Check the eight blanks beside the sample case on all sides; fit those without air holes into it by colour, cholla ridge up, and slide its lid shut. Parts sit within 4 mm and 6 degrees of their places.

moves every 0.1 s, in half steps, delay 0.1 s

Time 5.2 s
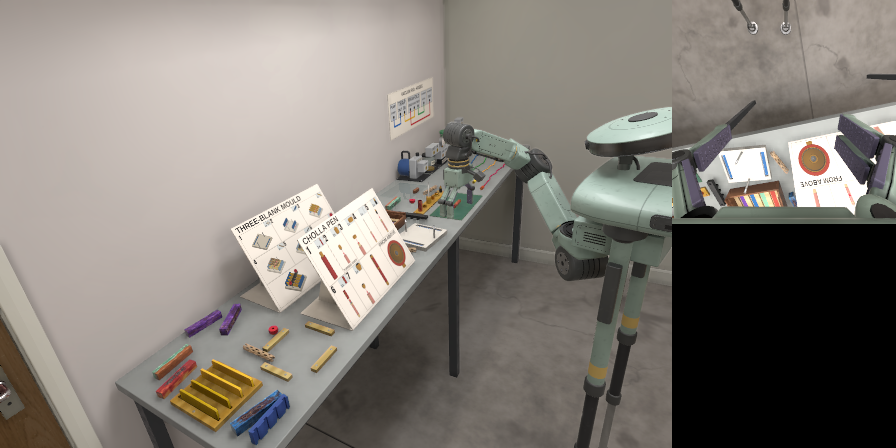C524 R580638568500600500427500432120e651620603

hold
E496510
E486531
E475555
E470564
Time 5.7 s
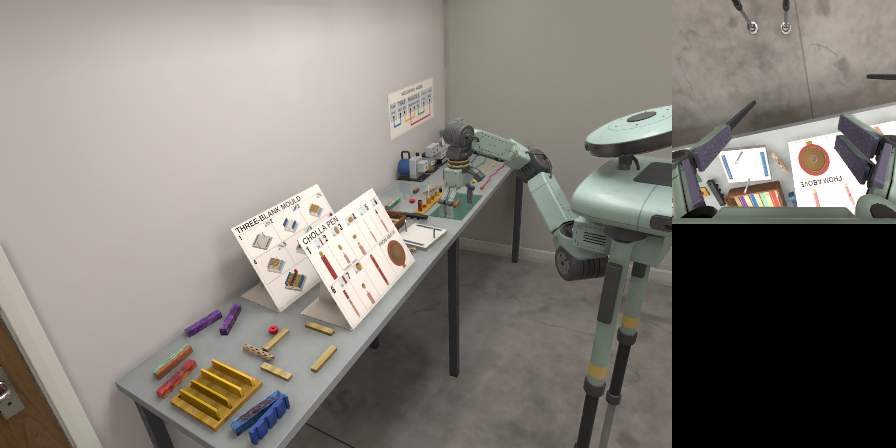C524 R580638568500600500427500432120e651620603

E476551
hold
hold
hold
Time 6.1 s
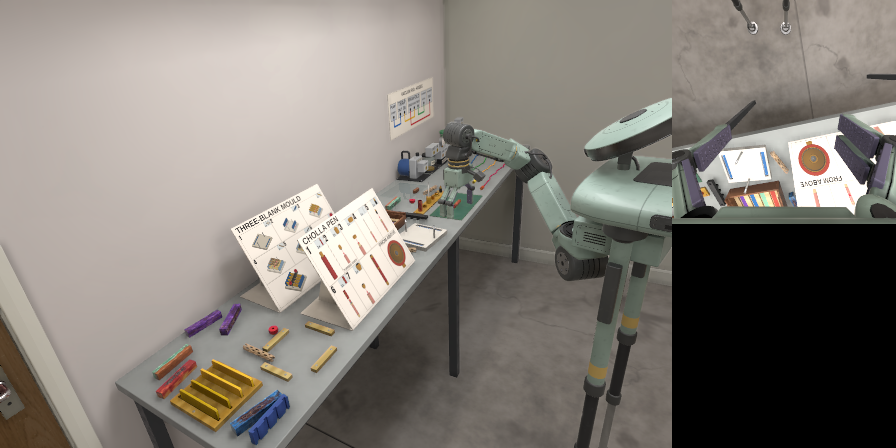C524 R580638568500600500427500432120e651620603

hold
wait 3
R500494500e500494500
R500480500e500480500
R500464500e500464500
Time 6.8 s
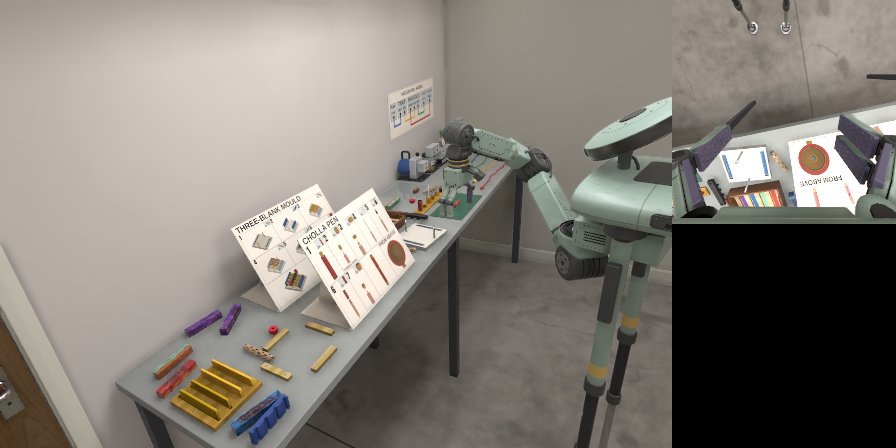C524 R580636568500600500427500432120e651619603

R500452500e499456498
R500448500e498454497
R500454500e499458498
R500460500e500460500
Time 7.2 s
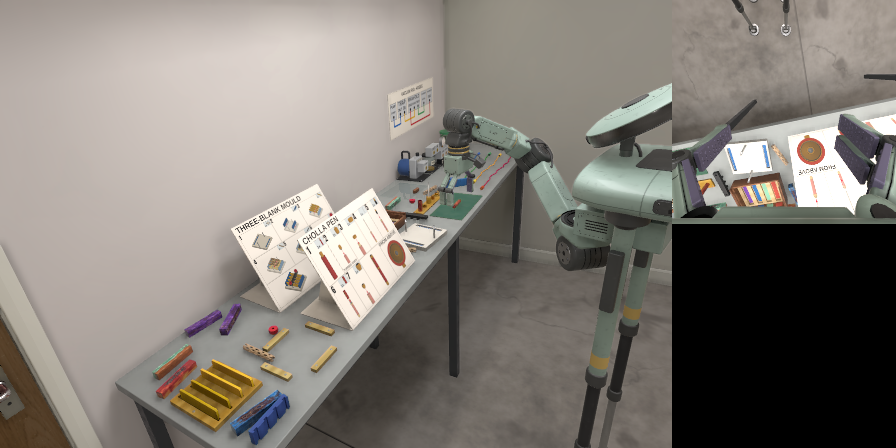C524 R580626568500600500427500432120e651610602

R500462500e500460500
R500468500e502462503
R500482500e503474505
hold
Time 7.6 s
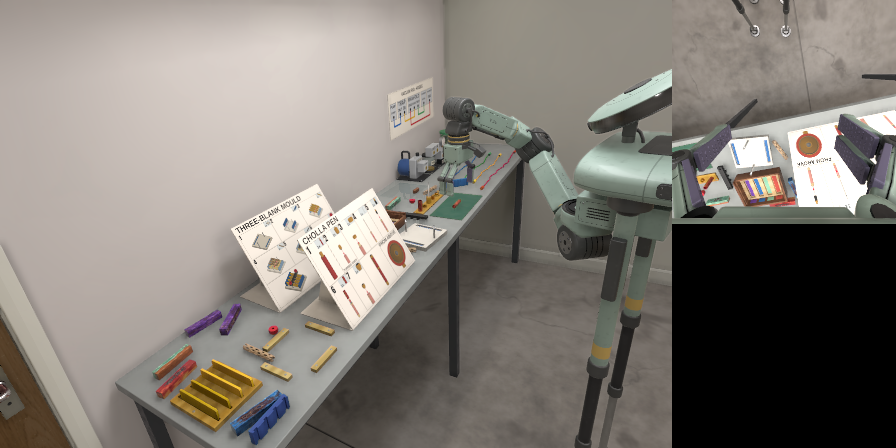C524 R580618568500600500427500432120e651602602

hold
hold
hold
hold
hold
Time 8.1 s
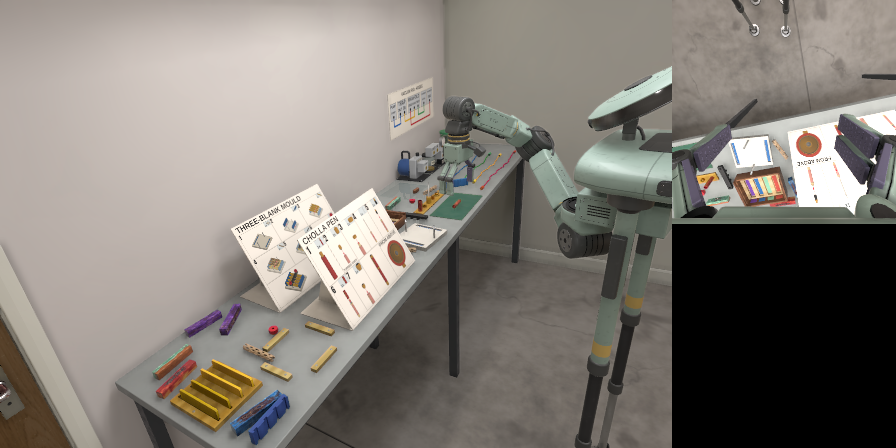C524 R580618568500600500427500432120e651600603

B501502500
B501505501
B502508501
B503510502
B504512502
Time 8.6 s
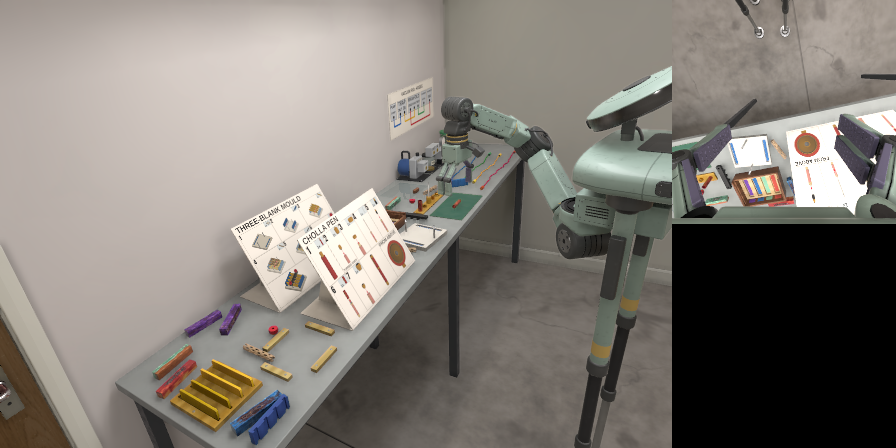C524 R578618567500600500427500432120e649600602

B504514502
B504516503
B505519503
B506521503
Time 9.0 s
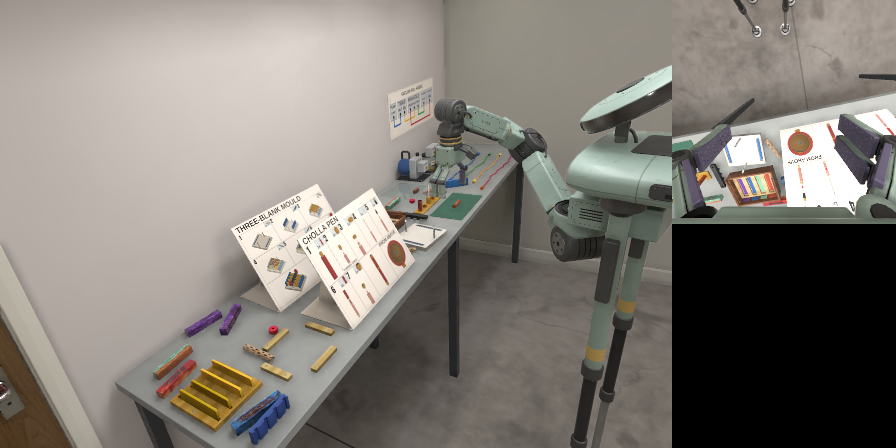C524 R572618563500600500428500431120e643600598

B506523504
B507524505
B507526504
B508528504
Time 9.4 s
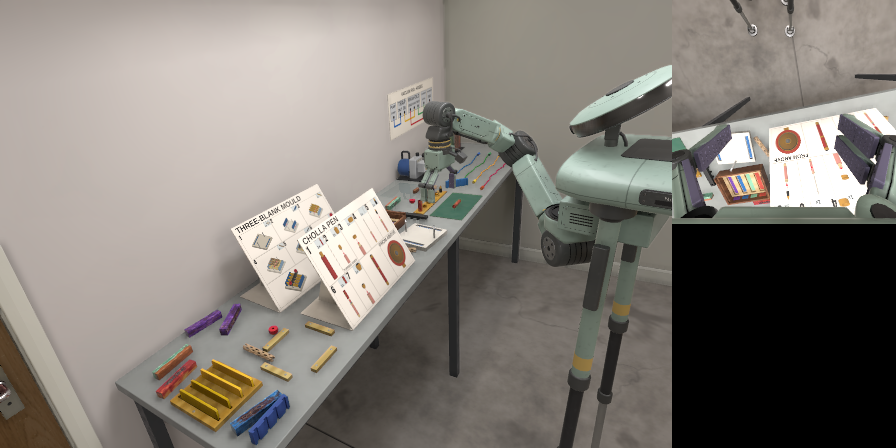C524 R562618557500600500428500430120e632600593

B508531505
B509533506
B509534506
B510535506
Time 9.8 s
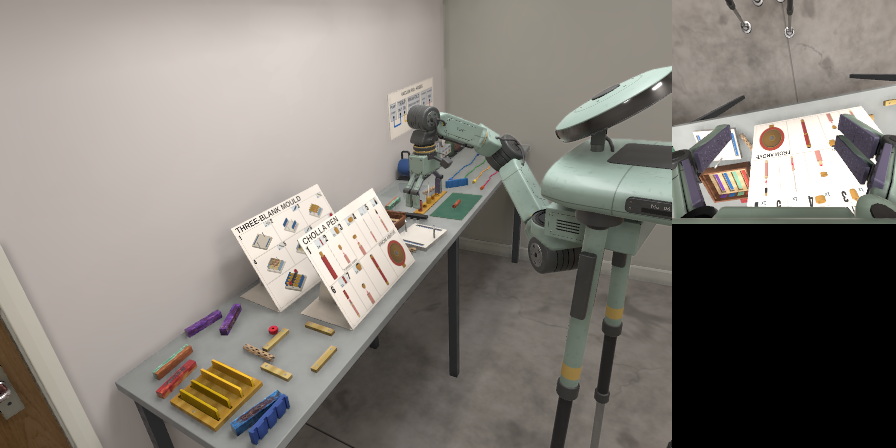C524 R549618548500600500429500429120e619600586

B510536506
B510537506
B511539506
B511540506
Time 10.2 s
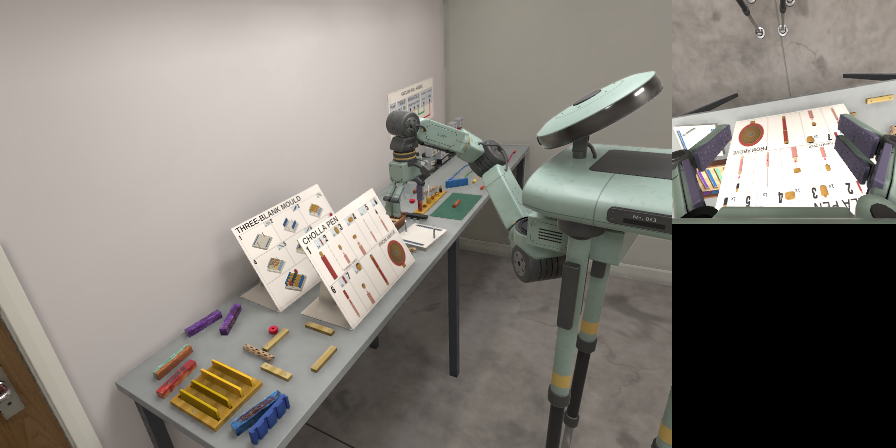C524 R533618538500600500431500428120e602600576

B511542507
B511542507
B512543507
B512544507
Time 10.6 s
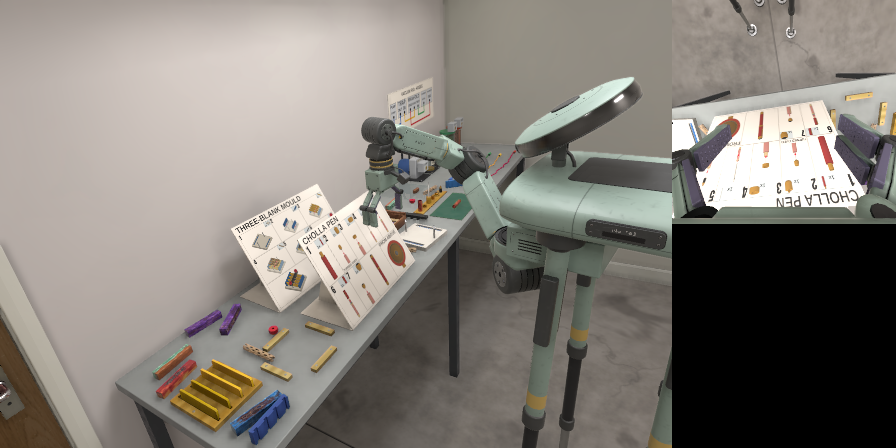C524 R516618526500600500432500426120e584600566

B512544508
B512545508
B512545507
B513546507
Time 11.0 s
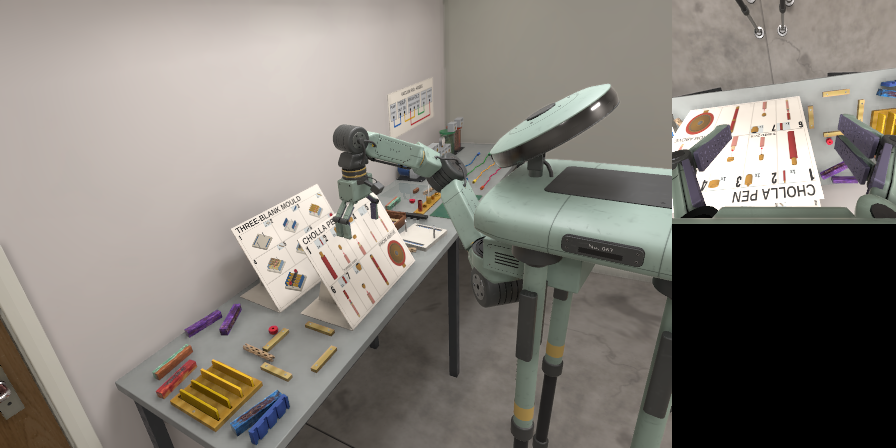C524 R497618512500600500434500425120e565600553

B513546508
B513547508
B513547508
B512546508
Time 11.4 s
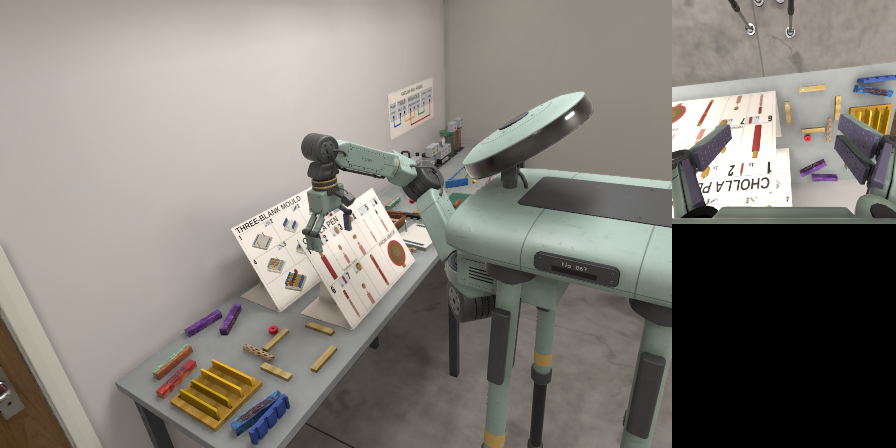C524 R478618497500600500436500423120e544600540

B512546508
B512545507
B512544507
B512545507
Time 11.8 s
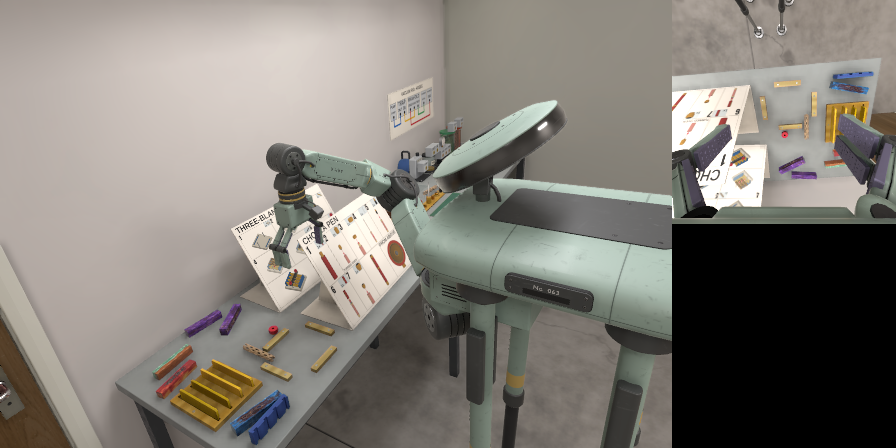C524 R459618482500600500438500422120e525600527

B512544507
B512543507
B512542507
B511541507
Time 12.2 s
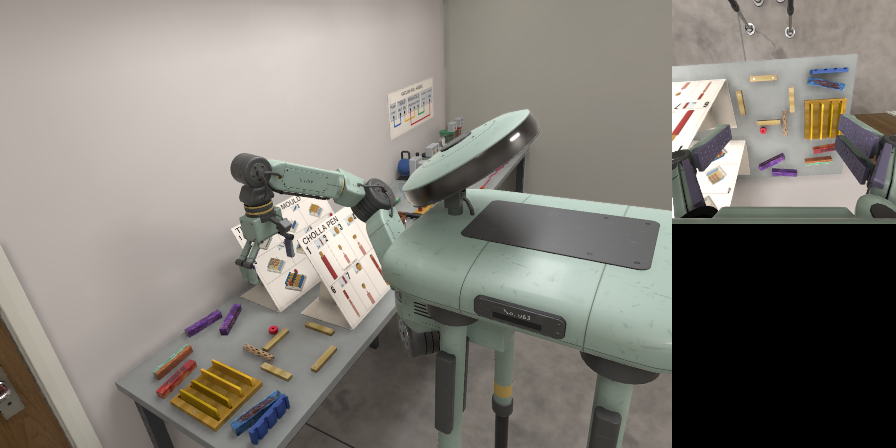C524 R442618468500600500439500421120e507600514

B511539507
B510537506
B510535506
B509534506
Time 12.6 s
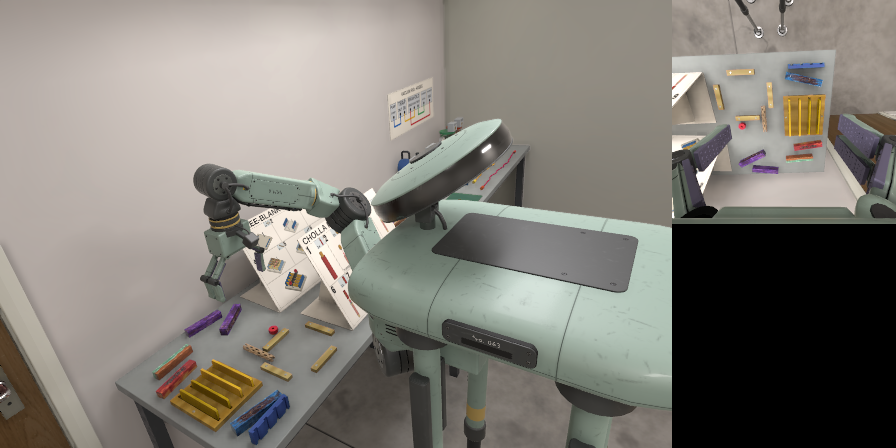C524 R427618454500600500441500419120e490600502

B509533505
B509531505
B508530505
B507528505
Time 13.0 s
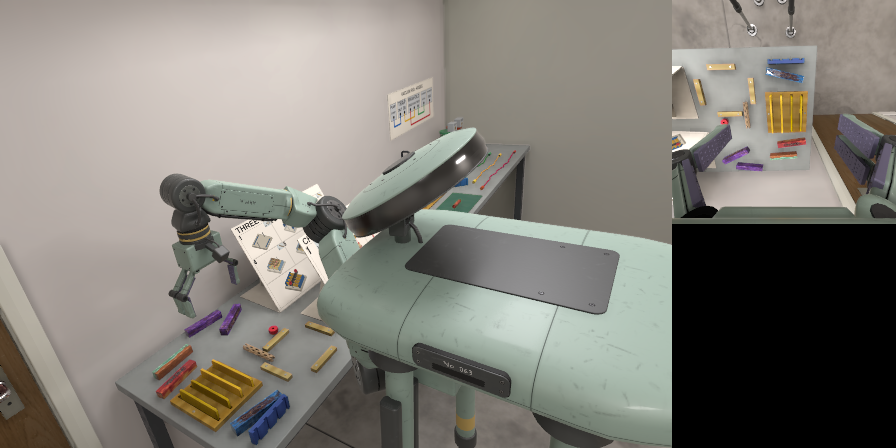C524 R414618443500600500442500418120e477600491

B507527504
B507524504
B507522504
B506520503
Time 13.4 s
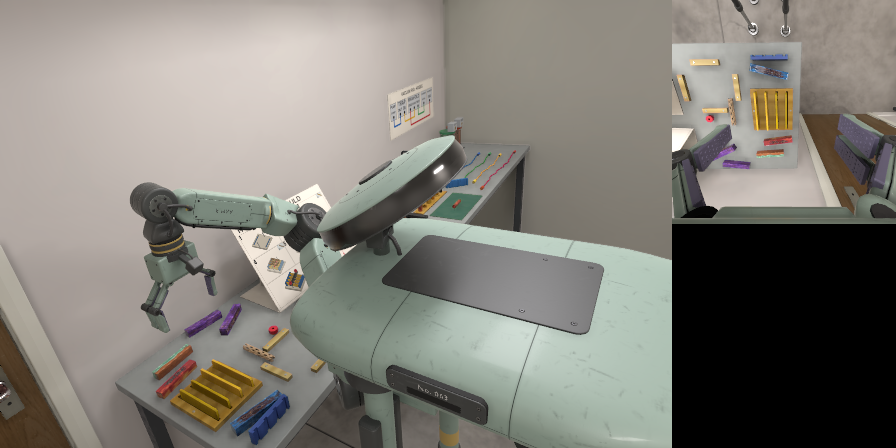C524 R404618433500600500443500418120e466600482

B505518503
B504516503
B504514502
B503512502
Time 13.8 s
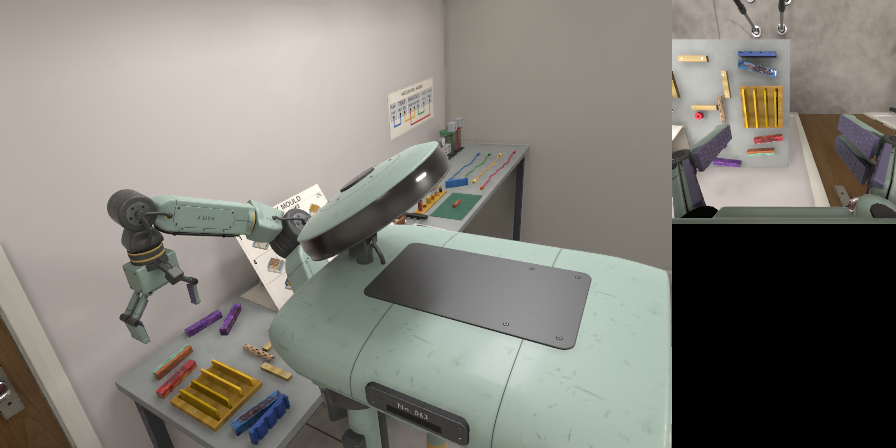C524 R397618427500600500444500417120e459600476

B502509501
B502506501
B502504501
hold
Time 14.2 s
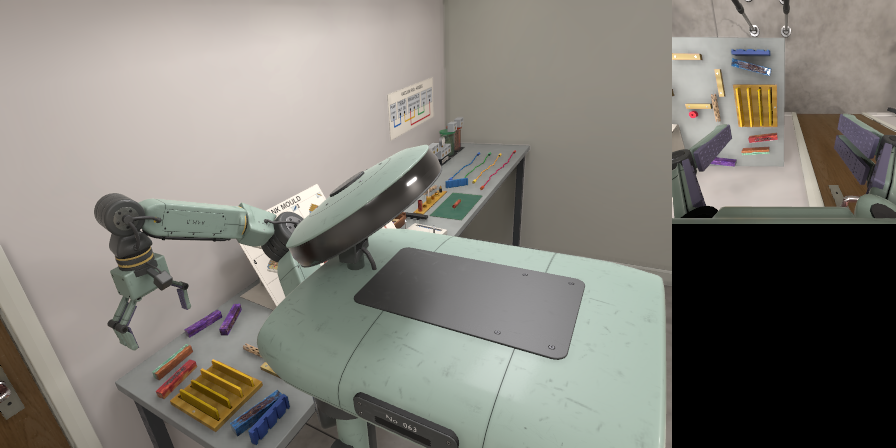C524 R394618423500600500444500417120e455600473

hold
hold
R499510520500506500460
R497522540500512500460
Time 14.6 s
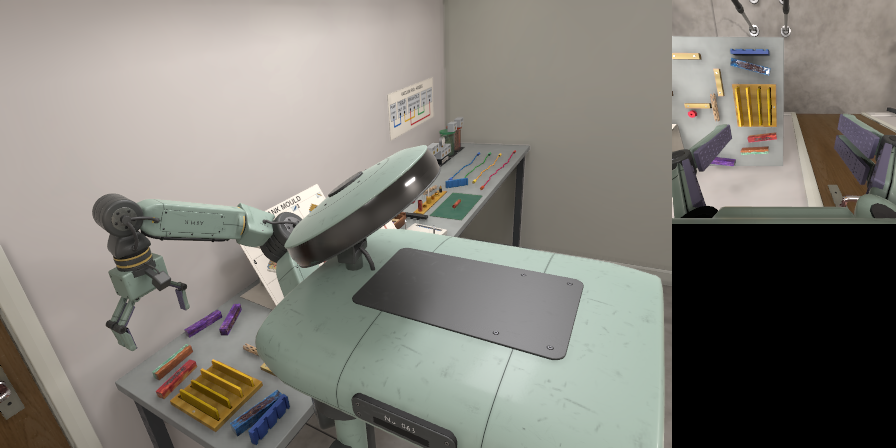C524 R393618423500600500445500417120e455600473

R495534561500518500460
R494542576500524500500
R494548587500528500500
R494550591500528500500
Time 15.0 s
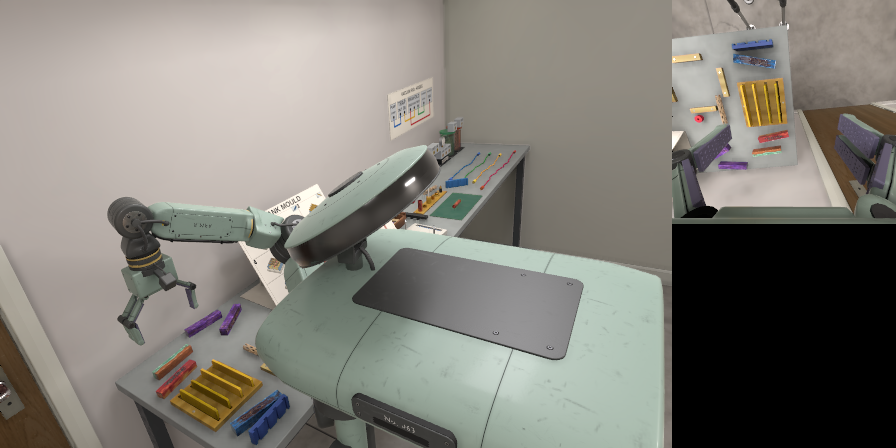C524 R392625435500600500434500425119e460606478

R495552593500528500460e540528525
R493550594503530501460
R494550591503530501460
R494550591500528500467
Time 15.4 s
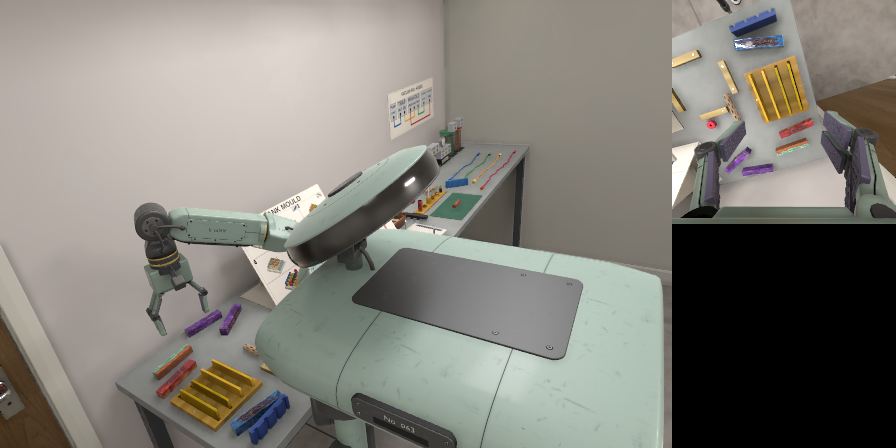C524 R391636456500600500419500441089e468612484

R493550594500528500500
R493550594503528501500
R493552594503530501500
R494550591501530502500
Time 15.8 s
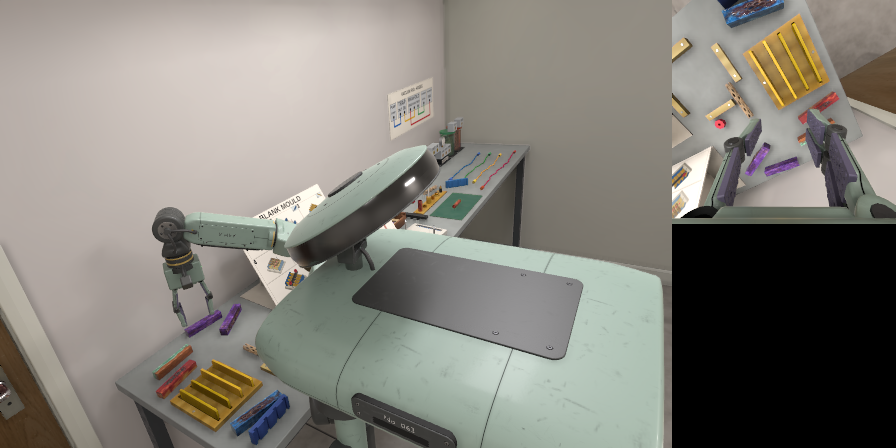C524 R390648476500600499408500460056e473619488

R493550594501530502500
R493550594502528499500
R492550592502528499500
R491550590503528501500
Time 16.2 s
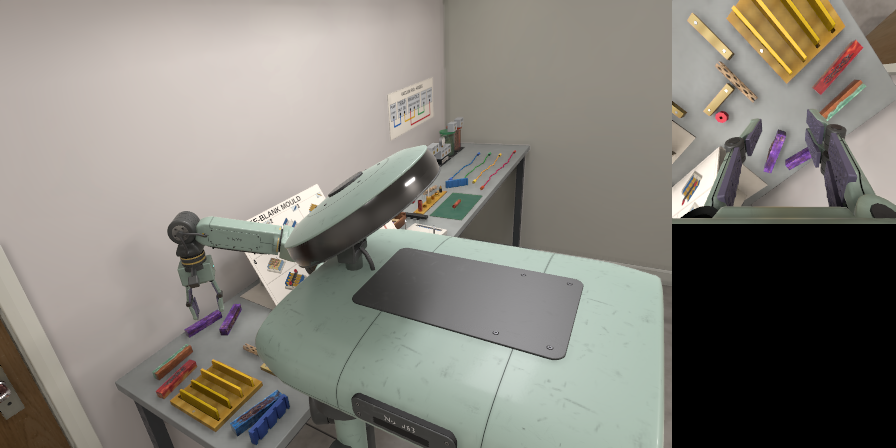C524 R388659496500600499402500481056e474625490

R492552592503530501500
R492550592501528502500
R494544580501526502500
R493536568503522501500
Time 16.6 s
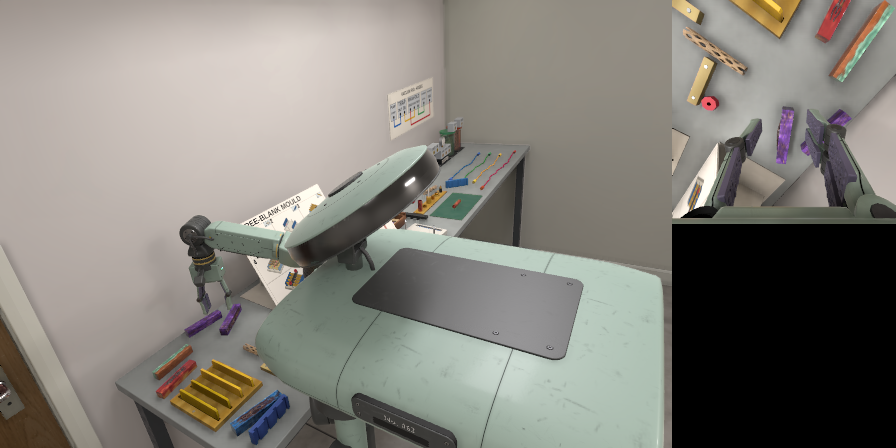C524 R387670516500600499400500503056e471630491

R495524545503514501500
R496514528502508499500
R496506510
R497500503
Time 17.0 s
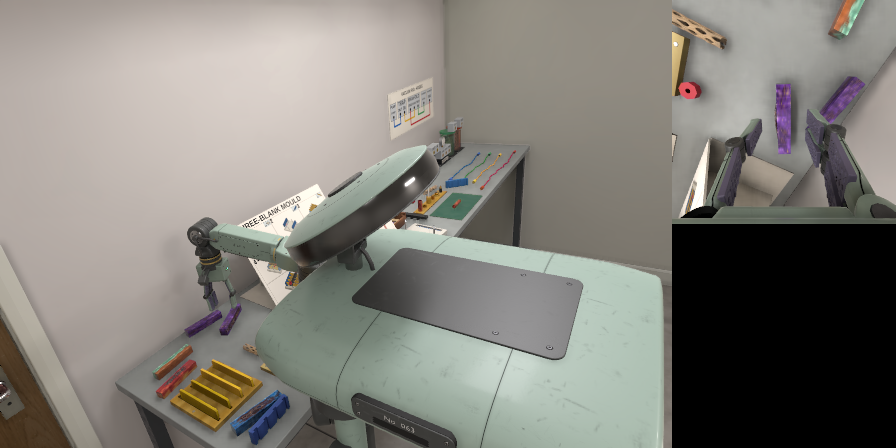C524 R386676527500600500401501515056e467633492

R498500501501500502500
hold
hold
hold
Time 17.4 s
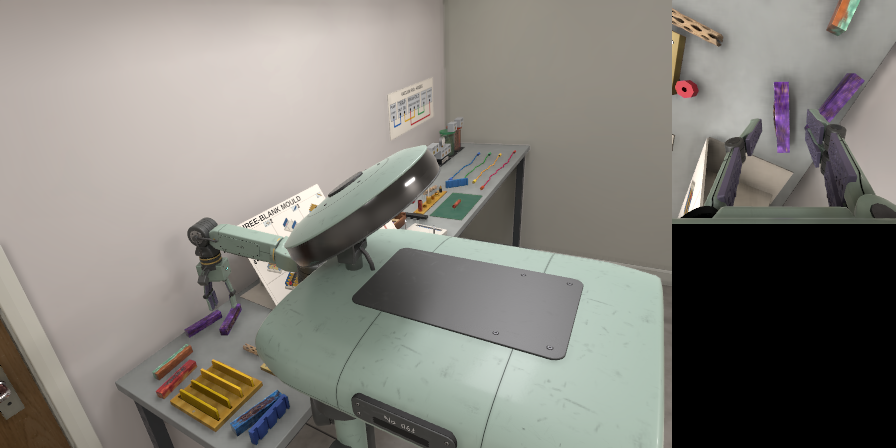C524 R386676528500600500401500515056e467634492

hold
R503510507500500500483
R505524513500498500500
R507536517500496500500
R506540515500496500500
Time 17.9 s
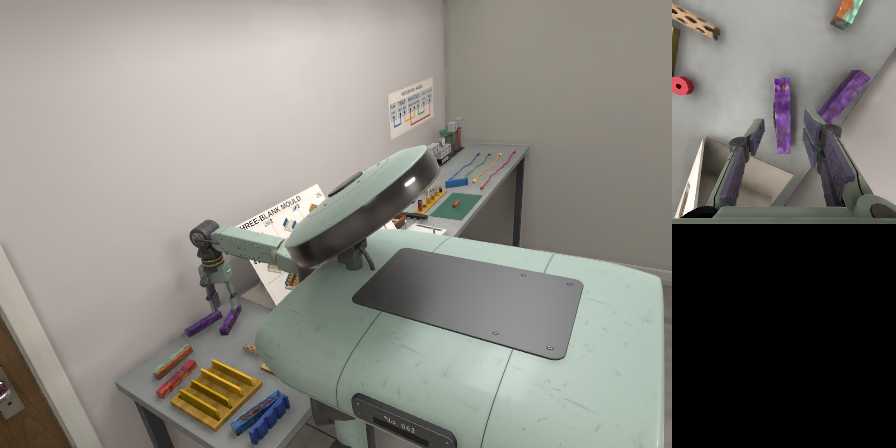C524 R387680529500600500401500514046e467635492

R504538509
R502532506
R501522502
R500512500
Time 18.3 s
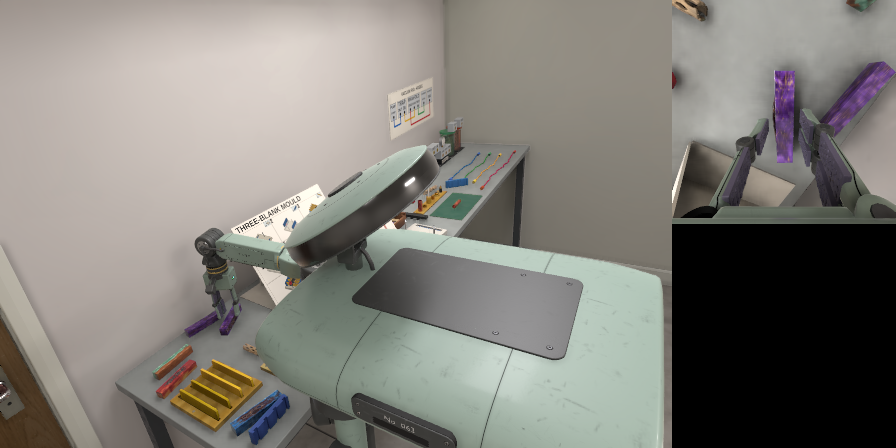C524 R388687531500600500401500513039e468639493

R500506500
hold
hold
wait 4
R500500500500498500461
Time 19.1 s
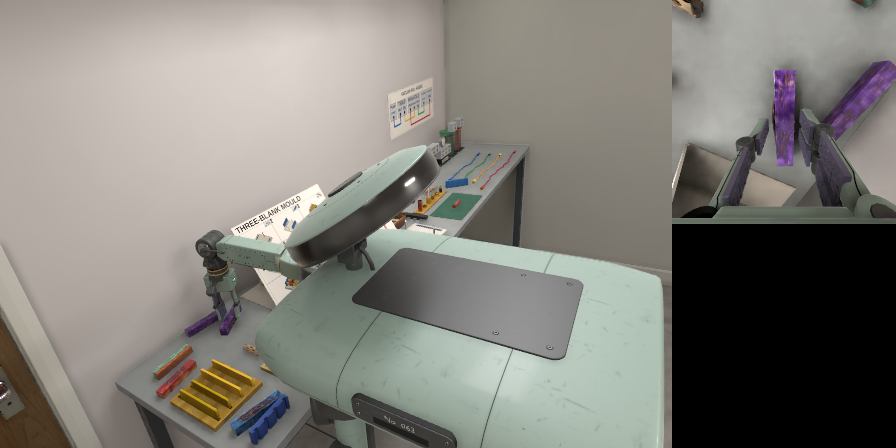C524 R388689531500600500401500513039e469640493

hold
R500500500500500500500
hold
hold
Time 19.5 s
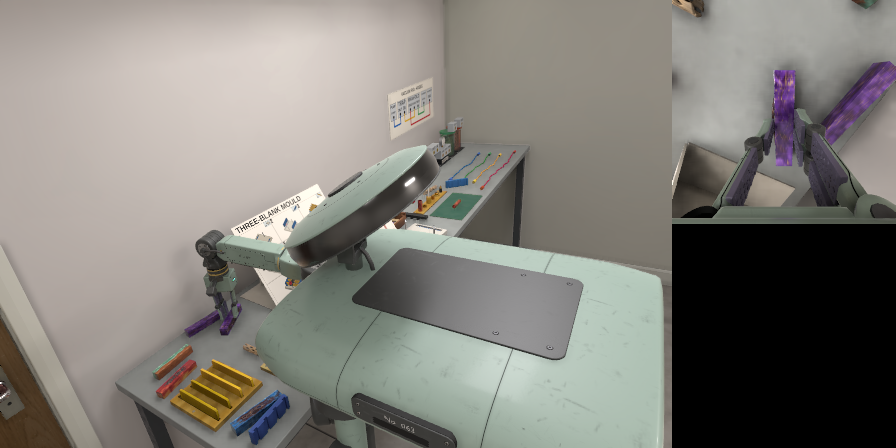C524 R387688531500600500401500512024e469640493

hold
hold
hold
R500488500
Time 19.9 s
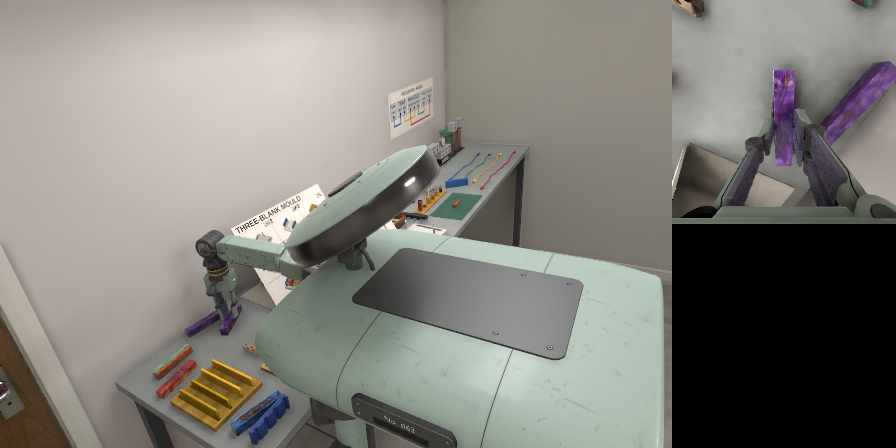C524 R387688531500600500401500513023e469640493

R499466498
R499440492498500501500
R501420480493500503500
R505412464486500503500
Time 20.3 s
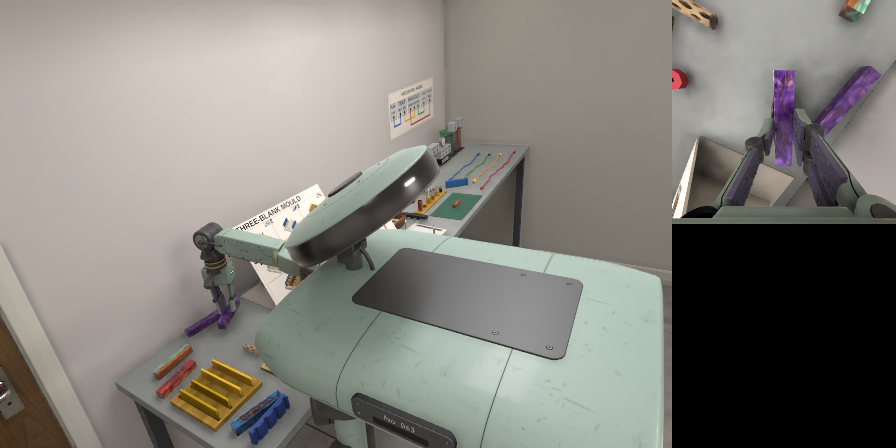C524 R387680530499600499401500512023e468636492

R510412444479500506500
R514418429473500509500e523460493
R519422421467500509500e532466493
R528428420464500508500e533482497
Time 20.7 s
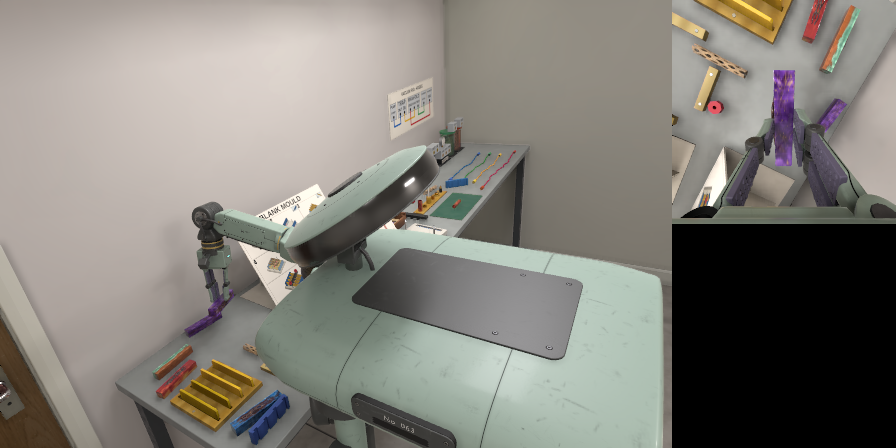C524 R390661517494598483401496513023e471629491

R534432419463500509500
R543432420463500509500e551492498
R549432419463498509500e559486495
R552436422462498507500e557494496
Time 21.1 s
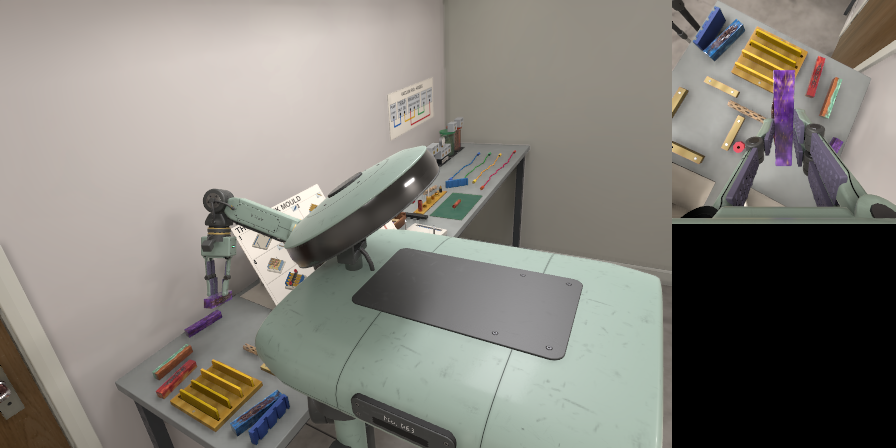C524 R398646500487590458401493514023e480625491

R556436425460498508500
R557434429458496509500
R559434433460496508500
R561430432459494506500e549518497
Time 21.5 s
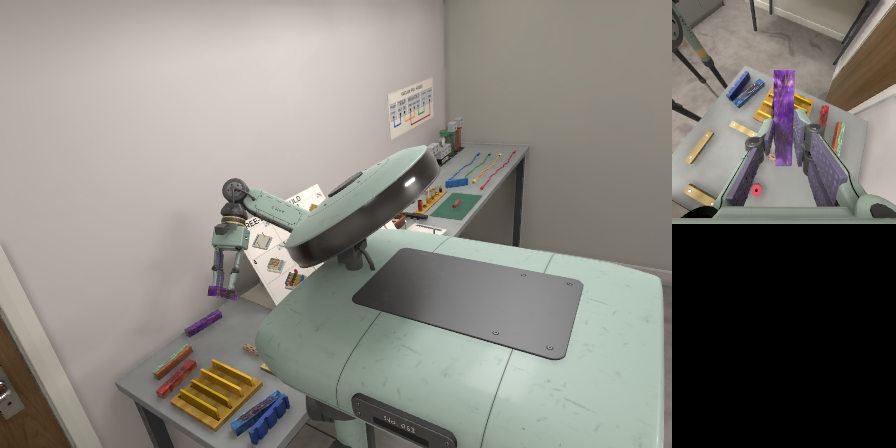C524 R409632484483573434402491515023e492626490

R560428436461494505500e547512494
R559424439461492505500e541514494
R557420444461492505500e535520496
R554414448461492505500e531518496
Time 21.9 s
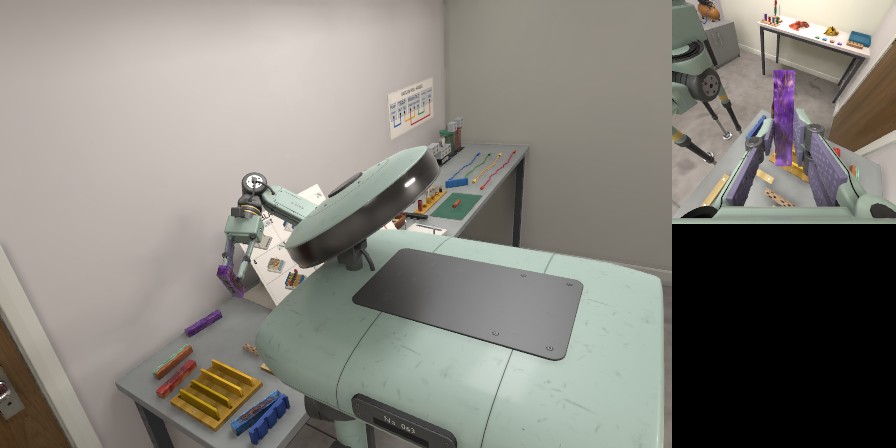C524 R422617470484552416401490513023e502629489

R553412450461492505500e523522499
R546416455465492504500
R539420463469492504500
R530438473476492504500
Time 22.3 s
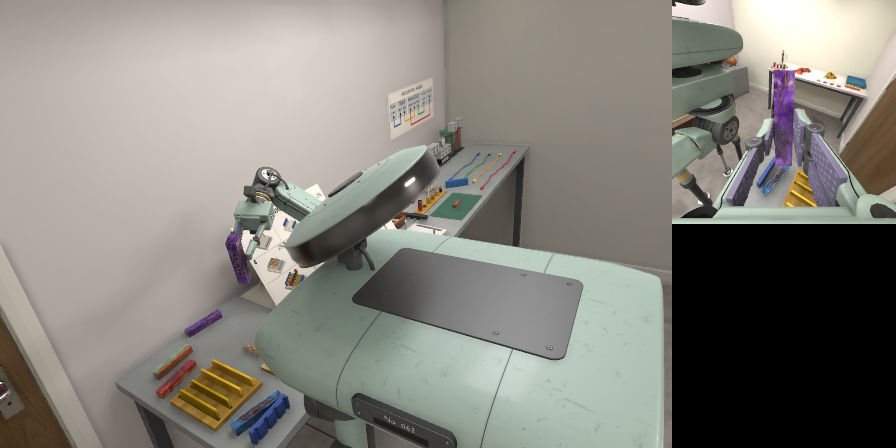C524 R433598460488529405401490510023e508633488

R521456483483494501500
R510478492489498500500e506498498
hold
hold
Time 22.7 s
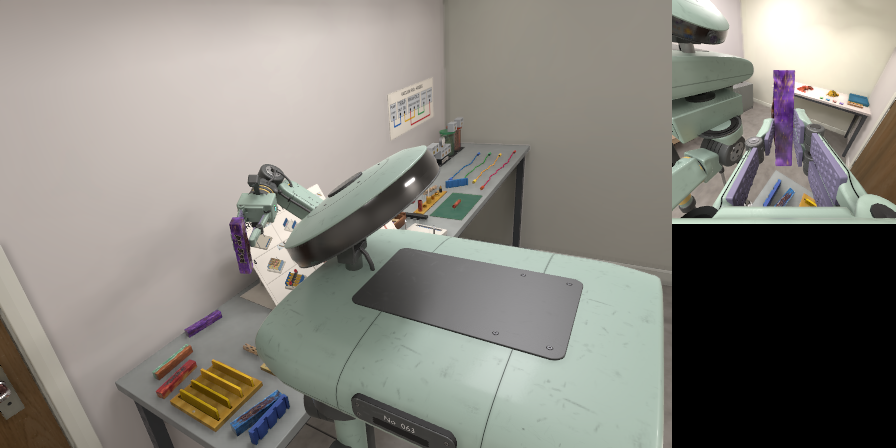C524 R437590457490518402401490508023e509633488

R500498500
hold
hold
R491516515506502500500
R480534530513504499500
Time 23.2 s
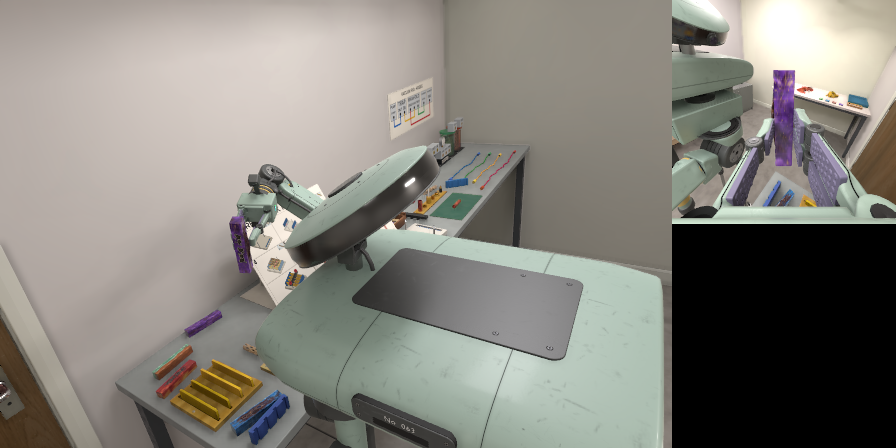C524 R437590457490518402401490508023e509633488

R469552545518508497500
R462564555524510495500e482490503
R457574563528510495500e477486503
R454576566531510496500
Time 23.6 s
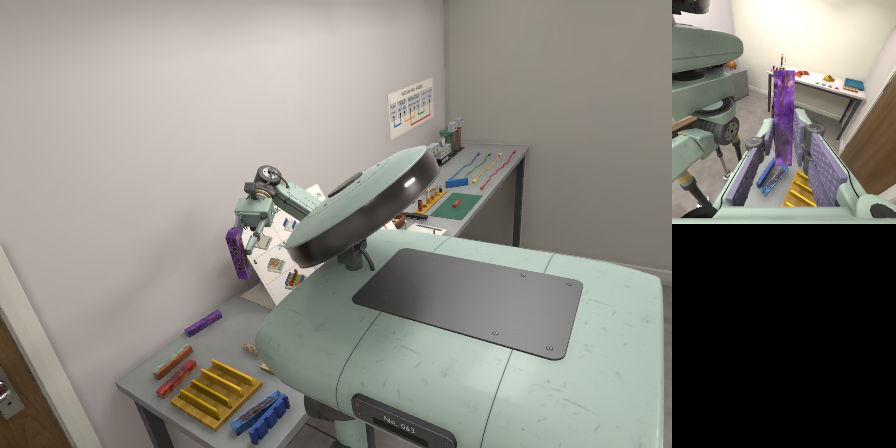C524 R431601466486531406401491512023e506633489

R454578566533510495500
R456578566534508493500e469488504
R454580568536508492500e471474499
R454578568536508494500e471476499
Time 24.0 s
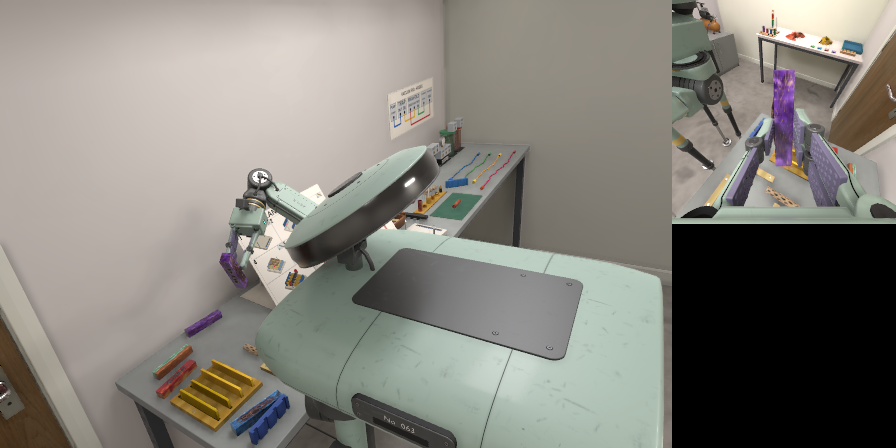C524 R421618480482552417402491516023e498631490

R454578568538506493500e464486502
R454578568538504493500e462490503
R456576566538504493500e464490502
R456574568538504493500e462494503
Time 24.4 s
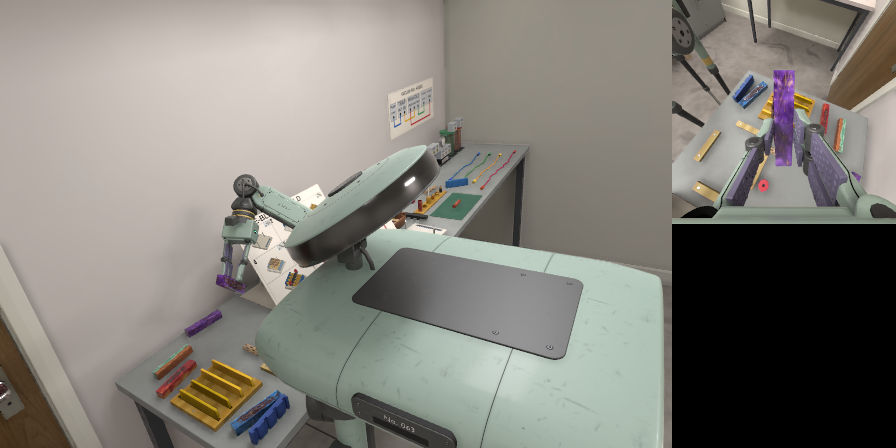C524 R411635495482573434402492518023e491628491

R458572567538502493500e465492499
R456574568539500490500
R457572565539500490500
R457570565537500491500
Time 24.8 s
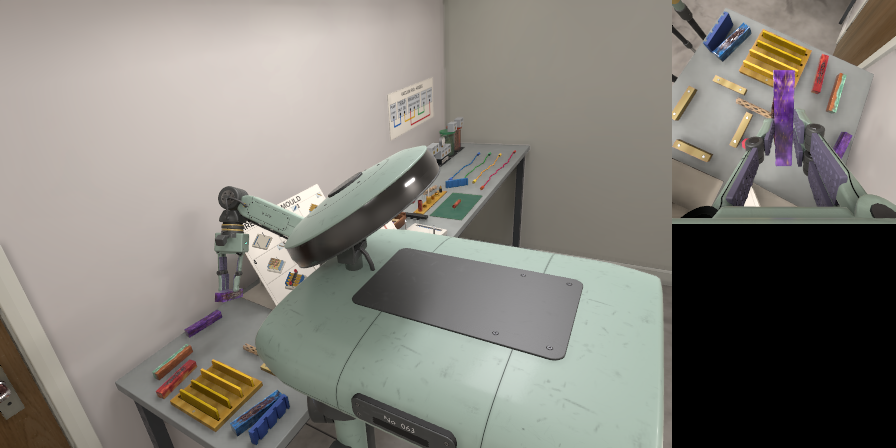C524 R402651509487590458402494517023e482626491

R457570565537498491500
R459570562537496489500
R464572556535496490500
R470572549529498492500
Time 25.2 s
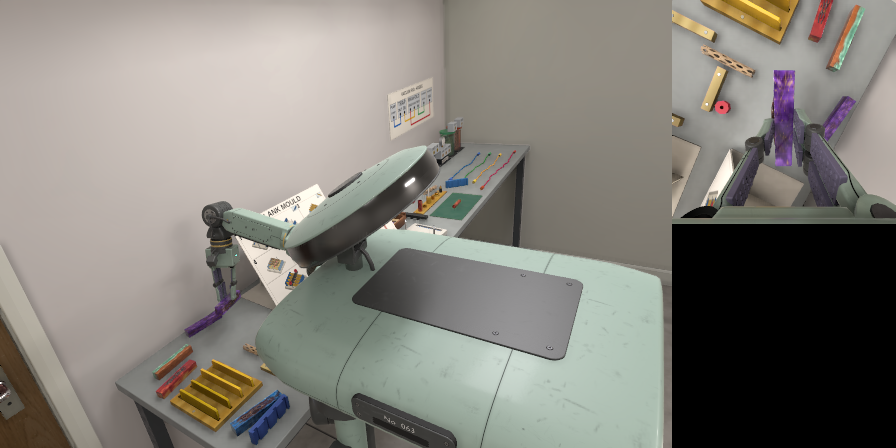C524 R393667523495598483401497514023e472627491

R478570535522498495500
R485566521514498497500
R493554509
R498540501
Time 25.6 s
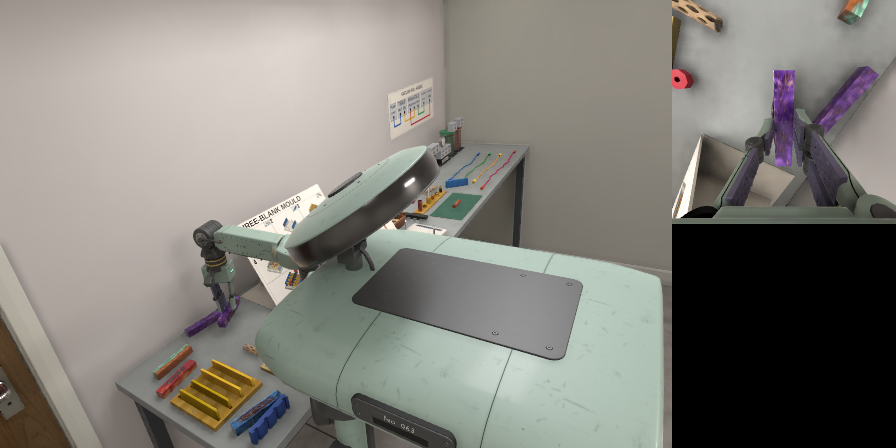C524 R388682531500600499401500512023e468632491

R500524500
R500512500500500500510
R500504500
hold
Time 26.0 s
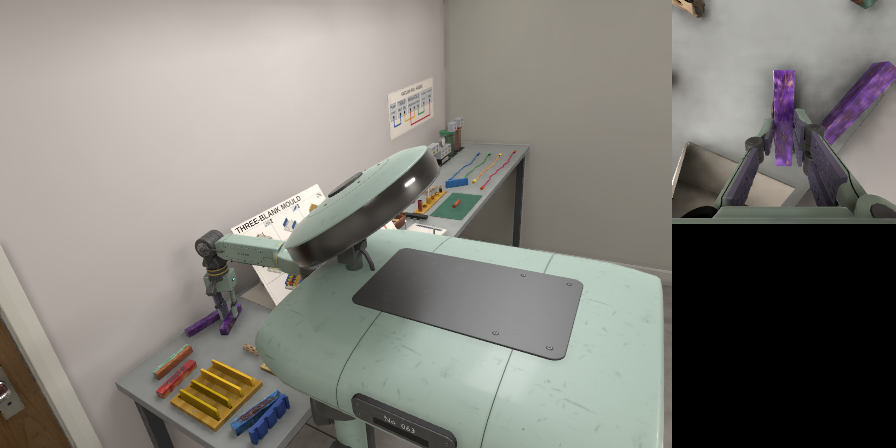C524 R387689532500600500401500512025e468635492

hold
hold
hold
R499480498
R498456496
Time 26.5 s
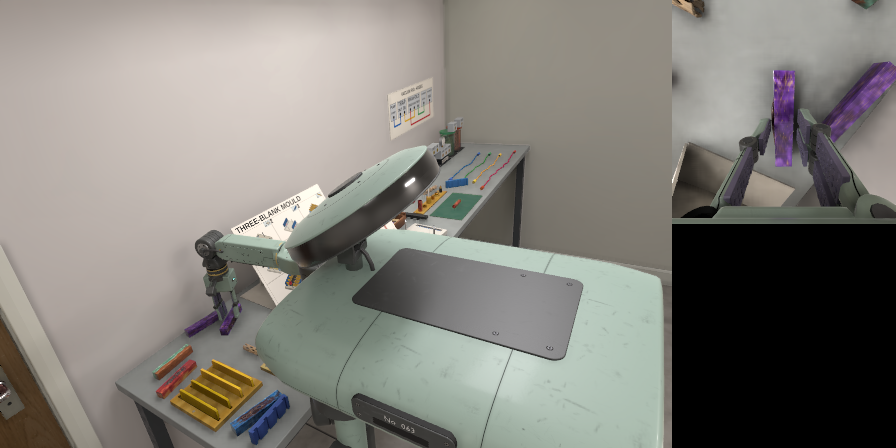C524 R387689531500600500401500512034e468635492

R494440485501502502500
R490436470500506500522
R481444447500508500500
R472454427500510500500
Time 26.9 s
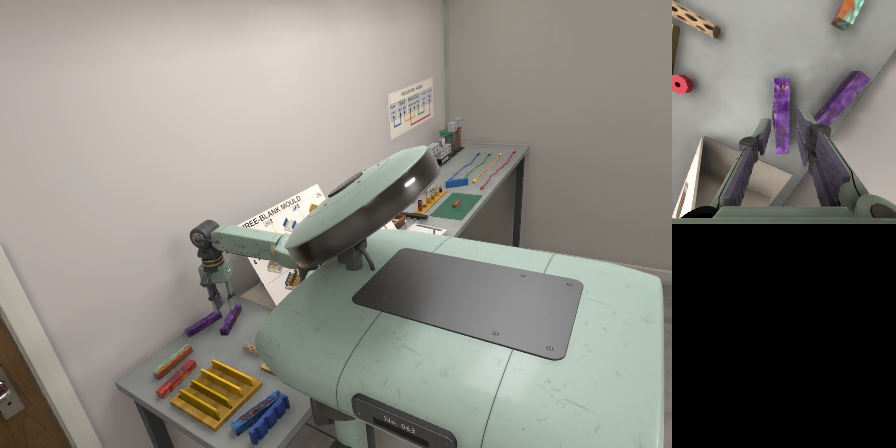C524 R386677528500600500401500514034e468629491

R469470413500512500500
R463480405500514500500
R462490403499514498500
R461494399499514498500
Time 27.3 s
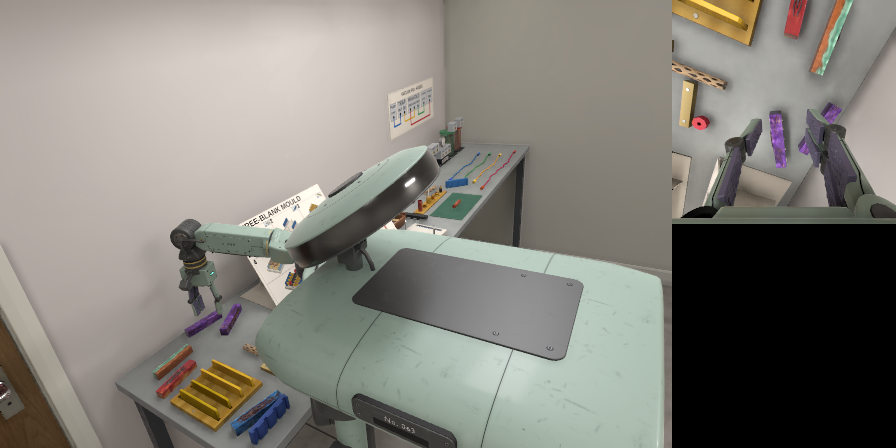C524 R379670510500600501403499523056e466624489

R464502400498514501500
R464508400498514501500
R462514401498514501500
R463518405498514501500e464490487
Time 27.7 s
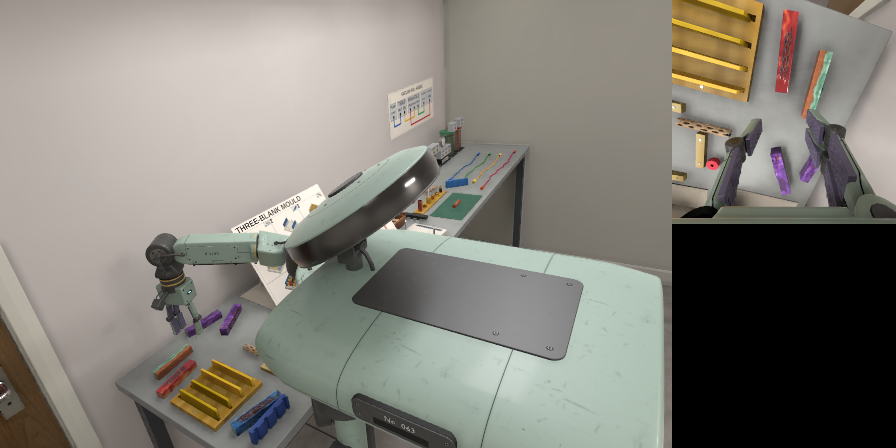C524 R371670488500600501406500533056e461621486

R468520416500512500500
R475520433500510500500
R482516451498508501500
R489510472498504501500
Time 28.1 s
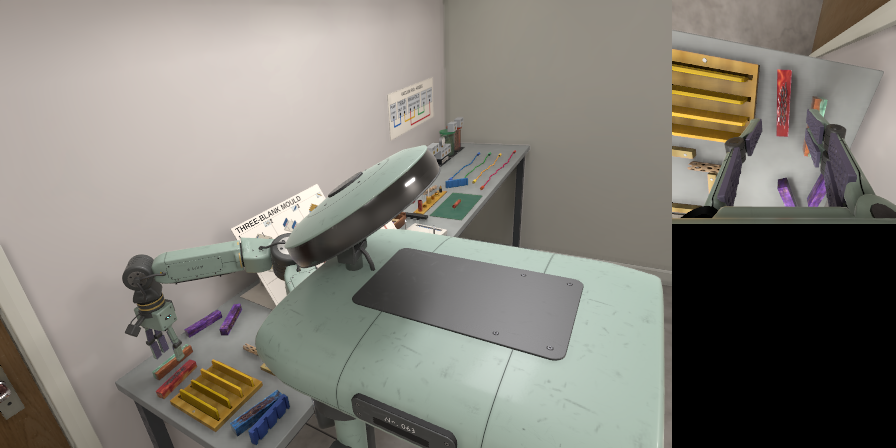C524 R364674470500600501409500542056e453619484

R495504487
R498502496
hold
hold
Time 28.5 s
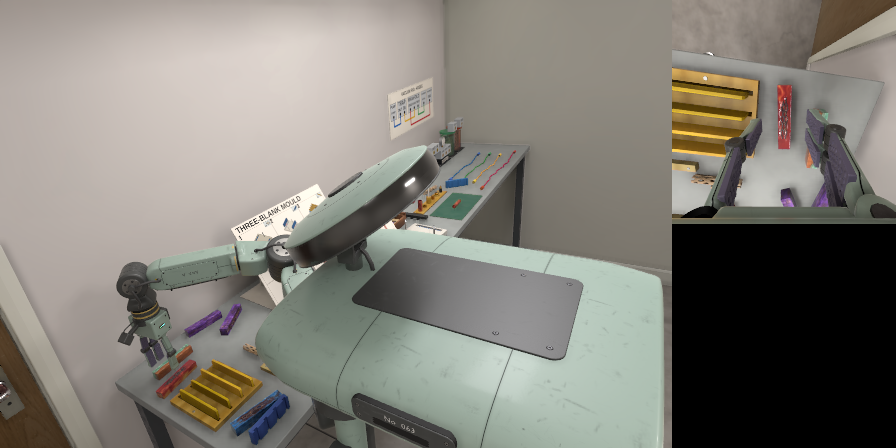C524 R363675466500600500410500544056e451620483

hold
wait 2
R503512507500502500479
R506528515
R507542517
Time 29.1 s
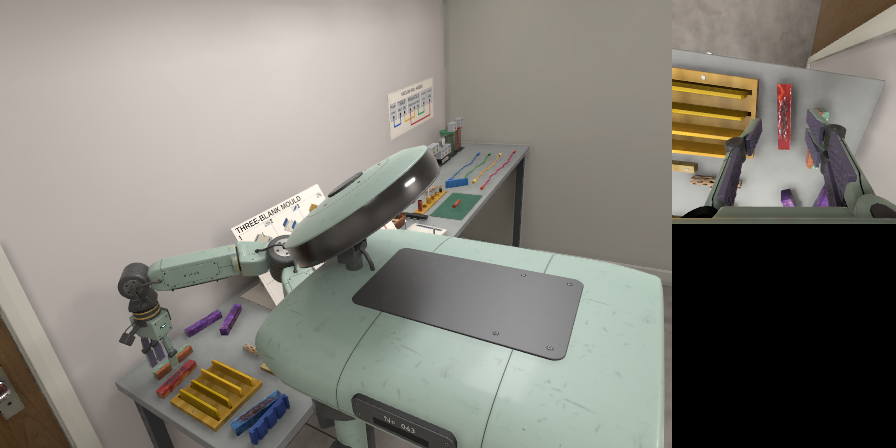C524 R363677467500600500410500544054e452620483

R506544515
R504540509
R502536504
R501526502
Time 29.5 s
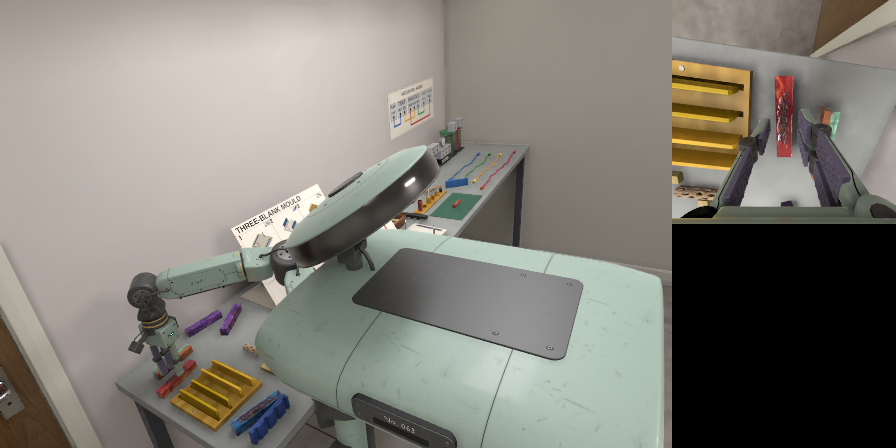C524 R364686469500600500410500544035e453624486

R500514500
R500506500
hold
hold
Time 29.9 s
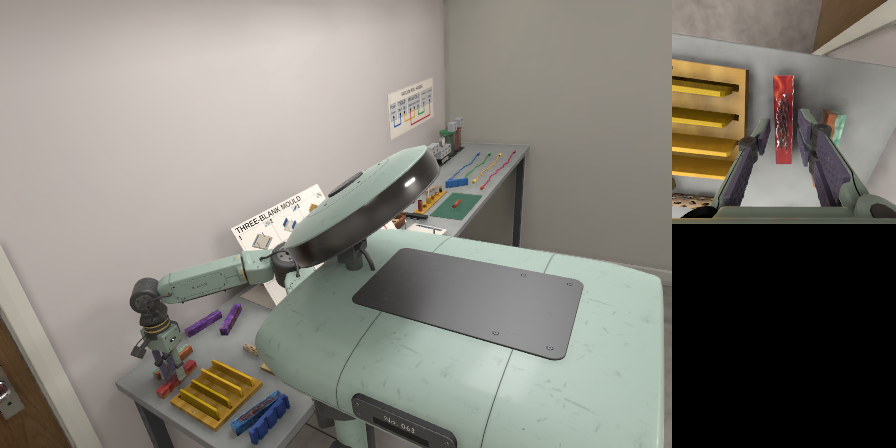C524 R364689470500600500410500544035e453626486

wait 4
R500502500
R500504500
hold
hold
R500500500500500500465
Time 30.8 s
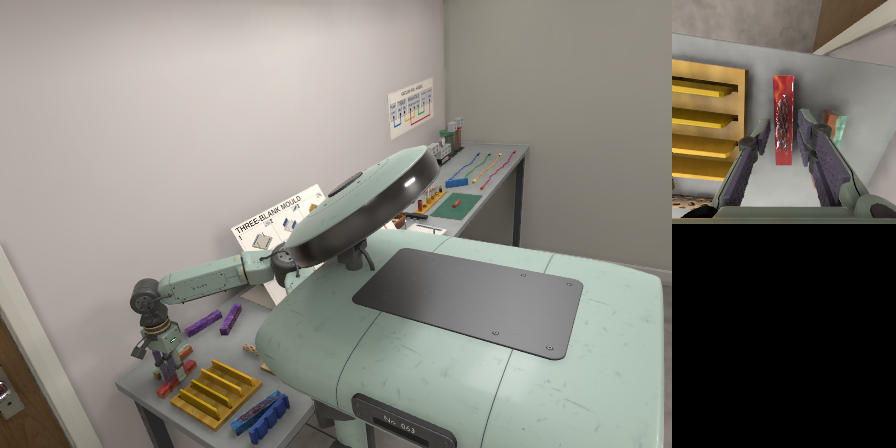C524 R364690470500600500410500544035e453626486

hold
hold
hold
hold
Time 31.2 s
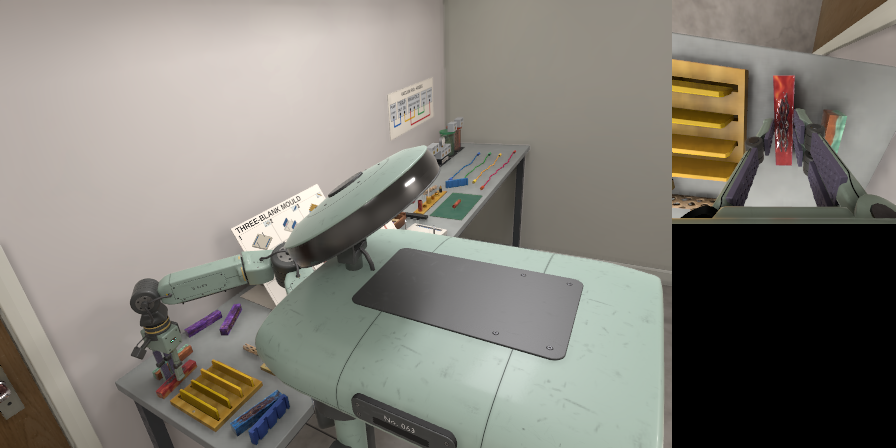C524 R364690470500600500410500544023e453626486

hold
R500496500
R502478499
R504456498498500501500
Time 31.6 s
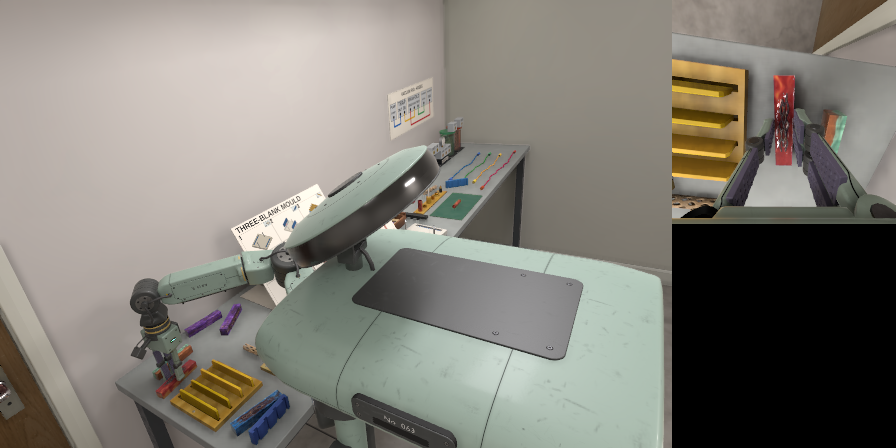C524 R364690470500600500410500544023e453626486

R510436498494500500500
R520420496489500500500
R536416494481502501500
R548416491473502502500
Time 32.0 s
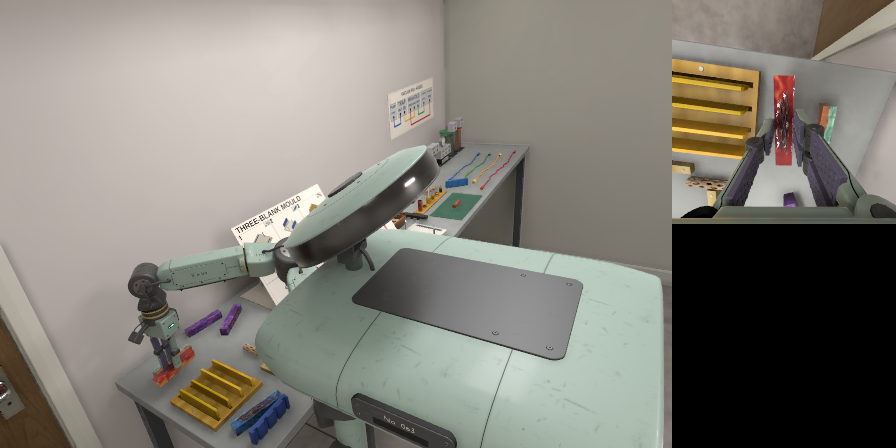C524 R366677469500600496410502544023e456622486

R558420489468500500500
R564422487463500500500
R564424487464500502500
R566424488462502503500
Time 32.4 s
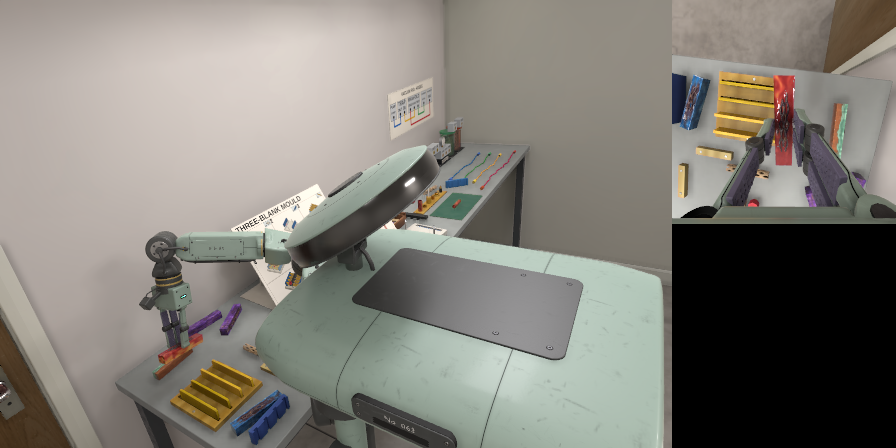C524 R378659467498596474411510544023e468621488

R566424488461502501500
R565424489463500500500e547508504
R565424489464500502500e549510504
R566422488462500503500e547514504
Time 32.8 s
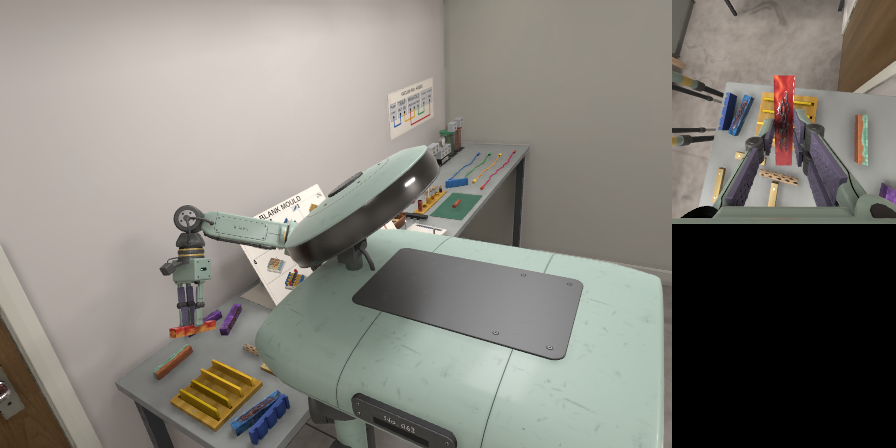C524 R393643464496586449411520541023e479623490

R566422488461500501500e545518503
R565422489461500501500e539514501
R566420488461500501500
R569420489461500501500
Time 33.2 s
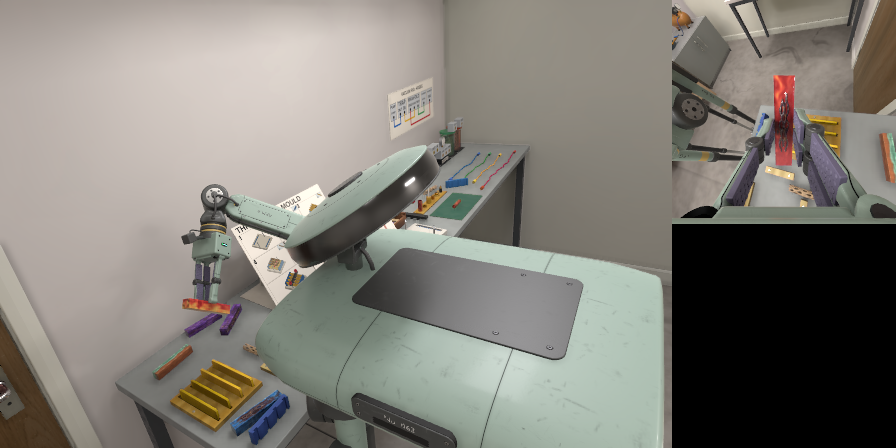C524 R407626461494569428411528535023e489626490

R565422489462502503500
R563422489462502503500e542518498
R567420490460500501500e543514495
R565422491461500501500
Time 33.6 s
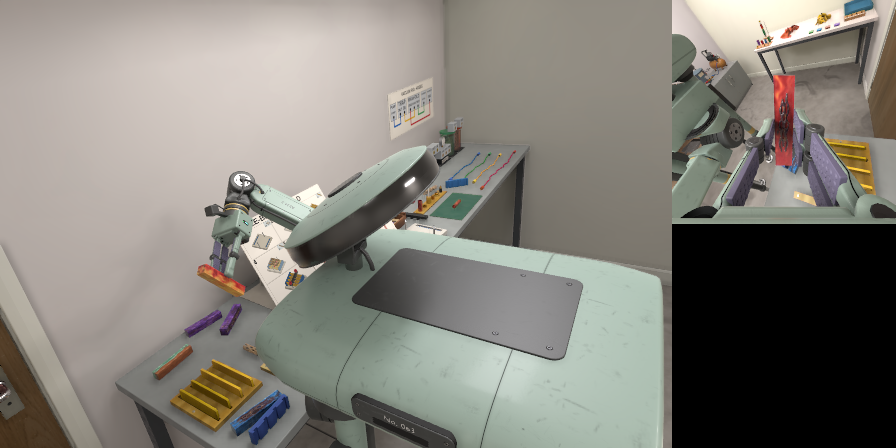C524 R421609459491547412410535527023e499629490

R557430492467500503500
R546444492473500502500
R533460495478500500500
R520476496487500501500
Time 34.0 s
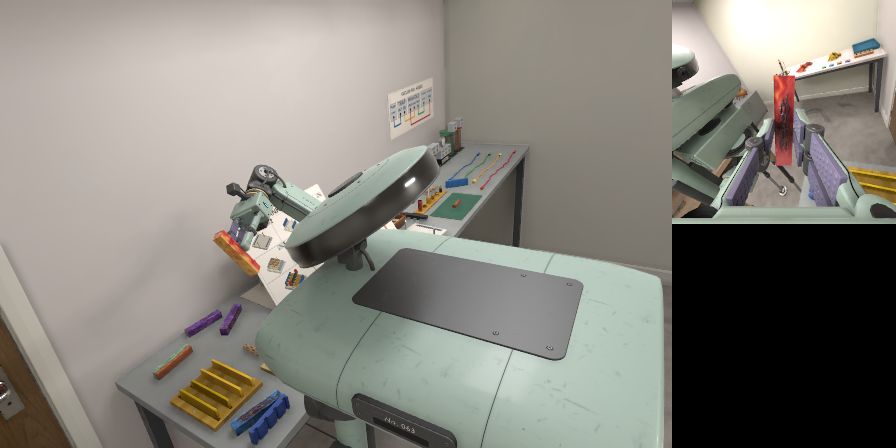C524 R434594457490524403410539519023e507633489

R510488498494500500500e511496495
Re504496498
hold
hold
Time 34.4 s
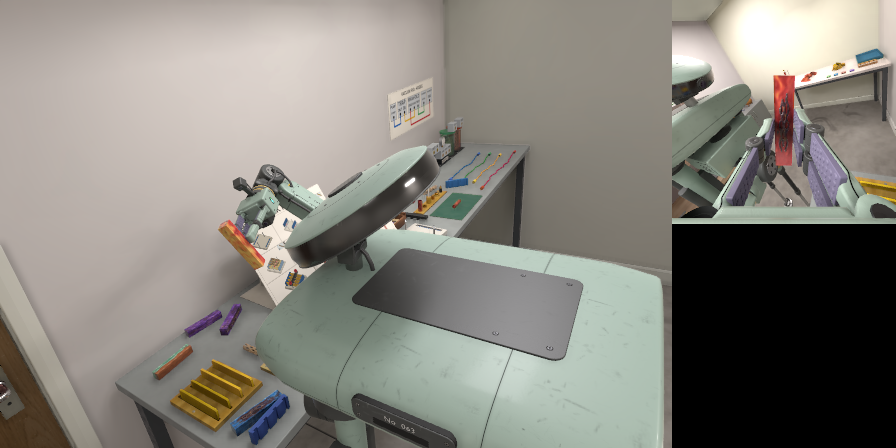C524 R437590457490518402410540516023e509634488

hold
hold
R500500500497504477500
R500500500495508450500e519464484
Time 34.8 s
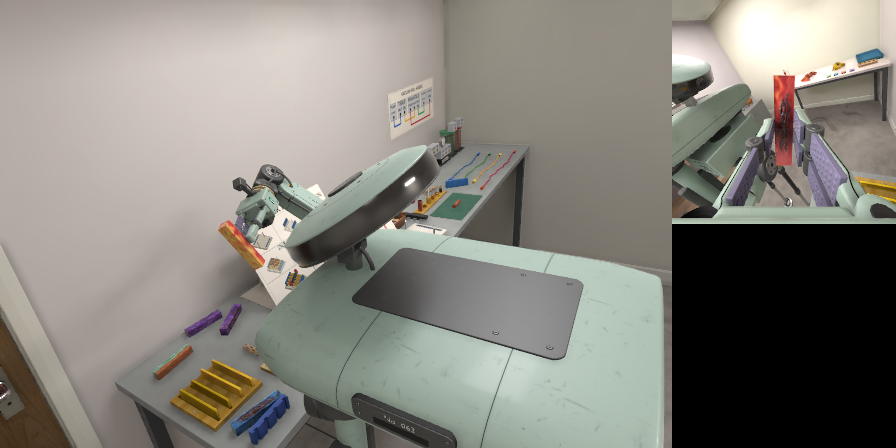C524 R437590457491518402411542516023e509634488

R500500500494514427500
R500498500491518411500e520458479
R500498500490518402500e509480490
R500500500489518399500e503492497
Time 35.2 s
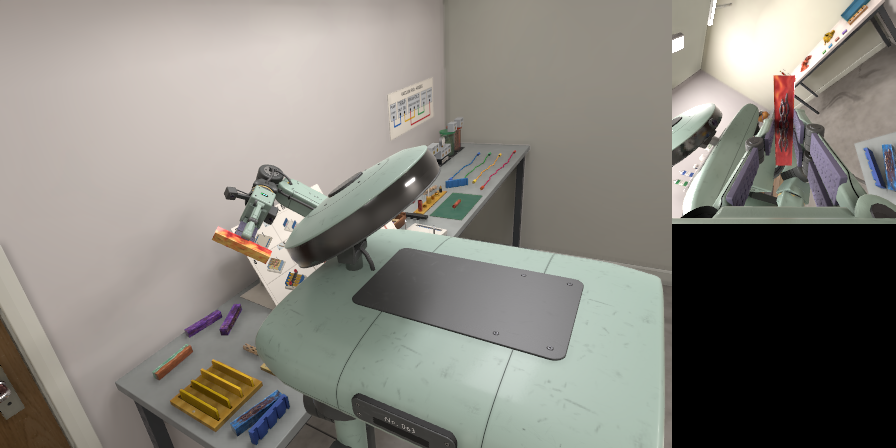C524 R437590456490518402450584520023e513625484

R500500500489518399500e503494497
R500500500490518401500e498502501
R500500500491518400500e497506503
R500500500491518398500e499504503
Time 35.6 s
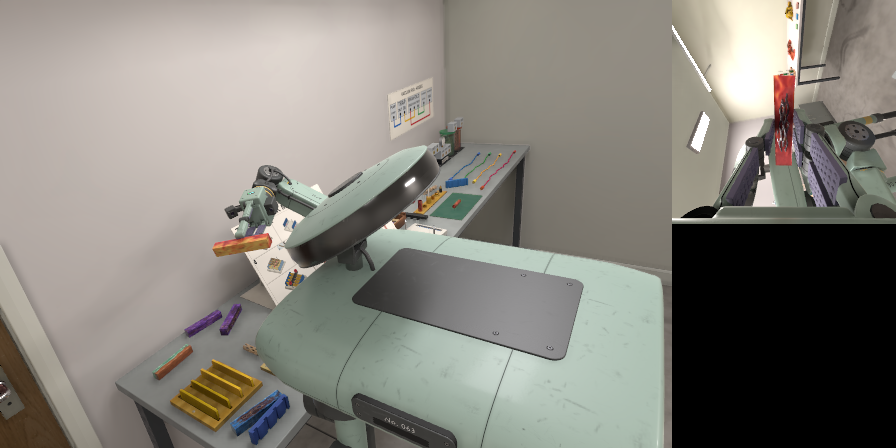C524 R436590457491518402525596515023e514624484

R500500500491518398500e500500500
R500500500489520399500e503496497
R500498500490518402500e500502500
R500498500491516411500e500500500
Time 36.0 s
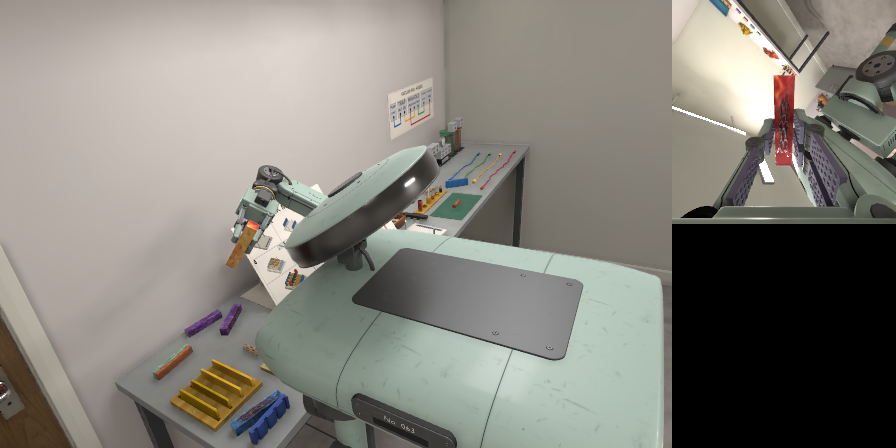C524 R436590457490517402585553501023e514624483

R500500500494512433500e500500500
R500500500496508458500e499506503
R500500500497504482500
R500500500498500494500
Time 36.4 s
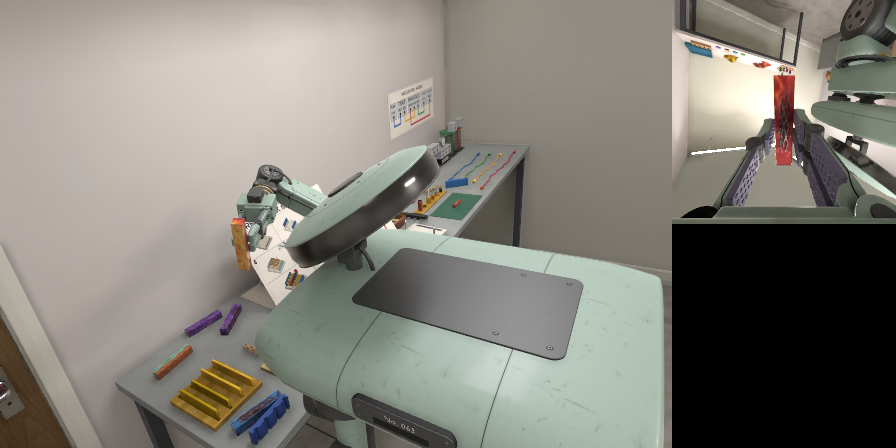C524 R436590457490518402599512492023e514625484

hold
R500498500500500500500
hold
R500500500
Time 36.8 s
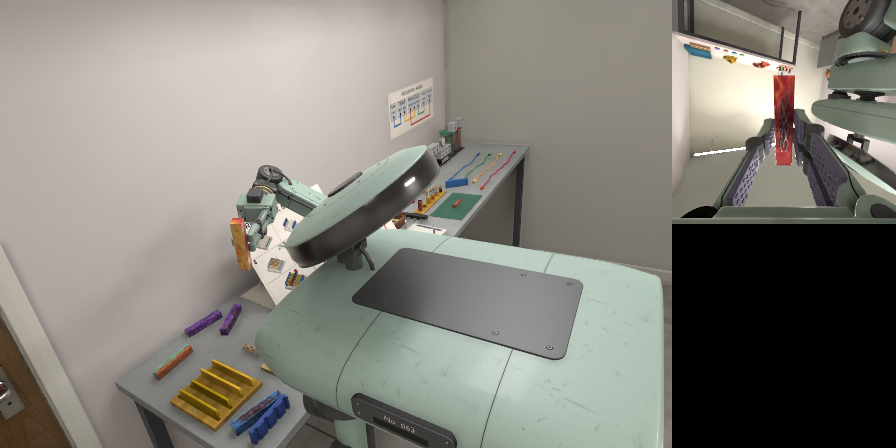C524 R436590457490518402599511492023e513625484

hold
B500497500
B500494500
B500491500
B500488500
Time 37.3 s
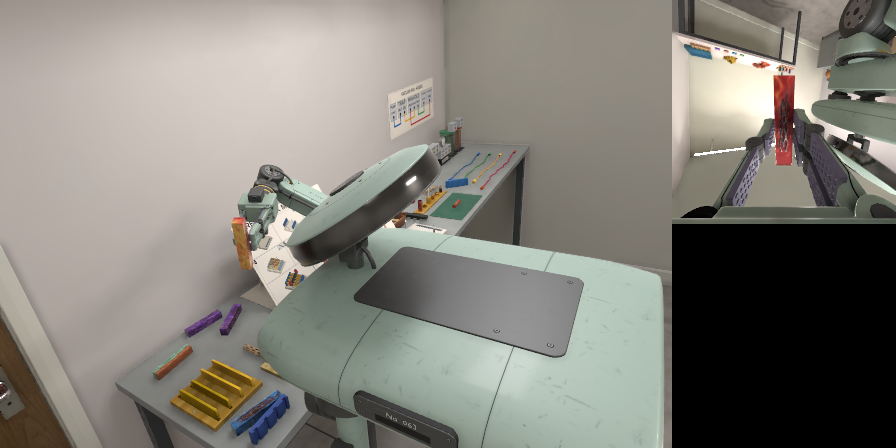C524 R437590458490518402599511492023e514625485

B499485500
B499482500
B499479500
B500476500
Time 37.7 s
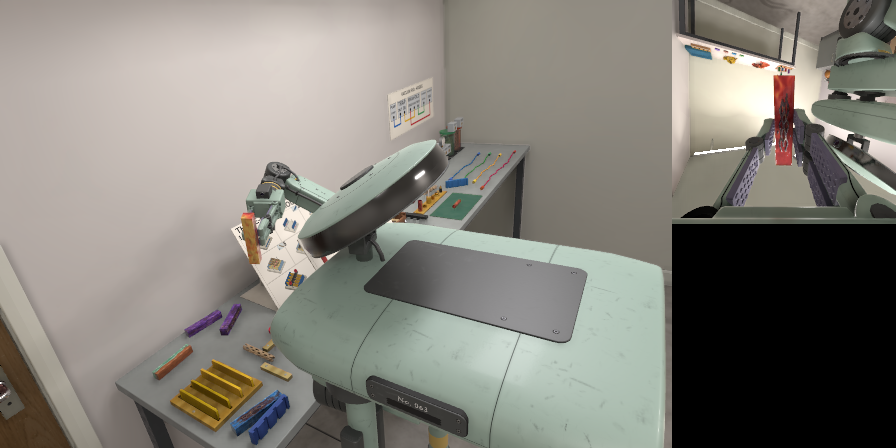C524 R441590463490518402599511492023e518625490

B499473500
B499471500
B499469500
B499467500
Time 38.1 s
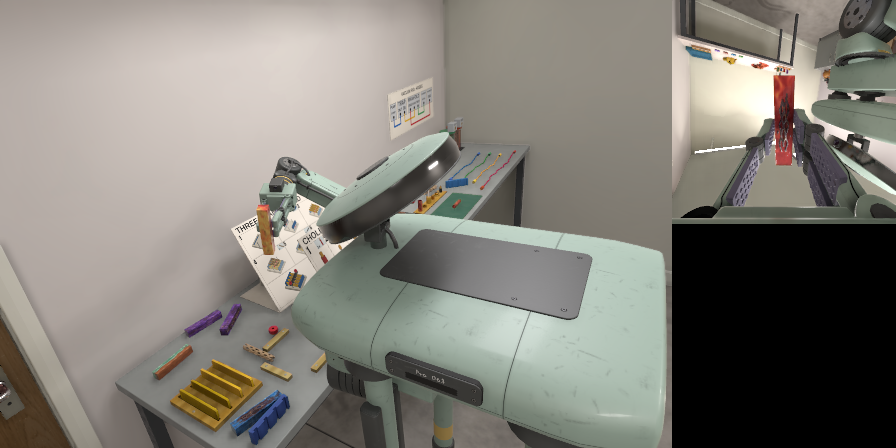C524 R448590473490518402599511492023e524625499

B499464500
B499463500
B499461500
B499460500
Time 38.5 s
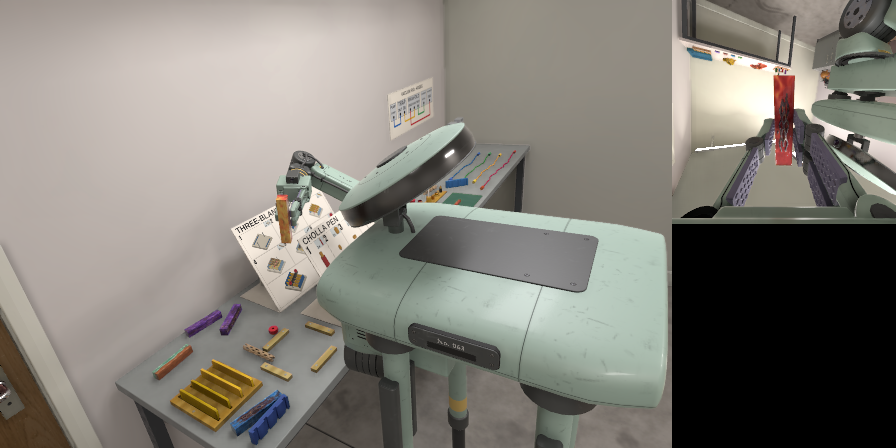C524 R457590486490518402599511492023e533625512

B499458500
B499457500
B498456500
B498455500
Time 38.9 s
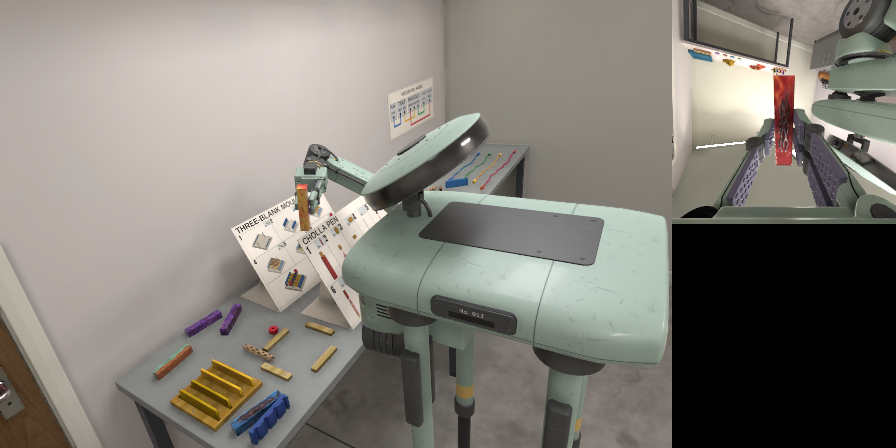C524 R468590501490518402599511492023e544625527

B499455500
B499455500
B499454500
B498454500
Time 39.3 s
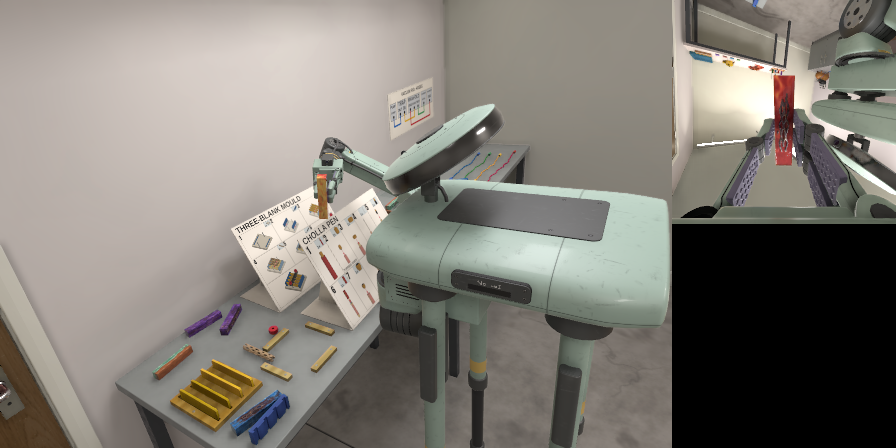C524 R479590517490518402599511492023e555625542

B498455500
B499456500
B499457500
B499458500
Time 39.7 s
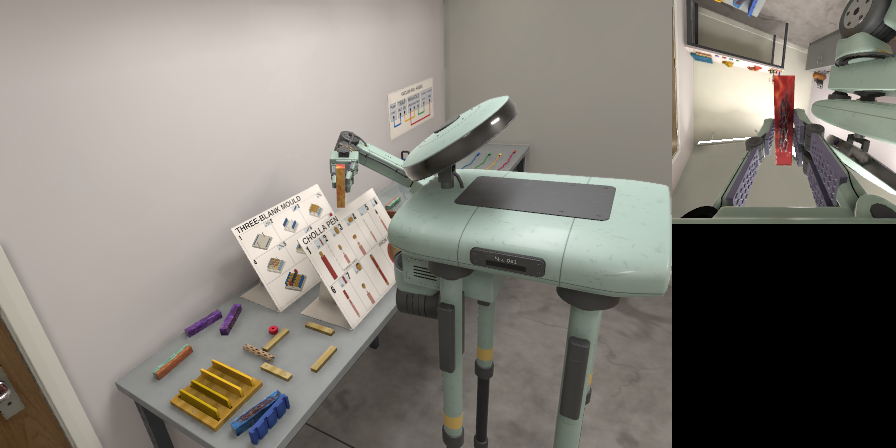C524 R491590533490518402599511492023e567625558

B499460500
B499461500
B498462500
B499464500
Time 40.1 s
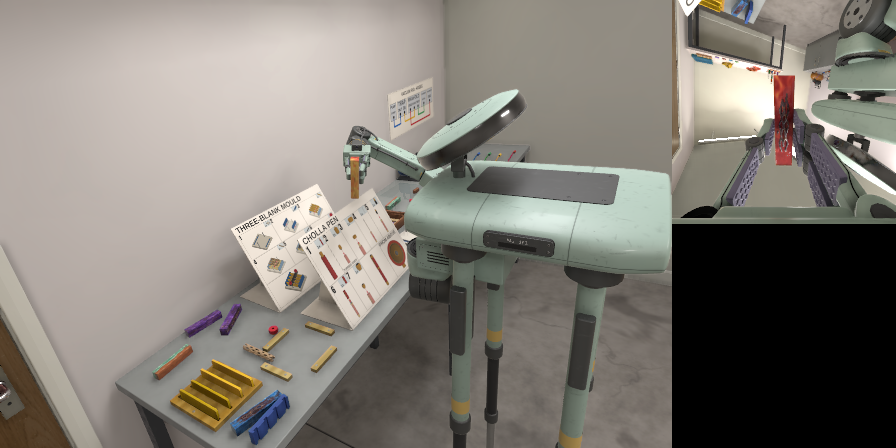C524 R501590547490518402599511492023e577625573

B499466500
B499467500
B499470500
B499472500
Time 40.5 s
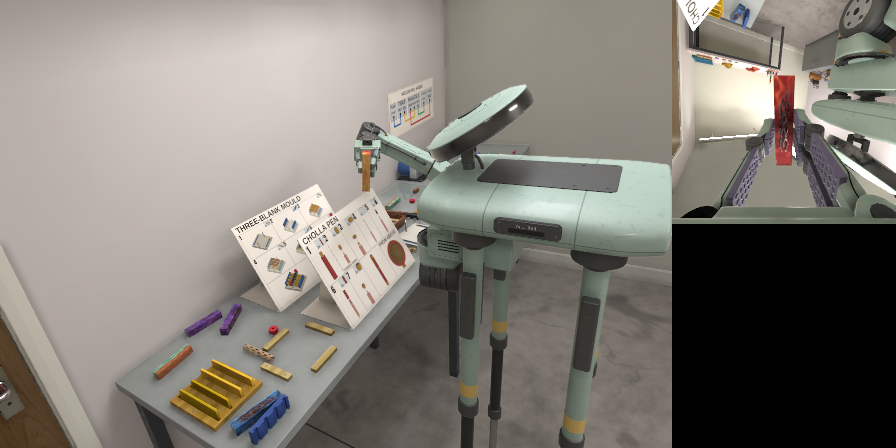C524 R510590559490518402599511492023e586625585

B499475500
B499477500
B500481500
B500484500
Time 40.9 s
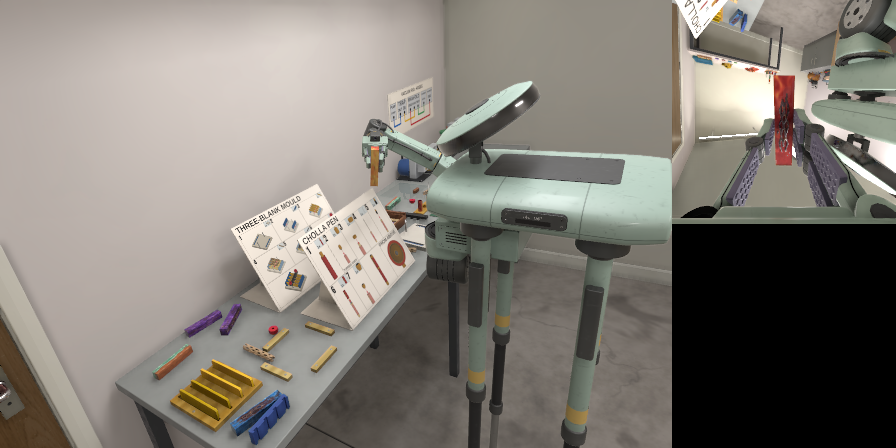C524 R516590568490518402599511492023e592625595

B500487500
B499489500
B499492500
B500496500
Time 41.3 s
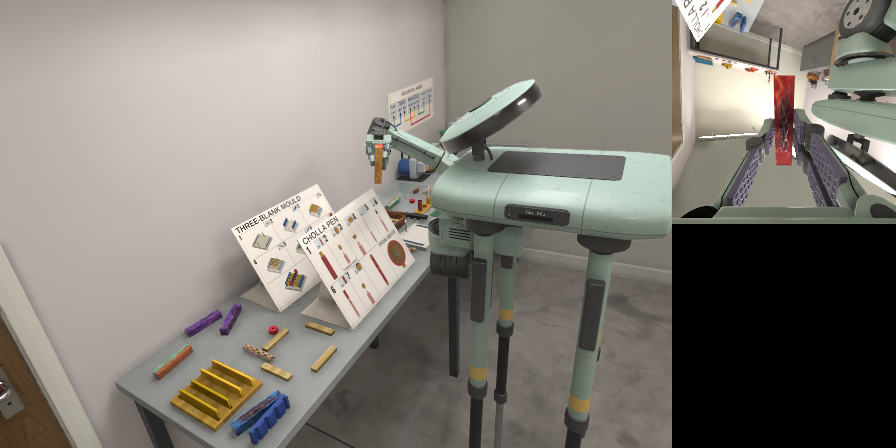C524 R519590573490518402599511492023e596625600

hold
hold
hold
hold
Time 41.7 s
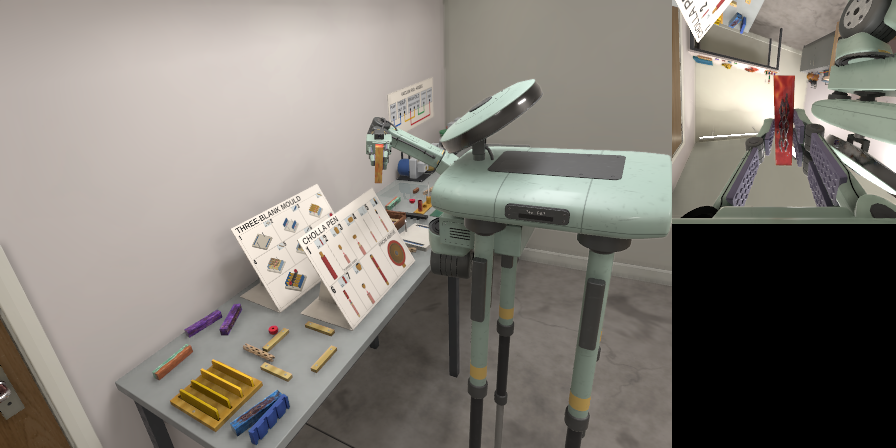C524 R519590573490518402599511492023e596625600

hold
R513514510504504505500
R529530518509510511500
R545546531513514516500
R551556540519514520500
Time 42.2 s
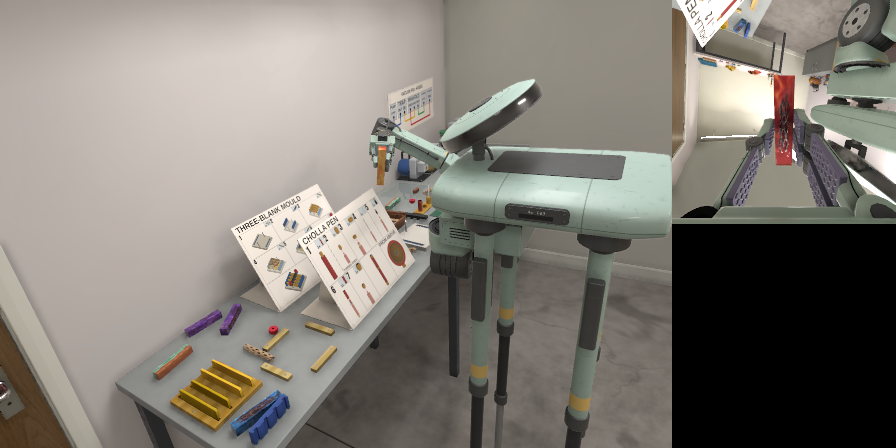C524 R522594575486520403598515489023e600627599

R555562545524516521500
R556564548526516522500
R554562552528512521500
R545560553530508520500e534530482
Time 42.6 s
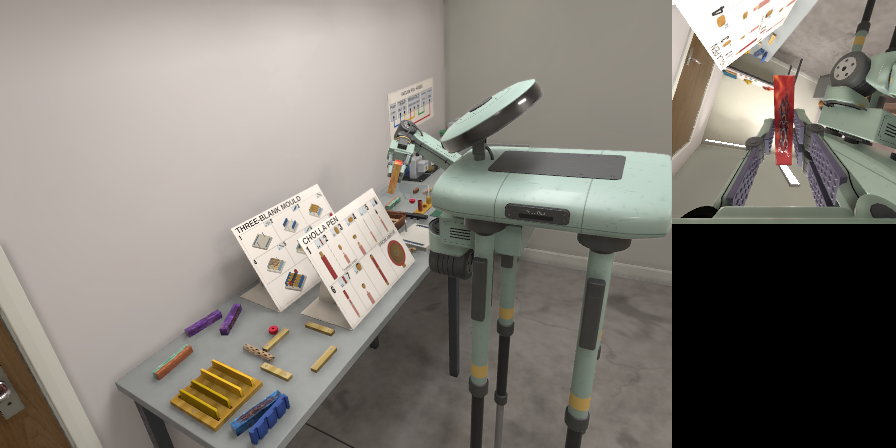C524 R534607584470532410593533481023e613637595

R540558555533508517500e526526485
R535556555534506514500e527508480
R529556555536502513500e534470467
R526556558538500513500e531456466
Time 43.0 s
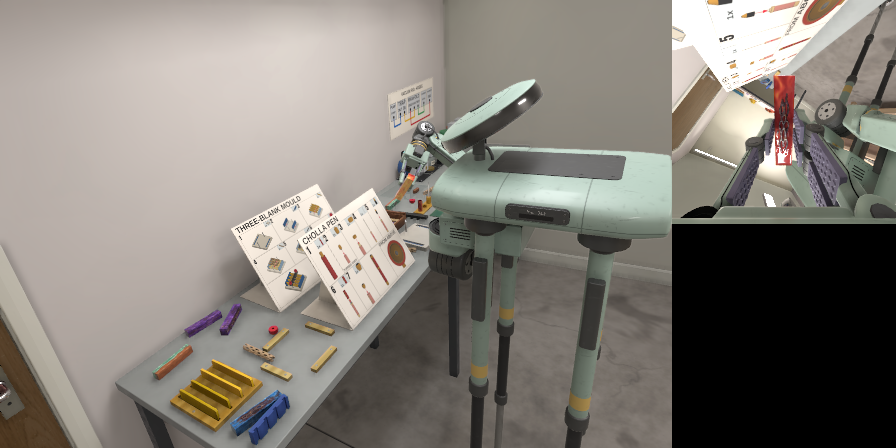C524 R543620596460547422586549486023e620643591

R520550559536496509500e515466479
R510550561538494508500e503482492
R501550560537492506500e497490499
R495550561536490505500e492476501
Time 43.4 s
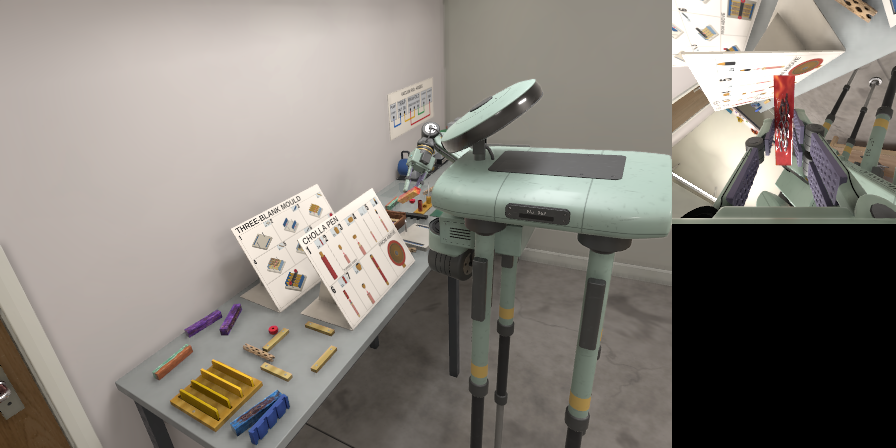C524 R547632609457564436582558503023e624636587

R487546559535488501500e488462498
R479544560536488498500e484454498
R471546562538484497500e476460505
R467546561535482496500e468478517
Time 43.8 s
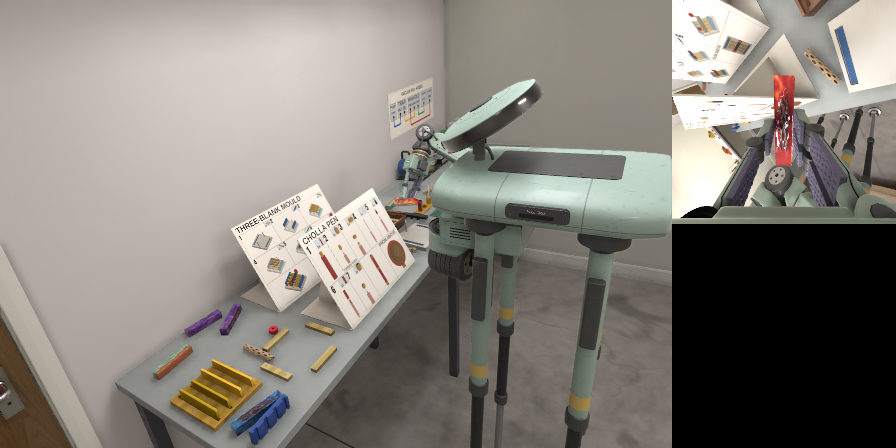C524 R545643623461578451579555525023e621630587

R460544560532482493500
R451542559531480492500
R444544559531478492500
R438544560530478490500
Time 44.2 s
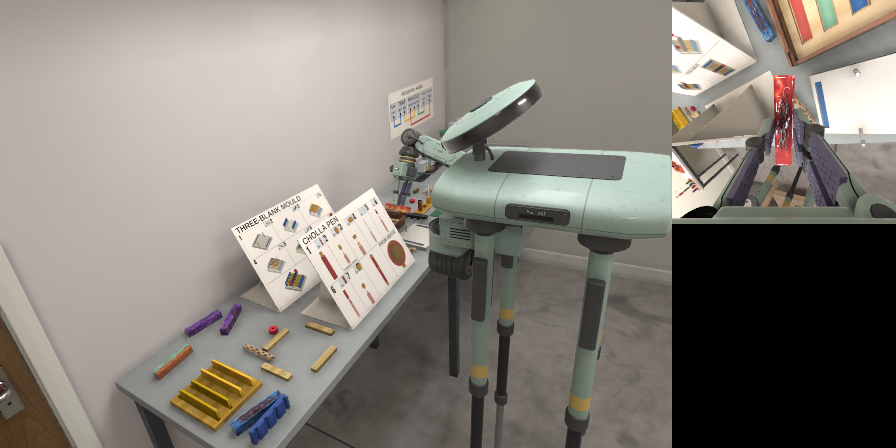C524 R537653636471590467576543549023e612627592

R433544558530478488500
R427544558529478486500
R421544556526478485500
R417544556524476484500
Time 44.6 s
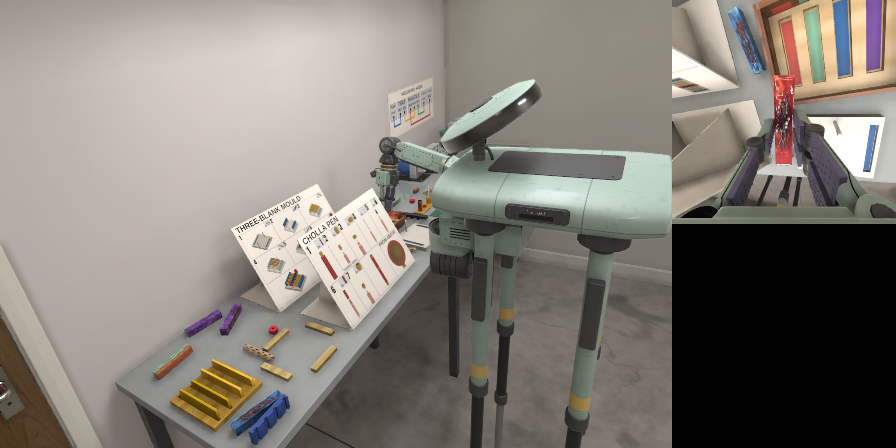C524 R524663649484597483569523568023e598626600

R421540550522478485500
R431536541519482488500
R449530528514488492500
R466522516508492494500
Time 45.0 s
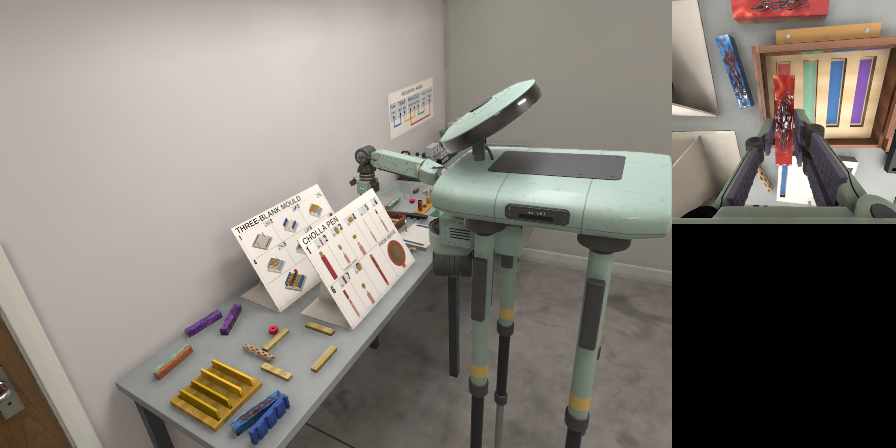C524 R509672660497600496559505581023e579627606

R481512508
R492506501
hold
hold
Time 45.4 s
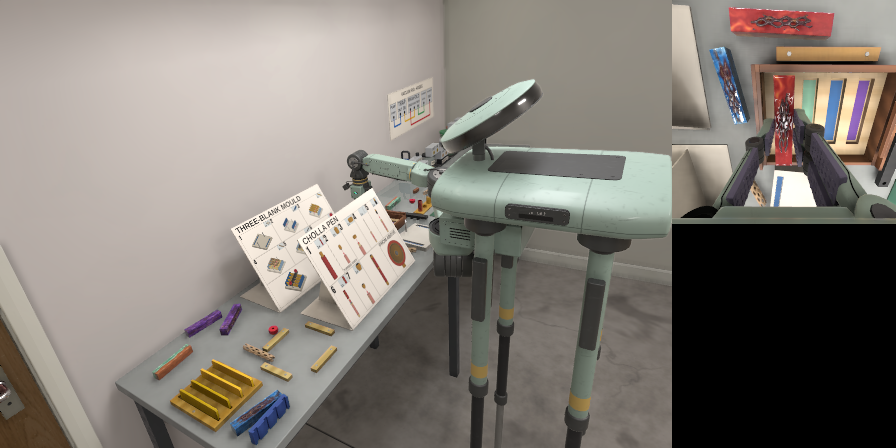C524 R504675662500600500556500583023e574628607

hold
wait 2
R503502497
R507508495
R507518495
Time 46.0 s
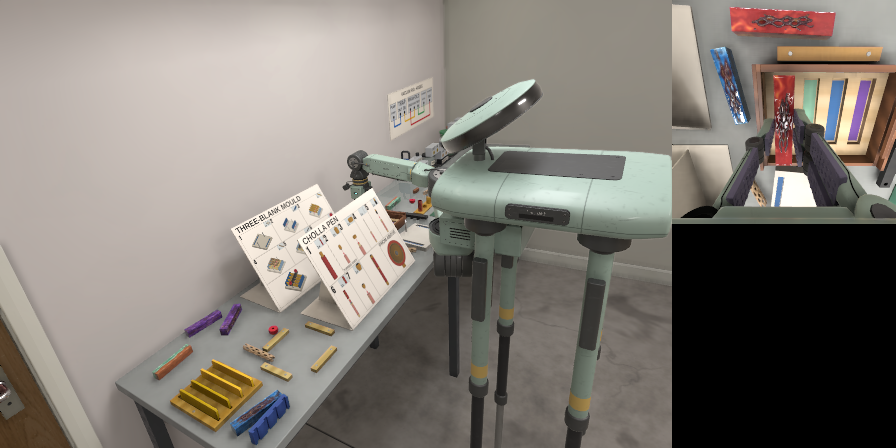C524 R504676662500600500556500583023e575628607

R504528494
R501538497
R500540500
R500534500
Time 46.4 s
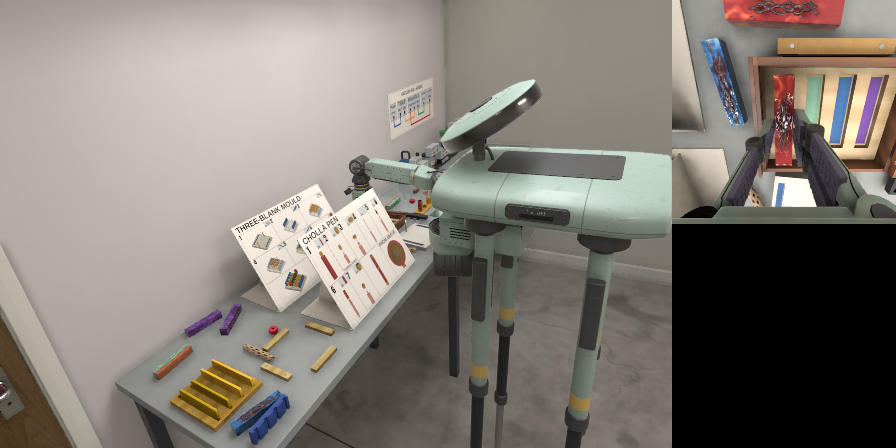C524 R505681661500600500556500583023e577631608

R502524499
R500514500
R500508500
hold
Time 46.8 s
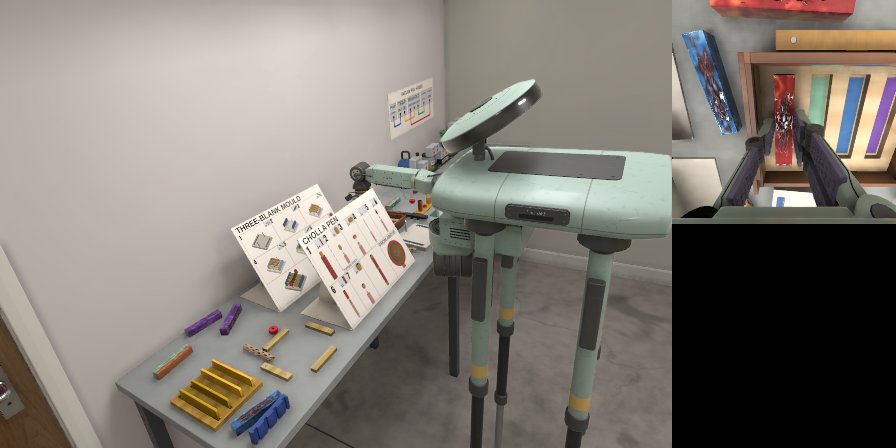C524 R505687661500600500556500583023e578634608

hold
R500500500
hold
R500500500500500500510
R500500500500500500507
hold
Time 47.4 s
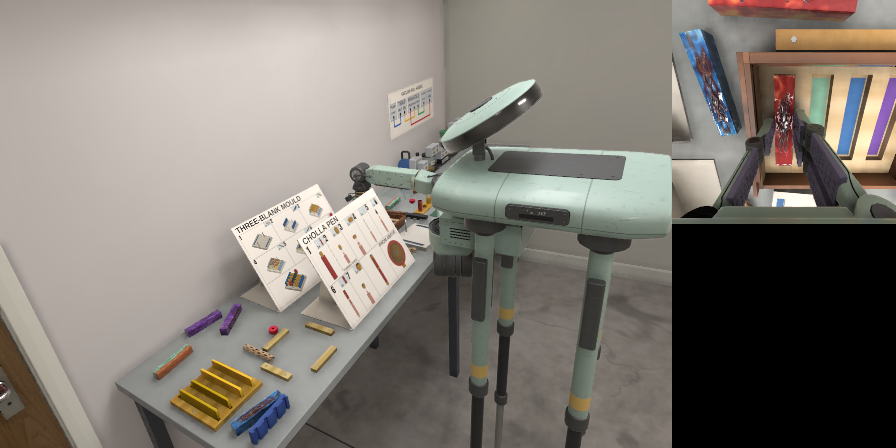C524 R505688661500600500556500583024e578634608

hold
R500496500
R500478500
R497454499
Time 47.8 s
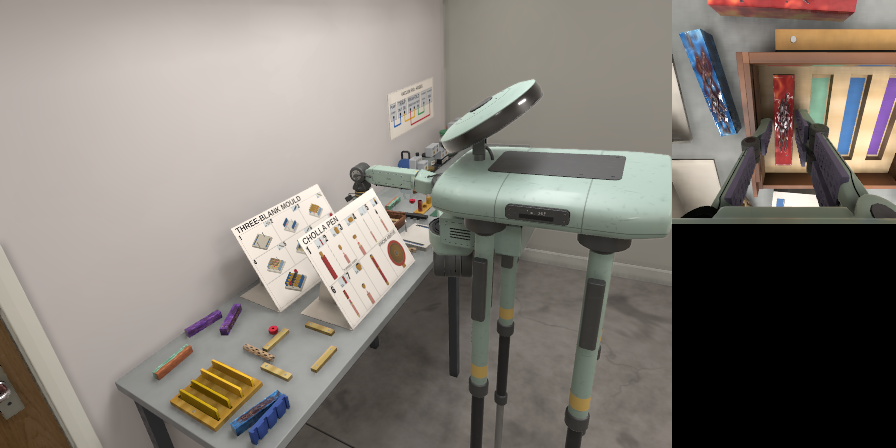C524 R505688661500600500556500583030e578634608

R487438495499498503500
R474438489497494503526
R449460480493488503500
R427482474491482504500
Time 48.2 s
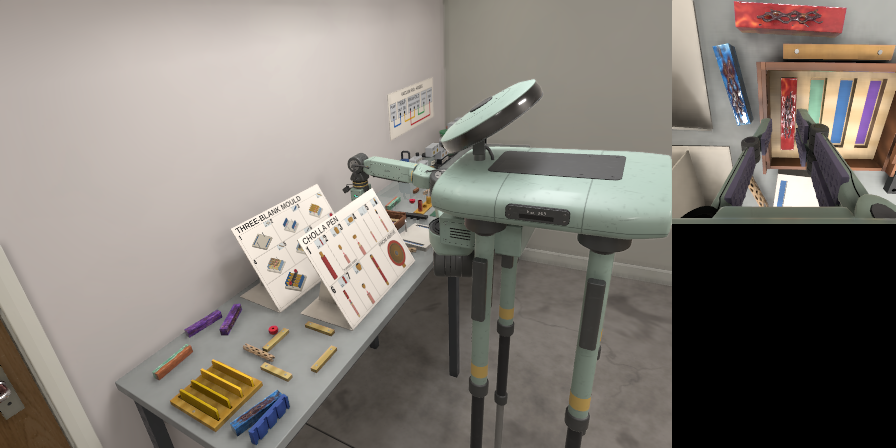C524 R503676660499600499554502584030e575629607

R420504472491484504500
R425514475493486505500
R444514480
R467508488498496501500
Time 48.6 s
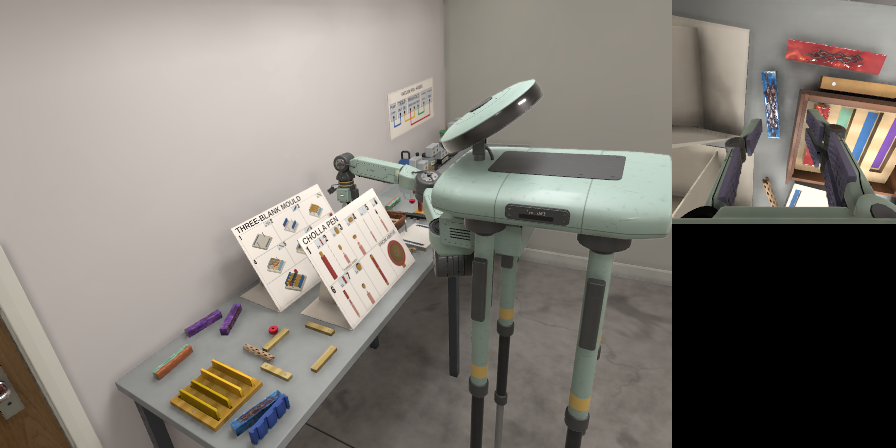C524 R487675654496600492544509589056e562630608

R485504495
R495502498
hold
hold
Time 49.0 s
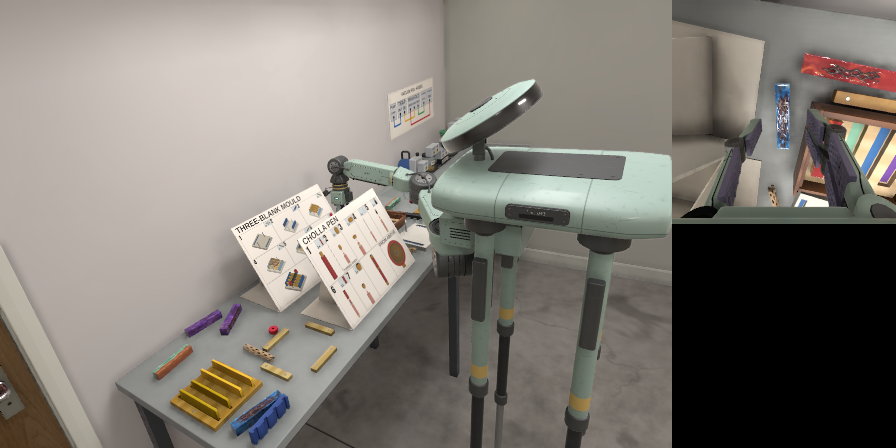C524 R482676652496600491542510590056e558631608

hold
hold
hold
R505512496500500500478
R509526490
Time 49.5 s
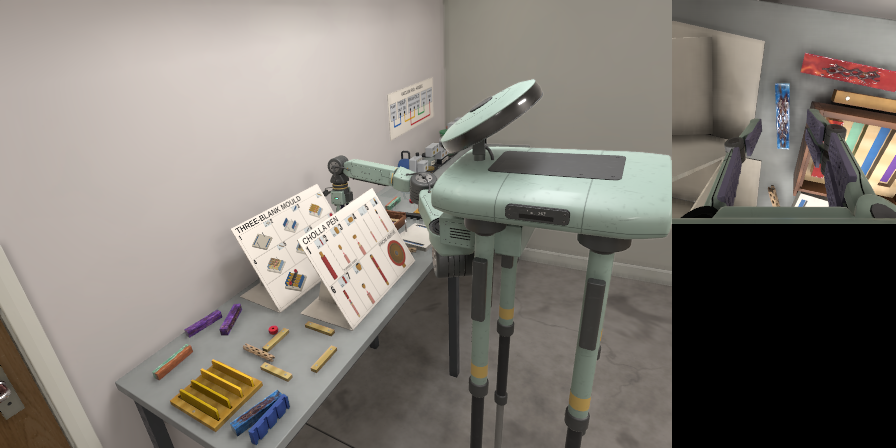C524 R482677652496600491542510590056e559631608

R513538488500498500500
R511542489
R505542491
R500536494
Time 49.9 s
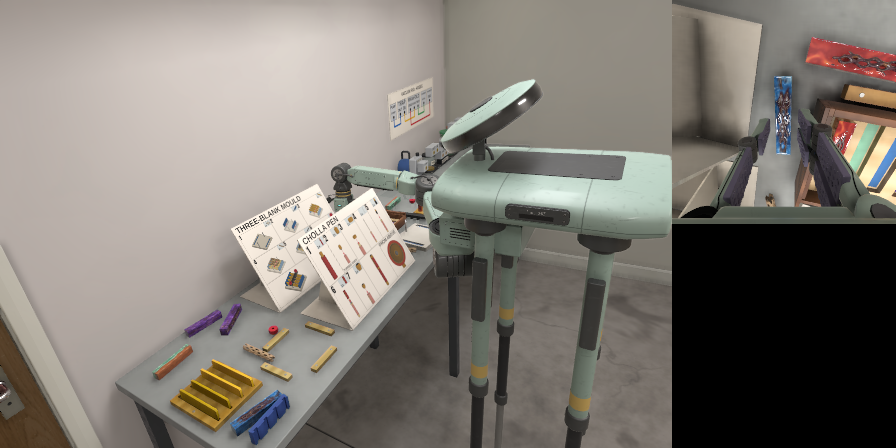C524 R484685650496600491541509591034e564634609

R499524498
R502514499
hold
hold
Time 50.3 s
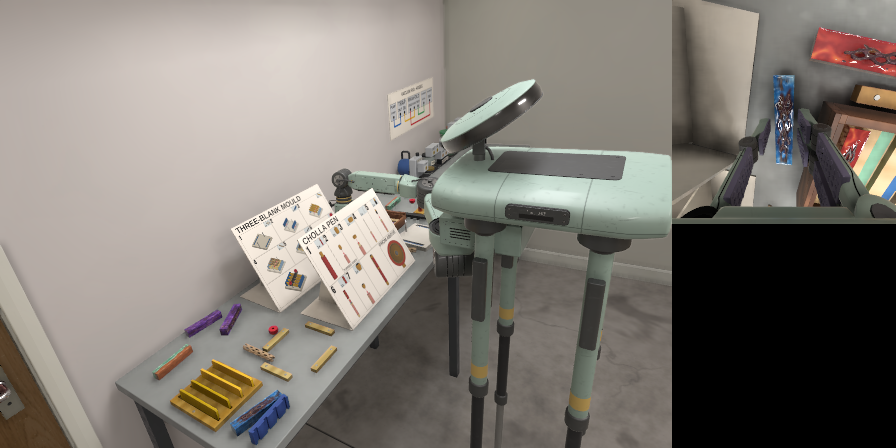C524 R484690649496600491541510591034e565637610

hold
R500500500500500500466
hold
hold
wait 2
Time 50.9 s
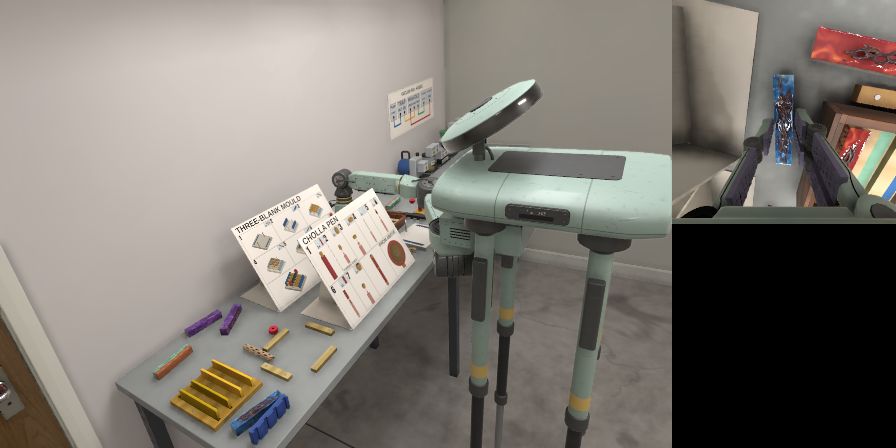C524 R484690649496600491541510591023e565637610

hold
hold
hold
R500488500
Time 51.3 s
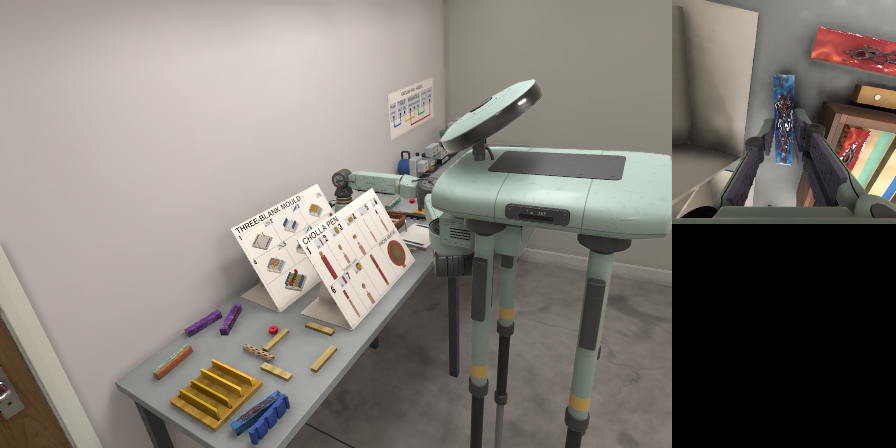C524 R484690649496600491541510591023e565637610

R498472501
R502440499498500501500
R507412497497500503500
R512396497495500504500
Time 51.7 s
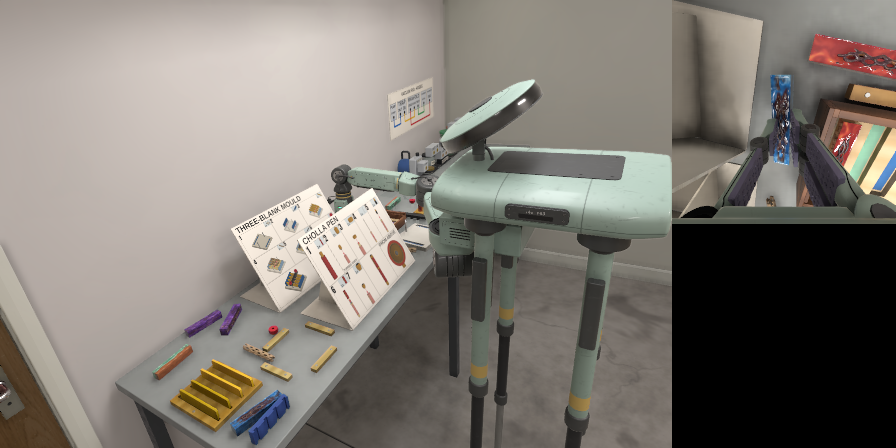C524 R484683649496599490541510590015e564634609

R516390498493500505500
R520390496492498506500
R524390495490498506500
R516394487490500506500
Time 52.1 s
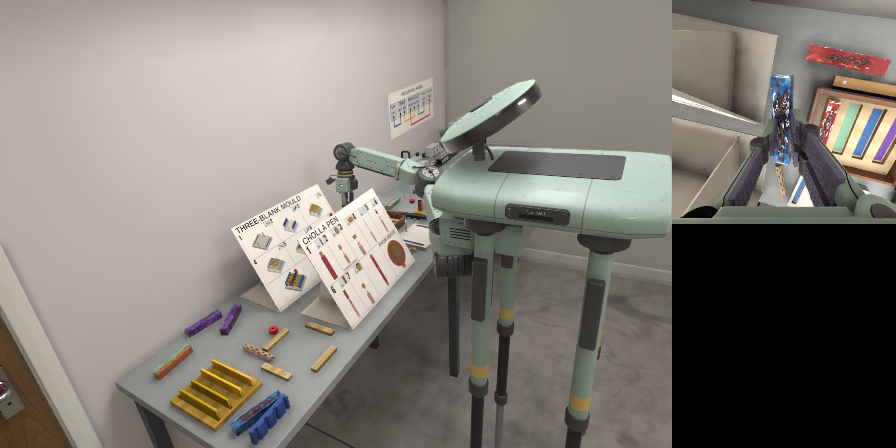C524 R488660649492599486540516590015e563624607

R504402477490500506500
R489410461490498506500
R474418446488498507500
R462424433489498509500
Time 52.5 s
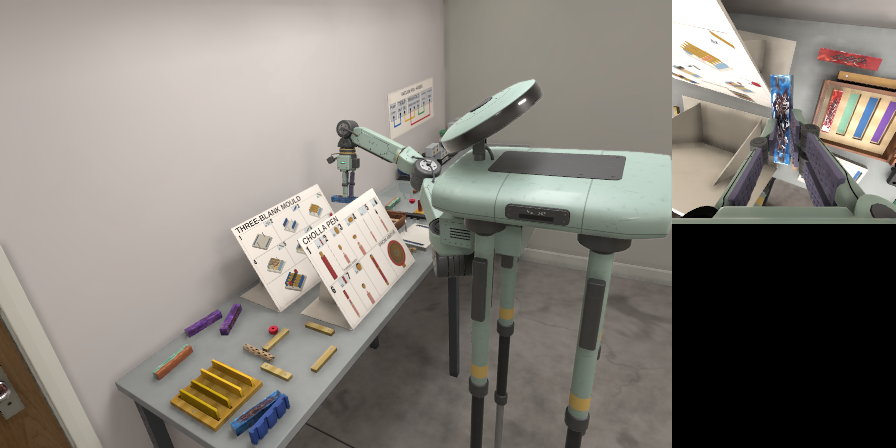C524 R489638644487597478539525589015e560616603

R456432429489498509500e479464480
R452438425488498507500e476464479
R448442420490500506500
R442450416490500506500
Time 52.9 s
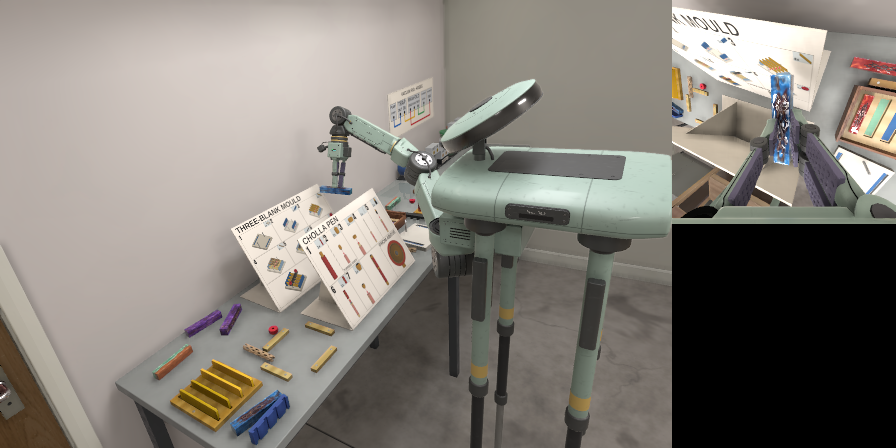C524 R480623629482594470536535587015e555609599

R443458418488498507500
R438460413488496507500
R441464414490498506500
R439466410489498509500
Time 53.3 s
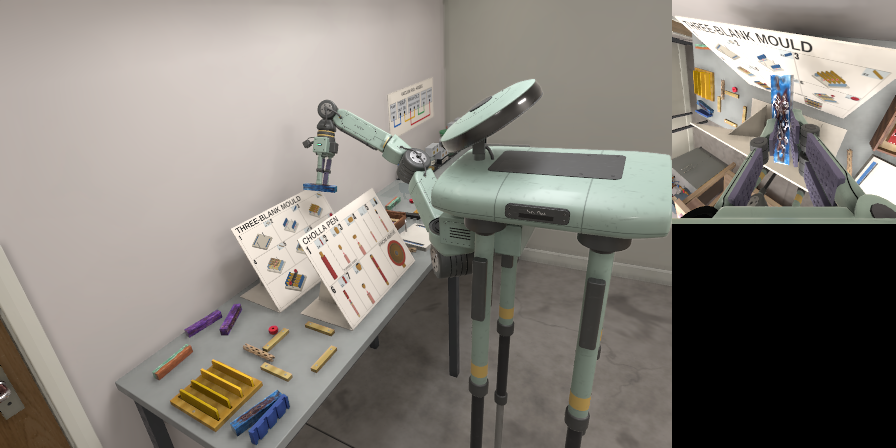C524 R467613610478590462533543584015e548605596

R441470409489498509500
R444474411488498507500
R442474407486498508500e464510495
R445476403486496508500e465514495
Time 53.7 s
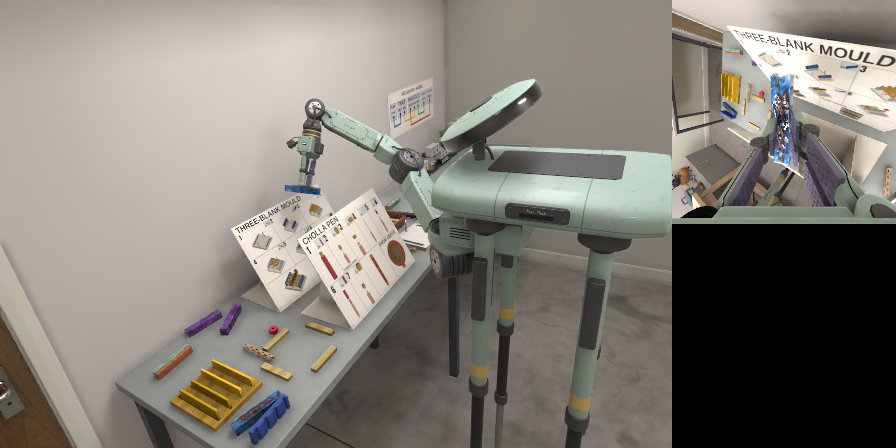C524 R454606590474585455529552581015e542604594

R449478402485496511500e465518499
R458478403483496511500e469526504
R469478398481494512500
R489480405477492514500
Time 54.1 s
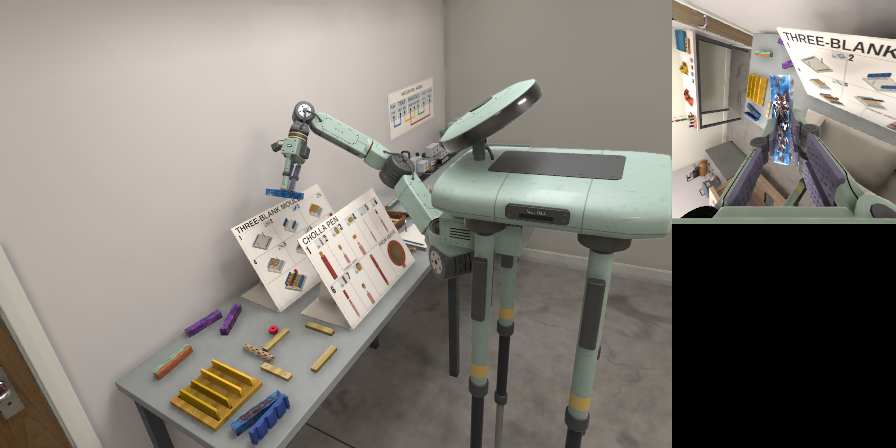C524 R443601569470578445523562575015e534608593

R518480417474490515500
R549482441473490513500
R577484466473488513500
R598486490475486512500
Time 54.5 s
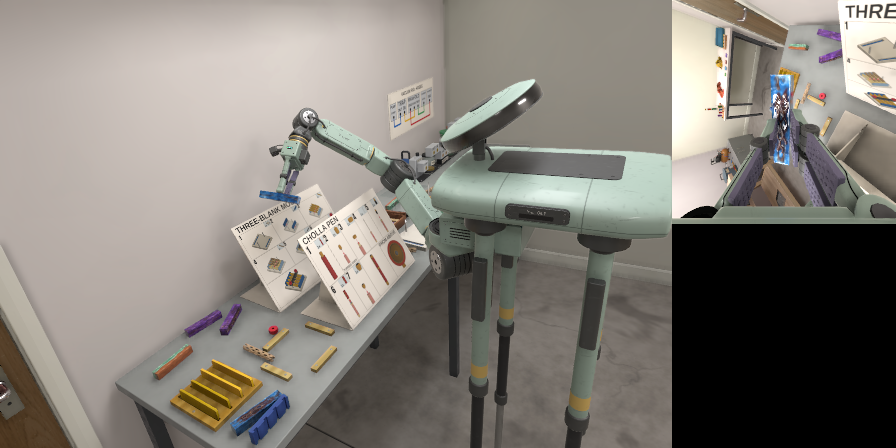C524 R446597551467564431512576564015e537614598

R607488513479488511500
R608490525482488509500
R609492533484488509500e577548525
R607492539485486506500e574546517
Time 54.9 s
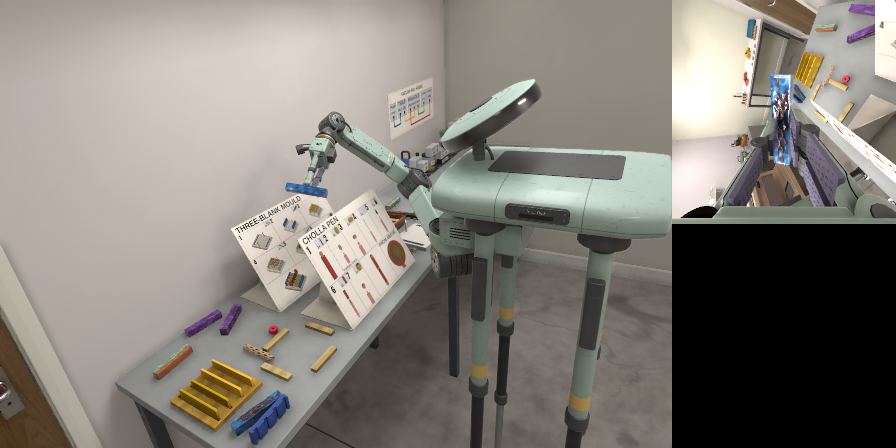C524 R468594551468549419499586551015e553627607

R609492544485486506500
R603492546486486508500
R601494547486486508500
R601494547486486508500
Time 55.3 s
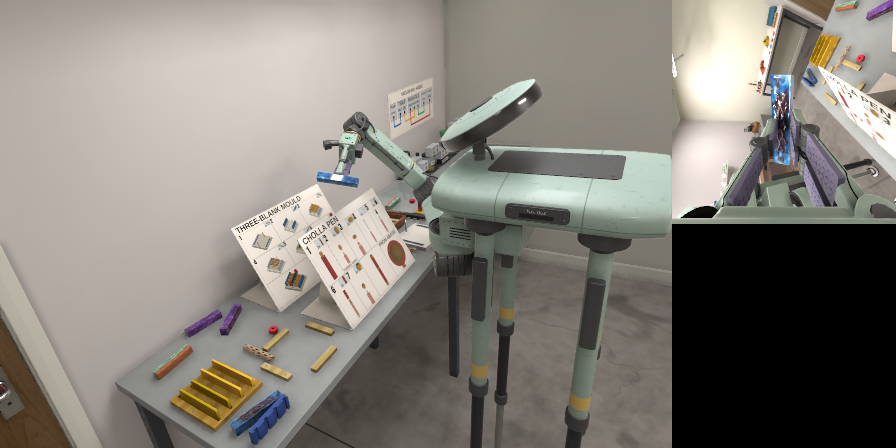C524 R491593560473537411490591541015e567638610

R600492548484482509500
R587492544484480509500
R571496536484480509500
R552498526488484507500
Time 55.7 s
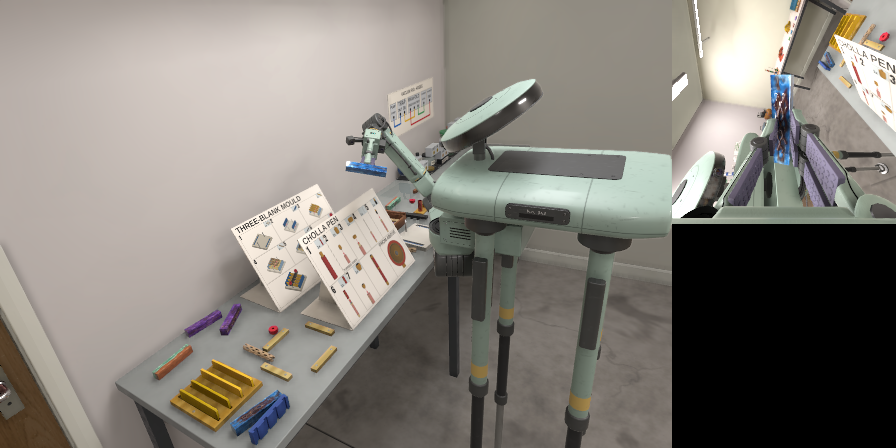C524 R512591569482525405480594529015e573648611

R531498518492488506500
R515498509494492502500
hold
hold
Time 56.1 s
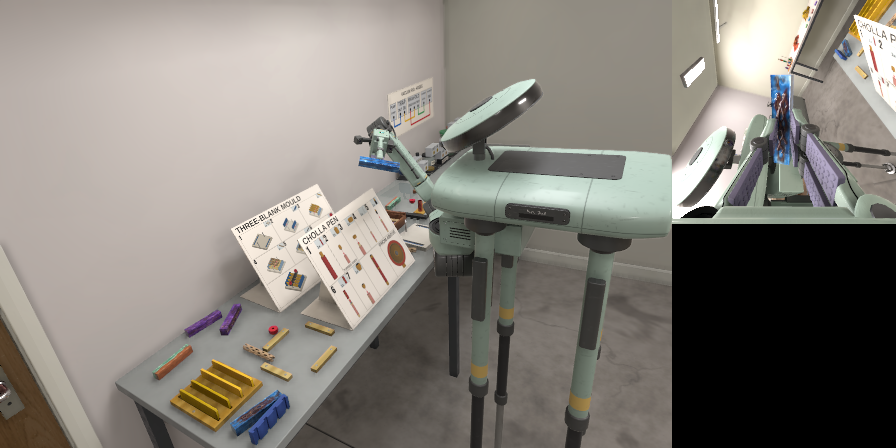C524 R519590573490518402474595520015e573653611

hold
R511502511501508502500
R521506524501516502500
R534510540503524501500
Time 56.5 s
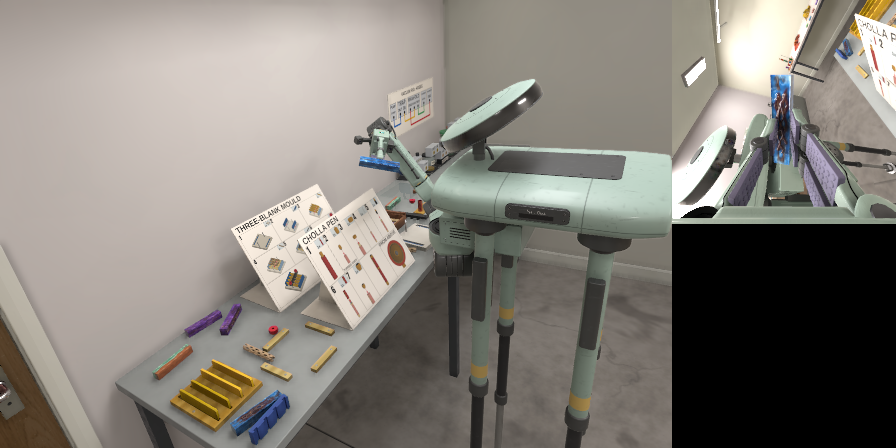C524 R520591574489518402474594520015e574653611

R538514551506530498500e568500487
R541520559509534496500
R541522563514534497500
R538528567517532493500
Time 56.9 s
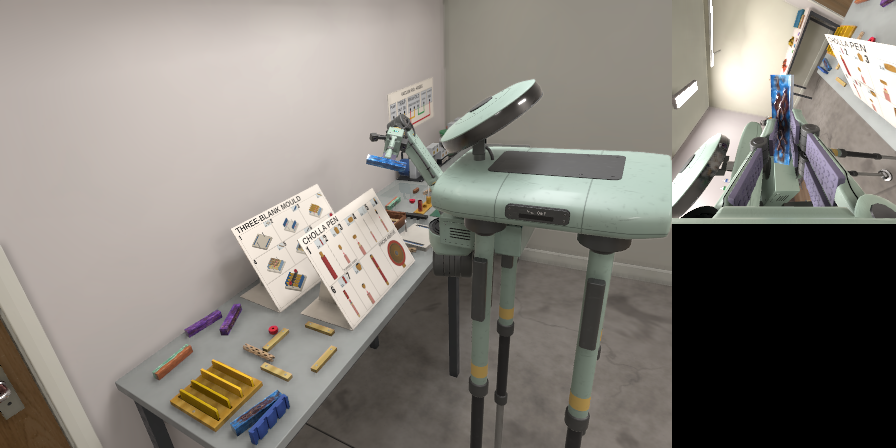C524 R528594584468522408480594529015e588654608

R532532569520530490500
R527536571521528489500e546472481
R518538570523524488500e568444466
R512544573526522485500e576414454
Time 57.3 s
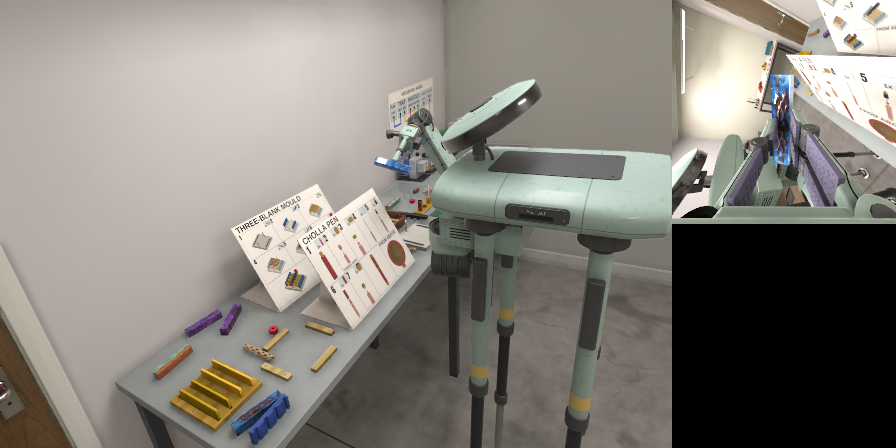C524 R535601600450536421495589545015e599651604

R510550578527522482500e566404449
R504556578528520480500e536420461
R498560579528516480500e509444479
R490566582528514478500e493450488
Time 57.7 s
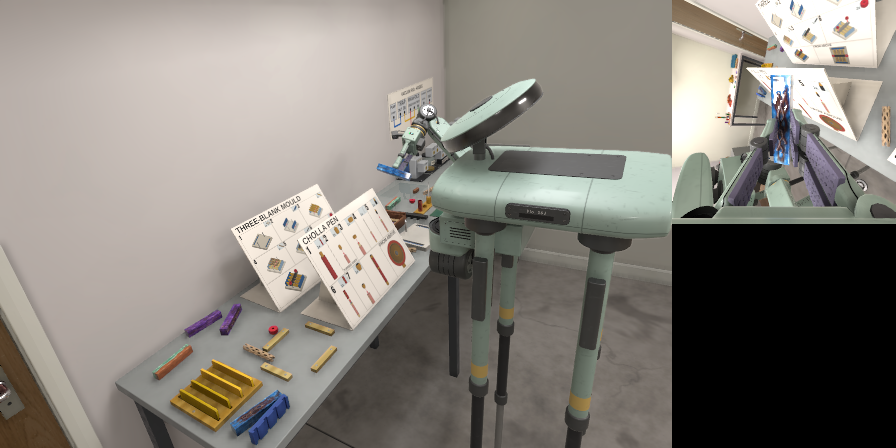C524 R537611616445557439513579560015e611633596

R485568584527512476500e481454495
R481570581527510476500e474470504
R477572581525508477500
R473576582522508476500
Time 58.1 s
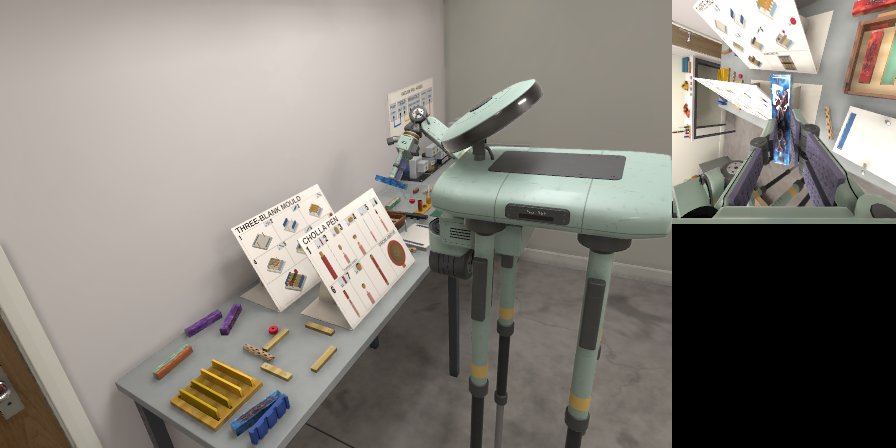C524 R535626634452576456531562572015e607625595

R472576579522506476500
R470576579521506476500
R469576577519504477500
R469576577518504475500
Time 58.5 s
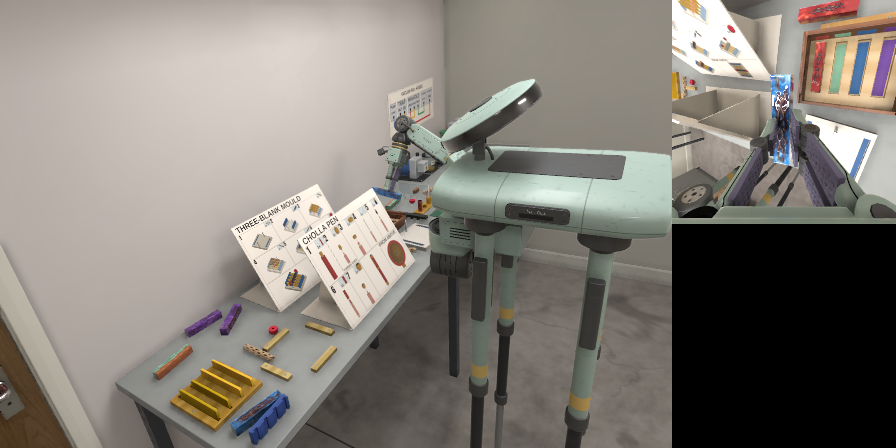C524 R530642651464589470544544578015e597624600

R468576576516502476500
R468576576515502479500
R468576576515502479500
R471570566512502482500
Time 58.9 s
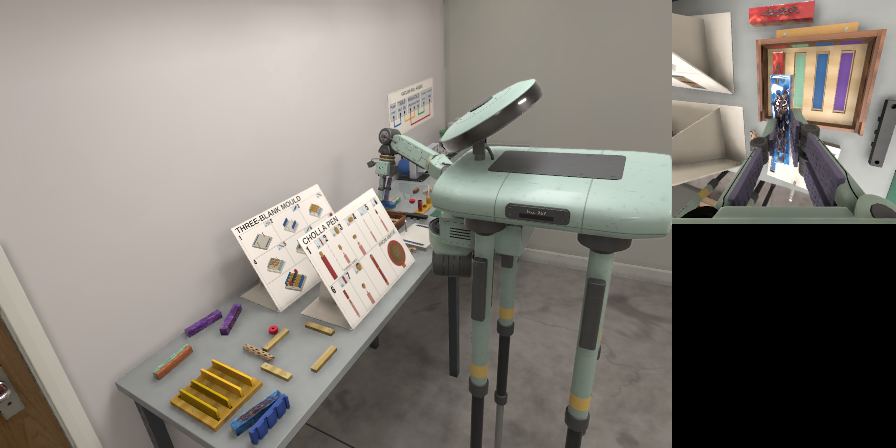C524 R524659668480596481552527581015e582627606

R475562556511500485500
R482548540508500488500
R486532523506500493500
R491516510
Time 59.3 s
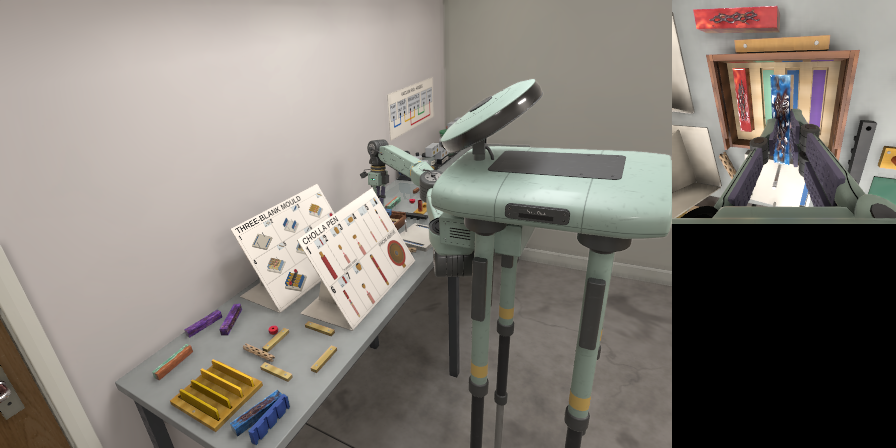C524 R520672680491599487556515582015e566631609

R494506502
R498502501
hold
hold
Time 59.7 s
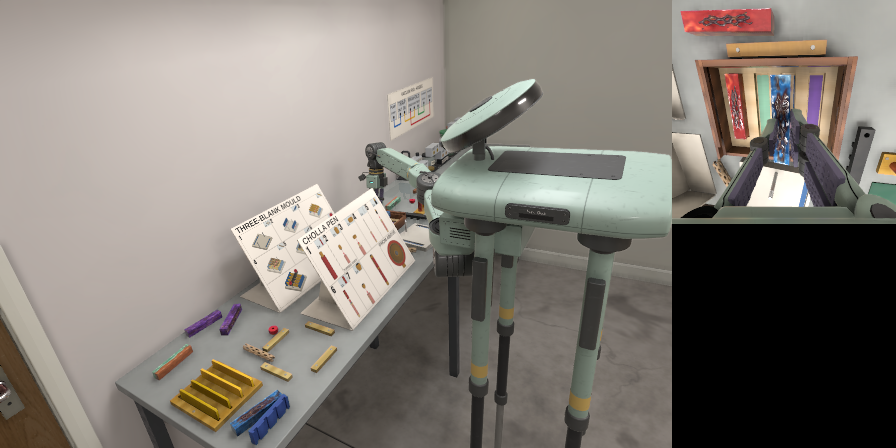C524 R519674681492599489556513582015e565632609

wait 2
R500508500498500501500
R500516500496500502500
R500526500494500502500
R501530502494500502500
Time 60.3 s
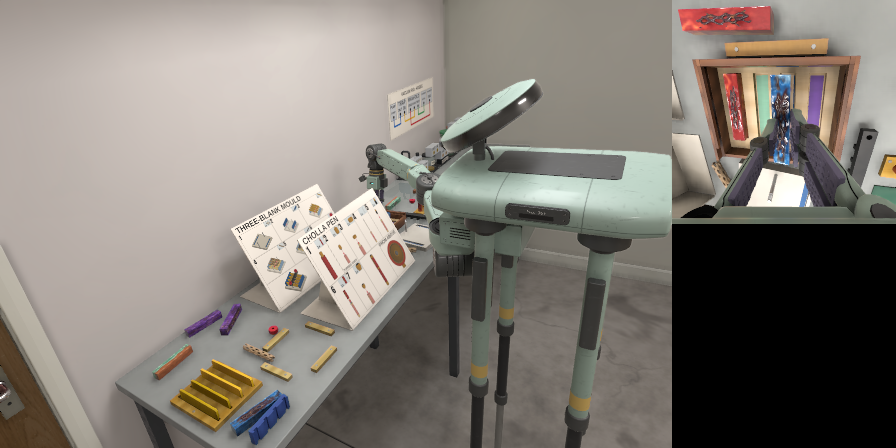C524 R519676681492599488556515582015e564633609

R501532502494500502500
R499528503494500502500
R501524502497500503500
R500520500
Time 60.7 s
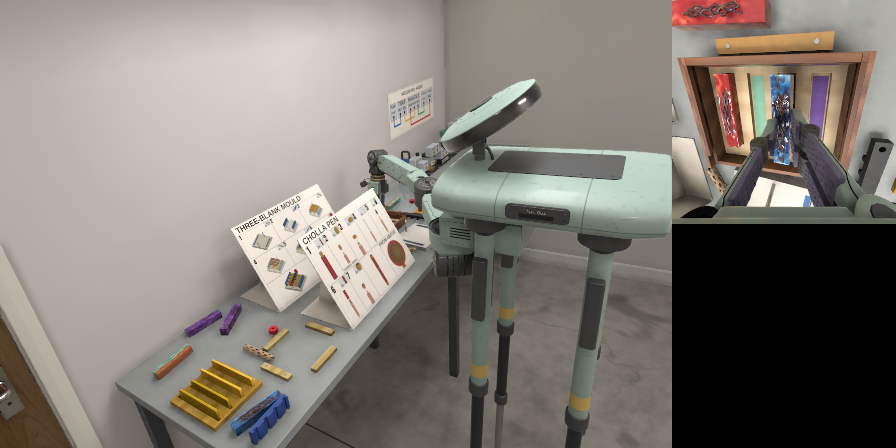C524 R519683682490598483555520581015e562637610

R502514499498500501500
R500512500
R498510501
R500506500
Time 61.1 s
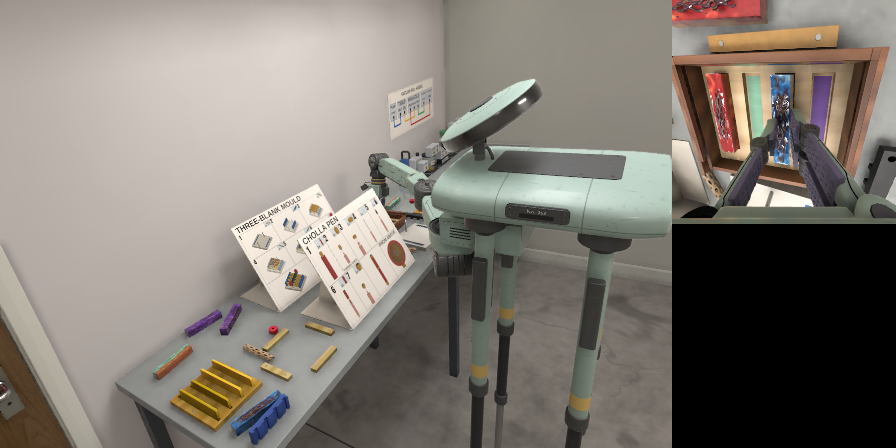C524 R519687681489598482555521581015e562639610

hold
hold
hold
R500502500500500500514
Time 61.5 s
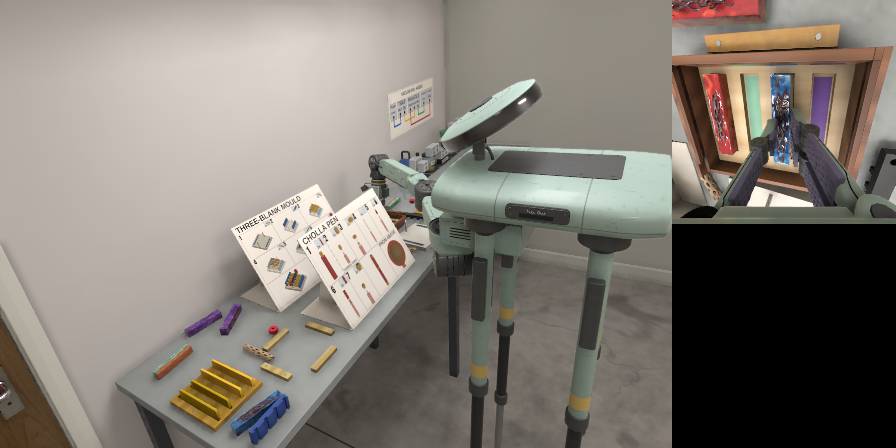C524 R519687682489598482555521581015e563640610

hold
hold
hold
hold
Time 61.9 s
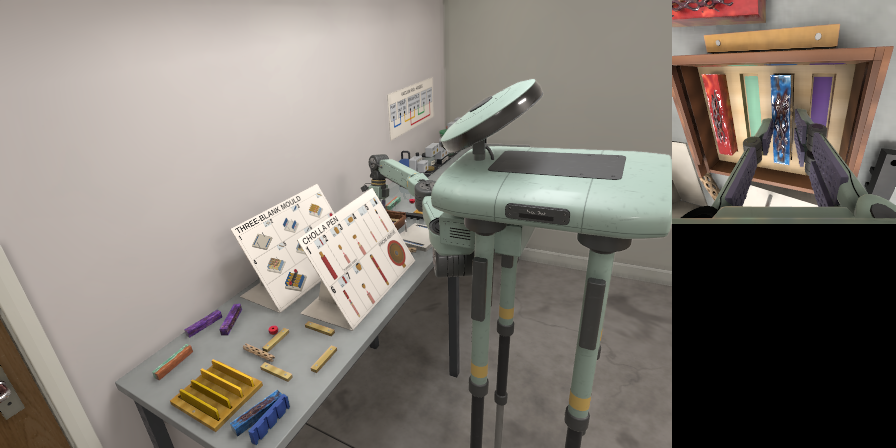C524 R519688682489598482555521581029e563640610

hold
R500496500
R500478500
R501456497
R507436491497498503500
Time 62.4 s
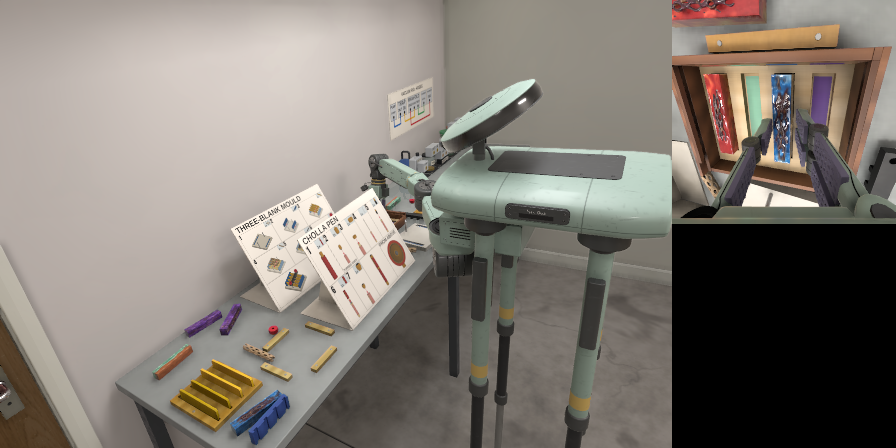C524 R519686682489598482555521581029e562639610

R513426479495494509500
R523432462493492516500
R532438446489488522500
R535444434485486528500
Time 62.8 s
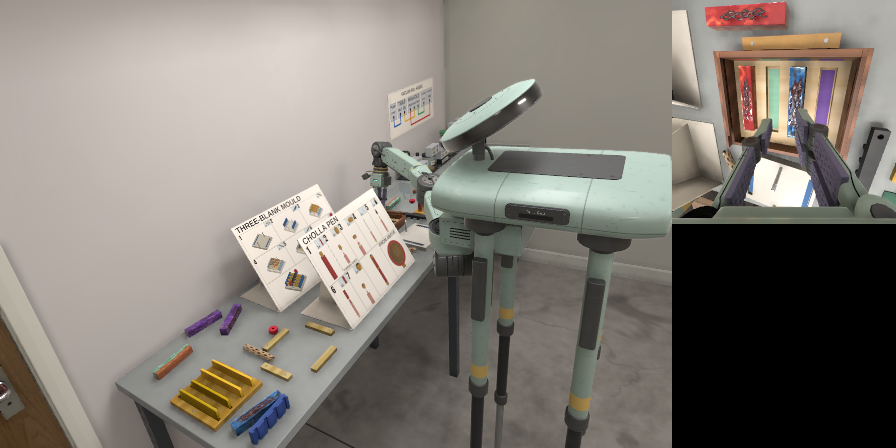C524 R522672677483596479550527582029e568633609

R534446425484484530500e602492480
R532448420484482530500e593488475
R529442417482482531500
R522440417482482529500e566498475
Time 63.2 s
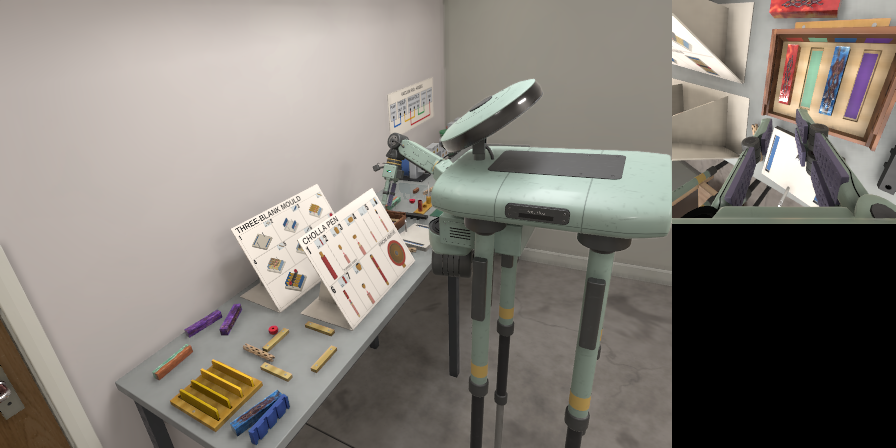C524 R529660661467589467533543584029e590630605

R519438414482482529500e562494472
R513436417482482529500e552498474
R511434416482480529500
R506432413482478529500
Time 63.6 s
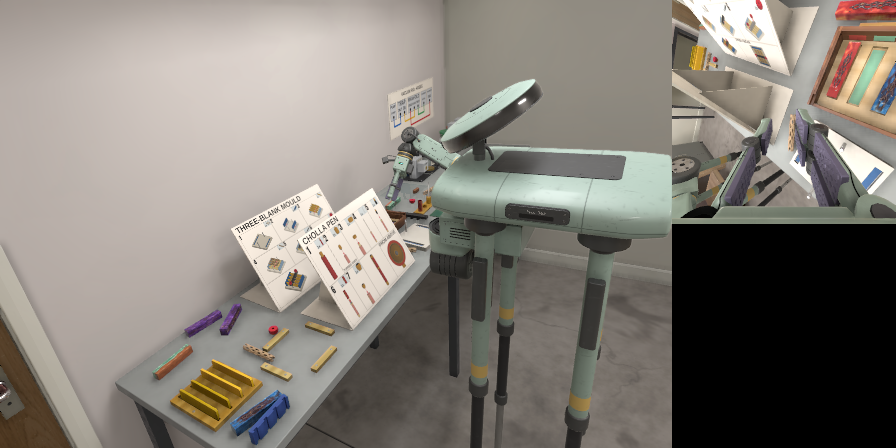C524 R533646643455575452512558581029e604629598

R504432414484478528500
R500432416483478527500
R497430415483476527500
R494430416483476527500e513512495
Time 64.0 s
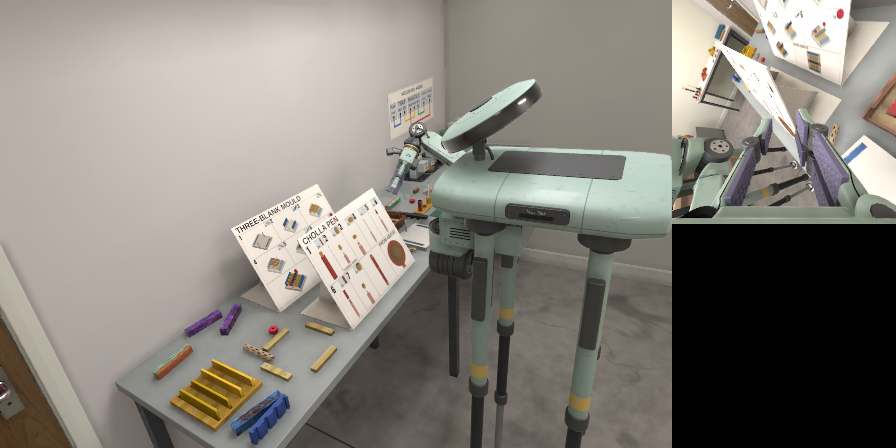C524 R534631625450559437486567573029e611632595

R491428415483476527500e509508496
R488430418482474525500e499510503
R485430420484472524500
R483432423486472523500
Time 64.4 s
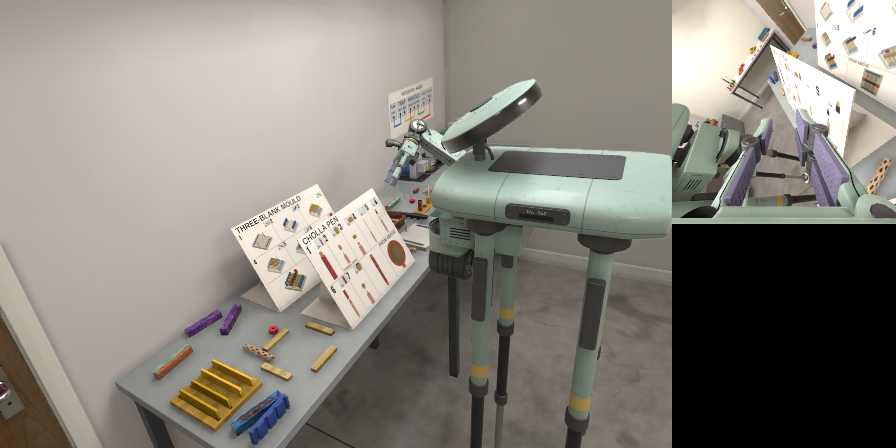C524 R533616606453542422461569561029e613634594

R481430421486472523500e474520521
R480436426487472521500e465516525
R479438428487470521500e462504522
R478444436488472518500
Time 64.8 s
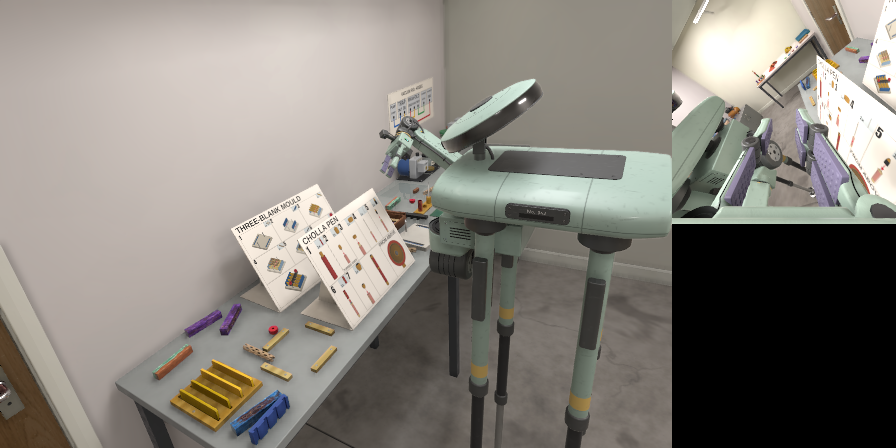C524 R529601590465528411439566544029e608636598

R481456449491476515500
R488470466495482509500
R492482480496490506500
R496490491
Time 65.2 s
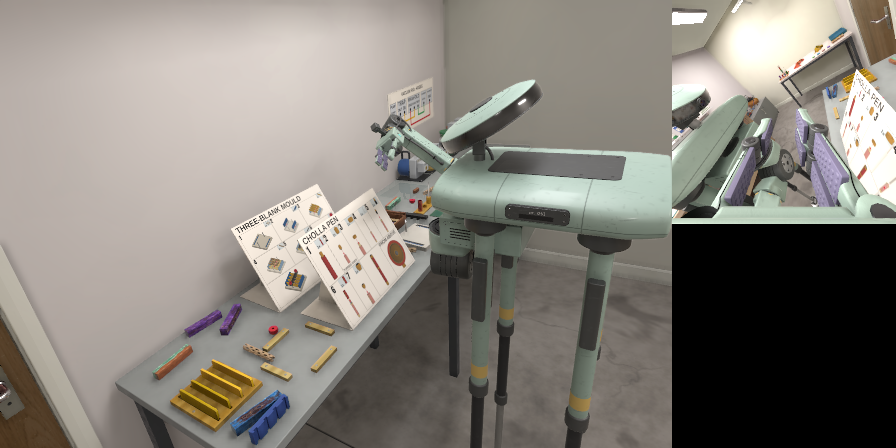C524 R525591578479520404426561528029e600635602

hold
R500500500
hold
hold
B500502500
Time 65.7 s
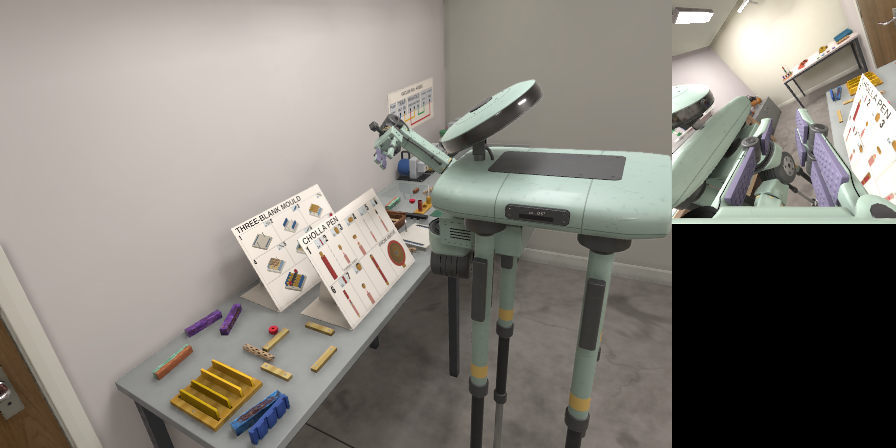C524 R525590577481518404425560526029e599636603

B500505500
B500508500
B499511500
B499515500
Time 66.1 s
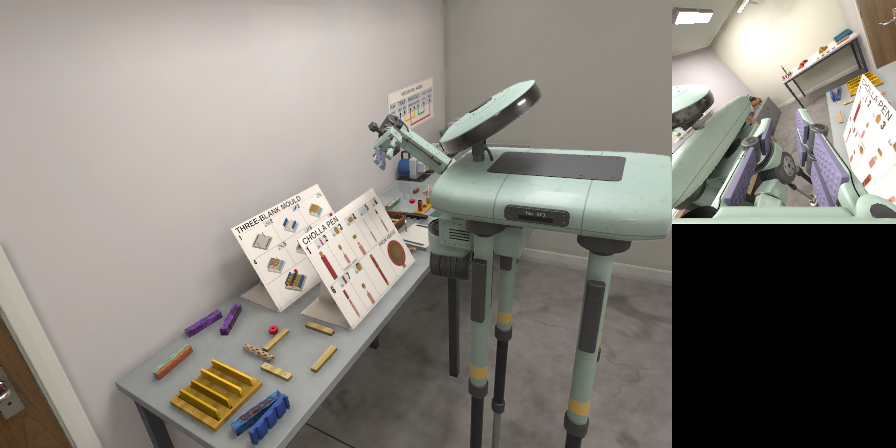C524 R524590575481518404425560526029e598636601

B499518500
B500521500
B500524500
B499526500
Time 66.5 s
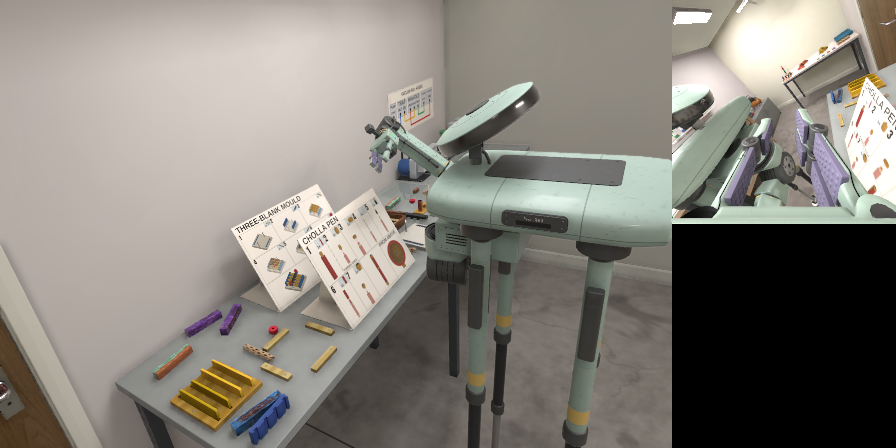C524 R520590569481518404425560526029e594636595

B498529501
B499531501
B499533500
B499536500
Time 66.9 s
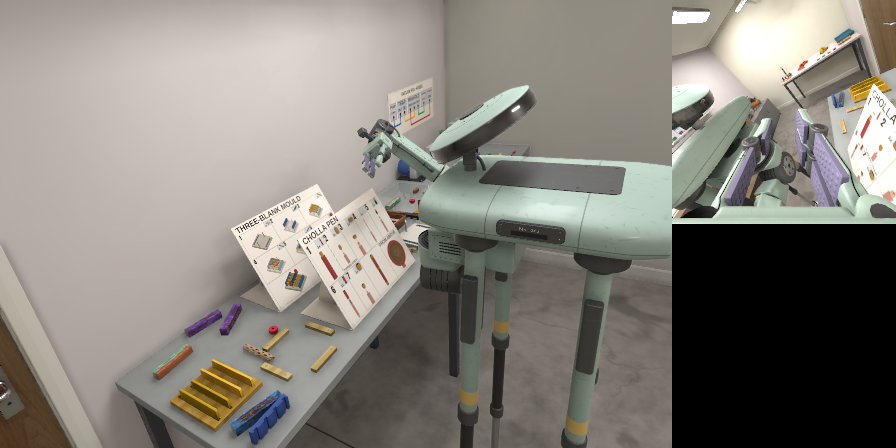C524 R513590558481518404425560526029e587636584

B498538500
B498540500
B499542500
B499543500
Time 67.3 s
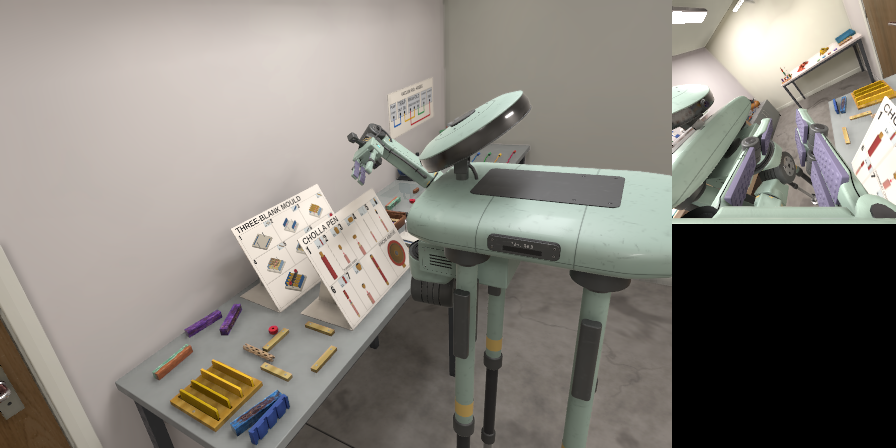C524 R505590544481518404425560526029e579636570

B499544500
B498543501
B498544501
B498545500
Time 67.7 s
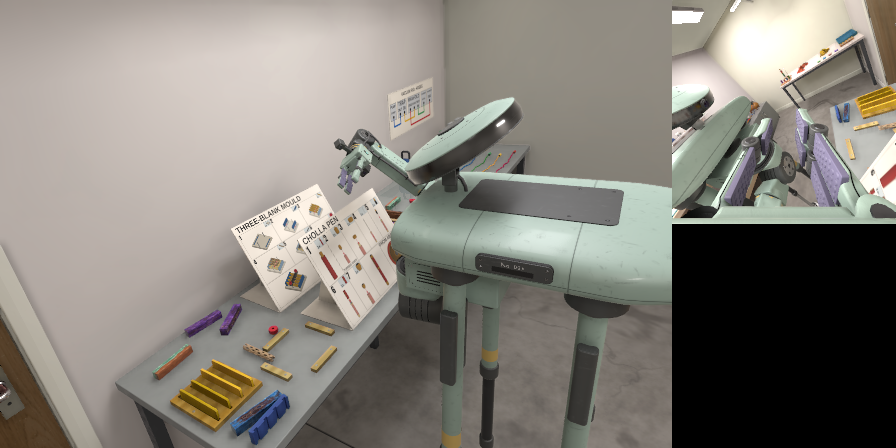C524 R494590528481518404425560526029e568636554

B499545500
B499544500
B498543500
B498543500
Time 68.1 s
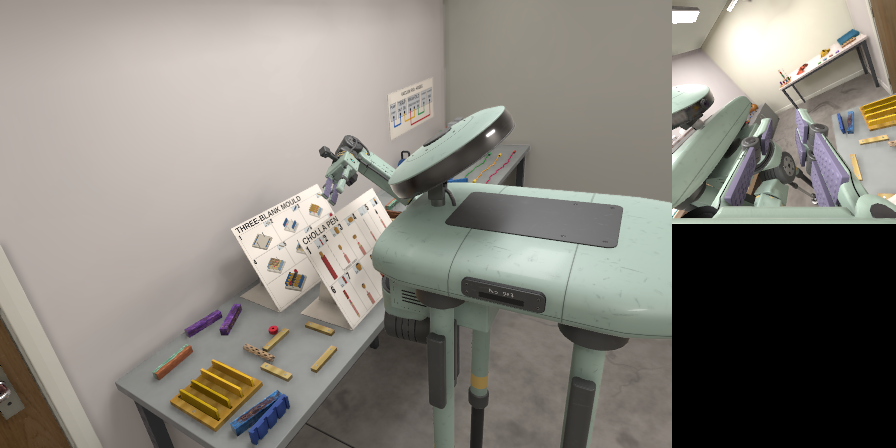C524 R484590511481518404425560526029e558636537

B498543501
B499542501
B499541500
B499538500
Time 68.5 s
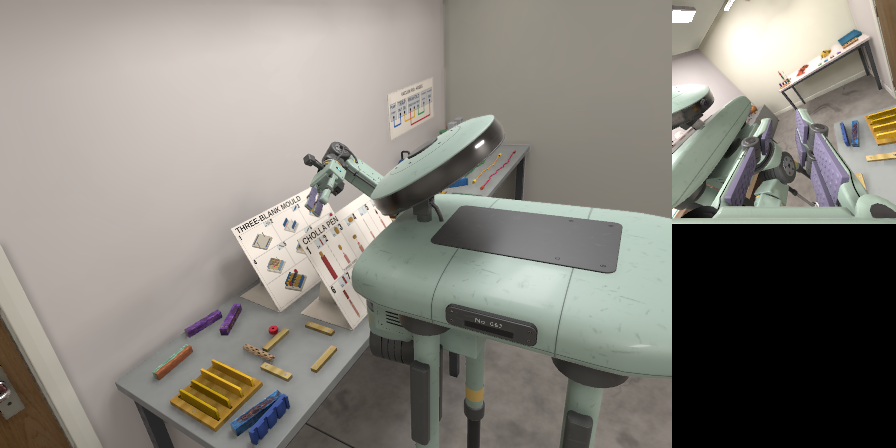C524 R474590495481518403425560526029e548636521

B498537500
B498534500
B499532500
B499530501
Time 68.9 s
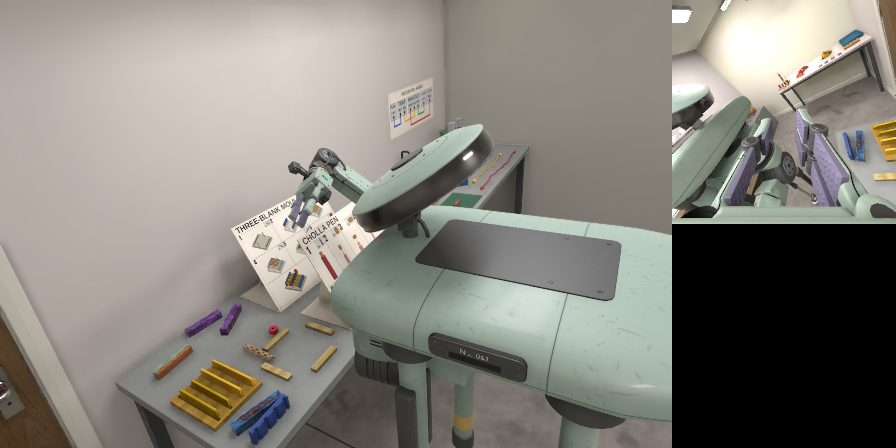C524 R466590481481518403425560526029e540636507

B499527501
B499525500
B499521500
B499518500
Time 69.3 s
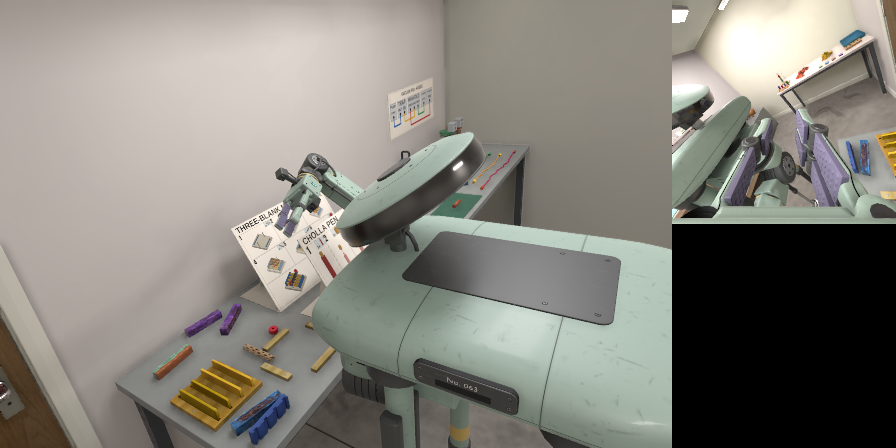C524 R459590471481518403425560526029e533636497

B500516500
B500513500
B500509500
B500505500
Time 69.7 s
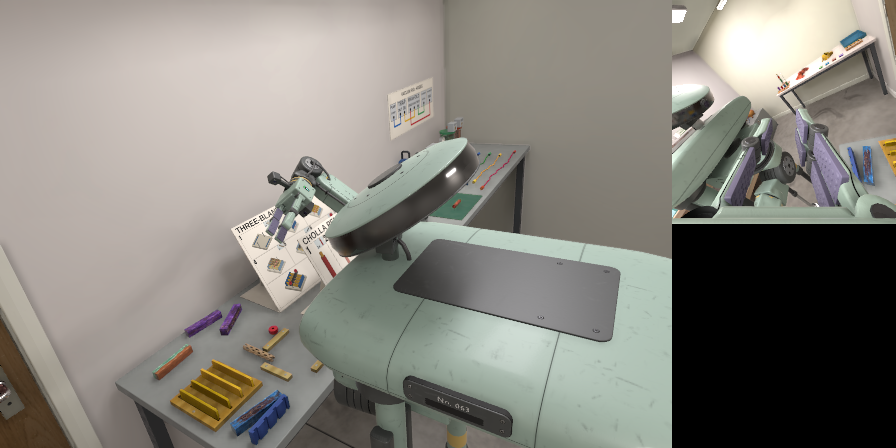C524 R455590465481518403425560526029e529636491

hold
hold
hold
hold
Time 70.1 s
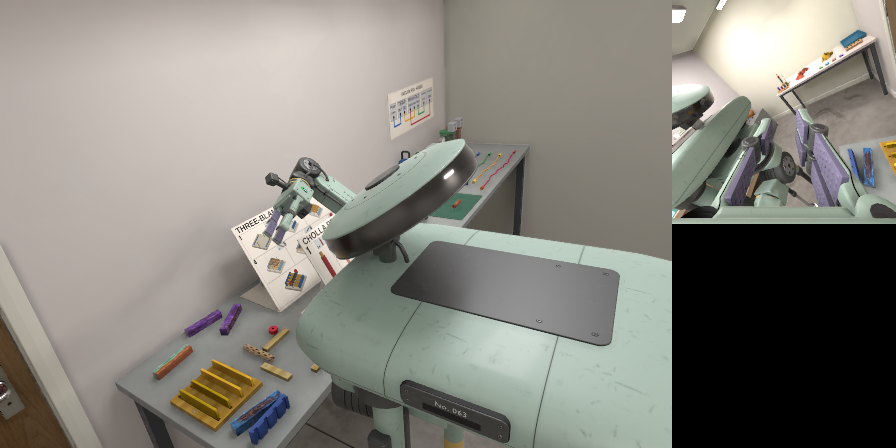C524 R455590464481518403425560526029e529636490

hold
R495516493506500500526
R488534487514500497500
R482552481524500495500
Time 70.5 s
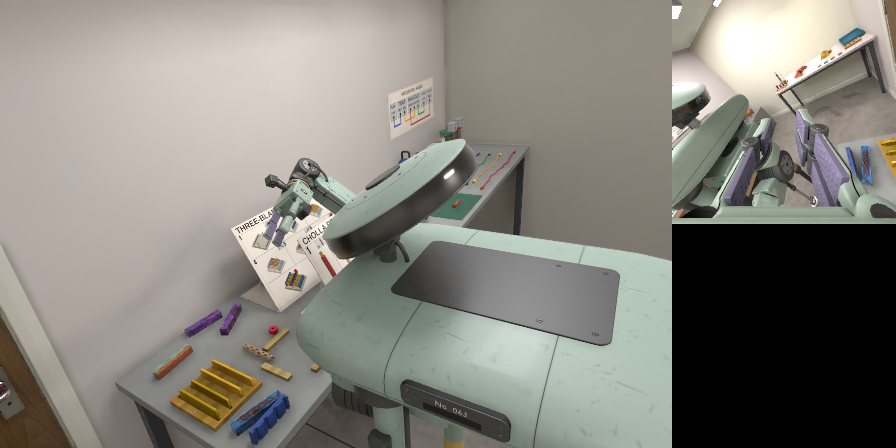C524 R454592463481521404425560528033e529636490

R478564478530500494500e501490497
R475572476532500494500e506484493
R474576474534500493500
R474576472535500495500
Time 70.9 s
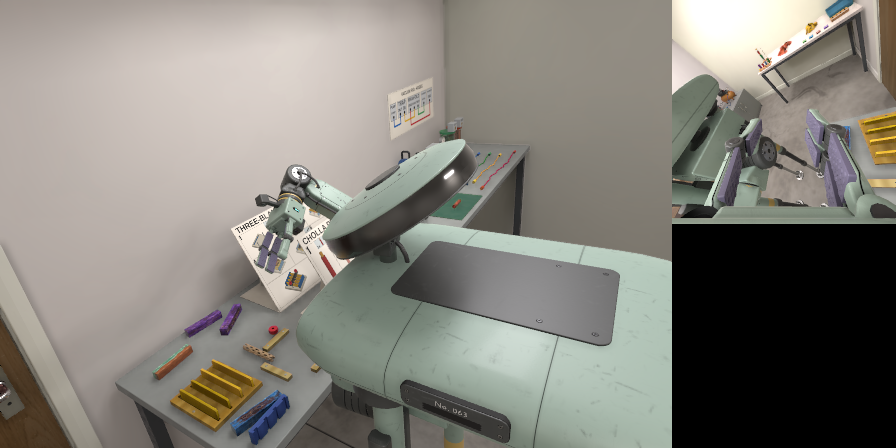C524 R449607458483542411428556541055e529634489

R472576473536500494500
R472578473536500494500e499482496
R472578473536500494500e500476494
R474578474536500494500e497472493
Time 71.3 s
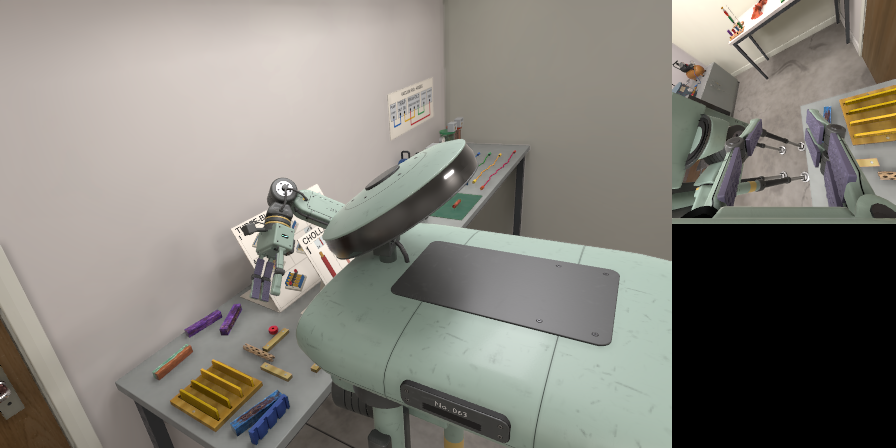C524 R443624452486565425430547554055e529631489

R474578474536500492500
R472576474534502493500
R472578474536502494500
R475576476536500494500
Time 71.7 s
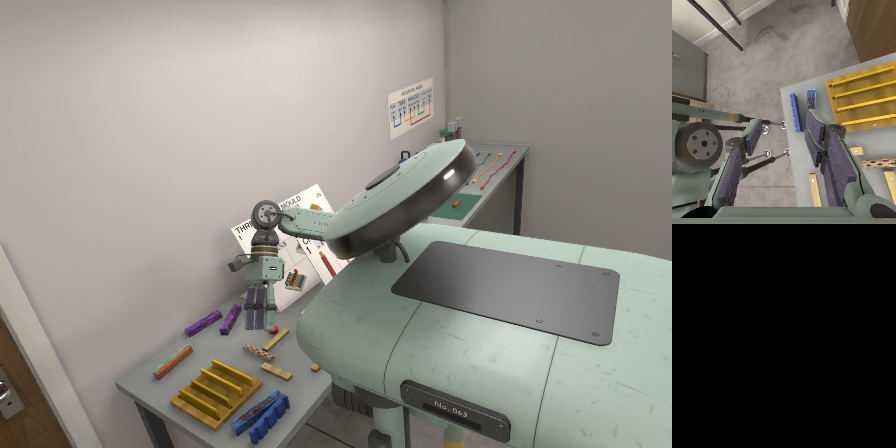C524 R437641446490583445432535565055e527626488

R474574474535500495500
R472576474535500495500e457478506
R472576474535500495500e438496516
R475574476535500495500e425506522
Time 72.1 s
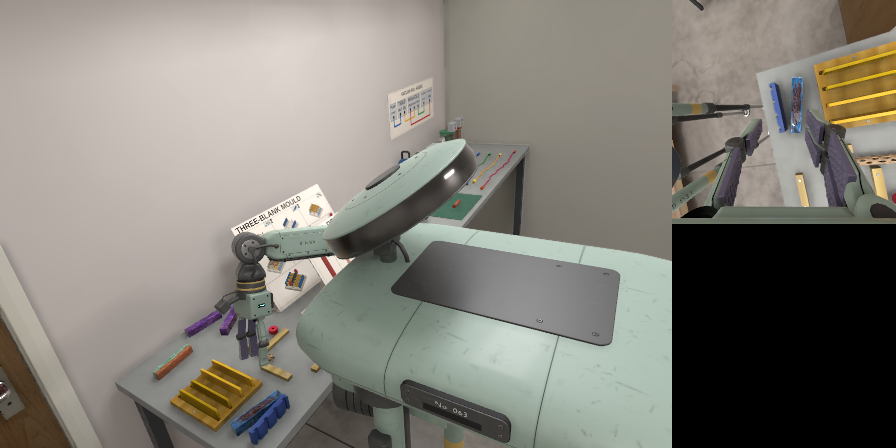C524 R431658440495595469433520572055e520619488

R474574474535500495500e412504518
R476564477531500496500e416498510
R482552481525500497500e423506507
R488536486516502498500e446504505
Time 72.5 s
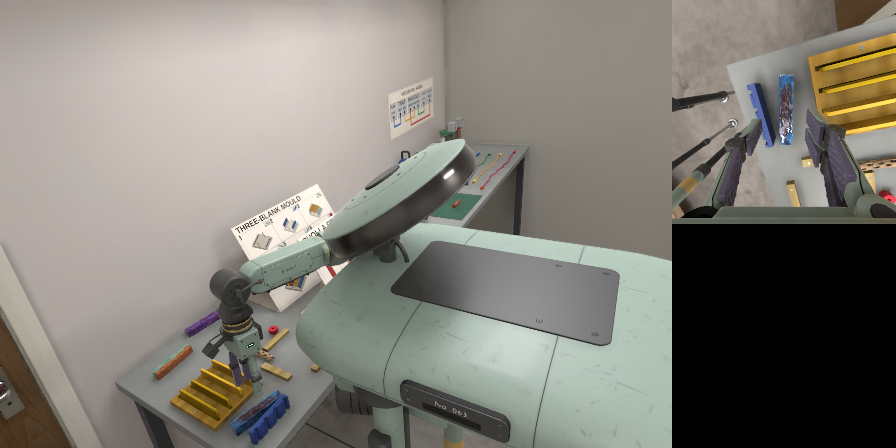C524 R426673435499600493433505574055e502620492

R493520492510502498500e470496499
R497508497506500500500
hold
R500502500
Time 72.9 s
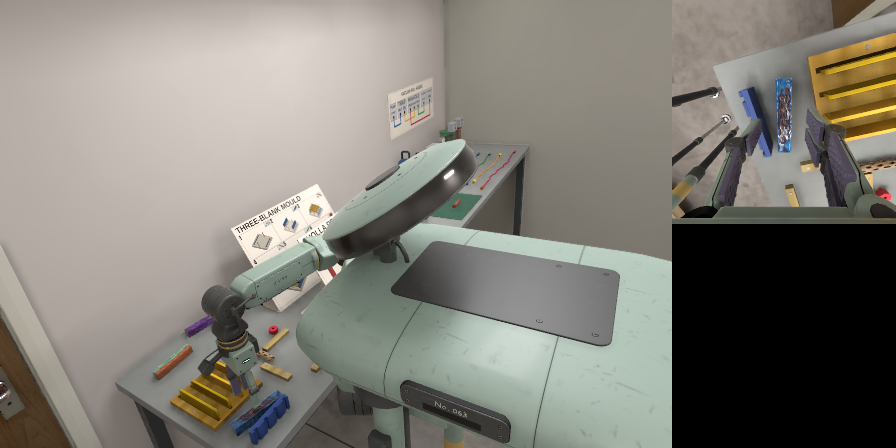C524 R425677433500600500434500575055e494620492

hold
R500500500
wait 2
R501504504500500500477
R504510505
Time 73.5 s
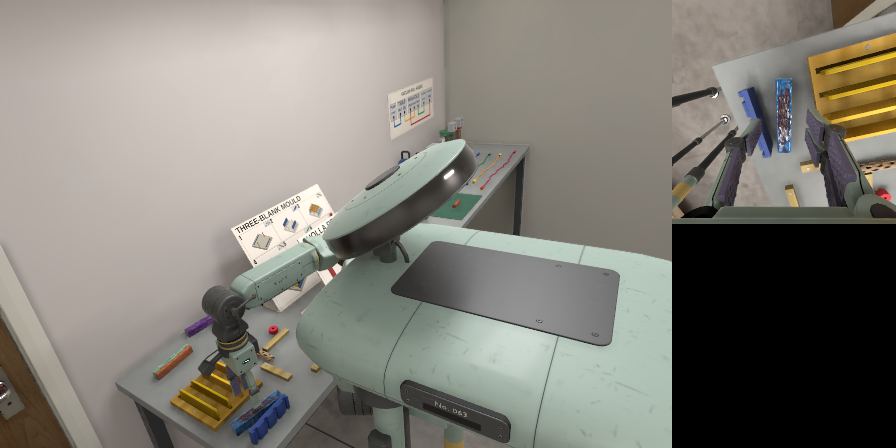C524 R425678433500600500434500575055e494620492

R507518508500498500500
R507524508
R507528506
R504532505
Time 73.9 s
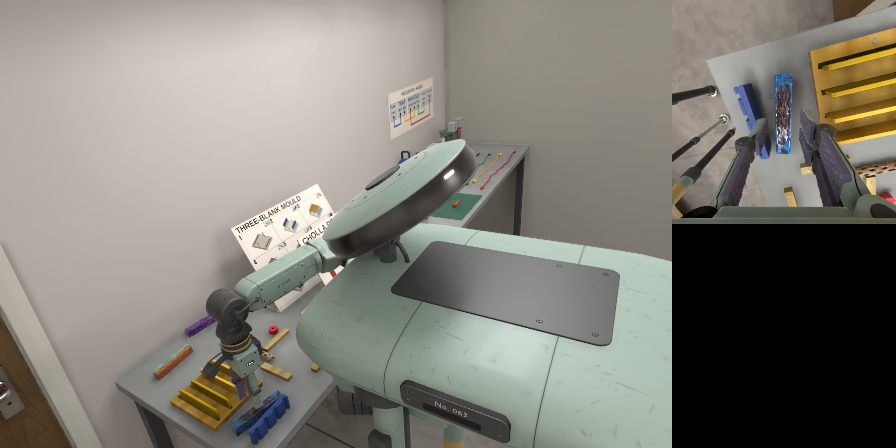C524 R426681435500600500433500574036e495622493

R501536504
R501536502
R500526500
R500516500
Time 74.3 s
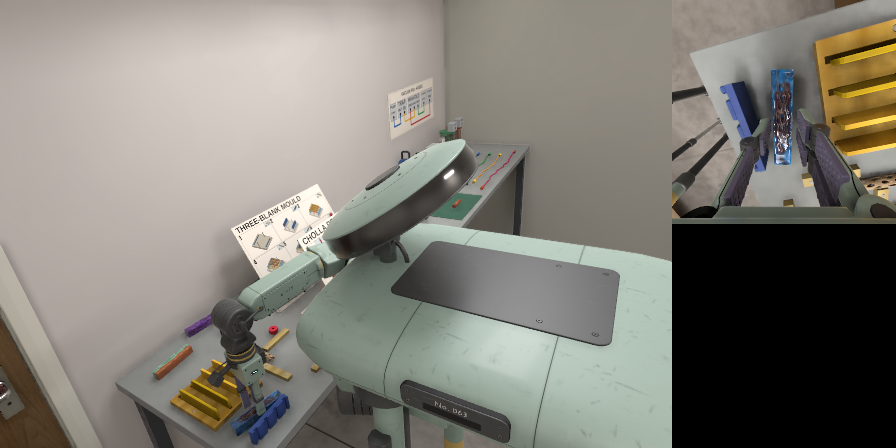C524 R426689436500600500433500574032e496625494

hold
hold
hold
R500500500500500500467
hold
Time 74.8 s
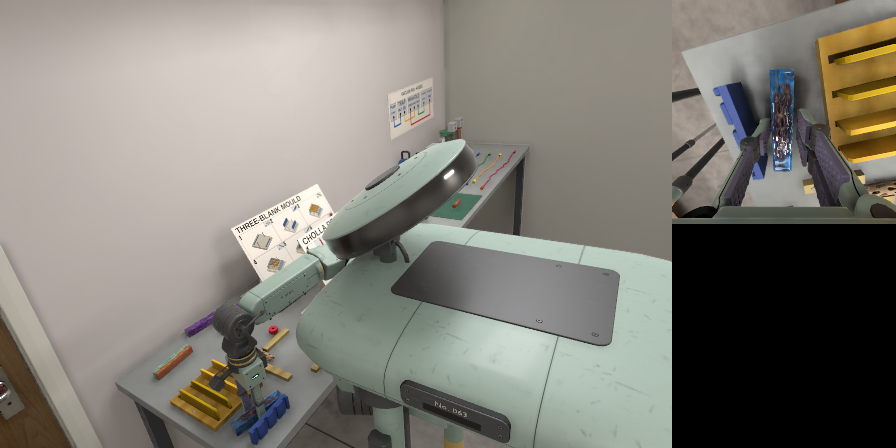C524 R426691436500600500433500574032e495625494

hold
hold
hold
hold
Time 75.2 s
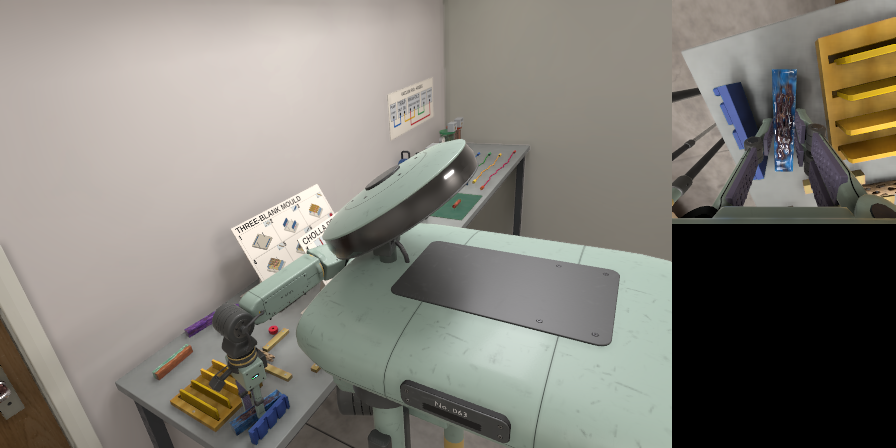C524 R426691436500600500433500574025e495625494

hold
hold
R502488499
R502468499
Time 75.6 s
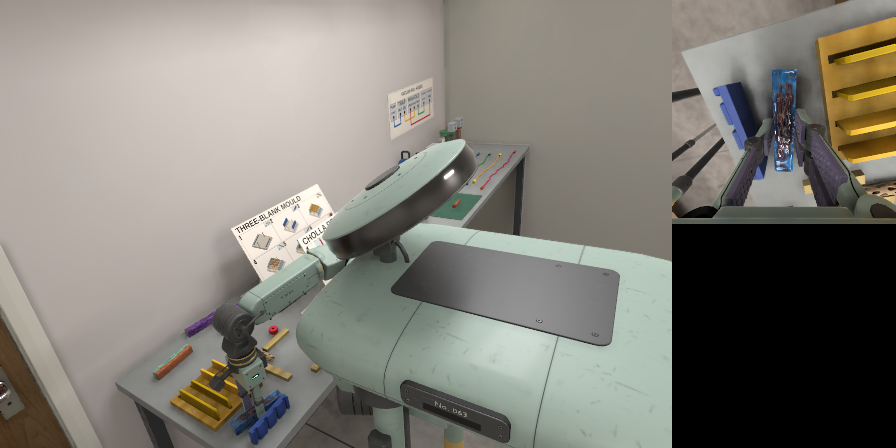C524 R426691436500600500433500574025e495625494

R501446502496500500500
R504428505492500501500
R508418510486500502500
R514418514477500501500
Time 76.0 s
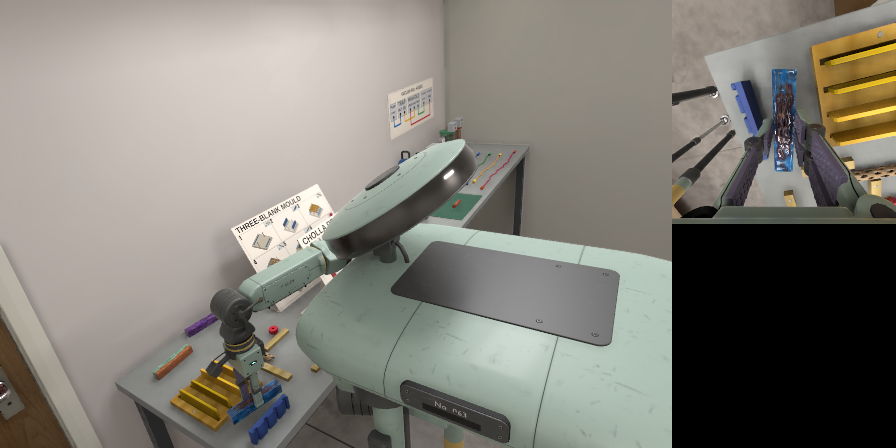C524 R427680436499600497433502574025e499623493

R517420517470500501500
R519420520467500503500
R520422522464500502500
R520424522464500502500
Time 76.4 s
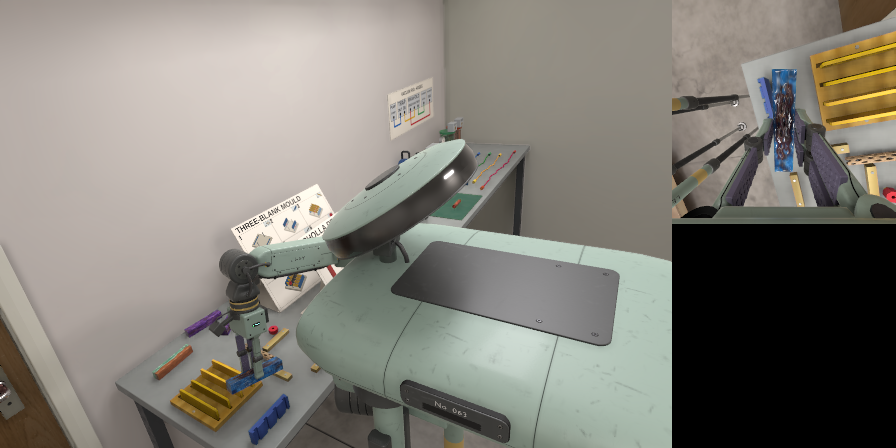C524 R431662439497597477433516572025e509629494

R521424520464500502500
R521422520462500502500
R520422522462500502500
R520422522464500502500
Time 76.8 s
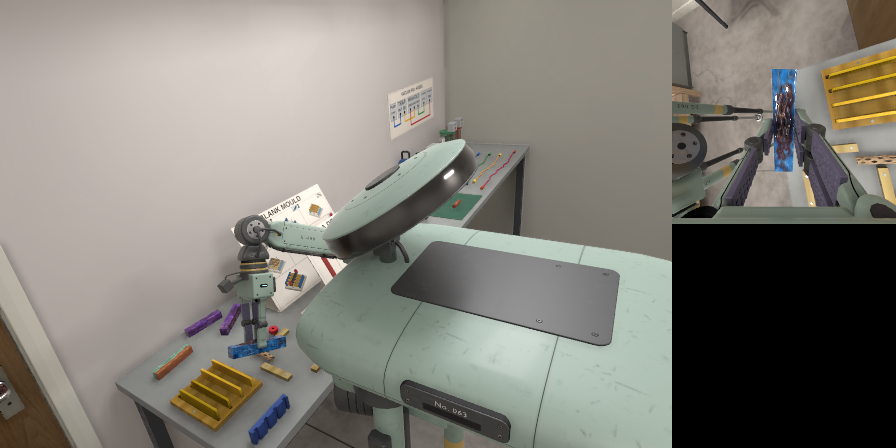C524 R435645444496587451433534566025e514636495

R522422522464500502500
R521422520464500502500e509512501
R520422522462500502500e506506500
R520420522463500504500
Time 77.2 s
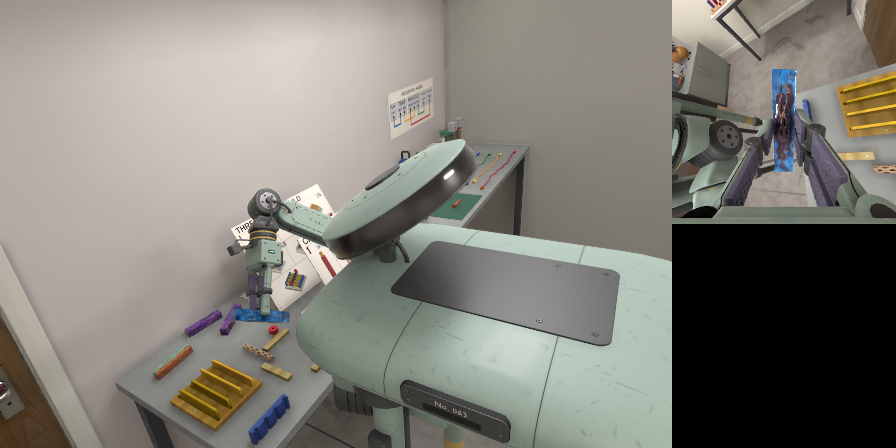C524 R440628449494571429432549555025e515639495

R522420522463500504500
R522420522462500502500
R519422520464500502500
R519422520464500502500e498502501
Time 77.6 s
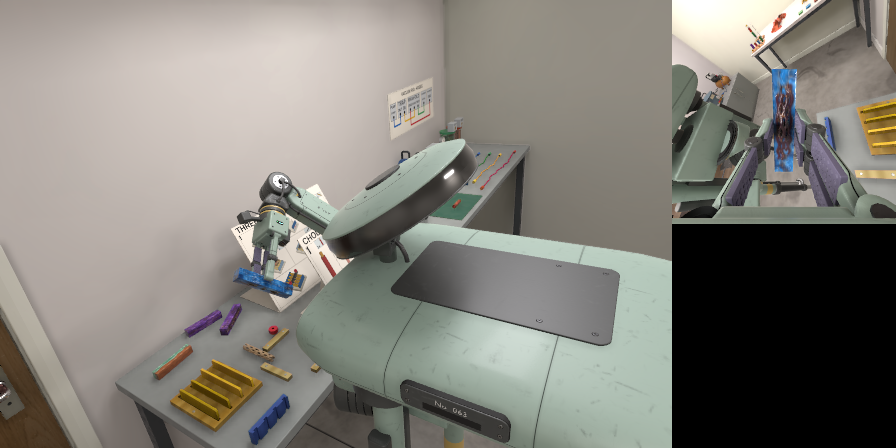C524 R444611454492548413431560539025e515641495

R519428520467500503500
R518434519469500504500
R514452514477500501500
R508468510483500500500
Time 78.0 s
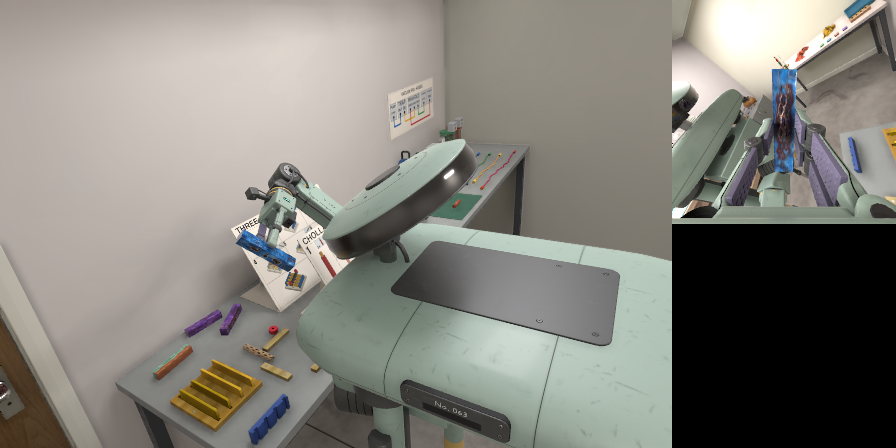C524 R448595458492526404429567524025e515642495

R504482505
hold
R499498498498500501500
hold
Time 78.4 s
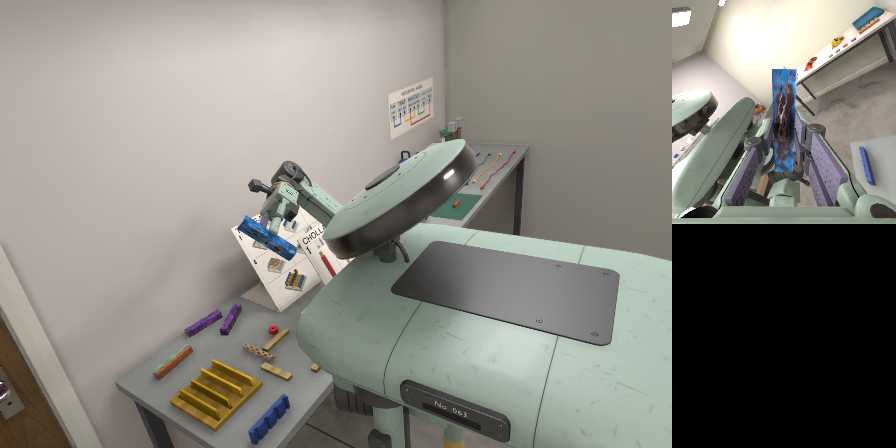C524 R450590460492518402429568519025e514643496

hold
R496516495508500499500
R492534490516500498500e506492498
R487552484523500497500e506490498
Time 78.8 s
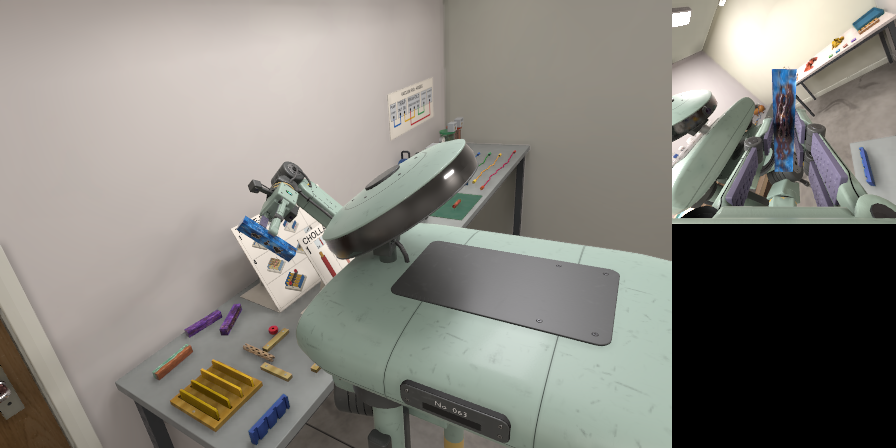C524 R449592459491520402429568520025e514643496

R484564481529500497500e506494498
R481572480533500497500e504496499
R479578480536500498500e504496499
R479578480536500498500e504496499
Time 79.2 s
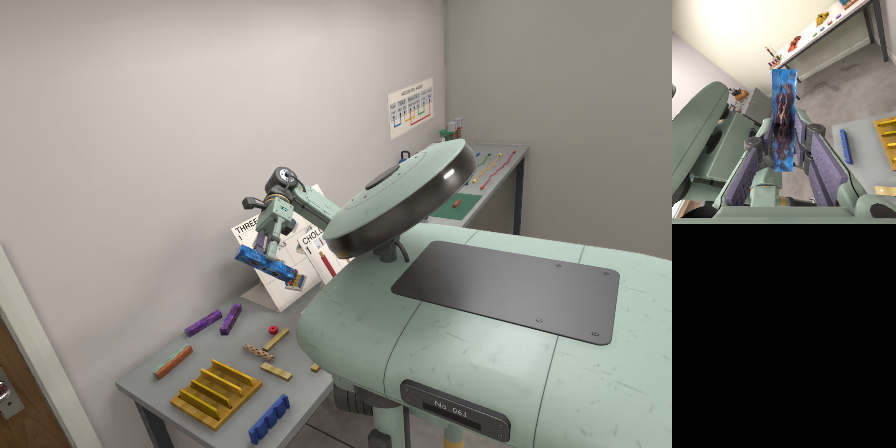C524 R446605455492539408431564533025e515642495

R478578478535500497500e499490498
R478578478537500496500
R480576478538500498500
R480576478536500498500
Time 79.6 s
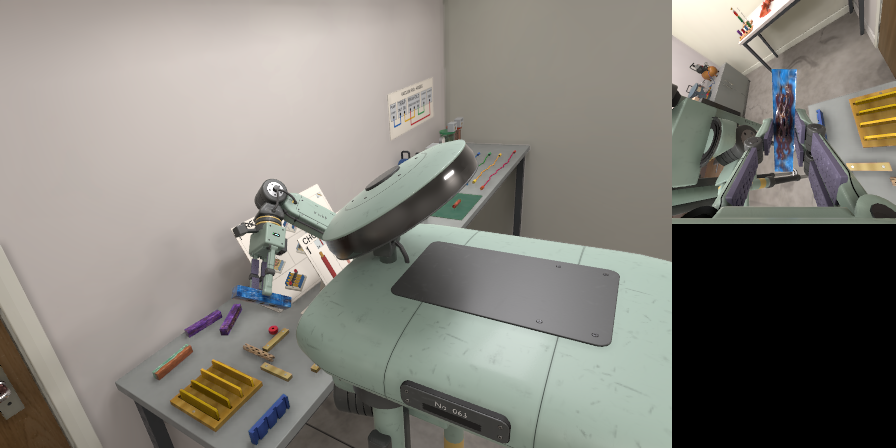C524 R441623451494563422432554549025e516640495

R481576480535500497500
R479574480535500497500e501480497
R479576480536500498500
R479576480536500498500
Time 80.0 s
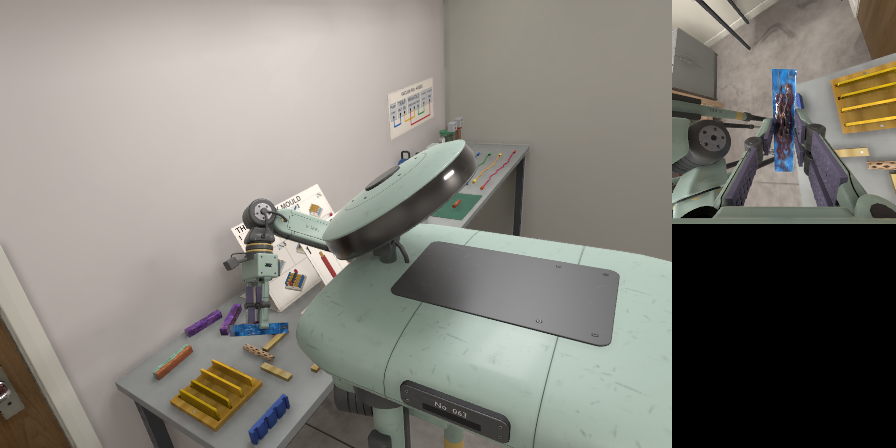C524 R437640446496582442433540562025e515638495

R479574480534500499500
R481574480533500497500
R480574478535500497500
R479572480536500498500
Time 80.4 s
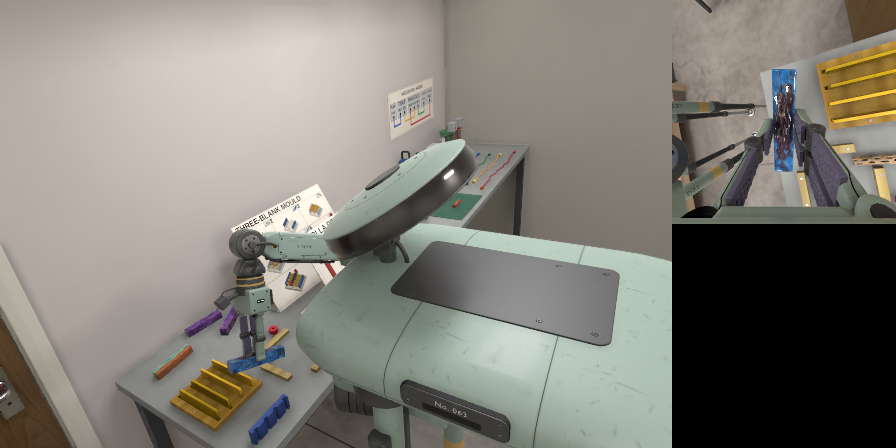C524 R432657441498594466433524570025e511633494

R479574480534500499500
R484574483530500499500
R488576486525500498500
R490570491517500500500
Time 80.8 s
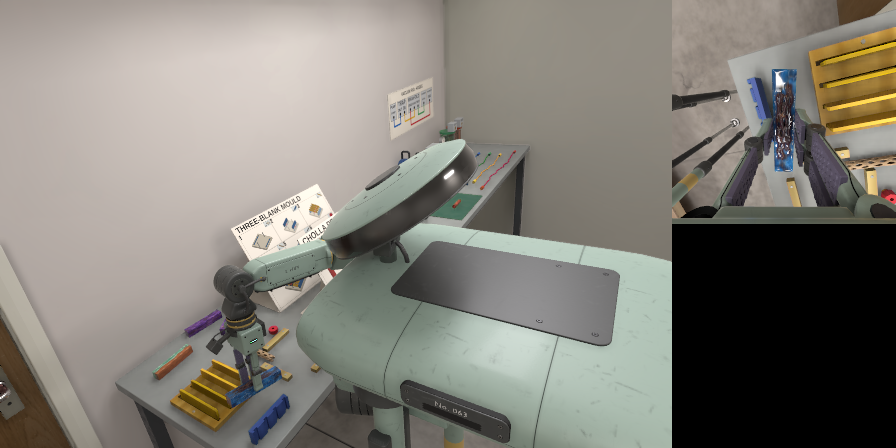C524 R428674437499600491433506574025e502625493

R493562494509500501500
R499548496
R502534499
R500518500
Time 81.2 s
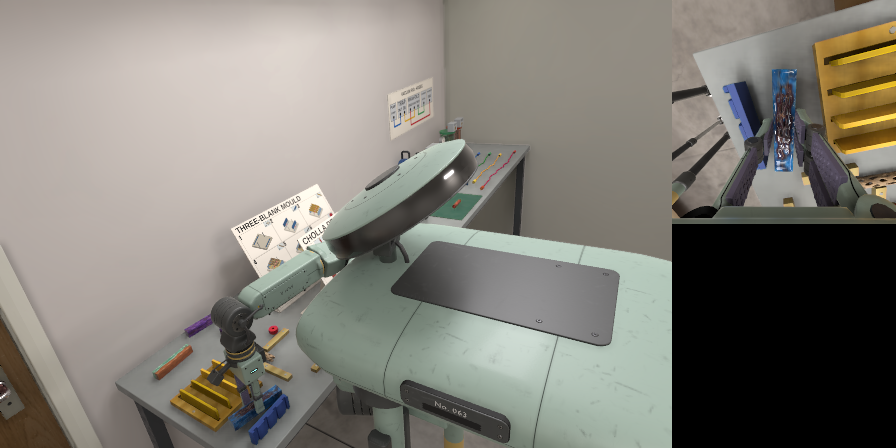C524 R426688435500600500433500574025e496624494

R500510500500500500510
R500504500500500500509
hold
hold
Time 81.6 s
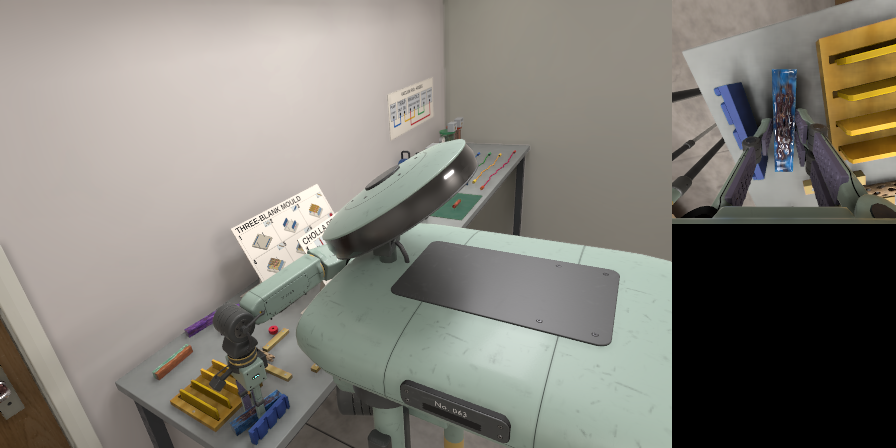C524 R426691435500600500433500574032e496626494

hold
hold
R500478500
R496454501
R486440512
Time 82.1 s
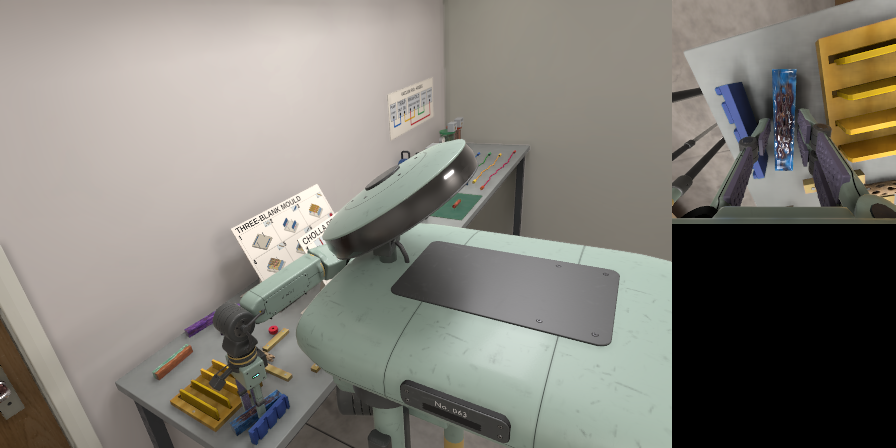C524 R426689435500600500433500574034e496625494

R469438525500498500522
R449450540499496498500
R430462552501494497500
R418474559502494499500
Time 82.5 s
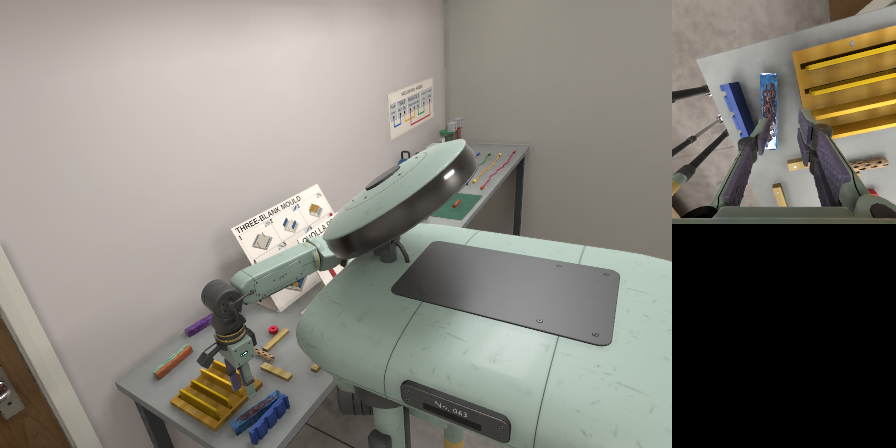C524 R420676441500600499432500573038e494622493

R411482562501492502500
R408488561501490502500
R403492558501490502500
R399498556503488501500
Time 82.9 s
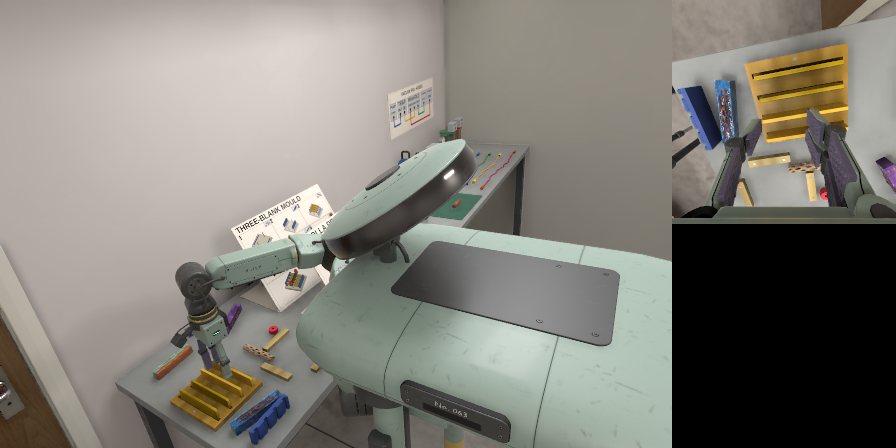C524 R401672453500600499428501569056e483622492

R401504553503488501500
R402510552501486502500
R403514554501486502500
R402518557503486501500
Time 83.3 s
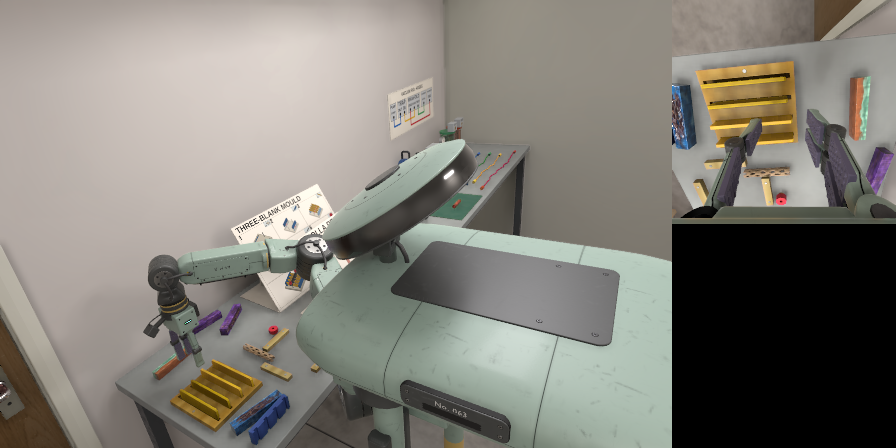C524 R380672465501600499422501562056e466625489

R407520557503484503500
R418518554503486503500
R431516549501488502500
R451512535501492502500
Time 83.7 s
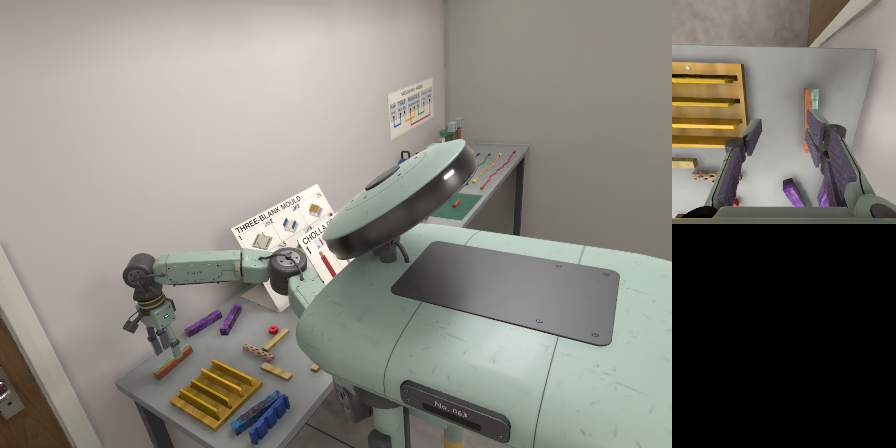C524 R361676477501600499415501553056e449629482

R472508522503496503500
R486504512
hold
R498502501
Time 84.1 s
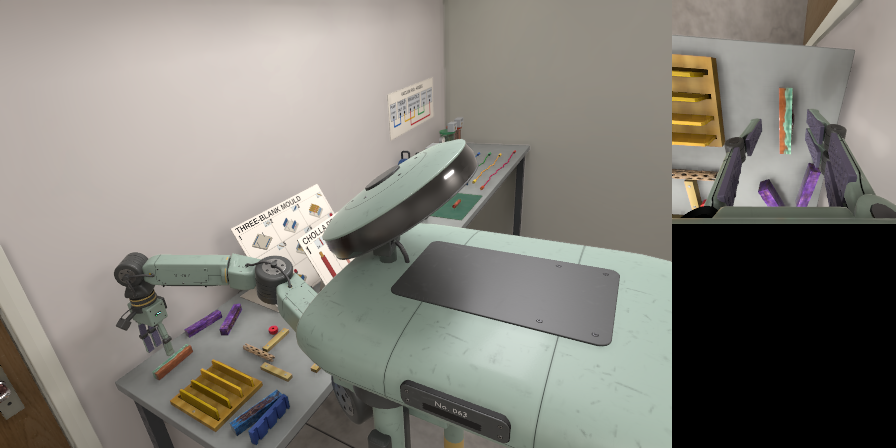C524 R353677483500600500413500550056e442631478

hold
hold
R504512509500500500482
R507526519
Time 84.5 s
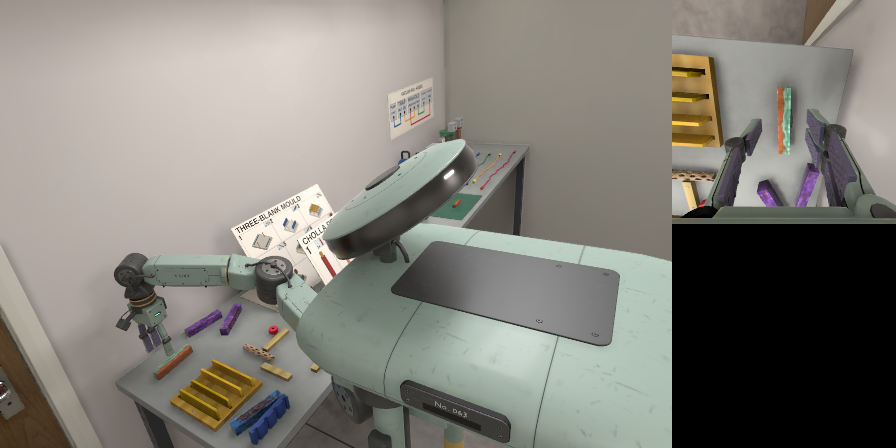C524 R353678483500600500413500550056e442631479

R509538522
R510542520
R507540512
R502536506500502500500
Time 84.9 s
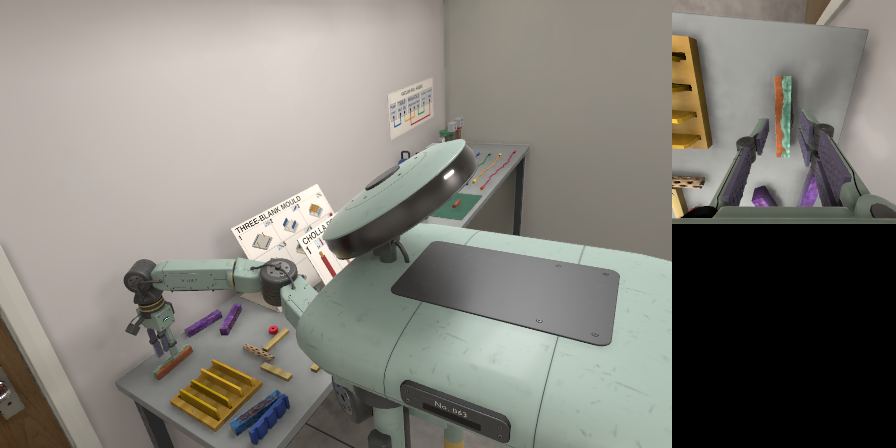C524 R355686487500600500413500550038e445635481

R501524502
R500514500
R500506500
hold
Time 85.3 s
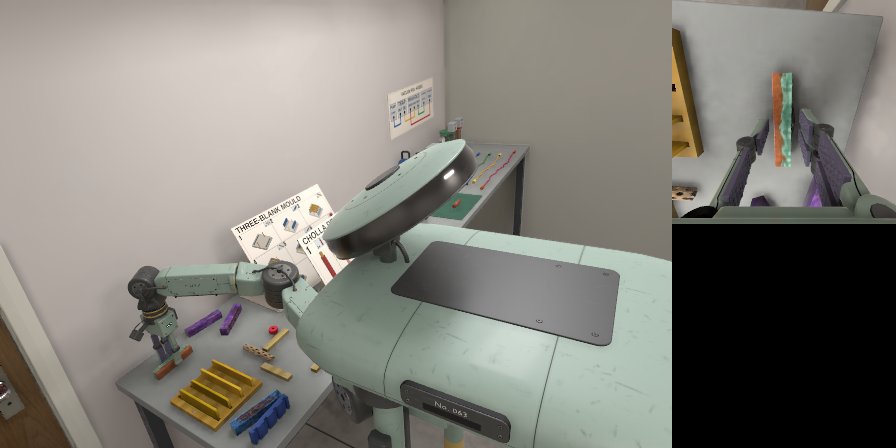C524 R355691488500600500414500551038e445638482

hold
R500500500500500500462
hold
hold
hold
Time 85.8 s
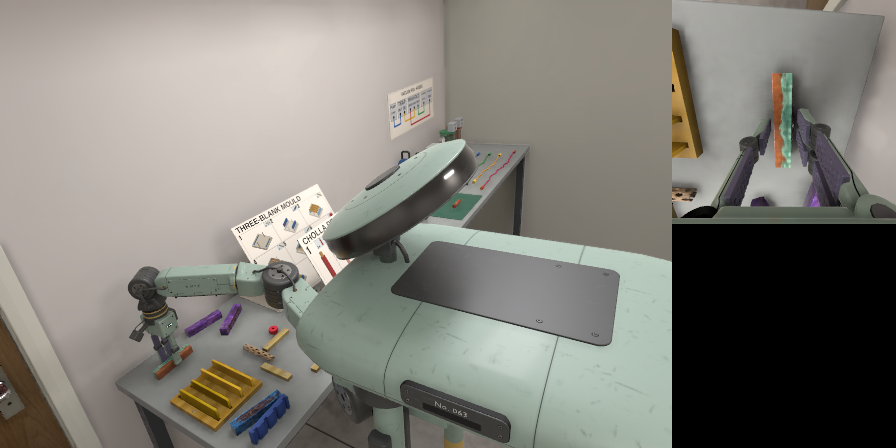C524 R355691488500600500414500551029e445638482

hold
hold
hold
hold
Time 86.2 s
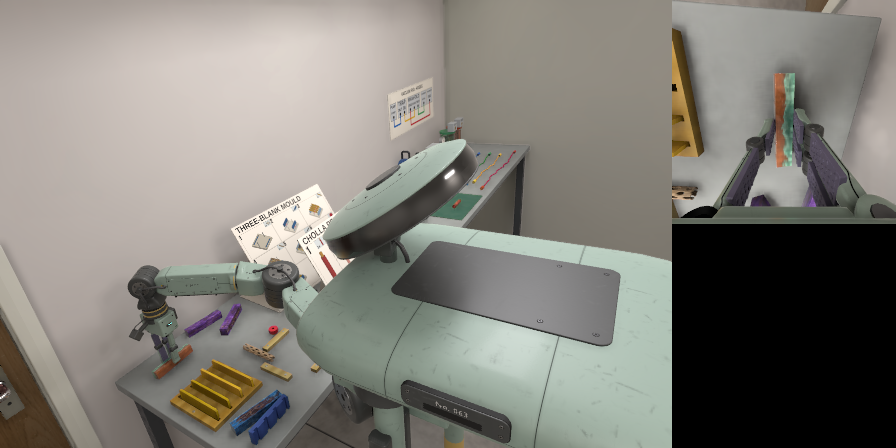C524 R355690488499600500414500550022e445637482

R500502500
R500484500
R504458499497498499500
R514430492494498500500
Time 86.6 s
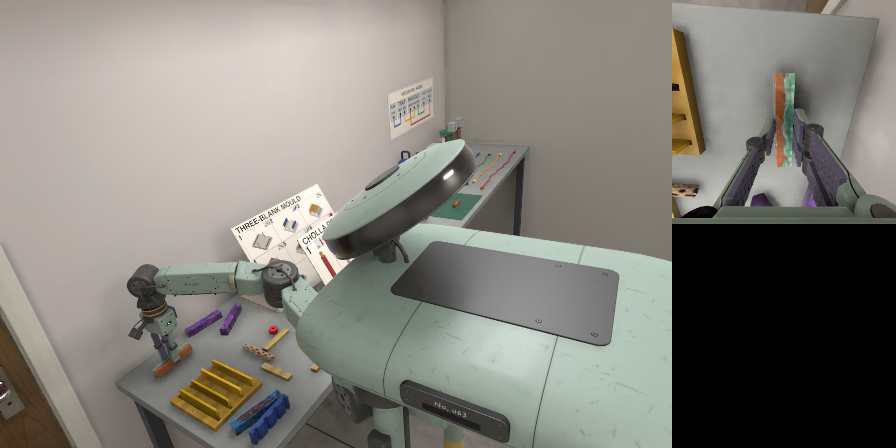C524 R355688488500600500414500550022e445637482

R527414487488496503500
R545414482480494504500
R560416478472492505500
R573420473466490507500
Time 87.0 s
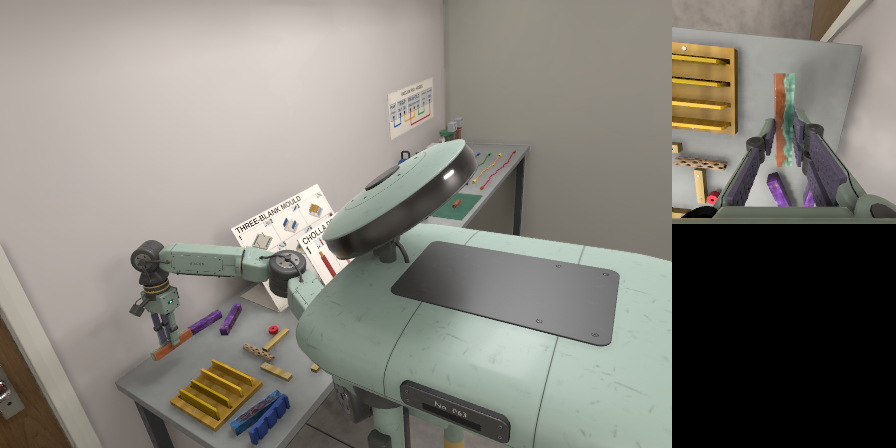C524 R362670484498599489412503547022e450631483

R578422469464488506500
R578424469464488506500
R580422468462488507500e568484520
R580424468464488506500e562482516
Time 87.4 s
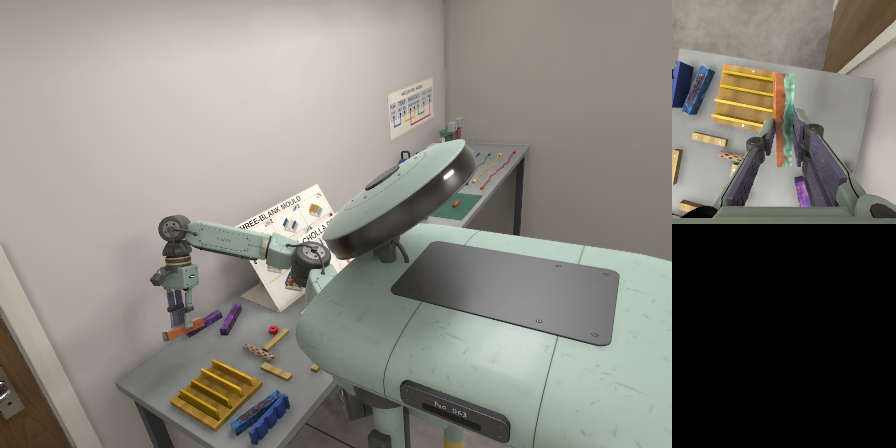C524 R379654478494593464408509538022e465629490

R579422466464488506500e558498515
R579422466461488505500e549512515
R578424469461488505500e548516513
R578422469462488507500
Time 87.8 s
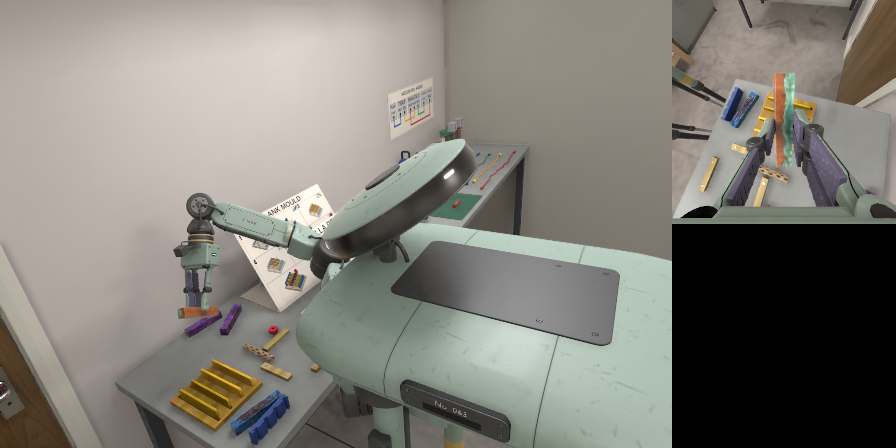C524 R396637471494580440405513527022e478628493

R580420468462488507500
R579422471464488506500
R579422471462488507500
R579422471462486507500e539522506
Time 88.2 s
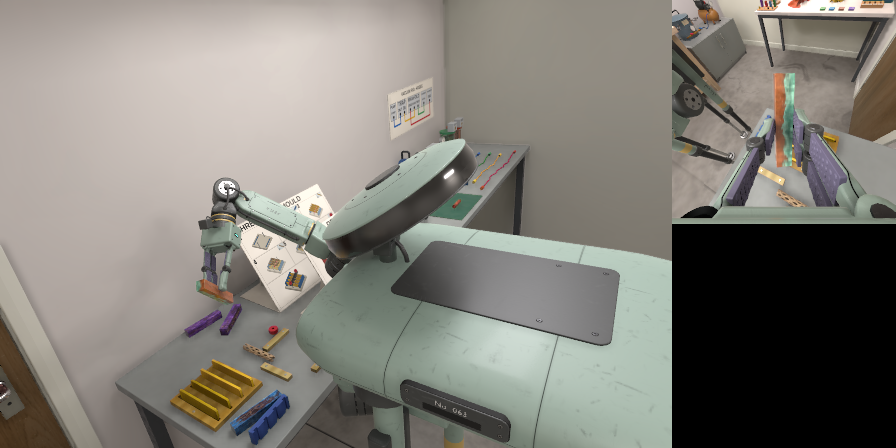C524 R413620464496561421402513515022e488632496

R581420470462486507500e543524504
R580420468462488507500e536522505
R578422469462488507500e530528505
R569430474465488505500e519536505
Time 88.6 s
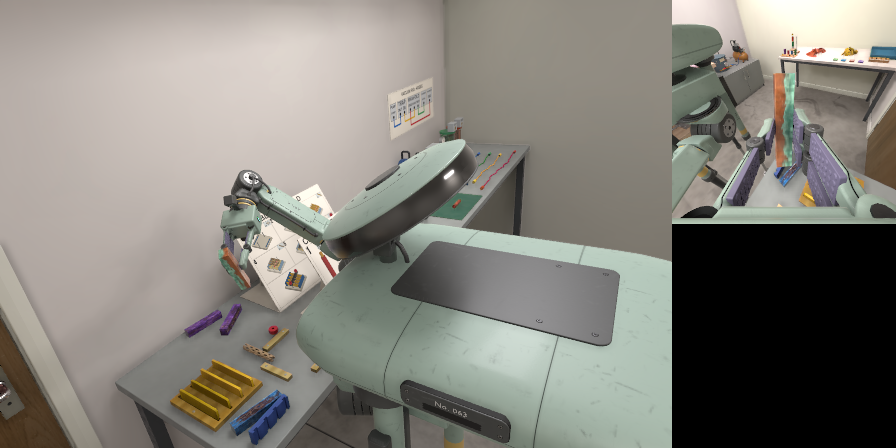C524 R430603457500537407401510503022e497637497

R561440480469490504500e515534505
R543456485477494503500
R527474491488496503500
R512486497494498500500
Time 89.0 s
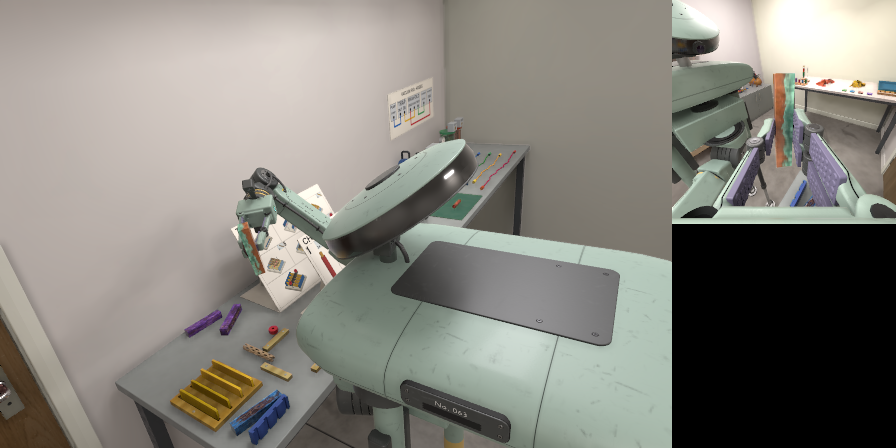C524 R442592453505520402400507496022e501642498

R502496499
hold
hold
R500500500500504478500
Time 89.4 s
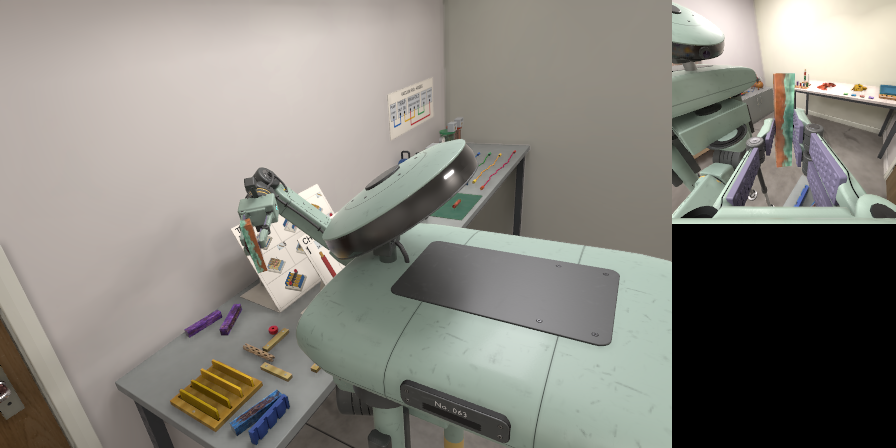C524 R442591453506518402400507495022e502643498

R500500500502508452500
R500498500503512428500e540454488
R500498500505516412500
R502500499508518402500
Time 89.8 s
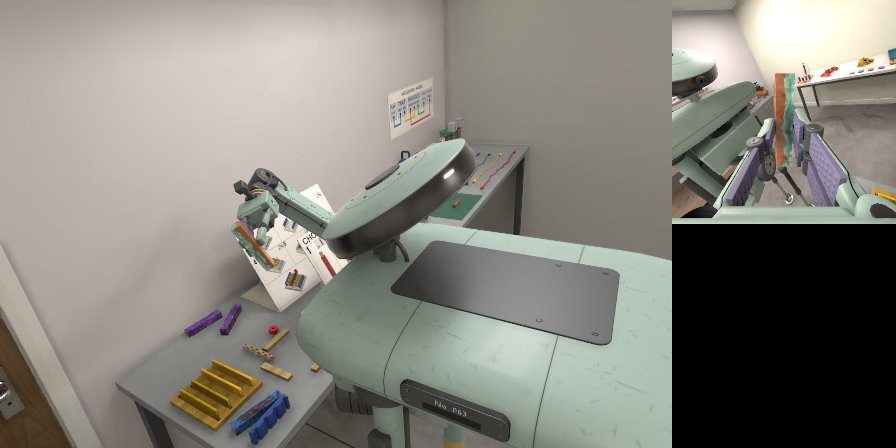C524 R442591453506517402411545502022e506638496

R500500500507518400500e542428470
R500500500506518403500e526454479
R500500500507520398500e508484493
R500498500505520401500e500498500
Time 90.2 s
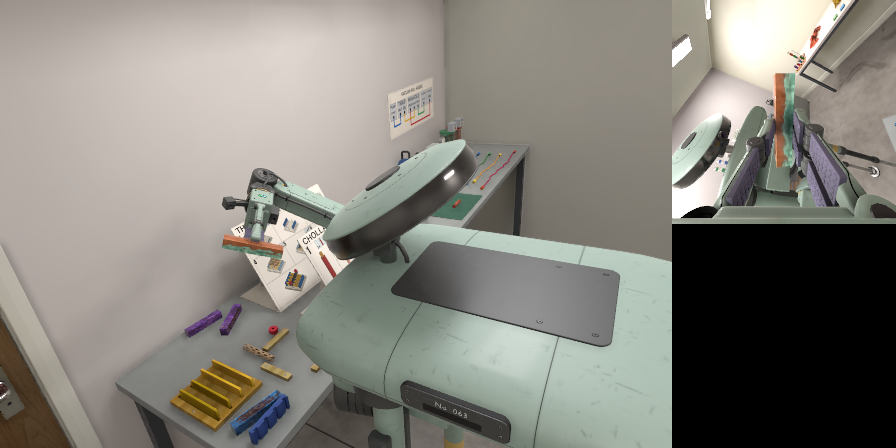C524 R443591452506518402467593515022e514625491

R500498500505518401500e500500500
R500500500505518401500e500498500
R500500500505518401500e500498500
R500500500506518398500e502498499
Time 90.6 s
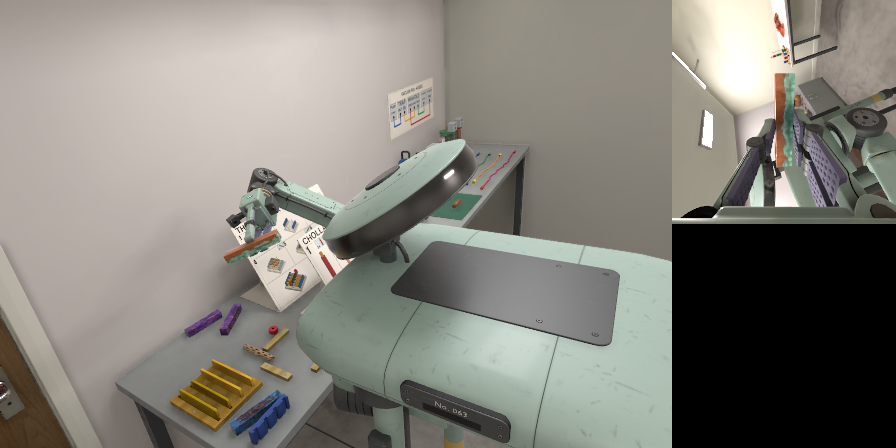C524 R442591453505518402542589518022e515624491

R500500500505518401500e497506503
R500500500505518405500e497508503
R500500500504516414500e501496497
R500498500504512434500e501494497
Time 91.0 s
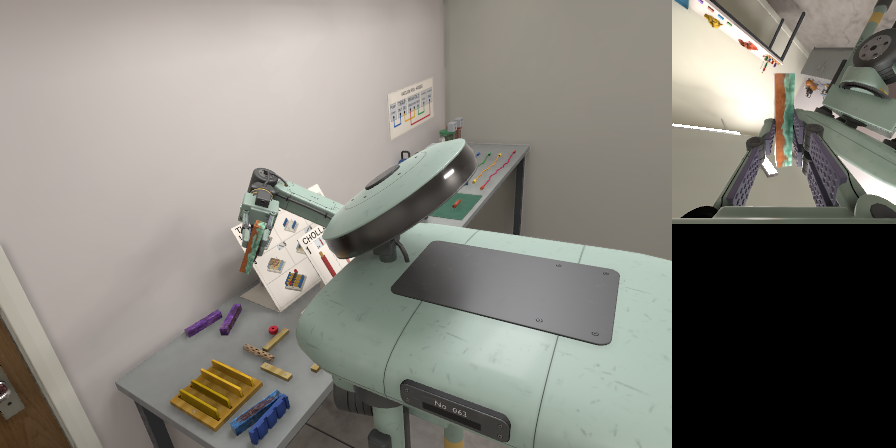C524 R442591453505518402592537512022e514625491

R500498500503506458500e496504501
R500500500501502480500
hold
hold
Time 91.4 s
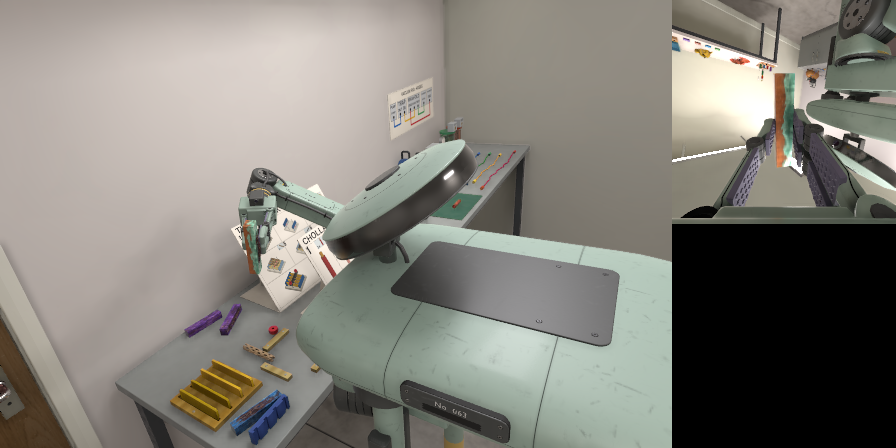C524 R442591453506518402599511508022e514625491

R488512503507502501500
R473526507514502503500
R459538510522500506500
R451548513529498508500
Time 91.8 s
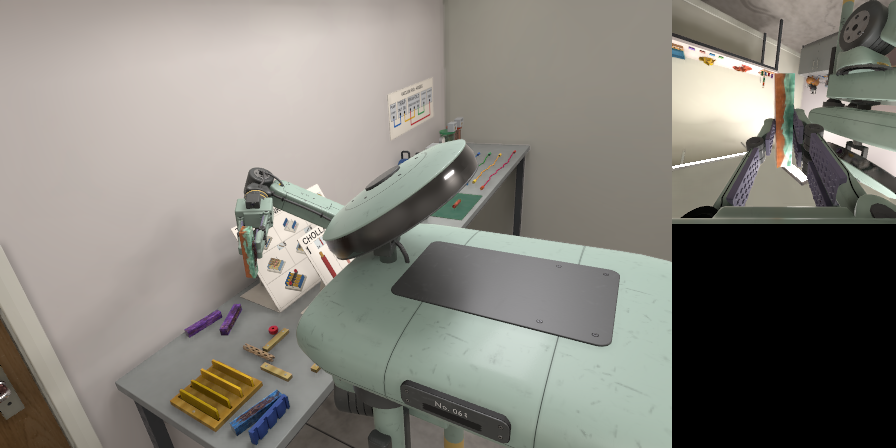C524 R438595454505525403599512508022e512624491

R450554514533498508500
R448556515536496509500
R448554515536492509500
R450552514534490510500
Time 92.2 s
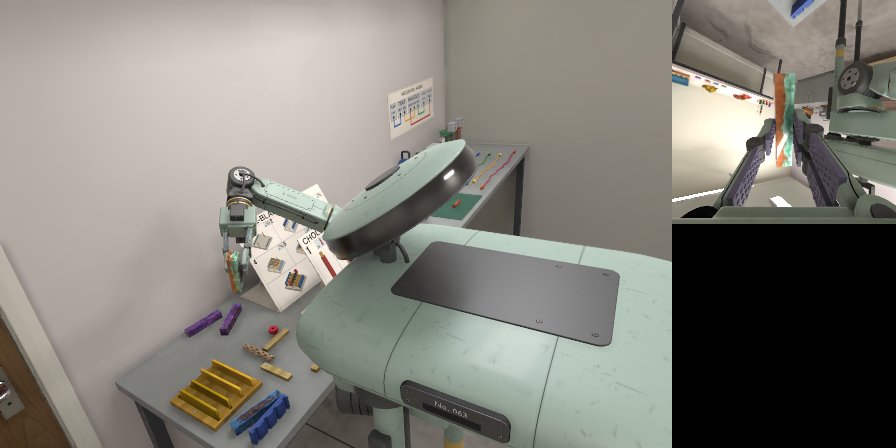C524 R427607457506549413598516515022e502621492

R451550513534490510500
R451548513534488510500
R453546512532486511500
R456546513532484509500e463482489
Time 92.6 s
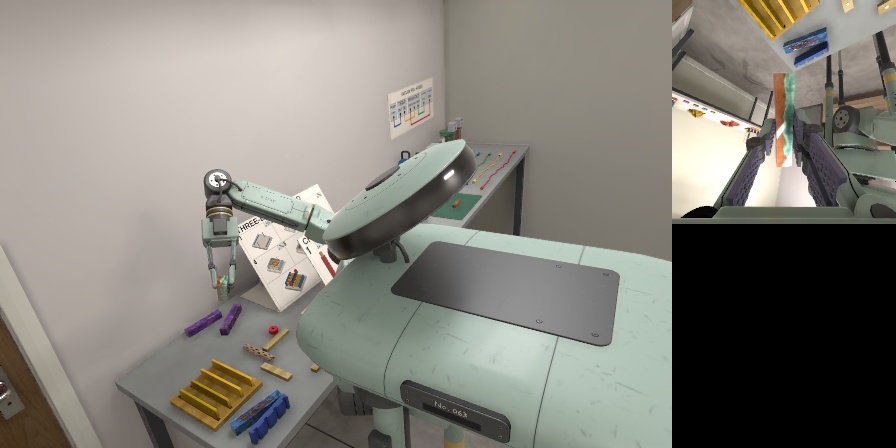C524 R416618460509570429594517528022e491618491

R458544513532482509500e466474486
R458542513532482509500e464480486
R460542512530482510500e465488488
R458542513529480508500
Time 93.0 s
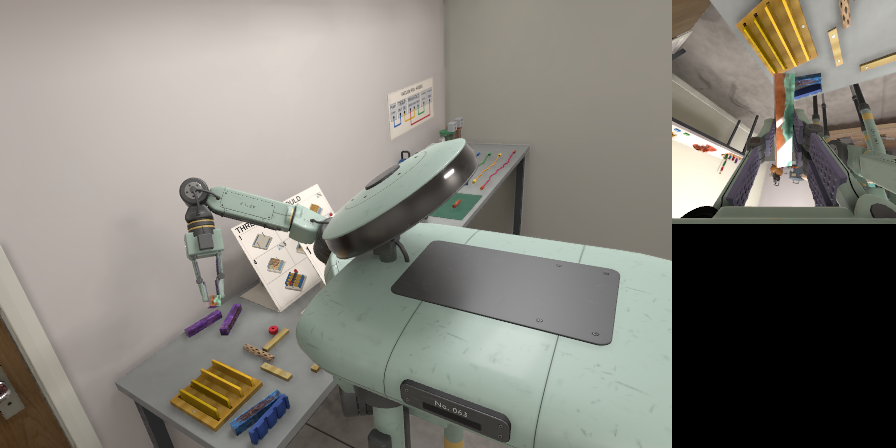C524 R407628463512585448588514544022e482614488

R460538512529478508500
R460538512529476508500
R461538511528476506500
R461538511528476506500
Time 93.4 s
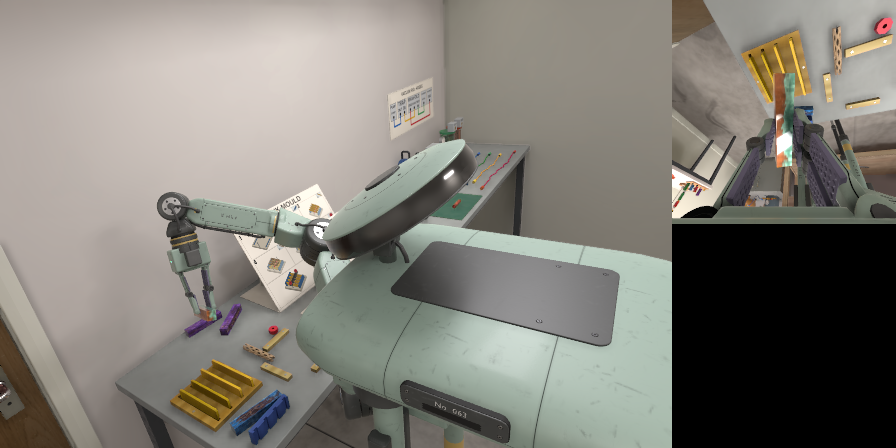C524 R398636465514594470579508561022e474612486

R463538510528476506500
R464536512526476507500
R464534512526474505500
R463534510527474504500
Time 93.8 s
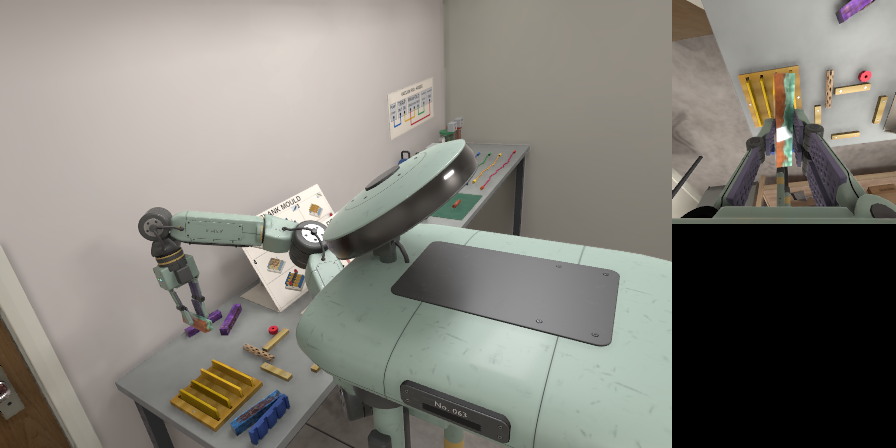C524 R390645468514599492566497575022e467612484

R463534510527474502500
R463534510525474503500
R463534510525472503500
R465534510525472503500
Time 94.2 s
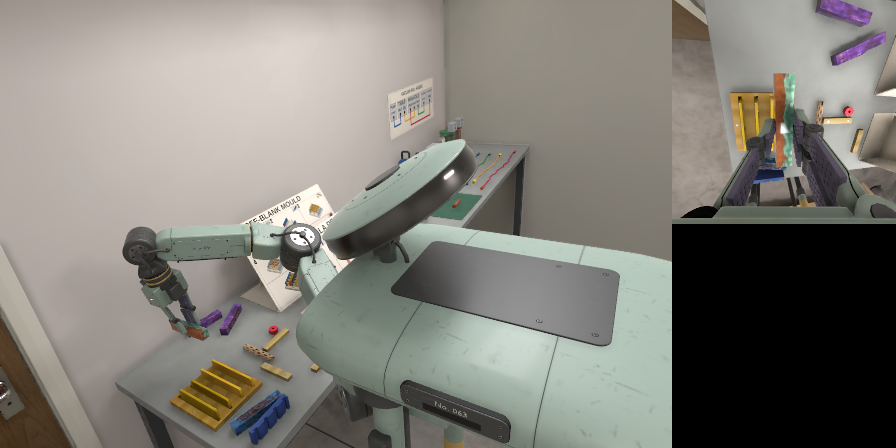C524 R382652471512598515550482585022e461612481

R465532510524472501500
R466532512524474501500
R465532510526474500500
R467530509526472500500
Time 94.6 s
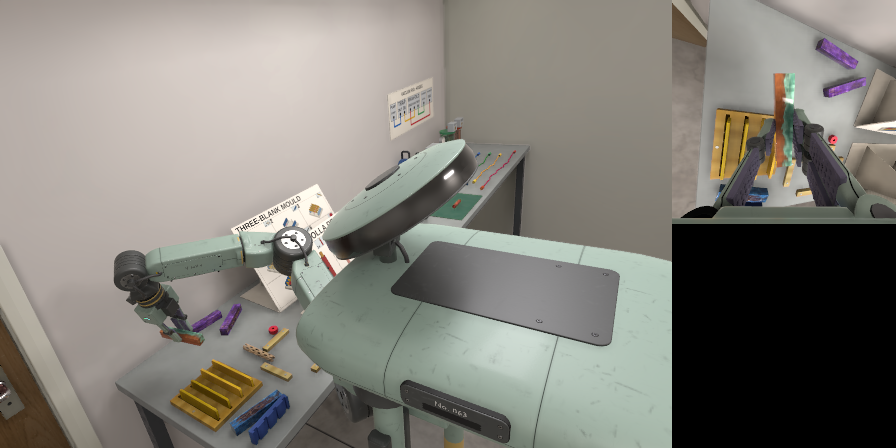C524 R374660473506594535532465588022e457613479

R465530510523472499500
R466530512525472498500
R467530509525472498500
R466530507525472498500
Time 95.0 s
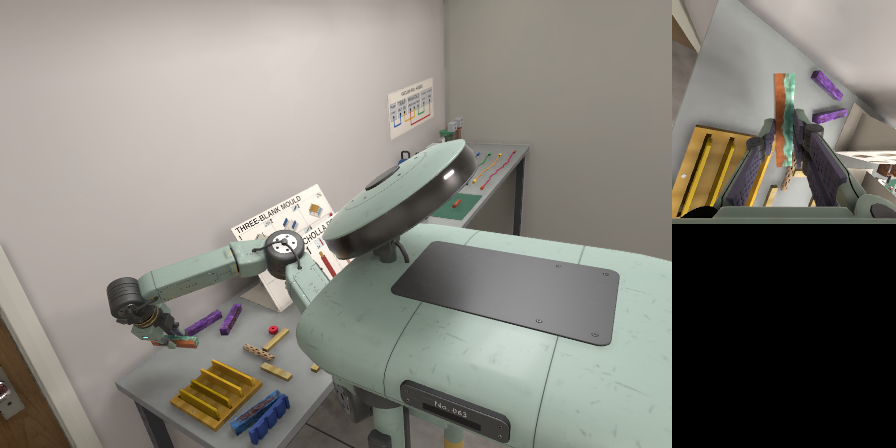C524 R367667475498585552513448585022e452614477

R467530509525474497500e479528502
R467530509525474497500e479536506
R467530509525474498500
R469530508525474497500
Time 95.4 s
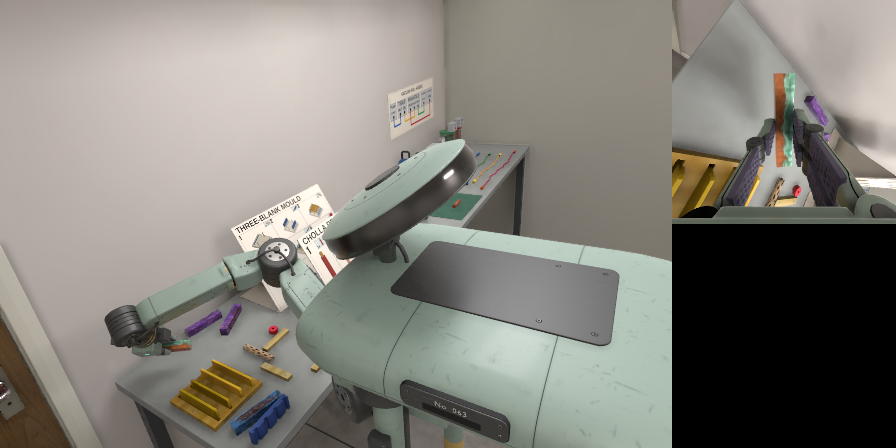C524 R359674477488574566495434575022e448619477

R473538507521478498500
R478546504516482498500
R486552503510488498500
R493552503506494500500
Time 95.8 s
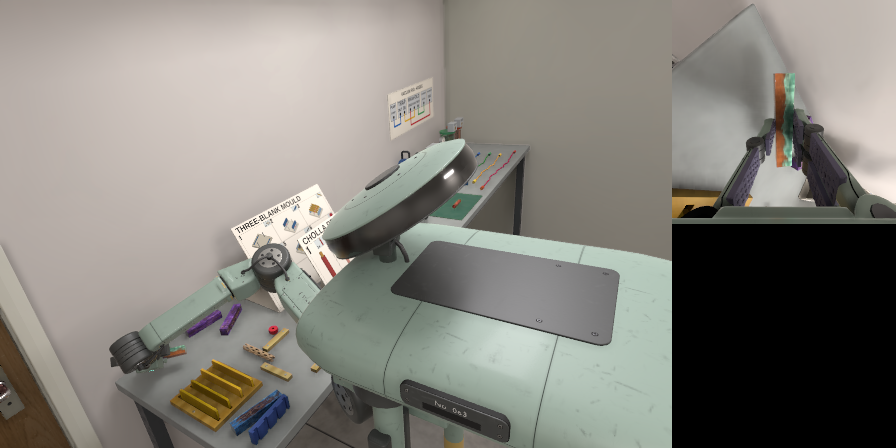C524 R354683479479564573483424562022e444621476

R498542501
R499528498
R501516497
R500510500
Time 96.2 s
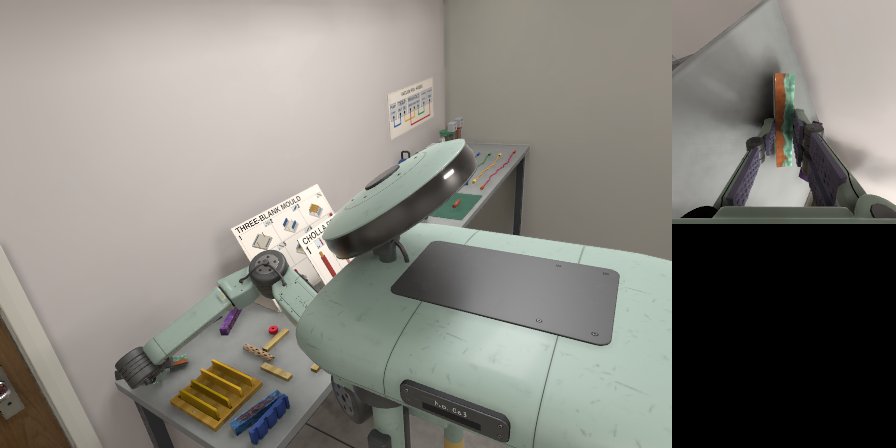C524 R353691479478563574482422561022e442626476

hold
hold
R501506502498500501510
R501506502498500501506
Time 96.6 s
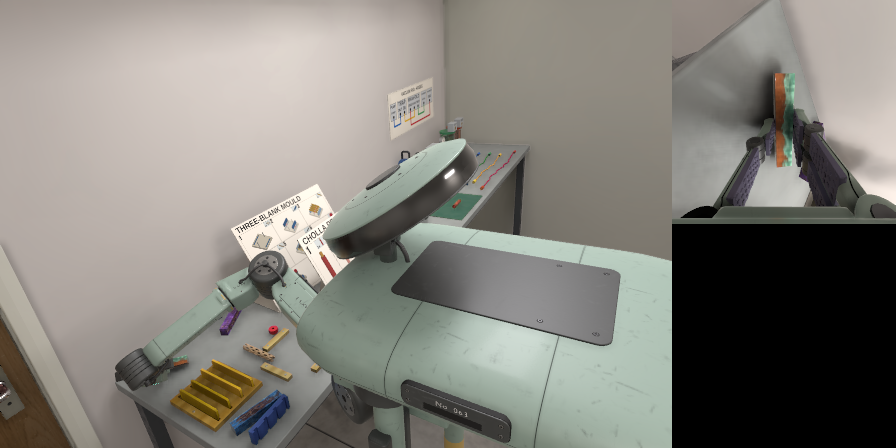C524 R353691479478563575482422560022e442626476

hold
hold
R502502499
R502500495
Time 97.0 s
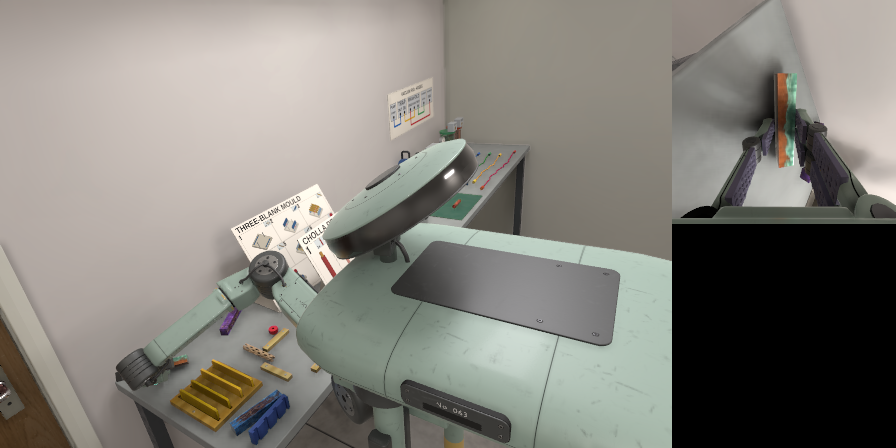C524 R353691479477563574482422560027e442626476

R504496490
R504492483
R504488483497500499500
R505482485495500498500
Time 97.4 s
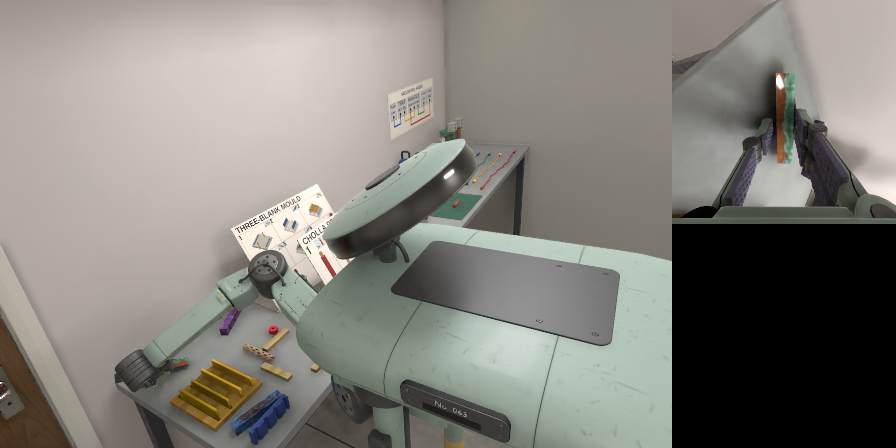C524 R354690476477563574482423561028e442626476

R505482491488500496512
R500488500478500494500
R496492506473500492500
R497496508468500489500
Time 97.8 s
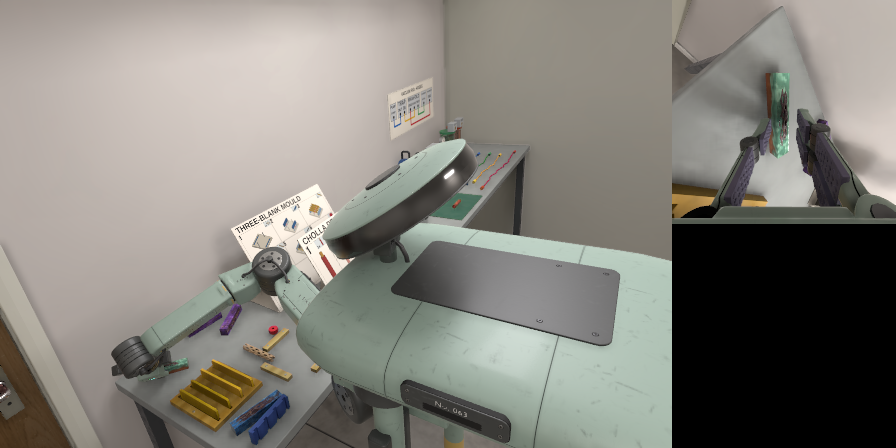C524 R354687475480572566479431569036e444624477

R497496510464500491500
R496496510464500491500
R496496510466500490500
R497498508465500488500
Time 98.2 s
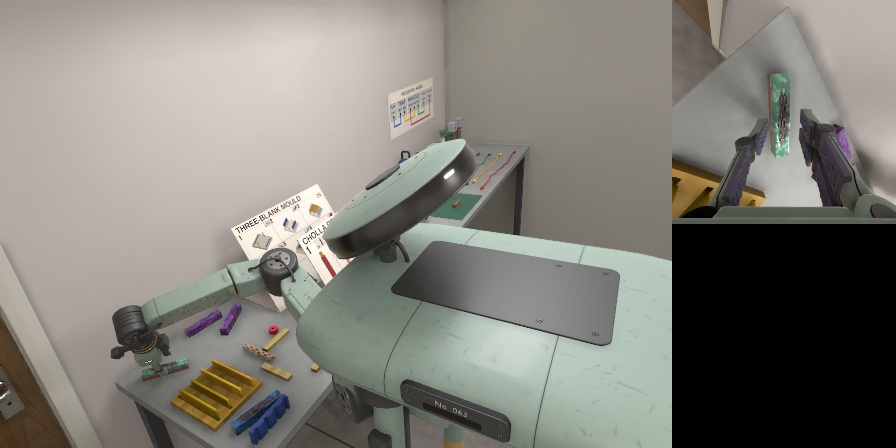C524 R353686477486588545475453585040e447627480

R497496508465500488500
R497496508466500490500
R497496510466500490500
R497496508466500490500
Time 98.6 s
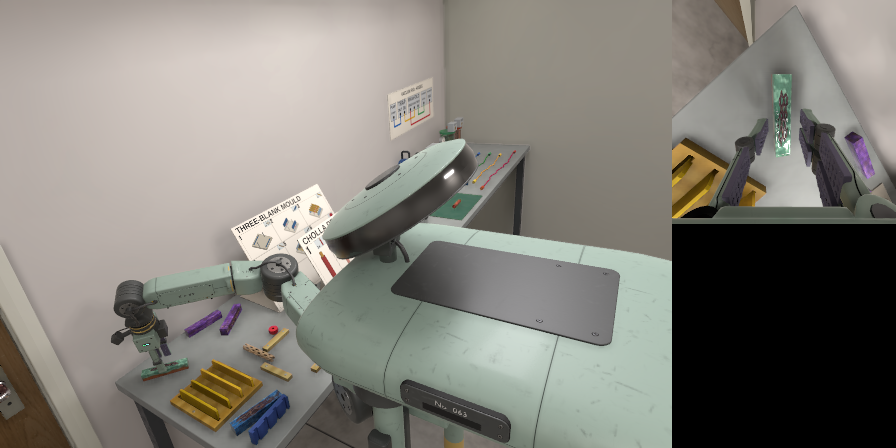C524 R353685479494598520472479594040e446631481

R497498508471500492500
R498498505481500495500
R499498503490500496500
R499498503495500498500
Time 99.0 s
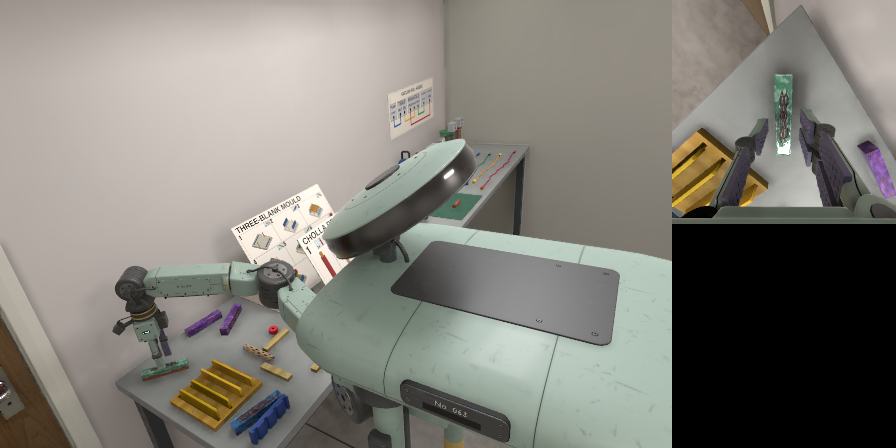C524 R352685480499600501471499596040e443635480

hold
R500500500
hold
hold
R499514498
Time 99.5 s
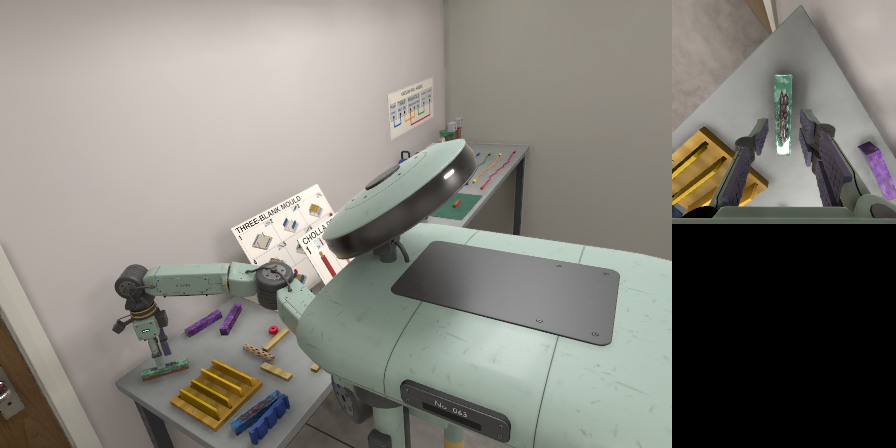C524 R352685480500600500471500596040e442636479

R499528498
R500528500
R502522499
R502512499
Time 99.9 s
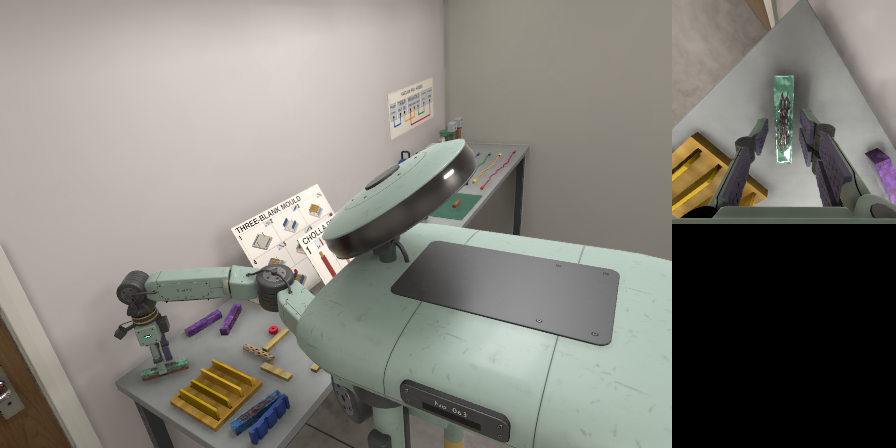C524 R352689480500600500471500596040e442638480

R500506500
hold
R500500500500500500460
hold
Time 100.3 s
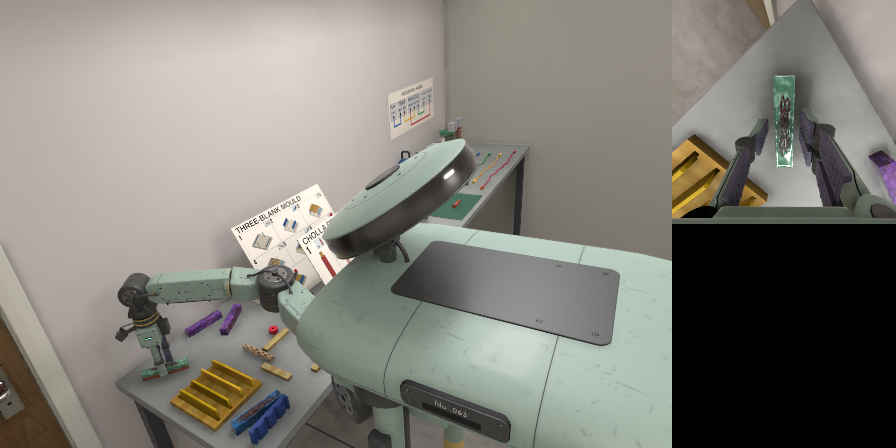C524 R352691480500600500471500596040e442639480

hold
hold
hold
hold
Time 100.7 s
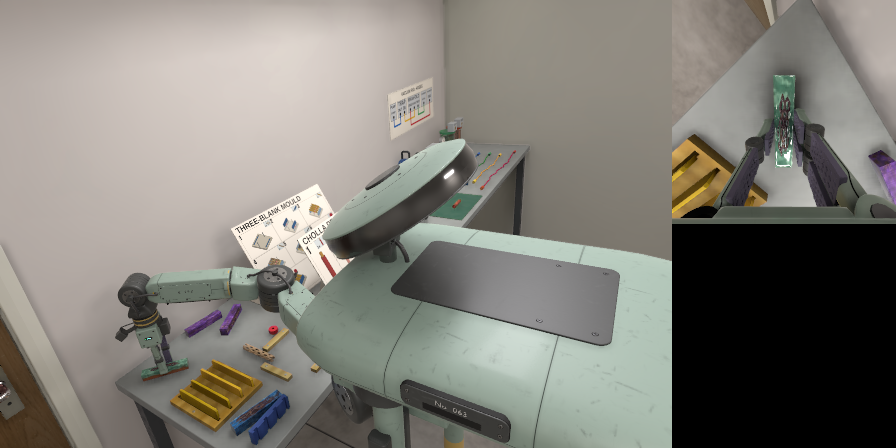C524 R352691480500600500472500596023e442639480

hold
hold
R500488500
R500466500
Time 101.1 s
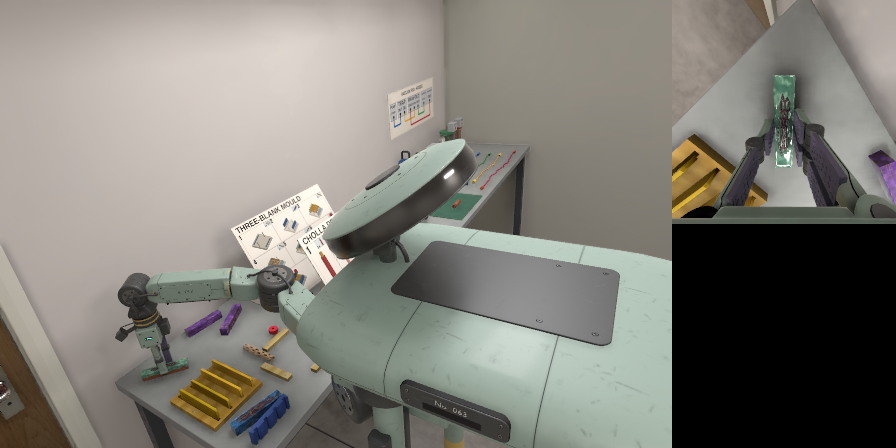C524 R352691480500600500472500596023e442639480

R508442499497502499500
R522426496493504499500
R538418493486508497500
R556420490476510494500
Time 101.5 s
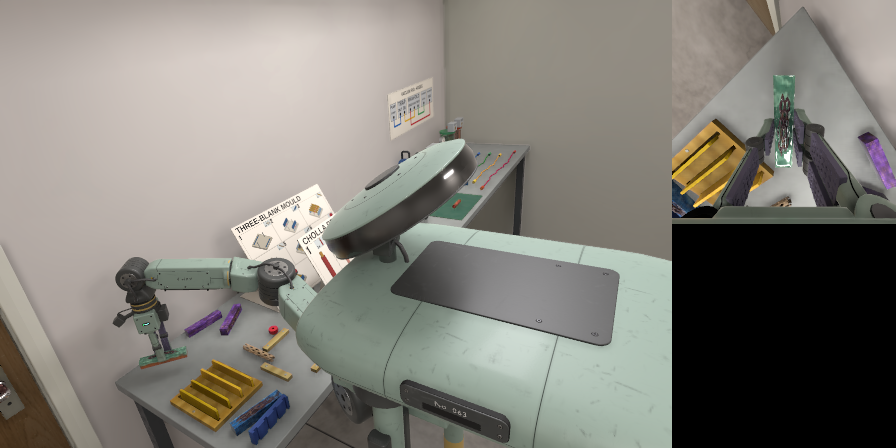C524 R355677479501600496474504596023e443634480

R573426488471514492500
R581430487468516491500e557472524
R585430487466516490500e561470523
R587428486466516490500e564484524
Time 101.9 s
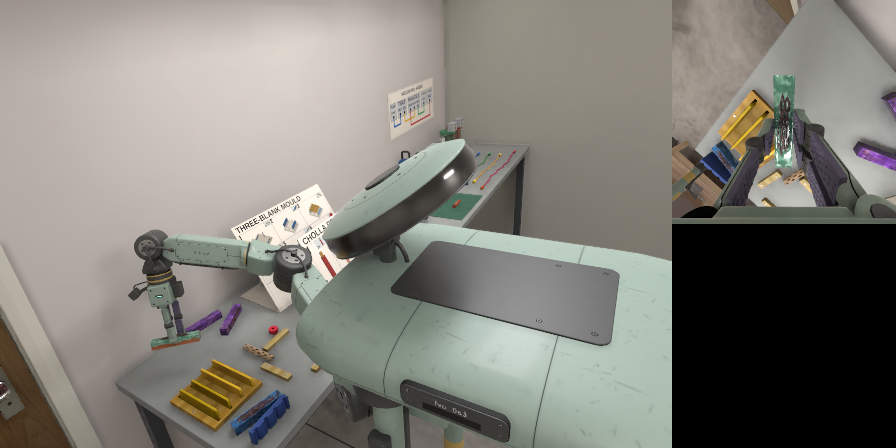C524 R371661477504597475485525596023e454628485

R583430486466516490500
R583430486466518490500
R585430485466518490500
R585430487466516490500
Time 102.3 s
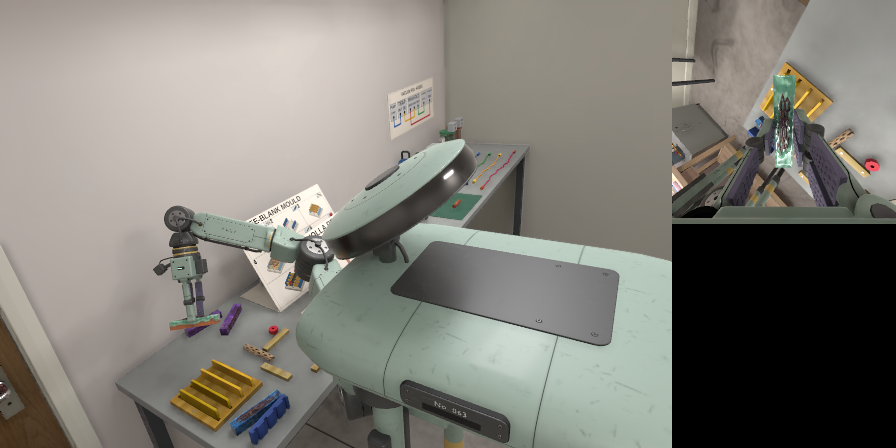C524 R390646474505587452499548587023e468625490

R585428487466516490500
R585428487464516491500
R585428487464516491500
R585428487464516491500
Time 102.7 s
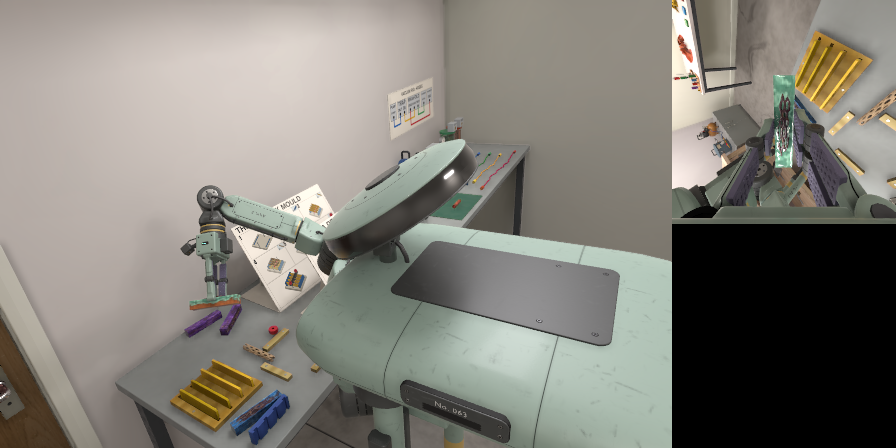C524 R408631471502573431513568572023e483626493

R585428487464518491500e583502503
R584428488467516492500
R585426487467516492500
R585426487464516491500
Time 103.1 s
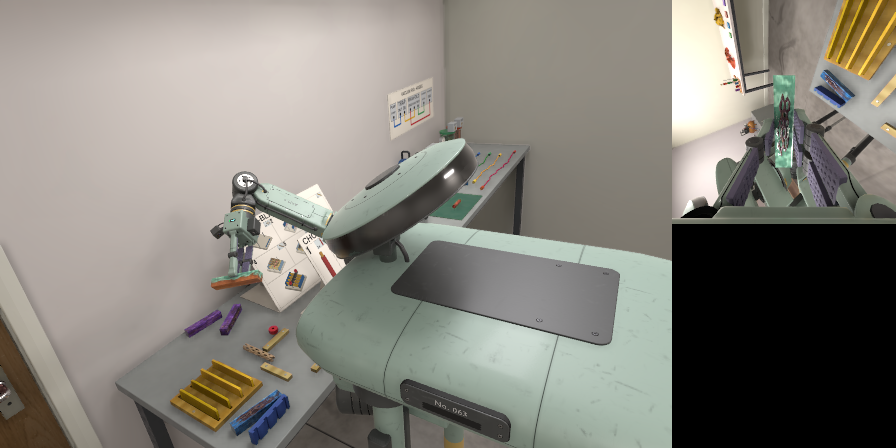C524 R426615468496554416525582551023e501626494

R585426487464518491500e581522491
R584428488464516491500e579522488
R580432489467516492500
R571440493471514492500
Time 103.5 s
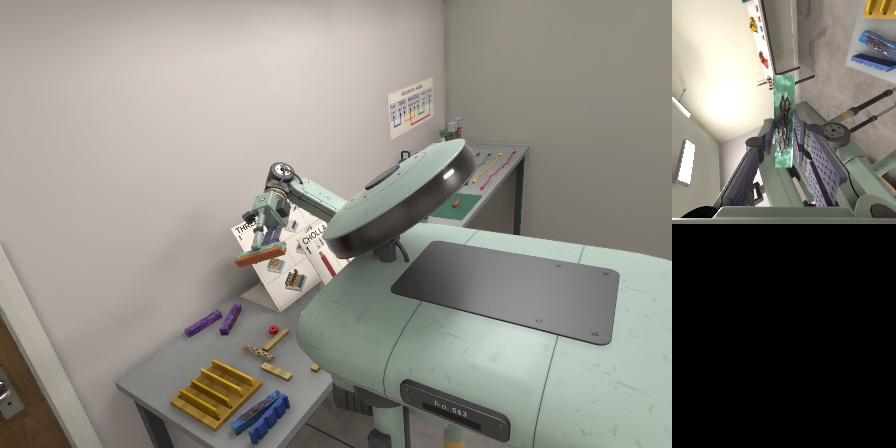C524 R444600465488532406536590526023e519629492

R554452495476510494500
R535468497484506498500
R518484497491504499500
hold
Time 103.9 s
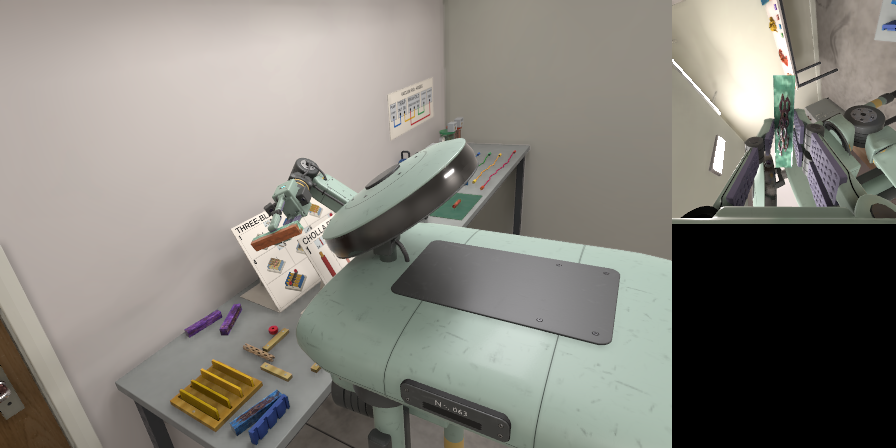C524 R455591464481519404540591510023e530631488

R502498499
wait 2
B500499500
B500497500
B501493500
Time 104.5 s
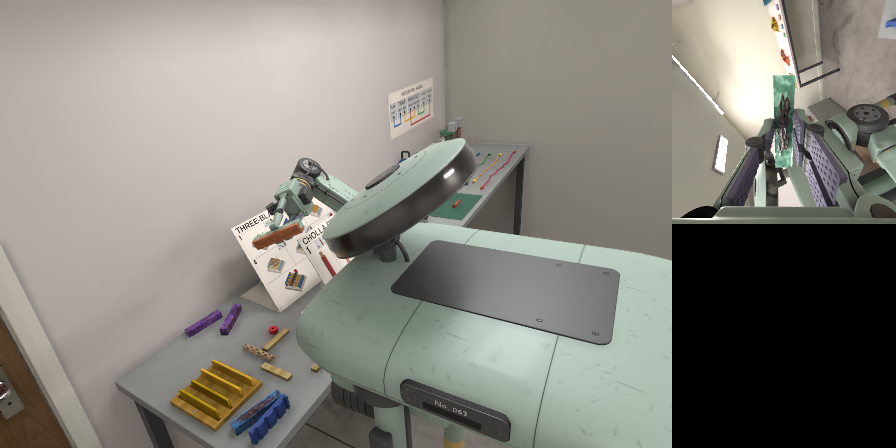C524 R455590464481518403540591509023e532632488

B502489500
B502486500
B502482500
B503479500
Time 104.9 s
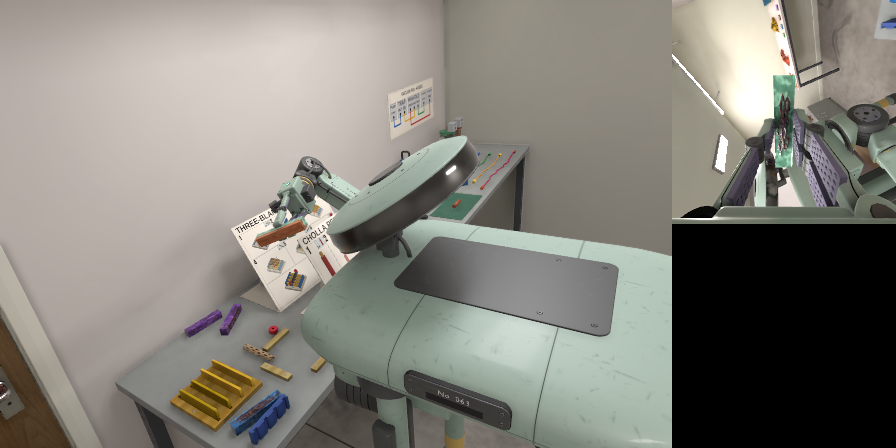C524 R457591468481518403540591509023e533632491

B504475500
B504473500
B504470500
B505468500
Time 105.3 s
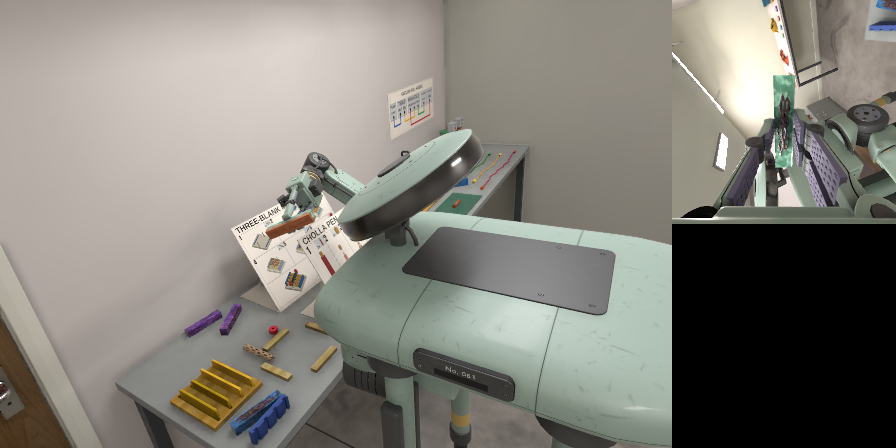C524 R461591477481518403540591509023e538632501

B505465500
B505463500
B506461501
B506460501
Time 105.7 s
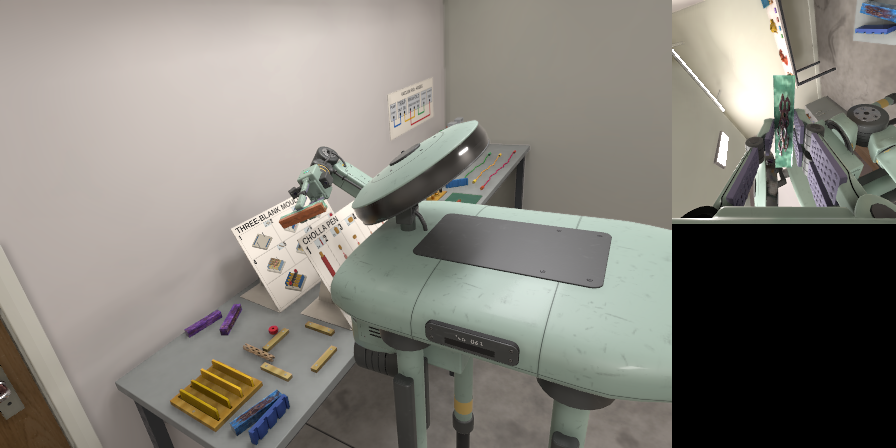C524 R468591491481518403540591509023e544632515

R498500501 B506458500
B506456500
B506456500
B507455500
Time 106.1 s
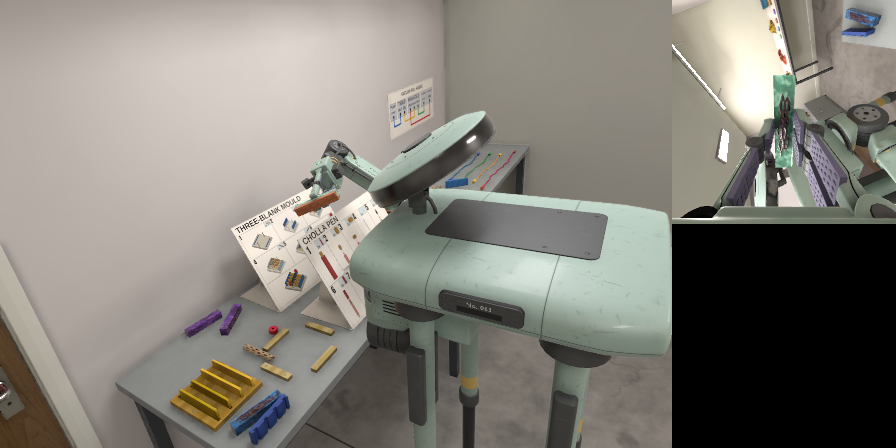C524 R476591508481518403540591509023e552632531

B507455500
B506456500
B506456500
B506457500
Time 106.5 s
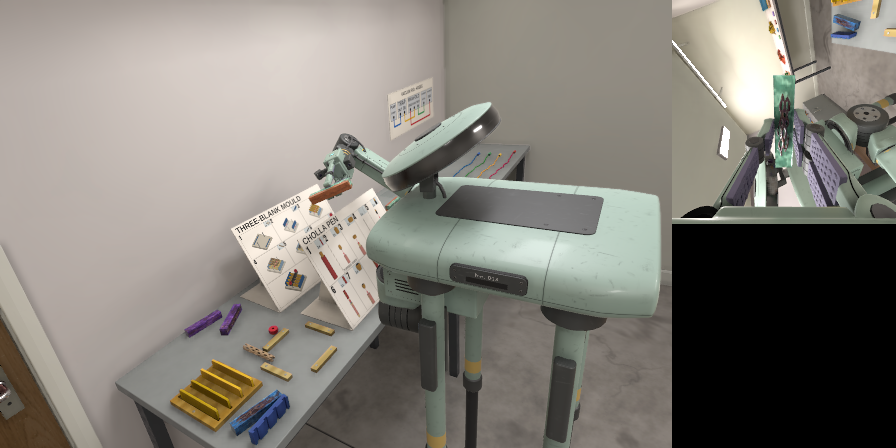C524 R484591526481518403540591509023e560632549

B506458500
B506458501
B506460501
B506462500
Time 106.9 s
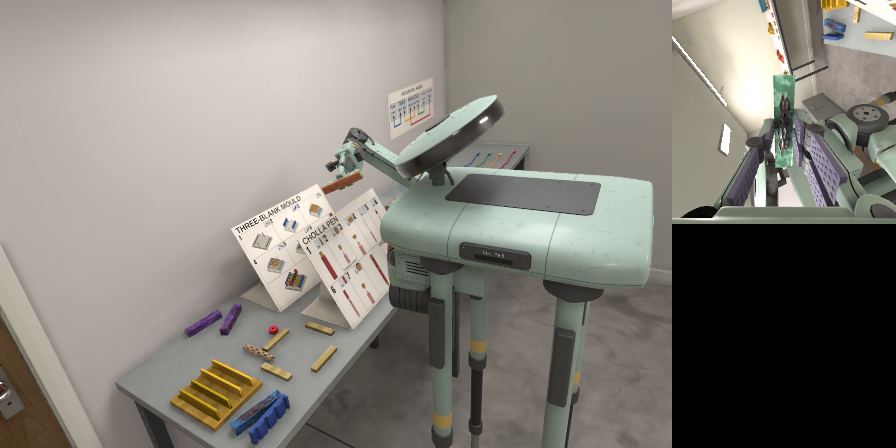C524 R492591543481518403540591509023e568632566

B505464500
B504468500
B504470500
B504472500
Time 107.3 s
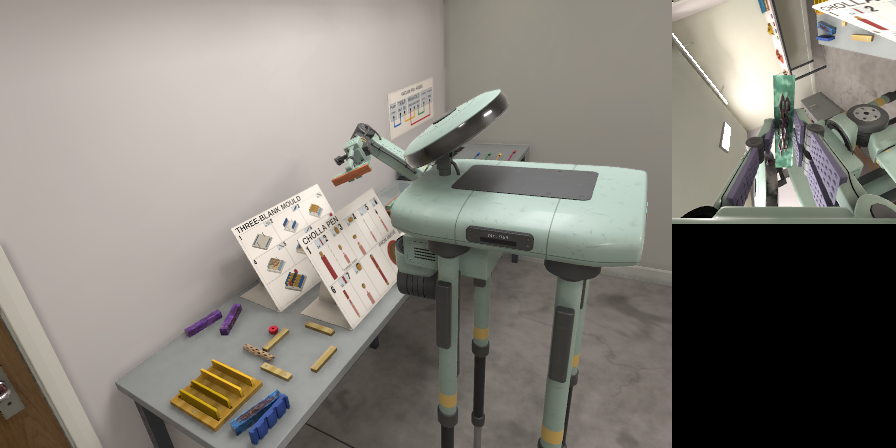C524 R499591557481518403540591509023e575632581

B504475500
B503478500
B503481500
B502485500
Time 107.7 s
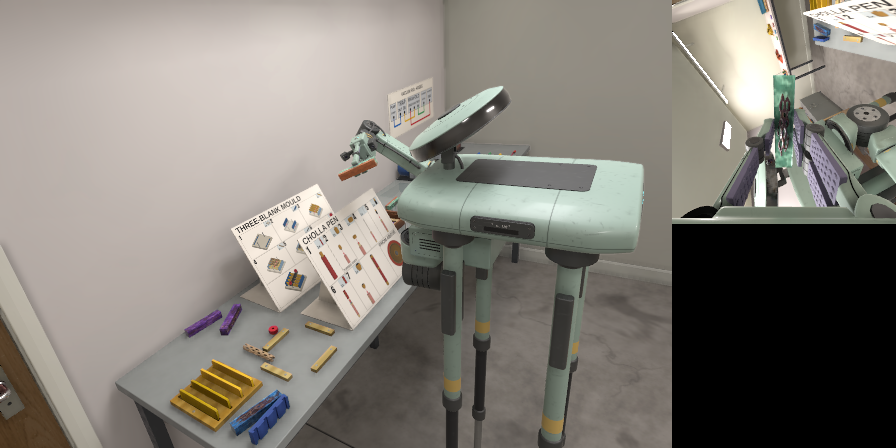C524 R503591567481518403540591509023e580632591

B502489500
B501492500
hold
hold
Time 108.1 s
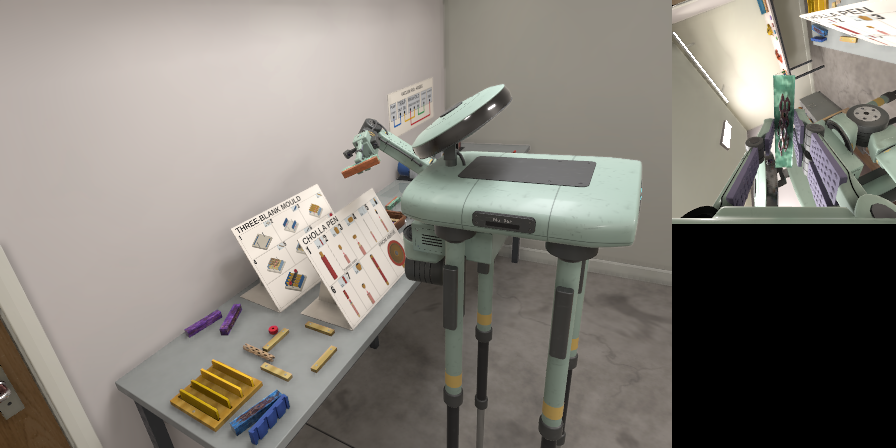C524 R505591572481518403540591509023e582632596

hold
hold
hold
R486500519503506501500
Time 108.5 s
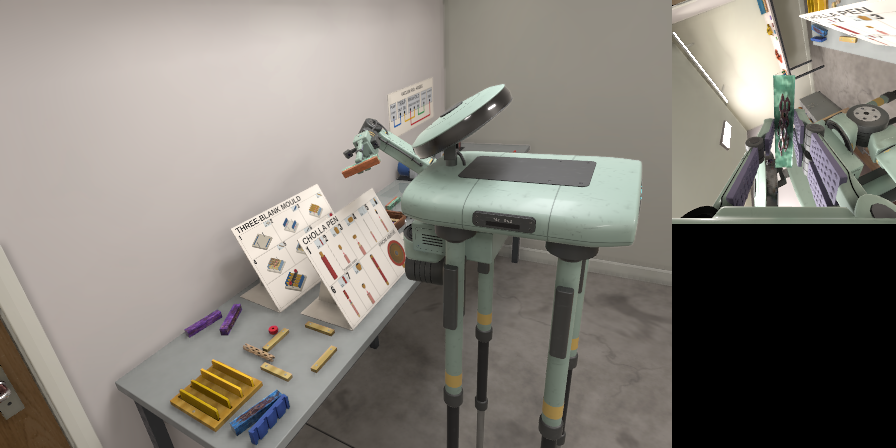C524 R506591572481518403540591509023e582632596

R468502539506512504500
R451506560510516504500
R442510577513520506500
R442514586517524506500e460474507
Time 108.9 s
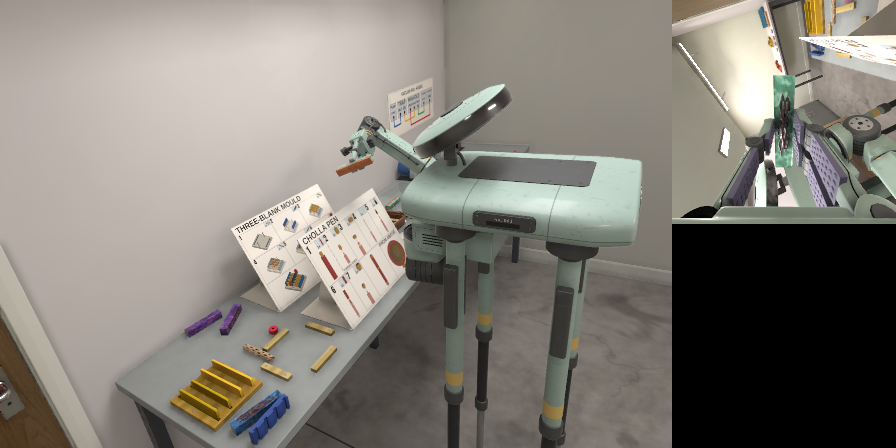C524 R499591580474522406539592510023e578630597

R445520593521526504500e459470506
R452524597525524503500e460470501
R461532602527522502500
R472540602530522501500
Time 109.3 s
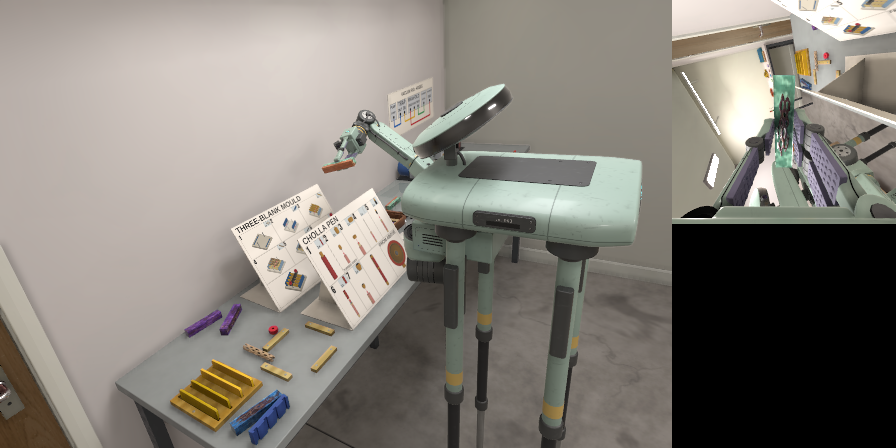C524 R488595600458534416538591517023e568624599

R482546602532520498500
R496552598533516496500
R505558599536512492500e468468491
R514564595537510490500e480458482
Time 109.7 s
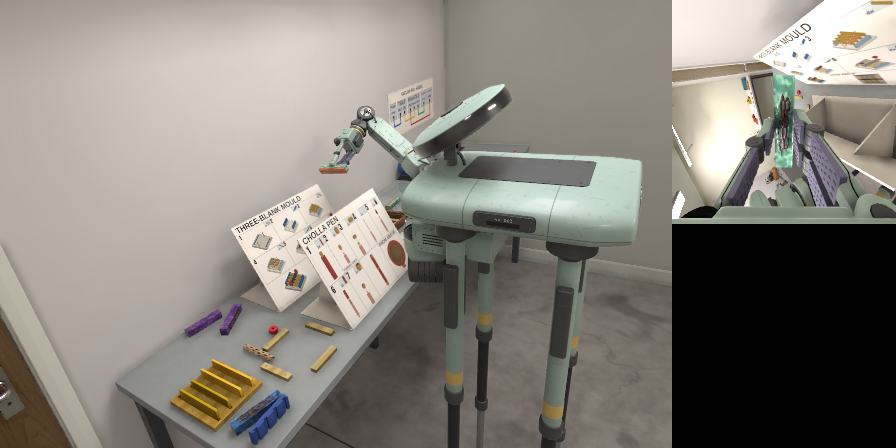C524 R484605622448552432542585532023e559620599

R526568591538508487500e484468487
R535570583535504486500e490488496
R539574577535502484500
R542580574534500482500
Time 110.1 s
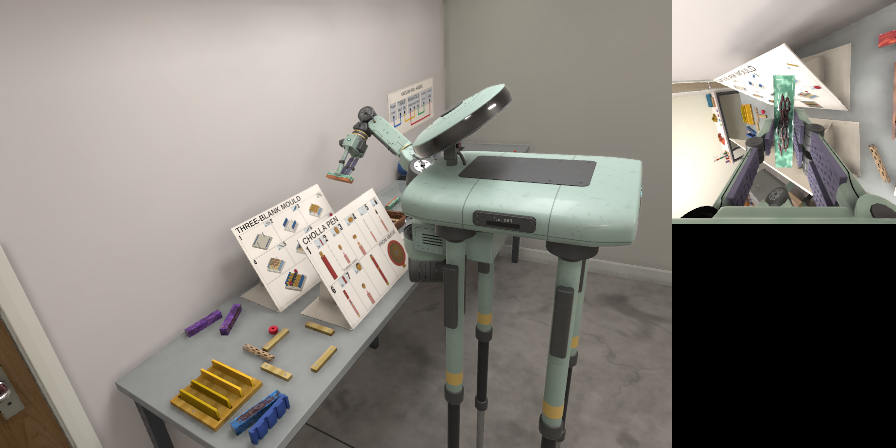C524 R488620641450571451551570550023e555615598

R546582568533498480500
R549584562532496478500
R549588558532494477500
R548588550529492476500
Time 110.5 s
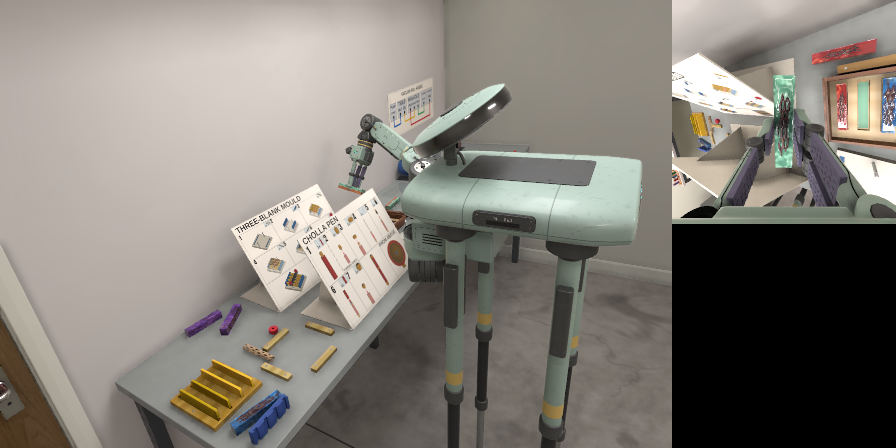C524 R498638656462587470559548565023e557617598

R546592546528490474500
R542592541526490473500
R536590535524490473500
R529584529522490474500
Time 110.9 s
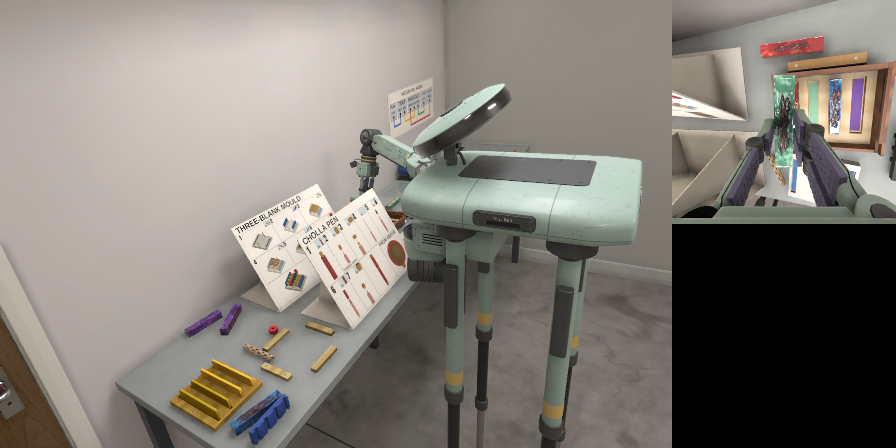C524 R507657666481597486560523577023e563619598

R522572522517490478500
R516554513510492483500
R509536507507496491500
R503518503
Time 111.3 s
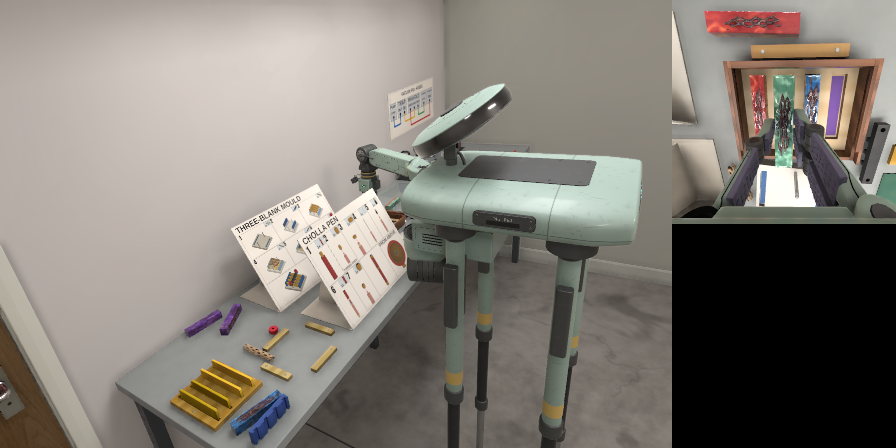C524 R513673671498600498557503582023e566622599

R500508500501500497500
hold
R500500500500500500500
hold
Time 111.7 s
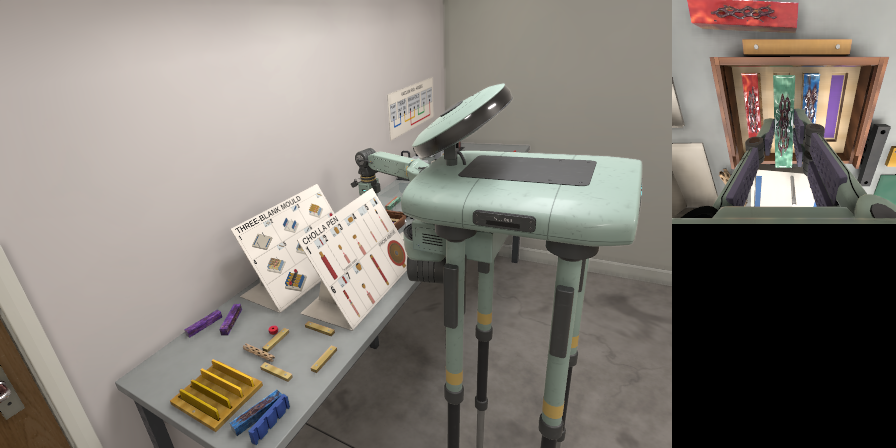C524 R513676671500600500556500583023e566623599

hold
hold
R497510497
R497524497
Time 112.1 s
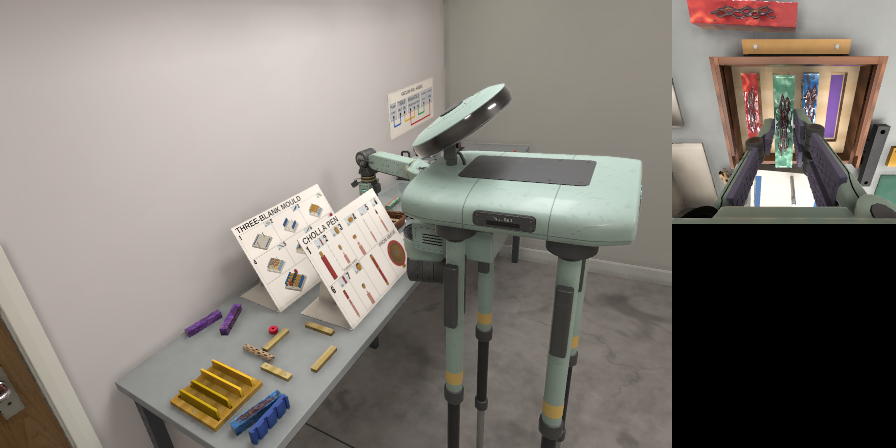C524 R513676671500600500556500583023e567623599

R497536497e504508500
R497542499
R497540499
R500530500
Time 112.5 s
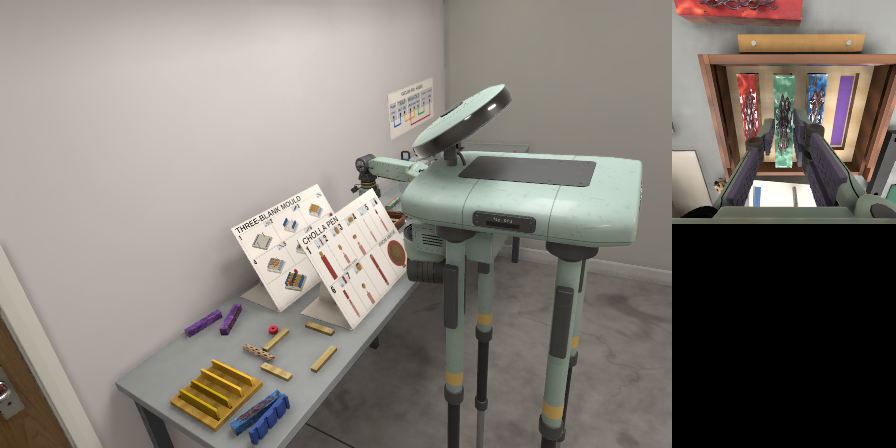C524 R512684671500600500556500583023e567625599

R500518500
R500510500
hold
hold
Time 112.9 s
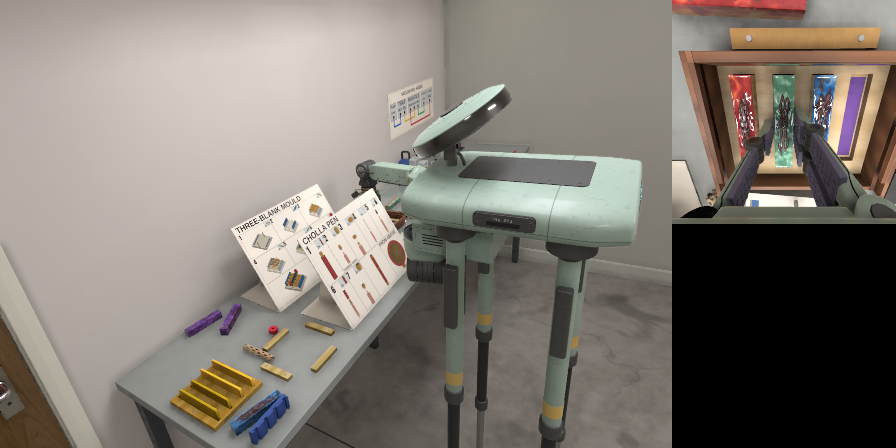C524 R512689671500600500556500583023e568627600

hold
R500500500500500500510
R500500500500500500507
hold
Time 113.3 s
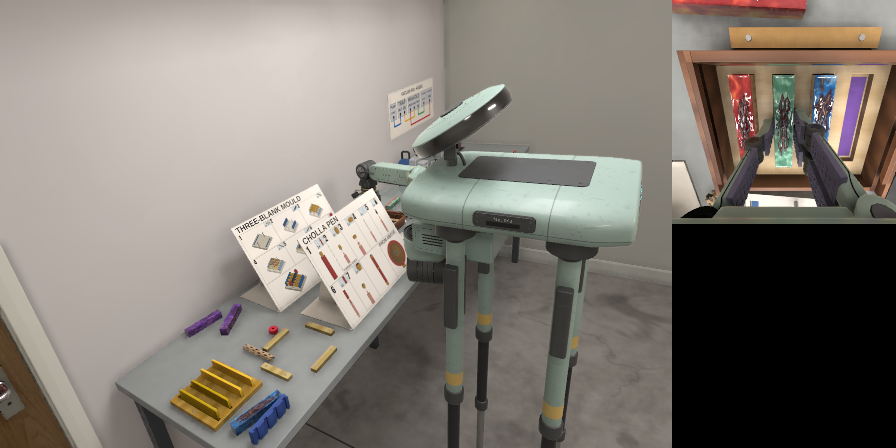C524 R512689671500600500556500583026e568627600

hold
R500488500
R500468500
R499446496
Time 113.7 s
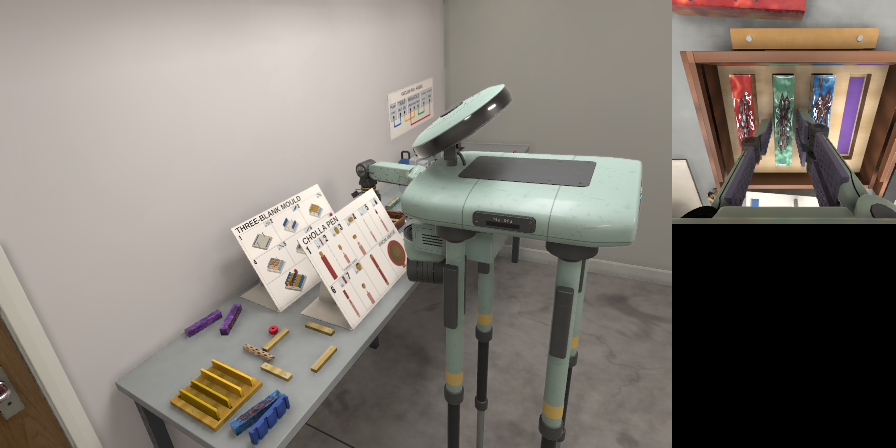C524 R512687671500600500556500583030e568627600

R493428492497498503500
R482426481493492509500
R471432471489488515500
R464440458487486520500
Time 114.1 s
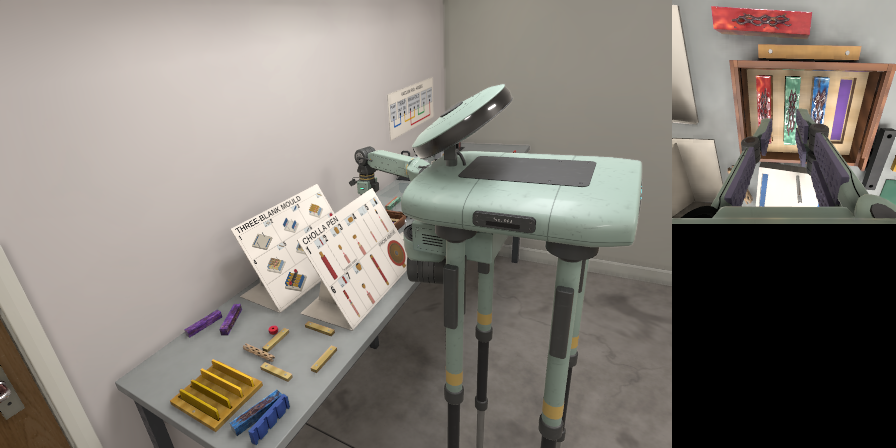C524 R509672668495600497553505585030e566622598

R458448450484482524500
R454450445482480524500
R455450442482480524500
R457448440480478525500
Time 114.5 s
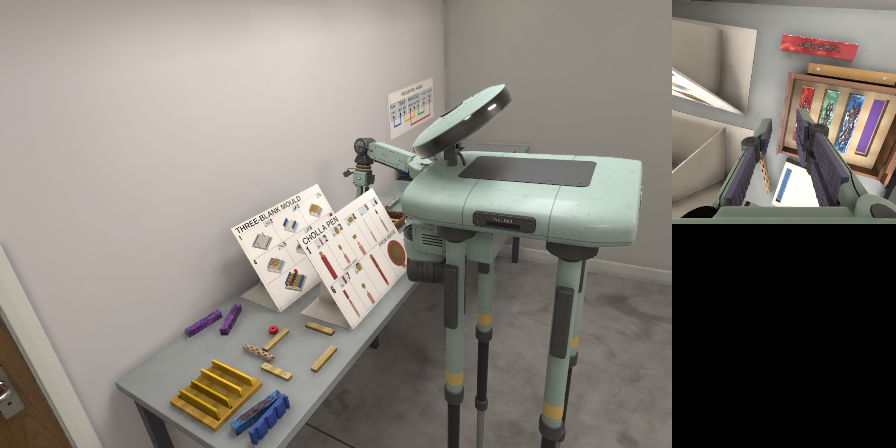C524 R500660657479596483539524589030e567620598

R461444440480478525500
R463442439482480524500
R465438434482478524500
R469436433481478527500
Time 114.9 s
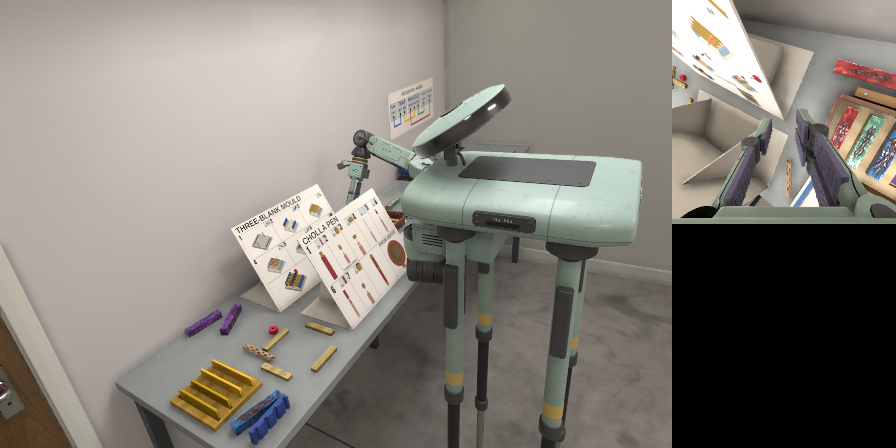C524 R492648643466588466518541589030e567621598

R474438435482478524500
R478438433482478524500e503502501
R482438432482478524500
R487438434482476524500
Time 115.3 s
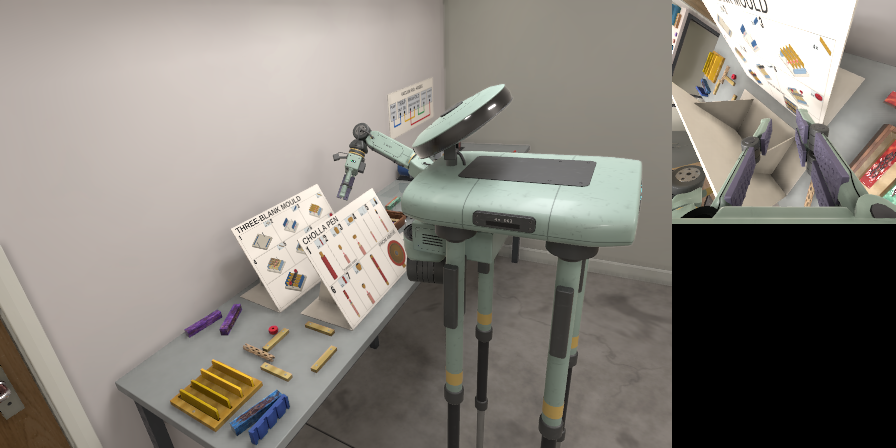C524 R486634629458575449494554584030e568622598

R490438433482476524500
R495438433484478524500
R501440433484476524500
R508440432484476524500
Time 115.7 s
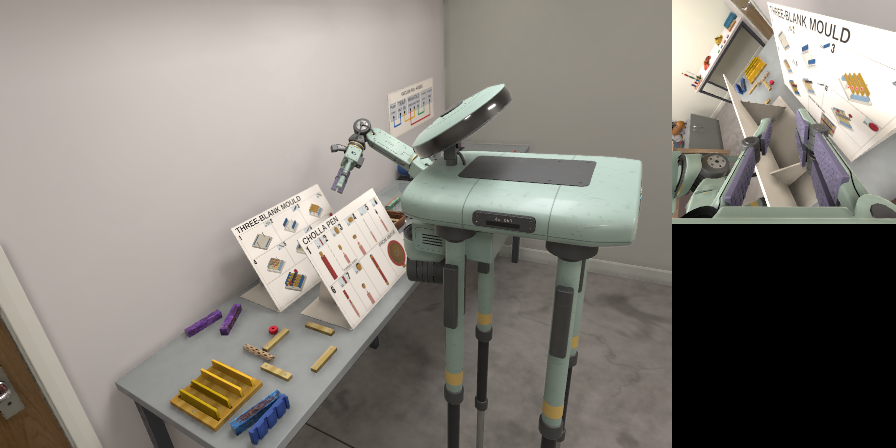C524 R484620614456560433470560574030e569624599

R511442431484476524500e508516503
R516444431484476526500e512516502
R521448434484476526500e513518501
R529448432484474526500
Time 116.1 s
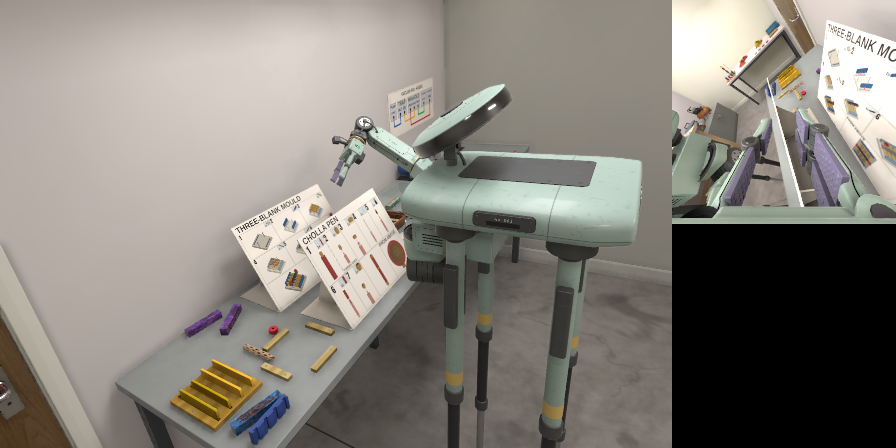C524 R487607599460544420446559560030e571627599

R533452433485474523500
R540454432485474523500
R548458436485474523500
R551462439487474522500e517530500
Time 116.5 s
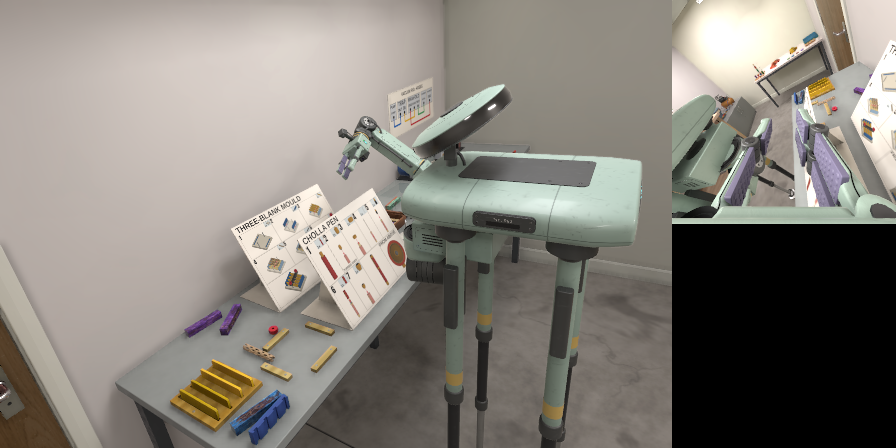C524 R495597584469529409426553542030e574633600

R547470445488478520500
R537478457491482516500
R526486474494488511500
R514494488
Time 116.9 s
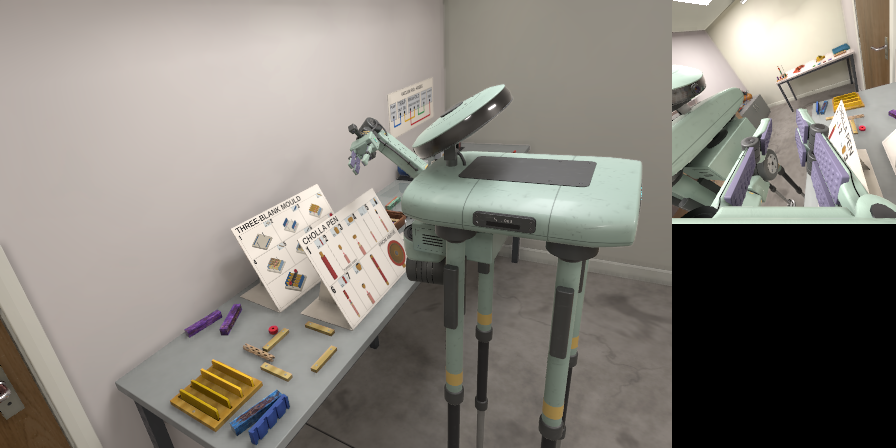C524 R505591573480519404414544526030e576639600

R505498496498498501500
hold
hold
hold
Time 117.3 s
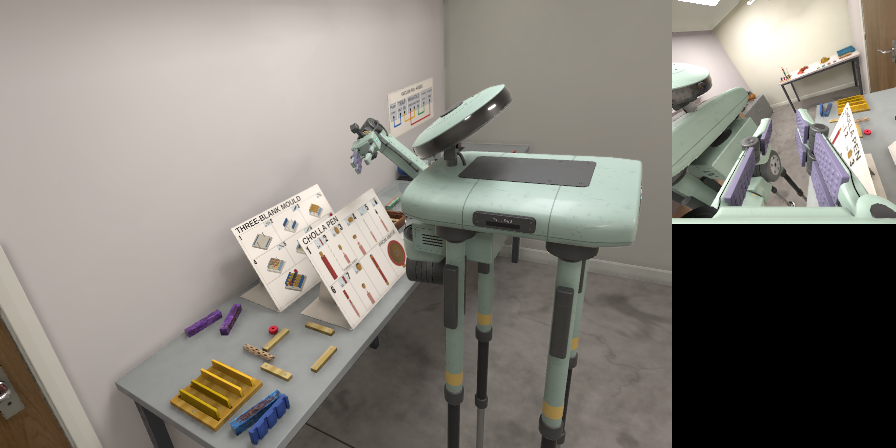C524 R506590572481518403414544525030e577640600

B500501500
B500504500
B499507500
B499510500
B498514500
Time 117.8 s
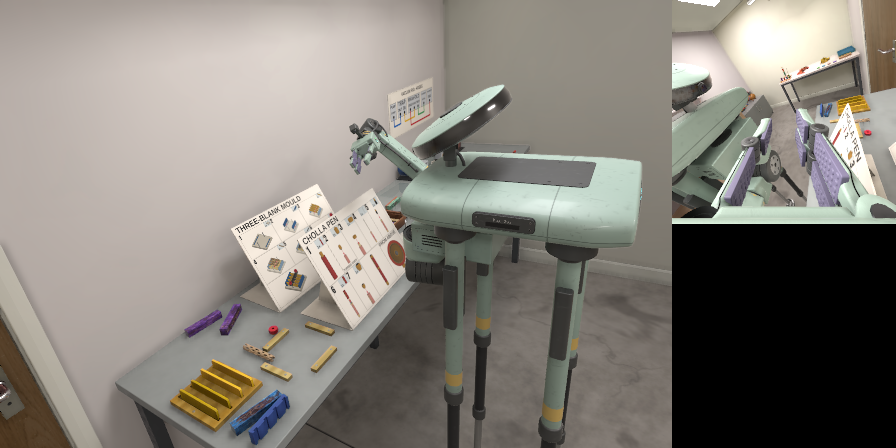C524 R505590571481518403414544525030e576640599

B498518500
R499500498 B498522500
B498524500
B497527500
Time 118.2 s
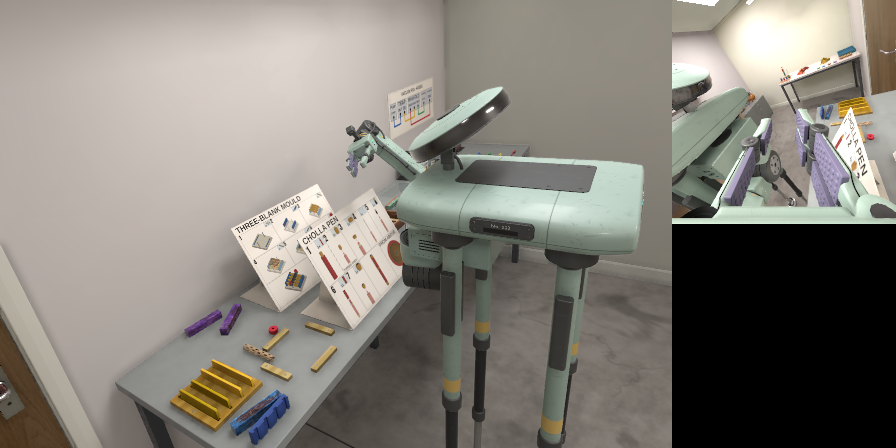C524 R502590564481518403414544525030e572640592

B496530500
B496532500
B496535500
B497537500
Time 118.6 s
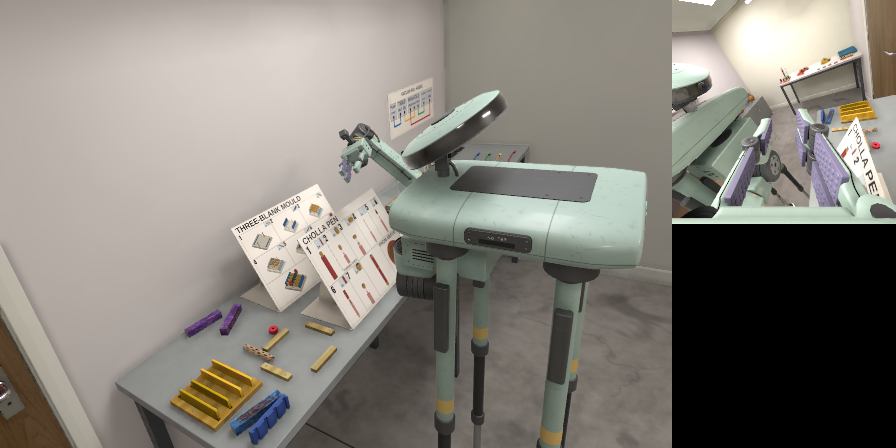C524 R496590553481518403414544525030e567640580

B496539500
B496541500
B496541500
B495543500
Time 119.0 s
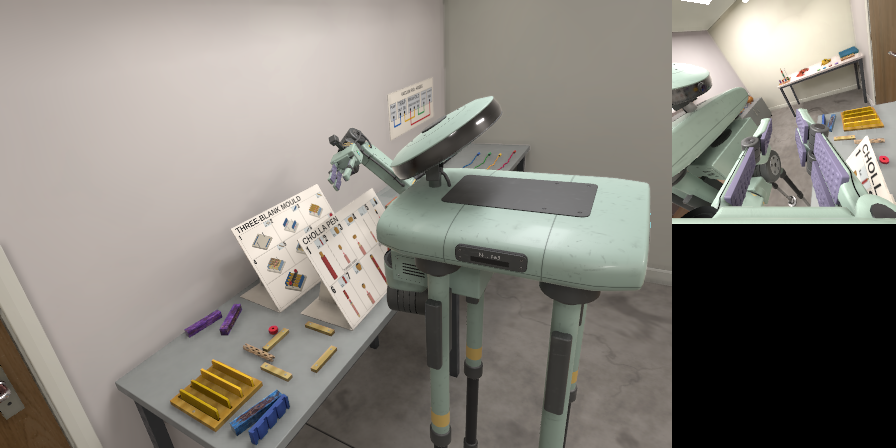C524 R488590537481518403414544525030e559640565

B495544499
B495545499
B495545500
B495545500
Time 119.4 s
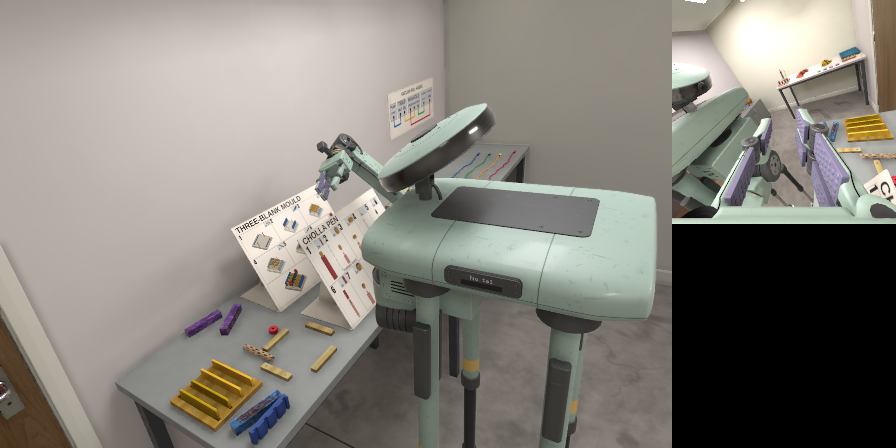C524 R479590520481518403414544525030e550640548

B496543500
B496542500
B496542500
B495541500
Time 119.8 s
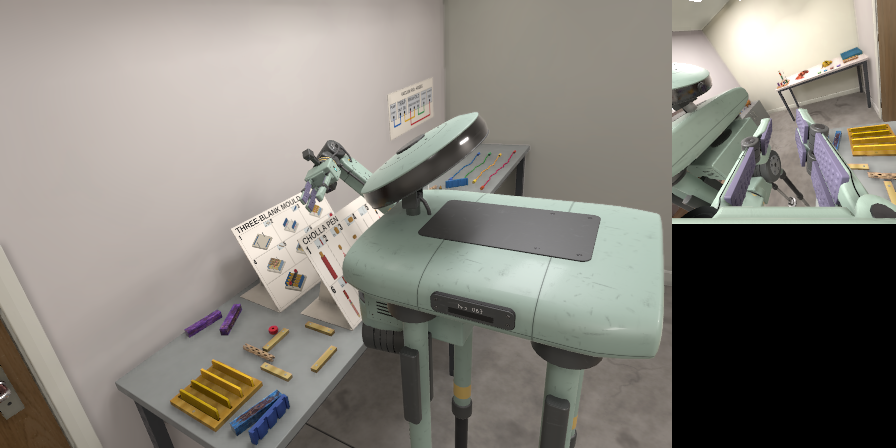C524 R470590503481518403414544525030e541640531

B496540500
B496538500
B496534500
B496533500
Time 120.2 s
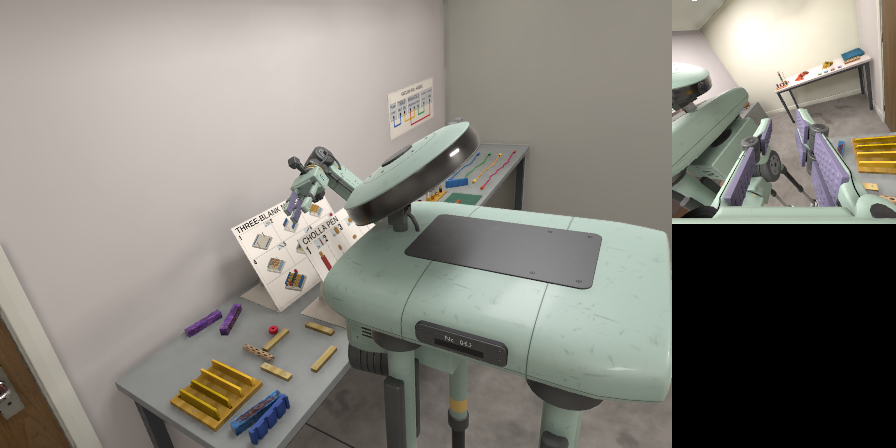C524 R462590488481518403414544525030e533640516

B497531500
B497527500
B498524500
B498521500
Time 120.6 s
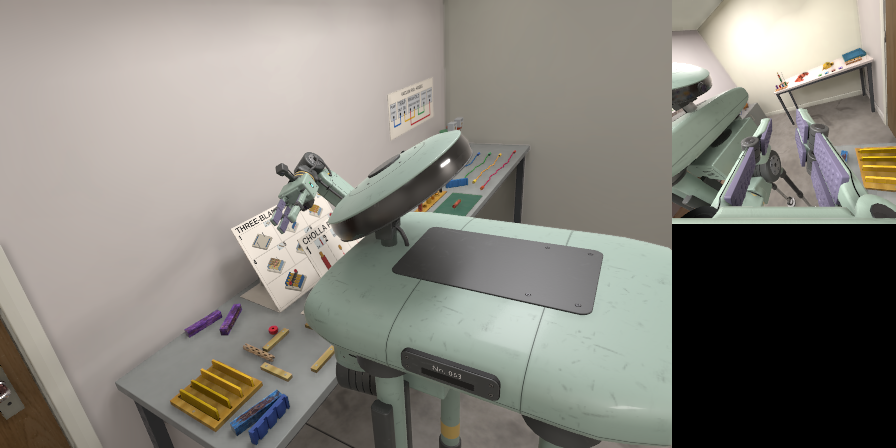C524 R456590476481518403414544525030e527640504

B498518500
B498515500
B499511500
B499508500
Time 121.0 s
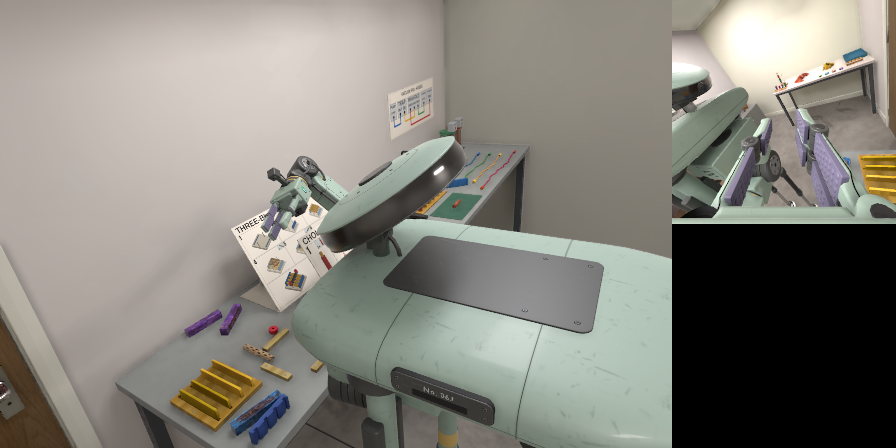C524 R453590468481518403414544525030e524640496

hold
hold
hold
hold
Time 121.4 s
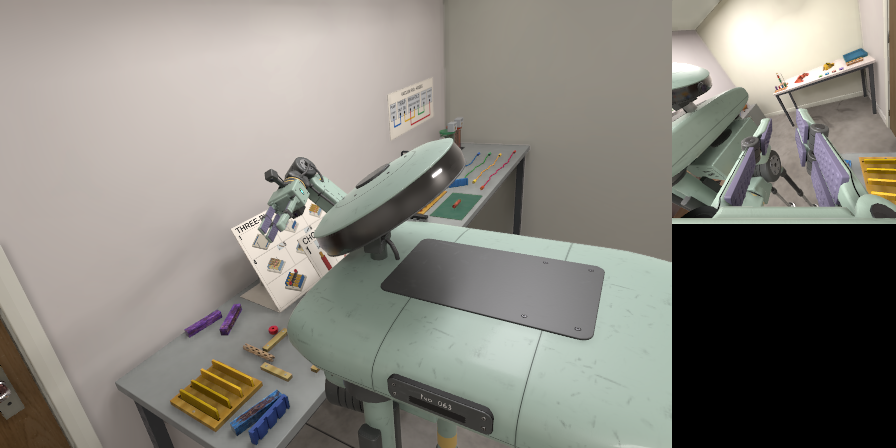C524 R452590467481518403414544525030e523640494

hold
hold
hold
R485514510506500500526
R469532519514502497500
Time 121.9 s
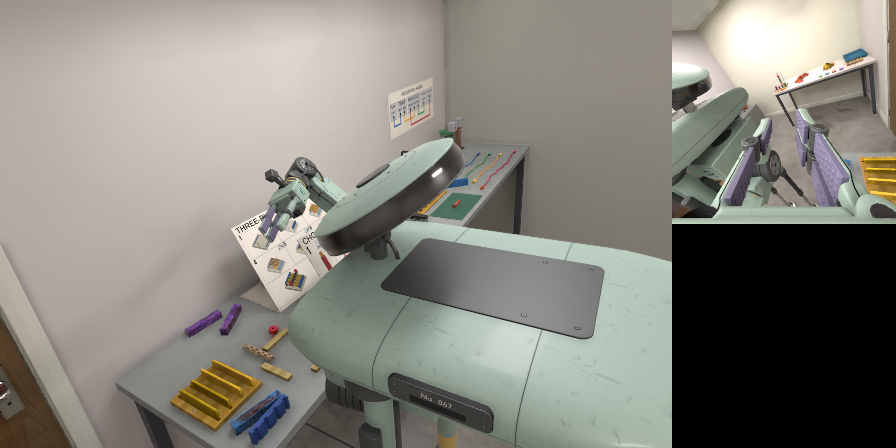C524 R452591467481518403414544525030e523640495

R452548530522502496500
R439558537528502495500e458476508
R431566543532502494500
R429570543535504495500
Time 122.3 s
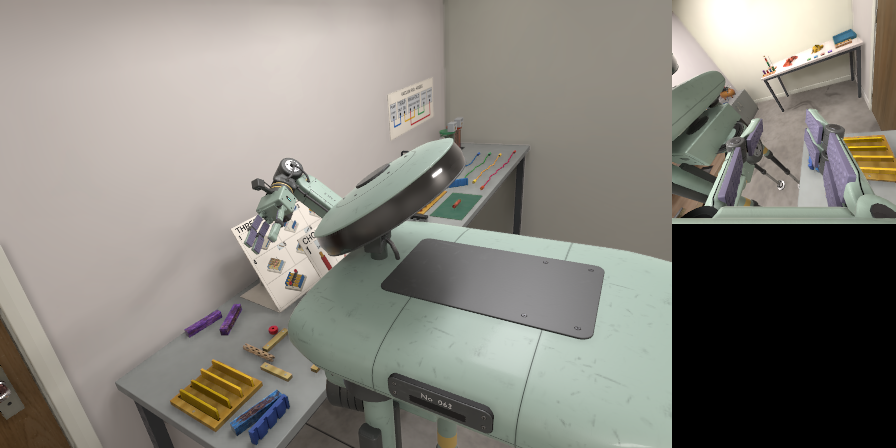C524 R440602474481535408415541533056e515637496

R428572546533504496500
R428572546535504495500e448480506
R428572546535504495500e453474502
R427570544535504495500e461460494
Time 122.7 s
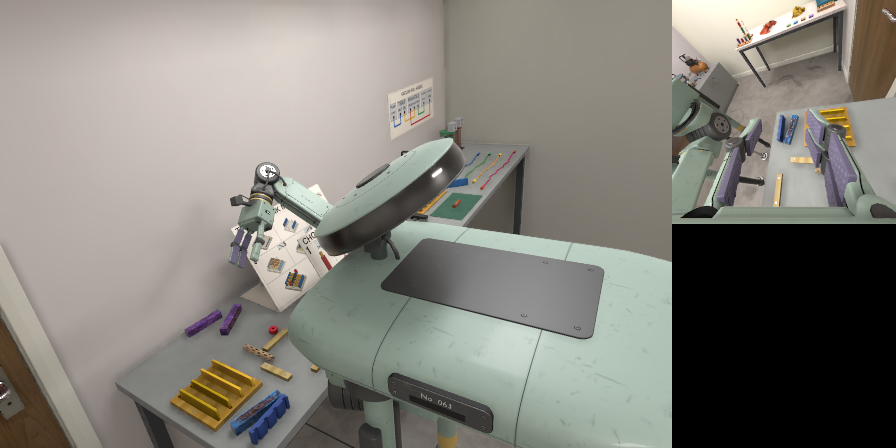C524 R425617484481557420418535544056e504633498

R426572547536504494500e457462494
R429570548535504495500e451474496
R427572549535504495500
R427572549535504495500
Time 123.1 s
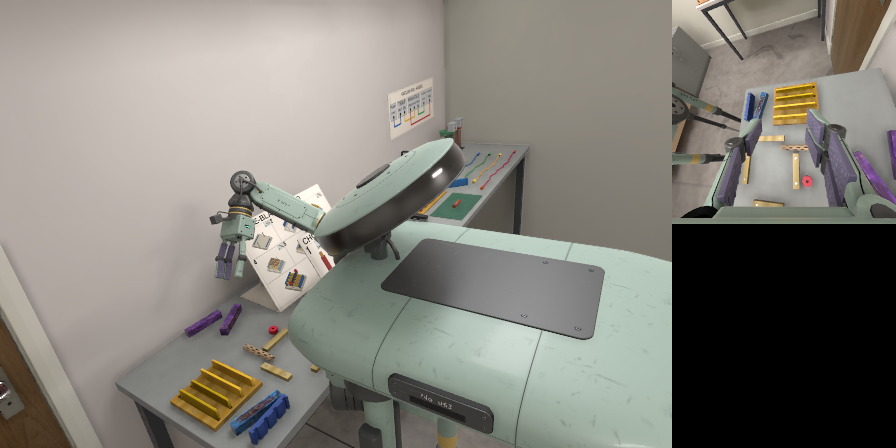C524 R409632494483575436420527553056e494627497

R424572548537504496500
R428570546537504496500
R429570548535504497500
R427570549535504495500
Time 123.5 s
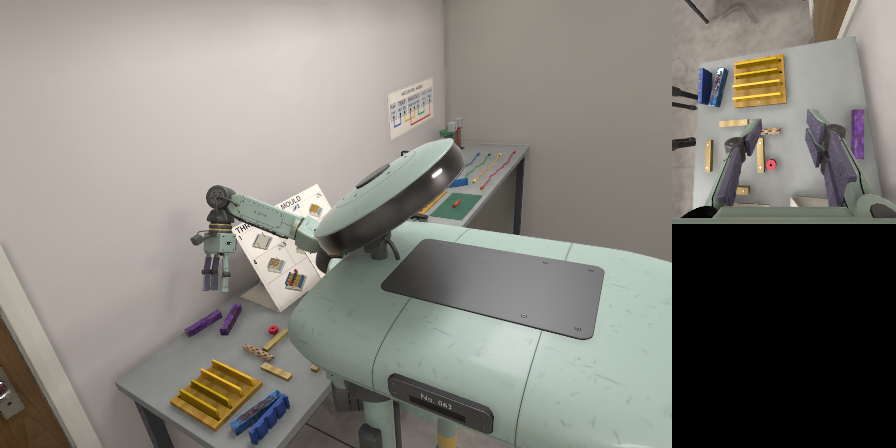C524 R393648504485590458422516561056e481626496

R427570549535504495500
R425570549537504496500
R427570549537502496500
R426568547535502497500
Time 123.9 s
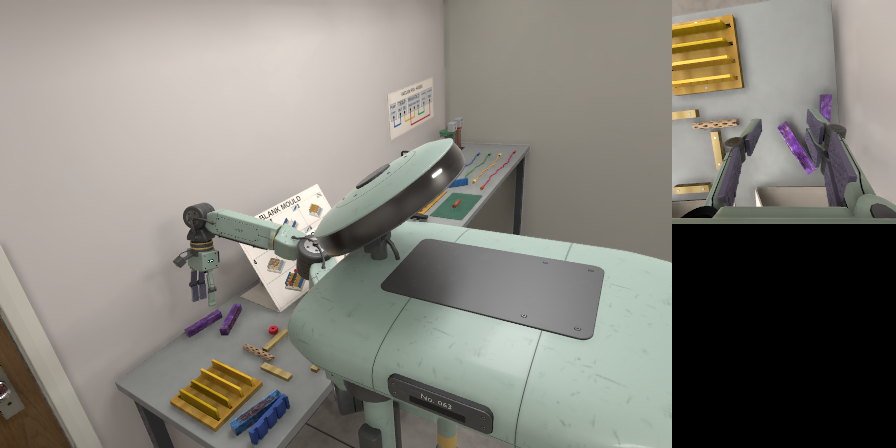C524 R378663515489598482424504565056e468627494

R434562544531504496500
R446552537527504498500
R462536524521502498500
R475522514513500499500
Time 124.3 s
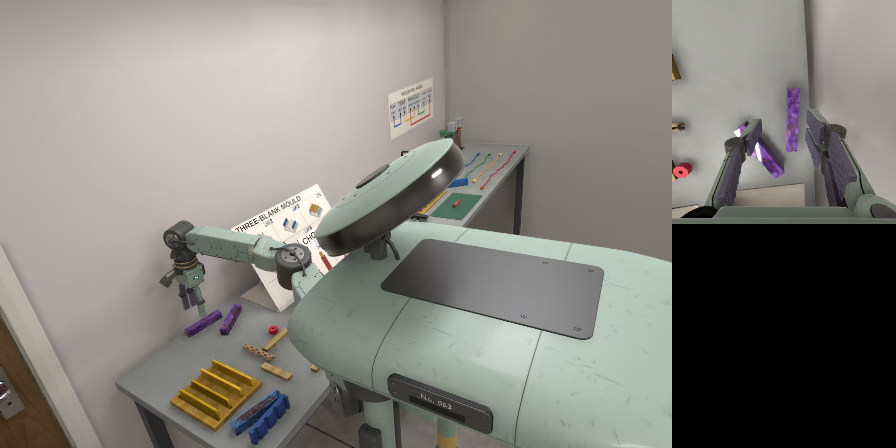C524 R365675523492600502425493566056e454630490

R488510509
R495504504503500501500
hold
hold
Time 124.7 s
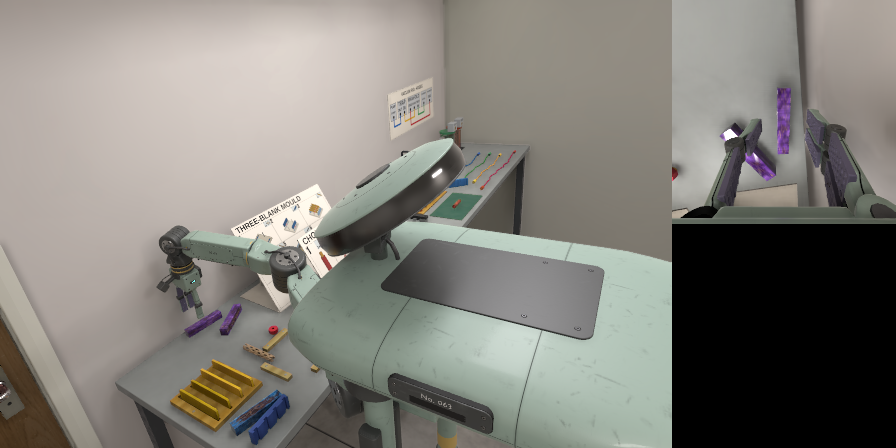C524 R363677525493600506425490565056e451631489

hold
R506512509500502500479
R514524518
R516538524500502500500
R513542521
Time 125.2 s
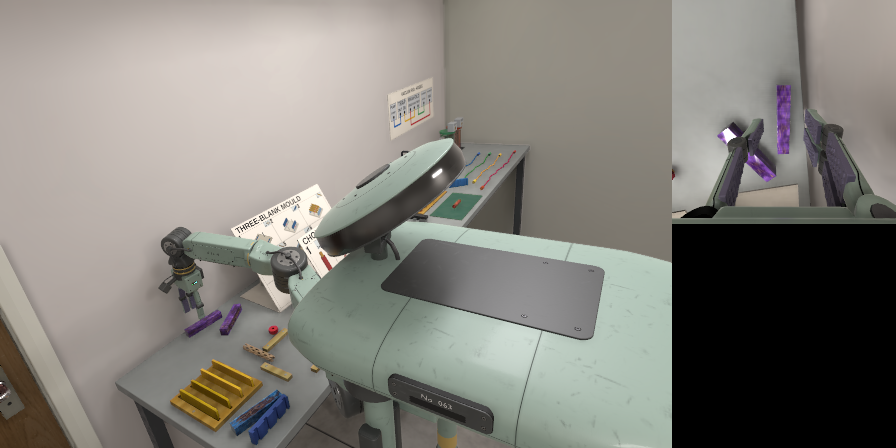C524 R364680526493600507425490566048e452632489

R505540513500502500500
R501536508
R499526503
R500514500
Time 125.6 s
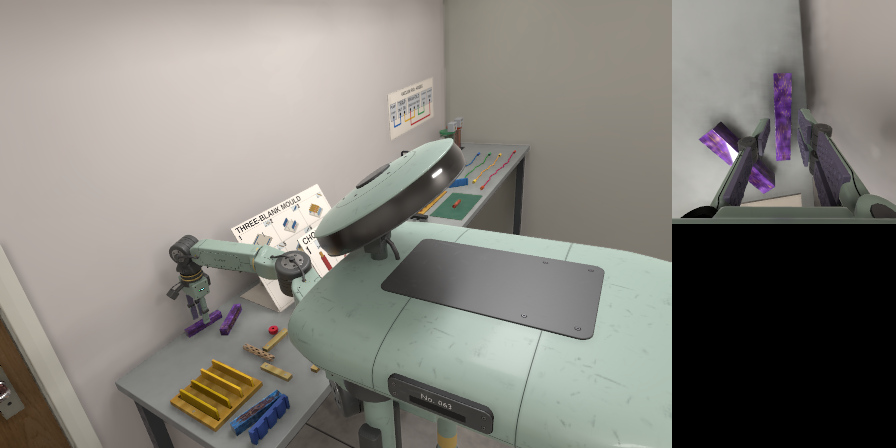C524 R366689530493600507426490567035e453636491

R500506500
hold
hold
hold
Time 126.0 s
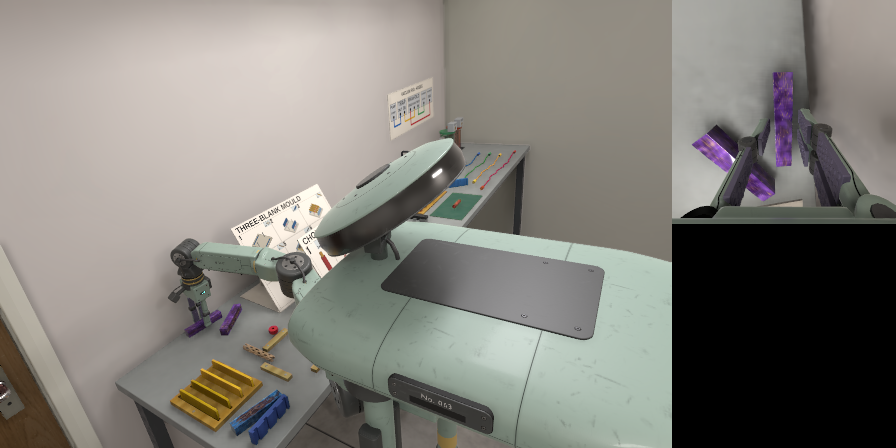C524 R366691530493600507426490567035e454637492

R500500500500500500465
hold
hold
hold
hold
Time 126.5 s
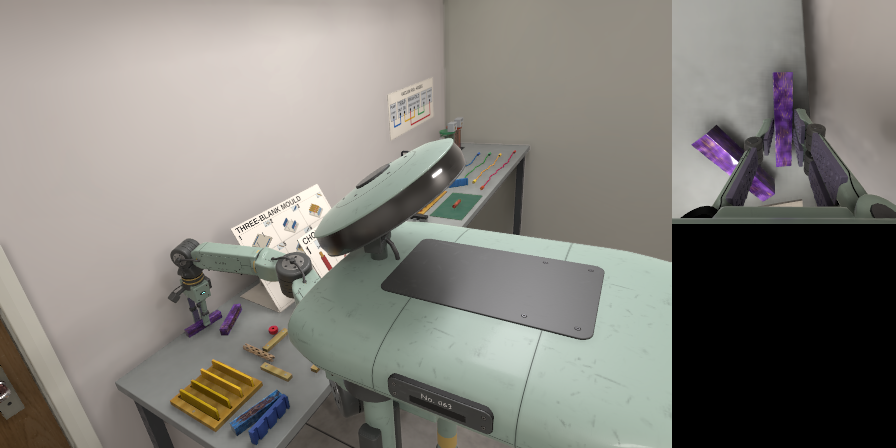C524 R366691530493600507426490567023e454637492

hold
hold
hold
R500490500
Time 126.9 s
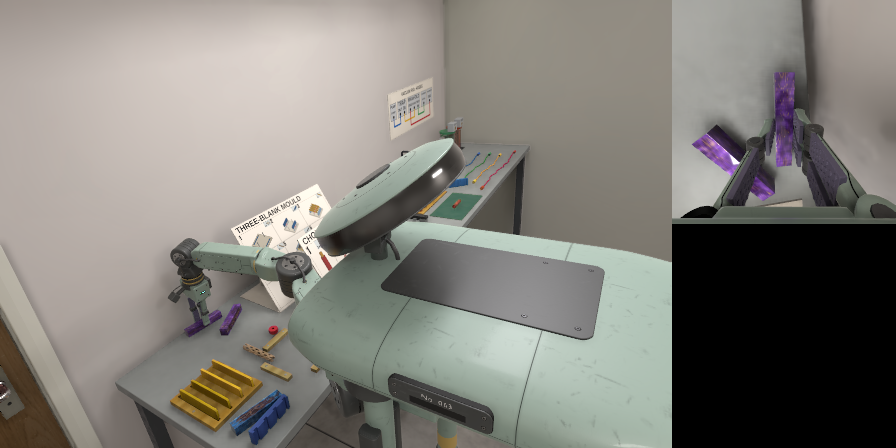C524 R366690530493599507426490567022e454637492

R499468498
R506442493496498501500
R516422487493496503500
R532418477485494506500
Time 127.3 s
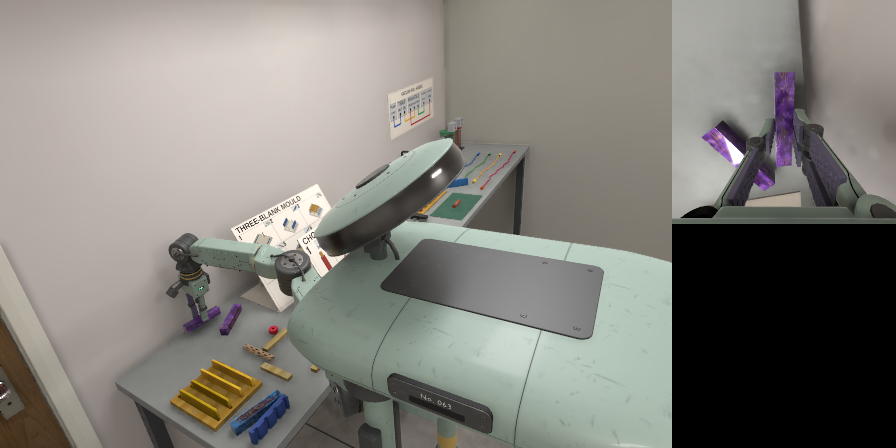C524 R366684529492600506426491566022e454634491

R543422461477492507500
R556424452473490509500
R563426447470488510500
R568430445467486509500
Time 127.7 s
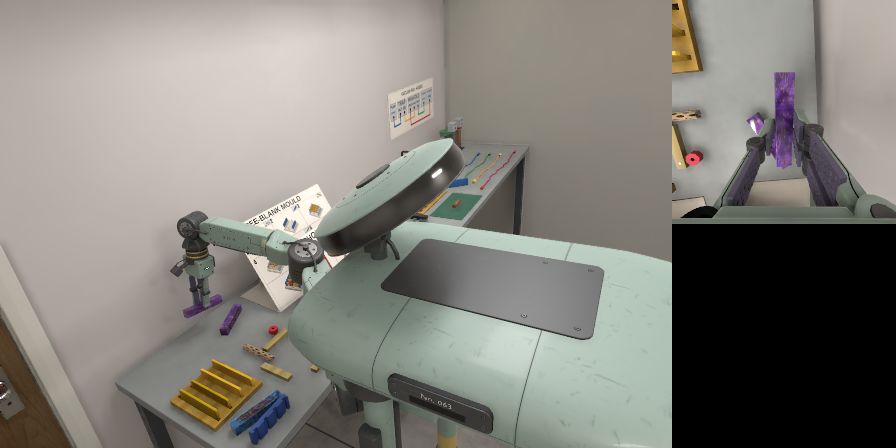C524 R375667522487599491423495563022e464628493

R566432445465486510500
R566430444465486510500
R568430443465486510500e555498508
R568430443467486509500
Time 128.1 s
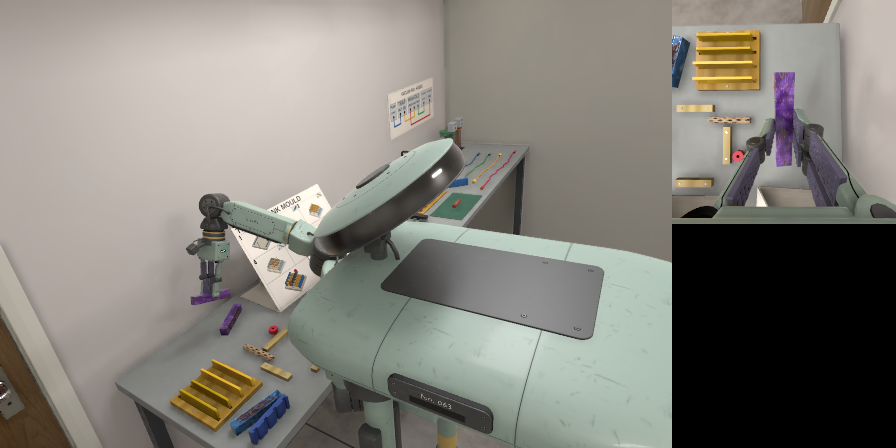C524 R389652510481592467417503555022e478627496

R566430444467486509500
R564430444465486510500
R566430445465486510500
R566430445467486509500
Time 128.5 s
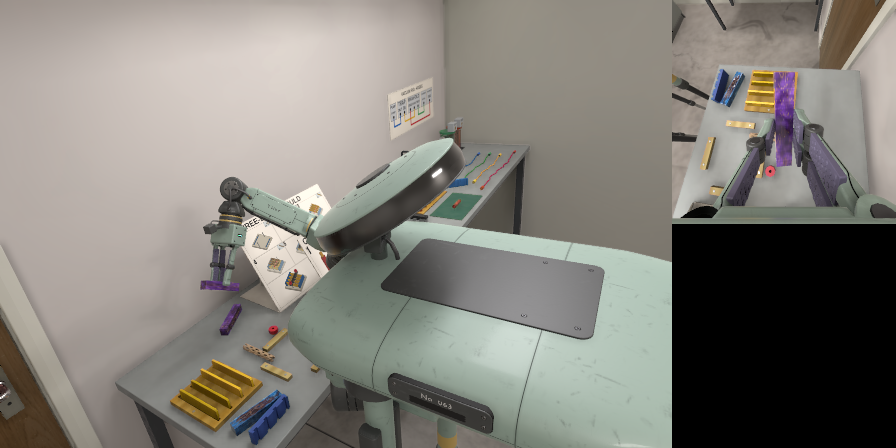C524 R403636497479580444411508545022e490628498

R566428445467486509500
R566428445465486510500e541516501
R566430445465486510500e541518501
R568428445465486510500e539518500
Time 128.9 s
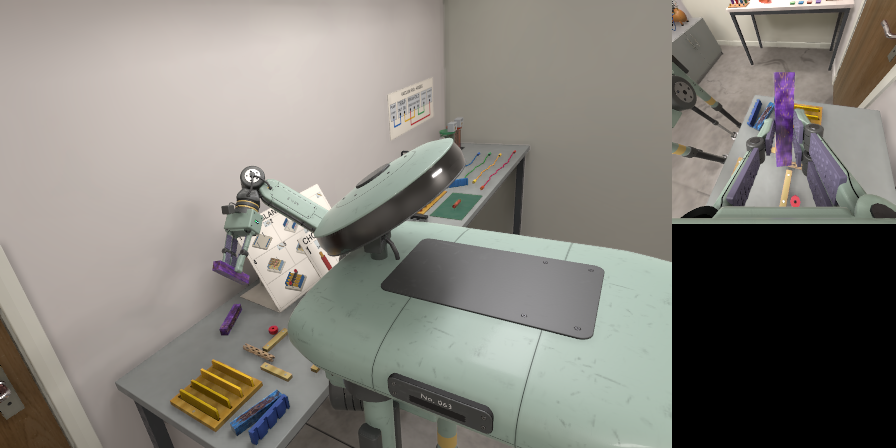C524 R418621486480563425406511534022e499631498

R566428445465486510500
R566426445465486510500
R565426448466486512500
R564432451468488511500e534526499
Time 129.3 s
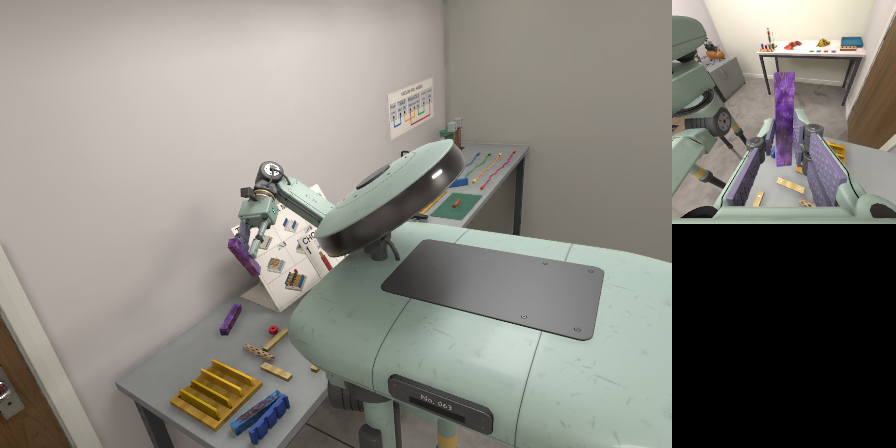C524 R432606473484541410403510522022e507635498

R558440455471488507500e531518496
R544452465476490505500e521516498
R528468478484494504500
R514482488490496502500
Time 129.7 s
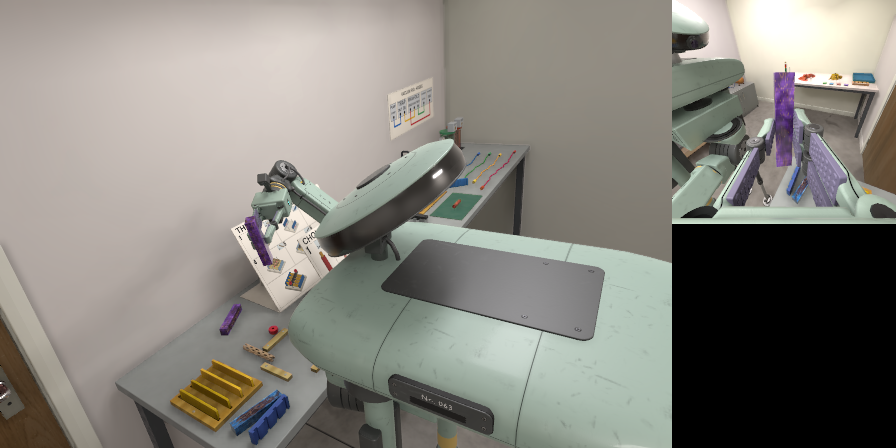C524 R444593464490522403401507512022e513639497

hold
hold
R500500500
hold
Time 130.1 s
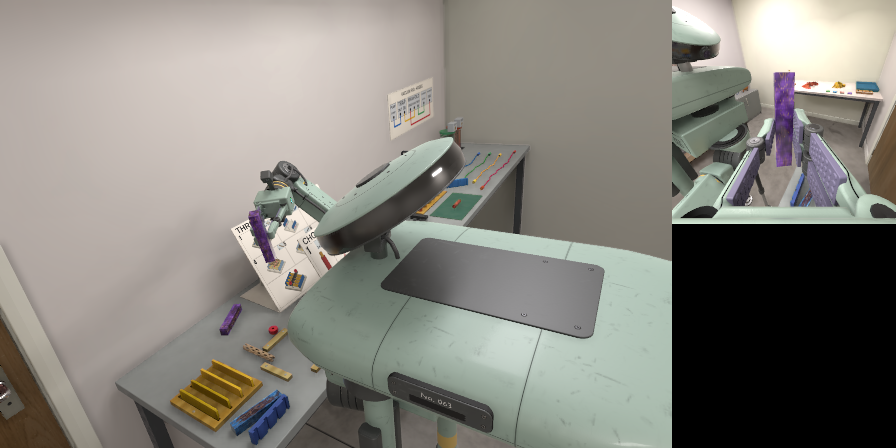C524 R446591462492518402401507510022e513641498

R500500500501500502500
R500500500501500504500
R500500500502496510500e501490497
R500500500505494517500e501486497
R500498500509492527500e497480497
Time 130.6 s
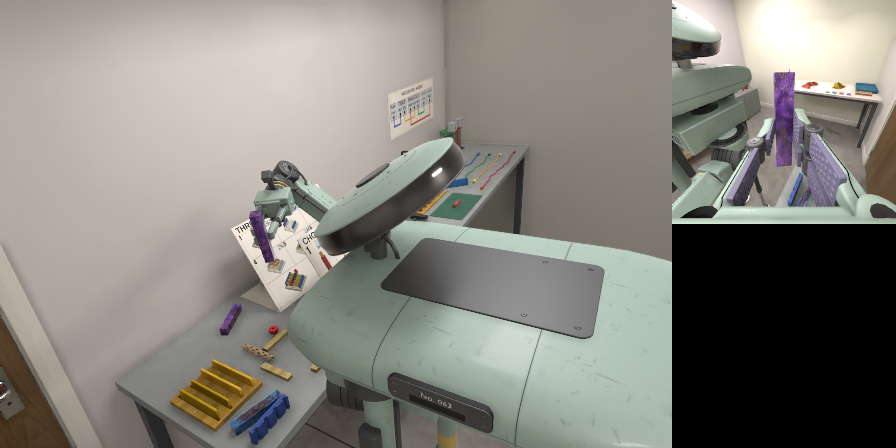C524 R446591462492518402400503509022e514640497

R500498500510488537500e493482499
R500500500511486543500e491484499
R500500500512486551500e492492501
R500502500513486559500e492496501
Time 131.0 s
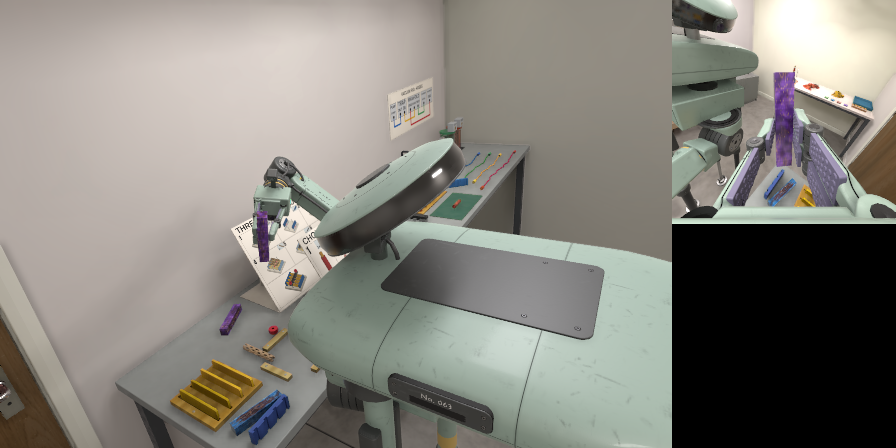C524 R446591462495524403403477500022e512636497

R500500500513484566500e490500502
R500500500510482569500e491508504
R500498500507482572500e493518505
R500500500504482576500e491522506
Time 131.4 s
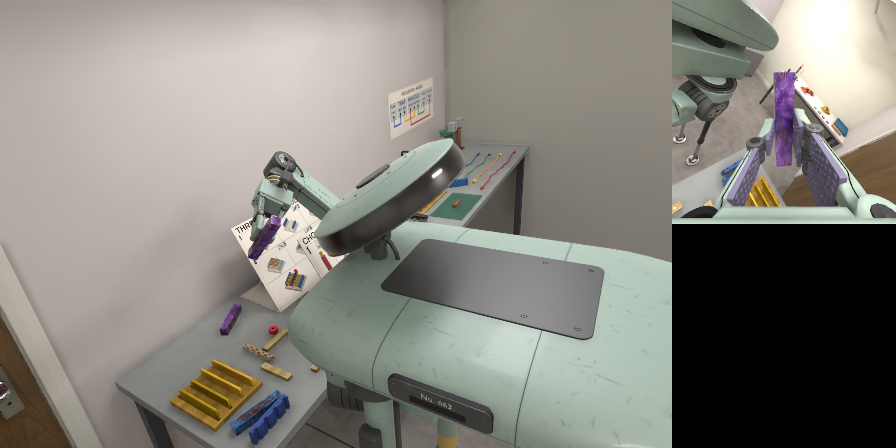C524 R446591462493530405425435485022e510636498

R500500500502482575500e491524506
R498500501500484571500e491526506
R500498500498484565500e493524505
R500498500498484559500e495520504
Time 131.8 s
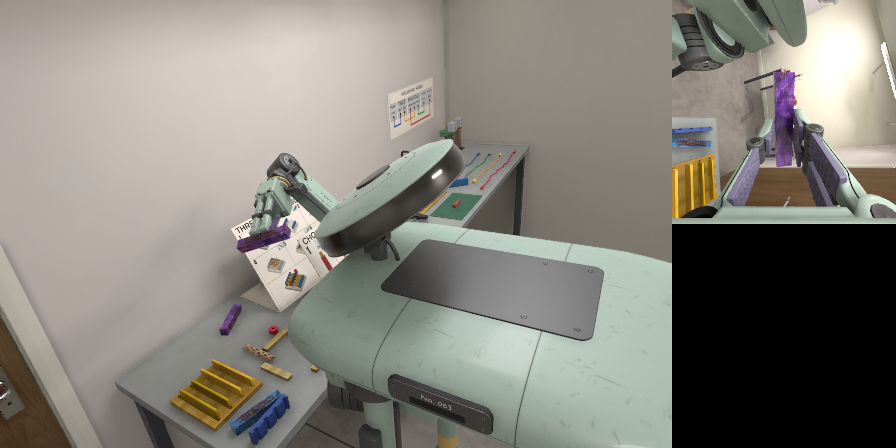C524 R446591462489527404474406477021e509642499

R500498500497486551500e499516503
R500498500496488543500e503510501
R501500502496490532500e500510500
R500500500496492523500e498506501
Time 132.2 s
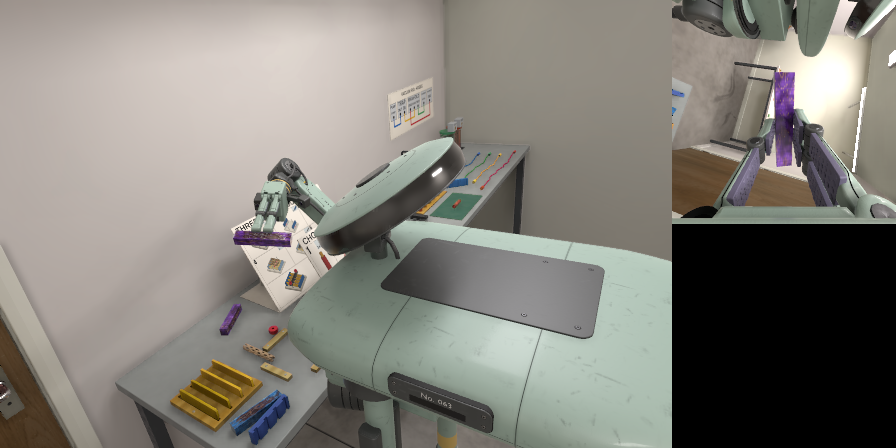C524 R446591462490520403514403478021e508645499

R500498500497496514500
hold
hold
R500500500500500500500
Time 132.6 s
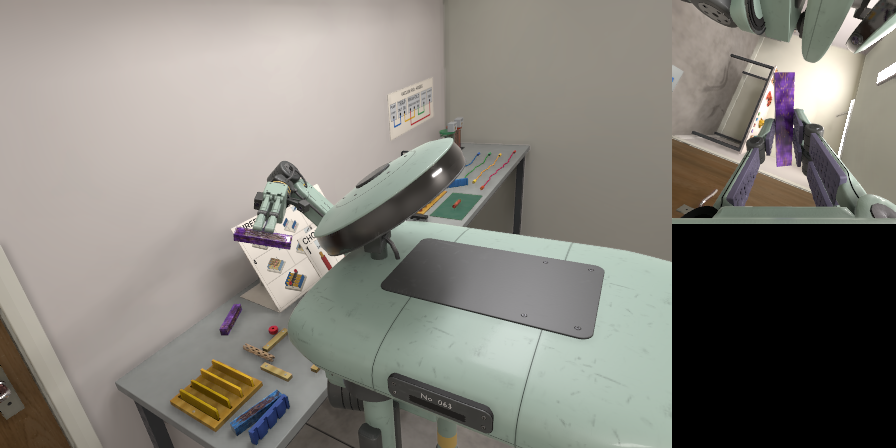C524 R446590462491518402526405481021e508647499

hold
hold
R491510504500504496500e512494497
R479522506502510488500e514496497
R469534508503518481500e520498496
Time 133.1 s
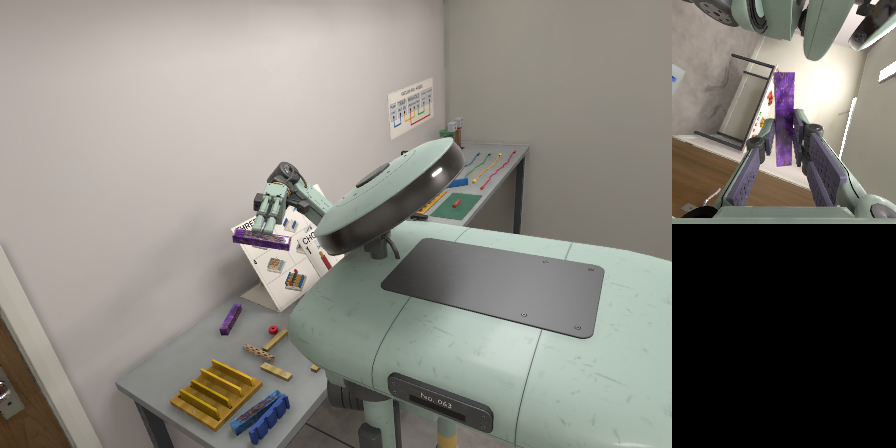C524 R445592463489518402524405480021e509646499

R460542512506524478500
R456548513507526475500
R452552515507528475500
R450552516507528475500e524484490
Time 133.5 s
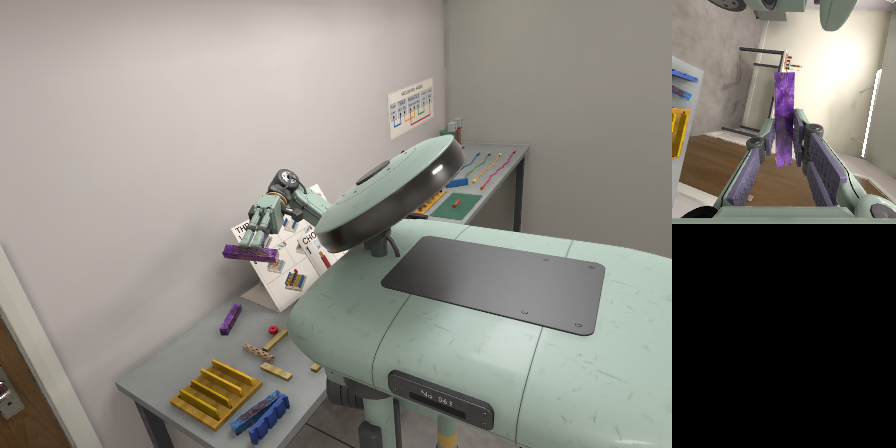C524 R436602465477525406503404473022e513646498

R450552516507528475500
R448554516507530475500
R448554516508530477500
R447558519507532480500e520482492
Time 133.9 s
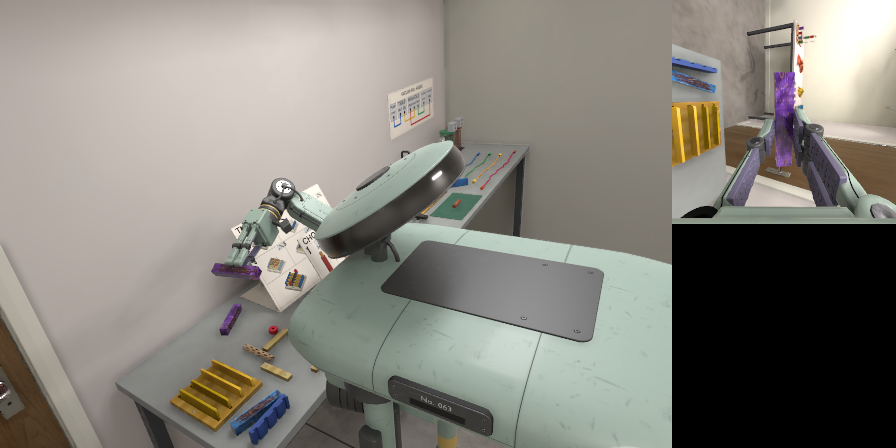C524 R425614469463536414479407470022e517643497

R445560518507532480500e520474490
R445562518509532479500e514476492
R443562519510532481500e509480494
R439564520510534483500e506476493
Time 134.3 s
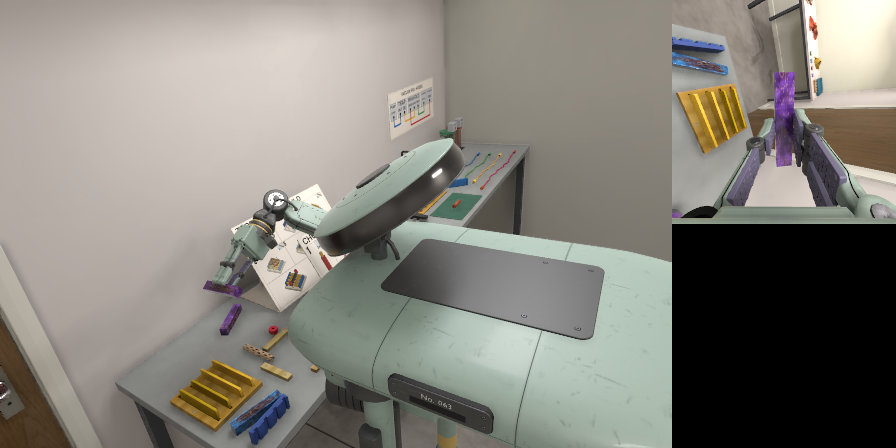C524 R413627473451547427458414472022e520639495

R439568520511534485500e501472493
R435570522510534487500e500472494
R432572523511536489500
R432572523512536493500
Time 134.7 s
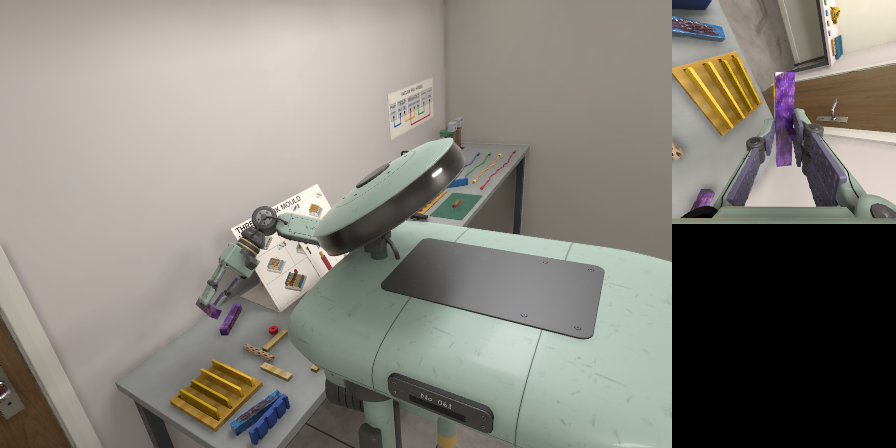C524 R399642477441558445443421478021e520633494

R429576522513534495500
R427578523514532497500
R425578523513532501500e462456496
R425578523512532504500e458460497
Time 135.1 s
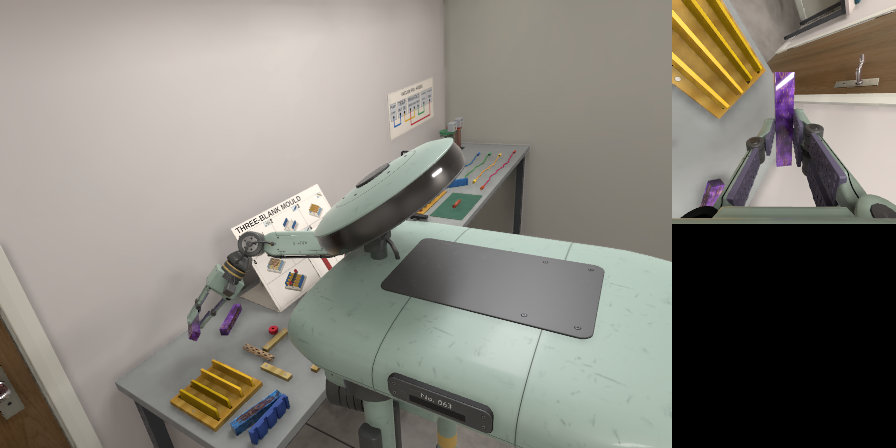C524 R383660483432565467435425487021e516628494

R428578525513530506500e452478504
R435580520512524508500e450498509
R448578515509518507500e454504510
R467570509507512506500
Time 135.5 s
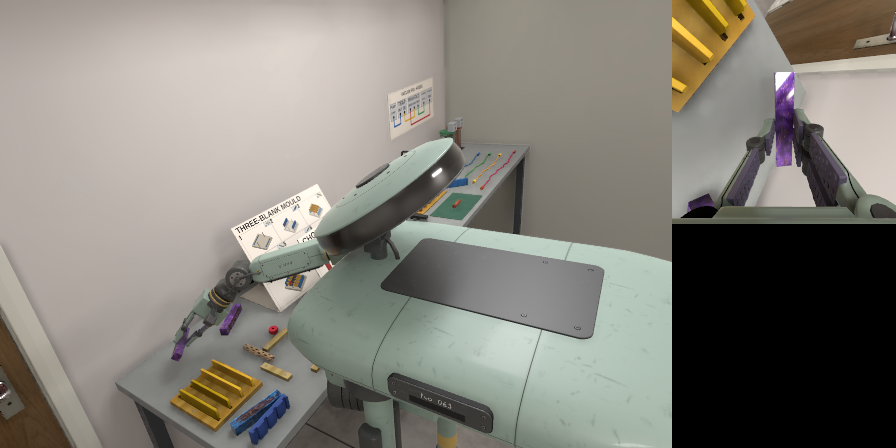C524 R369677487425564486436423493022e505623495

R480564504e473510507
R492550501e487528510
R498534501e495526509
R500518500e497510503
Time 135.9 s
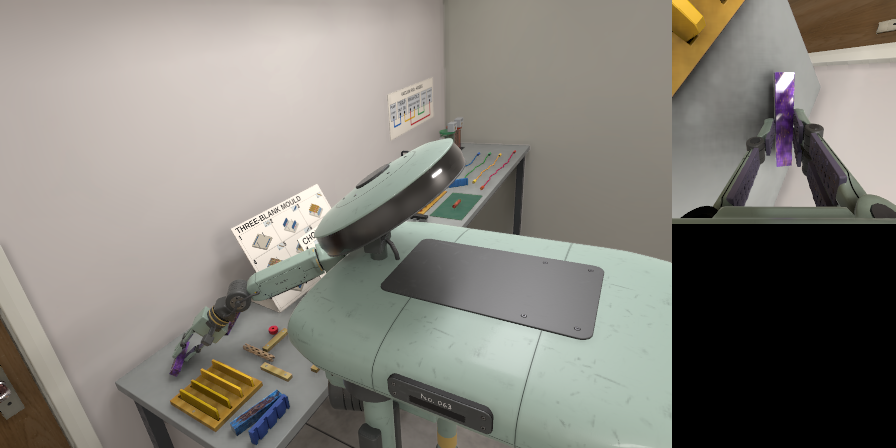C524 R365690488423563490437422493022e499626497

R499508498e498500501
R501506497e498504501
Re501506502
R500506500
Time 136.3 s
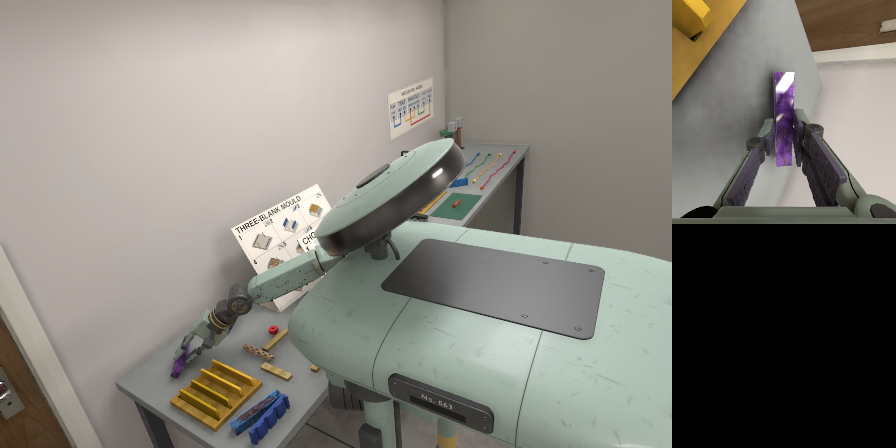C524 R365691488422562491438422493022e499627497

hold
R500506500499502498510
R500506500499502498506
hold
hold
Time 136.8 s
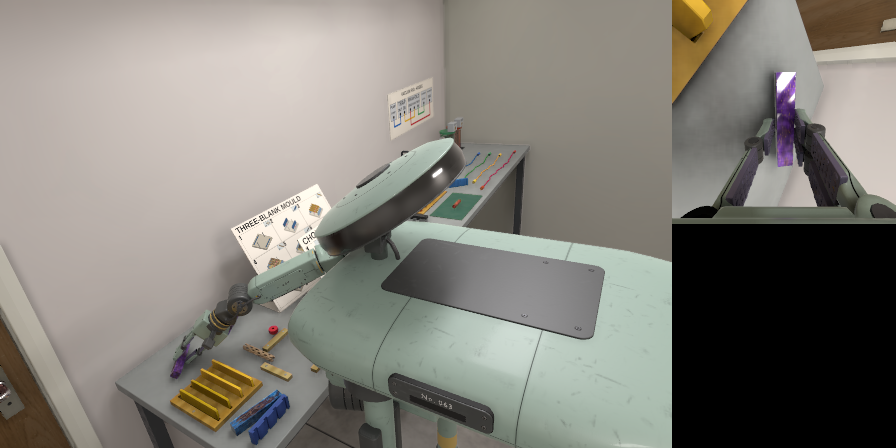C524 R365691488422563492438422493026e499626497

hold
R503500501
R509498501
R513494501
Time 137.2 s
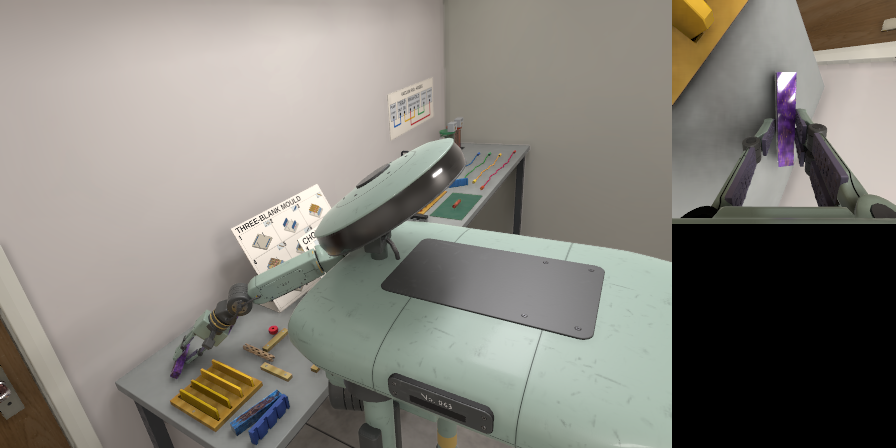C524 R365692488423563491437422494027e499627497

R516490502
R516484502501498497500
R513482501501500493512
R506486500501500482500
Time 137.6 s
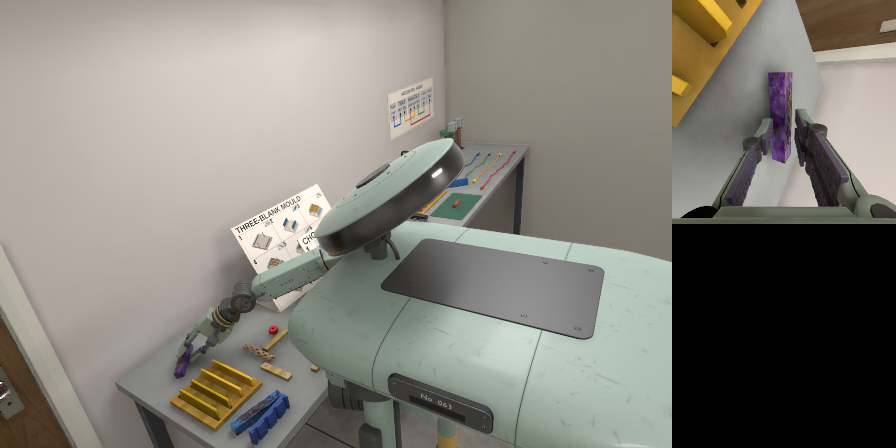C524 R368689489423564491437423493028e503626496

R497490497502500473500e466490501
R492494497502500467500e452498504
R491498499503500464500e441498502
R488496498505500464500e434498501
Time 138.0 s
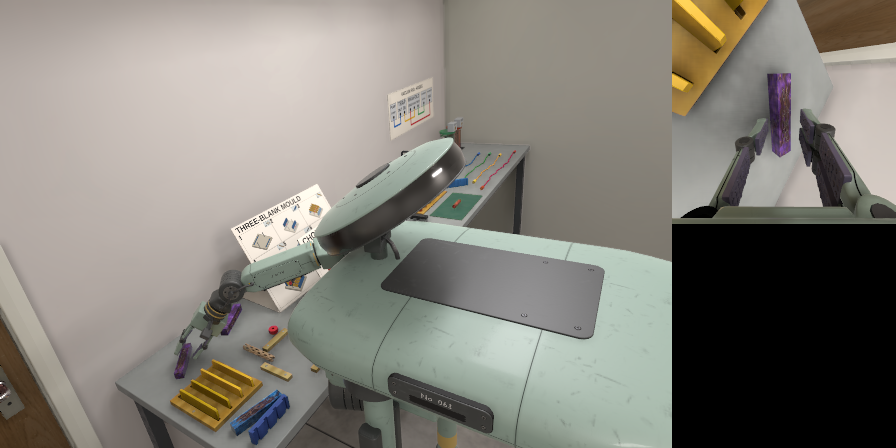C524 R369687489436576492424436492040e497624496

R488496498505500464500e428500499
R490496497505500464500e424498494
R490498497505500464500e422494488
R490496497505500464500e416496484
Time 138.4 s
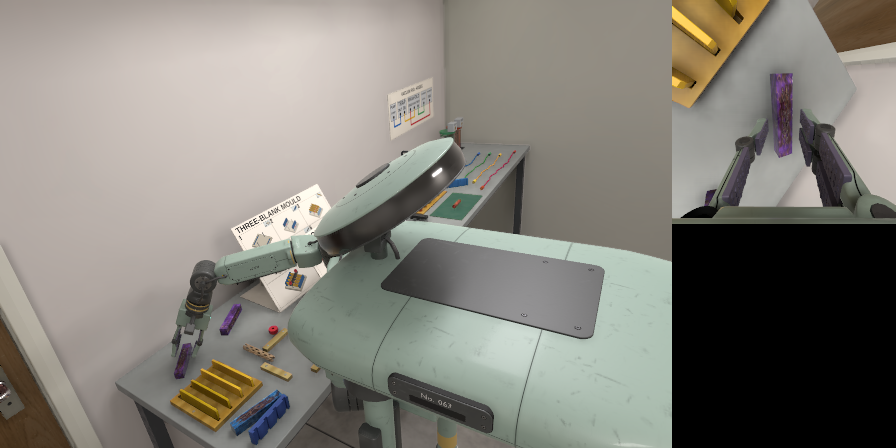C524 R366686488459591495409459490040e482624496

R490496497505500464500e415504482
R490496497505500464500e418504477
R493496499504502466500e422496471
R495496498502502473500
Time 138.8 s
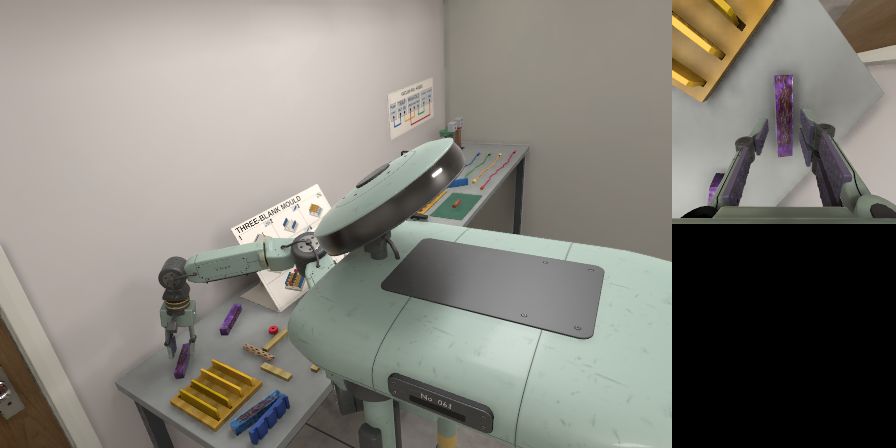C524 R364685488485599498402485489040e464624492

R496498500504500483500
R498498501503500492500
R499498498501500497500
R500500500
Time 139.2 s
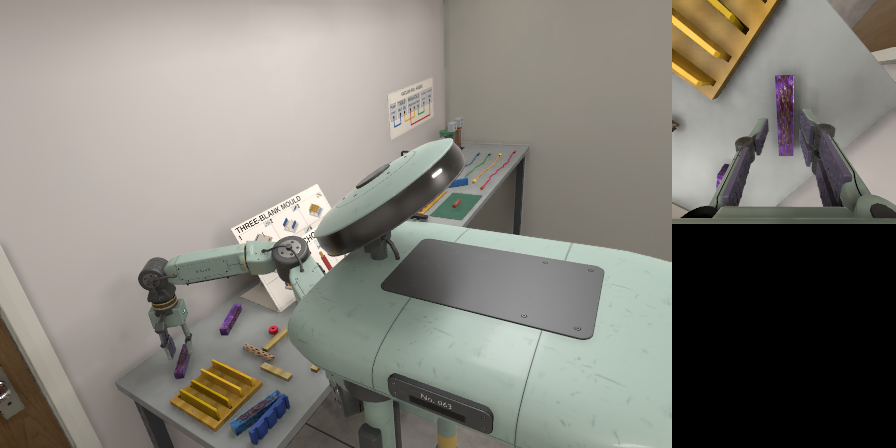C524 R363685487500600500401500490040e454623488

hold
hold
hold
R498514501500498500500
R498526501500496500500
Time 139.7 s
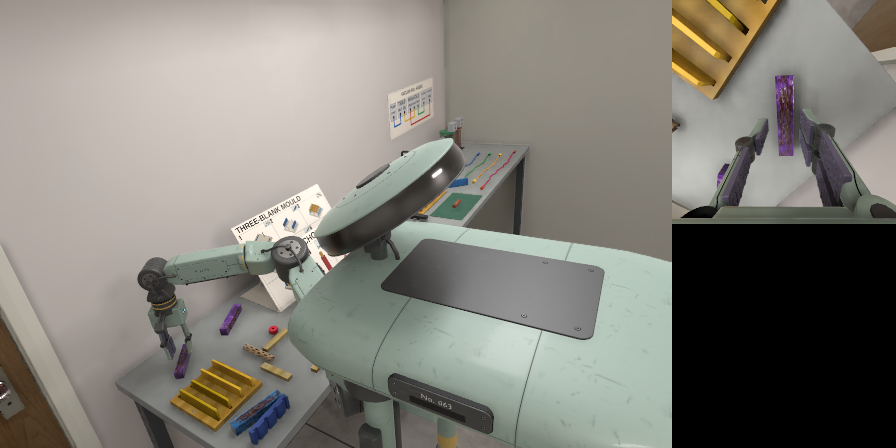C524 R363685487500600500401500489040e454623488

R498528501
R498522501500498500500
R498512501500498500500
R498506501
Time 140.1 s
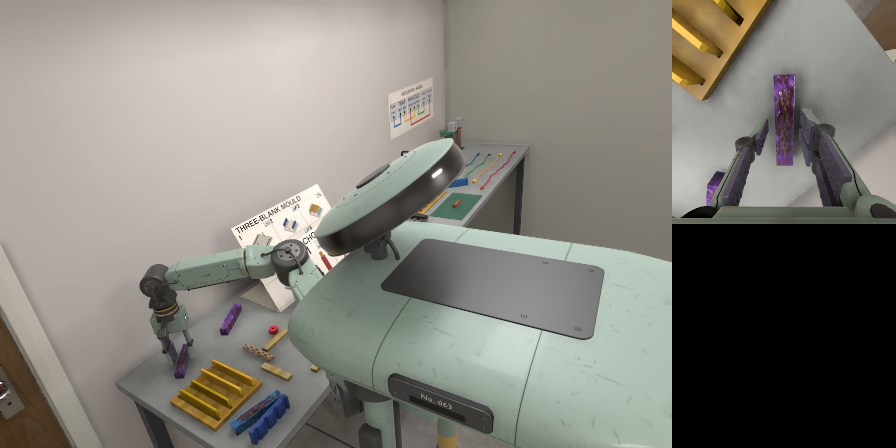C524 R363690488500600500401500487040e453626488

hold
hold
R499500498500500500460
hold
hold
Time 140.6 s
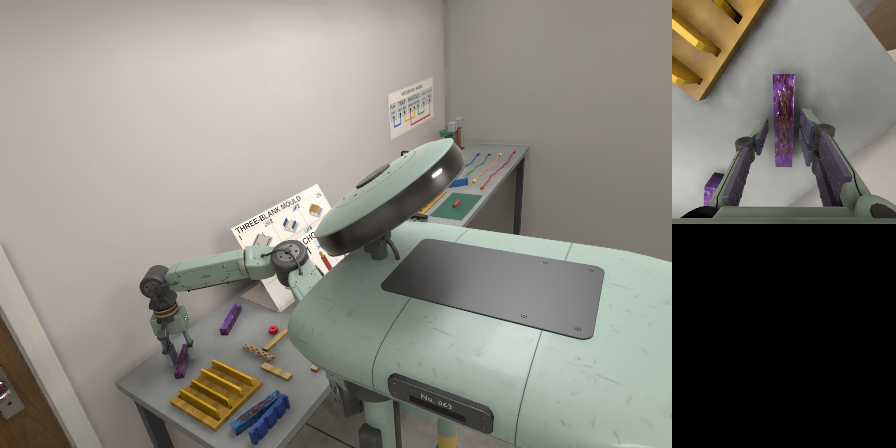C524 R363691488500600500401500487040e453626488

hold
hold
hold
hold
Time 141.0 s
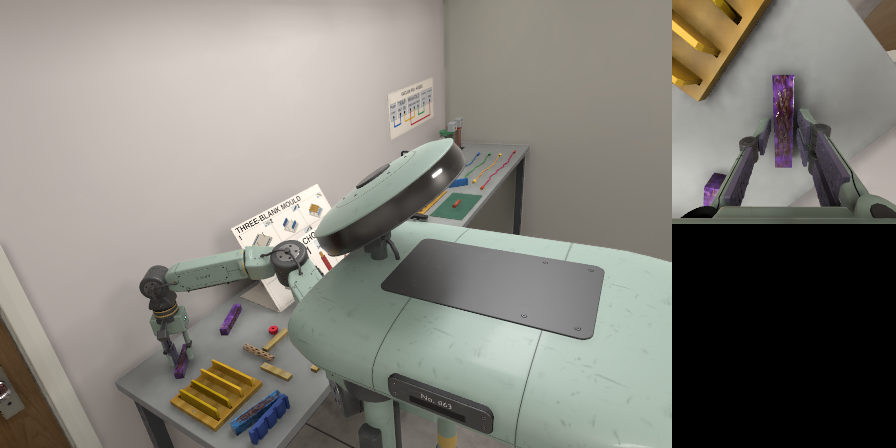C524 R363691488500600500401500487030e453626488

hold
hold
hold
R500496500
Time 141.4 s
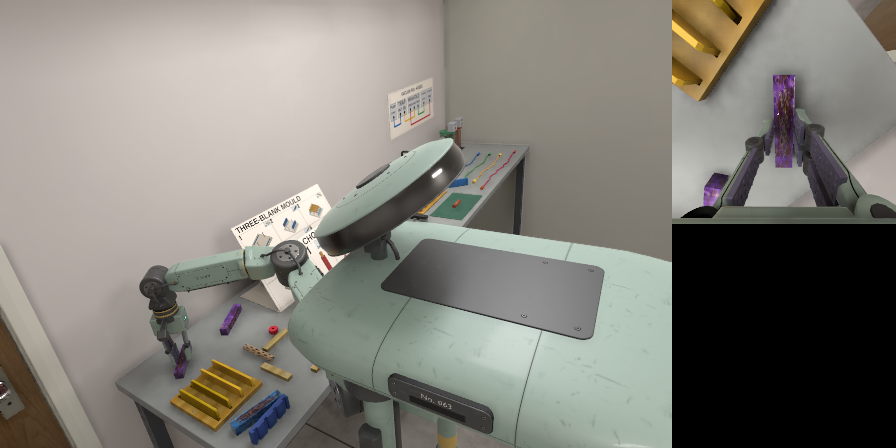C524 R363691488500600500401500487023e453626488

R500478500
R500456500
R500444500500506500500
R502442499500514500500
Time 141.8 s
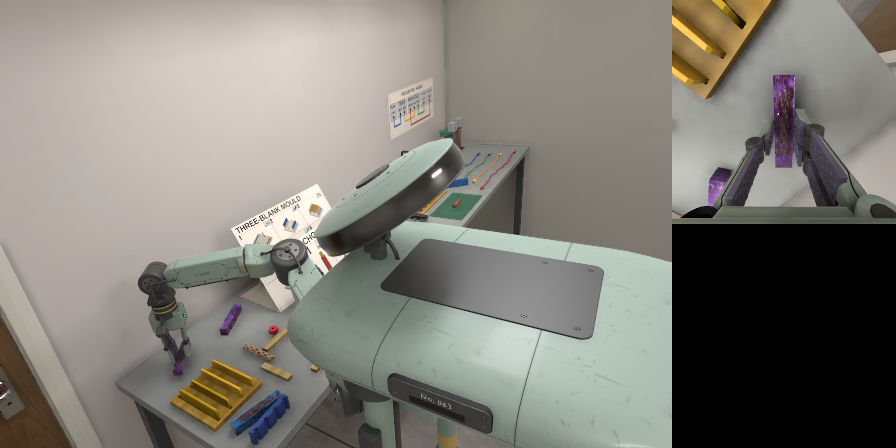C524 R363686488500600500401500487023e453625488

R504456499500522500500e500486496
R504474499500528500500e503502503
R506488498500532500500e504504505
R509496496500536500500e505496502
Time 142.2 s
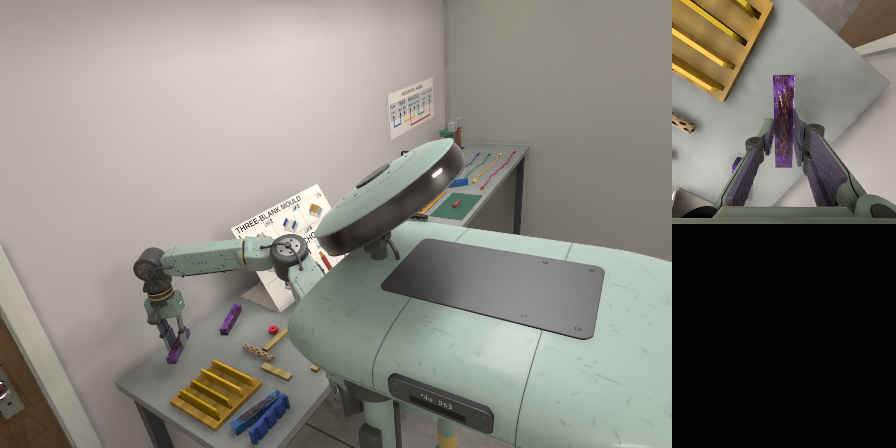C524 R363677487500600500400500503023e454622487

R510496494500538500500
R514494492500536500500e513500506
R516492491500536500500e513508510
R518492491500538500500e516502509
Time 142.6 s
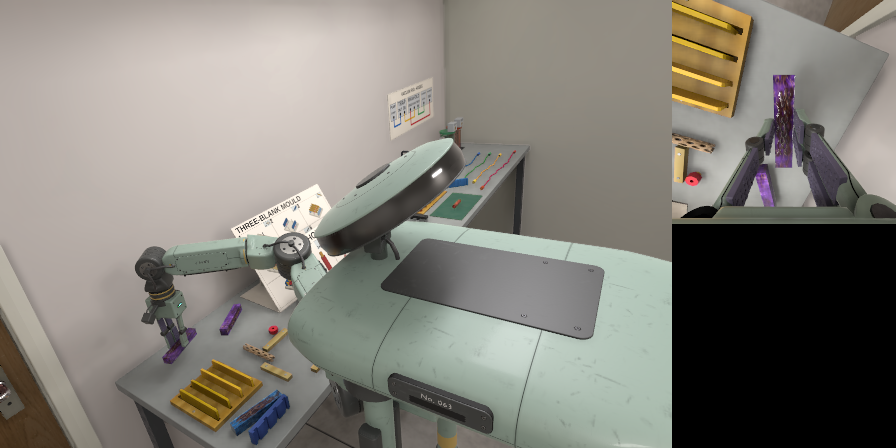C524 R365676486500600500404500530023e456621488

R520492490500538500500
R523490488499538498500
R526490485497536499500e521502509
R527488487500536500500e524508512
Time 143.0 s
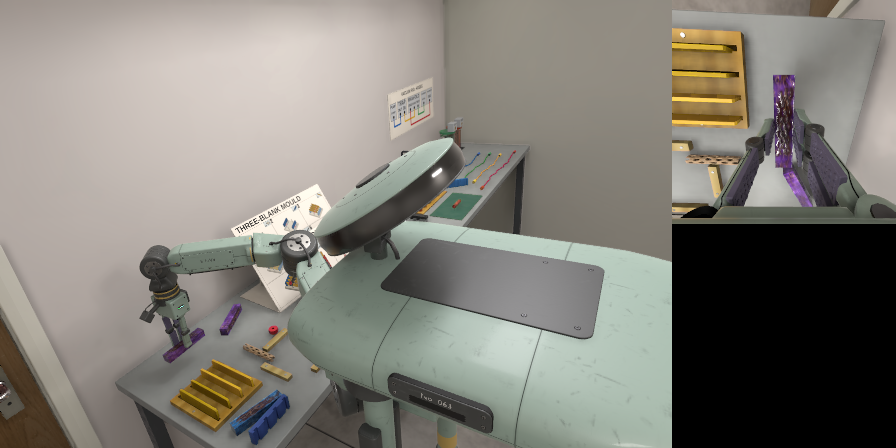C524 R370674484500600500417500556023e460620489

R529488486500536500500
R532486483500538500500
R533486480500536500500e527500509
R536484481499536498500e529508512
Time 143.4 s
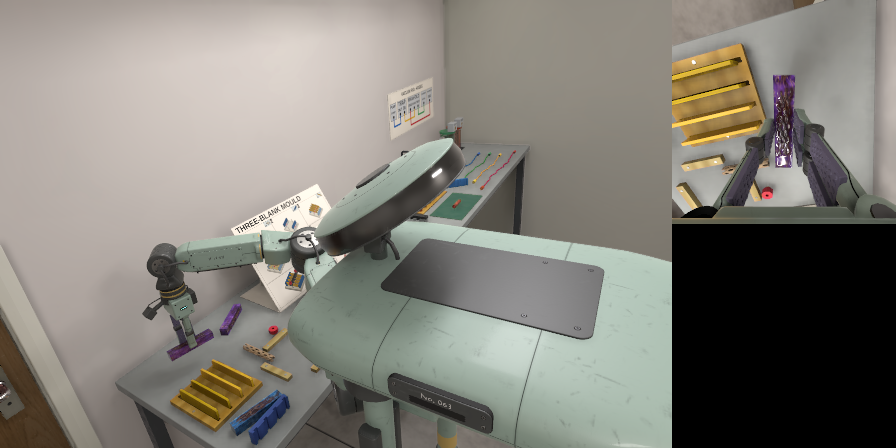C524 R376672480499600500436500577023e466619491

R538484483497538499500
R539482480497538499500
R543482478500536500500e533500506
R544482476500538500500e533506508
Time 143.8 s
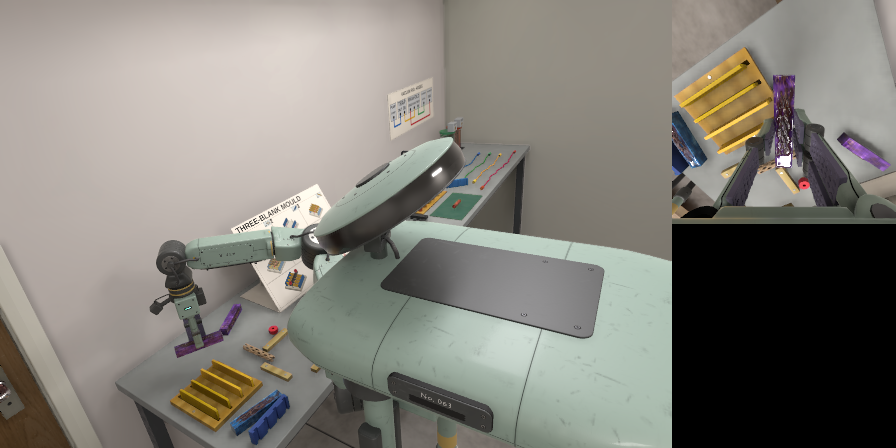C524 R384668476500600500459500591023e473618492

R547482477499538498500e536494503
R546478475499538498500
R548478474500536500500e540484497
R552478473500536500500e538502504
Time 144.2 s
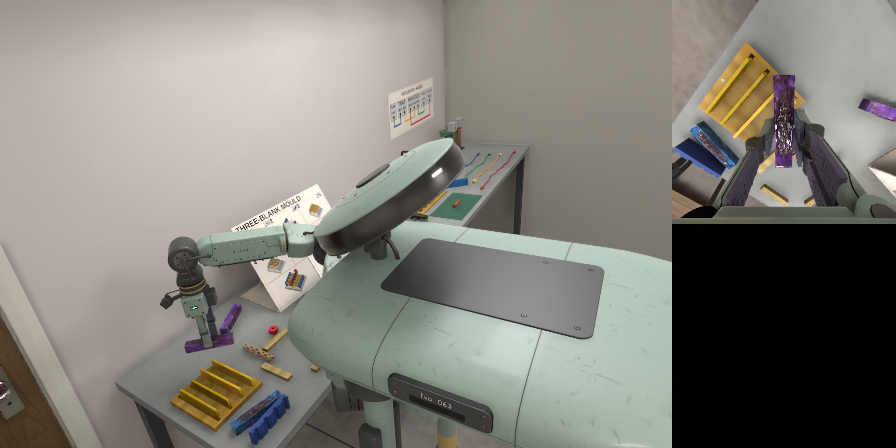C524 R394664471500600500487500599023e481617493

R555478471499538498500e540500503
R555478471499538498500
R558476468499538498500e546484492
R559474465497536499500e540502499
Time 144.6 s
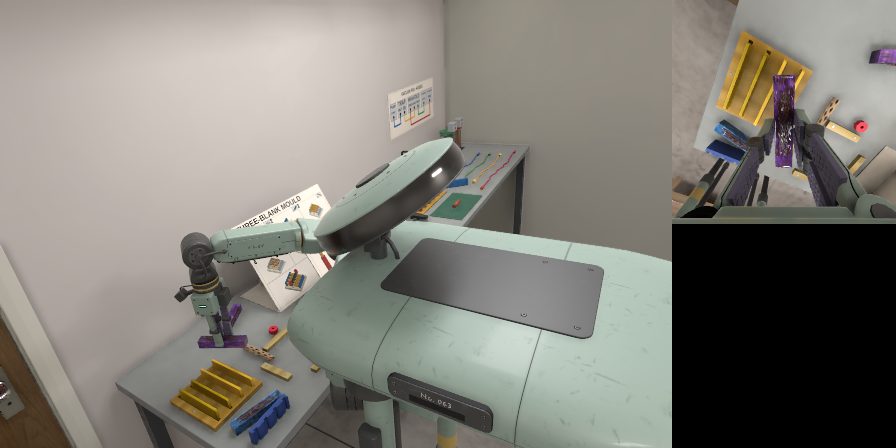C524 R406660465499600501515499599023e491615493

R563474464497536499500e544500497
R565476463499536498500e551484488
R559478465500534500500
R552480468500528500500
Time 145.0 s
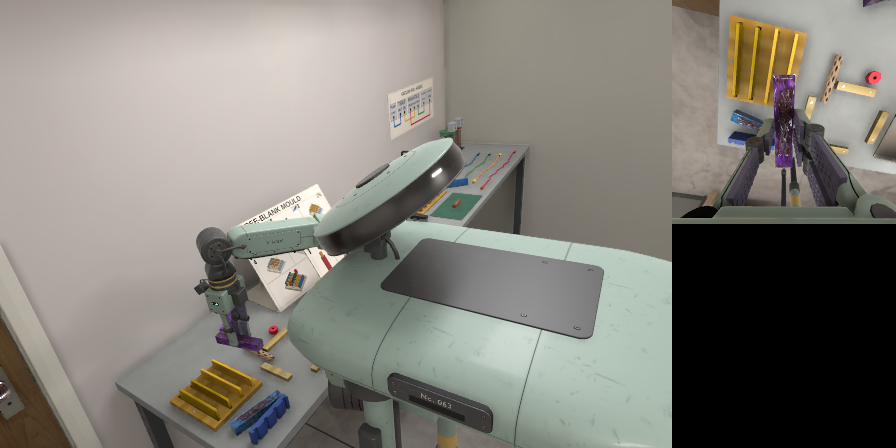C524 R420654457499600500541500591023e501613491

R537486479499520498500
R522492489499512498500
R509496494
hold
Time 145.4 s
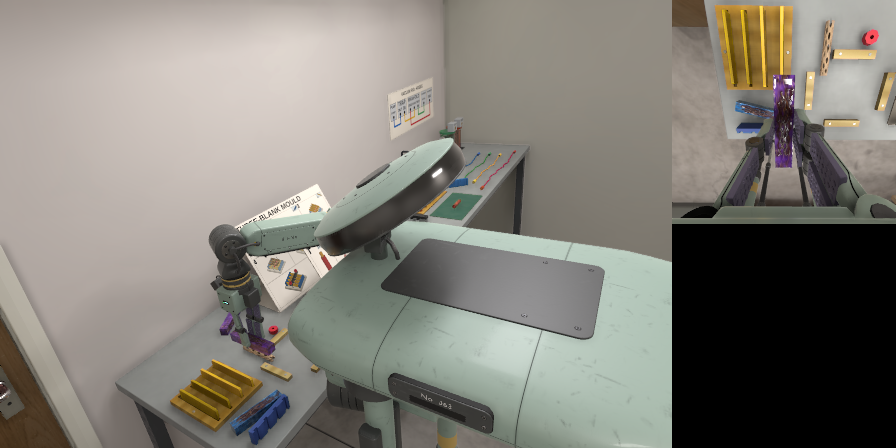C524 R428651452500600501556500583023e509610488

hold
hold
hold
R500498500e492516512
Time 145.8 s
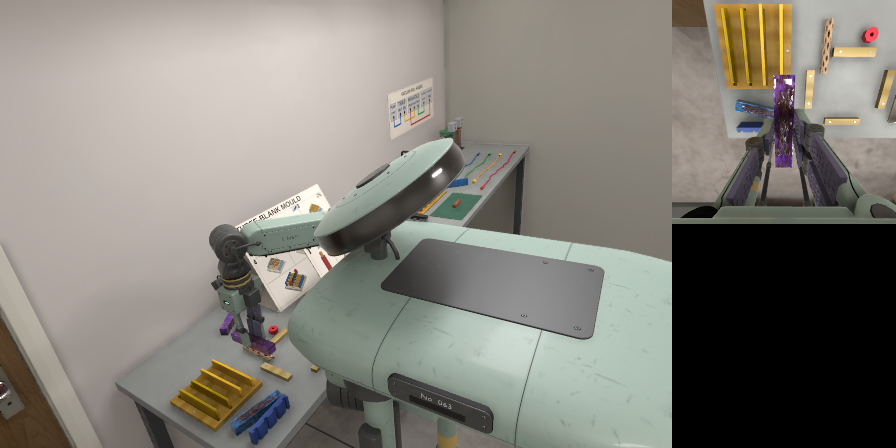C524 R428651452500600500556500583023e509609488

Re484528519
hold
hold
hold
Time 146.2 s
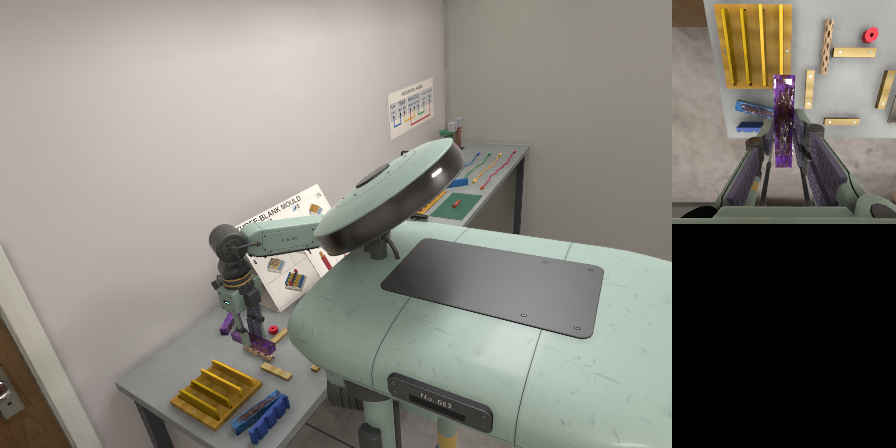C524 R428651452500600500556500583023e507613490

hold
B499498500
B498495500
B496491500
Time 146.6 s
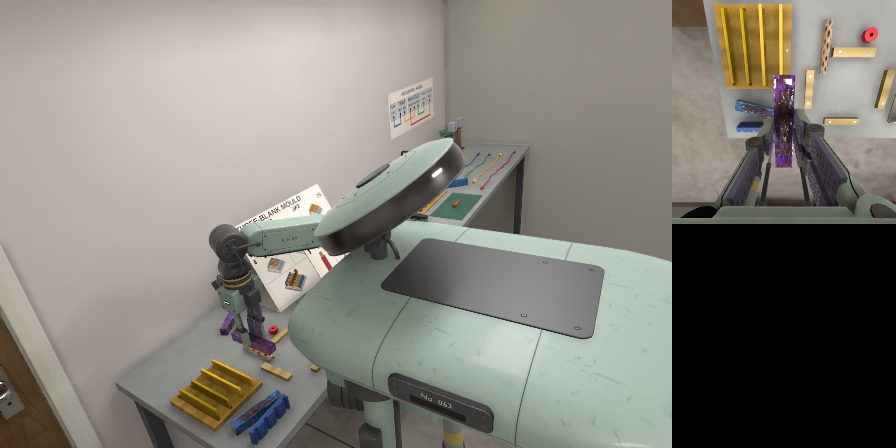C524 R429651452500600501556500583023e507613490

B495488500
B494485500
B492482500
B491479500
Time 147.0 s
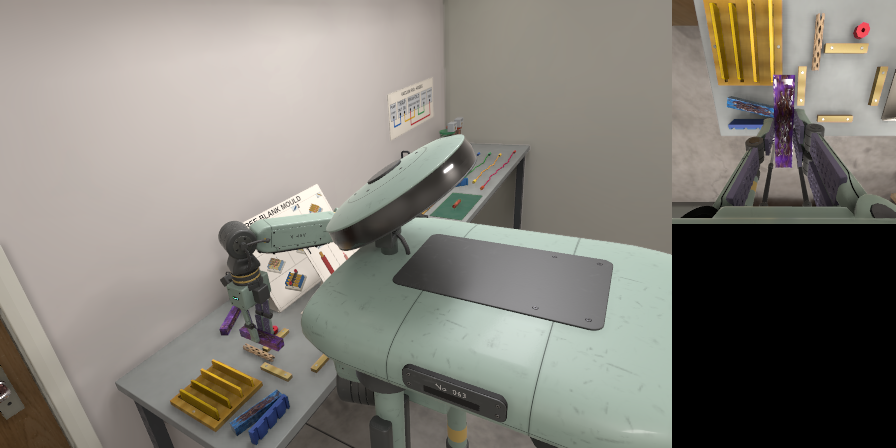C524 R434651456500600501556500583023e512613493

B489476500
B489474500
B487471501
B486469501
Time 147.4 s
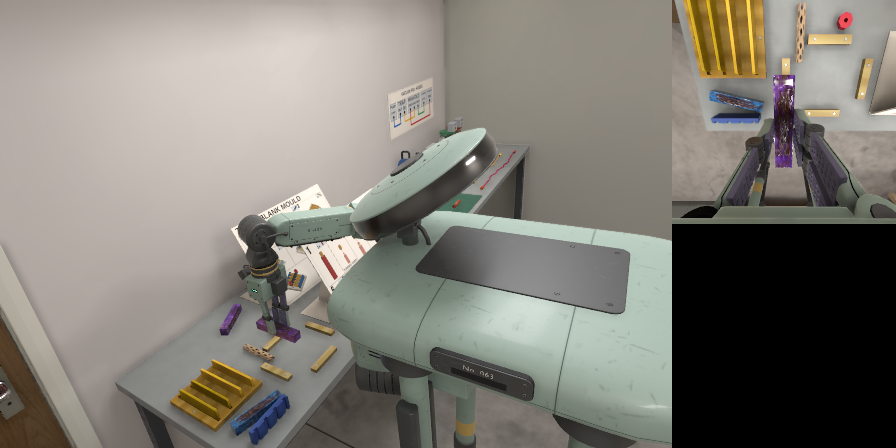C524 R444651462500600501556500583023e521613499

B485467500
B485464500
B484462500
B483461500
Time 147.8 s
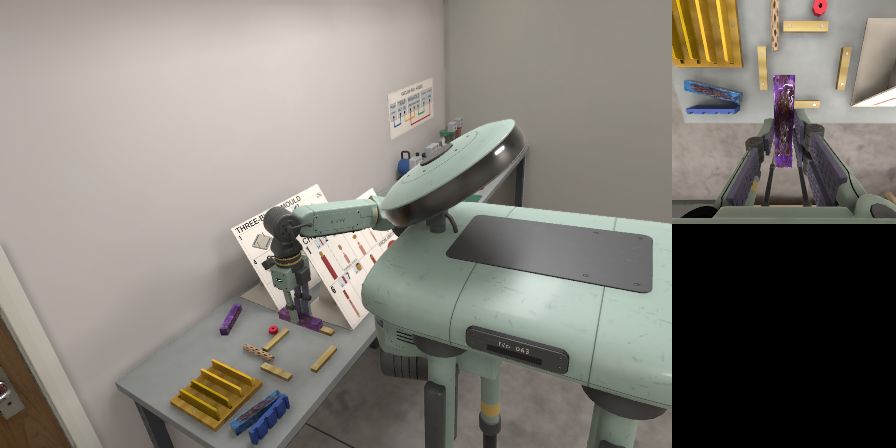C524 R457651471500600501556500583023e534613508

B482460500
B481458500
B481457500
B481455501
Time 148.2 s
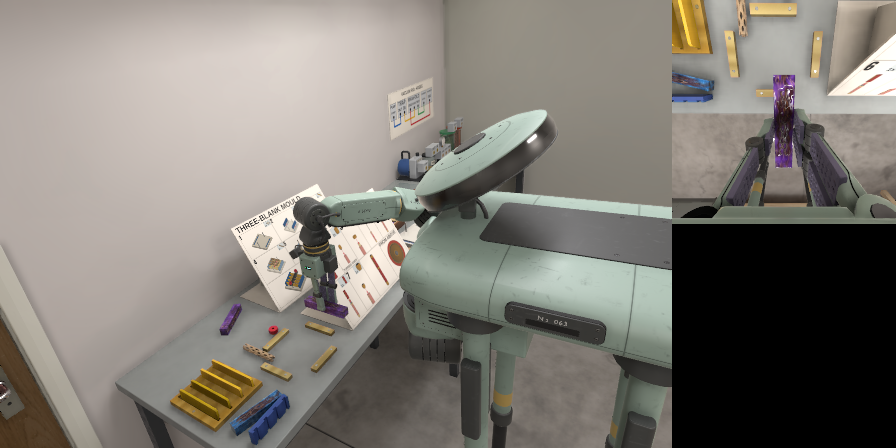C524 R474651482500600501556500583023e550613518

B481456501
B480455500
B480455500
B480454500
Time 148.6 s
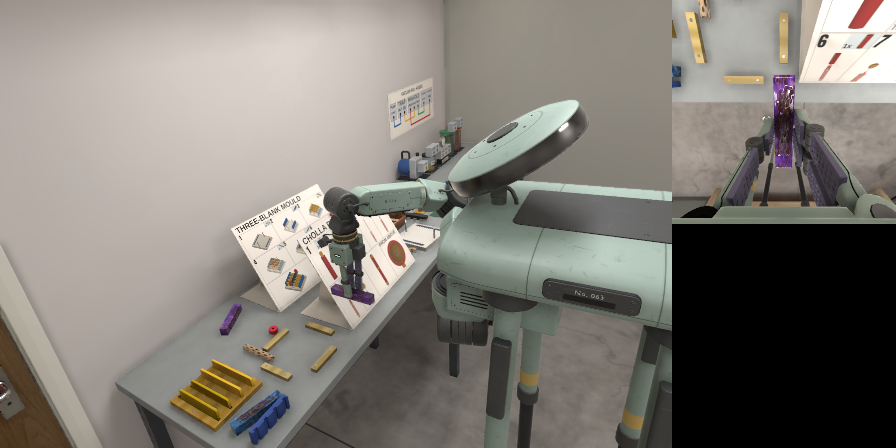C524 R491651493500600501556500583023e568613530

B481456500
B481456500
B481457501
B481457501
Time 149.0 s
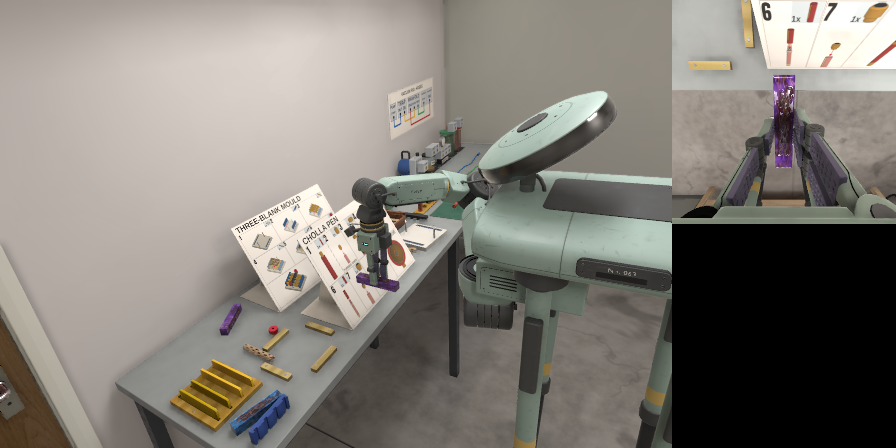C524 R509651505500600500556500583023e586613542

B482458500
B483460500
B484462500
B484465500
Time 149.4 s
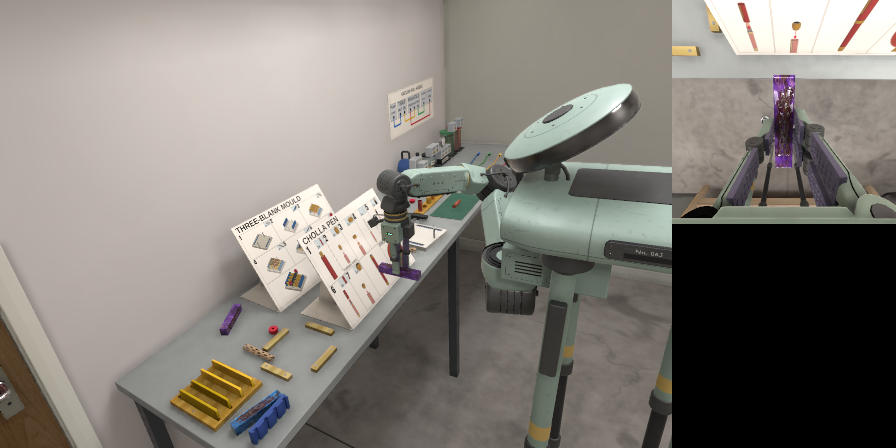C524 R526651516500600500555500583023e602613553

B485466500
B486468500
B487471500
B488473500
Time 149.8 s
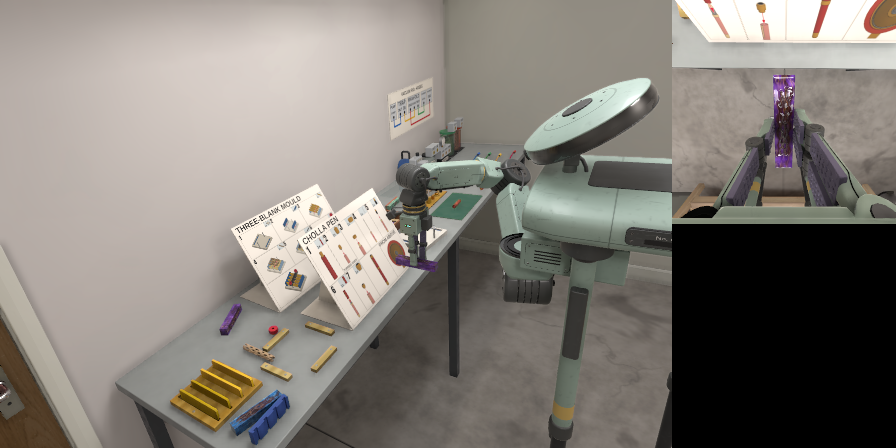C524 R539651524500600500555500583023e616613562

B490475501
B491478501
B491481500
B493485499
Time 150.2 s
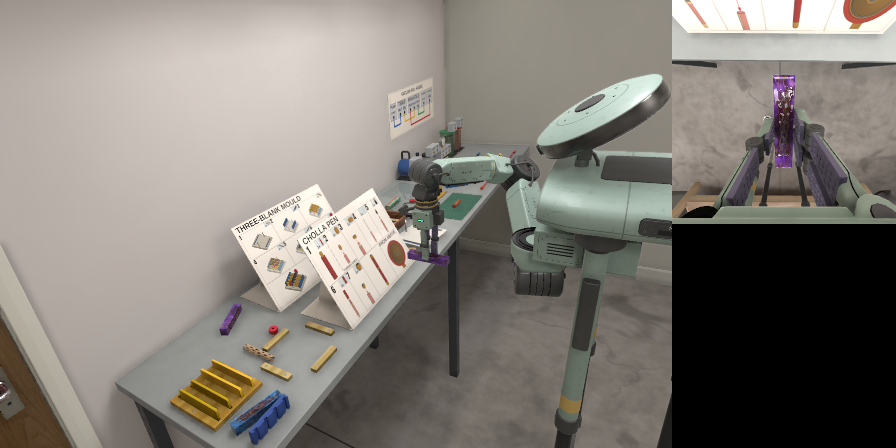C524 R548651531500600500555500583023e626613568

B494487500
B496490500
B497493500
hold
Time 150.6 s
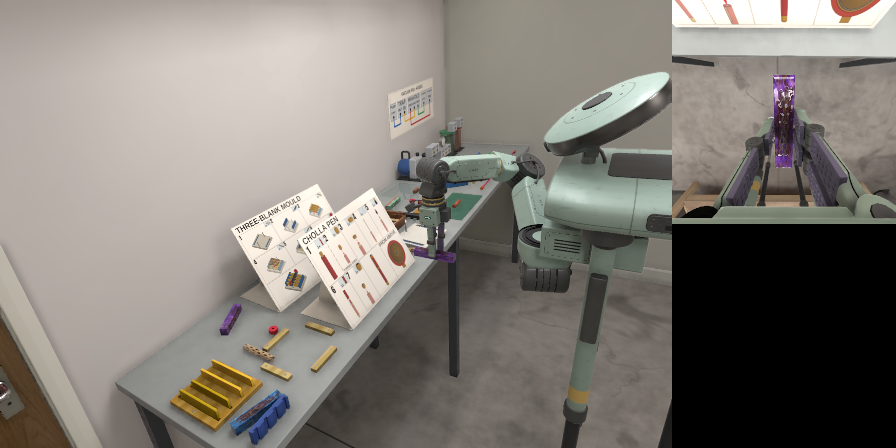C524 R553651534500600500555500583023e631613572

B500498500
B502497500
B503494500
B505490500
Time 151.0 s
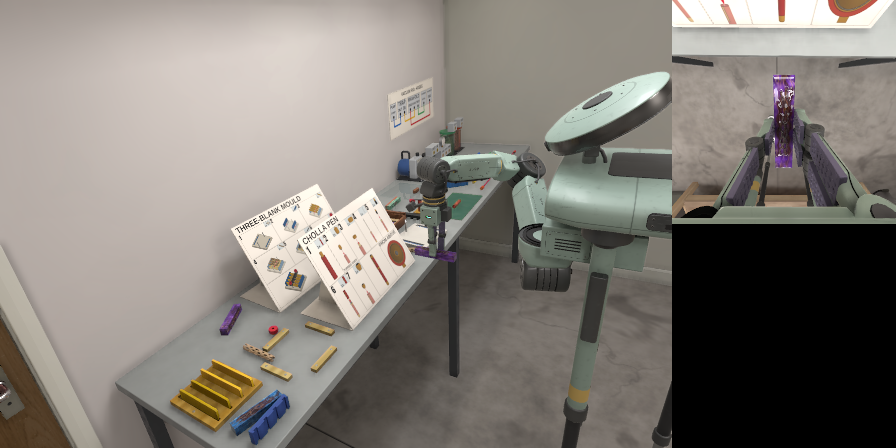C524 R553651535500600501555500583023e632613573

B506486500
B508483500
B509481500
B510478500
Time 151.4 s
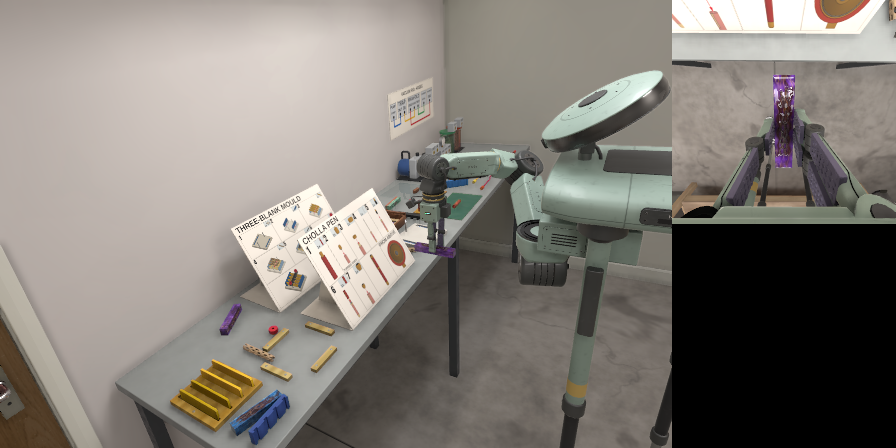C524 R554651542500600501555500583023e633613579

B512476500
B514472500
B514470500
B515467501
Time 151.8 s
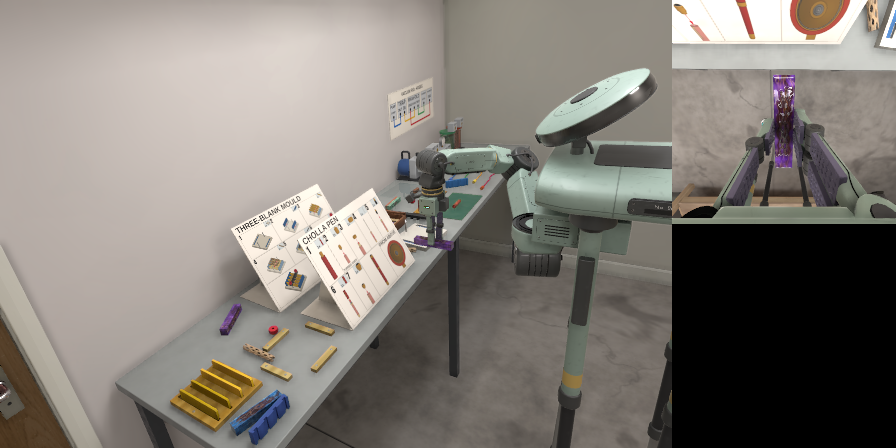C524 R556651554500600501555500583023e634613590

B517465501
B518463500
B519461500
B519460500
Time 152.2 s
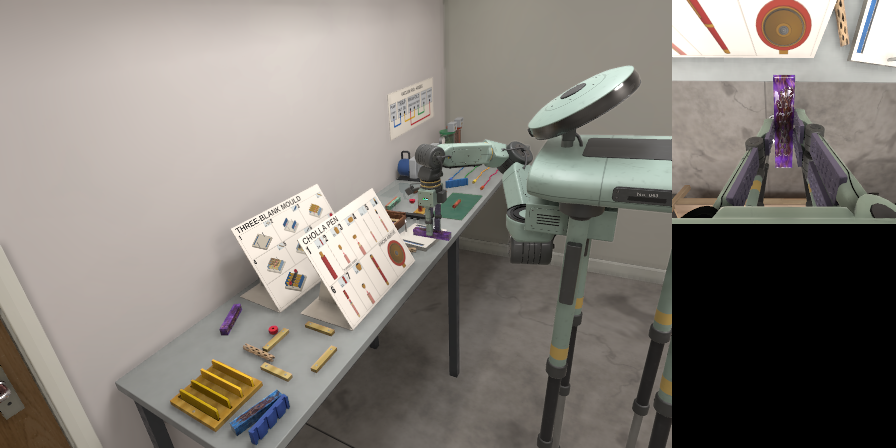C524 R558651571500600501555500583023e636613607

B519459500
B520458500
B521457500
B521456500
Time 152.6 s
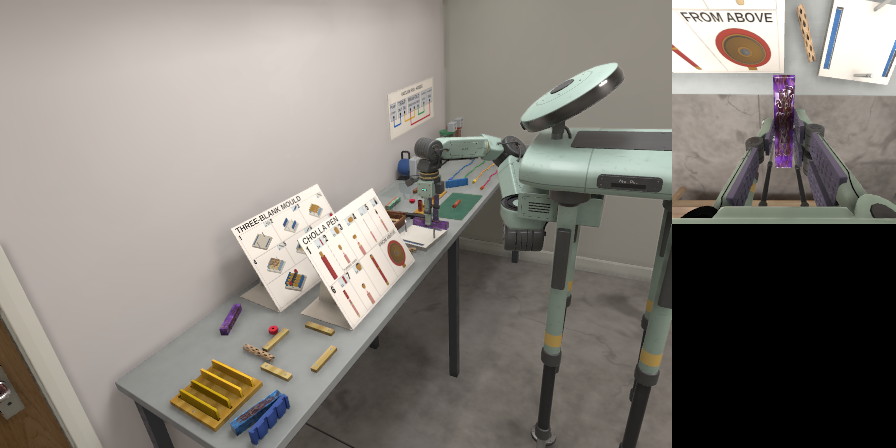C524 R561651591500600500555500583023e639613627

B522455500
B522454500
B522454500
B521456500
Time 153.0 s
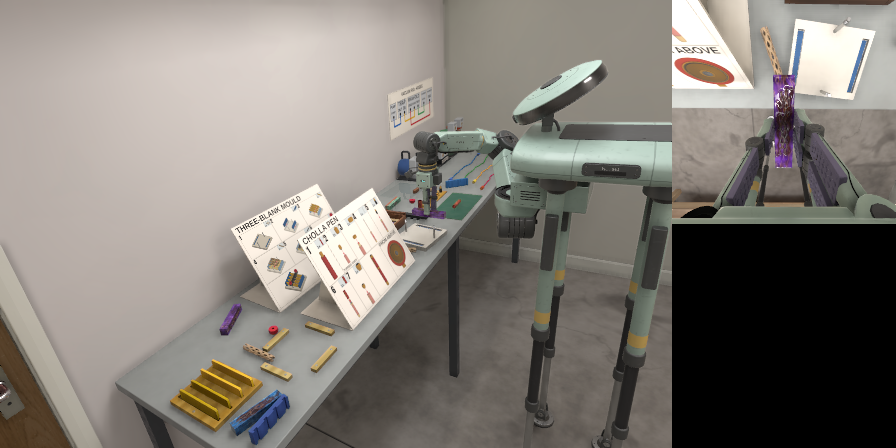C524 R563651613500600500555500583023e642613648

B521456500
B521457500
B521457500
B520458500
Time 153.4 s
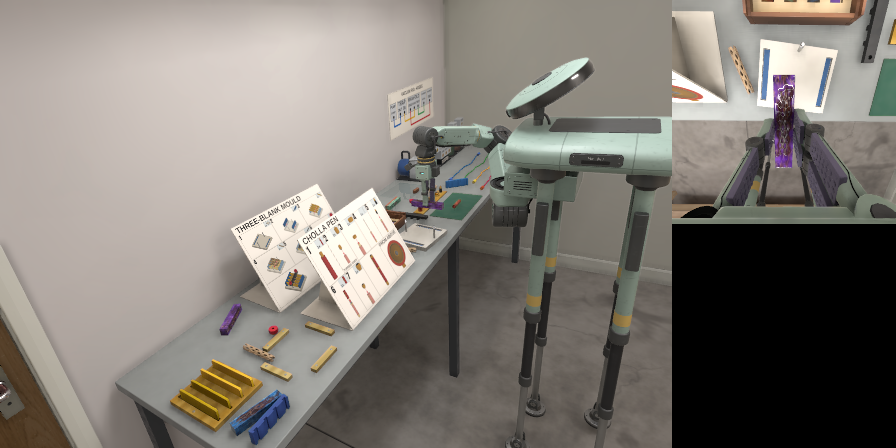C524 R566651634500600500555500583023e644613669

B519460500
B519462500
B518463500
B517465500
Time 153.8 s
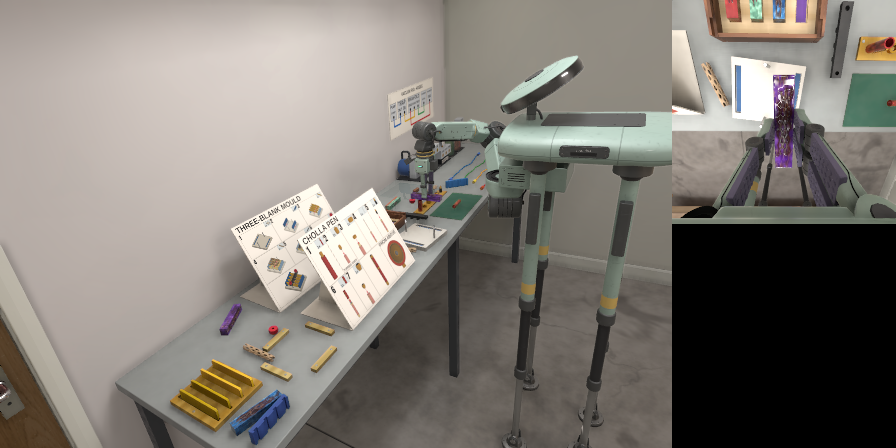C524 R568651653500600500555500583023e647613689

B516466500
B515469500
B513472500
B512475500
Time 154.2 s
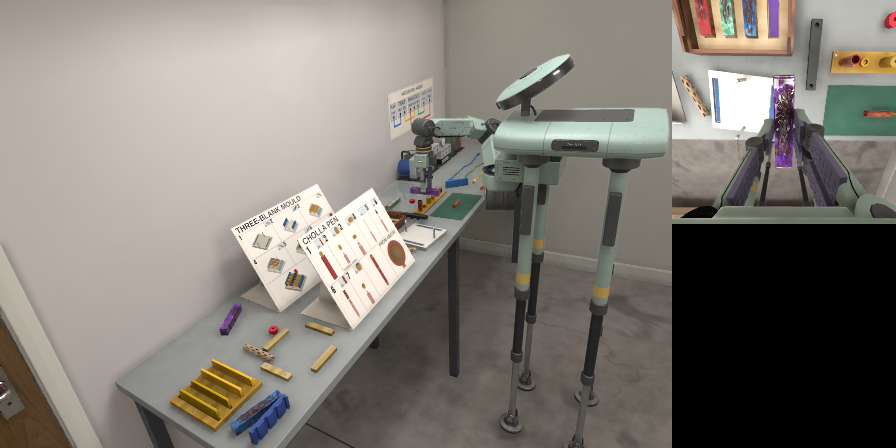C524 R570651669500600500555500583023e649613705

B511478501
B509481500
B508483500
B506487500
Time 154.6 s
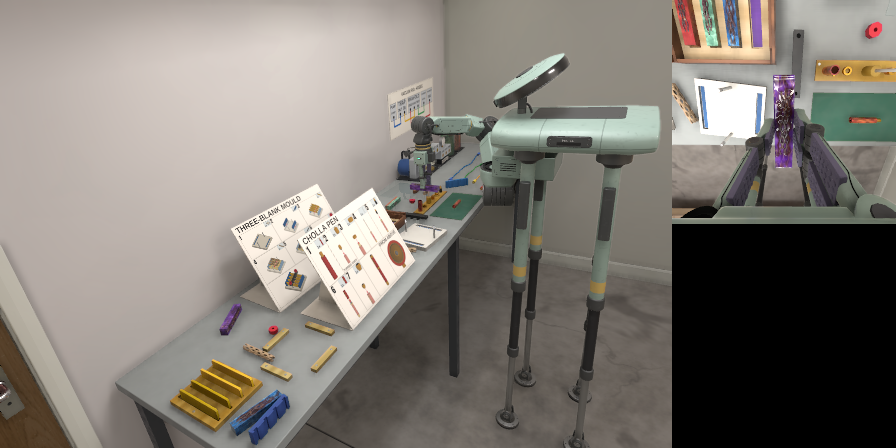C524 R572651679500600500555500583023e650613716

B505490500
B503493500
hold
hold
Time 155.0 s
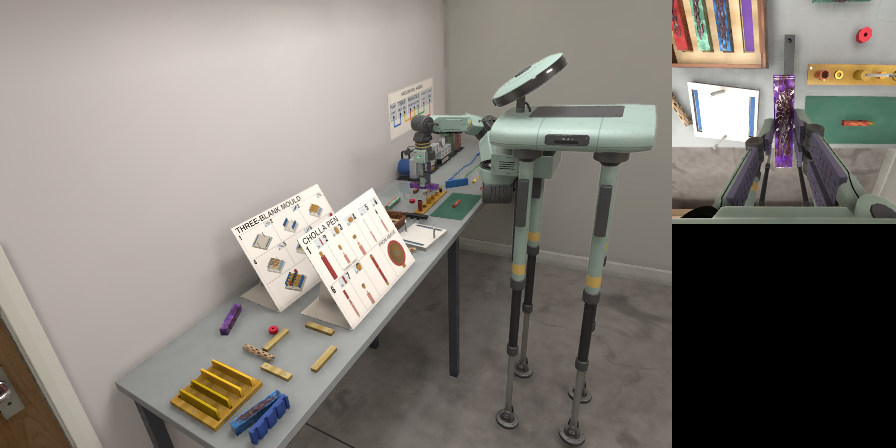C524 R572651683500600500555500583023e651613721

hold
hold
hold
hold
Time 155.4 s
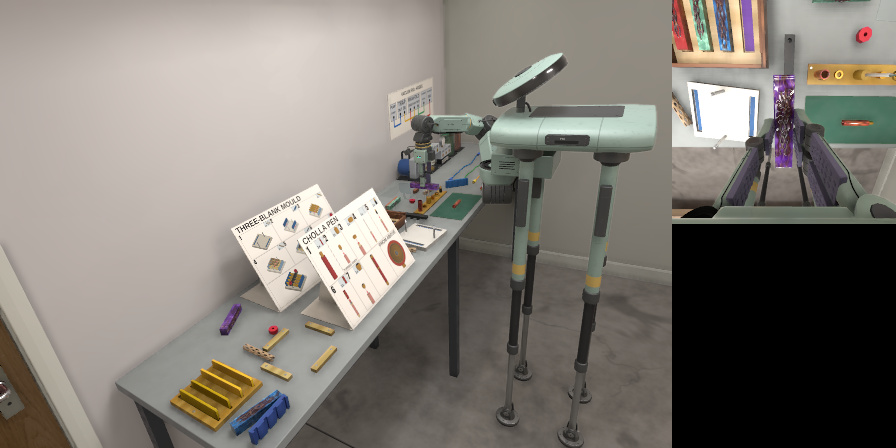C524 R572651683500600500555500583023e651613721

hold
R480508504
R456520509
R432532512
R415540514
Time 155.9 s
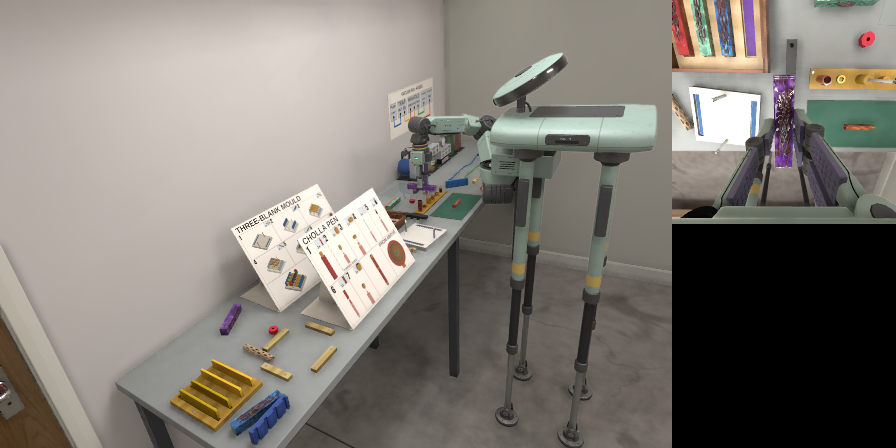C524 R568653684500600500555500583023e647613722

R405544516501502502500e411526515
R400546518e404546518
R400546518e409540510
R403546516
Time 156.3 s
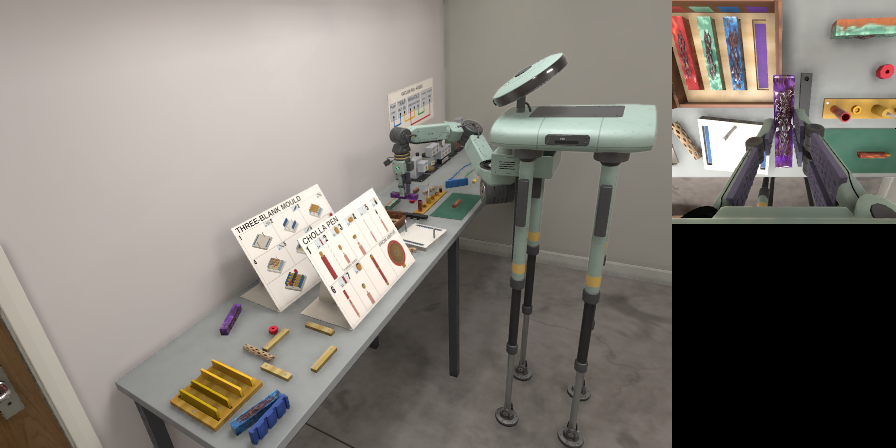C524 R548663687500600500556500583023e628618725

R409544514501500502500
R422540514
R444532511501502502500
R468522506
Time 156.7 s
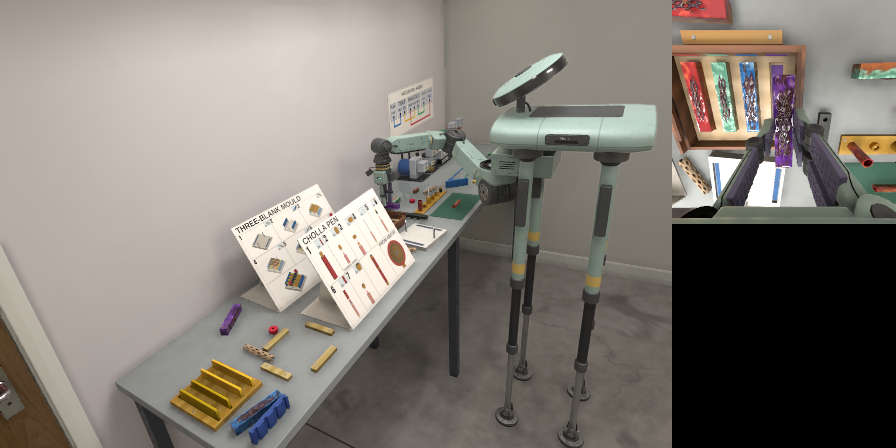C524 R528673690501600500556500583023e611623724

R484512502
R494506500
hold
hold
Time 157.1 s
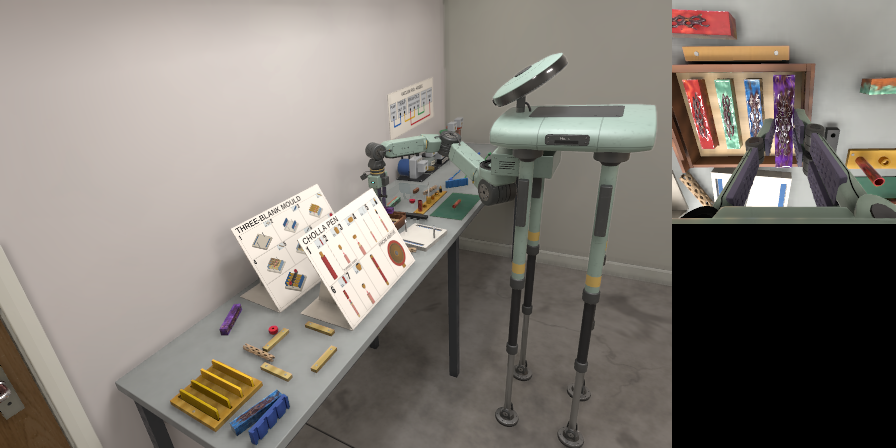C524 R524676691500600500557500582023e608625723

hold
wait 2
R503502497
R506508493
R507518495500498500500
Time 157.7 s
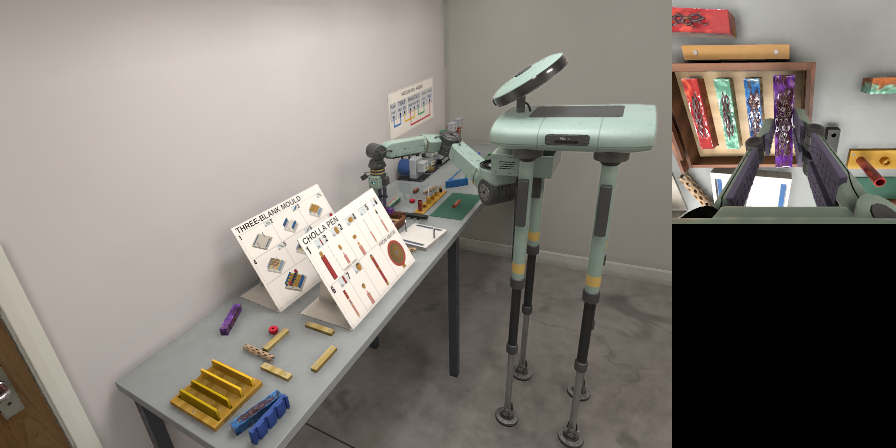C524 R524677691500600500557500582023e608625723

R503528497
R501536497
R501538497
R500532500
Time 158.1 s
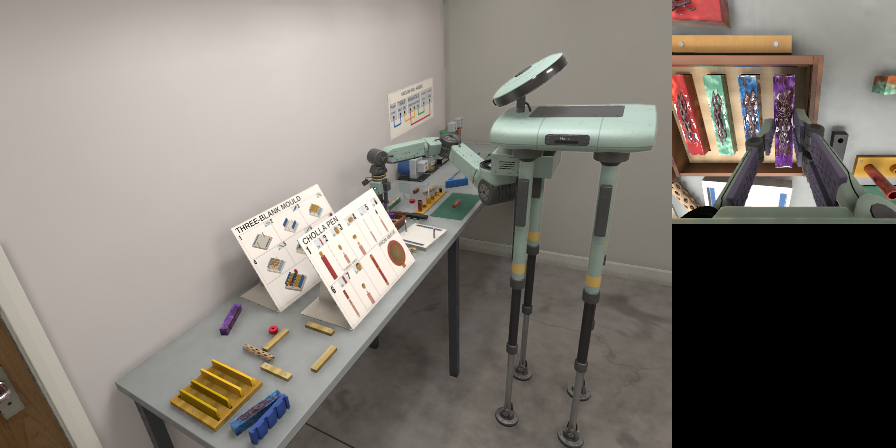C524 R525684690500600500556500583023e608627724

R500526500
R500516500
R500508500
hold
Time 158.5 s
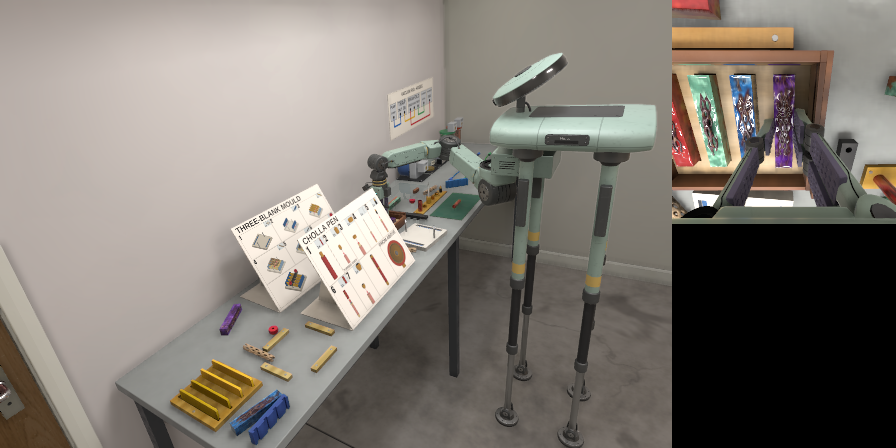C524 R525689690500600500556500583023e608630725

hold
hold
R500500500500500500510
R500500500500500500507
hold
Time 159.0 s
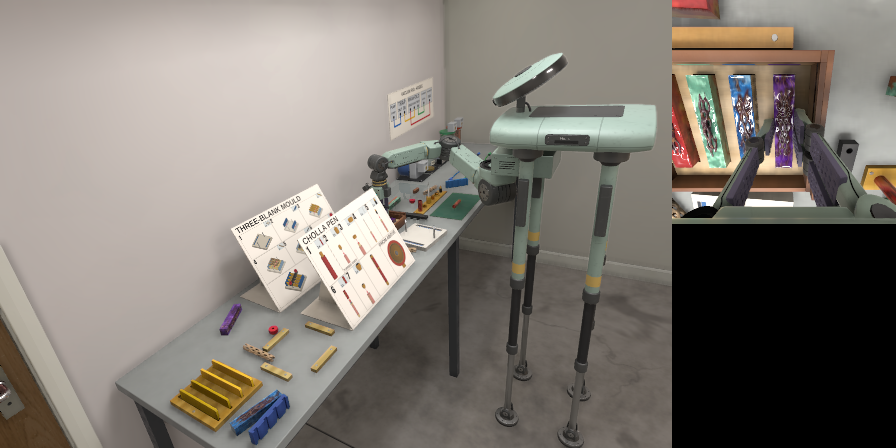C524 R525689690500600500556500583025e608630725

hold
R500488500
R500468500
R497446499500498500500
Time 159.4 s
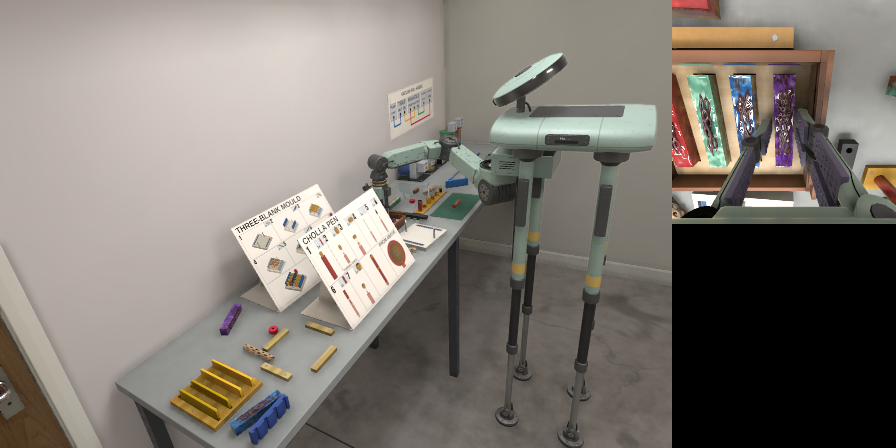C524 R525688690500600500556500583030e608630725

R495434498500494500500
R488438496500488500520
R476448494500480500500
R467466492499472498500
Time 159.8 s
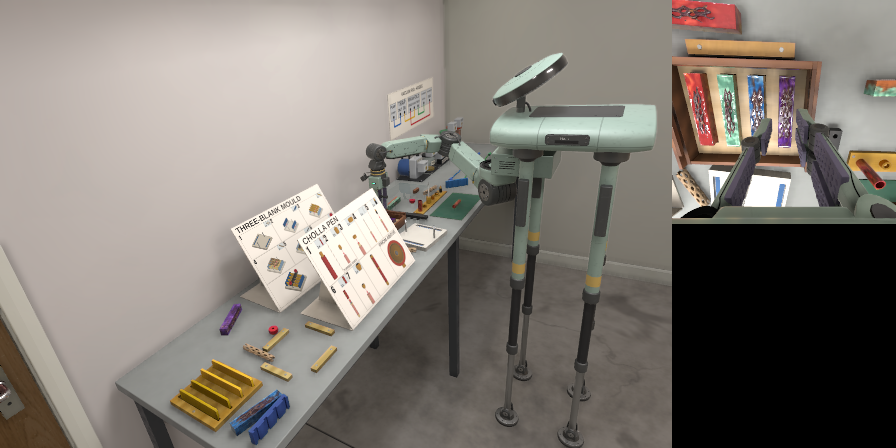C524 R524675690500600500552500585031e607624723

R461482487499466498500
R459490488500464500500
R459492488501464502500
R459494488501464502500
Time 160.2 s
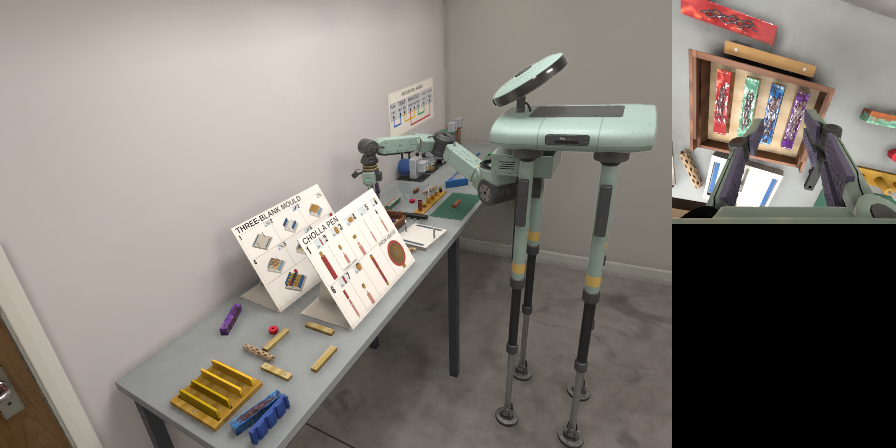C524 R515670687501600500530500595050e599624719

R457496489500464500500
R456498487500464500500
R456500487501464502500
R457502489501464502500
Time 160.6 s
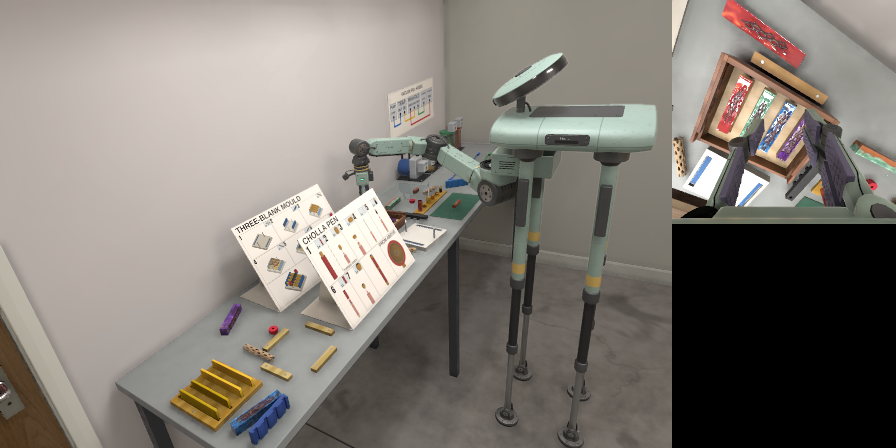C524 R506669685501600500503500600050e589625715

R457504489500464500500
R458506486500462500500
R459506488501464502500
R457508489501464502500
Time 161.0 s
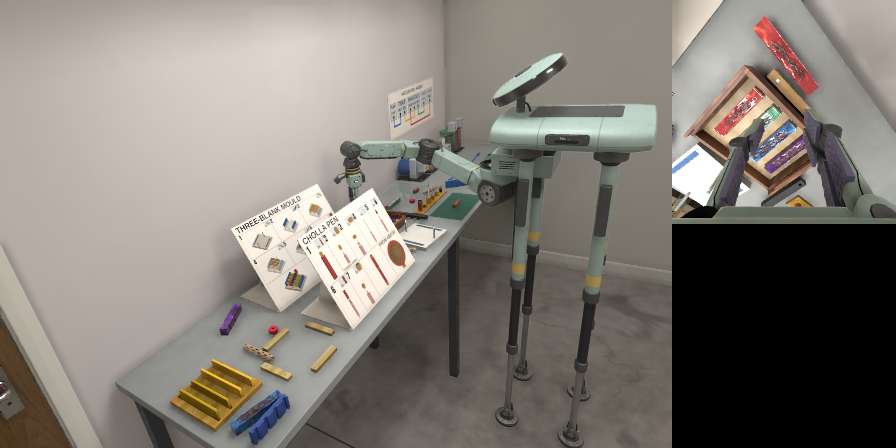C524 R497670682501600500475501597050e581627709

R456510487501462502500
R457512489501464502500
R457514489500464500500
R459516488500464500500
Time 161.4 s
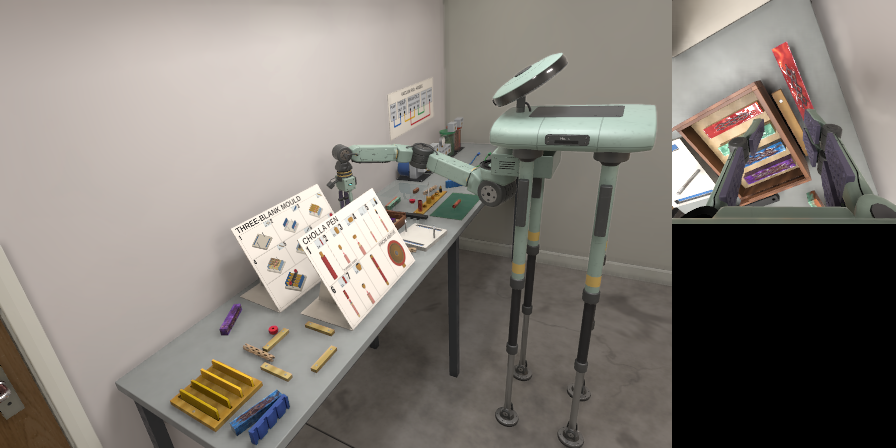C524 R488672679500600500450500586050e573629703

R458518486501462502500
R461518487501466502500
R464516490501470502500
R474512493501478502500
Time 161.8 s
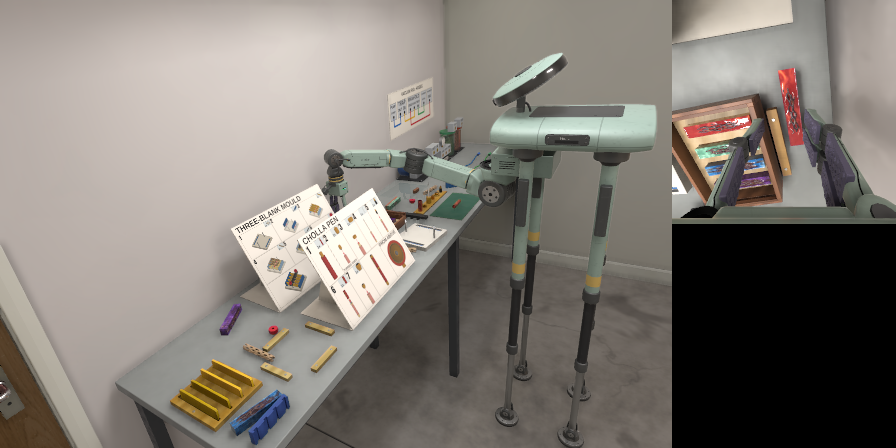C524 R478675677501600500428501569050e565632695

R483508496500486500500
R491504499500492500500
R496502500
hold
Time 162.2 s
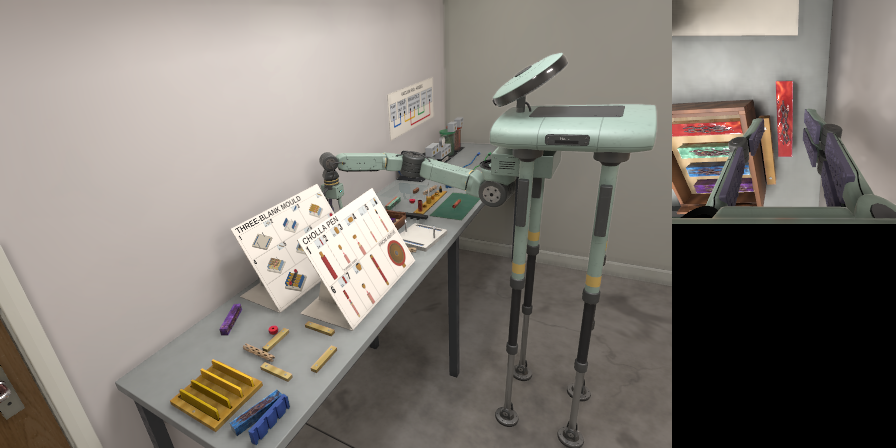C524 R474677676501600500420501560050e562633690

hold
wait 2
R499506498500500500488
R499512498
R499520498
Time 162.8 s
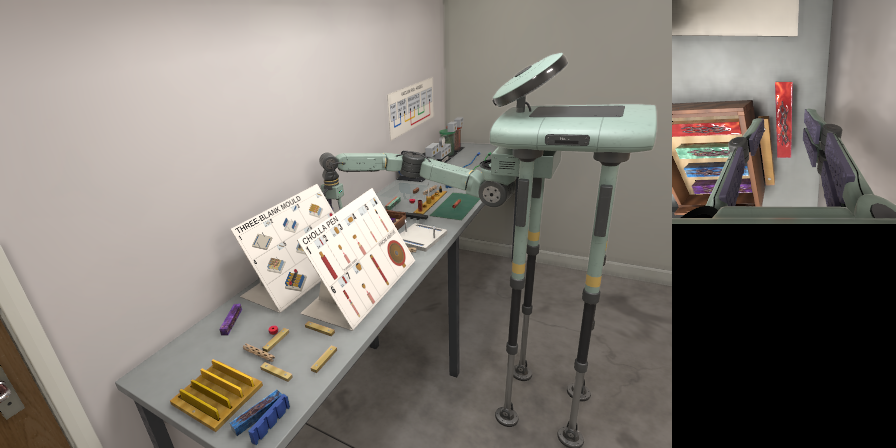C524 R474678676500600500420500560050e562634690

R499526498
R497532499
R497536499
R499536498
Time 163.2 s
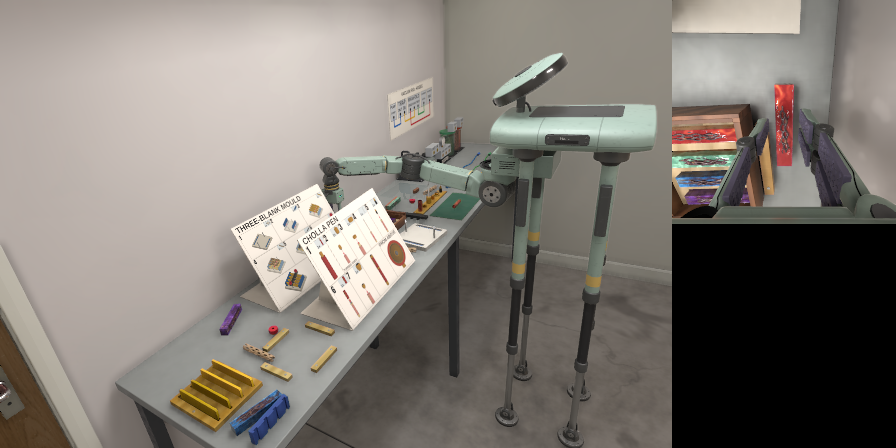C524 R474683675500600500420500560038e561636691

R500532500
R500522500
R502514499
R500506500
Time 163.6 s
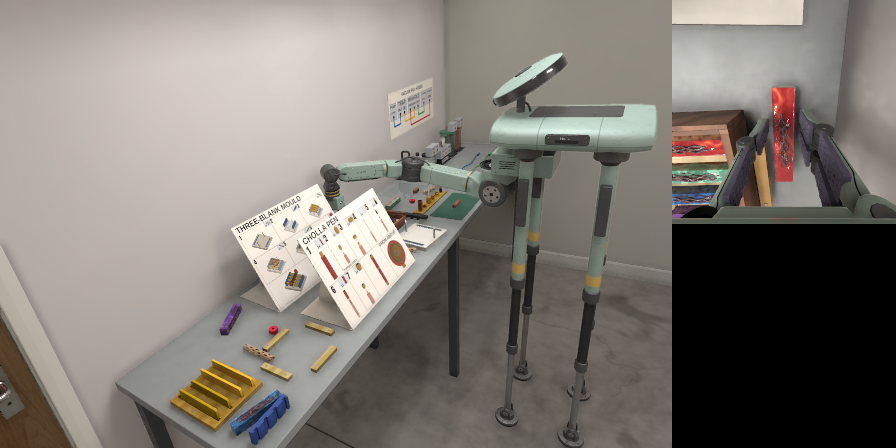C524 R474690675500600500420500560038e562640693

hold
hold
hold
R500500500500500500462
hold
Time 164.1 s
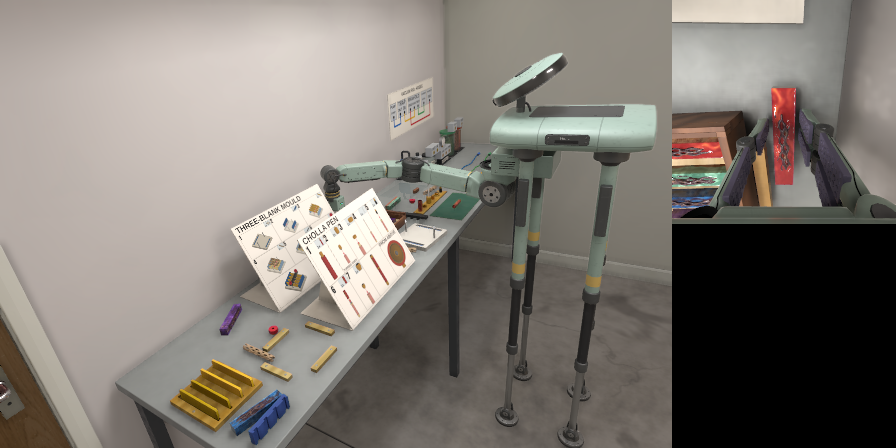C524 R474691675500600500420500560038e562640693

hold
hold
hold
hold
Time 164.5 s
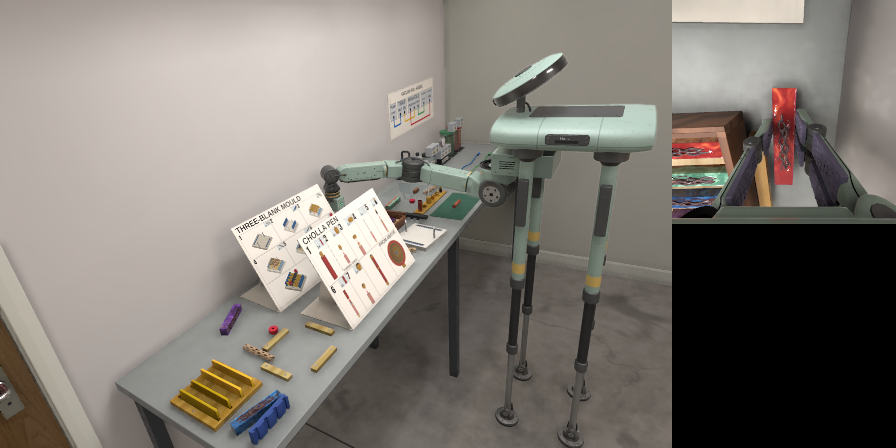C524 R474691675500600500420500560026e562640693

hold
hold
R502488499
R502468499
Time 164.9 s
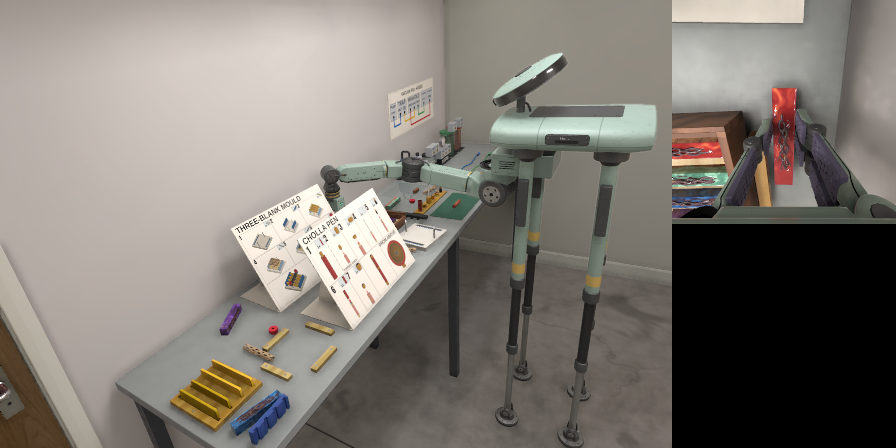C524 R474691675500600500420500560026e562640693

R506444500498500501500
R518424497494498500500
R535418497487494499500
R552420497480492497500
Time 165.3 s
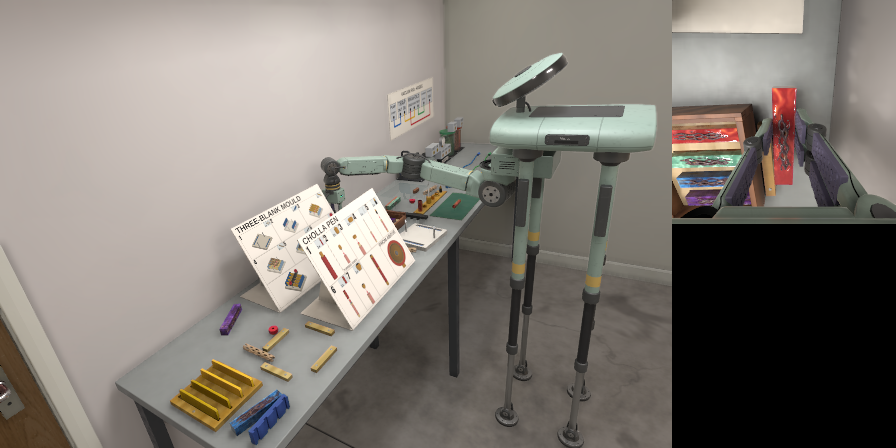C524 R475680675500600497419501559026e563635693

R565424496473490498500
R576426496467488498500
R582426496464488497500e557484553
R583428493466486496500e557486546
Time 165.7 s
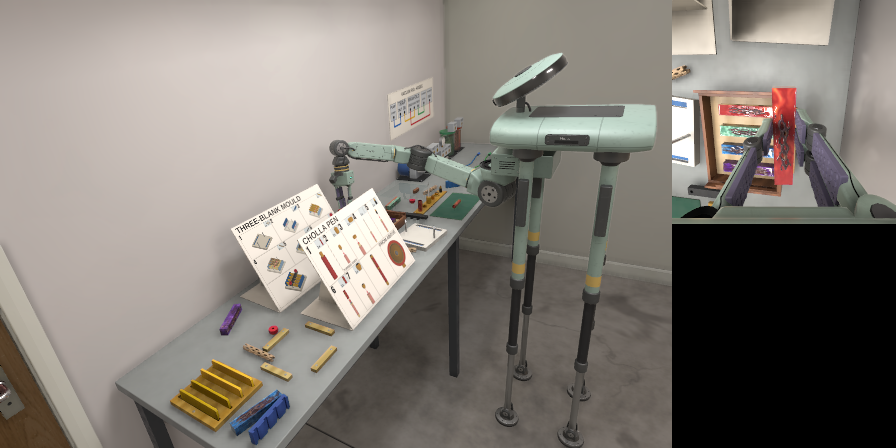C524 R489664674501598479416512552026e573631703

R583426493466486496500e557486542
R583428493464486495500e558486538
R584428495464488495500e554494535
R582428496466488496500
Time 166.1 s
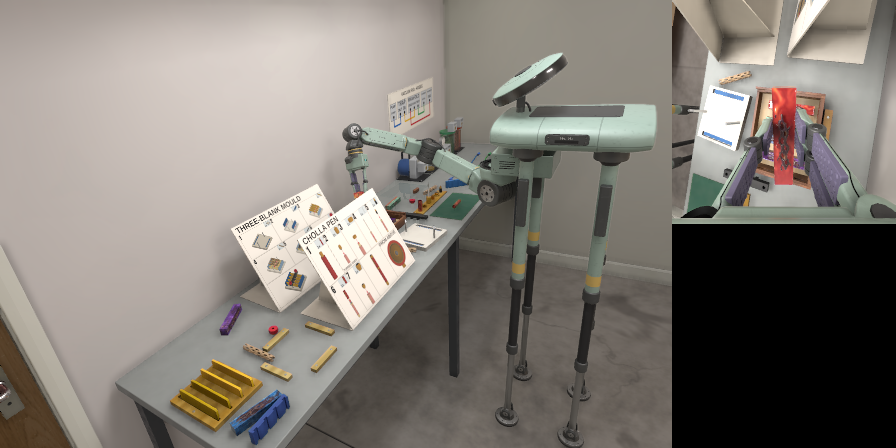C524 R507648672506589455411525539026e586627713

R581426494466486496500
R582426496464486497500
R582428496464488497500
R582428496464488497500
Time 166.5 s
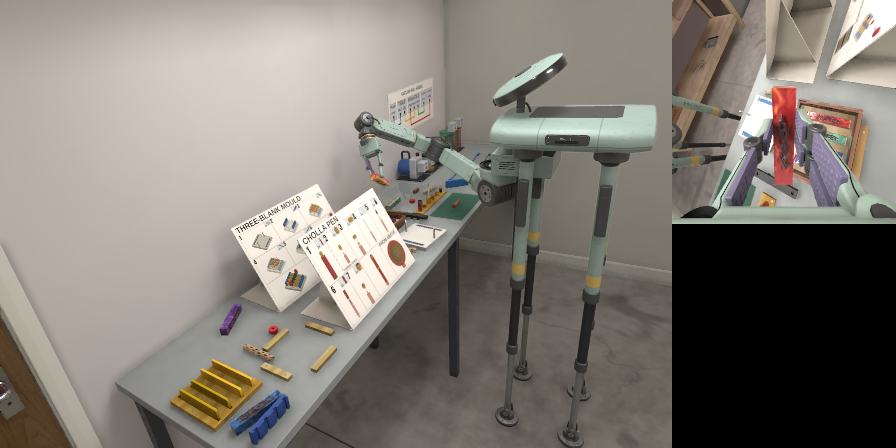C524 R525632671512575435409535523026e596630720

R581428494464486497500
R581428494464486497500
R582428496466486496500e537518518
R583426498466486496500
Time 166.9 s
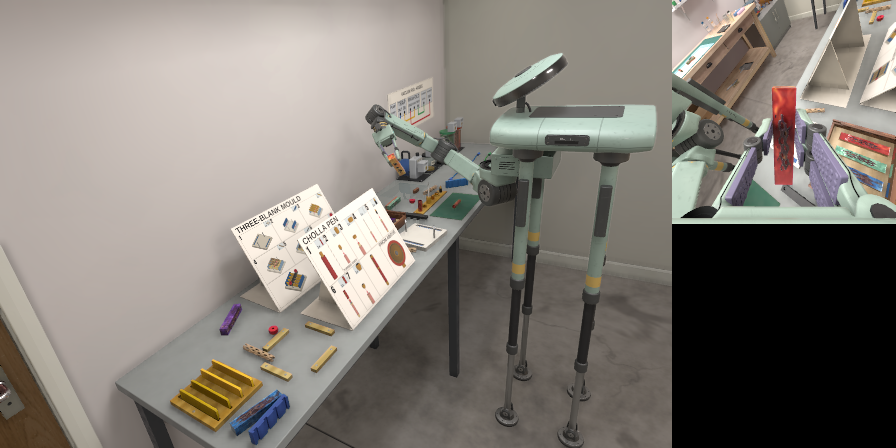C524 R542617670520557420408540505026e604635724

R582426496464486497500
R580426496464488497500
R577430498466488496500
R566440498471488496500
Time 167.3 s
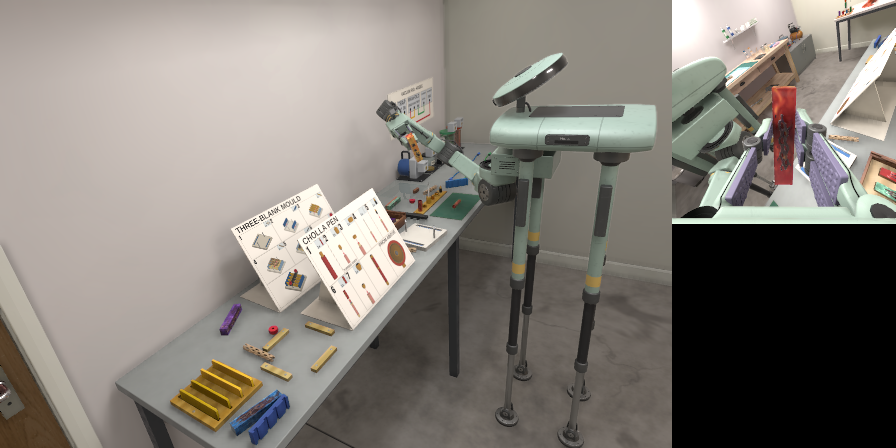C524 R560601669529535411409540487026e611639728

R551454499475490497500e507528506
R532468500484494498500e503522503
R517482500491498499500
hold
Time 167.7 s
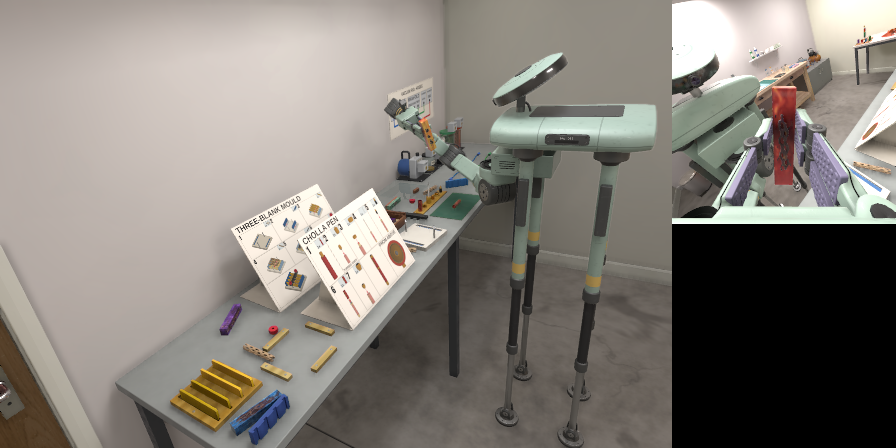C524 R572591669535520408411538474026e613644729

hold
hold
hold
R500500500506504478500
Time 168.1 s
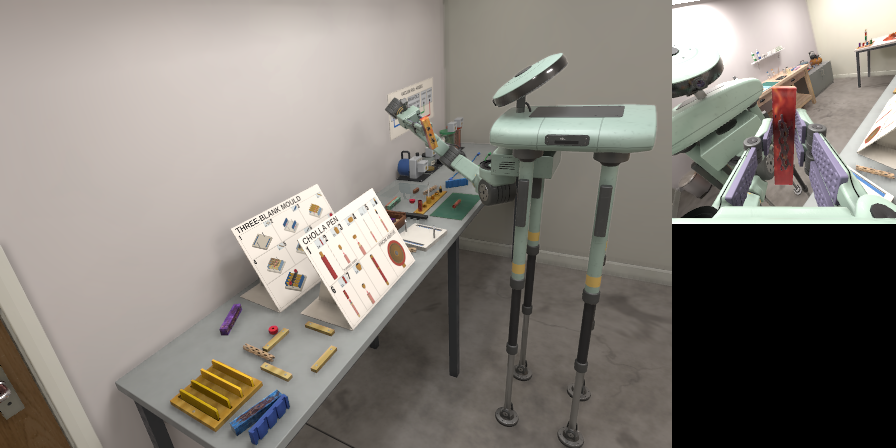C524 R572590669535518408411538474026e614644729

R500500500516508453500
R500498500527514431500
R500498500534518416500e553438499
R502498499535518409500
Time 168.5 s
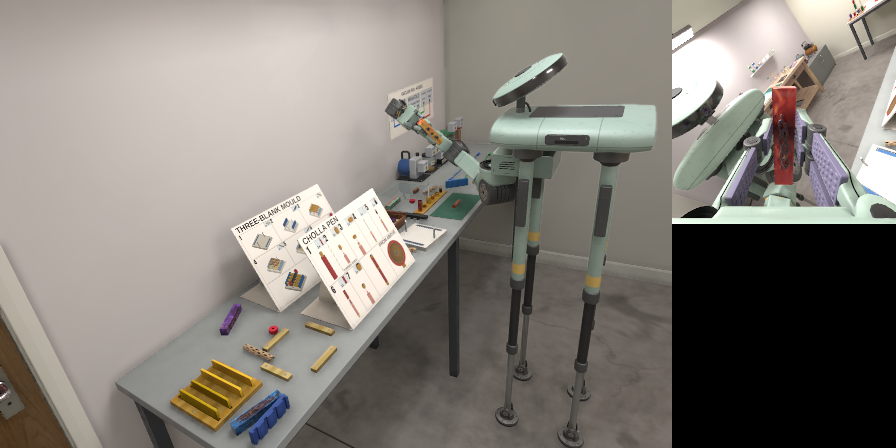C524 R572590669535518408432573488026e618639730

R500500500534518407500e553430488
R498500501536520406500e538442487
R500498500538520406500e515476494
R502500499536518406500e502498499
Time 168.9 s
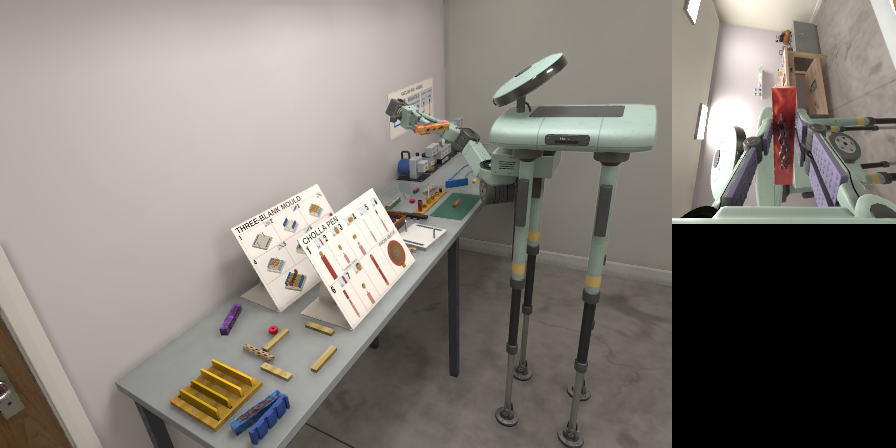C524 R572590669535518408496598518026e629625728

R500500500534518407500e500500500
R500500500536518404500e499496498
R500498500536518404500e496500500
R500500500535518409500e498504501
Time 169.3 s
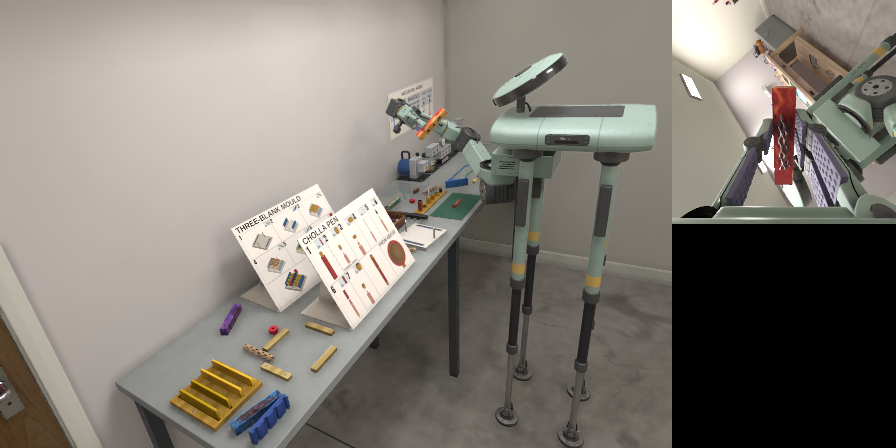C524 R572590669535518408562569537026e629624727

R500500500532516417500e498502501
R500500500523512437500e502496499
R500498500516508459500e502498499
R500498500507504480500
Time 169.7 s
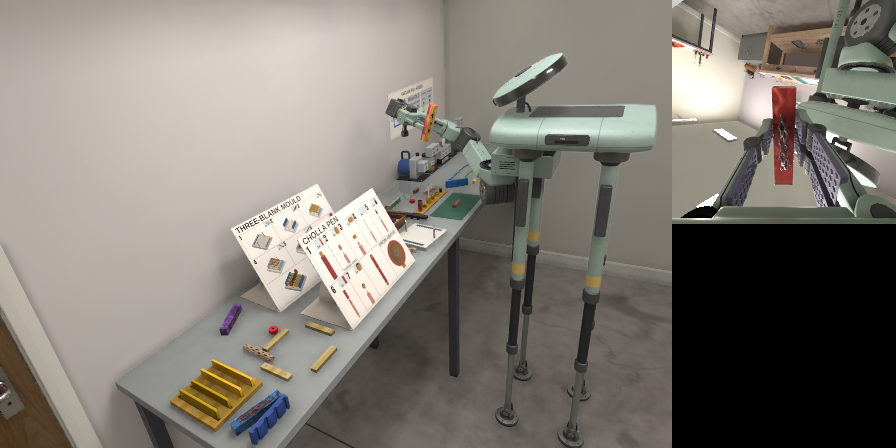C524 R572590669535518408591518538026e629624727

hold
R500500500
hold
R500502500
R492516497500496506500
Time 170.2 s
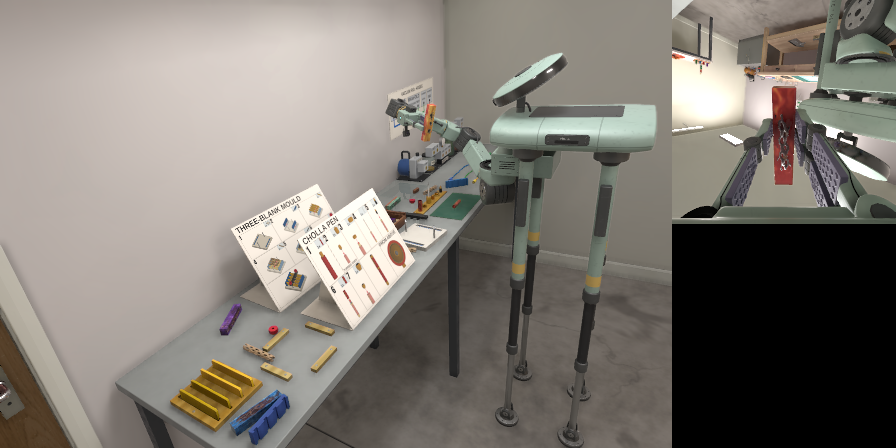C524 R572590669535518408592512538026e629624727

R485532495501492514500
R477550492502490523500
R470562488505488528500
R463568489506484532500
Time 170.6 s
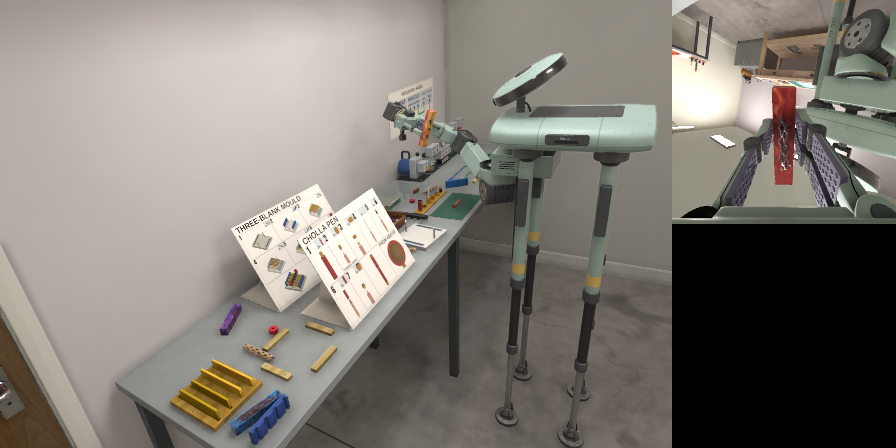C524 R569597667537523410588521542026e625628728

R459568488506482532500
R457568489506482532500
R456564487506482532500
R455558490506482532500
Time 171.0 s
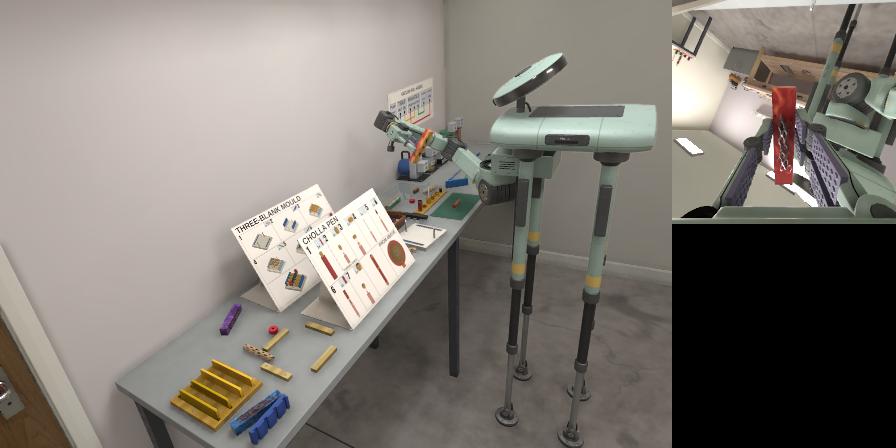C524 R561612665542536417575539554026e613634728

R453556489509482533500
R453552490508482531500
R451550491508480531500
R450546492509480529500e460490479
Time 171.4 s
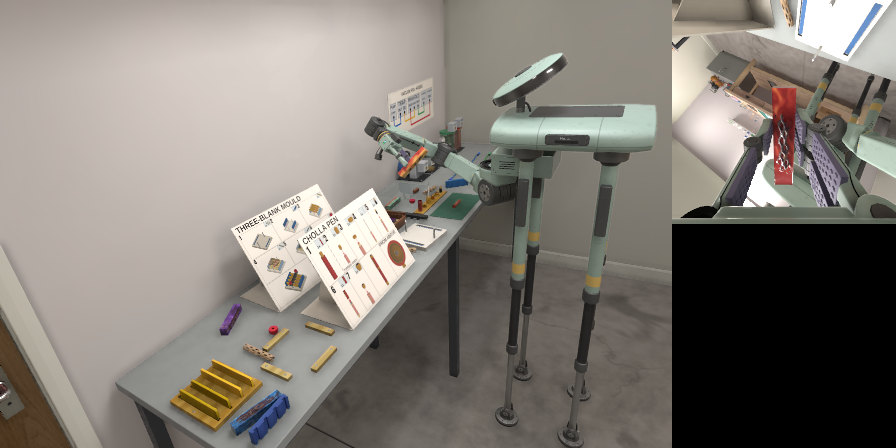C524 R551625662543551425555551566026e601638724

R448544493510480531500e470470479
R447542495512478530500e472462477
R445542496512478530500e468464474
R442540495511478528500e468470472
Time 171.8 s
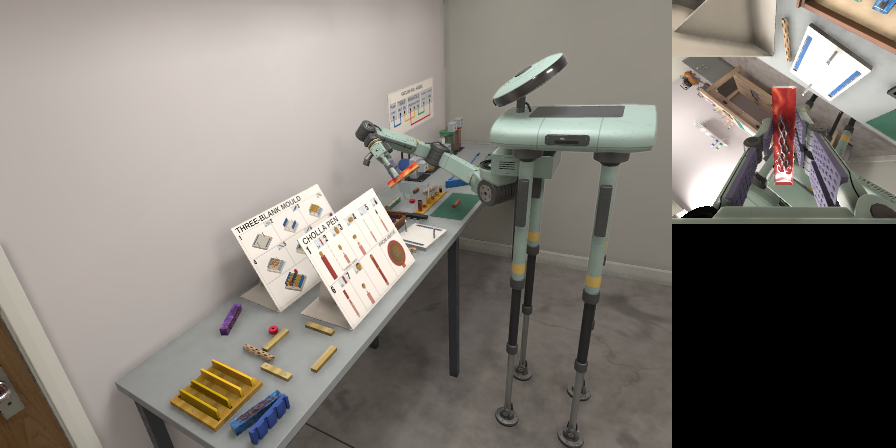C524 R539635661541565436531556577026e593634720

R443538497510478526500e468476472
R444534498510476526500e465480471
R442534501511476528500e469476471
R439534503512476525500e472472468
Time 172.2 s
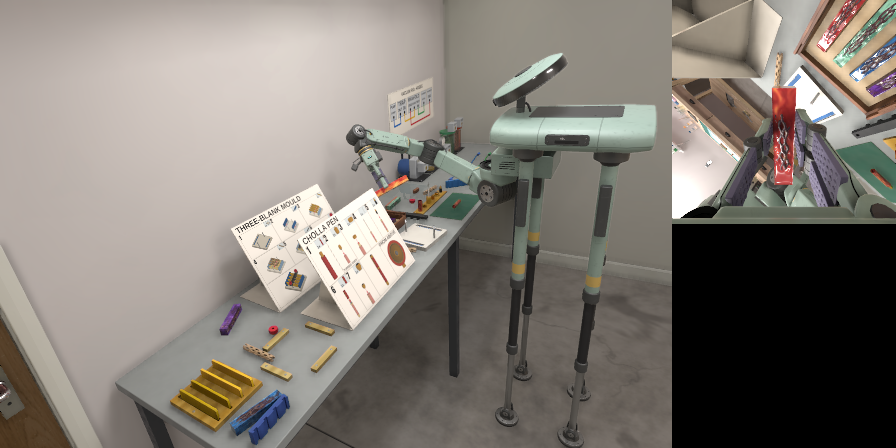C524 R527643660537577449505554584026e585629713

R439534504512476525500e468480467
R440534506512474525500e469490469
R437536510512474525500e472484468
R435534510513474523500e474484465
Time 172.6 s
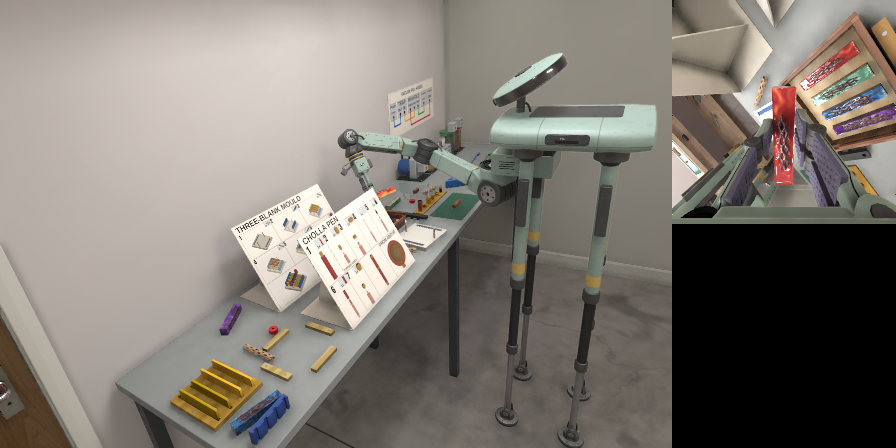C524 R514651661530588462479545587026e578626706

R436534512513474523500
R437536516513474523500
R436538518513472523500
R435538521512472521500
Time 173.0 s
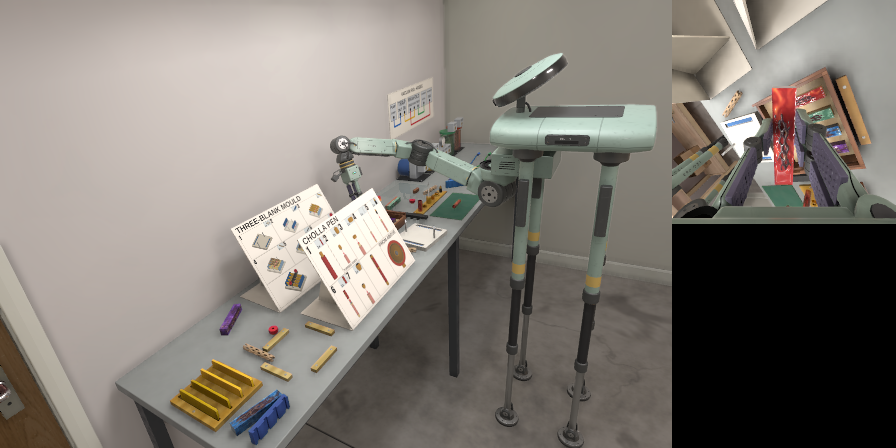C524 R500659664521595476454531583026e572625699

R434542524514472520500
R436544527514472520500
R436546529514472518500
R443552529513474516500
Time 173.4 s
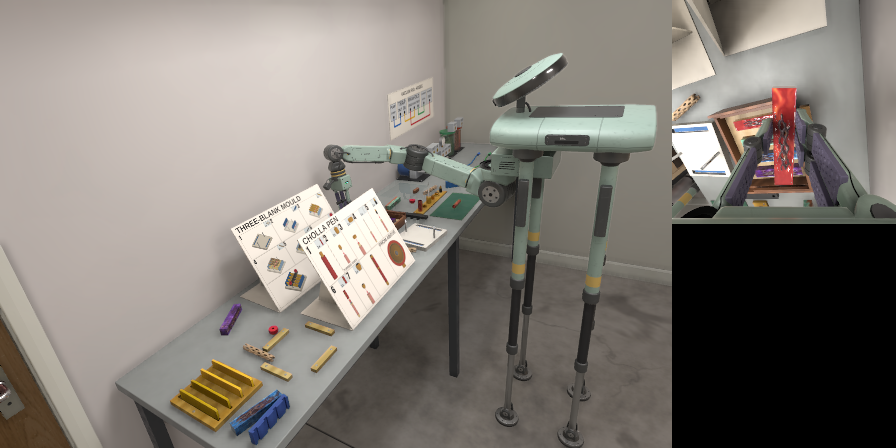C524 R485669669510599489433515573026e566628693

R450558526512478515500
R465560520509484512500
R480560514505490507500
R490552508
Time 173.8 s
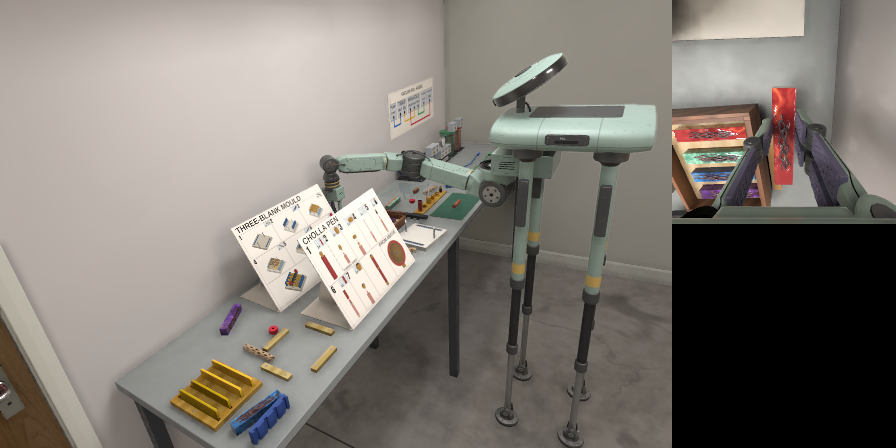C524 R475681674502600499421502561026e562633691

R497540503
R500522500
R502512499501500502510
hold
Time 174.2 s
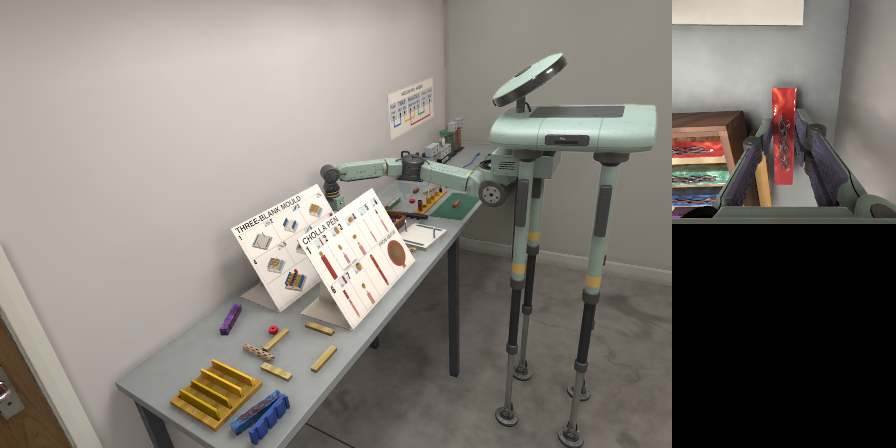C524 R474691675500600499420501560026e562637692

hold
hold
hold
hold
R501478502
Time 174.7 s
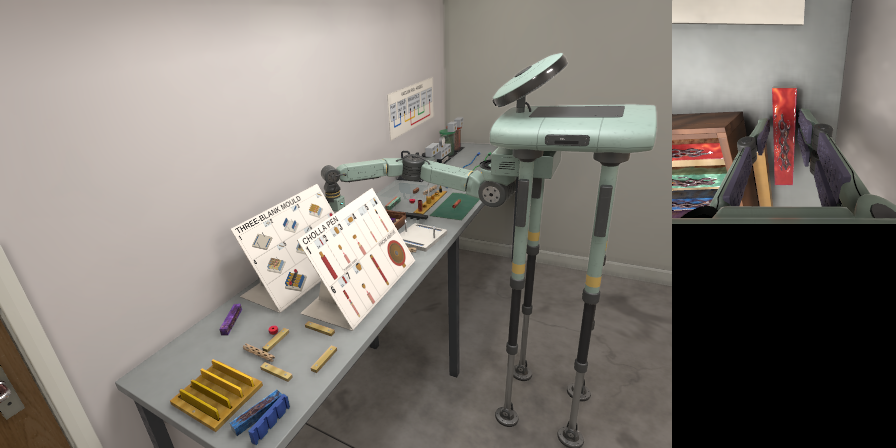C524 R474691675499600500420500560036e562638693

R503454503
R513438512
R527434526500500500519
R547444544499498498500
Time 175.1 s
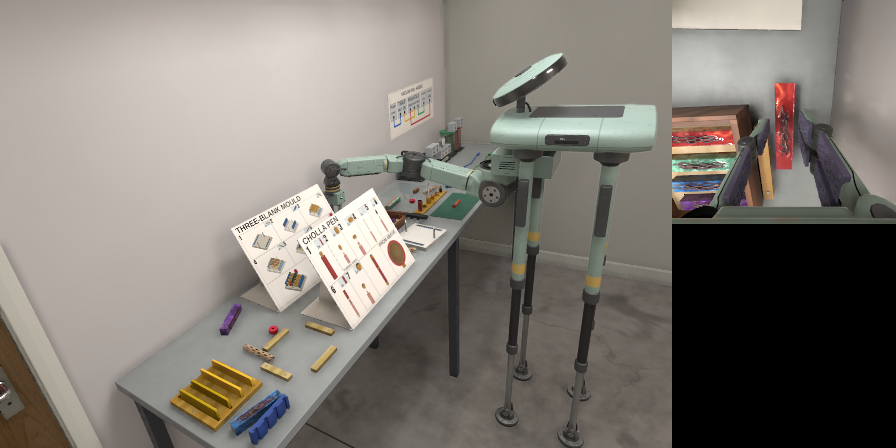C524 R475683676499600500420500560036e563633693

R564458559
R576472569500498500500
R580482574
R581488576499498498500
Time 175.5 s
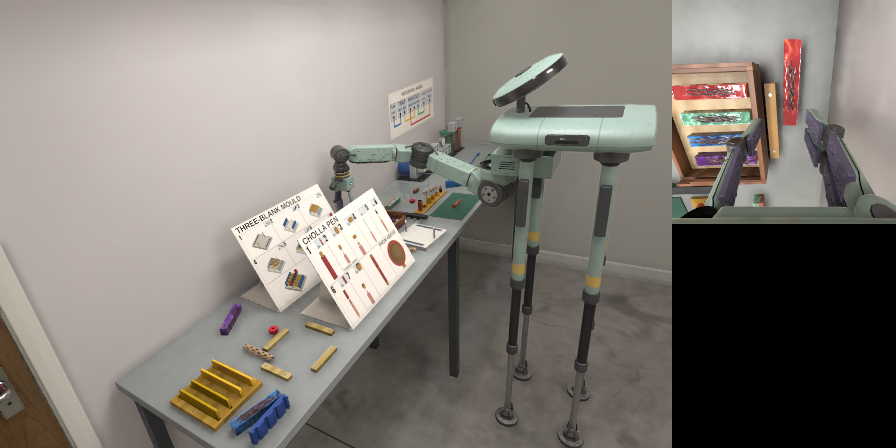C524 R488673688499600500419499559055e576628705

R584492579
R584498577499498498500
R584502577
R581506576499498498500
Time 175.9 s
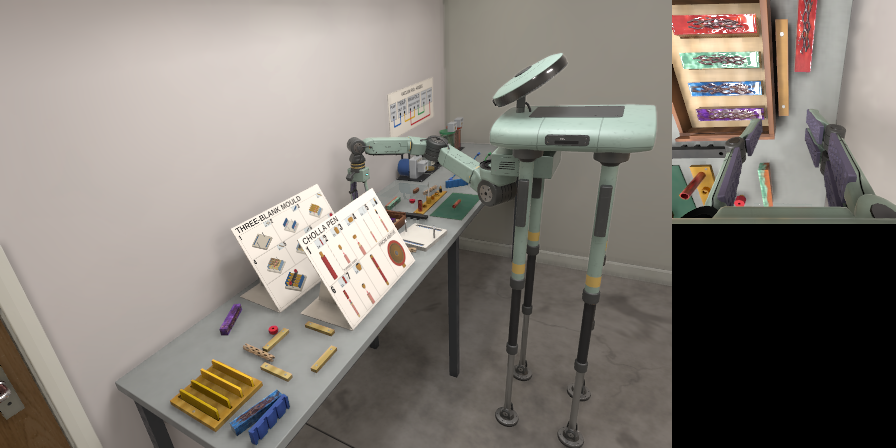C524 R506671705499600500418499558055e594626718

R584510577499498498500
R583516575499496498500
R581520576
R571520567
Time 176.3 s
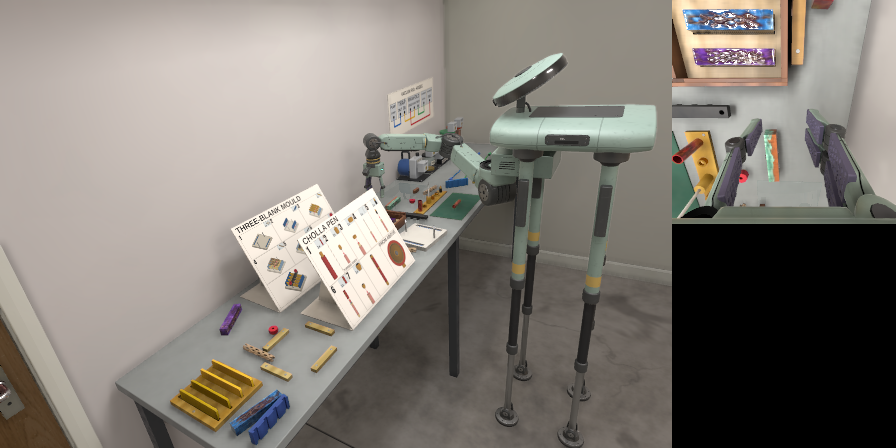C524 R524673721499600500417500556055e613628726

R561518556
R543514539
R523508521500498500500
R511504511
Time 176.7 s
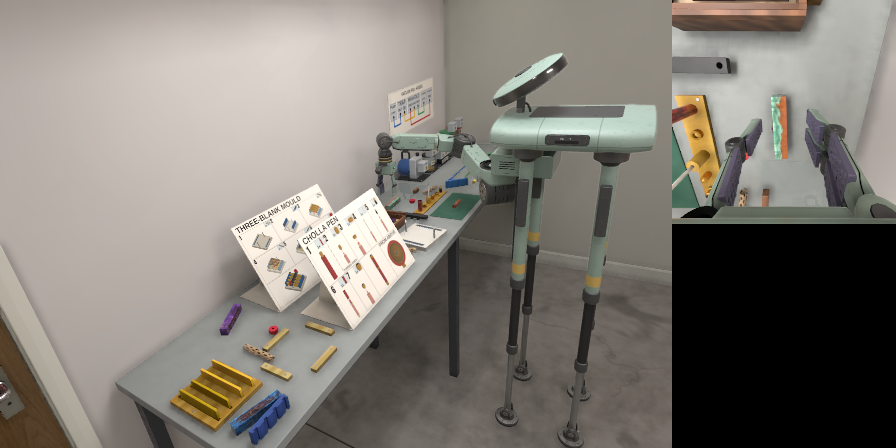C524 R537677733500600499417500556055e626631729

R504502505
hold
hold
hold
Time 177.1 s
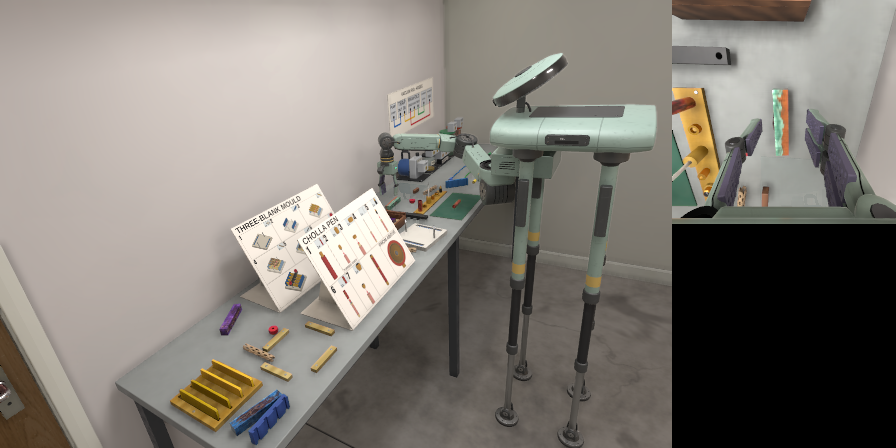C524 R539678735499600499416500555055e628631729

R508512510502500499483
R517524517502498499500
R521536520
R518542519500498500500
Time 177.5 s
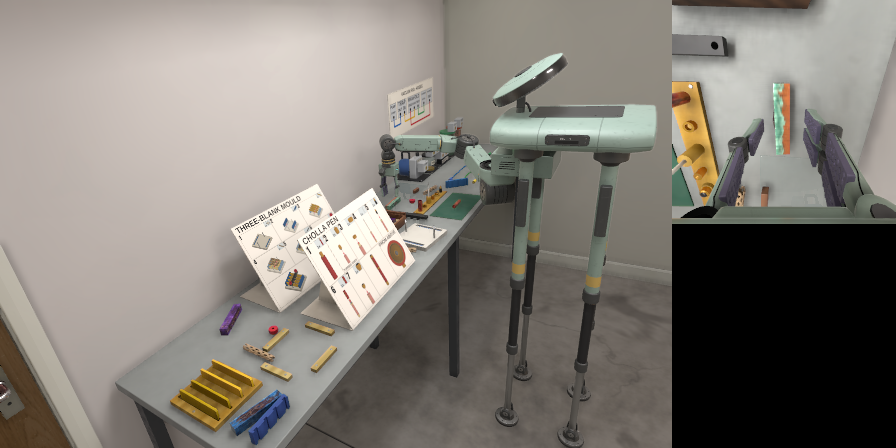C524 R541681737500600500416500554047e630632730

R511542513
R505536507
R501526502
R500516500
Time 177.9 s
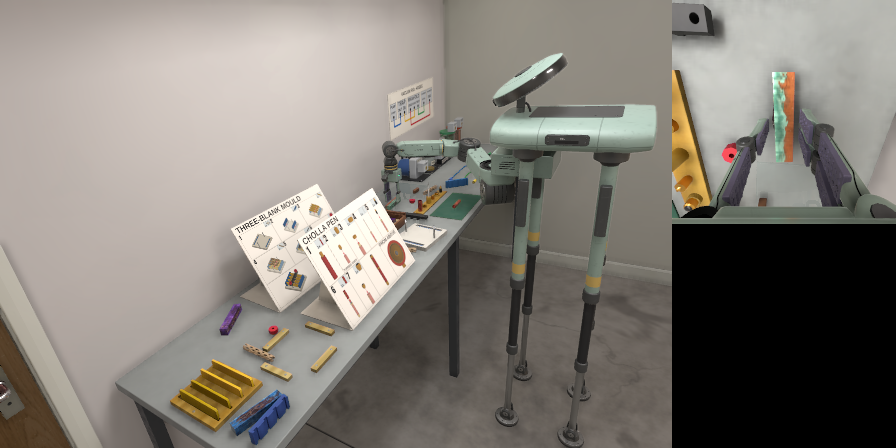C524 R543689739500600500416500554038e633637731

hold
hold
hold
R500500500500498500461
hold
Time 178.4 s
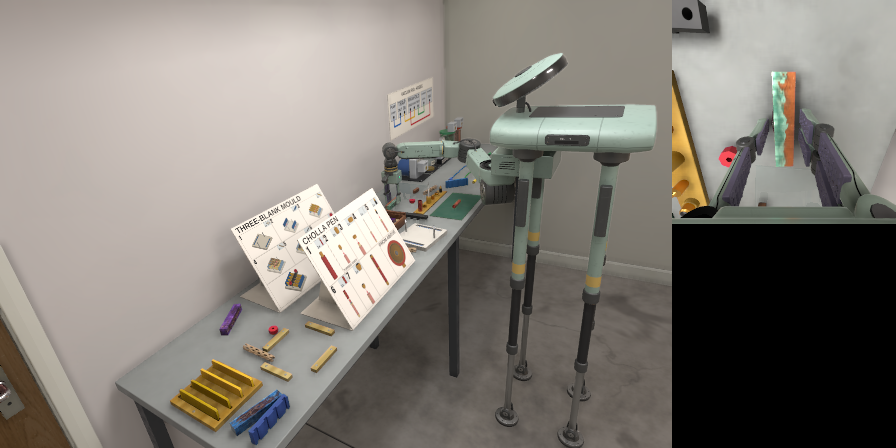C524 R543691739500600500416500554038e633638731

hold
hold
hold
hold
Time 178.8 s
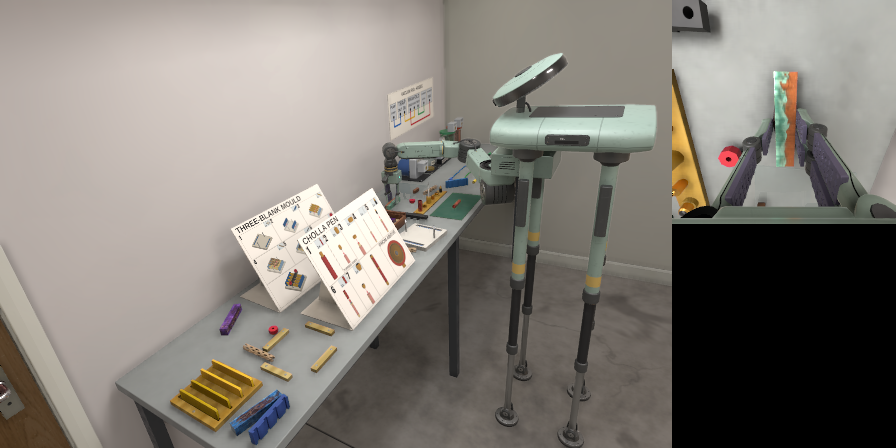C524 R543691739500600500415500553028e633638731

hold
hold
R500488500
R500468500
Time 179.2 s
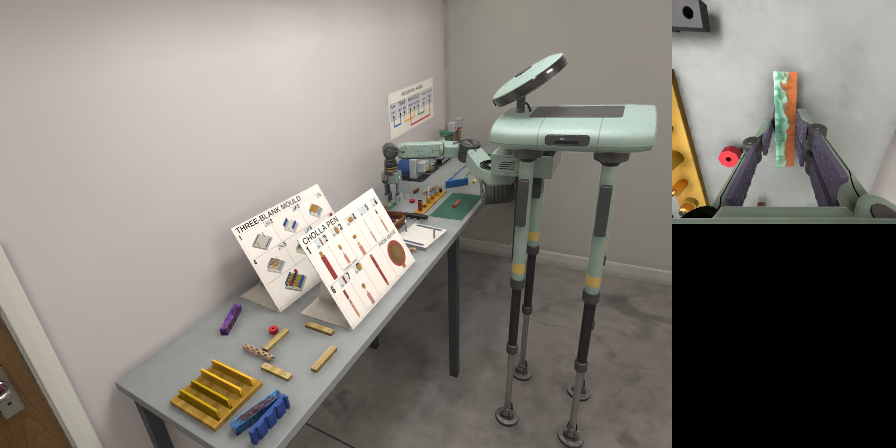C524 R543691739500600500415500553027e633638731

R503444497496502500500
R509426490492502501500
R517420483484502504500
R527420475476504505500
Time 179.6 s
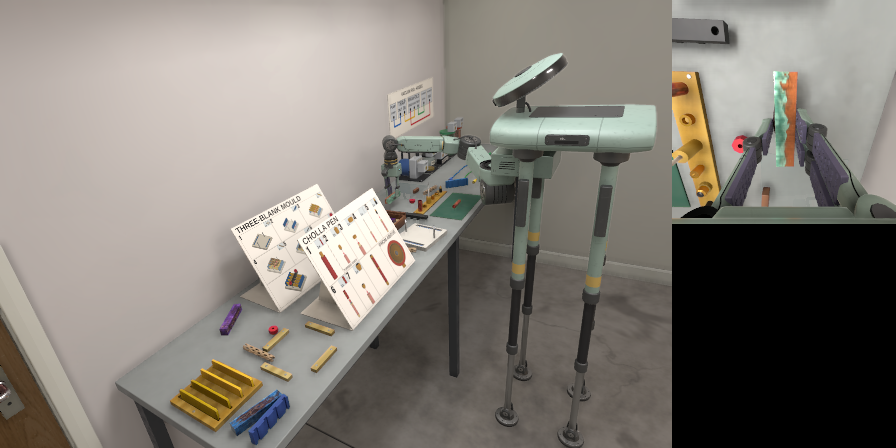C524 R544680738500600497416501554027e633633730

R533424468470504505500e529474493
R537426464468502506500e535470491
R540424459464502506500e534482493
R542426458462504506500
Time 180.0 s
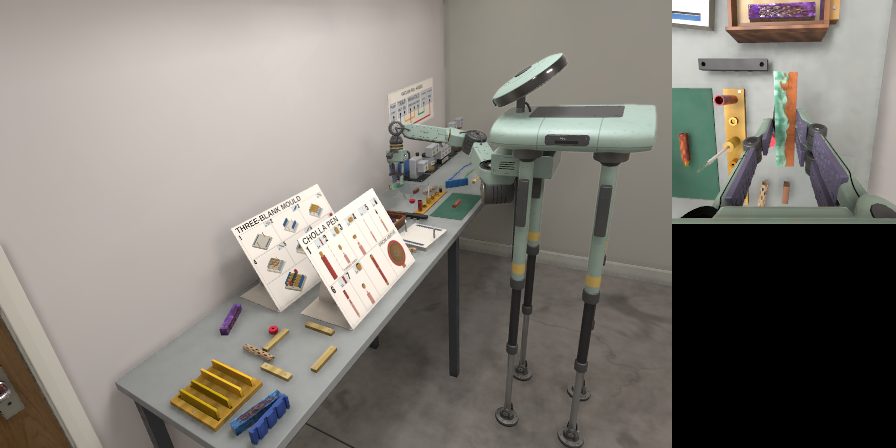C524 R550663732495597478417508555027e639628729

R542426458462502506500
R542424460462500506500
R540424461463500504500
R542426460463500504500
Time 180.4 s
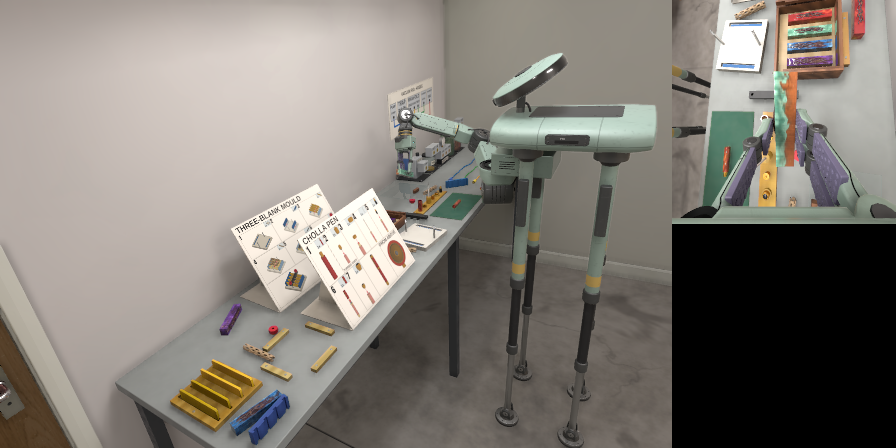C524 R559647723489587452417519552027e646628728

R542424458461500505500
R542422458461498505500e525504497
R543420457461496505500e525504497
R543422457464496506500e525508497
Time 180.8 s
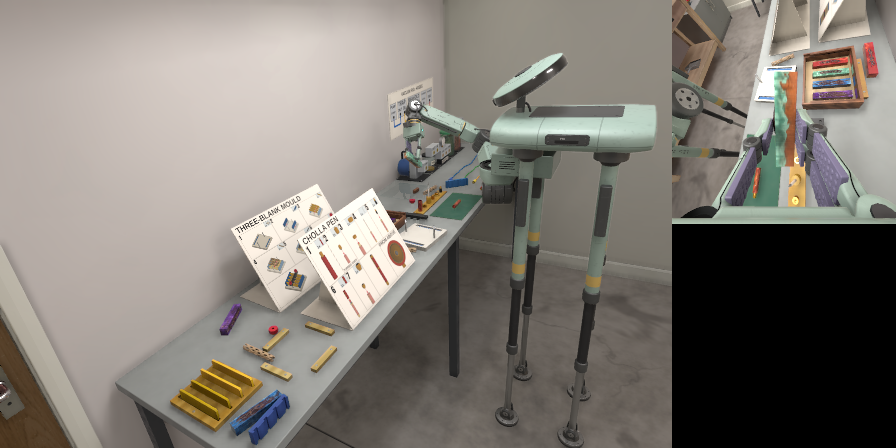C524 R568630714487570430416529545027e651629728

R546420458464496506500e525510497
R544418459463494504500e521512498
R545416457461492505500e521512498
R545416457461492505500e517520500
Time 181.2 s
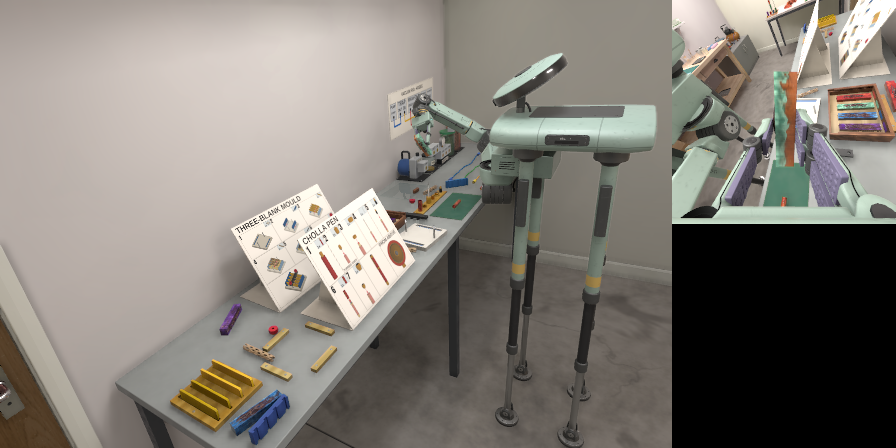C524 R578613705487549414413536534027e656631727

R542422460465492505500e515524500
R539428463470492505500
R530446473475494503500
R519466484484496502500
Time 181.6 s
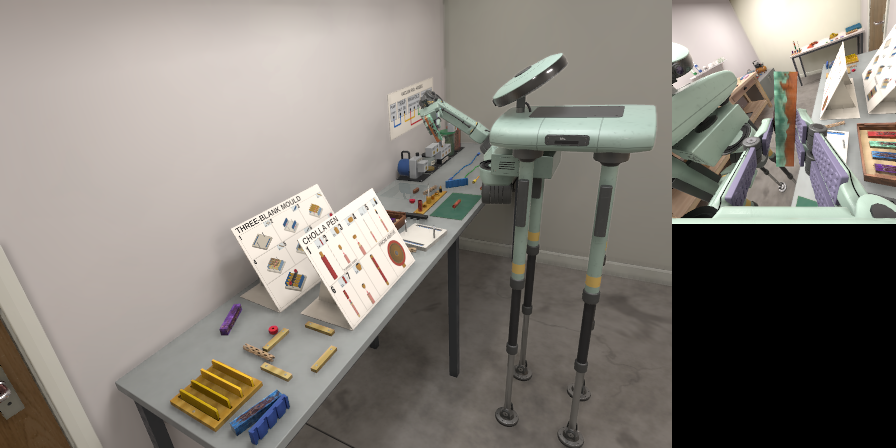C524 R587595696490526404410539519027e660634727

R510482492490498502500
R503492497
hold
hold
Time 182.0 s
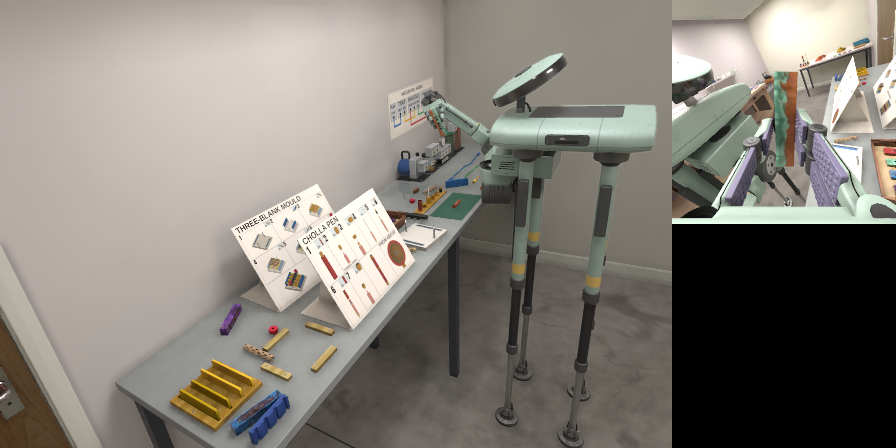C524 R590590693492518402409540515027e661636727

hold
R490518508506502498500
R479538519514504497500
R469556529522506496500e486492503
R460568535528506494500e482486503
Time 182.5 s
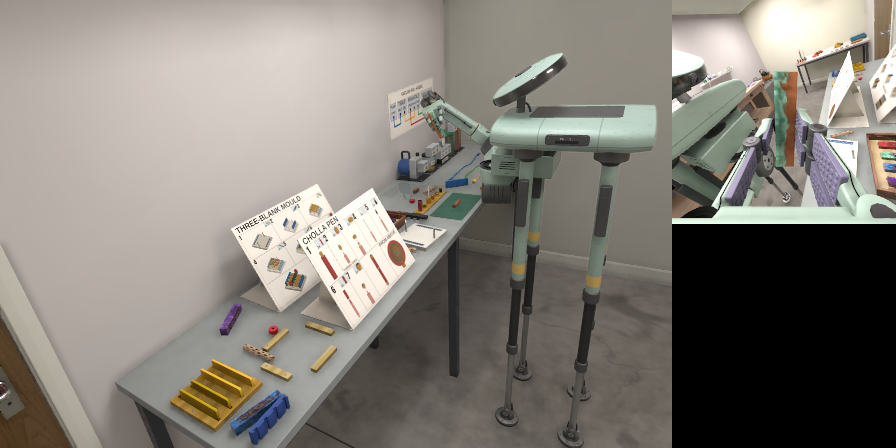C524 R588595695491523403410540518027e660636727

R457576538532508494500e483484500
R455582543536508494500
R457582543536506494500
R454582542536506494500
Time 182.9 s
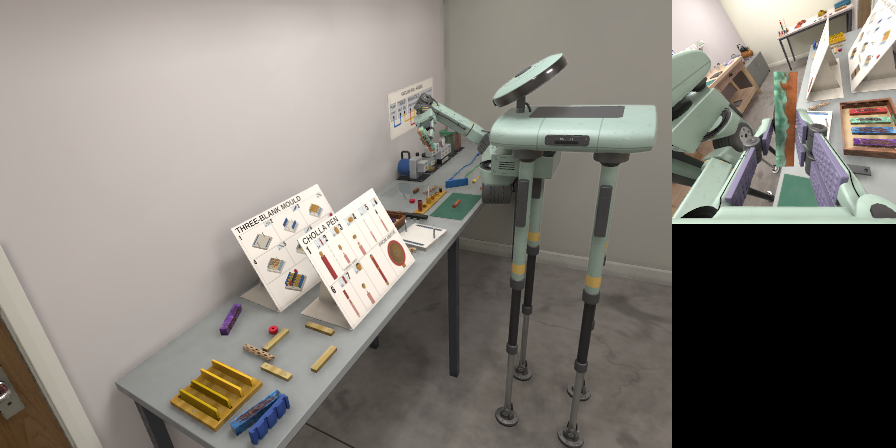C524 R579611704488544411413538531027e656633728

R456580541536506494500e479488502
R458578542536504494500e482478498
R458578542539504495500e489466494
R457578543539502495500e486466492
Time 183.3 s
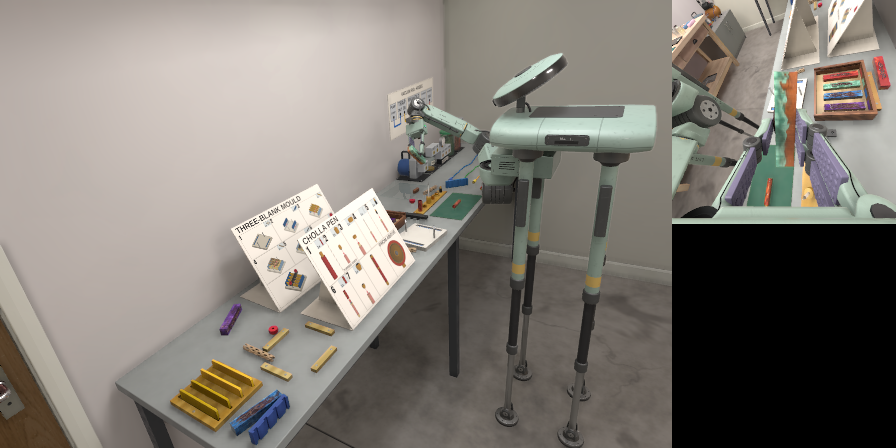C524 R570629713488567427416532544027e651631728

R458576540537502496500e480478497
R458576540537500496500
R458576542537500496500
R460572539536498494500
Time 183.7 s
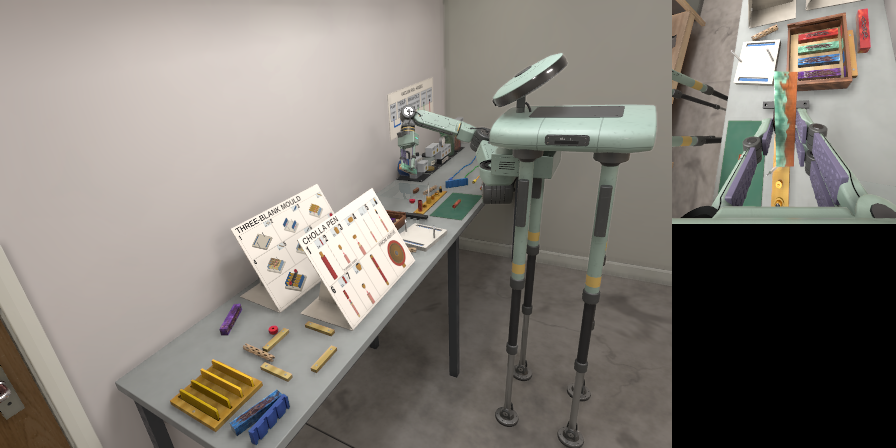C524 R560646722490585448417522552027e647627728

R460572539536498494500
R460572539536498494500
R460572539537496496500
R459572538537496496500
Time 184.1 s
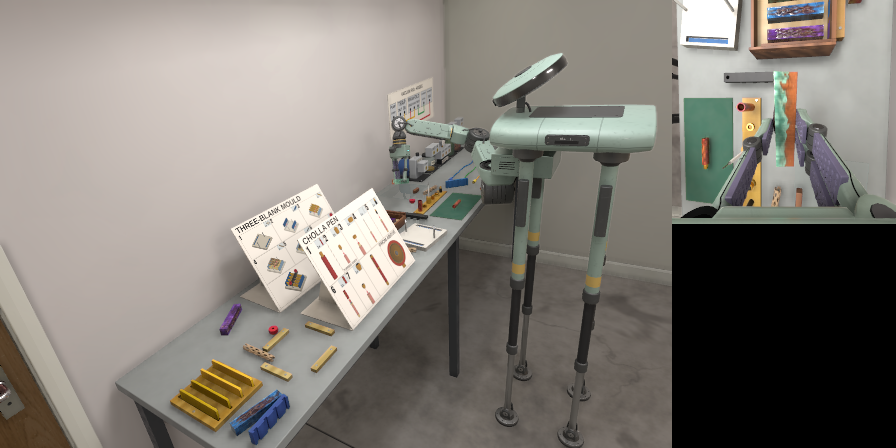C524 R552662731495596472417512555027e640626728

R466572533531496497500
R470574529526496496500
R479570519518498497500
R488566509510498498500e491512504
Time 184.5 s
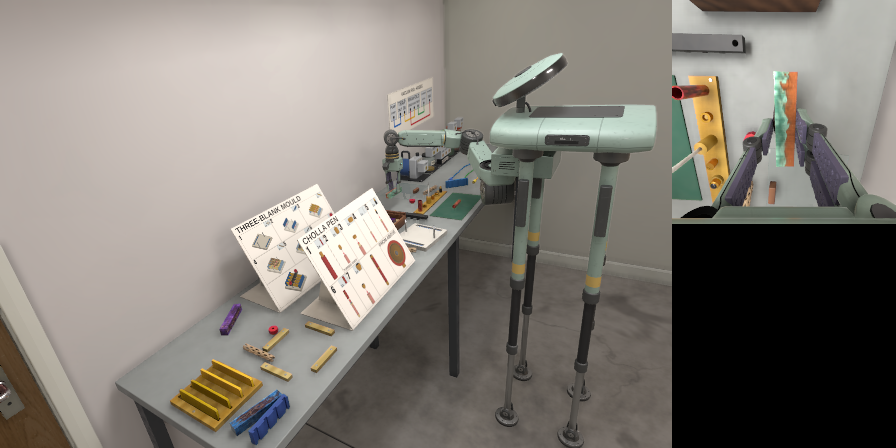C524 R544678738500600495416503554027e634628729

R494552502504498500500e501512504
R498534501e501512504
R500520500e503512503
R500512500500500500510
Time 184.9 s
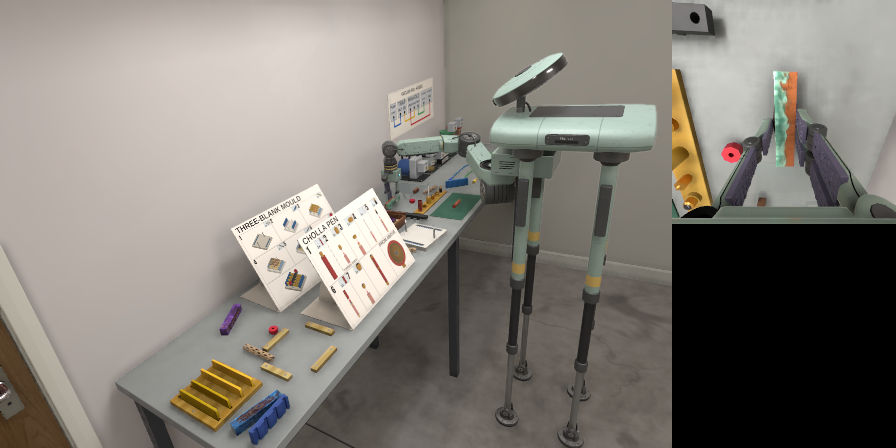C524 R543689739500600500415500553027e632631730

hold
hold
hold
hold
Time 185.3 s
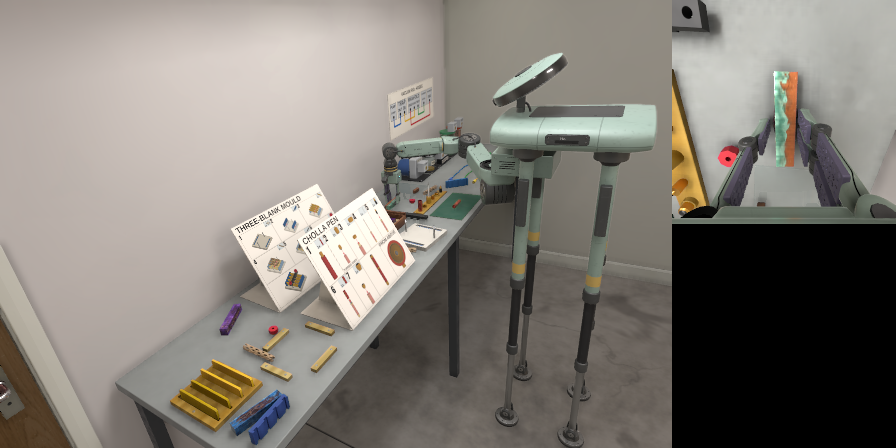C524 R543691739500600500415500553037e633632730

hold
R500480500
R503458501
R512442508
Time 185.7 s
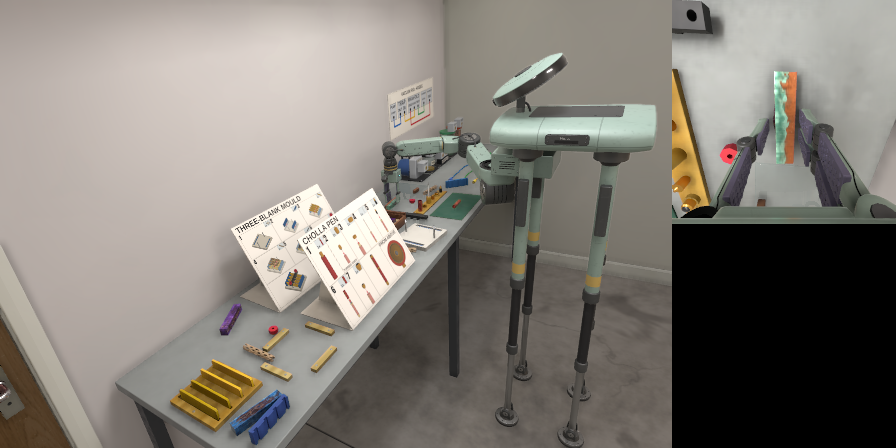C524 R543688739500600500415500553037e632631730

R523438519500502500500
R535444536
R549456549500502500500
R562474560
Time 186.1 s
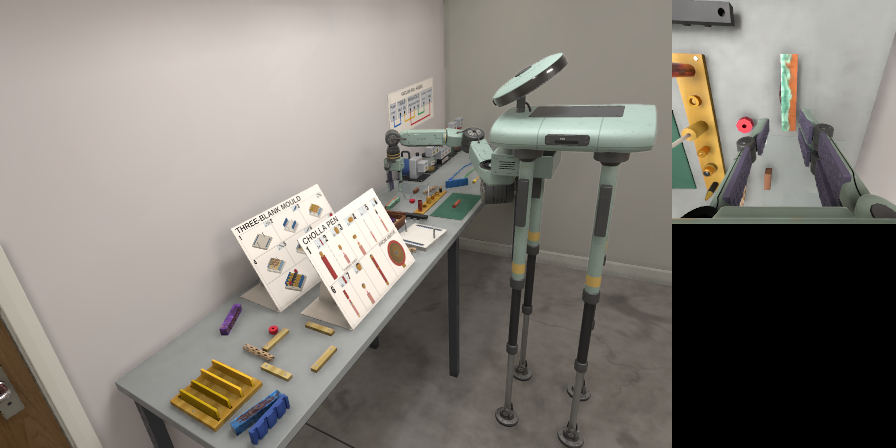C524 R549676745500600500416500554037e636626728

R572488568500502500500
R573502570500504500500
R572512568
R561518558
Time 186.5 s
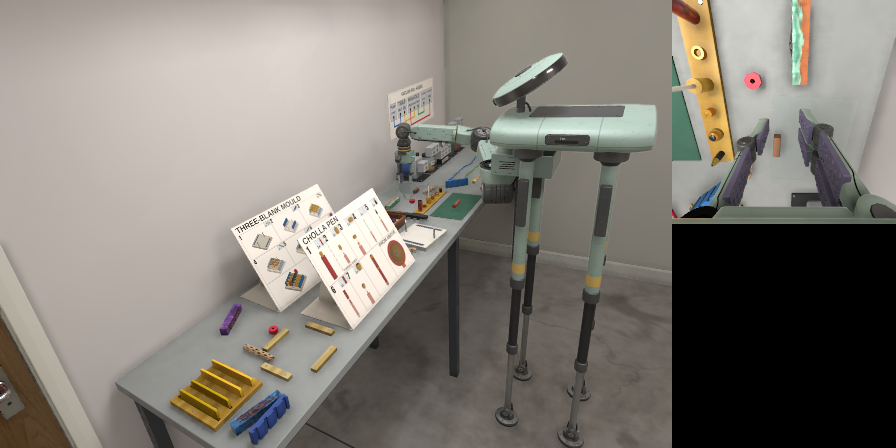C524 R564674760500600500417500556037e646626727

R551518549
R532514533499502498500
R518510519
R508504510502500499500
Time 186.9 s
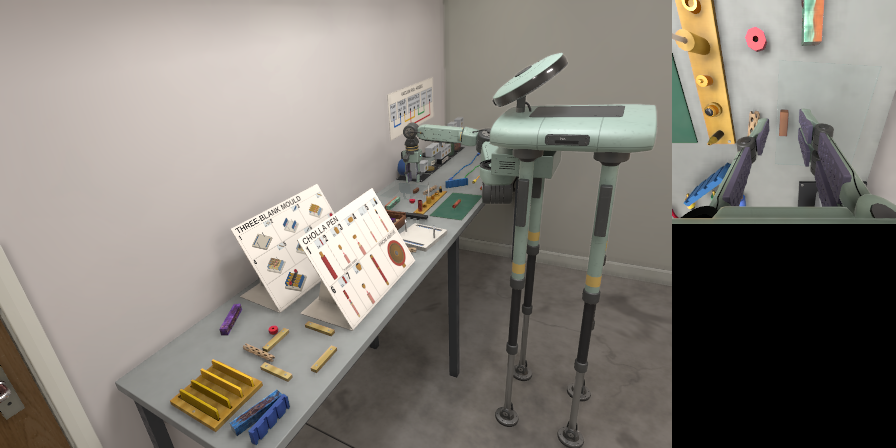C524 R574677769500600499417501556037e653629727

R503502503
hold
R500500500
hold
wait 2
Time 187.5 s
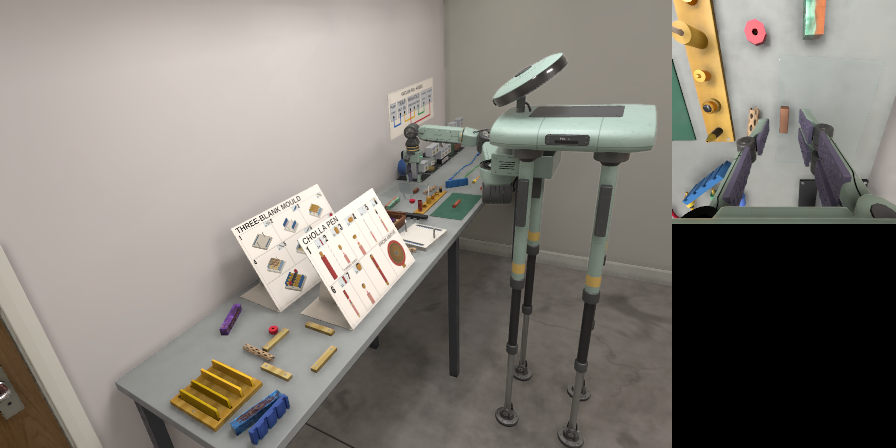C524 R574678770500600500417500556037e653629727

R505516507500504500490
R509532512500506500500
R510544515500508500500
R508548514500508500500
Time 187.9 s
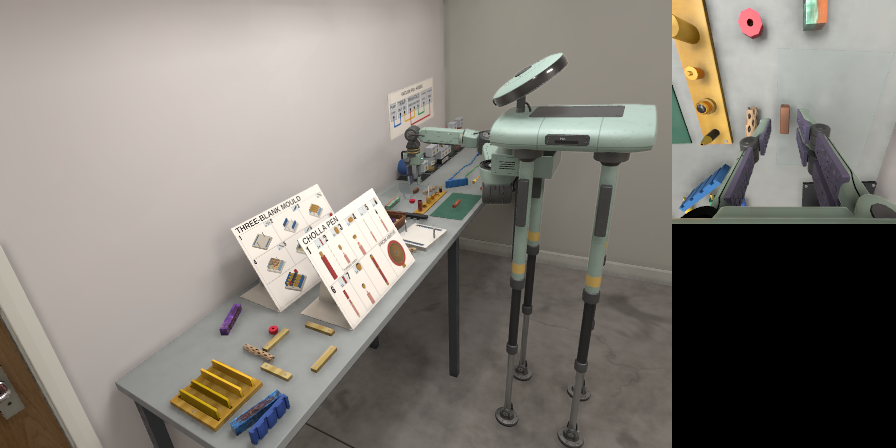C524 R576682771500600500419500559029e654630727

R506546509
R501538504
R500526500
R500516500
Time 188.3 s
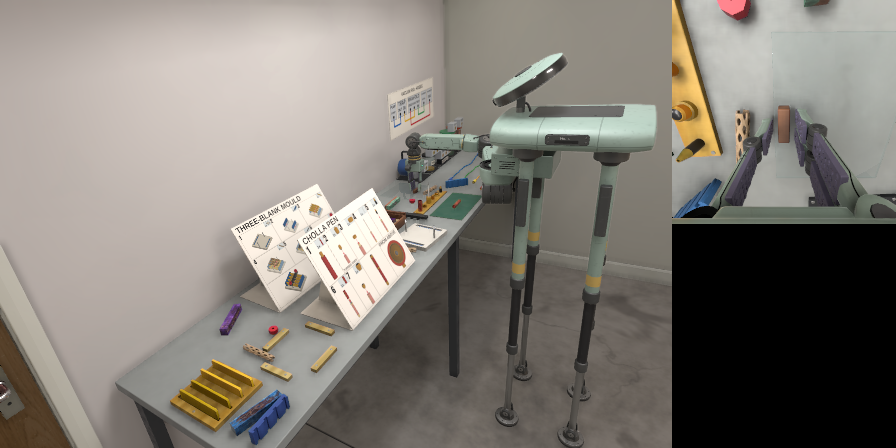C524 R577691773500600500421500561027e655635728

R500506500
R500502500
hold
hold
R500478500
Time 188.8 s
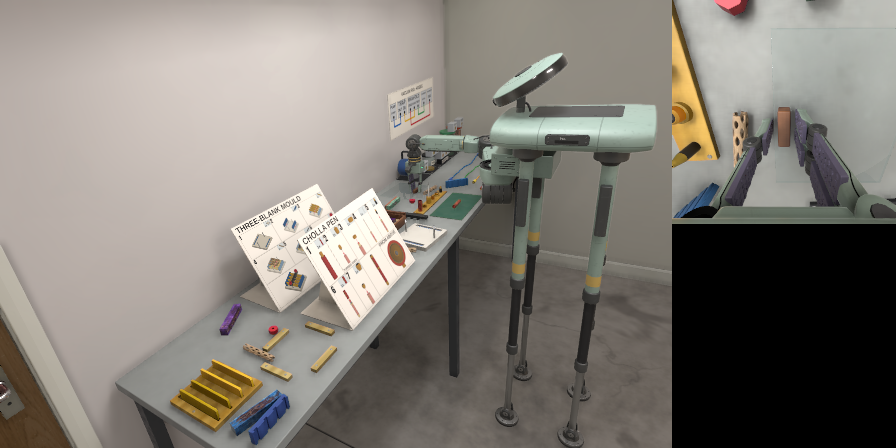C524 R577693773500600500421500561027e655636729

R499454498
R495436487498498501500
R490432474497494503504
R481438452497490503500
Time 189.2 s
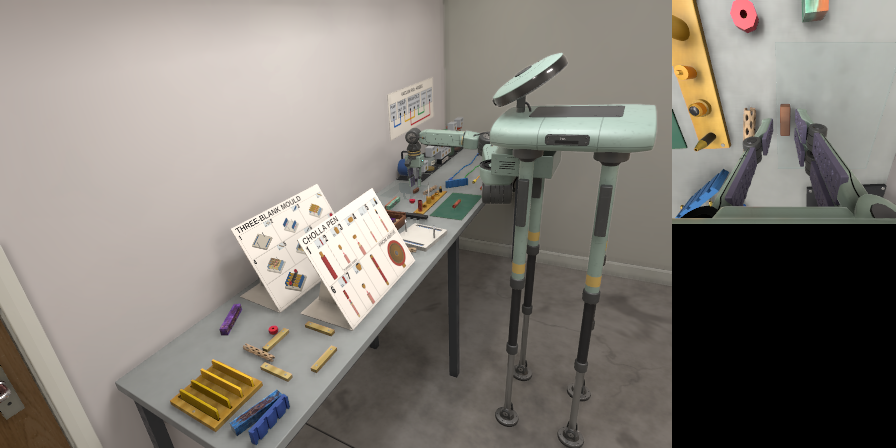C524 R576682771500600499420500560027e654632728

R473452431495486504500
R466464412491480506500
R463474405490478506500
R461480401489478504500
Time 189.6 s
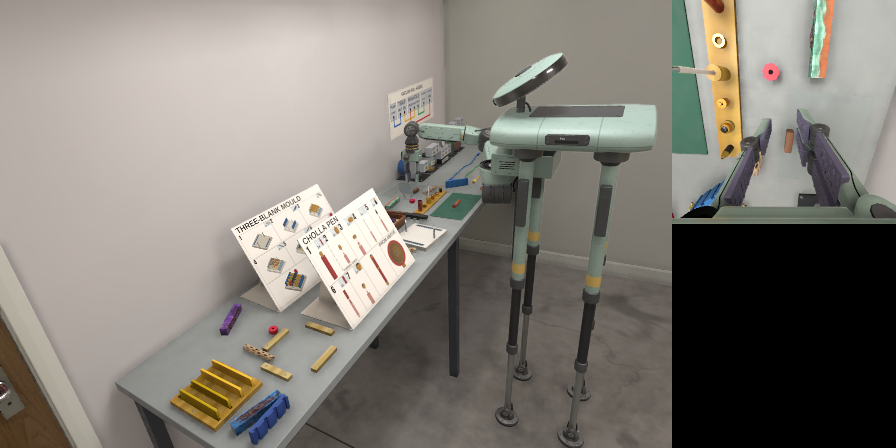C524 R570672755496600495413499550031e655627726

R462482397489476504500
R461484395487474505500
R462486399487474505500
R464488396487472505500
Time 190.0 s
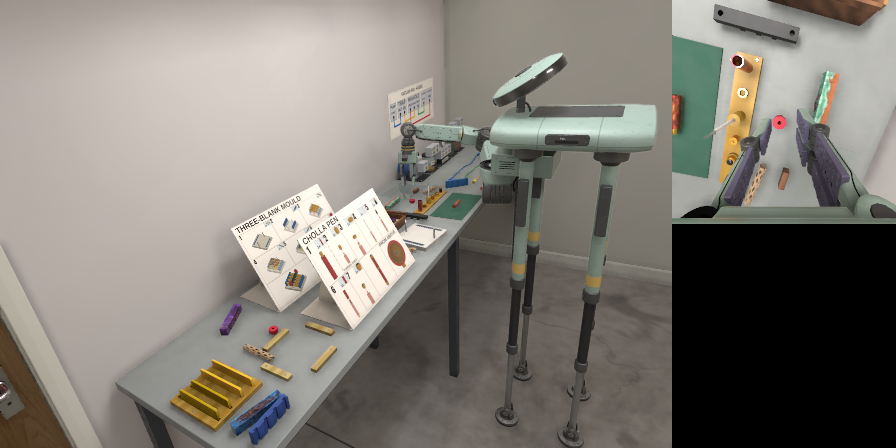C524 R561668733494599486406499533031e653627727

R466492397486470503500e468504506
R465494395484468504500e462504506
R467496395484468502500
R471498393486468501500
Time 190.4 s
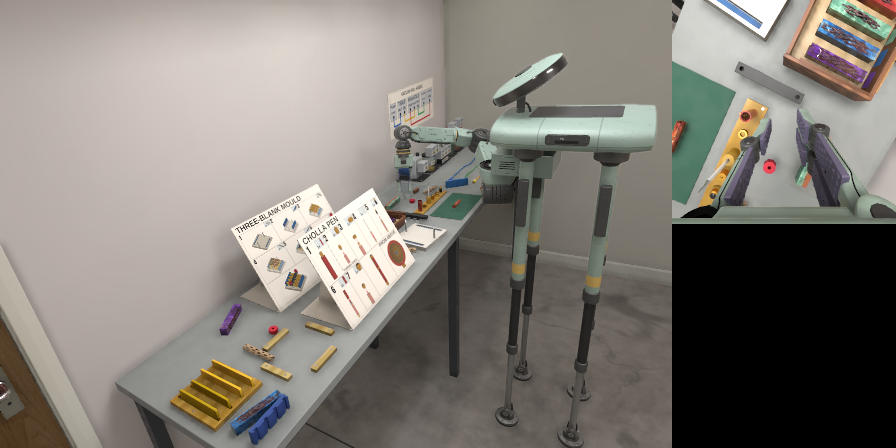C524 R554667710496597476401499511031e646628728

R476502394486466501500
R479504390485466500500
R483504395486466497500
R486506392486466497500
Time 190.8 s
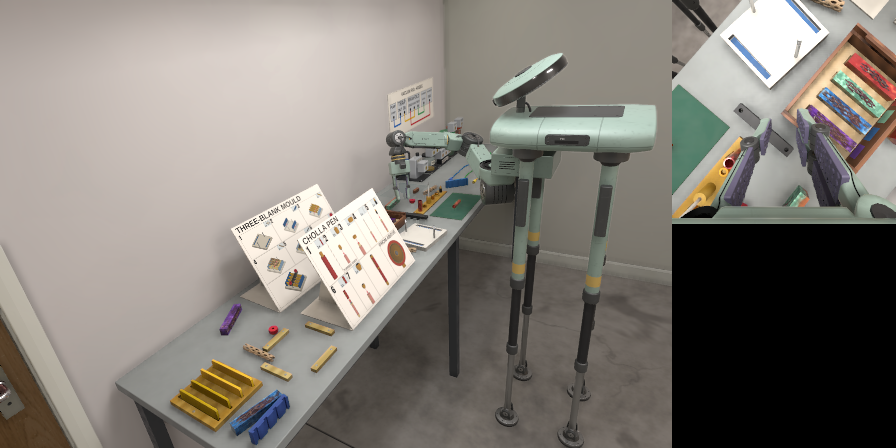C524 R549667687504594466401499486031e634631730

R491506394488468496500e433506494
R494508397490470495500
R496512403490472495500
R498526419491478495500
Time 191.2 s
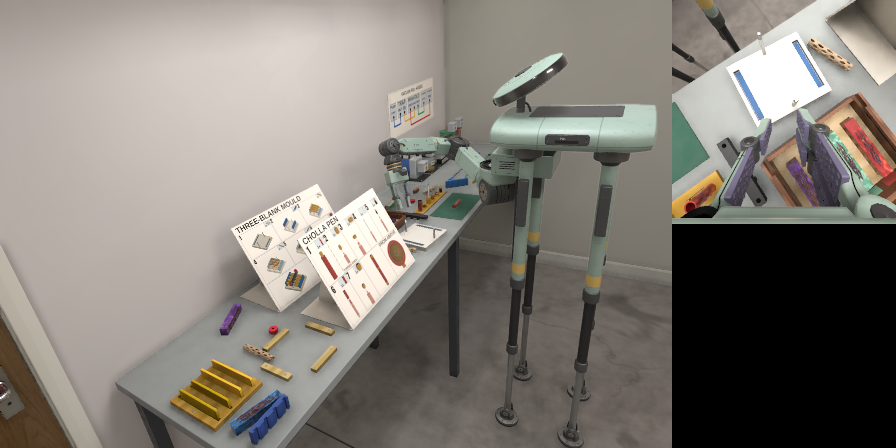C524 R547668664516591461407500462031e618632728

R500542444495486498500
R500554468496492500500
R500560489
R499554498
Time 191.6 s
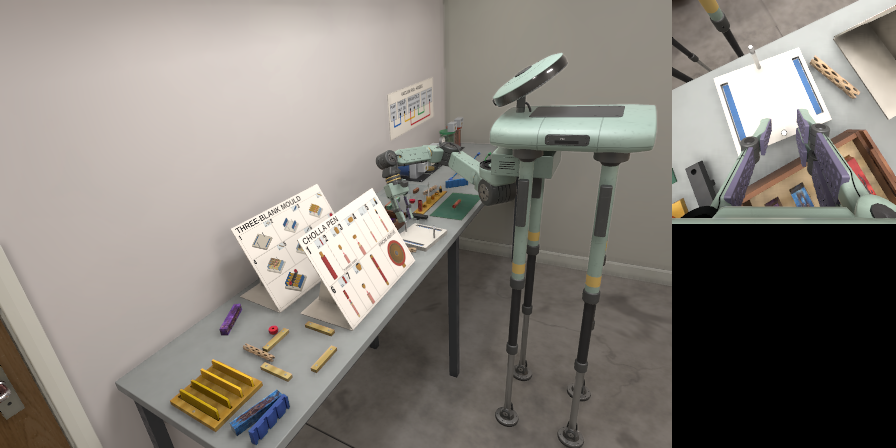C524 R547678653522589459412500453031e608638727

R498542501
R500528500
R501516502e502496499
Re502494499
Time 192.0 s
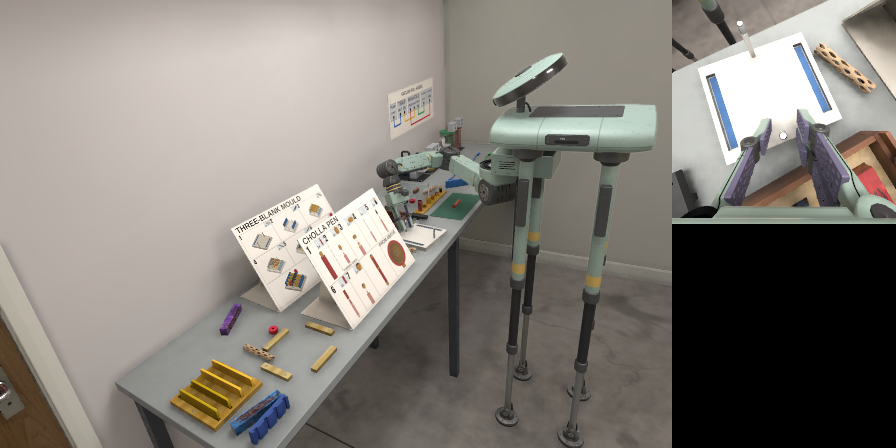C524 R547686653522589459412500453031e608643728

R500502500
hold
R500500500
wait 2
R500500500500500500468
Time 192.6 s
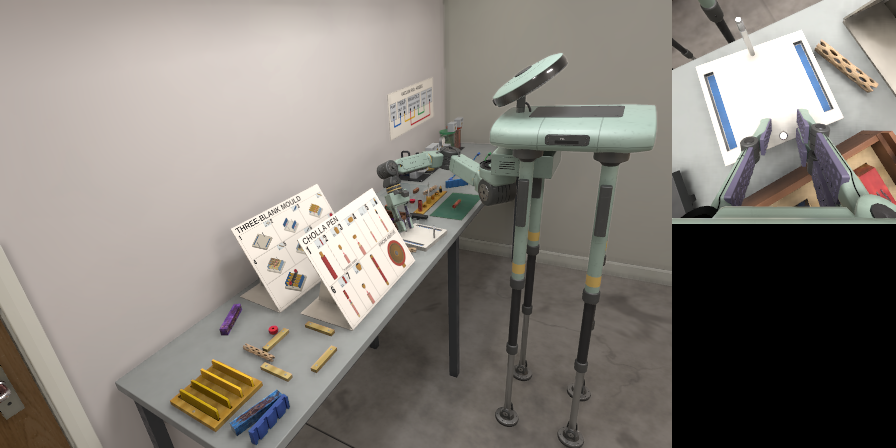C524 R547687653521589459411500454031e609643728

hold
hold
hold
hold
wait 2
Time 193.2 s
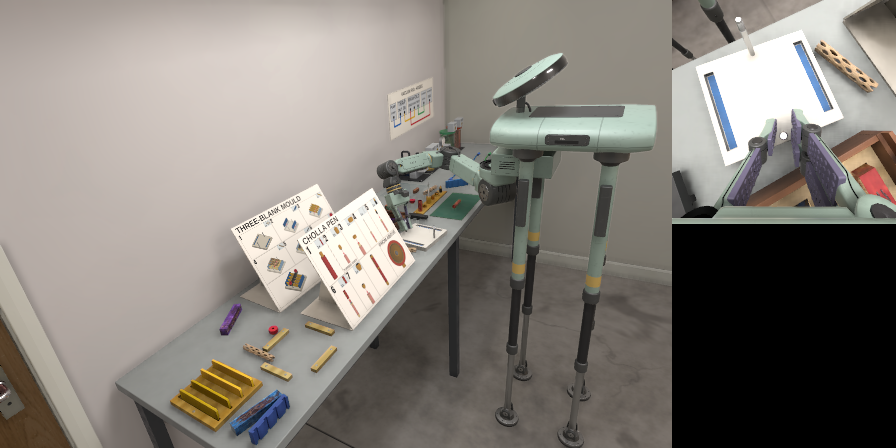C524 R547687653522589459411500454014e609643728

hold
hold
hold
R501500502
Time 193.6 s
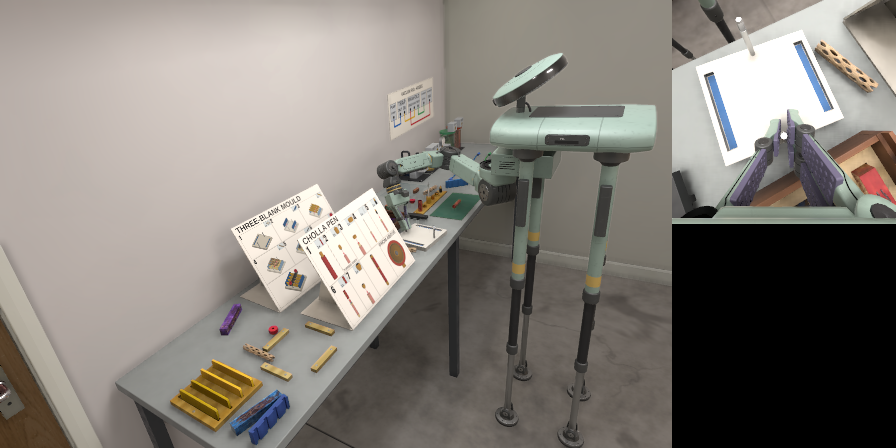C524 R547687653521589459411500454007e609643728

R505500502502502499500
R509500505502504499500
R510500505501504497500
R508498503
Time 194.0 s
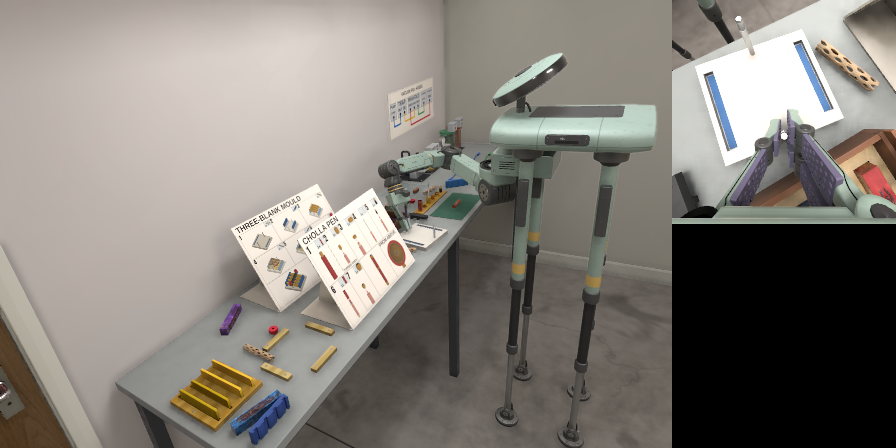C524 R548687654520589459411499455007e610642728

hold
hold
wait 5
R512496504500504500500
R524496508500510500500
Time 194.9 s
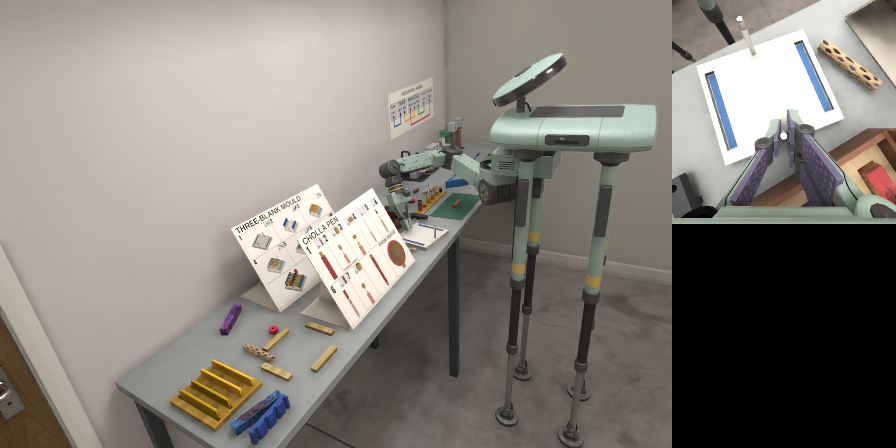C524 R549687654521589459410500456007e611642729

R536498514499514498500
R543498517499518498500
R546498523499520498500
R544498526501522497500
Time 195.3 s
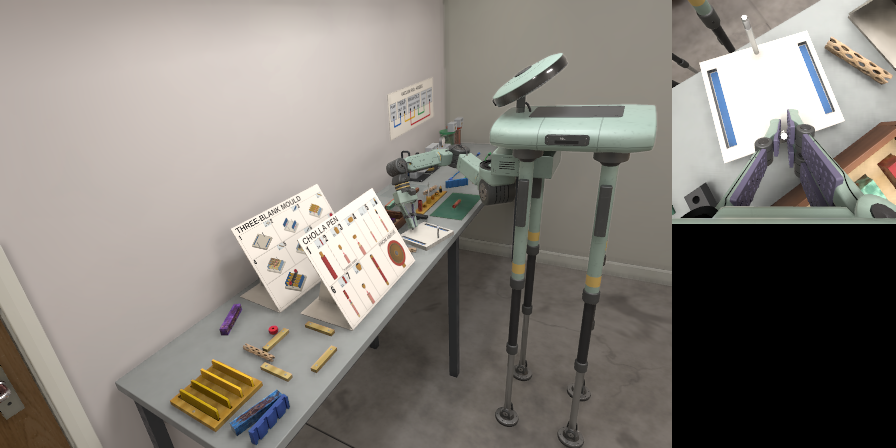C524 R556687657516589457406500465007e622643731

R543498528501522497500
R543498528499522498500
R542498531499522498500
R540498531499522498500
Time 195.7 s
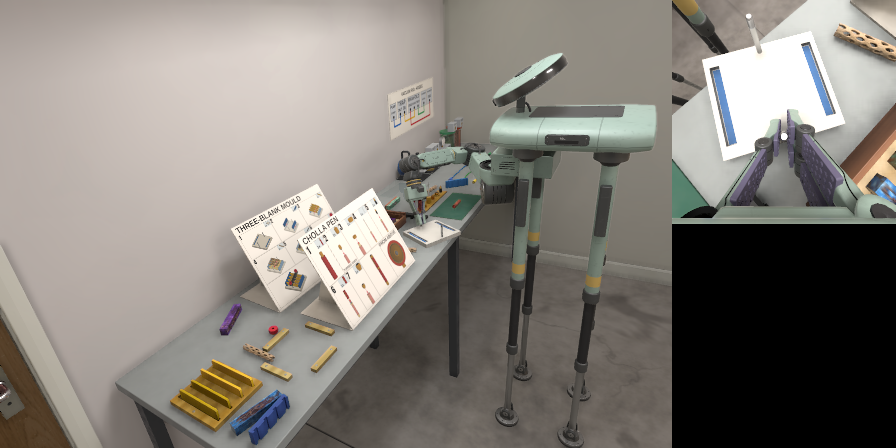C524 R565687662508589455402499482007e640644732

R537498535499524498500e578496486
R532498533499522498500
R525498525501516497500
R515498516501510497500
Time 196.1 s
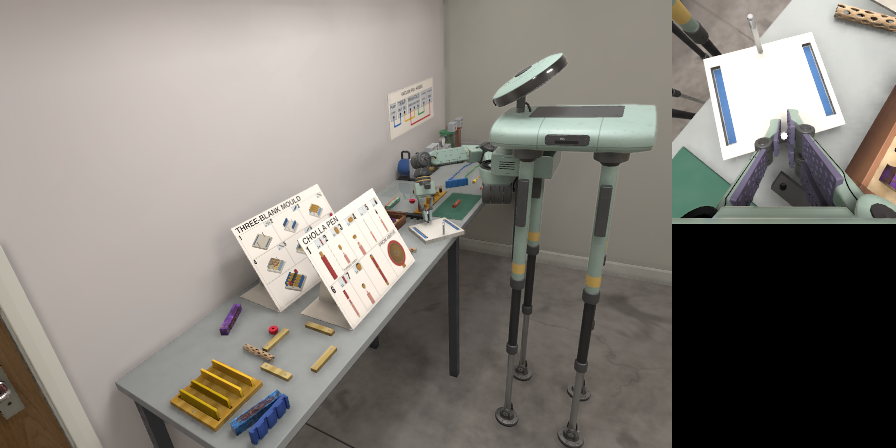C524 R573687669500589453400500499007e657644729

R507498508
hold
hold
hold
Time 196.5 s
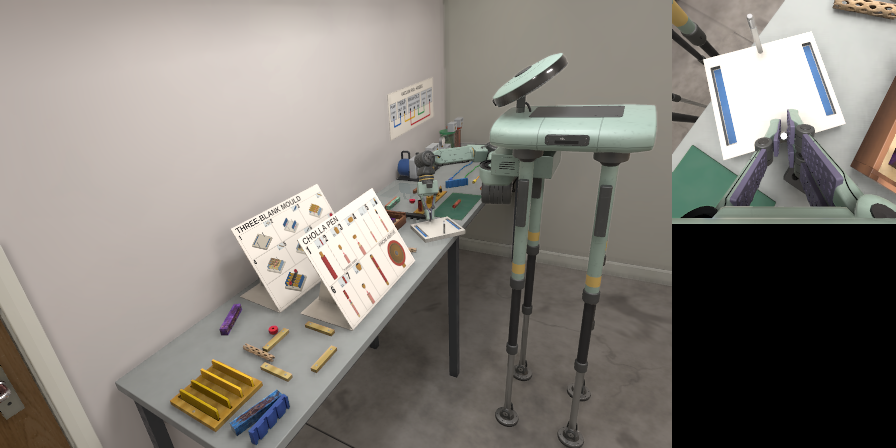C524 R575687671498589454400500504007e661644728

R500498500500500500517
hold
hold
hold
hold
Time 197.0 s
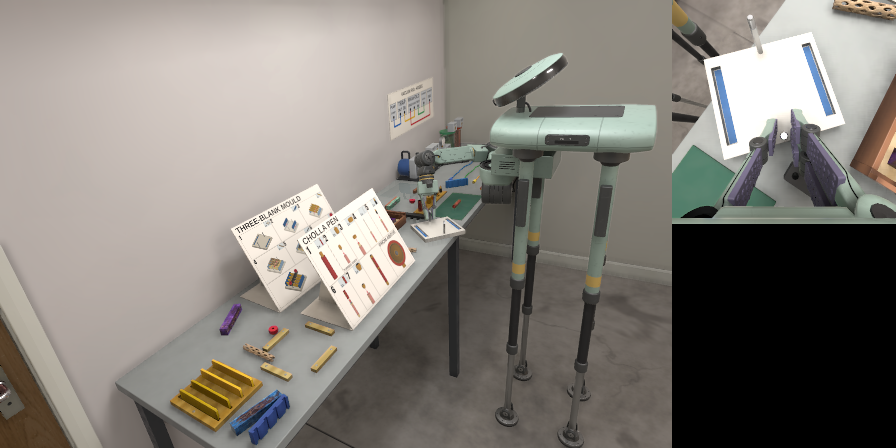C524 R575687671498589454400500504021e661644728

hold
R500488500
R500466500
R498446505
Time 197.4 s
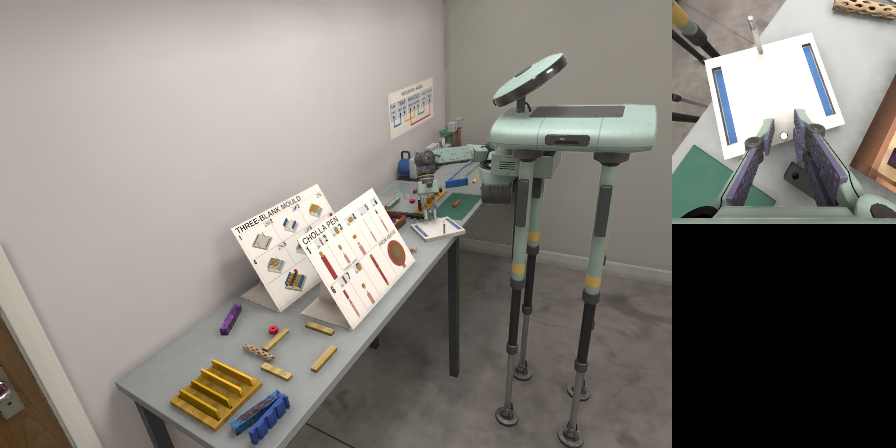C524 R575686671498589454400500504024e661644728

R494432513
R490432530502504499512
R483442550502506499500
R476458572504508500500e494474496
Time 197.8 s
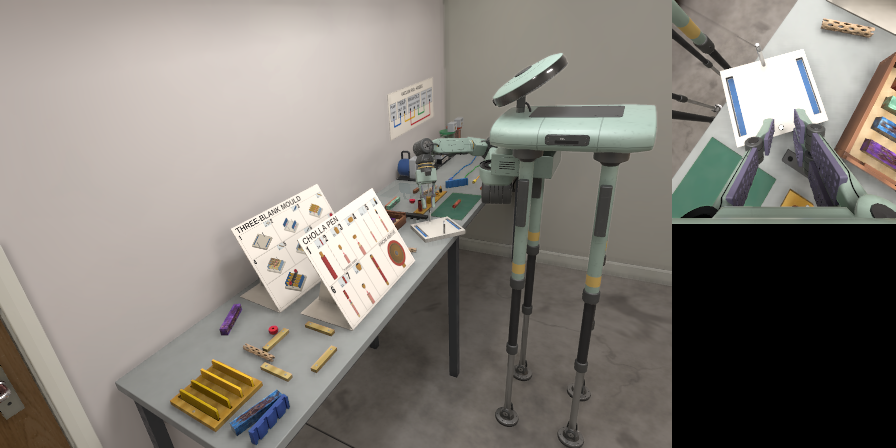C524 R574672675498589455400500505025e660638728

R470472589506512500500e492476497
R468482600508514499500
R471486602508514499500
R474490605510516498500
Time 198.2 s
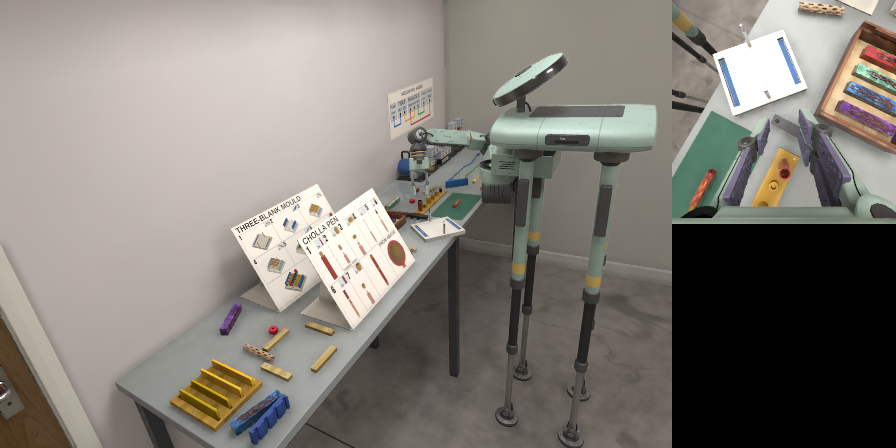C524 R568665693495591459401500513036e658633727

R477494606512518497500
R484498607514518497500
R489504609516520496500e494480496
R497512608517522495500
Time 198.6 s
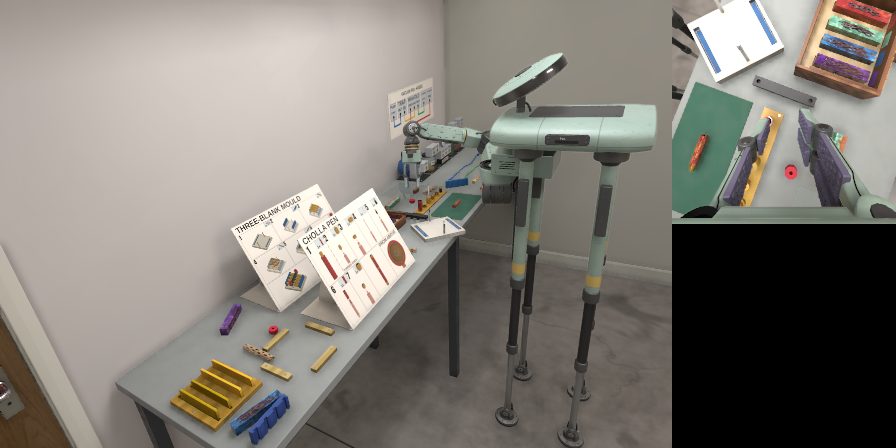C524 R563663716492594466403501526036e655631727

R507518607521524494500
R516524607520524492500
R524530605520524492500
R529534600520522490500
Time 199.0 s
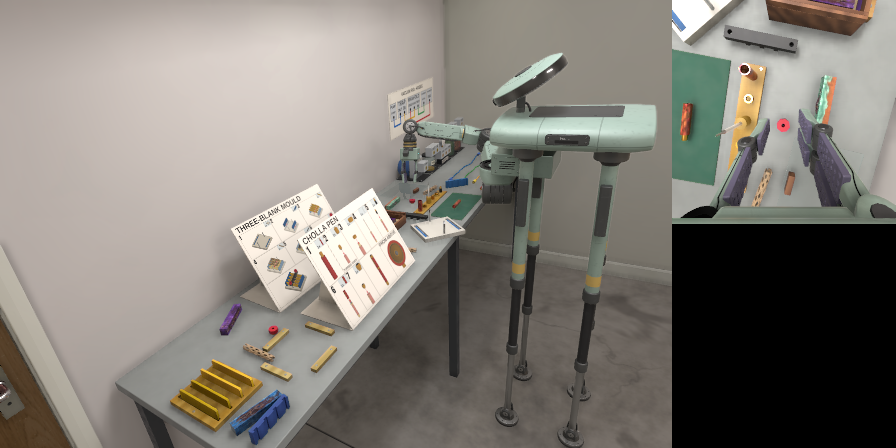C524 R565666739492598480409501542036e654628727

R532536597520522490500
R532534593518520491500
R528530582516516492500
R520524563512512493500
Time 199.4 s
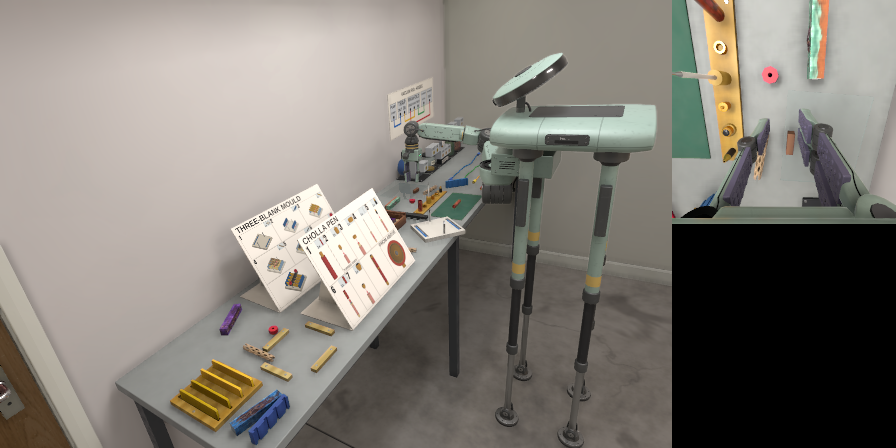C524 R571674760496600493417501556036e654628727

R514516542509508494500
R506508521
R503504507
R501502504
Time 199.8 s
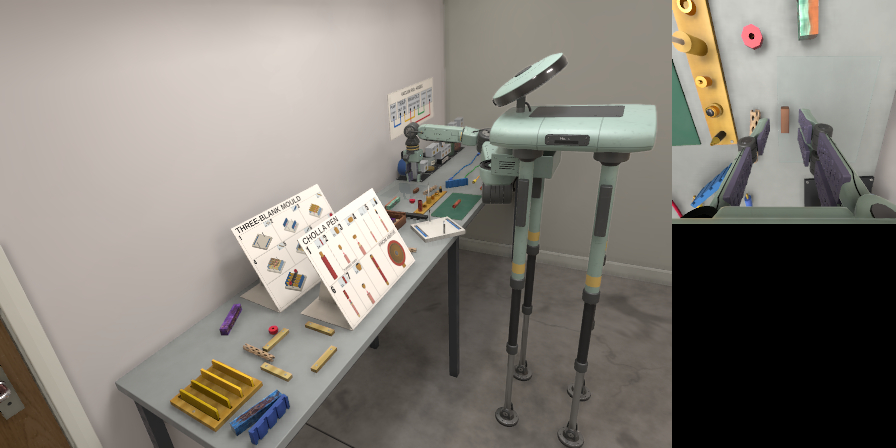C524 R574677770500600499421501561036e653628727

hold
hold
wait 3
R500502500
hold
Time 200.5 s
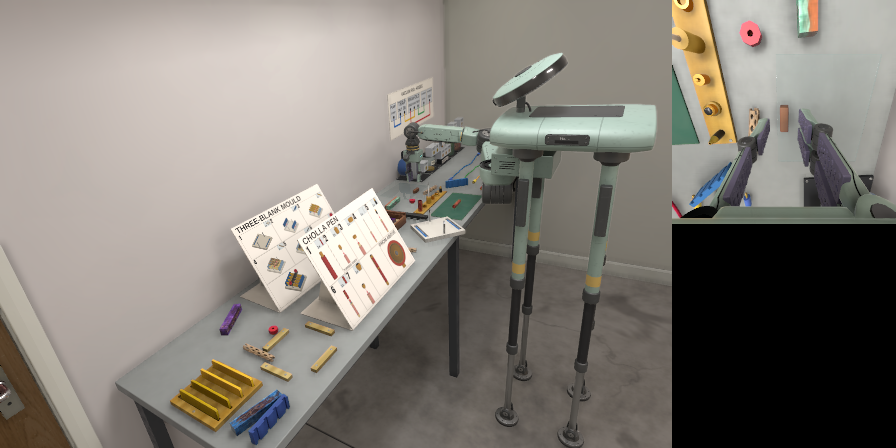C524 R575677770500600500421500561036e653628727

hold
hold
R504516505500500500492
R508532510
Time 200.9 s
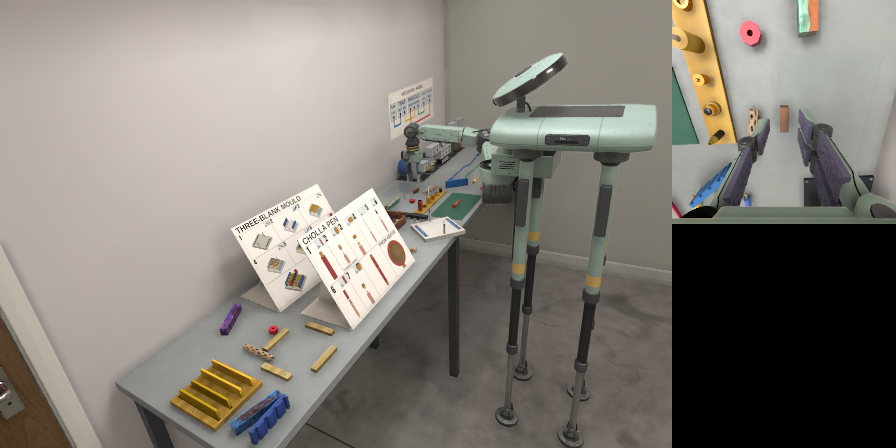C524 R575678770500600500421500561036e653629727

R509546512
R506548510
R505546507502502499500
R503538503
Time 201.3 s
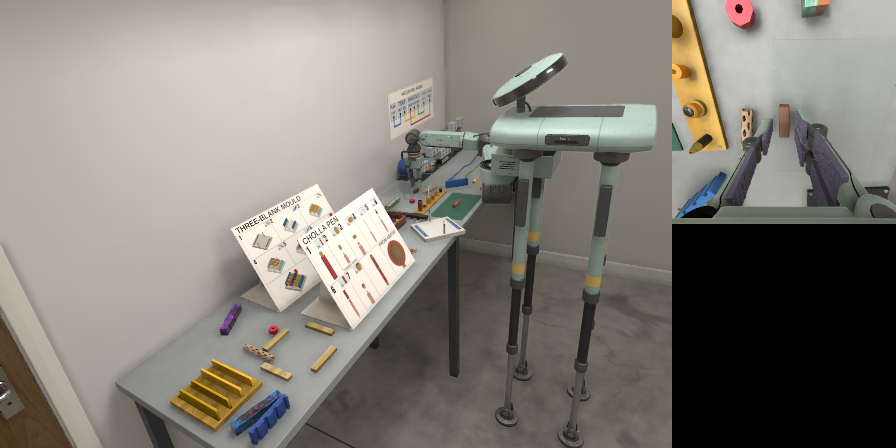C524 R576687773500600500421500561028e654633728

R502526499500500500500
R500514500
R498506501
hold
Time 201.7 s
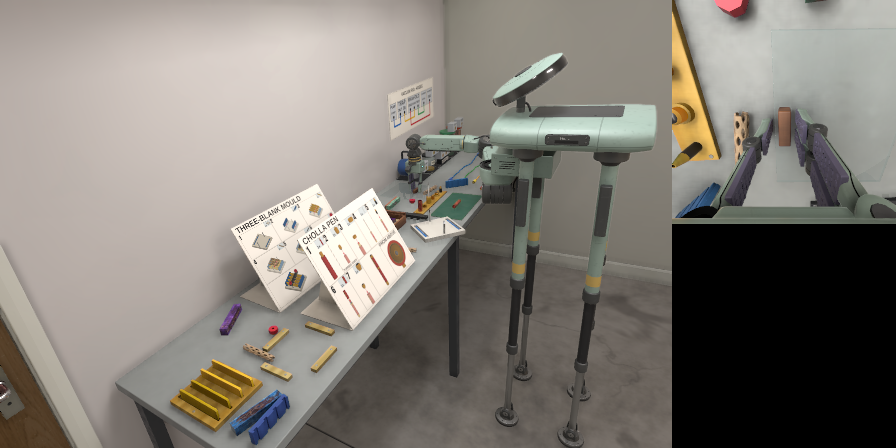C524 R577693773500600500421500561028e655636728

R500500500
hold
hold
R500500500500500500472
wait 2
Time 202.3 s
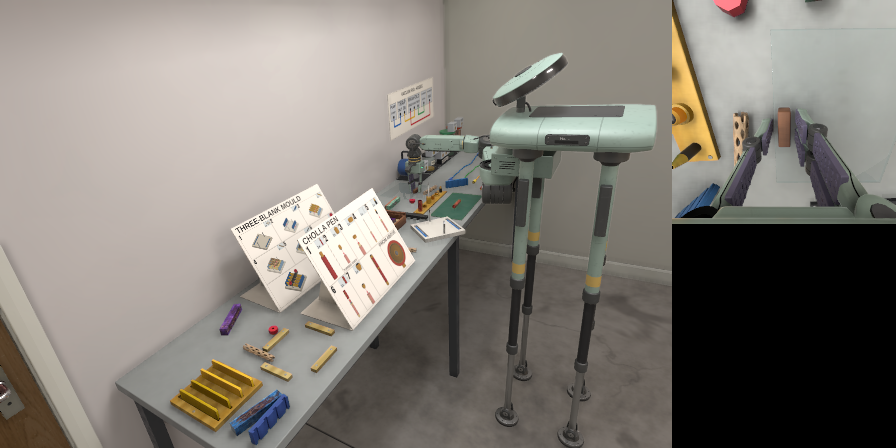C524 R577693773500600500421500561027e655636728

hold
hold
hold
hold
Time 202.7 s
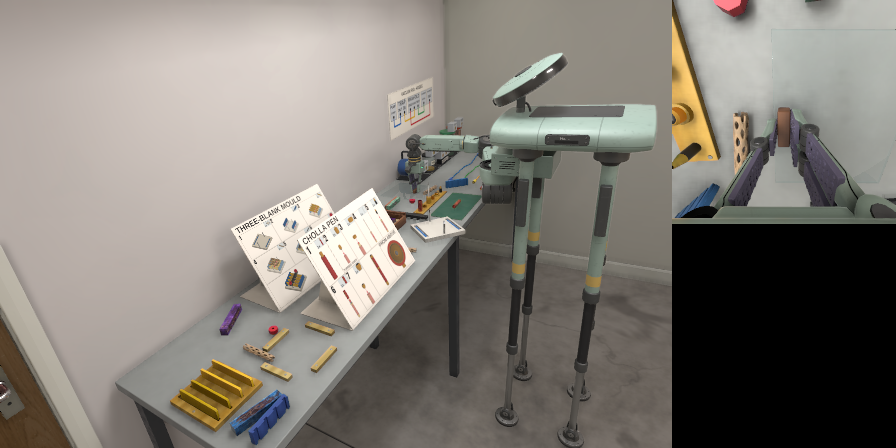C524 R577693773500600500421500561015e655636729

hold
R500488500
R500468500
R495444493
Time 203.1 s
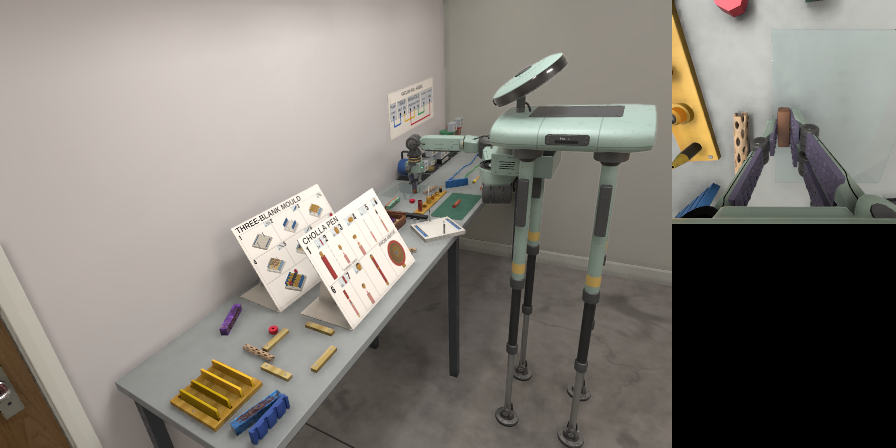C524 R577692773501600500421501561014e655636728

R489428483501500502500
R478430466500498504500
R468444446
R459458428499498503500
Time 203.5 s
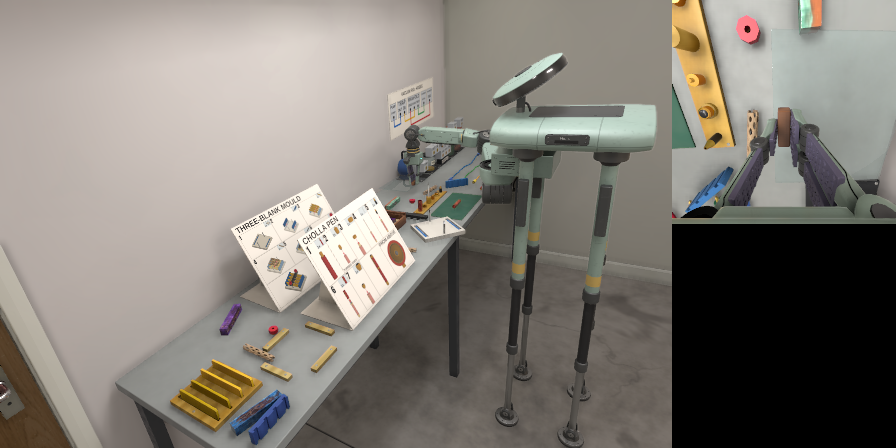C524 R574679769500600499421500561014e654629727

R453468413498496501500
R455472406498496501500
R458474403497498503500e486472492
R462474403e488474492
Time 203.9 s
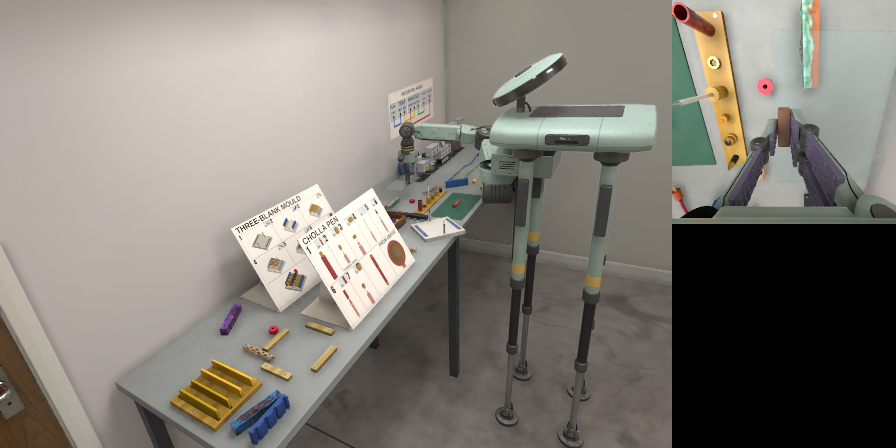C524 R564671751499600498419500559014e650624726

R468474401499498503500e487480494
R471476398499498503500e486476492
R476476395e487482494
R483478397497498503500e483506505
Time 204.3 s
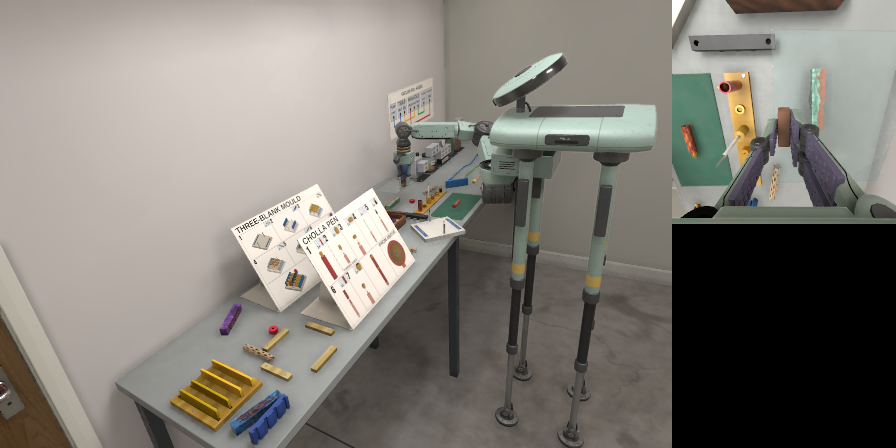C524 R557666729498600498419500558014e647618724

R488480393e481508505
R493484395
R498486391
R502488390498498501500e472506506
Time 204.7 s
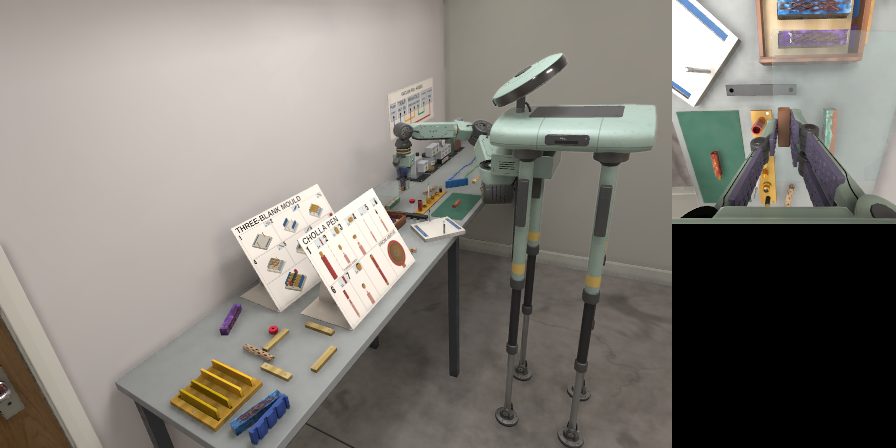C524 R554662706497600497418500558014e643617724

R508494394e469514510
R512498392496498501500e474496499
R514500394e468498500
R519502394e457508504
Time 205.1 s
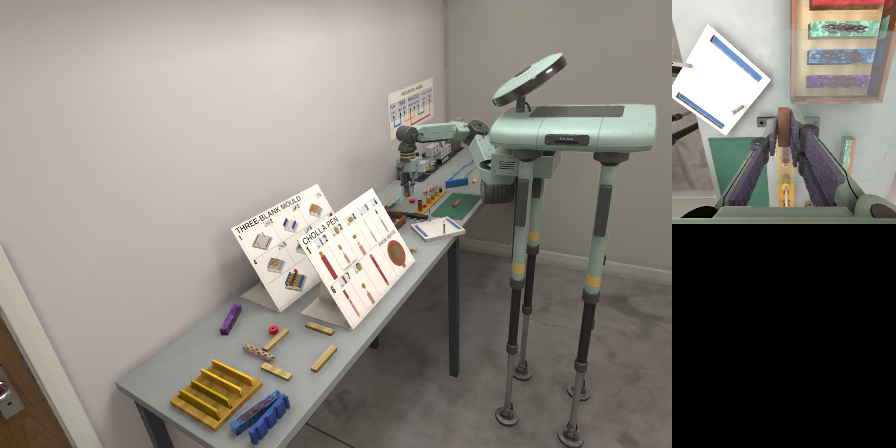C524 R556661682497600496418500557014e637616724

R521508395e452502499
R523512394499498503500e442510499
R524514396e434508496
R521520410e430516497
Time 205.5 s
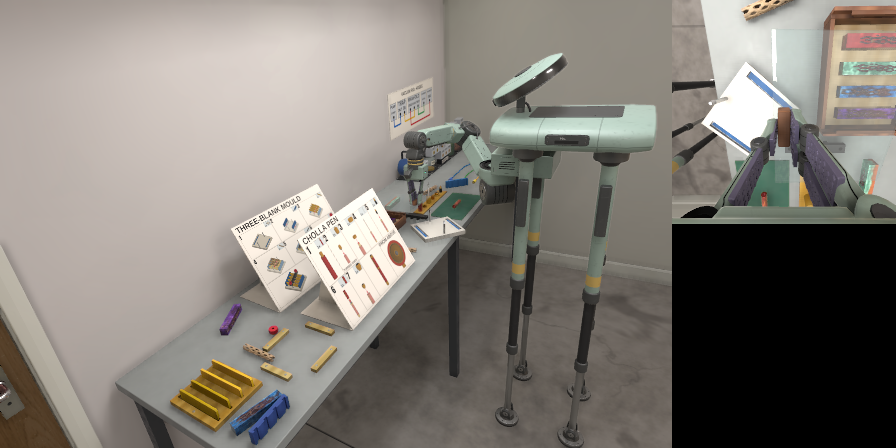C524 R561663659497600496418500557014e626617724

R518530426498500501500e438516494
R511538451
R507540474
R503534490
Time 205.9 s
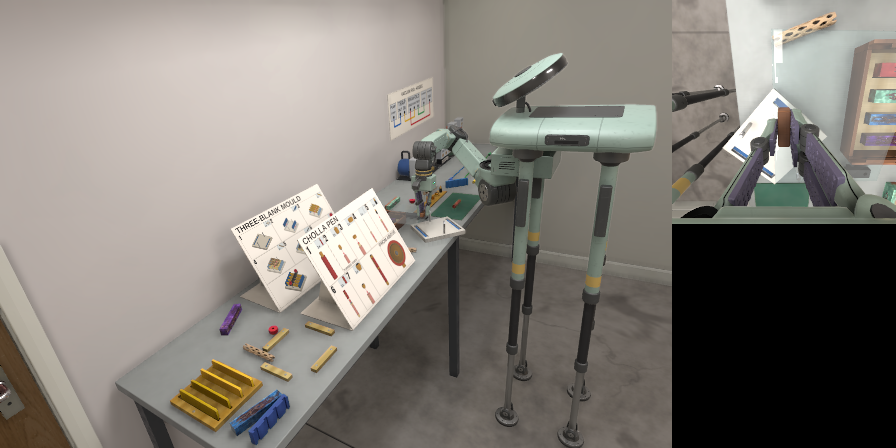C524 R565669643497600495417500556014e613620723

R501524497
R499512498
hold
R498500501
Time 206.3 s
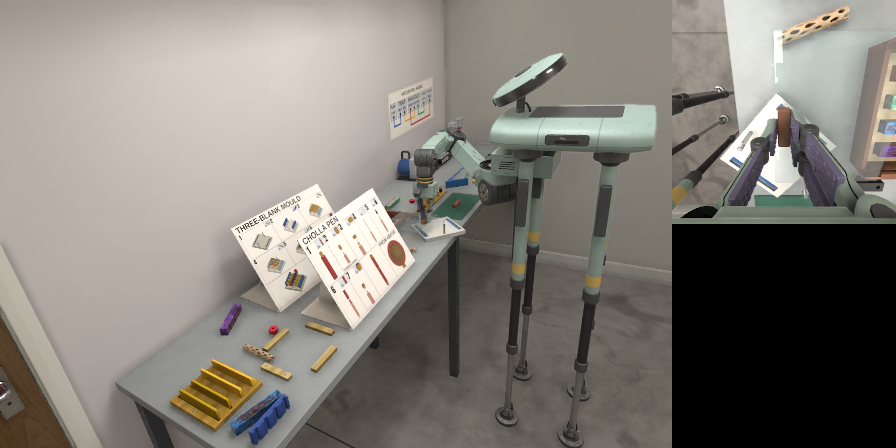C524 R565675641497600494417500556014e612621723

hold
hold
hold
R481494516507500497500
R457490534514500492500
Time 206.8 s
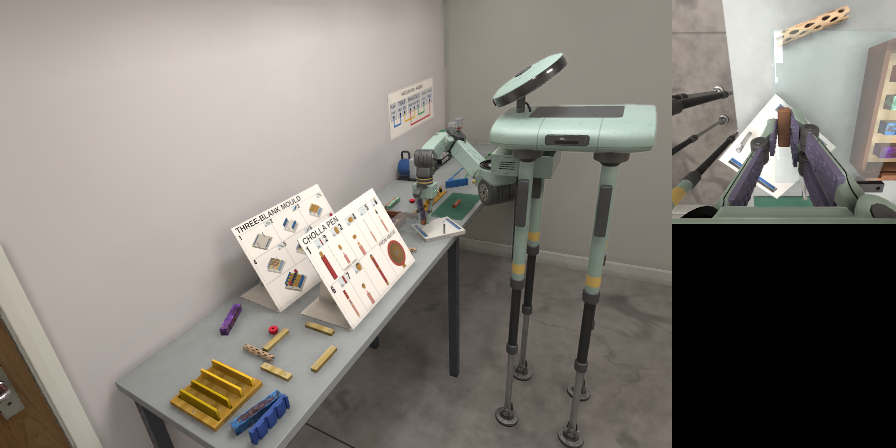C524 R565676641496600494417500556014e612621723

R437490546512500493500
R422494554
R416496559
R417498556503500503500
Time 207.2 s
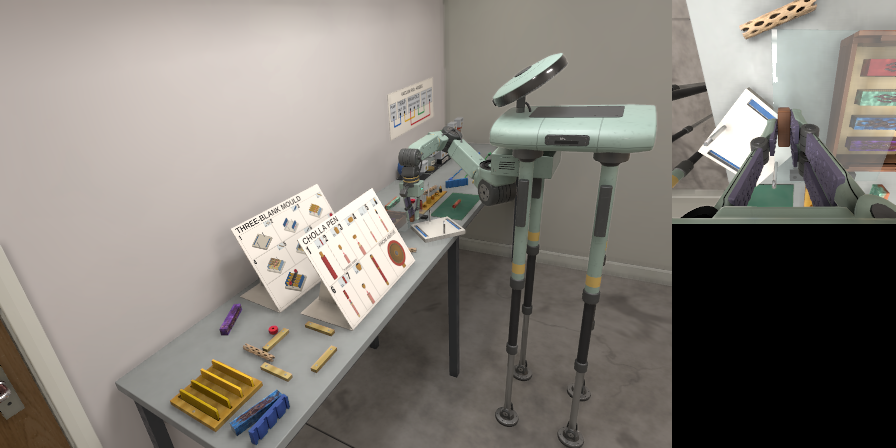C524 R552674651502600501417501556014e607620721

R437506542
R457512528
R477518513
R493520505
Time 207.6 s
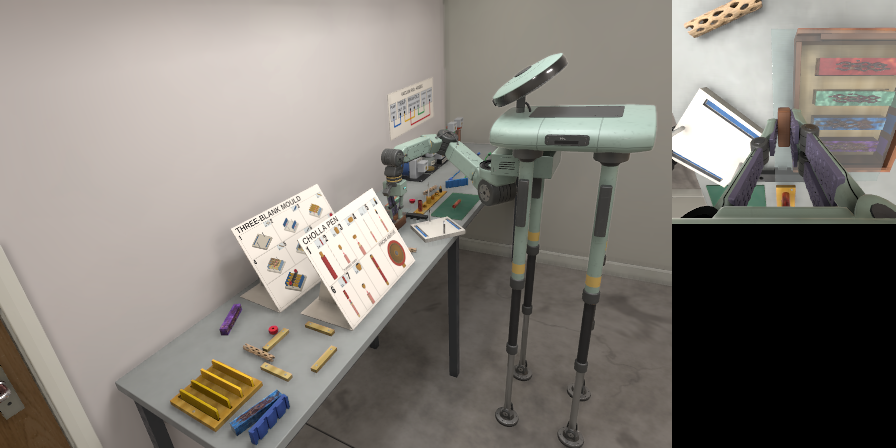C524 R538676660501600502417500556014e603622721

R500518500
R502514499500500500510
R502506499499500498507
R500502500
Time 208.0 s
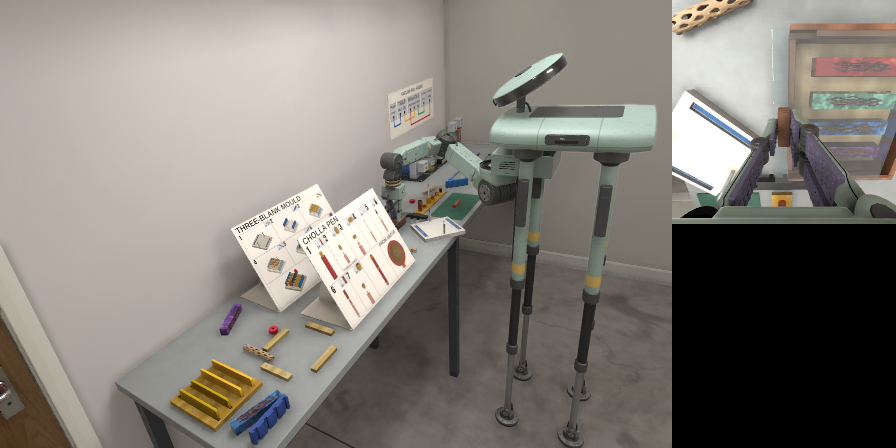C524 R537680661501600502417499556015e603624721

hold
hold
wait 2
R500500500498500501500
R500500500497500503500
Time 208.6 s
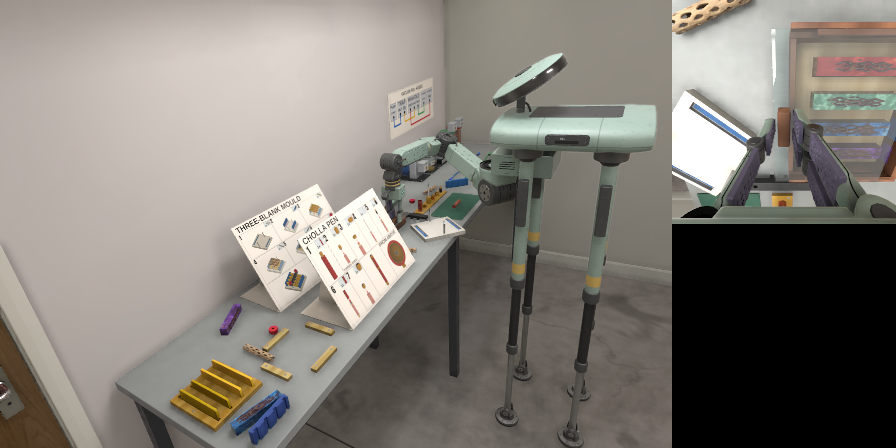C524 R537680661501600502417500556022e603624721

hold
R501500502498500501500
hold
R500500500500500500478
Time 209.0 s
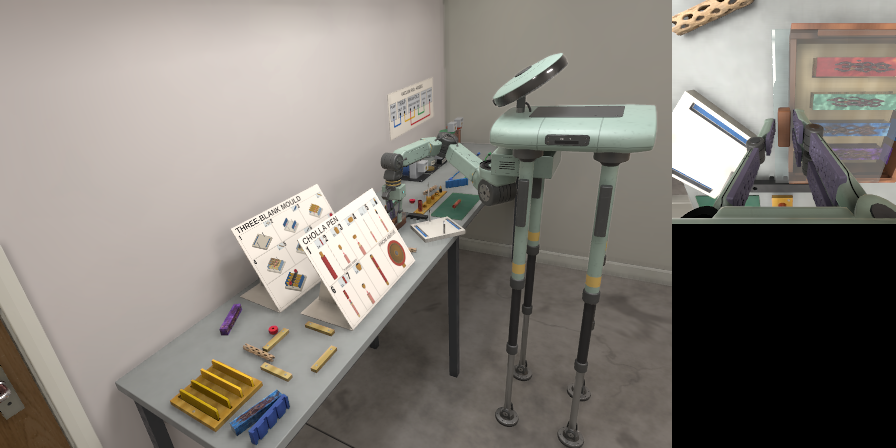C524 R537680661500600500417500556022e604625722

hold
hold
hold
hold
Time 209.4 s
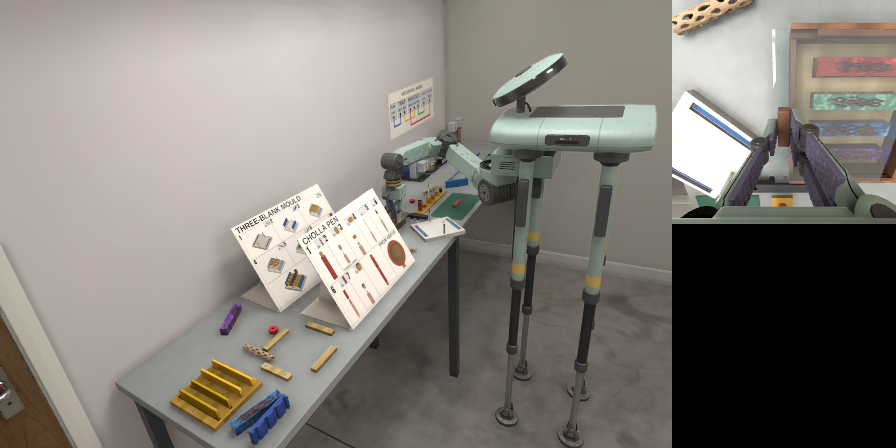C524 R537680661500600500417500556015e604625722

hold
hold
hold
R500488500
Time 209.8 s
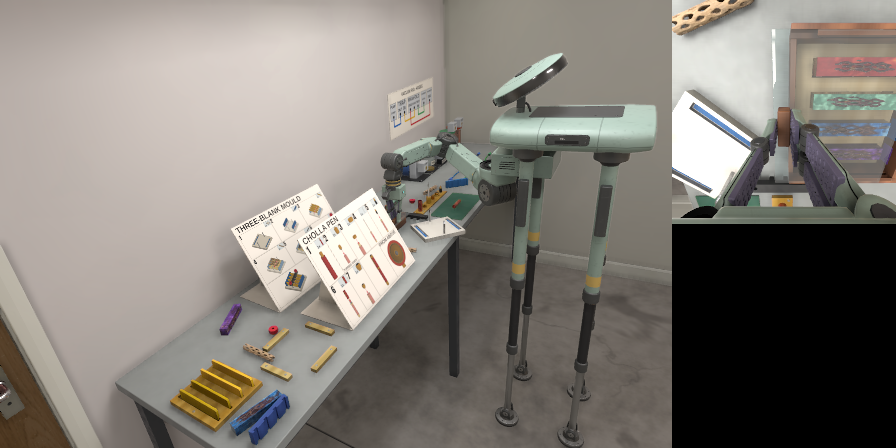C524 R537680661500600500417500556014e604625722

R503474497
R520468486498500501500
R542472471499498503500
R565482457497498503500
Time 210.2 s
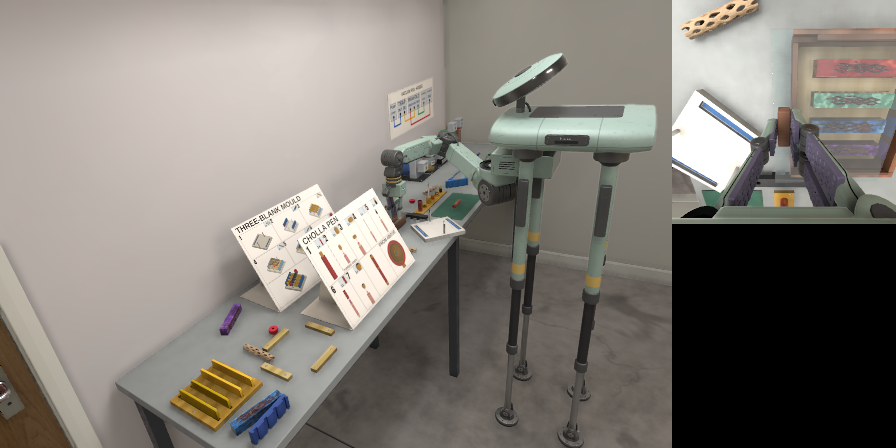C524 R539676660500600499417501556014e605624722

R580492447495500504500
R586498440495500504500
R583500444495500504500
R559502460
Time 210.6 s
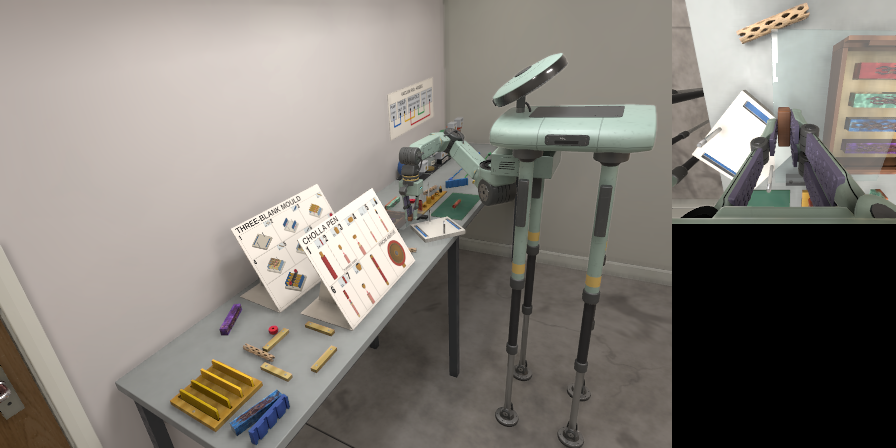C524 R555674649497600497417500556014e611621723

R539504474496500501500
R518504486
R505504496
hold
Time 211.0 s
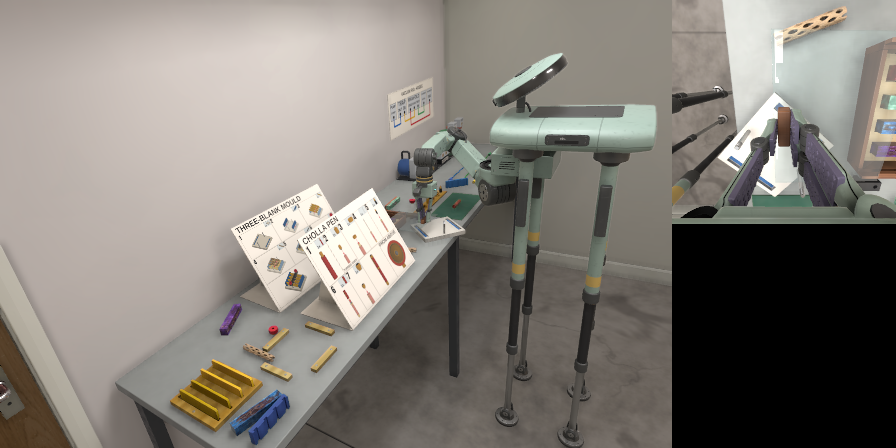C524 R565675642496600494417500556014e613621723

hold
hold
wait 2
R500508500
R502516499
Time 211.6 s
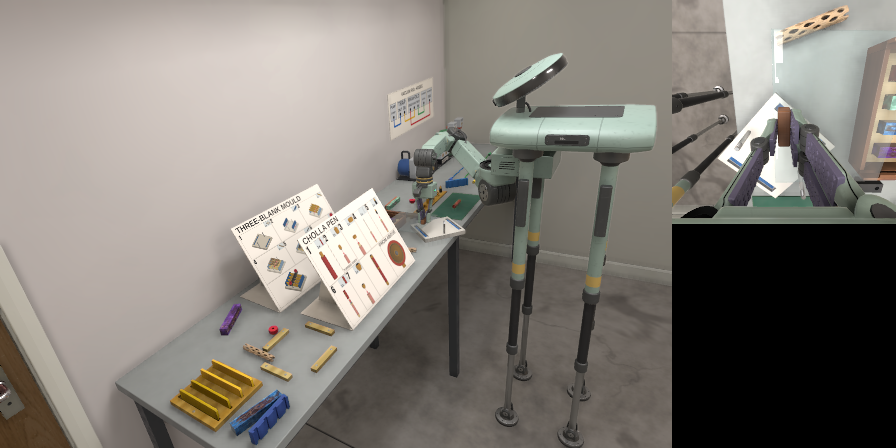C524 R565675642496600494417500556014e613621723

R502518499
R501516502
R502510506503502501500
R505506507
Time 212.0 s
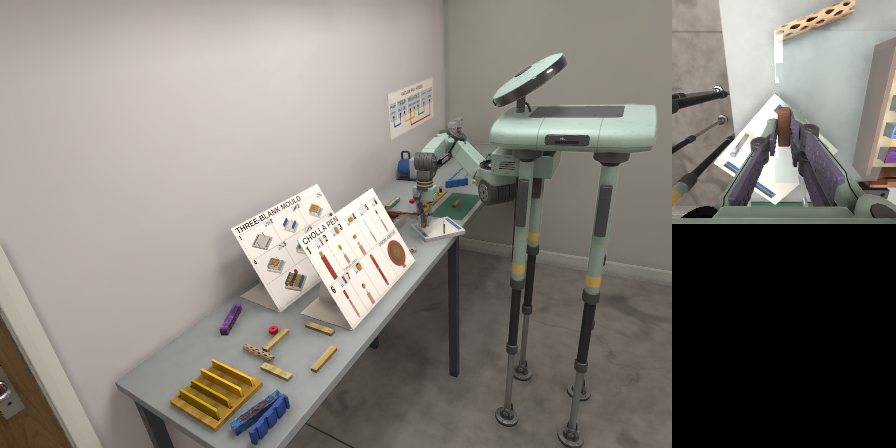C524 R565679642496600494417500556014e613623724

R504504505504500500500
R501506502506500498500
R498508501507502495500
R498508501507502495500
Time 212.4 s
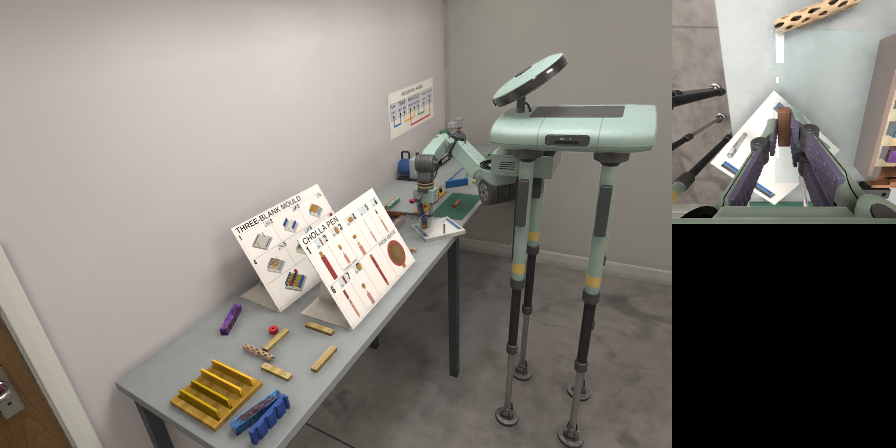C524 R565681643497600496417500555014e612622723

R493506503506502498500
R485504506
R482500509
R481498512
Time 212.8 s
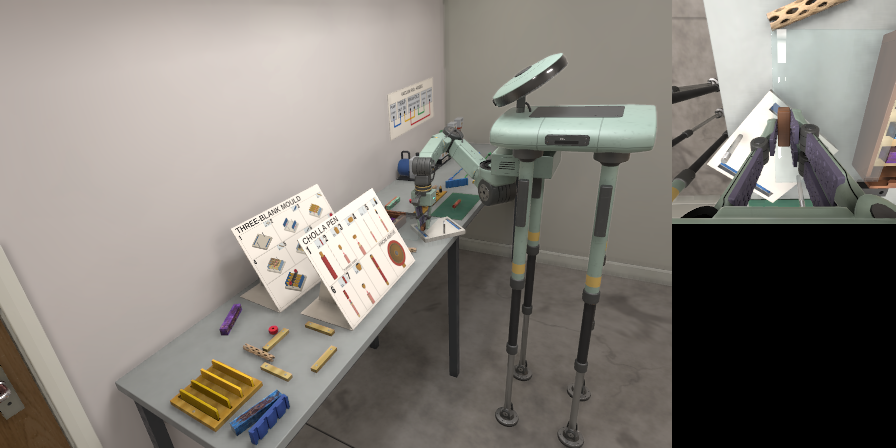C524 R564683643500600501417499556014e609620722

R483498511
R488498507
R493498503
hold
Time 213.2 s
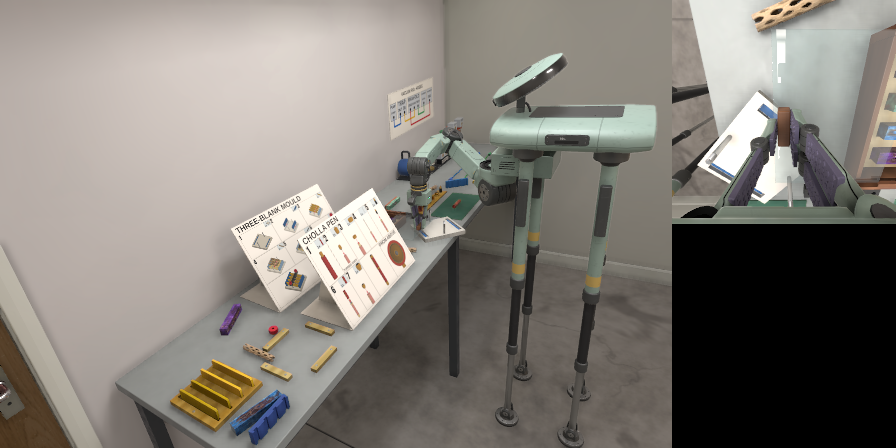C524 R560683646500600500417500556014e609621722

hold
R488498509
R473498519
R460498529
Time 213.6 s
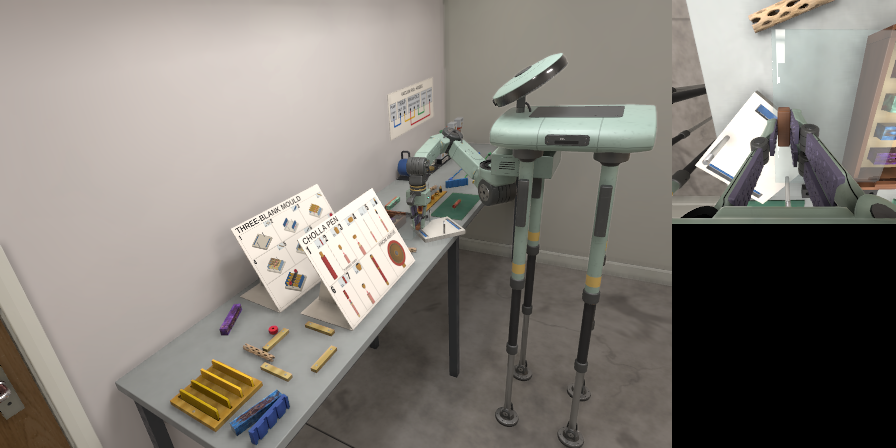C524 R559683646499600500417499556014e609621722

R451498534
R444498537
R442498538
R444498537
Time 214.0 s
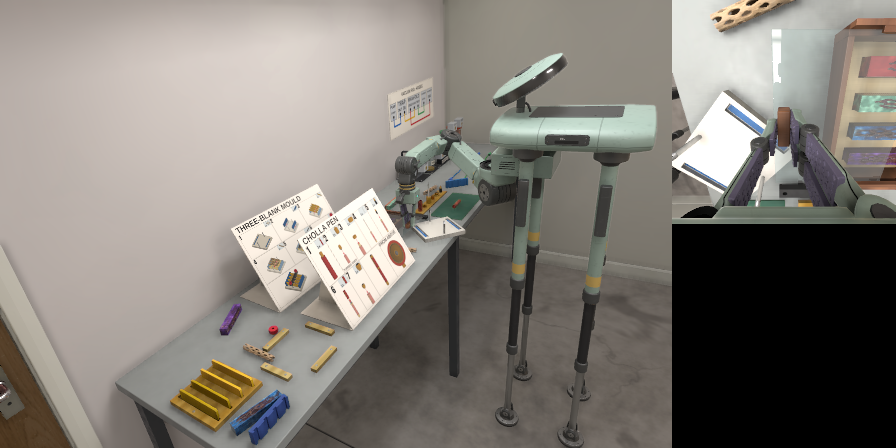C524 R548683653500600500417500556014e607623722

R447498536
R452498532
R463498525
R472498517
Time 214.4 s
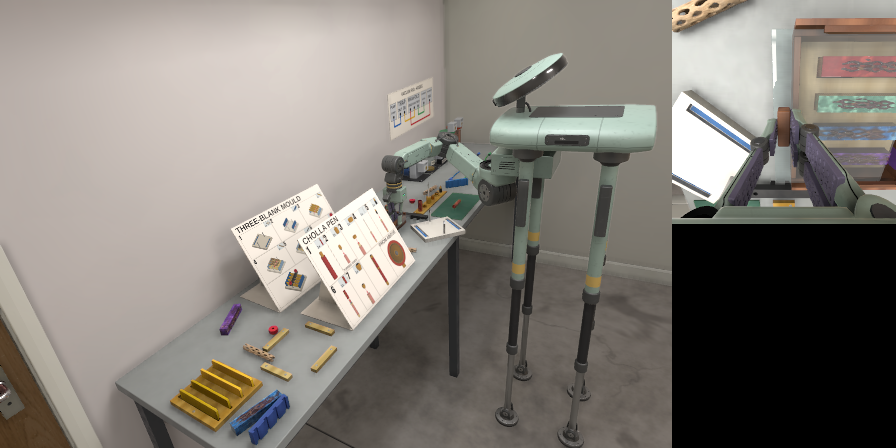C524 R537683661500600500417500556014e604625722

R481498512
R490498508
R495498504
hold
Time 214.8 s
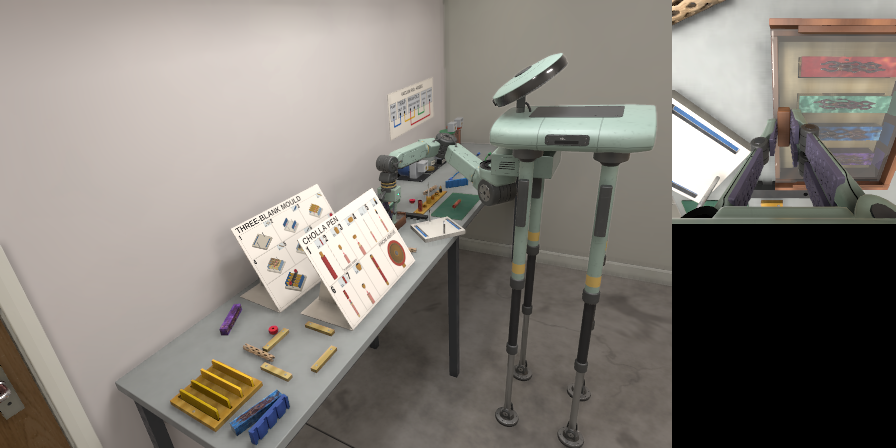C524 R533683664500600500417500556014e602626722

R496498501
hold
hold
R498500501500500500517
hold
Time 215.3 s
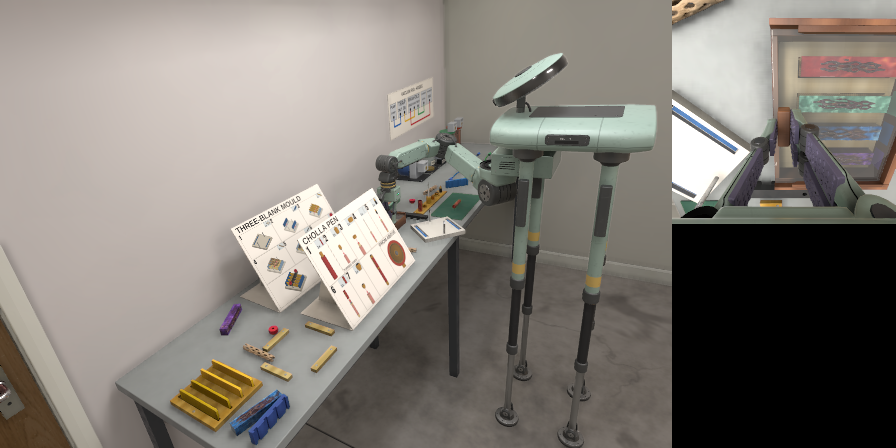C524 R532683664500600500417500556014e602626721

hold
hold
hold
hold
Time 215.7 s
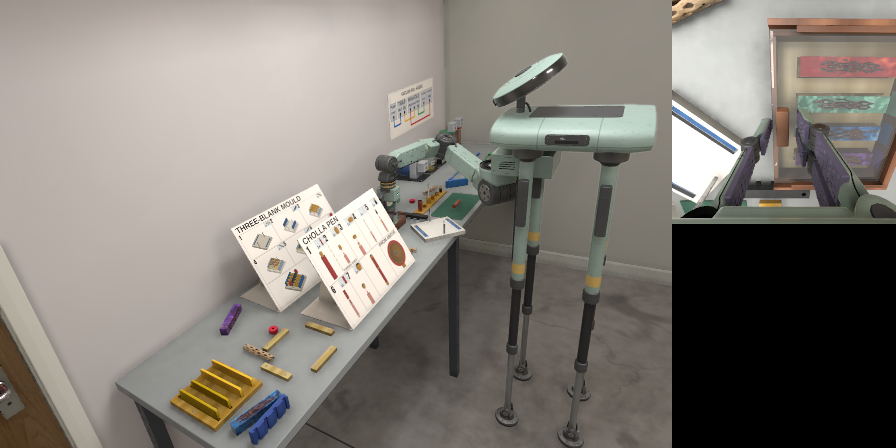C524 R532683664500600500417500556032e602626721

R500496500
R503482503
R507468506498498501500
R516462519494494502500
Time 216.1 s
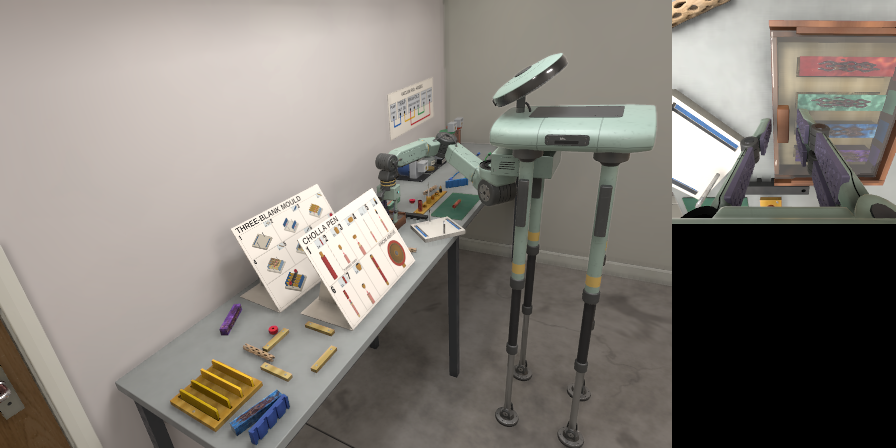C524 R532680665500600500417500556032e603625721

R526466535490488502500
R541474550486482503500
R556484562483480505500
R568486564479476506500
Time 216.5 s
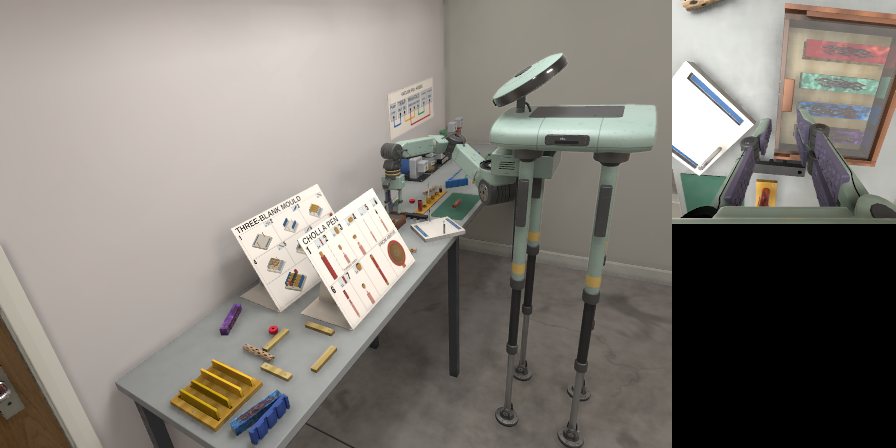C524 R539674673497600492412501547032e613627726

R574484557479474506500
R576480541479474506500
R578480523478474504500e582542507
R576484502478474504500e579524499
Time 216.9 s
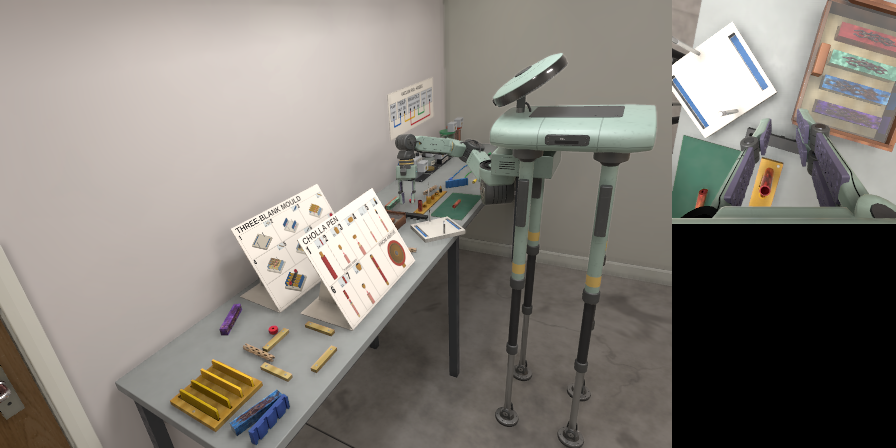C524 R556670684495597475404502529032e635640731

R574490480478474504500e565526496
R565502457481476505500e546542497
R552516447483478505500e532548498
R539532451486484501500
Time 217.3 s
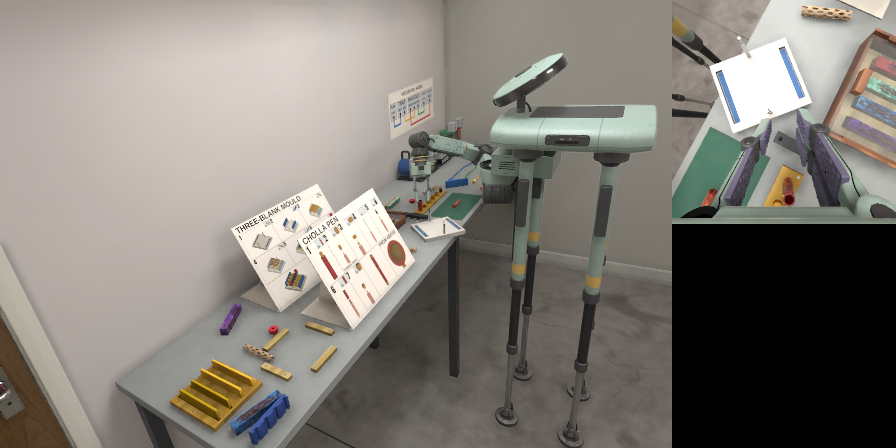C524 R571669678496591460401500511032e650647731

R525548460489490500500
R510558477496494500500
R503558492
R501548497
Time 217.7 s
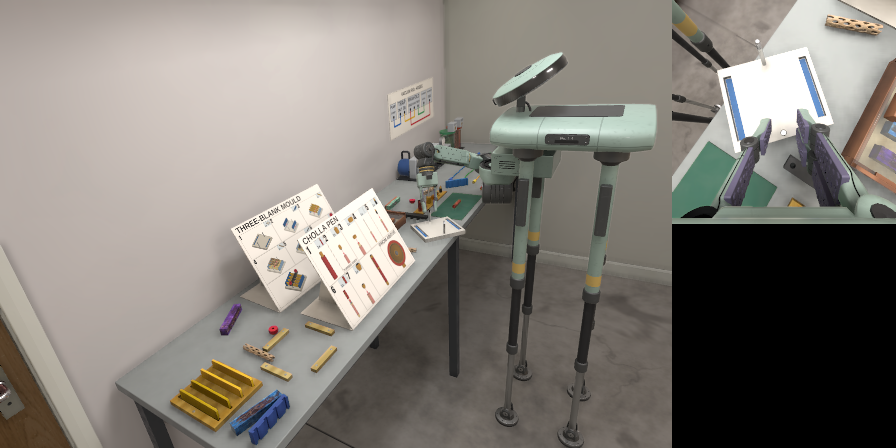C524 R575679672498589454400500504032e654657730

R500536500
R500524500
R500514500
R500506500
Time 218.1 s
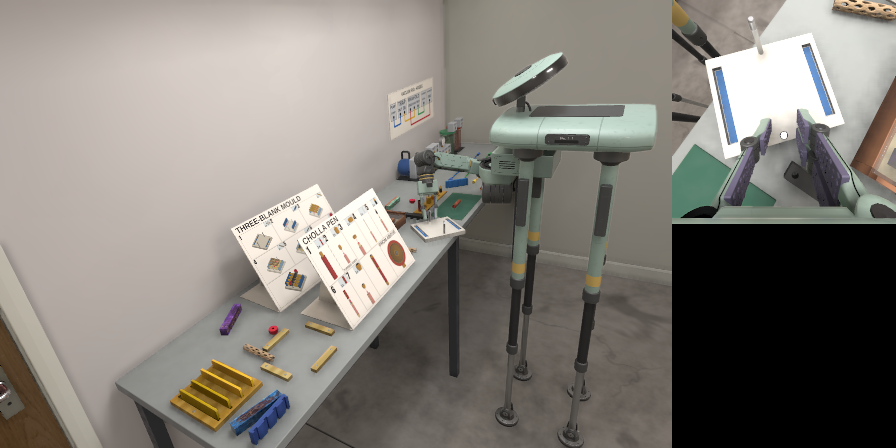C524 R575686671498589454400500504032e656663730

hold
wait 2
R500500500500500500468
hold
hold
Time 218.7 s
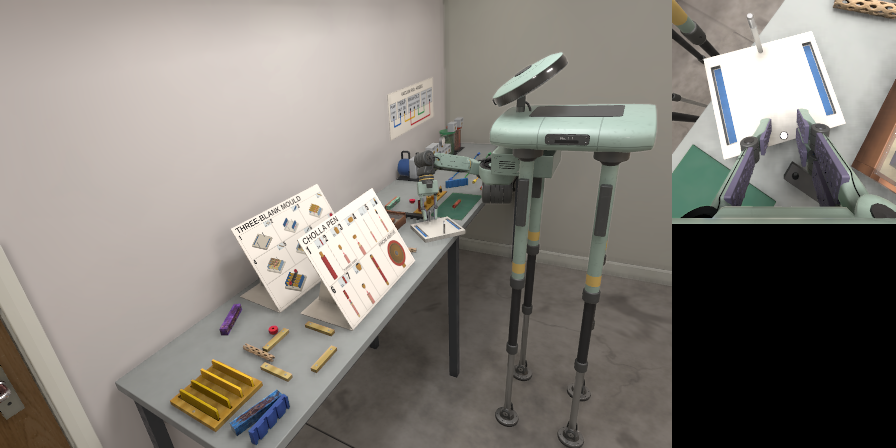C524 R575687671498589454400500504031e656663730

hold
hold
hold
hold
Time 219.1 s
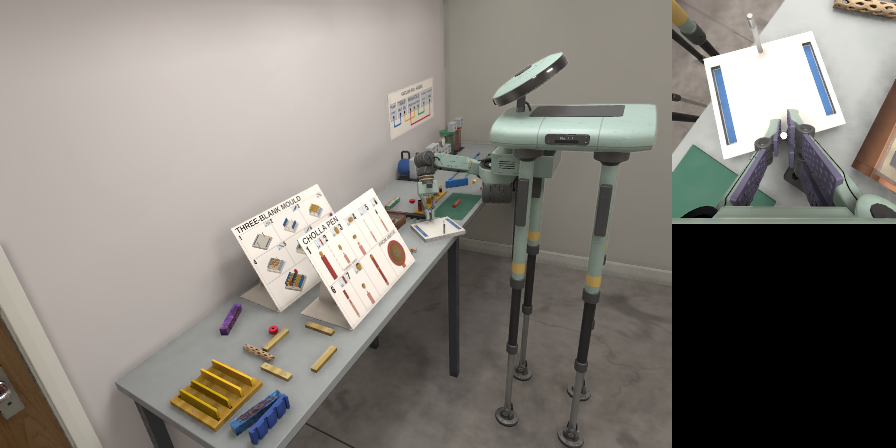C524 R575687671498589454400500504007e656663730

hold
R497500497500496500500
R489500489500492500500
R479500480500488500500
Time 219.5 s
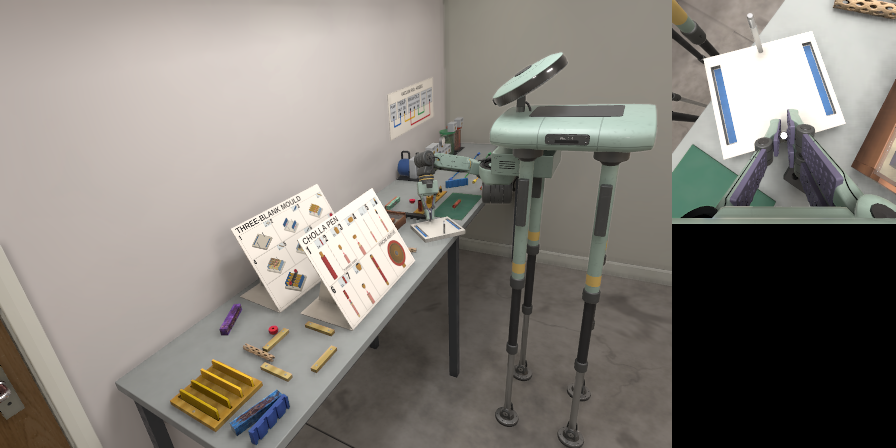C524 R575687671499589454400500503007e655663730

R472500472498482501500
R468500467498478501500
R466500468500478500500
R462498470500480500500
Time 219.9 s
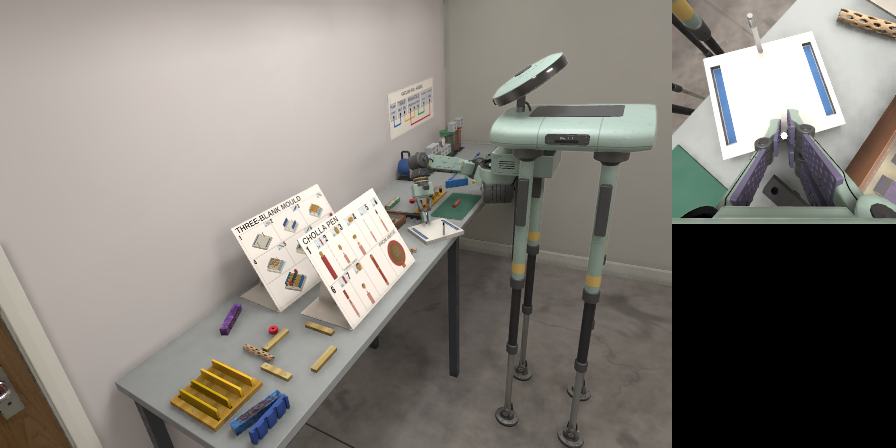C524 R570687666504589454400500490007e644662732

R461498472500480500500
R461498472499478498500
R463498476498480501500
R460498479498480501500
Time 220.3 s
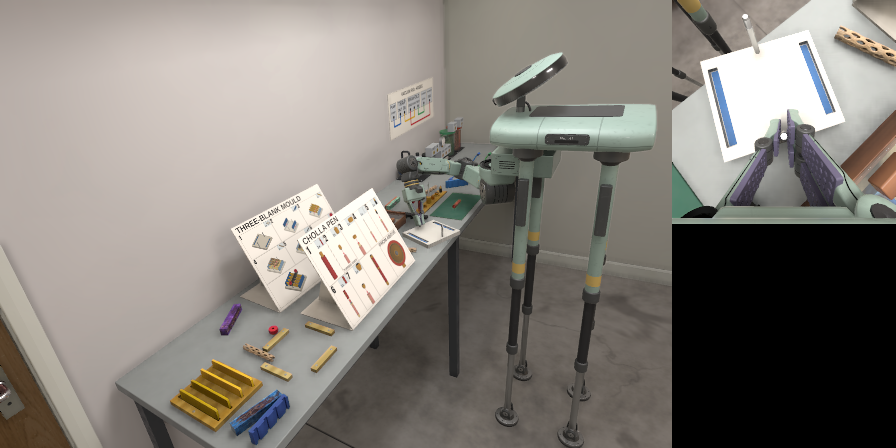C524 R561687660512589456403500474007e627660732

R458498480500480500500
R459498482500480500500
R459498484500482500500
R465498488500484500500
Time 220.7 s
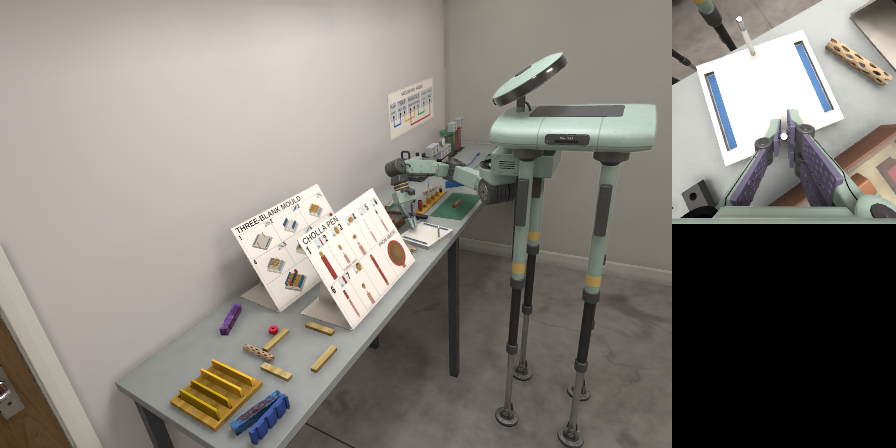C524 R553687656519589458409500459007e613659730

R478498494502490499500
R489498498502496499500
R496498500
hold
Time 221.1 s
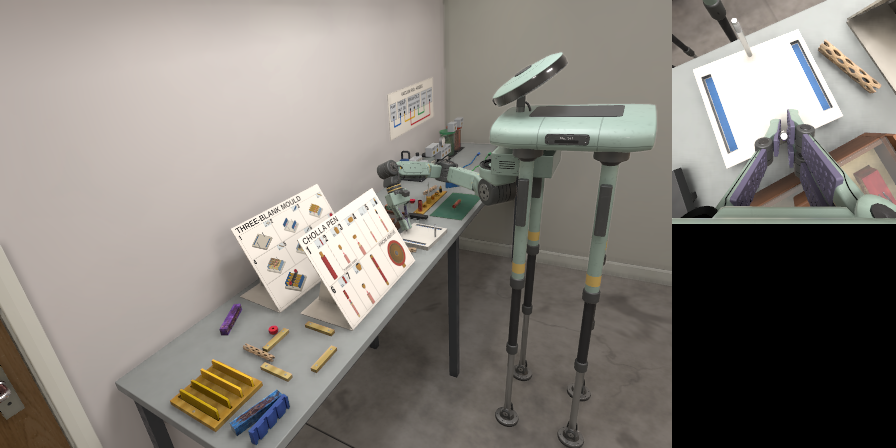C524 R547687654522589459412500452007e606658727

R500498500
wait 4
R500496500
hold
hold
hold
R500498500499500498519
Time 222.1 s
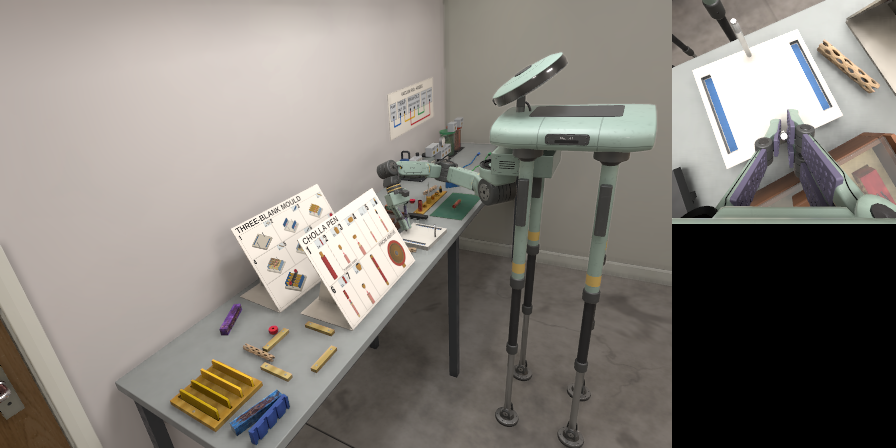C524 R547687654522589460412500452007e605658727

hold
hold
hold
hold
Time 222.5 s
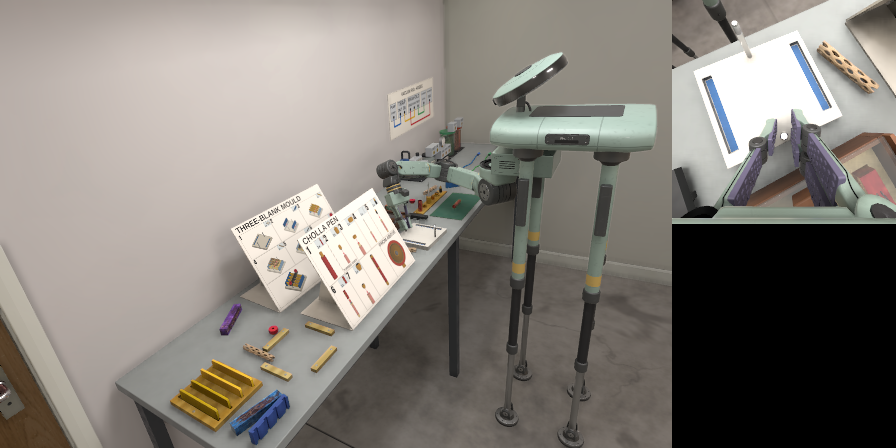C524 R547687654522589459412500452021e605658727

hold
R500488500
R500466500
R502440506503500501500e503440501
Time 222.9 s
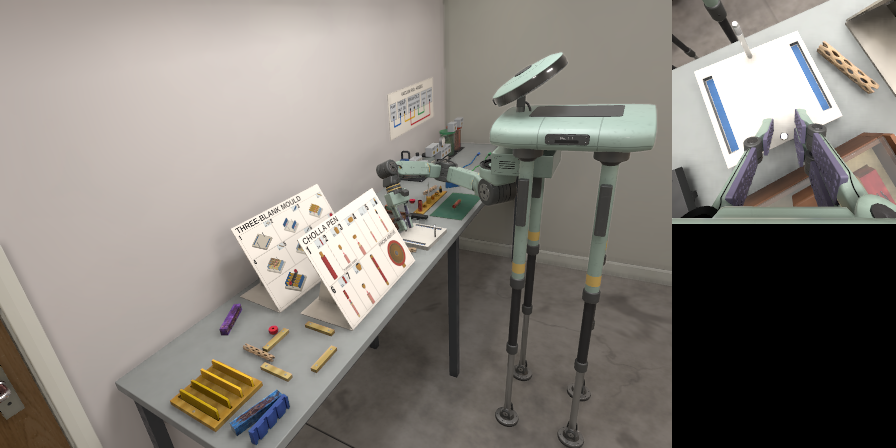C524 R547686654522589459412500452026e605658727

R503420514506500504500e511408500
R506408526511500506534e521402498
R511408539519502510500e538388494
R513416549524502512500e546398491
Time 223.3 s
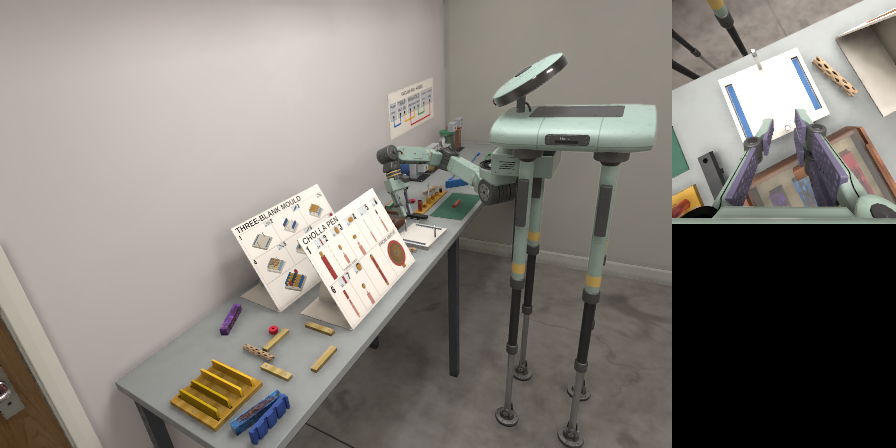C524 R548669657520591464412500452027e607641727

R514424552524502512500e541426490
R511444545519500510500
R508464531514500508500
R504482516508500503500
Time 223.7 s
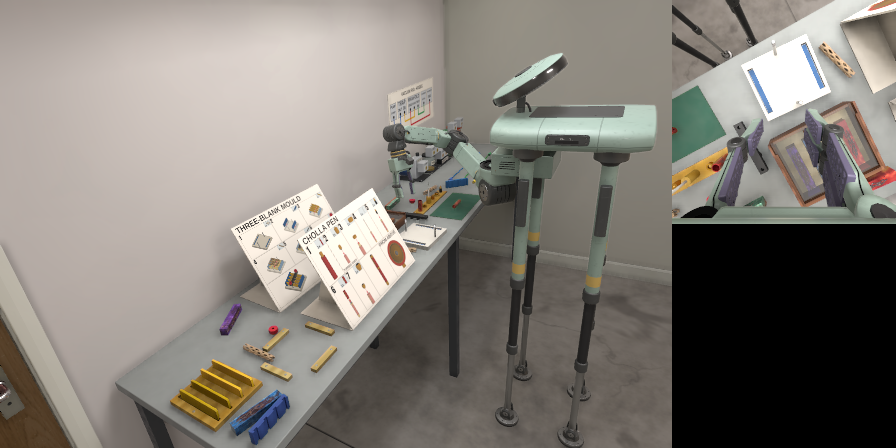C524 R551653667511597479412500453057e616624725

hold
hold
R500500500
hold
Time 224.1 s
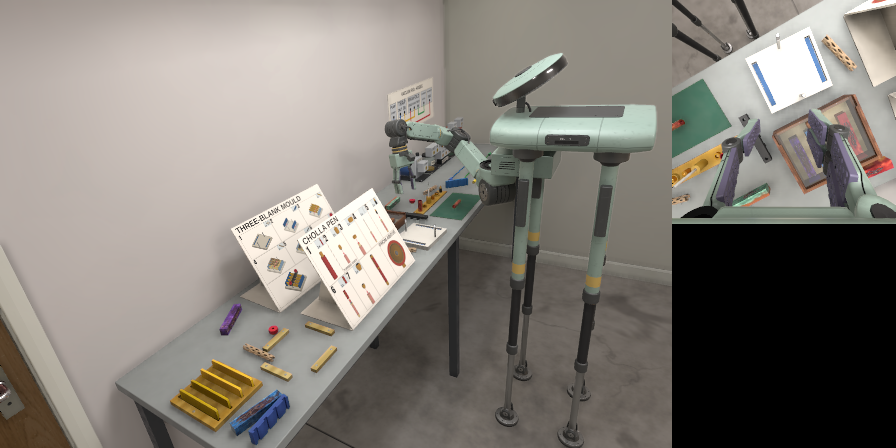C524 R551651669509598482412500453060e617623725

hold
hold
hold
hold
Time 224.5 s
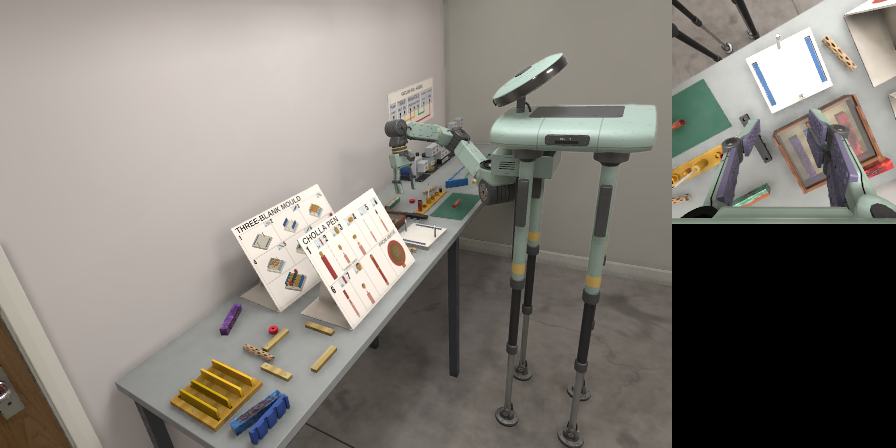C524 R551651669509598482412500453060e617623725

hold
hold
hold
hold
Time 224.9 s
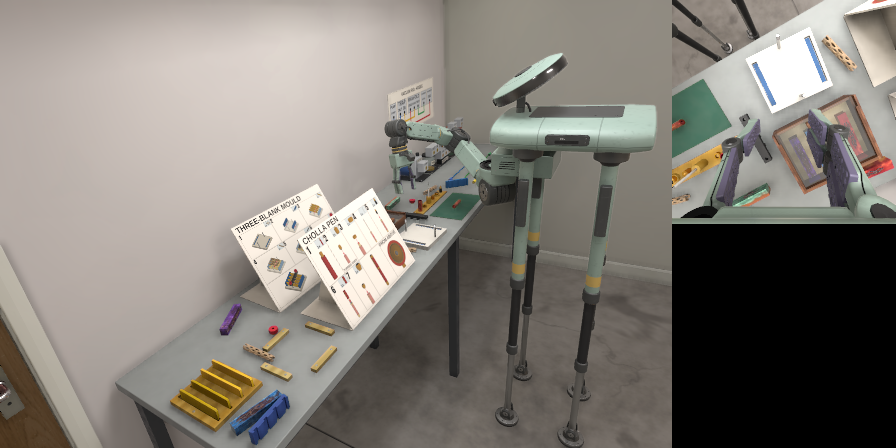C524 R551651669509598482412500453060e617623725

done
